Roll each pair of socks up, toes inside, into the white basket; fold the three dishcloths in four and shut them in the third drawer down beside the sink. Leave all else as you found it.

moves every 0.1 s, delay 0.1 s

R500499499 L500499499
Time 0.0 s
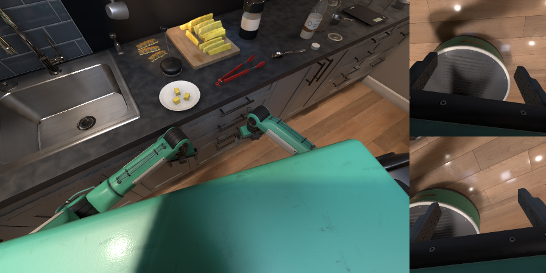C560 R556694355500600500596500529110e614634281 L476686322501600500596499529110e406640261 E483560

E507497
E526491
E555481
E587471
E616460
E640452
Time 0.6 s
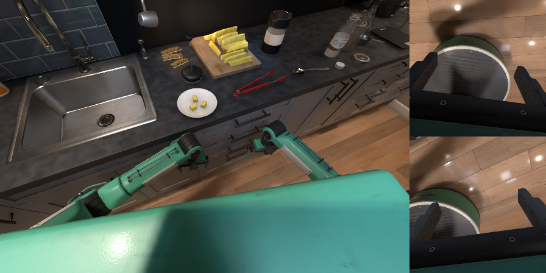C556 R577695342500600500599500511110e621635259 L492687324501600500599499511110e412641276 E494556

E657446
E666443
E666443
E657447
E640453
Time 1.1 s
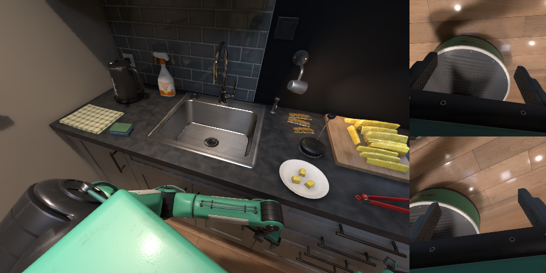C541 R632701251500600500578500437110e604640162 L560692299500600499578499437110e469646322 E539541

E615461
E584471
E550482
hold
hold
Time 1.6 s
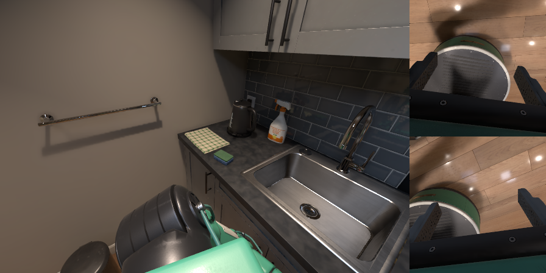C529 R622705173500600500530500405110e549644114 L588697253500600499530499405110e526651322 E573529

hold
hold
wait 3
E491500
E474500
E451500
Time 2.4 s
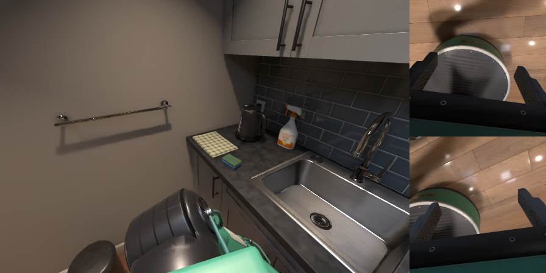C529 R621705170500600500527500404110e546645113 L589697251500600499527499404110e528651322 E574529

E427499
E403498
E381498
E361498
E344497
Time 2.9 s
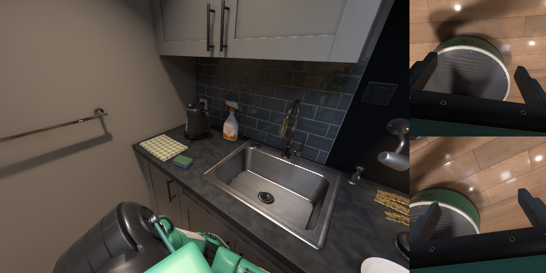C528 R634705228500600500567500426110e592645145 L570697287500600499567499426110e484651325 E548528

E331497
E320497
E314497
E311497
E313497
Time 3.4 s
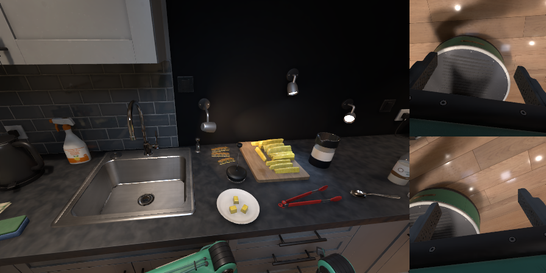C528 R592706325500600500600500497110e623645237 L505697319501600499600499497110e419651283 E502527

E318497
E327497
E340497
E356497
E375497
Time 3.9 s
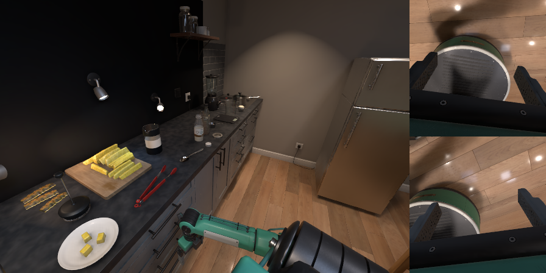C527 R464706357500600500554500584110e556645338 L424698280501600500554499584110e410652187 E443526

E397498
E421499
E446499
hold
hold
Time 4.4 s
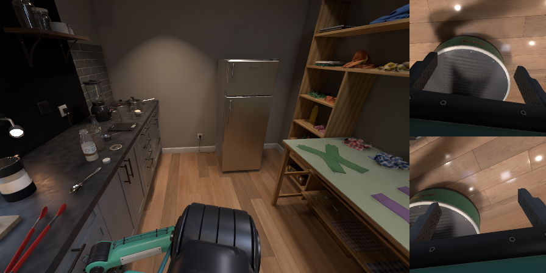C526 R411706328500600500512500599110e501646351 L409698241501600501512499599110e437652152 E417526

hold
hold
hold
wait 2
B500499498
B497497491
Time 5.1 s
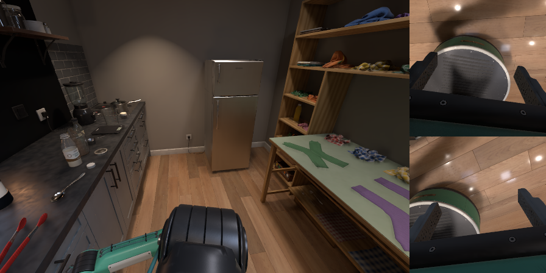C526 R406706324500600500507500600110e495646351 L408698236501600501507499600110e441652149 E414526

B494493479
B490488466
B487484454
B483480444
B481477435
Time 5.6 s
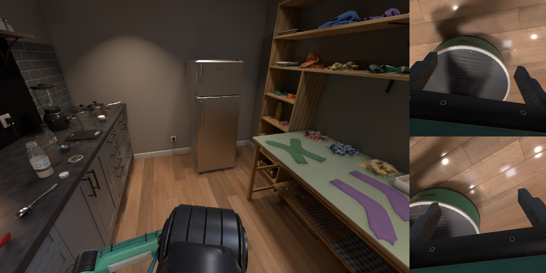C526 R406706324500600500507500600110e492646350 L409698237501600501507499600110e442652147 E414526

B479475428
B477474422
B476474420
B476473420
B476473421
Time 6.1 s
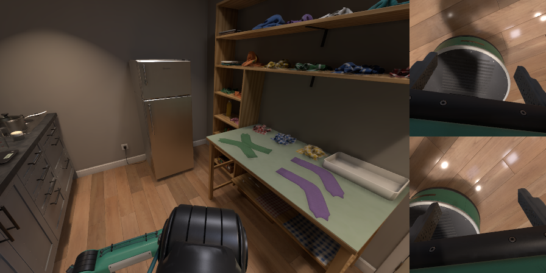C526 R406706324500600500507500600110e491646349 L409698236501600501507499600110e442652145 E414526

B478475425
B480477431
B482479440
B485482449
B489487460
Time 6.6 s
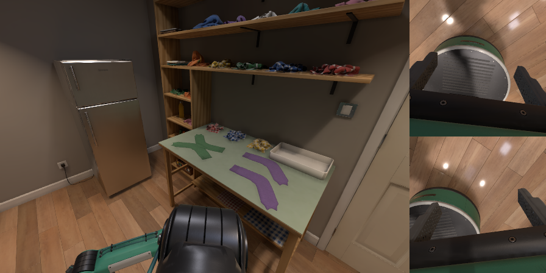C526 R406706323500600500507500600110e492646350 L408698236501600501507499600110e441652146 E414526

B492491472
B496495486
hold
hold
R500499499 L500500499
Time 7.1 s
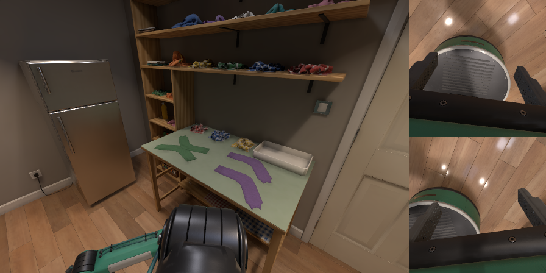C526 R406706323500600500507500600110e495646351 L408698236501600501507499600110e441652149 E414526

hold
hold
hold
R500496499e499497499 L500496499e499497500
R500490499e499492499 L500491499e499491500
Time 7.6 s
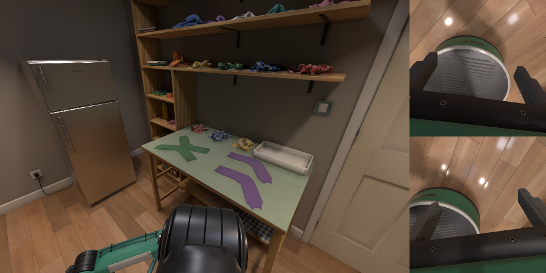C526 R406706324500600500507500600110e495646351 L408698236501600501507499600110e441652149 E414526

R501484499e499486499 L500485499e500485500
R501480499e499481500 L501480499e500481501
R501475499e499478500 L501475499e499478501
R500471500e498477501 L501471499e498477501
R501473500e499478501 L501474499e499478501
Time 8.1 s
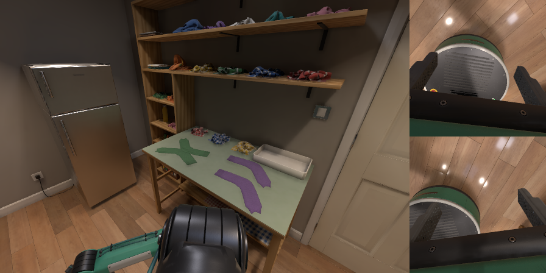C526 R406705323500600500507500600110e495647351 L408697236501600501507499600110e441653149 E414526

R501477499e499479500 L501477499e499479501
R501480499e499480499 L501480499e500479501
R500479499e499479499 L501479500e499478501
R501477499e499479499 L501478499e499478501
R501476499e499478500 L500477499e499478501
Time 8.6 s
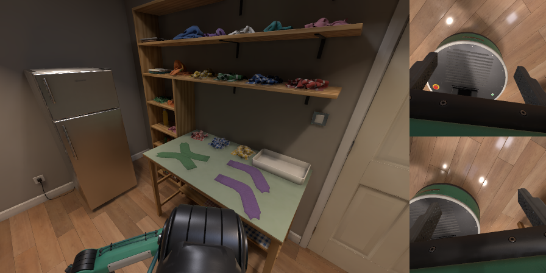C526 R406705323500600500507500600110e495647352 L408697236501600501507499600110e441653149 E414526

R501478499e499479500 L501479499e500478501
R500478500e498479499 L501479500e500478501
R501478499e499479499 L501478499e499478501
R501477499e499479500 L500477499e499478500
R501478499e499479500 L501478499e499479500
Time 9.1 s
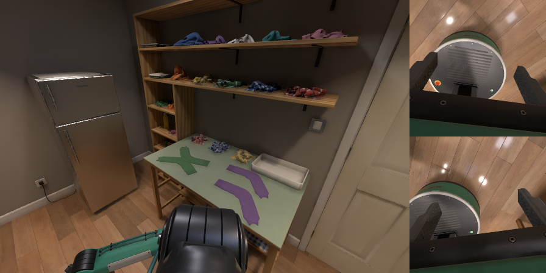C526 R406704323500600500507500600110e495646351 L408697236501600501507499600110e441653149 E414526

R501479500e498480499 L501479499e500479501
R501479499e499479499 L501479499e500479501
R501478499e499479499 L501478499e500478501
R500477499e498478500 L501477499e499478501
R501478499e498479499 L501479499e499478501
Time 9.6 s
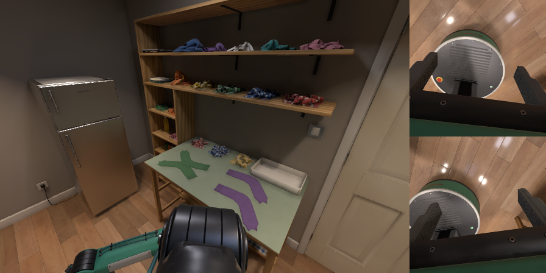C526 R406705323500600500507500600110e495645352 L408696236501600501507499600110e441652149 E414526

R501482499e499480498 L500483499e500479501
R501488499e499485498 L501489499e501484501
L501494499e500492501
hold
hold
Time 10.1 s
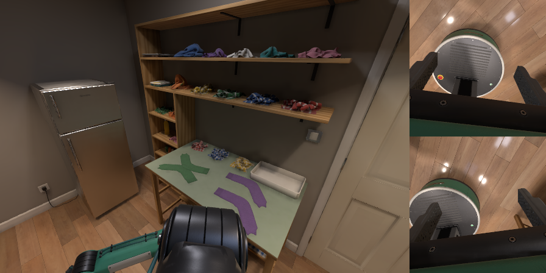C526 R406707324500600500507500600110e495646351 L408698236501600501507499600110e441652149 E414526

hold
hold
R505487496 L502489481
R509475492 L502480462
R511469490 L503475452
R510470489 L503476452
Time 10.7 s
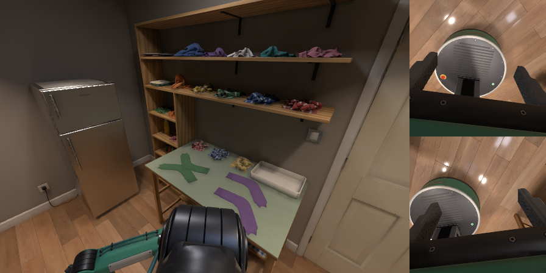C526 R408700321500600500507500600110e497644353 L408693226500600501507499600110e443650137 E414526

R510471491 L503476453
R510471492 L502477454
R510471492 L502476454e505481459
R510471491 L502476453
R510471490 L502476453
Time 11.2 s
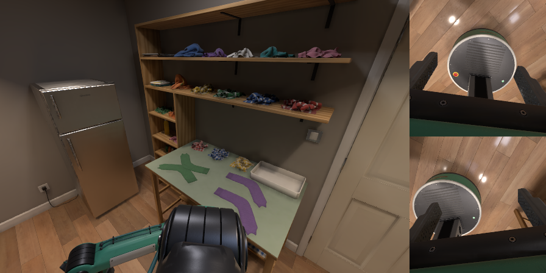C526 R412687318499600500507500600110e498643355 L409682205500600501507499600110e446644120 E414526

R510471490e494492508 L503476453
R510471491e490483518 L502476454499500500500
R510471492e487475524 L502476454
R510471492e485472525 L503476455
R510471492e484471524 L503476454
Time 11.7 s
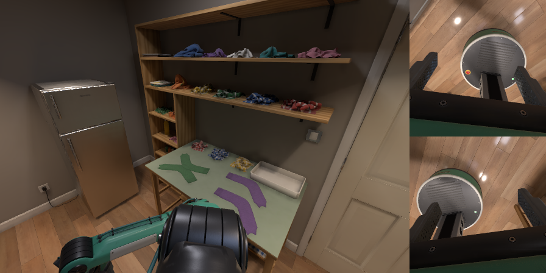C526 R417672313499600500507500600110e495636362 L409670181500600500507500600110e452631100 E414526

R511471491e484471522 L502476453
R510473491e485473518 L502478456
R506482495e490482511 L502485472
hold
hold
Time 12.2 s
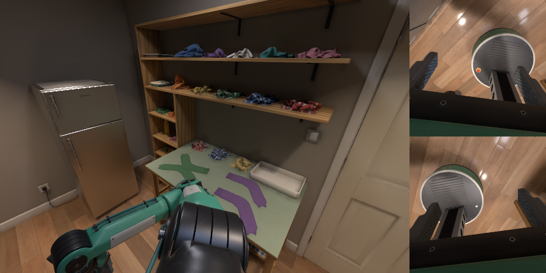C526 R421659310499600501507499600110e488622373 L410660160500600500507500600110e461614083 E414526

hold
R501500500500501500500
R502499499
L503499499
hold
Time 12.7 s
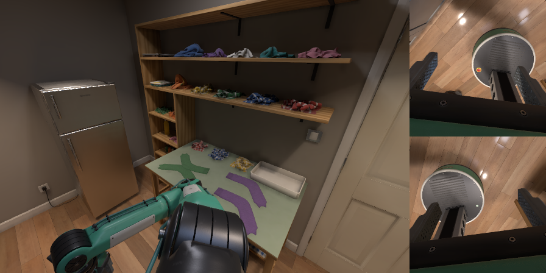C526 R422659310500600500508500600110e488622372 L410659160500600500507500600110e461614082 E414526

hold
hold
B501500499
B502500495
B505500490
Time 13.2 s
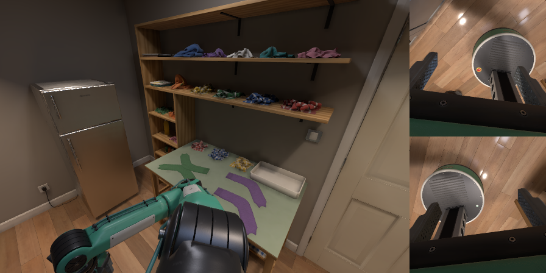C526 R422659310500600500508500600110e487622373 L410659160500600500507500600110e461614082 E414526

B508500485
B511500480
B513499474
B516499469
B518499464
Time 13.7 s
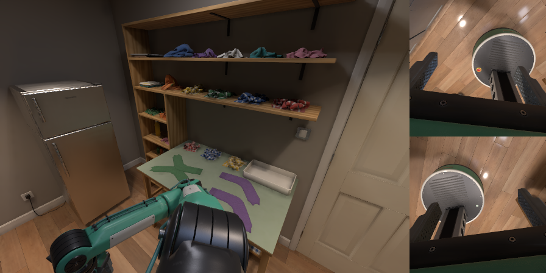C526 R421659310500600500508500600110e487622372 L410659160500600500507500600110e464614082 E414526

B521499459
B523499454
B525499450
B527498445
B530498441
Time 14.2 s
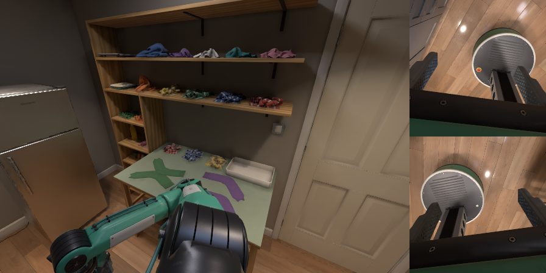C526 R421659310500600500508500600110e486622372 L410659160500600500507500600110e465614082 E414526

B532498437
B534498433
B536497430
B537497427
B539497424
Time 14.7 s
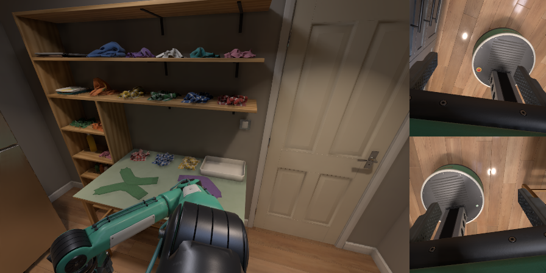C526 R421659310500600500508500600110e486622372 L410659160500600500507500600110e467614081 E414526

B540497421
B541496418
B542496416
B544496414
B545496412
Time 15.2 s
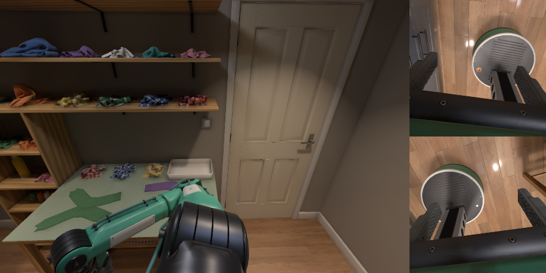C526 R422659310500600500508500600110e485622372 L410659160500600500507500600110e468614081 E414526

B545496411
B545496410
B545496410
B546495410
B546495410
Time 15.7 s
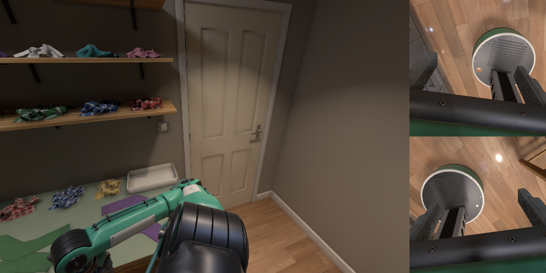C526 R422659310500600500508500600110e488622373 L410659160500600500507500600110e461614083 E414526

B545495410
B545496410
B545496411
B544496413
B543496415
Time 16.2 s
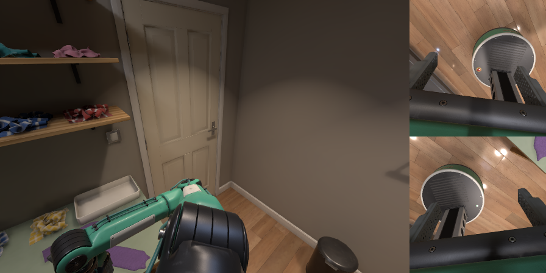C526 R422659310500600500508500600110e486622372 L410659160500600500507500600110e468614081 E414526

B542497417
B541497418
B540496421
L502499500 B539496424
B537497427
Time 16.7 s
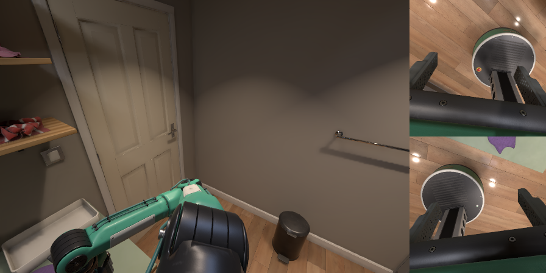C526 R422659310500600500508500600110e486622372 L411659160500600500507500600110e468614081 E414526

B535498431
B533498434
B531498438
B529498442
B528498446
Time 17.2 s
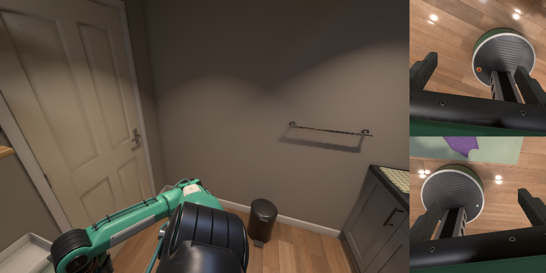C526 R422659310500600500508500600110e487622372 L411659160500600500507500600110e466613081 E414526

B525498450
B523499455
B520499460
B518499465
B515499470
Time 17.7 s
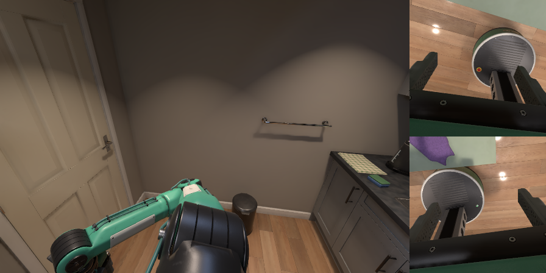C526 R422659309500600500508500600110e487622372 L411659160500600500507500600110e465613081 E414526

B513500475
B510500480
B507500486
B504500491
hold
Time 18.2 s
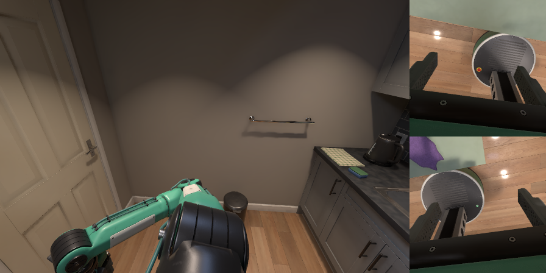C526 R422659309500600500508500600110e488622372 L411659160500600500507500600110e463613082 E414526

hold
hold
hold
hold
E502501
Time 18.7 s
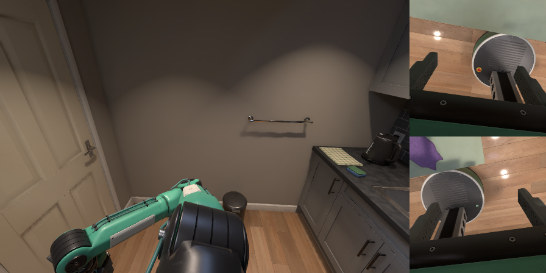C526 R422659310500600500508500600110e488622373 L410659160500600500507500600110e461614082 E414526

E514504
E536512
E567521
E598531
E626539
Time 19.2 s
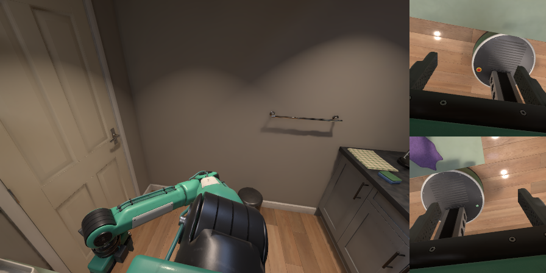C529 R436658321500600500524500597110e512621373 L400658176500600500523500597110e438612091 E424529

E647546
E661550
E667552
E664551
E652547
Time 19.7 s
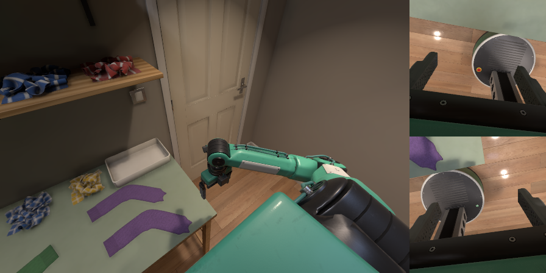C543 R521653341500600500586500551110e611616323 L393653263500600500585500552110e359607176 E469543

E632541
E605533
E573523
hold
hold
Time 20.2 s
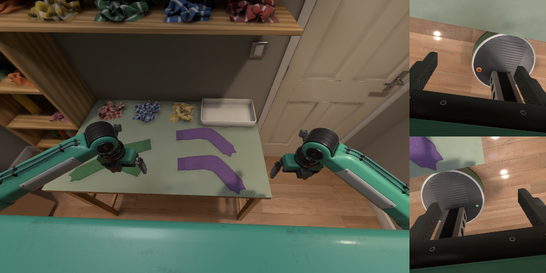C554 R581649311500600500600500493110e645612246 L431649320500600500600500494110e354603268 E503554

hold
hold
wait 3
B503500500
B512500500
B524500501
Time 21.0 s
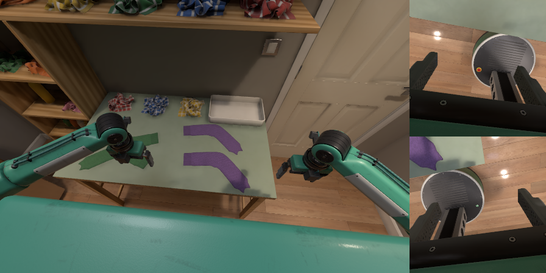C554 R584649308500600500599500489110e645612241 L434649323500600500600500490110e356603274 E506554

B532500501
B530500501
B518500500
hold
hold
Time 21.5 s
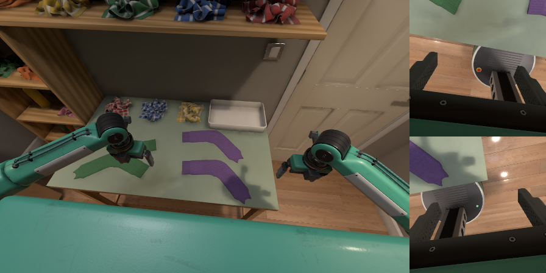C555 R584649307500600499599500489110e645612237 L434650322500600499600500490110e355603271 E506554

hold
hold
hold
hold
hold
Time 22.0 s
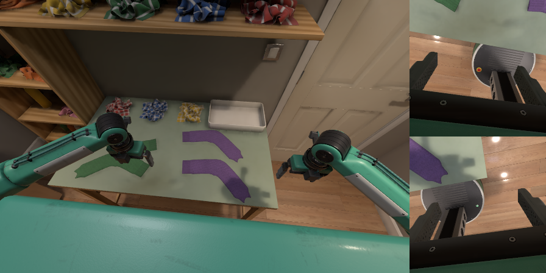C554 R584649308500600500599500489110e645612241 L434649324500600500600500490110e356603275 E506554

hold
hold
hold
R500501500
R500504500e499505501 L500504500e501505501
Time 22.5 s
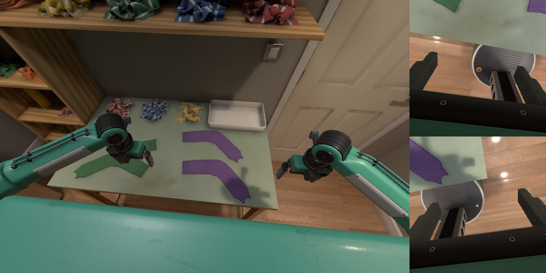C554 R584649308500600500599500489110e645612241 L434649323500600500600500490110e355603275 E506554

R500510499e500511501 L500510499e501512501
R500516499e500519501 L500517498e501519501
R500522499e499523501 L500522499e501523501
R500527499e499524500 L500527499e501524500
R500527499e499524500 L500527499e501524500
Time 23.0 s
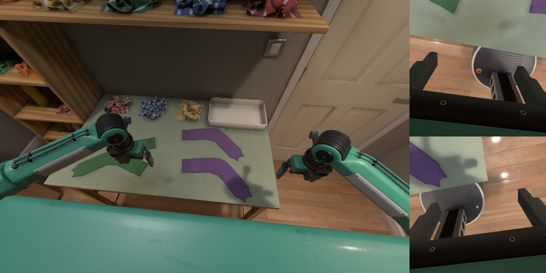C554 R584649308500600500599500489110e645612240 L434649323500600500600500490110e356603274 E506554

R500523499e499523500 L500523499e501524500
R500520499e499522501 L500520499e501522500
R500519499e500521501 L500519499e501521501
R500519499e500521501 L500519499e500521501
R500520499e500522501 L500519499e500522501
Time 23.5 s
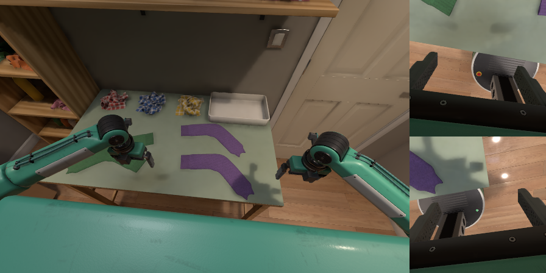C555 R584651308500600500599500489110e645612240 L434651323500600500600500490110e356604274 E506554

R500521499e499523501 L500521499e501522501
R500521499e499522501 L500522499e501522501
R500520499e500521501 L499521499e501522501
R500520499e500522501 L499520499e501522501
R500520499e500522501 L500519499e501522501
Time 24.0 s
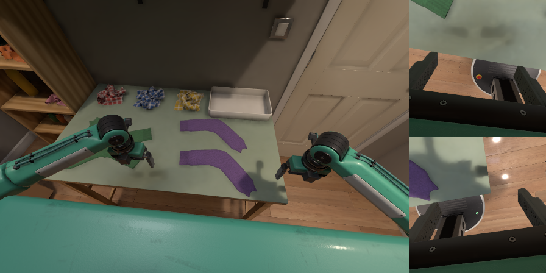C555 R584651308500600500599500489110e645612240 L434651323500600500600500490110e356604274 E506554

R500516499e500521502 L500515500e501521502
R500509499e500516503 L500509499e500515502
L500503499
hold
hold
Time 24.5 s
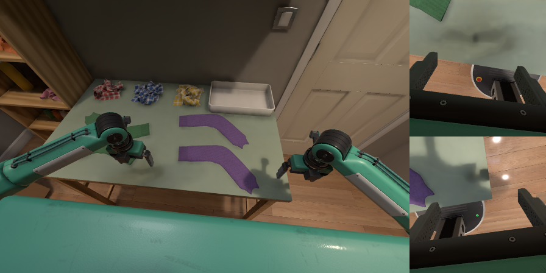C555 R584648308500600500599500489110e645612240 L434648323500600500600500490110e355603274 E506554

hold
hold
R490503514500506500492e493505520 L511503517500499500492
R479505528500511500484e487508538 L521505536500498500484
R474507538500514500500e484507547 L527506547500498500500
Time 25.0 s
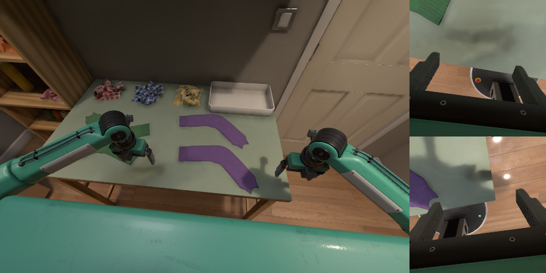C554 R581649312500600500599500484095e644613244 L437650328500600500600500491095e357605277 E506554

R475507537500514500492e483504544 L526506547500497500492
R475505535500514500500e481505541 L526505544
R475504533501514500492e480504539 L526505543501498500492
R475505534501514500500e476506537 L526505543501497500500
R475506536500513501492 L527505544501497500492
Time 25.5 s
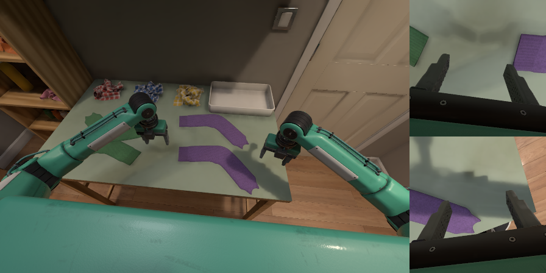C555 R568653331501600500592499460078e635616265 L451653352500600499600500495078e377616294 E506554

R475506536500513501500 L526505545501497500500
R475506535501514500492 L526506545501498500492
R475505535501514500500 L526505544501498500500
R475505535501514500492 L526505544501497500492
R475505535501514500500 L526505545501497500500
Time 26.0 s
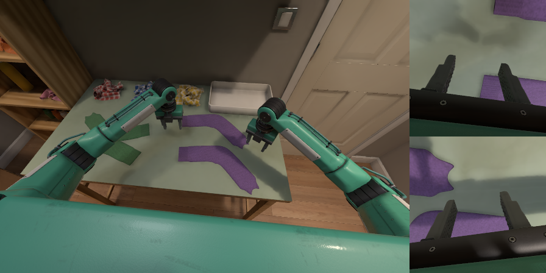C555 R555656350500600500579500438054e618621281 L465656375500600499600500500055e397617310 E506554

R475506535500514500492 L526506545501498499492
R475506535500513500500 L526505545501498499500
R476505533501512500500 L524505541501497500500
R485502520501508500500 L515502526
R495500507 L505500509
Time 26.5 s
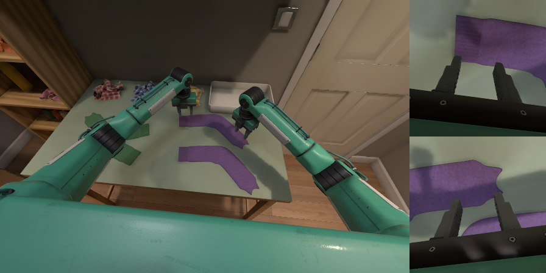C555 R542659368500600499562499421046e598622295 L478659397500600499600500505046e422611324 E506554

hold
hold
hold
hold
L500500500
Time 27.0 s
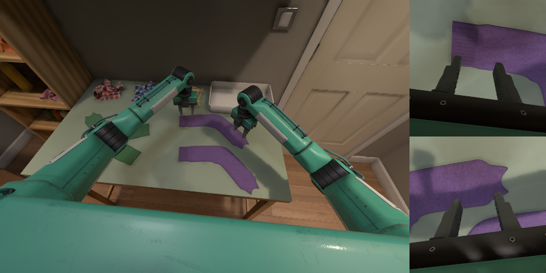C555 R542659368500600500561500421046e598622295 L478659398500600500600500505046e421611324 E506554

L501500500
L501499500
hold
hold
hold
R500519499 L499519498
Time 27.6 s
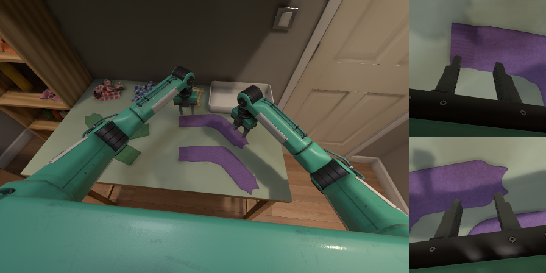C555 R542659368500600500561500421046e598622295 L479660399500600500600500505046e422610324 E506554

R499536499 L498536497
R499535498e497508494 L498535497
R500518499 L499518499e503502499
R501506499501501500500 L500506499
hold
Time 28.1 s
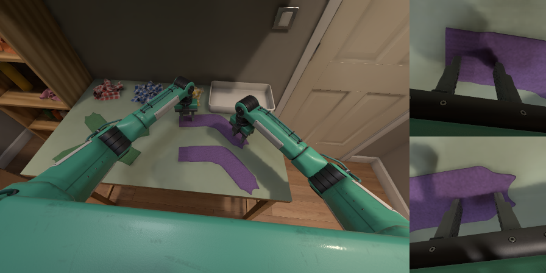C555 R542671368500600500561500421046e597625293 L478672398500600500600500505046e423614322 E506554

hold
hold
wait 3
R499498499 L500498498
hold
L499498499
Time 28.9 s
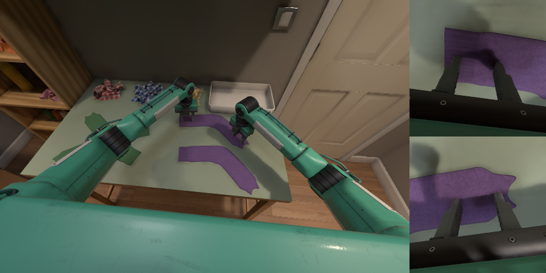C555 R542672368500600500561500421046e597625293 L478672398500600500600500505046e423614322 E506554

hold
hold
R501501499 L500501499
R501504499500499501500 L500504499
R501506499 L501505499
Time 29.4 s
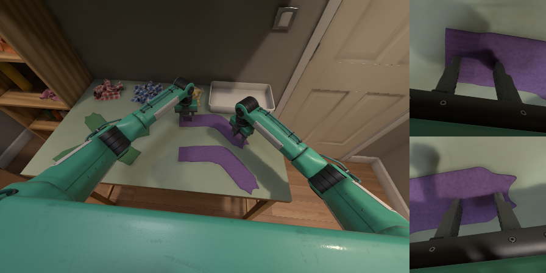C555 R542672368500600500561500421046e597625293 L478672398500600500600500505046e423614322 E506554

R500505499 L501505499
L501502500501500499500
hold
L500502499
hold
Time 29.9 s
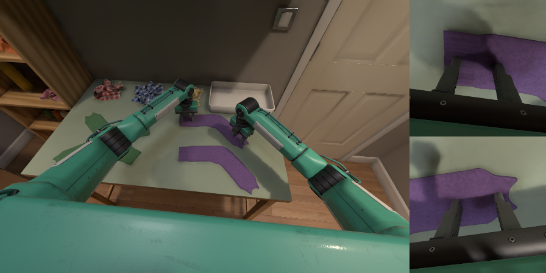C555 R542673369499600500561501421046e597625293 L478674399501600501600499505046e424614323 E506554

R500504499500500500492 L500501499500500500492
hold
hold
hold
R501504499500500500490 L500501500500500500492
hold
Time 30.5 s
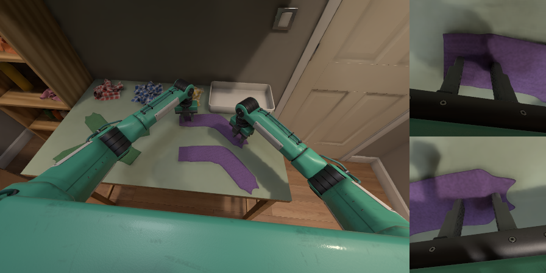C555 R542673369499600500561501421039e597625293 L478674399501600501600499505039e423614322 E506554

hold
R500504499500500500490 L500501499500500500490
R500504499500500500490 L500501499500500500490
hold
hold
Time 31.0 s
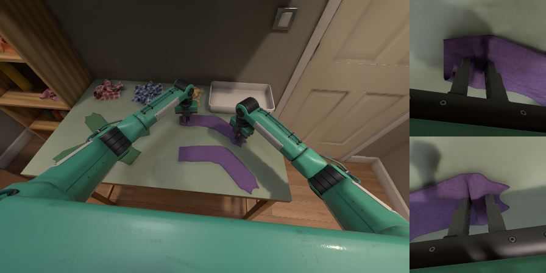C555 R542673369499600500561501421022e597625293 L478674399501600501600499505021e424614322 E506554

R500504499500500500492 L499501499500501501493
hold
L500501499500500500500
hold
hold
R500504499500500500494 L499501499500500500494
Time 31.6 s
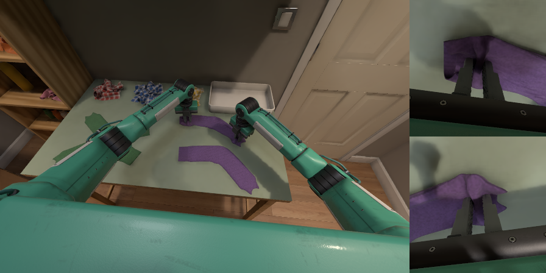C555 R542673369499600500561501421015e597625293 L478674399501600501600499505015e424614322 E506554

hold
hold
R500504498500500500495
R500504498500500500495
hold
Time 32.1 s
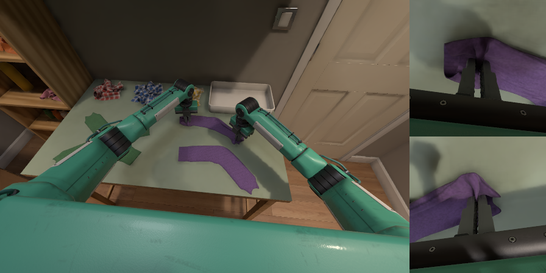C555 R542673369499600500561501421003e597625293 L478674399501600501600499505009e423614322 E506554

hold
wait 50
R499494495 L500491495
R498484492 L500481492
R497476491 L501473490500500500495
R498473489 L502472487
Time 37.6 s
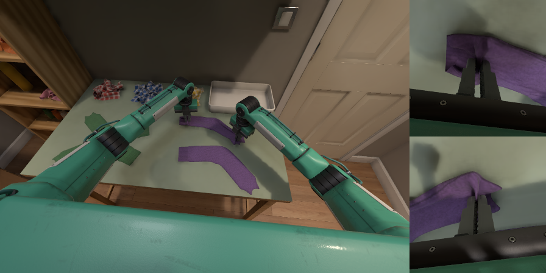C555 R542669366499600500561501421003e598625292 L478669396501600501600499505008e421614321 E506554

R504476478 L507476477
R511480466499501499500 L512481468499501501500
R514483459e529496484 L516483462
R515482459500501500500e539483489 L517483462500501500500
R515483459500502500500e542477490 L516483462500502500500
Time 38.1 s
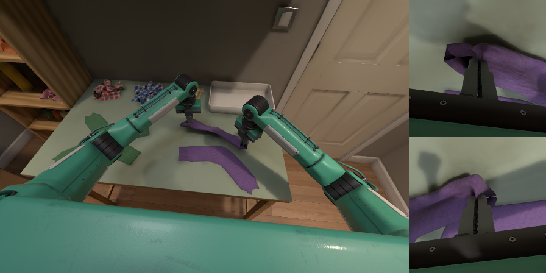C555 R545658352500600500561500421003e606625287 L484658382500600500600500504003e417616319 E506554

R515483459e539475490 L516484462e498504496
R514483459499501499500e537474490 L516483462e495496502
R514484462499501499500e532475490 L515484464499501500500e492489506
R508490475499501500500e519485493 L509490477e495490506
R503496490 L503496491
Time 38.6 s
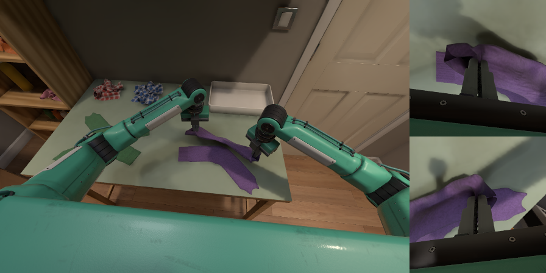C555 R553650333501600501559500419003e626613281 L491650364500600500600500501003e413617318 E506554

hold
R499499500499500500500
hold
hold
L499499499
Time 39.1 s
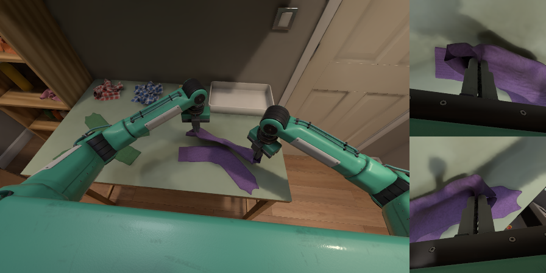C555 R553650332500600499559499419003e628611280 L492650363500600500600500501003e413616318 E506554

hold
hold
R499500499 L499500500
hold
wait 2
R495501490 L495502489e491497500
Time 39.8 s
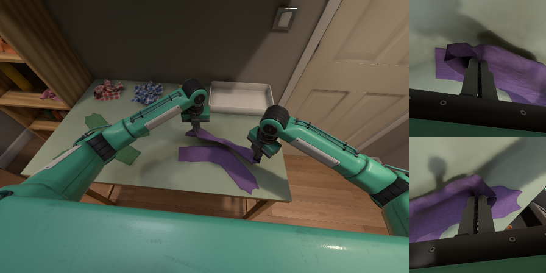C555 R553650331500600499559499419003e628611280 L492650363500600500600500501003e413616318 E506554

R490504481 L490505480e481495497
R488505476501500500500 L487506475e479498493
R488506477 L488507475e483503490
R490512481 L491513479500500500500
R492518486 L493519485
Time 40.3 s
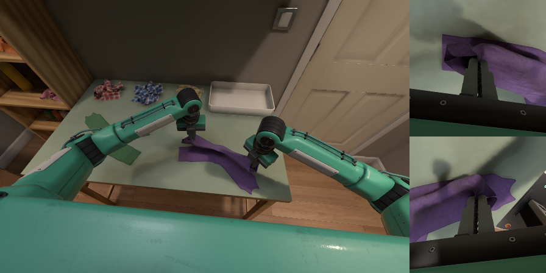C555 R548653323500600500559500419003e628614278 L487653354500600500600500501003e405615316 E506554

R494521487 L494522488
R495522487 L493523488
R495527487 L493527488
R496531488 L493530490
R498526491 L494526494
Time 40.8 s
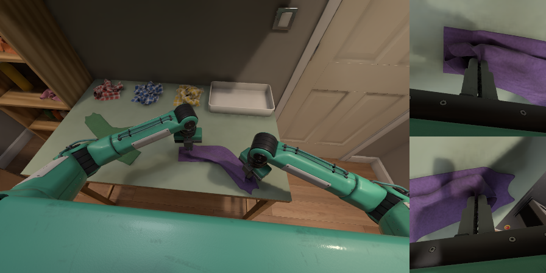C555 R545667316500600500559500419003e626621272 L483668347500600500600500501003e399621308 E506554

R501516496 L496517498
R502507499 L498508500
R501503499
hold
L499501499
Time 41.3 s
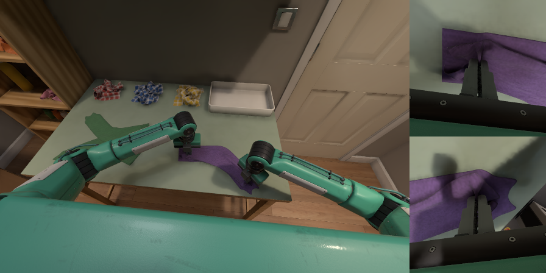C555 R545672315500600500559500419003e626622270 L482672347500600500600500501003e399622306 E506554

R500499499500500500514 L499501499500500500514
hold
L500500500
hold
R499499499500501500517 L500499500500500500517
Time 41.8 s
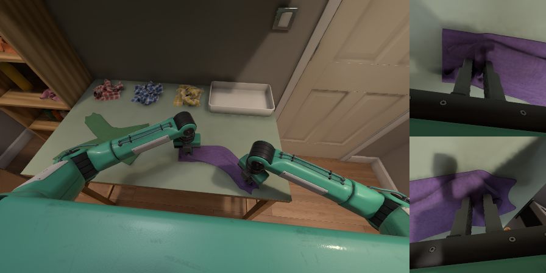C555 R545672315500600500559500419017e626622270 L482673347500600500600500501017e399622306 E506554

hold
R500499500500500500516 L500499499500500500517
hold
R500499499
L500498499
R500498499
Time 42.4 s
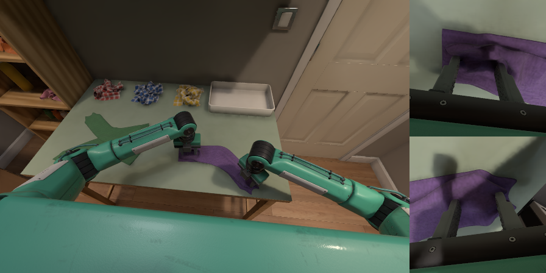C555 R545672315500600500558500419050e626622270 L482673347500600500600500501051e399622306 E506554

R500488499 L498488499
R500474500e502492510 L495474500
R499465500e502489513 L494463500
R499464500 L494462499
R499474499 L496473499
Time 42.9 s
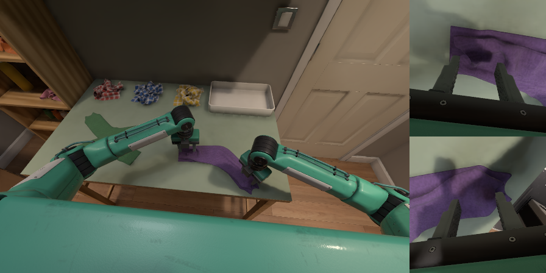C555 R545663315500600500558500419050e627619273 L481663347500600500600500501051e397620308 E506554

L498488499
R500498499
hold
hold
R500499499
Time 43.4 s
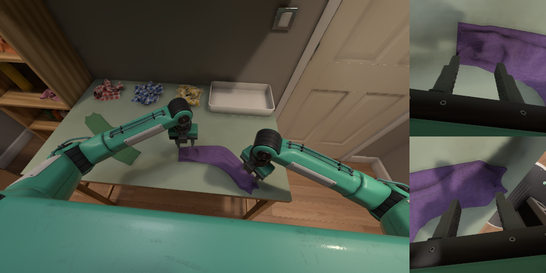C555 R545657315500600500558500419050e627618275 L480657347500600500600500501051e396618309 E506554

hold
L500499499
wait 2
R504511493502500501495
R507523487504500502490 L500499499
R510529482504500502500
R509527484504500502500
R506524490
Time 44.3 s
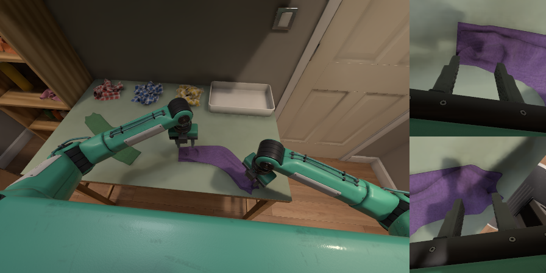C555 R548664311498600504558504419040e631618267 L480657347500600500600500501051e396617309 E506554

R501520496501500501500
R499513499
R499507499
hold
R500502499
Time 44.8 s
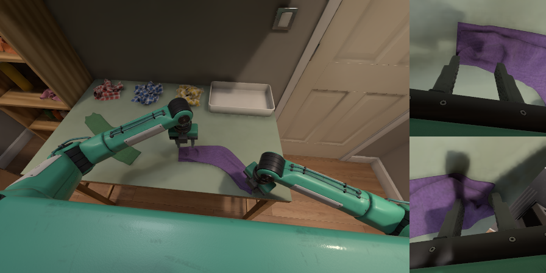C555 R549673309496600506558507419040e633620261 L480657347500600500600500501051e396618310 E506554

hold
hold
R499502501500500500492
R498502502500500500490
R498501502500500500493
R498501502500500499490
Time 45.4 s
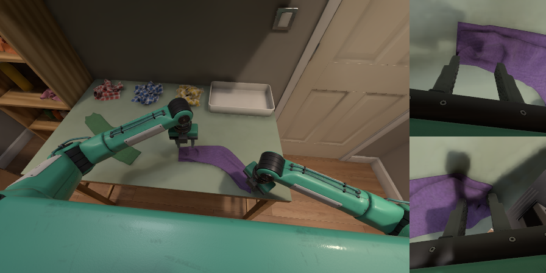C555 R549673309496600506558507419030e633620262 L480657347500600500600500501051e396618310 E506554

R498501501
R499502501500500500492
R498502502
R498502502500500500495
R498502502
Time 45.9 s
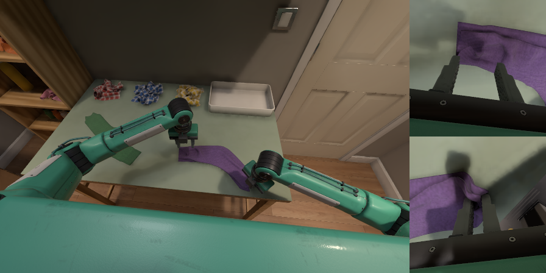C555 R548673311496600507558508419008e631621263 L480657347500600500600500501051e396618310 E506554

R498502502e498499507
R498502503e497499507
R498502503
R498502502
R499502501500500500495
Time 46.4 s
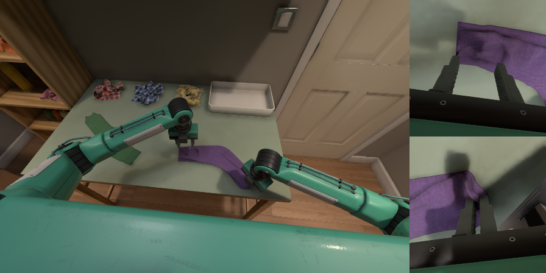C555 R547673312496600506558508419007e631620265 L480657347500600500600500501051e396618310 E506554

hold
hold
hold
hold
hold
hold
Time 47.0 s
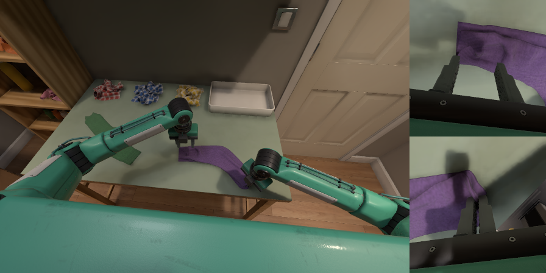C555 R547673312496600506558508419005e631620265 L480657347500600500600500501051e396618310 E506554

hold
R499496501496500497500
R498490502493500494500
R498486503491500493500
R497484503491500493500
R495485505491500493500
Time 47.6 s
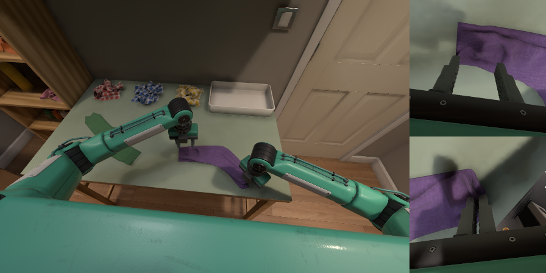C555 R546670313502600498558497419005e627621270 L480657347500600500600500501051e396617309 E506554

R493487508491500493500e481494532
R492488510490500493500e482487537
R492488510490499493500e484484536
R495491506e489489523
hold
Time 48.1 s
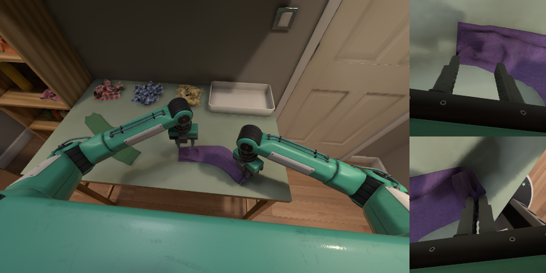C555 R543663317514597481557476421005e618617286 L480657347500600500600500501051e396617309 E506554

hold
hold
hold
hold
R495502505497500498500e492494512
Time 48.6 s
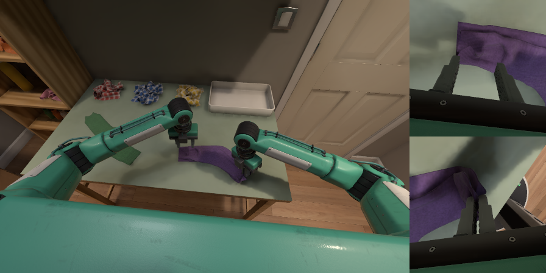C555 R543662318515597480557475422005e617616288 L480656347500600500600500501051e396617309 E506554

R492503509494500496500e485488523
R490504513493500495500e481485528
R490505512494500495500e482485526
R491506511e486485522
R493508509499500499500e490486517
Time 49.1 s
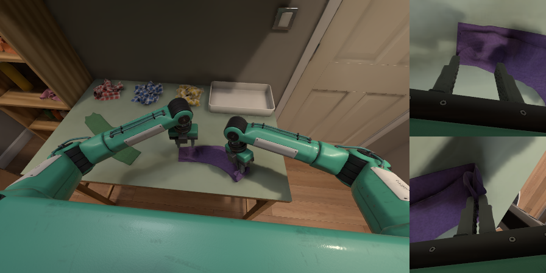C555 R539665323522593471555463425004e611611298 L480657347500600500600500501051e397617309 E506554

R494510508e492487514
R494510508e492488513
R495509506e493493509
R498508502
R500505500
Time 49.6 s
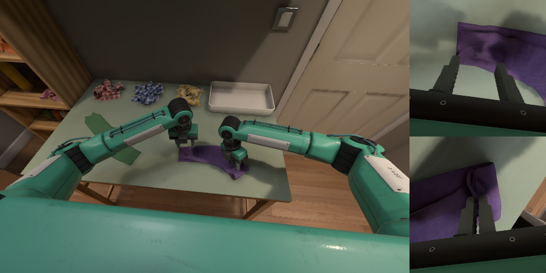C555 R536670327523593470554463425004e607604305 L480657347500600500600500501051e397617309 E506554

hold
hold
hold
R500499499500500500510
R500499500500500500517
R499498500
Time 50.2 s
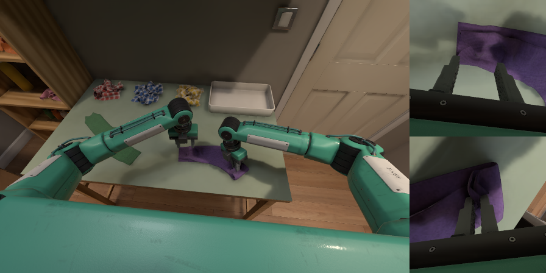C555 R536671327522593470554463425014e606605305 L480657347500600500600500501051e397617309 E506554

R499498501
R498494502
R497490503
R496487504e497491507
R497486503501500501506e499488508
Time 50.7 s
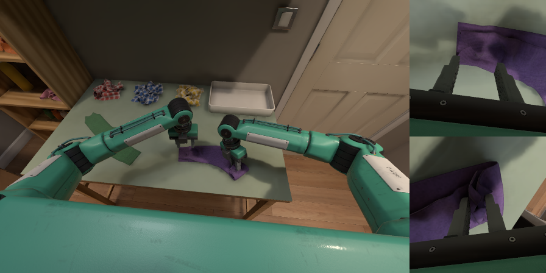C555 R535669328522593470554463425021e606604306 L480657347500600500600500501051e396617309 E506554

R500487500506500504500e511489500
R503488495511501508509
R506488492514501510500
R506487491514500510507
R505487492514500510500
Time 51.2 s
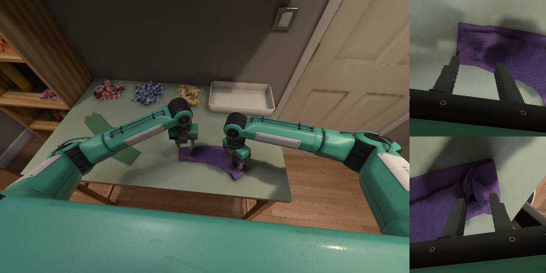C555 R535662327512598485557481420040e617599301 L480657347500600500600500501051e396618309 E506554

R504488494513500510500
R503492496509500507500
hold
hold
hold
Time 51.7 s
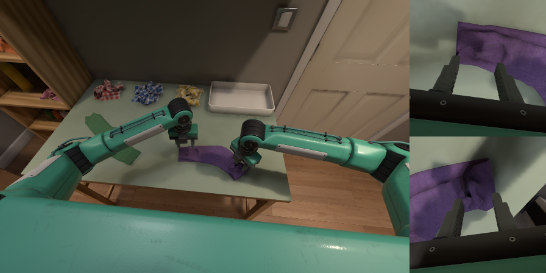C555 R537658326500600501558501419040e624598296 L480657347500600500600500501051e396618310 E506554

R502509494502500501496
R505518489504500503491
R508523487505500504500
R508523489505500504500e513506482
R505522493
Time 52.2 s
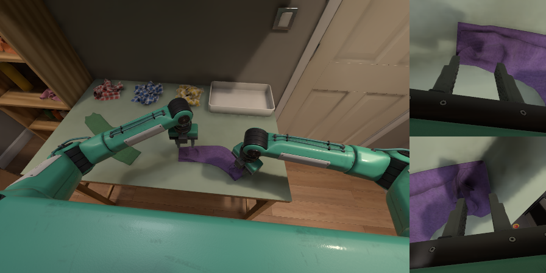C555 R538664323497600505558506419031e628601290 L480657347500600500600500501051e396618309 E506554

R501520497
R499515499501500500500
R499509499501500500494
R500504500
R499503501499500500488
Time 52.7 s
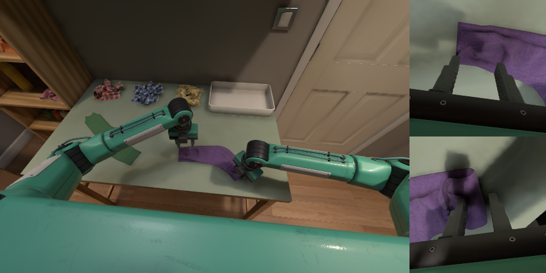C555 R539672322494599509558511419026e629604287 L480657347500600500600500501051e396618310 E506554

R499503501
R499503500499500499491
R499503501
R499504500499500499495
R499504501
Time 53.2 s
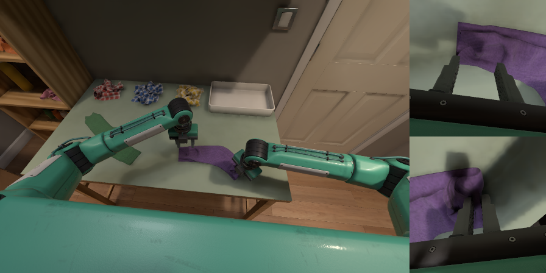C555 R539672323494599509558511419008e628604288 L480657347500600500600500501051e396618310 E506554

R499504501
R499504501
R498504502
hold
hold
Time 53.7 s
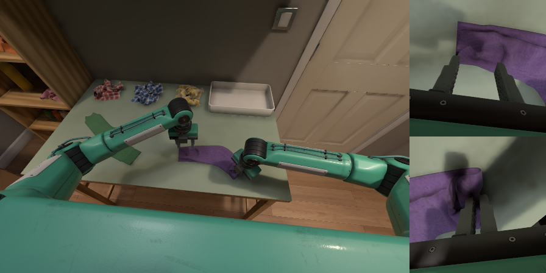C554 R538672324495599509558510419007e628604289 L480657347500600500600500501051e396618310 E506554

hold
R498499502494500496500
R498493503489500492500
R497489504486500490500
R497486504486500490500
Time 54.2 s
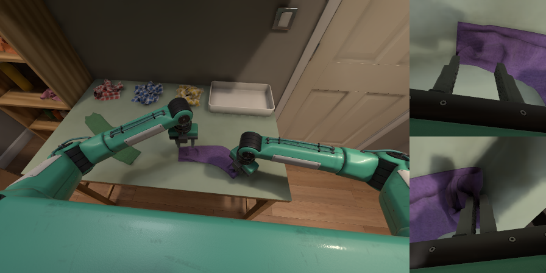C555 R538670324503600496558495419006e622603295 L480657347500600500600500501051e397617309 E506554

R495486505486500490500
R493486509487500490500e469492528
R491487511487500490500
R491488511487500490500
R494492506491500494500
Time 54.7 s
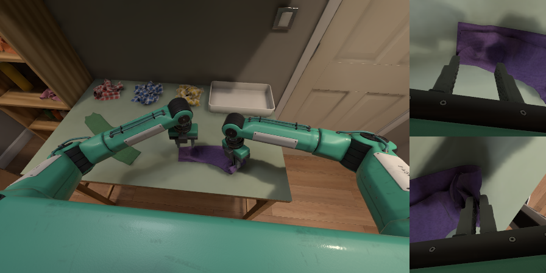C555 R534664328519595474555468423006e610600305 L480656347500600500600500501051e396617309 E506554

R497496502
hold
hold
R501500499
hold
R501500499
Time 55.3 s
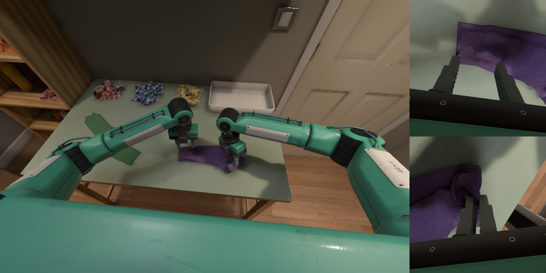C555 R533663330522592469554462425006e605600309 L480656347500600500600500501051e396617309 E506554

hold
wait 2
R497501502497496497500e488492510
R495502505493493494500e477484519
R492502508492492492500e469481523
R492502508492492492500e467482521
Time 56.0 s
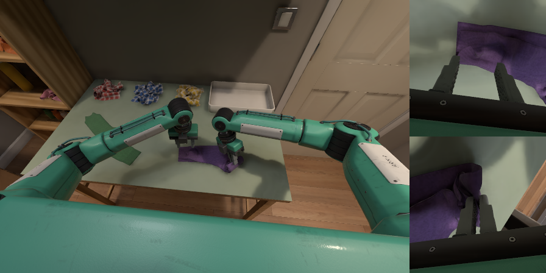C555 R532664331529589465556454431006e601597312 L480657347500600500600500501051e396617309 E506554

R493501507492492493500e465484519
R494501507492493494500e466485516
R494505507495495496500e472487512
R493508507e477490509
R493510507e483496505
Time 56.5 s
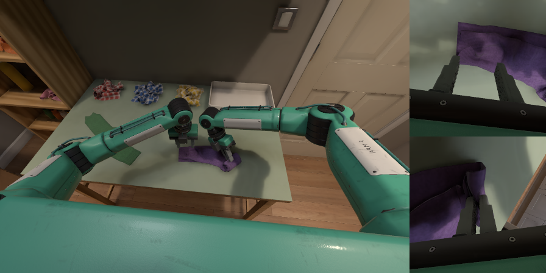C555 R529666336543580459558441444006e585589321 L480657347500600500600500501051e397617309 E506554

R494510507
R496506504
hold
hold
hold
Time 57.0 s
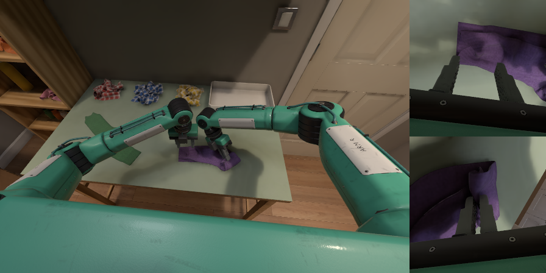C555 R526669338543580459558441444007e579588323 L480657347500600500600500501051e397617309 E506554

hold
R500500499500500500505
R499500500500500500517
R499500501
R498499501
R496496503
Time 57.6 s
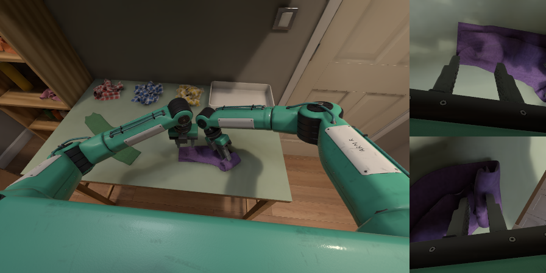C555 R526669339543580459558440444023e578588323 L480657347500600500600500501050e397617309 E506554

R493491506
R491487509
R491486509501501501503
R496486505504501506500
R501486500507499511506
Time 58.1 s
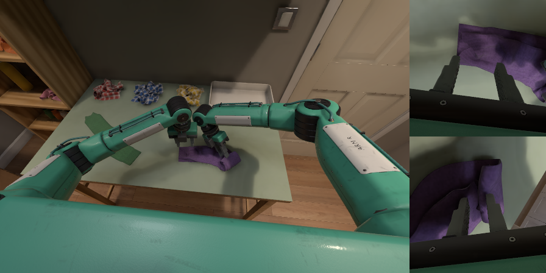C555 R524666341543583464560444443027e578586323 L481655347502600499600498501051e397617309 E506554

R504485496508498515500
R504485494509497519504
R503483496510496522500
R506488495510496520503e549489487
R506490494510495518500e543491486
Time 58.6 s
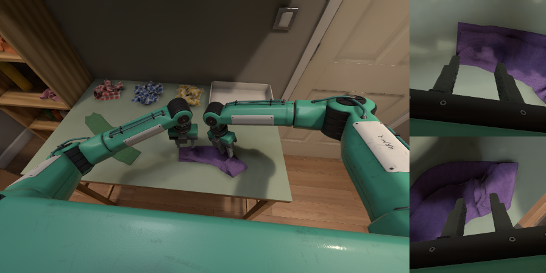C555 R526661340527594480573467440037e592582321 L480657347501600499600499501051e396618309 E506554

R506490494511495516503e540495484
R506490494511496515500
R505491494510496513500
R503493496506497508500
R501497498502499503500
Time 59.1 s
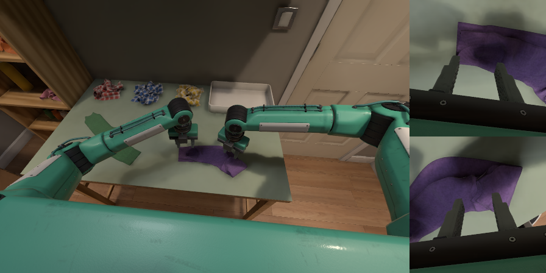C555 R528655337501600500583499444040e614578312 L480656347500600500600500501051e396617309 E506554

hold
hold
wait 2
R500499498
R500498498
hold
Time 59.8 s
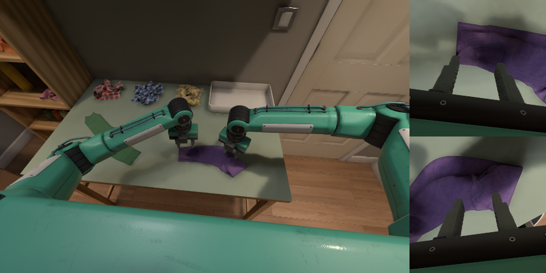C555 R528656337501600500583499444040e614578312 L480656347500600500600500501051e396617309 E506554

hold
hold
R506507492502506502497
R512515484503513503493
R517520478503516504500
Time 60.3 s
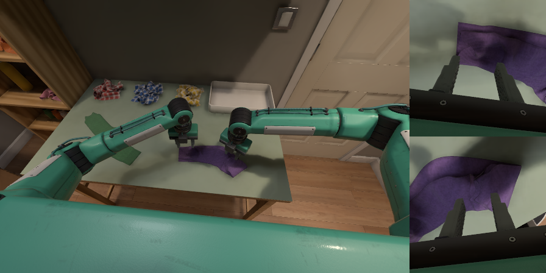C555 R530657335499600501579501439033e616579311 L480657347500600500600500501051e397617309 E506554

R517519479504516504497
R516519480504516504500
R514519481503515503500e517513480
R509520488502510502500e509510488
R503519495
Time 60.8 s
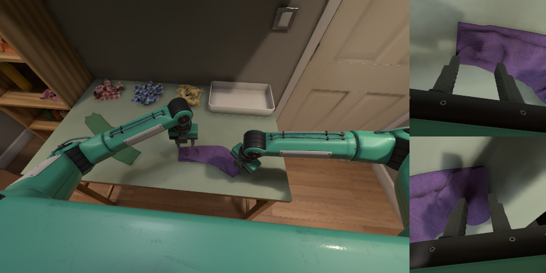C555 R538668326494599508559510420030e626587300 L480657347500600500600500501051e396618309 E506554

R500515498
R499508500500500500494
R499503500
R499503500500500499492
R499503501
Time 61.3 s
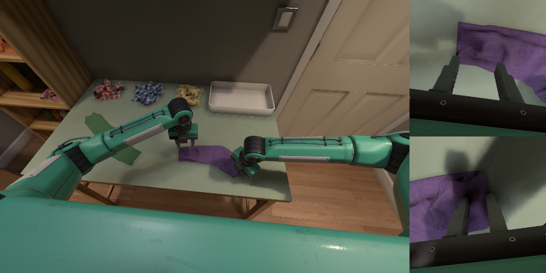C555 R538672326493599509558512419018e627590298 L480656347500600500600500501051e397617310 E506554

R499503500499500499494
R499503501
R499503501499500500495
R499503501
R500503501
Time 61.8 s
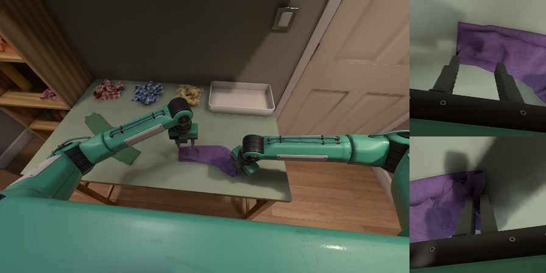C555 R537672327493599509558511419007e626590299 L480656347500600500600500501051e397617310 E506554

R499503501
R499503502
hold
R499503501
hold
hold
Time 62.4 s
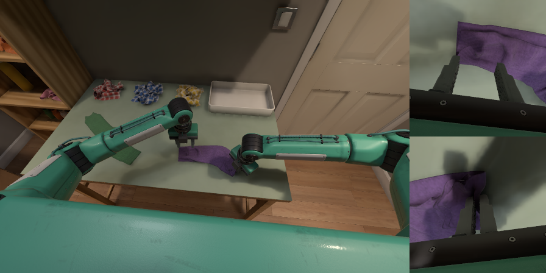C555 R536672328494599509558511419007e625590300 L480656347500600500600500501051e396617310 E506554

hold
R498497503496499496500
R496490505492499493500
R495485507489500492500
R495482505489500492500
R494484506490496492500
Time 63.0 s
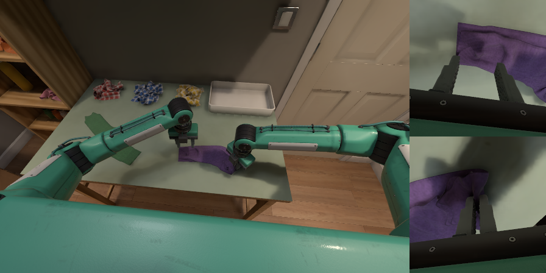C555 R535668329503600497558496419006e620588305 L480656347500600500600500501051e397617309 E506554

R492487507491492492500
R492489509491490492500e470490521
R492490510491490492500
R492490510491491492500
R491490509492491492495
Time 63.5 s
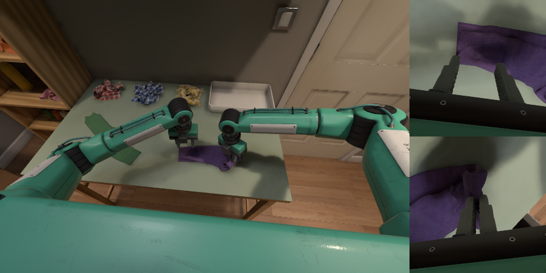C555 R531662335520596480568472432006e604583316 L480657347500600500600500501051e397617309 E506554

R490495509493490491500
R490501508493490491500
R489505507493490491500
R489505507494491492500
R493503504496494494500
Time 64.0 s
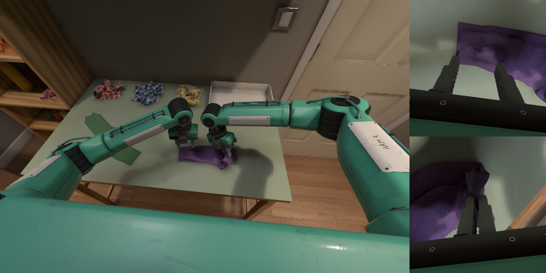C555 R525662339539588473572453449004e586583323 L480657347500600500600500501051e397617309 E506554

R498501501
hold
hold
hold
hold
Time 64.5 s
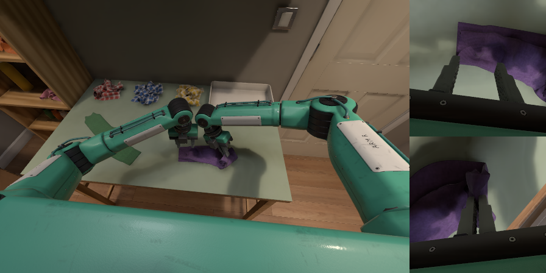C555 R525663340541587473572451451004e584583323 L480657347500600500600500501051e397617309 E506554

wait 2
L482494500501501500500
L462489502501502500500e468485491
R499499499 L451487503500502500500e460480487
R499498499 L452487502500502500500
R502496498500501499500 L453487502500503500500
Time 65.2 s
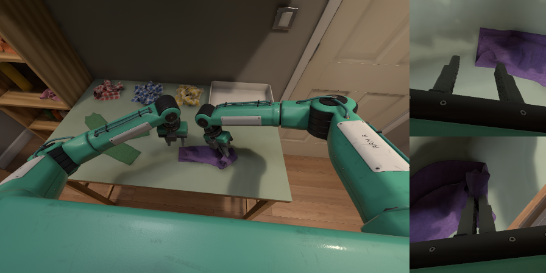C555 R525663340541587473572451451004e584583323 L465653348500600500600500499051e382611304 E506554

R504493497499503499500 L454487502
R504491497498505499500 L453487503500502501500
R504490497498505499500 L453487502500503500500
R505490496499505498500 L453487502500503500500
R504491496499504498500 L453487503500502500500
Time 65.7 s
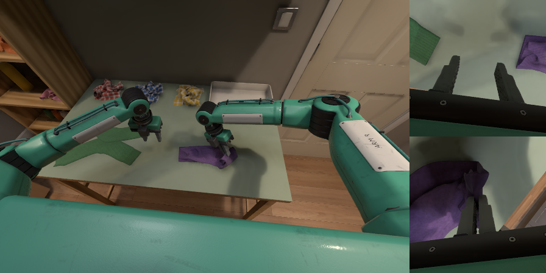C555 R526660339541586469568449448004e585582323 L443647350500600501600500494051e367602295 E506554

R503494497499503499500 L454487503500502501500
L457488502500502501500
L473492501500502500500
L490496500
hold
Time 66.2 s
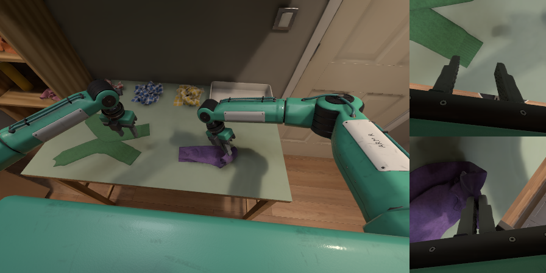C555 R527657338541585466565447445004e586582323 L421642352500600501600500490051e356591285 E506554

hold
hold
hold
hold
L502498499
hold
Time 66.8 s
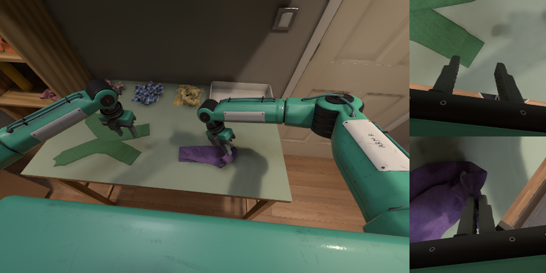C555 R527657338541585466565447445004e586582323 L421642352500600501600500490051e355591285 E506554

hold
hold
R496501502499495499500e487497504
R492503506498490497500e474491508
R490503508497488496500e467488509
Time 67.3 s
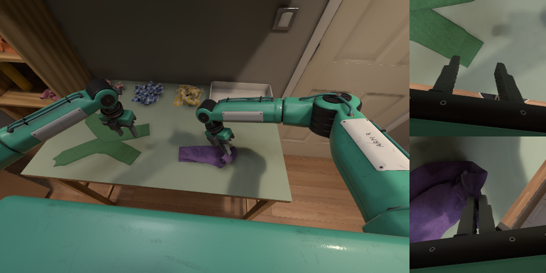C555 R525658339543584467567446449004e585581324 L421641352500600501599500490051e355591285 E506554

R490503508497489496500e470492506
R491506506497492495500 L501499498
R491510505497496494500
R490511505497499494500
R490511505497500495500
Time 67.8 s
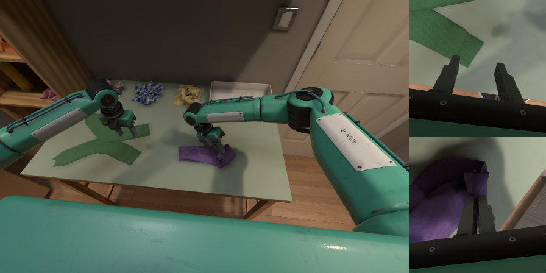C555 R520661343555577469567437462004e569579326 L421641352500600501599500490051e355591285 E506554

R493512504498500497500
R495513502
R496513501 L501499499
R496512502501500500500
R498508501
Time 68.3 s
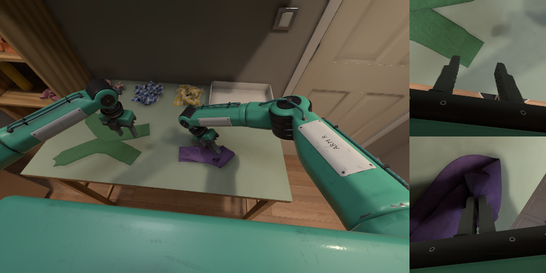C555 R517668345558574466564433463004e559585325 L421642352500600501600500490051e356591285 E506554

hold
hold
R501499499
hold
R500500499500500500510
R500500499500500500505
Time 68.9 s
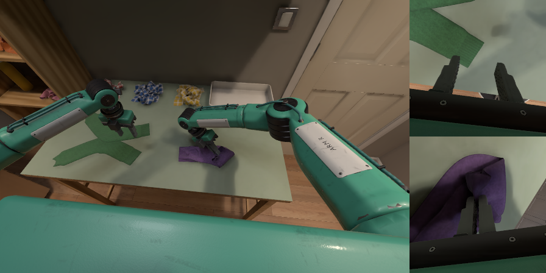C555 R516670346558574467564433463006e557587324 L421642352500600501599500490051e356591285 E506554

R500501499500500500506
R499501500
R498501501501500502500
R494502503504500507500
R491501505506500511500
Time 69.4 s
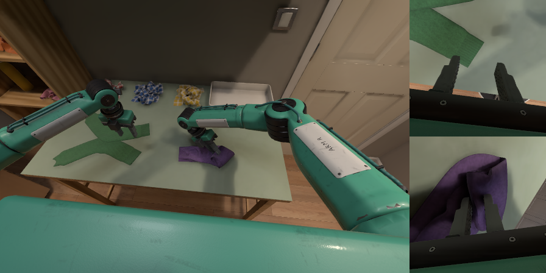C555 R515670347557575467565434463018e556587325 L421642352500600501600500490051e355591286 E506554

R489500506507500513500
R489498505508500513500e516491503
R492492503507500513500
R495487502507500512500
R496484502506500511500
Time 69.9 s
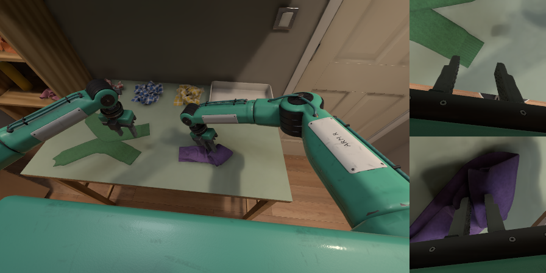C555 R510667349538590479578456455020e568582326 L421642352500600501599500490051e356591285 E506554

R498484500506500511504
R504485496506497512500
R511487490507494514508
R515487486507492515500
R515486486507492515505
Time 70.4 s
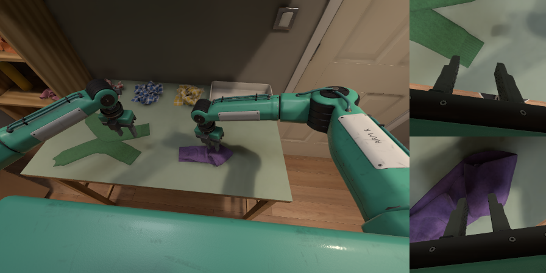C555 R512661347520597490587478457029e582578325 L421642352500600501599500490051e356591285 E506554

R514486487506492515500e545493487
R512488487505493513500e539493487
R508492491503496508500
R503497496
hold
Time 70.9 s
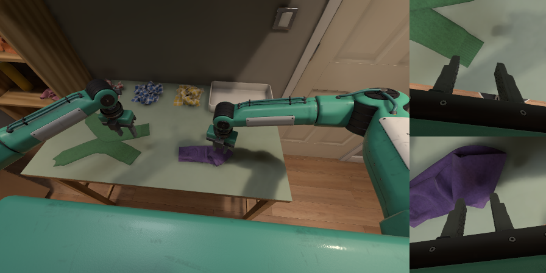C555 R517655342500600500594500466034e603574319 L421641352500600501599500490051e355591285 E506554

R500500500500500500500
R505499498 L505499498500501500497
R523495492500498500500 L522501496500504500500
R541492486500496500500 L540503495500507501500e520516522
R551490484500495500500 L550505494500508501500e526519527
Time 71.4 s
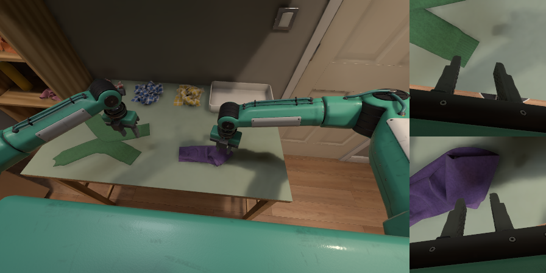C555 R526654339500600500595500468034e612573315 L429643351500600500599500485048e360595289 E506554

R551490484500495500500 L550505494500508500497
R549490485500495500500 L548505493500508500500
R549490484500495500500e540487469 L547505493500509500497
R550490484500495500500e539485466 L548505494500509500500
R550490484500495500500 L548505494500509500500
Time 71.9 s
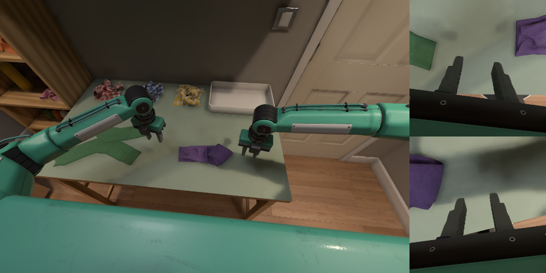C555 R551649331500600501597500477034e634566299 L454646348500600500595500470042e374604302 E506554

R549490485500495500500 L548505494500508500500
R549490484499495499500 L548506493500508500497
R549490484499496499500 L547505494500509500500
R549490484500496500500e528488454 L547505494500509500497
R549490484500495500500 L547505494500509500500e536500523
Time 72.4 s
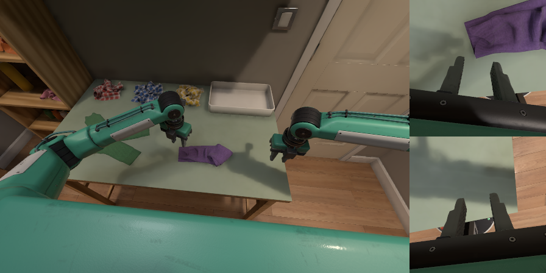C555 R574645324500600500599500485034e648562281 L476649345499600500590501457036e389610311 E506554

R544490486500495500500 L546506494500508500500e534493524
R527493491 L542508496501508501500e535495519
L538512496502509502500e536503513
L536513498502509502500
L536513498502509502500
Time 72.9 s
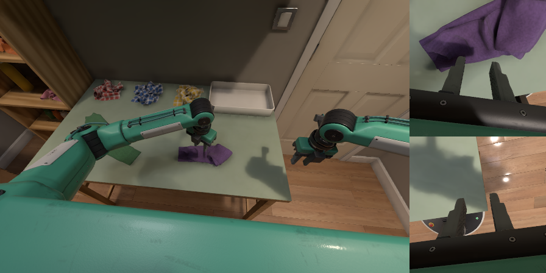C555 R588642320499600500600501490034e656558263 L500654343496600502581504442036e412611322 E506554

L537512497502509502500
L538512497503509502500
L537512497503509502500
L533511497502508502500
L520506498501505501500
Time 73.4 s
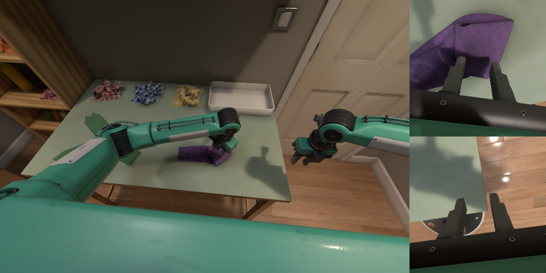C555 R588642320499600500599501490034e656558263 L518660342493600506572509431036e428613324 E506554

L506502499501502500500
hold
hold
hold
hold
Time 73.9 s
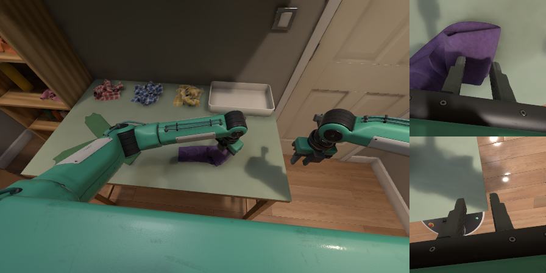C555 R588642320499600500599501490034e656558263 L522662342493599508569511429036e433613325 E506554

hold
L498499499
R498499500
hold
hold
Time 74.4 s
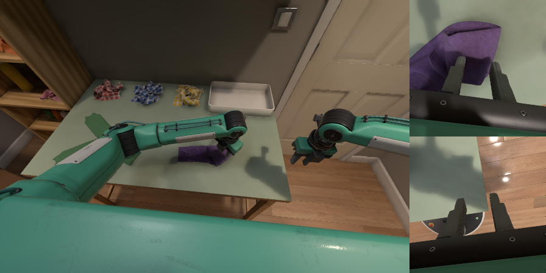C555 R588642320499600500599501490034e656558263 L521662342493599508570511429036e433613325 E506554

L499500499
L501505499
L503511498501499501497
L504514497
L504514497501499501500
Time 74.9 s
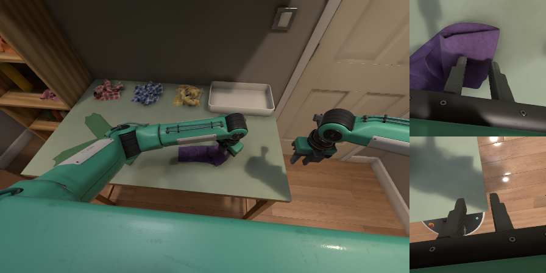C555 R588642320499600500599501490034e656558264 L522665342492599508570512430033e434614324 E506554

L503516498
L501519499
R499499499 L499516499
L498509499500500500493
L497506500
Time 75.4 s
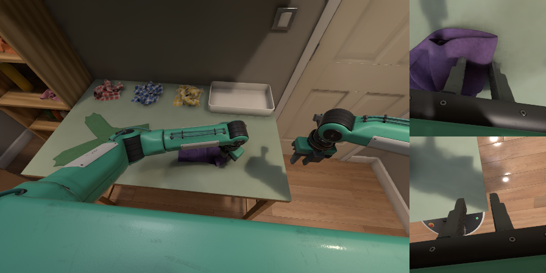C555 R588642320499600500599501490034e656558264 L524672341491599509570513430033e436617322 E506554

L496506501500500500490e498499501
L497506500499500499492
L497506500499500499490
L497506500
L497506500499500499492
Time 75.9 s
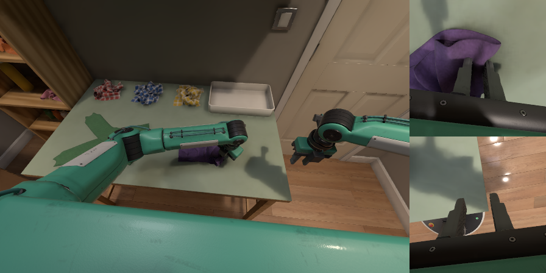C554 R588642321499600500599501490034e656558264 L523672343490599510570514430017e436616323 E506554

L496506501
L496506501499500499495
L495506502499500499495
L495506502
hold
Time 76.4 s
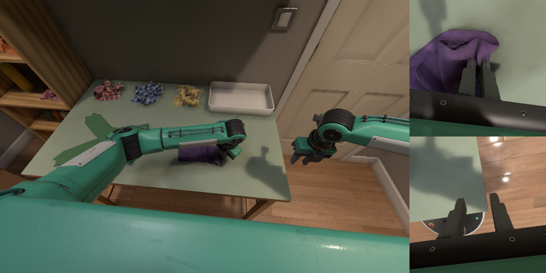C554 R588642321499600500599501490034e656558264 L522672343491599509570513430007e435616323 E506554

hold
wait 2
L493498502496500496500
L491490503492500492500
L491484504490500490500
L493481502490499489500
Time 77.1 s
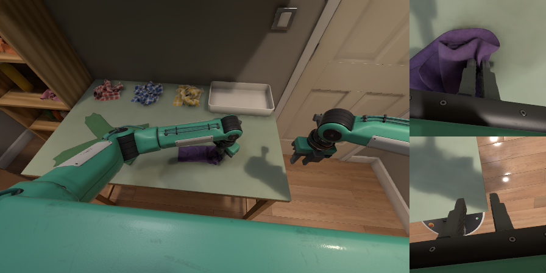C555 R588642321499600500599501490034e656558264 L520670344497600503571505429007e430616323 E506554

L493484501492495490500
L492490500493491490500
L493493501494489491500
L492493502494489491500
L493493502494489491500
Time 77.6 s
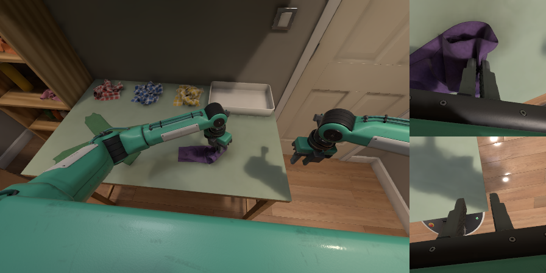C555 R588642320499600500599501490034e656558263 L517664345515598490577482438007e421617320 E506554

L492493502494488490500
L493493502494488490500
L492493502494488491500
L493493502495489491500
L492494502495489490500
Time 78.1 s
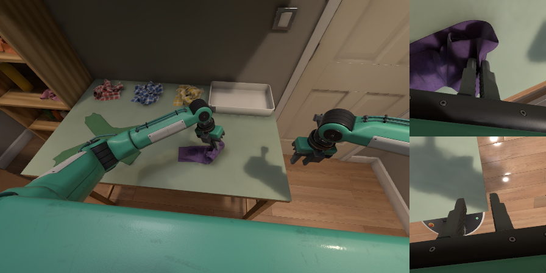C555 R588642320499600500599501490034e656558263 L513660347535592484583461460007e411622313 E506554

L491497501496488489500
L489502500497486489500
L489504500498486489500e476510477
L489504500499486488500
L488504500499486488500
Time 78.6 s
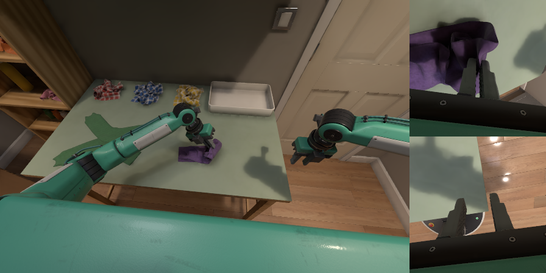C555 R588642320499600500599501490034e656558263 L509660348555583489581444482007e399627302 E506554

L488504499498485488500
L488503500498485488500
L488505500499487488500
L487509499500492489500
L487513498500497490500
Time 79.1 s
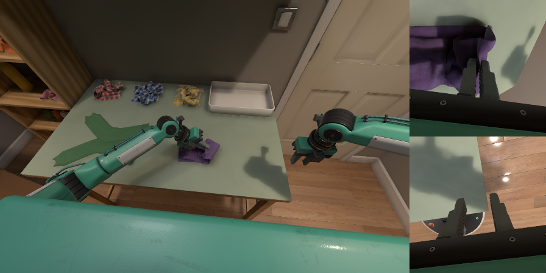C555 R588642320499600500599501490034e656558264 L503662348571570502570429502006e391631290 E506554

L486516499500499490500
L487515499501500490500
L491510499501500494500
hold
hold
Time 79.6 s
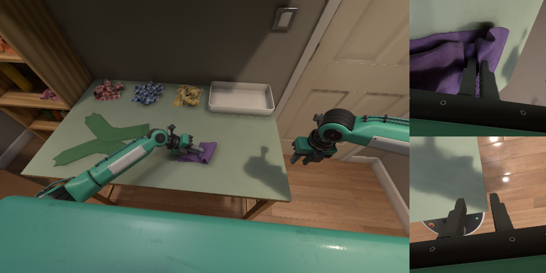C555 R588642320499600500599501490034e656558264 L497669348582557505557418503006e387634280 E506554

hold
hold
hold
hold
L499500498500500500504
L498500498499500500514
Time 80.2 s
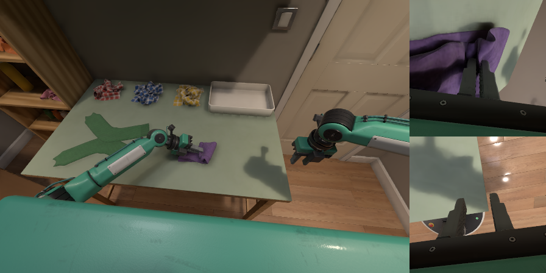C555 R588642320499600500599501490034e656558264 L497669348582557505557418503007e386634280 E506554

hold
L497501498500501502500
L494500498500501508500
L490499498499500515500
L488497499499500518500
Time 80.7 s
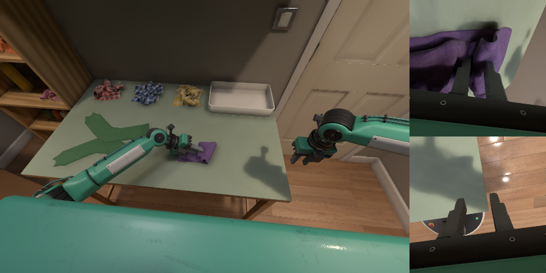C555 R588642320499600500599501490034e656558264 L495669348578562504562422503020e385633280 E506554

L488496499499500519500
L490492499499500519500
L491488499499500518500
L492486499499500518500
L493486499499500518504
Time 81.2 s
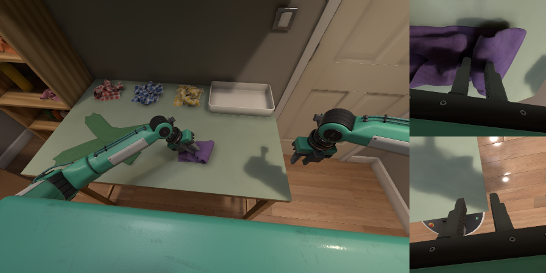C555 R588642320499600500599501490034e656558264 L490665348554584503584446505020e385627290 E506554

L503488498500503517500
L512490497500506516505
L517492497501508515500
L518492498501509515504
L518492497501509515500
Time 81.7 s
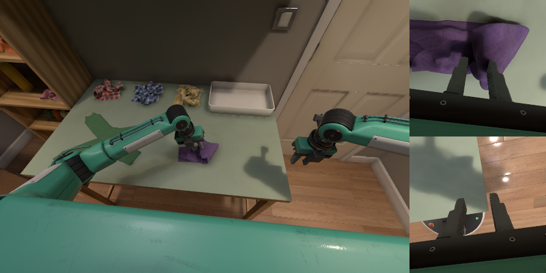C555 R588642320499600500599501490034e656558263 L494661347527596500596473496032e395623304 E506554

L518491497501508515504
L517491497501508515500
L516491498501508514500
L510494499500505509500
hold
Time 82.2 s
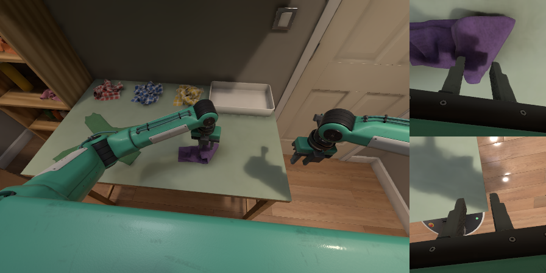C555 R588642320499600500599501490034e656558263 L503657346501600500598499481036e414618317 E506554

L498500498500500500500
L498500498
hold
L502502500500502501500
L504507502501507503500
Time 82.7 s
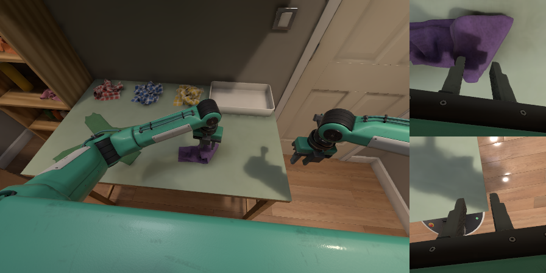C555 R588642320499600500599501490034e656558263 L504657346500600500598500481036e416618318 E506554

L506511503502510504500
L507513503502512505500
L507513503502512505500e513494508
L507513503502512505500
L505516502502510504500
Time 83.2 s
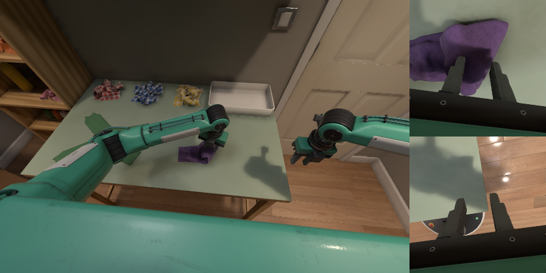C555 R588642320499600500599501490034e656558263 L507663347491600504593509463036e421616321 E506554

L503524501
L500526500
L499518499
L498508499500500500491
L497508500500500499490
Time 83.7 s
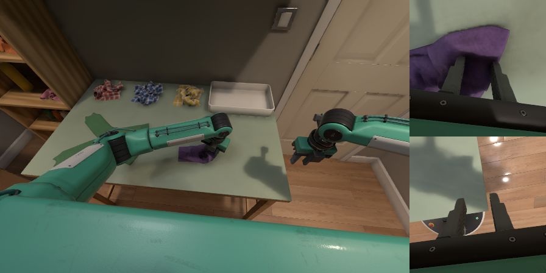C554 R588642321499600500599501490034e656558264 L509672348489599506589513457036e425617321 E506554

L496508501499500499490
L496507500499500499492
L495507500500500499490
L495508500500500499490
L495508500499500499490
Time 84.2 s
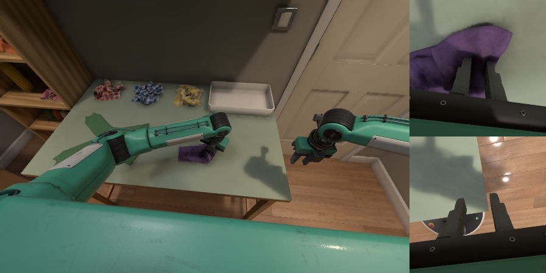C554 R588642321499600500599501490034e656558264 L508671349488599506589513457015e424617321 E506554

L495508500
L494508501500499499494
L493508501500499499494
L492508501
hold
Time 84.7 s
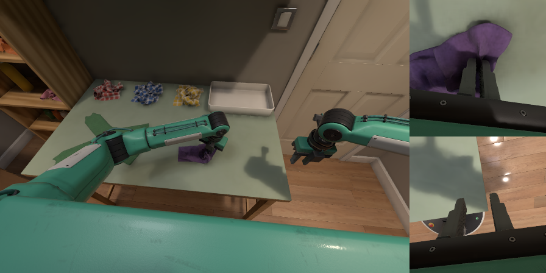C554 R588642321499600500599501490034e656558264 L507671350489599506589512457007e423617321 E506554

hold
hold
hold
L491500500498500495500
L489492500495500490500
L488486499494500488500
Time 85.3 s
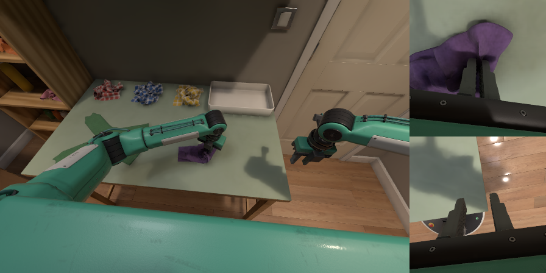C554 R588642321499600500599501490034e655558264 L505670350495600503590506457007e420617320 E506554

L490482498494499487500
L491484497495496487500
L491488497496492487500
L490491497496490488500
L489492498496490488500
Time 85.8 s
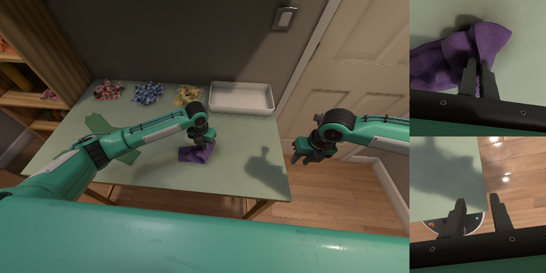C555 R588642320499600500599501490034e656558263 L501663349517598495592482464006e407618315 E506554

L489491498496491488500e476502485
L489491498496490487490e476502484
L489491498497490487500
L489493498497490488500
L489496498498490488500
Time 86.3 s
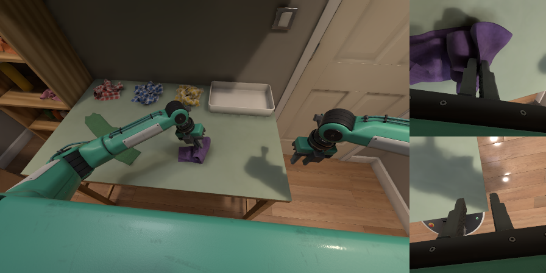C555 R588642320499600500599501490034e656558263 L496659348539592493590460482006e395620306 E506554

L489501498499490488500
L488504498500490489500
L488504497500491489500
L489504497500491489500
L488504498500490489500
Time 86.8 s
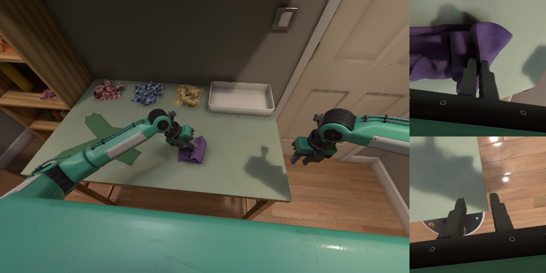C555 R588642320499600500599501490034e656558263 L490660348558582500582443498005e384623294 E506554

L488504498500490489500
L488504497500491489500
L487508498500494489500
L487512498501497490500
L486515498502500490500
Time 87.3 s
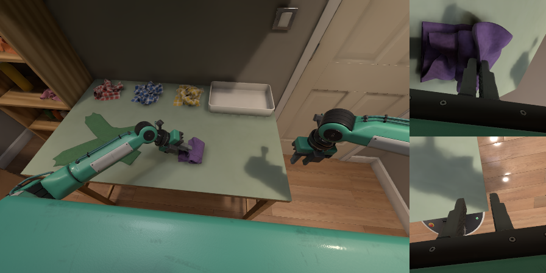C555 R588642320499600500599501490034e656558264 L484663347571569509569428509005e376625281 E506554

L487514497502500491500
L491509498501500494500
hold
L500500499
hold
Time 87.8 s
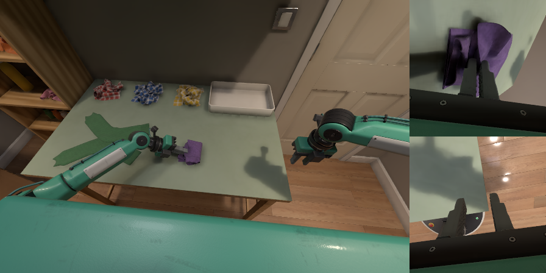C555 R588642321500600500599501490034e656558264 L480668347578561511561421508005e373625273 E506554

hold
hold
hold
L501500498
hold
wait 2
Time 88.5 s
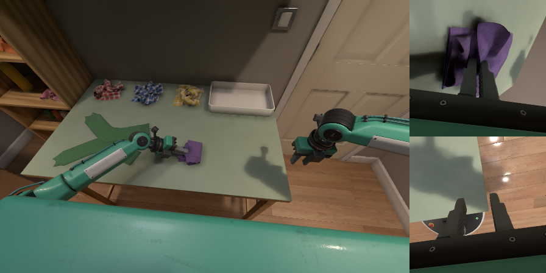C555 R588642320499600500599501490034e656558264 L480668346578561511561421508005e373626273 E506554

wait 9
L496498499
L493497498
L491497498
L492497498499500500510
L494499499499500500505
L496501499500500500515
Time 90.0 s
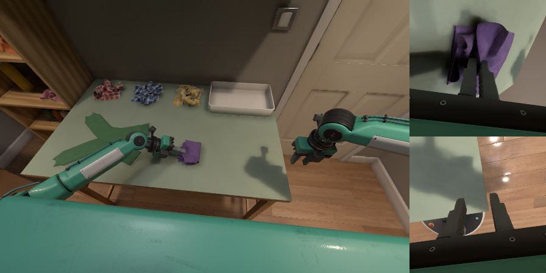C555 R588642320499600500599501490034e656558264 L477667346578562510561421508011e370624272 E506554

L497502499
L497502499500500501500
L494500498499500507500
L491498498499500513500
L489497498498500516500
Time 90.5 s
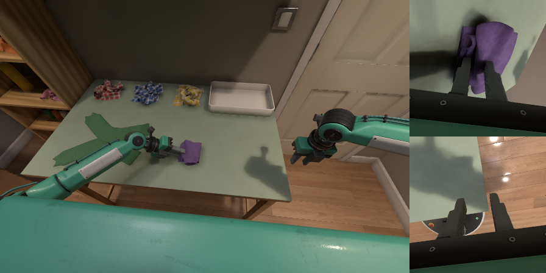C555 R588642320500600500599501490034e656558264 L475669346576564510564424509020e370623273 E506554

L489497498498500517500
L490493498498500518500
L491489498498500519500
L492486498497500519500
L493486499497500519510
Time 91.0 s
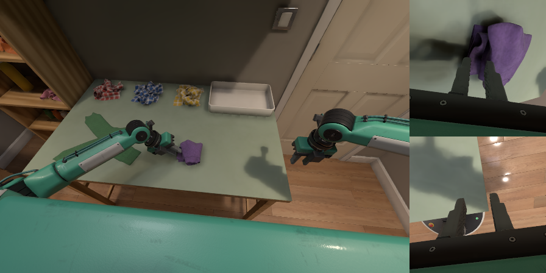C555 R588642320500600500599500490034e656558264 L470666345552585507584447511020e369618281 E506554

L498488501498502519500
L505490502499505518510
L509490503499506517500
L509490503498506518510
L508490504498507518500
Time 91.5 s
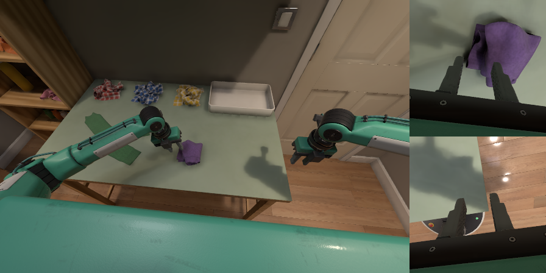C555 R588642320500600500599500490034e656558264 L470660346522597503597477507040e379617296 E506554

L508490504499506516500
L504493502500504510500
L501497500
L499499499500500501500
hold
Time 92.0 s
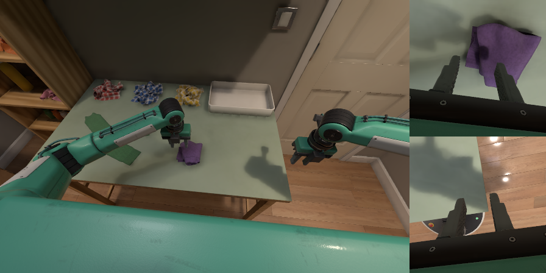C555 R588642320499600500599501490034e656558263 L473657347500600501600500499050e389615307 E506554

L499500499
hold
hold
hold
L498499499
hold
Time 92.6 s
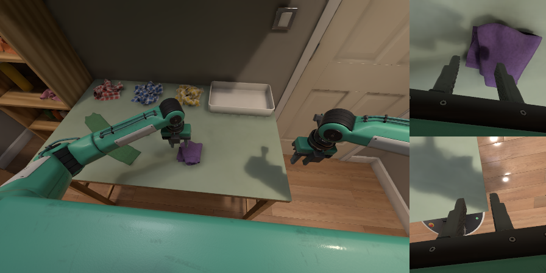C555 R588642320499600500599501490034e656558263 L473657347500600500600500499050e390615307 E506554

hold
hold
R480501504500500499503 L480494499500501500500
R461504508500500499504 L460488499e467483488
R450505511 L447486500500502500500
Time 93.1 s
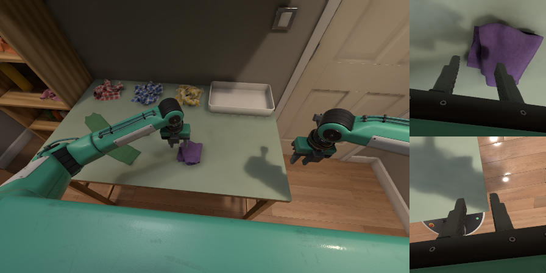C555 R583643322500600500600500490038e652559272 L467655348500600501600500498050e382612305 E506554

R451504511 L447486500500502500497
R452505510 L450486498
R454505511500500501504 L451485498500501500500
R453505511 L450485499500502500500
R453505511e465507539 L450485499
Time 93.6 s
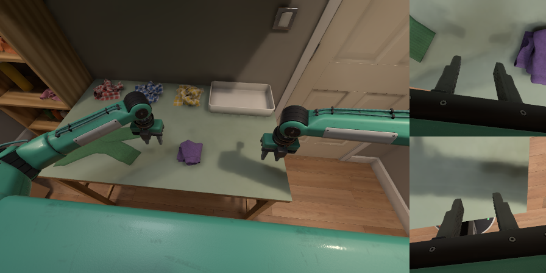C555 R561645327500600500600500490042e642563290 L444649347500600501600500496047e367603295 E506554

R452505510e462506538 L450486498499502500500
R453505511501500500504 L450486498
R453505511 L451485499500501500500
R454505511500500500500 L452485499500501501500
R454505510 L451485498500502501500
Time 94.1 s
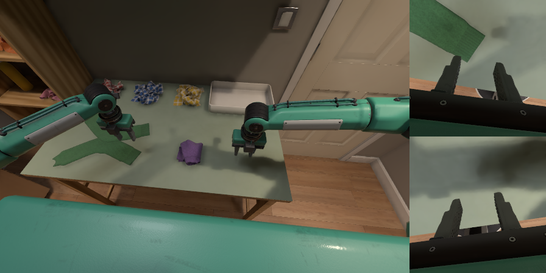C555 R537648333500600500600500490046e622567309 L418642348501600500600499493047e352588281 E506554

R454505510500500500504e456508524 L451485498
R454505510e455505522 L451485499500501500500
R454505511 L455486499500502500500
R454505511 L471490499
R455505510
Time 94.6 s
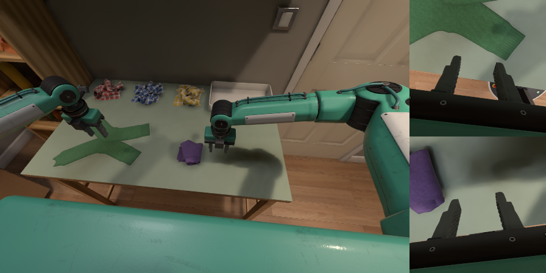C555 R510652340501600499599499490050e595572323 L391634348500600500599500490047e343571267 E506554

R457509509500500498500
R458511508500500496503e446508510 L502499499
R458513506500500494500e443507507
R459513506500500494500e443509503
R460513506500500494500e441510500
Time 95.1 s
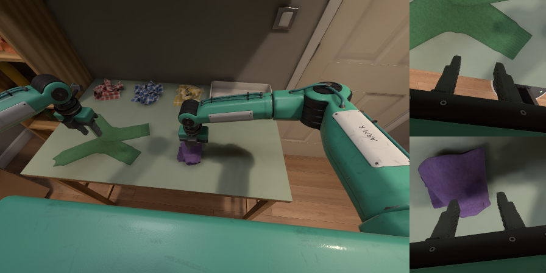C555 R489656345506600499599493490053e573576327 L390634348500600500599500489047e343571267 E506554

R463512506500500494500
R476507503
hold
hold
R502498499
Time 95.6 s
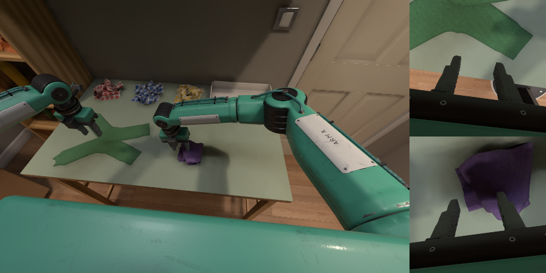C555 R475662347515599498598485490053e553580326 L391634348500600500599500489047e344571267 E506554

hold
hold
R500505499
R501511499
R501515499
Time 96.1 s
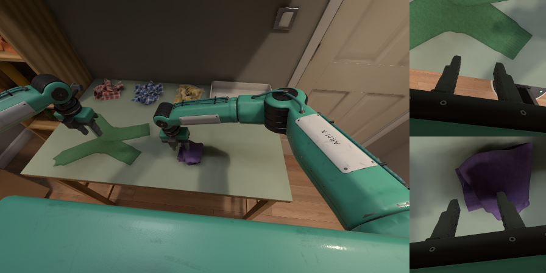C555 R475662347514599498598486490053e553580326 L391634348500600500599500489047e343571267 E506554

R501515499
R501516498
R501515499
R501512499
R501508499500500500488
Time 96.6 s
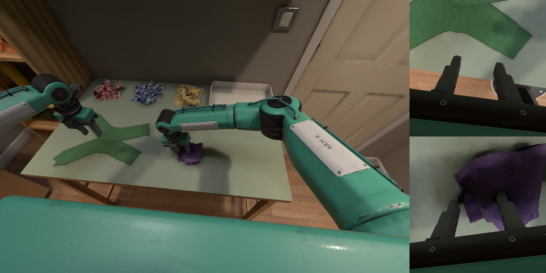C555 R474670347514599498598486490053e551585324 L391634348500600500599500489047e343571267 E506554

R504506499
R505505498500500501486
R506505499
R505506499500500502490
R506506498e506500500
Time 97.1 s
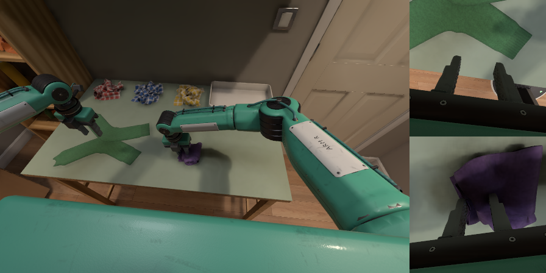C555 R476671348516599498598484490031e551586325 L390634348500600500599500489047e343571268 E506554

R506506498500500502487
R508506498
R508506498500500501488
R509506498
R508507498
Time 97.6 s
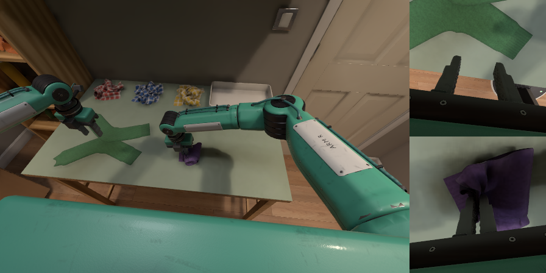C555 R478671348515599499598485490006e554584325 L391634348500600500599500489047e343571268 E506554

R507507498
hold
R506507498499500500500
hold
hold
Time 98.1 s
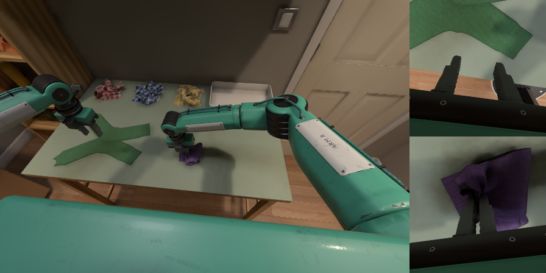C555 R479671347514599499598486490006e556584325 L391634348500600500599500489047e344571268 E506554

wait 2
R506507499
R506507499499500500512
R503506499
R500506499500500500530
R497505500
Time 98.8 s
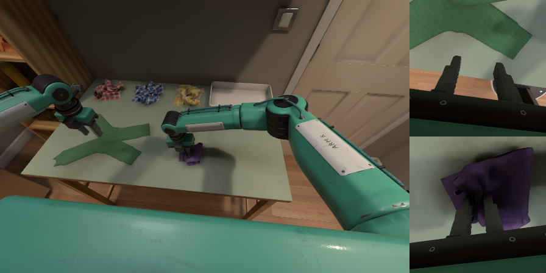C555 R479671347514599499599486491027e556585325 L391634348500600500599500489047e343571268 E506554

R497502500500501500515
R500490499
R505477499499500500520
R510478499500500503500
R513487498501500505520
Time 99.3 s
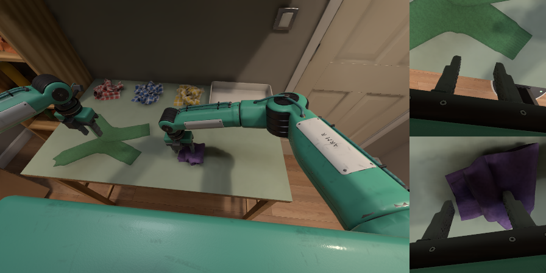C555 R478666347514599498599486490070e556583325 L391634348500600500599500489047e343571267 E506554

R515496497501500506500
R514497497500500507521e524497501
R515497498500500507500e525498500
R514497498501500506500
R510498498501500504500
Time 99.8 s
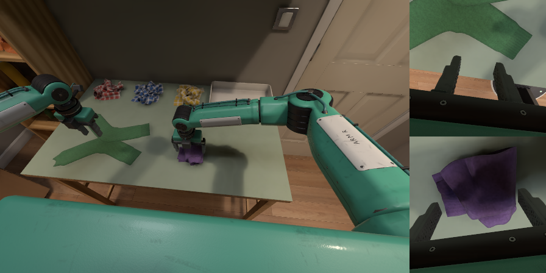C555 R486664346502600500599498490110e572581326 L391634348500600500599500489047e343571267 E506554

hold
hold
hold
R503514500499500499500
R505528500499500497500
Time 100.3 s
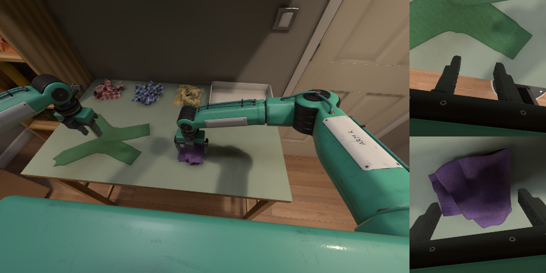C555 R487664346500600500600500490110e573581326 L391634348500600500599500489047e343571267 E506554

R504527500
R502515500
R501506499
R502504498500501500489
hold
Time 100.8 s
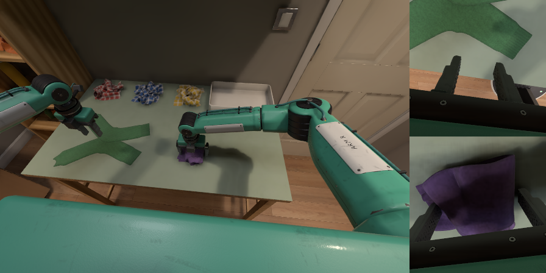C555 R488673347502600499600498490107e571586325 L390634348500600500599500489047e343571268 E506554

R502503499
R502503499500500498500
R502503499500500498489
hold
R503502499500500498497
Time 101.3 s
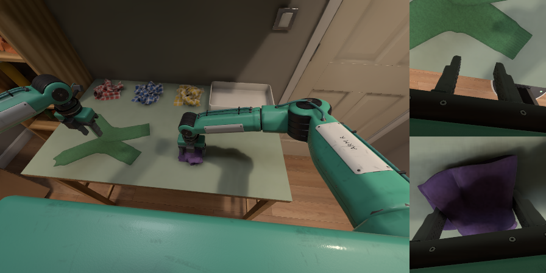C555 R487673347501600499599499490088e571587325 L391634348500600500599500489047e343571268 E506554

R503503499500500498490 L501499499
R503503499500500498490
hold
hold
R503502498499500498490
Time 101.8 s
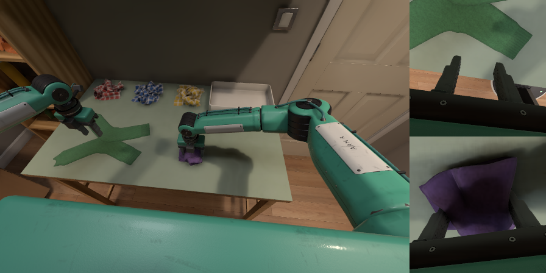C555 R487673347501600500600499490077e571587325 L391634348500600500599500489047e343571268 E506554

R503502499499500498490
R503503499500501498497
hold
hold
hold
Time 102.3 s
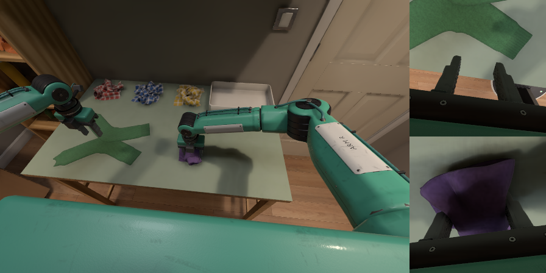C555 R487673347501600500599499490065e571587325 L391634348500600500599500489047e343571268 E506554

R503502498500500498490
R503502498500500498490
R503503499499500498496
hold
hold
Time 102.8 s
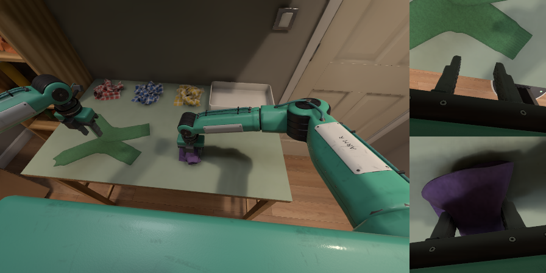C555 R487673347502600499599498490053e571587325 L391634348500600500599500489047e343571267 E506554

hold
R503503498500500499490
R503503498500500499490
R503502498500500498497
hold
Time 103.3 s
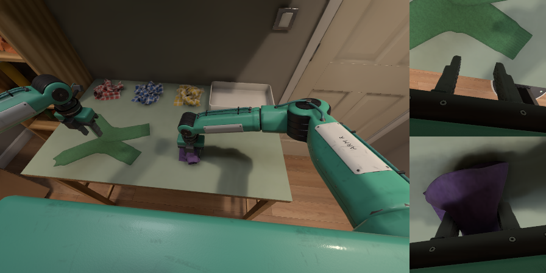C555 R487673347501600499599499490043e571587324 L391634348500600500599500489047e343571267 E506554

hold
hold
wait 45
R502503499500500499497
R501502499500500499496
R500502499
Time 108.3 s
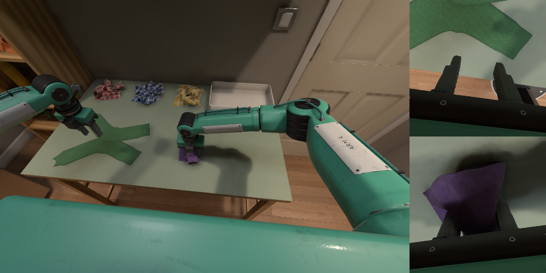C555 R487673347502600500599498490040e570587325 L391634348500600500599500489047e343571267 E506554

R500502499499500499497
R499502499
R499502499500500499497
hold
R501502498500500500497
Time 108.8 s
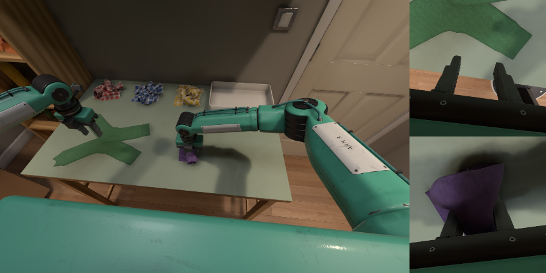C555 R486673347503600499599497490035e569587325 L390634348500600500599500489047e343571268 E506554

hold
hold
hold
hold
R504493501e501493502
R506484503500500501500e506489503
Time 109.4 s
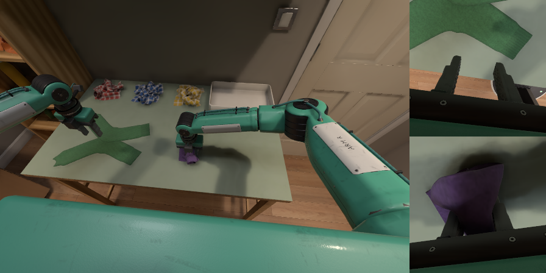C555 R486673347502600499599498490033e569587325 L390634348500600500599500489047e343571267 E506554

R507478504500501502497e510487503
R509477504500499502496
R514477508500493501500
R520478511500486500497
R523478513500482500500
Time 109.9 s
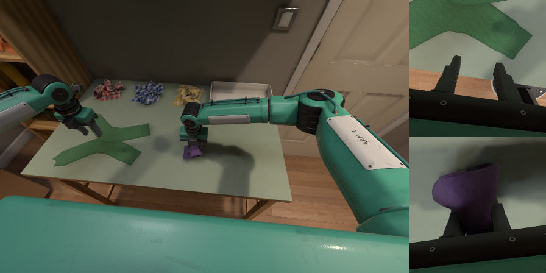C555 R491662351500600499600500496028e575580326 L391634348500600500599500489047e343571267 E506554

R524478513500482500500
R524478514500482500500
R524478513500482500497
R524478513500482500496e516484499
R523480512500483500500e514484499
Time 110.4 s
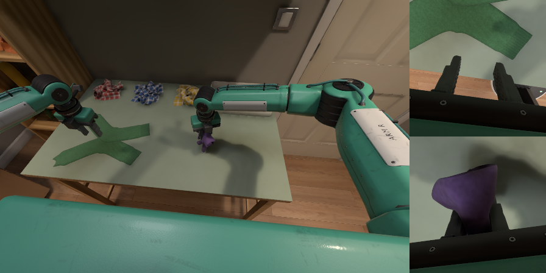C555 R504650359500600499595500532026e587571325 L390634347500600500599500489047e343571267 E506554

R515487508500489500500
hold
hold
hold
hold
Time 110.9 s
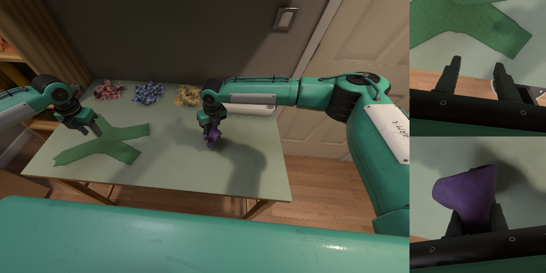C555 R508647361501600499591500541025e590568325 L390634347500600500599500489047e343571267 E506554

hold
hold
hold
hold
hold
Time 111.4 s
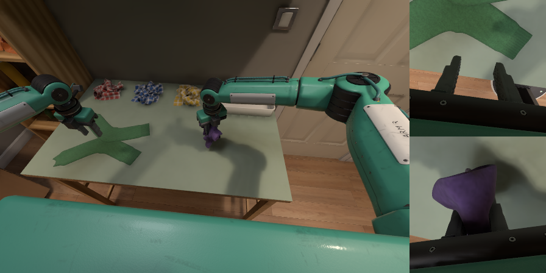C555 R508647361501600499591500541025e590568325 L390634347500600500599500489047e343571267 E506554

hold
hold
hold
hold
hold
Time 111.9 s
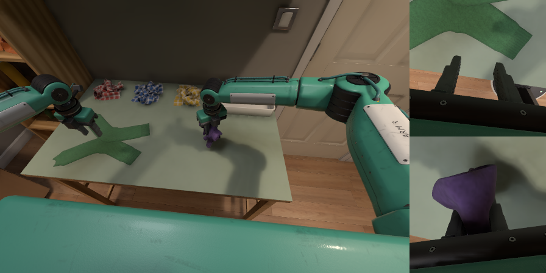C555 R508647361501600499591500541025e590568325 L390634347500600500599500489047e343571267 E506554

hold
hold
hold
hold
hold
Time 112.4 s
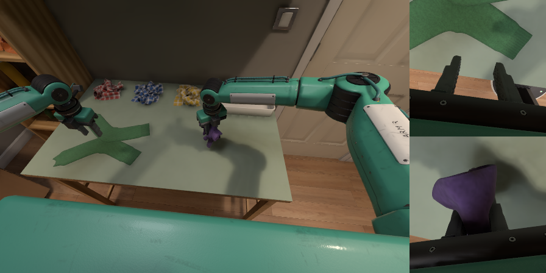C555 R508647361501600499591500541025e590568325 L390634347500600500599500489047e343571267 E506554

hold
hold
hold
hold
hold
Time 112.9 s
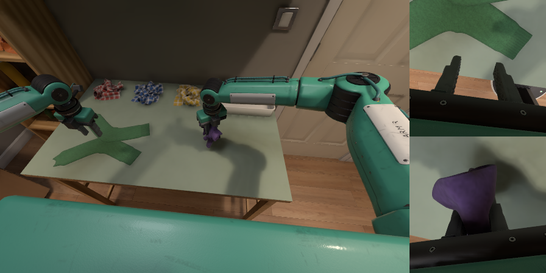C555 R508647361501600499591500541025e590568325 L390634347500600500599500489047e343571267 E506554

hold
hold
hold
hold
hold
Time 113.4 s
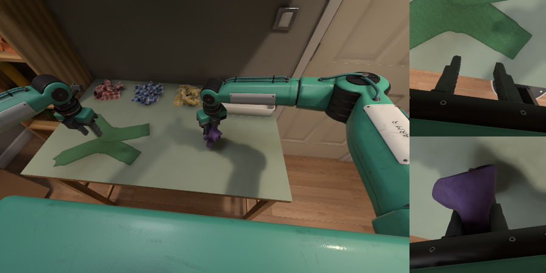C555 R508647361501600499591500541025e590568325 L390634347500600500599500489047e343571267 E506554

hold
hold
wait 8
B501501500
B502502500
B503503500
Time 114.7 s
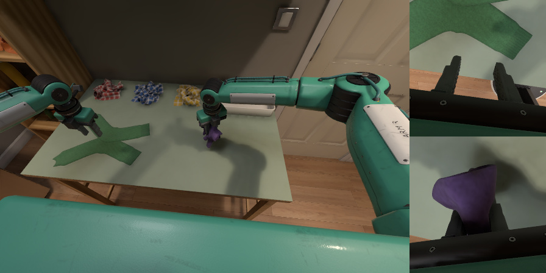C555 R507647361501600499591500541025e590568325 L390634348500600500599500489047e343571267 E506554

B504503500
B505504500
B505506500
B506507500
B507507500
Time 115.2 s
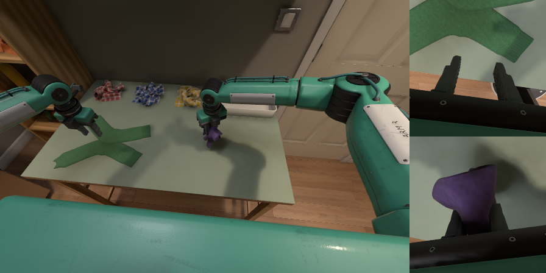C555 R507647361500600499591500541025e590568325 L390634347500600500599500489047e343571267 E506554

B508507500
B507507500
B507508500
B507508501
B508508501
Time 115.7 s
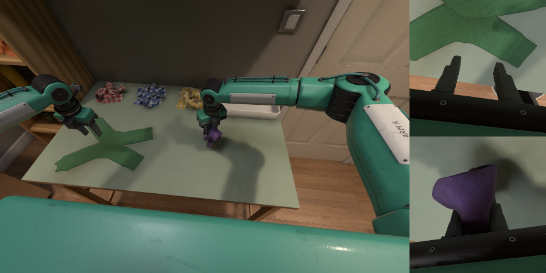C555 R507647361501600499591500541025e590568325 L390634347500600500599500489047e343571267 E506554

B507507500
B507506500
B506505500
B505505500
B504504500
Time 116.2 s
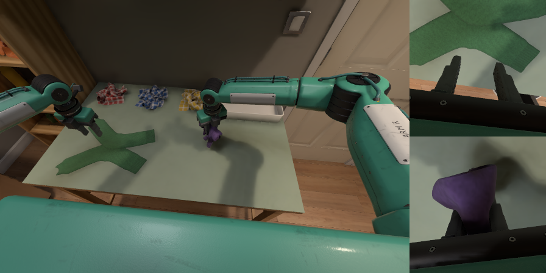C555 R508647361501600499591500541025e590568324 L390634347500600500599500489047e343571267 E506554

B503503500
hold
B501501500
B501501500
B502502500
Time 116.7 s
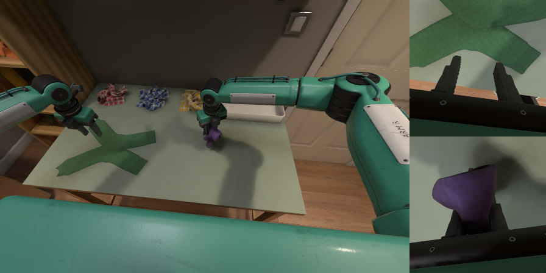C555 R508647361501600499591500541025e590568325 L390634347500600500599500489047e343571267 E506554

B503503500
B505505500
B506506500
B506507500
B507507500
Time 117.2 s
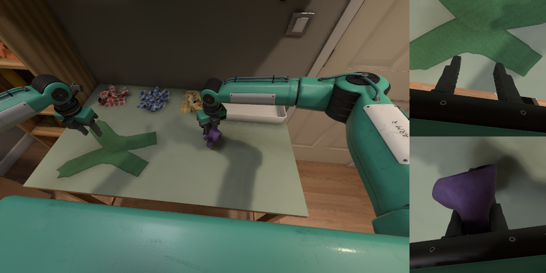C555 R507647361501600499591500541025e590568325 L390634348500600500599500489047e343571267 E506554

B507507500
B507507500
B507507500
B507506500
B506505501
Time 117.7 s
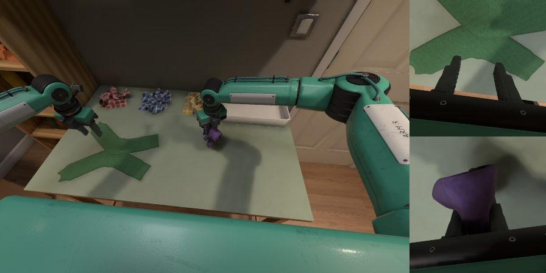C555 R508647361501600499591500541025e590568325 L390634347500600500599500489047e343571267 E506554

B504505501
B503504500
hold
hold
hold
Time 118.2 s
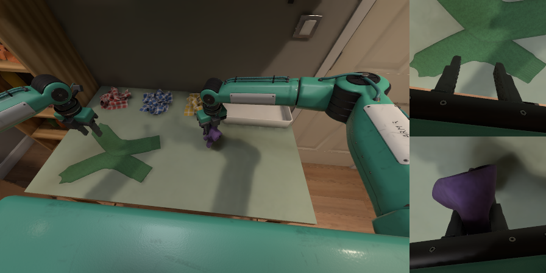C555 R508647361501600499591500541025e590568325 L391634347500600500599500489047e343571267 E506554

hold
hold
R500498499e499503501 L500498499e501506502
Re500505501 Le501510502
Re500507501 Le500512501
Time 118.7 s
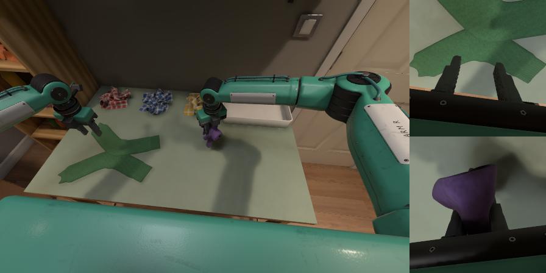C555 R507645361501600499591500541025e590567325 L390633347500600500599500489047e343570267 E506554

Re500507501 Le500514502
Re500509501 Le500516502
Re501510500 Le501519503
Re501510500 Le501519503
Re500511500 Le501520503
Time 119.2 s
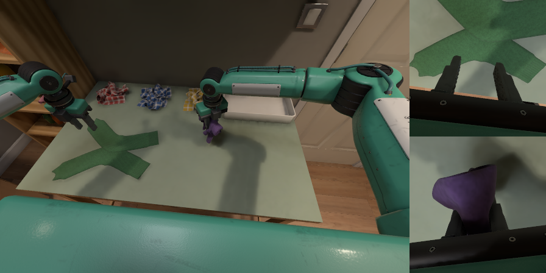C555 R507636361500600499591500541025e591562325 L390624348500600500599500489047e342568267 E506554

Re500510500 Le501519503
Re500508500 Le501517504
Re500510500 L501499499e501518504
R501500499e499509500 Le501517504
Re499506500 L501499499e501513503
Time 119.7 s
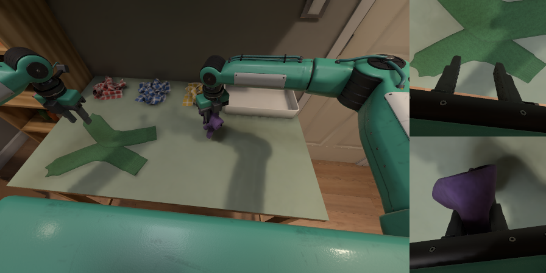C555 R508627361501600499591500540025e592557325 L390614348500600500599500489047e342567267 E506554

Re498505500 L501500498e501509503
hold
hold
hold
hold
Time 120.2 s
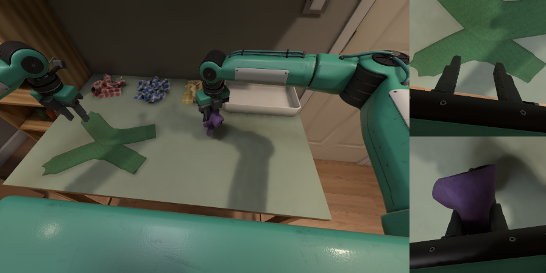C555 R507624361501600499591500540025e592556325 L390612347500600500599500489047e342567268 E506554

R502500500500499500500
R511498504500492500500
R520497509500485500500
R526496512500482501500
R526496512500481501500
R526496512501481500500
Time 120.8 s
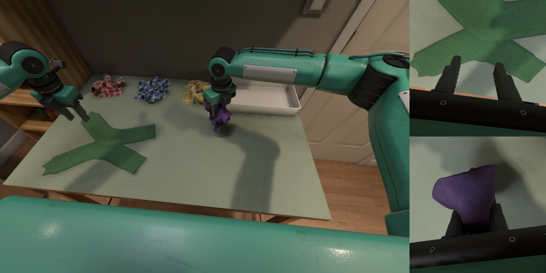C555 R515623365500600499581500558025e597556324 L390612347500600500599500489047e342567268 E506554

R525496512501481500500
R525496512500481500500e513496494
R526496512500481500500
R526495512500481500500
R526495512501482500500
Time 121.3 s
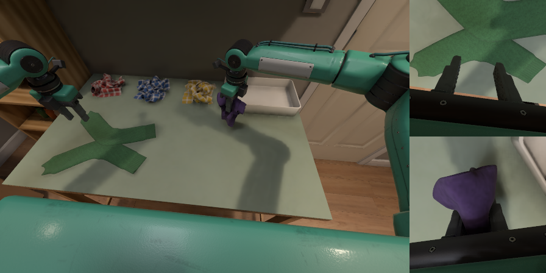C555 R528621372500600500557500582025e604554320 L390611347500600500599500489047e342567268 E506554

R525496512501482500500
R525496512500481500500
R525496512500481500500
R526496512500481500500e510498494
R526496511500481500500e507497496
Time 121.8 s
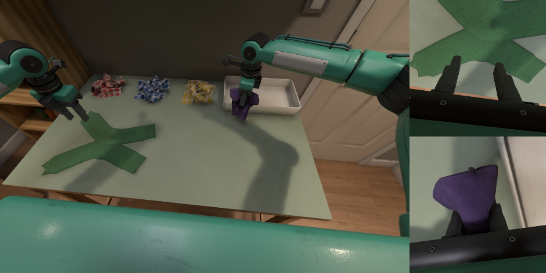C555 R541619378500600500527500596025e610554317 L390611347500600500599500489047e342567268 E506554

R526496512500481500500
R525497512501481500500
R525496512501481500500
R524500514500481499500
R523504516500481498500
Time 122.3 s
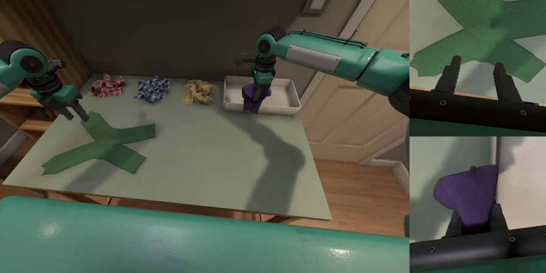C555 R554618385501600500493500600025e614554315 L390611347500600500599500489047e342567268 E506554

R522506518501481497500
R522506518502482496500
R522506518501482496500e493499503
R522506518501481497500
R522505519501481497497
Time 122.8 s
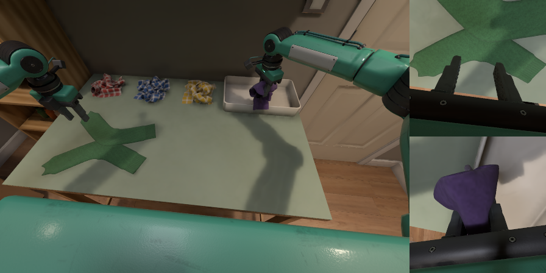C555 R565622395506600502460501592025e613556316 L390612347500600500599500489047e342567267 E506554

R522506518501481496496 L501499499
R521506518501481496508
R521506518501481497508
R522506518501481497500
R522506518501481497500
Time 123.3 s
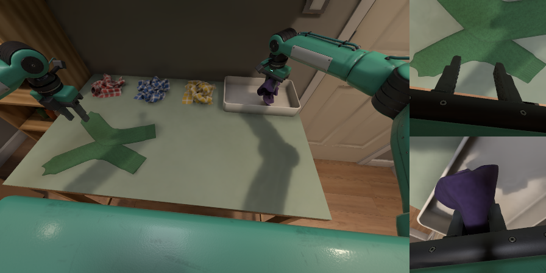C555 R576625405511599505432503573023e609557318 L390612347500600500599500489047e342567267 E506554

R522506518502481496500
R520506517502483497500
R513503510501489498500
hold
hold
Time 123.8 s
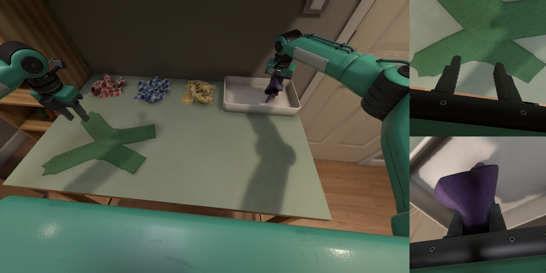C555 R585628413513599510415506553023e606560319 L390612347500600500599500489047e342567267 E506554

hold
hold
hold
R501500499
hold
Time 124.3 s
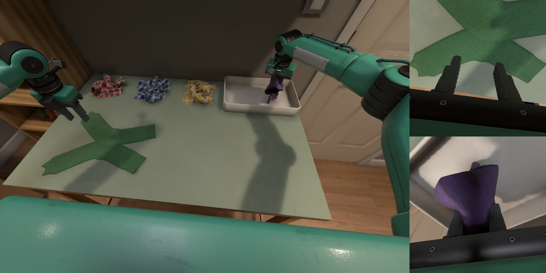C555 R585628413514599510415506553023e606560319 L390612347500600500599500489047e342567267 E506554

R501499498
hold
hold
R501499499
hold
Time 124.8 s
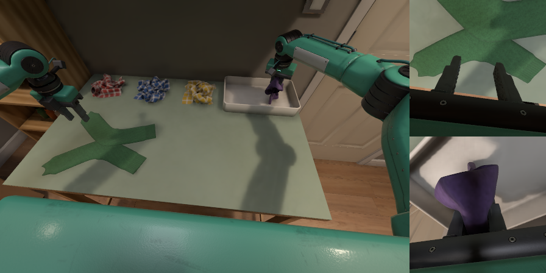C555 R585628413514599510415506553023e606560319 L390612347500600500599500489047e342567267 E506554

hold
R501499498500499500500
hold
hold
R500499499
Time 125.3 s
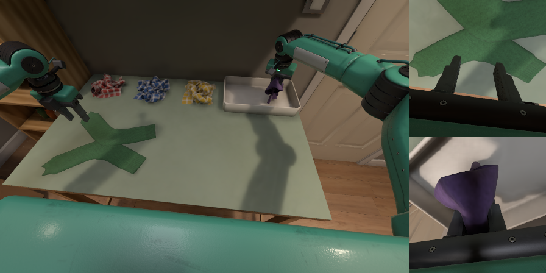C555 R585628413514599510415506552023e606560319 L390612347500600500599500489047e342567267 E506554

hold
hold
hold
hold
hold
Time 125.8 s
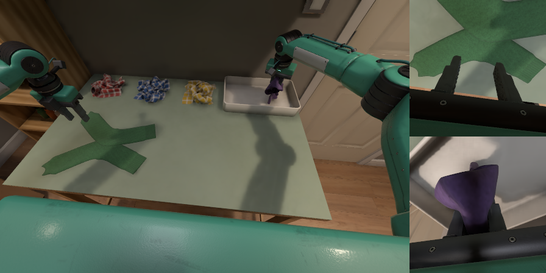C555 R585628413514599510415506552023e606560319 L390612347500600500599500489047e342567267 E506554

hold
hold
R499509500
R497518501e489509504
R493520503e484509506
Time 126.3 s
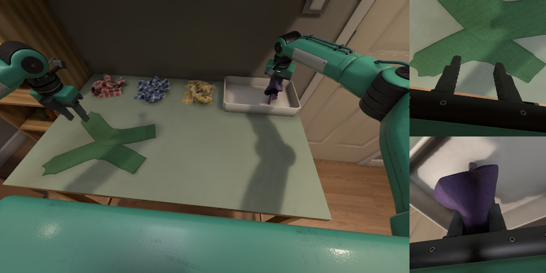C555 R584631413514599510415506552023e606561320 L390612347500600500599500489047e342567268 E506554

R490514505
R488512505
R488512505
R489513506
R489516506
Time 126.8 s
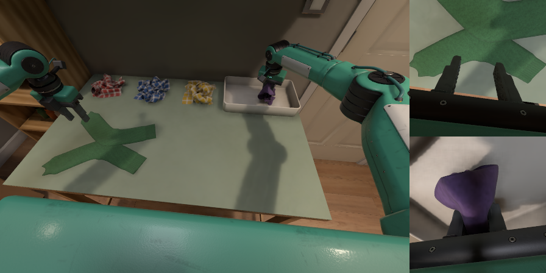C555 R579639417514599510415506552023e598566322 L390612347500600500599500489047e342567267 E506554

R489517505
R490515504
R494509502
hold
hold
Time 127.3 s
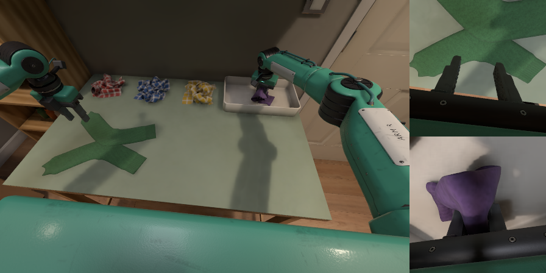C555 R574646419514599510415506552023e588571325 L390612347500600500599500489047e342567267 E506554

hold
hold
R501499498500500501500
R502500498503499506500
R504500497507498511500
R506500496509497514500
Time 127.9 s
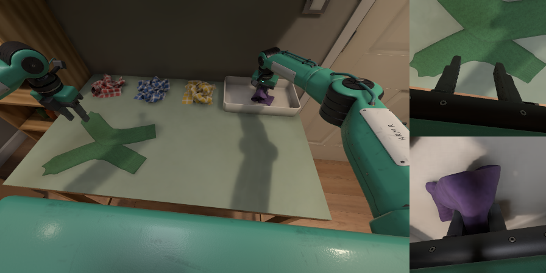C555 R575646419511599512415503552023e591571324 L390612347500600500599500489047e343567267 E506554

R505500495509497515500
R504500496508497516500
R504499496508497515500e528509484
R505500496509498515500e527510483
R505500496509498515500
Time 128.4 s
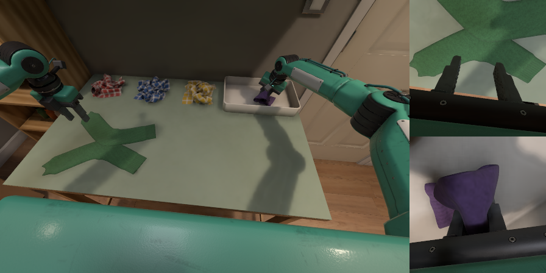C555 R577646418485595526415474546022e610575316 L390612347500600500599500489047e342567267 E506554

R506500496509497515500
R505501496508497514500
R504501497505499509508
hold
hold
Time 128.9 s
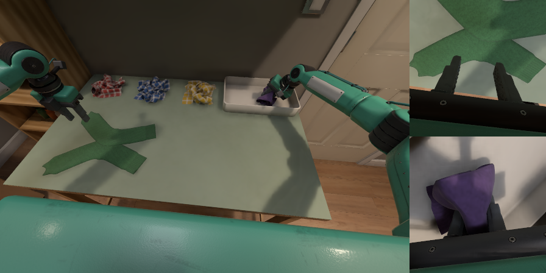C555 R578646417462584538423449538021e621581307 L390612348500600500599500489047e342567268 E506554

hold
hold
hold
R504502496500499500490
R508502494
R510501494500500500491
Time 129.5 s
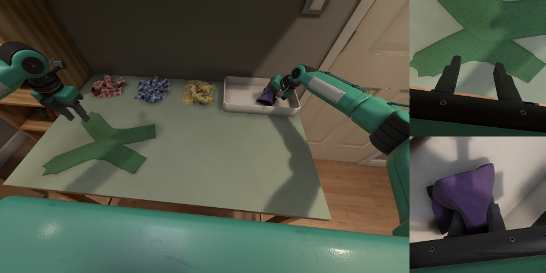C555 R579646417462584538423448537017e622581307 L390612348500600500599500489047e342567268 E506554

R509501494500500499497
R507500494498500498500
R506499495497501497512
R505498496497501497500
R506500496496501496516
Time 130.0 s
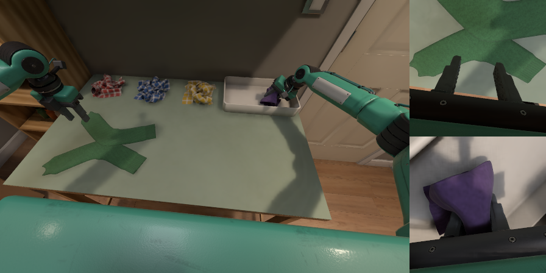C555 R583645415464586537422451538031e624580305 L390612348500600500599500489047e342567268 E506554

R506498496496500496500
R506500495496500496516
R505499496496501497500
R506499496496501497504
R506490496
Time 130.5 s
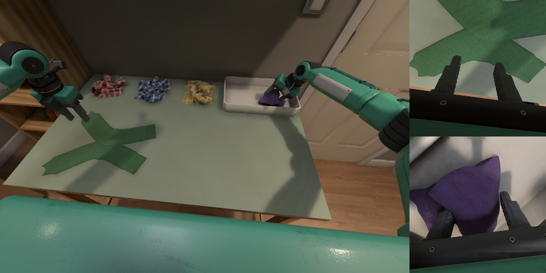C555 R585644413470590532420458543065e623577306 L390612348500600500599500489047e342567268 E506554

R506482495499500499504e504488500
R507476495500500499500
R506476495
R501480495497504497500
R497484495494508494500
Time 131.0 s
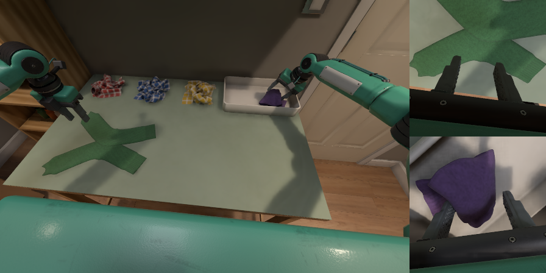C555 R588636411472591530419461543069e626572305 L390612347500600500599500489047e342567268 E506554

R493486495493510492500
R493486494493510491500
R493485494493510491500
R494485493492510492500
R493485493492510492500
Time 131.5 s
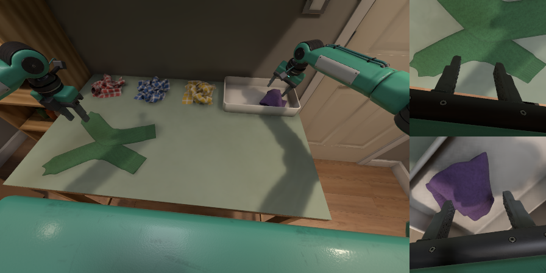C555 R585627409491597522424479562069e621562310 L390612347500600500599500489047e342567268 E506554

R495486494493510492500
R496491496496506495500
hold
hold
R502500498500500500500
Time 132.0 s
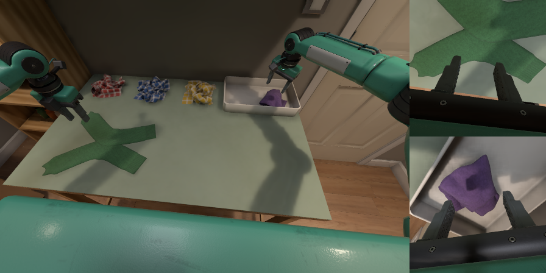C555 R583623407501599514430491571069e618559313 L390612347500600500599500489047e342567267 E506554

hold
hold
hold
hold
R500502501500507501497e494500504
R499505502501514503493
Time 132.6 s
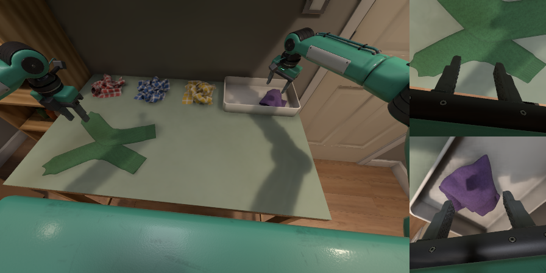C555 R583623407501599514430491571069e618559313 L390612347500600500599500489047e342567267 E506554

R498506503501518503500
R499505503501518503496
R499506503501518503500
R499506502502518503496
R499506502502518503500
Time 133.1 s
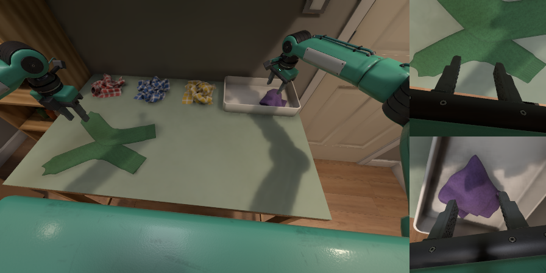C555 R582626409501599515454487588058e616560314 L390612347500600500599500489047e342567268 E506554

R499505502502518503496e496502502
R499506503501518503500e493502503
R499505503501518503497e493504504
R499506503501518503500e493505503
R500507502501518503496e494506503
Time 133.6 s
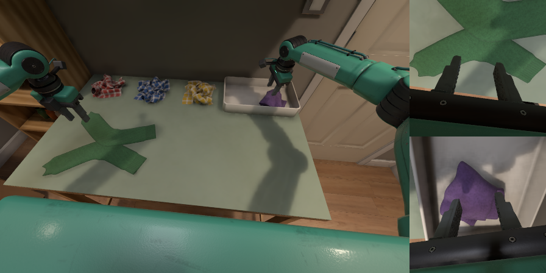C555 R581630411501598518486483597047e614562315 L390612347500600500599500489047e342567267 E506554

R499505503502517503500e495504502
R499506502502517503496
R499505502501518503500
R499505502501518503496
R499506503502518503500
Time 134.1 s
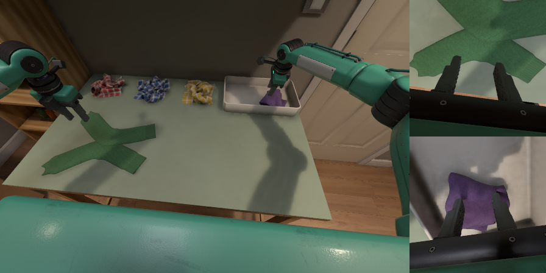C555 R580633413502598519522481596035e612564316 L390611347500600500599500489047e342567268 E506554

R499508503502517503500
R500520501501511502500
R501532499
R502531498e492515501
R503520497e495508501
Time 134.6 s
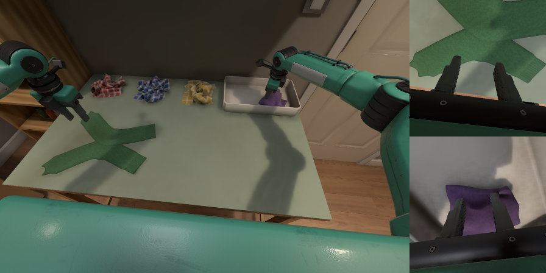C555 R580642414502598521541480589035e610569317 L390612347500600500599500489047e342567268 E506554

R502508498
hold
R502507498
R502507498
hold
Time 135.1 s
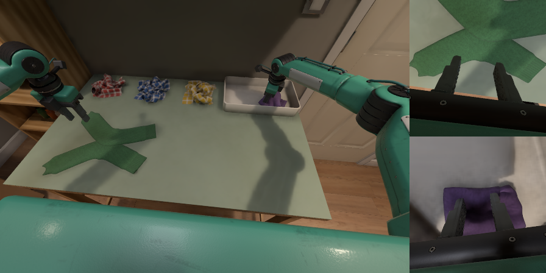C555 R580646414502598521541480589035e610571317 L390612348500600500599500489047e343567268 E506554

hold
R507507495
R512507493
R515506492
R516506492
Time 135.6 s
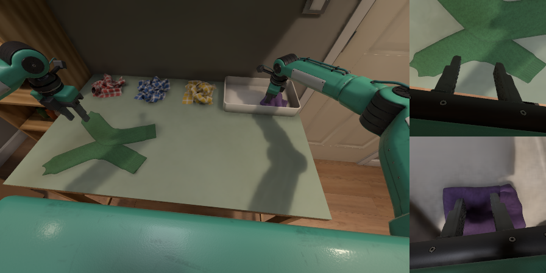C555 R583646413502598521541480589035e613571316 L390612348500600500599500489047e343567268 E506554

R517506492
R517506492
R517506491
R516506491
R516506492
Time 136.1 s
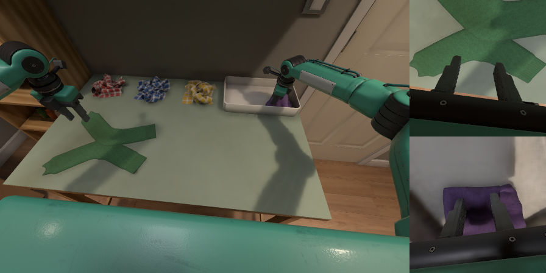C555 R589646410502598521541480589035e617571313 L390612348500600500599500489047e343567268 E506554

R516506492
R516506492
R516506492
R511506494
hold
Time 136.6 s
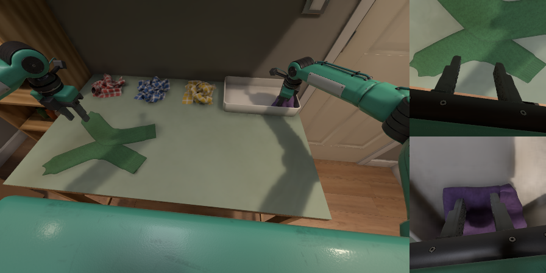C555 R595646408502598521541480589035e622570309 L390612348500600500599500489047e343567268 E506554

hold
hold
R504495497
R504485498e502490500
R503478498e502487501
R500473498500501500503e502487500
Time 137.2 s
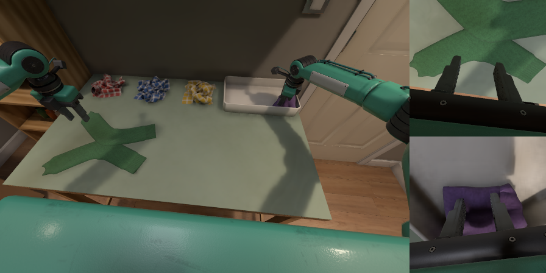C555 R596642407502598521541480589035e623567308 L390611348500600500599500489047e342567268 E506554

R495473496501507502500e503488499
R490475494501514503505
R488476492501518504500
R488477492502519504500
R489477492502519504500
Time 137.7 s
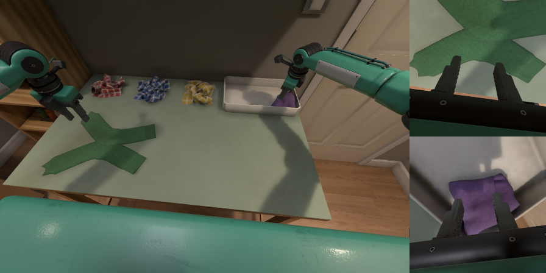C555 R593631405502598522555481581041e625562307 L390612347500600500599500489047e342567268 E506554

R489477492502519505505
R489476492501519505500
R489478493501517504500
R492486495501511502500
hold
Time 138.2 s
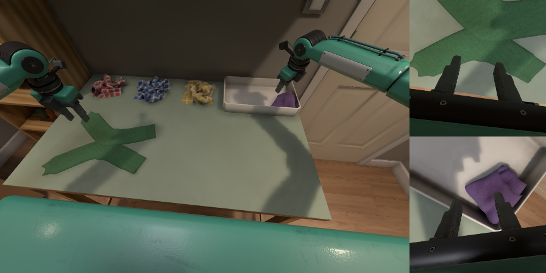C555 R586619401503597524580484557046e628558305 L390612348500600500599500489047e342567268 E506554

R501499499
hold
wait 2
L501499499
L502499499 B500501500
L503499499 B500502500
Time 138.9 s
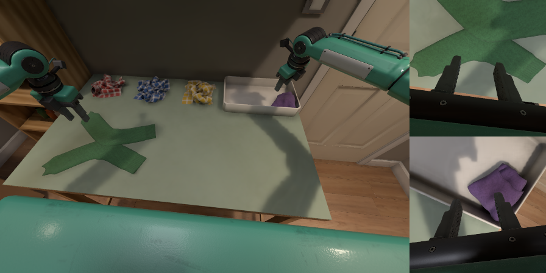C555 R586618401503597524583484554046e628557305 L390612348500600500599500489047e342567268 E506554

L503499499 B500503500
L503499499 B500504500
L504499499 B499504500
L505499499 B499504500
L506499498 B499505500
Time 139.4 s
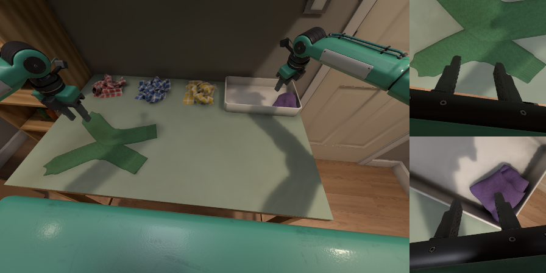C555 R586618401503597524583484554046e628557305 L392612348500600500599500489047e342568268 E506554

L507498498 B500506500
L507499499 B500507500
L507500499 B500507500
L508500499 B499507500
L509499498 B499508500
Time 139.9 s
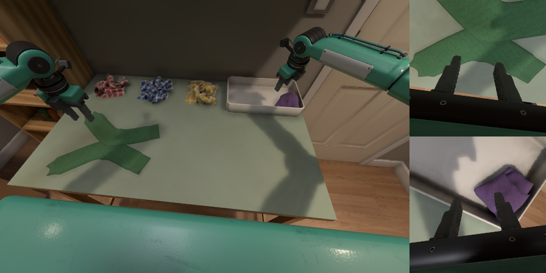C555 R586618401503597524583484554046e628557305 L395612348500600500599500489047e343569270 E506554

L510498498 B499509500
L510499499 B499510500
L510500500 B499510500
L511499499 B499510500
L512499499 B499511500
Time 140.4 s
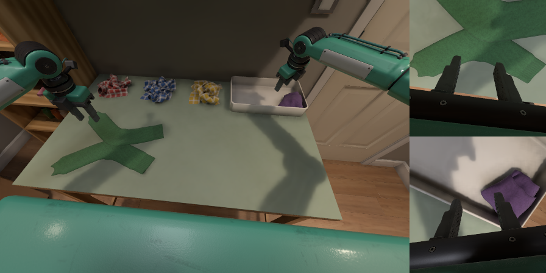C555 R586618401503597524583484554046e628557305 L400612347500600500599500489047e345572273 E506554

L513499499 B499512500
L513499499 B499512500
L512499499 B499512500
L514499499 B498513500
L514499499 B498514500
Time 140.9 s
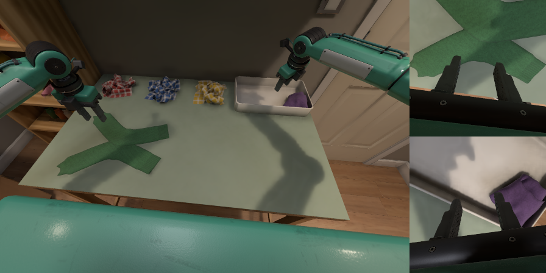C555 R586618401503597524582484554046e628557305 L406612347500600500599500489047e347575277 E506554

L514499499 B499514500
L515499499 B499514500
L516499499 B499515500
L516499499 B498515500
L515499498 B498515500
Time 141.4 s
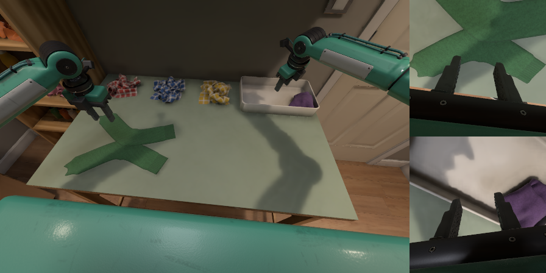C555 R586618401503597524583484554046e628557305 L413612347500600500599500489047e350579283 E506554

L516500499 B498516500
L517499499 B499517500
L518499499 B499517500
L517499499 B498516501
L518499499 B498517501
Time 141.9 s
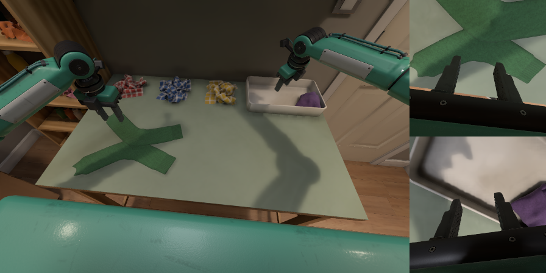C555 R586618401503597524583484554046e628557305 L422612347500600500599500489047e354583289 E506554

L518499499 B498517500
L518499499 B499518499
L518499499 B498518500
L518499499 B498518500
L518500499 B498518500
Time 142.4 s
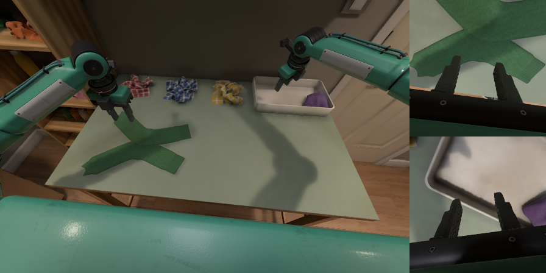C555 R586618401503597524583484554046e628557305 L431612347500600500599500489047e359587295 E506554

L519499498 B499518500
L519499499 B498518500
L519499500 B498518500
L519499499 B498519500
L518499499 B498519500
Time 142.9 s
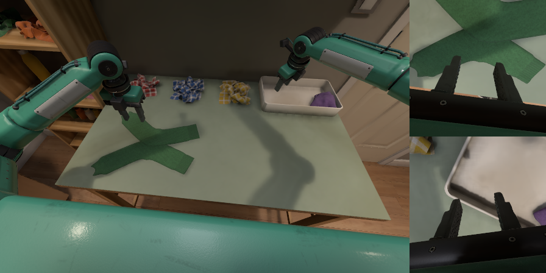C555 R586618401503597524583484554046e628557305 L440612347500600500599500489047e366590302 E506554

L518500499 B498518500
L519499499 B498518501
L520499499 B499518501
L519499499 B499518500
L517499499 B498518500
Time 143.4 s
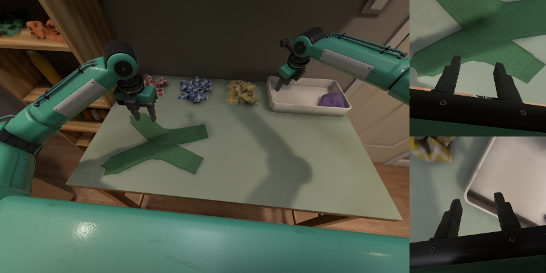C555 R586618401503597524583484554046e628557305 L450612347500600500599500489047e373593309 E506554

L518499499 B498518500
L518499498 B498518500
L518499499 B498518500
L518499500e514500511 B498518500
L517499499e513499511 B499518500
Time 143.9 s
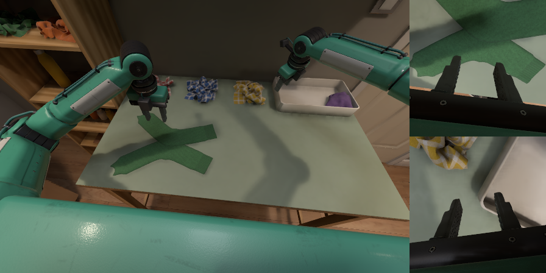C555 R586618401503597524583484554046e628557305 L459612347500600500599500489047e381595315 E506554

Re497498502 L517499499e514500510 B499517500
L517499499e513502509 B498517500
L517499499e514500509 B498516500
L517500498e514501509 B498516500
L516499499e514500509 B499516500
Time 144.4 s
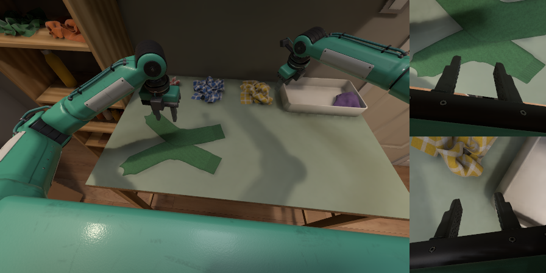C555 R586618401503597524583484554046e628556305 L468612347500600500599500489047e388594319 E506554

L516499499 B499516500
L515499500 B499515500
L514500499 B498515500
L514499498 B498515500
L514499498 B498514500
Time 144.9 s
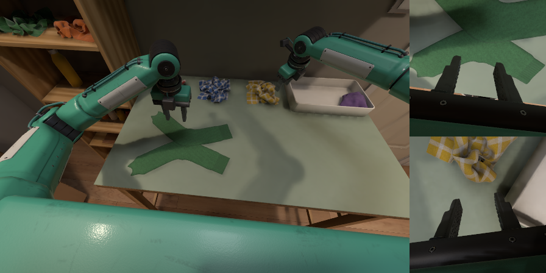C555 R586618401503597524583484554046e627556305 L477612347500600500599500489047e395594323 E506554

L514499499 B499513500
L513499500 B499513500
L513499500e510496506 B499513500
L511499499e509497505 B499513500
L511499498 B499512500
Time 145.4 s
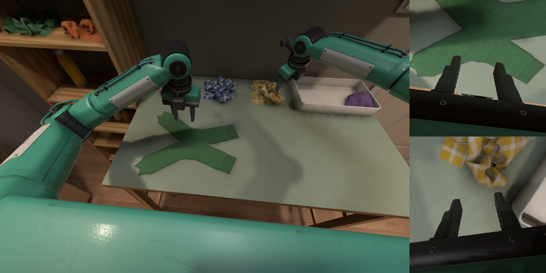C555 R586618401503597524583484554046e627556305 L484612347500600500599500489047e401594327 E506554

L511500498 B499511500
L511499499 B499510500
L510499499 B499510500
L509499499 B499510500
L508499499 B499509500
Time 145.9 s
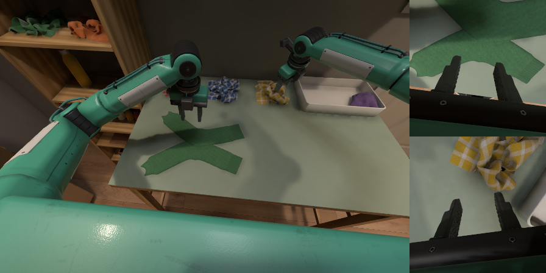C555 R585618401503597524583484554046e627556305 L490612347500600500599500489047e407594329 E506554

L508499499 B499508500
L507499500 B499508500
L507499500 B499507500
L506499499 B499507500
L505499498 B499506500
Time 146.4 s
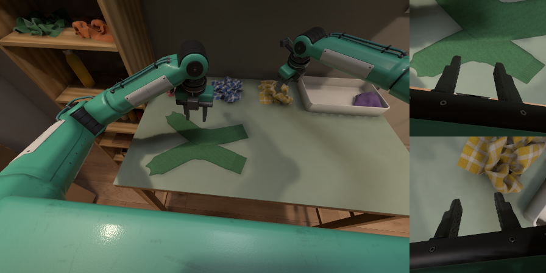C555 R586618401503597524583484554046e627556305 L494612347500600500599500489047e410594330 E506554

L505499498 B500505500
L504500499 B500504500
L504500500 B500504500
L503499499 B499504500
hold
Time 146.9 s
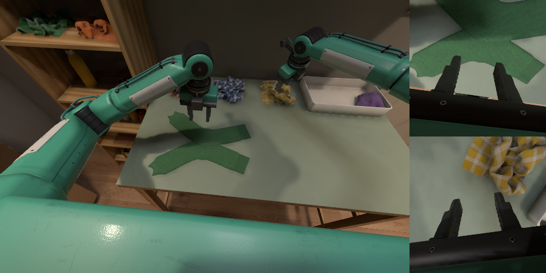C555 R586618401503597524583484554046e627556305 L496612347500600500599500489047e413594331 E506554

L501499499 B500502500
hold
hold
L500499499
L500499498
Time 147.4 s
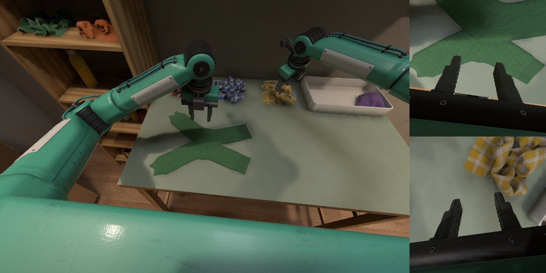C555 R586618401503597524583484554046e627556305 L497612347500600500599500489047e414594331 E506554

hold
hold
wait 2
R499500499e497499502 L499500499e499497499
Re497497503 Le498495498
Re497495503 Le498493497
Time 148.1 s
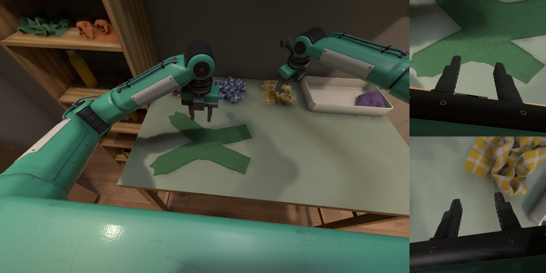C555 R585618401503597524583484554046e627556305 L497612347500600500599500489047e414595331 E506554

Re497493503 Le497492496
Re496491503 Le497490495
Re496491503 Le497489494
Re496491503 Le497488494
Re496490503 Le497488495
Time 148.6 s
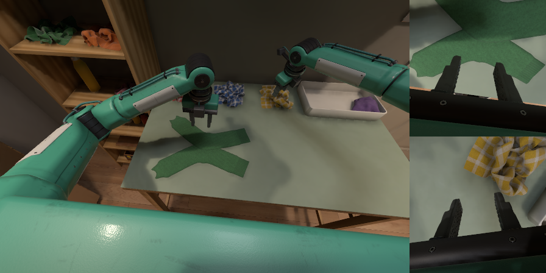C555 R586627401503597524583484554046e627560305 L497621347500600500599500489047e412598329 E506554

Re496491503 Le498489495
Re496492503 Le498490496
R500498499e496493502 Le499491497
R500498498e496496502 L500499499e500494498
Re497498502 L499498499e501495499
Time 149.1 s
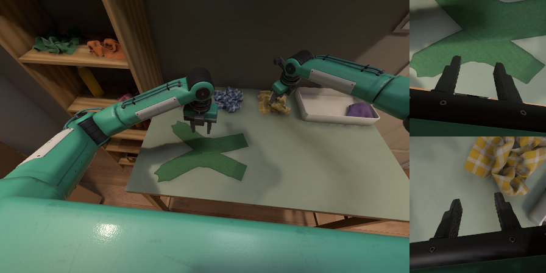C555 R585636401503597524583484554046e626564306 L497630347500600500599500489047e411602326 E506554

hold
hold
hold
hold
R494500495500507501500 L497502504500497500497e497494502
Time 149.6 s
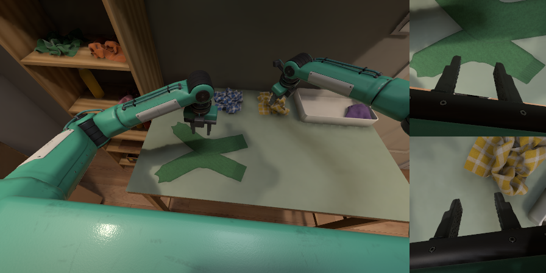C555 R586638401503597524583484554046e626565306 L497632347500600500599500489047e410603326 E506554

R489503491499514502497 L495505509500493500500e493487504
R485505489498518502500 L493507512500491500500e491482506
R485504490498518501500 L492507512500491500500e491484505
R485504490499518501500 L492506512500492500500e494491502
R486504489499518502500 L493506512500492500500
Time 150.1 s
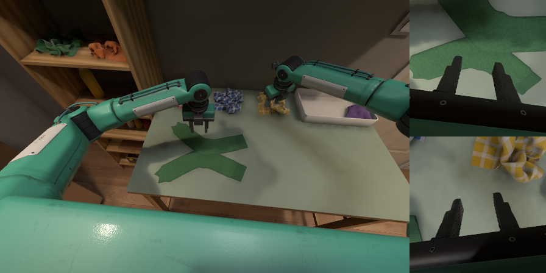C555 R580640397506598521594487531043e624566307 L495635352499600499600501502044e407597328 E506554

R486505488499518502500 L493507511500492500500
R486504489499518502497 L493507511501492500497
R486504489498518502500 L493507512501491500500
R486505489498518502500 L493507512500491500500
R486505489498518502500 L494507512500492501500
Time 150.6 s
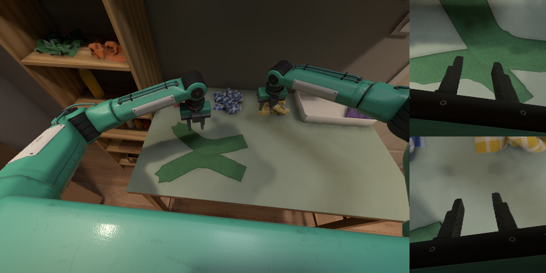C555 R573643392509598516600491499040e622568309 L491639359499600499599501517041e405597327 E506554

R486505489499518502500 L494506512500492501500
R486504489499517502500e492505505 L494506511500492500500
R486505489499517502497e492504505 L493507511500491500496
R485504489499518502500e492504505 L493507511501491500500
R485505489498518502497e491506505 L493507512501492500500
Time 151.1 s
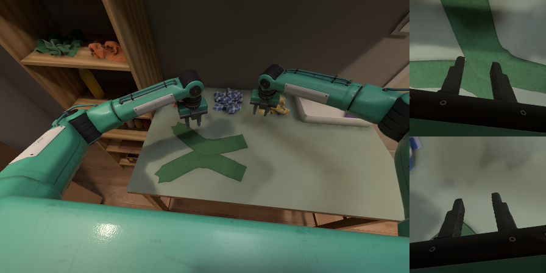C555 R566646387510599511595494468037e619570310 L488643365498600499595502532037e405599326 E506554

R486505489498518502500e492506504 L493506512500492500500
R486505489499518502500 L494506512500492500500
R486505489499518502500 L494507511500491501500
R486504489499518502500 L494507511500492501497
R486504489499517502497 L493507512500492500500
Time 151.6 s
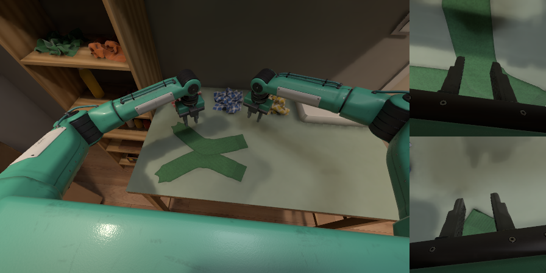C555 R558649381509599506579496439036e616573312 L485647372498600498589503546037e405600326 E506554

R485505489498517502500 L493506512501492500496
R485505489498518502500 L493506511501491500500
R485504490499518502500 L494507511500491500500
R486505489499518502500e494505502 L494507512500492500500
R486505489499518502500 L494507512500492501500
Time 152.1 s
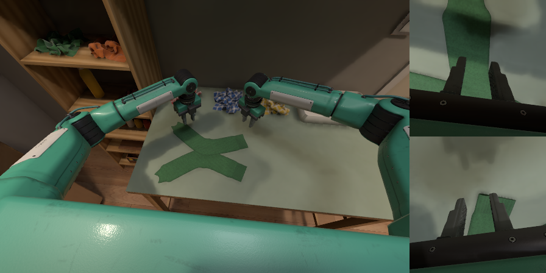C555 R551652376506600501556497417033e613577313 L482651378498600498581503559033e406601326 E506554

R486504489499518502497 L493507511500492501500
R485504490499518503500 L494507511500491500497
R485505490498517503500 L494506511501491500500
R486505490498516502500 L494506511501492500500
R491502493499510501500
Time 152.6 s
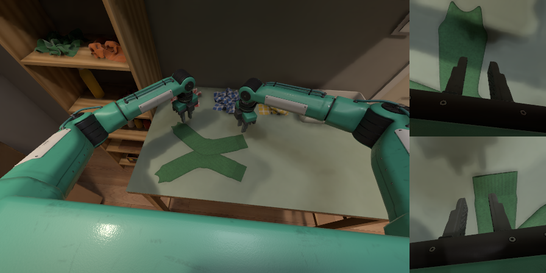C555 R543656371501600497527496404030e611580313 L479655385498600498571503571030e408602326 E506554

R497500497500504500500 L498500502
hold
hold
R500499499 L500499499
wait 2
L501498499
hold
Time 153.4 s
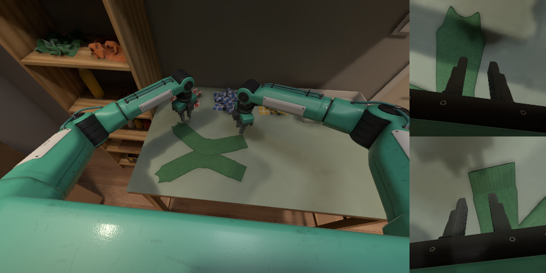C555 R542656370501600496521496402030e611582313 L478656386498600498569503572030e409602326 E506554

hold
hold
R500509498 L499510498e503501501
R500520498 L499520498500499500500
R500526498 L499526499
R500524499501500501500e494510500 L500524499
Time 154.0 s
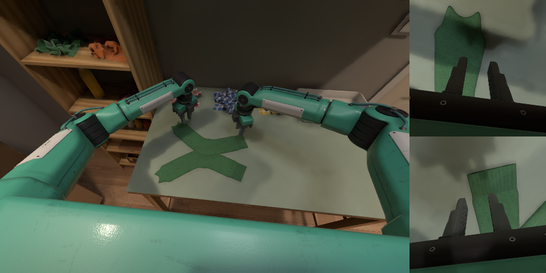C555 R542660370501600496521496402030e610584313 L478660386498600498569503573030e409603326 E506554

R500521498 L500522499499500500500
R500516498 L500518498
R500510499 L500512499
R500506499500500500493 L500507499501500501493
R500502498 L499503498
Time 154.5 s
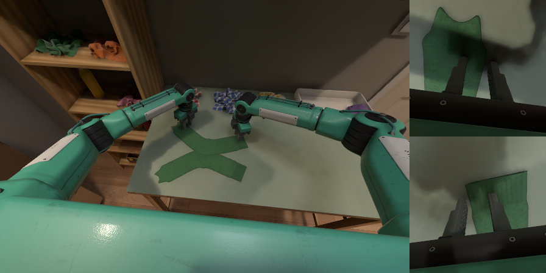C555 R542670370500600497521497402030e608588312 L478671386498600497568504573030e412607324 E506554

R501501497500500500493 L499500497500500500494
R501501496 L498501497
R501501496500501500493 L498501497500500500493
R501501496 L497500497
R500501496500500500497 L498501497500500500497
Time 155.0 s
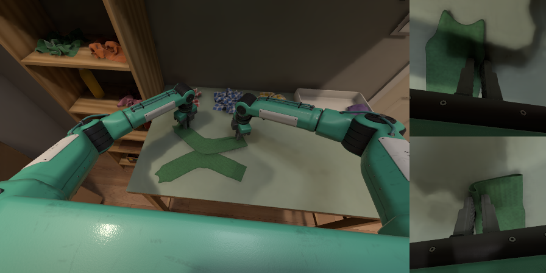C555 R542671369500600497521497402010e609589312 L477672386497600497568504573010e411607324 E506554

R501501495 L498500496
R501501496500500500495 L498500496500500500495
R501501495 L497500496
R501501495
hold
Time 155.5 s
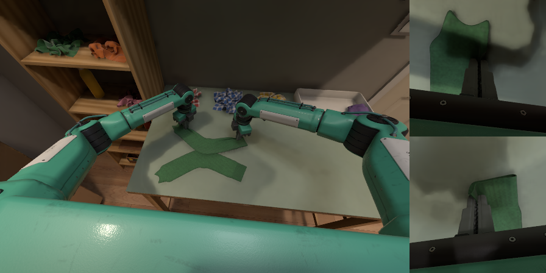C555 R542671368500600497521497402002e610589311 L477671385497600497569504573003e410607323 E506554

hold
hold
R500489496501501500500 L498489496501497499500
R500477495501503500500 L498477495502493499500
R500468496502504500500 L499468494502492499500
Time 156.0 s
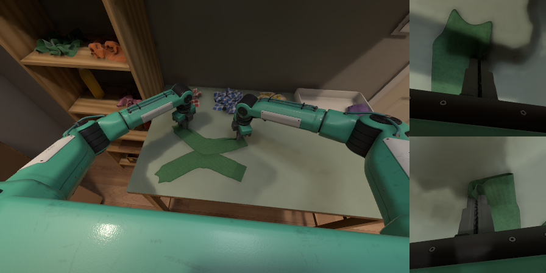C555 R542667366500600498519498402002e612587310 L476667383498600498565502576003e407607322 E506554

R499469496502504500500e508485501 L500468494502492498500e491490503
R500471494503504500500 L499471491502492499500
R499473490503503500500 L498473487502492499500
R498474488503503500500 L498474484502492500500
R499475488502504499500 L498474483503492500500
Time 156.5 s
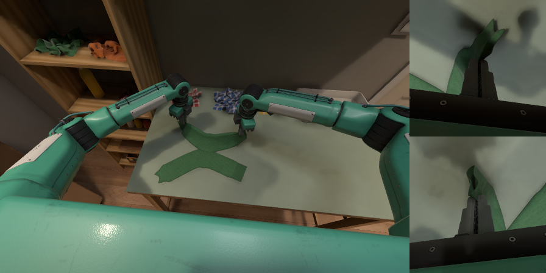C555 R542653363500600503513503401002e616581309 L475654379500600502555499584003e402603322 E506554

R498475488502504499500 L498475483503492500500
R498475488503504499500 L497475484503492500500
R498477487503503500500e507488498 L497478482503492500500
R498479485503503500500 L497480480503493500500
R498481484504503499500 L498481479504493500500
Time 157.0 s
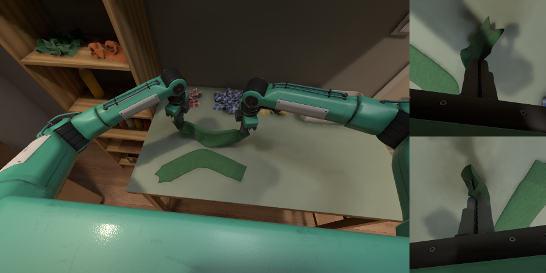C555 R541640357501600508506508401002e621574308 L474641370499600508542493591003e395602319 E506554

R498482484504503499500 L497481478504493500500
R497481484504503499500 L497482478504493500500
R497482485503503499500 L497483480503494500500
R498488490502502500500 L498488487502496500500e496496500
hold
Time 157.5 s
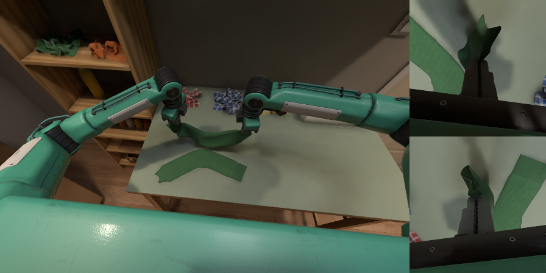C555 R540632350503599514502514401002e623571307 L473633361498599514532487594003e391602318 E506554

hold
hold
hold
hold
hold
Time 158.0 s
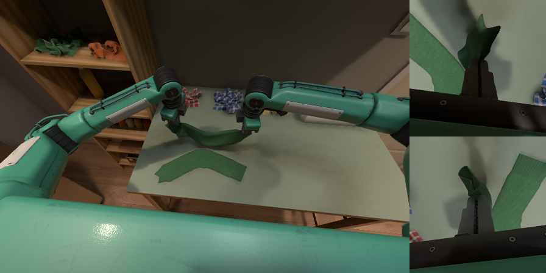C555 R540631350503599514501514401002e624571307 L472632360498599514531487594003e390601318 E506554

hold
hold
hold
hold
hold
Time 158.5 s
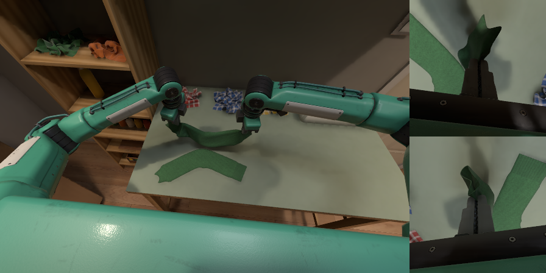C555 R540631350503599514501514401002e624571307 L472632360498599514531487594003e390601318 E506554

hold
hold
hold
hold
hold
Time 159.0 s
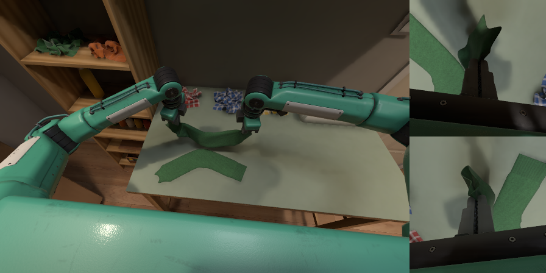C555 R540631350503599514501514401002e624571307 L472632360498599514531487594003e390601318 E506554

hold
hold
R500501498501500500500 L500501498501499500500
R500510495505502499500 L499510494505495501500
R499519491509505498500 L498519487509490501500
R498520485510505498500 L498519480510489501500
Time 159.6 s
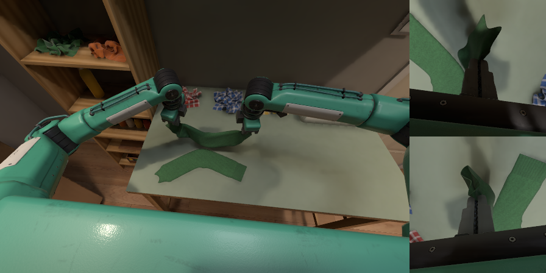C555 R540633349503599517500517401002e624572306 L472634359497599516529485595003e390602317 E506554

R497515482509504498500e499521495 L497515476509491500500
R497512481507503498500e498544487 L496512474508493500500
R497512481507503499500e497560479 L496511474507493501500
R497512480507504499500e495561476 L497511474506492501500
R498511481507504498500e491553477 L496512474506492501500
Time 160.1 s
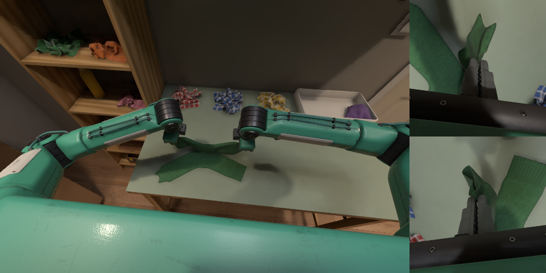C555 R538642341508595530494531405002e624590301 L471642348493595531514470595003e386609310 E506554

R497513481506504498500e490546478 L496514475506493501500
R497516481506503498500e491541477 L496516475506493501500
R497517481506503499500e491537476 L496517475506493500500
R497517482506503499500e491534475 L497517475506493500500e500520480
R497517482506503499500e491531475 L496517475506494501500e503529471
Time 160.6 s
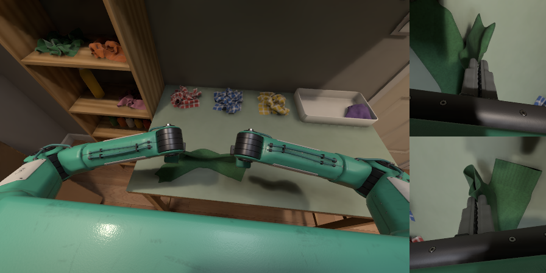C555 R537649332513591540489541410002e619613289 L469650335487591539501460592003e385615303 E506554

R497518482505503499500e491528475 L497518475505494501500e506534465
R498518485504503499500e493523478 L497518479505494500500e505529466
R498518489504502499500e494519480 L498518484504494500500e505523470
R499519491503502499500e495517481 L498518487503495500500e505520472
R499519490503502499500e495516481 L499518488503495500500e505519472
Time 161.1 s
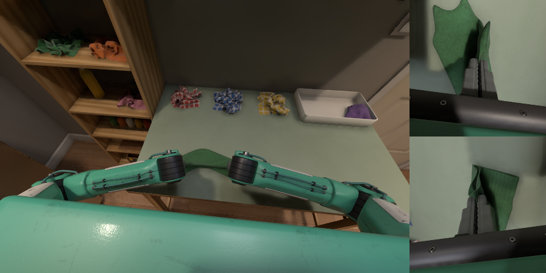C555 R536659324516587547485549414002e615627277 L467660325482587545492453588003e387630287 E506554

R499518490503502500500e495515480 L499518488504495500500e505518471
R498516490503502500500e495513481 L498517488503495500500e505515472
R499510494e496508488 L498510492502497500500e503509482
hold
L500500499
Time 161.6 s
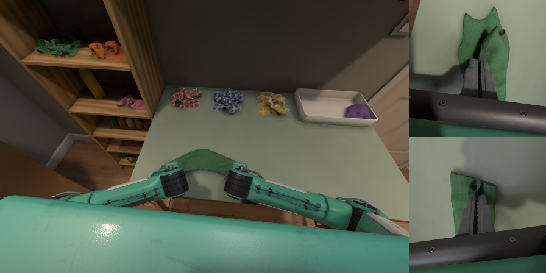C554 R535668320519585550483553417002e613634268 L466668320478585548485449584003e389638274 E506554

hold
hold
hold
hold
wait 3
R500500498500500500510e498503496 L501500499500500500510e502502497
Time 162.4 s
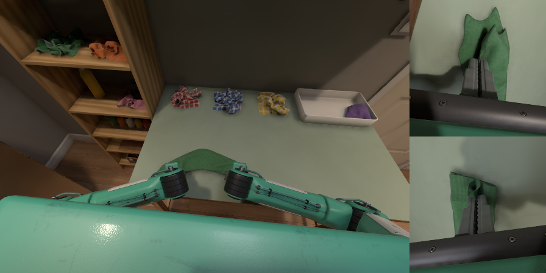C555 R535668320519585550483553417002e613634268 L466668319478585548485449584003e389638273 E506554

R499500498500500500516e496506493 L501500498500500500516e504505493
R499500497e495507491 L501500498e505506490
R499500496e495507491 L501500497e505506489
R497500493496499500500e493509488 L504500493496502499500e507508487
R495500488492497501500e491511485 L506500488492504499500e509510485
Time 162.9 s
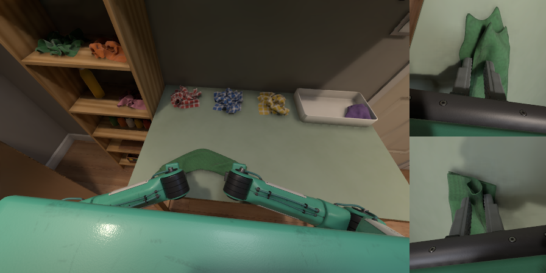C555 R535668319519585549483552416018e611637264 L467669319479585548485449585018e390640270 E506554

R494499486491496502500e489512484 L507500485491504498500
R495497486490495501500e488512485 L507497486490504498500
R496488489488494501500e487510492 L506488490488506498500
R497478492487492502500e489504504 L504478493487509497500e503497515
R497473494486491503500e493498516 L503473495486510497500e494485535
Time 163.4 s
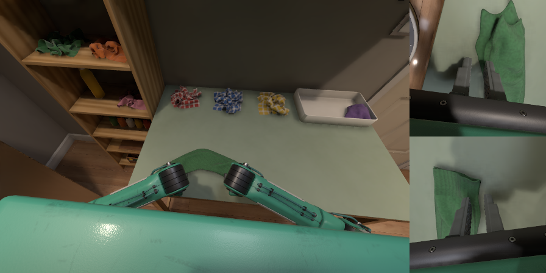C554 R532664313511594531491532406018e605643258 L470664313487594530494469595019e394642268 E506554

R497473495486490502500e499491526 L501473497486511497500e484471552
R496479498490487501500e502489527 L494477507490514499500e479467546
R495487501494484499503e503490521 L486482517494516501504e477471528
R494492501497483499500e502491516 L482485522496518501500e478474517
R493492502497483499504e502490517 L482486524497518501500e478474514
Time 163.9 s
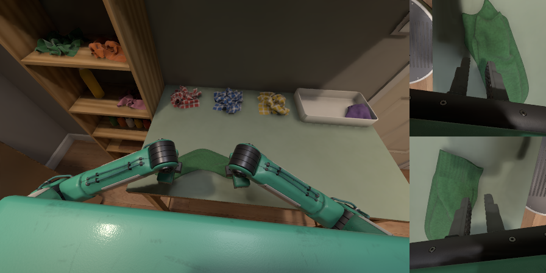C555 R530655312506598518512517402021e605639267 L467654316493598518515484597023e386631284 E506554

R493492503497482499500e505486522 L482487525497518501500
R493492504497482499500e509481526 L483486525497518501504
R494493503497482500500e511477528 L483486525497519501500e478467515
R494492503497482500504e511476527 L483485524498519501500e477464515
R494492503497482500500e509474527 L482485524498518501500e481469511
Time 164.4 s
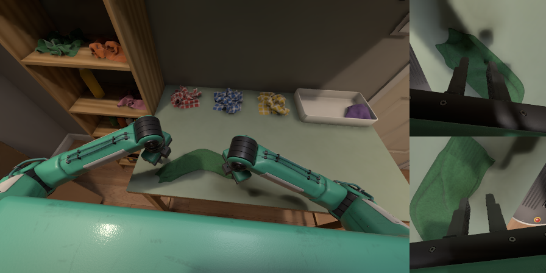C555 R526651314502599514543512411027e608631279 L458648330497599514547489587027e376617291 E506554

R494492502497482499500e507474526 L482486523497518501504
R494492502497482499500e506473526 L482486524497518501500
R494492502497482500503e505472525 L483486524497518501500
R494492503497482500500e504472524 L483486524497519501500
R495492503497482499500e502473522 L483486524497519501504
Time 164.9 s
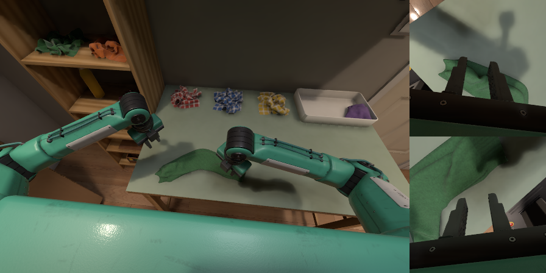C555 R523648316499600509570507429030e611617292 L449641343499600510573494568031e368604295 E506554

R495492502497483499500e499479518 L482486523497518501500
R494492502497483500504e497485513 L483486523497518501500
R494492502497482500500 L483485523498518501500
R495492503497482499500 L482485524498519501504
R495492503497482499500 L482486523497519501500
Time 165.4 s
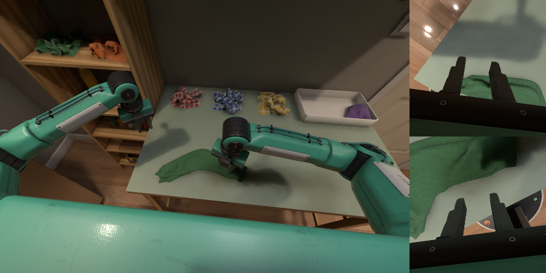C555 R520644318499600503589502454034e611607301 L440634355500600505592498540039e365596298 E506554

R495492502497483499500 L483486523497518501500
R497495501498489500500 L483485524497518501500
L484486522498517501500
L490491513499511501500
L497496504500505500503
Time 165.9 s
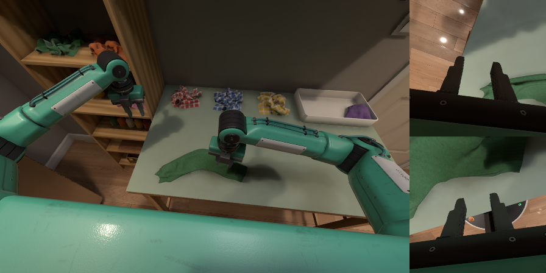C555 R518642319500600499596500473034e608604304 L431627368500600500600500509039e366590302 E506554

L500499499500501500500
hold
L501499499
R501499499 L502499499500500500503
hold
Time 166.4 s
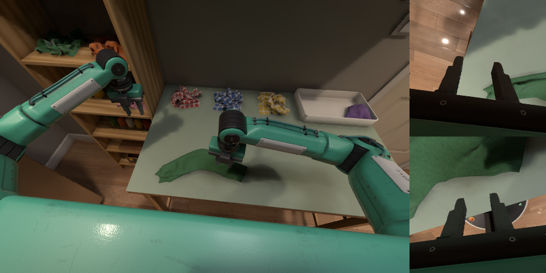C555 R518642319499600500596500472034e608604304 L430627368500600500600500507042e366590303 E506554

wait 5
L501498499
hold
hold
hold
R482502499500494500503e485487516
R464505500500488500500e468486525
R454506501501485500500e458493524
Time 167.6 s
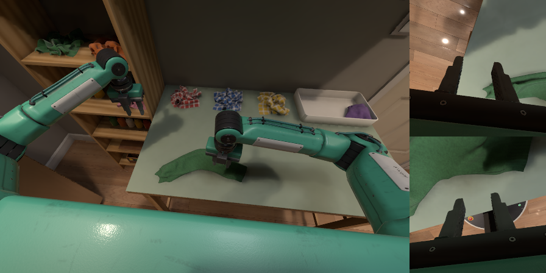C555 R513642319500600499598500478037e606602307 L430627368500600500600500507042e366590303 E506554

R454507500500484500500
R455506500500484500500
R455506500500485501500
R455506499501485501503
R455506499501484501500
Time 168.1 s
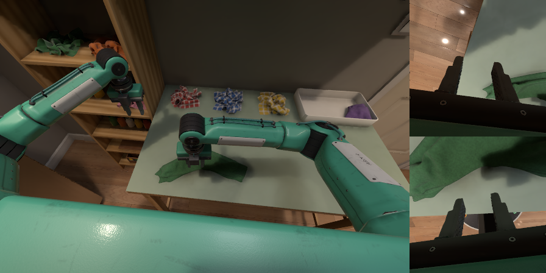C555 R489646320500600499600500505037e584601316 L430627368500600499600500507042e366590303 E506554

R455506500500484501500
R456507500500485500500
R459513499501486499500e456495503
R462519497502486497500
R464522497502485496500
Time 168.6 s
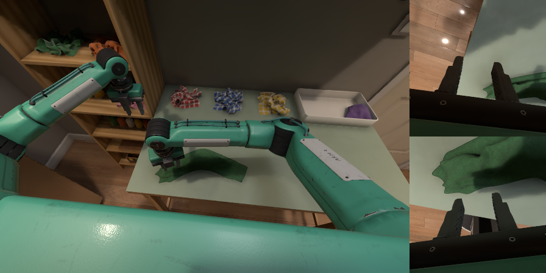C555 R467652320502600500595498532040e561600319 L431627368500600499600500507042e367590303 E506554

R466521497502486497500
R479513498502492498500
R493504499501497500500
R501499499
hold
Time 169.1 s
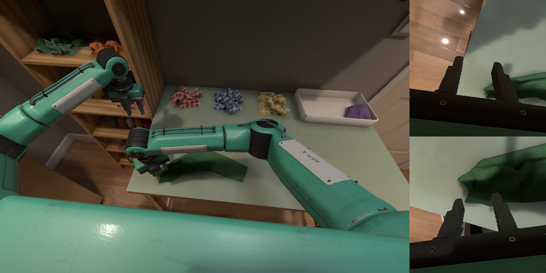C555 R455659320506600503588493547040e545600317 L431627368500600499600500507042e367590303 E506554

hold
hold
hold
hold
hold
R500506499
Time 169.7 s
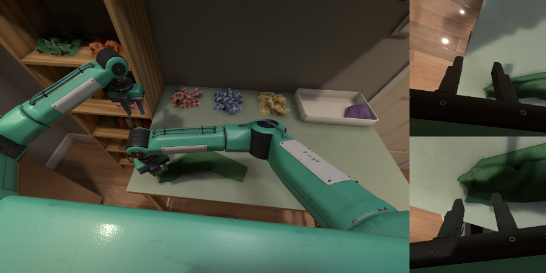C555 R455659319506600503588494547040e545600317 L431627368500600499600500507042e367590303 E506554

R499512500
R499516500
R500516501
R501517500
R501516499
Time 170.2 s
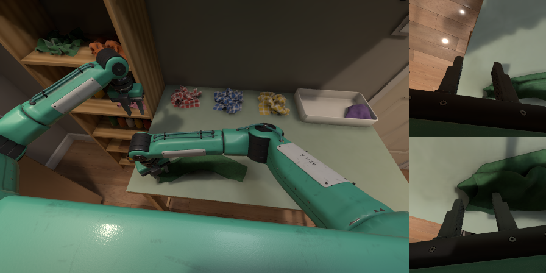C555 R455666320506600503588494547040e544603316 L431627368500600499600500507042e367590303 E506554

R501512499
R501507499500500500490
R502503500500500500490
R504500501500500500490
R504500501
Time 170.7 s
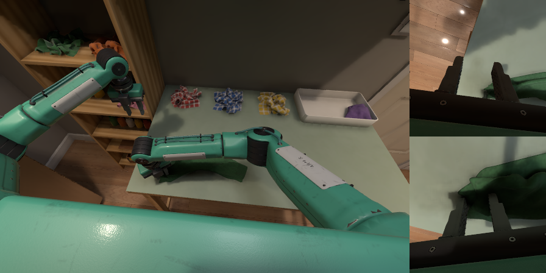C555 R455671320506600503588493547028e544605315 L431627368500600500600500507042e367590303 E506554

R504500501500500500490
R505501501
R505501501500500500492
R506500501
R505501501500500500495
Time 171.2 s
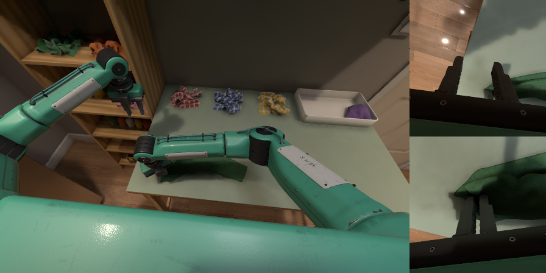C555 R457670321506600503588493547006e546605315 L431627368500600499600500507042e367590303 E506554

R505501502
R505501502
R505501501
hold
hold
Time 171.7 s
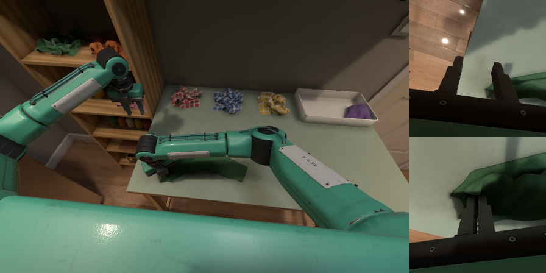C555 R458670322506600503588493547003e547605315 L431627368500600499600500507042e367590303 E506554

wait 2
R504495501498500504500e509498503
R505490502496500508500
R505486502495501510500
R504486501495500510500
R505488501494500511500
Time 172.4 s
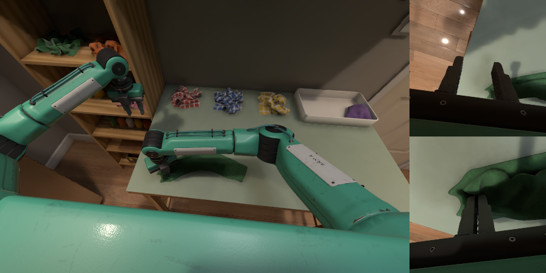C555 R459667322497600498588503547003e553605316 L431627368500600499600500507042e367590303 E506554

R506491502493500513500
R507492502493500515500
R507493502492500515500
R507492502492500514500
R507493503493500514500
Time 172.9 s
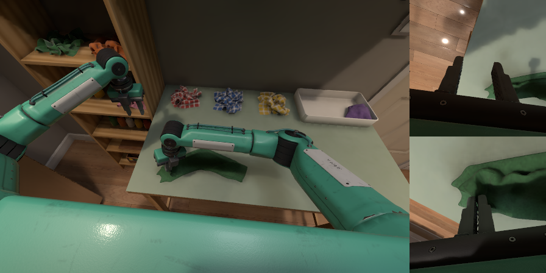C555 R462663324474596486584529545003e568609314 L431627368500600499600500507042e367590303 E506554

R508497503493500514500
R509501504493501513500
R510503504493501513500
R510504504493500513500
R510504504494500513500e515511487
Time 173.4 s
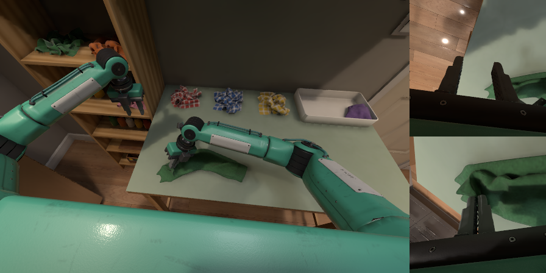C555 R466662326453584475575554539003e579616307 L431627368500600499600500507042e367590303 E506554

R510503504494500512500
R509506503494500510500
R509509503495500509500
R509511503496500508500
R509510504496500508500
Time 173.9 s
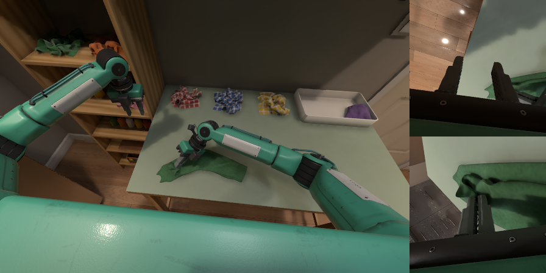C555 R470665328437570466562571533003e586623300 L430627368500600499600500507042e366590303 E506554

R506505502
hold
R501500499
hold
R501500499500500500510
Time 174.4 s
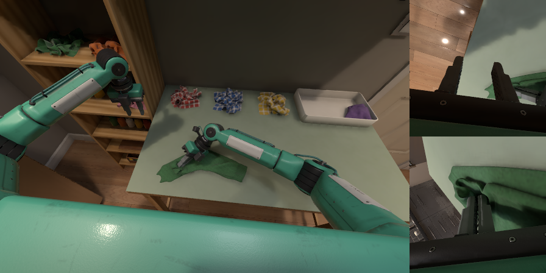C555 R473668330432564464557577530003e587626297 L430627368500600499600500507042e367590303 E506554

R501500499500500500507
R503502500500500499508
R504503500
R505504501
R508504502502501495500
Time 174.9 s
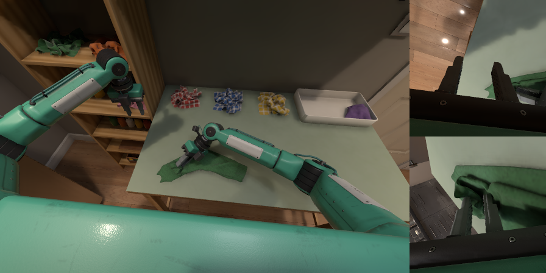C555 R473667330432563463556577530016e587626298 L431627368500600500600500507042e367590303 E506554

R512504505506501489500
R514503506508500485500
R515502506509500484500
R513498505509500484500
R511491504508500484500
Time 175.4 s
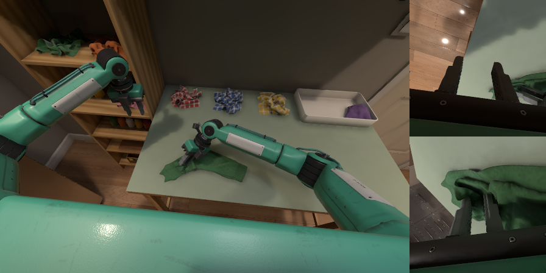C555 R477667332443577470568564536018e589620302 L431627368500600499600500507042e367590303 E506554

R508486503508500484500
R506484502508500485503
R497487497508500485500
R484491489508499486500
R475494484507499486500e461485517
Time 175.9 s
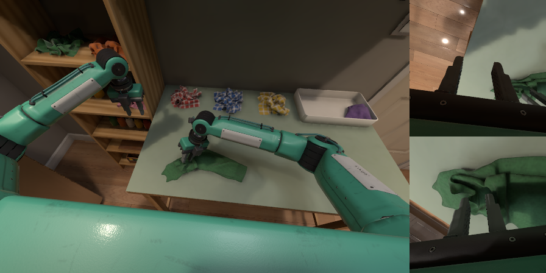C555 R479662333466592482582538543022e585610311 L430627368500600499600500507042e366590303 E506554

R472495483507500486505
R472495483507500486500
R473496482507500487503
R473495483508500487500
R473495482508500487500
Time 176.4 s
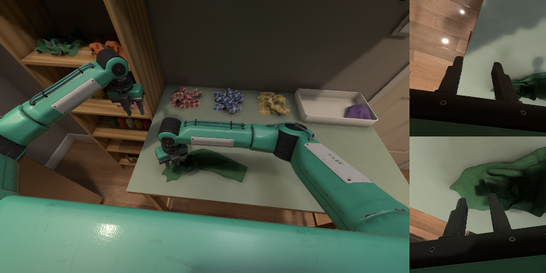C555 R465660325491599494588511546030e563603317 L431627368500600499600500507042e367590303 E506554

R479495487506500490500
R490497493
hold
hold
hold
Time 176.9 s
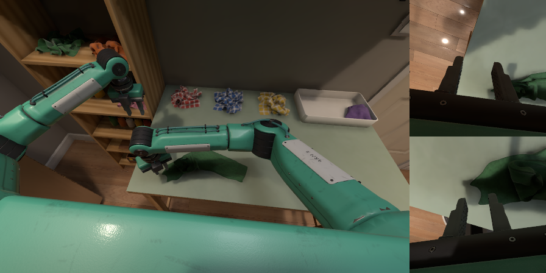C555 R457659320505600502588495546030e548600318 L431627368500600499600500507042e367590303 E506554

hold
R504507498500497500500
R509514497500494500500
R512517496500493500500
R510517496500493500500
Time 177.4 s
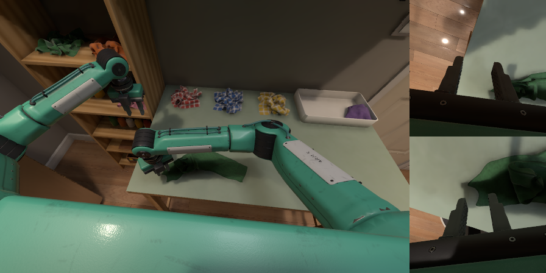C555 R459662320504600502586495550030e549601317 L431627368500600499600500507042e367590303 E506554

R506518498e503504499
R503517499500498500500
R501512499
R501507499500500500494
R501503499
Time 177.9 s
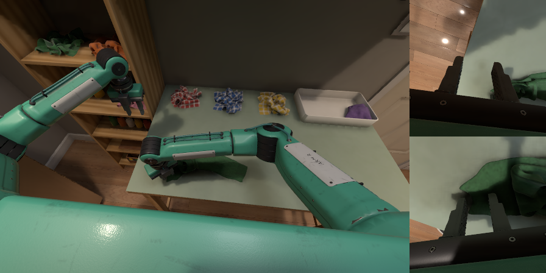C555 R461670319504600502583495556030e551604316 L431627368500600499600500507042e367590303 E506554

R502501500500500500493
R503500500
R503500501500500500492
R504500501
R503500501500500501497
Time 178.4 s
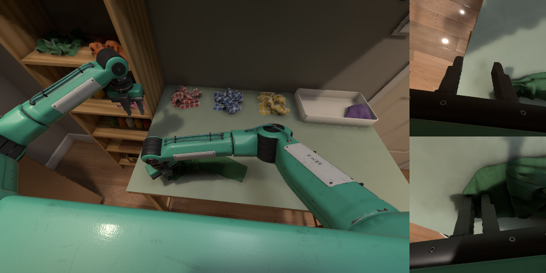C555 R462671320505600502583495556010e551604317 L431627368500600499600500507042e367590303 E506554

R504500501
R504500501500500500495
R504500501
R503500501
R503500501
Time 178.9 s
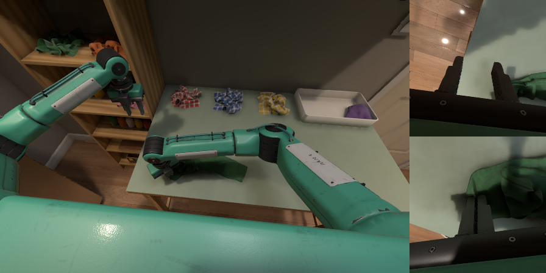C555 R463671320504600502583495556002e553604317 L431627368500600499600500507042e367590303 E506554

R502500500500501500500
R497498499500502500500
R493496498500504500500
R490495497500505500500
R489495497501505500500
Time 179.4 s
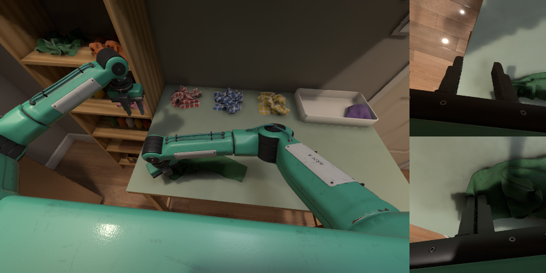C555 R462670321504600502584495554002e551604316 L431627368500600499600500507042e367590303 E506554

R489495497501505500500
R490495497500504500500
R494496498500503500500
hold
hold
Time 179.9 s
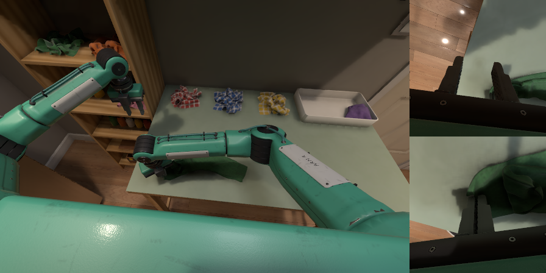C555 R457668320505600502588495547002e546604315 L431627368500600499600500507042e367590303 E506554

R501499499
hold
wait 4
R503496501498500504500
R504493502496500507500
R506491502495500509500
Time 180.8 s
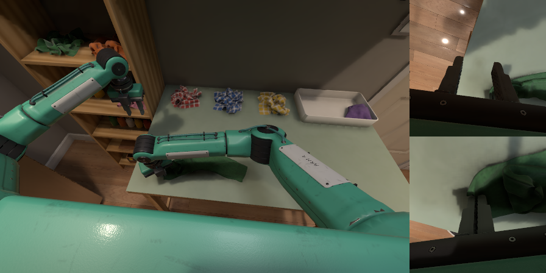C555 R457668320503600501588497547002e548604316 L431627368500600499600500507042e367590303 E506554

R505491502495500509500
R506491503495500511500
R507491503494500512500
R509492504494500512500e528505498
R509492504493501512500
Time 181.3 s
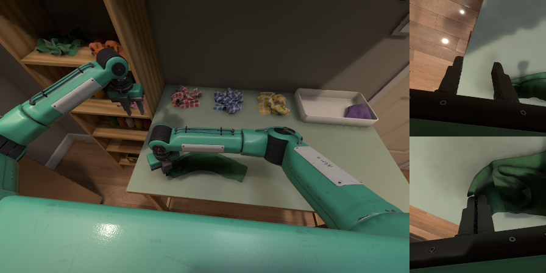C555 R459664322485599492587517546002e560607315 L431627368500600499600500507042e367590303 E506554

R509491505493501513500
R509492504493500513500
R511497505493500514500
R514502506492500516500
R516504507491500517500
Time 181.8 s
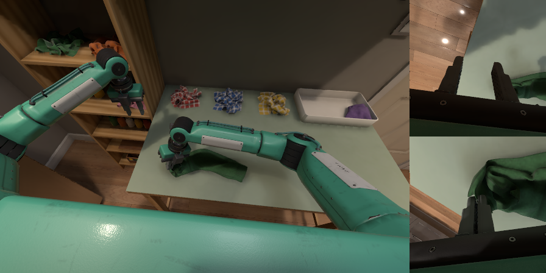C555 R464660324463591480581542542002e574612312 L431627368500600499600500507042e367590303 E506554

R516505507491500517500
R513506506493500513500
R511508505495500510500
R509508504496500508500
R509508503497500507500
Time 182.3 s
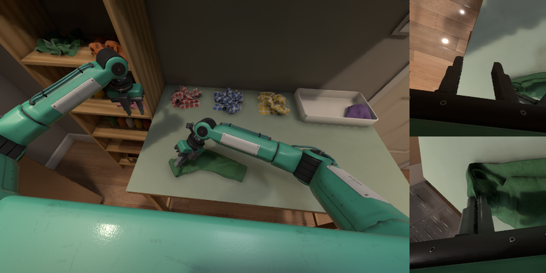C555 R471664328442575468567566535002e585620303 L430627368500600499600500507042e366590303 E506554

R506505502
hold
hold
hold
R502499499500500500510
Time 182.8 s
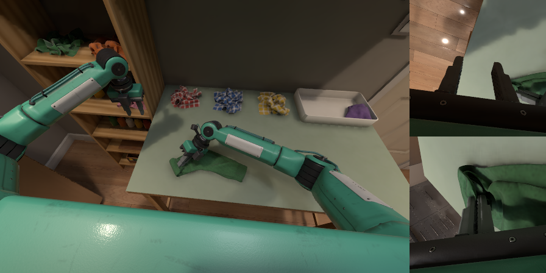C555 R473666329438571467562571533002e587623300 L430627368500600499600500507042e366590303 E506554

R502498499500500500517
R503498500
R503498500
R506499502503500495500
R509498504506500490500
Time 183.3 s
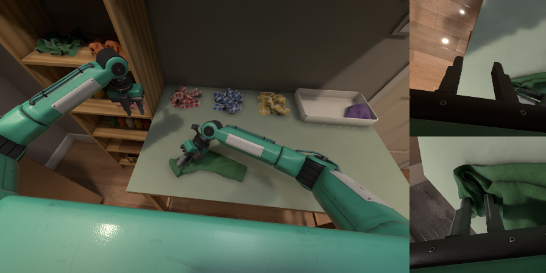C555 R474666330438571466563571533019e588623300 L430627368500600499600500507042e366590303 E506554

R510497505507500487500
R510496504507500486500
R509492503507500486500e497479517
R508487502507500487500e495477518
R507484502507500487500
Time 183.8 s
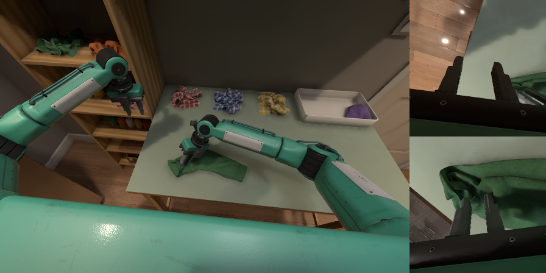C555 R478664332455586475576551540019e588614307 L430627368500600499600500507042e366590303 E506554

R505485501507500487503
R498489498508500487500
R490494493508500486503
R485496490508500485500
R485497490507500485500
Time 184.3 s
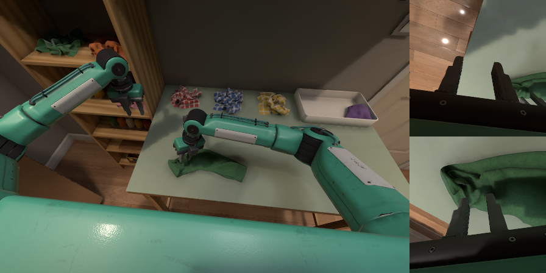C555 R478659332477596488585526545024e581605315 L430627368500600499600500507042e366590303 E506554

R485497490507499486500
R486497490508499486506
R486496490508500485500
R487496491508500486500
R491497493505500492500
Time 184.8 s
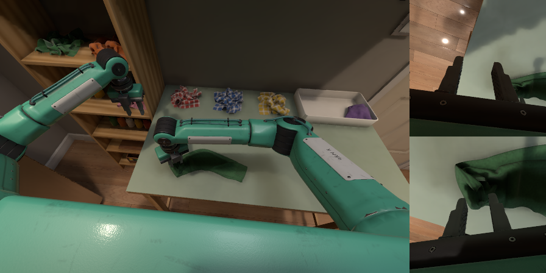C555 R470657327503600501588497547030e561599320 L431627368500600499600500507042e367590303 E506554

R497498497502500497500
hold
R502499499
R501500499
R499507500500499500500
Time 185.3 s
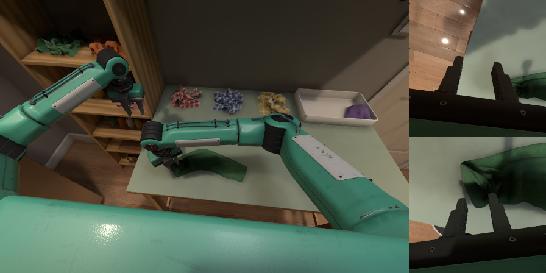C555 R468657326511599506588488546030e554597320 L431627368500600499600500507042e367590303 E506554

R498513501500497499500
R497517502500496499500
R498518502501496499500
R499519501
R500519499e497506497
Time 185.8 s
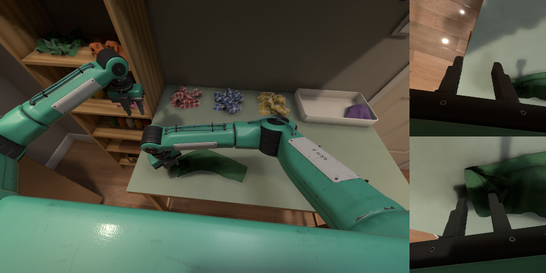C555 R467664327512599506585486550030e552599319 L431627368500600499600500507042e367590303 E506554

R501515499e498504498
R501509499500500501495
R502503499
R503502500500500500492
R503502501
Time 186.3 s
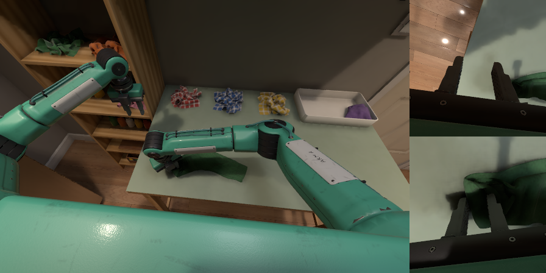C555 R466670328512599507585486551026e552601318 L431627368500600500600500507042e367590303 E506554

R503501500500500500493
R504501501
R504502501499500501495 L501499499
R504502501
R504502501500500500500
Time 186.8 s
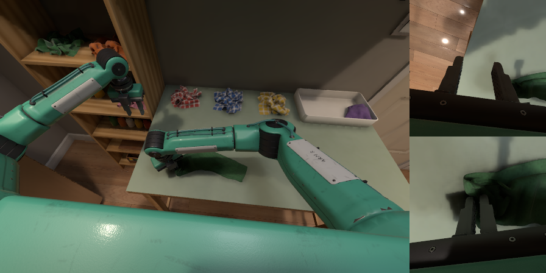C555 R468670328512599507585486551007e553601318 L431627368500600499600500507042e367590303 E506554

R505502501
R505502501
R505502501
hold
hold
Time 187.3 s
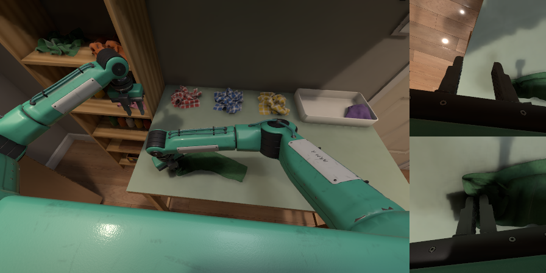C555 R469669329512599507585487551006e554601319 L431627368500600499600500507042e367590303 E506554

hold
R505496501496500505500
R508489502493500511500
R509485502491501515495
R508483501491501515500
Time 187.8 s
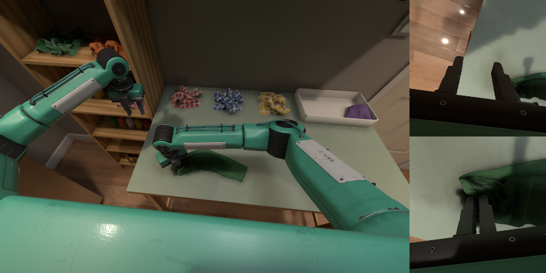C555 R470667329502600501586498552005e560601318 L431627368500600499600500507042e367590303 E506554

R508485502492503515500
R509488503492505515500
R511490504492506516500
R512490504492506516500
R512490505492506516500e531509488
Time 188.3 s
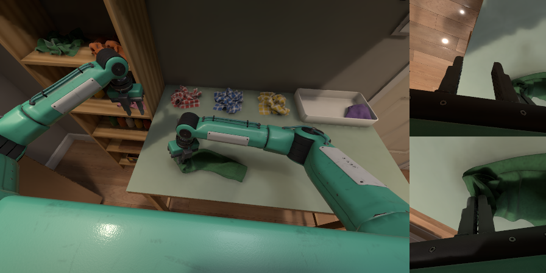C555 R475660331474596487585529543003e577606315 L431627368500600499600500507042e367590303 E506554

R511490504493505514500
R507493502495503509500
hold
R500499499
hold
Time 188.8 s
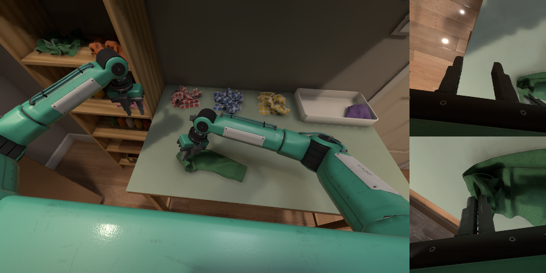C555 R478658333458589481581547535003e588610310 L430627368500600499600500507042e366590303 E506554

hold
R507500501498504506500
R514502504496508512500
R518504505495510515500
R517503504495509514500
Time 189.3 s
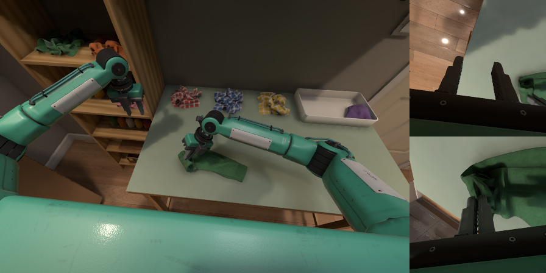C555 R481658334448583481578556528003e593612306 L431627368500600499600500507042e367590303 E506554

R514505503496505513500
R511506503497502512500
R510508503497501512500
R511508502497500511500
R511512501498500507500
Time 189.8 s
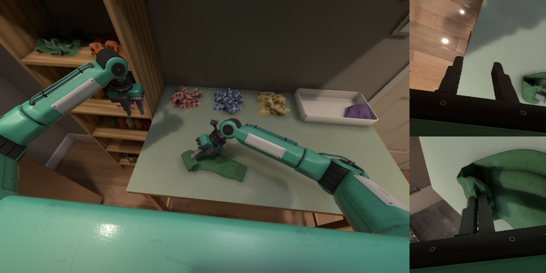C555 R488662336429568480565574518003e603620295 L430627368500600499600500507042e366590303 E506554

R510515501499500503500
R506511501
hold
hold
hold
R504498500
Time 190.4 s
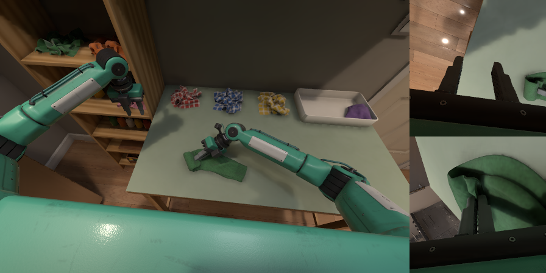C555 R491667337426564478562577517003e604623291 L430627368500600499600500507042e366590303 E506554

R508497501500500500510
R507498501500500500507
R504499500500500500510
R502499499
R503499500500500499500
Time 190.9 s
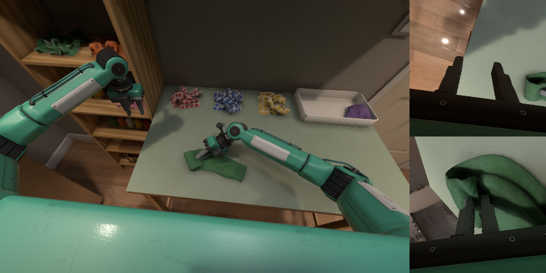C555 R493666338426564478562577517011e605623291 L430627368500600499600500507042e366590303 E506554

R507499501502500494500
R510498502504500488500
R511497502505500484500
R511496502505500484500
R510492502505500484500
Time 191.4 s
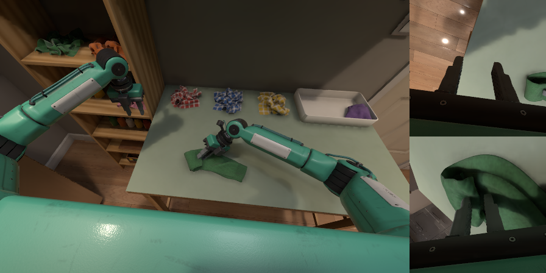C555 R496666339436575482572566520019e607618294 L430627368500600499600500507042e366590303 E506554

R509487501505500484500e497477521
R507484501505500484500
R505485501504500484504
R495489497504499484500
R486493494504499483504
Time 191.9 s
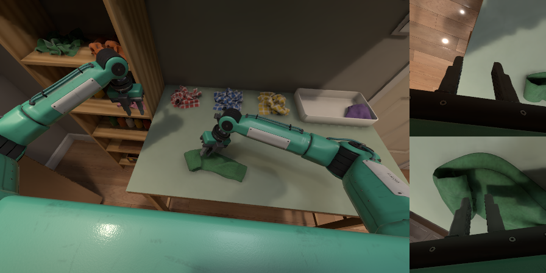C555 R500660340461591489588541524023e605608304 L430627368500600499600500507042e366590303 E506554

R480495493505500483500
R480495493505500483503
R480495493505500483500
R481495493505500483504
R481495493505500483500
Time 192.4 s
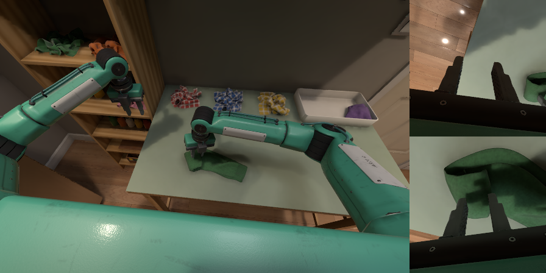C555 R490657337493600497596507527034e582600317 L430627368500600499600500507042e366590303 E506554

R482495493505499484500
R488496495503499490500
R496497497501500496500
R502498499
hold
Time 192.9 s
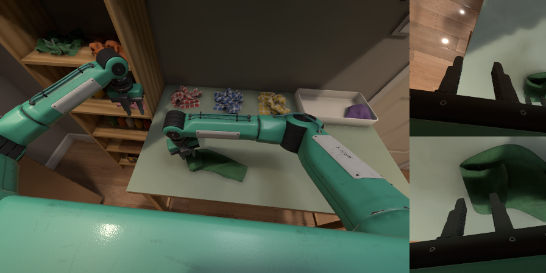C555 R484656335512599503595488527034e570597320 L431627368500600499600500507042e367590303 E506554

hold
hold
R500506501501500499500
R500513503501500498500
R501517504501500497500
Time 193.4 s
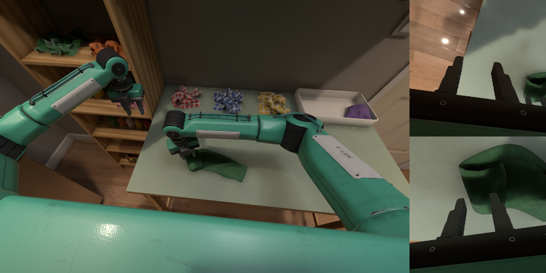C555 R484656335512599503595487527034e569597320 L431627368500600499600500507042e367590303 E506554

R501517503501500497500e490502499
R500520501501500498500e492504498
R500522500
R501518499
R502510499500500500493
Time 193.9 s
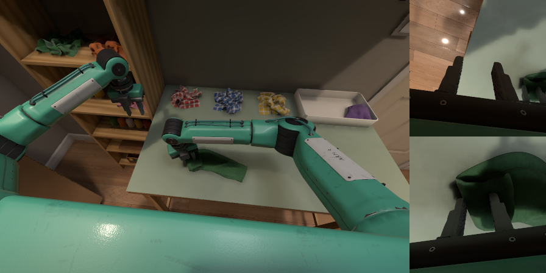C555 R484667337516599504595483527034e565600319 L431627368500600499600500507042e367590303 E506554

R503504500
R503502500500500500492
R504502500
R505502500500500500490
R505502500
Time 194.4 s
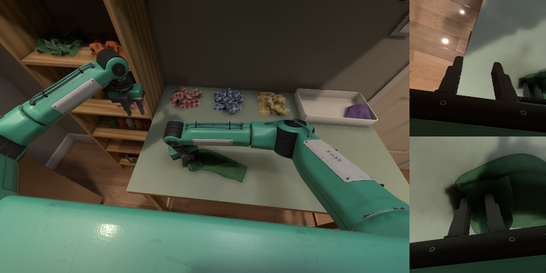C555 R484669337517598504595482527021e565601319 L431627368500600500600500507042e367590303 E506554

R505502500500500501494
R506502500
R507503500500500500495
R506503500500500500495
R506503500
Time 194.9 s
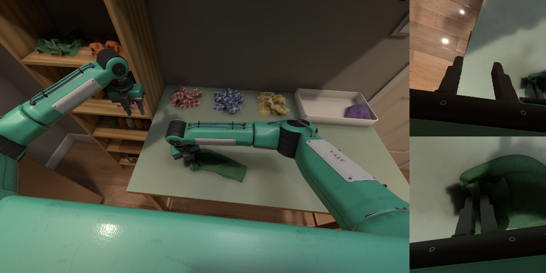C555 R486669338516599505595483527008e568601319 L431627368500600499600500507042e367590303 E506554

R506503500
hold
hold
hold
R506497500498500506500
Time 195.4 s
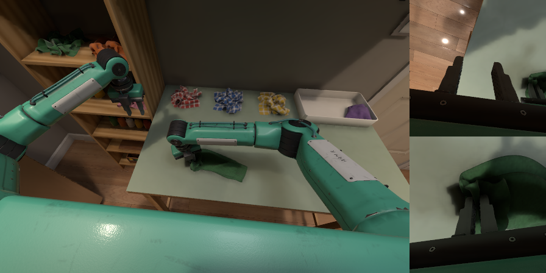C555 R486669338516599505595484527008e569601319 L431627368500600499600500507042e367590303 E506554

R508490500495500514500
R510486500494501518500
R508484500495501519500
R507486500497505517500
R507489500498509515500e531505489
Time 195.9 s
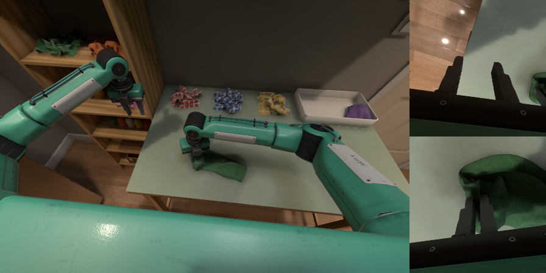C555 R489663338490599497596510526007e582603315 L431627368500600499600500507042e366590303 E506554

R508491499498511513500e529507487
R509491500498511513500e528508485
R509492500499511513500
R509492500499511513500
R509492500498511513500
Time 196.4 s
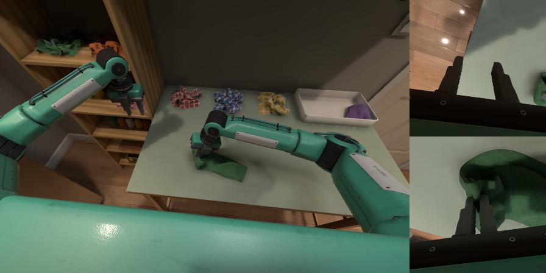C555 R493659338467594499594533507007e598607308 L430627368500600499600500507042e366590303 E506554

R509492500498512513500
R510496499500513512500
R510500497502514511500
R511502496502515510500
R511502496502516510500
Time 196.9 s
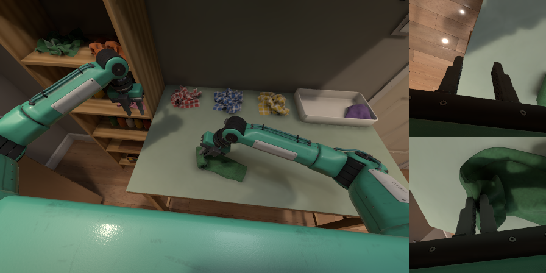C555 R498657338448585509584553487007e610613297 L430627368500600499600500507042e366590303 E506554

R512501497502516510500
R511502497503514510500
R511504497504509511500
R511507495504504511500
R512508495504501511500
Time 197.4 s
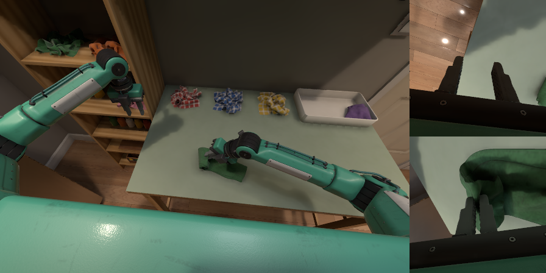C555 R504660337436572526567569473007e622620279 L430627368500600499600500507042e366590303 E506554

R511508495504500511500e517499480
R511511495503500507500
R510515495
R506511497
R502504498
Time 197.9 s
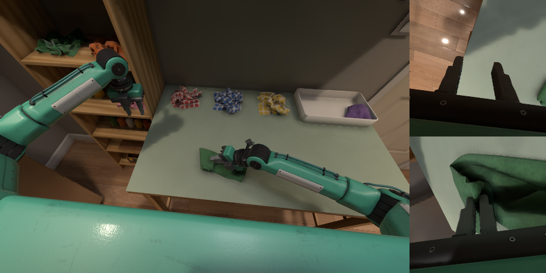C555 R509665335429564528560577476007e627620272 L430627368500600499600500507042e366590303 E506554

hold
hold
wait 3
R501499499500500500505
R502499499500500500512
R502500498
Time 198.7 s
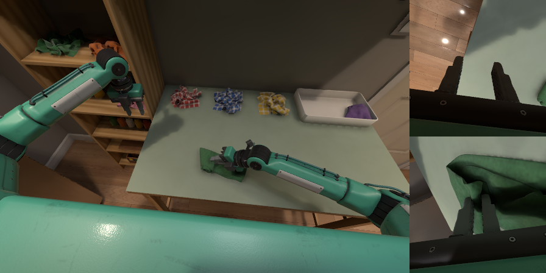C555 R509665335429564528560576476019e627620271 L430627368500600499600500507042e366590303 E506554

R502500498500500499500
R505499497498500494500
R509497496495500488500
R510497495494500485500
R510497495494500484500
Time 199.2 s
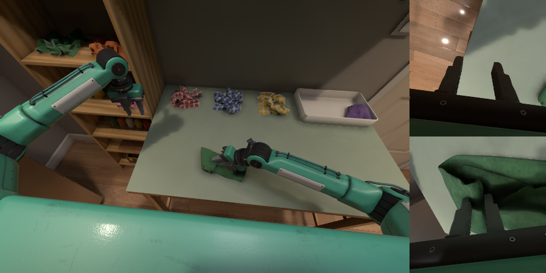C555 R512665334437573525568568472019e627619273 L430627368500600499600500507042e366590303 E506554

R509492495494500485500
R508487497494500485500
R507485497494500485500
R504485497493499484504e485486531
R495489500494498483500e475488537
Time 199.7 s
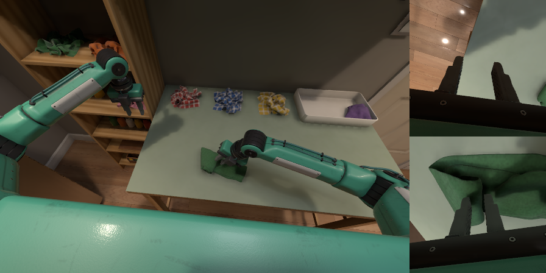C555 R516660332459590516583544466019e624615283 L430627368500600499600500507042e366590303 E506554

R485493503494497483505e463491541
R479496504494497483500
R479495505494496482504
R479494505494496482500
R480494505494496483504
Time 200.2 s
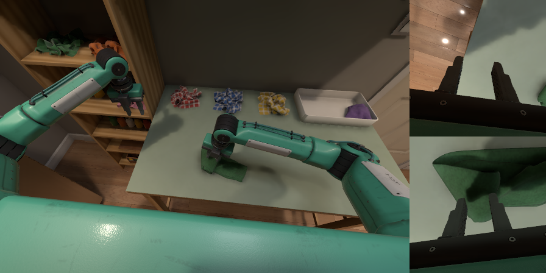C555 R508657334488599504594512468031e605609302 L430627368500600499600500507042e366590303 E506554

R480494505494497483500
R481494504495497484500
R488495502497498490500
R496498500499499496500
hold
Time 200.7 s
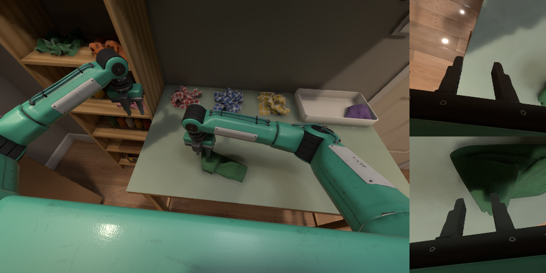C555 R499655337513599496595486472035e583604315 L431627368500600499600500507042e367590303 E506554

hold
R502506500500494499503
R502513502500488497500
R502516502499485495500
R502517502499487495500
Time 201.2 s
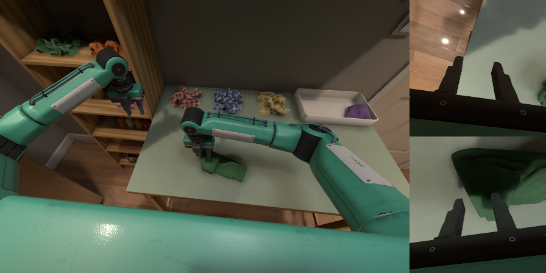C555 R500659337518598497597482486038e580604316 L431627368500600499600500507042e367590303 E506554

R502521501500492497500
R501524500e497505497
R502519499
R501510499500500501492
R502504498
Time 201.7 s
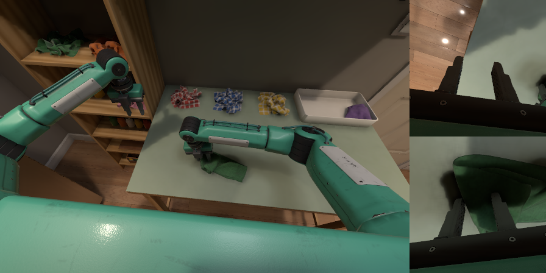C555 R500669338521598498597479493039e578605315 L431627368500600499600500507042e367590303 E506554

R504501499500500500490
R505500499
R505501499500500501490
R505501498500500501490
R505501498500500500494
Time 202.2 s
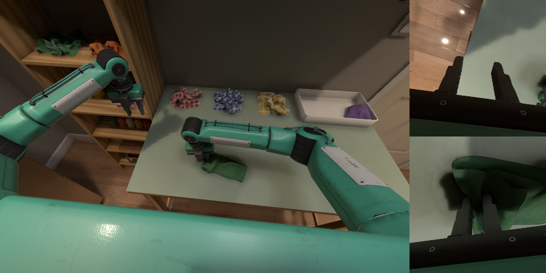C555 R502669338521598498598479493014e579606315 L431627368500600499600500507042e367590303 E506554

R506501498
R506501498500500500495
R506501498500500501495
R506501499
R506501499
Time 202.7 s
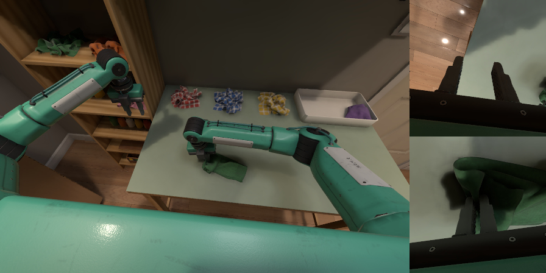C555 R503669338520598498598480493007e581606314 L431627368500600499600500507042e367590303 E506554

hold
hold
hold
R504497498501500505500
R505493497501500511500
R507491497501501514500
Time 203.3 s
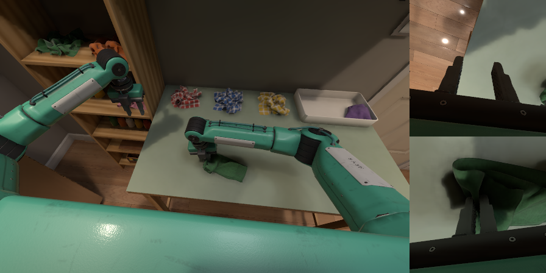C555 R504668338518598498598482493007e584606314 L431627368500600499600500507042e367590303 E506554

R506489497501501515500
R505489497501500515500
R504489497501500515500
R506490496502503514500
R508491495502506513500e529503484
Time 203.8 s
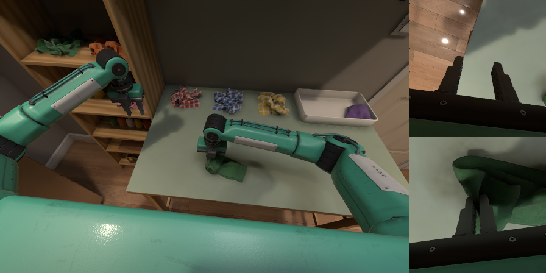C555 R506663337492600500599508493007e599608307 L430627368500600499600500507042e366590303 E506554

R509491495502508513500
R509491495502508513500
R509492495503508513500
R509492495503508513500
R510492495502508513500
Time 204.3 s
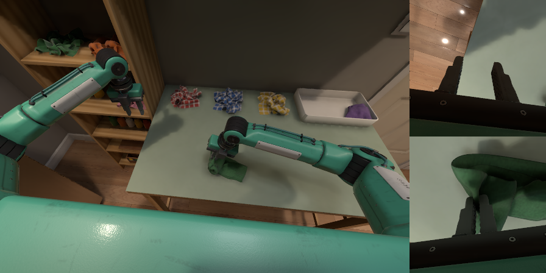C555 R510659335470595507593531481007e614610297 L430627368500600499600500507042e366590303 E506554

R510492495502508513500
R510495495503509512500
R510499494504510510500
R510502493504510509500
R510502493504510509500
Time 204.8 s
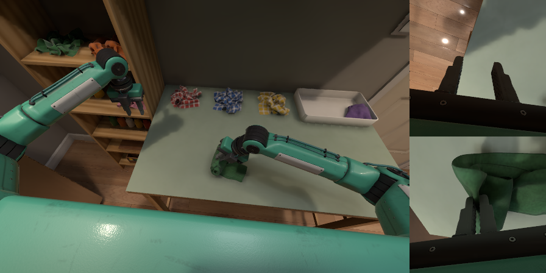C555 R515656332452586518581551470007e625613283 L430627368500600499600500507042e366590303 E506554

R511502494504511510500
R511502494504510510500
R511504494505506510500
R510506494506503510500
R510507494506501511500
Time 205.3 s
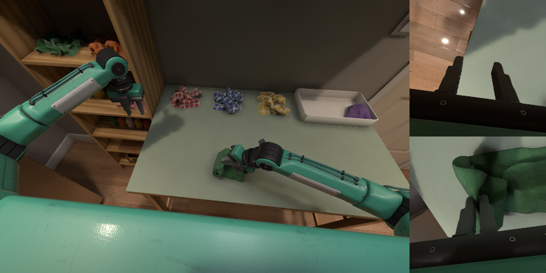C555 R520658330442575532565566463007e634616267 L430627368500600499600500507042e366590303 E506554

R510508493506500510500e514493478
R510512493504500506500
R509514494
R506511496500500501500
hold
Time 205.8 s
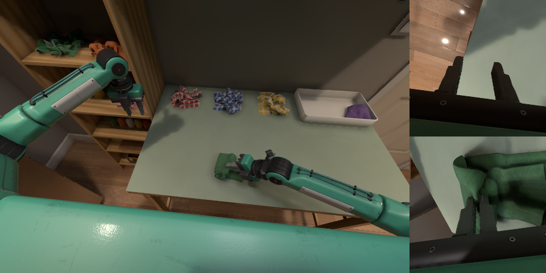C555 R525664327434564538556577468007e639614257 L430627368500600499600500507042e366590303 E506554

hold
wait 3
R499500499
hold
hold
hold
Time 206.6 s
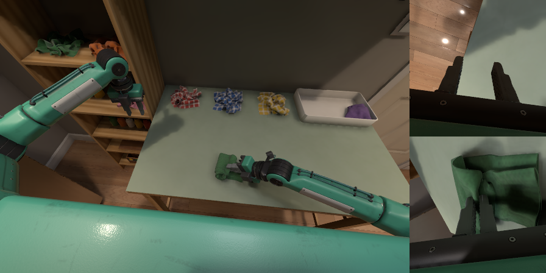C555 R526665326433564538555577468007e640614256 L430627368500600499600500507042e366590303 E506554

R501499499500500500503
R502499498500500500512
R503499498
R503500497500500499500
R505499496497500494500
R508498495493500489500
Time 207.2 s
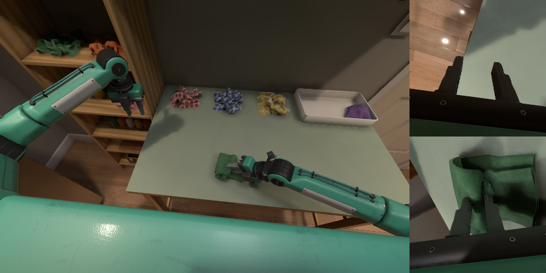C555 R527665326433564538556577468019e640614256 L430627368500600499600500507042e366590303 E506554

R510497494492500486500
R510497494492500485500
R508492494492500485500
R506487495491500486500
R506485496492500486500
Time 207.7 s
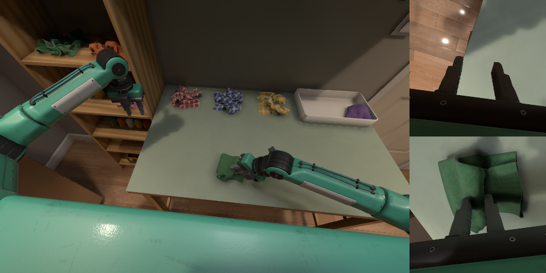C555 R531663323451582528571557459019e639612263 L430627368500600499600500507042e366590303 E506554

R504485497492499485505
R496489500492498484500
R486492505491497484507e467501548
R481495507491497484500
R480494508492496484504
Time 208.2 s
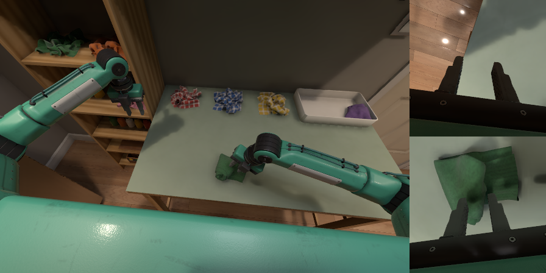C555 R530657323474596514584529454029e630611280 L430627368500600500600500507042e366590303 E506554

R480494507492496483500
R481493507492496483505
R481493507492497483500
R483493507492497485500e457485535
R489495504495498491500e473485524
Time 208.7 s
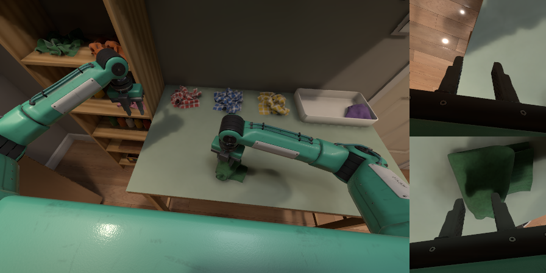C555 R520654328504600498590496457038e607609302 L430627368500600499600500507042e366590303 E506554

hold
hold
R502499499
hold
hold
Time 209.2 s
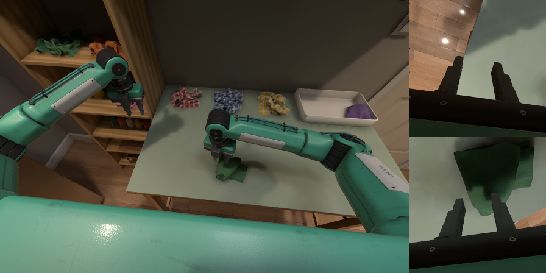C555 R517653329512599494590487459038e600605308 L430627368500600500600500507042e366590303 E506554

R500506498499496497500e496493506
R501512497499493495503e494488510
R502515496498492494500e492491509
R503517496498492495500e492498505
R502524497499495497500
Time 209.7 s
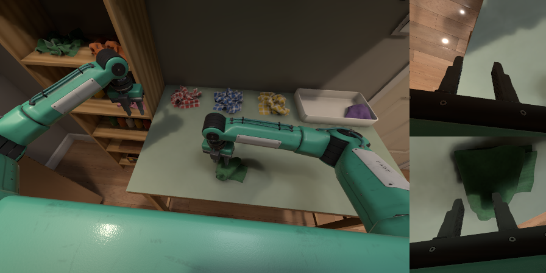C555 R517658328518598493592481467041e598602311 L430627368500600499600500507042e366590303 E506554

R501529498
R501523499
R501512499500500500491
R502505498
R503503498500500501490
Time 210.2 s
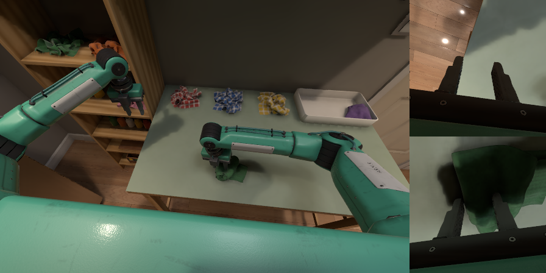C555 R518668328522597493593477471033e596606310 L430627368500600500600500507042e366590303 E506554

R504503498
R504503498500500501490
R505503497
R505504497500500501490
R506504497
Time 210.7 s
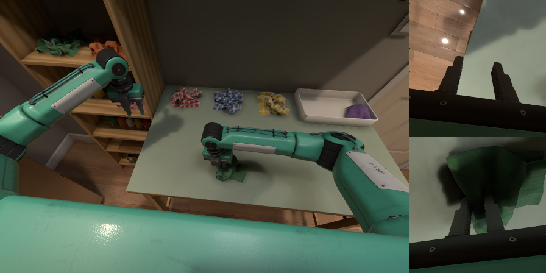C555 R519668328522597493593477471019e597605310 L430627368500600499600500507042e367590303 E506554

R506504497500500501492
R507504497500500500492
R507504497500500500493
R506505497500500500493
R505505498500500500493
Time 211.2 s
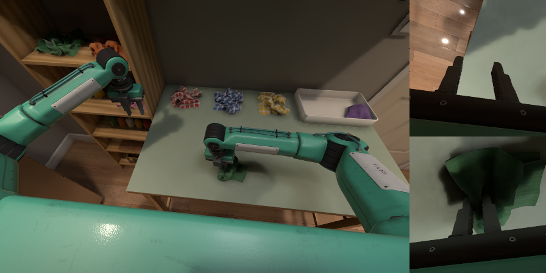C555 R521667327521597493593478472013e599605309 L431627368500600499600500507042e367590303 E506554

hold
hold
R505501498502501505500
R507498497503501511500
R508496497504500515500
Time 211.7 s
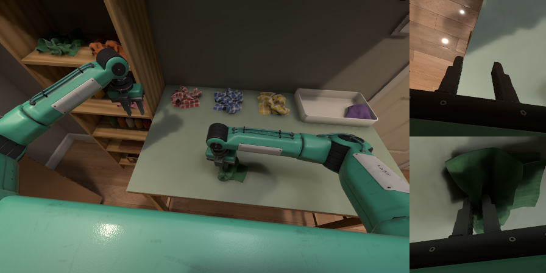C555 R522667327516599495594483471013e602605308 L431627368500600499600500507042e367590303 E506554

R507494498505500515500
R506493498505500514500e530497482
R505493498505501515500
R507492498505502516500
R510492497506504516500
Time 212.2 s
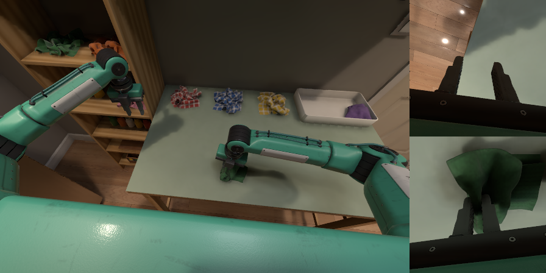C555 R524664326490599503595511470012e617605298 L430627368500600499600500507042e366590303 E506554

R511491496506505517500
R511490496506505517500
R511490497506504517500
R511491497506504516500
R512495495506505515500
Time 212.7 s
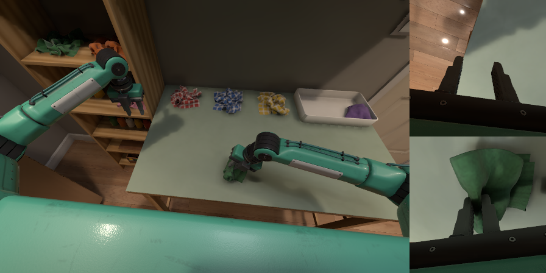C555 R529659325462591515585541466012e633604281 L430627368500600499600500507042e366590303 E506554

R513500493507506515500
R514503493507507515500
R514503493506507514500
R513503494506504512500e516491471
R511504494506502511500e514489477
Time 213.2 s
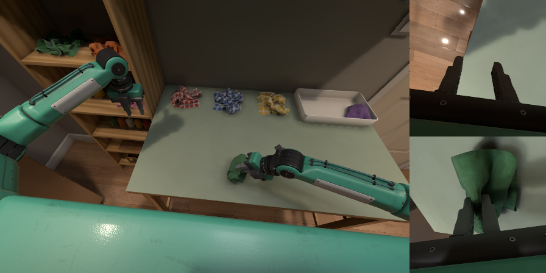C555 R536660322442575530566566464011e647601258 L430627368500600499600500507042e366590303 E506554

R510504494506500511500
R509505494505500511500
R509507495504500507500
R509510494
R506507496
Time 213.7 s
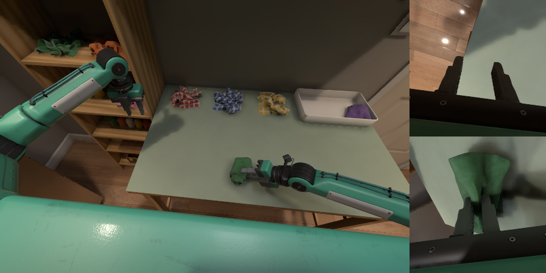C555 R541663320432564536556577470011e651598251 L430627368500600499600500507042e366590303 E506554

hold
hold
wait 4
R502500498
R504500497500500500507
R504500497
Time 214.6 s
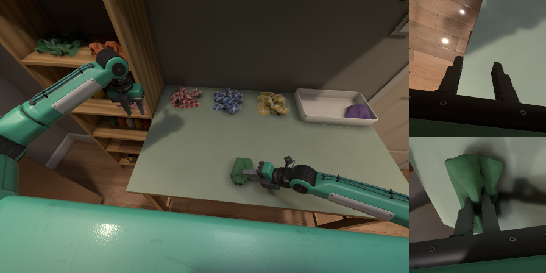C555 R542664319432564536556577470011e652597250 L430627368500600499600500507042e366590303 E506554

R502499498500500500510
R502499498500500500506
R502499498499500499500
R504499497497500494500
R507498496494500488500
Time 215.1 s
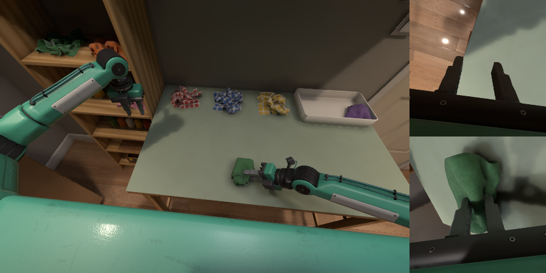C555 R544664318432564535556577469019e652595249 L430627368500600499600500507042e366590303 E506554

R508498495492500485500
R509497495492500485500
R508492495493500485500
R506487495493500485500
R505485496492500485500
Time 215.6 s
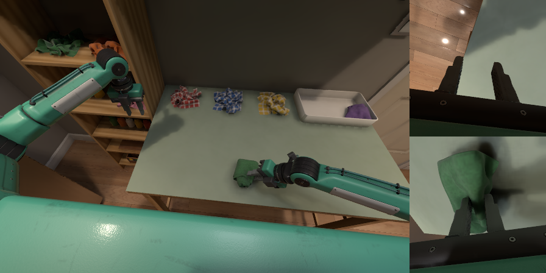C555 R548663316450582526572557461019e652595253 L430627368500600499600500507042e366590303 E506554

R504486497492500485528
R497489501492500485500
R489493504492500485540
R484495507491500484533
R483495508491499483540e464509553
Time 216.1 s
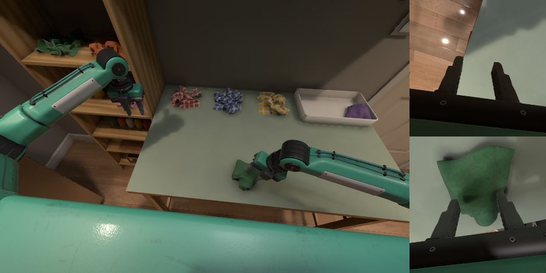C555 R547657316474595514584530455060e645597268 L430627368500600500600500507042e366590303 E506554

R483494508491499483529e462505552
R485494507492500485500
R491495504495500491500
R497498501499500496500
hold
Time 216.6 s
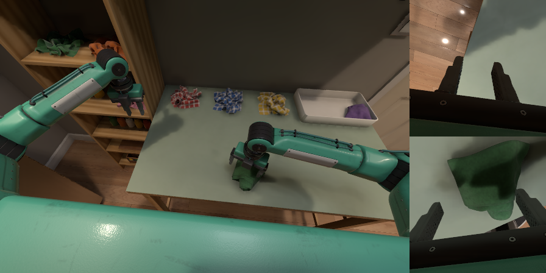C555 R540654320499600500588501453104e629600290 L430627368500600499600500507042e367590303 E506554

hold
hold
hold
R509510498500498500506
R516522498500497500500
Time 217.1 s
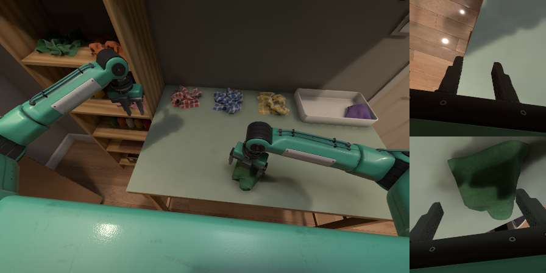C555 R540655320500600500588500453107e628601291 L430627368500600499600500507042e366590303 E506554

R514531498500497500500
R506532499
R501525499
R499514499500500500489
R497506500
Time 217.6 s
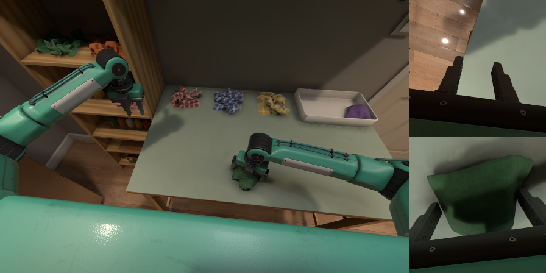C555 R544669320500600500590500456110e630605285 L430627368500600499600500507042e366590303 E506554

R496502501500500501482
R495499502
R494499502501500500490
R494499502
R494500502500500500490
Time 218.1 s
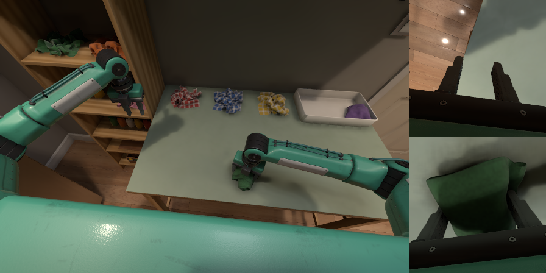C555 R542670321500600500590500456079e628606286 L430627368500600499600500507042e366590303 E506554

R495500502500500501490
R495499502500500501490
R494499502500500500490
R494500503500500500490
R494500502500500500490e495500506
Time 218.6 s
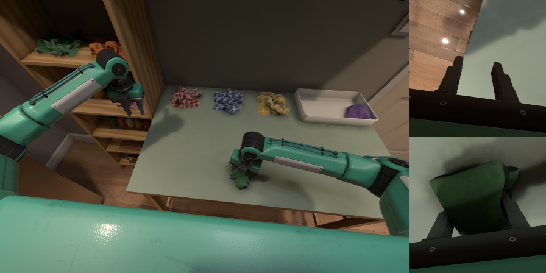C555 R539670322500600499590500456060e625607289 L430627368500600499600500507042e366590303 E506554

R495499502501500501490e496499505
R494500502501500501490e496500505
R495500501500500500490
R497500500500500500493
hold
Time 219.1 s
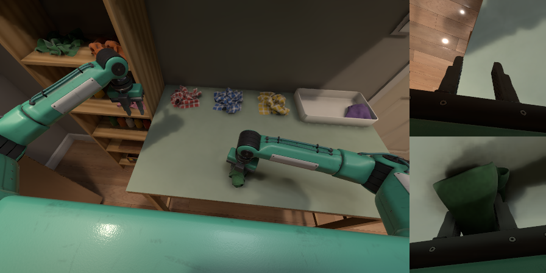C555 R536669324500600500590500456035e623607291 L430627368500600499600500507042e366590303 E506554

hold
hold
R499500500500500500497
R498500501
R498500501500500500497
R498500500
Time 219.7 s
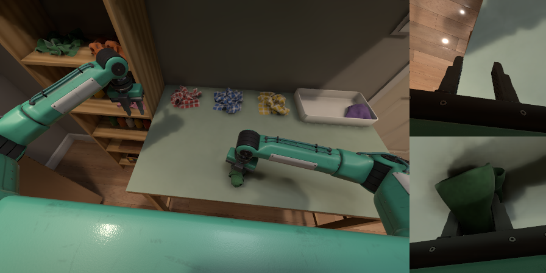C555 R536669324500600500590500456033e622607292 L430627368500600499600500507042e366590303 E506554

R499500500500500501497
hold
R500500499500500500497
hold
hold
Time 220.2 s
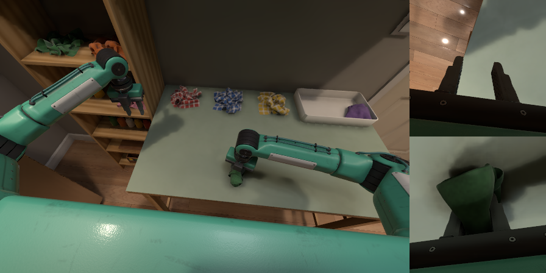C555 R535669324500600499590500456029e622607292 L430627368500600499600500507042e366590303 E506554

hold
R500489499
R501479499
R501474499501500501497
R503473500
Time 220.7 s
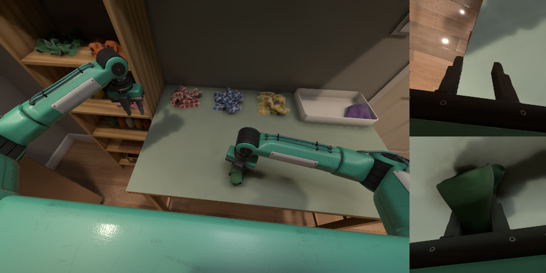C555 R535665324500600499590500456028e622605293 L430627368500600499600500507042e366590303 E506554

R508471510500497500500
R513468521500493500497
R515467527500492500500
R516467528500492500497
R516468528500492500500e505475509
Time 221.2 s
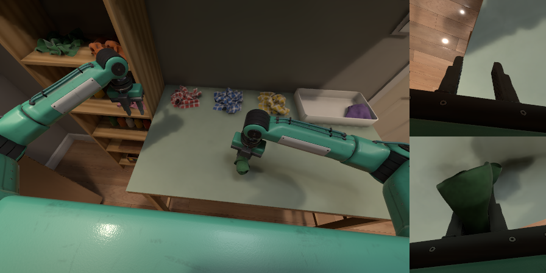C555 R540650331499600500593501463024e626597295 L430627368500600499600500507042e366590303 E506554

R515470525500492500497
R510480516500495500500
hold
hold
hold
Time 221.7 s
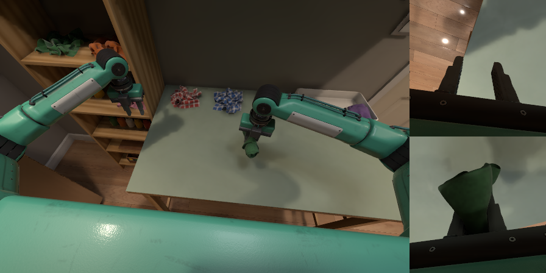C555 R545639342499600500596500472022e628589298 L430627368500600499600500507042e366590303 E506554

hold
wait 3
B501497500
B502488500
B505474500
B507460501
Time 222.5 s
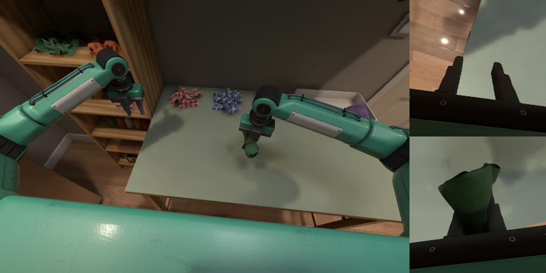C555 R546639341500600500596500472022e628589298 L431627368501600499600500507042e367590303 E506554

B510449501
B511441501
B512437501
B512437501
B511440501
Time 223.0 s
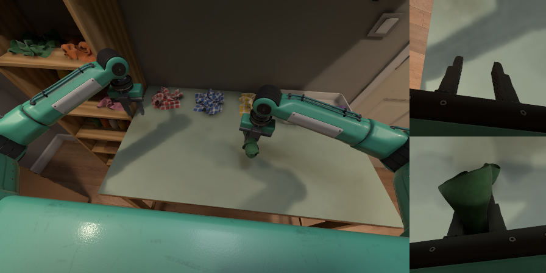C555 R545639341499600500596501472022e624589297 L430627368500600499600500507042e363590303 E506554

B510446500
B508456500
B507468500
B504481500
R496498499
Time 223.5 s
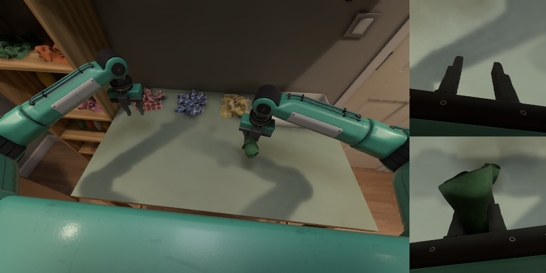C555 R545639341499600500596501472022e625589298 L430626368499600500600501507042e363590303 E506554

hold
L498499498501500500500
hold
hold
hold
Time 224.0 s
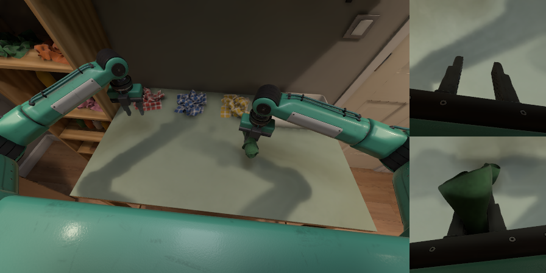C555 R545639341500600500596500472022e628589298 L430627368500600500600500507042e366590303 E506554

hold
hold
hold
hold
R501498499e499503502 L501498499e502504503
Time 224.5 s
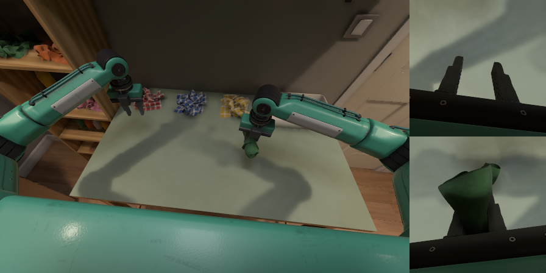C555 R545639341500600500596500472022e628589298 L430627368500600500600500507042e366590303 E506554

Re500506503 Le502508504
Re500509503 Le502511505
Re499510504 Le502512505
Re499511504 Le502513506
R500499499e499511504 Le503514506
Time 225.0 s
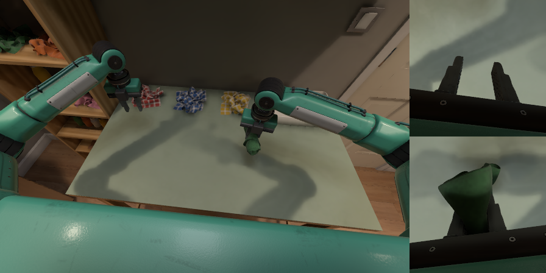C555 R545632341499600500596500472022e628586299 L430620368500600500600500507042e366587304 E506554

Re499511504 Le503514506
R500499499e499510504 Le503512505
Re499509503 Le502510505
R501500499 L501500499
Re499503502 Le502504503
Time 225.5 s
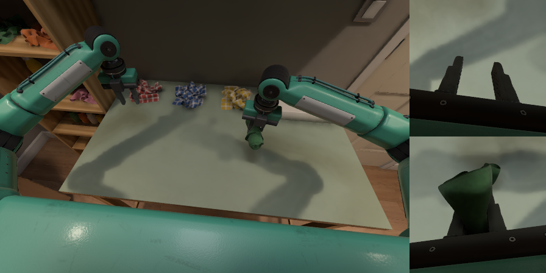C555 R545623341499600500596500472022e628582300 L430611368500600500600500507042e367584306 E506554

hold
L500499498
hold
R500499499
hold
R502499501
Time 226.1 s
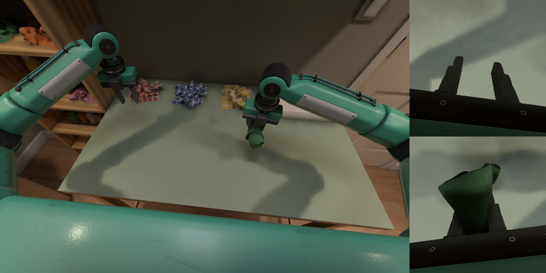C555 R545622341500600500596500472022e628582301 L430610368500600500600500507042e367584306 E506554

R513500513501499500500
R525500526503499500500
R532501533504499499500
R534501534504498499500
R533500534504498499500
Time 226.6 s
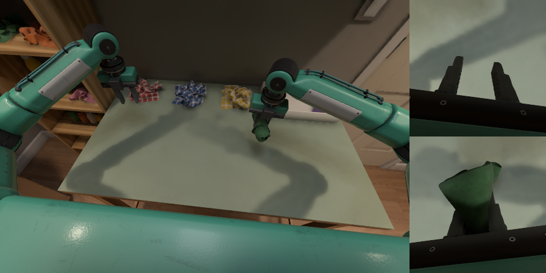C555 R554623351500600503596501473022e631581298 L430610368500600500600500507042e367584306 E506554

R532500533504498500500
R531500533503498500500
R532501533503498499500
R533501534504499499500e501494501
R532501533504499499500
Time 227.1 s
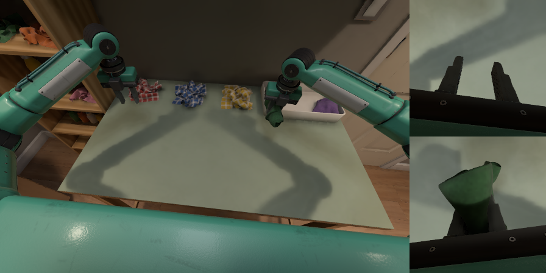C555 R570623369501600508597501477022e633579296 L430610368500600500600500507042e367584306 E506554

R532500533504498499500 L500499499
R531500533504498499500
R528504534504499499500
R525509534504499499500
R523512535504499500500
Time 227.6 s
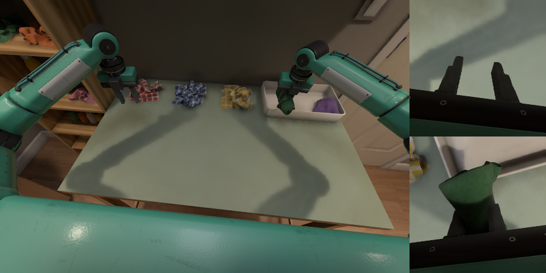C555 R587624387502599514598501479022e632577298 L430610368500600500600500507042e366584306 E506554

R523512534503499500500
R522511534503500499500e482499515
R522511535504500499500
R522511535504499499500
R520513532504499499500
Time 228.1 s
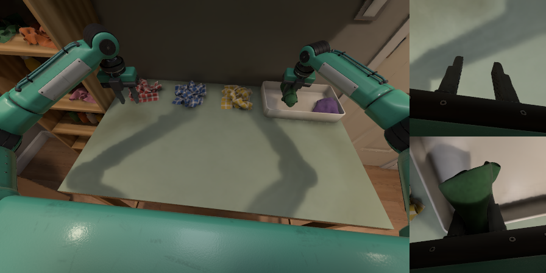C555 R599631405502598519598502480022e625577305 L430610368500600500600500507042e366584306 E506554

R512518520
R504525507
R500529499
R499528498
R496522499
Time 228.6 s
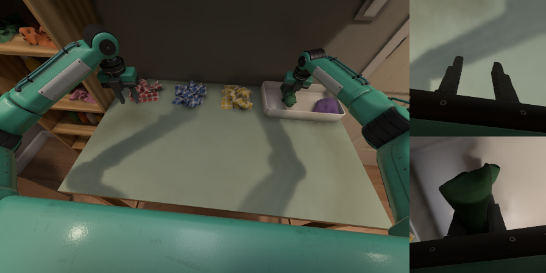C555 R605642414503597522598502481022e617581309 L430610368500600500600500507042e366584306 E506554

R493516500
R491512500
R491511500
R495507499
R498504499
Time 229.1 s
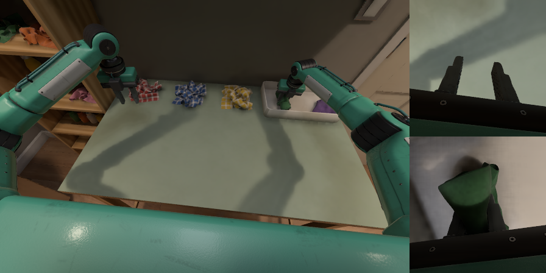C555 R602651415503597523598502481022e613586310 L430610368500600500600500507042e367584306 E506554

hold
hold
hold
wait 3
R494503499
R488502500e492499505
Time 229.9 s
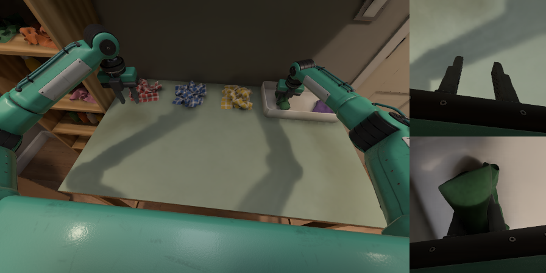C555 R601651415503597523598501481022e613586311 L430611368500600500600500507042e367584306 E506554

R484502501e490498507
R484501502
R485500502
R486500501
R491500500
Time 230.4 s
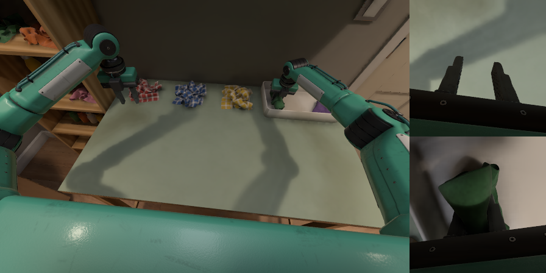C555 R594651417503597523598501481022e610585313 L430611368500600500600500507042e367584306 E506554

hold
hold
hold
R503500498500500501511
R505500497500500501524
R507500497
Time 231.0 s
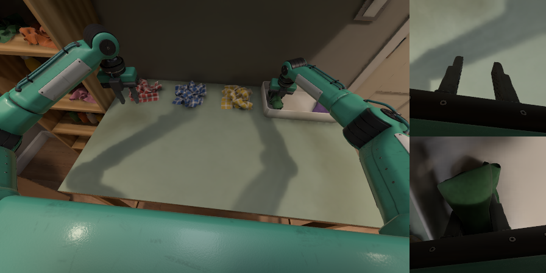C555 R593651417503597523598502481038e609585313 L430611368500600500600500507042e367584306 E506554

R507498497500500500513
R508498497
R508498497500500500513
R508498497
R507496498
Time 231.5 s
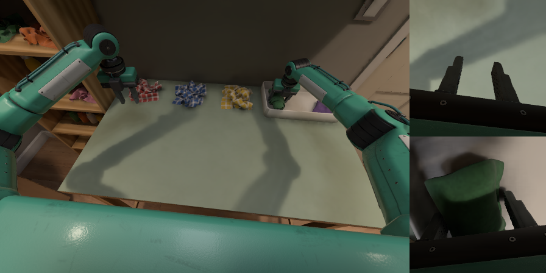C555 R597651416503597522598502481072e611585311 L430611368500600500600500507042e366584306 E506554

R504484498
R501470499
R500462499
R500463498
R500464494501499500500
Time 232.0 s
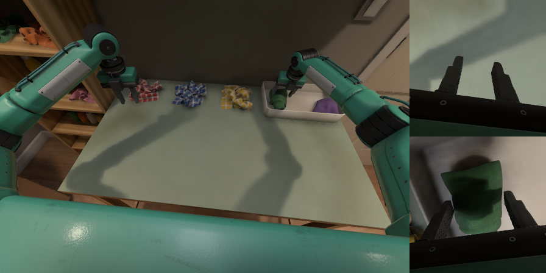C555 R598637415503597522598502481072e615580311 L430611368500600500600500507042e366584306 E506554

R500465489501498500500e514485495
R501466486501498499500e516484493
R500467487501498499500
R500479491
hold
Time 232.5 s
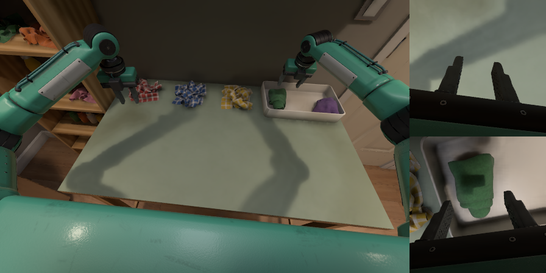C555 R598621410503597525599501484072e623573307 L430610368500600500600500507042e366584306 E506554

hold
hold
hold
R517501495500499499494
R535503491500499497488
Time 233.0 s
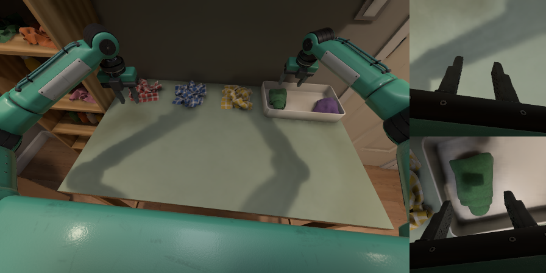C555 R600621410503597524599500484066e624573306 L430610368500600500600500507042e367584306 E506554

R545504489501500496500
R544504489501500496495
R544504489501499496500
R544503489500499497494
R543503489500500497500e512497487
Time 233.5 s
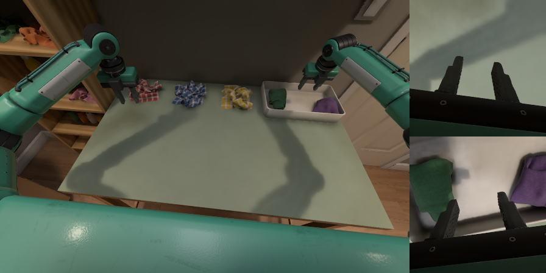C555 R621624405509596525599495486049e631574300 L430610368500600500600500507042e366584306 E506554

R543504489501500496495e512496488
R543504488501499496500
R542504489501499496500
R535511494
R526518499
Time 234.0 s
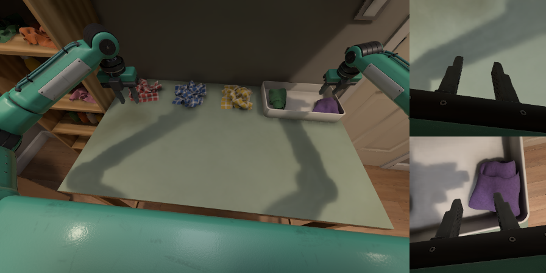C555 R643626400515595526598489486044e638573292 L430610368500600500600500507042e366584306 E506554

R521522502
R519520502
R513513499
hold
R500498499
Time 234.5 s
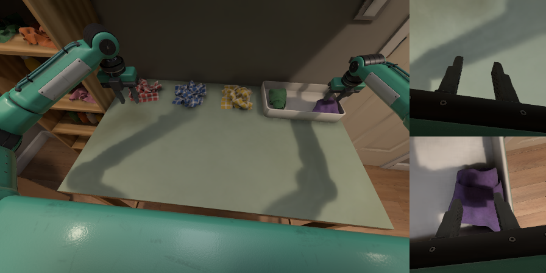C555 R652636401515595526598489486044e637576293 L430610368500600500600500507042e366584306 E506554

hold
R499501499500500500497
R501515499
R502528499
R501531498
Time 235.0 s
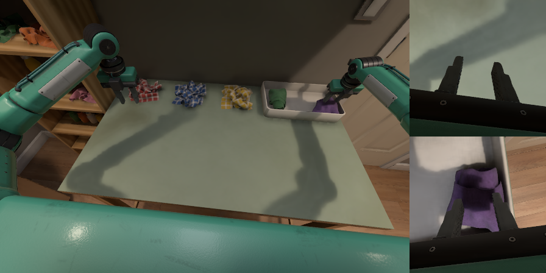C555 R653640401515595526598489486041e636577293 L430610368500600500600500507042e366584306 E506554

R500525498
R500517498
R499510499500500500490
R498508498499500500490
R498507499499500499491
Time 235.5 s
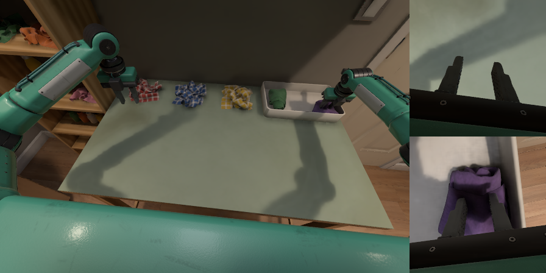C555 R653649401514595527598489486032e634582295 L430610368500600500600500507042e367584307 E506554

R498507499
R499507498500500500490
R498507498
R498506498499500500492
R497507498
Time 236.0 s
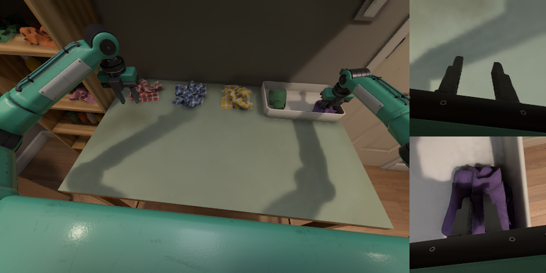C555 R652649402515595527598489486009e634583295 L430610368500600500600500507042e367584307 E506554

R497506498499500500495
R496506498e497499503
R496507498
hold
hold
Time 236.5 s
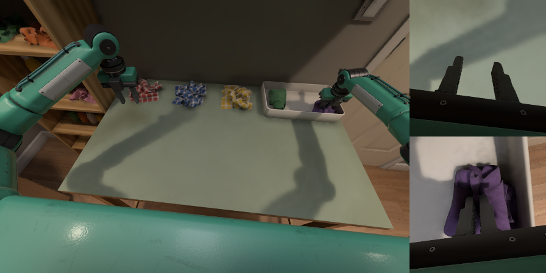C555 R650649402515595527598488486007e634582295 L430610368500600500600500507042e367584307 E506554

hold
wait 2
R494494499
R490481499
R489471500
R489467499
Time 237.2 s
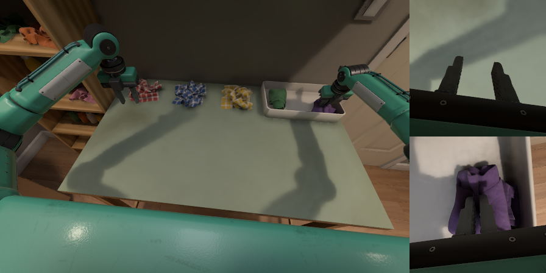C555 R648645401515595526598488486007e634581294 L430610368499600500600501507042e366584306 E506554

R487465496499500502500
R485465493498500503500
R483465491497499504500
R483465491497499505500
R483466491496499505500e501485501
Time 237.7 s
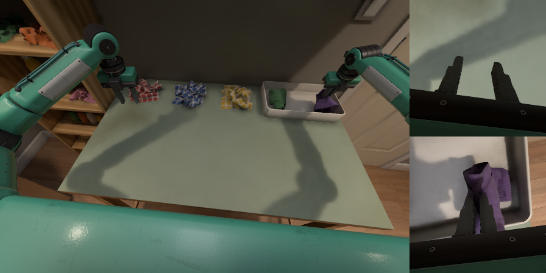C555 R640627399510597523599492487007e638575292 L430610368500600500600500507042e366584306 E506554

R483466491496499505500
R482466491497499504500
R484468491497499504500
R490479494498499503500
R496492497
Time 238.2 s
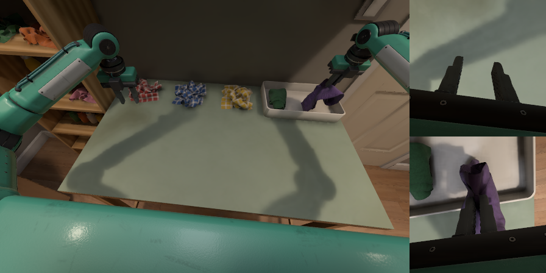C555 R632611395503598518599499489007e639568292 L430610368500600500600500507042e366584306 E506554

hold
hold
hold
hold
hold
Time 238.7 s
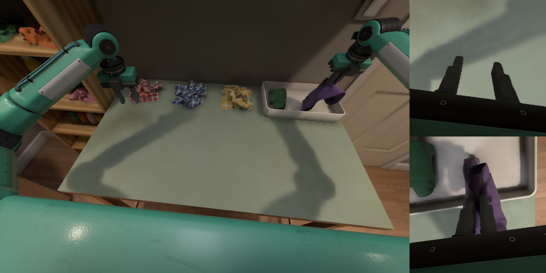C555 R632610395502598517599500489007e639567292 L430610368500600500600500507042e366584306 E506554

R495487494499500500500
R490476488497500500500
R488470485497500500500
R488471485497500501500
R489471485497500501500
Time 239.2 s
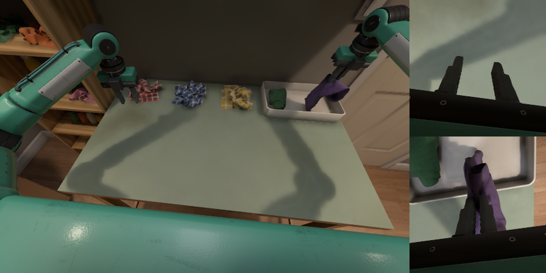C555 R628601390502599514599500489007e640565292 L430610368500600500600500507042e366584306 E506554

R487472484496500501500e500487501
R480482475496500500500
R474491466496500500500
R471498461496500501500
R470498460496500501500
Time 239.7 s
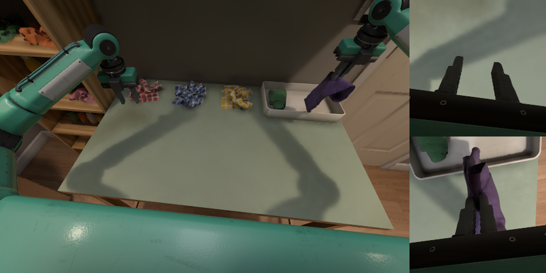C555 R618593378502600508599499489007e643561288 L430611368500600500600500507042e366584306 E506554

R470498460496500501500
R470498460496500501500
R470498460496500501500e507500489
R470499461496500501500e505499492
R473504463
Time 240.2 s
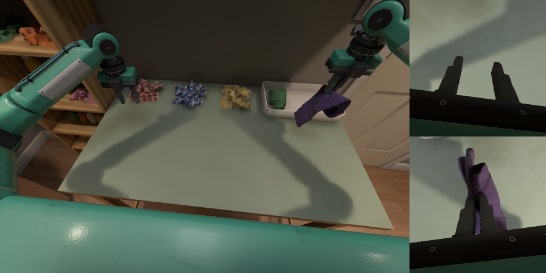C555 R603592358501600502599500489007e648562280 L430610368500600500600500507042e366584306 E506554

R476511466
R478514467
R479515468
R479514468
R478514468
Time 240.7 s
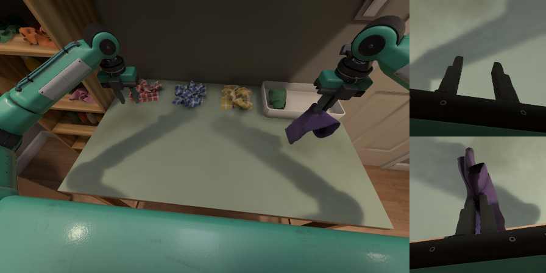C555 R590599340500600501599500489007e652565273 L430610368500600500600500507042e366584306 E506554

R478514468
R480513470
R487508480
hold
hold
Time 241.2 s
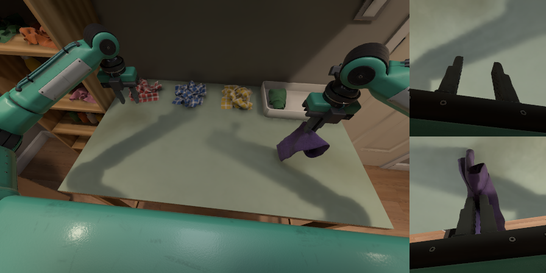C555 R582604328500600500599500489007e653567271 L430610368500600500600500507042e367584307 E506554

hold
hold
hold
hold
hold
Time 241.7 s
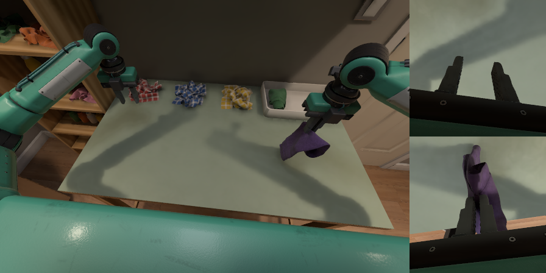C555 R582604329500600500599500489007e653567271 L430610368500600500600500507042e367584306 E506554

hold
hold
hold
hold
hold
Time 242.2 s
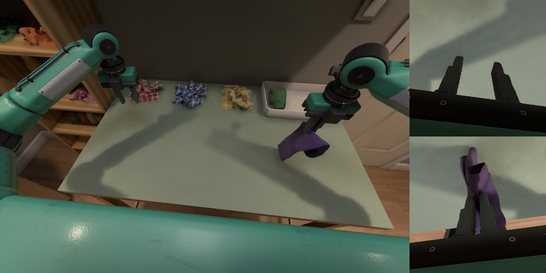C555 R582604329500600500599500489007e653567271 L430610368500600500600500507042e367584306 E506554

hold
hold
hold
hold
hold
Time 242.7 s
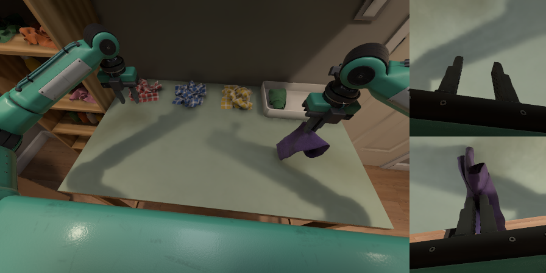C555 R582604329500600500599500489007e653567271 L430610368500600500600500507042e367584306 E506554

hold
hold
hold
hold
hold
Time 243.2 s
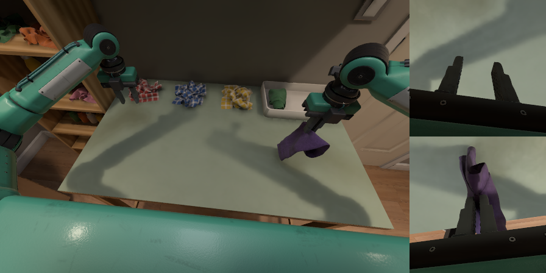C555 R582604329500600500599500489007e653567271 L430610368500600500600500507042e367584306 E506554

hold
R499514499e499503500
R496527499e498507501
R487531500
R477526502
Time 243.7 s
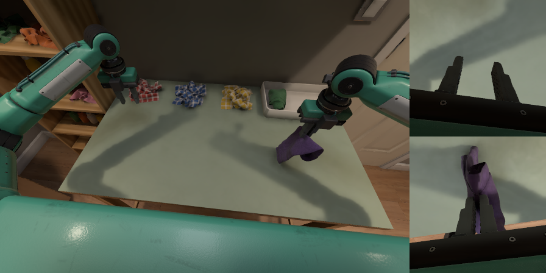C555 R580613329500600500599500489007e652570272 L430611368499600500600500507042e366584306 E506554

R471523502
R471523502
R473522501
R475521501
R476521501
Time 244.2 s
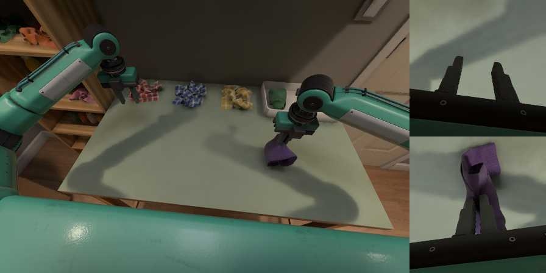C555 R567624330500600500599500489007e646576280 L430611368500600500600500507042e367584306 E506554

R477521501
R477521501
R477521501
R481520501
R485518501e488509510
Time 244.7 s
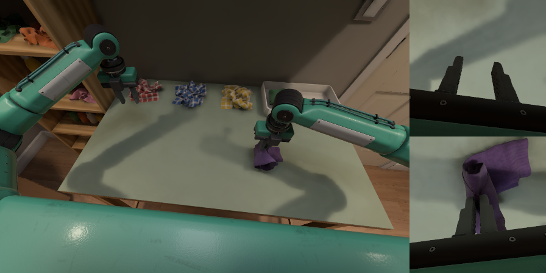C555 R555636331500600500599500489007e638584288 L430611368500600500600500507042e367584306 E506554

R488518500e490507508
R489517500
R494511499
R498503499
hold
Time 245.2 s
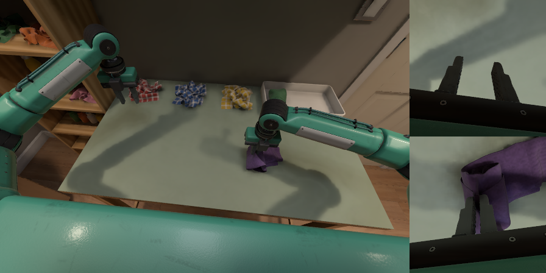C555 R550644332500600500599500489007e634589292 L430611368500600500600500507042e367584306 E506554

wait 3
R501499500
hold
R501499499
hold
hold
R500499499
R502499499500500503500
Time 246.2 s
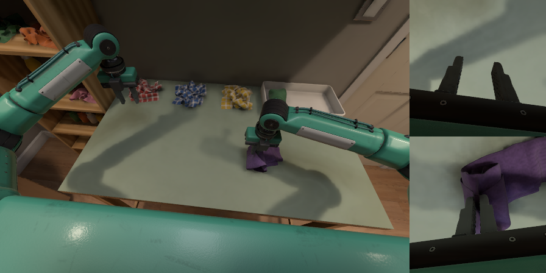C555 R550643332500600500599500489007e634589292 L430611368500600500600500507042e367584306 E506554

R505500499501499509500
R508501498501499514500
R509502498501499516500
R509501499502499516500
R508501499502499516500
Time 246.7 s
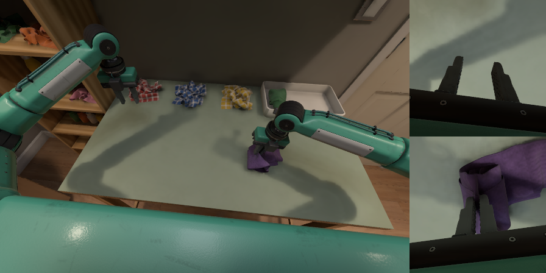C555 R553644332481598501598519491007e641589283 L430611368500600500600500507042e366584306 E506554

R508500498501499516500
R508500498501499516500
R508501499502499516500
R508503499502499516500
R507504499501500516500
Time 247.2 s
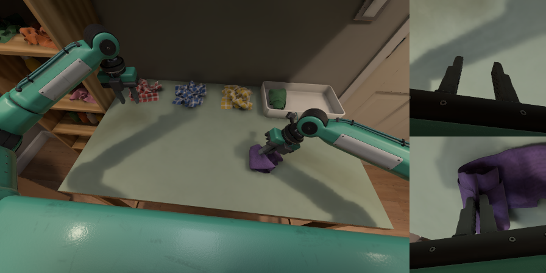C555 R557645332454589503588546493007e649588267 L430611368500600500600500507042e367584306 E506554

R506504499501500516500
R506504499501500515500
R507504499502500515500
R507504499502500516500
R507504499501500516500
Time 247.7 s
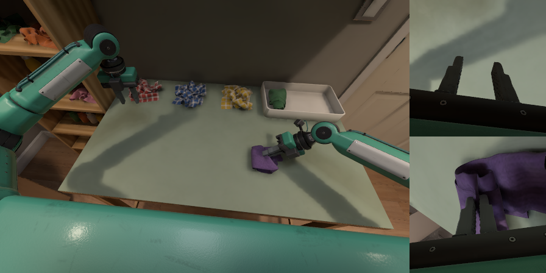C555 R561648331429570505570571495006e653590255 L430611368500600500600500507042e367584306 E506554

R506503499501501513500
hold
R500500499500500502500
hold
hold
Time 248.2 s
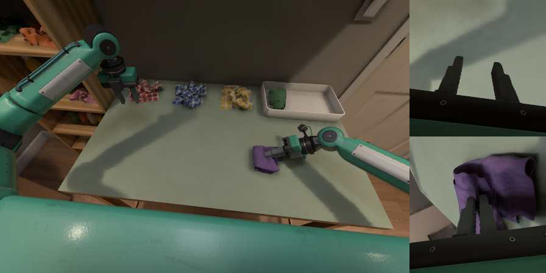C555 R562649331421561506561579495006e653592251 L430611368500600500600500507042e366584307 E506554

hold
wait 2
R500499499500500500509
R501498499500500500524
hold
R502499498
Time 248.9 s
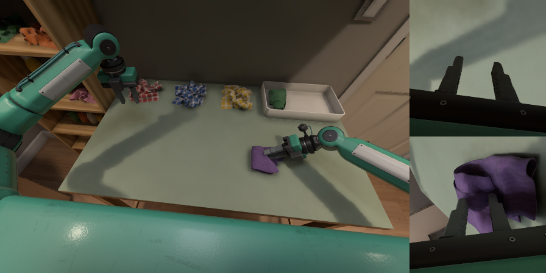C555 R563648332421561506561579495030e654592252 L430611368500600500600500507042e367584307 E506554

R505496498
R508492498
R509489498
R508488498501500499500e504490498
R505490498500500494500e503488504
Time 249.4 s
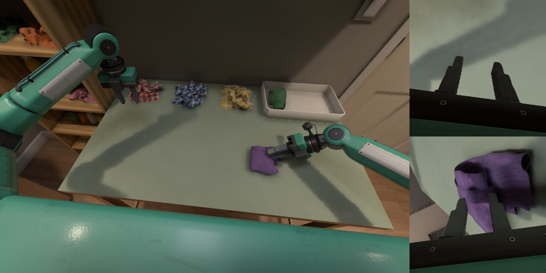C555 R566644331422562506562579495030e655588249 L430611368500600500600500507042e366584306 E506554

R501491499499500488500
R500491499499500485500
R499491499499499484500
R500490499499500484500
R500490499499500484500
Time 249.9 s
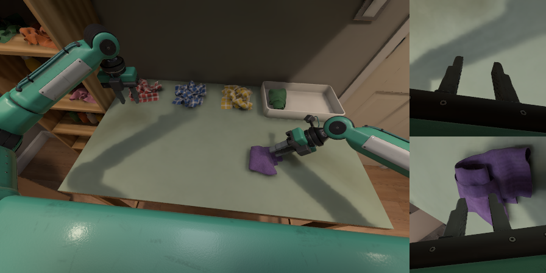C555 R566640331437578505577563495030e656584253 L430610368500600500600500507042e367584307 E506554

R500490499499500484500
R499491499499500484503
R494494499498500484500
R488497498498500483500
R485497498499500483500
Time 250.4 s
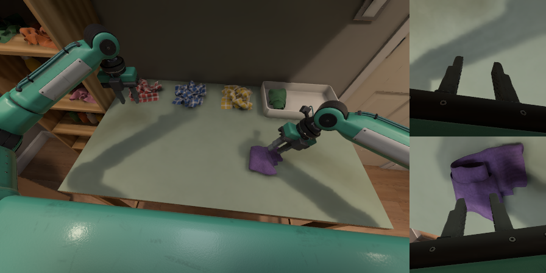C555 R565637331462592503592538493033e653582262 L430610368499600500600501507042e366584307 E506554

R486497498499501483504
R486497497498501483500
R486497497498501482500
R486497498499501482500
R486497498499501483504
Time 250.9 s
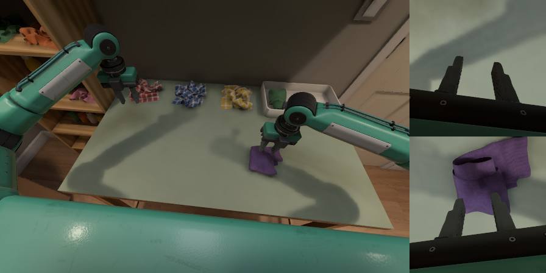C555 R558635330493600500599507490037e644585281 L430610368499600500600500507042e367584306 E506554

R486496497498501483500e469497539
R487496497498500484500e469490538
R491496498499500490500e479491525
R497498499500500496500
hold
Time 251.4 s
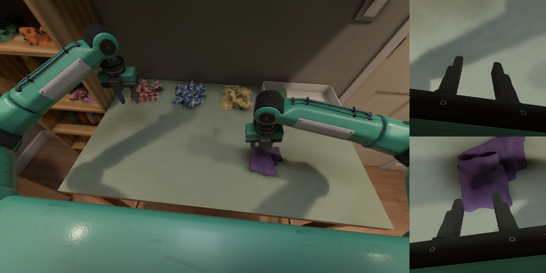C555 R552634329517598498598483489041e631582298 L431611368500600500600500507042e367584306 E506554

hold
hold
hold
R515504500501500506500
R530508502501500512503
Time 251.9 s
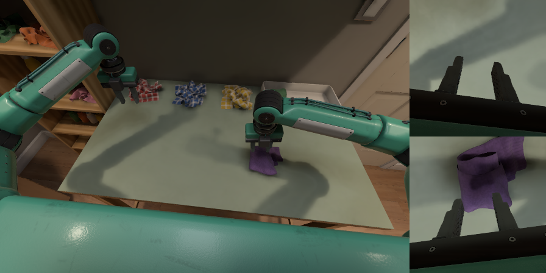C555 R552634329517599498598483490041e630582299 L430611368500600500600500507042e367584306 E506554

R539511502502500515500
R539510503502500515500
R537510504502500514500
R534510504502500513500
R522513503501500509500
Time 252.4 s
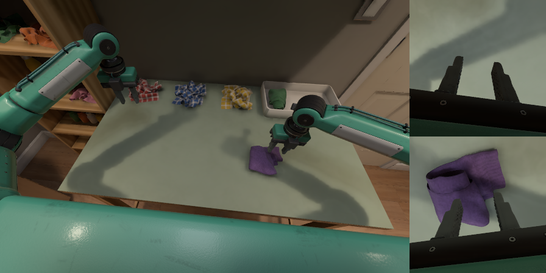C555 R571640331491600501599509490044e648581276 L430610368500600500600500507042e366584306 E506554

R510516502500501504503
R502518501
R501519501500500499500
R500520500e498504503
R500519499
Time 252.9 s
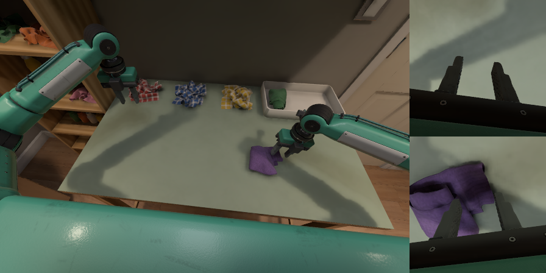C555 R576649333486599501598514489047e651583268 L430611368500600500600500507042e367584306 E506554

R500514499
R499508499500500500490
R498503499
R496501500500500500490
R494501500
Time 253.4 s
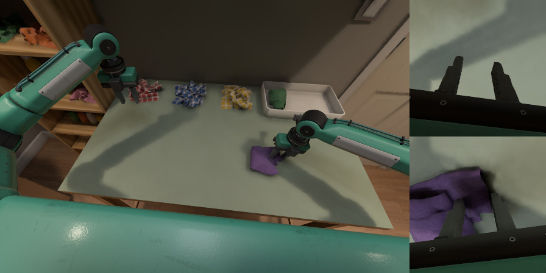C555 R575654333486599501598514489028e650584269 L430610368500600500600500507042e367584307 E506554

R494500500501500500490
R494500500
R495500499500500500491
R495500499
R495501500500500500495
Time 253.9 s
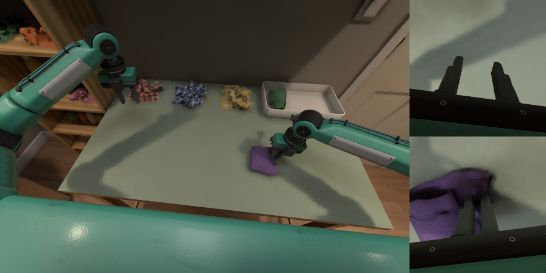C555 R573654333486599502598514489009e649585271 L430611368500600500600500507042e367584306 E506554

R494501500
R495502499
R496502499
hold
hold
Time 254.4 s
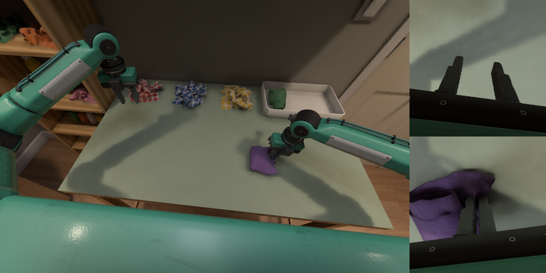C555 R571654334487599502599513489005e648586272 L430610368500600500600500507042e366584307 E506554

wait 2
R497494499500500506500
R497487499501500512500
R498481499502500514500
R499479499502500514500
R498479499501500514500
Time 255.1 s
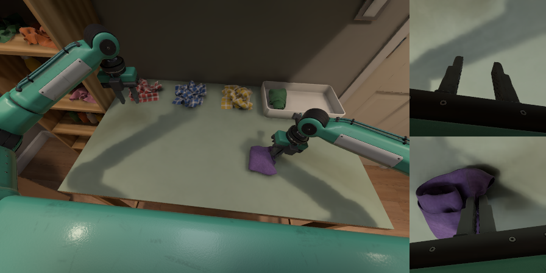C555 R570650333474597503596526490005e651584267 L430611368500600500600500507042e367584306 E506554

R498479500501500513500
R495475500501500508500
R491470500
R489467501
R488467501
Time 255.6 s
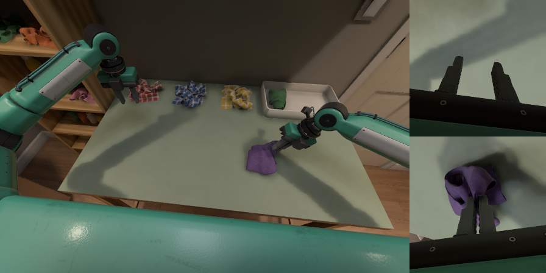C555 R567636334458591505590542490005e653580263 L430610368500600500600500507042e366584306 E506554

R488467500
R489469500e498491511
R493480500
hold
hold
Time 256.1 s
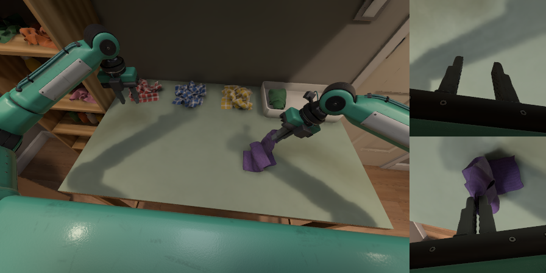C555 R563623334459591505590542491005e653577267 L430611368500600500600500507042e367584306 E506554

hold
hold
hold
hold
hold
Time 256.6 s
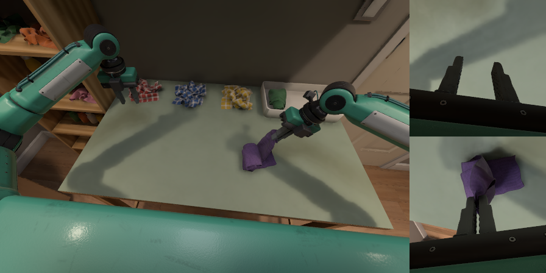C555 R563623334458591505590542490005e653577267 L430611368500600500600500507042e366584306 E506554

R489493499500500503500
R478486499501500505500
R472482499501500506500
R472482499501500507500
R472483499500500507500
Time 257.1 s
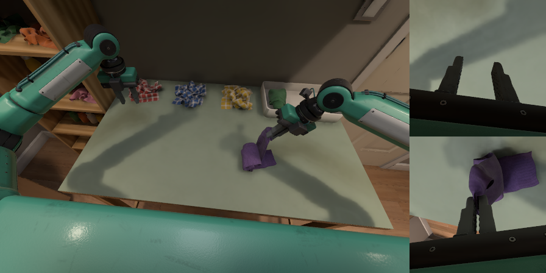C555 R556619334454588505588547491005e651578271 L430611368500600500600500507042e366584306 E506554

R473483499501500506500
R473482499501500506500
R473482499501500506500
R472483499500500504500
R470484500e486497525
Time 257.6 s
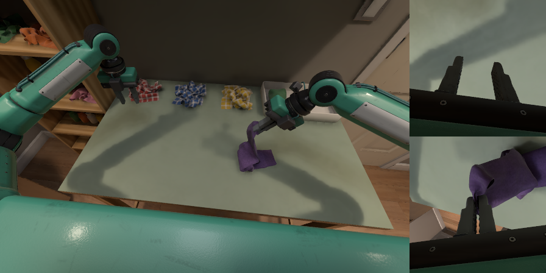C555 R541610334444583506582556491005e647580278 L430611368500600500600500507042e367584306 E506554

R469484501e483496528
R470484501
R470484501
R470484500
R470484500
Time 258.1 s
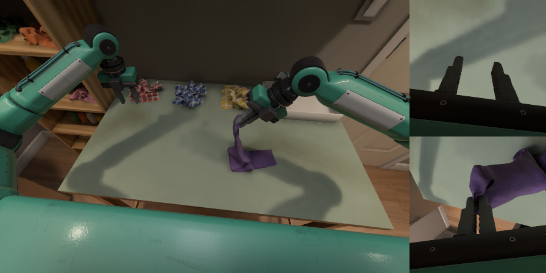C555 R526602335443582506582557491005e638578291 L430611368500600500600500507042e367584306 E506554

R473485500
R483491500
hold
R500499499
hold
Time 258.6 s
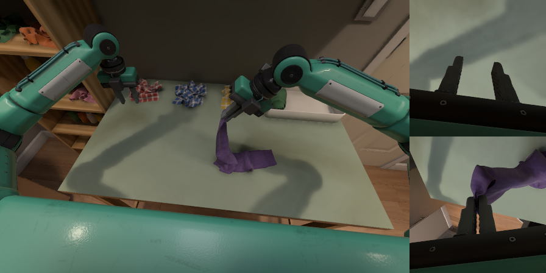C555 R515597336443582506582557491005e630576300 L431611368500600500600500507042e367584306 E506554

hold
hold
hold
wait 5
R490493503501503503500
R480487508501505505500
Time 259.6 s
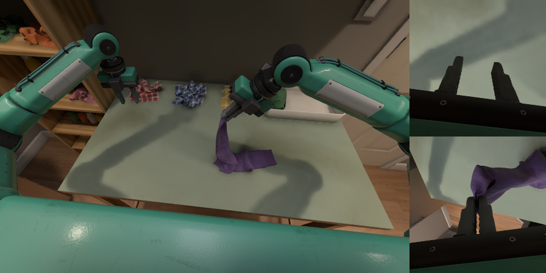C555 R515596336443582506582557491005e630576301 L430611368500600500600500507042e367584306 E506554

R474484511501506506500
R473484511502506506500
R474484511502506506500
R475484511502506507500
R475484511501506507500e482497513
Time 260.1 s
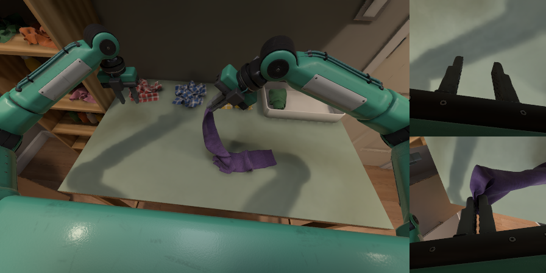C555 R503589341437576514575565485005e622576307 L430611368500600500600500507042e367584306 E506554

R476484510501506506500
R479482510501504504500
R482480511
R484479511
R484480511
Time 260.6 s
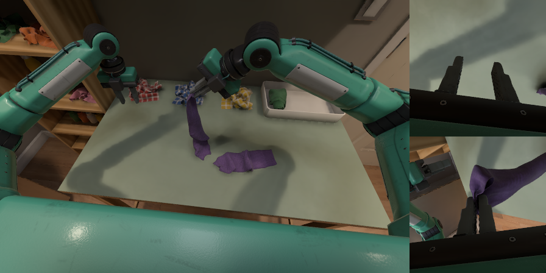C555 R491581348432571520568571480005e613573314 L430610368500600500600500507042e367584306 E506554

R484480511
R484480511
R485479511
R486480510
R491487506
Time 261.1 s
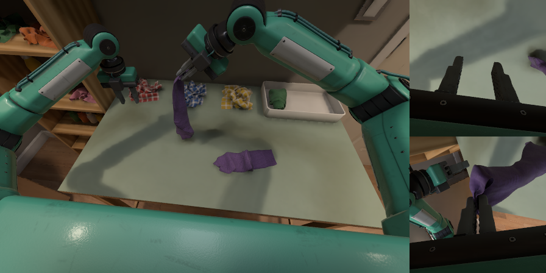C555 R481570355432571520568571480005e601566321 L430611368500600500600500507042e367584306 E506554

hold
hold
hold
hold
hold
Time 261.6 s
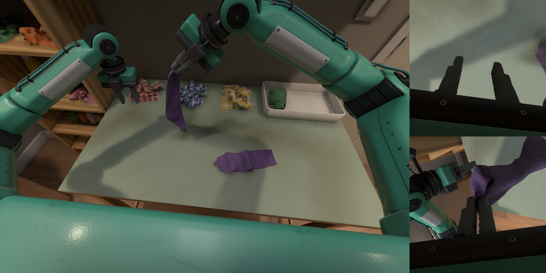C555 R480568356432571520568571480005e599565322 L431610368500600500600500507042e367584306 E506554

hold
R501499501
R499499511501498503500
R496500523502496507500
R494501529502495509500
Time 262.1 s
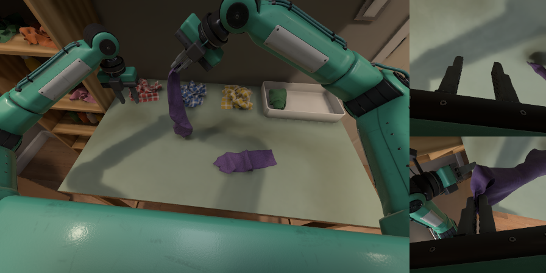C555 R479568358431570519567572481005e599566322 L431610368500600500600500507042e367584306 E506554

R494500530502494510500
R494499529502494509500
R496501527502495508500e488512502
R502507518502498506500
R510514509
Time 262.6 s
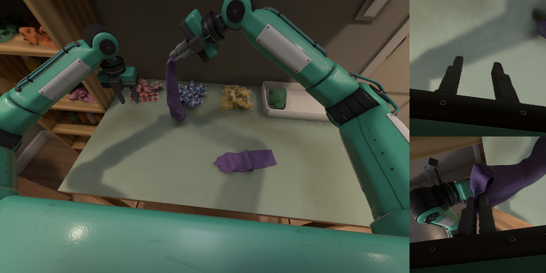C555 R476569374419557513556582491005e594575322 L431611368500600500600500507042e367584306 E506554

R514518503
R515519501500500500500
R520522499500499498500
R527525497499499497500
R531527496499499496500
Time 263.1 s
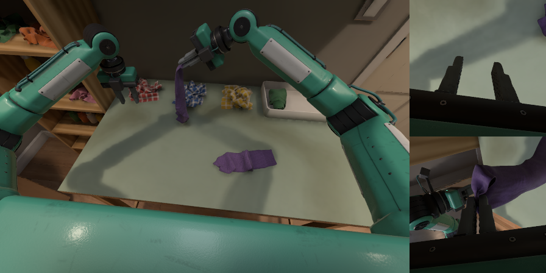C555 R482578376419556514556583491005e599581319 L431610368500600500600500507042e367584306 E506554

R531526495499499496500
R530526496500498496500
R530526496500498496500
R531527496499499496500e520507486
R531526496499499496500
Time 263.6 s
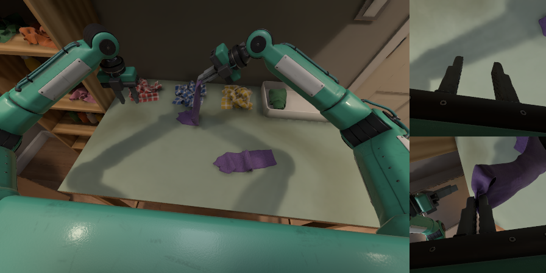C555 R498592375422562511562578492005e609587312 L430610368500600500600500507042e367584306 E506554

R531526496500499497500
R530526496500499497500
R531526496500499496500
R531526496499499496500
R530527496499499496500
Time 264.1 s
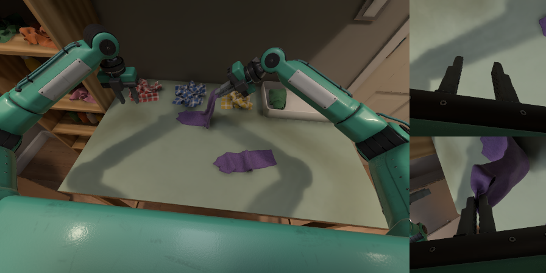C555 R513607373426567509567574492005e619591304 L430611368500600500600500507042e367584306 E506554

R530527496500499496500
R530526496500499496500
R530525495500500496500
R530525496499500496500e513500488
R530525496499500496500e512500488
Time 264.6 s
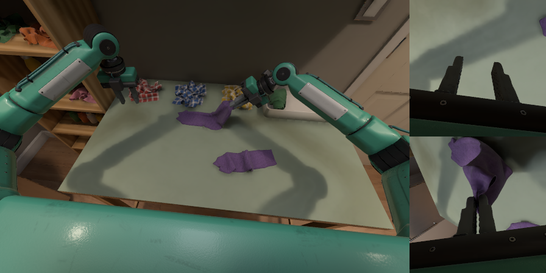C555 R529621372431572508572569492005e626594296 L430611368500600500600500507042e367584306 E506554

R530524496500500496500
R530525496500500495500
R530525495500500495500
R530525496500500496500
R530525496499500496500
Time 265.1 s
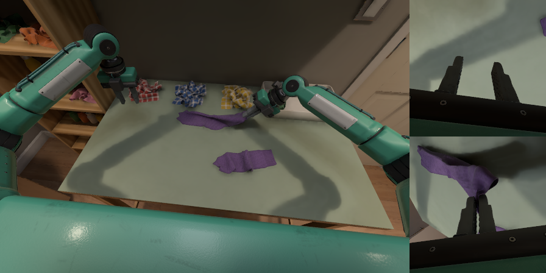C555 R544634370437577507577564492005e632595289 L430611368500600500600500507042e367584306 E506554

R530525496499500496500
R530525496500500496500
R529524496500500496500
R524517497500500497500
R518510497
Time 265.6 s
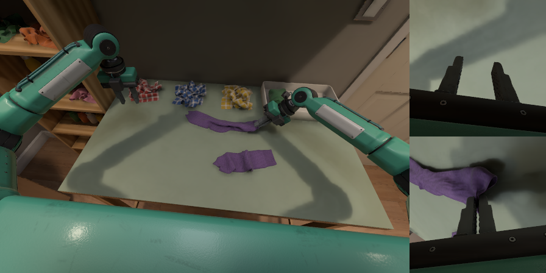C555 R561649368442581506581558491005e637597282 L430611368500600500600500507042e366584306 E506554

R516506497
R514504498
R508502498
R503500499
R500499499
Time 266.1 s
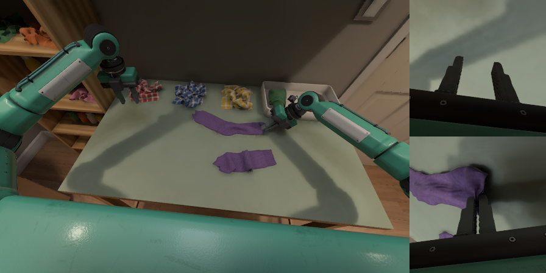C555 R568652368443582506581557491005e638598280 L430611368500600500600500507042e366584306 E506554

hold
hold
hold
L518505490500499500497e502494505
L536511482e504487510
L545513477e507484514
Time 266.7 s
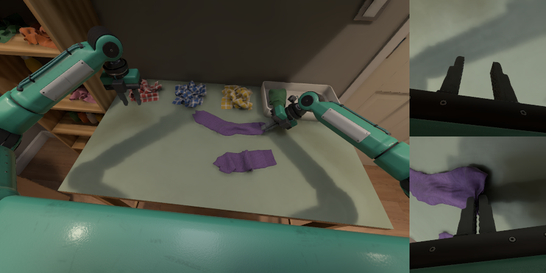C555 R568651368443582506581557491005e639597280 L435612366499600500600501508039e367583307 E506554

Re500497503 L545513477500499500500e513495515
L544514477
L544514477500499499496
L544514477500499499500
L544514477500498499500e527513517
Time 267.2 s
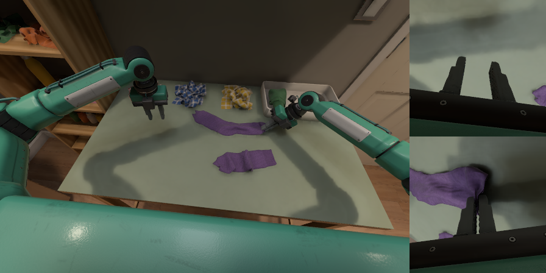C555 R568651368443582506581557491005e639596280 L458620354499600500600501510035e374582314 E506554

L544513477e528502520
L544513478500499500497e528501520
L544514478500499500500e533507519
L544514477
L543513477500499499500
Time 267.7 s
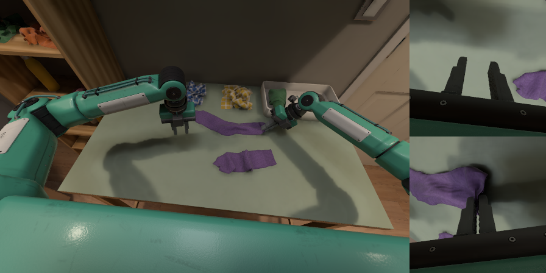C555 R568651368443582506581557491005e638596280 L481627343499600500599501512032e389586324 E506554

L543514477500498499500
L543518479501498498500
L543522479501499497500
L542523480501499496500
L538521481500499496500
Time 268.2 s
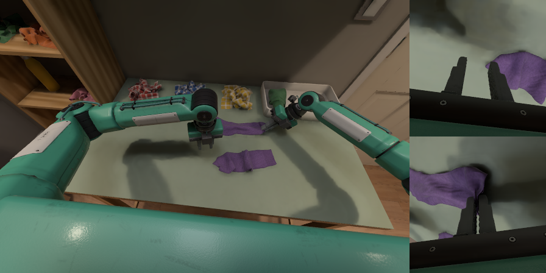C555 R567651368443582506581557491005e638596280 L503637331502600501599498514032e408595329 E506554

L524513487
hold
L500500499
hold
hold
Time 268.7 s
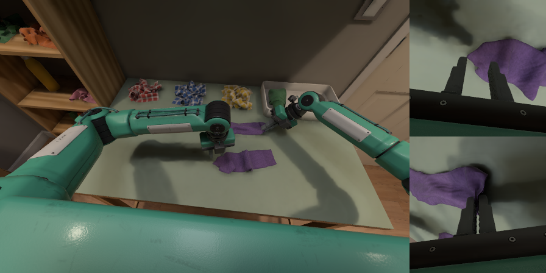C555 R567651368443582506581557491005e638596280 L512642327505600501599495515032e417601329 E506554

hold
L499506496501506499500
L498513493501513498503
L498517491500516497500e492502497
L499517492500515497500
L499519495500509498500
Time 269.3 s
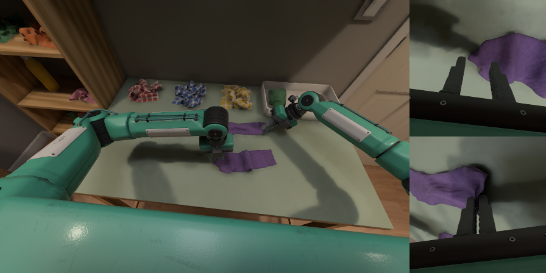C555 R567651368443582506581557491005e638596280 L512646325507600500600493501035e415602328 E506554

L499520497
L499515499
L499509499500500500492
L501503500
L502500499500500500492
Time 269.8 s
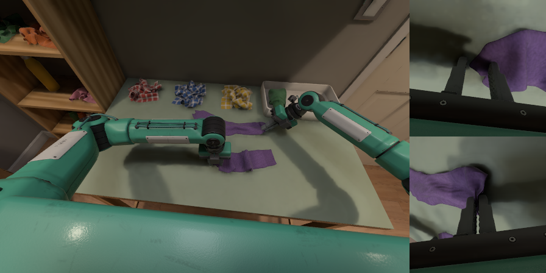C555 R567651368443582506581557491005e638596280 L512655324509600499599491493027e414605326 E506554

L503500499
L503500499500500500494
L503500499
L503500499500500500494
L503500499
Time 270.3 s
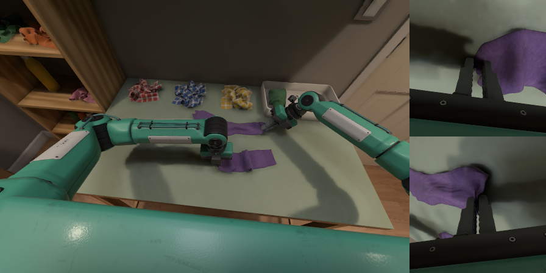C555 R567651368443582506581557491005e638596280 L513655324508600499599492493013e416605327 E506554

L503500499500500500495
L503500499
L503500499
hold
hold
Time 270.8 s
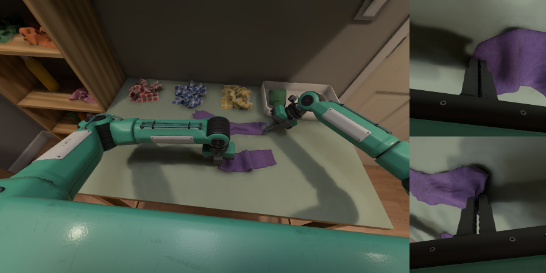C555 R567651368443582506581557491005e638596280 L515655324508600499599492493002e418605327 E506554

hold
L498495500500505498500
L496491501500511496500
L494488502499514495500
L493488502499514496500
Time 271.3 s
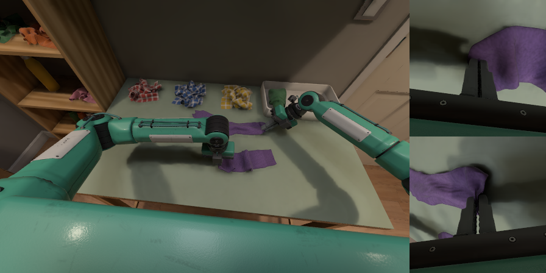C555 R567651368443582506581557491005e638596280 L515653324510599499598489485002e416604327 E506554

L493488502499513496500
L493488503499513496500
L487491509
L481495514500503499500
L477497517
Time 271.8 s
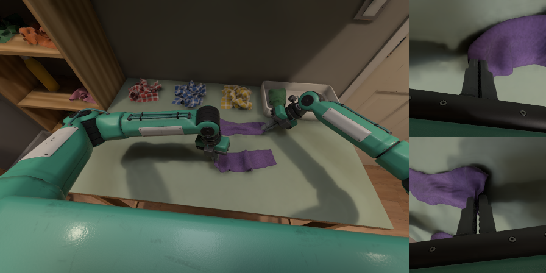C555 R567651368443582506581557491005e638596280 L511648327516599494592483465002e409600327 E506554

L476497518e481489497
L477498519
L477498519500501500500
L479501520500506500500
L481505522500511500500
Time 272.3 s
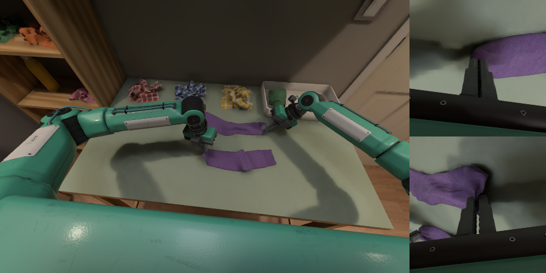C555 R567651368443582506581557491005e638596280 L499647337516598494592482464002e398596325 E506554

L482508523500513500500
L482508523500513500500
L481508523500513501500
L482507521501513500500
L489504513501508500500
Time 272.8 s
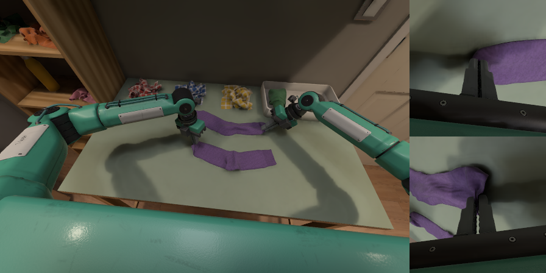C555 R567651368443582506581557491005e638596280 L490651349514598490582482445002e394593324 E506554

hold
L500499500
hold
hold
L499499499500501500500
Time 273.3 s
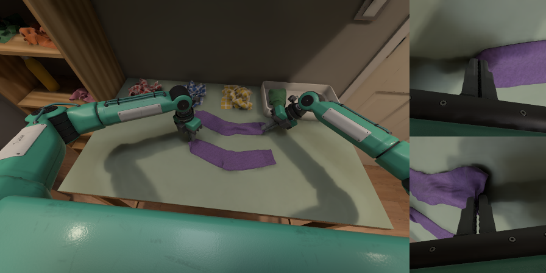C555 R567651368443582506581557491005e638596280 L487652353514599490578483439002e393593324 E506554

L499499499500501500510
L499500500500500500508
L498501500500500500516
L498501500
L495501501
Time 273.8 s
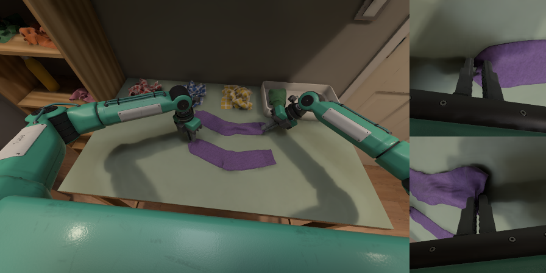C555 R568651368443582506581557491005e638596280 L487652353514599489577483439018e393593324 E506554

L491500504
L488499507
L487499508
L487489508
L488471508
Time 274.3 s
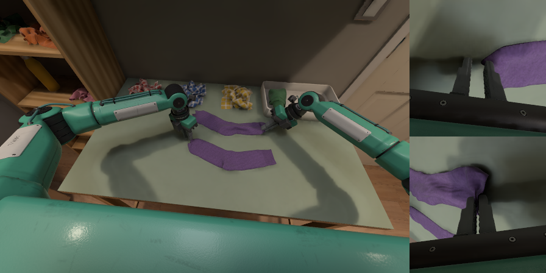C555 R568651368443582506581557491005e639596280 L482652356514598489577483439018e390592322 E506554

L493466515501498501504
L502478527501497502500e513486513
L511491537502496503503e526491518
L513496541502495504500e531493518
L513496540502495504503e533494517
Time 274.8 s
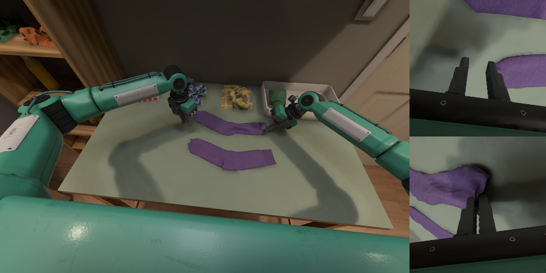C555 R568651368443582506581557491005e639596280 L483642369511599492580486442025e393585327 E506554

L512495540503495503500
L512496540503495503504
L512495541503495504500
L510496531503496503500
L505498515
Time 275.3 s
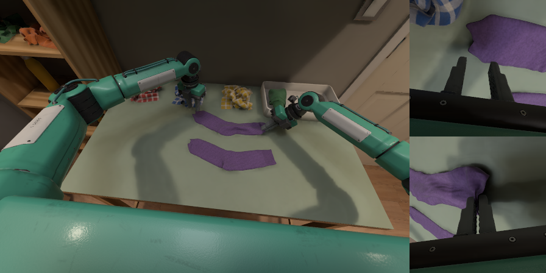C555 R568652368443582506581557491005e638596280 L489640391505600496586494449032e411582334 E506554

hold
hold
hold
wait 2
L499500500
hold
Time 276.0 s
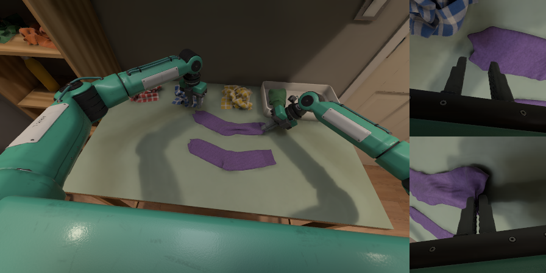C555 R567652367443582506581557491005e638596280 L490640393505600498586495450032e414582335 E506554

hold
L499499499
hold
L499500499
L499508499
L499517499
L500522499
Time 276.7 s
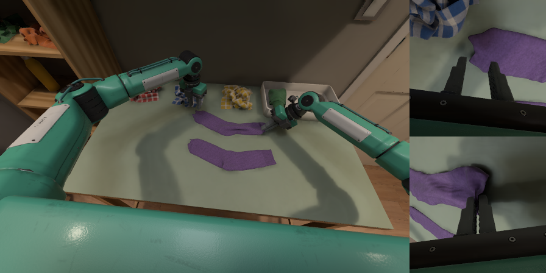C555 R567652368443582506581557491005e638596280 L490644393505600498586495450032e414584335 E506554

L500522499
L500522499e506508499
L499520499
L499515499
L499509499500500500493
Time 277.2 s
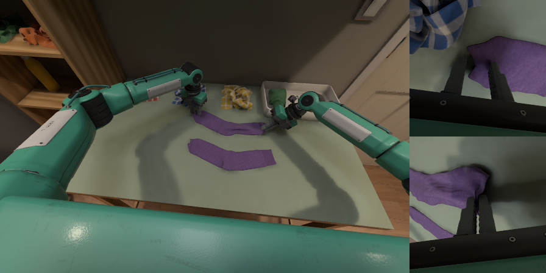C555 R567652367443582506581557491005e638596280 L490654393505600497586495450032e416587334 E506554

L500503499
L501501498500500500494
L501501498
L501501498500500500492
L502501497
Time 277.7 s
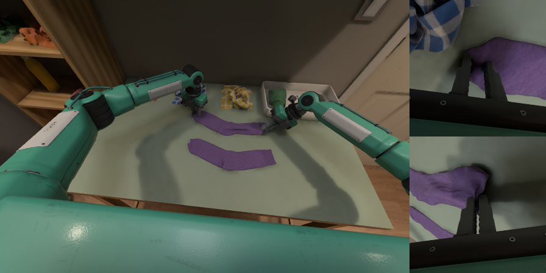C555 R567652368443582506581557491005e638596280 L491655393505600497586494450013e417588334 E506554

L502501497500500501496
L503501497
L502501497500500500495
L503501497
L502501497
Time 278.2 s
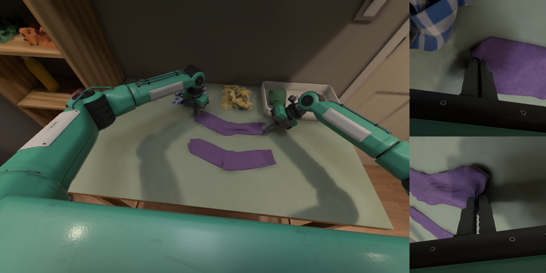C555 R567652368443582506581557491005e638596280 L492655392505600497586495450003e418588334 E506554

L502501497
hold
hold
R499490496500497498500 L501490493497500495500
R498481493500493495500 L502479489495499490500
R497475491500492494500 L500471488494498488500
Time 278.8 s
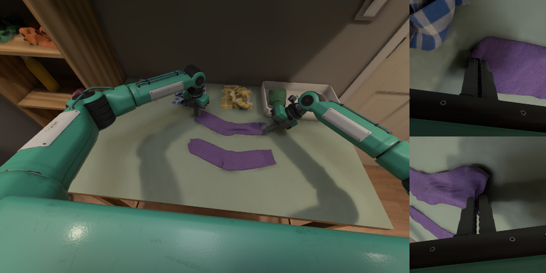C555 R567650367443582505582557492005e638596280 L493654391507600496586492450003e417589334 E506554

R496475491500492494500 L499470488493498488500
R497476491500492494500 L500471488493499488500
R497477490500492495500 L501472486494499488500e485498496
R497480482500495497500 L498477477496499492500e480497494
R496483473 L496482468
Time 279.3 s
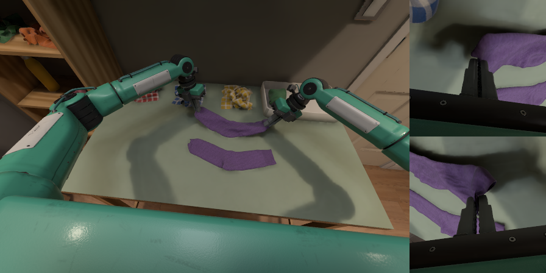C555 R566638362453588498588547505005e641589282 L493638384529595485583467455003e404587331 E506554

R496485467 L496485461
R496486467 L496485461
R496486468 L496485462
R496487467499499500500 L495487461
R495491463 L495491458
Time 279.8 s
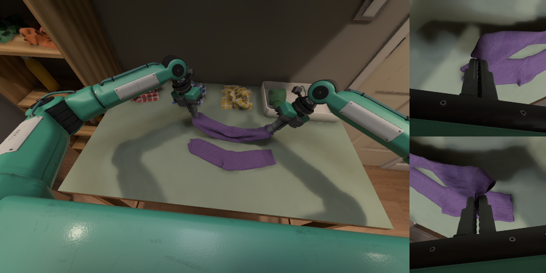C555 R565631348453588498588547506005e646586275 L491631367530594485583466455003e395587327 E506554

R495496460e513492479 L495496455e481501489
R495499458 L495499454e482501489
R495499458 L494500454
R495499458 L494500454
R495500462 L495501457
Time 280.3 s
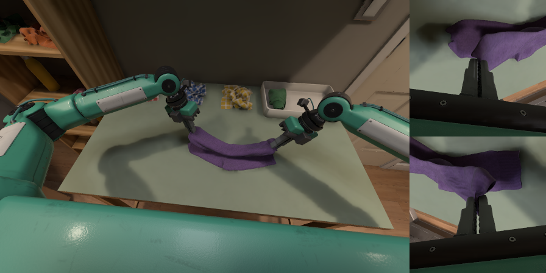C555 R562629328453588497588547506005e653582263 L489629344530594485583466455003e385588321 E506554

R497506478 L497506475
R499512495 L499512495
R500516506 L500516506
R500516509 L500517509
R502517513 L500517513
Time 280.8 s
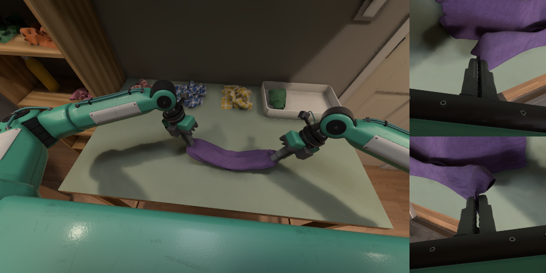C555 R561633319453588496588547506005e655582258 L488634335530594484583466455003e382591318 E506554

R503518517 L500519518
R503520521 L501521521
R503520521 L501521521
R502518516 L500519516
R502516510 L499517510
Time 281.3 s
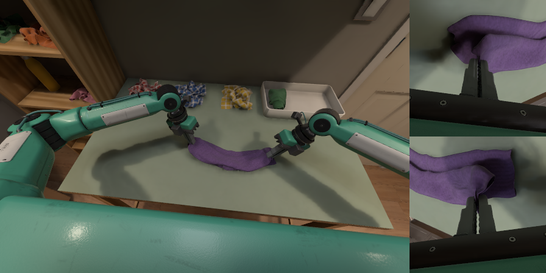C555 R563643328453588496588547506005e651587262 L488644344530594484583466455003e385595318 E506554

R501516506 L499517506
R501515505 L499516505
R501510503 L499510504
hold
hold
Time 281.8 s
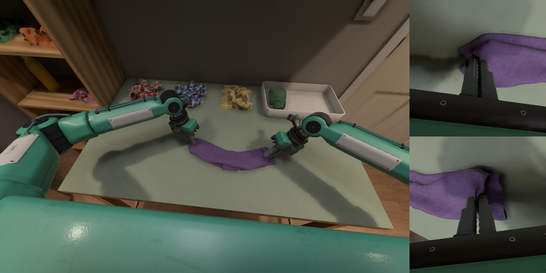C555 R564651332453588496588547506005e649591264 L488653348530594484583466455003e387598317 E506554

hold
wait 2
R499499499
R498499499
hold
hold
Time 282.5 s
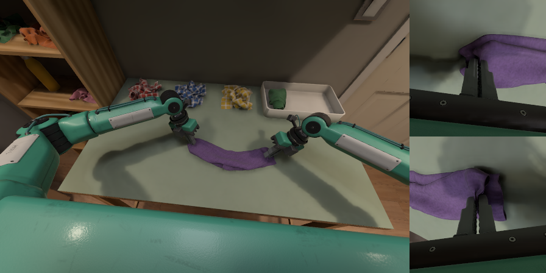C555 R563651332453588497588547506005e649591264 L488653348530594484583466455003e387598317 E506554

hold
R501499499500500500510 L500498499503500505500e506494507
R501499499500500500513 L501497499506499511500
R502499500 L502495498507499513500
R503499500500500499500 L502496498507500513500
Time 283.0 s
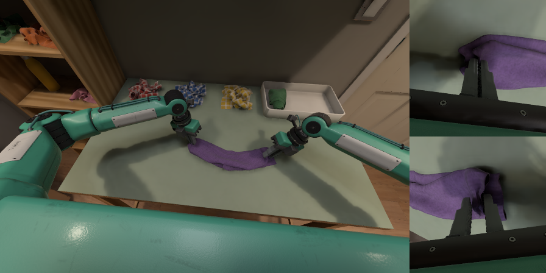C555 R564652332453588497588547506018e650591264 L489652348521597489586477454003e389596320 E506554

R510499500501500496500 L501495499507500513500
R518500500501500492500e503491501 L501495499507500514500
R522500501501500490500 L501495498507500514500
R522497501501500491500 L502495498507500513500
R516486500500500494500 L505493496507499512500
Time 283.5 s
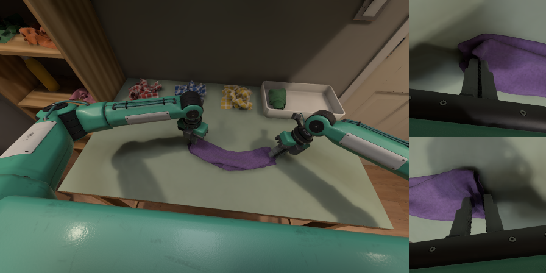C555 R572651333464593498593536507018e651587263 L489650348495600503588506453003e401592328 E506554

R508473499 L508490495506499512500
R504466499 L510489494506500511500
R503466499500501499503 L510490494505500511500e530490513
R499475497500505495500 L512495493505500511500e532486514
R493484494499509491506 L512500493506500511500e535482514
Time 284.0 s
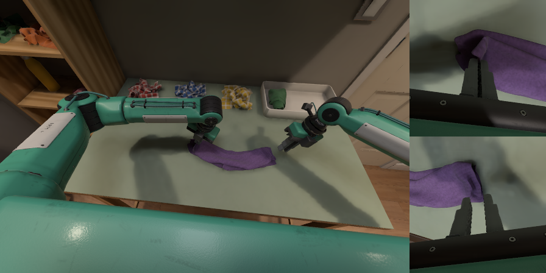C555 R576638333467594498594533505021e653582262 L494646345477597512586526455003e412589333 E506554

R491488493499511489500 L512504492506500511500e537481513
R490488493499512488503 L512504492506500510500e537480511
R491489492499512488500 L510506493504500508500e532487507
R491489491498512488503 L508507495503500506500e526492504
R491488491498512487500 L507508495502500505500e523496502
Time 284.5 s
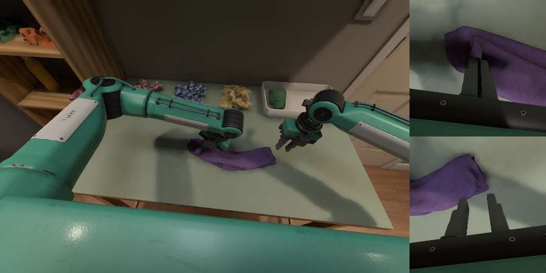C555 R572632330487599501598513485030e650581269 L500649342460589521579545459003e430580339 E506554

R491489492499511488500 L507507496503500504510e520494502
R494492495500507493500 L505504496502500502507e515492502
L502501497501500501511e509491502
L501499498e505490502
L502499498499500499500e504490502
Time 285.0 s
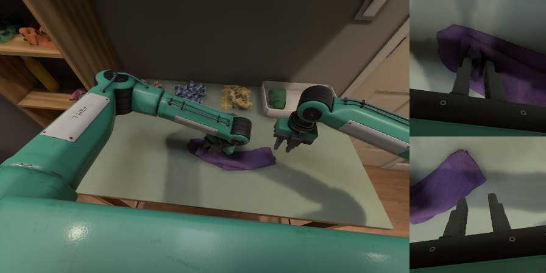C555 R569629327500600501596500472030e647581276 L503651340456586524577550460019e439575340 E506554

L504499497498500496500e502489502
L507498496496500493500e496494501
L509497494495500491500e492499500
L509496494495500491500
L507492495496500491500
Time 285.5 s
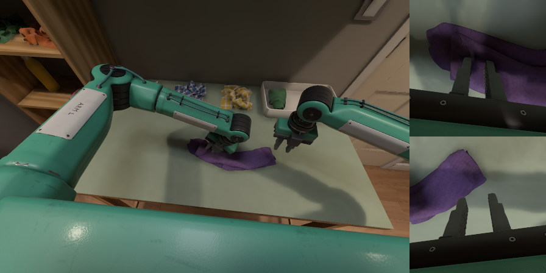C555 R569629327500600501596501472030e647581276 L507650338466592518582539457019e437572341 E506554

L505487496496500491500
L504484496496500491500
L501483498495500491504
L489481505495498491500
L475479513496496490504
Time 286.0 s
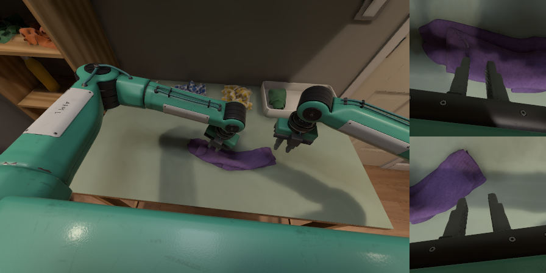C555 R569629327499600501596501472030e647581276 L509644337479597511586523455023e431571341 E506554

L468478517496495490500
R498499499500500499500 L467478518496495490504
L468478518495495490500e453491487
L471480516496495491500
L481487510497497494500
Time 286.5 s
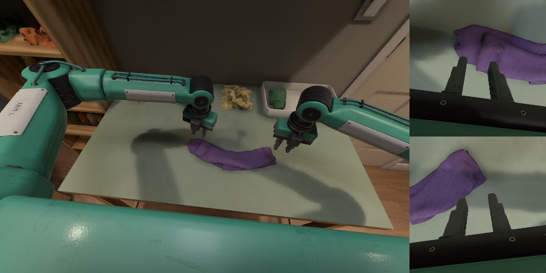C555 R569629327500600500596500472030e647581277 L494632347497600502592504462031e406567336 E506554

hold
L499499500500500500500
hold
L499502499
L494518500500503499500
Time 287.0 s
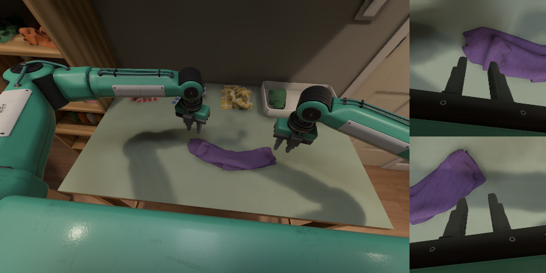C555 R569629327500600500596500472030e647581277 L490630349500600500593500463031e398566333 E506554

L490536501499506497500
L487546502498508497500
L488545501498507497500e491521492
L492536500499505498500
L497524499
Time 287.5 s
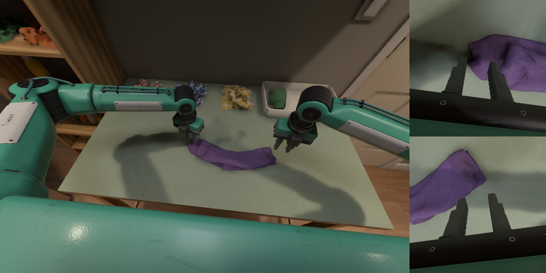C555 R569629327500600500596500472030e647581277 L486650350504600497589495454031e395575330 E506554

L500514499
L500507499501500500494
L501502499
L501501499500500500493
L502501498
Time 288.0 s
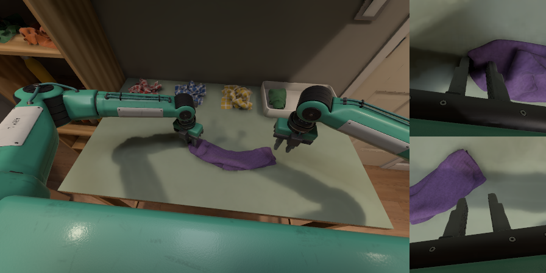C555 R569629327500600500596500472030e647581277 L486655350505600497588495453019e395579330 E506554

L502500498500499500493
L502500498
L502501498500500500496
L502501498
L502501498501500500495
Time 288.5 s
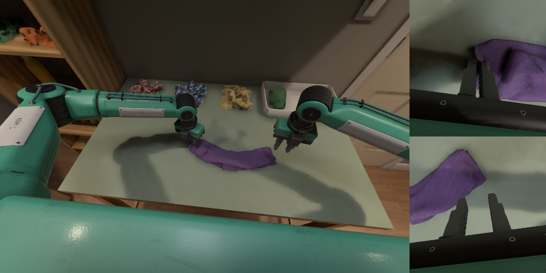C555 R569629327500600500596500472030e647581277 L487655349505600497588494453005e396579330 E506554

L503501498
L502501498
L502501498
hold
hold
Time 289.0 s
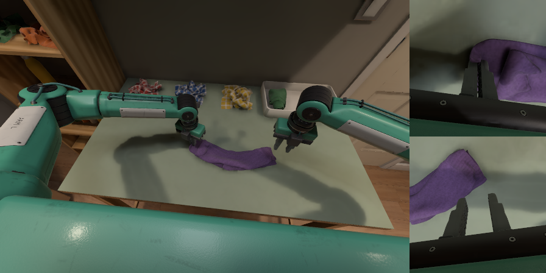C555 R569629327500600500596500472030e647581277 L488655349505600498588495453003e396579330 E506554

hold
L502495497501500503500
L504489497503500507500
L505485497504500509500
L504484497505500509500
L505485496506500510500
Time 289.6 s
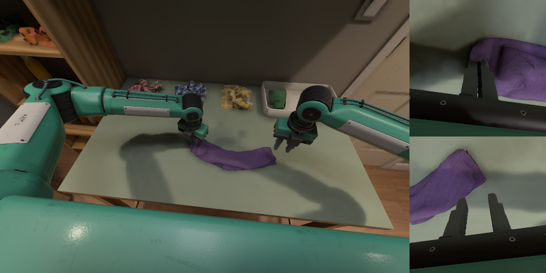C555 R569629327500600500596500472030e647581277 L489652348497600501588503453003e401577333 E506554

L508488494506500511500e529488512
L510488494506500512500
L511489494506500512500
L512495493506500512500
L513501492506500512500
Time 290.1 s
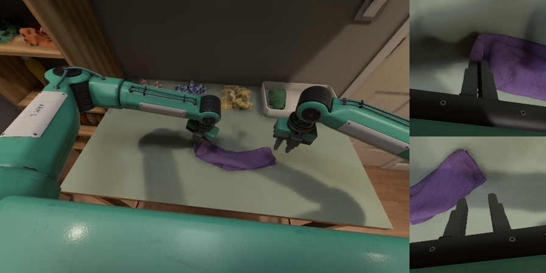C555 R569629327500600500596500472030e647581277 L494646346478597512585525455003e415571338 E506554

L513503492507500512500
L513503492507500511500
L511505493505500509500
L509507494503500506500
L507508494503500505500e525501500
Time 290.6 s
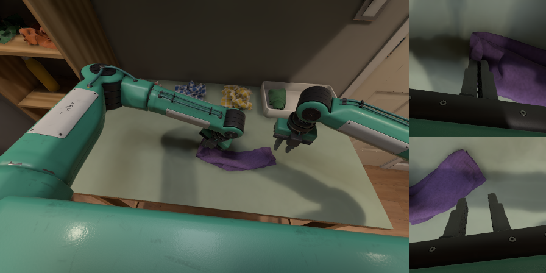C555 R569629327500600500596500472030e646581277 L500647342459588522578547459003e434572341 E506554

L507507495503500505500e523495501
Le516497500
L501500499
L499499499
hold
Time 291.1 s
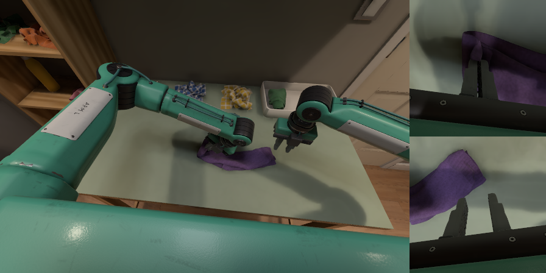C555 R569629327500600500596500472030e646581277 L503650341453585525575553460003e442572341 E506554

hold
hold
L500499499500500500510e503494501
L500499498500500500516e506492501
L501499498e505493501
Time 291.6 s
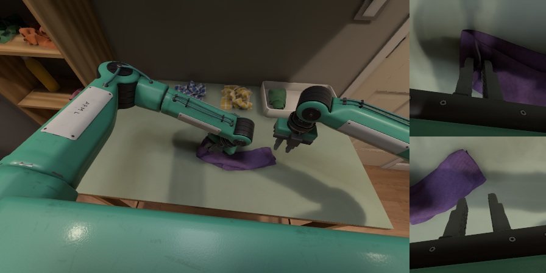C555 R569629327500600500596500472030e647581277 L504650340453585525575553460019e443570341 E506554

L501500498e502499500
L503499497498500496500
L507498495496500492500
L509498494495500491500
L509496494495500490500
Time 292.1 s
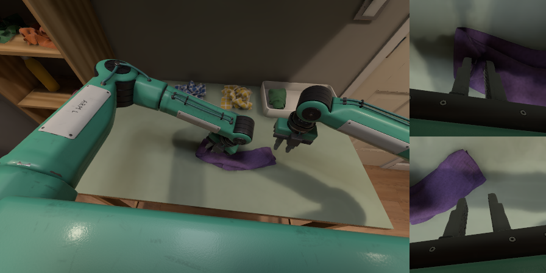C555 R569629327500600500596500472030e647581277 L506650339459589522578546458019e442569341 E506554

L507492495495499490500
L505487496495500490500
L504484497495500491500
L501483498496500491503
L487483505496498492500
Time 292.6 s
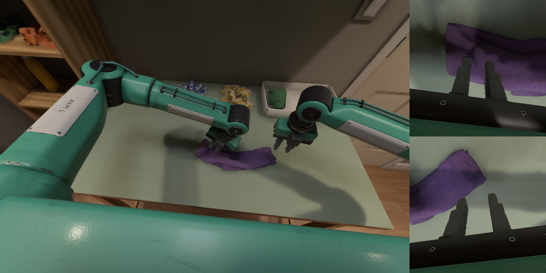C555 R569629327500600500596500472030e647581277 L510644337475596513585528455019e435569341 E506554

L471483513497496493503e455491496
L461483517497494493500e449489493
L460482517498494493500e449490490
L461483517498494494500e450493487
L462483517497494494505e453493485
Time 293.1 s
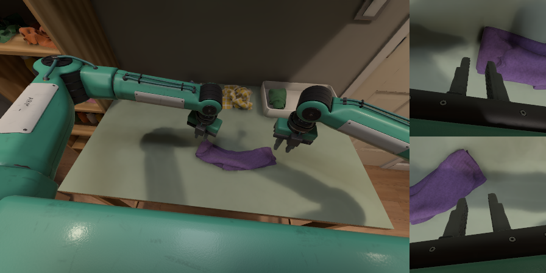C555 R569629327500600500596500472030e647581277 L495636344487599507591515461023e413565338 E506554

L462483517497495494500e454492483
L461483517498495494500e456492481
L461482518498494494500
L461483517497494494500
L460485514498495496500
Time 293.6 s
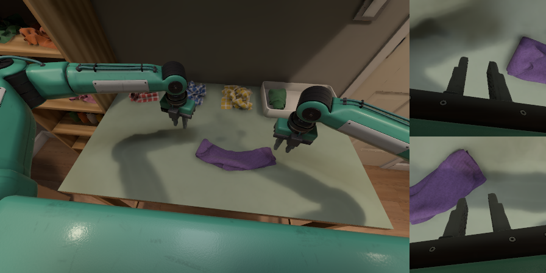C555 R569629327500600500596500472030e647581277 L475627354498600501595503470028e389561329 E506554

R497499500 L458488511500496499503
R481501503500501500500 L457490509500496500500
R464503507500502500500 L456490509500496500500
R455503509500503500500 L455490510500496500500e476492479
R454503509500504500500 L456489510500496501500
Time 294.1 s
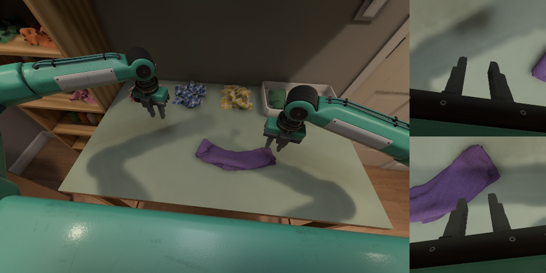C555 R560630329500600500595500470030e642584283 L453622361501600500598499478031e372559317 E506554

R455503508500503500500e465509536 L457489509500496501500
R455503508500503500500 L457489509500496500500
R455503509500503500500 L457489509500496500500
R455503509500503501500 L457489509500496500500
R455503509500503501500 L458489509500496500500
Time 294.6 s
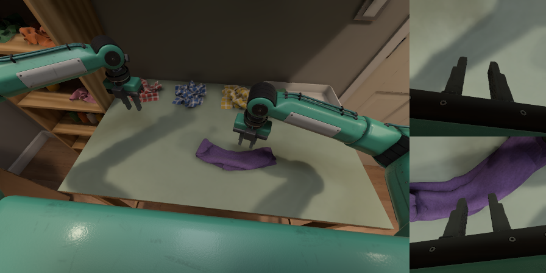C555 R536632335501600500593499465030e624589301 L431616366500600500599500485031e361556306 E506554

R455503508501503500503 L461490508500496501500
R455503508501503500500 L475493505
R457504509500504500500e459503520
R462508508498504497500
R465512506497504494503e456494520
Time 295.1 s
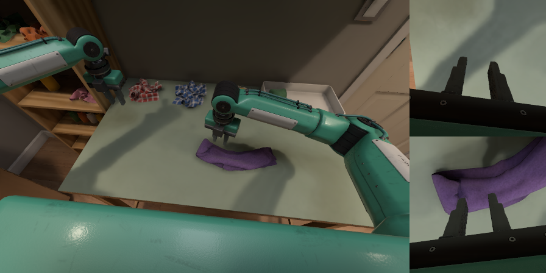C555 R513634340501600499591499459033e603593313 L418613369500600500599500489031e356556299 E506554

R467514505497504492500e456488520
R470512506497504492500e456489517
R481507503498502495500
hold
R501499499
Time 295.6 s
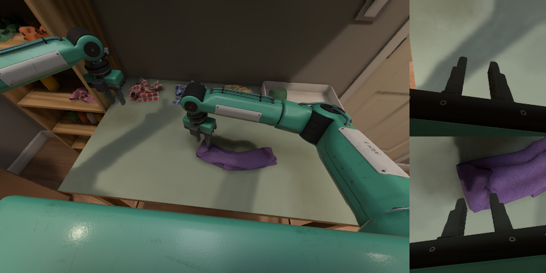C555 R499640342513599493588485454033e583589321 L418613369500600500599500489031e357556299 E506554

hold
hold
hold
R500507500500499500500
R499515500500498500503
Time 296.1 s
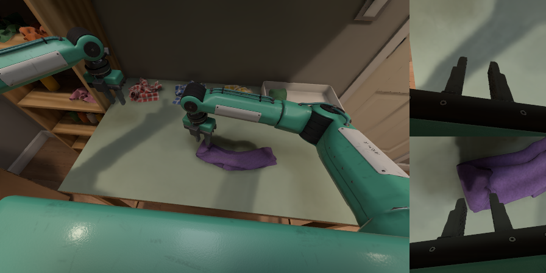C555 R499640343512599494588486454033e582589322 L418613369500600500599500489031e356556299 E506554

R499519500500498500500
R499519500500498500500
R500520500
R500520499
R501515499
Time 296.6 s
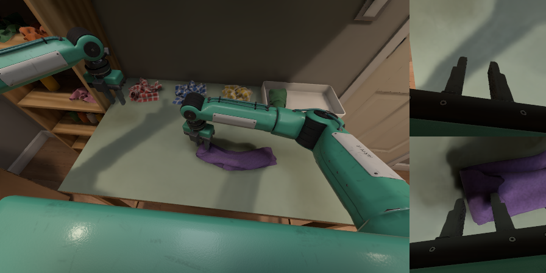C555 R498651343513599494589486457036e581594320 L418613369500600500599500489031e356556299 E506554

R501508499500500500492
R502503498
R503501498501500501492
R503501498
R503501498500500501490
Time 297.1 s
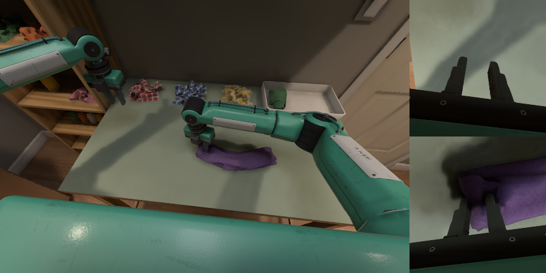C555 R499653343513599494589486457021e581596320 L418613369500600500599500489031e356556299 E506554

R504501498500500500490
R504502497500500500495
R504502497
R504502497
R505502497
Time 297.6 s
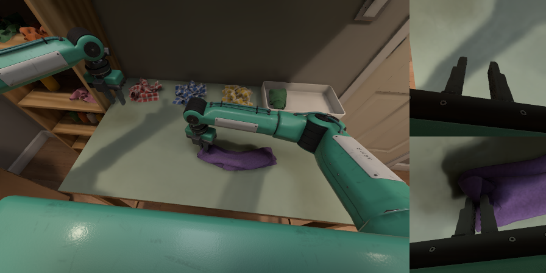C555 R500653342513599494589486457008e582596319 L418613369500600500599500489031e356556299 E506554

R505502497
hold
hold
hold
R504496497503500506500
R506489495506500512500
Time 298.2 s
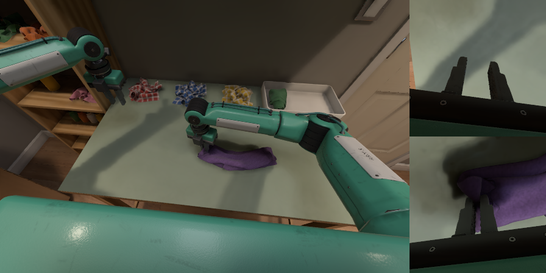C555 R501653342513599494589486457008e584596319 L418613369500600500599500489031e357556299 E506554

R508485495507500515500e535500489
R506484496507500516500e534500488
R506486496507499516500
R508489494507498516500
R509490494507498516500
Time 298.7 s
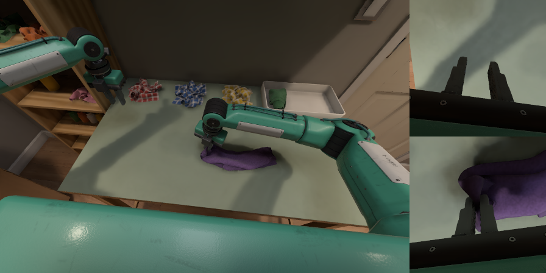C555 R504646340485599507589517458008e604598311 L418613369500600500599500489031e356556299 E506554

R510491494507498516500
R509491494507498516500
R509491494506498515500
R506493496504499510500
hold
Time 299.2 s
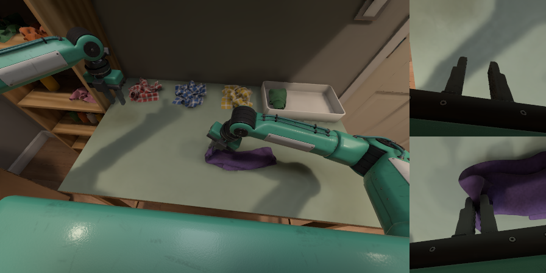C555 R508642337460590517583543465008e618601300 L418613369500600500599500489031e356556299 E506554

L500499499
hold
hold
hold
R502500499
R502500499
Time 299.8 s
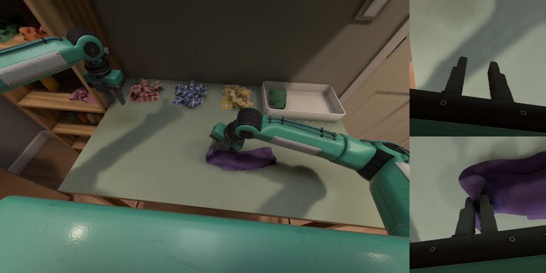C555 R508642337457589518582546466008e620601298 L417613369500600500599500489031e356556299 E506554

hold
R501499498
hold
hold
R507501497502498506500
R513503494505497511500
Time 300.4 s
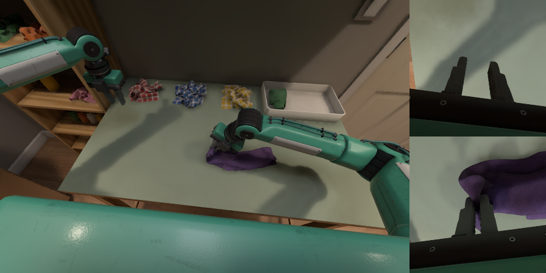C555 R509642337457589518582546466008e620601298 L417613369500600500599500489031e356556299 E506554

R518503492506497514500
R516502492506497514500e529501466
R514504494505498513500
R512506495505499512500
R511506496504500512500
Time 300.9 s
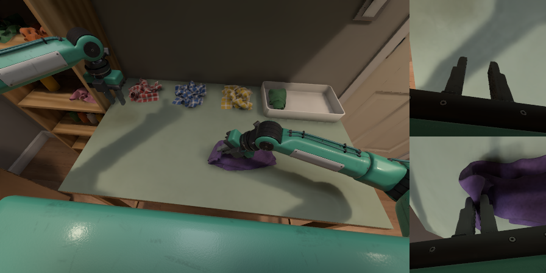C555 R516644334438575523571566475008e633603282 L417613369500600500599500489031e356556299 E506554

R511506496504500511500
R512510496503500507500
R511513495501500503500
R506509496
hold
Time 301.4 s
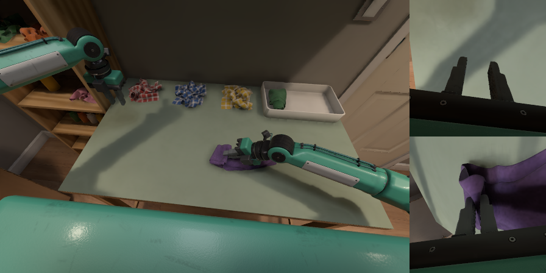C555 R521649332428564526561577479008e640604270 L417613369500600500599500489031e356556299 E506554

hold
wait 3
R500499500
hold
hold
hold
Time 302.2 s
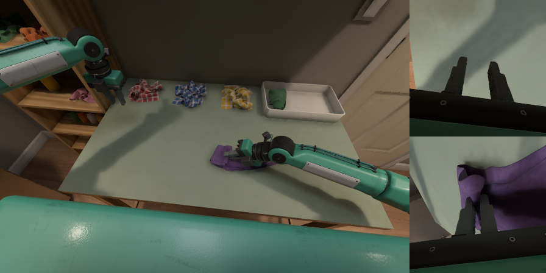C555 R522650332428564526561577478008e641604270 L417613369500600500599500489031e356556299 E506554

R496500500
R493500501500500500505
hold
R500499500500500500506
R502499499
R503500498500500499500
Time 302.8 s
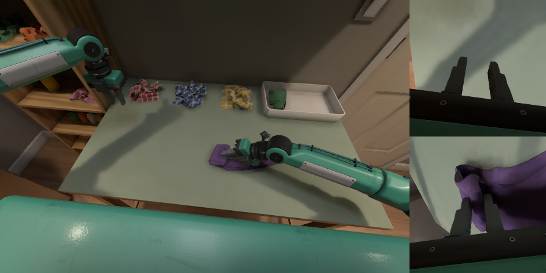C555 R520650333428564526561577478018e639605271 L417613369500600500599500489031e356556299 E506554

R505499497498500494500
R507498496495500488500
R508498496494500484500
R508497496495500483500
R508492496495500484500
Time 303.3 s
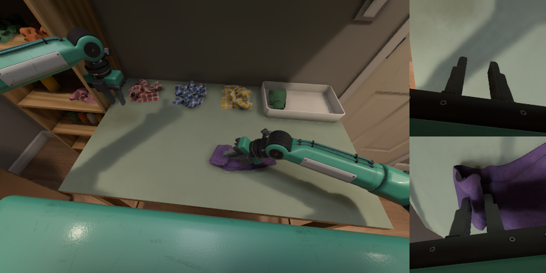C555 R523650332438575522571566474019e638603275 L417613369500600500599500489031e356556299 E506554

R507487497494500485500e491485526
R507484497494500485500
R505485498495499484504
R497489499494500484500
R490493503494500483504
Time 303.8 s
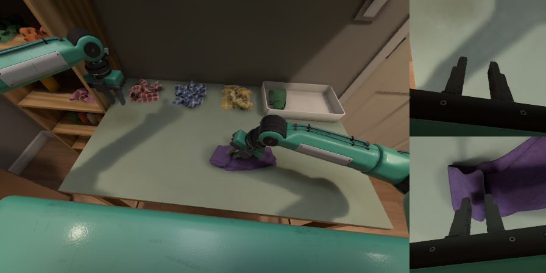C555 R526644331461591514586541469023e633596288 L417613369500600500599500489031e356556299 E506554

R485495504493501483500
R485495505493501482504
R485495505494501482500
R485494504494500483504
R485494504494500483500
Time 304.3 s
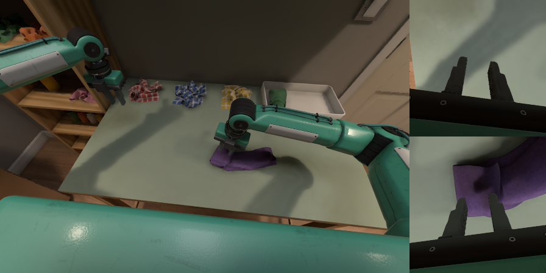C555 R520641333492600503593509465031e614593307 L418613369500600500599500489031e356556299 E506554

R487494504494501484500
R492495502497501490500
R497498500499500496500
hold
hold
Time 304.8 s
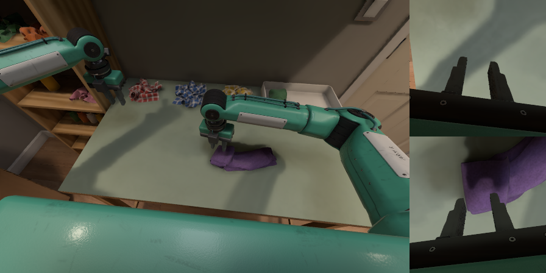C555 R514639335513599495592486464035e598589317 L418613369500600500599500489031e357556299 E506554

R501499499
hold
R501503498500501500505
R501511497500502500500
R501517496500502499504e499507498
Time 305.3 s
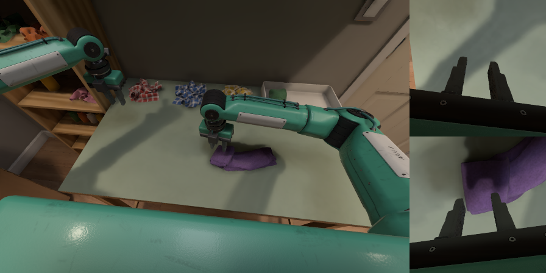C555 R514640335513599495592486464040e598589317 L418613369500600500599500489031e356556299 E506554

R501518495500502499500e498506499
R500520495 Le501497501
R501523497500501500500
R501520499
R501513499
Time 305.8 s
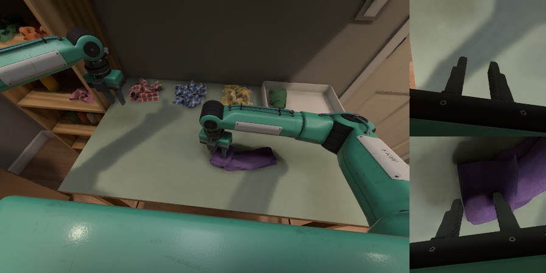C555 R514650333514599494591484461044e597593316 L418613369500600500599500489031e356555299 E506554

R501506499500500500490
R503502498
R505501497500500500490
R505501497
R505501497500500501490
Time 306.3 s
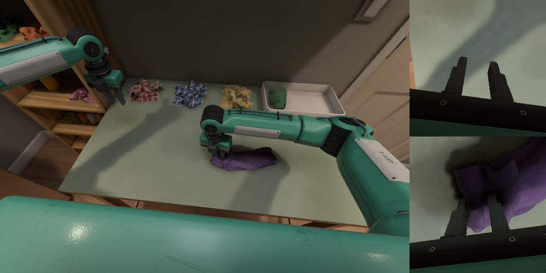C555 R515653333515599494591484461027e597595315 L418613369500600500599500489031e356555299 E506554

R506501497
R505502497500500501491
R506502497
R506502497500500500495
R506502497500500500495
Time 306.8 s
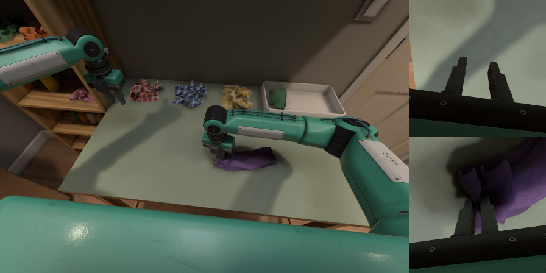C555 R517653332514599494591484461009e600595314 L418613369500600500599500489031e356555299 E506554

R505502497
hold
hold
hold
hold
R505496498503500506500
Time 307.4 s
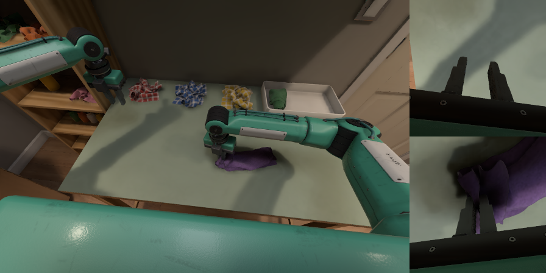C555 R518653332514599494591485461006e601595314 L418613369500600500599500489031e356555299 E506554

R506491497506500513500
R508487497507500517500
R506485498507500517500
R506487498506498515500
R506490498505495514500
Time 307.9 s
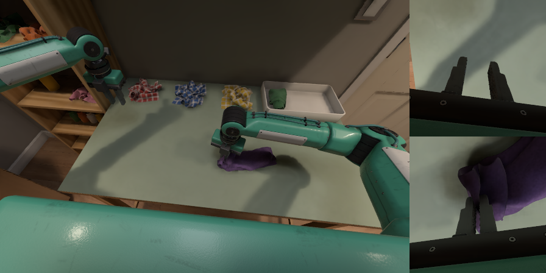C555 R520648331493600502592507461006e613595306 L418613369500600500599500489031e356555299 E506554

R507492498504493513500e527497480
R507493497504493513500
R507493498504494513500
R507493498504493512500
R507493498504493512500
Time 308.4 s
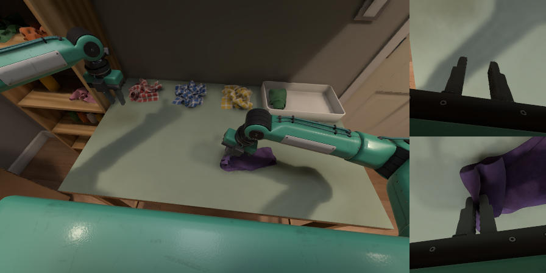C555 R523644330470595508591531472006e627595295 L417613369500600500599500489031e356555299 E506554

R507493497504493513500
R508496498503493512500
R509500498502492511500
R509502499501491511500
R510502499501491510500
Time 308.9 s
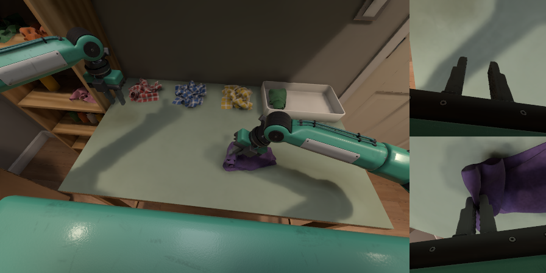C555 R527642330450586508585551487006e637595284 L417613369500600500599500489031e356555299 E506554

R509501499501491510500
R509502498501491511500
R510503498501494511500
R510505499501498512500
R510505499500500512500
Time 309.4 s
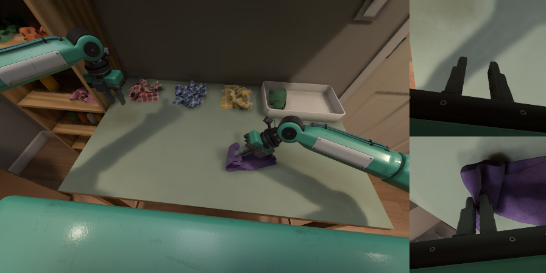C555 R532644329434575500575566499006e643595274 L417613369500600500599500489031e356555299 E506554

R509506499500500511500
R509508499500500507500
R508511499
R505508499
R502503499
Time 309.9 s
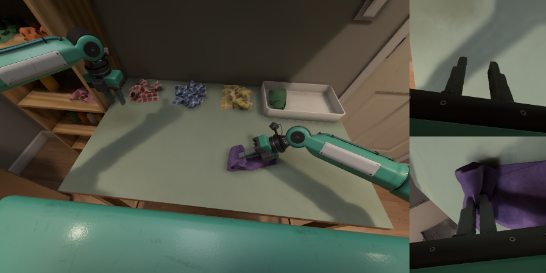C555 R536648329423564500564577499006e646598266 L417613369500600500599500489031e356555299 E506554

hold
hold
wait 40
R501499499500500500503
R502499499500500500513e501497501
Re501497501
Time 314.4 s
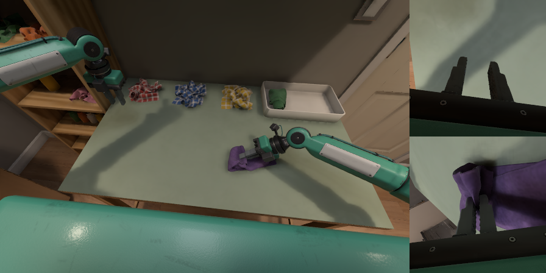C555 R537649329424565500565576499009e646598266 L417613369500600500599500489031e356555299 E506554

R503499500
R504498499500499494500
R507498499500499487500
R508497499501500483500
R508496499501500483500
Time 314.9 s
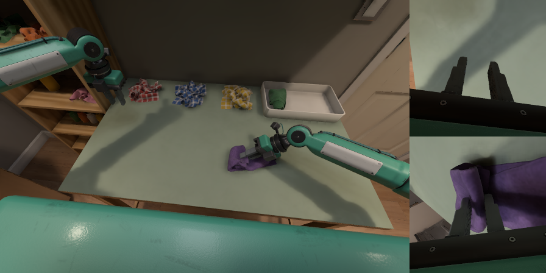C555 R539649329429571500571571500019e646595268 L417613369500600500599500489031e356555299 E506554

R508492499500500483500
R507488499500500483500
R507485499500500484500
R505485499500500484504
R497489499499501484500
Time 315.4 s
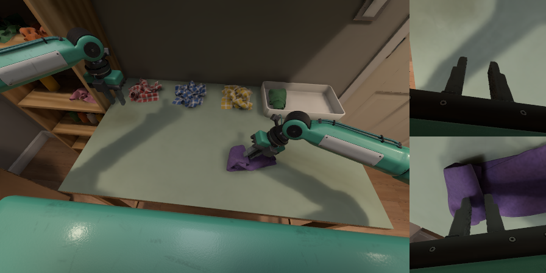C555 R543644329454589500589546500019e645589276 L417613369500600500599500489031e356555299 E506554

R488494499499501484507
R483496499499501484500e473496539
R483496499500502484504
R483495500500502484500
R483495499500502484504
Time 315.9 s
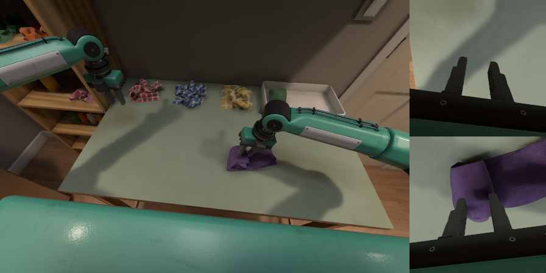C555 R538641329481598500598519497031e634586293 L417613369500600500599500489031e356555299 E506554

R483495499500502485500
R483495499499501485505
R484495499499501484500
R485495498500502485500
R490496499500501491500
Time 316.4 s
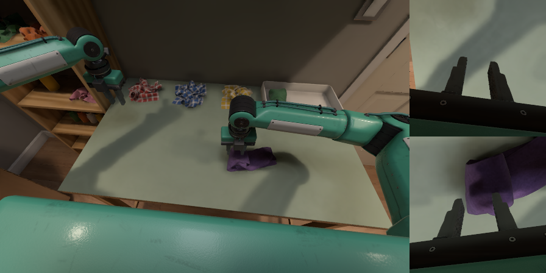C555 R528638329512599499599488494040e610584313 L417613369500600500599500489031e356555299 E506554

hold
R502499499500500500500
hold
R501501499500501500500
R503507501500503499500
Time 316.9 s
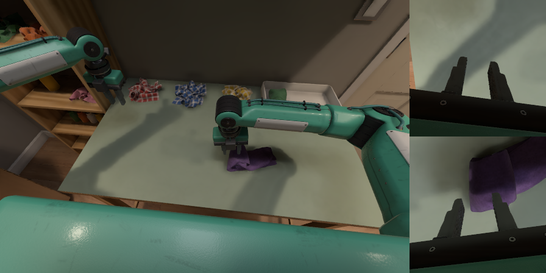C555 R526638329517598499598483493040e608584314 L418613369500600500599500489031e356555299 E506554

R507513504500505498500
R510516505500507498500
R510517504500507498500
R507522502
R503526500e498510497
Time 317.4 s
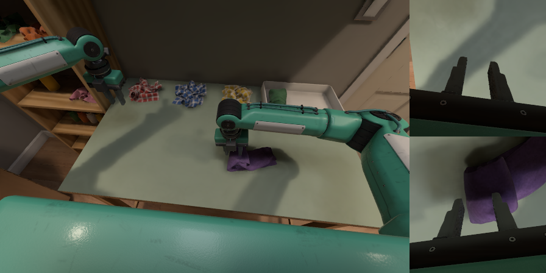C555 R530645331520598497596479483040e609588312 L418613369500600500599500489031e356555299 E506554

R501521499500500500500e498507498
R500511499500500500493
R502504499
R504502499500500501490
R504501499500500501490
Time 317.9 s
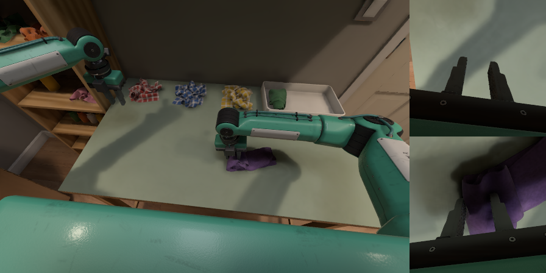C555 R530653332521598496596478483034e608590312 L418613369500600500599500489031e356555299 E506554

R504502498500500501490
R505502498500500501490
R505502498500500501490
R505502498500500501491
R505502498501500500493
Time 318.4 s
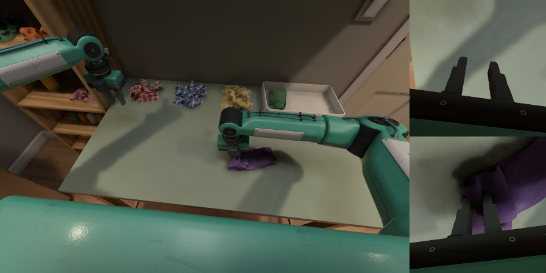C555 R532652331521598496596479483015e611589311 L418613369500600500599500489031e356555299 E506554

R506503498501500500494
R506503498500501500494
R505503498500501500495
R504503499500500500500
hold
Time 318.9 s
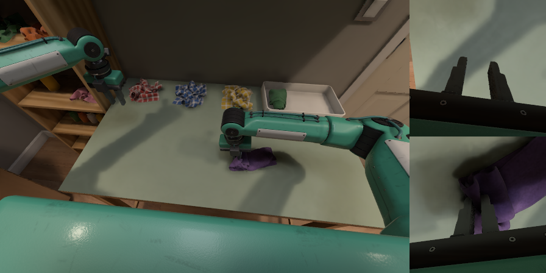C555 R534652331521598496596479482010e612589310 L418613369500600500599500489031e356555299 E506554

hold
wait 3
R504499498501500506500
R506495498502500511500
R507493499503500514500
R505491499503500515500
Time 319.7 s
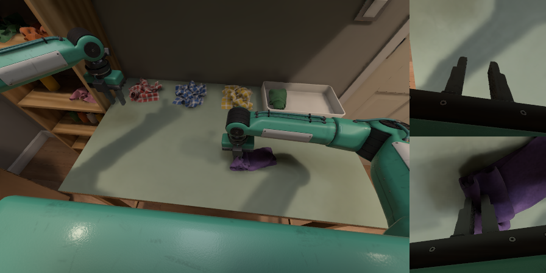C555 R535651331513599498598487483010e617589307 L418613369500600500599500489031e357555299 E506554

R504490499502500515500
R504489499502500515500
R506490499502498516500
R509491499503496517500
R510491499502496517500e529495470
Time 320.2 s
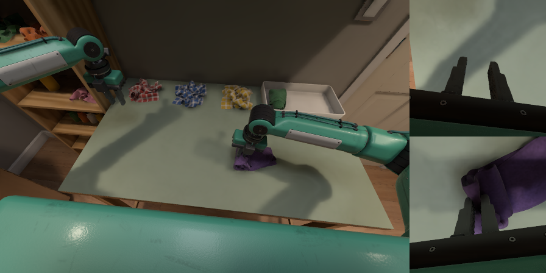C555 R537646331486599502598514484010e630589295 L417613369500600500599500489031e356555299 E506554

R510490499502496518500
R510489499502495518500
R510490499502495517500
R512494499502494516500
R514500499501494516500
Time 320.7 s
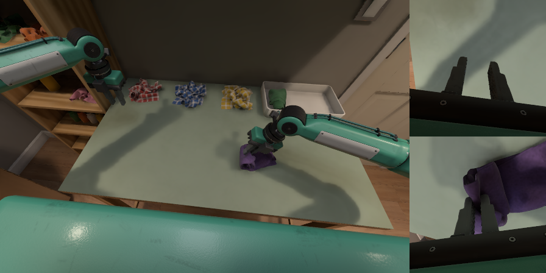C555 R541642331457590503590543493009e644587279 L417613369500600500599500489031e356555299 E506554

R515503500500493516500
R515504500500493515500
R513504500501496514500
R511505499501499513500
R510505499500500512500
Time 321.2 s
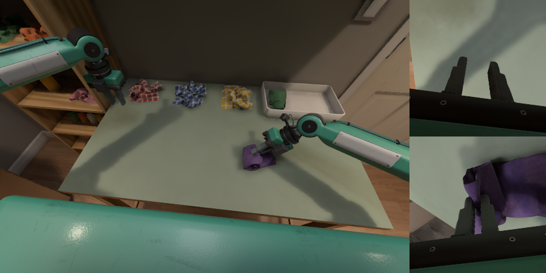C555 R549643331434575498575566502009e650589267 L417613369500600500599500489031e356555299 E506554

R510506499500500512500
R510509499
R510512499500500503500
R505509499
hold
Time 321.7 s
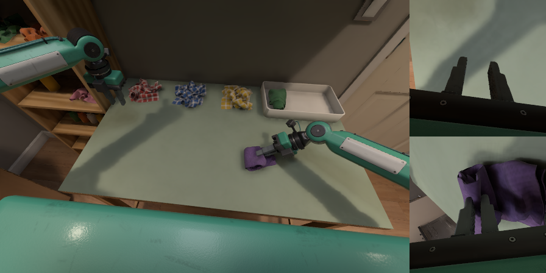C555 R554647331423564498564577502009e651591260 L417613369500600500599500489031e356555299 E506554

hold
R500499499
R500499499500500500510
R501499499500500500505
R501498499500500500509
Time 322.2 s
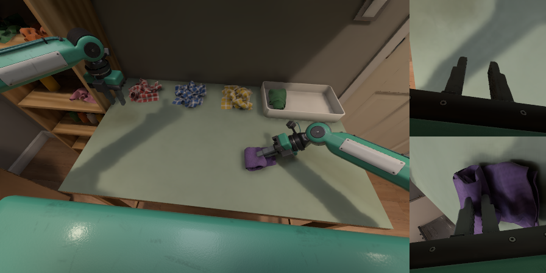C555 R554648331423564498564577502019e651592260 L417613369500600500599500489031e356555299 E506554

hold
R501498500
R504495500
R508492499
R510490499
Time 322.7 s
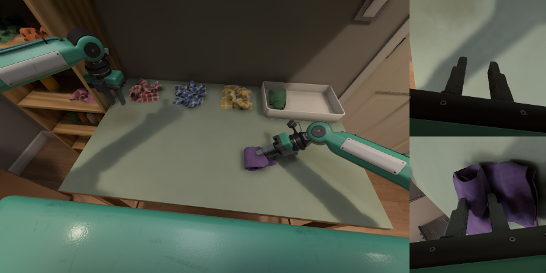C555 R555648331423564498564577502028e651591259 L417613369500600500599500489031e356555299 E506554

R510490499
R507491500500500495500
R503491499500499489500
R501490499501499485500e500487513
R500490499501500485500e500486514
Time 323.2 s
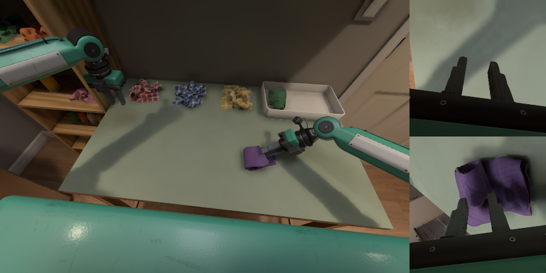C555 R559643331428570497569572502028e653587259 L417613370500600500599500489031e356555299 E506554

R501490499500500485500e498490515
R501490499500500485500
R501490499501500485500
R501490499501500485503
R495493499500500484500
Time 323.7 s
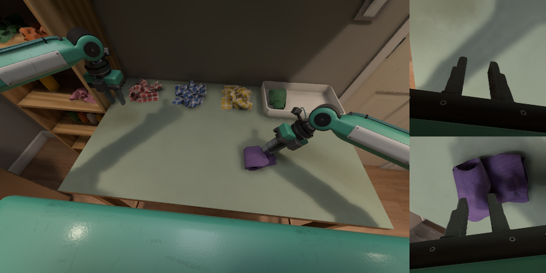C555 R560637331452588499588548503028e652581267 L417613369500600500599500489031e356555299 E506554

R488497499500501483503
R484500499500501482500
R483500499500501482500
R483500498500501482500
R483499498500501482505
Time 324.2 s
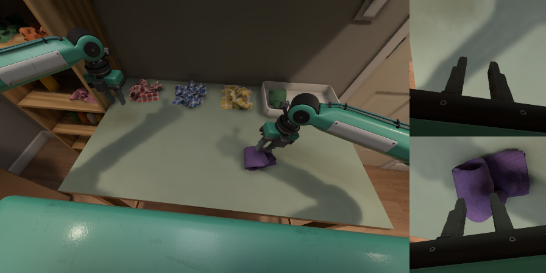C555 R554637331478598499598522501034e644581281 L417613369500600500599500489031e356555299 E506554

R483499498500501482500
R484499498501501482503e466496539
R484498498501501482500
R485498498500502483500
R489498499500501488500
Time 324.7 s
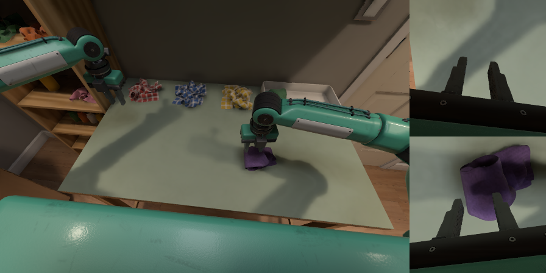C555 R545636331510599500599490499042e628580301 L417613369500600500599500489031e356555299 E506554

hold
hold
R502500498
hold
hold
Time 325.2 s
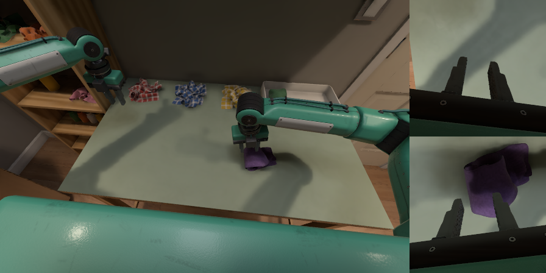C555 R543636331521598500598479498042e621580307 L417613369500600500599500489031e356555299 E506554

R503507499500502500503
R506514499500504499506
R509518500500505499500
R508519500500505499500
R505526500
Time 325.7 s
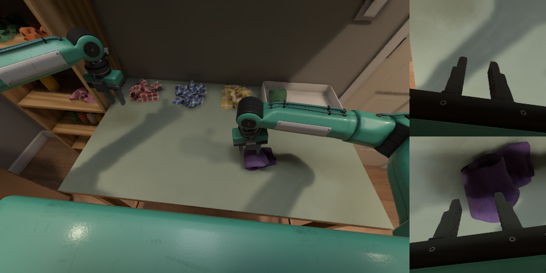C555 R544641331522598499597478494048e622583306 L417613369500600500599500489031e356555299 E506554

R502530499
R501523499
R501512499501500500490
R502505498
R504503498500500500481
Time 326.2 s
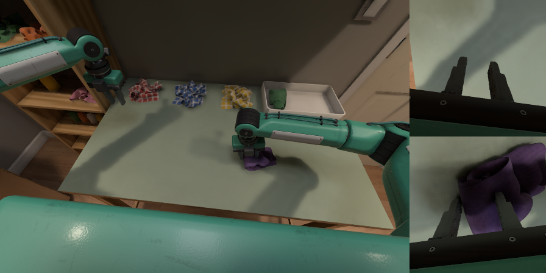C555 R546652331523597498597477491048e621588304 L417613369500600500599500489031e356555299 E506554

R505503498
R505503498500500501490e505498497
R506503498500500502490e505496497
R505504498500500502490e505499496
R506504498500500501490
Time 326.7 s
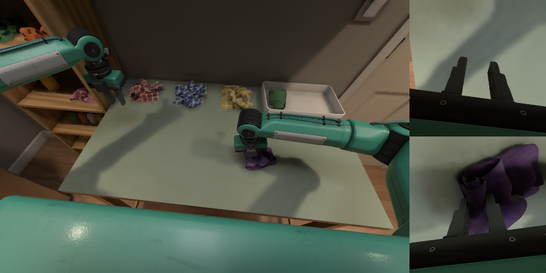C555 R548652331523597498597477491022e623587304 L418613370500600500599500489031e356555299 E506554

R506504498500500501492
R507504498500500501492
R507505498500500501494
R506505498500500500494
R505505498500500500494
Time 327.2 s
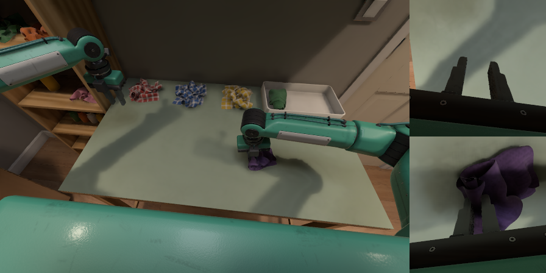C555 R550651331522597498597478492011e625586302 L418613370500600500599500489031e356555299 E506554

R504505498500500500495
hold
hold
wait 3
R505502498500500506500
R506499498500500512500
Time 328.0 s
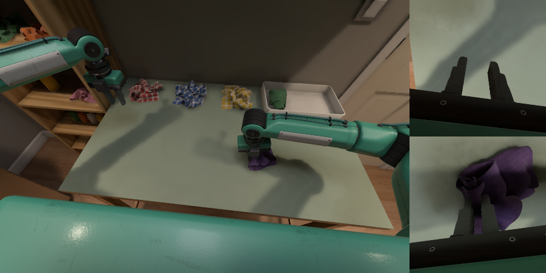C555 R551651331522598499597478492010e626586302 L418613370500600500599500489031e357555299 E506554

R507497498501501515500
R506495498501501515500
R505493499502500515500
R504492499502500516500
R505492499501499516500
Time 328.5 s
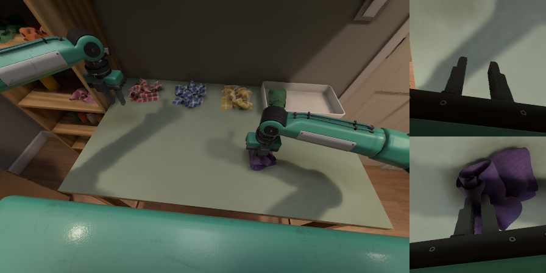C555 R552649331498600500600502491010e636585290 L417613369500600500599500489031e356555299 E506554

R506493499501499515500
R507493499501498515500
R507493499501498515500
R506493499501498515500
R506494499501498515500
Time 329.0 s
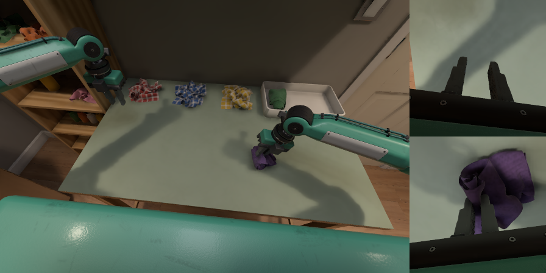C555 R555645331469595502595531494009e648584274 L417613369500600500599500489031e356555299 E506554

R507493499501499515500
R507493499501499515500
R510496500501498516500
R512501499500497517500
R514503499500496517500
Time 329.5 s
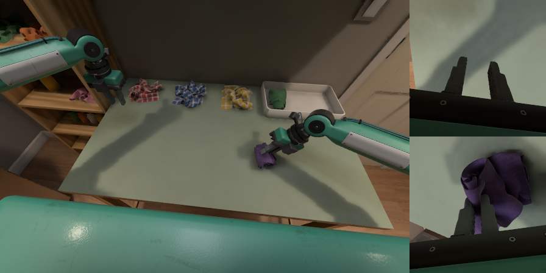C555 R559643331447585502585553497009e653583264 L417613369500600500599500489031e356555299 E506554

R514503500500496516500e505502485
R513503500501498515500e504502487
R511503500501500515500
R510503499500500514500
R510503499500500512500
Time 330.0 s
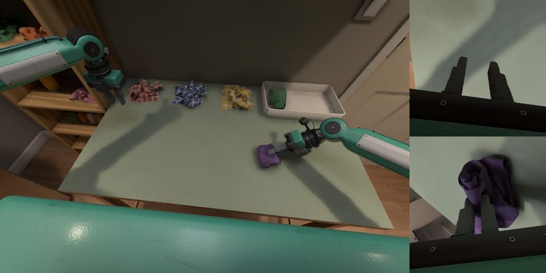C555 R566645331424565499565576501009e655585254 L417613369500600500599500489031e356555299 E506554

R510506499500500508500
R509508499
R505506499
hold
hold
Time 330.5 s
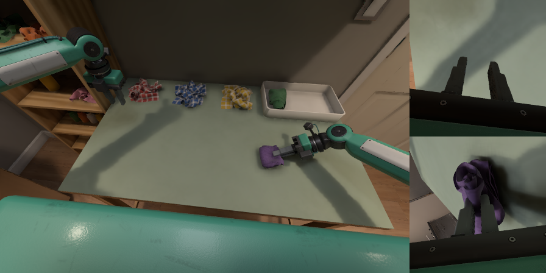C555 R570647331418557499557582501009e655586252 L417613370500600500599500489031e356555299 E506554

R500500499
hold
R500500499500500500510
R501499499500500500504
R501499499500500500510
R501498499
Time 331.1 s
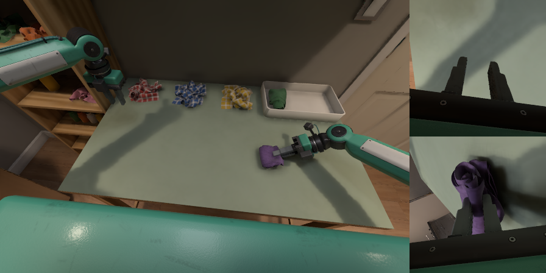C555 R570647331418557499557582501027e655586252 L417613370500600500599500489031e356555299 E506554

R501498499
R504496499
R507493499
R510490500
R510490500
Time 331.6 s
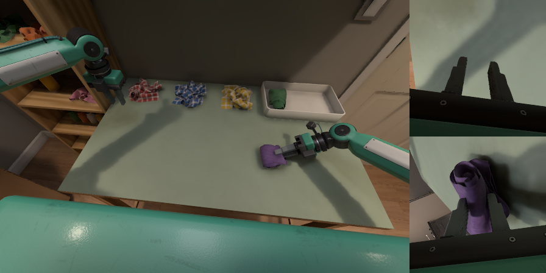C555 R572646331418557499557582501028e656585251 L417613369500600500599500489031e356555299 E506554

R507490499500500494500
R503491499500500488500
R500490499500499484500
R500490499500499483500
R501490499500500483500
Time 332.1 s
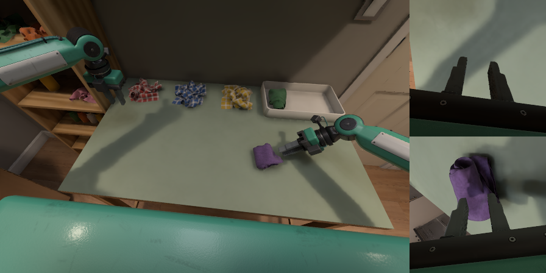C555 R575641331429570499570571501028e657581251 L417613370500600500599500489031e356555299 E506554

R501490499501500484500
R501490499501500484500
R500490499500500483519e498491515
R496493498500500483500
R491496498500499484530
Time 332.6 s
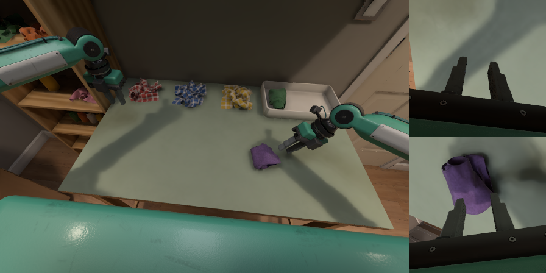C555 R575636331456590499590544501047e656576258 L417613370500600500599500489031e356555299 E506554

R488499497500500484500
R488499496500500483519
R488499496500500483500
R488499496501500483519
R488499497501500484500
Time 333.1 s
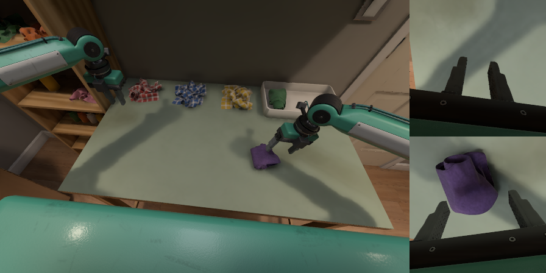C555 R570636330481598499598519501094e652577269 L417613369500600500599500489031e356555299 E506554

R488499496500499484500
R492498498500500489500
R497499498500500495500
hold
hold
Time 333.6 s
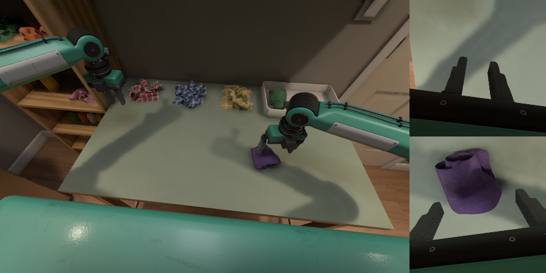C555 R566636329500600500600500501103e645578281 L417613369500600500599500489031e356555299 E506554

hold
R494514504500502500506
R488528507500503500500
R490537505500503500500
R497536501
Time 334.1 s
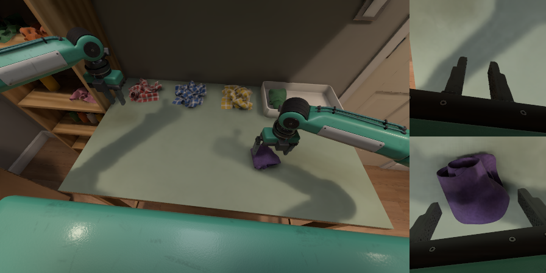C555 R563643331500600500600500499109e643581283 L417613369500600500599500489031e356555299 E506554

R500529498
R501518499501500500490e498505500
R499507499
R498501500500500500487
R497499499
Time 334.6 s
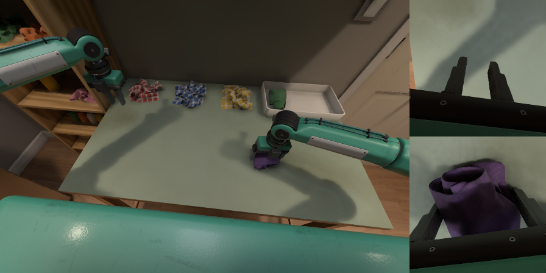C555 R562654331500600500600500498090e641587283 L417613369500600500599500489031e356555299 E506554

R498499499500500500490
R498499499
R497499499500500500490
R497499500
R498499500500500500490
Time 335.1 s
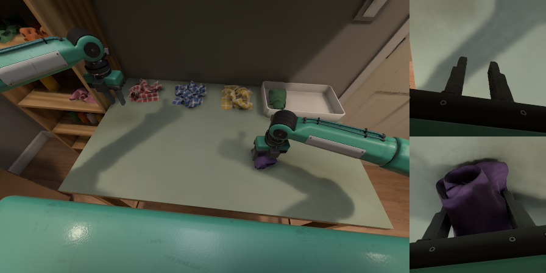C555 R561654331500600500600500498069e640587285 L417613369500600500599500489031e356555299 E506554

R498499499500500501490
R498499499500500501490
R497499499501500500490
R497500499501500500490
R498500499500500500490
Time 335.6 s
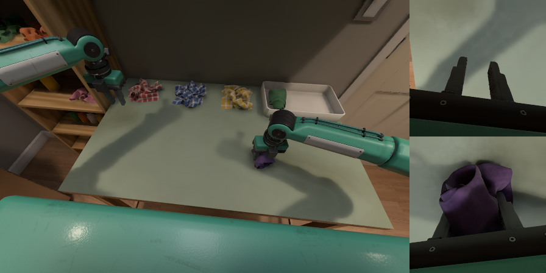C555 R559654331500600500600500498041e640587285 L417613369500600500599500489031e356555299 E506554

R498500499500500500495
hold
hold
hold
R500499499500500500497
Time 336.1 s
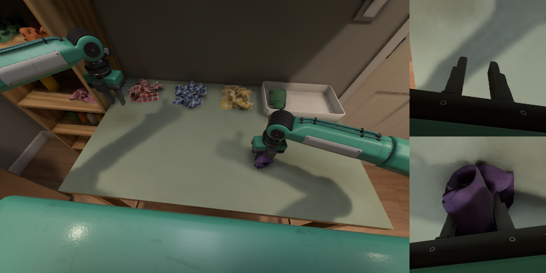C555 R558654331500600500600500498036e639588286 L417613369500600500599500489031e356555299 E506554

hold
R499499499500500500497
R499499499
R500499499500500500497
hold
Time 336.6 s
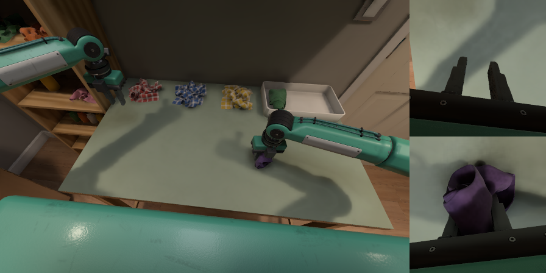C555 R558654331500600500600500498030e639588286 L417613369500600500599500489031e356555299 E506554

R500499500500500500497
hold
R500500499500500500497
R501499499
R501491499500500500497
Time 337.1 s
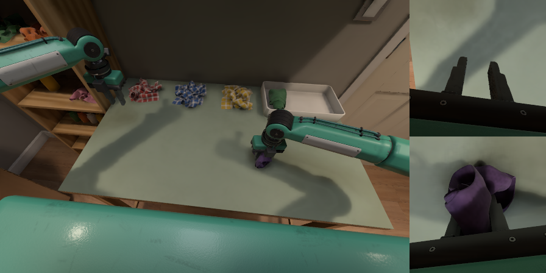C555 R558654331500600500600500498026e639588286 L417613369500600500599500489031e356555299 E506554

R502481499
R502474499500500500497
R502473500
R512475510500501500500
R526477523500502500500
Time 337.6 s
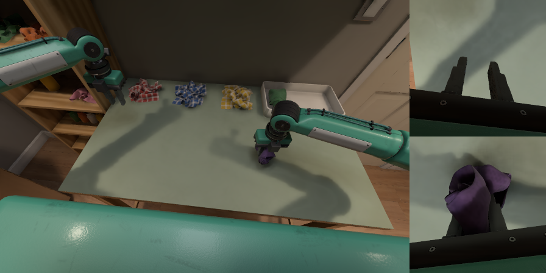C555 R559643332500600500600500498024e640584287 L417613369500600500599500489031e356555299 E506554

R534478530500503500500
R536478532500503500500e508483496
R536479531500503500500e506483498
R535478531501503500500
R535478531501503500500
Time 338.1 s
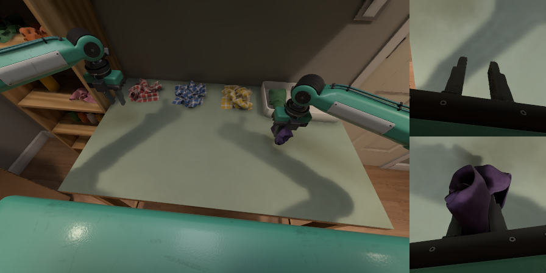C555 R576632347500600499600500492024e644576284 L417613369500600500599500489031e356555299 E506554

R534479531500503500500
R524485521
R510493508
R501498500501500499500
hold
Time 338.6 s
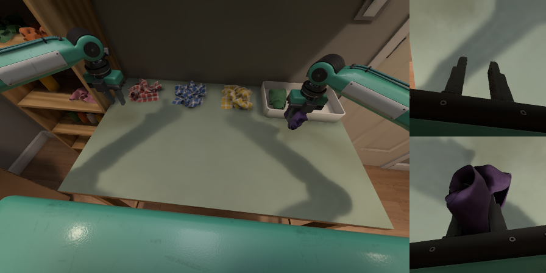C555 R588625358499600499599500489024e645572284 L417613369500600500599500489031e356555299 E506554

hold
R500500499
hold
hold
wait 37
R514500515502500500500
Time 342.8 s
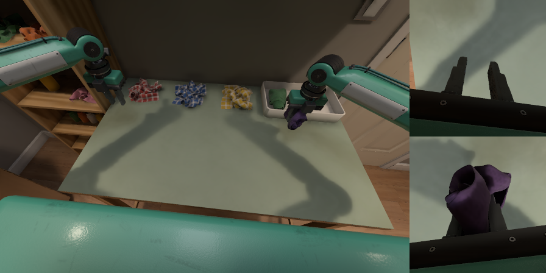C555 R588625358500600500599500489024e645572284 L417613369500600500599500489031e356555299 E506554

R528500532505500500500
R535501540506500499500
R535501540507500499500
R535500539507500499500e494498509
R536500539507500499500e493497510
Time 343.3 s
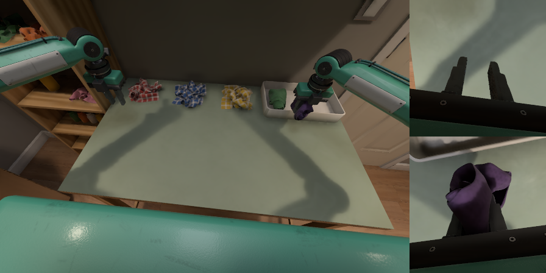C555 R600626373501600507599500489024e643572286 L417613369500600500599500489031e356555299 E506554

R535500539507500499500
R534502540507500500500
R530507541506500502500
R526513542506499504500
R524517542506498506500
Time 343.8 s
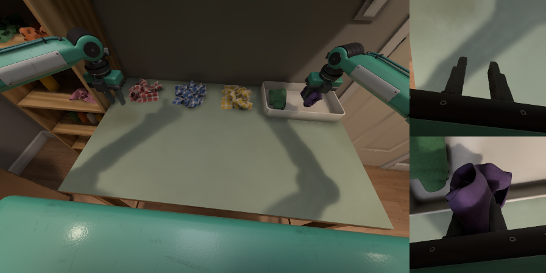C555 R618627394500598518599502489024e638572292 L417613369500600500599500489031e356555299 E506554

R522519539506499506500
R514523524
R505526509503500501500
R501528500e492511504
R499528498
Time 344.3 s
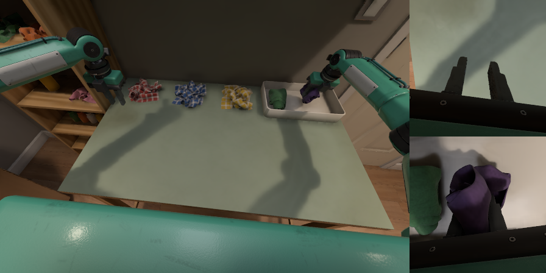C555 R626639409492597524599510492024e628578302 L417613369500600500599500489031e356555298 E506554

R495522499
R492515500
R491510500
R491509499
R494506499
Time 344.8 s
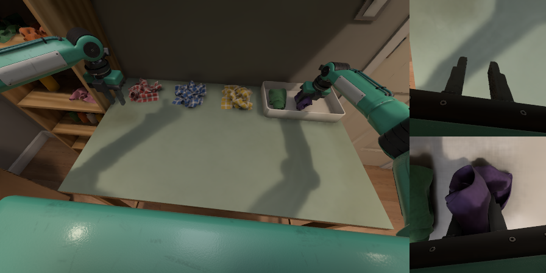C555 R624649409492596525599510492024e625582302 L417613369500600500599500489031e356555298 E506554

hold
hold
hold
R502500498500500500509
R505499498500500500522
R507499498
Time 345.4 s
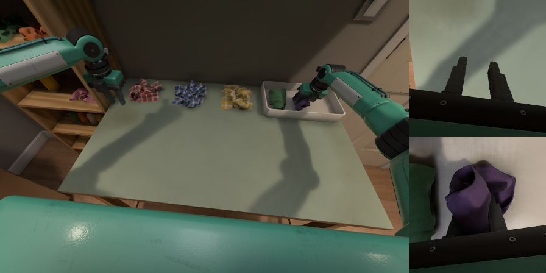C555 R623651409492596525599510492028e625583303 L417613369500600500599500489031e356555299 E506554

R507498498500500500513
R506497498
R506497498500500500513
R507498498
R506496498
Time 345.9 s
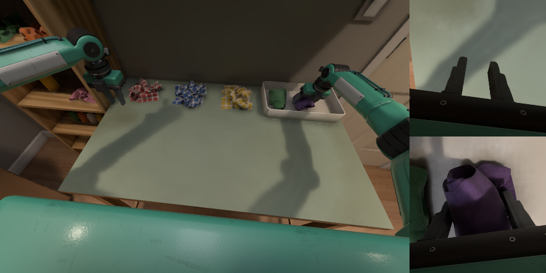C555 R626651409492597525599510492072e625583303 L417613369500600500599500489031e356555299 E506554

R504484498
R502470498
R502462499
R500461498
R494463492500501497500e511483494
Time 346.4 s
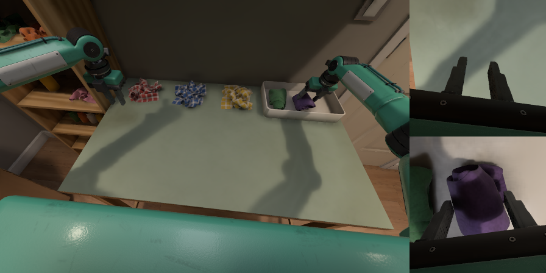C555 R628641409492597525599510492072e628579302 L417613369500600500599500489031e356555299 E506554

R488465485501501494500e518482488
R484466481501501493500
R484468482500502494500
R490479488500501496500
R496492495
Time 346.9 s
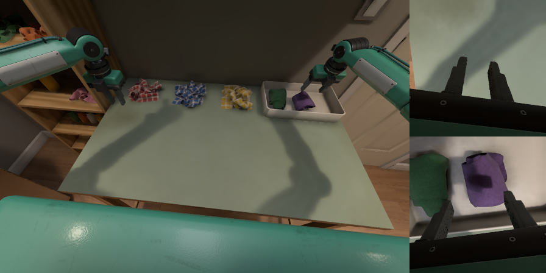C555 R622623402502597526599501490072e636570296 L417613369500600500599500489031e356555299 E506554

hold
hold
hold
hold
hold
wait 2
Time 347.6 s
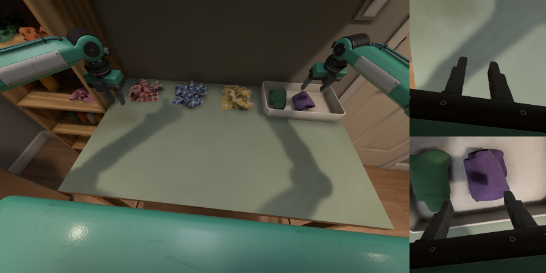C555 R621621401503597526599500490072e637570295 L417613369500600500599500489031e356555299 E506554

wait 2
R489500498499493499495 L512502503501507500500
R478501498497485498491 L524504507501514500500
R472502498496481497500 L530505510500518500500
R474502498497481497495 L529505511500518500500
R473501497497482497500 L529505510501518500500
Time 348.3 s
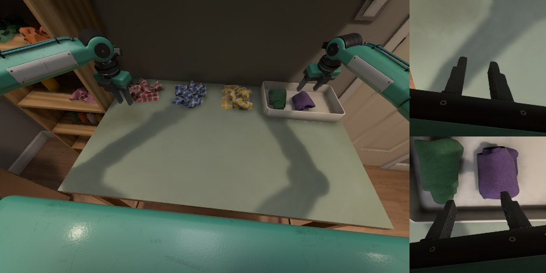C555 R614622401501597523600497507063e635570297 L425615372500600500596500473031e360555304 E506554

R473501497497482497496 L529504508501518501500
R473501497497481497500 L529505508501518501500
R473502498497481497495e487498512 L529505509501518500500
R473502498497482497500e487496512 L529505510501518500500
R473501497497482497495 L529505510501518500500
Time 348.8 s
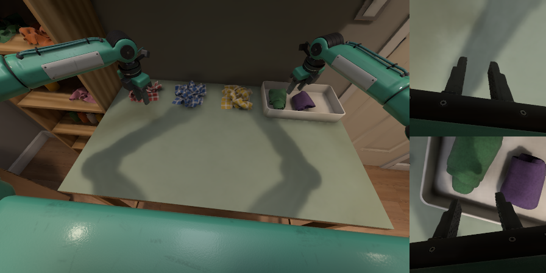C555 R600623400500598518592493540049e630570302 L440618377499600501582501443031e370557315 E506554

R474502496497481497500 L530505509501518500500e523501519
R474501497497481497496 L530504509501518500500e526500520
R473501498497482497500 L529504509501518501500
R473502498497482497500 L528505509501518501500
R476504499497482498500 L529506509501518500500
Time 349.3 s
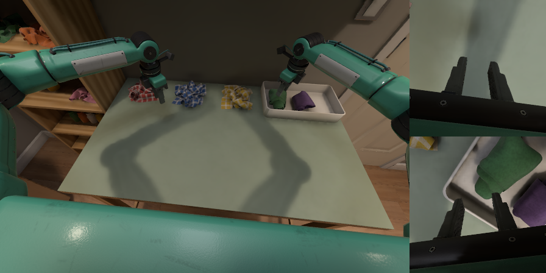C555 R586624400500599512573491568040e624569307 L456621382499600503560503420031e381558324 E506554

R478506500498483498497 L529505509500518500500
R479507501499483499500 L529505509500518500500
R479508501499483499500 L529505509501518500500
R479507501499484499500 L529505509501518500500e529501514
R478507501499484499497 L529504509501518501500
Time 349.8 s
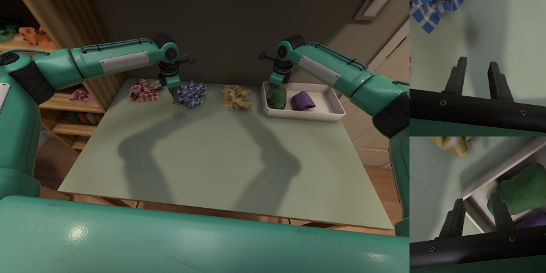C555 R574628400501600509548492587037e616571312 L471624387500600503531503405031e394560331 E506554

R479507501499483499500e482502510 L529504509501517501500
R480507501498483499500e480500511 L530505509501517500500
R479507501498483499500 L529505509501518500500
R480507501499485499500 L526505508501517500500
R487504500500490499500 L517502505501511500500
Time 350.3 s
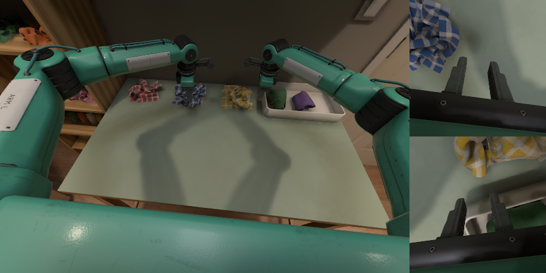C555 R564632401500600505519495598034e608572316 L486627393500600504499504400031e409561337 E506554

R495501499500496500497
hold
hold
hold
hold
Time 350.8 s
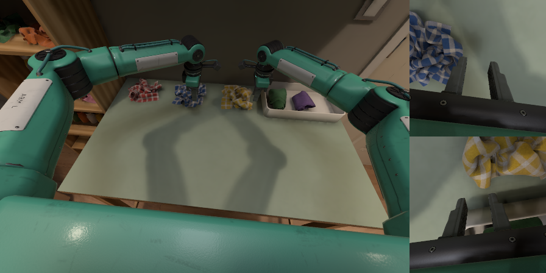C555 R560634402500600505510495599031e606573317 L491628394501600505489505401031e413561338 E506554

L518506502
L536513505
R501499499 L547517507
L546516507
L545515506e554510503
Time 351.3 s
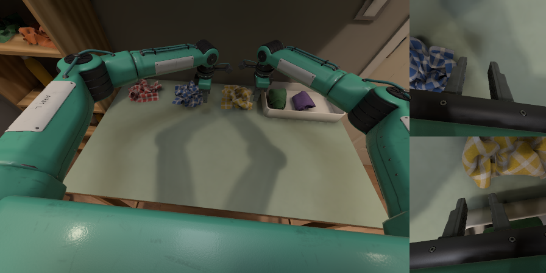C555 R560634402500600505510495599031e606573317 L505633397501600505489505401031e425565340 E506554

L542516506
L532517507
L521520508
L514520509
L511518508
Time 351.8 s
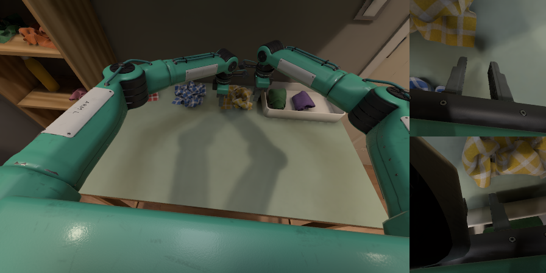C555 R560634402500600505510495599031e606573317 L522643401501600505489505401031e448571340 E506554

L507512504
hold
hold
hold
hold
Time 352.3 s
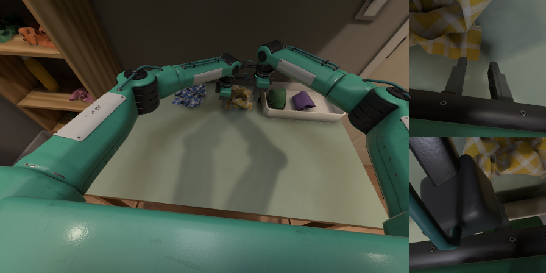C555 R560634402500600505510495599031e606573317 L525648403501600505489505401031e455574338 E506554

hold
L499498499
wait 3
L501511501499500500500
L503521503
L503521502
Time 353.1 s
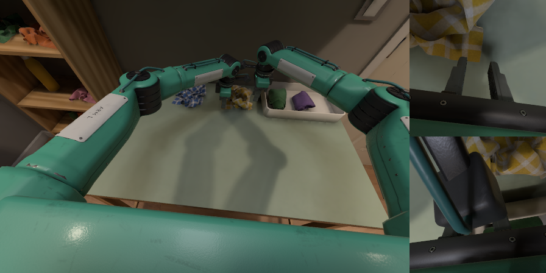C555 R560634402500600505510495599031e606573317 L525651404501600504489504401031e457575338 E506554

L500511501500500500493
L498504500
L499500500501500500494
L499499501
L499499501500500500493
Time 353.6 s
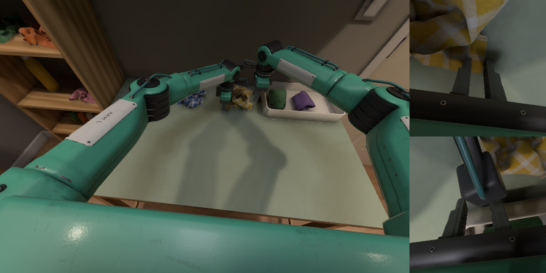C555 R560634402500600505510495599031e606573317 L526655405501600504489505401018e462579336 E506554

L499499502
L499499502500500500496
L499499501
L499499501500500500495
L498499501
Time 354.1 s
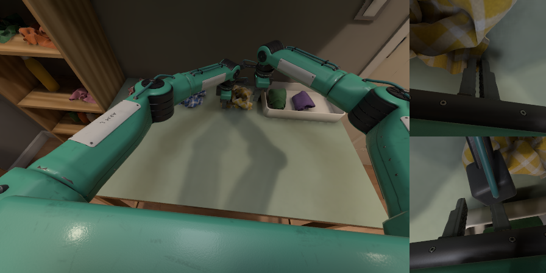C555 R560634402500600505510495599031e606573317 L526655406500600504489504401000e465579335 E506554

L498499501
hold
L499499499
hold
hold
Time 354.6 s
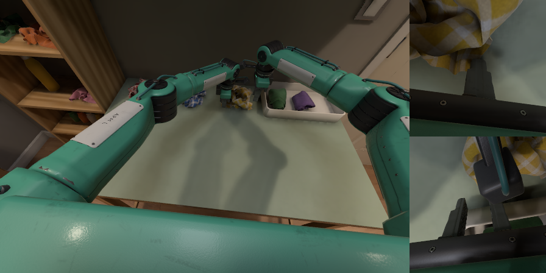C555 R560634402500600505510495599031e606573317 L526655407500600504489504401000e468579334 E506554

hold
L499495498498500500500
L499492498496500500518
L499493498
L498495497499500500524
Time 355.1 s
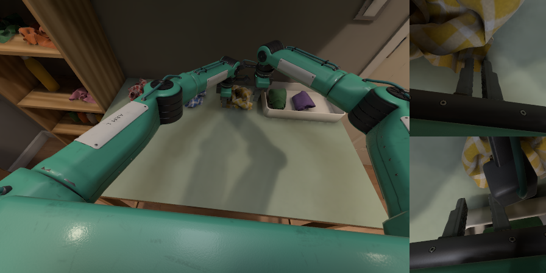C555 R560634402500600505510495599031e606573317 L526654408500600500489500401018e473578332 E506554

hold
L498497497
hold
hold
hold
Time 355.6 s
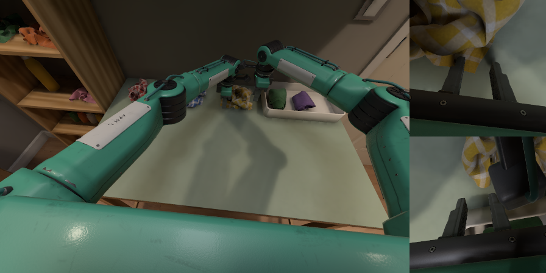C555 R560634402500600505510495599031e606573317 L526653408500600500489500401036e474578332 E506554

hold
L497498497
hold
L496500498
L493502501
L492505500e529503486
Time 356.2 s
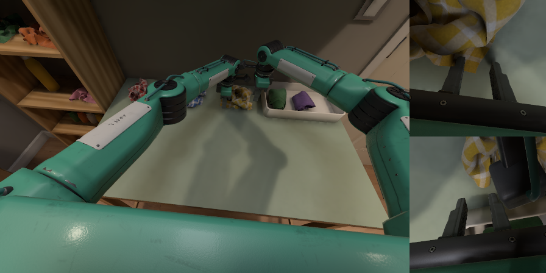C555 R560634402500600505510495599031e606573317 L526654409500600500489500401036e477578331 E506554

L495506496e522504488
L496505494e509505495
hold
hold
hold
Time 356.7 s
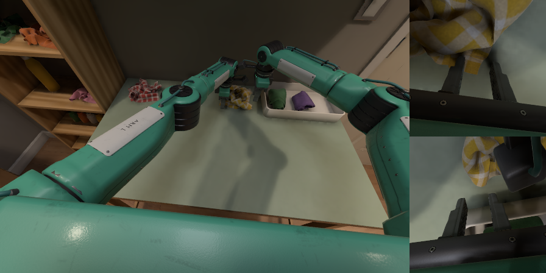C555 R560634402500600505510495599031e606573318 L525655410500600501489501401036e484579328 E506554

hold
L496503494499500500494
hold
hold
hold
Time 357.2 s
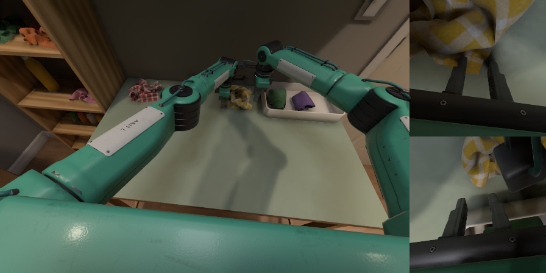C555 R560634402500600505510495599031e606573318 L525655410500600501489501401030e484579328 E506554

L497502493499500500494
Le486503507
hold
L496502493499500500500e487503506
L496502492499500500494
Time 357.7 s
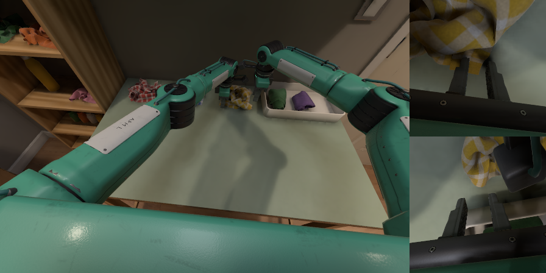C555 R560634402500600505510495599031e606573318 L525655410500600501489501401025e481579329 E506554

hold
hold
hold
L497501493499500500493
hold
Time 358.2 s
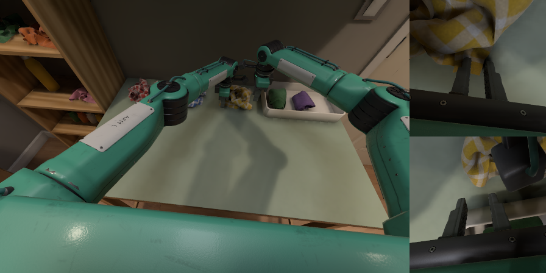C555 R560634402500600505510495599031e606573317 L524655410500600501489501401014e476578332 E506554

hold
hold
L497501493499500500493
hold
L497501495499500500504
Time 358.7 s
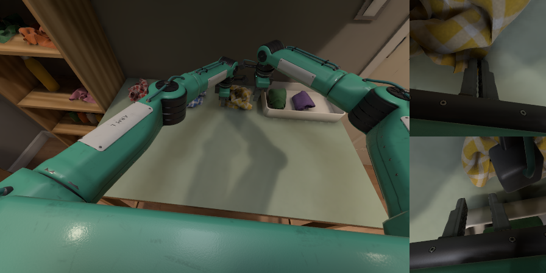C555 R560634402500600505510495599031e606573318 L525655409500600501489501401004e475578332 E506554

L497501495
hold
hold
L498499497
hold
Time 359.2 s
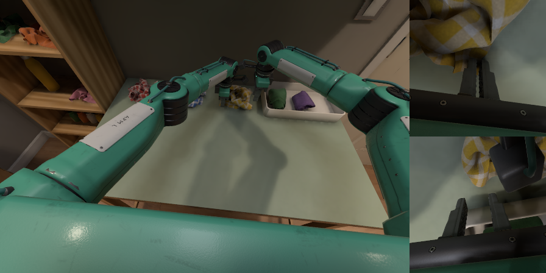C555 R560634402500600505510495599031e606573318 L525655409500600500489500401006e476578332 E506554

L498499496
hold
hold
L497493494501500500503
L496489492
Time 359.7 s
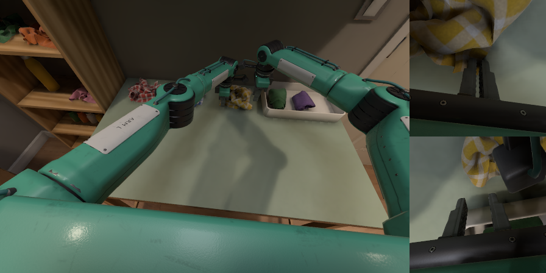C555 R560634402500600505510495599031e606573317 L525655409500600500489500401006e480578330 E506554

L494490493
hold
hold
hold
hold
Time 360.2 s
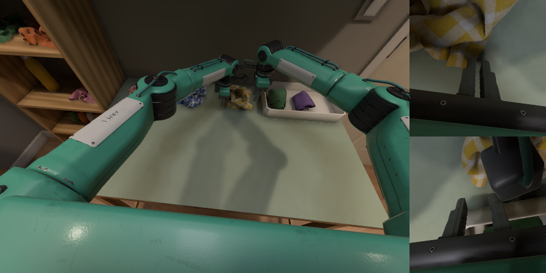C555 R560634402500600505510495599031e606572317 L524652408500600501489501401008e468576335 E506554

hold
hold
hold
L497498497
L497498496
hold
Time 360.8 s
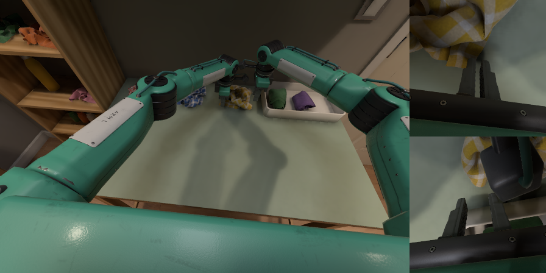C555 R560634402500600505510495599031e606572317 L524652407500600500489500401008e466576335 E506554

hold
hold
L498499498
R498499499 L496499498 B500499500
R495499499 L495499498 B500497500
R493499499 L493498498 B500495500
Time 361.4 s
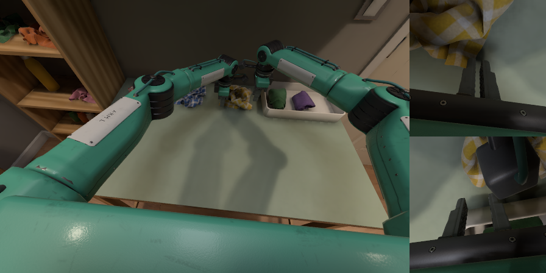C555 R559634402500600505510495599031e606573317 L523652407500600500489500401008e465576336 E506554

R492499500 L491498498 B500493500
R490499500 L488498499 B500490499
R487498500 L487499500 B500488499
R486498500 L486499499 B500487499
R485499501 L484499499 B500486500
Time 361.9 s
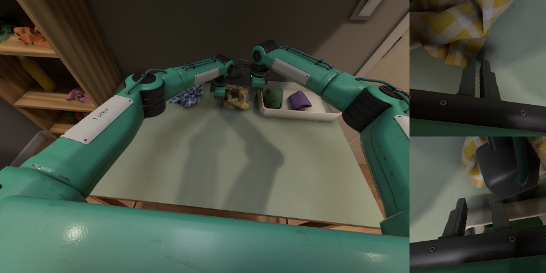C555 R555634402500600505510495599031e602573319 L518652408500600501489501401008e459576337 E506554

R483499501 L482498500 B500485500
R482499501 L482498500 B500484499
R482499501 L482499500500499500500 B500483499
R482499500 L482499500 B500483499
R483499500500499500500 L482499500 B500484499
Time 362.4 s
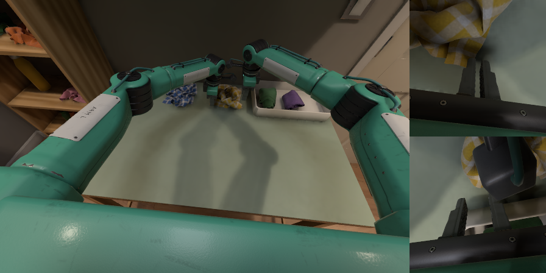C555 R546634403500600505510495599031e596573321 L510652408500600501490501401008e449576339 E506554

R484499501 L483499500e489498500 B500485499
R484498501 L484499500e492498501 B500486500
R486498500 L486498500e495499501 B500487500
R488499500 L487499499 B500488499
R490499500 L489499499 B500490499
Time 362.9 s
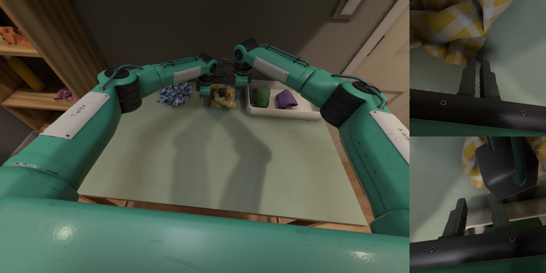C555 R538633404500600505510495599031e590573323 L502652409500600501490501401008e442575340 E506554

R492499499 L491499499 B500492500
R493499499 L494499499 B500495500
L496499499 B500497500
R498499499
hold
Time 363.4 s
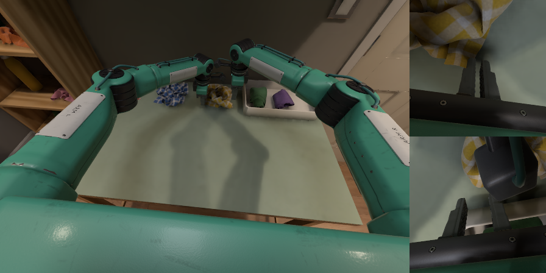C555 R535634404500600505510495599031e587573324 L499652409500600500490500401008e439575340 E506554

hold
hold
L501501506
L502503512
L502504509
L500504503500500500500
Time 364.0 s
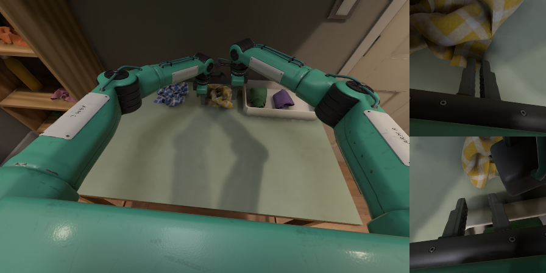C555 R535634405500600505510495599031e587573324 L499653412500600500490500401008e444576339 E506554

L499503499
L499503497
L497502494
L495500491
L493500488
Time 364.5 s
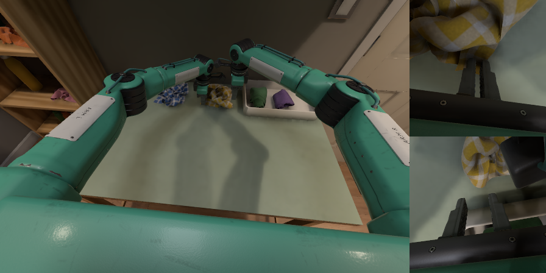C555 R535634405500600505510495599031e587573324 L499655413500600500490500401008e443577339 E506554

L493501487
L493501487
L493500487
L492500487
L493501488
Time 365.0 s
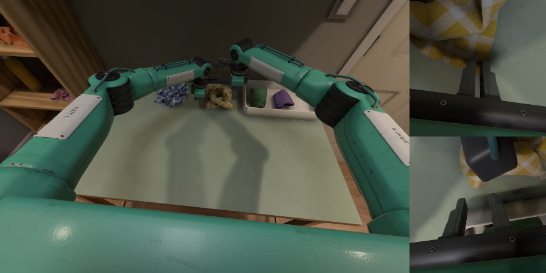C555 R535634405500600505510495599031e587573324 L496655408500600501490501401008e435576339 E506554

hold
L498500496
hold
hold
L499496499
L500492501500501500514
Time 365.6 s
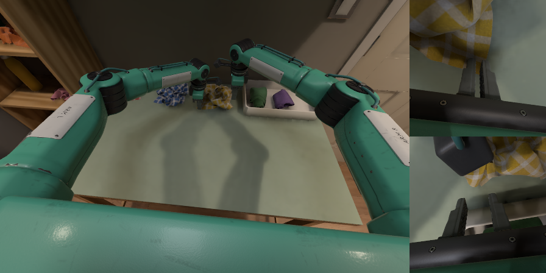C555 R535634405500600505510495599031e587573324 L495655405500600500490500401008e431576339 E506554

L501491504500506500500
L502495505500512500526e514497502
L502498505500515500500
L502499505500515500500
L502501503500509500500
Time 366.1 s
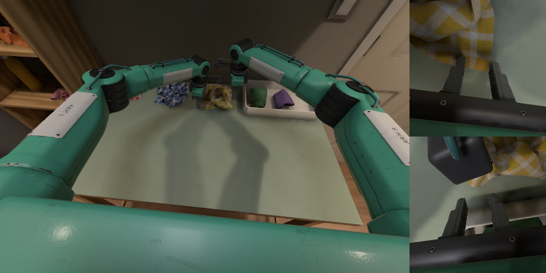C555 R535634405500600505510495599031e587573324 L495653407500600500476500403035e434574340 E506554

L501504500
L499505499
L499505499
L499503499
hold
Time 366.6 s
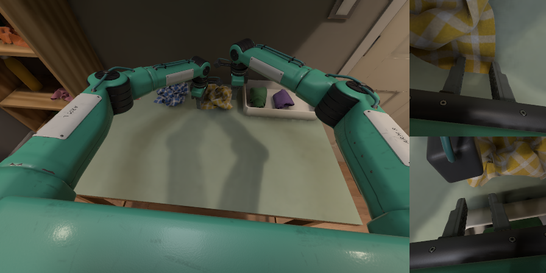C555 R535634404500600505510495599031e587573324 L496655409500600500468500405035e436576339 E506554

hold
L500500499500500500491
hold
hold
hold
L500500498500500500494
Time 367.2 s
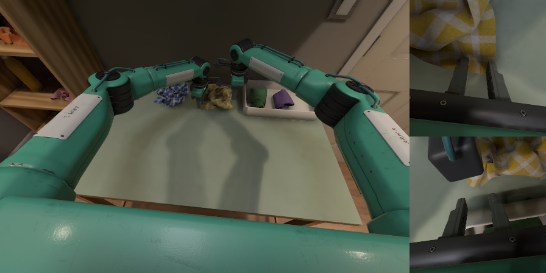C555 R535634405500600505510495599031e587574324 L496655409500600500468500405026e436576340 E506554

hold
L500500498500500500492
hold
L499500499500500500496
hold
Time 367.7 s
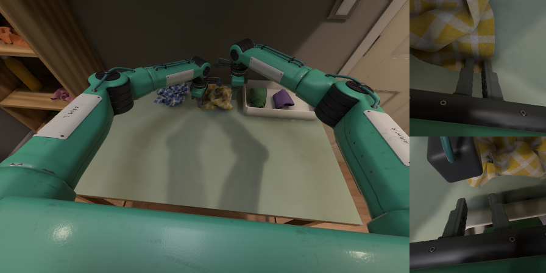C555 R535634405500600505510495599031e587573324 L496655409500600500468500405013e436576340 E506554

L500500499500500500497
hold
hold
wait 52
L499495499
L499491498500500500519
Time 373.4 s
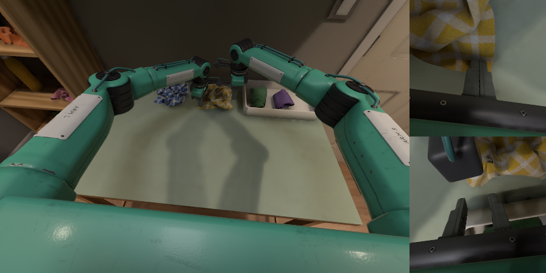C555 R535634405500600505510495599031e587574324 L496655409500600500468500405000e436576340 E506554

L500491499500499500500
L500495499500498500529
L500498499500497500500
L500499499500497500519
hold
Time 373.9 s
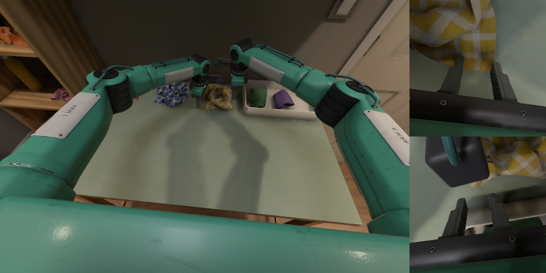C555 R535634404500600505510495599031e587573324 L496653409500600500470500404048e436575340 E506554

L500499498500498500500
L500502498
L499504499
L500505499
L500505499501500500492
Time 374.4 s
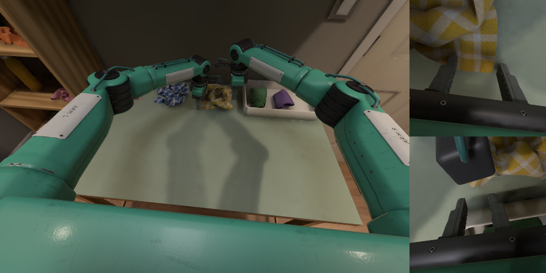C555 R535634405500600505510495599031e587573324 L496654409500600499473500404057e436576340 E506554

L500503500
L500500501500500500491
L500500502
L501500502500500501490
L501500503
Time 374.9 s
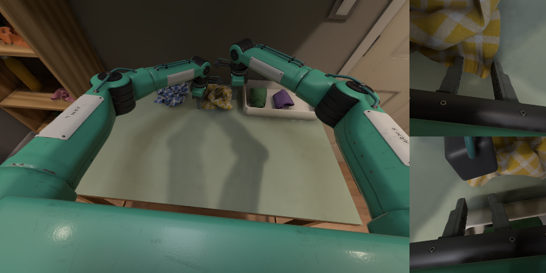C555 R535634405500600505510495599031e587574324 L496655410500600500473500404040e438577340 E506554

L501500502500500500494
L500500502
L500500502500500500490
L501500502500500500490
L501500502500500500494
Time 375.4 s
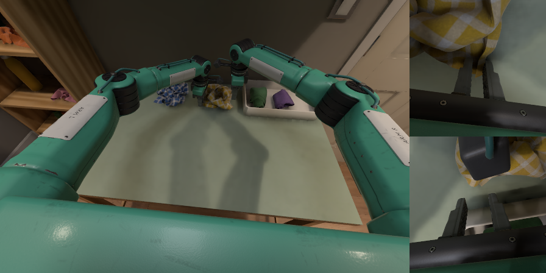C555 R535634405500600505510495599031e587574324 L496655412500600500473500404014e441577339 E506554

L501500502
L500500502500500500495
L500500503
L500500502
L500500501501500500500
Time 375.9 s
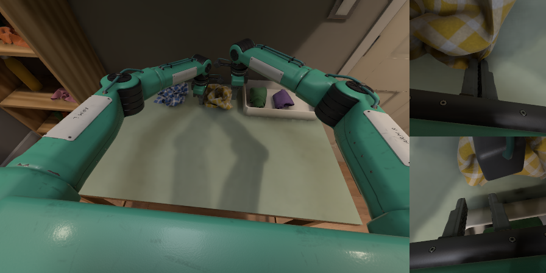C555 R535634405500600505510495599031e587574324 L497655413500600499473499404003e444577339 E506554

hold
hold
L496489491
L490479483e468485504
L482479478500498500500
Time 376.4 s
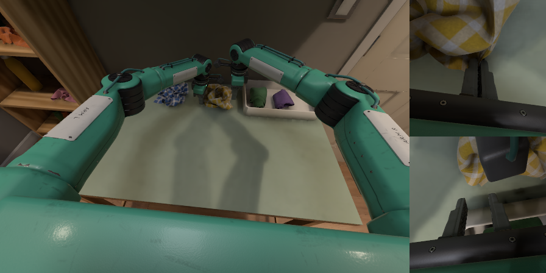C555 R535634405500600505510495599031e587573324 L497654413500600500473500404003e442577339 E506554

L476486476500495500500
L474491476499494500500
L474492476499494500500
L474492476499494500500
L474491476500494500500
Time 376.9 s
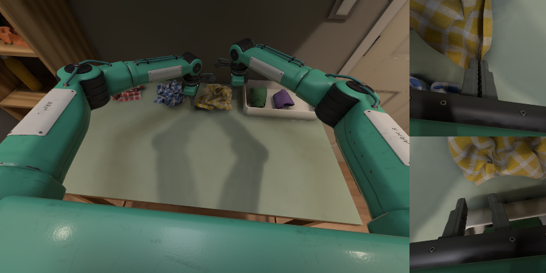C555 R535634404500600505510495599031e587573324 L484647400500600500481500402003e415570338 E506554

L474491476500494500500
L476492478500494500500
L485495486
L495498494
hold
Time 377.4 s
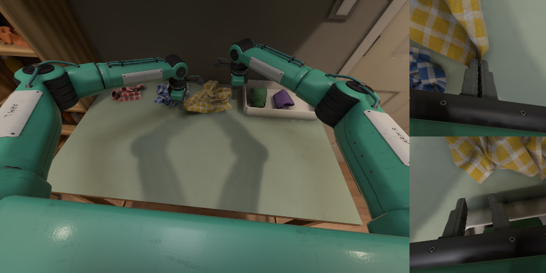C555 R535633405500600505510495599031e588573324 L474644391500600501490501401003e402568334 E506554

hold
hold
hold
hold
L501499500e506498503
hold
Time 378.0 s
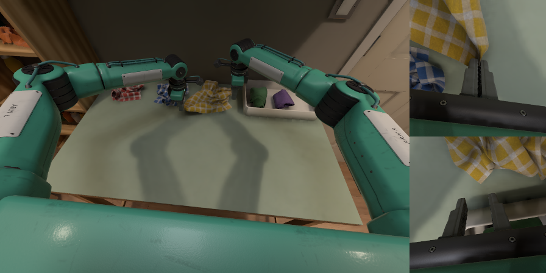C555 R535634405500600505510495599031e588573324 L474644391500600500489500401003e402567334 E506554

L502499500
L501499499
hold
hold
hold
hold
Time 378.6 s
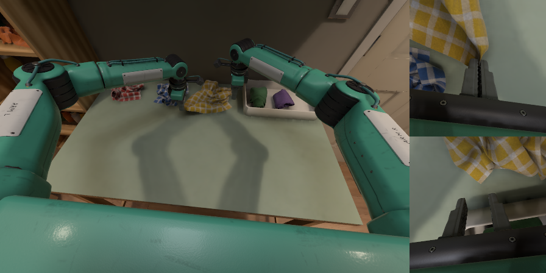C555 R535633405500600505510495599031e588573324 L474644391500600500489500401003e402567334 E506554

hold
R499503500500493500505
R497506502499486500510
R497508503498483500500
R496508503499483500504
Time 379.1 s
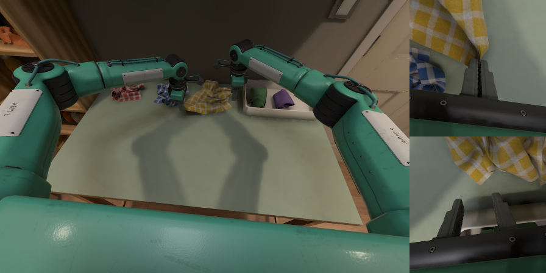C555 R535635405500600504500496600041e586574325 L474644391500600500489500401003e402567334 E506554

R497508502499483500500
R497508502499482500504
R497507502499482499500
R498507503499483499505
R497507503499483500500
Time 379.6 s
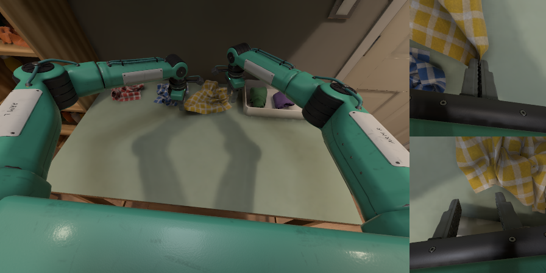C555 R533640407500600501469499595049e580576325 L474644391500600500489500401003e402567334 E506554

R498507502499484500500
R498504500500490500500
R500501499500496500500
hold
hold
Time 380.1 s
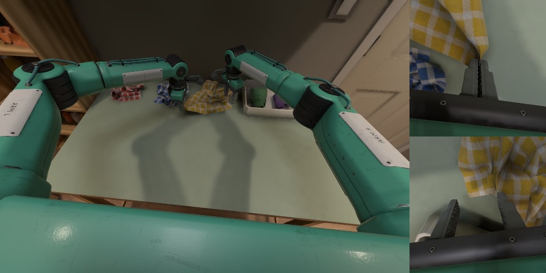C555 R532643409500600500449500586054e575577326 L474644391500600500489500401003e403567334 E506554

hold
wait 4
R505506489
R509514481499500500500e520508494
R513520477499500499500e522510494
R511518479
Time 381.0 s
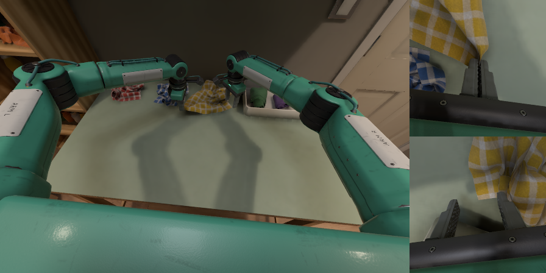C555 R535648403501600499449501586054e582579324 L474644391500600500489500401003e402567334 E506554

R507514486
R503510494
R500507498499500500500
R499506498499501500500
R499503493500504500500
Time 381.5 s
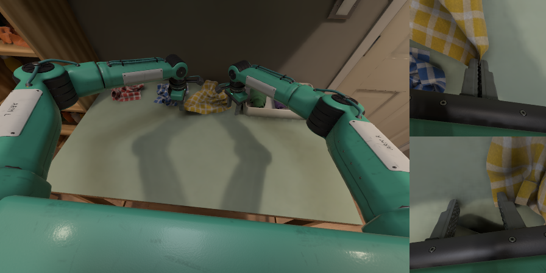C555 R536654400501600498449502586054e585582323 L474644391500600500489500401003e402567334 E506554

R499501487500508500500
R499501483500511500500
R499501482500511500500
R499501482499511500500
R499500482499511500500
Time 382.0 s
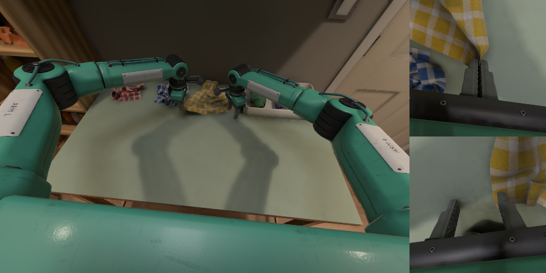C555 R535654393500600499465501594054e592584320 L474644391500600500489500401003e402567334 E506554

R499500482499511500500
R499500482499510500500
R499500483499510500500
R499499484499510500500e506500498
R499493492499507500500
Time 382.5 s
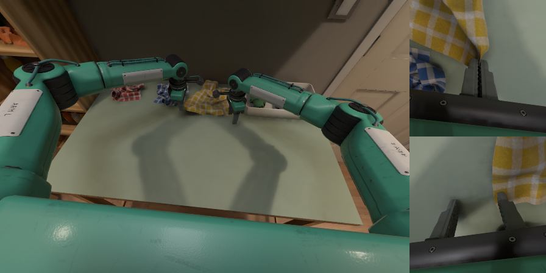C555 R535654386500600499481501598054e596586318 L474644391500600500489500401003e402567334 E506554

R499488500
R499489503
hold
hold
hold
R499499508501498500500
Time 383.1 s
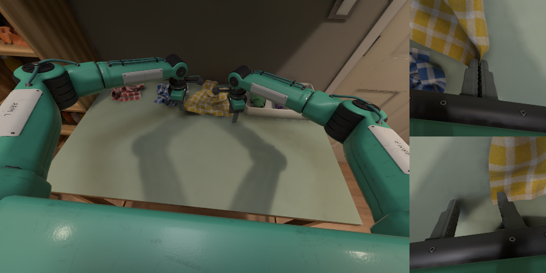C555 R534651386500600498485502599054e597584319 L474644391500600500489500401003e402567334 E506554

R498499518501495500503
R497499523501494500500
R496499522501494500500
R498502513
R500506504
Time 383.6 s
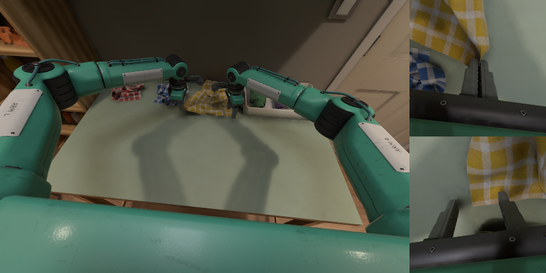C555 R533651394500600499478501598057e590583321 L474644391500600500489500401003e403567334 E506554

R501508499501500500500
R500508499501500500492
R500504500
R500501501500500500491
R499501502
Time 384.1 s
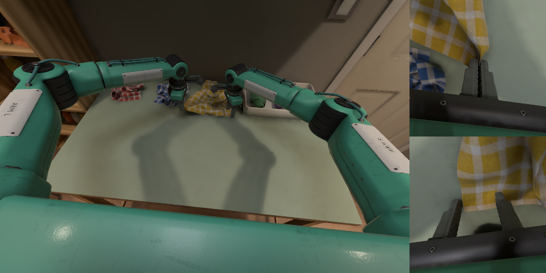C555 R533654396500600500477500597049e588584322 L474644391500600500489500401003e402567334 E506554

R499500502500500500490
R499500503500500500490
R500500503500500500493
R500500503
R500500502500500500493
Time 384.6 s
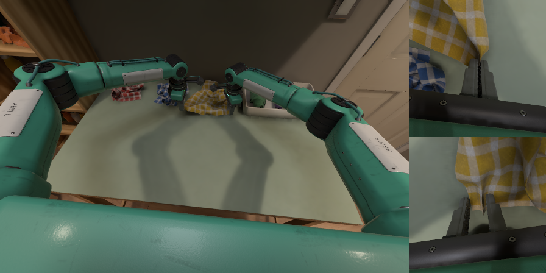C555 R532654398500600500477500597022e586584322 L474644392500600500489500401003e403567335 E506554

R499500503
R499500503500500500493
R500500503
R500500502500500500495
R500500503
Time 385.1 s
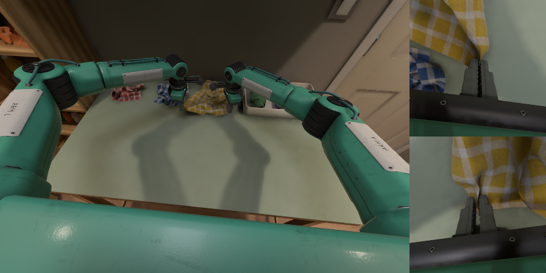C555 R532654400500600500477501597006e583584323 L474644391500600500489500401003e403567335 E506554

R500500502
R500500501
R500500500
hold
hold
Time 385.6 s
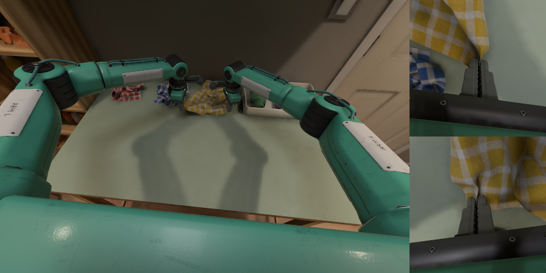C555 R532654401500600499477501597002e582584323 L474644392500600500489500401003e403567335 E506554

R502486495501504501500 L501492497
R504473489501508501500e519488499 L502485495
R505465480501511500500 L503480491501499500500
R505467472502511500500 L503479486502499499500
R504468469503512500500 L503480483503500499500
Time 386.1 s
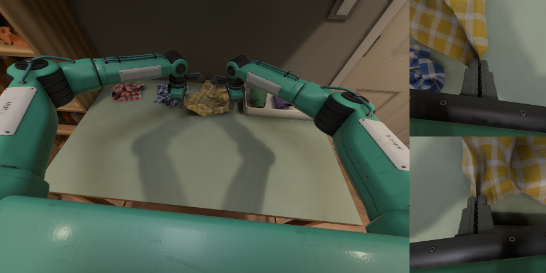C555 R533644395500600501488499599002e589580322 L474639389500600501490501400003e401565334 E506554

R504469469503512500500 L503481484503500500500
R504469469502512500500 L503481485503500500500
R504469469502511500500 L503481483503500500500
R503471469503508500500e522488492 L503479480504500500500
R503473470503503500500 L503476477504500500500
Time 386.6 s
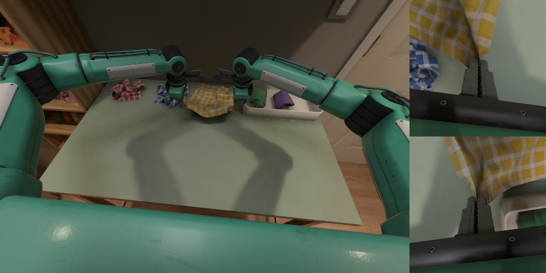C555 R535629380501600507508493599002e606576317 L476629381501600507490507401003e395560332 E506554

R503473470503501500500e510495496 L503474475504500499500e490486495
R503473470503500500500e518491491 L503474474503500499500
R503474469504500500500 L503474474503500500500
R504474470504500500500 L503474475503500500500
R503474470503500500500 L503474475504500500500
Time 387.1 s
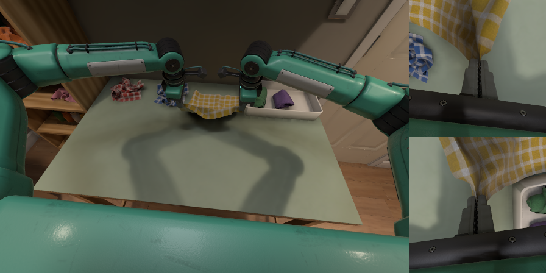C555 R536615364501599514510486598002e616569312 L477616368501599514490514401003e389553329 E506554

R503474470503500499500 L503474475504500499500
R503474470504500499500 L503475475504500500500
R503474470504500499500 L503474475503500500500
R503476470503500500500 L503475472503500500500
R503477469503500500500 L502477470503500500500e496485496
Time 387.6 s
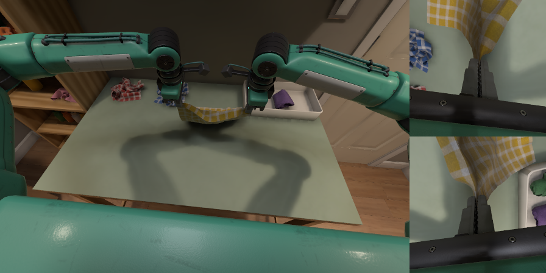C555 R538602349502598521510479597002e623564309 L479603356502598521490521403003e386547327 E506554

R502478469503500500500 L502478469503500499500
R502477469503500499500e506485496 L502477469503500499500
R502477469502500499500 L502477469503500500500
R502478470502500499500e507478495 L501478470503500500500
R501482473502500500500e506473494 L501481472502500500500
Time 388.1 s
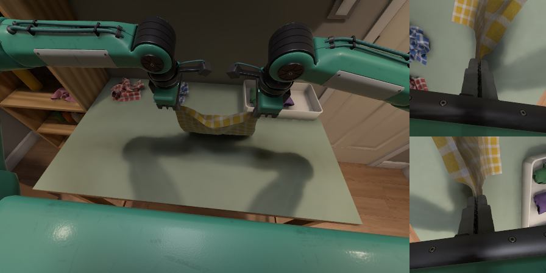C555 R539591334503596526509474596002e627557306 L479591340503596526490527404003e385539325 E506554

R500485476 L500485475501500500500
R500487477501500500500 L500488478501500500500
R500488480 L500489481501500500500
R500492487501500500500 L500493487
hold
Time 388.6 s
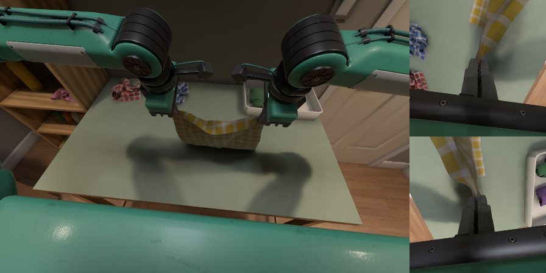C555 R539584322503596529509471595002e629548304 L479584329503596529490529405003e385534324 E506554

hold
hold
L500499499
hold
R499499499 L500499498501500500500
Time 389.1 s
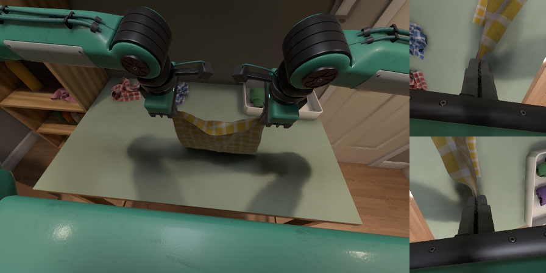C555 R539584322503596529509471595002e629547304 L479584328503596529490529405003e386533324 E506554

hold
hold
hold
hold
hold
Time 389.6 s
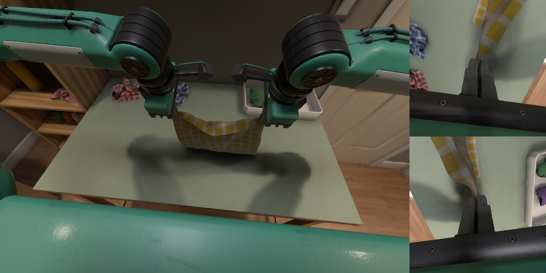C555 R539584322503596529509471595002e628547304 L479584328503596529490529405003e386533324 E506554

hold
L500499499
hold
R500492498e502488497 L499491498
R502480497499500500500e503474493 L498480497499500500500
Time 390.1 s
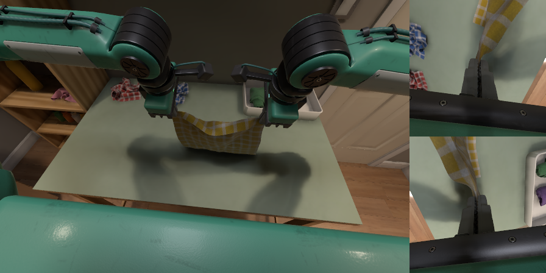C555 R539583322503596529509471595002e628547304 L479584328503596529490529405003e386533324 E506554

R503471495498500500500e503473492 L497471496498500500500
R503468495497500500500e502480494 L496469496497500500500
R503468498497500500500e500484496 L496468498497500500500
R503466502496500500500e501475492 L497465503496500500500
R503479508496500501500e501480492 L499478509496500501500
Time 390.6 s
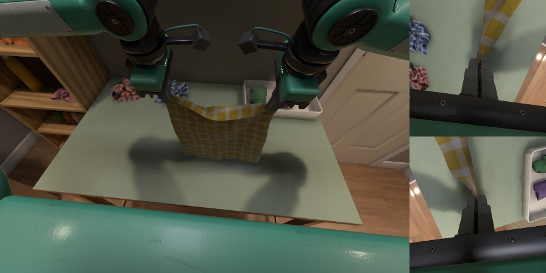C555 R540569321502597525509475596002e629536301 L478569328503597525490525404003e384527321 E506554

R502499514496500501500e501497498 L501500514496500501500
R502516519496500500500e500513505 L502517519496500501500
R502521521497500500500e499516506 L502522521496500500500
R502521520498500500500e500516505 L502520520
R502518518499500500500e500513504 L501518518499500500500
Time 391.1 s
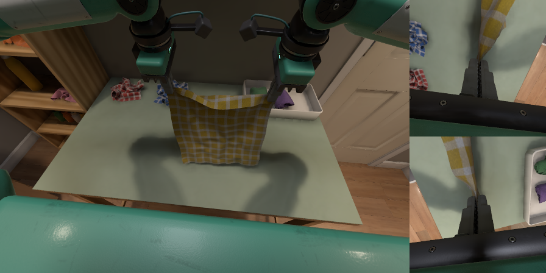C555 R541571330502598517510483598002e629534300 L478572337502599517490517402003e385529322 E506554

R502517517499500500500e499511504 L502517517499500500500
R502516518499500500500 L502517518499500500500
R502518519498500500500 L502517519499500500500
R502518519 L502517519499500500500
R502518520499500501500 L502519519498500500500
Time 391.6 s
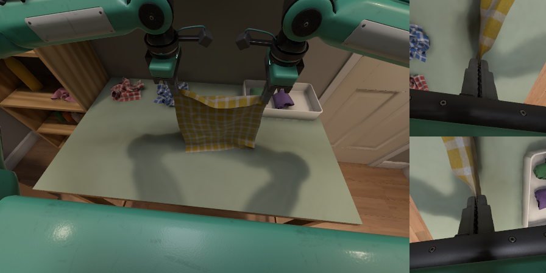C555 R543581340502599514509486599002e629540303 L479581347502599515490515402003e386536325 E506554

R502520521498500501500 L502520521498500500500e507510506
R502523522498500500500 L502522522498500500500
R502523522498500500500 L502523523498500501500
R502523522498500500500 L502523523498500500500
R502523523498500500500 L502523523498500500500
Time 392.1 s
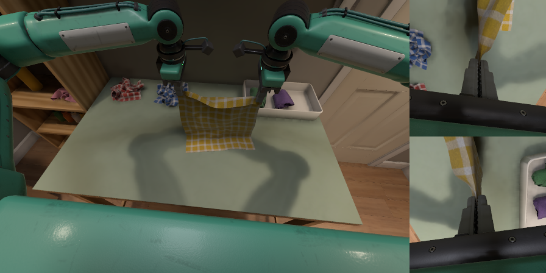C555 R544593352501599510509490599002e627547305 L481593359501599510490510401003e390542328 E506554

R502523523498500500500 L501523522498500500500
R502522522 L502523522498500500500
R503523522498500501500e490510508 L502523523498500500500
R503523524498500501500 L502522524498500501500
R502523525497500500500e486517510 L503523524497500501500e510508505
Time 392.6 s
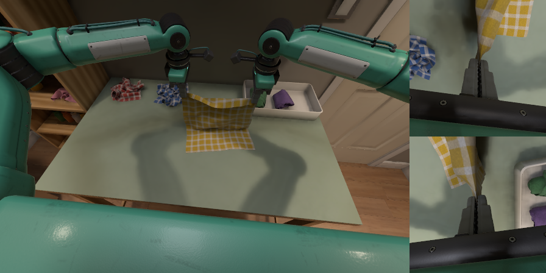C555 R545606364500600506509494599002e623554309 L482606371501600506490506401003e394549331 E506554

R502523524497500500500e485520510 L503523524497500500500e517512508
R502523524497500500500 L502522525497500500500e518513508
R503522525498501500500 L502522525498500500500
R502517518498500500500 L502517518499500500500
R501506508
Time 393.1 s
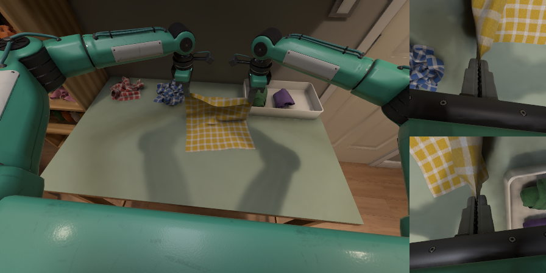C555 R547616377500600500510500600002e616561313 L483617384500600500490500401003e402553335 E506554

L500500500500500500500
hold
hold
hold
hold
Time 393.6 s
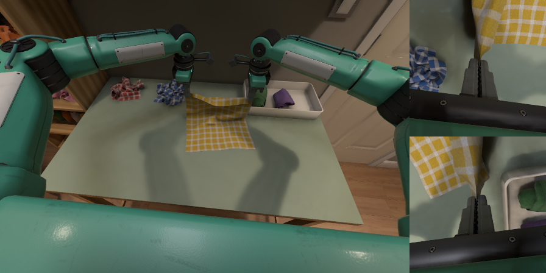C555 R547617379500600500509500600002e614562314 L483618385500600500490500401003e404555336 E506554

R500500499 L500500499
R500499499
L500499499
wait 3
R500499499
L500499499
hold
R500499500 L500499499500499500500
R502498506500496500500 L499498497500496500500
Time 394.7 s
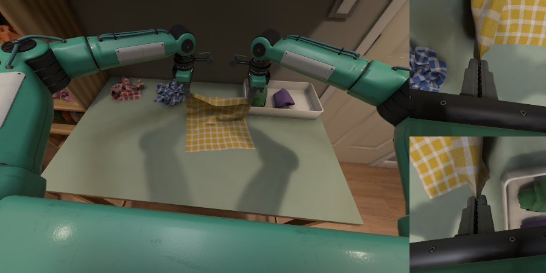C555 R547617379500600500509500600002e614562314 L483618386500600500490500401003e404555336 E506554

R505496513500492500500 L498498495500492500500
R506495517500490500500 L497497494500490500500
R505496515501491500500 L497498492500490500500
R503500501501494500500 L498501487500494500500
R502504487 L500505481
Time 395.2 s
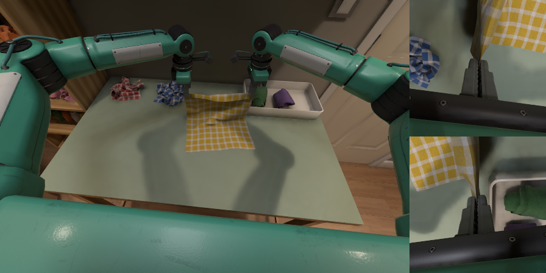C555 R549616385500600500496500600002e611561316 L482617383500600500504500400003e402555335 E506554

R502507478 L501506478
R501507477 L502507478
R501507478 L501508478
R501508479 L501509479e495502498
R501510480 L501510480
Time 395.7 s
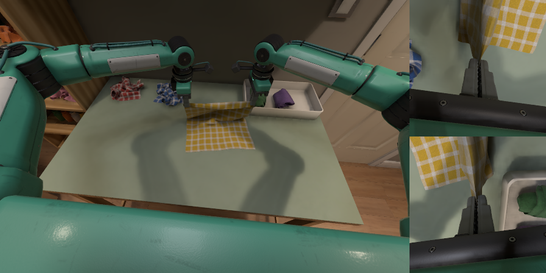C555 R549621374500600500495500600002e619564311 L483622371500600500504500400003e398557333 E506554

R501512481e508504494 L501511481
R501513482 L501513482
R501513482 L501514483
R501513482 L500514482
R501514482 L500514482
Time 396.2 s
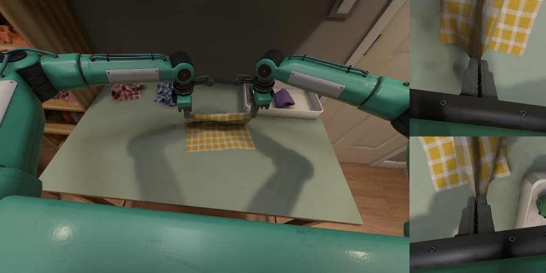C555 R550627366500600500495500600002e622566309 L483628364500600500504500400003e396559332 E506554

R500518482 L500517482
R501521482 L501521483
R501523482 L501523482
R501523483 L501523483e502510500
R501521486 L500521486
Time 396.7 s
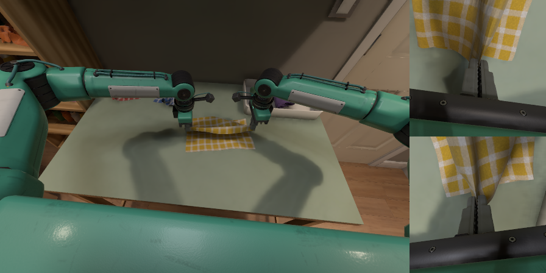C555 R550638358500600500495500600002e626571305 L483639355500600500504500400003e395564332 E506554

R501519489 L501519489
R500518491 L500519491
R500517492e499507499 L500517492
R500510495e499503500 L500510495
Re499500501 L500503498
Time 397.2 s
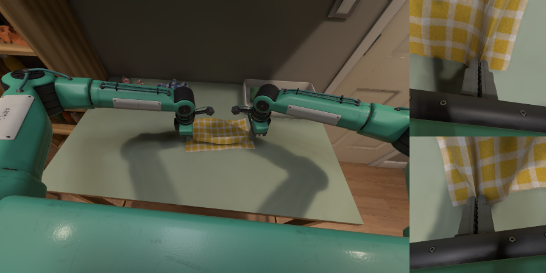C555 R551648353500600500495500600002e627576303 L484649350500600500504500400003e395569331 E506554

hold
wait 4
L499498498
hold
hold
hold
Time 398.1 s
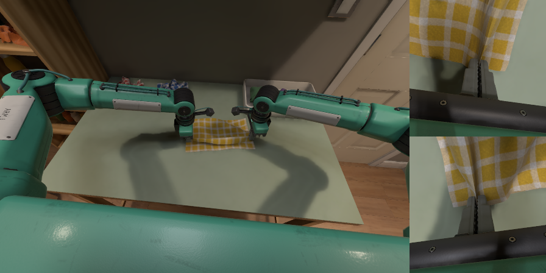C555 R551648353500600500495500600002e627576303 L484649350500600500504500400003e395570331 E506554

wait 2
R500501500 L500501496
R500502501500500500512 L500503493500500500512
R500502498 L500503491
R500500495500500500523 L500500492500500500521
R500499492 L501499492
R500498492500500500514 L501498493500500500514
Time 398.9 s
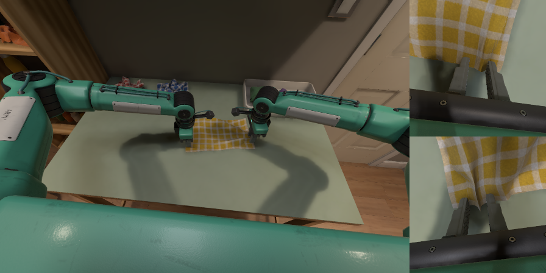C555 R551649352500600500495500600029e627576302 L484650347500600500504500400029e395570331 E506554

R500498492 L500499492
R500499493500500500515 L500498492500500500515
R500499493 L500499492
R500497492 L500497493
R500488493 L500489494
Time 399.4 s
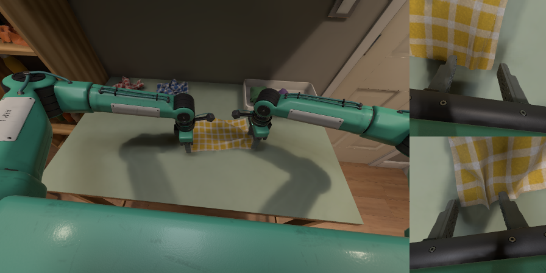C555 R551648349500600500495500600058e629576301 L484649343500600500504500400058e394571331 E506554

R500479495 L500479495
R500473496 L500473495e498485501
R500475496 L500474496e499486501
R500484497 L500484497e501492501
R500494499 L500494499
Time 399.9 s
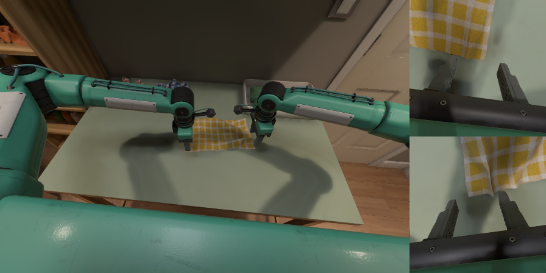C555 R551639347500600500495500600058e631572300 L484640341500600500504500400058e393566331 E506554

hold
R500499499
R500500498 L500501498
R500508495 L501509493
R500517492 L502518489
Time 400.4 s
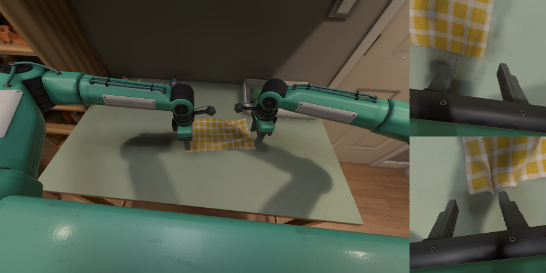C555 R551638346500600500495500600058e631572300 L484639341500600500504500400058e393565331 E506554

R500522491 L502522487
R500522491 L503522488
R500518494 L502518491
R500514497 L500514496
R499512499 L499512499
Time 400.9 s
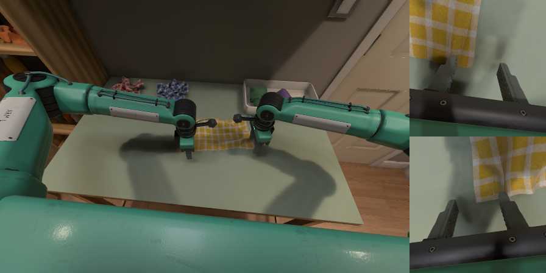C555 R551648343500600500495500600058e631577299 L485649336500600500504500400058e395571331 E506554

R500512498e498503501 L500511499
R500507494 L500507496
R502506490 L500502493
R502503489 L500500491
R501500488 L499500490
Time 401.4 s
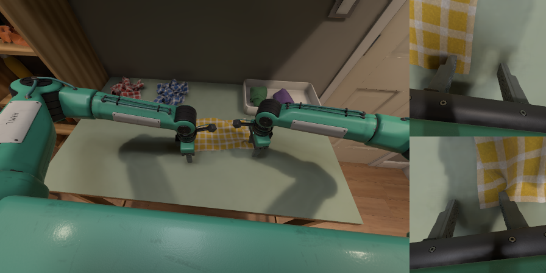C555 R551652341500600500495500600058e632578298 L485654335500600500504500400059e395574331 E506554

R501499487 L499499490e501497501
R501496488 L499497491e501497501
R501483493 L500483493e499492501
R500470497 L500471497e497486501
R499475499 L500475499
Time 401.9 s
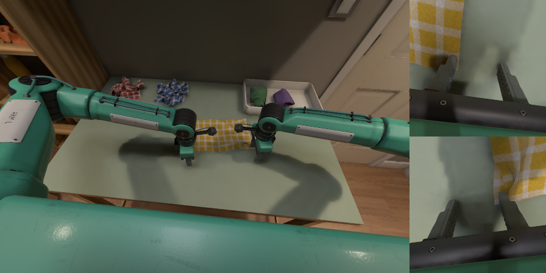C555 R552650336500600500495500600058e634577296 L485651330500600500504500400058e395572331 E506554

R499489499
hold
hold
R493504500 L496491503500504500500
R487508500 L492482506501508500500
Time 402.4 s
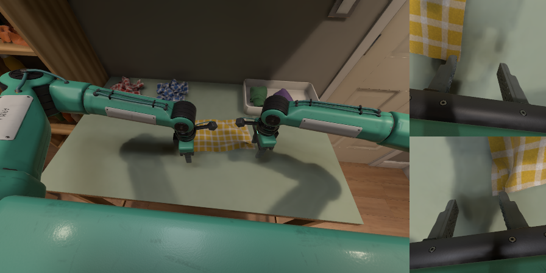C555 R552644336500600500495500600058e634575296 L485645330500600500504500400058e394569331 E506554

R483510500 L490477509501510500500
R484510501 L487479509500509500500
R490509501 L476484513500506500500
R496509500 L463489516
R499509499 L456490518
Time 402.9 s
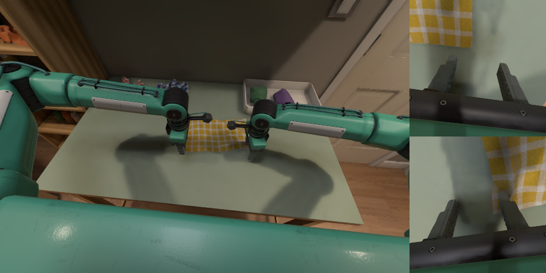C555 R545649337500600500495500600058e629578300 L479636336500600500490500400058e387563328 E506554

R500508498 L455490518e465490475
R501505495 L455491519e469491475
R502501492 L455491519e472493475
R501499490 L456491519e475493476
R501499489 L456491518
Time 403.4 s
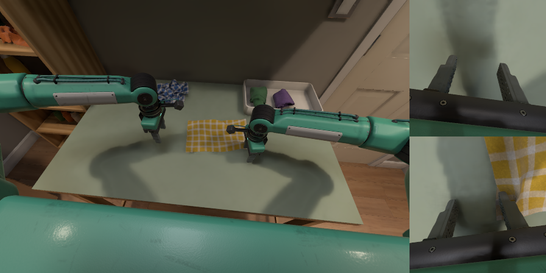C555 R545653335500600500495500600058e629580300 L456632346500600500490500401058e369559314 E506554

R501499490 L456490518
R502498490 L455491518
R501486493 L455491519499500501500
R501475497 L456491519
R500479500 L457490519
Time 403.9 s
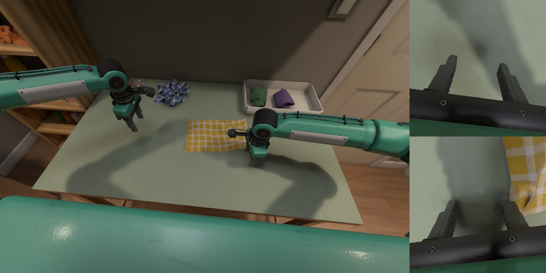C555 R546651331500600500495500600058e631580298 L432627356500600500490500401058e358557302 E506554

R500492499 L459491517e490496486
Re500499501 L473494510e495496492
hold
hold
L502498499
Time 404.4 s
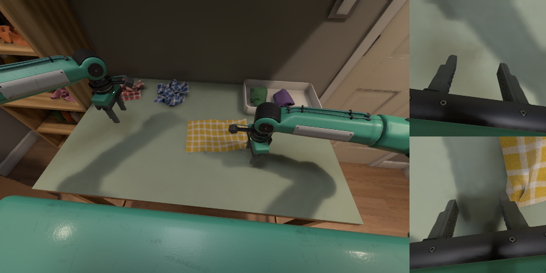C555 R546646331500600500495500600058e632577298 L416624364500600500490500401058e354555296 E506554

hold
hold
hold
L502499499
hold
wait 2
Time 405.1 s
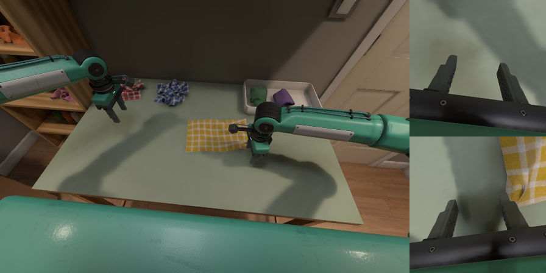C555 R546646331500600500495500600058e632577298 L417624364500600500490500401058e354555296 E506554

R493496503500507500500
R485493507500514500500
R480492509500518500500
R480493508500518500500
R481492508500517500500
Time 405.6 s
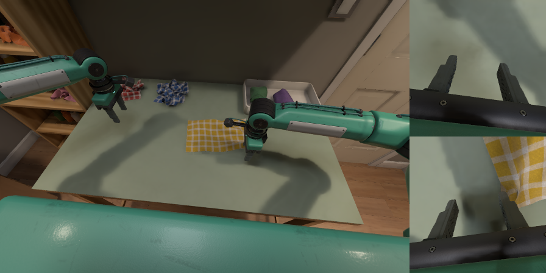C555 R541644333500600500511500599058e628578302 L417624364500600500490500401058e354555296 E506554

R482492508500517500500e483499514
R482492509500518500500
R481492509500518500500
R481492508500517500500
R481493508501517500500
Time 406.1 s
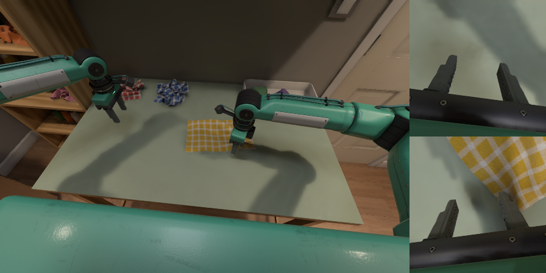C555 R531640338500600499542500591058e619578309 L417624364500600500490500401058e354555296 E506554

R480495509501517500500
R479498509500517500500
R478500509500517500500
R478500509500517500500
R478499509500516501500
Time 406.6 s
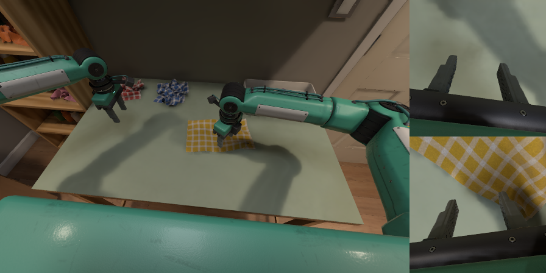C555 R520638344500600500568500574058e608580315 L417624364500600500490500401058e354555296 E506554

R478499509500516501500
R478500509501517500500
R478500509501517500500e476501509
R477499509500517500500
R477499509500517500500
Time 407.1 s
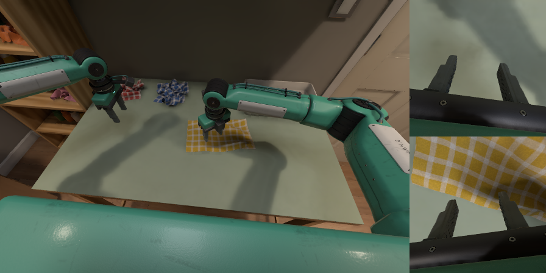C555 R508638349500600500587500550058e596582320 L417624363500600500490500401058e354555296 E506554

R478500509500516500500
R478501509501516500500
R477504510501517500500
R476509511501518499500
R476512512500518499500
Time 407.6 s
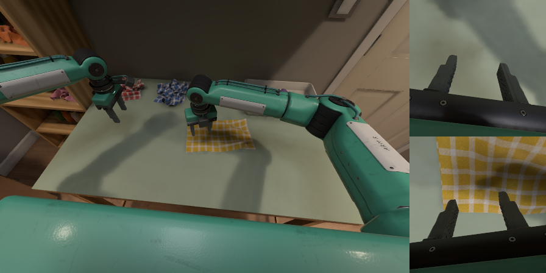C555 R496639354500600500598500522058e583584323 L417624363500600500490500401058e354555296 E506554

R477512511500517499500
R486507506501511499500
hold
hold
hold
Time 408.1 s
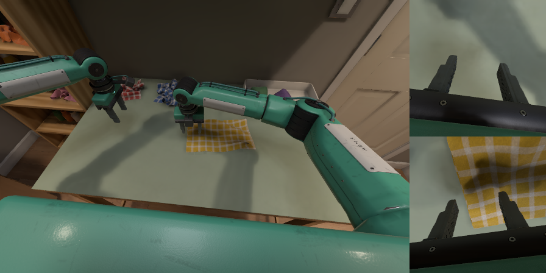C555 R487644359502600500600498499058e572587324 L417624363500600500490500401058e355555296 E506554

R501499500
hold
R499505499
R498515499
R498520499e494507498
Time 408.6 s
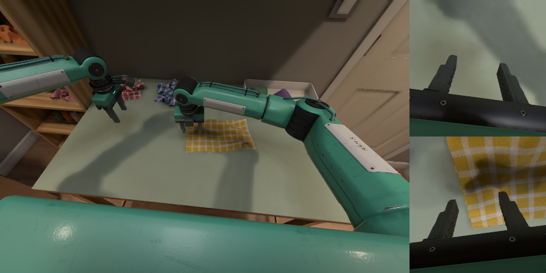C555 R487645359502600500600498499058e572587324 L417624363500600500490500401058e354555296 E506554

R499515499
R500509499
R501507498
R502505498500500500491
R503502499
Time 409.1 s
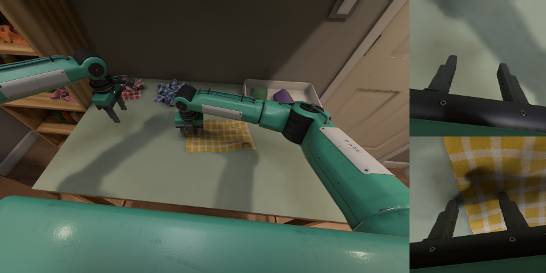C555 R486652359502600500600498499058e571590323 L417624363500600500490500401058e354555296 E506554

R504500500500500500492
R504499499
R504499499500500501490
R505499499500500500490
R505499499500500500492
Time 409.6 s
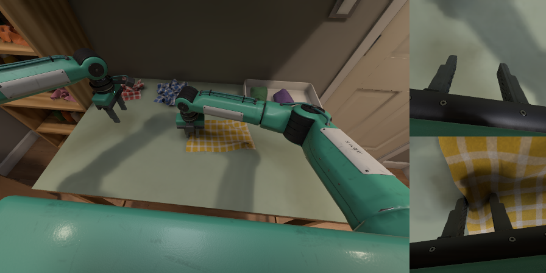C555 R487653359502600500600498499031e572591323 L417624363500600500490500401058e354555296 E506554

R505499499
R504499499500500500491
R504499499
R504499499500500500494
R505499499
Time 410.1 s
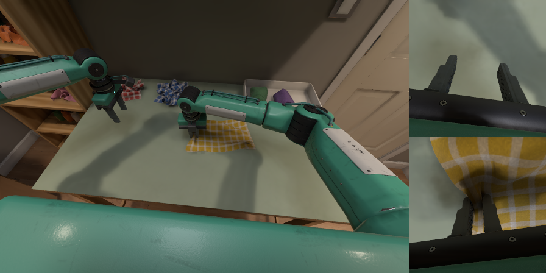C555 R489653359502600500600498499011e574591322 L417624363500600500490500401058e354555296 E506554

R505499499500500500494
R504499499500500500494
R503499499
hold
hold
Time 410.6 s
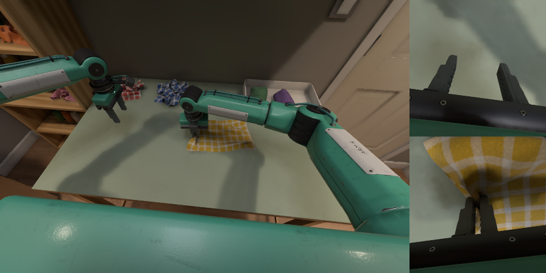C555 R491653359502600500600498499008e575591322 L417624363500600500490500401058e354555296 E506554

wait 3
R502499499
hold
R502499499
hold
hold
R503489500501500502500
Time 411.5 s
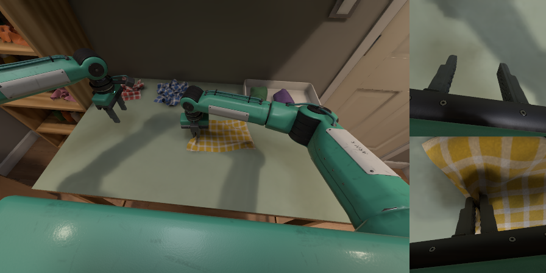C555 R491653359502600500600498499008e576591322 L417624363500600500490500401058e354555296 E506554

R505478500500499504500
R506472501500499506500
R506473501500499506500
R509476501500499506500e516491500
R512480500500499506500
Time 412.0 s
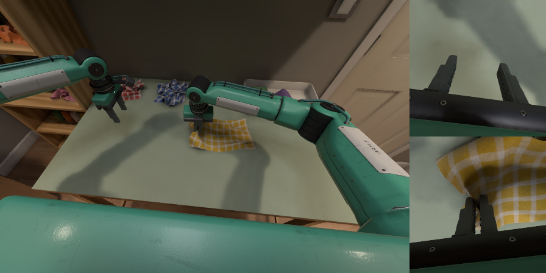C555 R494642360494600500600506500007e581588322 L417624363500600500490500401058e354555296 E506554

R514482500500499507500
R515482499499499508500
R515482500499499507500
R516482500500499507500
R519484500500498509500
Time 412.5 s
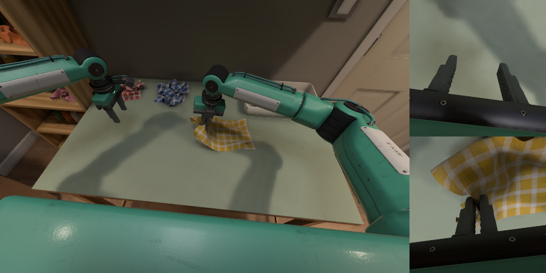C555 R500633360482598499598518502007e593586320 L417624363500600500490500401058e354555296 E506554

R524486500500498511500
R527486501500499511500
R527486501500499511500
R526486501500498511500
R525487501500498511500
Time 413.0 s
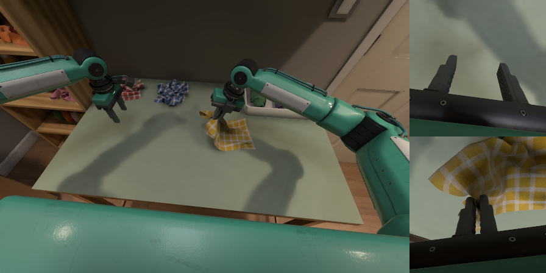C555 R513626361464593499593536505007e609588312 L417624363500600500490500401058e354555296 E506554

R517492500
hold
hold
hold
hold
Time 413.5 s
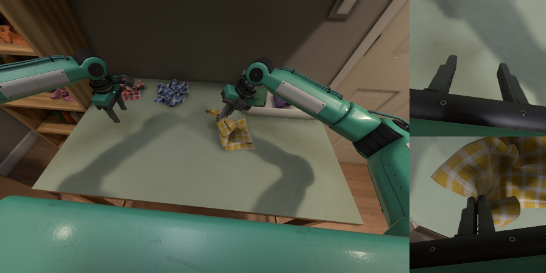C555 R518623361457590498590543506003e616589307 L417624363500600500490500401058e354555296 E506554

hold
R501498499500500501500
hold
hold
hold
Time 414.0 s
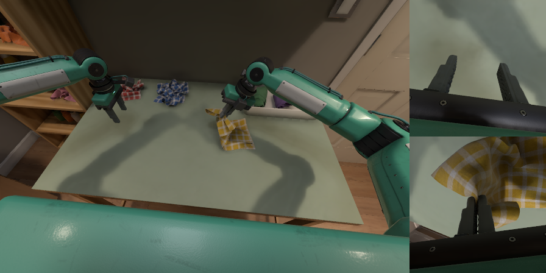C555 R518623361456590498590544506003e616589307 L417624363500600500490500401058e354555296 E506554

hold
hold
hold
hold
hold
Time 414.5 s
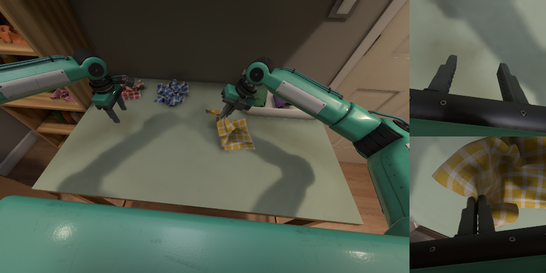C555 R518623361456590498590544506003e616589307 L417624363500600500490500401058e354555296 E506554

hold
hold
hold
R508504499500500504500e508502494
R515508500500499508500
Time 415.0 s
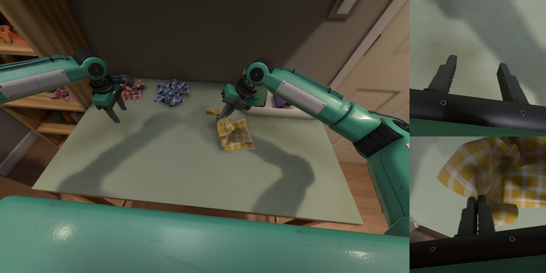C555 R518623361456590498589544506003e616589307 L417624363500600500490500401058e354555296 E506554

R520510500500499510500
R520510500500499510500
R519510499501499510500
R518510500501499510500
R519514500501499509500
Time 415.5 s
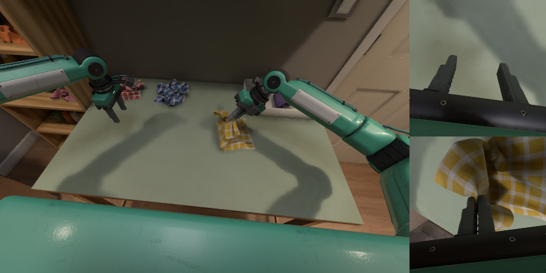C555 R527628362441581497580559508003e624594298 L417624364500600500490500401058e354555296 E506554

R519517500501498509500
R518519500500498510500
R518520500500499510500
R515519500500500508500
R512518499500500506500
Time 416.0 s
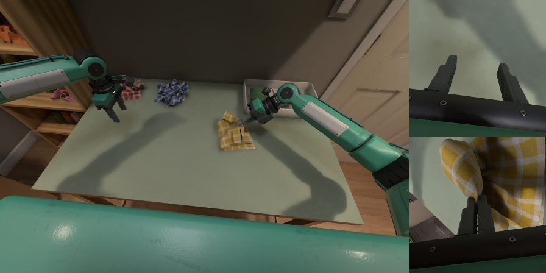C555 R537638362428569496569572510003e629602289 L417624364500600500490500401058e354555296 E506554

R510517499500500505500
R510516500500500504500
R507510500
hold
hold
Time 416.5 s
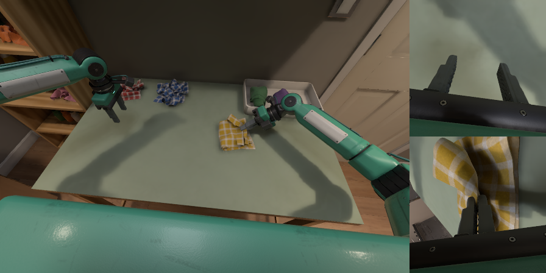C555 R541645363424564496564576510003e629607284 L417624364500600500490500401058e354555296 E506554

hold
hold
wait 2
R499502499
R497503498500500501508
R496501498
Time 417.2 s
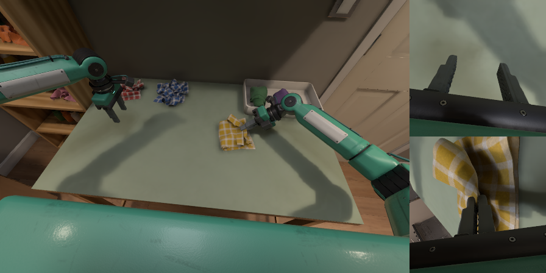C555 R541646363424565496564576510003e629607284 L417624364500600500490500401058e354555296 E506554

R496497499500500500517
R496494499
R496494498501500500512
R497495498
R497495498500500500510
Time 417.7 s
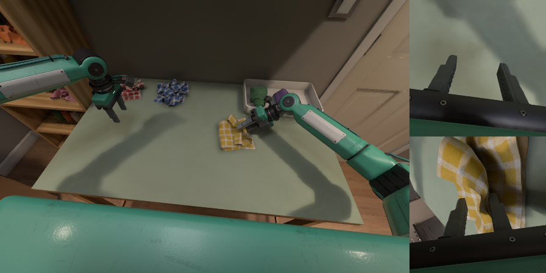C555 R539645362423564496564576511033e629607284 L417624364500600500490500401058e354555296 E506554

R496494499
R497494499
R505495499
R514496499e506494498
R519497500
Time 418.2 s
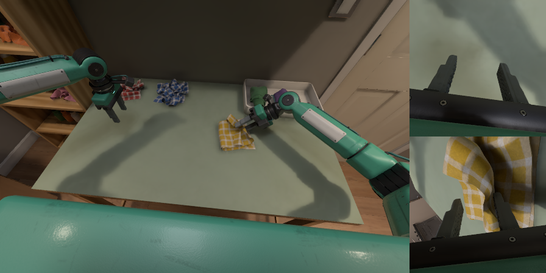C555 R539642362424564496564576510043e630606284 L417624364500600500490500401058e354555296 E506554

R520497500
R519497500
R519497500
R519497501
R518497500
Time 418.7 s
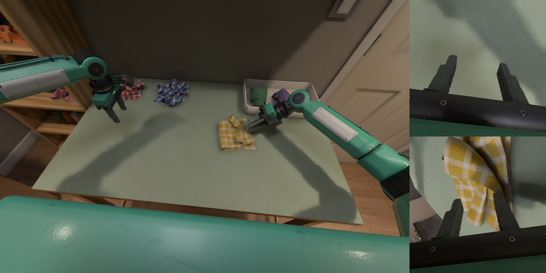C555 R549641363423564496564576510043e634604281 L417624364500600500490500401058e354555296 E506554

R511498499
hold
R501499499
hold
hold
hold
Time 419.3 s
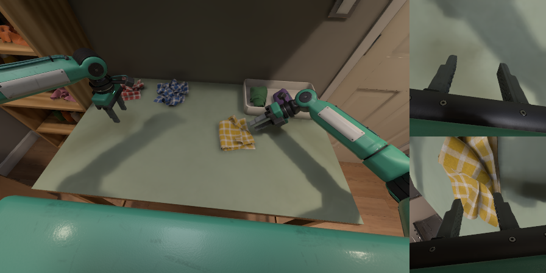C555 R553641363423564496564576510043e635603281 L417624364500600500490500401058e354555296 E506554

R500498499501499500503
R498496499504495497500
R496493498507491493505
R495492497509489491500
R495492497509488491500
R495492497509488492500
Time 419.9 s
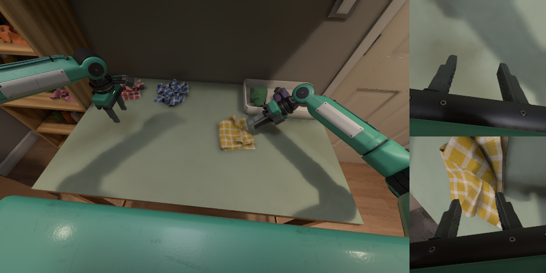C555 R551639362431572493568568526048e634601283 L417624364500600500490500401058e354555296 E506554

R495492498509488492504
R496492498509488491500
R496491498509488491500
R496491498509488491500
R495491498509488492505
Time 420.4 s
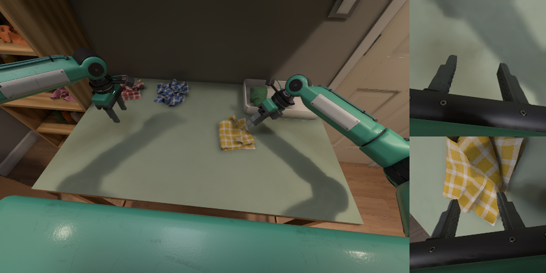C555 R549635362445583492569551551052e632596289 L417624364500600500490500401058e354555296 E506554

R496491498509488492500e496487512
R496491499509488491500e496487512
R496491499509488491500
R495492498509488491506
R493495498508487491500
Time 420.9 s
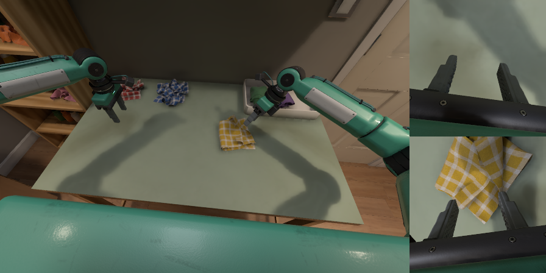C555 R546630361460591496562531572063e631591294 L417624364500600500490500401058e354555296 E506554

R490500497506486490503
R487502498505485490500
R487503498504485489503
R488502498505485489500
R488502498505485489503
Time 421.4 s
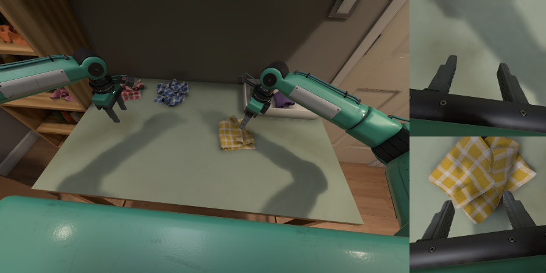C555 R540631361480598498543511590069e623587303 L417624364500600500490500401058e354555296 E506554

R488501498505485489500
R488501499505486489504
R488501499505486489500
R488502499505485489503
R488501499505485490500
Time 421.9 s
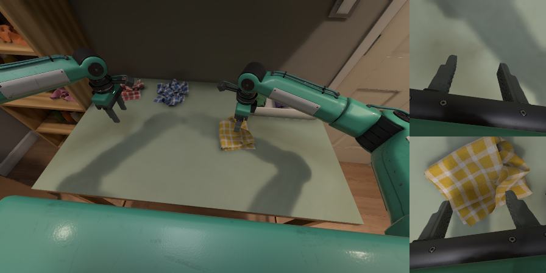C555 R534632361498600503521497598080e615584310 L417624363500600500490500401058e354555296 E506554

R488501499505485490503
R487501499505485489500
R487501499505486489503
R487501499505486489500
R489502499505486490500
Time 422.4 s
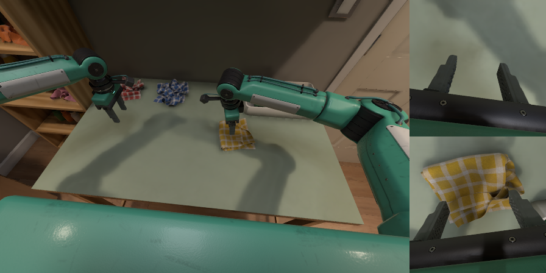C555 R527633361516598513493487599085e605581317 L417624363500600500490500401058e354555296 E506554

R493512499503491494500e487498506
R499524499
R502530499
R503528499
R502517499
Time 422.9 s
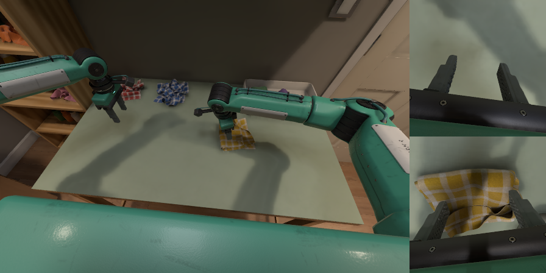C555 R525643361521596519482485597085e600582319 L417624363500600500490500401058e354555296 E506554

hold
R500499499
hold
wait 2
R506499500503499500500
R512498500506498501500
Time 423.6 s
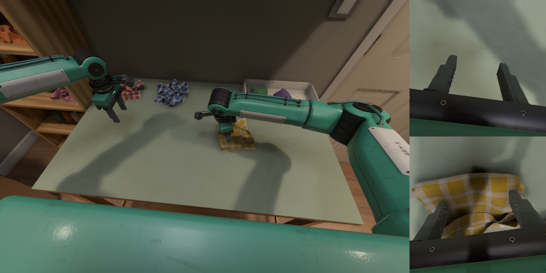C555 R525646361521596519482485597085e600584318 L417624363500600500490500401058e354555296 E506554

R515498500507498501500
R515498499506499501500
R516499500502500502500
R518500500497500502500
R520501501495501503500
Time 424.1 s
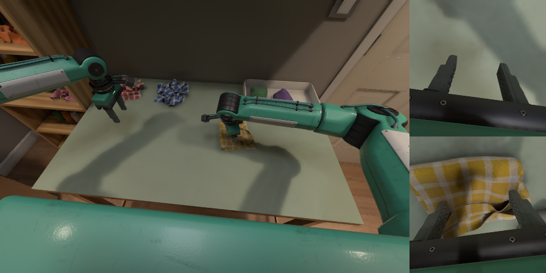C555 R531646361519594527480476595085e608584314 L417624364500600500490500401058e354555296 E506554

R520501501494501503500
R520501501494501502500
R520501500495501502500
R520501500496501503500
R521500500496501504500
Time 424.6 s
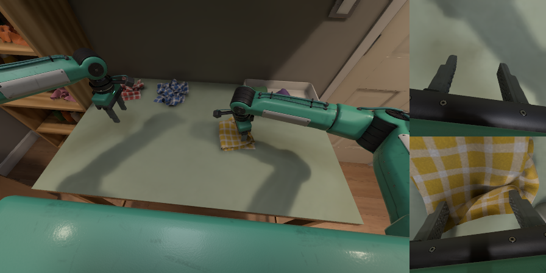C555 R541647362515597518482485597085e615583310 L417624363500600500490500401058e354555296 E506554

R521500500496501505500
R521500500496501505500
R520500501497500504500e514497490
R520498501497500504500e513495491
R516491500
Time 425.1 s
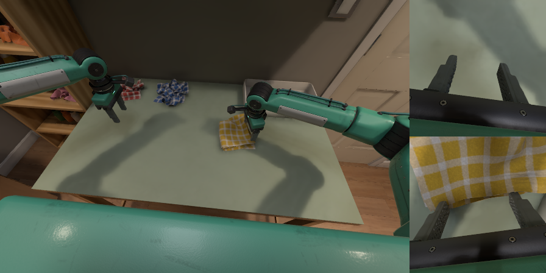C555 R552647363508599511484491598085e624583304 L417624364500600500490500401058e354555296 E506554

R513483500
R511479500
R511479500
R507486500
hold
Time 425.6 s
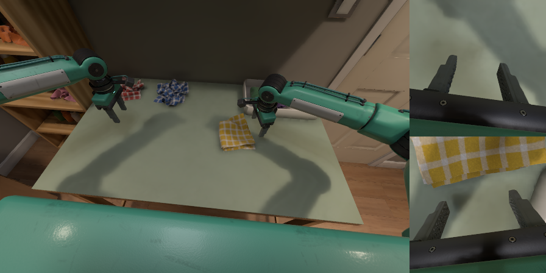C555 R559639363506599509485492598085e629578301 L417624364500600500490500401058e354555296 E506554

hold
hold
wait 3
L502499498 B500501500
L503499498 B500502500
L504499498 B500504500
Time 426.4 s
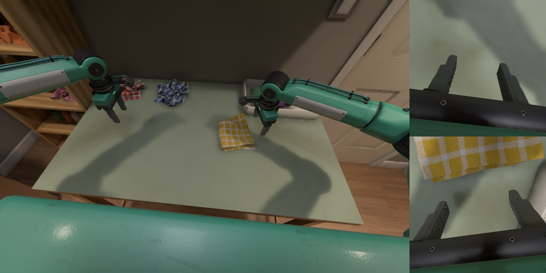C555 R559639363506599509485492598085e629578301 L417624363500600500490500401058e354555296 E506554

L505499499 B500505500
L506499499 B500506500
L507499498 B500507500
L509499497 B500509500
L510499498 B501510500
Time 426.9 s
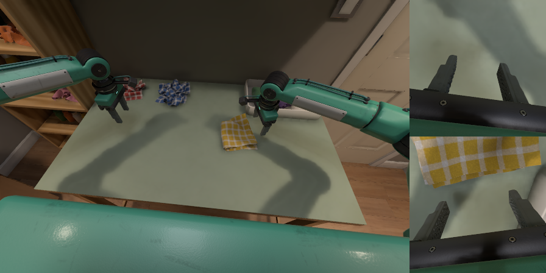C555 R559639363506599509485492598085e629578301 L420624363500600500490500401058e355555297 E506554

L511499498 B501511500
L512499498 B500512500
L513499498 B500513500
L513499497 B500513500
L514499497 B501514500
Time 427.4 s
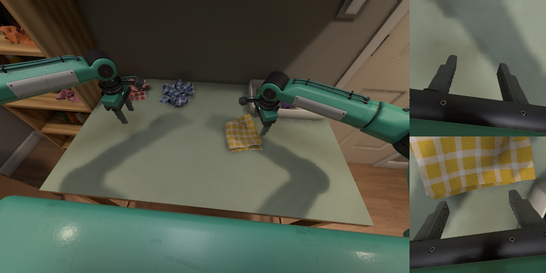C555 R559639363506599509485492598085e629578301 L425624362500600500490500401058e357555300 E506554

L515499497 B500515500
L516499497 B501516500
L516499497 B500516500
L517498497e508497510 B501517500
L517499497e510497512 B500517500
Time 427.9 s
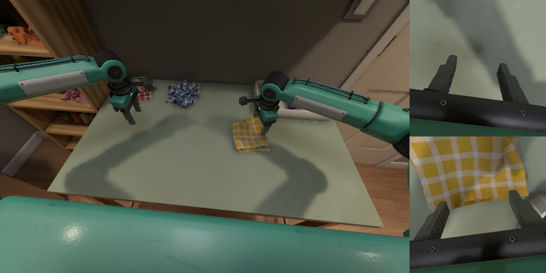C555 R559639363506599509485492598085e629578301 L433624361500600500490500401058e360556304 E506554

L518499497 B501518499
L517500497 B500518499
L518499497 B501518500
L517499497 B500517500
L518498496 B501517500
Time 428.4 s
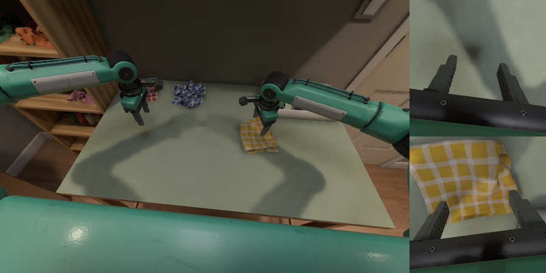C555 R559639363506599509485492598085e629578301 L442625360500600499490499401058e365555310 E506554

L518499496 B500518500
L517499497 B500518500
L516499498 B500517500
L516499497 B501516500
L516499497e510498509 B501516500
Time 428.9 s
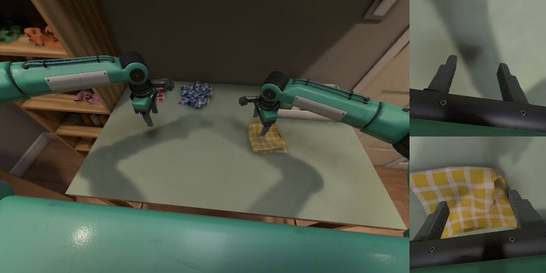C555 R559639363506599509485492598085e629578301 L451624359500600500490499401058e370556315 E506554

L515499497e510497509 B500516500
L514499497 B500515500
L514499497 B500514500
L513499497 B501513500
L513499498 B501512500
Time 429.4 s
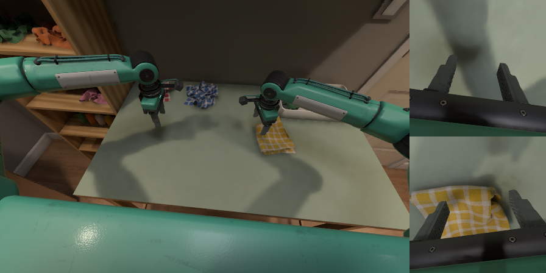C555 R559638363506599509485492598085e629578301 L458624358500600500490500401058e375554319 E506554

L511499498 B501511500
L510499498 B500510500
L509499497 B500509500
L508499497 B500508500
L507499498 B500507500
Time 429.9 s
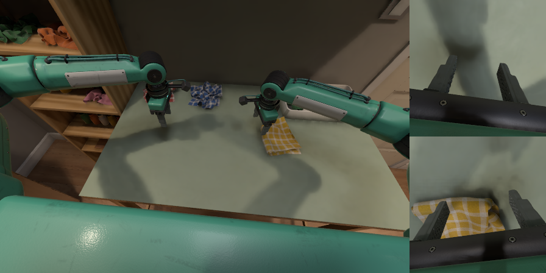C555 R559638363506599509485492598085e629578301 L464624357500600499490499401058e378555322 E506554

L505499499 B500506500
L504499499 B500504500
L503499499 B500503500
hold
hold
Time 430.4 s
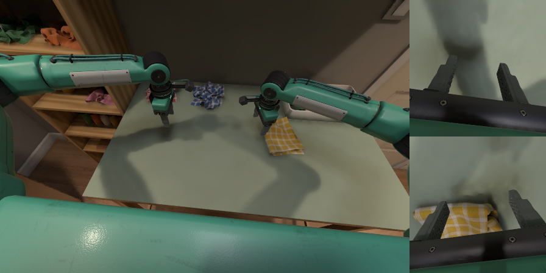C555 R559638363506599509485492598085e629578301 L466624357500600499490499401058e380555323 E506554

hold
R492496505499504501496 L507503517500504500500e513499510
R484494512498507502492 L513508534500507500500
R480493516497508502500 L517511544500509500500
R481494515497509502496 L516512543500509500500
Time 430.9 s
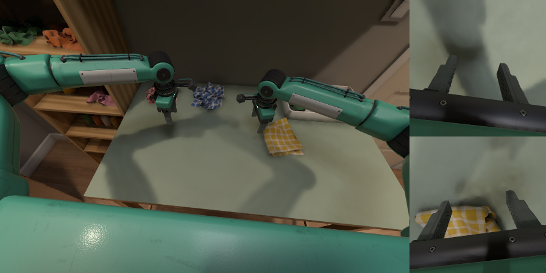C555 R556639366505600508490493599077e626578304 L469627364500600499485499401058e385557327 E506554

R481491515498509502500 L517509543501509500500
R480491514498509503496 L517508542501509500500e536506517
R480491515497508503500 L517509542501509500500e538505516
R481492517497508502494 L517510544501508500500
R480496523499505501500 L517515544501506500500
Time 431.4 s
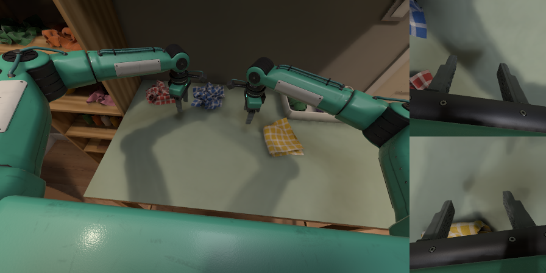C555 R546635374501600501505499600069e615579311 L478632386499600499469499405058e402560335 E506554

R479501529500502500493 L517520543
R479502533 L518523543
R481502532 L517521541
R488501520 L511513525
L504504508
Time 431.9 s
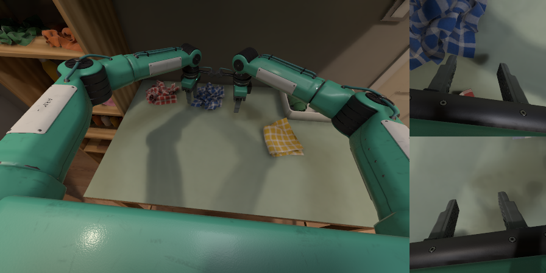C555 R535635389500600499510501599056e598578320 L487643409500600499464499407058e426568340 E506554

hold
R500498498
hold
hold
R500500500 L499500500
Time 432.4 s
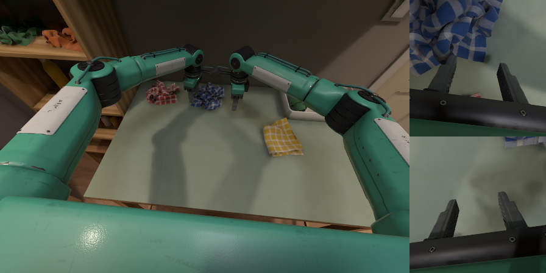C555 R534635391500600500510500599056e596578321 L488644411500600500464500407058e429570340 E506554

R499499500
L499499499
hold
hold
L497506491
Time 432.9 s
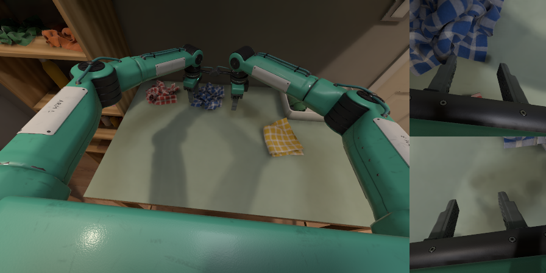C555 R534635392501600500510500600056e595578321 L488644411500600500464500407058e429570340 E506554

L494512483499500500500e489504498
L491516479
L492514481499500500500
L495514487
L499512494
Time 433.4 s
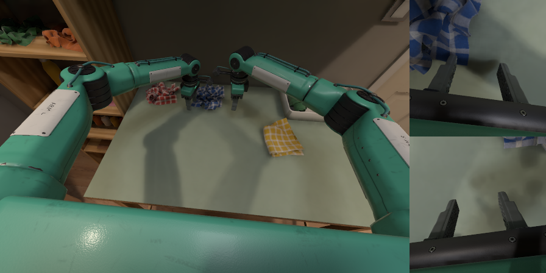C555 R534636392501600500510500600056e595578321 L485651404499600499464499407058e422571339 E506554

L501511498
L500509498
L497505493500499500500
L495502487500498500500
L493502484
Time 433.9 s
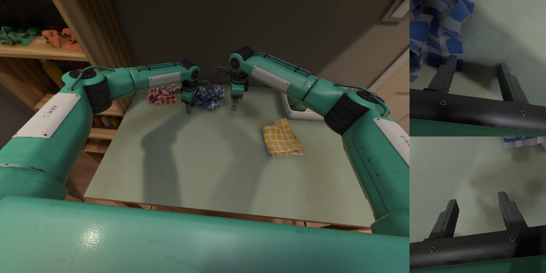C555 R534636392500600500510500600056e595578321 L484655402500600499465499406059e421574339 E506554

L493502483499498501497
L493502483e491499498
L493502483499498501500e489498497
L492502483e489499497
L493501484498498500500
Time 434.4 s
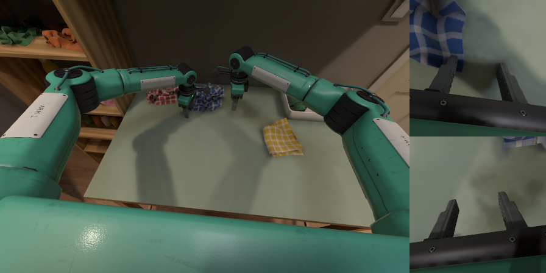C555 R534636392500600500510500600056e595578321 L481655395500600500468500405057e413573337 E506554

L495498489
L498494497
L502489507
L506487514
L504491510
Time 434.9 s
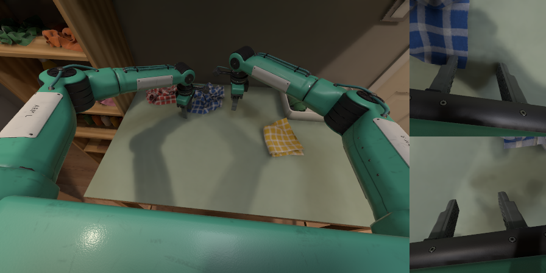C555 R534636392501600500510500600056e595578321 L480653394500600498470498405056e411572337 E506554

L502496503
hold
hold
hold
hold
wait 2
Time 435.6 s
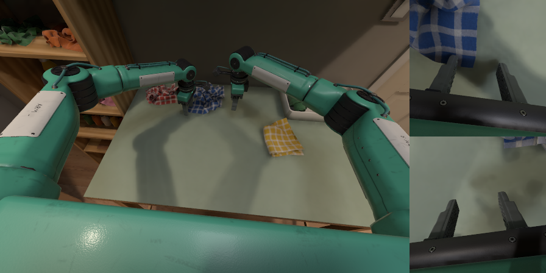C555 R534636392501600500510500600056e595578321 L481651396500600498470498405056e413571337 E506554

L503500510502502500500
L505502520503504500500
L505505516
L502507506
L500507500
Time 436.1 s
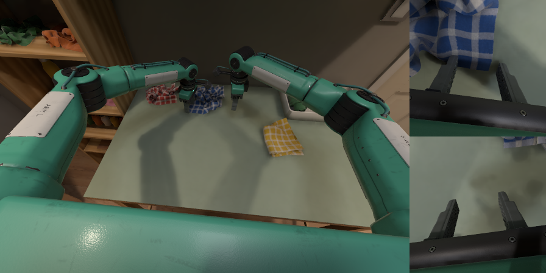C555 R534636392500600500510500600056e595578321 L482653402500600500466500406056e418572338 E506554

L500506498500500499493
L501504500
L501501502500500500488
L501501502
L501500501500500500490
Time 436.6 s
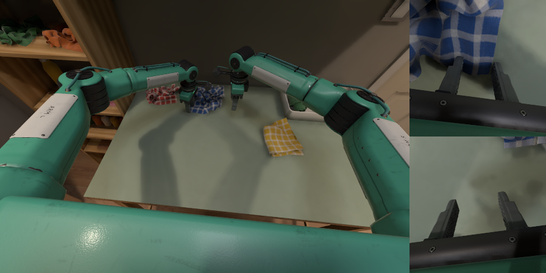C555 R534636392501600500510500600056e595578321 L483655403500600500466500406041e419574338 E506554

L501500502500500500490
L501500502500500500493
L501500503
L501500502500500500492
L501500502
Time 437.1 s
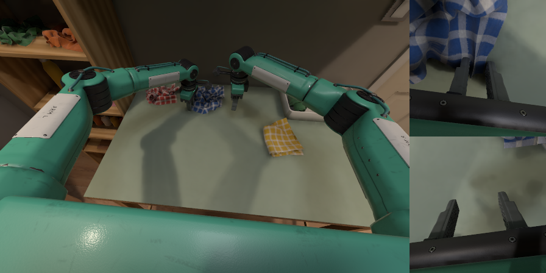C555 R534636392501600500510500600056e595578321 L483655405500600501466501406016e421575339 E506554

L501500502500500500494
L502500503
L502501503500500500494
L501501503501500500494
L502503502
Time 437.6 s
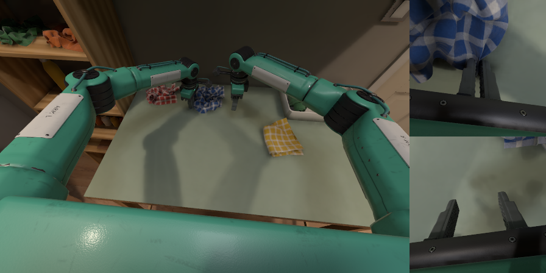C555 R534635392501600500510500600056e595578321 L484655407500600500466500406007e423575339 E506554

hold
hold
L501503500
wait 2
R496501502 L497492492e491492500
R492502504 L491482485500499500500
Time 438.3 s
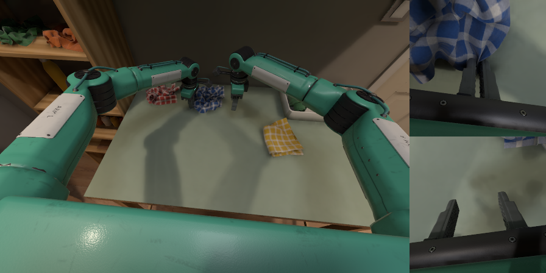C555 R534636392501600500510500600056e595578321 L484655407500600500466500406007e424575339 E506554

R490502505 L483481480500496500500
R491501505 L477486478500493500500
R490501505 L475490477500492500500
R490502505 L475491478500492500500
R491502505 L476492479500492500500
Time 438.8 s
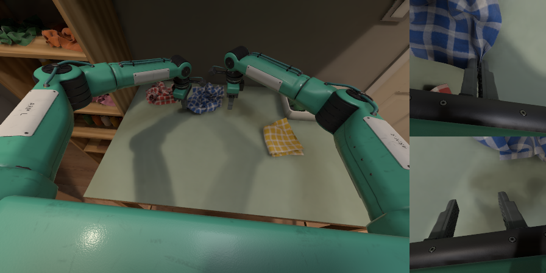C555 R530637395501600500510500600056e589578323 L475648398500600501474500404004e408569336 E506554

R491502505 L476493478500492500500e473494490
R491502506 L475493478499491500500e472493488
R491502505 L477492479499492500500
R495501502 L485495487499495500500
hold
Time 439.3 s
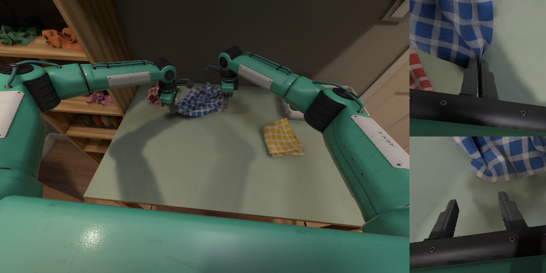C555 R525638398501600500510500600056e582579324 L463644387500600500489500401004e392565330 E506554

L501499498
R502499499
hold
hold
R501498498
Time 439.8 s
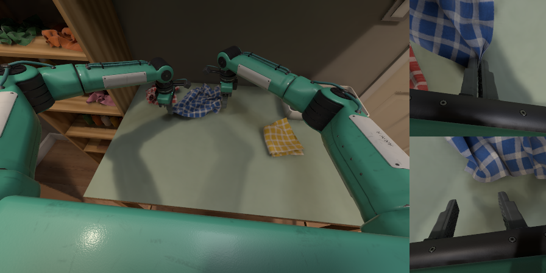C555 R524638398501600500510500600056e582579325 L461644386500600500490500401004e390565329 E506554

R501498498e498496501
hold
hold
hold
R491509490500504501500
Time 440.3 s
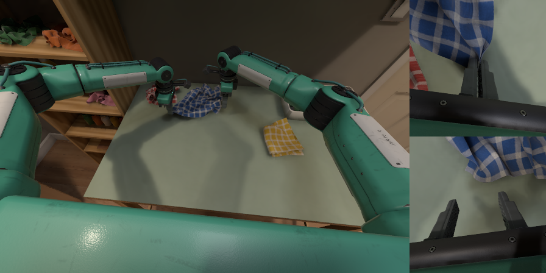C555 R524638398501600500510500600056e582578325 L461644386500600500490500401004e391565329 E506554

R480519482499508501500
R475525478499510500500
R476523480499509500500
R485520487
R495516494500502500500
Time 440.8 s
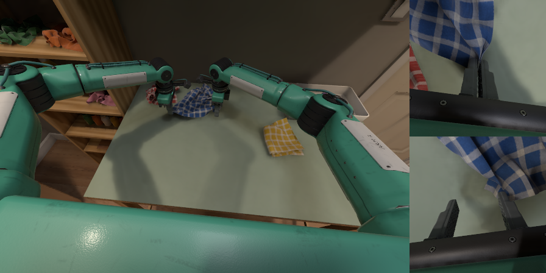C555 R515647391500600499522501597056e579584324 L461644386500600500490500401004e391565329 E506554

R501513499
R502512498500499500500
R505508493500495500500
R509502489500490500500
R512501486499488501500
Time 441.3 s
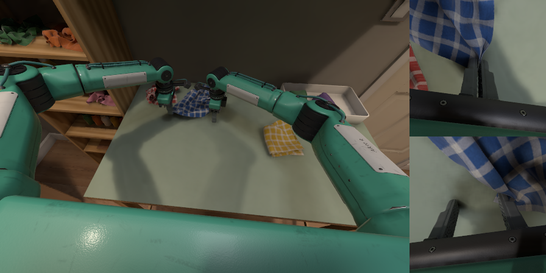C555 R514654389500600499521501598057e579587323 L461644386500600500490500401004e391565329 E506554

R513501484499488500500
R513501484499487500500
R512501484499487500500e516499496
R512501484499487500500e515497497
R513501484499488500500e515499496
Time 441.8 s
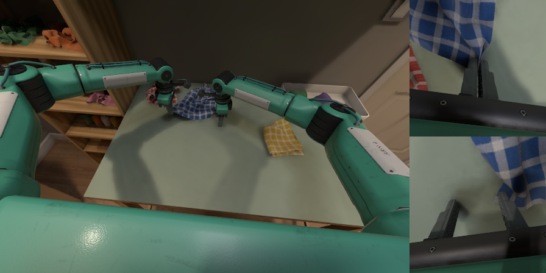C555 R519654383500600499499501600057e588588320 L461644386500600500490500401004e391565329 E506554

R513501484499488500500
R512500485499488500500
R508497491499492499500
R502493499
R498489509
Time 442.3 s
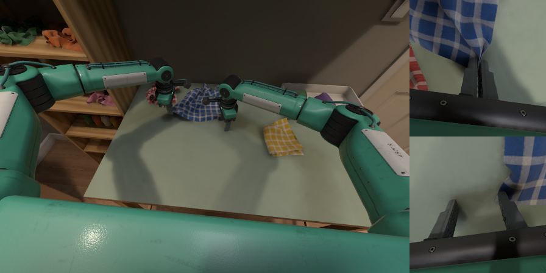C555 R524654376500600499479501598057e596587318 L461644386500600500490500401004e390565329 E506554

R497488514
R498492510
R500496503
hold
hold
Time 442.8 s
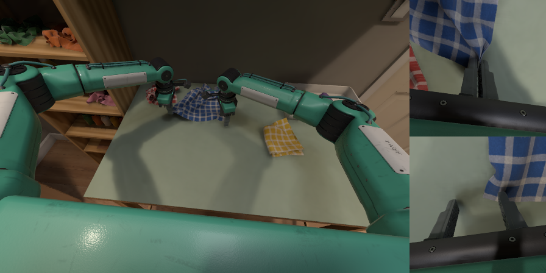C555 R524650381501600499479502598056e593585320 L461644386500600500490500401004e391565329 E506554

R499500504501505501500
R497500510501511501500
R495501512501514500500
R495500512502514500500
R496501511502513500500
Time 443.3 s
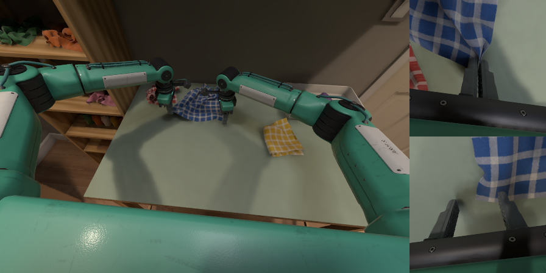C555 R522651384500600500491500600056e590585321 L461644386500600500490500401004e391565329 E506554

R497501510502512500500
R498504506501508500500
R500506502
R500508499
R501507499500500500492
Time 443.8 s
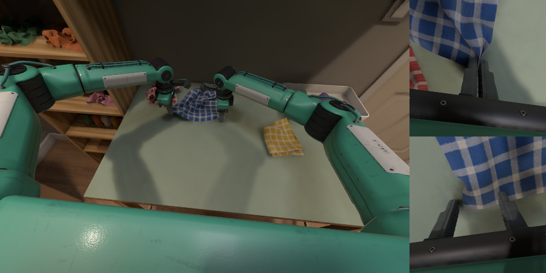C555 R521653389500600502508498600056e586587321 L461644386500600500490500401004e391565329 E506554

R501504500
R501501501501500500486
R501501501
R501501501500500500490
R501501503
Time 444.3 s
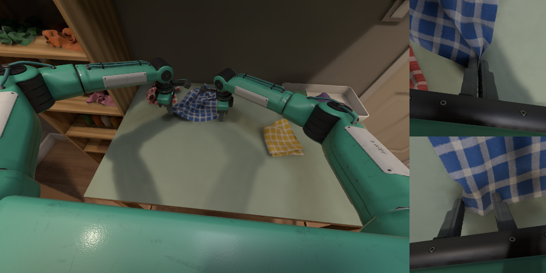C555 R521655390500600503508497600040e585587321 L461644386500600500490500401004e391565329 E506554

R501501502499500500493
R501501503
R501501502500500500492
R501501503
R501501503500500500493
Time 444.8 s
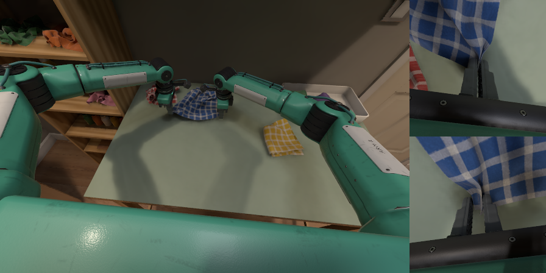C555 R521654392501600502508498600015e583587322 L461644386500600500490500401004e391565329 E506554

R501501503
R502501503500500500494
R502501503500500500494
R502501503500500500494
R501501502
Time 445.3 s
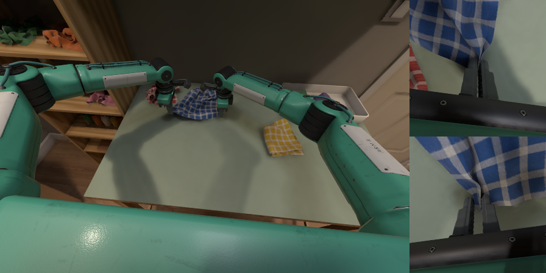C555 R521654393501600502508498600012e581587323 L461644386500600500490500401004e391565329 E506554

hold
hold
hold
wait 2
R503486495499501501500e506492501 L500491500
R505472490 L500483499
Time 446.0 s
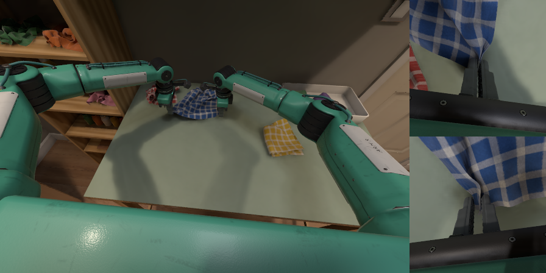C555 R521653393500600501509499600012e582586323 L461643386500600500490500401004e391565329 E506554

R507466485500501500500 L502479495502500500500
R507470480501501500500 L504481489
R507473479502500500500 L505482488503500500500
R508474479502500500500 L505483489
R508475480502500500500 L505484489502500500500
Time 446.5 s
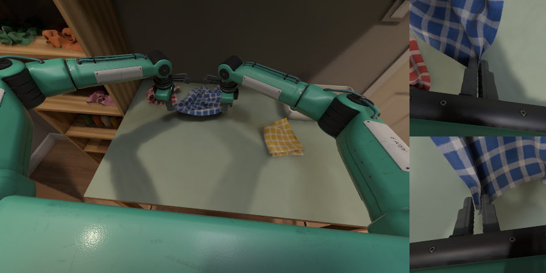C555 R524639385500600503510497599012e592581321 L462635383500600503490503401004e388561328 E506554

R508475480502500500500 L505484489502500500500
R507474480502500500500 L505483488503500500500
R507474479502500499500e516488496 L505482487503500500500e497490498
R508473477502500499500e519487494 L506479484503500500500
R509473474503500500500e520487493 L506475480503500499500
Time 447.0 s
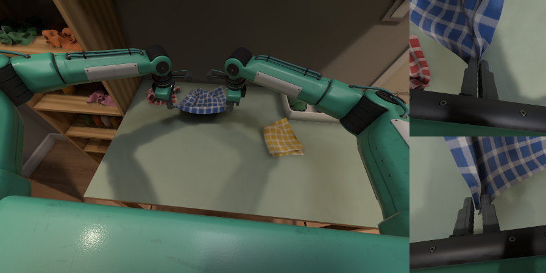C555 R528626375501600508510492599012e603576318 L465626377500600508490508401004e385557326 E506554

R509473472503500500500e520488492 L507473476503500499500
R509473472503500500500e518490492 L507473475504500500500
R509473472503500499500 L507473476504500500500
R509473473504500499500 L507473477503500500500
R508473473504500500500 L507473477503500500500
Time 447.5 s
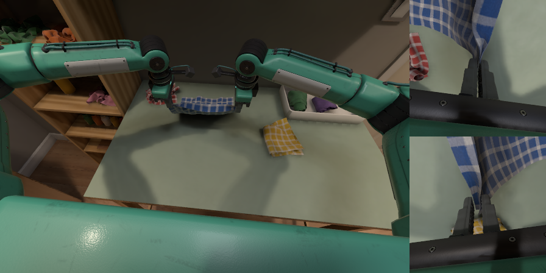C555 R532612361502599514510486598012e614570314 L468613366501599514490514402004e381550324 E506554

R508473472503500500500 L507473476504500500500
R509473472503500499500 L507472476504500499500
R509473473503500499500 L506473476503500499500
R508475474503500500500 L505475477502500500500e500485498
R507476476502500500500 L505476477502500500500
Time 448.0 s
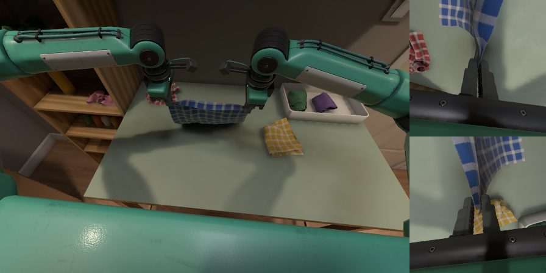C555 R537597346502598522510478597012e623563309 L471598353502598521490521403004e379543321 E506554

R506477476501500499500e508483495 L505477476502500500500
R506477476501500499500e510472493 L505477476502500500500e502493500
R506477476502500500500e510473491 L505477476e503486499
R506477475 L505477476501500500500e502484498
R507476476501500500500e507481492 L505476476502500500500
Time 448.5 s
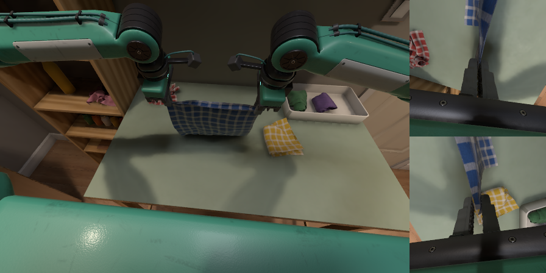C555 R539587335502597525510475596012e627553306 L474587342502597524490524403004e380537321 E506554

R507476476501500499500e508473490 L504476476502500500500
R505474477e507471490 L503474477
R504471478e503475492 L502471479
R503469479e503470490 L501470479
R503470481e504469488 L501470481
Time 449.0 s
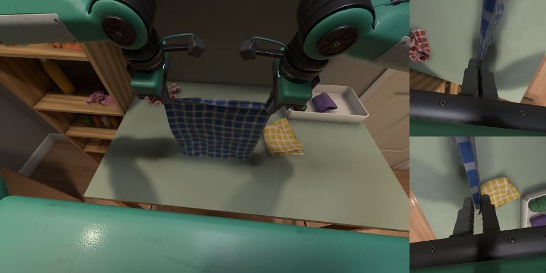C555 R542574324503597526510474596012e630541301 L475574331503597526490526404004e381528319 E506554

R502473486499500500500e502477491 L500473486499500500500
R501477493e500487496 L500477493498500500500
R500486498499500500500 L499486498
R500495500499500500500
L499499500
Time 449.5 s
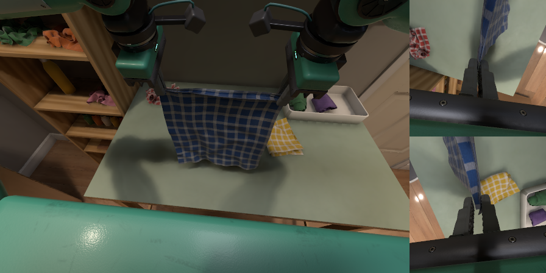C555 R542563319502597525510475596012e631530297 L476563326503597524490524404004e382522317 E506554

hold
hold
hold
hold
hold
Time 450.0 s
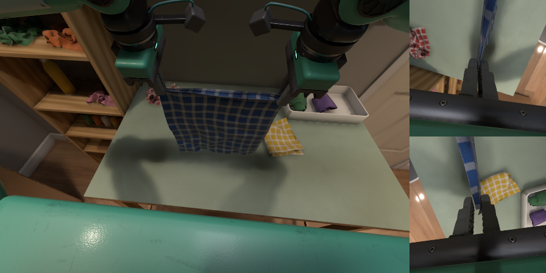C555 R542563319502597524510476596012e631530297 L476563326503597524490524404004e382522317 E506554

hold
hold
hold
hold
hold
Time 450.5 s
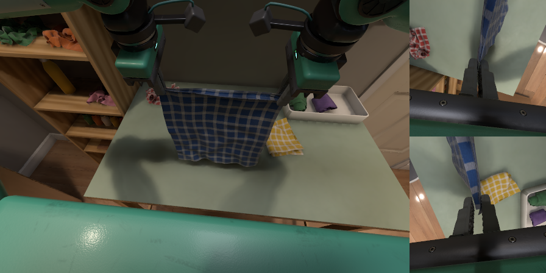C555 R542563319502597524510476596012e631530297 L476563326503597524490524404004e382522317 E506554

hold
hold
hold
hold
hold
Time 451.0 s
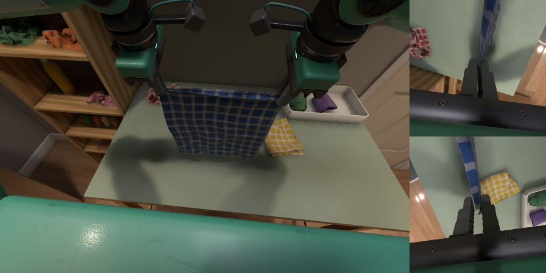C555 R542563319502597524510476596012e631530297 L476563326503597524490524404004e382522317 E506554

hold
hold
hold
hold
hold
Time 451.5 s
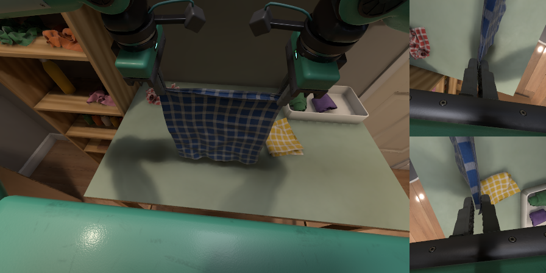C555 R542563319502597524510476596012e631530297 L476563326503597524490524404004e382522317 E506554

hold
hold
hold
hold
hold
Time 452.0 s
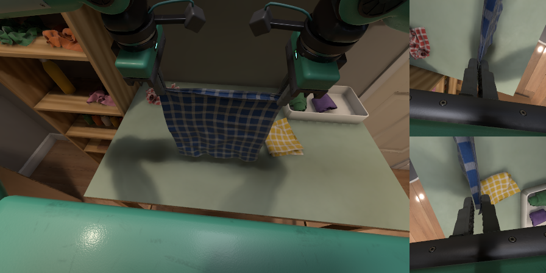C555 R542563319502597524510476596012e631530297 L476563326503597524490524404004e382522317 E506554

hold
hold
hold
hold
hold
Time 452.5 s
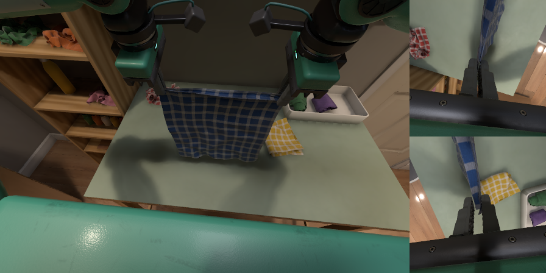C555 R542563319502597524510476596012e631530297 L476563326503597524490524404004e382522317 E506554

hold
hold
hold
hold
hold
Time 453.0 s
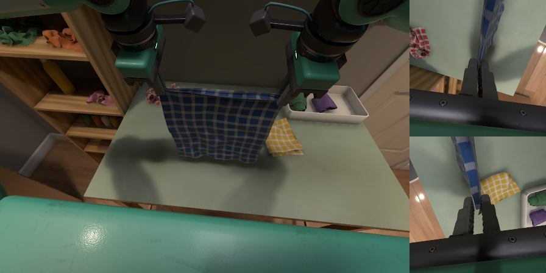C555 R542563319502597524510476596012e631530297 L476563326503597524490524404004e382522317 E506554

hold
hold
hold
hold
hold
R501504505 L500504506499500501500
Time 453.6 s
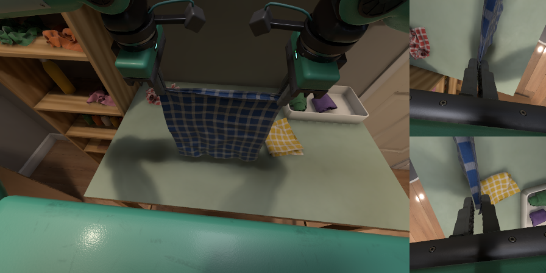C555 R542563319502597524510476596012e631530297 L476563326503597524490524404004e382522317 E506554

R502509512499500500500 L501509512
R502513516 L501513515
R502513516499500500500 L501513515499500500500
R502514515499500499500 L501513515498500500500
R502515515498500499500 L500515515
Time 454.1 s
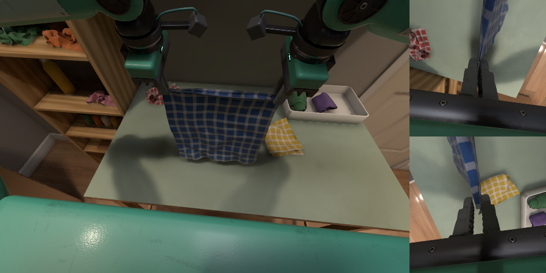C555 R543567325502597523510477597012e631534298 L476568331502597523490523403004e382525319 E506554

R502516515 L500516516499500501500
R502516516499500500500 L501516516499500501500
R502516516499500500500 L501516516498500500500
R502517516498500500500 L501517516498500500500
R502517518498501500500 L500517518
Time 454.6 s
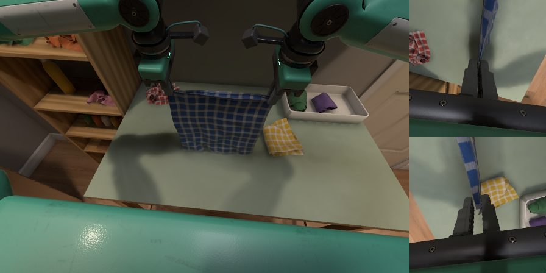C555 R544575333502598520509480597012e631539300 L477576339502598519490520402004e383530322 E506554

R502518519498500500500 L501518519498500501500
R502519520498500500500e498509504 L501519520
R503519520498500500500 L501519520498500501500
R503519520498500500500 L501518520498500500500
R502519519498500500500 L501519520498500500500e507509506
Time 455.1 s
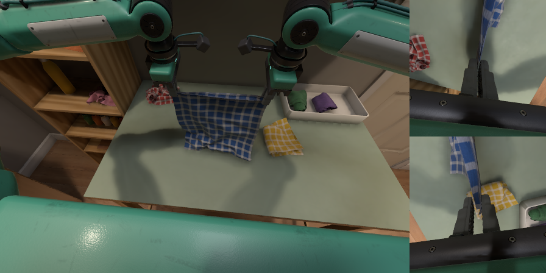C555 R544585342501599516510484598012e630544302 L478585349501599516490516402004e385536325 E506554

R502519519498500500500 L500519520498500500500
R502519520498500500500 L501519520498500501500
R503519520498500500500 L501519520498500501500
R503519519498500500500 L501519520498499501500
R502519519498500500500 L500519519498500500500
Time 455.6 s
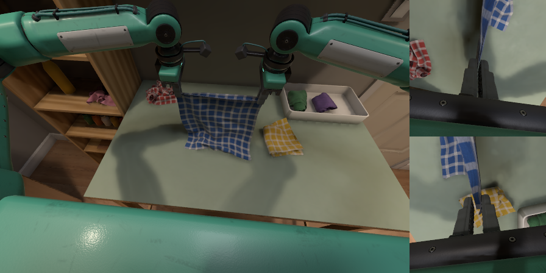C555 R546594353501599512510488599012e628550305 L479594359501599512490512401004e389541328 E506554

R502520519498500500500 L500519519498500500500
R503519520498500500500 L500519520498500500500
R503519519498500500500 L501519520498500501500
R503518519498500499500 L501518519498500501500
R503517518498500499500 L500517518498500501500e511506506
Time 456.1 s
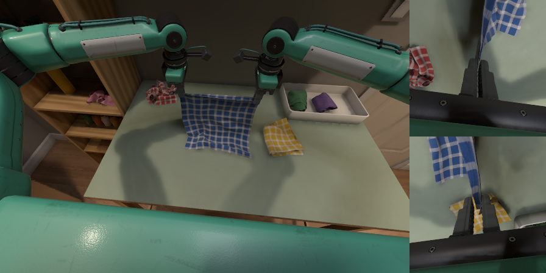C555 R546604363500600507510493599012e624555308 L480604369501600507490507401004e393547330 E506554

R502516518498500500500 L500516518498500500500
R502516518498500500500 L500515518498500500500
R503516518498500500500e490505507 L500516518498500501500
R503516518498500500500 L500515518498500501500
R503515518498500500500 L500516518498500501500
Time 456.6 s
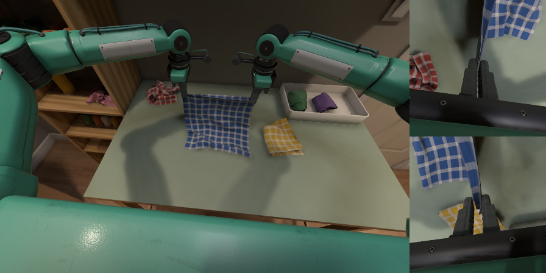C555 R547611372500600503510497599012e619558311 L481611379500600503490503401004e398550333 E506554

R502514516 L500514517498500500500
R501510510499500499500 L500510510e511504505
hold
hold
hold
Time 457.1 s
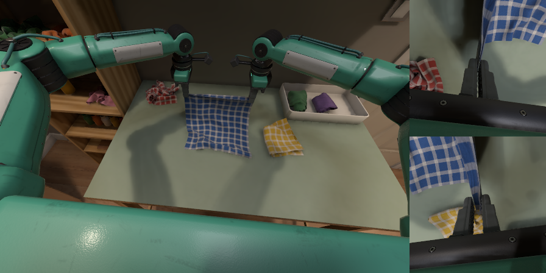C555 R548618379500600500510500599012e615560314 L482618385500600500490500401004e403554335 E506554

hold
hold
R501499499
hold
R501500502 L499500502
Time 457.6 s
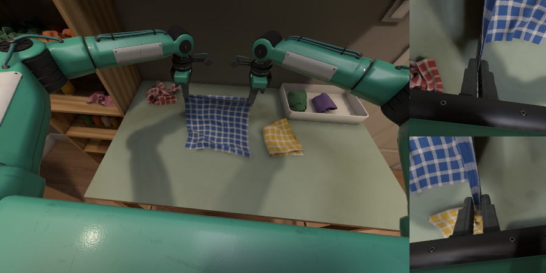C555 R548618379500600500510500599012e615561314 L482618385500600500490500401004e403554335 E506554

R502502511 L500502512
R503504520 L500504521
R503506524 L501505525
R503506525 L501506525
R502505524 L502505523500500501495
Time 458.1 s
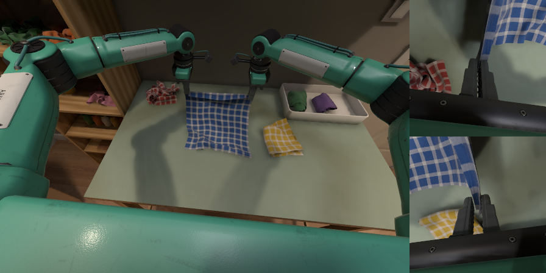C555 R549620387500600499510501599012e611562316 L482620394500600500490500401003e407556336 E506554

R502506523501500500500 L501506523
R503508522502500500500 L501508522502500500500
R502510521503500500500 L502510521
R502511520503500500500 L501510520503500500500
R502511519503500499500 L502511519503500500500e520506504
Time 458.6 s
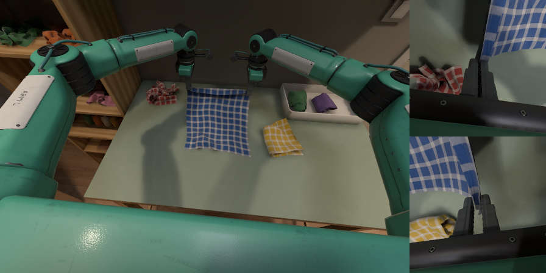C555 R550625399500600502510498599012e603564320 L483625406500600501490501401003e416559339 E506554

R503511519503500499500 L501511520503500500500e519506502
R502509517 L501509518503500500500e520507503
R501505510502500500500
L500500502
hold
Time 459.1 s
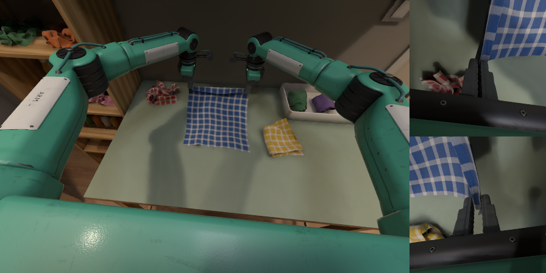C555 R551630407501600505510495599012e596567322 L484630414500600505490505401003e423561340 E506554

hold
hold
hold
R500499499
R500499499
hold
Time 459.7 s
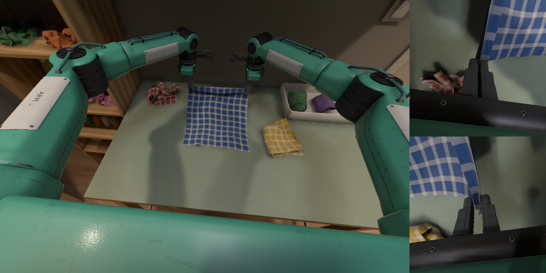C555 R551629407500600505510494599012e596567322 L484629414500600505490505401003e423561340 E506554

hold
R501496489499500500500 L500497490499500500500
R501492479498501500500 L501494482498500500500
R501490474498501500500 L502491478498500500500
R501490474497500500500 L502491478498500500500
R501491475497500500500e513495495 L502492478497500500500
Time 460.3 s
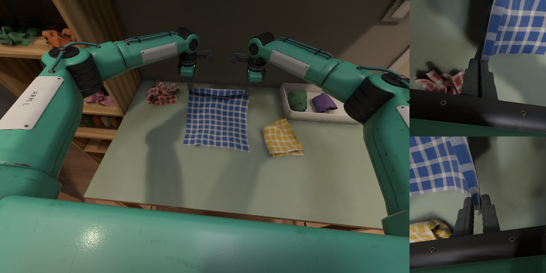C555 R551627401501600504511496599012e602566320 L485628408500600503490503401003e419560340 E506554

R500491475497500500500 L502493478e493496499
R499494474 L500495476e488495497
R498496473 L498496474e486495497
R497497472 L497497473e485498496
R497498472 L497498473
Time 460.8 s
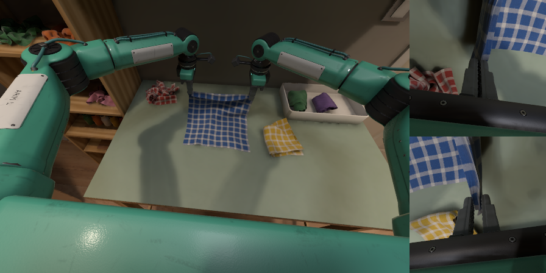C555 R551624388501600501511499599012e611563316 L485624397500600501490501401003e412557338 E506554

R497496474 L497497473499500500500
R497499473 L497499473
R497505472 L497506472
R497513470 L497513470
R497517469 L497517469
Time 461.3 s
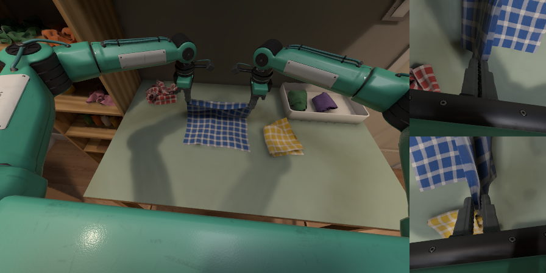C555 R549624375500600501511499599012e618564312 L483624383500600500490500401003e403557335 E506554

R497518470e510508492 L497518470e491506495
R497520472e509508492 L497520472
R498523475e507511493 L497523475
R497525476e505513494 L497525477
R498524478 L498524478
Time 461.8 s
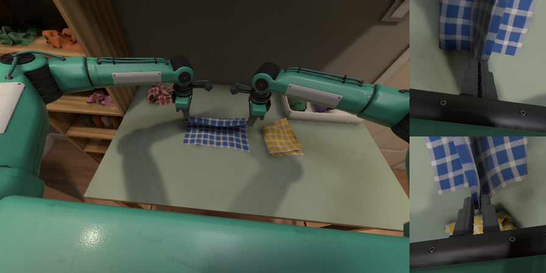C555 R548635360500600500511499599012e624569307 L481635369500600500489500401003e397561333 E506554

R498521481 L498521480
R498518484 L498518484
R498517486 L499517487
R499516488 L499516489
R500510493 L499510492
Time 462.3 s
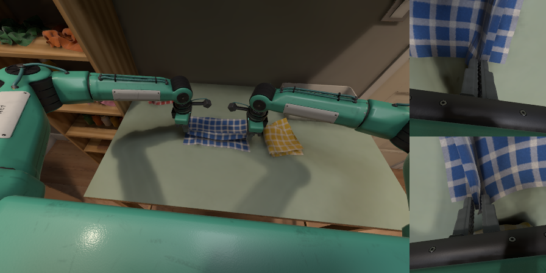C555 R547646351500600500510500599012e626575305 L481647360500600500490500401003e395567332 E506554

R500503497
L500499499
hold
hold
hold
R501489505 L500490506
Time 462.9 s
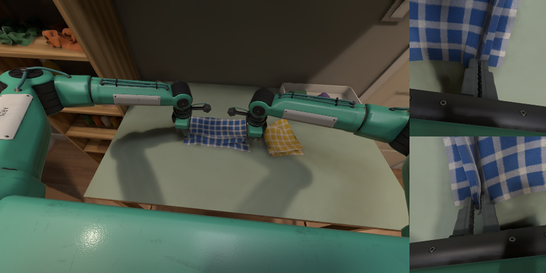C555 R547649350500600500511500599012e626576304 L481649358500600500489500401003e395568331 E506554

R501479512 L501482513
R501474516 L502477517
R501475515 L502478516
R502475514 L501477516
R502476515e497487505 L502478516
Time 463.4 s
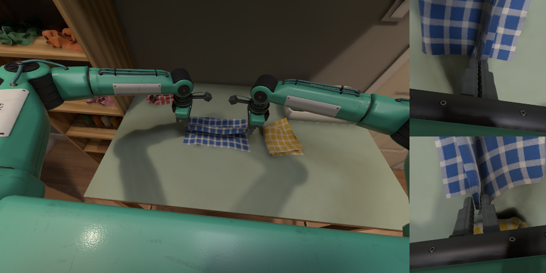C555 R547638356500600500511500599012e625572305 L481640365500600499489499401003e396565332 E506554

R502479517e494488507 L502480518e508489504
R502482521e490491509 L502483520
R502484522e491492508 L502486521
R502484522 L502486521
R502484522 L502485520
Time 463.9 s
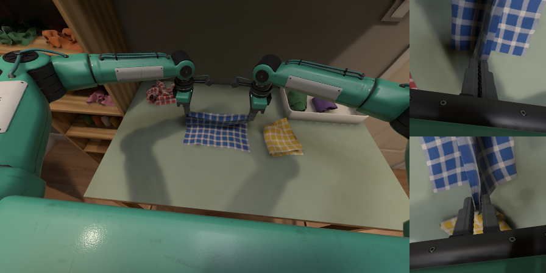C555 R549629366500600500510500599012e622566309 L482631376500600499489499401003e400560334 E506554

R503484523 L502486521
R503490525 L502491524
R503496528 L503496528
R503500530 L503499530
R503500525 L502500526e520501506
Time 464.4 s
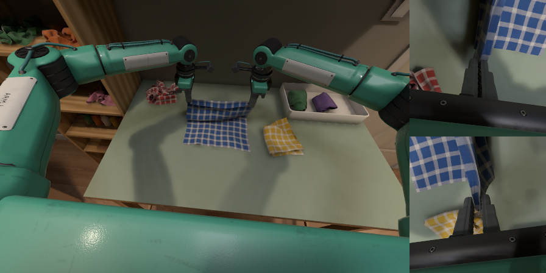C555 R550624382500600500511500599012e614564314 L484627391500600499489499401003e408559337 E506554

R500501502 L500501503501500500500e506499502
R498502477 L498502479e490498497
R496503462 L496504465
R496504461 L496504464
R496510466e512506491 L497509469
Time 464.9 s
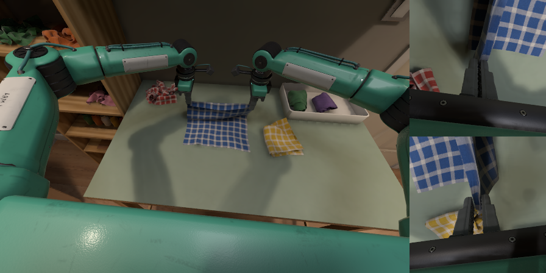C555 R549625375501600501511499599012e617565312 L483629385500600501489501401003e405558336 E506554

R497517470e510507492 L497515473
R497519472e508509493 L497518474
R498520472e509510492 L497518474
R497519475 L498517477
R498519480 L498518482
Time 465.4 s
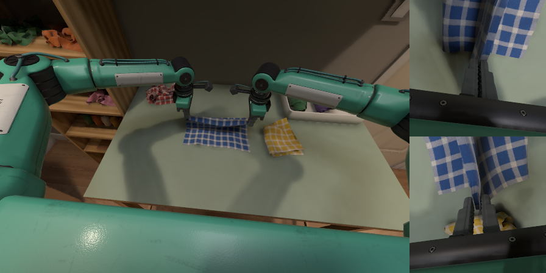C555 R548634360500600500511500599012e623568307 L482637371500600500489500401003e399562333 E506554

R498520483 L498518485
R498520484 L498519486
R499522484 L499519487
R499522486 L499519488
R499514491 L499511493
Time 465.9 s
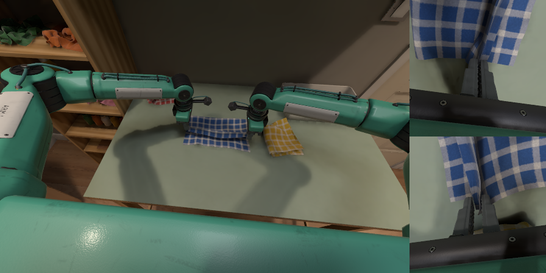C555 R547646352500600500510500599012e626574305 L481647364500600500489500401003e397567332 E506554

L499504497
R500499499
hold
hold
L499497493
R500498498 L498494485e497495499
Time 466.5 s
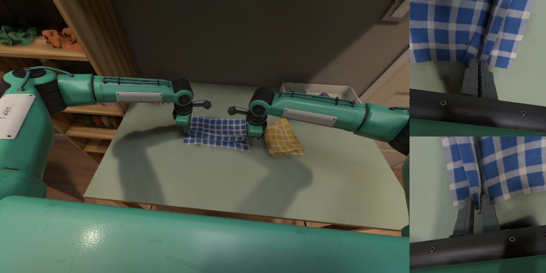C555 R547648350500600500510500599012e626576304 L481649363500600500489500401003e396569332 E506554

R500498497 L498495480
R500500496 L498500479
L499503484
hold
R500500499
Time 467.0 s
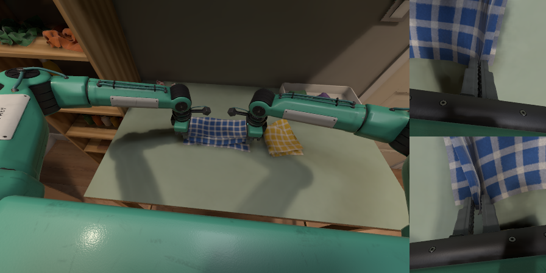C555 R547649350500600500511500599012e626576304 L480649354500600500489500401003e393568331 E506554

hold
hold
L499499499
hold
hold
L499499499
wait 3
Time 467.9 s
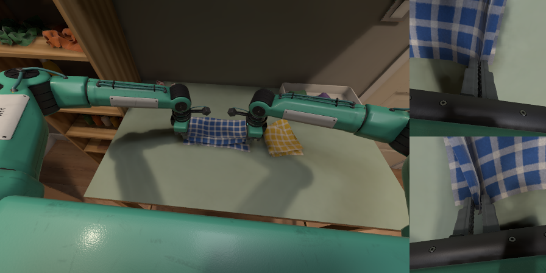C555 R547649349500600500510500599012e626577304 L480649354500600500489500401003e393568330 E506554

R500499499500501500510 L500499499500500500512
R499499496500501500503 L499499497
R499498494500500500507 L499499494500500500521
R499498493 L499499493
R500498493500500500523 L500499493500500500515
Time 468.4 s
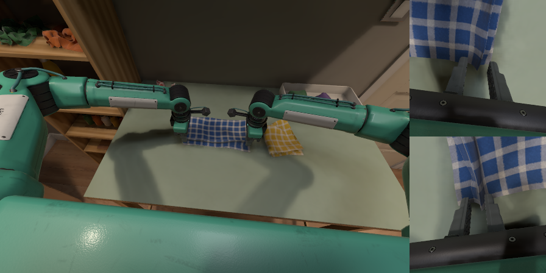C555 R547649348500600500511500599028e626577303 L480649353500600500489500401029e393568330 E506554

R500499492 L500499494
R499499492500500500514 L499498494500500500514
R499499492 L499498494
R499497493 L499497493
R499491494 L500491494
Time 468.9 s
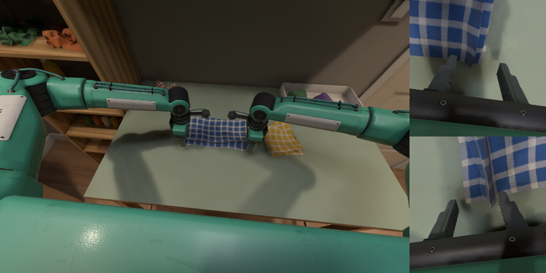C555 R546648344500600500511500599057e628577302 L479648350500600500489500401058e391568330 E506554

R499484495 L500484495
R500480496 L500480496
R500480496e503487501 L499481495
R500487497e500491502 L500487497
hold
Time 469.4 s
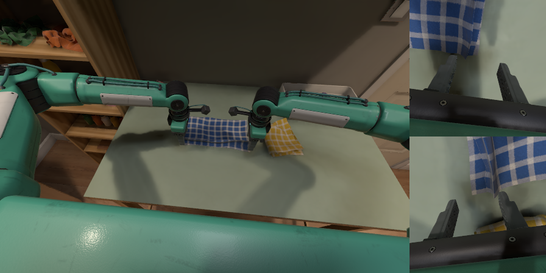C555 R546640343500600500511500599057e629573302 L479640348500600500489500401058e390565329 E506554

L500499499
hold
hold
hold
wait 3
R499506496 L500508492
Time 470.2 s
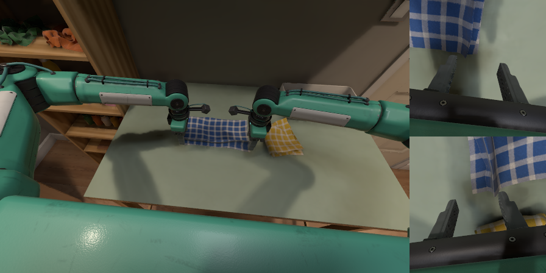C555 R546640342500600500511500599057e629572302 L479640348500600500489500401058e390564329 E506554

R498514493 L500516485e501506500
R498519490499500500500 L499521482
R498518491 L499519484
R499516494 L499517489499500500500
R500513498 L500513495
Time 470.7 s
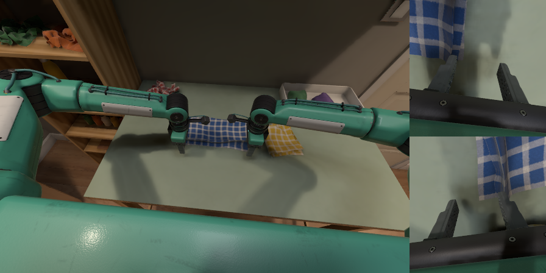C555 R545648339500600499511501599057e628576302 L479649341500600499489499401058e390568329 E506554

R500512499 L500511499
R500511499 L500511499
R500508499 L499508499
R500505499 L500504500
R499502499 L500502500
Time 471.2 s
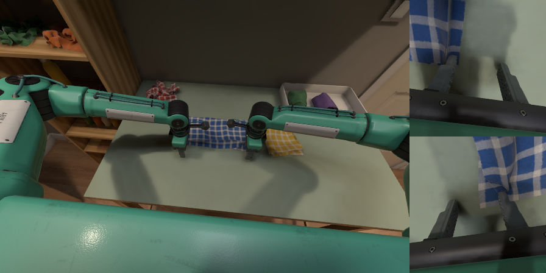C555 R546654339500600499511501599057e628579301 L479654341500600499489499401058e391572329 E506554

R499502498 L500502499
R500502495 L499501496
R500501491 L499501494
R499501488 L499500492
R500501486 L498500491
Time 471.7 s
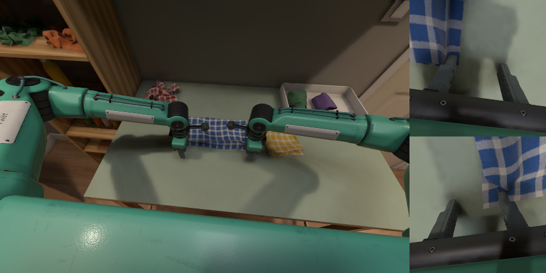C555 R545654338500600500511500599058e628580301 L479655340500600499489499401059e390572328 E506554

R500501486 L498500491
R500500488 L498500492
R500497491 L499497495
R500492495 L499491497
R500482499 L500482499
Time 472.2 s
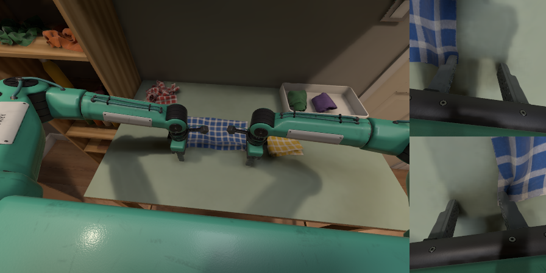C555 R545654332500600499511501599057e630580299 L478654337500600499489499401058e389572328 E506554

R500476500 L500476499e500485502
R500482499 L500482499e501488502
hold
hold
hold
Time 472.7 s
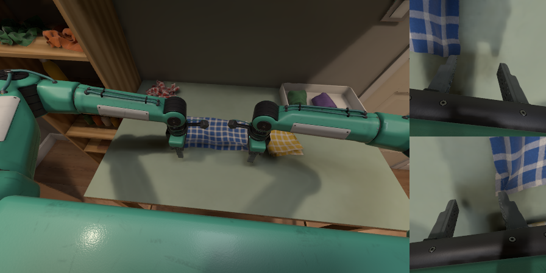C555 R545647333500600499511501599057e630577300 L478647337500600499489499401058e388568328 E506554

hold
R515487496e512489491 L506496503501494500500
R529475492e524482480 L512492506501488500500
R538468491501499500500e529478473 L516490508501485500500
R538471490501499500500 L515491508500485501500
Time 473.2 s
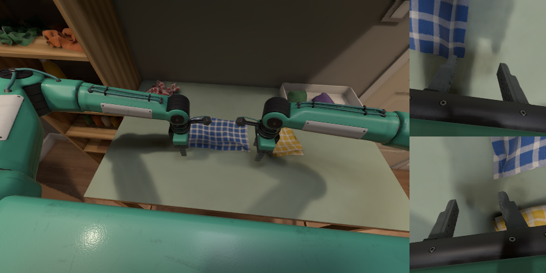C555 R553640331500600499511501599057e636573296 L481646339500600499500499400058e391567329 E506554

R539478492 L515491509500485500500
R540488491 L514491509501484500500
R542493491 L514491508501484500500
R542494491 L515491508501484500500
R542493492 L520494508500484500500
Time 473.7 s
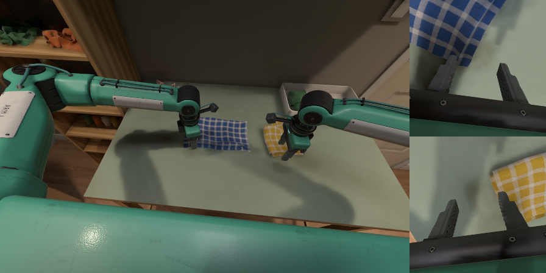C555 R574632326500600500510500599057e649566277 L489641344499600500528500404058e397567333 E506554

R542493492 L524497509500482500500
R542493492 L527499509500481500500
R542494491e513491463 L528500508501481499500e529502509
R542493491e511490464 L528499508501482499500e528502508
R539493492 L527499509501482499500
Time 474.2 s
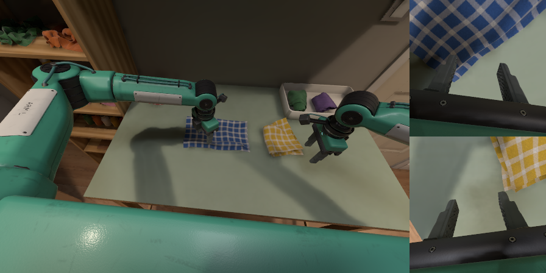C555 R596629322500600500510500599057e658562257 L502640348500600500558500418058e409569337 E506554

R524495495 L526500509500481500500
R508498498 L527499509500481500500
L527499509500482500500
L526499508501482499500
L527499508501481499500
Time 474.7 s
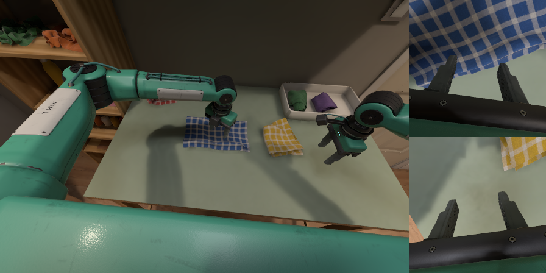C555 R605628321500600500510500599057e660560247 L518640354499600500583500445058e427571340 E506554

R499499498 L527500508500481500500e531502502
L528503508500483500500
L528506508501485500500
L528509507501486500500
L528509507501486500500
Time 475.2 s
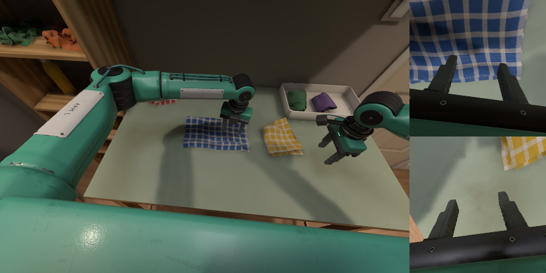C555 R605628321500600500510500599057e660560247 L531642358499600499595501470058e439573341 E506554

L529508507501486500500
L527508507501487501500
L517505504501491500500
hold
hold
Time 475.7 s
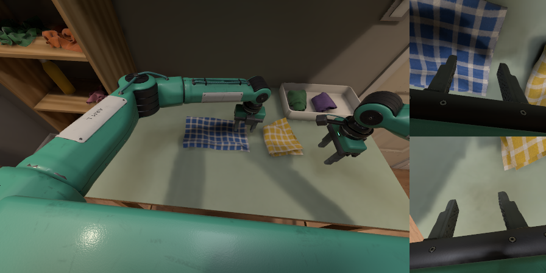C555 R604628321500600500510500599057e660560247 L543647361498600500600502490058e454577338 E506554

hold
hold
hold
L501510497e507503499
L502520496
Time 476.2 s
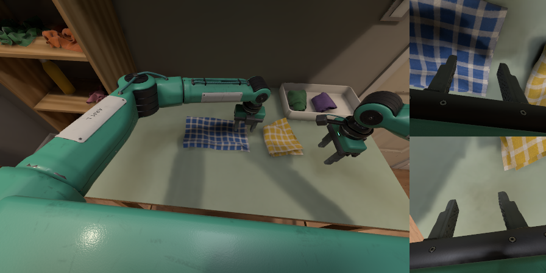C555 R604628321500600500510500599057e660560248 L544647361498600500600502490058e454577338 E506554

L501520497
L500512499500500500500
L499508499
L498507499500500500491
L497504499
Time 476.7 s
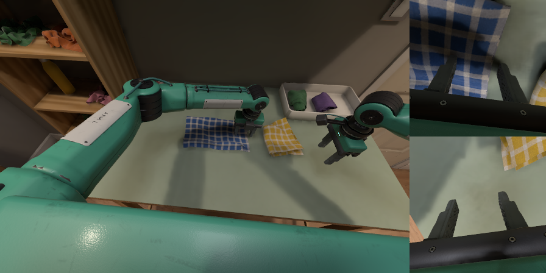C555 R604628321500600500510500599057e660560248 L545655360498600500599502490058e456580337 E506554

L496501499500500500488
L496501499
L496501500500500500490
L495501500500500500490
L495501499500500499492
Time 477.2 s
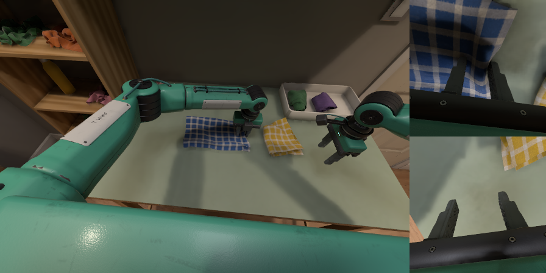C555 R604628321500600500510500599057e660560248 L543655361498600500599502490031e456581338 E506554

L494501499
L495501499500500500492
L494501500
L495501500500500500493
L494501500
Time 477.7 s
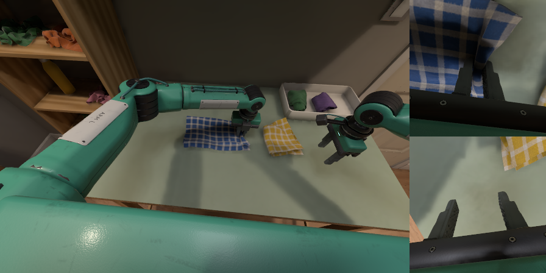C555 R604628321500600500510500599057e660560248 L541655361498600500599502490010e454581338 E506554

L495501499500500500495
L494501499500500500495
L494501500
L495501500
hold
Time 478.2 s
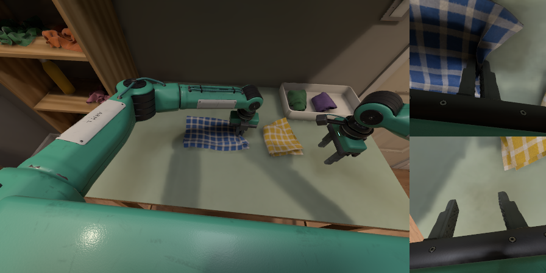C555 R604628321500600500510500599057e660560248 L540655361499600500599501490008e451581338 E506554

hold
L495490499500500499500
L493479500500500497500
L493472500500500495500e484486505
L494473499499500495500
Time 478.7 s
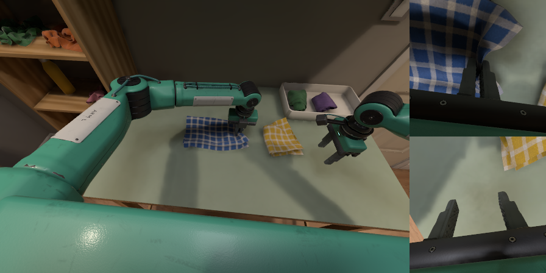C555 R604628321500600500510500599057e660560247 L538650361501600500600499490007e448579339 E506554

L491476500499500494500
L488480500499500493500
L485482501499500493500
L485482500499500493500
L485482500499500493500
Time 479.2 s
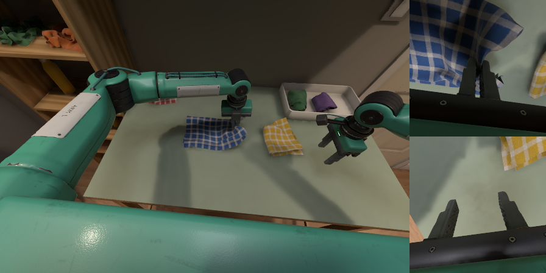C555 R604628321500600500510500599057e660560247 L533639362513599498599487490007e437575340 E506554

L484483500499500492500
L480484501499500491500
L476485502499500490500
L473486502499500489500
L473487501499500489500e461503490
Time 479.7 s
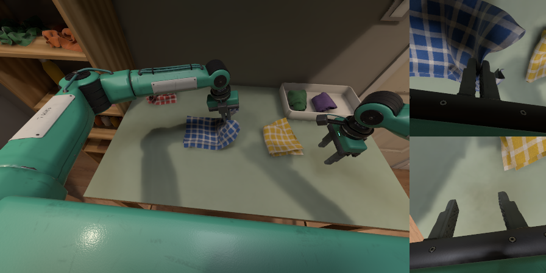C555 R605628321500600500510500599057e660560247 L522630363530595497595469491007e415576338 E506554

L473487501499500489500
L476486501499500489500
L484491501
L493496500
L499500499500501499500
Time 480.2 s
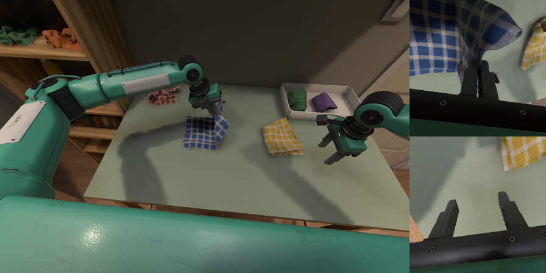C555 R605628321500600500510500599057e661560247 L513625364543590496590457491004e402577333 E506554

L500500499500500500490
L499499499500500500500
hold
hold
hold
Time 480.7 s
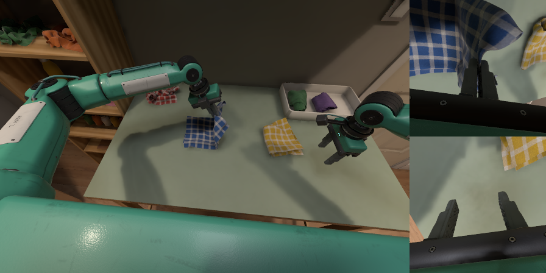C555 R605628321500600500510500599057e660560247 L513625364543590495590457491004e401577333 E506554

hold
L492504500500500495500
L484508500499500491500
L479510501499500488500
L479510501499500488500
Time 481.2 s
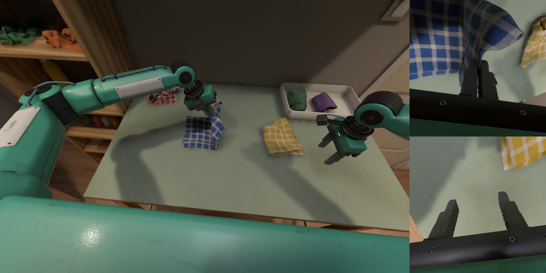C555 R605628321500600500510500599057e660560247 L509628364550586495586449491004e396580330 E506554

L480510501499500488500
L481510501499500489500
L481513501499500489500
L481517500499500488500
L480519501499500487500
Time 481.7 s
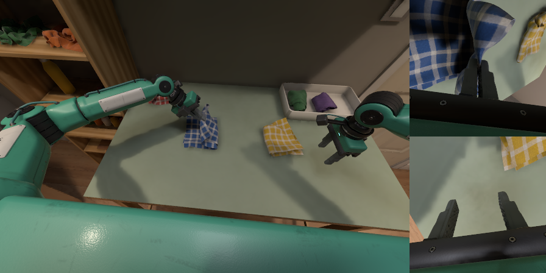C555 R605628321500600500510500599057e660560247 L498635365569572493572431493004e382591318 E506554

L481518501499500488500e486517480
L484518500499500490500
L488517500499500493500
L489518500499500494500
L490515500500500495500
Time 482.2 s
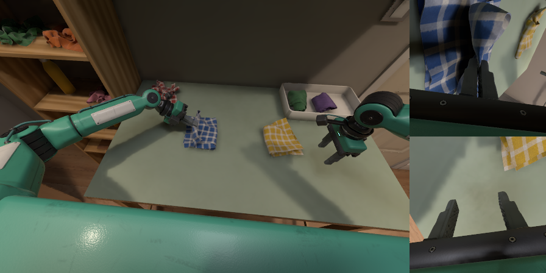C555 R605628321500600500510500599057e661560248 L491645366580560492560420494004e377600309 E506554

L493510499500500496500
hold
hold
hold
hold
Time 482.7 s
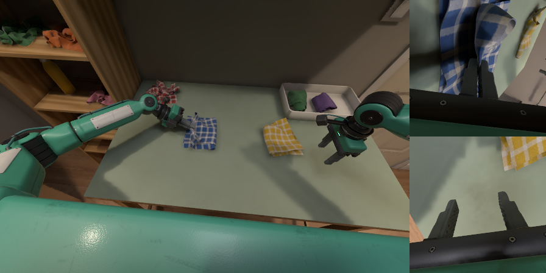C555 R605628321500600500510500599057e661560248 L489647366582557492557418494004e377602307 E506554

hold
L501501499
L502502499500500500510
L503500499500500500507
L503496499500500500515
L503494499
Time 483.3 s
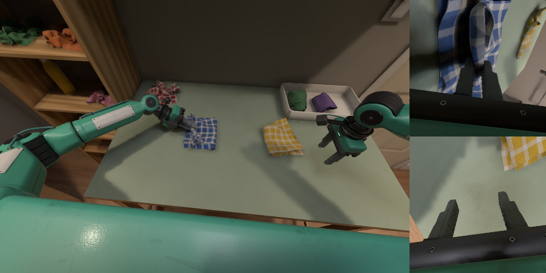C555 R605628321500600500510500599057e661560247 L490648366581557492557418494011e377602307 E506554

L503494499500500500513
L503494499
L503493498500500500511
L503493498
L502494499
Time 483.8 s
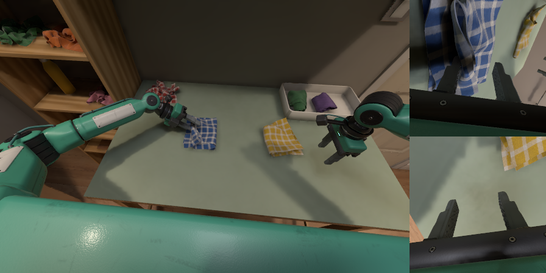C555 R605628321500600500510500599057e661560247 L492645366581557491557418494045e378601308 E506554

L494495500
L486496501
L480497501
L480497501
L481497501
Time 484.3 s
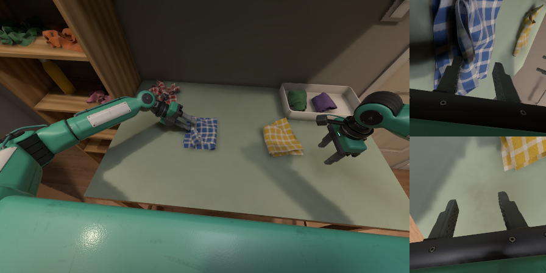C555 R605628321500600500510500599057e661560248 L487643366581557491557418494044e375600307 E506554

L481497501e491494495
L481497500
L482497501
L489497500
hold
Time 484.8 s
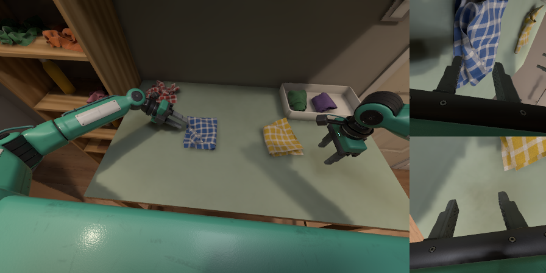C555 R605628321500600500510500599057e661560248 L477642367581557492557418494044e370597303 E506554

hold
L500500499
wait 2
L503497498505505504500
L506495496509509509497
L509493495511512511500
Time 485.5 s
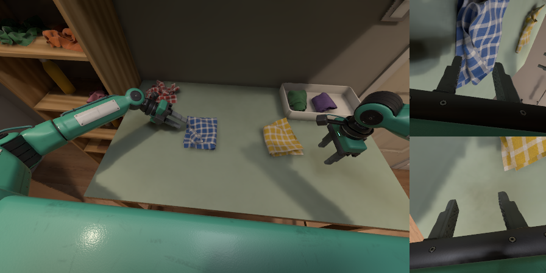C555 R605628321500600500510500599057e661560248 L478642367579561490560421488044e371596305 E506554

L508494495511512511500
L508494495511512510500
L507493495511512510500
L507493495511512511500
L507493496511512511496
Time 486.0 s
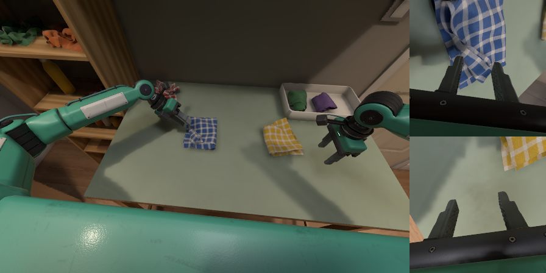C555 R605628321500600500510500599057e661560247 L482639365563577489568438460041e375590312 E506554

L508494496511512511500e512487516
L507494497511511510500
L508493496511512510500
L507494496510512511500
L508496496507513511500
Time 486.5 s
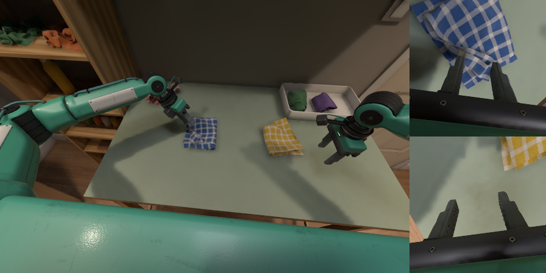C555 R605628321500600500510500599057e661560247 L486636363547588493567459438037e380585318 E506554

L509500495504513511496
L510501495502514511500
L510502494502514511500
L510502495502514510500
L509502495502514510500
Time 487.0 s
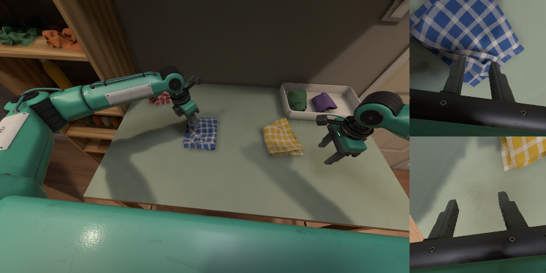C555 R605628321500600500510500599057e660560247 L491636361528596492555477420033e391582327 E506554

L509501495502514511500
L509501495502514511497
L509501496502514511500e528489514
L509501495502514511500
L509500496502514511500
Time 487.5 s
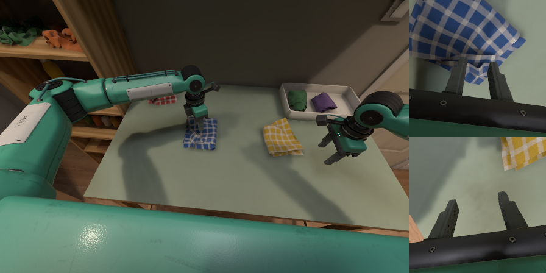C555 R605628321500600500510500599057e660560247 L496638359506599491536489407030e404578334 E506554

L509500496502514511497
L509501496502514510500
L510501496502514510500
L510500496502514511500
L509502497502513510500
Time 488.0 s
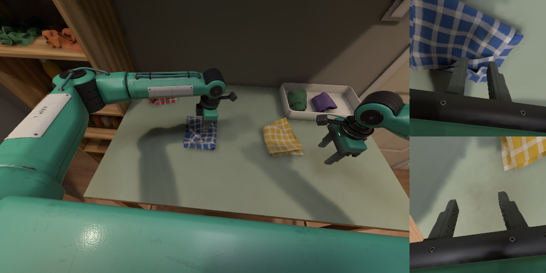C555 R605628321500600500510500599057e660560247 L501638357485599496513497401027e418574339 E506554

L508514498501508506500
L507525498501503502500
L503521498
hold
L500499500500500500500
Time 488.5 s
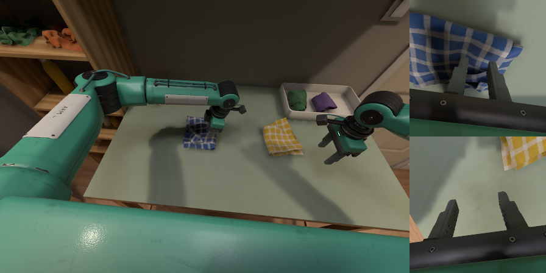C555 R604628321500600500510500599057e660560247 L505646356475597500500500400027e428576340 E506554

hold
L499499499
L498500499
L497503500
L496507500
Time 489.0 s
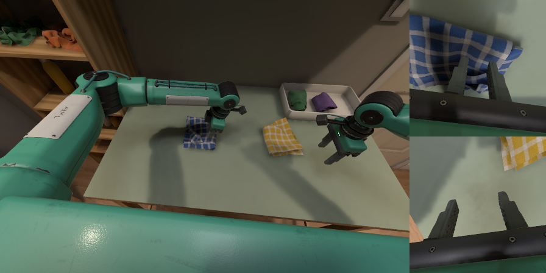C555 R605628321500600500510500599057e660560247 L505646356475597500500500400027e428576340 E506554

L496509500
L495509500
L489506499e493500499
L483502498
L480499498
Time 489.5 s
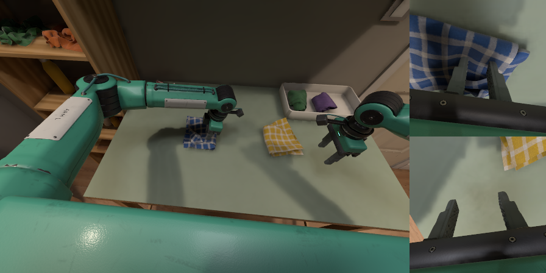C555 R604628321500600500510500599057e660560247 L503650357475597500500500400027e426578339 E506554

L479500498
L479500498
L480499498
L481498498500500498500
L483498498500500496500
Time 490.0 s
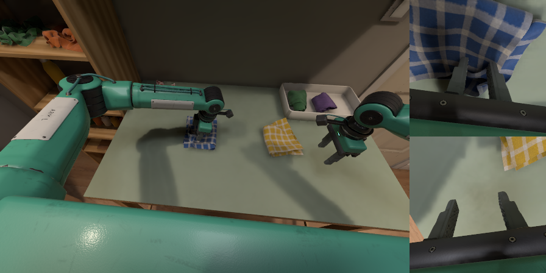C555 R605628321500600500510500599057e660560247 L493651356475597500500500400027e417577338 E506554

L483498498500500495500
L483498498500500495500
L483498498500500495500
L483498498500500495500
L482498498500500495500
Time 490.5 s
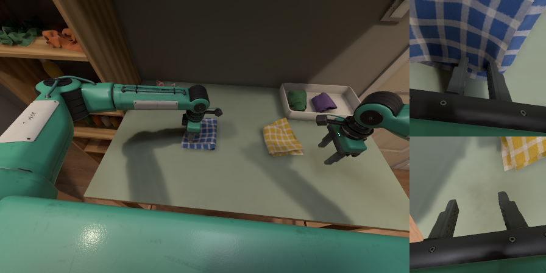C555 R605628321500600500510500599057e660560247 L484650355484599500500500400028e402577333 E506554

L482498498500500494500e475497490
L481499498500500493500e475496489
L481499498500500493500e474498487
L481499498500500494500
L482498498500500494500
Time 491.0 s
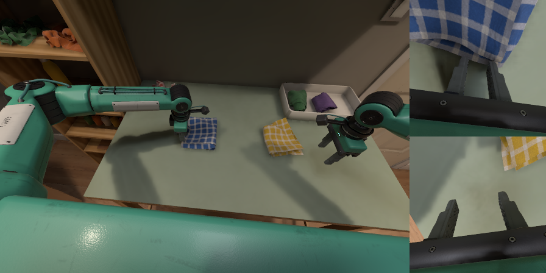C555 R605628321500600500510500599057e661560247 L474650355495600500500500400027e388576327 E506554

L486491499
L491484499
L494480499
L494481499
L496487499
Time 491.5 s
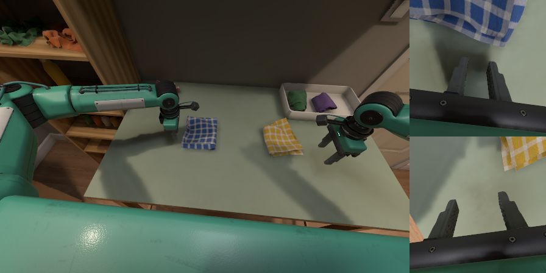C555 R605628321500600500510500599057e661560247 L469644355499600500500500400027e383574324 E506554

hold
hold
hold
hold
R496495503504500500500 L505499500500493499500
R492491506508500499500 L512498502501486499504
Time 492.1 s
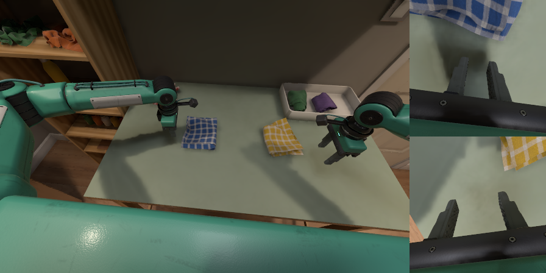C555 R605628321500600500510500599057e661560247 L468641355499600500501500400027e382572324 E506554

R490489508510500499500 L516497503501483500500
R490490508511500499500 L516497503500483500503
R490490508511500499500 L515498502500483500500
R490490507510500499497 L515498502500484500500
R490489508510500499500 L515498503500484500500e516500509
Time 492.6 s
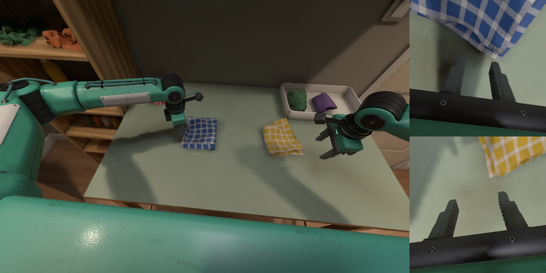C555 R600624325502599517510483598057e661560246 L476640356500600500528500404035e388574327 E506554

R490489508510500499500 L516497503500483500505
R490489508510500499500 L515497503501483500500
R490489507510500499500 L515498502501483500503
R489489507510500499500 L515498503500483499500
R490489507510500499500 L515497503500483499500
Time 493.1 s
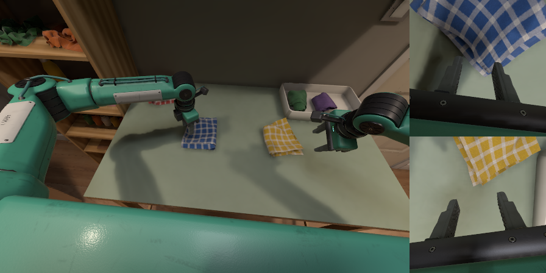C555 R596618330504594534510466594054e661559247 L484640358499600500555501417043e396575331 E506554

R490490508510500499500 L515497503500484500500
R490489508510500499497 L515498502500484500505
R490489507510500499500 L516500502501483500500
R490489507510500499500 L516502503501483500503
R490489507510500499500 L516503503501483500500e519503506
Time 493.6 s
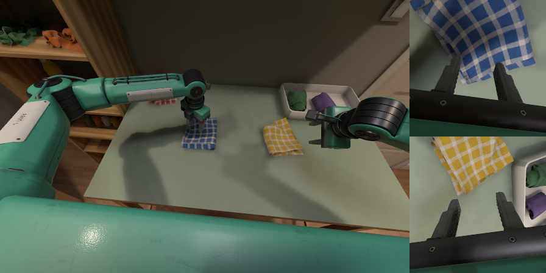C555 R591613334505586550509450586051e660560248 L492639360499600500578500437048e403577334 E506554

R489488507511500499500 L516504503500483501500e520502506
R489488507511500499500 L516504503500484501500
R489488507510499499500 L516503503501484500505
R490488508510500499500 L515503503501483500500
R490488507510500499500 L516503503501483500500
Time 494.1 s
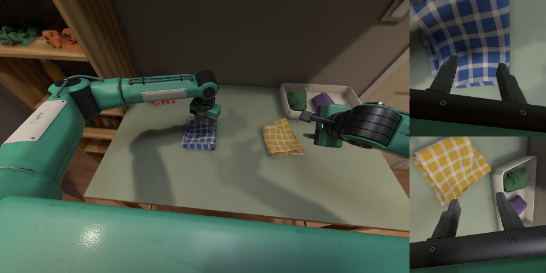C555 R586608338506576565508435575051e660561251 L501641362498600500593502463056e413579336 E506554

R490489507510500499500 L516504503501483500500
R490489506509500499500 L515503502501485500500
R493492503506500499500 L509502501500490500500
L503500500500496500503
hold
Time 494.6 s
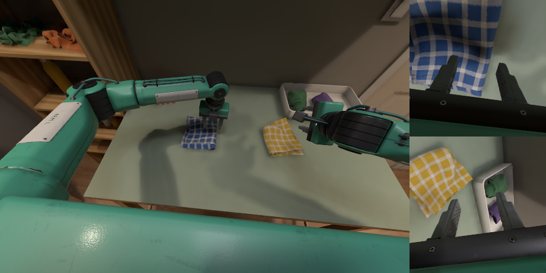C555 R582603342508565576507424564051e658562255 L509643363497600500599503490056e421582337 E506554

R499499499
hold
hold
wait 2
R498499499 L498499500
hold
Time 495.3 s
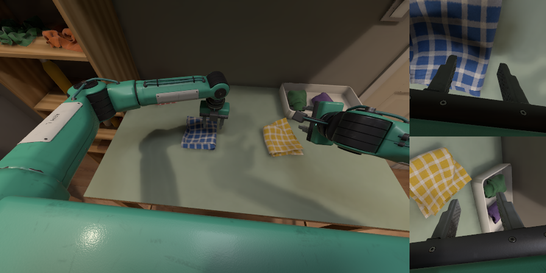C555 R582603342508564576507423564051e659562255 L509643363497600500599503490059e421582337 E506554

hold
hold
L499512499
L499523499500500501500
L499524498
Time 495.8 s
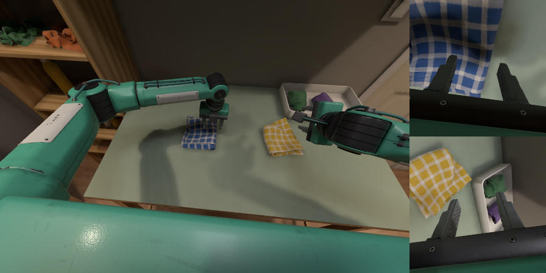C555 R581603342508564576507423564051e658562256 L509647364497600500599503490059e421582337 E506554

L499516499e503505499
L498513499
L498512500500500499491
L497508499
L496502500500500500492
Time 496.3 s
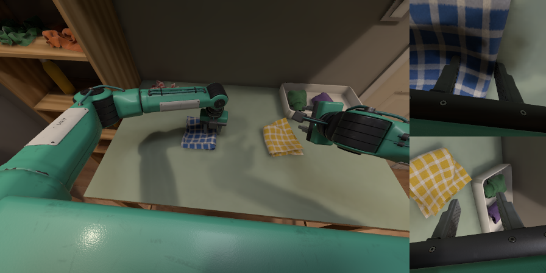C555 R581603342508564576507423564051e658562255 L509655364497600499599503490050e422587336 E506554

L496501500
L496501500500500500490
L495501500500500500490
L495501500500500499492
L494501500
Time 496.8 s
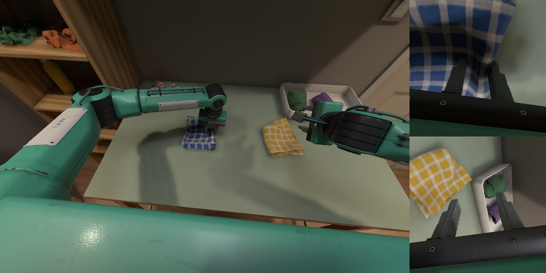C555 R581603342508564576507423564051e658562256 L507655364497600500599503490024e421587336 E506554

L495501499500500500490
L495501499
L496501499500500500494
R499499499 L495501499
L495501499
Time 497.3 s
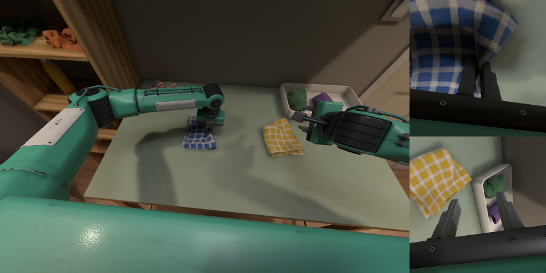C555 R581603342508564576507423564051e658562256 L505655364496600500599504490009e419586336 E506554

L495501500
L494501500500500500495
hold
hold
hold
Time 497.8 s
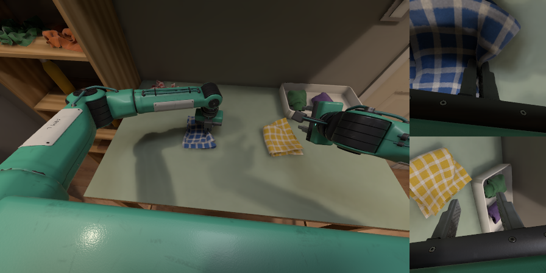C555 R581603342508564576507423564051e658562256 L504655364497600500599503490005e418587336 E506554

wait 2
L496489500500500499500
L494477500500500498500
L494469500
L493468499500500498500e491484502
L491469499
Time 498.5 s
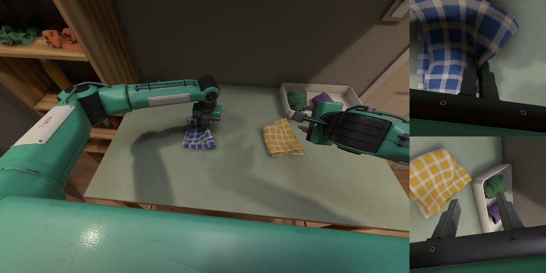C555 R581602342508564576507423564051e659562255 L502646364499600500599501490005e415584335 E506554

L486472500
L483474500
L483473500
L483473499
L484472499
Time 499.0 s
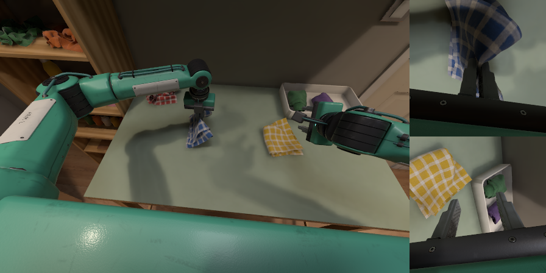C555 R581603342508564576507423564051e659563255 L495632365500600500599500490005e407576335 E506554

L484469494
L485466489e487482498
L486463486
L486465484
L488472482
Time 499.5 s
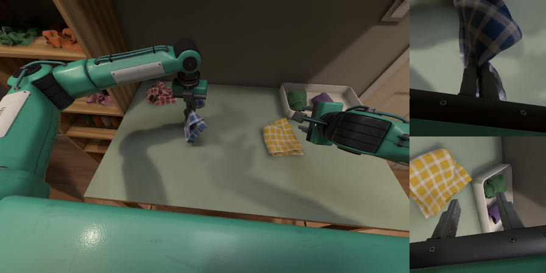C555 R581603342508564576507423564051e659562255 L487613360500600500599500490005e398567333 E506554

L490480481
L491485479
L492485480
L495490487
hold
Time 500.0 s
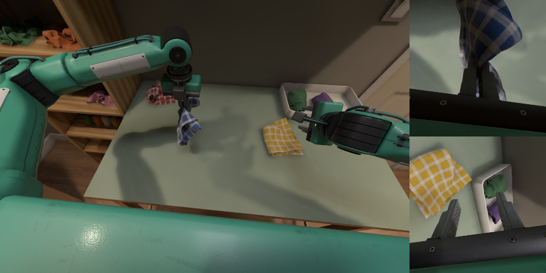C555 R582603342508564576507423564051e659562255 L483605351500600500599500490005e393564331 E506554

L499500499
hold
hold
hold
hold
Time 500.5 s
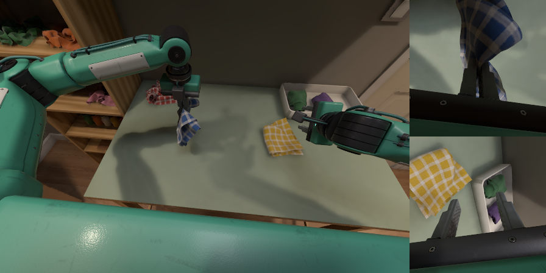C555 R581603342508564576507423564051e659562255 L483605351500600500599500490005e393563331 E506554

hold
B499499497
B495495488
B490489477
B484483465
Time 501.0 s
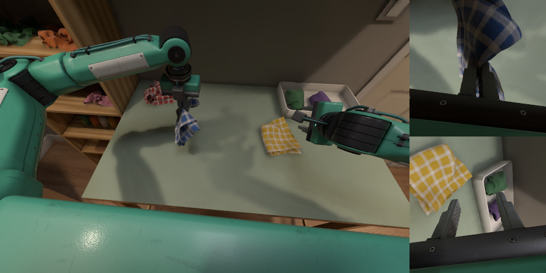C555 R582603341508565576506424564051e659562257 L483606350500600499599500490005e392563330 E506554

B479479454
B474475443
B471471435
B468468429
B465466424
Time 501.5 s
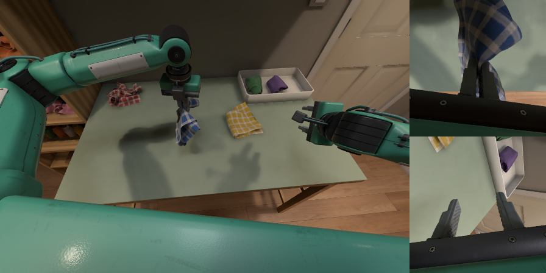C555 R582603341508564576506423564051e656562261 L483605350500600500599500490005e389563330 E506554

B463465420
B462465418
B462465419
B464466421
L498499499 B466467426
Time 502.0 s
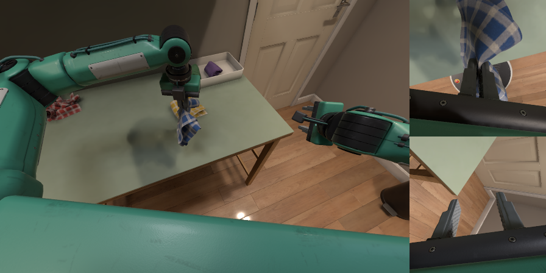C555 R581603342508564576507423564051e658562255 L483605351499600500599500490005e392563331 E506554

B469470431
B472473439
B477477448
B482481458
B487486470
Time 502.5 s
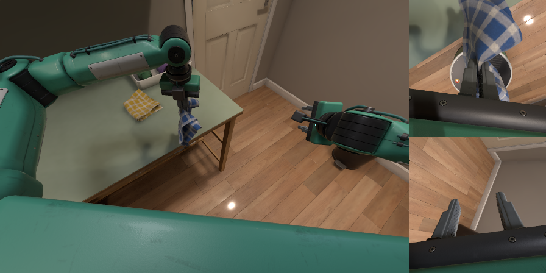C554 R581603342508564576507423564051e656563260 L483605351499600500599501490005e389564331 E506554

B492492482
B497497492
B501500496
B503501493
B505502488
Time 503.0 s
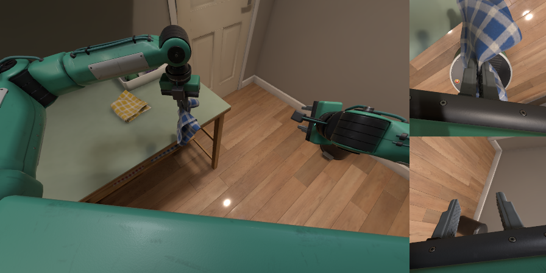C555 R581603342508564576506423564051e659563256 L483605351500600500600500490005e393564331 E506554

B507502482
B509502477
B511503472
B513504468
B515504463
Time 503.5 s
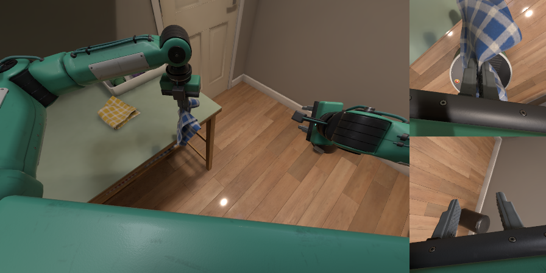C555 R581603342508564576507423564051e658562257 L483605351500600500599500490005e392563330 E506554

B516504458
B518505453
B520505449
B522505445
B523505441
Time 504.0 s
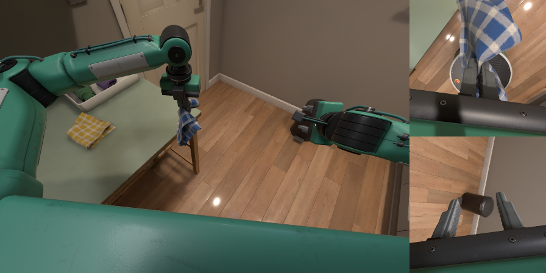C555 R582603342508564576507423564051e658562258 L483605351500600500599500490005e391563328 E506554

B524506437
B525506433
B527507430
B529507427
B530507424
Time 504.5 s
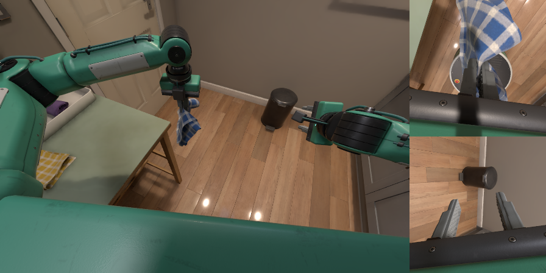C555 R582603342508564576507423564051e658563258 L483605351500600500599500490005e390564327 E506554

B531507421
B531507418
B532507416
B533507415
B534507414
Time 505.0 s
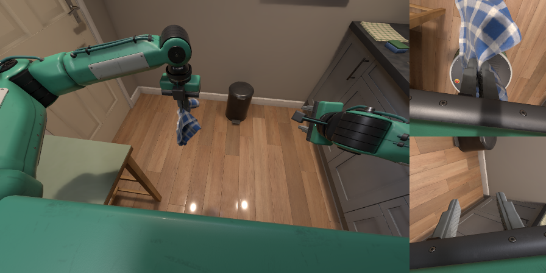C555 R582603342508564576507423564051e658562259 L483605351500600500599500490005e390563326 E506554

B535507412
B535508411
B535508410
B535508409
B536507409
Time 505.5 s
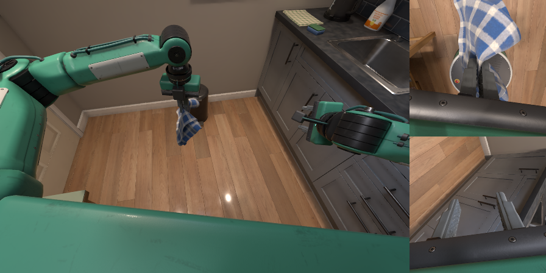C555 R582603342508564576506423564051e658562259 L483605351500600499599500490005e390563326 E506554

B535508409
B535508409
B535508410
B535507411
B534507412
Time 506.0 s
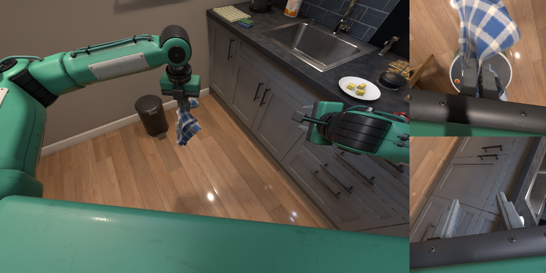C555 R582603342508564576506423564051e658562259 L483605351500600500599500490005e390563326 E506554

B534507414
B533507416
B532507418
B531507420
B530507422
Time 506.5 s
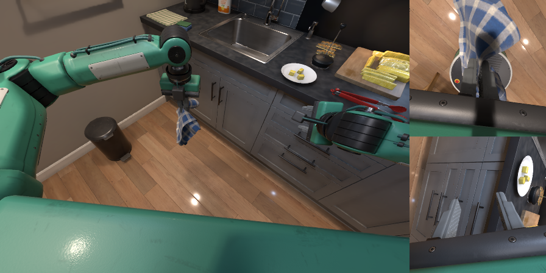C555 R582603342508564576507423564051e658562258 L483605351500600499599500490005e390563326 E506554

B529507425
B528507428
B527506432
B525506435
B523506439
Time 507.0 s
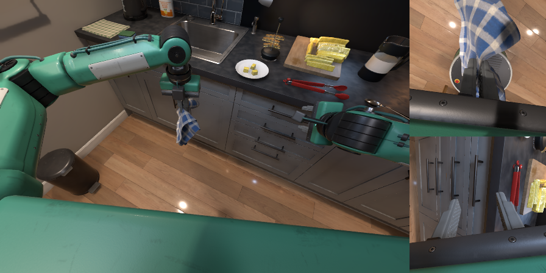C555 R582603342508564576507423564051e659562255 L483605351500600499599500490005e393563331 E506554

B522506442
B521505447
B519505451
B517504456
B515504460
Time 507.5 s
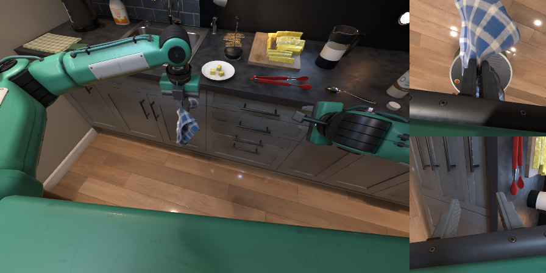C555 R581603342508564576507423564051e659562255 L483605351500600499599500490005e393563331 E506554

B514504465
B512503469
B510503474
B508502479
B506502484
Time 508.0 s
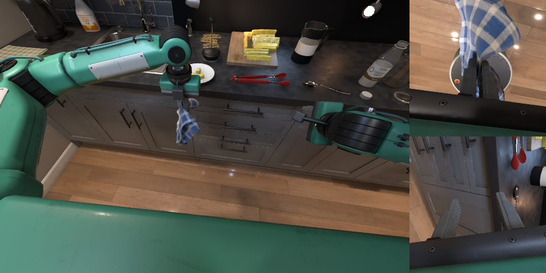C555 R581603342508564576507423564051e658562255 L483605351500600500599500490005e393563331 E506554

B504501490
B502501495
hold
hold
hold
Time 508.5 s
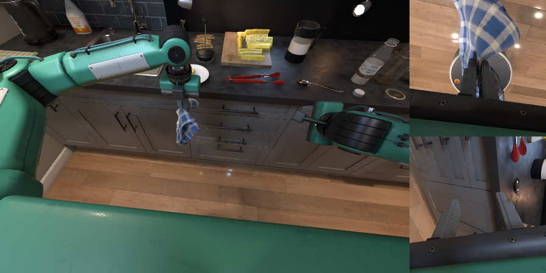C555 R581603342508564576507423564051e659562255 L483605351500600500599500490005e393563331 E506554

hold
hold
hold
hold
hold
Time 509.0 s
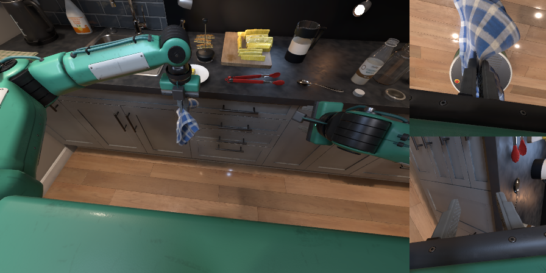C555 R581603342508564576507423564051e659562255 L483605351500600500599500490005e393563331 E506554

hold
hold
hold
hold
hold
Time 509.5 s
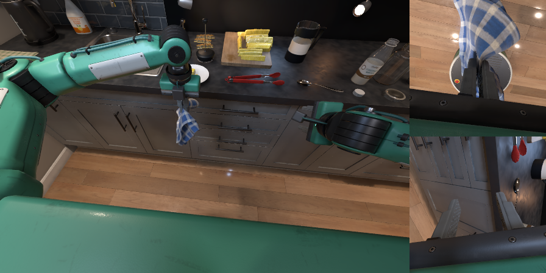C555 R581603342508564576507423564051e659562255 L483605351500600500599500490005e393563331 E506554

hold
hold
hold
hold
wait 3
R499501499 L499502499
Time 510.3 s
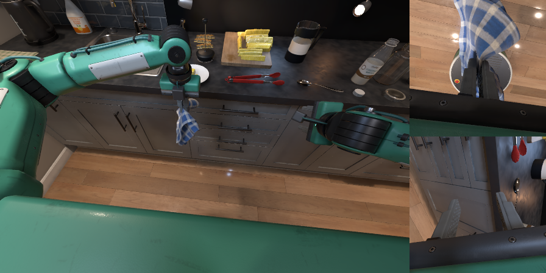C555 R581603342508564576507423564051e659562255 L483605351500600500599500490005e393563331 E506554

R499506499e500508501 L499506499e501508500
R499512499e500514501 L499512499e501514500
R499518499e500517501 L499518499e501517501
R499522499e500521502 L500522499e501521500
R500524499e500523501 L499523499e501524500
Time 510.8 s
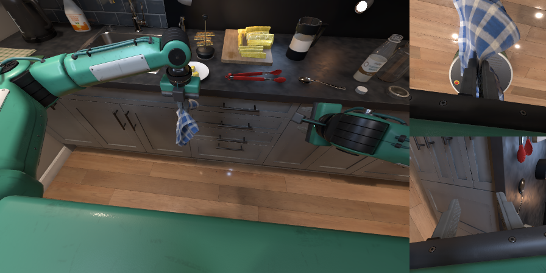C555 R581604342508564576506423564051e659563256 L483607351500600500599500490005e393564331 E506554

R500523499e500523501 L499522499e501524500
R499522499e500523501 L499523499e500523501
R499521499e499524502 L499522499e501523500
R499519499e500522501 L499520499e501522500
R499517499e500519501 L499518499e501520500
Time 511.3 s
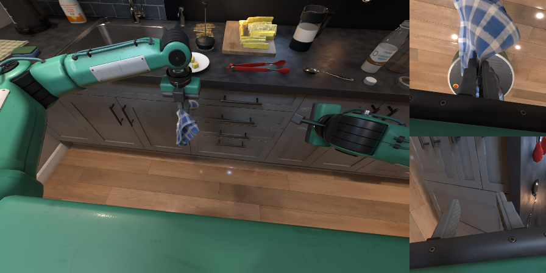C555 R581605342508564576507423564051e659562256 L483607351500600500599500490005e393563331 E506554

R499516499e500517502 L499516499e501517501
R499518499e500519502 L500518499e501519501
R500522499e500523501 L500522499e501523501
R500523499e500525501 L499523499e501525500
R499521499e500524501 L499521500e501524500
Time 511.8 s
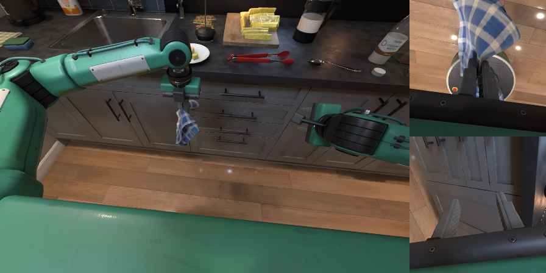C555 R582604342508564576507423564051e659563255 L483607351500600500599500490005e393564331 E506554

R499518499e500521502 L499518499e501521500
R499520499e500521501 L499520499e501521500
R500519499e500520501 L499519499e501520500
R499519500e500521501 L500519500e500520501
R499520500e500522502 L500521499e501522500
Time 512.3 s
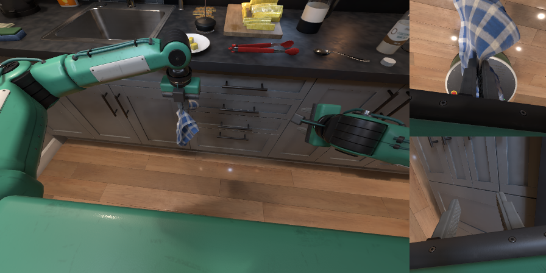C555 R582604342508564576507423564051e659562256 L483607351500600500599500490005e393563331 E506554

R499520499e500520502 L499520499e501521500
R500517499e500520501 L499517499e501520500
R500513499e500519501 L499513499e501518501
R499509499e500513501 L500508499e501513501
hold
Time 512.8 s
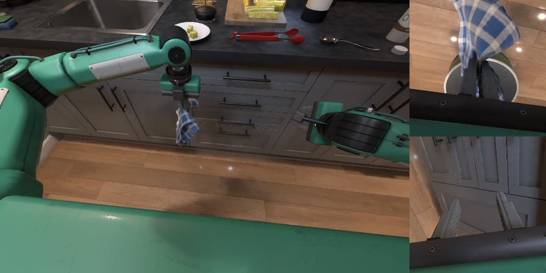C555 R582603342508564576507423564051e659561256 L483605351500600500599500490005e393562331 E506554

L499500499
hold
hold
hold
hold
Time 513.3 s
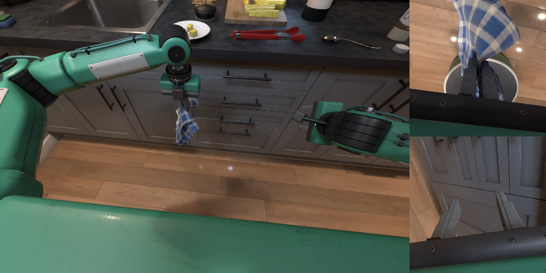C555 R581603342508564576507423564051e659562256 L483605351500600500599500490005e393563331 E506554

R489515506501500500496
R478530514501501500495
R472539518501501500500
R473539518
R473539517501500500500
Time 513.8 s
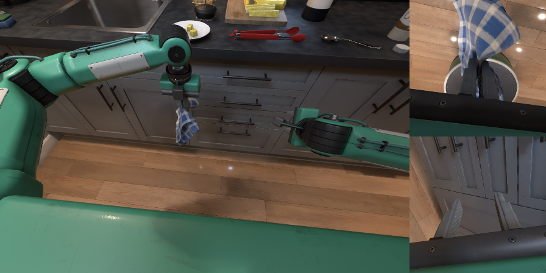C555 R572617349508563577507423563046e652572271 L483605351500600500599500490005e393563331 E506554

R473538517502501500495
R473538517e474525533
R474537517
R477534520501500500500
R481531524
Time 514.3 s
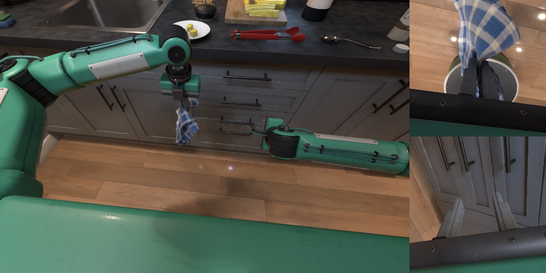C555 R560635357509562578508422562041e642582284 L483605351500600500599500490005e393563331 E506554

R484529526
R485529526500500500497
R485529526
R484528527e475514518
R484529526e474513518
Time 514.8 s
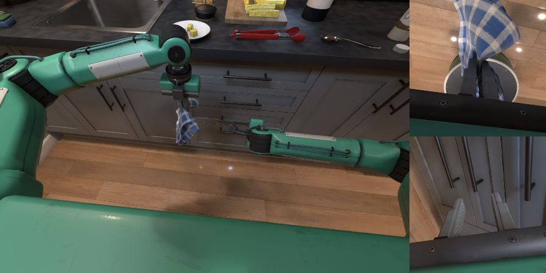C555 R551652373510562578508421561038e628594295 L483605351500600500599500490005e393563331 E506554

R485528526
R489526526
R494522526500500500497
R496521525
R496519524
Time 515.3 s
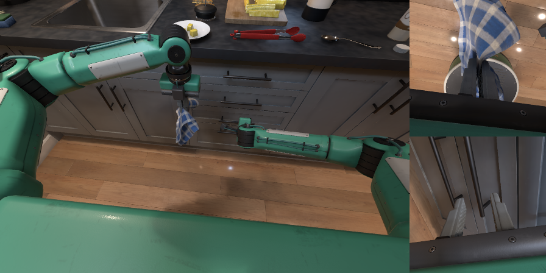C555 R546665386510562578508421561035e618599301 L483605351500600500599500490005e393563331 E506554

R498512515
hold
hold
R500498499
hold
hold
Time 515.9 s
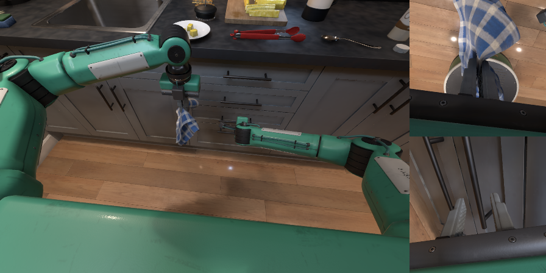C555 R545669391510562578508421561035e614601302 L483605351500600500599500490005e393563331 E506554

hold
R501499500
hold
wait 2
R501505507
R502511514
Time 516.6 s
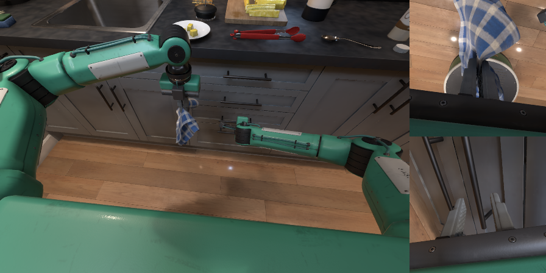C555 R545669392509562578508421561035e614601302 L483605351500600500599500490005e393563331 E506554

R502515517
R502515517e486504506
R501515517e484504507
R502513517e485504506
R501509510
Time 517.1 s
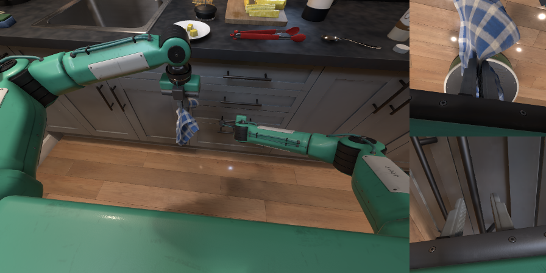C555 R546677401510562578508421561035e608604305 L483605351500600500599500490005e393563331 E506554

hold
hold
R500498499500500500465
R500499499
hold
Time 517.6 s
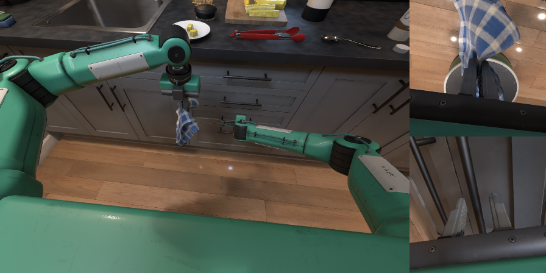C555 R547679403510562578508422562012e606605306 L483605351500600500599500490005e393563331 E506554

hold
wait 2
R500498497
R500498494
R499498491
R499498489
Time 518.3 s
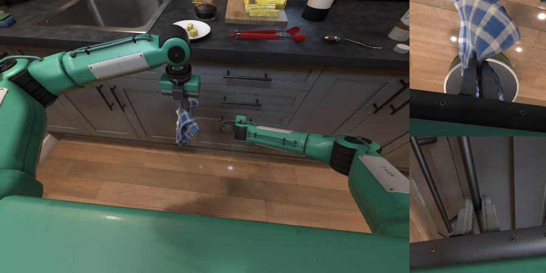C555 R547679402510562578507421561012e606605305 L483605350500600499599500490005e393563331 E506554

R498498483
R497498477
R497498474
R497498476
R498498479
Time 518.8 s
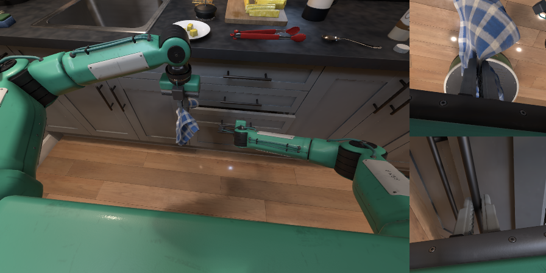C555 R546679394510561578507421561012e609606302 L483605350500600500599500490005e393563331 E506554

R498498482e506500496
R499498488e503498499
hold
hold
hold
R499498489
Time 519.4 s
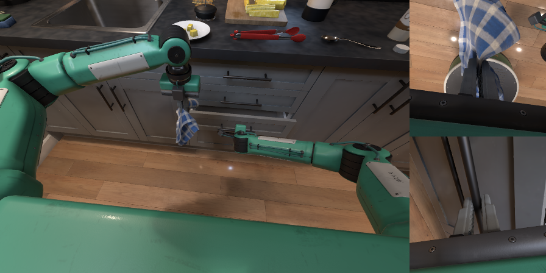C555 R545680388510561578507421561012e611607301 L483605351500600500599500490005e393563331 E506554

R498498478
R497498467
R496498462
R496498461e510504490
R496498462e509503491
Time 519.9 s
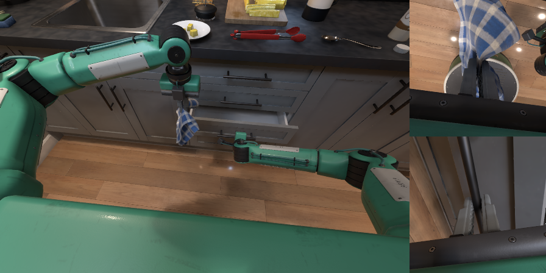C555 R543679375510561578507421561012e615609296 L483605350500600500599500490005e393563331 E506554

R496497462e508504490
R496497461e507506488
R496497461e507506488
R496497462e506506489
R496497462e505507489
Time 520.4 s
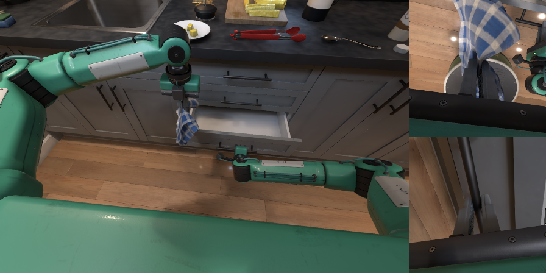C555 R541680354510562578507421561012e619612289 L483605350500600499599500490005e393563331 E506554

R496497461e505507489
R496497461e504507489
R497497461e503508489
R497497461e502509488
R497497462e502509488
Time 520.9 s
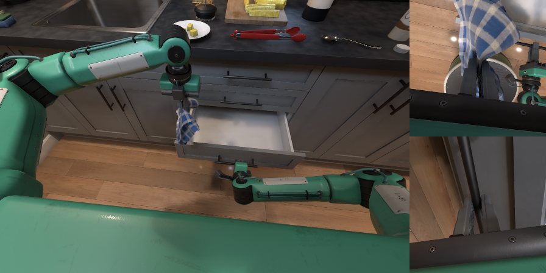C555 R539679336510562578507421561012e621616285 L483605350500600499599500490005e393563331 E506554

R498497468e501506491
R498497476
R499497481
R499497482
R500497486
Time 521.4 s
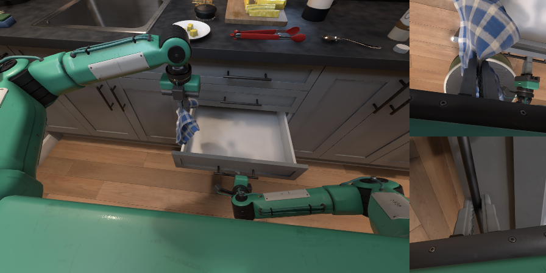C555 R537680323509562578507421561012e621620280 L483605351500600500599500490005e393563331 E506554

hold
hold
hold
hold
L503514508
L505528517500501500500
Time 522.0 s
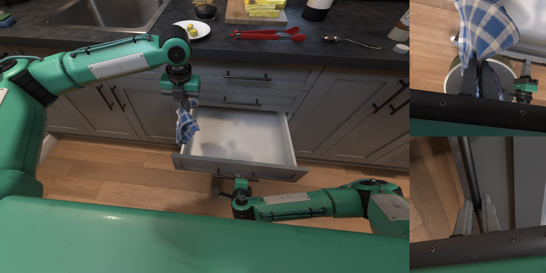C555 R537680321509562578507421561012e621621279 L483605351500600500599500490005e393563331 E506554

L506536522501502500500
L507535521
L505534518501501500500
L504533515
L503533513e508513501
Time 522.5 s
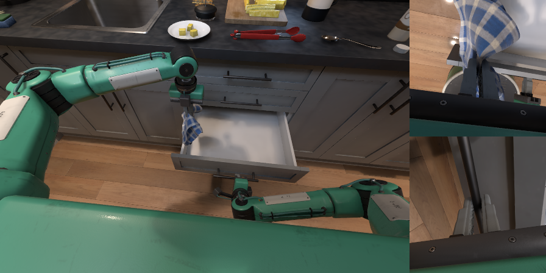C555 R537680321509562578507421561012e621621279 L486624362500600500599500488005e398574332 E506554

L503533514
L503532514
L503531513
L502527507
L500522503
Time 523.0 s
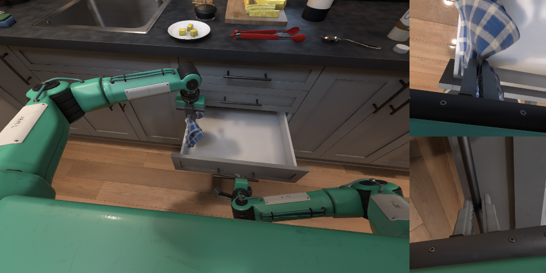C555 R537680321509562578507421561012e621621279 L488640368500600500599500488005e402579332 E506554

L500520499
L500518499
L500511498
L500503499
hold
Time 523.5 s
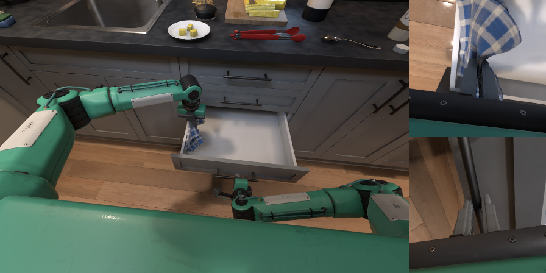C555 R537680321509562578507421561012e621621279 L488651369500600500599500488005e403585331 E506554

hold
hold
hold
L502498499
hold
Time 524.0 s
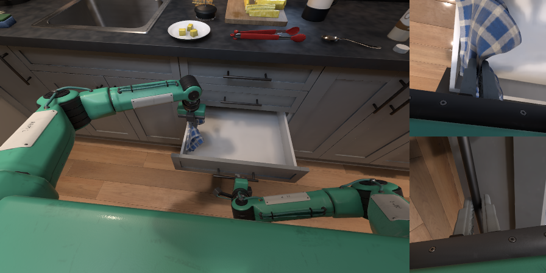C555 R537680321509562578507421561012e621621279 L488651369500600500599500488005e403585331 E506554

hold
hold
hold
L500498499
hold
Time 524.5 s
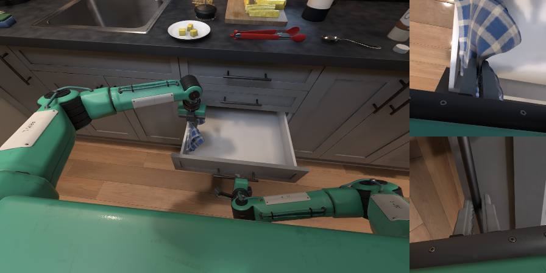C555 R537680321509562578507421561012e621621279 L488650369500600500599500488005e403585331 E506554

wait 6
L504506499
L508512499e509504502
L510516498
L510515498
L512516497
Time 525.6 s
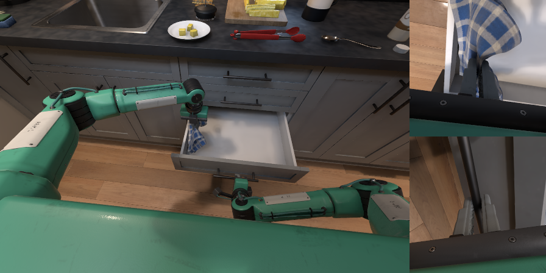C555 R537680321509562578507421561012e621621279 L491655369500600500599500488005e406586332 E506554

L515516497
L516515497
L516515497
L516515497
L517516497
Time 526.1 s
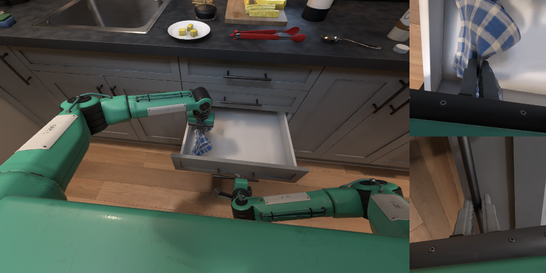C555 R537680321509562578507421561012e621621279 L499665368500600500599500488005e415592332 E506554

L518515497
L519516497
L521516497
L521515497e523507501
L516512497
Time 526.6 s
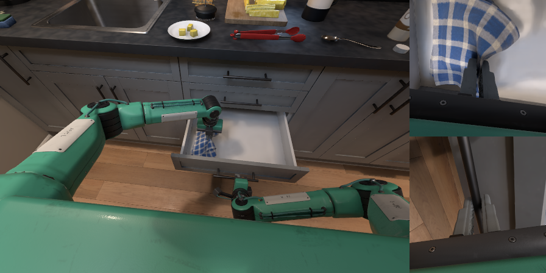C555 R537680321509562578507421561012e620621279 L508673367500600500599500488005e424597332 E506554

L511508498
L509507498
L509506498
L506504498
hold
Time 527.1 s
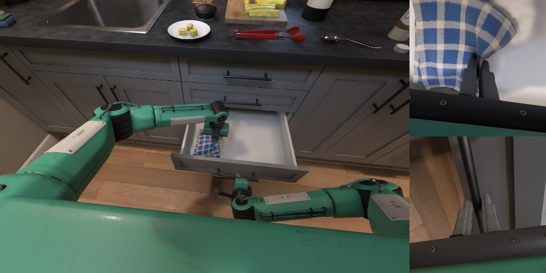C555 R537679321509562578507421561012e620621279 L514678366500600500599500488005e431599332 E506554

hold
hold
hold
L499502500
L499505500
L500507499
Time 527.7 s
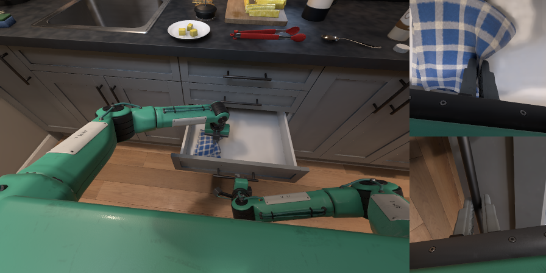C555 R537679321509562578507421561012e620621279 L515679366500600500599500488005e431599332 E506554

L501507499500500500511
L503504499
L505501498500501500515
L507499498
L507499498501500500516
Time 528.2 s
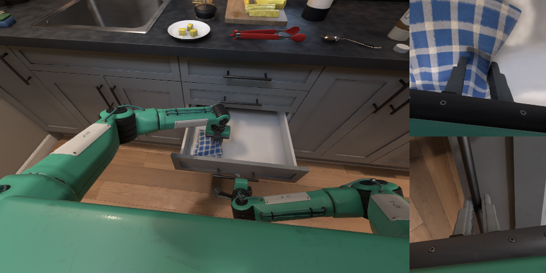C555 R537679321509562578507421561012e620621279 L516682366500600500599500488031e433601331 E506554

L507498499
L507498499500500500515
L507498499
L507496498
L506487498
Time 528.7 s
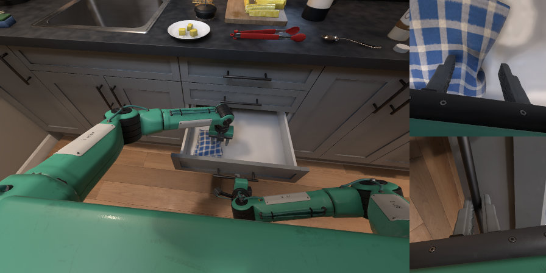C555 R537679321509562578507421561012e620621279 L520681365500600500599500488062e437601331 E506554

L505476499
L504469499e499485507
L504470499e499484507
L503480499
L501492499
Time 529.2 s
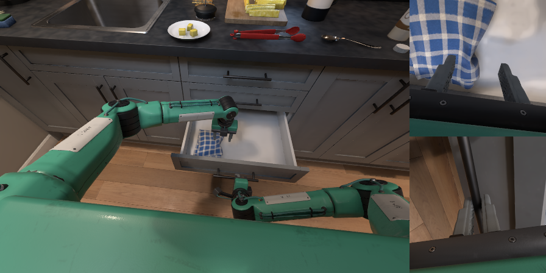C555 R537679321509562578507421561012e620621279 L523670365500600500599500488062e437596334 E506554

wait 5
L499500499
hold
hold
L500498499
hold
R501497499501500500524 L497491499500503500500
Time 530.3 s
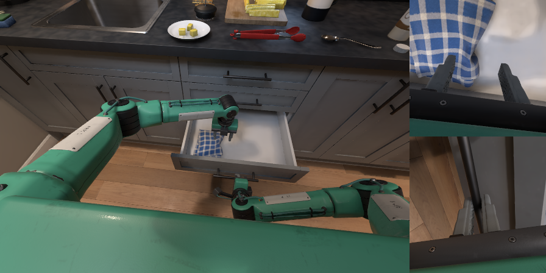C555 R537679321509562578507421561012e620621279 L523669365500600500599500488062e437595334 E506554

L491478498500509500500
R501493494 L486468498500514500497
R500486485 L483465499500516500500
R498482477 L484465498500517500500
R497482476e499502498 L484465498500516500500e482479505
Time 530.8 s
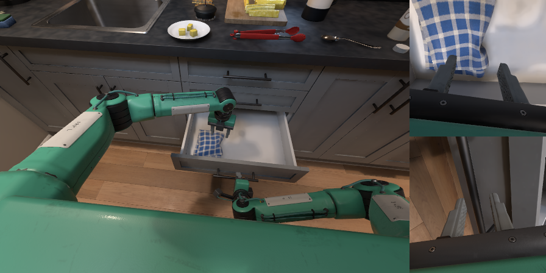C555 R537676317509561578508421561036e621621278 L517657365500600500595500468059e428588337 E506554

R499475484499500500495e502496502 L481469498500516500500
R504465497497500500500e509487506 L477477497500518500500
R509457507495501500495e515480508 L474483496499519500497
R511455509494500501500e515475509 L472485495499518501500
R511454509494500501494e515474510 L472484496500518500500
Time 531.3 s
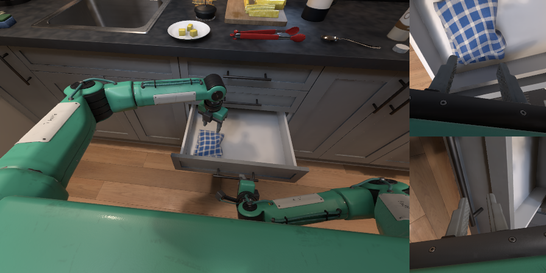C555 R538662313509565576508424564025e624617280 L507645364500600500582500442056e418581337 E506554

R510454509495500500500e513475511 L472484496500519500500
R508458515495500500497 L472485496500519500500
R505467525494500500500 L473485496500518501500
R502473532494500501497 L473485496500518500500
R501475535494500501500 L473484496499519500500
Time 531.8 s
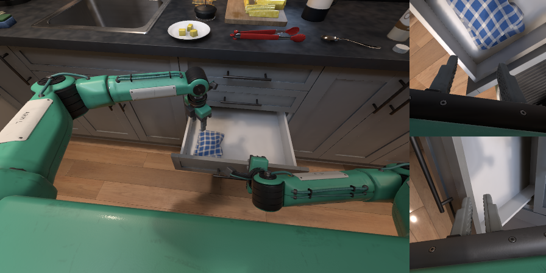C555 R543641321508572568509431572016e631604285 L493637362500600501558500419056e404575334 E506554

R501475534494500501497 L472484496499519500500
R502475534494501501500 L472484495500518501500
R501475534494500501500e498477516 L472485495500518501500
R501475534494500501500 L473485495500519500500
R502475534494500500496 L473485496500519500500
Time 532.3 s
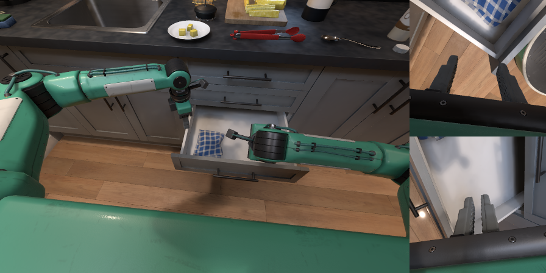C555 R544628339507580560510440579010e631593293 L479630360500600500528500404056e391570329 E506554

R502475534494500500500 L473484496500518500500
R501480527496500501500 L473484496500518500500e479488487
R500490513 L473484495500519500500
R500497502500500500500 L479487496500515500500
L489494497
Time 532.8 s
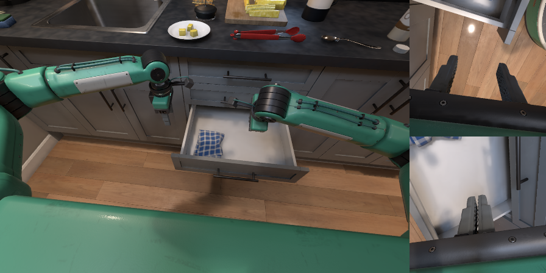C555 R544618354506585553511447584003e629585298 L465622358501600501494501400056e378565322 E506554

hold
hold
R501499499 L501499500500500501500
hold
hold
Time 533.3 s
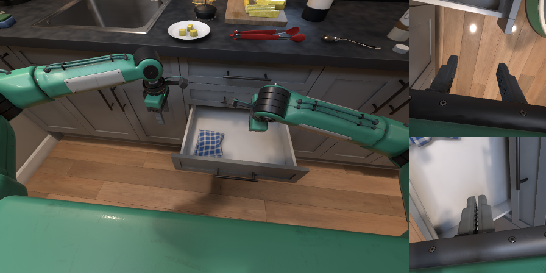C555 R544618353506585553510447584003e629585299 L462621358500600500488500401056e376564320 E506554

L500499499
hold
R500496499 L500496499
R500491499e500492501 L500491499e501492501
R500486499e500485500 L500485499e501485501
R500480499e500480500 L500480499e501480501
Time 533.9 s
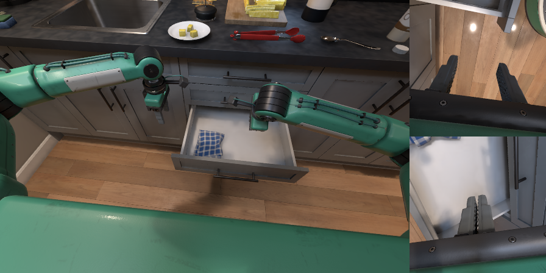C555 R544617353506585553510447584003e629584299 L462620358500600500488500401056e376563320 E506554

R500476499e499479500 L500476499e501479501
R500472499e499477501 L500472499e501477501
R500474499e500477501 L500473499e501477501
R500478499e500480500 L500478499e501480501
R500479499e500480500 L500479500e501481501
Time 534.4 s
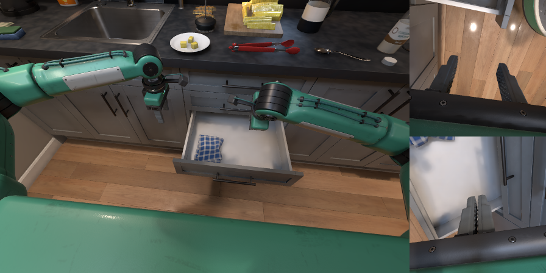C555 R544616353506585553510447584003e629585299 L462618358500600500488500401056e376564320 E506554

R500478500e500479500 L501479500e501480501
R500478499e500479500 L501478499e501479501
R500478499e500479500 L500477499e501479501
R500478499e500479500 L500478499e501479501
R500478499e500479500 L500478499e501479501
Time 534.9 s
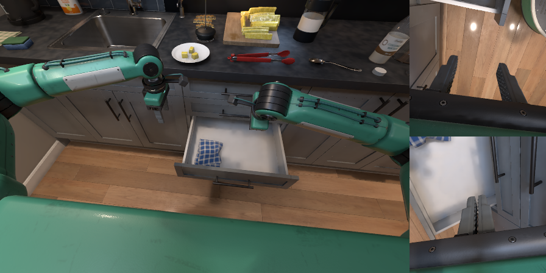C555 R544616353506585553510447584003e629585299 L462619358500600500488500401056e376564320 E506554

R500478499e500479500 L500478499e501479501
R500478499e500479500 L500477499e501479501
R500478499e500479500 L500478499e501480501
R500477499e500479500 L500478499e501480501
R500477499e500479500 L500478499e501479501
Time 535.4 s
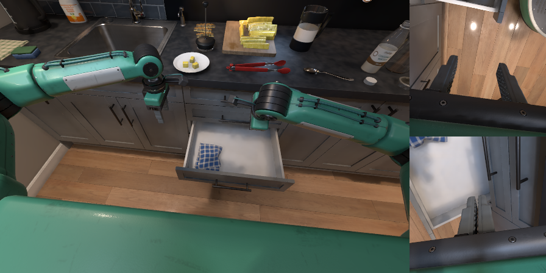C555 R544616353506585553510447584003e629585299 L462619358500600500488500401056e376564320 E506554

R500477499e500478500 L500477499e501478501
R500478499e500478500 L500477499e501478501
R500479499e500479500 L500479499e501479501
R501483499e500482499 L500483499e501482501
R501488499e500486499 L501488499e502487501
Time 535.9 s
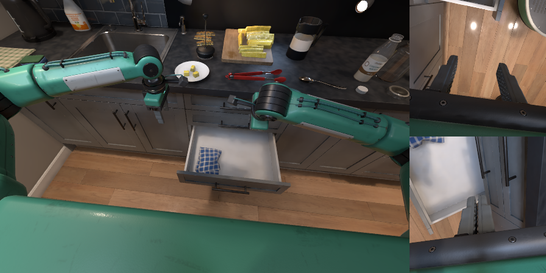C555 R544616353506585553510447584003e629585299 L462619358500600500488500401056e376564320 E506554

L501494499e501492501
R500498499 Le501497501
hold
hold
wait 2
B499500503
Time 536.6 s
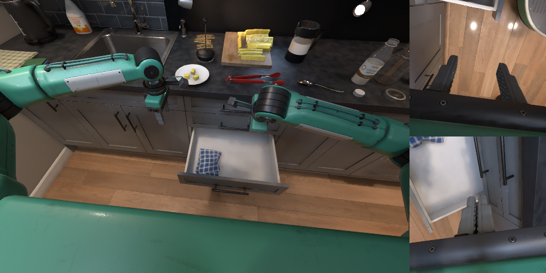C555 R544618353506585553510447584003e629585298 L462621358500600500488500401056e376563320 E506554

B497499508
B495498514
B492497519
B490497523
B489496528
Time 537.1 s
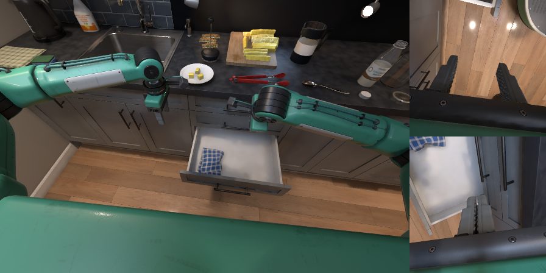C555 R544618353506585553510447584003e629585298 L462621357500600500488500401056e376563320 E506554

B488496533
B485495538
L500499499 B483494543
B482493547
B481493552
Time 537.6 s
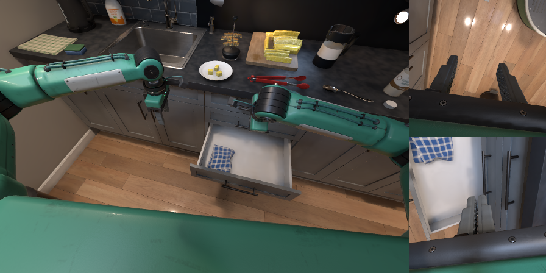C555 R544618353506585552510447584003e629584298 L462621357500600500488500401056e376563320 E506554

B479492555
B477491560
B475491563
B474490567
B473489570
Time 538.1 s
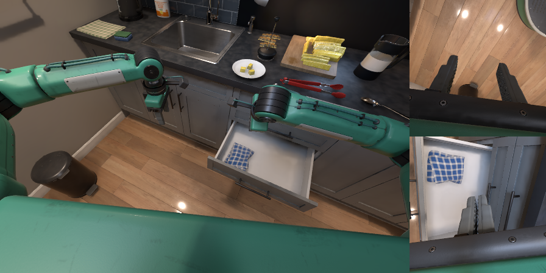C555 R544618353506585552510447584003e629584298 L462621357500600500488500401056e376563320 E506554

B472489574
B471489576
B470488579
B469487581
B469487584
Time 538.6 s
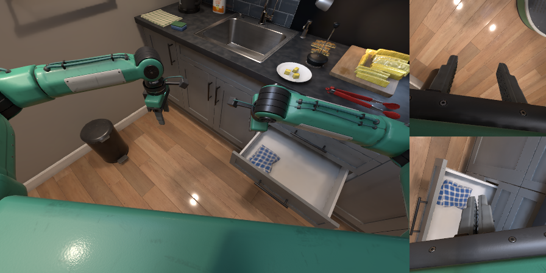C555 R545618353506585552510447584003e629584298 L462621358500600500488500401056e376563320 E506554

B468487586
B467487587
B466486588
B466486589
L501498498500500500500 B466486590
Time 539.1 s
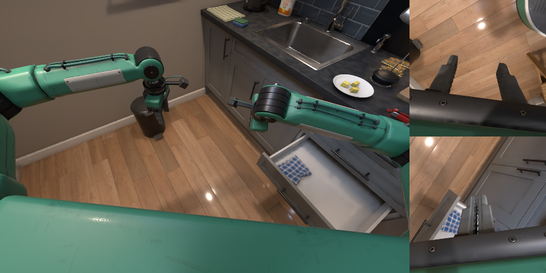C555 R545618353507585552510447584003e629584298 L462621358500600500488500401056e377563320 E506554

B466486591
B466486591
B466486591
L501499499 B466486590
B466486590
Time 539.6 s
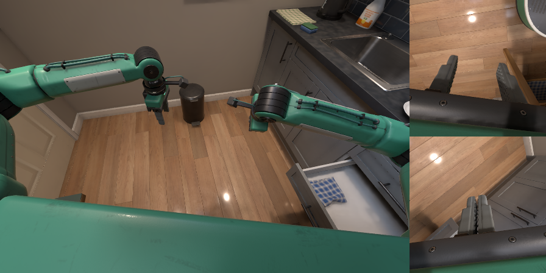C555 R545618353507585552510447584003e629585298 L462621358500600500488500401056e376563320 E506554

B466486589
B466486588
B467487586
B468487584
B469487582
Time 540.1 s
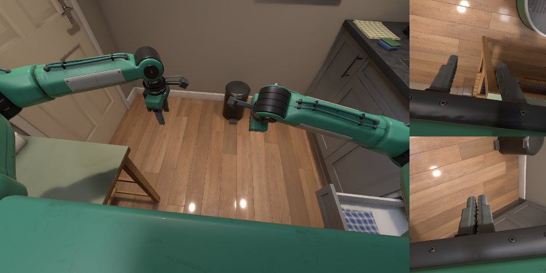C555 R545618353506585553510447584003e629585298 L462621358500600500488500401056e376563320 E506554

B470488580
B471489577
B472489574
L500499499 B473489571
B474490568
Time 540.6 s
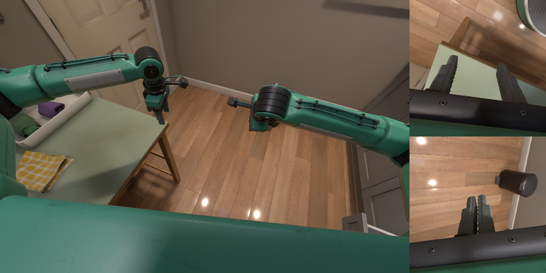C555 R545618353507585553510447584003e629585298 L462621358500600500488500401056e377563320 E506554

B475490565
B477491561
B478492557
B480493552
B481493548
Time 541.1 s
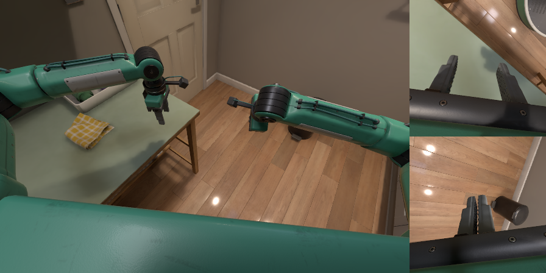C555 R544618353506585553510447584003e629585299 L462621358500600500488500401056e376563320 E506554

B483494544
B485494540
B487495535
B488496530
B490497525
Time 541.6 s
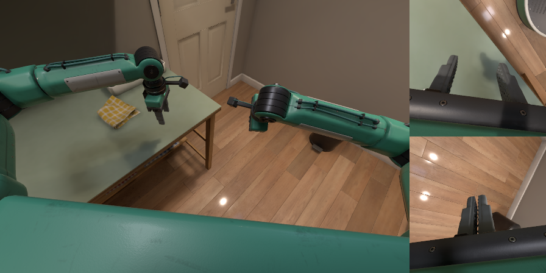C555 R545618353506585553510447584003e629585299 L462621358500600500488500401056e376563320 E506554

B492497520
B494498515
B496499510
B498499505
B501502505
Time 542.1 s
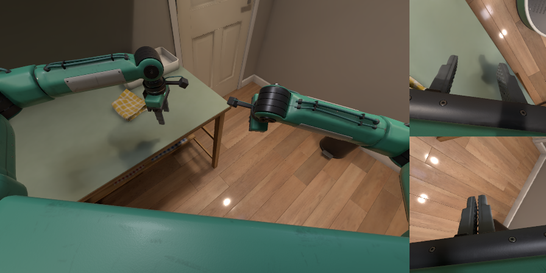C555 R544618353506585553510447584003e629585299 L462621358500600500488500401056e376563320 E506554

B505507513
B510513524
B514519536
B517526547
B520532557
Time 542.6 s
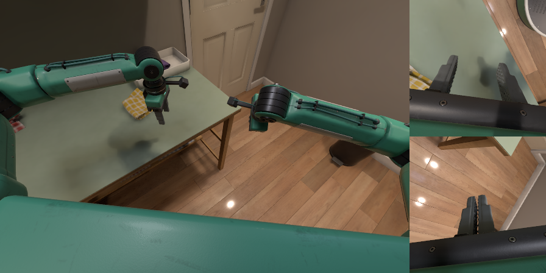C555 R544618354506585553511447584003e628585299 L462620358500600500488500401056e375563321 E506554

B523536565
B525540572
B527543577
B528545580
B528545582
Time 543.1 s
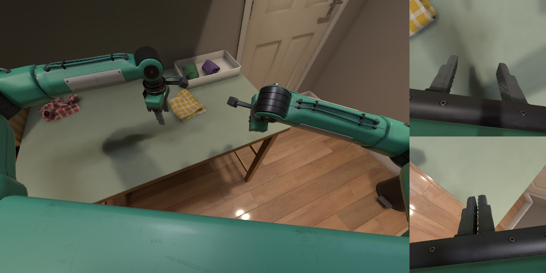C555 R544618353506585553511447584003e629585298 L462621358500600500488500401056e376563320 E506554

B528545582
B527544580
B526542575
B524538569
B522534562
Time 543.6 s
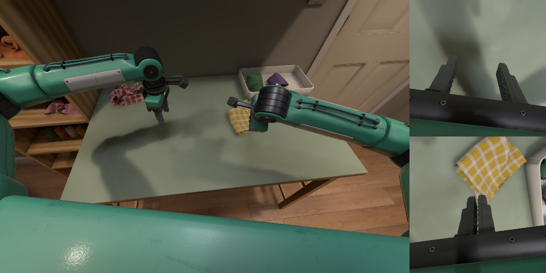C555 R545618353507585552510447584003e626584302 L462621357500600500488500401056e372563318 E506554

B518529553
B515523542
B511517531
B507510520
hold
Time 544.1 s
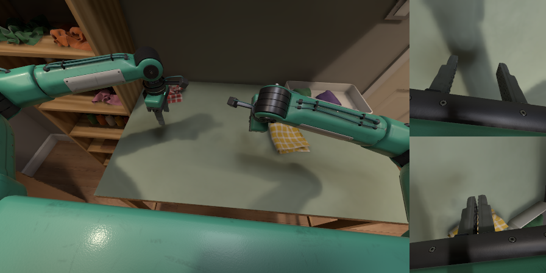C555 R545618353507585552510447584003e630584298 L462621357501600500488500401056e377563320 E506554

hold
hold
hold
hold
R485505512500497500500 L489500498
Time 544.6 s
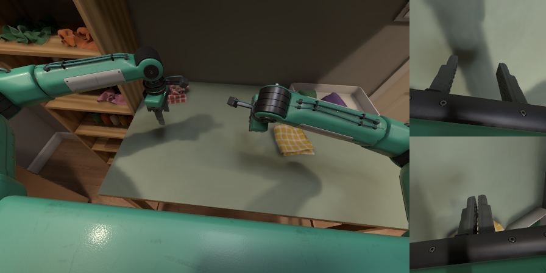C555 R544618353506585553510447584003e629585299 L462620358500600500488500401056e376563320 E506554

R473509524500495500500 L480500496
R465512530501494500500 L474500496
R465511530501493501500 L474501496
R465512530501493501500 L475500496500499500500
R466512530501493501500 L475500496
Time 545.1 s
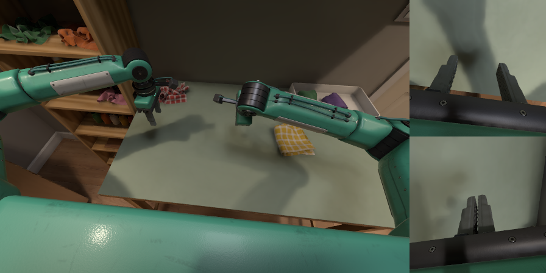C555 R532623365502585553504447585003e619587306 L453621357500600500488500401056e370563314 E506554

R465512530501493501500 L475500496
R466512530501493501500 L475501495
R466511530501493500500 L475500495
R466511530501493500495 L477500496
R466511530501493501500e465500514 L486499497
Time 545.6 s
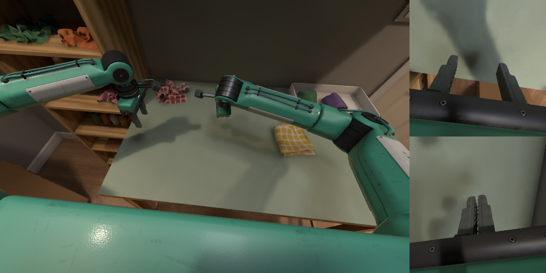C555 R512630383494584553493446584003e599590316 L438622355500600500489500401056e359563303 E506554

R466512530501493501500e465499513
R467512530501494501500 L501499499e501496502
R467512530501494501500 Le501497502
R467513529501493501500
R467514528501492500500
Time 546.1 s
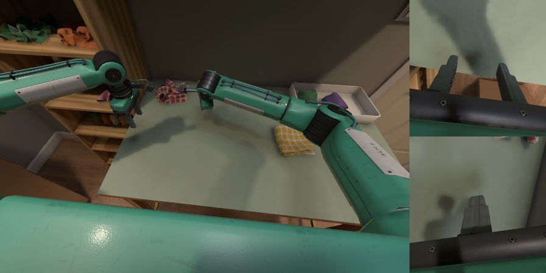C555 R496636397488584553485446583000e584590321 L436621354500600500489500401056e358561302 E506554

R468516527502492500500
R468516528502492500500
R468516528502492500500
R469515526502492500500
R477517519
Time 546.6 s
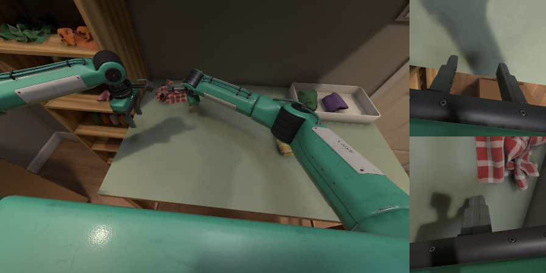C555 R478646414481583552472445578000e555590323 L436621354500600500489500401056e359561302 E506554

R487518511
R496513504
R500507500
R502504499
R501503499
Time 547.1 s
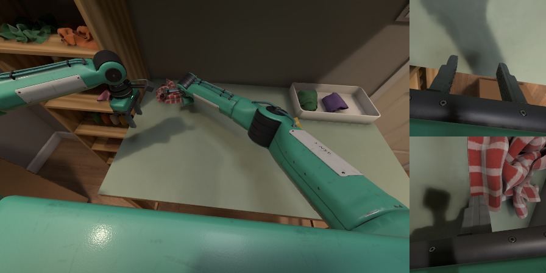C555 R473652419479583552470444577000e546591321 L436621354500600500489500401056e359561302 E506554

hold
hold
hold
hold
hold
R506503493498500499500
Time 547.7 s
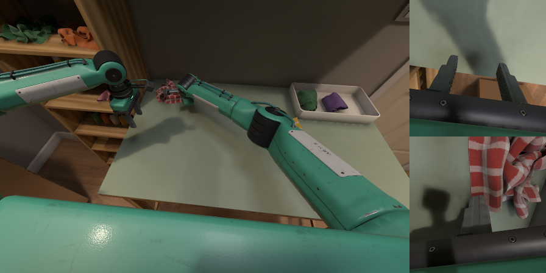C555 R473653419479583552470444577000e546592322 L436621355500600500489500401056e359562302 E506554

R511503488497500499500
R514503485496500498500
R516503483495500498500
R521503480494501498500e521501502
R526503477493502497500
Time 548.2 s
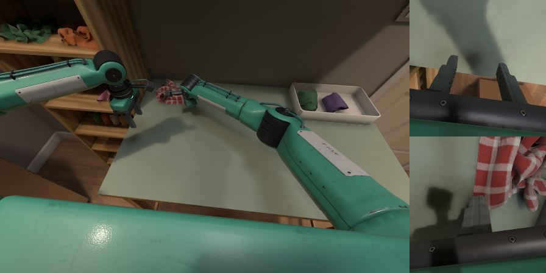C555 R477653413481585548468448579000e553593322 L436621354500600500489500401056e359562302 E506554

R529503476492502497500
R529503476491502497500
R529503476491502497500
R529503475491502496500
R529503475491502496500
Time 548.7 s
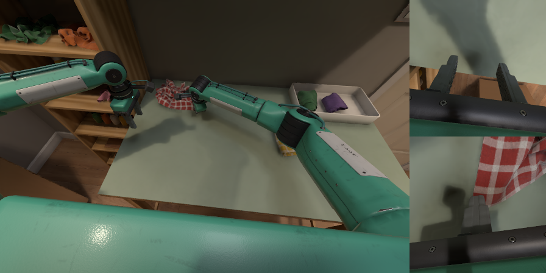C555 R490654402486591538469459586000e568594322 L436622354500600500489500401056e359562302 E506554

R527502477491502497500
R519502484
R509502493497501499500
R503502497
hold
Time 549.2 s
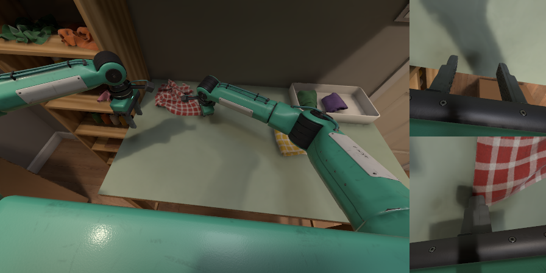C555 R498654395490595530470468590000e577595321 L436622355500600500489500401056e359562302 E506554

hold
R516502489496502499500
R529502481493503498500e522499496
R538502476492504497500e528498495
R538502476492504497500
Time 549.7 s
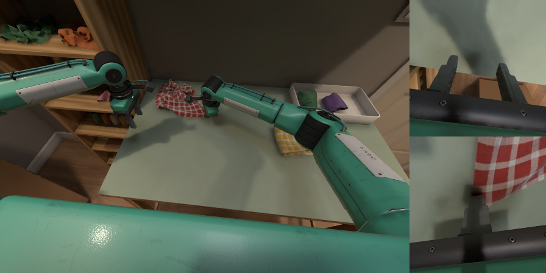C555 R505654391492597525472474592000e582594320 L436622354500600500489500401056e359562302 E506554

R536501477492504498500
R536501477491504498500
R535501478492504498500
R534501479493504498500
R534501480493504498500
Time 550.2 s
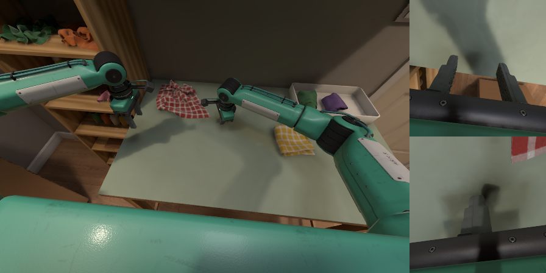C555 R525655378497599511478489597000e599595314 L436622354500600500489500401056e359562302 E506554

R534500480493504498500
R533500481493504498500
R530500482494504499500
R519500488496503499500
hold
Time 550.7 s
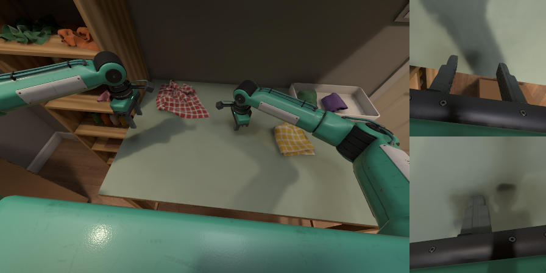C555 R539655370500600501485499599000e609595309 L436622354500600500489500401056e358562302 E506554

hold
hold
R492490504500499500510e492493508
R483482510500498500520
R471483517500497500500
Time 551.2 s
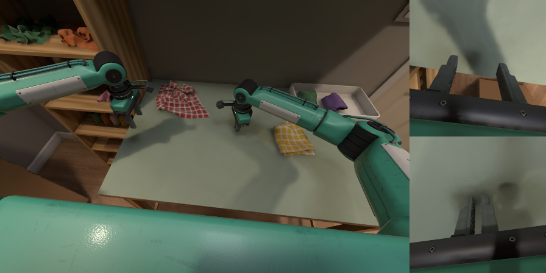C555 R537653371500600500484500599018e609594310 L435622355500600500489500401056e358562302 E506554

R464491521500497500512
R461496523501497500500
R461496524501497501513
R461497524501497501500
R461496524501497500512
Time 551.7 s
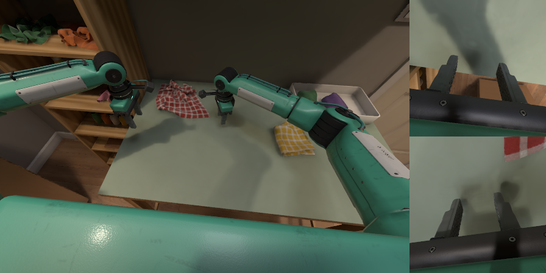C555 R518649383500600500479500598045e590591319 L436622354500600500489500401056e358562302 E506554

R461496524502497500500
R464497522502497500500
R477498513
hold
hold
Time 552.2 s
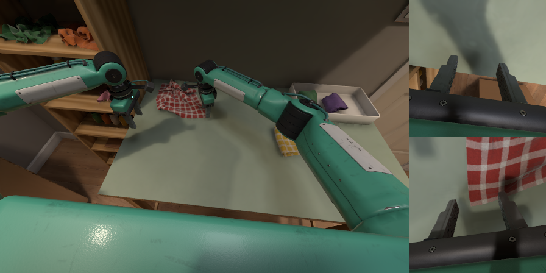C555 R502648393500600501475499597057e567587324 L436622354500600500489500401056e359562302 E506554

hold
R501499499
hold
R501504502500499501500
R503512506500497501500
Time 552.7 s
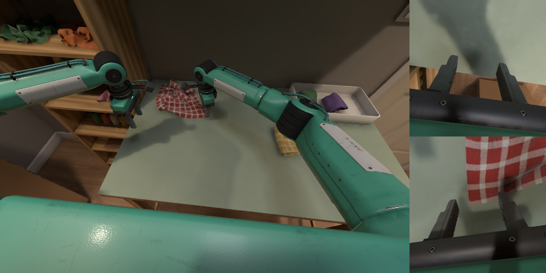C555 R502648393500600502475498597057e567587324 L436622354500600500489500401056e359562302 E506554

R503515506500497500500
R502512502
R500507499500499500500
R501506499
R501504500500500500492
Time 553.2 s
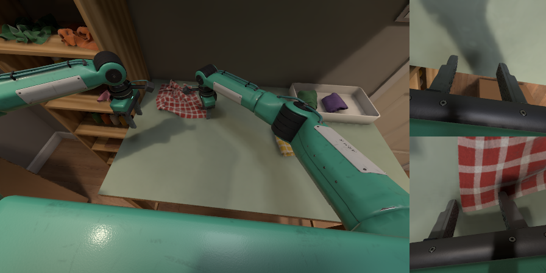C555 R503654395500600501471499596057e563589324 L436622354500600500489500401056e359562302 E506554

R501503501
R500503501500500500490
R500503502
R500502501499500500492
R500502502
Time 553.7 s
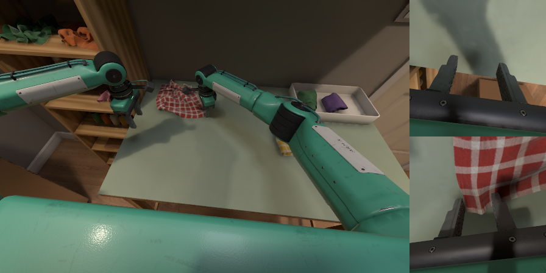C555 R502655397499600502471498596031e561589324 L436622355500600500489500401056e359562302 E506554

R500502501500500500492
R500503502500500500500
R500502502500500500492
R500502503
R500502502500500500493
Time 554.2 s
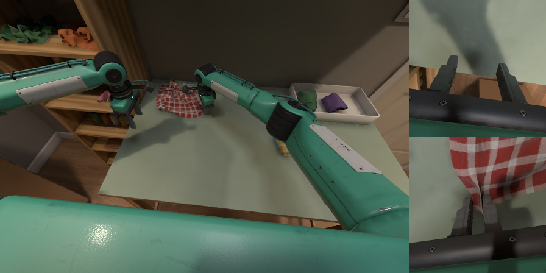C555 R502655398500600502471498596015e559588324 L436622355500600500489500401056e359562302 E506554

R500502503
R499502503500500500494
R499502503500500500494
R500502502500500500494
hold
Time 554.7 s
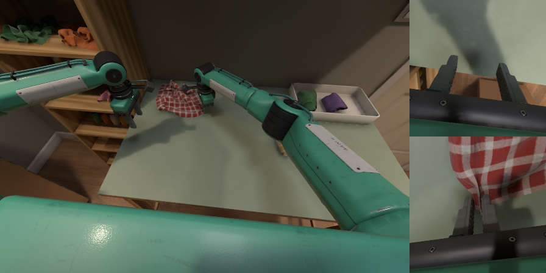C555 R501654400500600501471499596012e556588324 L436622355500600500489500401056e359562302 E506554

hold
hold
R509492490500502500500e519498502
R518483480499504500500
R528485473499505500500
R530491473499505500500
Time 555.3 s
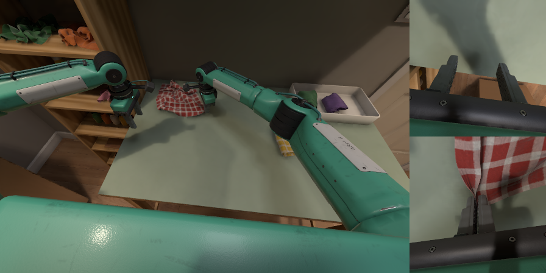C555 R505652396500600501473499596003e565587324 L436622354500600500489500401056e359562302 E506554

R530495473499505500500
R529495474499505500500
R529496474499504500500
R530496475500504500500
R530497474500504500500e536501488
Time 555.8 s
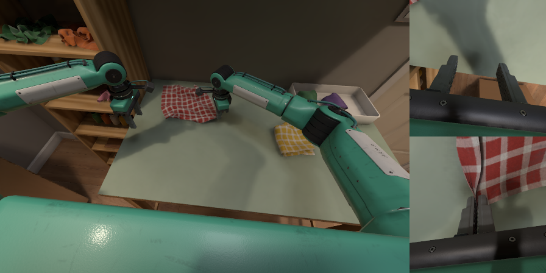C555 R519649383500600500482500598003e588590320 L436622354500600500489500401056e359562302 E506554

R530497474499505500500
R529496475499505500500
R529497475499504500500
R530497475500504500500
R528497477500504500500
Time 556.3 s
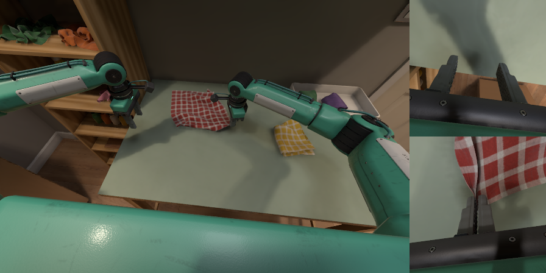C555 R534648370500600500489500599003e606591312 L436622354500600500489500401056e358562302 E506554

R518497484
R507498493499501500500
hold
hold
hold
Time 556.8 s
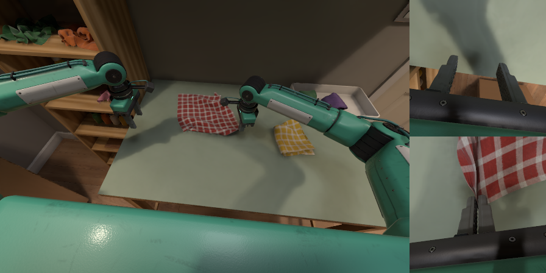C555 R541647364500600500493500600003e615592307 L436622355500600500489500401056e358562302 E506554

L516506501500496500500
L531513504500492500500
R501500500 L539517505500490500500
L539516505500490500500
L538516505500490500500
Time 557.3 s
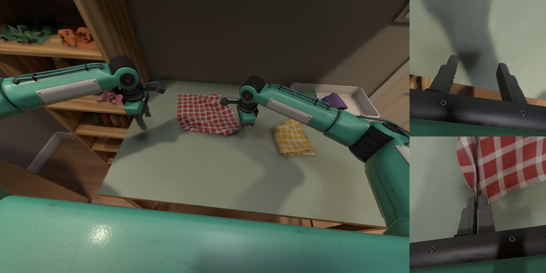C555 R541647364500600500493500600003e615592307 L445627356500600500498500400056e365565309 E506554

L537516504500490500500
L537516505501490500500
L538516505501490500500
L538517505500491500500
L535515504500491500500e531510519
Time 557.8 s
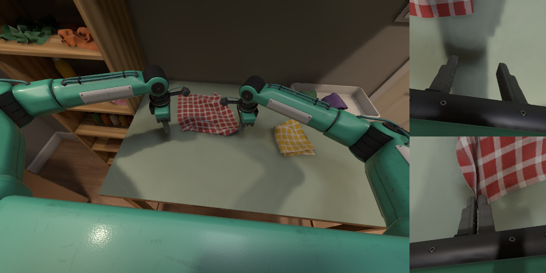C555 R541647364500600500493500600003e615592307 L465636359500600500516500401056e380571322 E506554

L522509502e520505512
L508502500501498500500
hold
hold
hold
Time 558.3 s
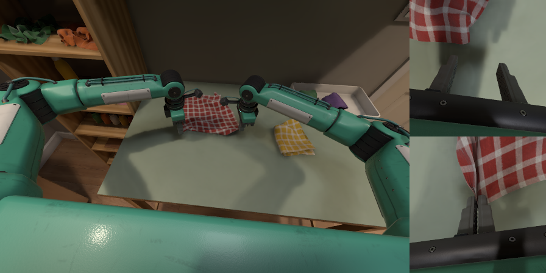C555 R541646364500600500493500600003e614592307 L474640360500600500524500403056e388574327 E506554

hold
L499504512500502500487
L497509524500505500473
L497512530500506500500
L497512529500506500484
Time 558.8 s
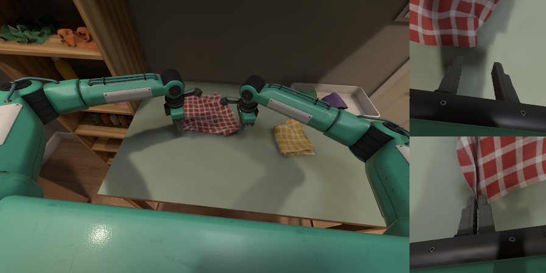C555 R541646364500600500493500600003e614592307 L474642365500600500521500402031e389574327 E506554

L497511529500506500500
L497511529501506500485
L497511529501506500500
L497511527501506500500e516503507
L498511517e512503505
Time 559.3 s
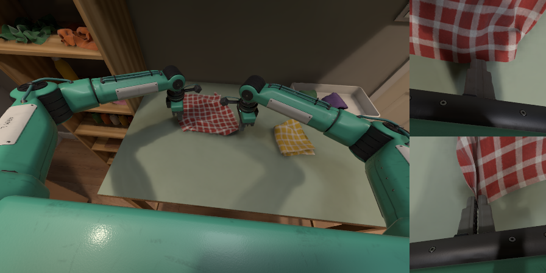C555 R541647364500600500493500600003e614592307 L472648381500600499510499401000e395577330 E506554

L499512506e508504503
L500513499500500500500
L500511501
R499497504500501500500 L499506510501500500500
R499496509500503500500 L498501521502500500500
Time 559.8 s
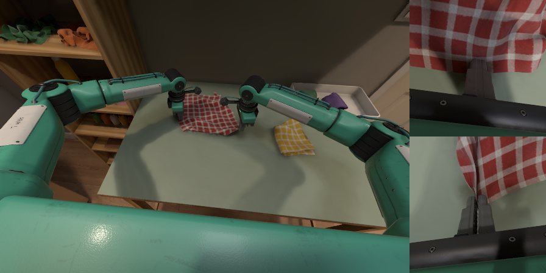C555 R541647364500600500493500600003e615592307 L472655386500600499507499400000e399579331 E506554

R498495512500503500500 L497501528503500500500
R498495512500503500500 L497501530503500500500
R498495512501503500500 L497501530503500501500
R498495512501503500500 L497501529503500501500
R498494512500503500500 L497501529504500500500
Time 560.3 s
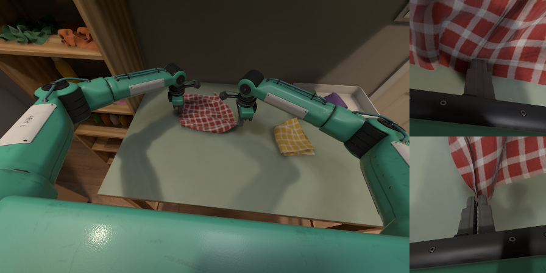C555 R540645370500600500498500600003e611591310 L471655399500600503507503400000e405580334 E506554

R499494512500503500500 L497501529504500500500
R499496512 L497501529506500500500
R499499512 L498501529508500501500e517499504
R500500513 L499501528510500501500e515499504
R500500513 L499501528510500500500e515500504
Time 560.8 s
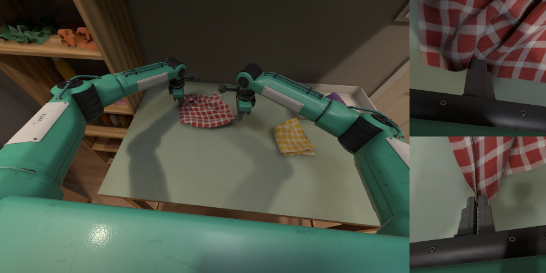C555 R539643377500600500502500600003e607589313 L470655414500599510507510401000e413580336 E506554

R500499512 L499501528510500500500
R500499512 L499501529510500500500
R500499513 L499501528510500501500
R500499512 L499501526509500501500
R500499507 L499501516
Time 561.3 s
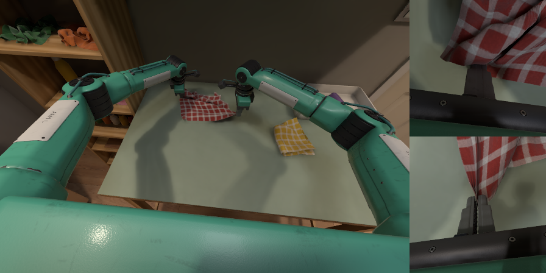C555 R539643384500600500502500600003e603588315 L470655428499597526506526404000e420580338 E506554

L500501506503499500500
L499501501
R500499499
hold
hold
L500490493
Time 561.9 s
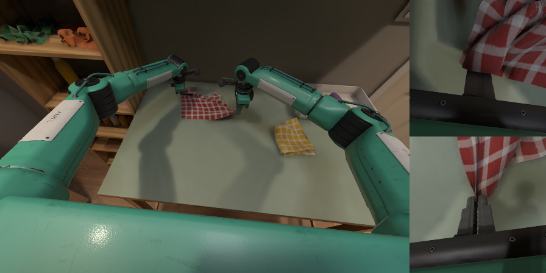C555 R539643386500600500502500600003e601588316 L470655432499595530507530405000e423580338 E506554

L500480485500500500512
L502481475497501500500
L504490466494501500518
L506497463492501500500e487496497
L506499463491501499511
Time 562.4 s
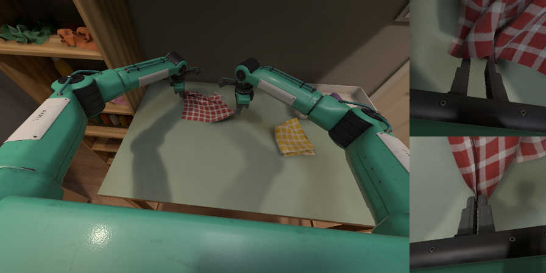C555 R540643385500600500502500600003e602588315 L471649423499596527506527404024e414577336 E506554

L506499463491501499500
L505499463491501500511
L505498463491501500500
L505498463491501500511
L506499463491501500500e495501498
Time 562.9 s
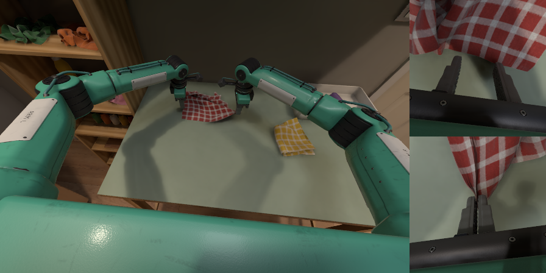C555 R540643385500600500502500600003e602588315 L474649404500599512504512401046e407576334 E506554

L506498466492501500500e495499498
L503498478494500500500
L501499491
hold
hold
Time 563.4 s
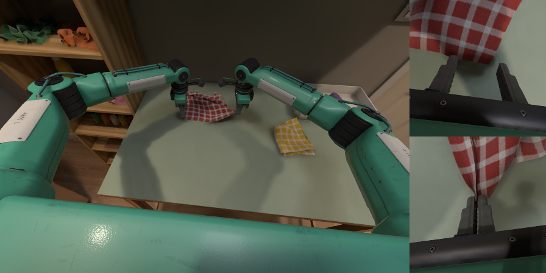C555 R540643385500600500502500600003e602588316 L475648391500600500504500400057e403576333 E506554

L502507498500506500500
L504513497500511500500
L504514497500509500500
L502509499
L500507499
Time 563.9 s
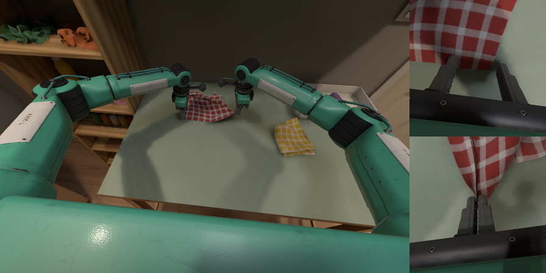C555 R539643385500600500502500600003e602588315 L477653391500600500493500400057e405578333 E506554

L499506499501500500492
L500504500
L500501502500500500492
L500500503
L500500503500500500490
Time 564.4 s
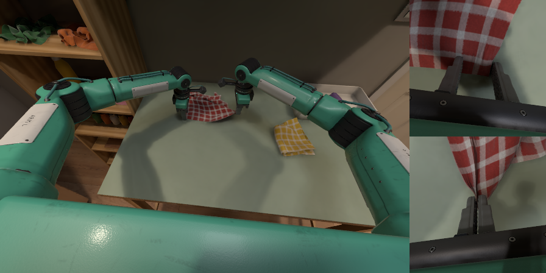C555 R540643386500600500502500600003e602588316 L477655391500600501493501400041e406579333 E506554

L500500503500500500490
L500500502500500500494
L501500503
L501500503500500500491
L500500503
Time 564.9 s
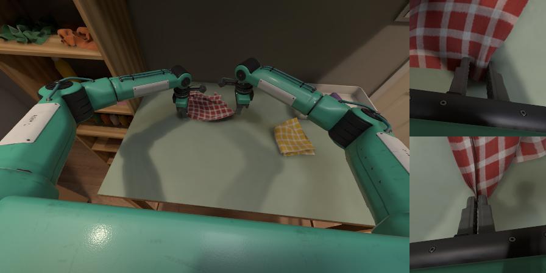C555 R540643386500600500502500600003e602588316 L477655393500600501493501400024e407579334 E506554

L500500502500500500495
L500500503
L500500503500499500494
L500500504500499500494
L500500503500500500494
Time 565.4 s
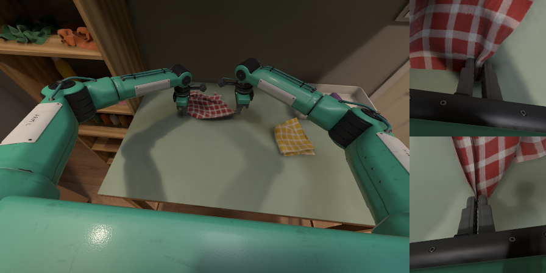C555 R539643386500600500502500600003e602588316 L477655395500600500493500400011e408580334 E506554

L500500502500500500494
L500500501501500500495
L500500500
hold
L500500500500500500500
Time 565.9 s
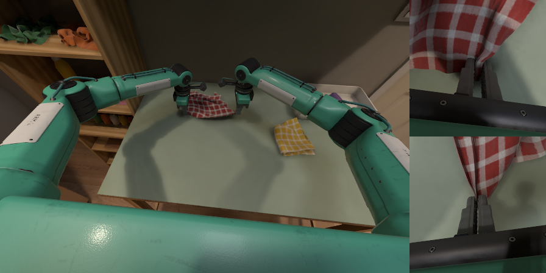C555 R539643386500600500502500600003e602588316 L477655396500600501493501400011e409580334 E506554

hold
hold
hold
R501498498500501500500 L500491498
R501496497500502500500 L501483496500501500500
R501495496500503500500 L502477495
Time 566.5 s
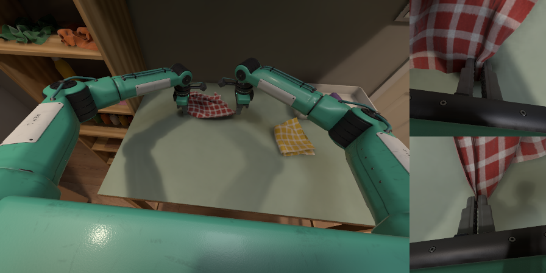C555 R540643385500600500502500600003e602588315 L477654396500600501493501400011e408579334 E506554

R501494495 L502476493499501500500e498487502
R502487491501502500500e507494499 L501472490501501500500
R503480488503502500500e512491497 L500469486502501500500
R503475486503503500500 L501467483503501500500
R503475485503503500500 L500467483503501500500
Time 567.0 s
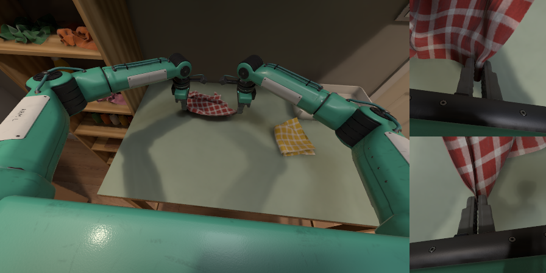C555 R540638382500600502506498600003e606585314 L477642391500600502491502400011e404572334 E506554

R503476485503503500500 L501467484503501499500
R503476485503502499500 L501468483503501499500
R503475482503501499500 L501470479503501500500
R503473477504500500500 L502472475503500500500
R504472474504500500500 L502472473504500500500
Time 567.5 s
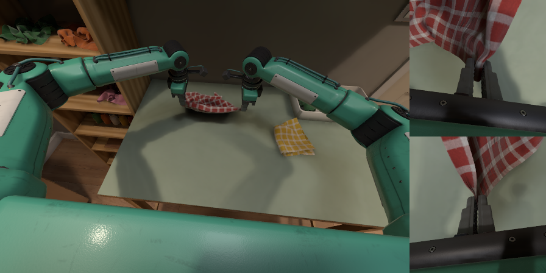C555 R542625374501600508511492599003e613582311 L478625383501600508489508401011e396565332 E506554

R504472474503500500500 L502472473504500500500
R503473474503500499500 L502473473503500500500e491488496
R503474474503500499500 L502474473503500499500e491485496
R503473475504500500500e513488494 L502473473504500499500e493486497
R503473474504500500500e513487494 L502473473504500500500
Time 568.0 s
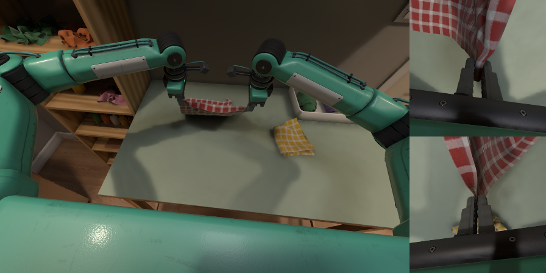C555 R544612361502599515511485598003e621578307 L479612369501599515490515402011e390559329 E506554

R504472475504500499500e512477495 L503472473503500500500
R503474474503500499500e512475495 L502474472503500500500
R503474475502500500500e510476495 L501475473503500500500
R502476474501500500500e511473494 L501476475
R502477474501500500500e510476494 L502477475501500499500
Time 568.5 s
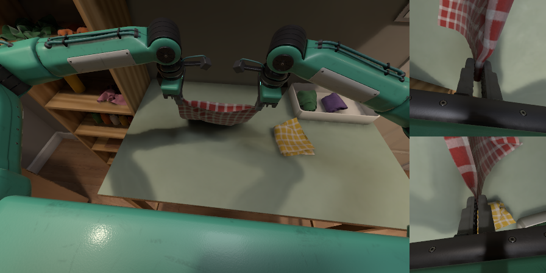C555 R545598349502598522510478597003e628567304 L479598356502598521490521403011e387552328 E506554

R502477475502500500500e508479494 L502477475501500499500
R502477475e508476493 L501477475502500500500e500493500
R502476475501500500500e507474493 L501476475502500500500e502484499
R502477475501500500500e506480494 L502478474502500500500e502484499
R502476475502500500500e505476492 L501476475
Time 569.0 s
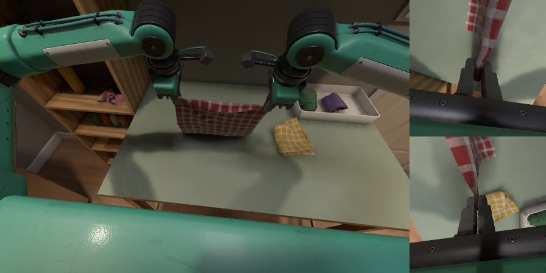C555 R546585335502597524510475596003e633551300 L480585342503597525490525404011e387543327 E506554

R501473476e504472492 L501474476
R501471476e501473493 L500471476
R500470477e501474493 L500469476
R500470478e501469490 L499470478e502474494
R500474484499500500500e500474492 L499474484e500472491
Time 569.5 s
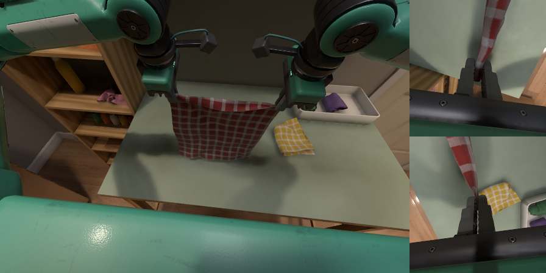C555 R547573324503597526510474596003e635540296 L480572331503597526490526404011e388536326 E506554

R500480491498500500500e498484496 L500480491498500500500e499480493
R499489497 L500489497
R499495500499500500500 L500496500
hold
hold
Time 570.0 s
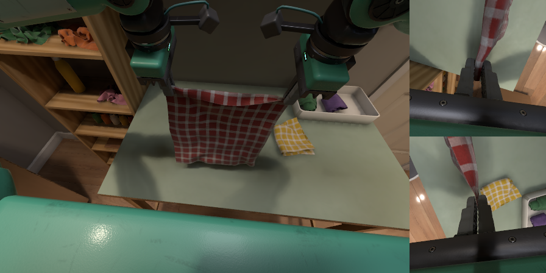C555 R547564320502597524511476596003e635531294 L480564327502597524490524403011e388527324 E506554

hold
hold
R500500498 L499500499
L499500499
hold
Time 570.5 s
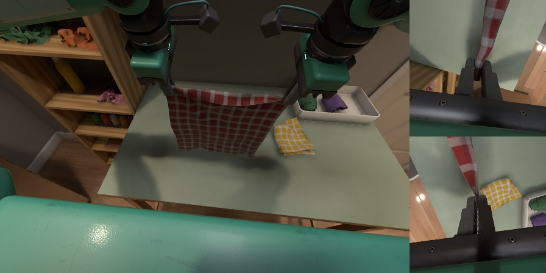C555 R547564320503597524510476596003e635531294 L480564327502597524490524403011e388527324 E506554

hold
hold
hold
hold
hold
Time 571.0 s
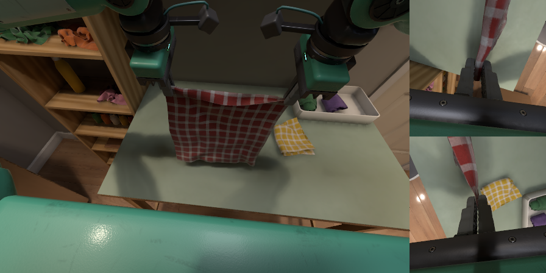C555 R547564320503597524510476596003e635531294 L480564327502597524490524403011e388527324 E506554

hold
hold
hold
hold
hold
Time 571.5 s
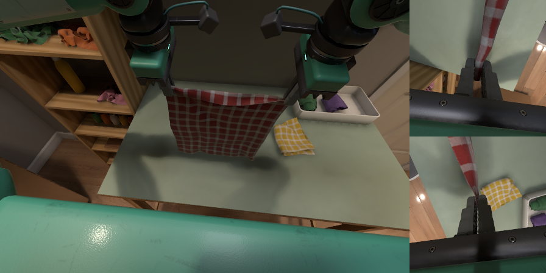C555 R547564320503597524510476596003e635532294 L480564327502597524490524403011e388527324 E506554

hold
hold
hold
hold
hold
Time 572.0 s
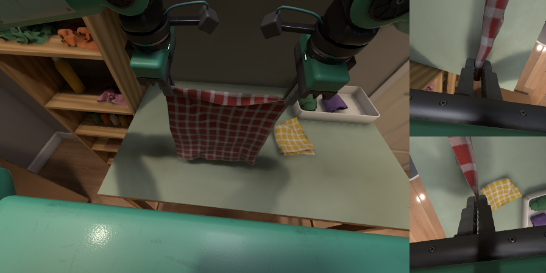C555 R547564320503597524510476596003e635532294 L480564327502597524490524403011e388527324 E506554

hold
hold
hold
hold
hold
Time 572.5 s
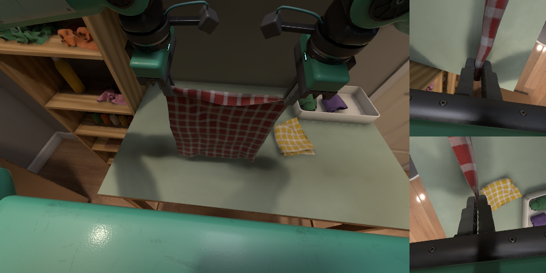C555 R547564320503597524510476596003e635532294 L480564327502597524490524403011e388527324 E506554

hold
hold
hold
hold
hold
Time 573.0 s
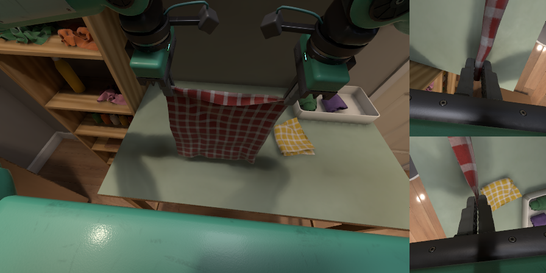C555 R547564320503597524510476596003e635532294 L480564327502597524490524403011e388527324 E506554

hold
hold
hold
hold
hold
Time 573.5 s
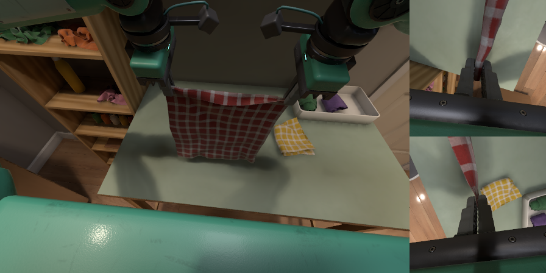C555 R547564320503597524510476596003e635532294 L480564327502597524490524403011e388527324 E506554

hold
hold
hold
hold
hold
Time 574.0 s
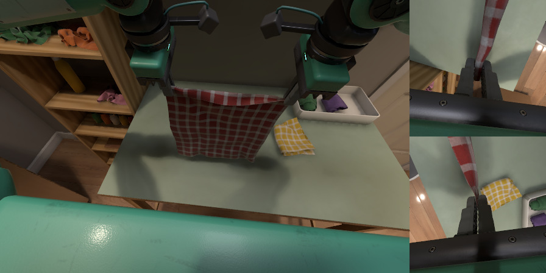C555 R547564320503597524510476596003e635532294 L480564327502597524490524403011e388527324 E506554

hold
hold
hold
hold
hold
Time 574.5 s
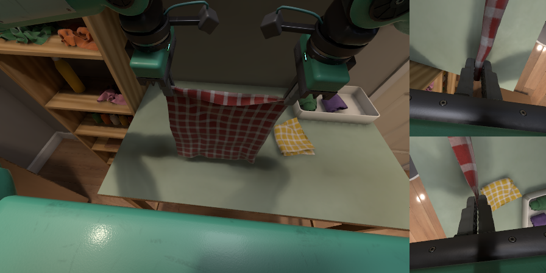C555 R547564320503597524510476596003e635532294 L480564327502597524490524403011e388527324 E506554

hold
R500504504 L500504504
R501509510499500500500 L501509510
R502511514 L501511514499500500500
R502511515499500500500 L501511515
R501513515499500500500 L501512514499500500500
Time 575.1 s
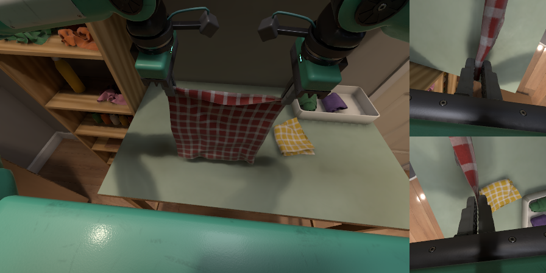C555 R547567323502597523510477597003e635534295 L481567331502597523490523403011e388530325 E506554

R501514514499500500500 L501514514499500500500
R501515514499500500500 L501515515498500500500
R502515514498500500500 L501515515
R502515515 L501515515499500500500
R501515515499500500500 L501515514499500500500
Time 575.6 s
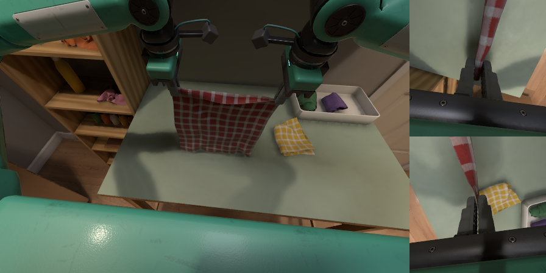C555 R548575331502598520510480597003e634539297 L481575339502598520490520403011e388536326 E506554

R501516516499500500500 L502516516498500500500
R502517517498500500500 L502517518498500501500
R502517519498500500500 L502517519498500501500
R502518519498500501500 L501517518498500500500e503508503
R502517519498500501500 L501517519498500500500
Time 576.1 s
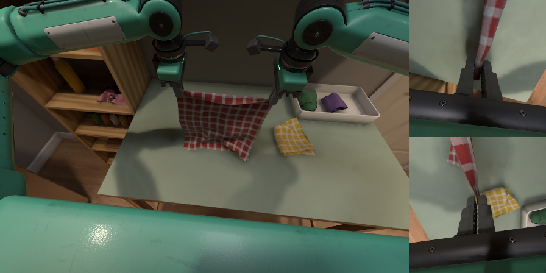C555 R549584341502599517510483598003e633545299 L482584348501599516490516402011e390541328 E506554

R502517518498500500500 L501517519498500500500
R502517518498500500500e494505506 L502517518498500500500
R502518518498500500500e494505506 L502517518498500500500
R502516518498500500500e495509506 L502517518498500500500
R502517518498500500500e492511508 L501517518498500500500
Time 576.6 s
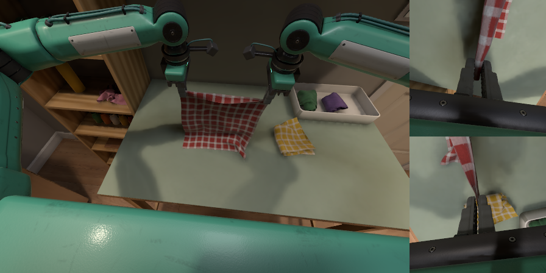C555 R550593351501599512510488599003e631549301 L483593358501599512490512401011e392546330 E506554

R502517518498500500500 L501517518498500500500
R502517518498500500500 L502517518498500500500
R502516518498500500500 L502516518
R502517518498501500500 L502517518498500501500
R501517520498501501500 L501517520498500501500
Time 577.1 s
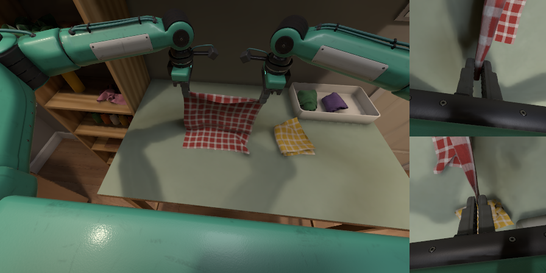C555 R551602361501600508510492599003e628554305 L485602368501600508490508401011e396551332 E506554

R502517522498500501500 L502517522497500500500
R503517522497500500500 L502517522497500500500
R502517522497500500500 L502516523497500500500e516507506
R502517523497500500500 L502516523498500500500
R502517523498500500500 L502516522498500500500
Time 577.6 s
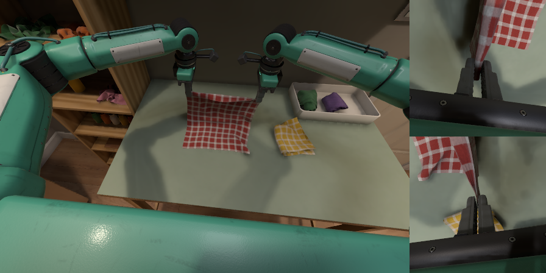C555 R552612373500600502511498599003e622559309 L486612380500600502490502401011e403556335 E506554

R503513523499500500500 L502514522
R503510522e484504510 L502510523
R502509522e484501510 L502509522
R502509522 L502509522
R502509522 L502510522500500500500e522506506
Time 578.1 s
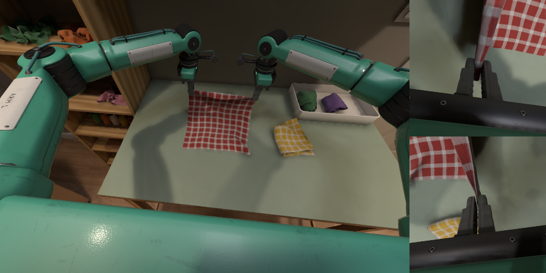C555 R554620385500600499511501599003e614562314 L487619392500600500490500401011e411560338 E506554

R502507523 L502507523
R503510521502500500500 L502509522501500500500
R503511521 L502510521503500500500
R503510521503500499500 L502510520503500500500
R502509521503500499500 L501510520503500500500
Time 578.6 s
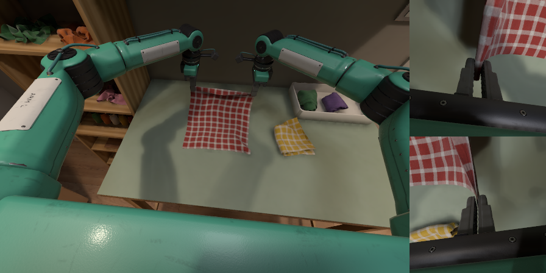C555 R555625397500600501511499599003e606564318 L489624404500600501490501401011e420562340 E506554

R502510520503500499500 L501510520503500500500
R502509519503500500500 L502508519503500500500
R501506511 L501505512
hold
R500498499 L499499499501500500500
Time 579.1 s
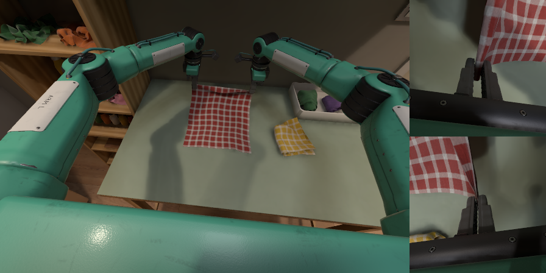C555 R556630407500600505511495599003e599567321 L490630414500600504489504401011e428565340 E506554

hold
hold
L500499499
hold
hold
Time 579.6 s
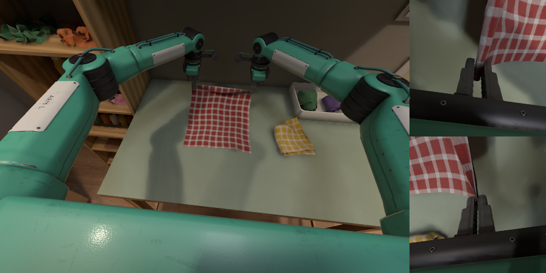C555 R556630407500600505511495599003e599567321 L490630415500600505489505401011e428565341 E506554

hold
R499498496 L499498496
R496493486499500500500 L496494486499500500500
R493488475497500500500 L493489475497500500500e481493498
R491484468497500500500 L491486469496500500500
R491485467497500500500e513494495 L491487468496500501500
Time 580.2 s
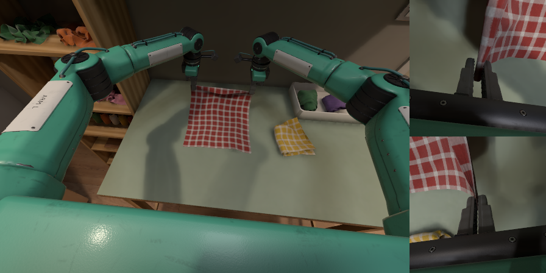C555 R555627402500600503511497599003e602566320 L488628409500600503490503401011e423563340 E506554

R493490469497500500500e513494494 L493491469
R496495471 L496495471499500500500
R497497472 L497498472
R497496472 L497496472
R497496472 L497496472
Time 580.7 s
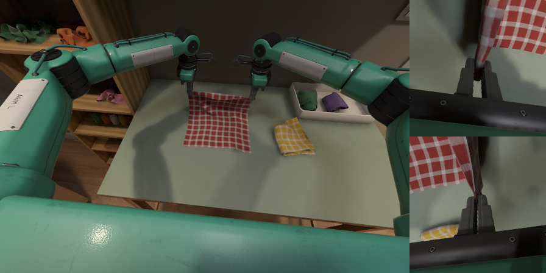C555 R552623387500600500511500599003e612563315 L485624395500600500490500401011e411561338 E506554

R497497472 L497497472
R497502475 L497503475
R498509477 L498509477
R498512478 L498512479e493504497
R498512478 L498511479
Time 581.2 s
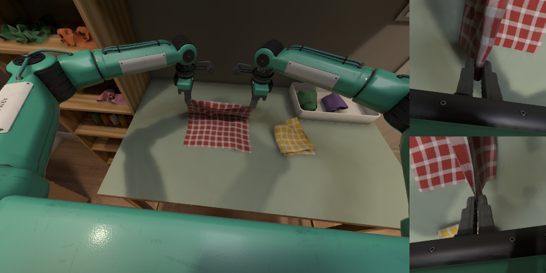C555 R550625373500600500511500599003e620565310 L484626381500600500490500401011e402563335 E506554

R497510479 L497510478
R497512478 L497512478
R498516477 L498517477
R498522476e506509494 L498522476
R498524475 L497524476
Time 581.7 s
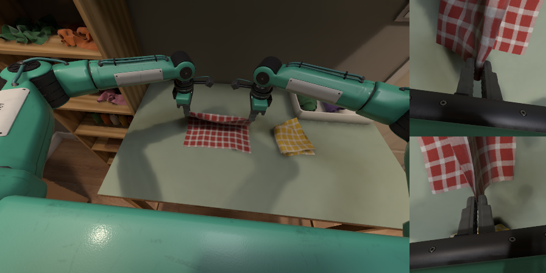C555 R549632363500600500511500599003e623569308 L483632371500600500490500401011e398566333 E506554

R498524476 L497524476
R498521479 L498521480
R498519483 L498519483
R498518485 L498518485e499508498
R498517487 L499517486e498506498
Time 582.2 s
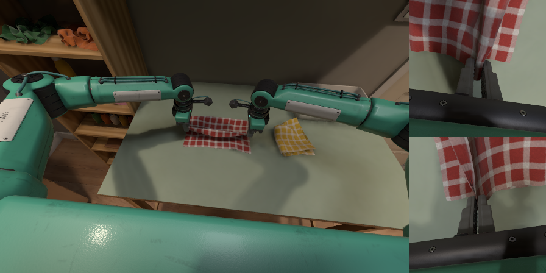C555 R548644352500600500511500599003e626574304 L481644360500600500490500401011e394572330 E506554

R499510491 L499510491
hold
hold
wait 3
R500499500 L500498500
hold
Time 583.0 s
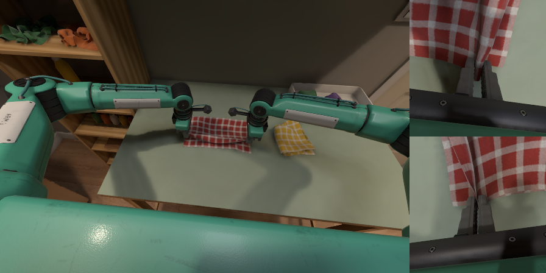C555 R547648349500600500511500599003e626577303 L481649357500600500490500401011e394574330 E506554

L500499500
hold
hold
R500498496500500500511 L500499496500500500510
R499498494500500500525 L499498494500500500518
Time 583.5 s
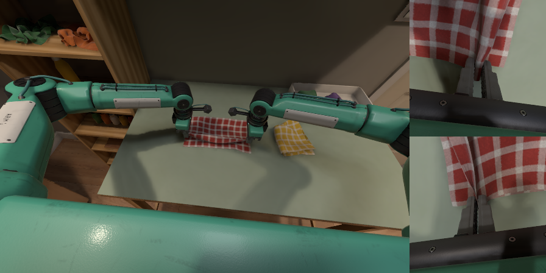C555 R547648349500600500511500599003e626577303 L481649357500600500490500401013e394574330 E506554

R499498493 L499498492
R499499492500500500517 L499498493500500500515
R500499492 L499499493
R499499492500500500514 L499499493500500500514
R499499493 L499499492
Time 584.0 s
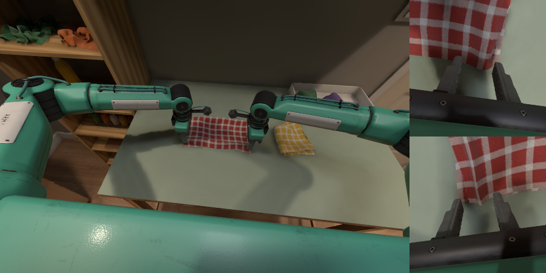C555 R547648346500600500511500599053e627577302 L481649354500600500490500401054e393574329 E506554

R499497493 L499497493
R499491494 L499491494
R499483495 L500484495
R500480496 L500480495
R500480496e502489501 L500480495
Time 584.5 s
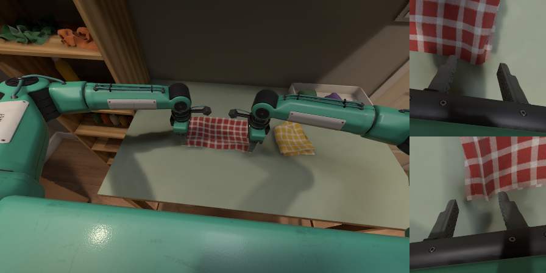C555 R547643343500600500511500599057e629575302 L480643351500600500490500401058e391572329 E506554

R500487497e501493501 L500487497
Re500497501
hold
hold
R498508491 L499507489
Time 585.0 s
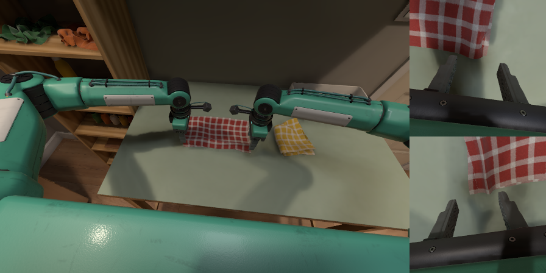C555 R547639342500600500511500599057e629572302 L480640350500600500490499401058e391570329 E506554

R496517482 L499515478
R495522477 L498520473
R495521479499500500500 L499519475499500500500e498510497
R497517487 L499517484e501507499
R499513495 L500514494
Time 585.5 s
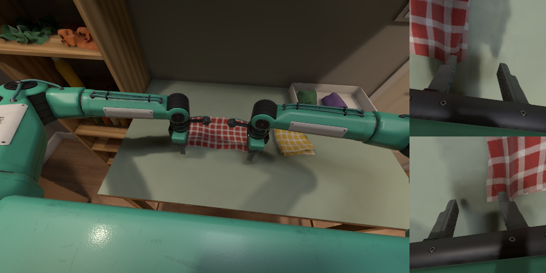C555 R545649334500600499511501599057e630577301 L480648340500600499489499401058e389574328 E506554

R500510499 L500512499
R500509499 L500511499
R500507499 L500507499
R500504499 L499504499
R500502499 L500502499
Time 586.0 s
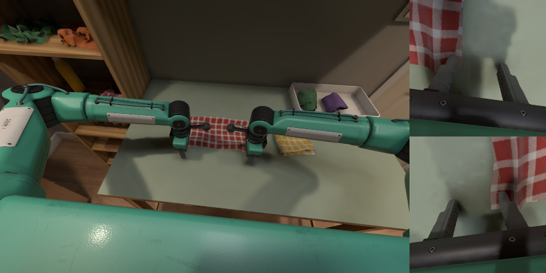C555 R545654334500600499511501599057e629580300 L480654340500600499489499401058e390577327 E506554

R500502499 L500502499
R500501496 L500501498
R499500493 L499500496
R499501491 L499500494
R499501491 L499500493
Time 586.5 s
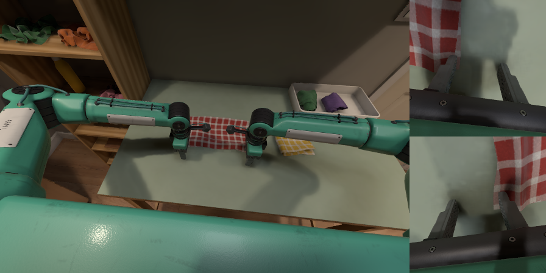C555 R545654332500600499511501599057e629580300 L480655339500600499490499401058e390578327 E506554

R500500491 L499500493
R500500491 L499499494
R500497493 L499496496
R500492496 L499491498
R500483499 L500482500
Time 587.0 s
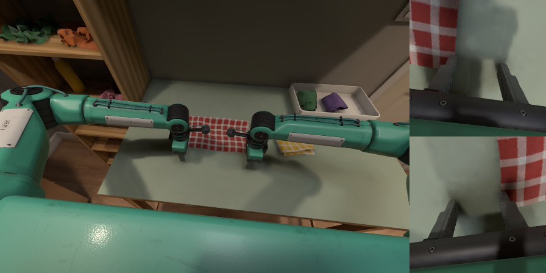C555 R545654329500600499511501599057e630581299 L479654337500600499490499401058e389578327 E506554

R500478499e502488502 L500477499
R500483499e501490502 L500483499
Re501495501 L500493499
R500499500
hold
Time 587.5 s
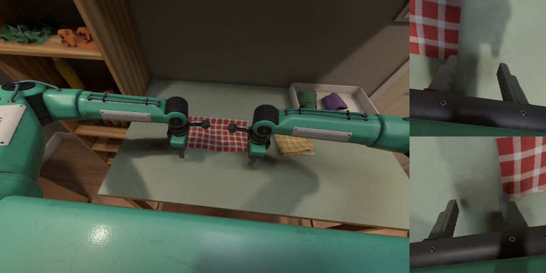C555 R545647329500600499511501599057e631577299 L479647337500600499489499401058e388574327 E506554

hold
hold
R511491498501507500500 L507494503501493500500
R522482496501513500500 L514490507501486500500
R528477495501516500500 L519487509500483500500
R528478495500516500500 L518488508500483500500
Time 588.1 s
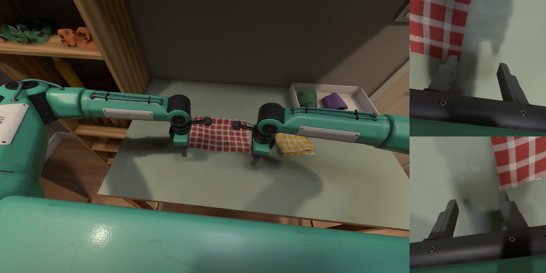C555 R549644329500600500520500598057e635575296 L482645338500600499499499400058e391574328 E506554

R527478496500516500500 L517488508501484500500e517496509
R527480496500516500500 L517488508501484500500
R529486497500516499500 L517488509501483500500
R531494498500517499500 L518489509500483500500
R531497499500517500500 L522493509500482500500
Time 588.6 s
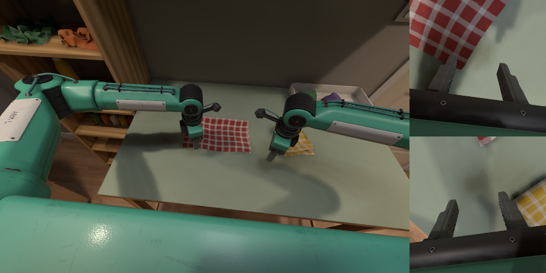C555 R564634327500600500547500588057e645570284 L491640343500600500529500404058e399573333 E506554

R530498500500517500500 L527498509500481500500
R530498500500517500500 L530502509501481500500
R530498499500517499500 L530502509501481499500
R530497499500517499500 L529502508501481499500e530504507
R530497499500517500500e510493478 L529502508500481500500
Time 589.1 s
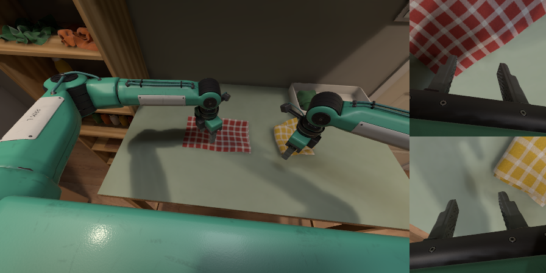C555 R580633327500600500572500570057e653568270 L505639348500600499559500419058e413576337 E506554

R530497499500517500500e509492479 L529502509500481500500
R530497499500517500500 L529501509501481499500
R530497500500517500500 L529502509501481499500
R530497500500517499500 L529501509500481500500
R530498499500517499500 L529502509500481500500
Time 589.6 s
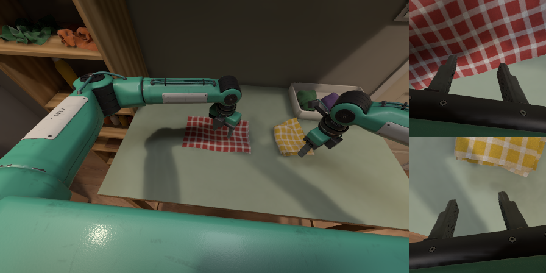C555 R596632327499600500590501544057e657564258 L520640353500600500583500444058e428578339 E506554

R528498499500516500500 L529501509501481499500
R517498499500510500500 L529502509501481499500
R506498499 L528502509501482500500
L525506507501486500500e530503497
L521510505501490500500e528502497
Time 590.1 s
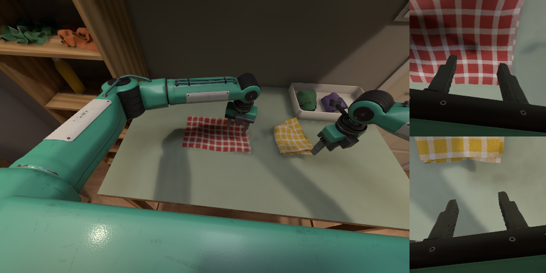C555 R607632327500600500597500524057e659563251 L536642358500600499597500476058e445580339 E506554

L519512504500493501500
L517512504500494501500
L511508502501496500500
hold
hold
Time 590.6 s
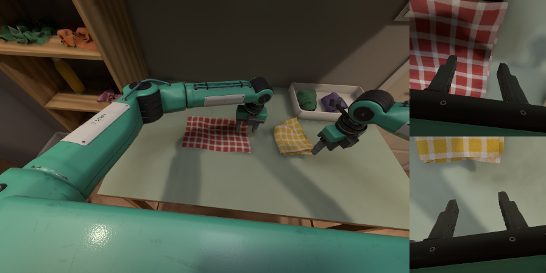C555 R607632327500600500597500524057e659563251 L546647361498600500599502489058e456582337 E506554

L498498499500500500500
hold
R499499500500501500500 L499500499
L500509499
L500517499
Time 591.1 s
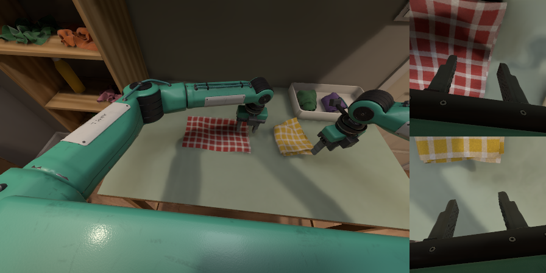C555 R607632327500600500597500524057e659563251 L546647361498600500599502490058e457582337 E506554

L500516499
L500511499
L500507499
L499506499500500500492
L497504499
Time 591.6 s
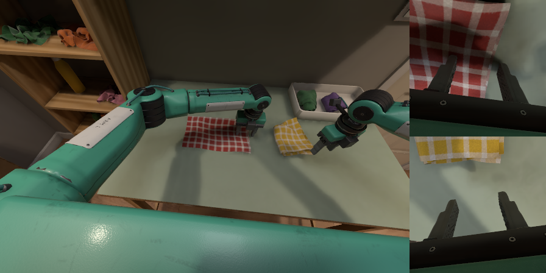C555 R607632327500600500597500524057e659563252 L546654361498600500599502490058e458586335 E506554

L496501499500500500483
L495500500
L495500500500500499490
L495500500500500500490
R499499499 L495500499500500500493
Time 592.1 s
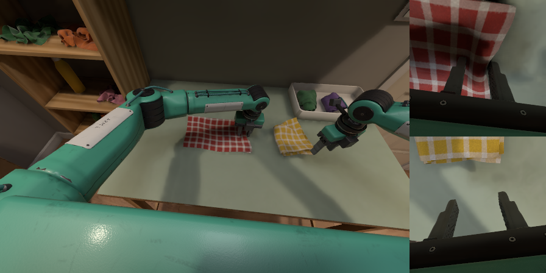C555 R607632327500600500597500524057e659563252 L545655361499600500599501490031e456586336 E506554

L495500499
L495500499500500499490
L495500500500500500490
L495500500500500500495
L495500500
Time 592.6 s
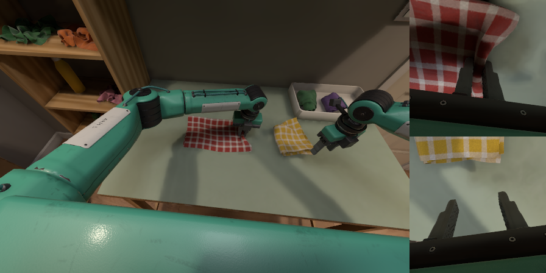C555 R607632327500600500597500524057e659563252 L543655361499600500599501489014e455587336 E506554

L495500500500500500495
L495500500500500500495
L494500500
hold
hold
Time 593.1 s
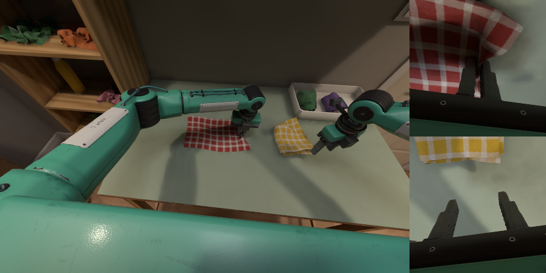C555 R607632327500600500597500524057e659563252 L542655361499600500599501489008e453587336 E506554

hold
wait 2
L496489499500500498500
L494479500500500496500e488490505
L493472500500500495500
L493473500500500495500
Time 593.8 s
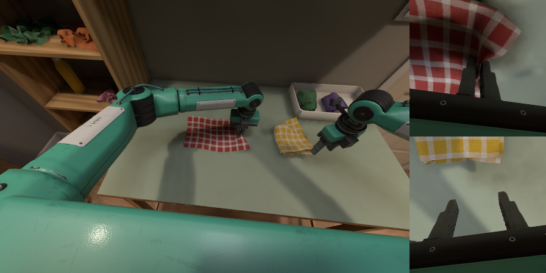C555 R607632327500600500597500524057e659563251 L540651361501600500599499489008e449585337 E506554

L491476500499500495500
L488479500499500494500
L486482500499500493500
L485482501499500492500
L485482501499500493500
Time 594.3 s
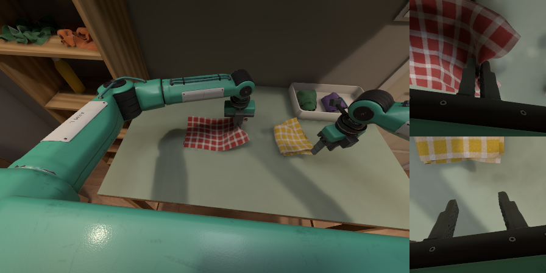C555 R607632327500600500597500524057e659563251 L535639362513599498599487489006e435582339 E506554

L484482501499500493500
L481484501499500491500
L476486501499500489500e462501495
L473487501499500489500e459503492
L473486502499500489500
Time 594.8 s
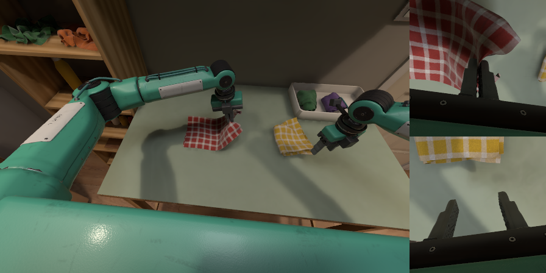C555 R607632327500600500597500524057e659563251 L526632363527596497596473490004e422582337 E506554

L474486502498500489500
L474487502498500489500
L476496501499500489500
L478505501499500489500
L480510500499500489500
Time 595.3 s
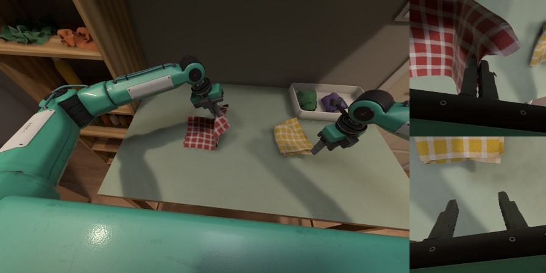C555 R607632327500600500597500524057e659563251 L513626364545589495589454491004e402585331 E506554

L481510501499500488500
L481510501499500488500
L481509501499500489500
L488505501
hold
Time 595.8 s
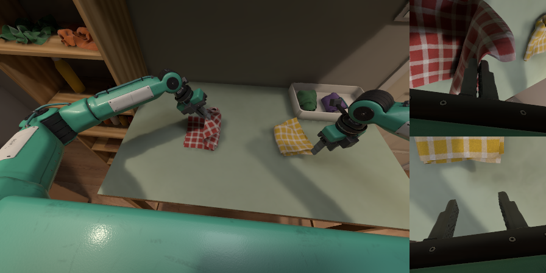C555 R607632327500600500597500524057e660563251 L504631365562578493577437492004e389594321 E506554

L500499499
hold
L499499499
hold
hold
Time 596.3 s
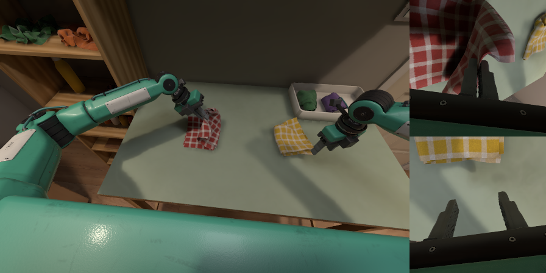C555 R607632327500600500597500524057e659563251 L503632365564577493577436492004e388595320 E506554

hold
L499499499500500499500
hold
L495504499500500497500
L488511500499500493500
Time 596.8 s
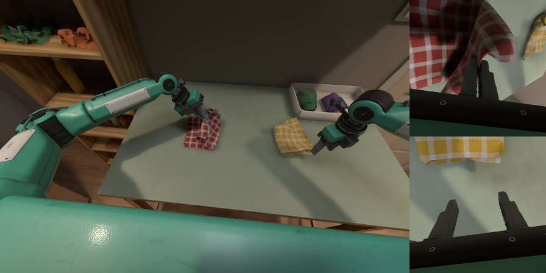C555 R607632327500600500597500524057e659563251 L503632366564576493576436492004e388595320 E506554

L482517501499500489500
L480519501499500488500
L482518501499500489500e489515482
L486517500499500491500e493512486
L489517500499500493500
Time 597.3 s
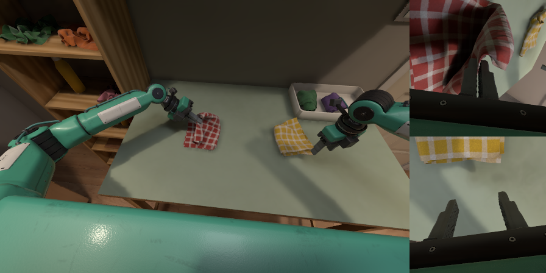C555 R607632327500600500597500524057e660563251 L495641367577563492563423494004e381603310 E506554

L489517500499500494500
L491514500500500496500
L495507499500500498500
hold
hold
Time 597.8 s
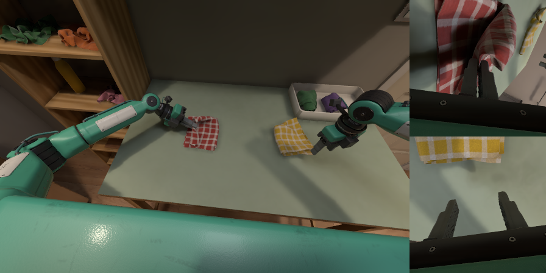C555 R607632327500600500597500524057e660563251 L491648367581557491557418494004e380607306 E506554

hold
L497500499
L496501499500500500507
L498499500
L501496499500500500513
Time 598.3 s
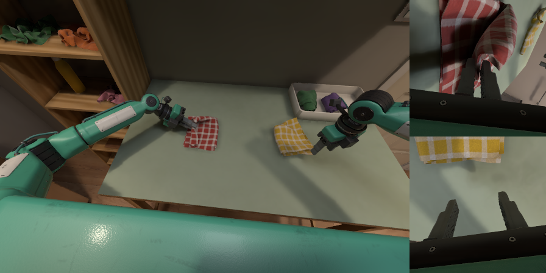C555 R607632327500600500597500524057e660563251 L490648367581557491557418495011e380607306 E506554

L503494499
L503494499500500500511
L503494499
L503494498500500500511
L503494498
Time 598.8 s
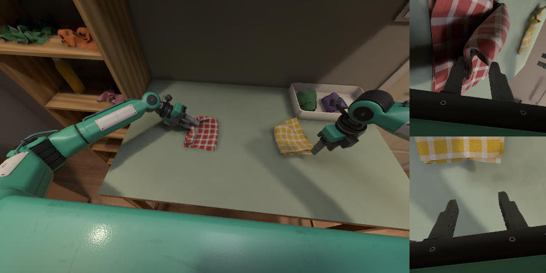C555 R607632327500600500597500524057e660563251 L492646367581558491557418495043e380607306 E506554

L502494499
L494495500
L486496501
L481497501
L481497501
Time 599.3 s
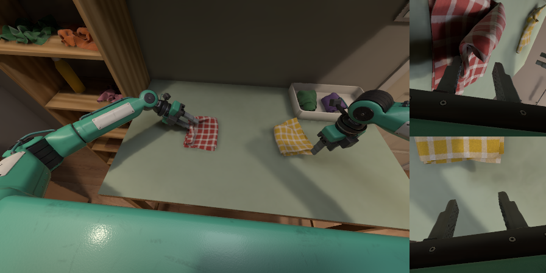C555 R607632327500600500597500524057e660563251 L489643367581558491557418495044e379606306 E506554

L481497501
L481497501
L481497501
L482497501
L488498500
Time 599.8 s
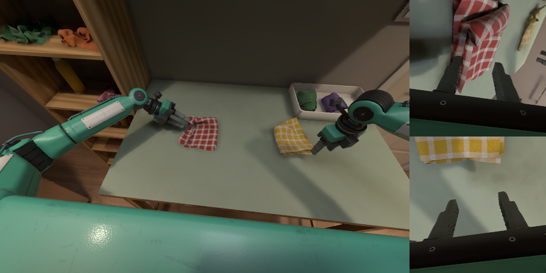C555 R607632327500600500597500524057e660563251 L478642368581558491557418495044e373603302 E506554

hold
hold
hold
L504496497498499506497
L507492495496497513495e503482517
L509490493495496517500
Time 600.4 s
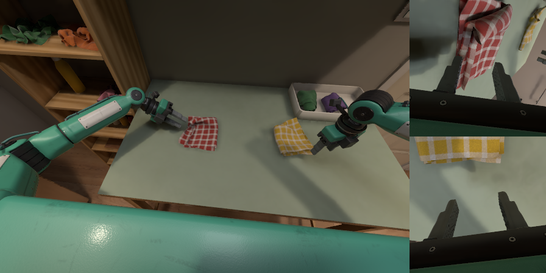C555 R607632327500600500597500524057e660563251 L478642368580560491560420496044e373602303 E506554

L508491493494496518497
L508491493494496518500
L508491494495496518500
L508491493495496518500
L508491493495495517497
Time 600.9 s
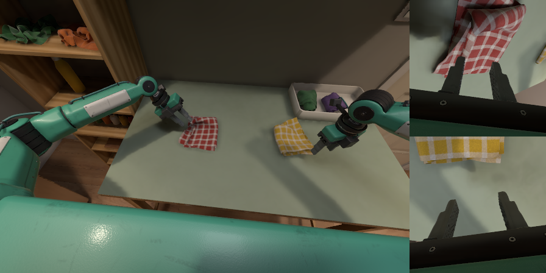C555 R607631327500600500597500524057e660563251 L482637365558581489581443508036e377592313 E506554

L510497493497493516500
L513504492499491516500
L516508492500490516500
L516508492500490515500e527493519
L515508492500490515500
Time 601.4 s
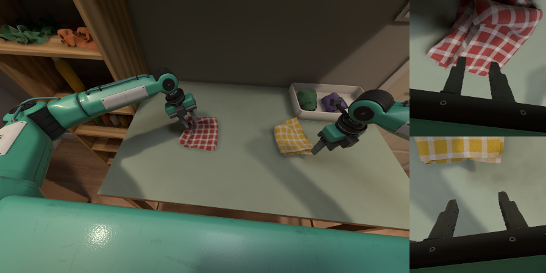C555 R607631327500600500597500524057e660563251 L489637361533594491593470522033e388587323 E506554

L514508491500489516497
L515508491500489516500
L514507492500491514500
L507509496500494509500
L500512501
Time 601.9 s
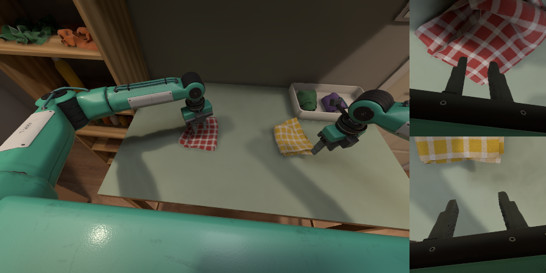C555 R607632327500600500597500524057e659563251 L497642357507600494592495539030e403585332 E506554

L496513504
L496512504
L494509506
L492505508
L490503510
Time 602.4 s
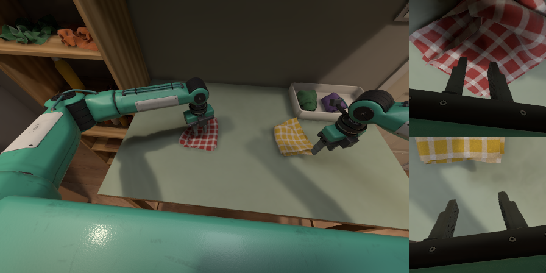C555 R607632327500600500597500524057e659563251 L496648359504600494591498541030e405587332 E506554

L490503510
L490503510
L490502510
L490501511
L491500511
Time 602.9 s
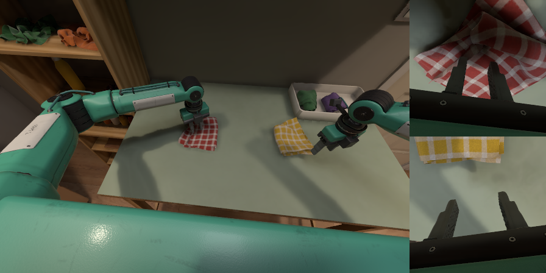C555 R607632327500600500597500524057e659563251 L491650365505600494591498541030e403587331 E506554

L491499511e499496501
L492499511e500494502
L492499511e500496501
L491499511
L491499511
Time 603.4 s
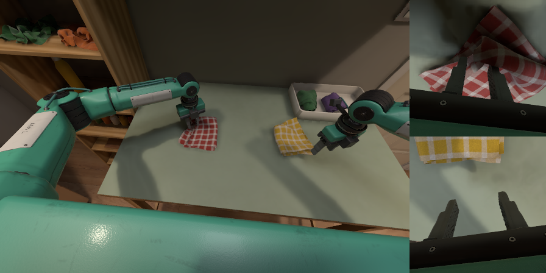C555 R607632327500600500597500524057e659563251 L487651371505600494591498541030e402585331 E506554

L491499512
L492499513
L492498513
L492498513
L492498514
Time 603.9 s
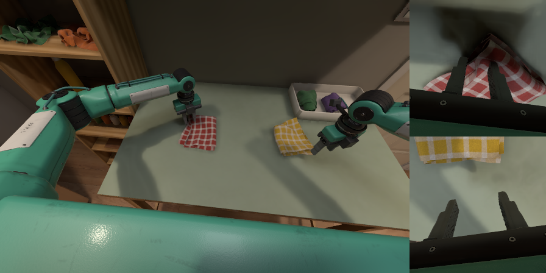C555 R607632327500600500597500524057e659563251 L483651378505600494591498541030e402585331 E506554

L492498515
L492496514
L494491511
L496485507
L498482506
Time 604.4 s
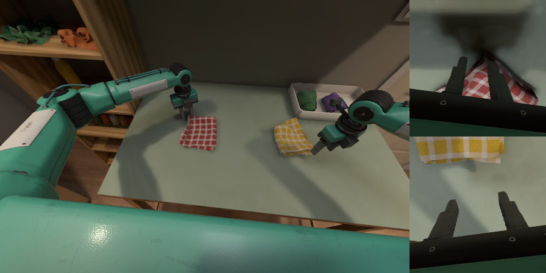C555 R607632327500600500597500524057e659563251 L480649385505600494591498541030e403584332 E506554

L499481503500501500510
L506477495502507501500
L514472487503514502510e505484506
L519469482504518503500
L518471482504517502500
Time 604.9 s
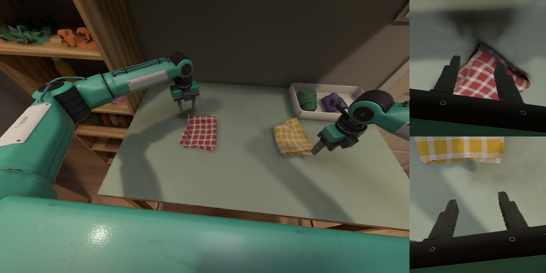C555 R607632327500600499597500524057e660563251 L482638385503600496595499532050e404578333 E506554

L511482488502511501500
hold
L499499499
L499499500500500500500
R498499500 L501500498501500500503
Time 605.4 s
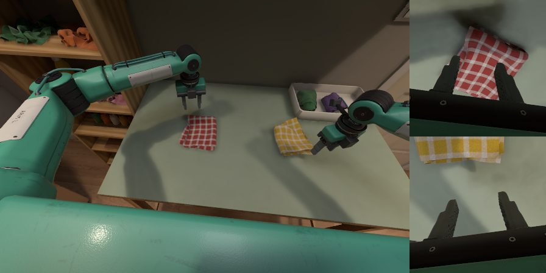C555 R607632327500600500597500524057e659563251 L487630380500600499599500516050e405574335 E506554

R491502509501502499500 L508504492500503500500
R482506519501504499500 L515508486500506501500
R477509525500505499500 L519511484500507501500
R477509526500505499500 L519511484500507501500
R477508525500505499500e485505537 L519511483500507501500
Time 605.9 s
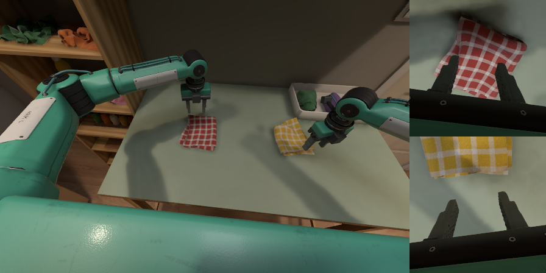C555 R601634334501600500598499519057e657566260 L493633376499600500600501509053e409576336 E506554

R477507525501505499500 L519510483500507501504
R478507525501506499500 L519510483500507500500
R478509525500506499500 L519510483500507500500e516504503
R477509525500505499500 L520511483500507501500
R478508523501505499500 L518510484500507501500
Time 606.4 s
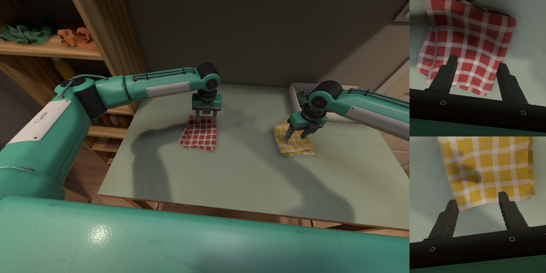C555 R590639347502600500600498509057e649569278 L503639368498600500600502496057e416579337 E506554

R486504514 L511506489
L503501495500502500500
hold
L499499499
hold
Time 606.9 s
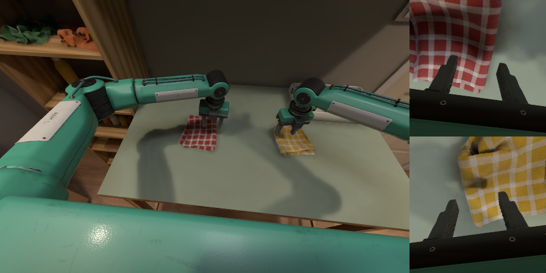C555 R584641354503600500600497505057e644571285 L509642363497600500599503489057e421580337 E506554

hold
L498500500
hold
hold
hold
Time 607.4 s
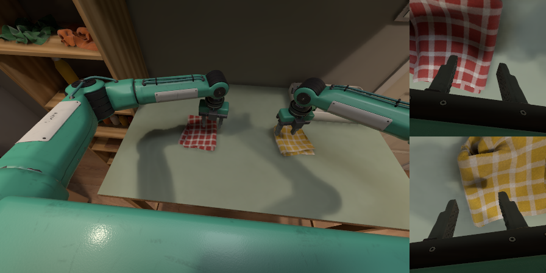C555 R584641354503600500600497505057e644571285 L508642363497600500599503489057e420580337 E506554

R499514501 L501514499
R499528502 L502527500
R499529501 L501527500
R499519500500500500500 L500517500
R499513499 L499512499
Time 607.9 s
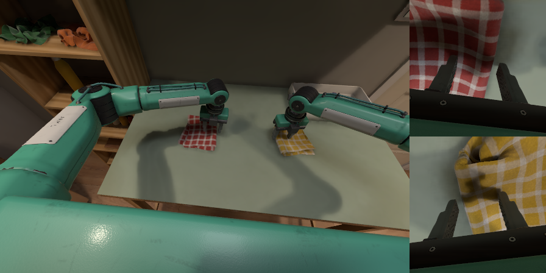C555 R584651354503600500600497505057e642575285 L509651364496600500599503489057e422585336 E506554

R499511499500500500492 L499512498500500499493
R500506499 L498508499
R502502499500500500491 L496502500500500500492
R503502500 L495501500
R503502500500500500490 L495501500500500500490
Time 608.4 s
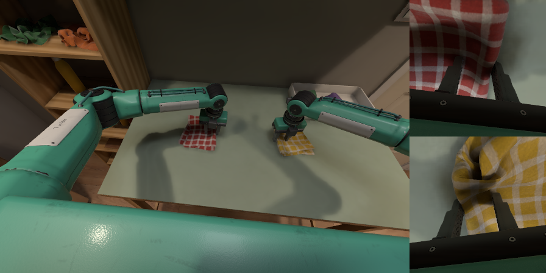C555 R585655355503600500600497505041e642577286 L509655364497600500599503489041e422587336 E506554

R504502500500500500490 L495501500500500500490
R503502499500500501492 L496501500500500500492
R504502499 L495501500
R503502499500500500490 L494501500500500500490
R503502499500500500490 L494501500
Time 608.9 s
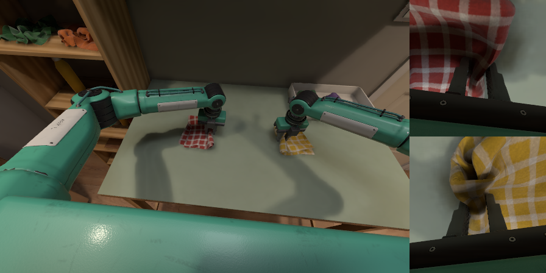C555 R587654355503600500600497505017e643577285 L507655364497600500599503489018e421587336 E506554

R502502499499500500492 L494501499500500500492e496498500
R503502499e500498501 L494501499e497497500
R503502499 L494501500500500500494
R504502499500500500500 L494501500500500500494
R504502499 L494503499
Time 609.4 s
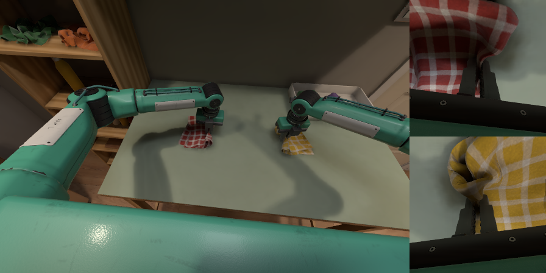C555 R589654355503600500600497505007e643576285 L505655365498600500599502489006e419586336 E506554

R504502499 L496502498
hold
hold
hold
R504493498500500500500 L497493499
R506485498500500501500 L495484499499500499500
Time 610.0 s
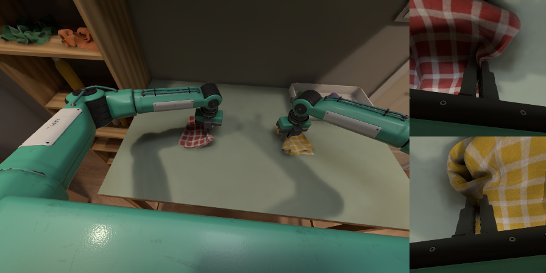C555 R589654355503600500600497505007e644576284 L504655365498600500599502489005e418586335 E506554

R505478499500500502500 L495478499500500498500
R504476500500500502500 L493477499500500498500
R507474500 L490475500
R510473500 L488473500
R512472500 L487472500
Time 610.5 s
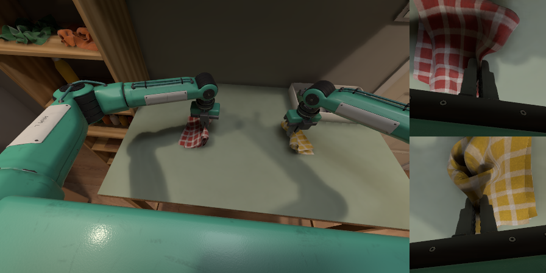C555 R593643355500600500600500505007e646572281 L501644365500600500599500489004e413582335 E506554

R513472500 L486472500e488485500
R512472500 L486472501e488484500
R511471500e504487497 L487472501e489487499
R511472499 L487473500e490488499
R510474500 L488474500e491487499
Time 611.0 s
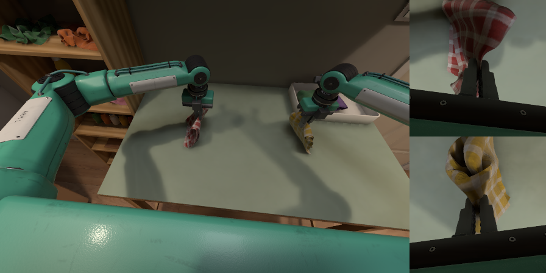C555 R600629355500600500600500505007e649566277 L494629365500600500599500489004e406575335 E506554

R506483500 L492483500
hold
hold
hold
hold
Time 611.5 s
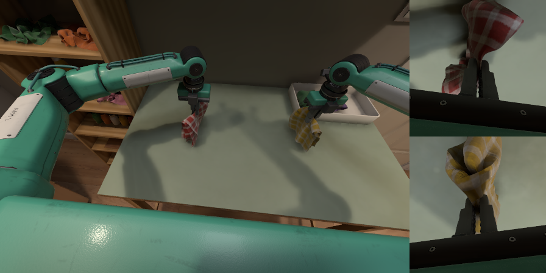C555 R602624356500600500600500505007e650564276 L492624366500600500599500489004e403571335 E506554

L499499498
hold
R499499498 L499499498
L499499498
hold
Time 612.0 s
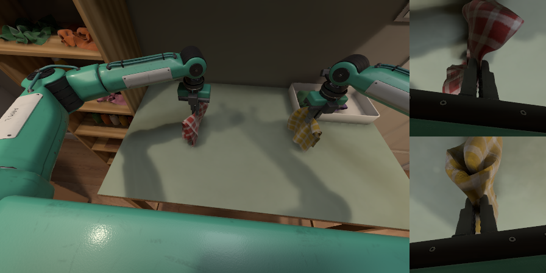C555 R602624355500600500600500505007e650564276 L492624365500600500599500489004e403571335 E506554

hold
hold
hold
hold
hold
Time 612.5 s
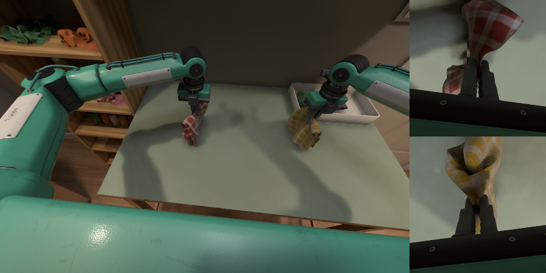C555 R602624355500600500600500505007e650564276 L492624365500600500599500489004e403571335 E506554

R495486495500503500500 L502487497
R492474491500506500500 L504474496
R490467489500507500500 L506467495
R490469488500507500500 L505469495
R491469490500507500500 L505470495
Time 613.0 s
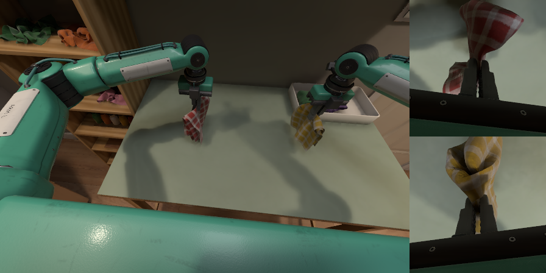C555 R599614352500600500600500497007e651561275 L494614364500600500599500489004e405568336 E506554

R491471490500507500500 L505472496
R494481493 L503481497
R497493496
L499499499
hold
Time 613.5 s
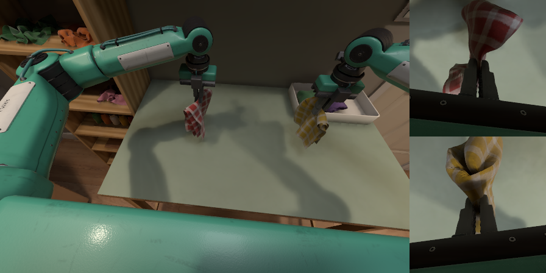C555 R597605349500600500599500490007e651558274 L495605363499600500599501489004e407563337 E506554

L499500499500500499500
R499498499
hold
R499498500
hold
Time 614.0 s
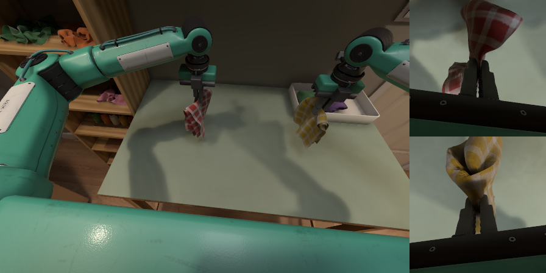C555 R597605349500600500599500490007e651558274 L496605363500600500599500489004e406563337 E506554

hold
hold
hold
hold
hold
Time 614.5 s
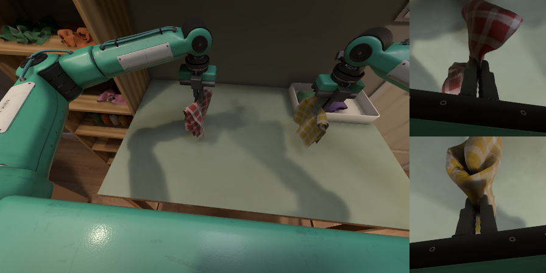C555 R597605349500600500599500490007e651558274 L495605363500600500599500489004e406563337 E506554

hold
hold
hold
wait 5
B499499499
B497496493
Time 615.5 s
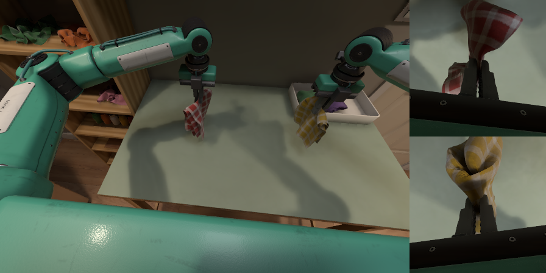C555 R597605349500600500599500490007e651558274 L495605363500600500599500489004e406563337 E506554

R499498498500501500500 B493491482
B488485469
B483479458
B479474448
B475470440
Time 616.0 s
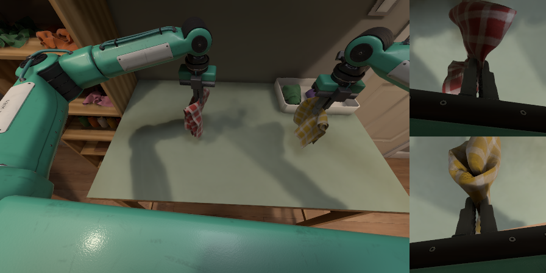C555 R597605349500600500599500489007e652558273 L496605362501600500599499489004e407563336 E506554

B472466432
R500499499 B469464426
B467462421
B466461418
B466460417
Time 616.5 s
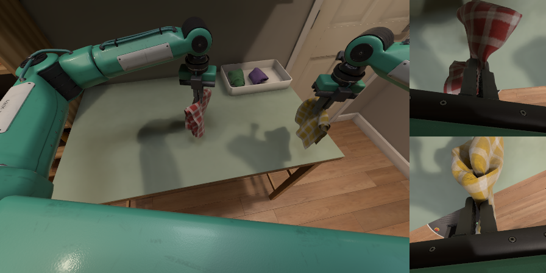C555 R597605349500600500599500489007e651558273 L495605362500600500599500489004e406563336 E506554

B466461419
L498499499 B467463422
B470465427
B473468433
B476471441
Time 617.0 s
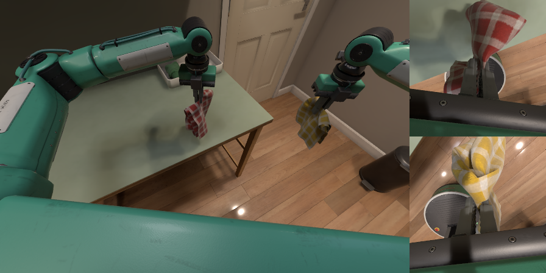C555 R596605349499600500599501489007e651558274 L495605363500600500599500489004e406563337 E506554

B480476450
B485481461
B489486472
B494492484
hold
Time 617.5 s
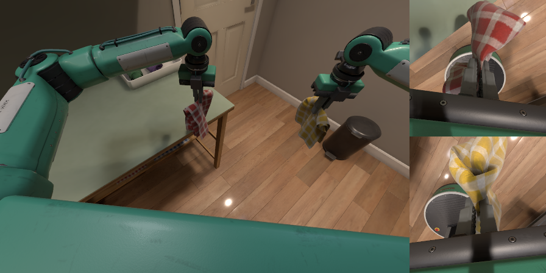C555 R596605350499600500599501489007e650558275 L495605363500600500599500489004e405563337 E506554

B501501496
B503501492
B505501486
B506501481
B507502476
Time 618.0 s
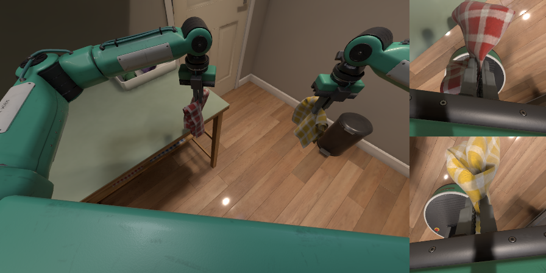C555 R597605349500600500599500489007e652558274 L496605363500600500599500489004e407563337 E506554

B509503472
B511503467
B512503462
B514504457
B515504452
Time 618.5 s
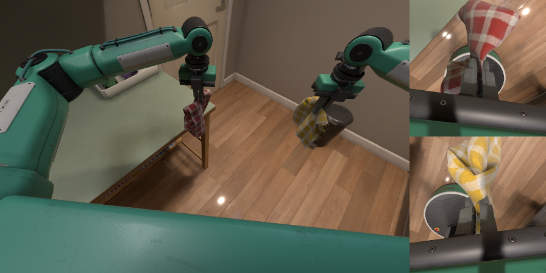C555 R597605349500600500599500489007e652558274 L496605363500600500599500489004e407563337 E506554

B516504447
B517504444
B519505440
B521505436
B522505432
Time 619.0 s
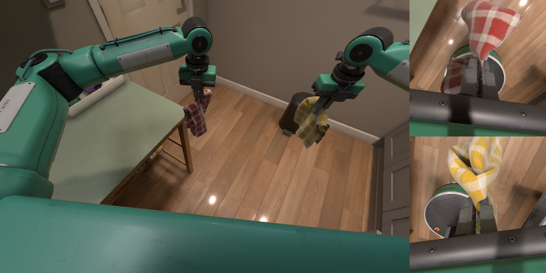C555 R597605349500600500599500489007e651558274 L496605363500600500599500489004e406563337 E506554

B522505430
B523505426
B524505423
B525505420
B526506419
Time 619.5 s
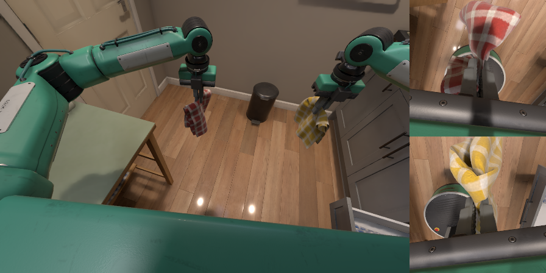C555 R597605349500600500599500489007e652558274 L496605363500600500599500489004e407563337 E506554

B527506416
B527506414
B527506412
B528506412
B529506411
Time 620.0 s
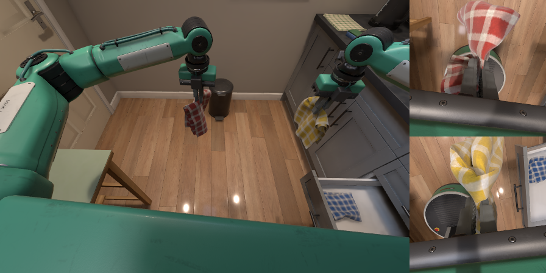C555 R597605349500600500599500489007e652558274 L496605363500600500599500489004e407563336 E506554

B529506410
B528506409
B528506409
B529506409
B529506410
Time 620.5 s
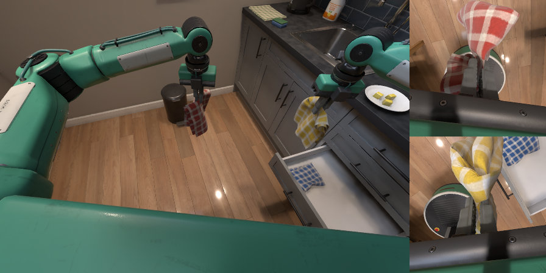C555 R597605349500600500599500489007e652558274 L496605363500600500599500489004e407563336 E506554

B528506411
B528506412
B528506412
B527506414
B526506416
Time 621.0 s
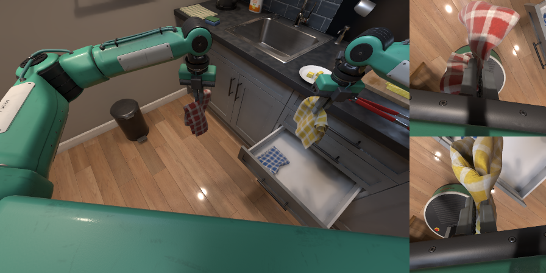C555 R597605349500600500599500489007e652558274 L496605363500600500599500489004e407563337 E506554

B526506419
B525505421
B524505423
B523505426
B523506429
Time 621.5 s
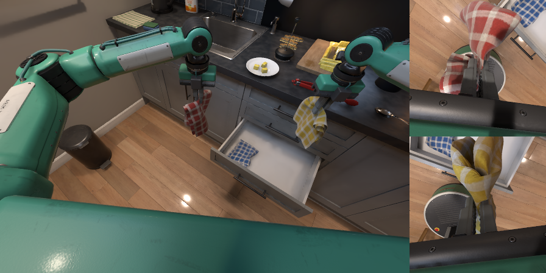C555 R597605349500600500599500489007e652558274 L496605363500600500599500489004e407563336 E506554

B521505433
B520505436
B519504441
B518504444
B516504448
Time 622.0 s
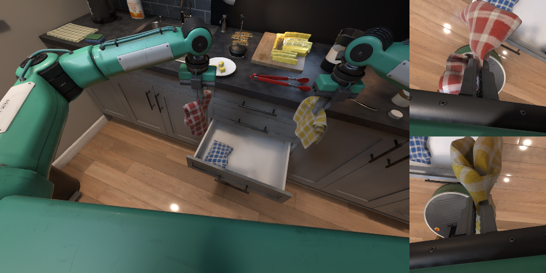C555 R597605349500600500599500489007e651558274 L495605363500600500599500489004e406563337 E506554

B515504453
B513504458
B512503462
B510503466
B509502471
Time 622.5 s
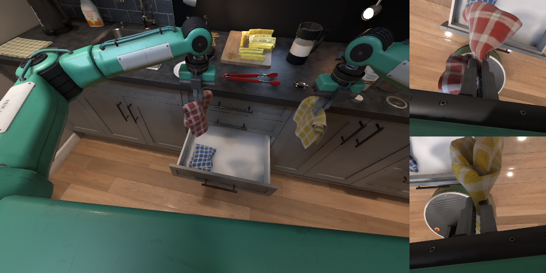C555 R597605349500600500599500489007e651558274 L495605363500600500599500489004e406563336 E506554

B507502476
B506502481
B504501486
B503501492
hold
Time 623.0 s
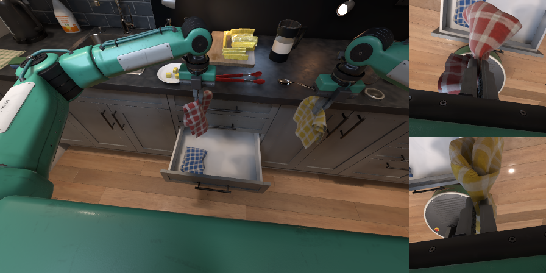C555 R597605349500600500599500489007e651558274 L495605363500600500599500489004e406563337 E506554

hold
hold
hold
hold
hold
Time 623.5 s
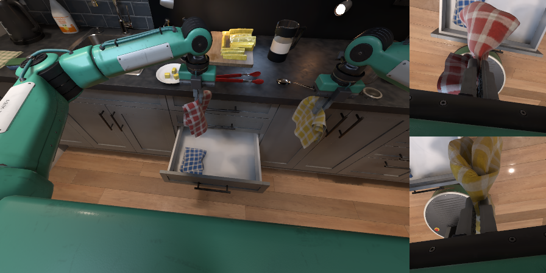C555 R597605349500600500599500489007e651558274 L495605363500600500599500489004e406563337 E506554

hold
hold
hold
hold
hold
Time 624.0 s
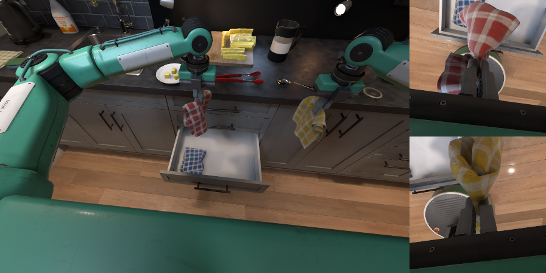C555 R597605349500600500599500489007e651558274 L496605363500600500599500489004e406563337 E506554

hold
hold
hold
hold
hold
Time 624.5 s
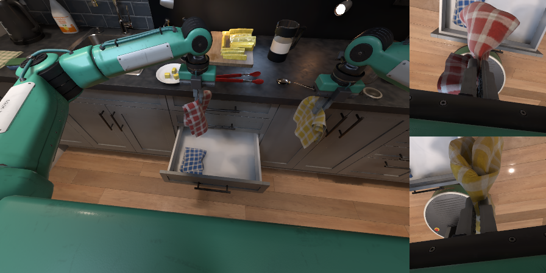C555 R597605349500600500599500489007e651558274 L496605363500600500599500489004e406563337 E506554

hold
hold
hold
hold
hold
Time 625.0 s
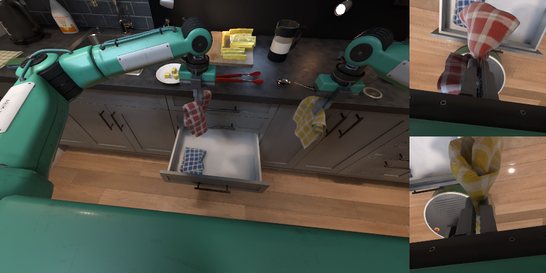C555 R597605349500600500599500489007e651558274 L495605363500600500599500489004e406563337 E506554

hold
R499500499 L499501499
R499505499e499507503 L499505499e501507500
R499511499e499513502 L499511499e501513501
R499517499e498519502 L499517499e502518501
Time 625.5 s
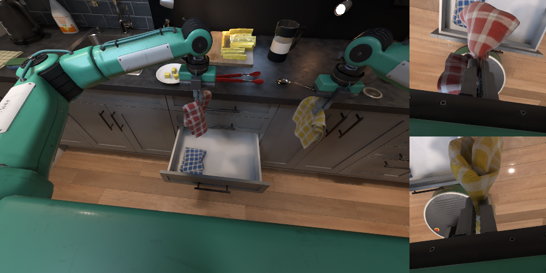C555 R597605349500600500599500489007e651558274 L496606363500600500599500489004e406564337 E506554

R499520499e499522502 L499521499e501522500
R499523499e499522502 L499524499e501523500
R499524499e499522502 L499524499e501524500
R499521499e499522502 L498521499e501523500
R499518499e499520502 L499517499e501520500
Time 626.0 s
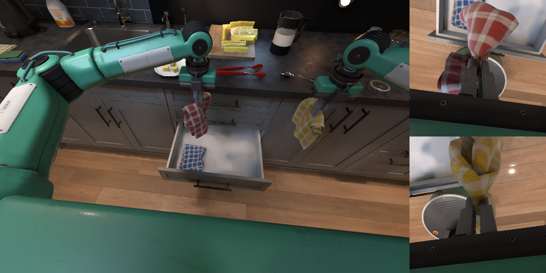C555 R597607349500600500599500489007e651559274 L496607363500600500599500489004e406564337 E506554

R499515499e499517502 L499515499e500516501
R499517499e499519502 L499517499e501519501
R499521499e499523502 L499522499e501523501
R499523499e499525502 L499524499e501525500
R499519499e499522502 L499519499e501521500
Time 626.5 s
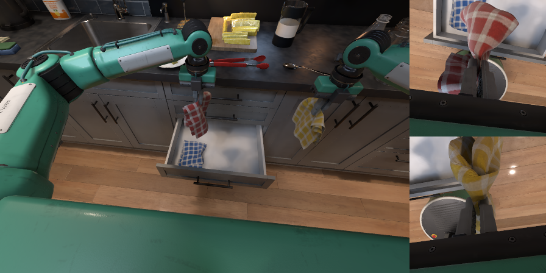C555 R597606349500600500599500489007e651560274 L495607363500600500599500489004e406565337 E506554

R499516499e499518502 L499516499e501519500
R499514499e499516502 L499515499e501517501
R499517499e499519502 L499518499e501520501
R499521499e499523502 L499521500e501522501
R499524499e499525502 L499523500e501525500
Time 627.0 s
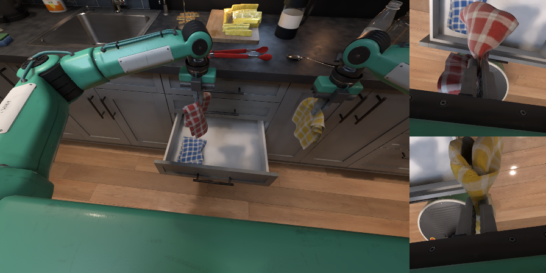C555 R597606350500600500599500489007e651559274 L495607363500600500599500489004e406564337 E506554

R499520499e499522502 L499520499e501522500
R499516499e499519502 L499517498e501519500
R499514499e499517502 L499515499e501516501
R499517499e499519502 L499517499e501519501
R499517500e499521502 L499518500e501522501
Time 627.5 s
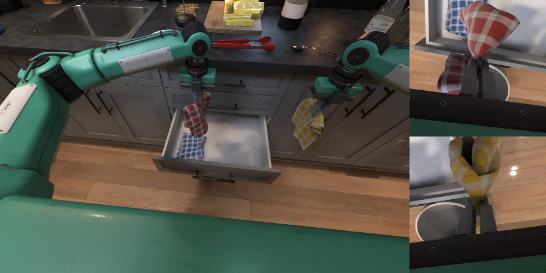C555 R597607349500600500599500489007e651559274 L495607363500600500599500489004e406564337 E506554

R499514499e499520502 L499515499e502520501
R499508499e499513502 L499508499e503512501
hold
L500500499
hold
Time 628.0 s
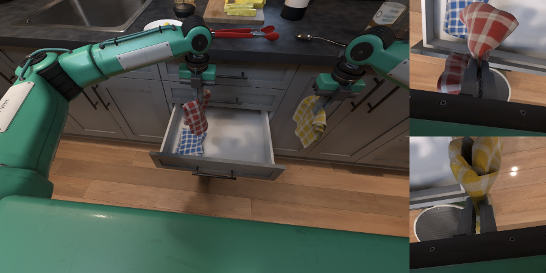C555 R597604349500600500599500489007e651558274 L495605363500600500599500489004e406563337 E506554

hold
hold
L501513501
L504526502
L505534503
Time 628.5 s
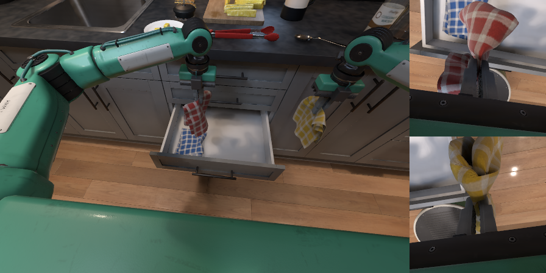C555 R597605349500600500599500489007e651558275 L496609363500600500599500489004e407566337 E506554

L505533503
L505534503501501500500
L506533502
L506533502e508514500
L505533503
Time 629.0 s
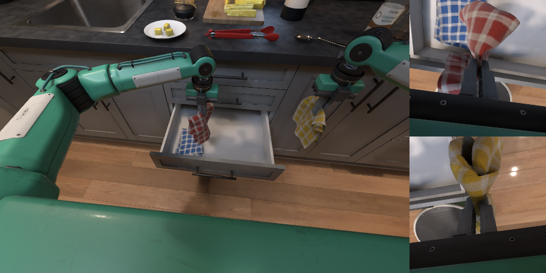C555 R597605349500600500599500489007e651558275 L499625365500600500599500489004e410574337 E506554

L505533504
L505531502
L503519501
hold
L499499500
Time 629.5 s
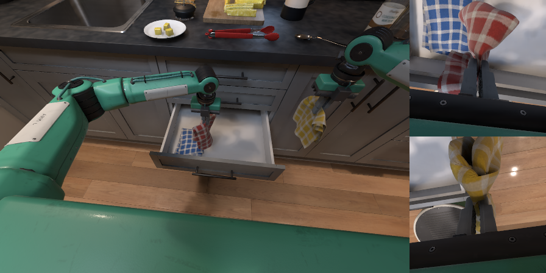C555 R597605349500600500599500489007e651558274 L502641366500600500599500488004e413580336 E506554

hold
hold
hold
L499499500
L500499501
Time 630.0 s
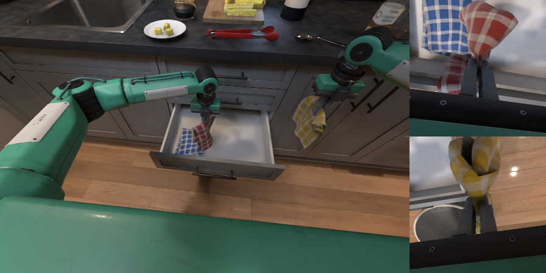C555 R597605349500600500599500489007e651558275 L502641367500600500599500489004e413580336 E506554

hold
L500499500500501500500
L499499499
hold
hold
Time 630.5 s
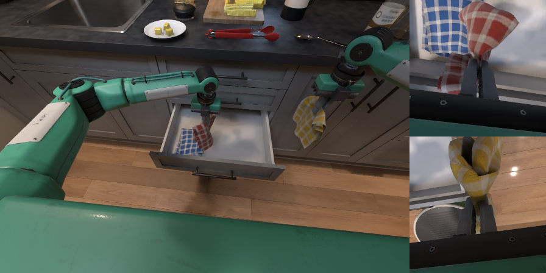C555 R597605349500600500599500489007e651558275 L502641367500600500599500488004e414580336 E506554

hold
hold
hold
hold
L501508499
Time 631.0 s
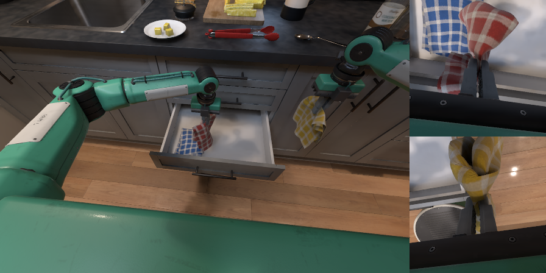C555 R597605349500600500599500489007e651558275 L502641367500600500599500488004e414580336 E506554

L503517499
L504523499
L504522500
L506520499
L507518498e510507500
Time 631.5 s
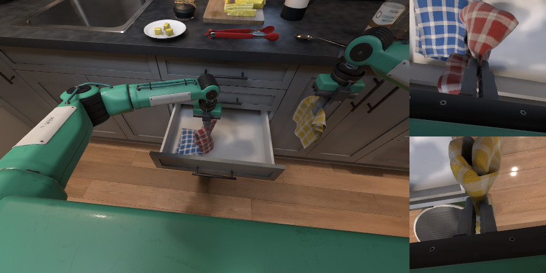C555 R597605349500600500599500489007e651558275 L504650367500600500599500488004e417586335 E506554

L508517498
L509516499
L512516498
L514516497
L516516497
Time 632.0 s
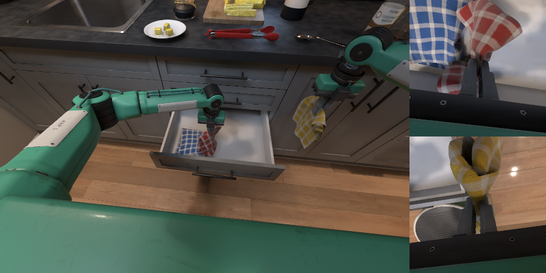C555 R597605349500600500599500489007e651558275 L509659366500600500599500488004e422589335 E506554

L515516498
L516516497
L516516497
L517515498
L519514497
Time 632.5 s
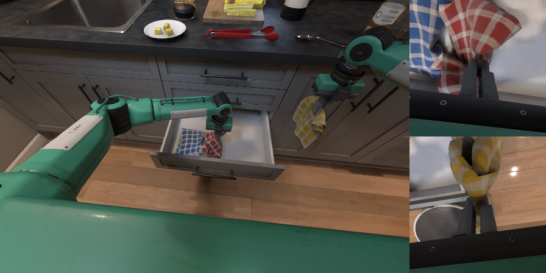C555 R596605349500600500599500489007e651558275 L517667365500600500599500488004e431594334 E506554

L520514497
L520514497e525505498
L519514497
L518512497
L511508498
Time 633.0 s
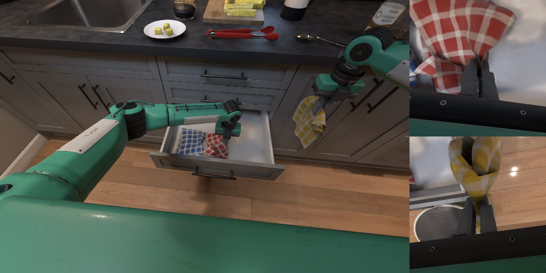C555 R596605349500600500599500489007e651558275 L527675364500600500599500488004e442598333 E506554

hold
hold
hold
hold
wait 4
L495487501
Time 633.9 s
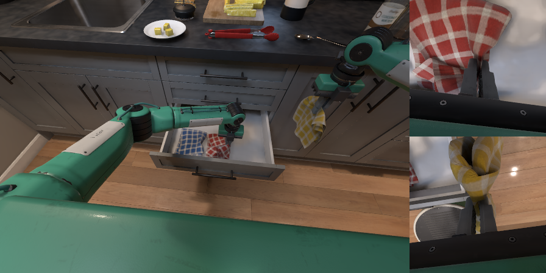C555 R596605349500600500599500489007e651558275 L530678364500600500599500488004e445599332 E506554

L490475502
L487469502
L487471502
L488472503504500503500
L488473503508500506500e495479508
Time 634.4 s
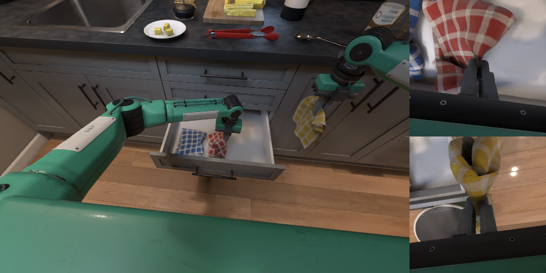C555 R596605349500600500599500489007e651558275 L526667365500600500599500488004e439595335 E506554

L488473503510501507500e496478508
L488472504511501507500
L488473504510501507500
L489473503510501507500
L491476503511502506500
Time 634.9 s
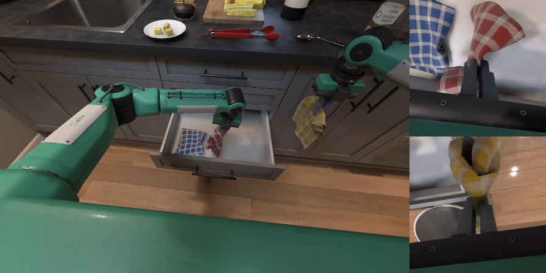C555 R596605349500600500599500489007e651558275 L520653367489598517598513488004e436584338 E506554

L494478503512502506500
L496480503513503506500
L497480503513503506500
L497480503512503506500e505484503
L497479503512503506500e506483503
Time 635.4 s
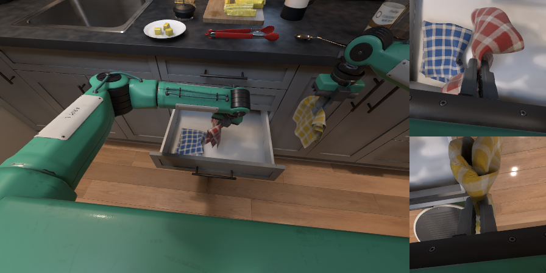C555 R596605349500600500599500489007e651558275 L517642369480590539596526488004e436576340 E506554

L498479502512504506500e507483503
L497480502511503506500
L498487501507502503500
L499494500503501501500
hold
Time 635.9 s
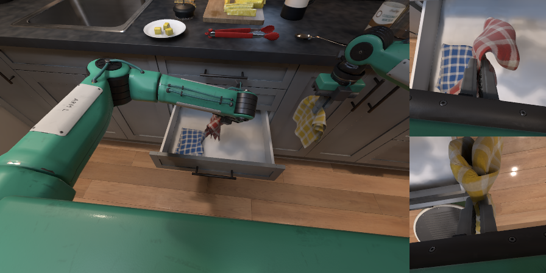C555 R596604349500600500599500489007e651558275 L516633370475579556592537489004e439568341 E506554

hold
hold
hold
hold
hold
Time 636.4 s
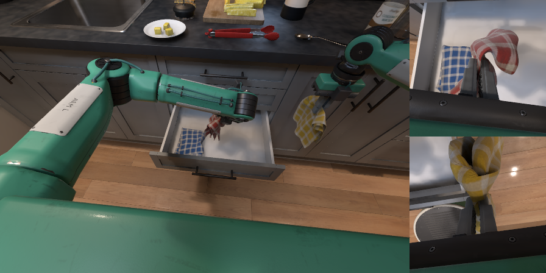C555 R596604349500600500599500489007e651558275 L516633370475579556592537489004e439568341 E506554

hold
hold
hold
hold
hold
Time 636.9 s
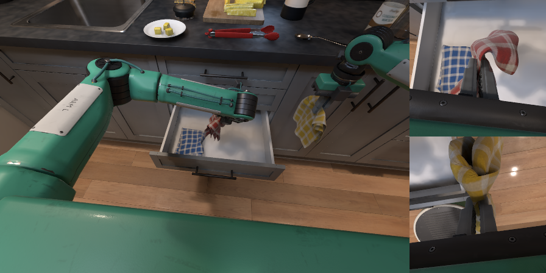C555 R596604349500600500599500489007e651558275 L516633370475579556592537489004e439568341 E506554

hold
hold
hold
hold
hold
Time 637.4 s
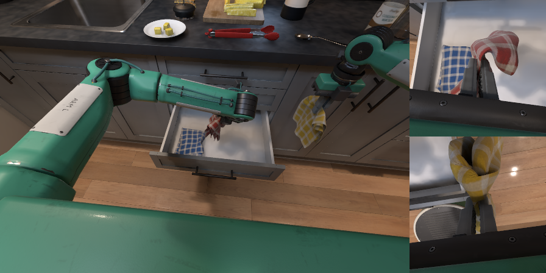C555 R596604349500600500599500489007e651558275 L516633370475579556592537489004e439568341 E506554

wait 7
L499499499
hold
hold
hold
hold
hold
L496503499498494496500
L493506498495488493500
L491507498493486491500
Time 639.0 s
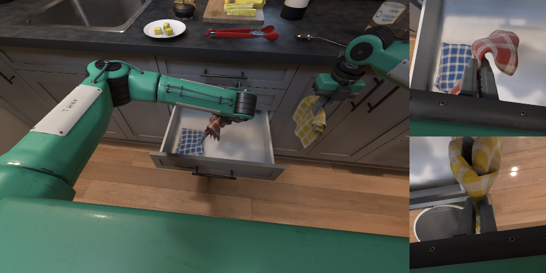C555 R596604349500600500599500489007e651558275 L515634370475581553594534493004e438569341 E506554

L492507498493486491500
L493507498493486491500
L493507498493486491500
L493507498493486490500
L493507498493486490500e489510497
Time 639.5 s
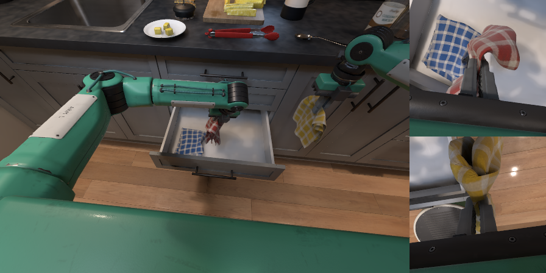C555 R596604349500600500599500489007e651558275 L512638369477591536597519514004e433576340 E506554

L493507498493485491500
L494506498493485491500
L494507498493486491500
L493506499494487491500
L496503499496492494500
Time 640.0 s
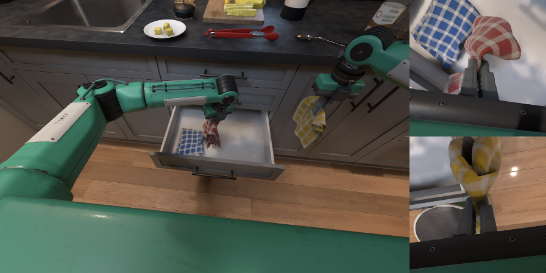C555 R596605349500600500599500489007e651558275 L509642369486597518593507537004e427582338 E506554

L498500499499497498500
hold
hold
hold
hold
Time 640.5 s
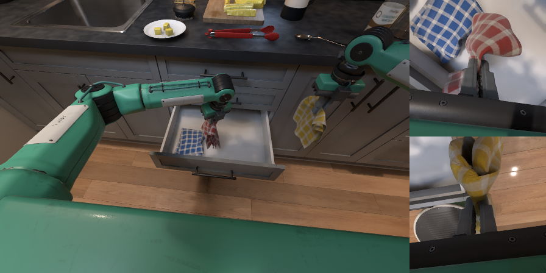C555 R597605349500600500599500489007e651558275 L508642369488598516591504542004e424584337 E506554

hold
hold
hold
L490501499500501500500
L481503498
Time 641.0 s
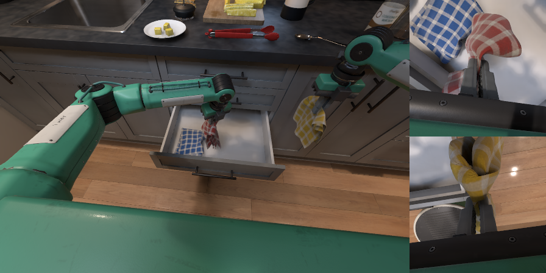C555 R596605349500600500599500489007e651558275 L508642369488598516591505542004e424584337 E506554

L475504497500502500500
L478505497499502500500
L489512498499503501500
L502519498500503503500e508505500
L508523498500502503500e516507501
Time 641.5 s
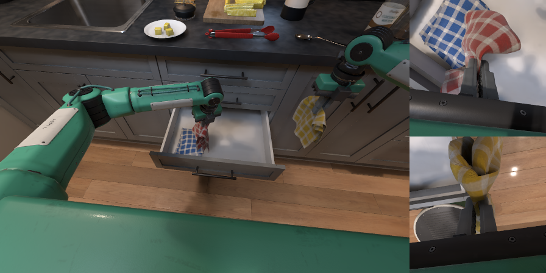C555 R597604349500600500599500489007e652558275 L500647368488598515592506538004e416586335 E506554

L510522499500502503500
R499499499 L512521499499502503500
L515519499499503503500
L517518499499503503500
L517517499499503503500
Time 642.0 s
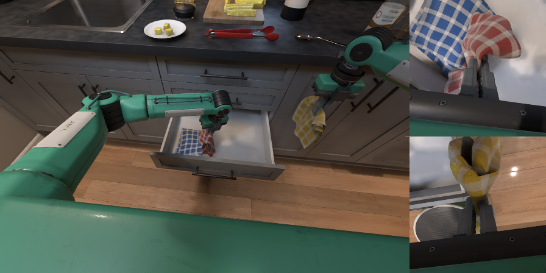C555 R597605349500600500599500489007e651558275 L506659368482597515593512534004e426590335 E506554

L517517499498503502500
L517517499498503502500
L517515499498503503500
L518512500497504503500
L518511500497504503500e529501498
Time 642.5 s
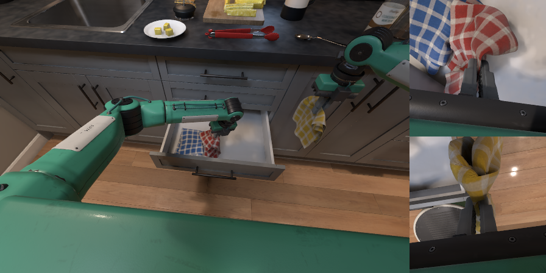C555 R596605349500600500599500489007e651558275 L516668368478597512594518528004e439594335 E506554

L517511500497504503500
L517510500497504503500
L518510499497504503500
L518510499497505503500
L518509499496505503500
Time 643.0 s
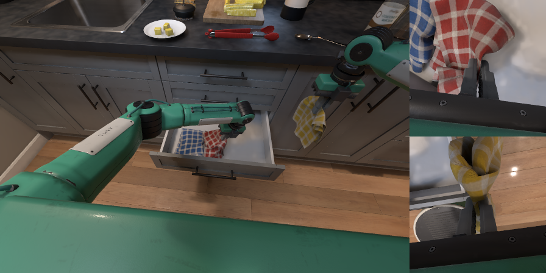C555 R596605349500600500599500489007e651558275 L525674368473596508595525519004e454596333 E506554

L518508499495506502500
L517507499495506502500
L510504499
L503500499499501501500
hold
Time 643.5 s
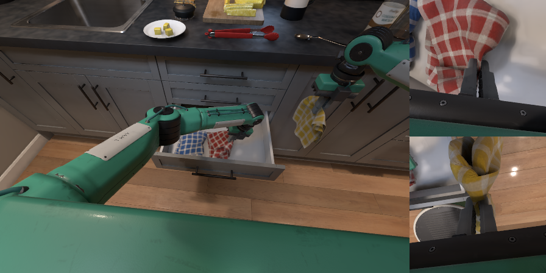C555 R596605349500600500599500489007e651558275 L533678367469595504595530510004e468597328 E506554

hold
hold
hold
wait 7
L501503499500502499500
L502506499499504498500
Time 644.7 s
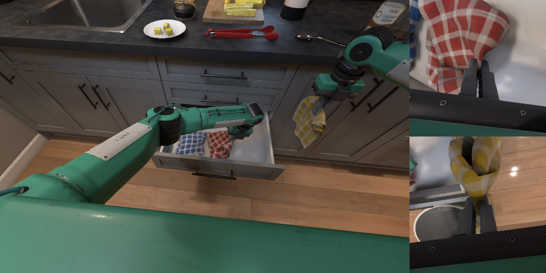C555 R596605349500600500599500489007e651558275 L533677368469595503595530510004e469597328 E506554

L503508499498505497500
L503507499498504497511
L505503498499503497500
L508499498499503496526
L509497499499502495500
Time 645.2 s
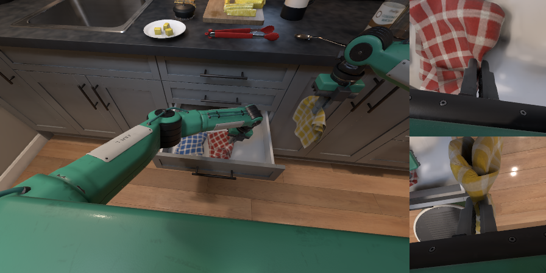C555 R596605349500600500599500489007e651558275 L535681367473596503596527502004e469599327 E506554

L509498499499502495540
L509498498500502495530
L509498498500502495523
L509497498499502495500
L508498498499502495515
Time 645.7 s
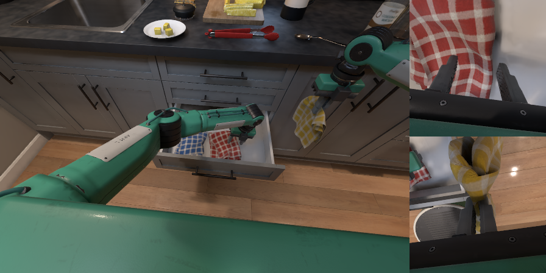C555 R596605349500600500599500489007e651558275 L540680367482598503598518498061e469599327 E506554

L509498498499502495500e503498500
L508498499499502495500
hold
L501498499
hold
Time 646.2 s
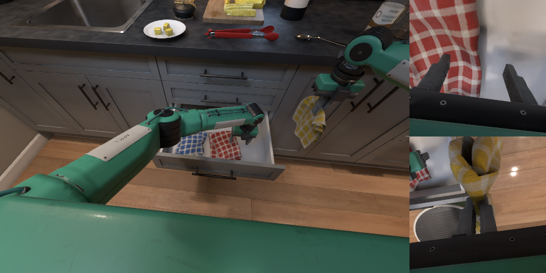C555 R596605349500600500599500489007e651558275 L544680366490599501599510495076e469599327 E506554

hold
L498485499
L497472499
L497464499
L496465497
L487467494500501499500
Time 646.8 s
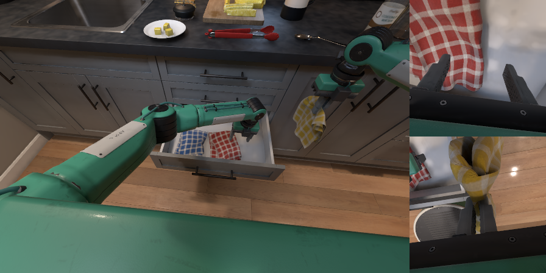C555 R596605349500600500599500489007e651558275 L544671366490599501599510495076e465596330 E506554

R498500500 L479470490499503498500e466489512
R492505502 L474470489499504497500e462488512
R487510505 L474470488499505497500
R484514506 L473471487499505497500
R483515506 L473471487499504497500
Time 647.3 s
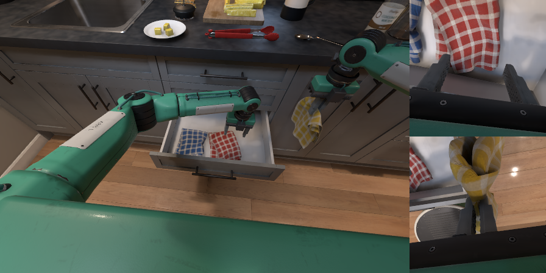C555 R594607351500600500599500489007e650559277 L534655362494600501599507489076e448590336 E506554

R483514506 L474471488499504497500
R484513507 L474470488499504497500
R484514506 L474471487499504498500
R483514506 L473471487499504498500
R483514507501501500500 L470475482499506499500e467488499
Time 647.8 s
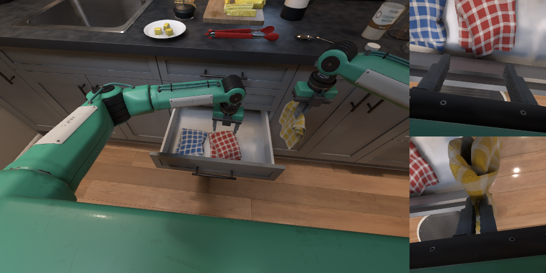C555 R586615354500600500599500489007e646563283 L521640356499600501598501482076e429585337 E506554

R484514506 L465477477499507500500
R486516505 L462479473499508500500
R489519504 L462480473500508500500
R490521503 L462480473500508500500
R491521503 L465481475499508500500
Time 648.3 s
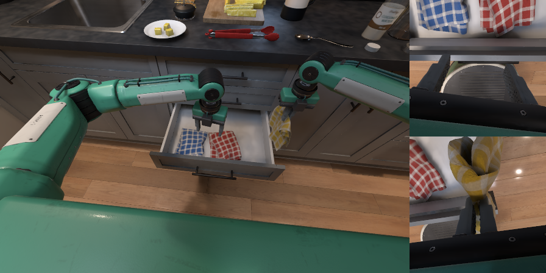C555 R579624358500600500599500488007e642567289 L503628344500600500595500470076e410580335 E506554

R490520503e491506510 L477487484
R490520503
R491520504 L499500499500500501500
R492519503
R493511502
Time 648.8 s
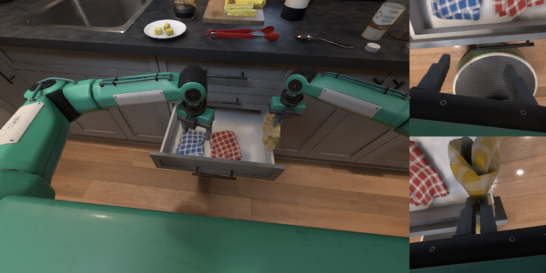C555 R574637360500600500599500488007e637572293 L494623338500600500593500463076e401578333 E506554

R497503500
R500499499
hold
hold
hold
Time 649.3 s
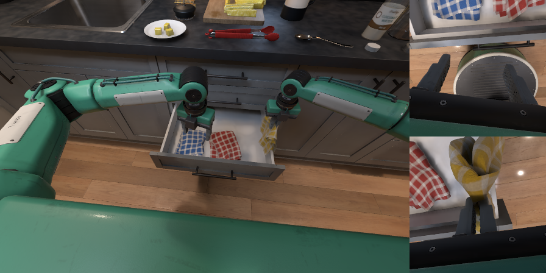C555 R573639360500600500599500488007e637573294 L494623338500600500593500463076e401578333 E506554

R500499500
hold
hold
R500499499
hold
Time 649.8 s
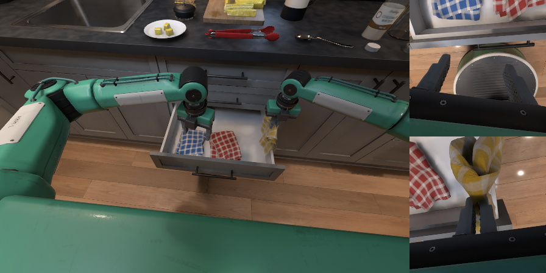C555 R573639361500600500599500488007e637573294 L494623338500600500593500463076e401578333 E506554

hold
hold
hold
hold
hold
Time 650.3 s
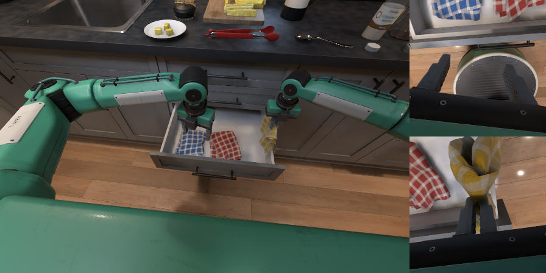C555 R573639361500600500599500488007e637573294 L494623338500600500593500463076e401578333 E506554

hold
hold
hold
hold
hold
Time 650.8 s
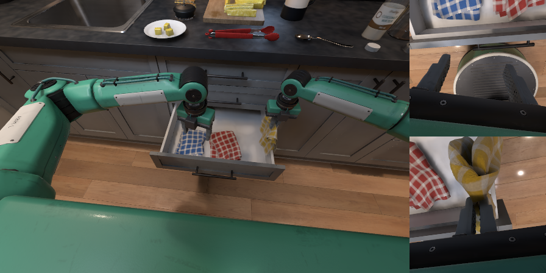C555 R573639361500600500599500488007e637573294 L494623338500600500593500463076e401578333 E506554

hold
hold
hold
hold
hold
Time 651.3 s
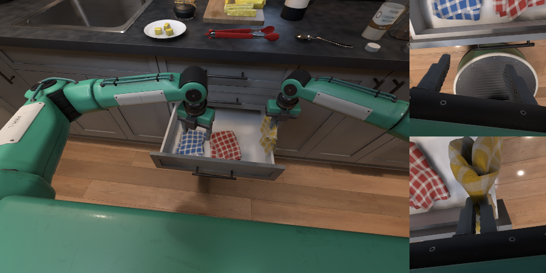C555 R573639361500600500599500488007e637573294 L494623338500600500593500463076e401578333 E506554

hold
R490503503
R482507506
R485511505
R495513502
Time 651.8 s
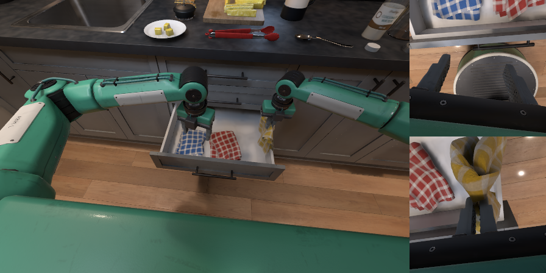C555 R569641362500600500599500488007e635574296 L494623338500600500593500463076e401578333 E506554

R501515500
R502515500500500499500
R505513500
R509512499500500498500
R512512499500500498500
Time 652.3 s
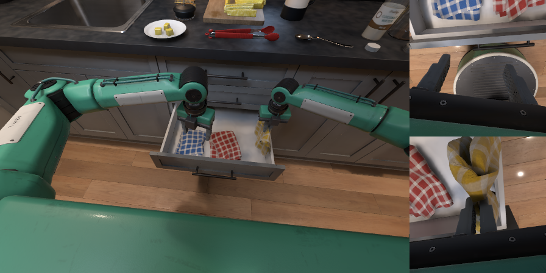C555 R570649363501600500599499488007e633577297 L494623338500600500593500463076e401578333 E506554

R511512499500500497500
R505512500500500497500
R498513500500500497500
R495513500500500496500e490504509
R494513499499500496500e488505510
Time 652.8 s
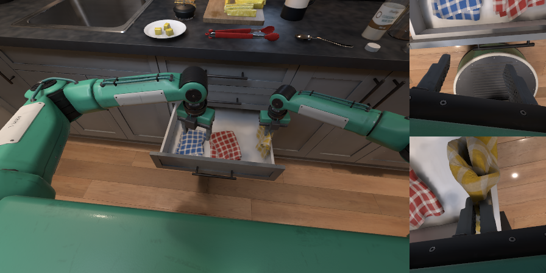C555 R573656363506600500599494488007e632580297 L494623338500600500593500463076e401578333 E506554

R489513500499500496500e486506511
R486514500500500497500e484508512
R484514501500500497500
R484514501500500497500
R484514501500500496500
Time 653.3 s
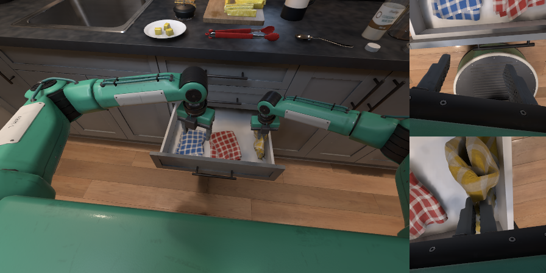C555 R566664364513599498598487488007e624584303 L494623338500600500593500463076e401578333 E506554

R484514501500500496500
R482514501500500497500
R481514502500500497500
R480513502500500497500
R479513502500500496500
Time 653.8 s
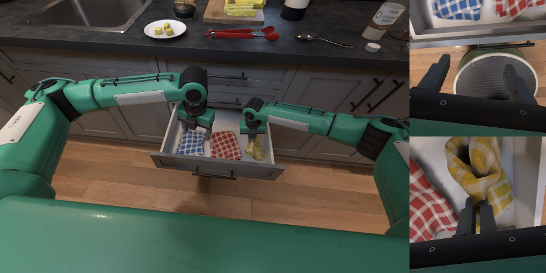C555 R557671365518598498598482488007e616588308 L494623338500600500593500463076e401578333 E506554

R480513501500500496500
R481512501500500496500e474506512
R489507501500500497500
hold
R500499499 L500499499
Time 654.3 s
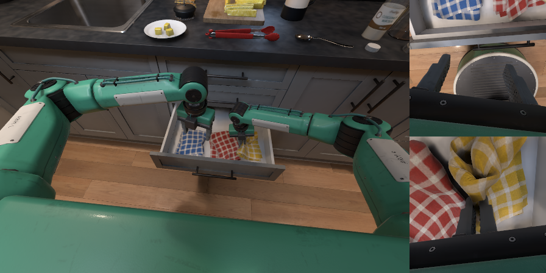C555 R549677366525597497596475489007e605591313 L494623338500600500593500463076e401578332 E506554

hold
hold
R500502499
R500505499
R500506499
R500505500500500500507
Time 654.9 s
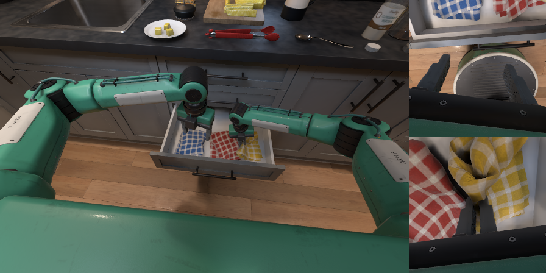C555 R549679365524597497596476488007e604592313 L494623338500600500593500463076e401578333 E506554

R497502500500500502500
R493499501500500504521
R492497501501500505500
R491497500501500505514
R492497500501500505500
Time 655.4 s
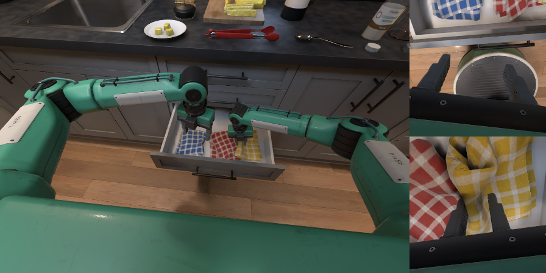C555 R547680366520598498597480488029e604593312 L494623338500600500593500463076e401578333 E506554

R492497500500500505515
R492498500500500505500
R491498500501500504514
R491497500501500504500
R492495500501500505500
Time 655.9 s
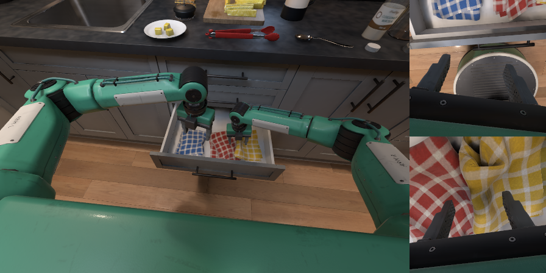C555 R543679366512599499599488488072e605594312 L494623338500600500593500463076e401578333 E506554

R495486498
R498476496
R499469495e507485503
R499471494
R500481496
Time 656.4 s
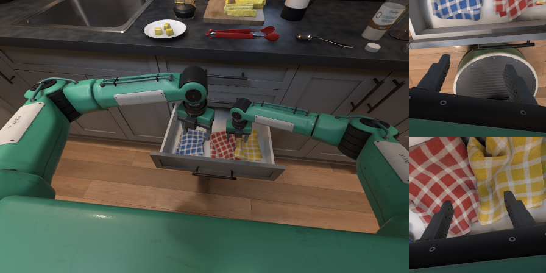C555 R540670365507600499599493488072e608591311 L494623338500600500593500463076e401578333 E506554

R500493498
hold
hold
R499499499 L483495493500503500507
L465491487500506500514
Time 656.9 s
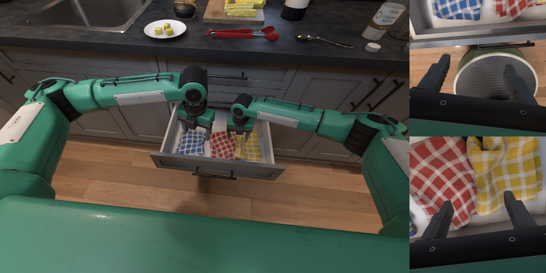C555 R540666364507600499599493488072e609589312 L494623338500600500593500463076e401578333 E506554

L456489483500507500500e456491480
R499499498500500500485 L456489483500507500506e458488478
R494502492499500501500 L458490484500507500500
R488505485498500502485 L458490484500508500507
R484507481497500502500 L457490483500508500500
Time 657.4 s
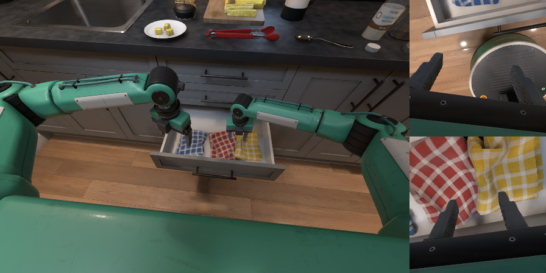C555 R539666363507600499599493488057e609589311 L473619331501600500588500452096e381573322 E506554

R484507481497500502486 L457490483499507501507
R484507481497500502500 L457490483499507501500
R484507482498500503485 L460490485500506501500
R484507481498501503500 L475493490500504500500
R484507481497501502486e494506500 L491497496
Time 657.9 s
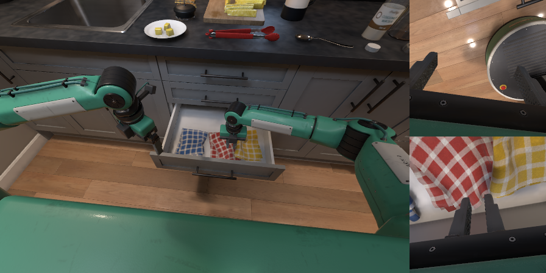C555 R530671353502600494599497488014e607595311 L450613322501600500581500441110e359567302 E506554

R485507482497500502500
R485506483498500502500
R491504488499500502500
R497501495499500501500
hold
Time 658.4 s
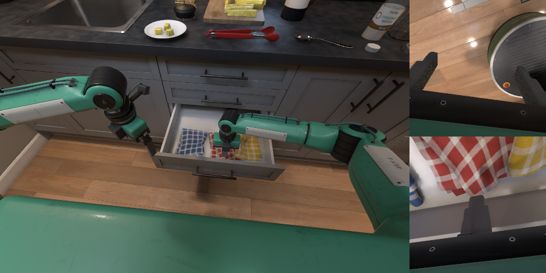C555 R523674346499599490599500488000e605597311 L449613322501600500580499440110e358567301 E506554

hold
L501499499
hold
L502499499
R502499499 L502499499
hold
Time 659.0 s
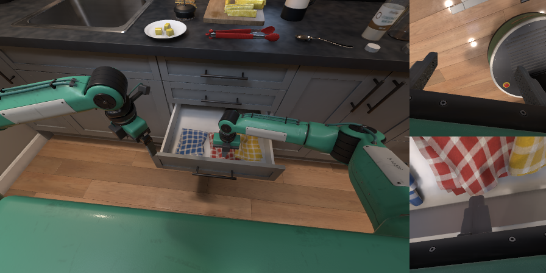C555 R523674346499599489599500488000e605598311 L449613322501600500580499440110e359568302 E506554

hold
L501499499
hold
R499504500
R498513500
R497520500
R496522500
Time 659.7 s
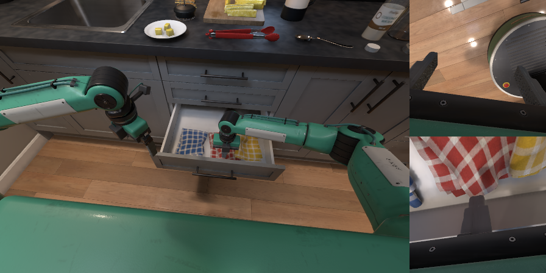C555 R523676346499599489599500488000e604599310 L450613322501600500580499440110e359568302 E506554

R497519500
R498513500
R500508500
R500506499
R501505499
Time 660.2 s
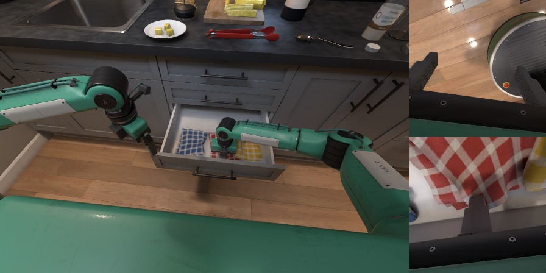C555 R522685346499599489599500488000e601603309 L450613322501600500580499440110e359568302 E506554

hold
hold
R498501501
R496501502
R494501502
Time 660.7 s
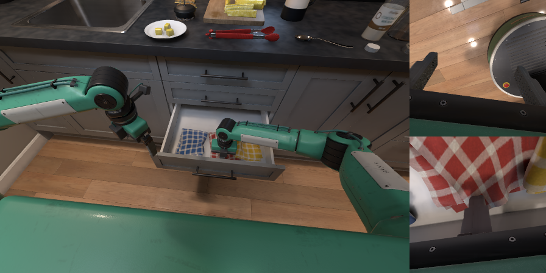C555 R521686347499599489599500488000e599604310 L450613322501600500580499440110e359568302 E506554

R493501502
R493501503
R493501503e491499505
R492501503
R492501503
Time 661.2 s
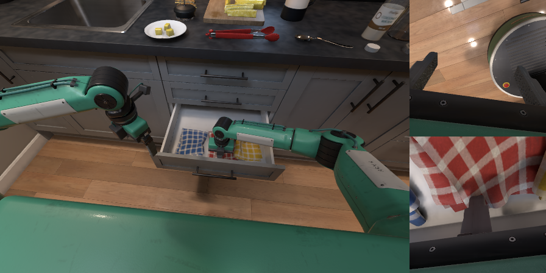C555 R518686348499599489599500488000e597604311 L450613322501600500580499440110e359568302 E506554

R493501502
R494501502
R495501501
hold
hold
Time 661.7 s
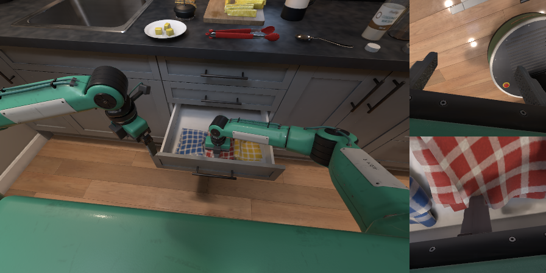C555 R515686350499599489599500488000e593604312 L450613322501600500580499440110e359568302 E506554

hold
R501494499
R502487499
R506483500
R510482501
R513481502
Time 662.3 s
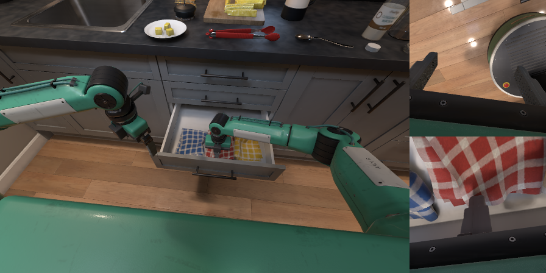C555 R516682350499599489599500488000e595602313 L450613322501600500580499440110e359567302 E506554

R514481502
R514482502
R513484502
R508489501
hold
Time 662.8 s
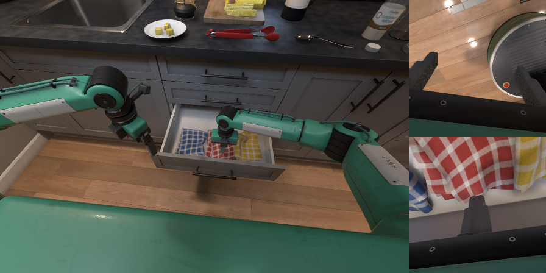C555 R522673351499599490599500488000e602597312 L450613322501600500580499440110e359567302 E506554

hold
hold
hold
R501486498502497500510e503490503
R501472497504495500516
R500464496505494500500
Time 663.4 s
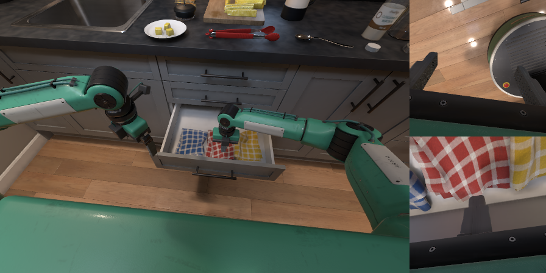C555 R523670351499599490599500489008e603596312 L450613322501600500580499440110e359567302 E506554

R500465495505493500508
R500465496505493500500
R500467495505493499500
R498477489506491498500
R497489481507487497504e503490502
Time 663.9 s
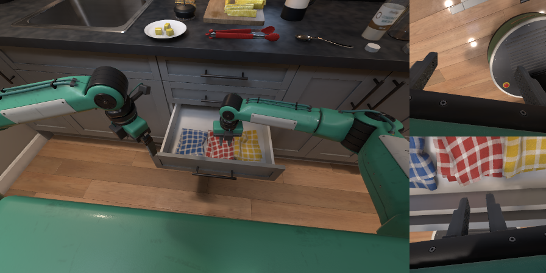C555 R523653349500600500600500501024e608587314 L450613322501600500580499440110e359568302 E506554

R496495477508485497500e501492502
R495495477508485496500
R495494477508486496500
R495494477508486496504
R496495477508486496500
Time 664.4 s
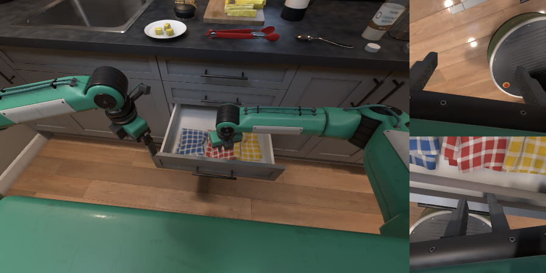C555 R520648339505599514596492525028e608583315 L450613322501600500580499440110e359568302 E506554

R495495477508485497500
R495494477508485497500
R494494478508485496504
R494494478508486496500
R495496478508486496500e489493507
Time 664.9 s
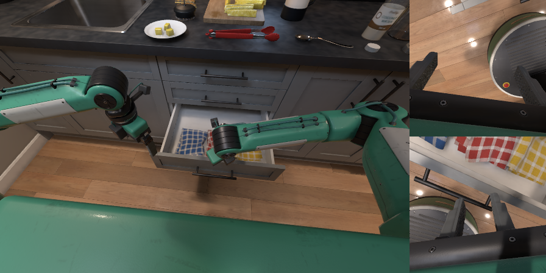C555 R517646327506595530586480548036e606581316 L450613322501600500580499440110e359568302 E506554

R496503482508486494500e484496508
R497511488508487491500
R498516491508488489500
R498516492509487489500
R497516491509487490500
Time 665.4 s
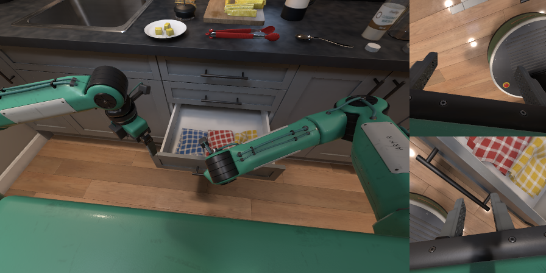C555 R515649319509589545568462562036e597581320 L450613322501600500580499440110e359568302 E506554

R497515491509488490500
R497516491508488490500
R497516492508488490500
R497516492509487489500
R497515491509487489500e469505504
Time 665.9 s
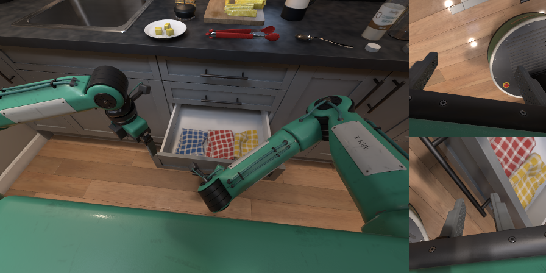C555 R514658315513578561544441568036e583584323 L450613322501600500580499440110e359568302 E506554

R497515491508488490500e468505502
R496515491508488490500
R496515491509488490500
R496514491508488490500
R498509494505492494500
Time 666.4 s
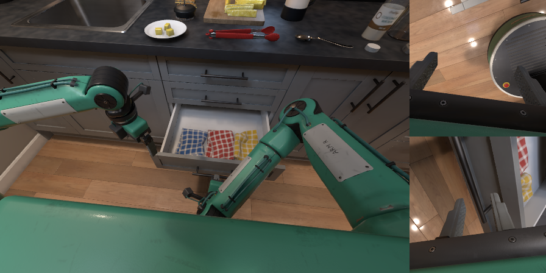C555 R511666311511565575516424563036e567588324 L450613322501600500580499440110e359568302 E506554

hold
hold
hold
R502506508
R503513517
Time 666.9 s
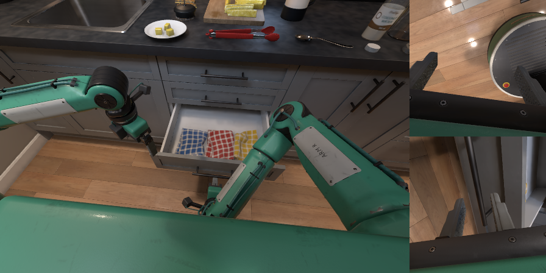C555 R511669310509561578507421561036e563590324 L450613322501600500580499440110e359568302 E506554

R503517522
R503517521e512504498
R503516521e518509496
R503515520500500500500e520513494
R502510513e514510495
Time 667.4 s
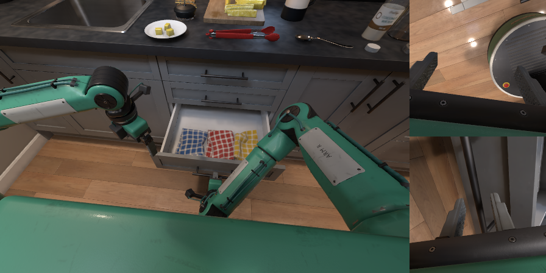C555 R512677320509561578507421561036e568591323 L450613322501600500580499440110e359568302 E506554

R501503504
hold
R500499499500500500482
hold
hold
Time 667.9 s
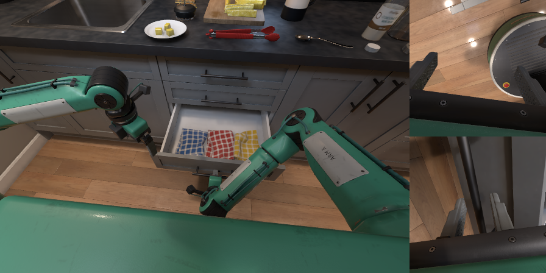C555 R513679324509561578507421561024e572594322 L450613322501600500580499440110e359568302 E506554

hold
R501499499500500500482
hold
hold
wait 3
R501498501e504502499
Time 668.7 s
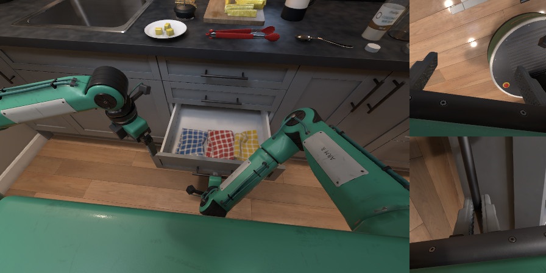C555 R512680324509562578507421561012e572594322 L450613322501600500580499440110e359568302 E506554

R501498503e508503498
R501498507e511504497
R502498511e513503497
R502498516e517504496
R503498519e520506494
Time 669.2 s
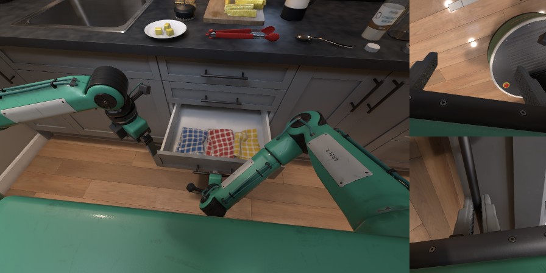C555 R513679326509562578507421561012e575596321 L450613322501600500580499440110e359568302 E506554

R503498522e521507493
R503498525e520506493
R504498528e514499497
R504499531e509493501
R504499532e505491503
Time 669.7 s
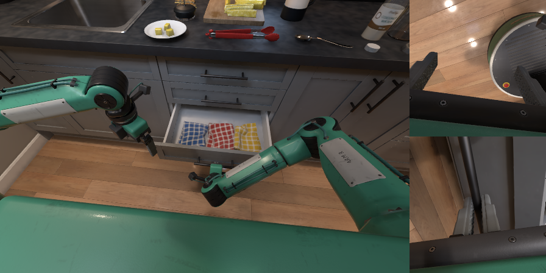C555 R514680338510562578507422562012e584599318 L450613322501600500580499440110e359568302 E506554

R504499534e504490504
R505499536e503489504
R505499538e503491503
R505499538e502491503
R505499538e500491504
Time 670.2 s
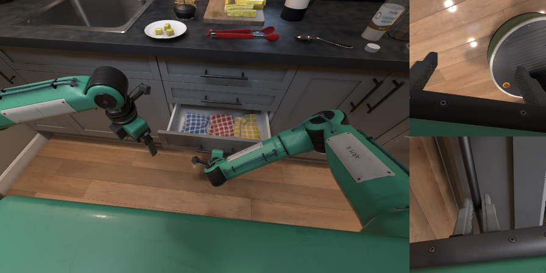C555 R517679358510562578507421562012e587592320 L450613322501600500580499440110e359568302 E506554

R504499538e499492503
R504499537e498494503
R504499536e496495503
R504499536e495496503
R504499535e495497502
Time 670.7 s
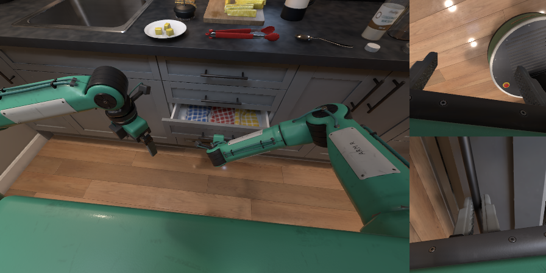C555 R519679375510562578507421561012e586589321 L450613322501600500580499440110e359568302 E506554

R504499533e494498502
R503499530e493499502
R503499529e492500502
R503499526e494500501
R502499524e493501501
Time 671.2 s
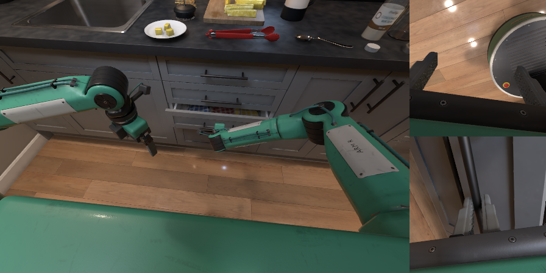C555 R521679392510562578507421561012e583588323 L450613322501600500580499440110e359568302 E506554

R502500521e493501501
R502500518e493501501
R501500514
R501500511
R500500507
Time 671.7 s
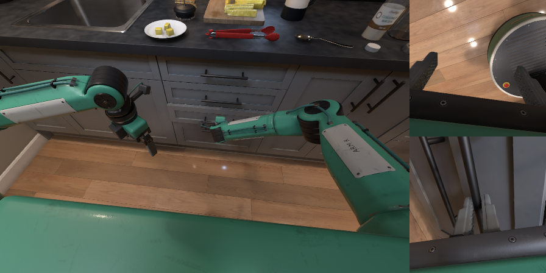C555 R522679402510562578507421561012e580587323 L450613322501600500580499440110e359568302 E506554

R500500503
R499500499
hold
hold
R499500498
R500500501
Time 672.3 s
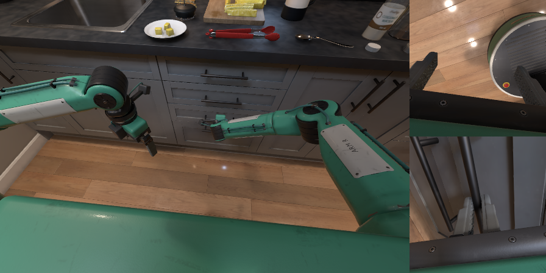C555 R522679404510561578507421561012e579588323 L450613322501600500580499440110e359567302 E506554

R501500502
R501500503
hold
hold
hold
R501500502500500501510
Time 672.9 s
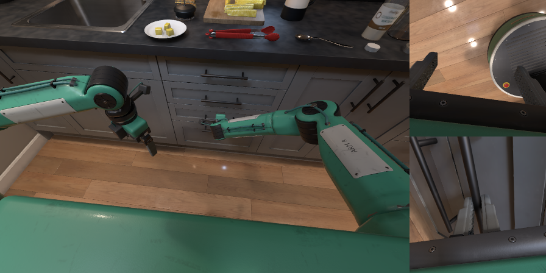C555 R522679405510561578507421561012e579588323 L450613322501600500580499440110e359568302 E506554

R501500502500500501506
hold
hold
R501498498500500500518
hold
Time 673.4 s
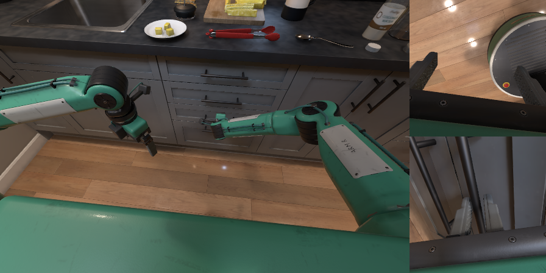C555 R523679406510562578508421561018e579588323 L450613322501600500580499440110e359567302 E506554

hold
hold
R500495495
R499489486
R499483480
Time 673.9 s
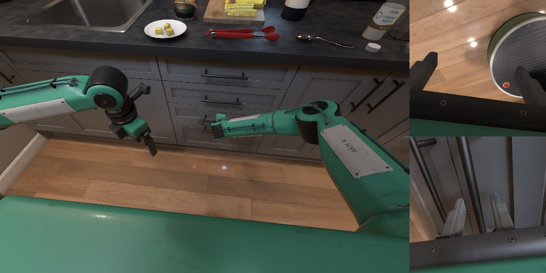C555 R523679405510562578508421561036e580588323 L450613322501600500580499440110e359567302 E506554

R498482477e510486502
R498482478
R497482478
R502480475499500501511
R511475469497501502500
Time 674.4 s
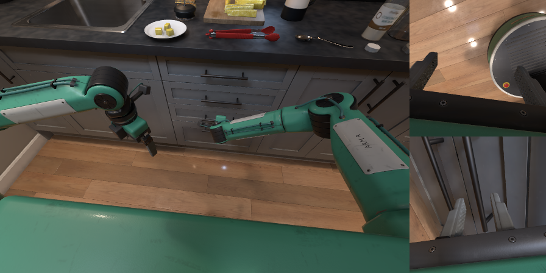C555 R521670394510562578508421561036e586581324 L450613322501600500580499440110e359568302 E506554

R518471465495502502510e530477496
R520470464495503503500e532475494
R520470464495503503511e532476492
R520471463494503503500e531479490
R520471463494503503511e532479488
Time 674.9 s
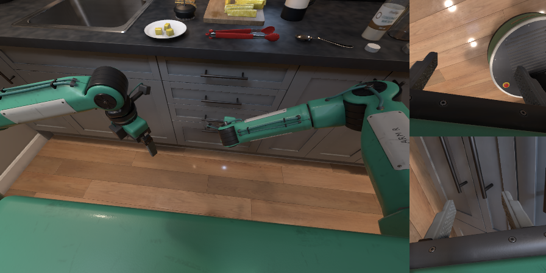C555 R529657377509568573513426566067e601570321 L450613322501600500580499440110e359568302 E506554

R520471464494503503500e530479487
R521471464494503503510e530479485
R520471463494502503500e528478484
R520470463494502503511
R519470463494503503500
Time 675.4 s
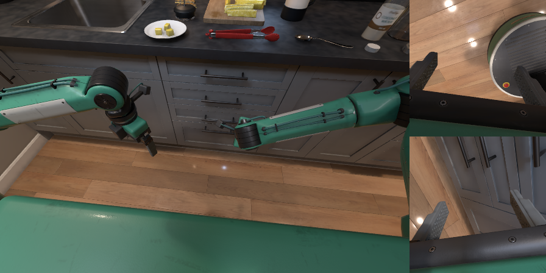C555 R539642358508575565520435573088e617559314 L450613322501600500580499440110e359568302 E506554

R520471464495503503510
R520471463495503503500
R516477471495502502500e519485481
R508488485497501501500e508489491
Re502496498
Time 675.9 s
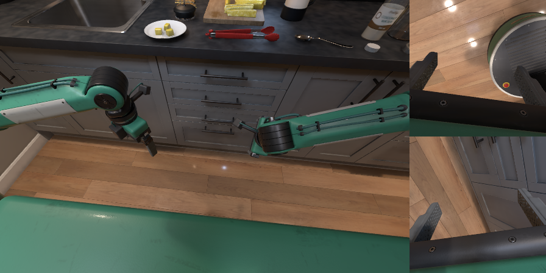C555 R548627340507581558526442577109e631550303 L449613322501600500580499440110e359568302 E506554

hold
hold
R500499499
hold
hold
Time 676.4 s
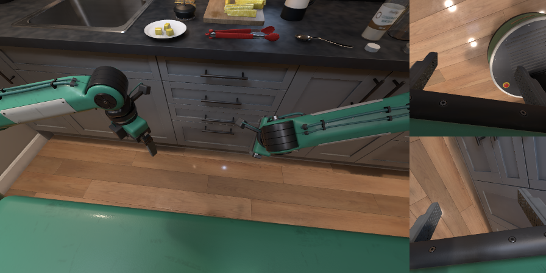C555 R549627339507582557527443578109e631549302 L450613322501600500580499440110e359568302 E506554

hold
hold
hold
hold
hold
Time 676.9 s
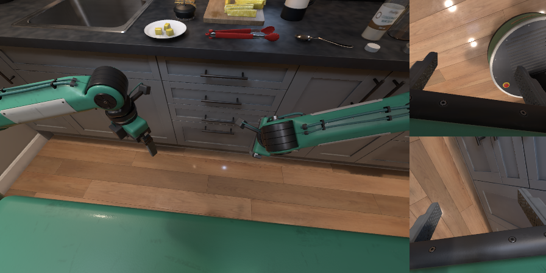C555 R549627339507582557527443578109e631549302 L450613322501600500580499440110e359568302 E506554

done
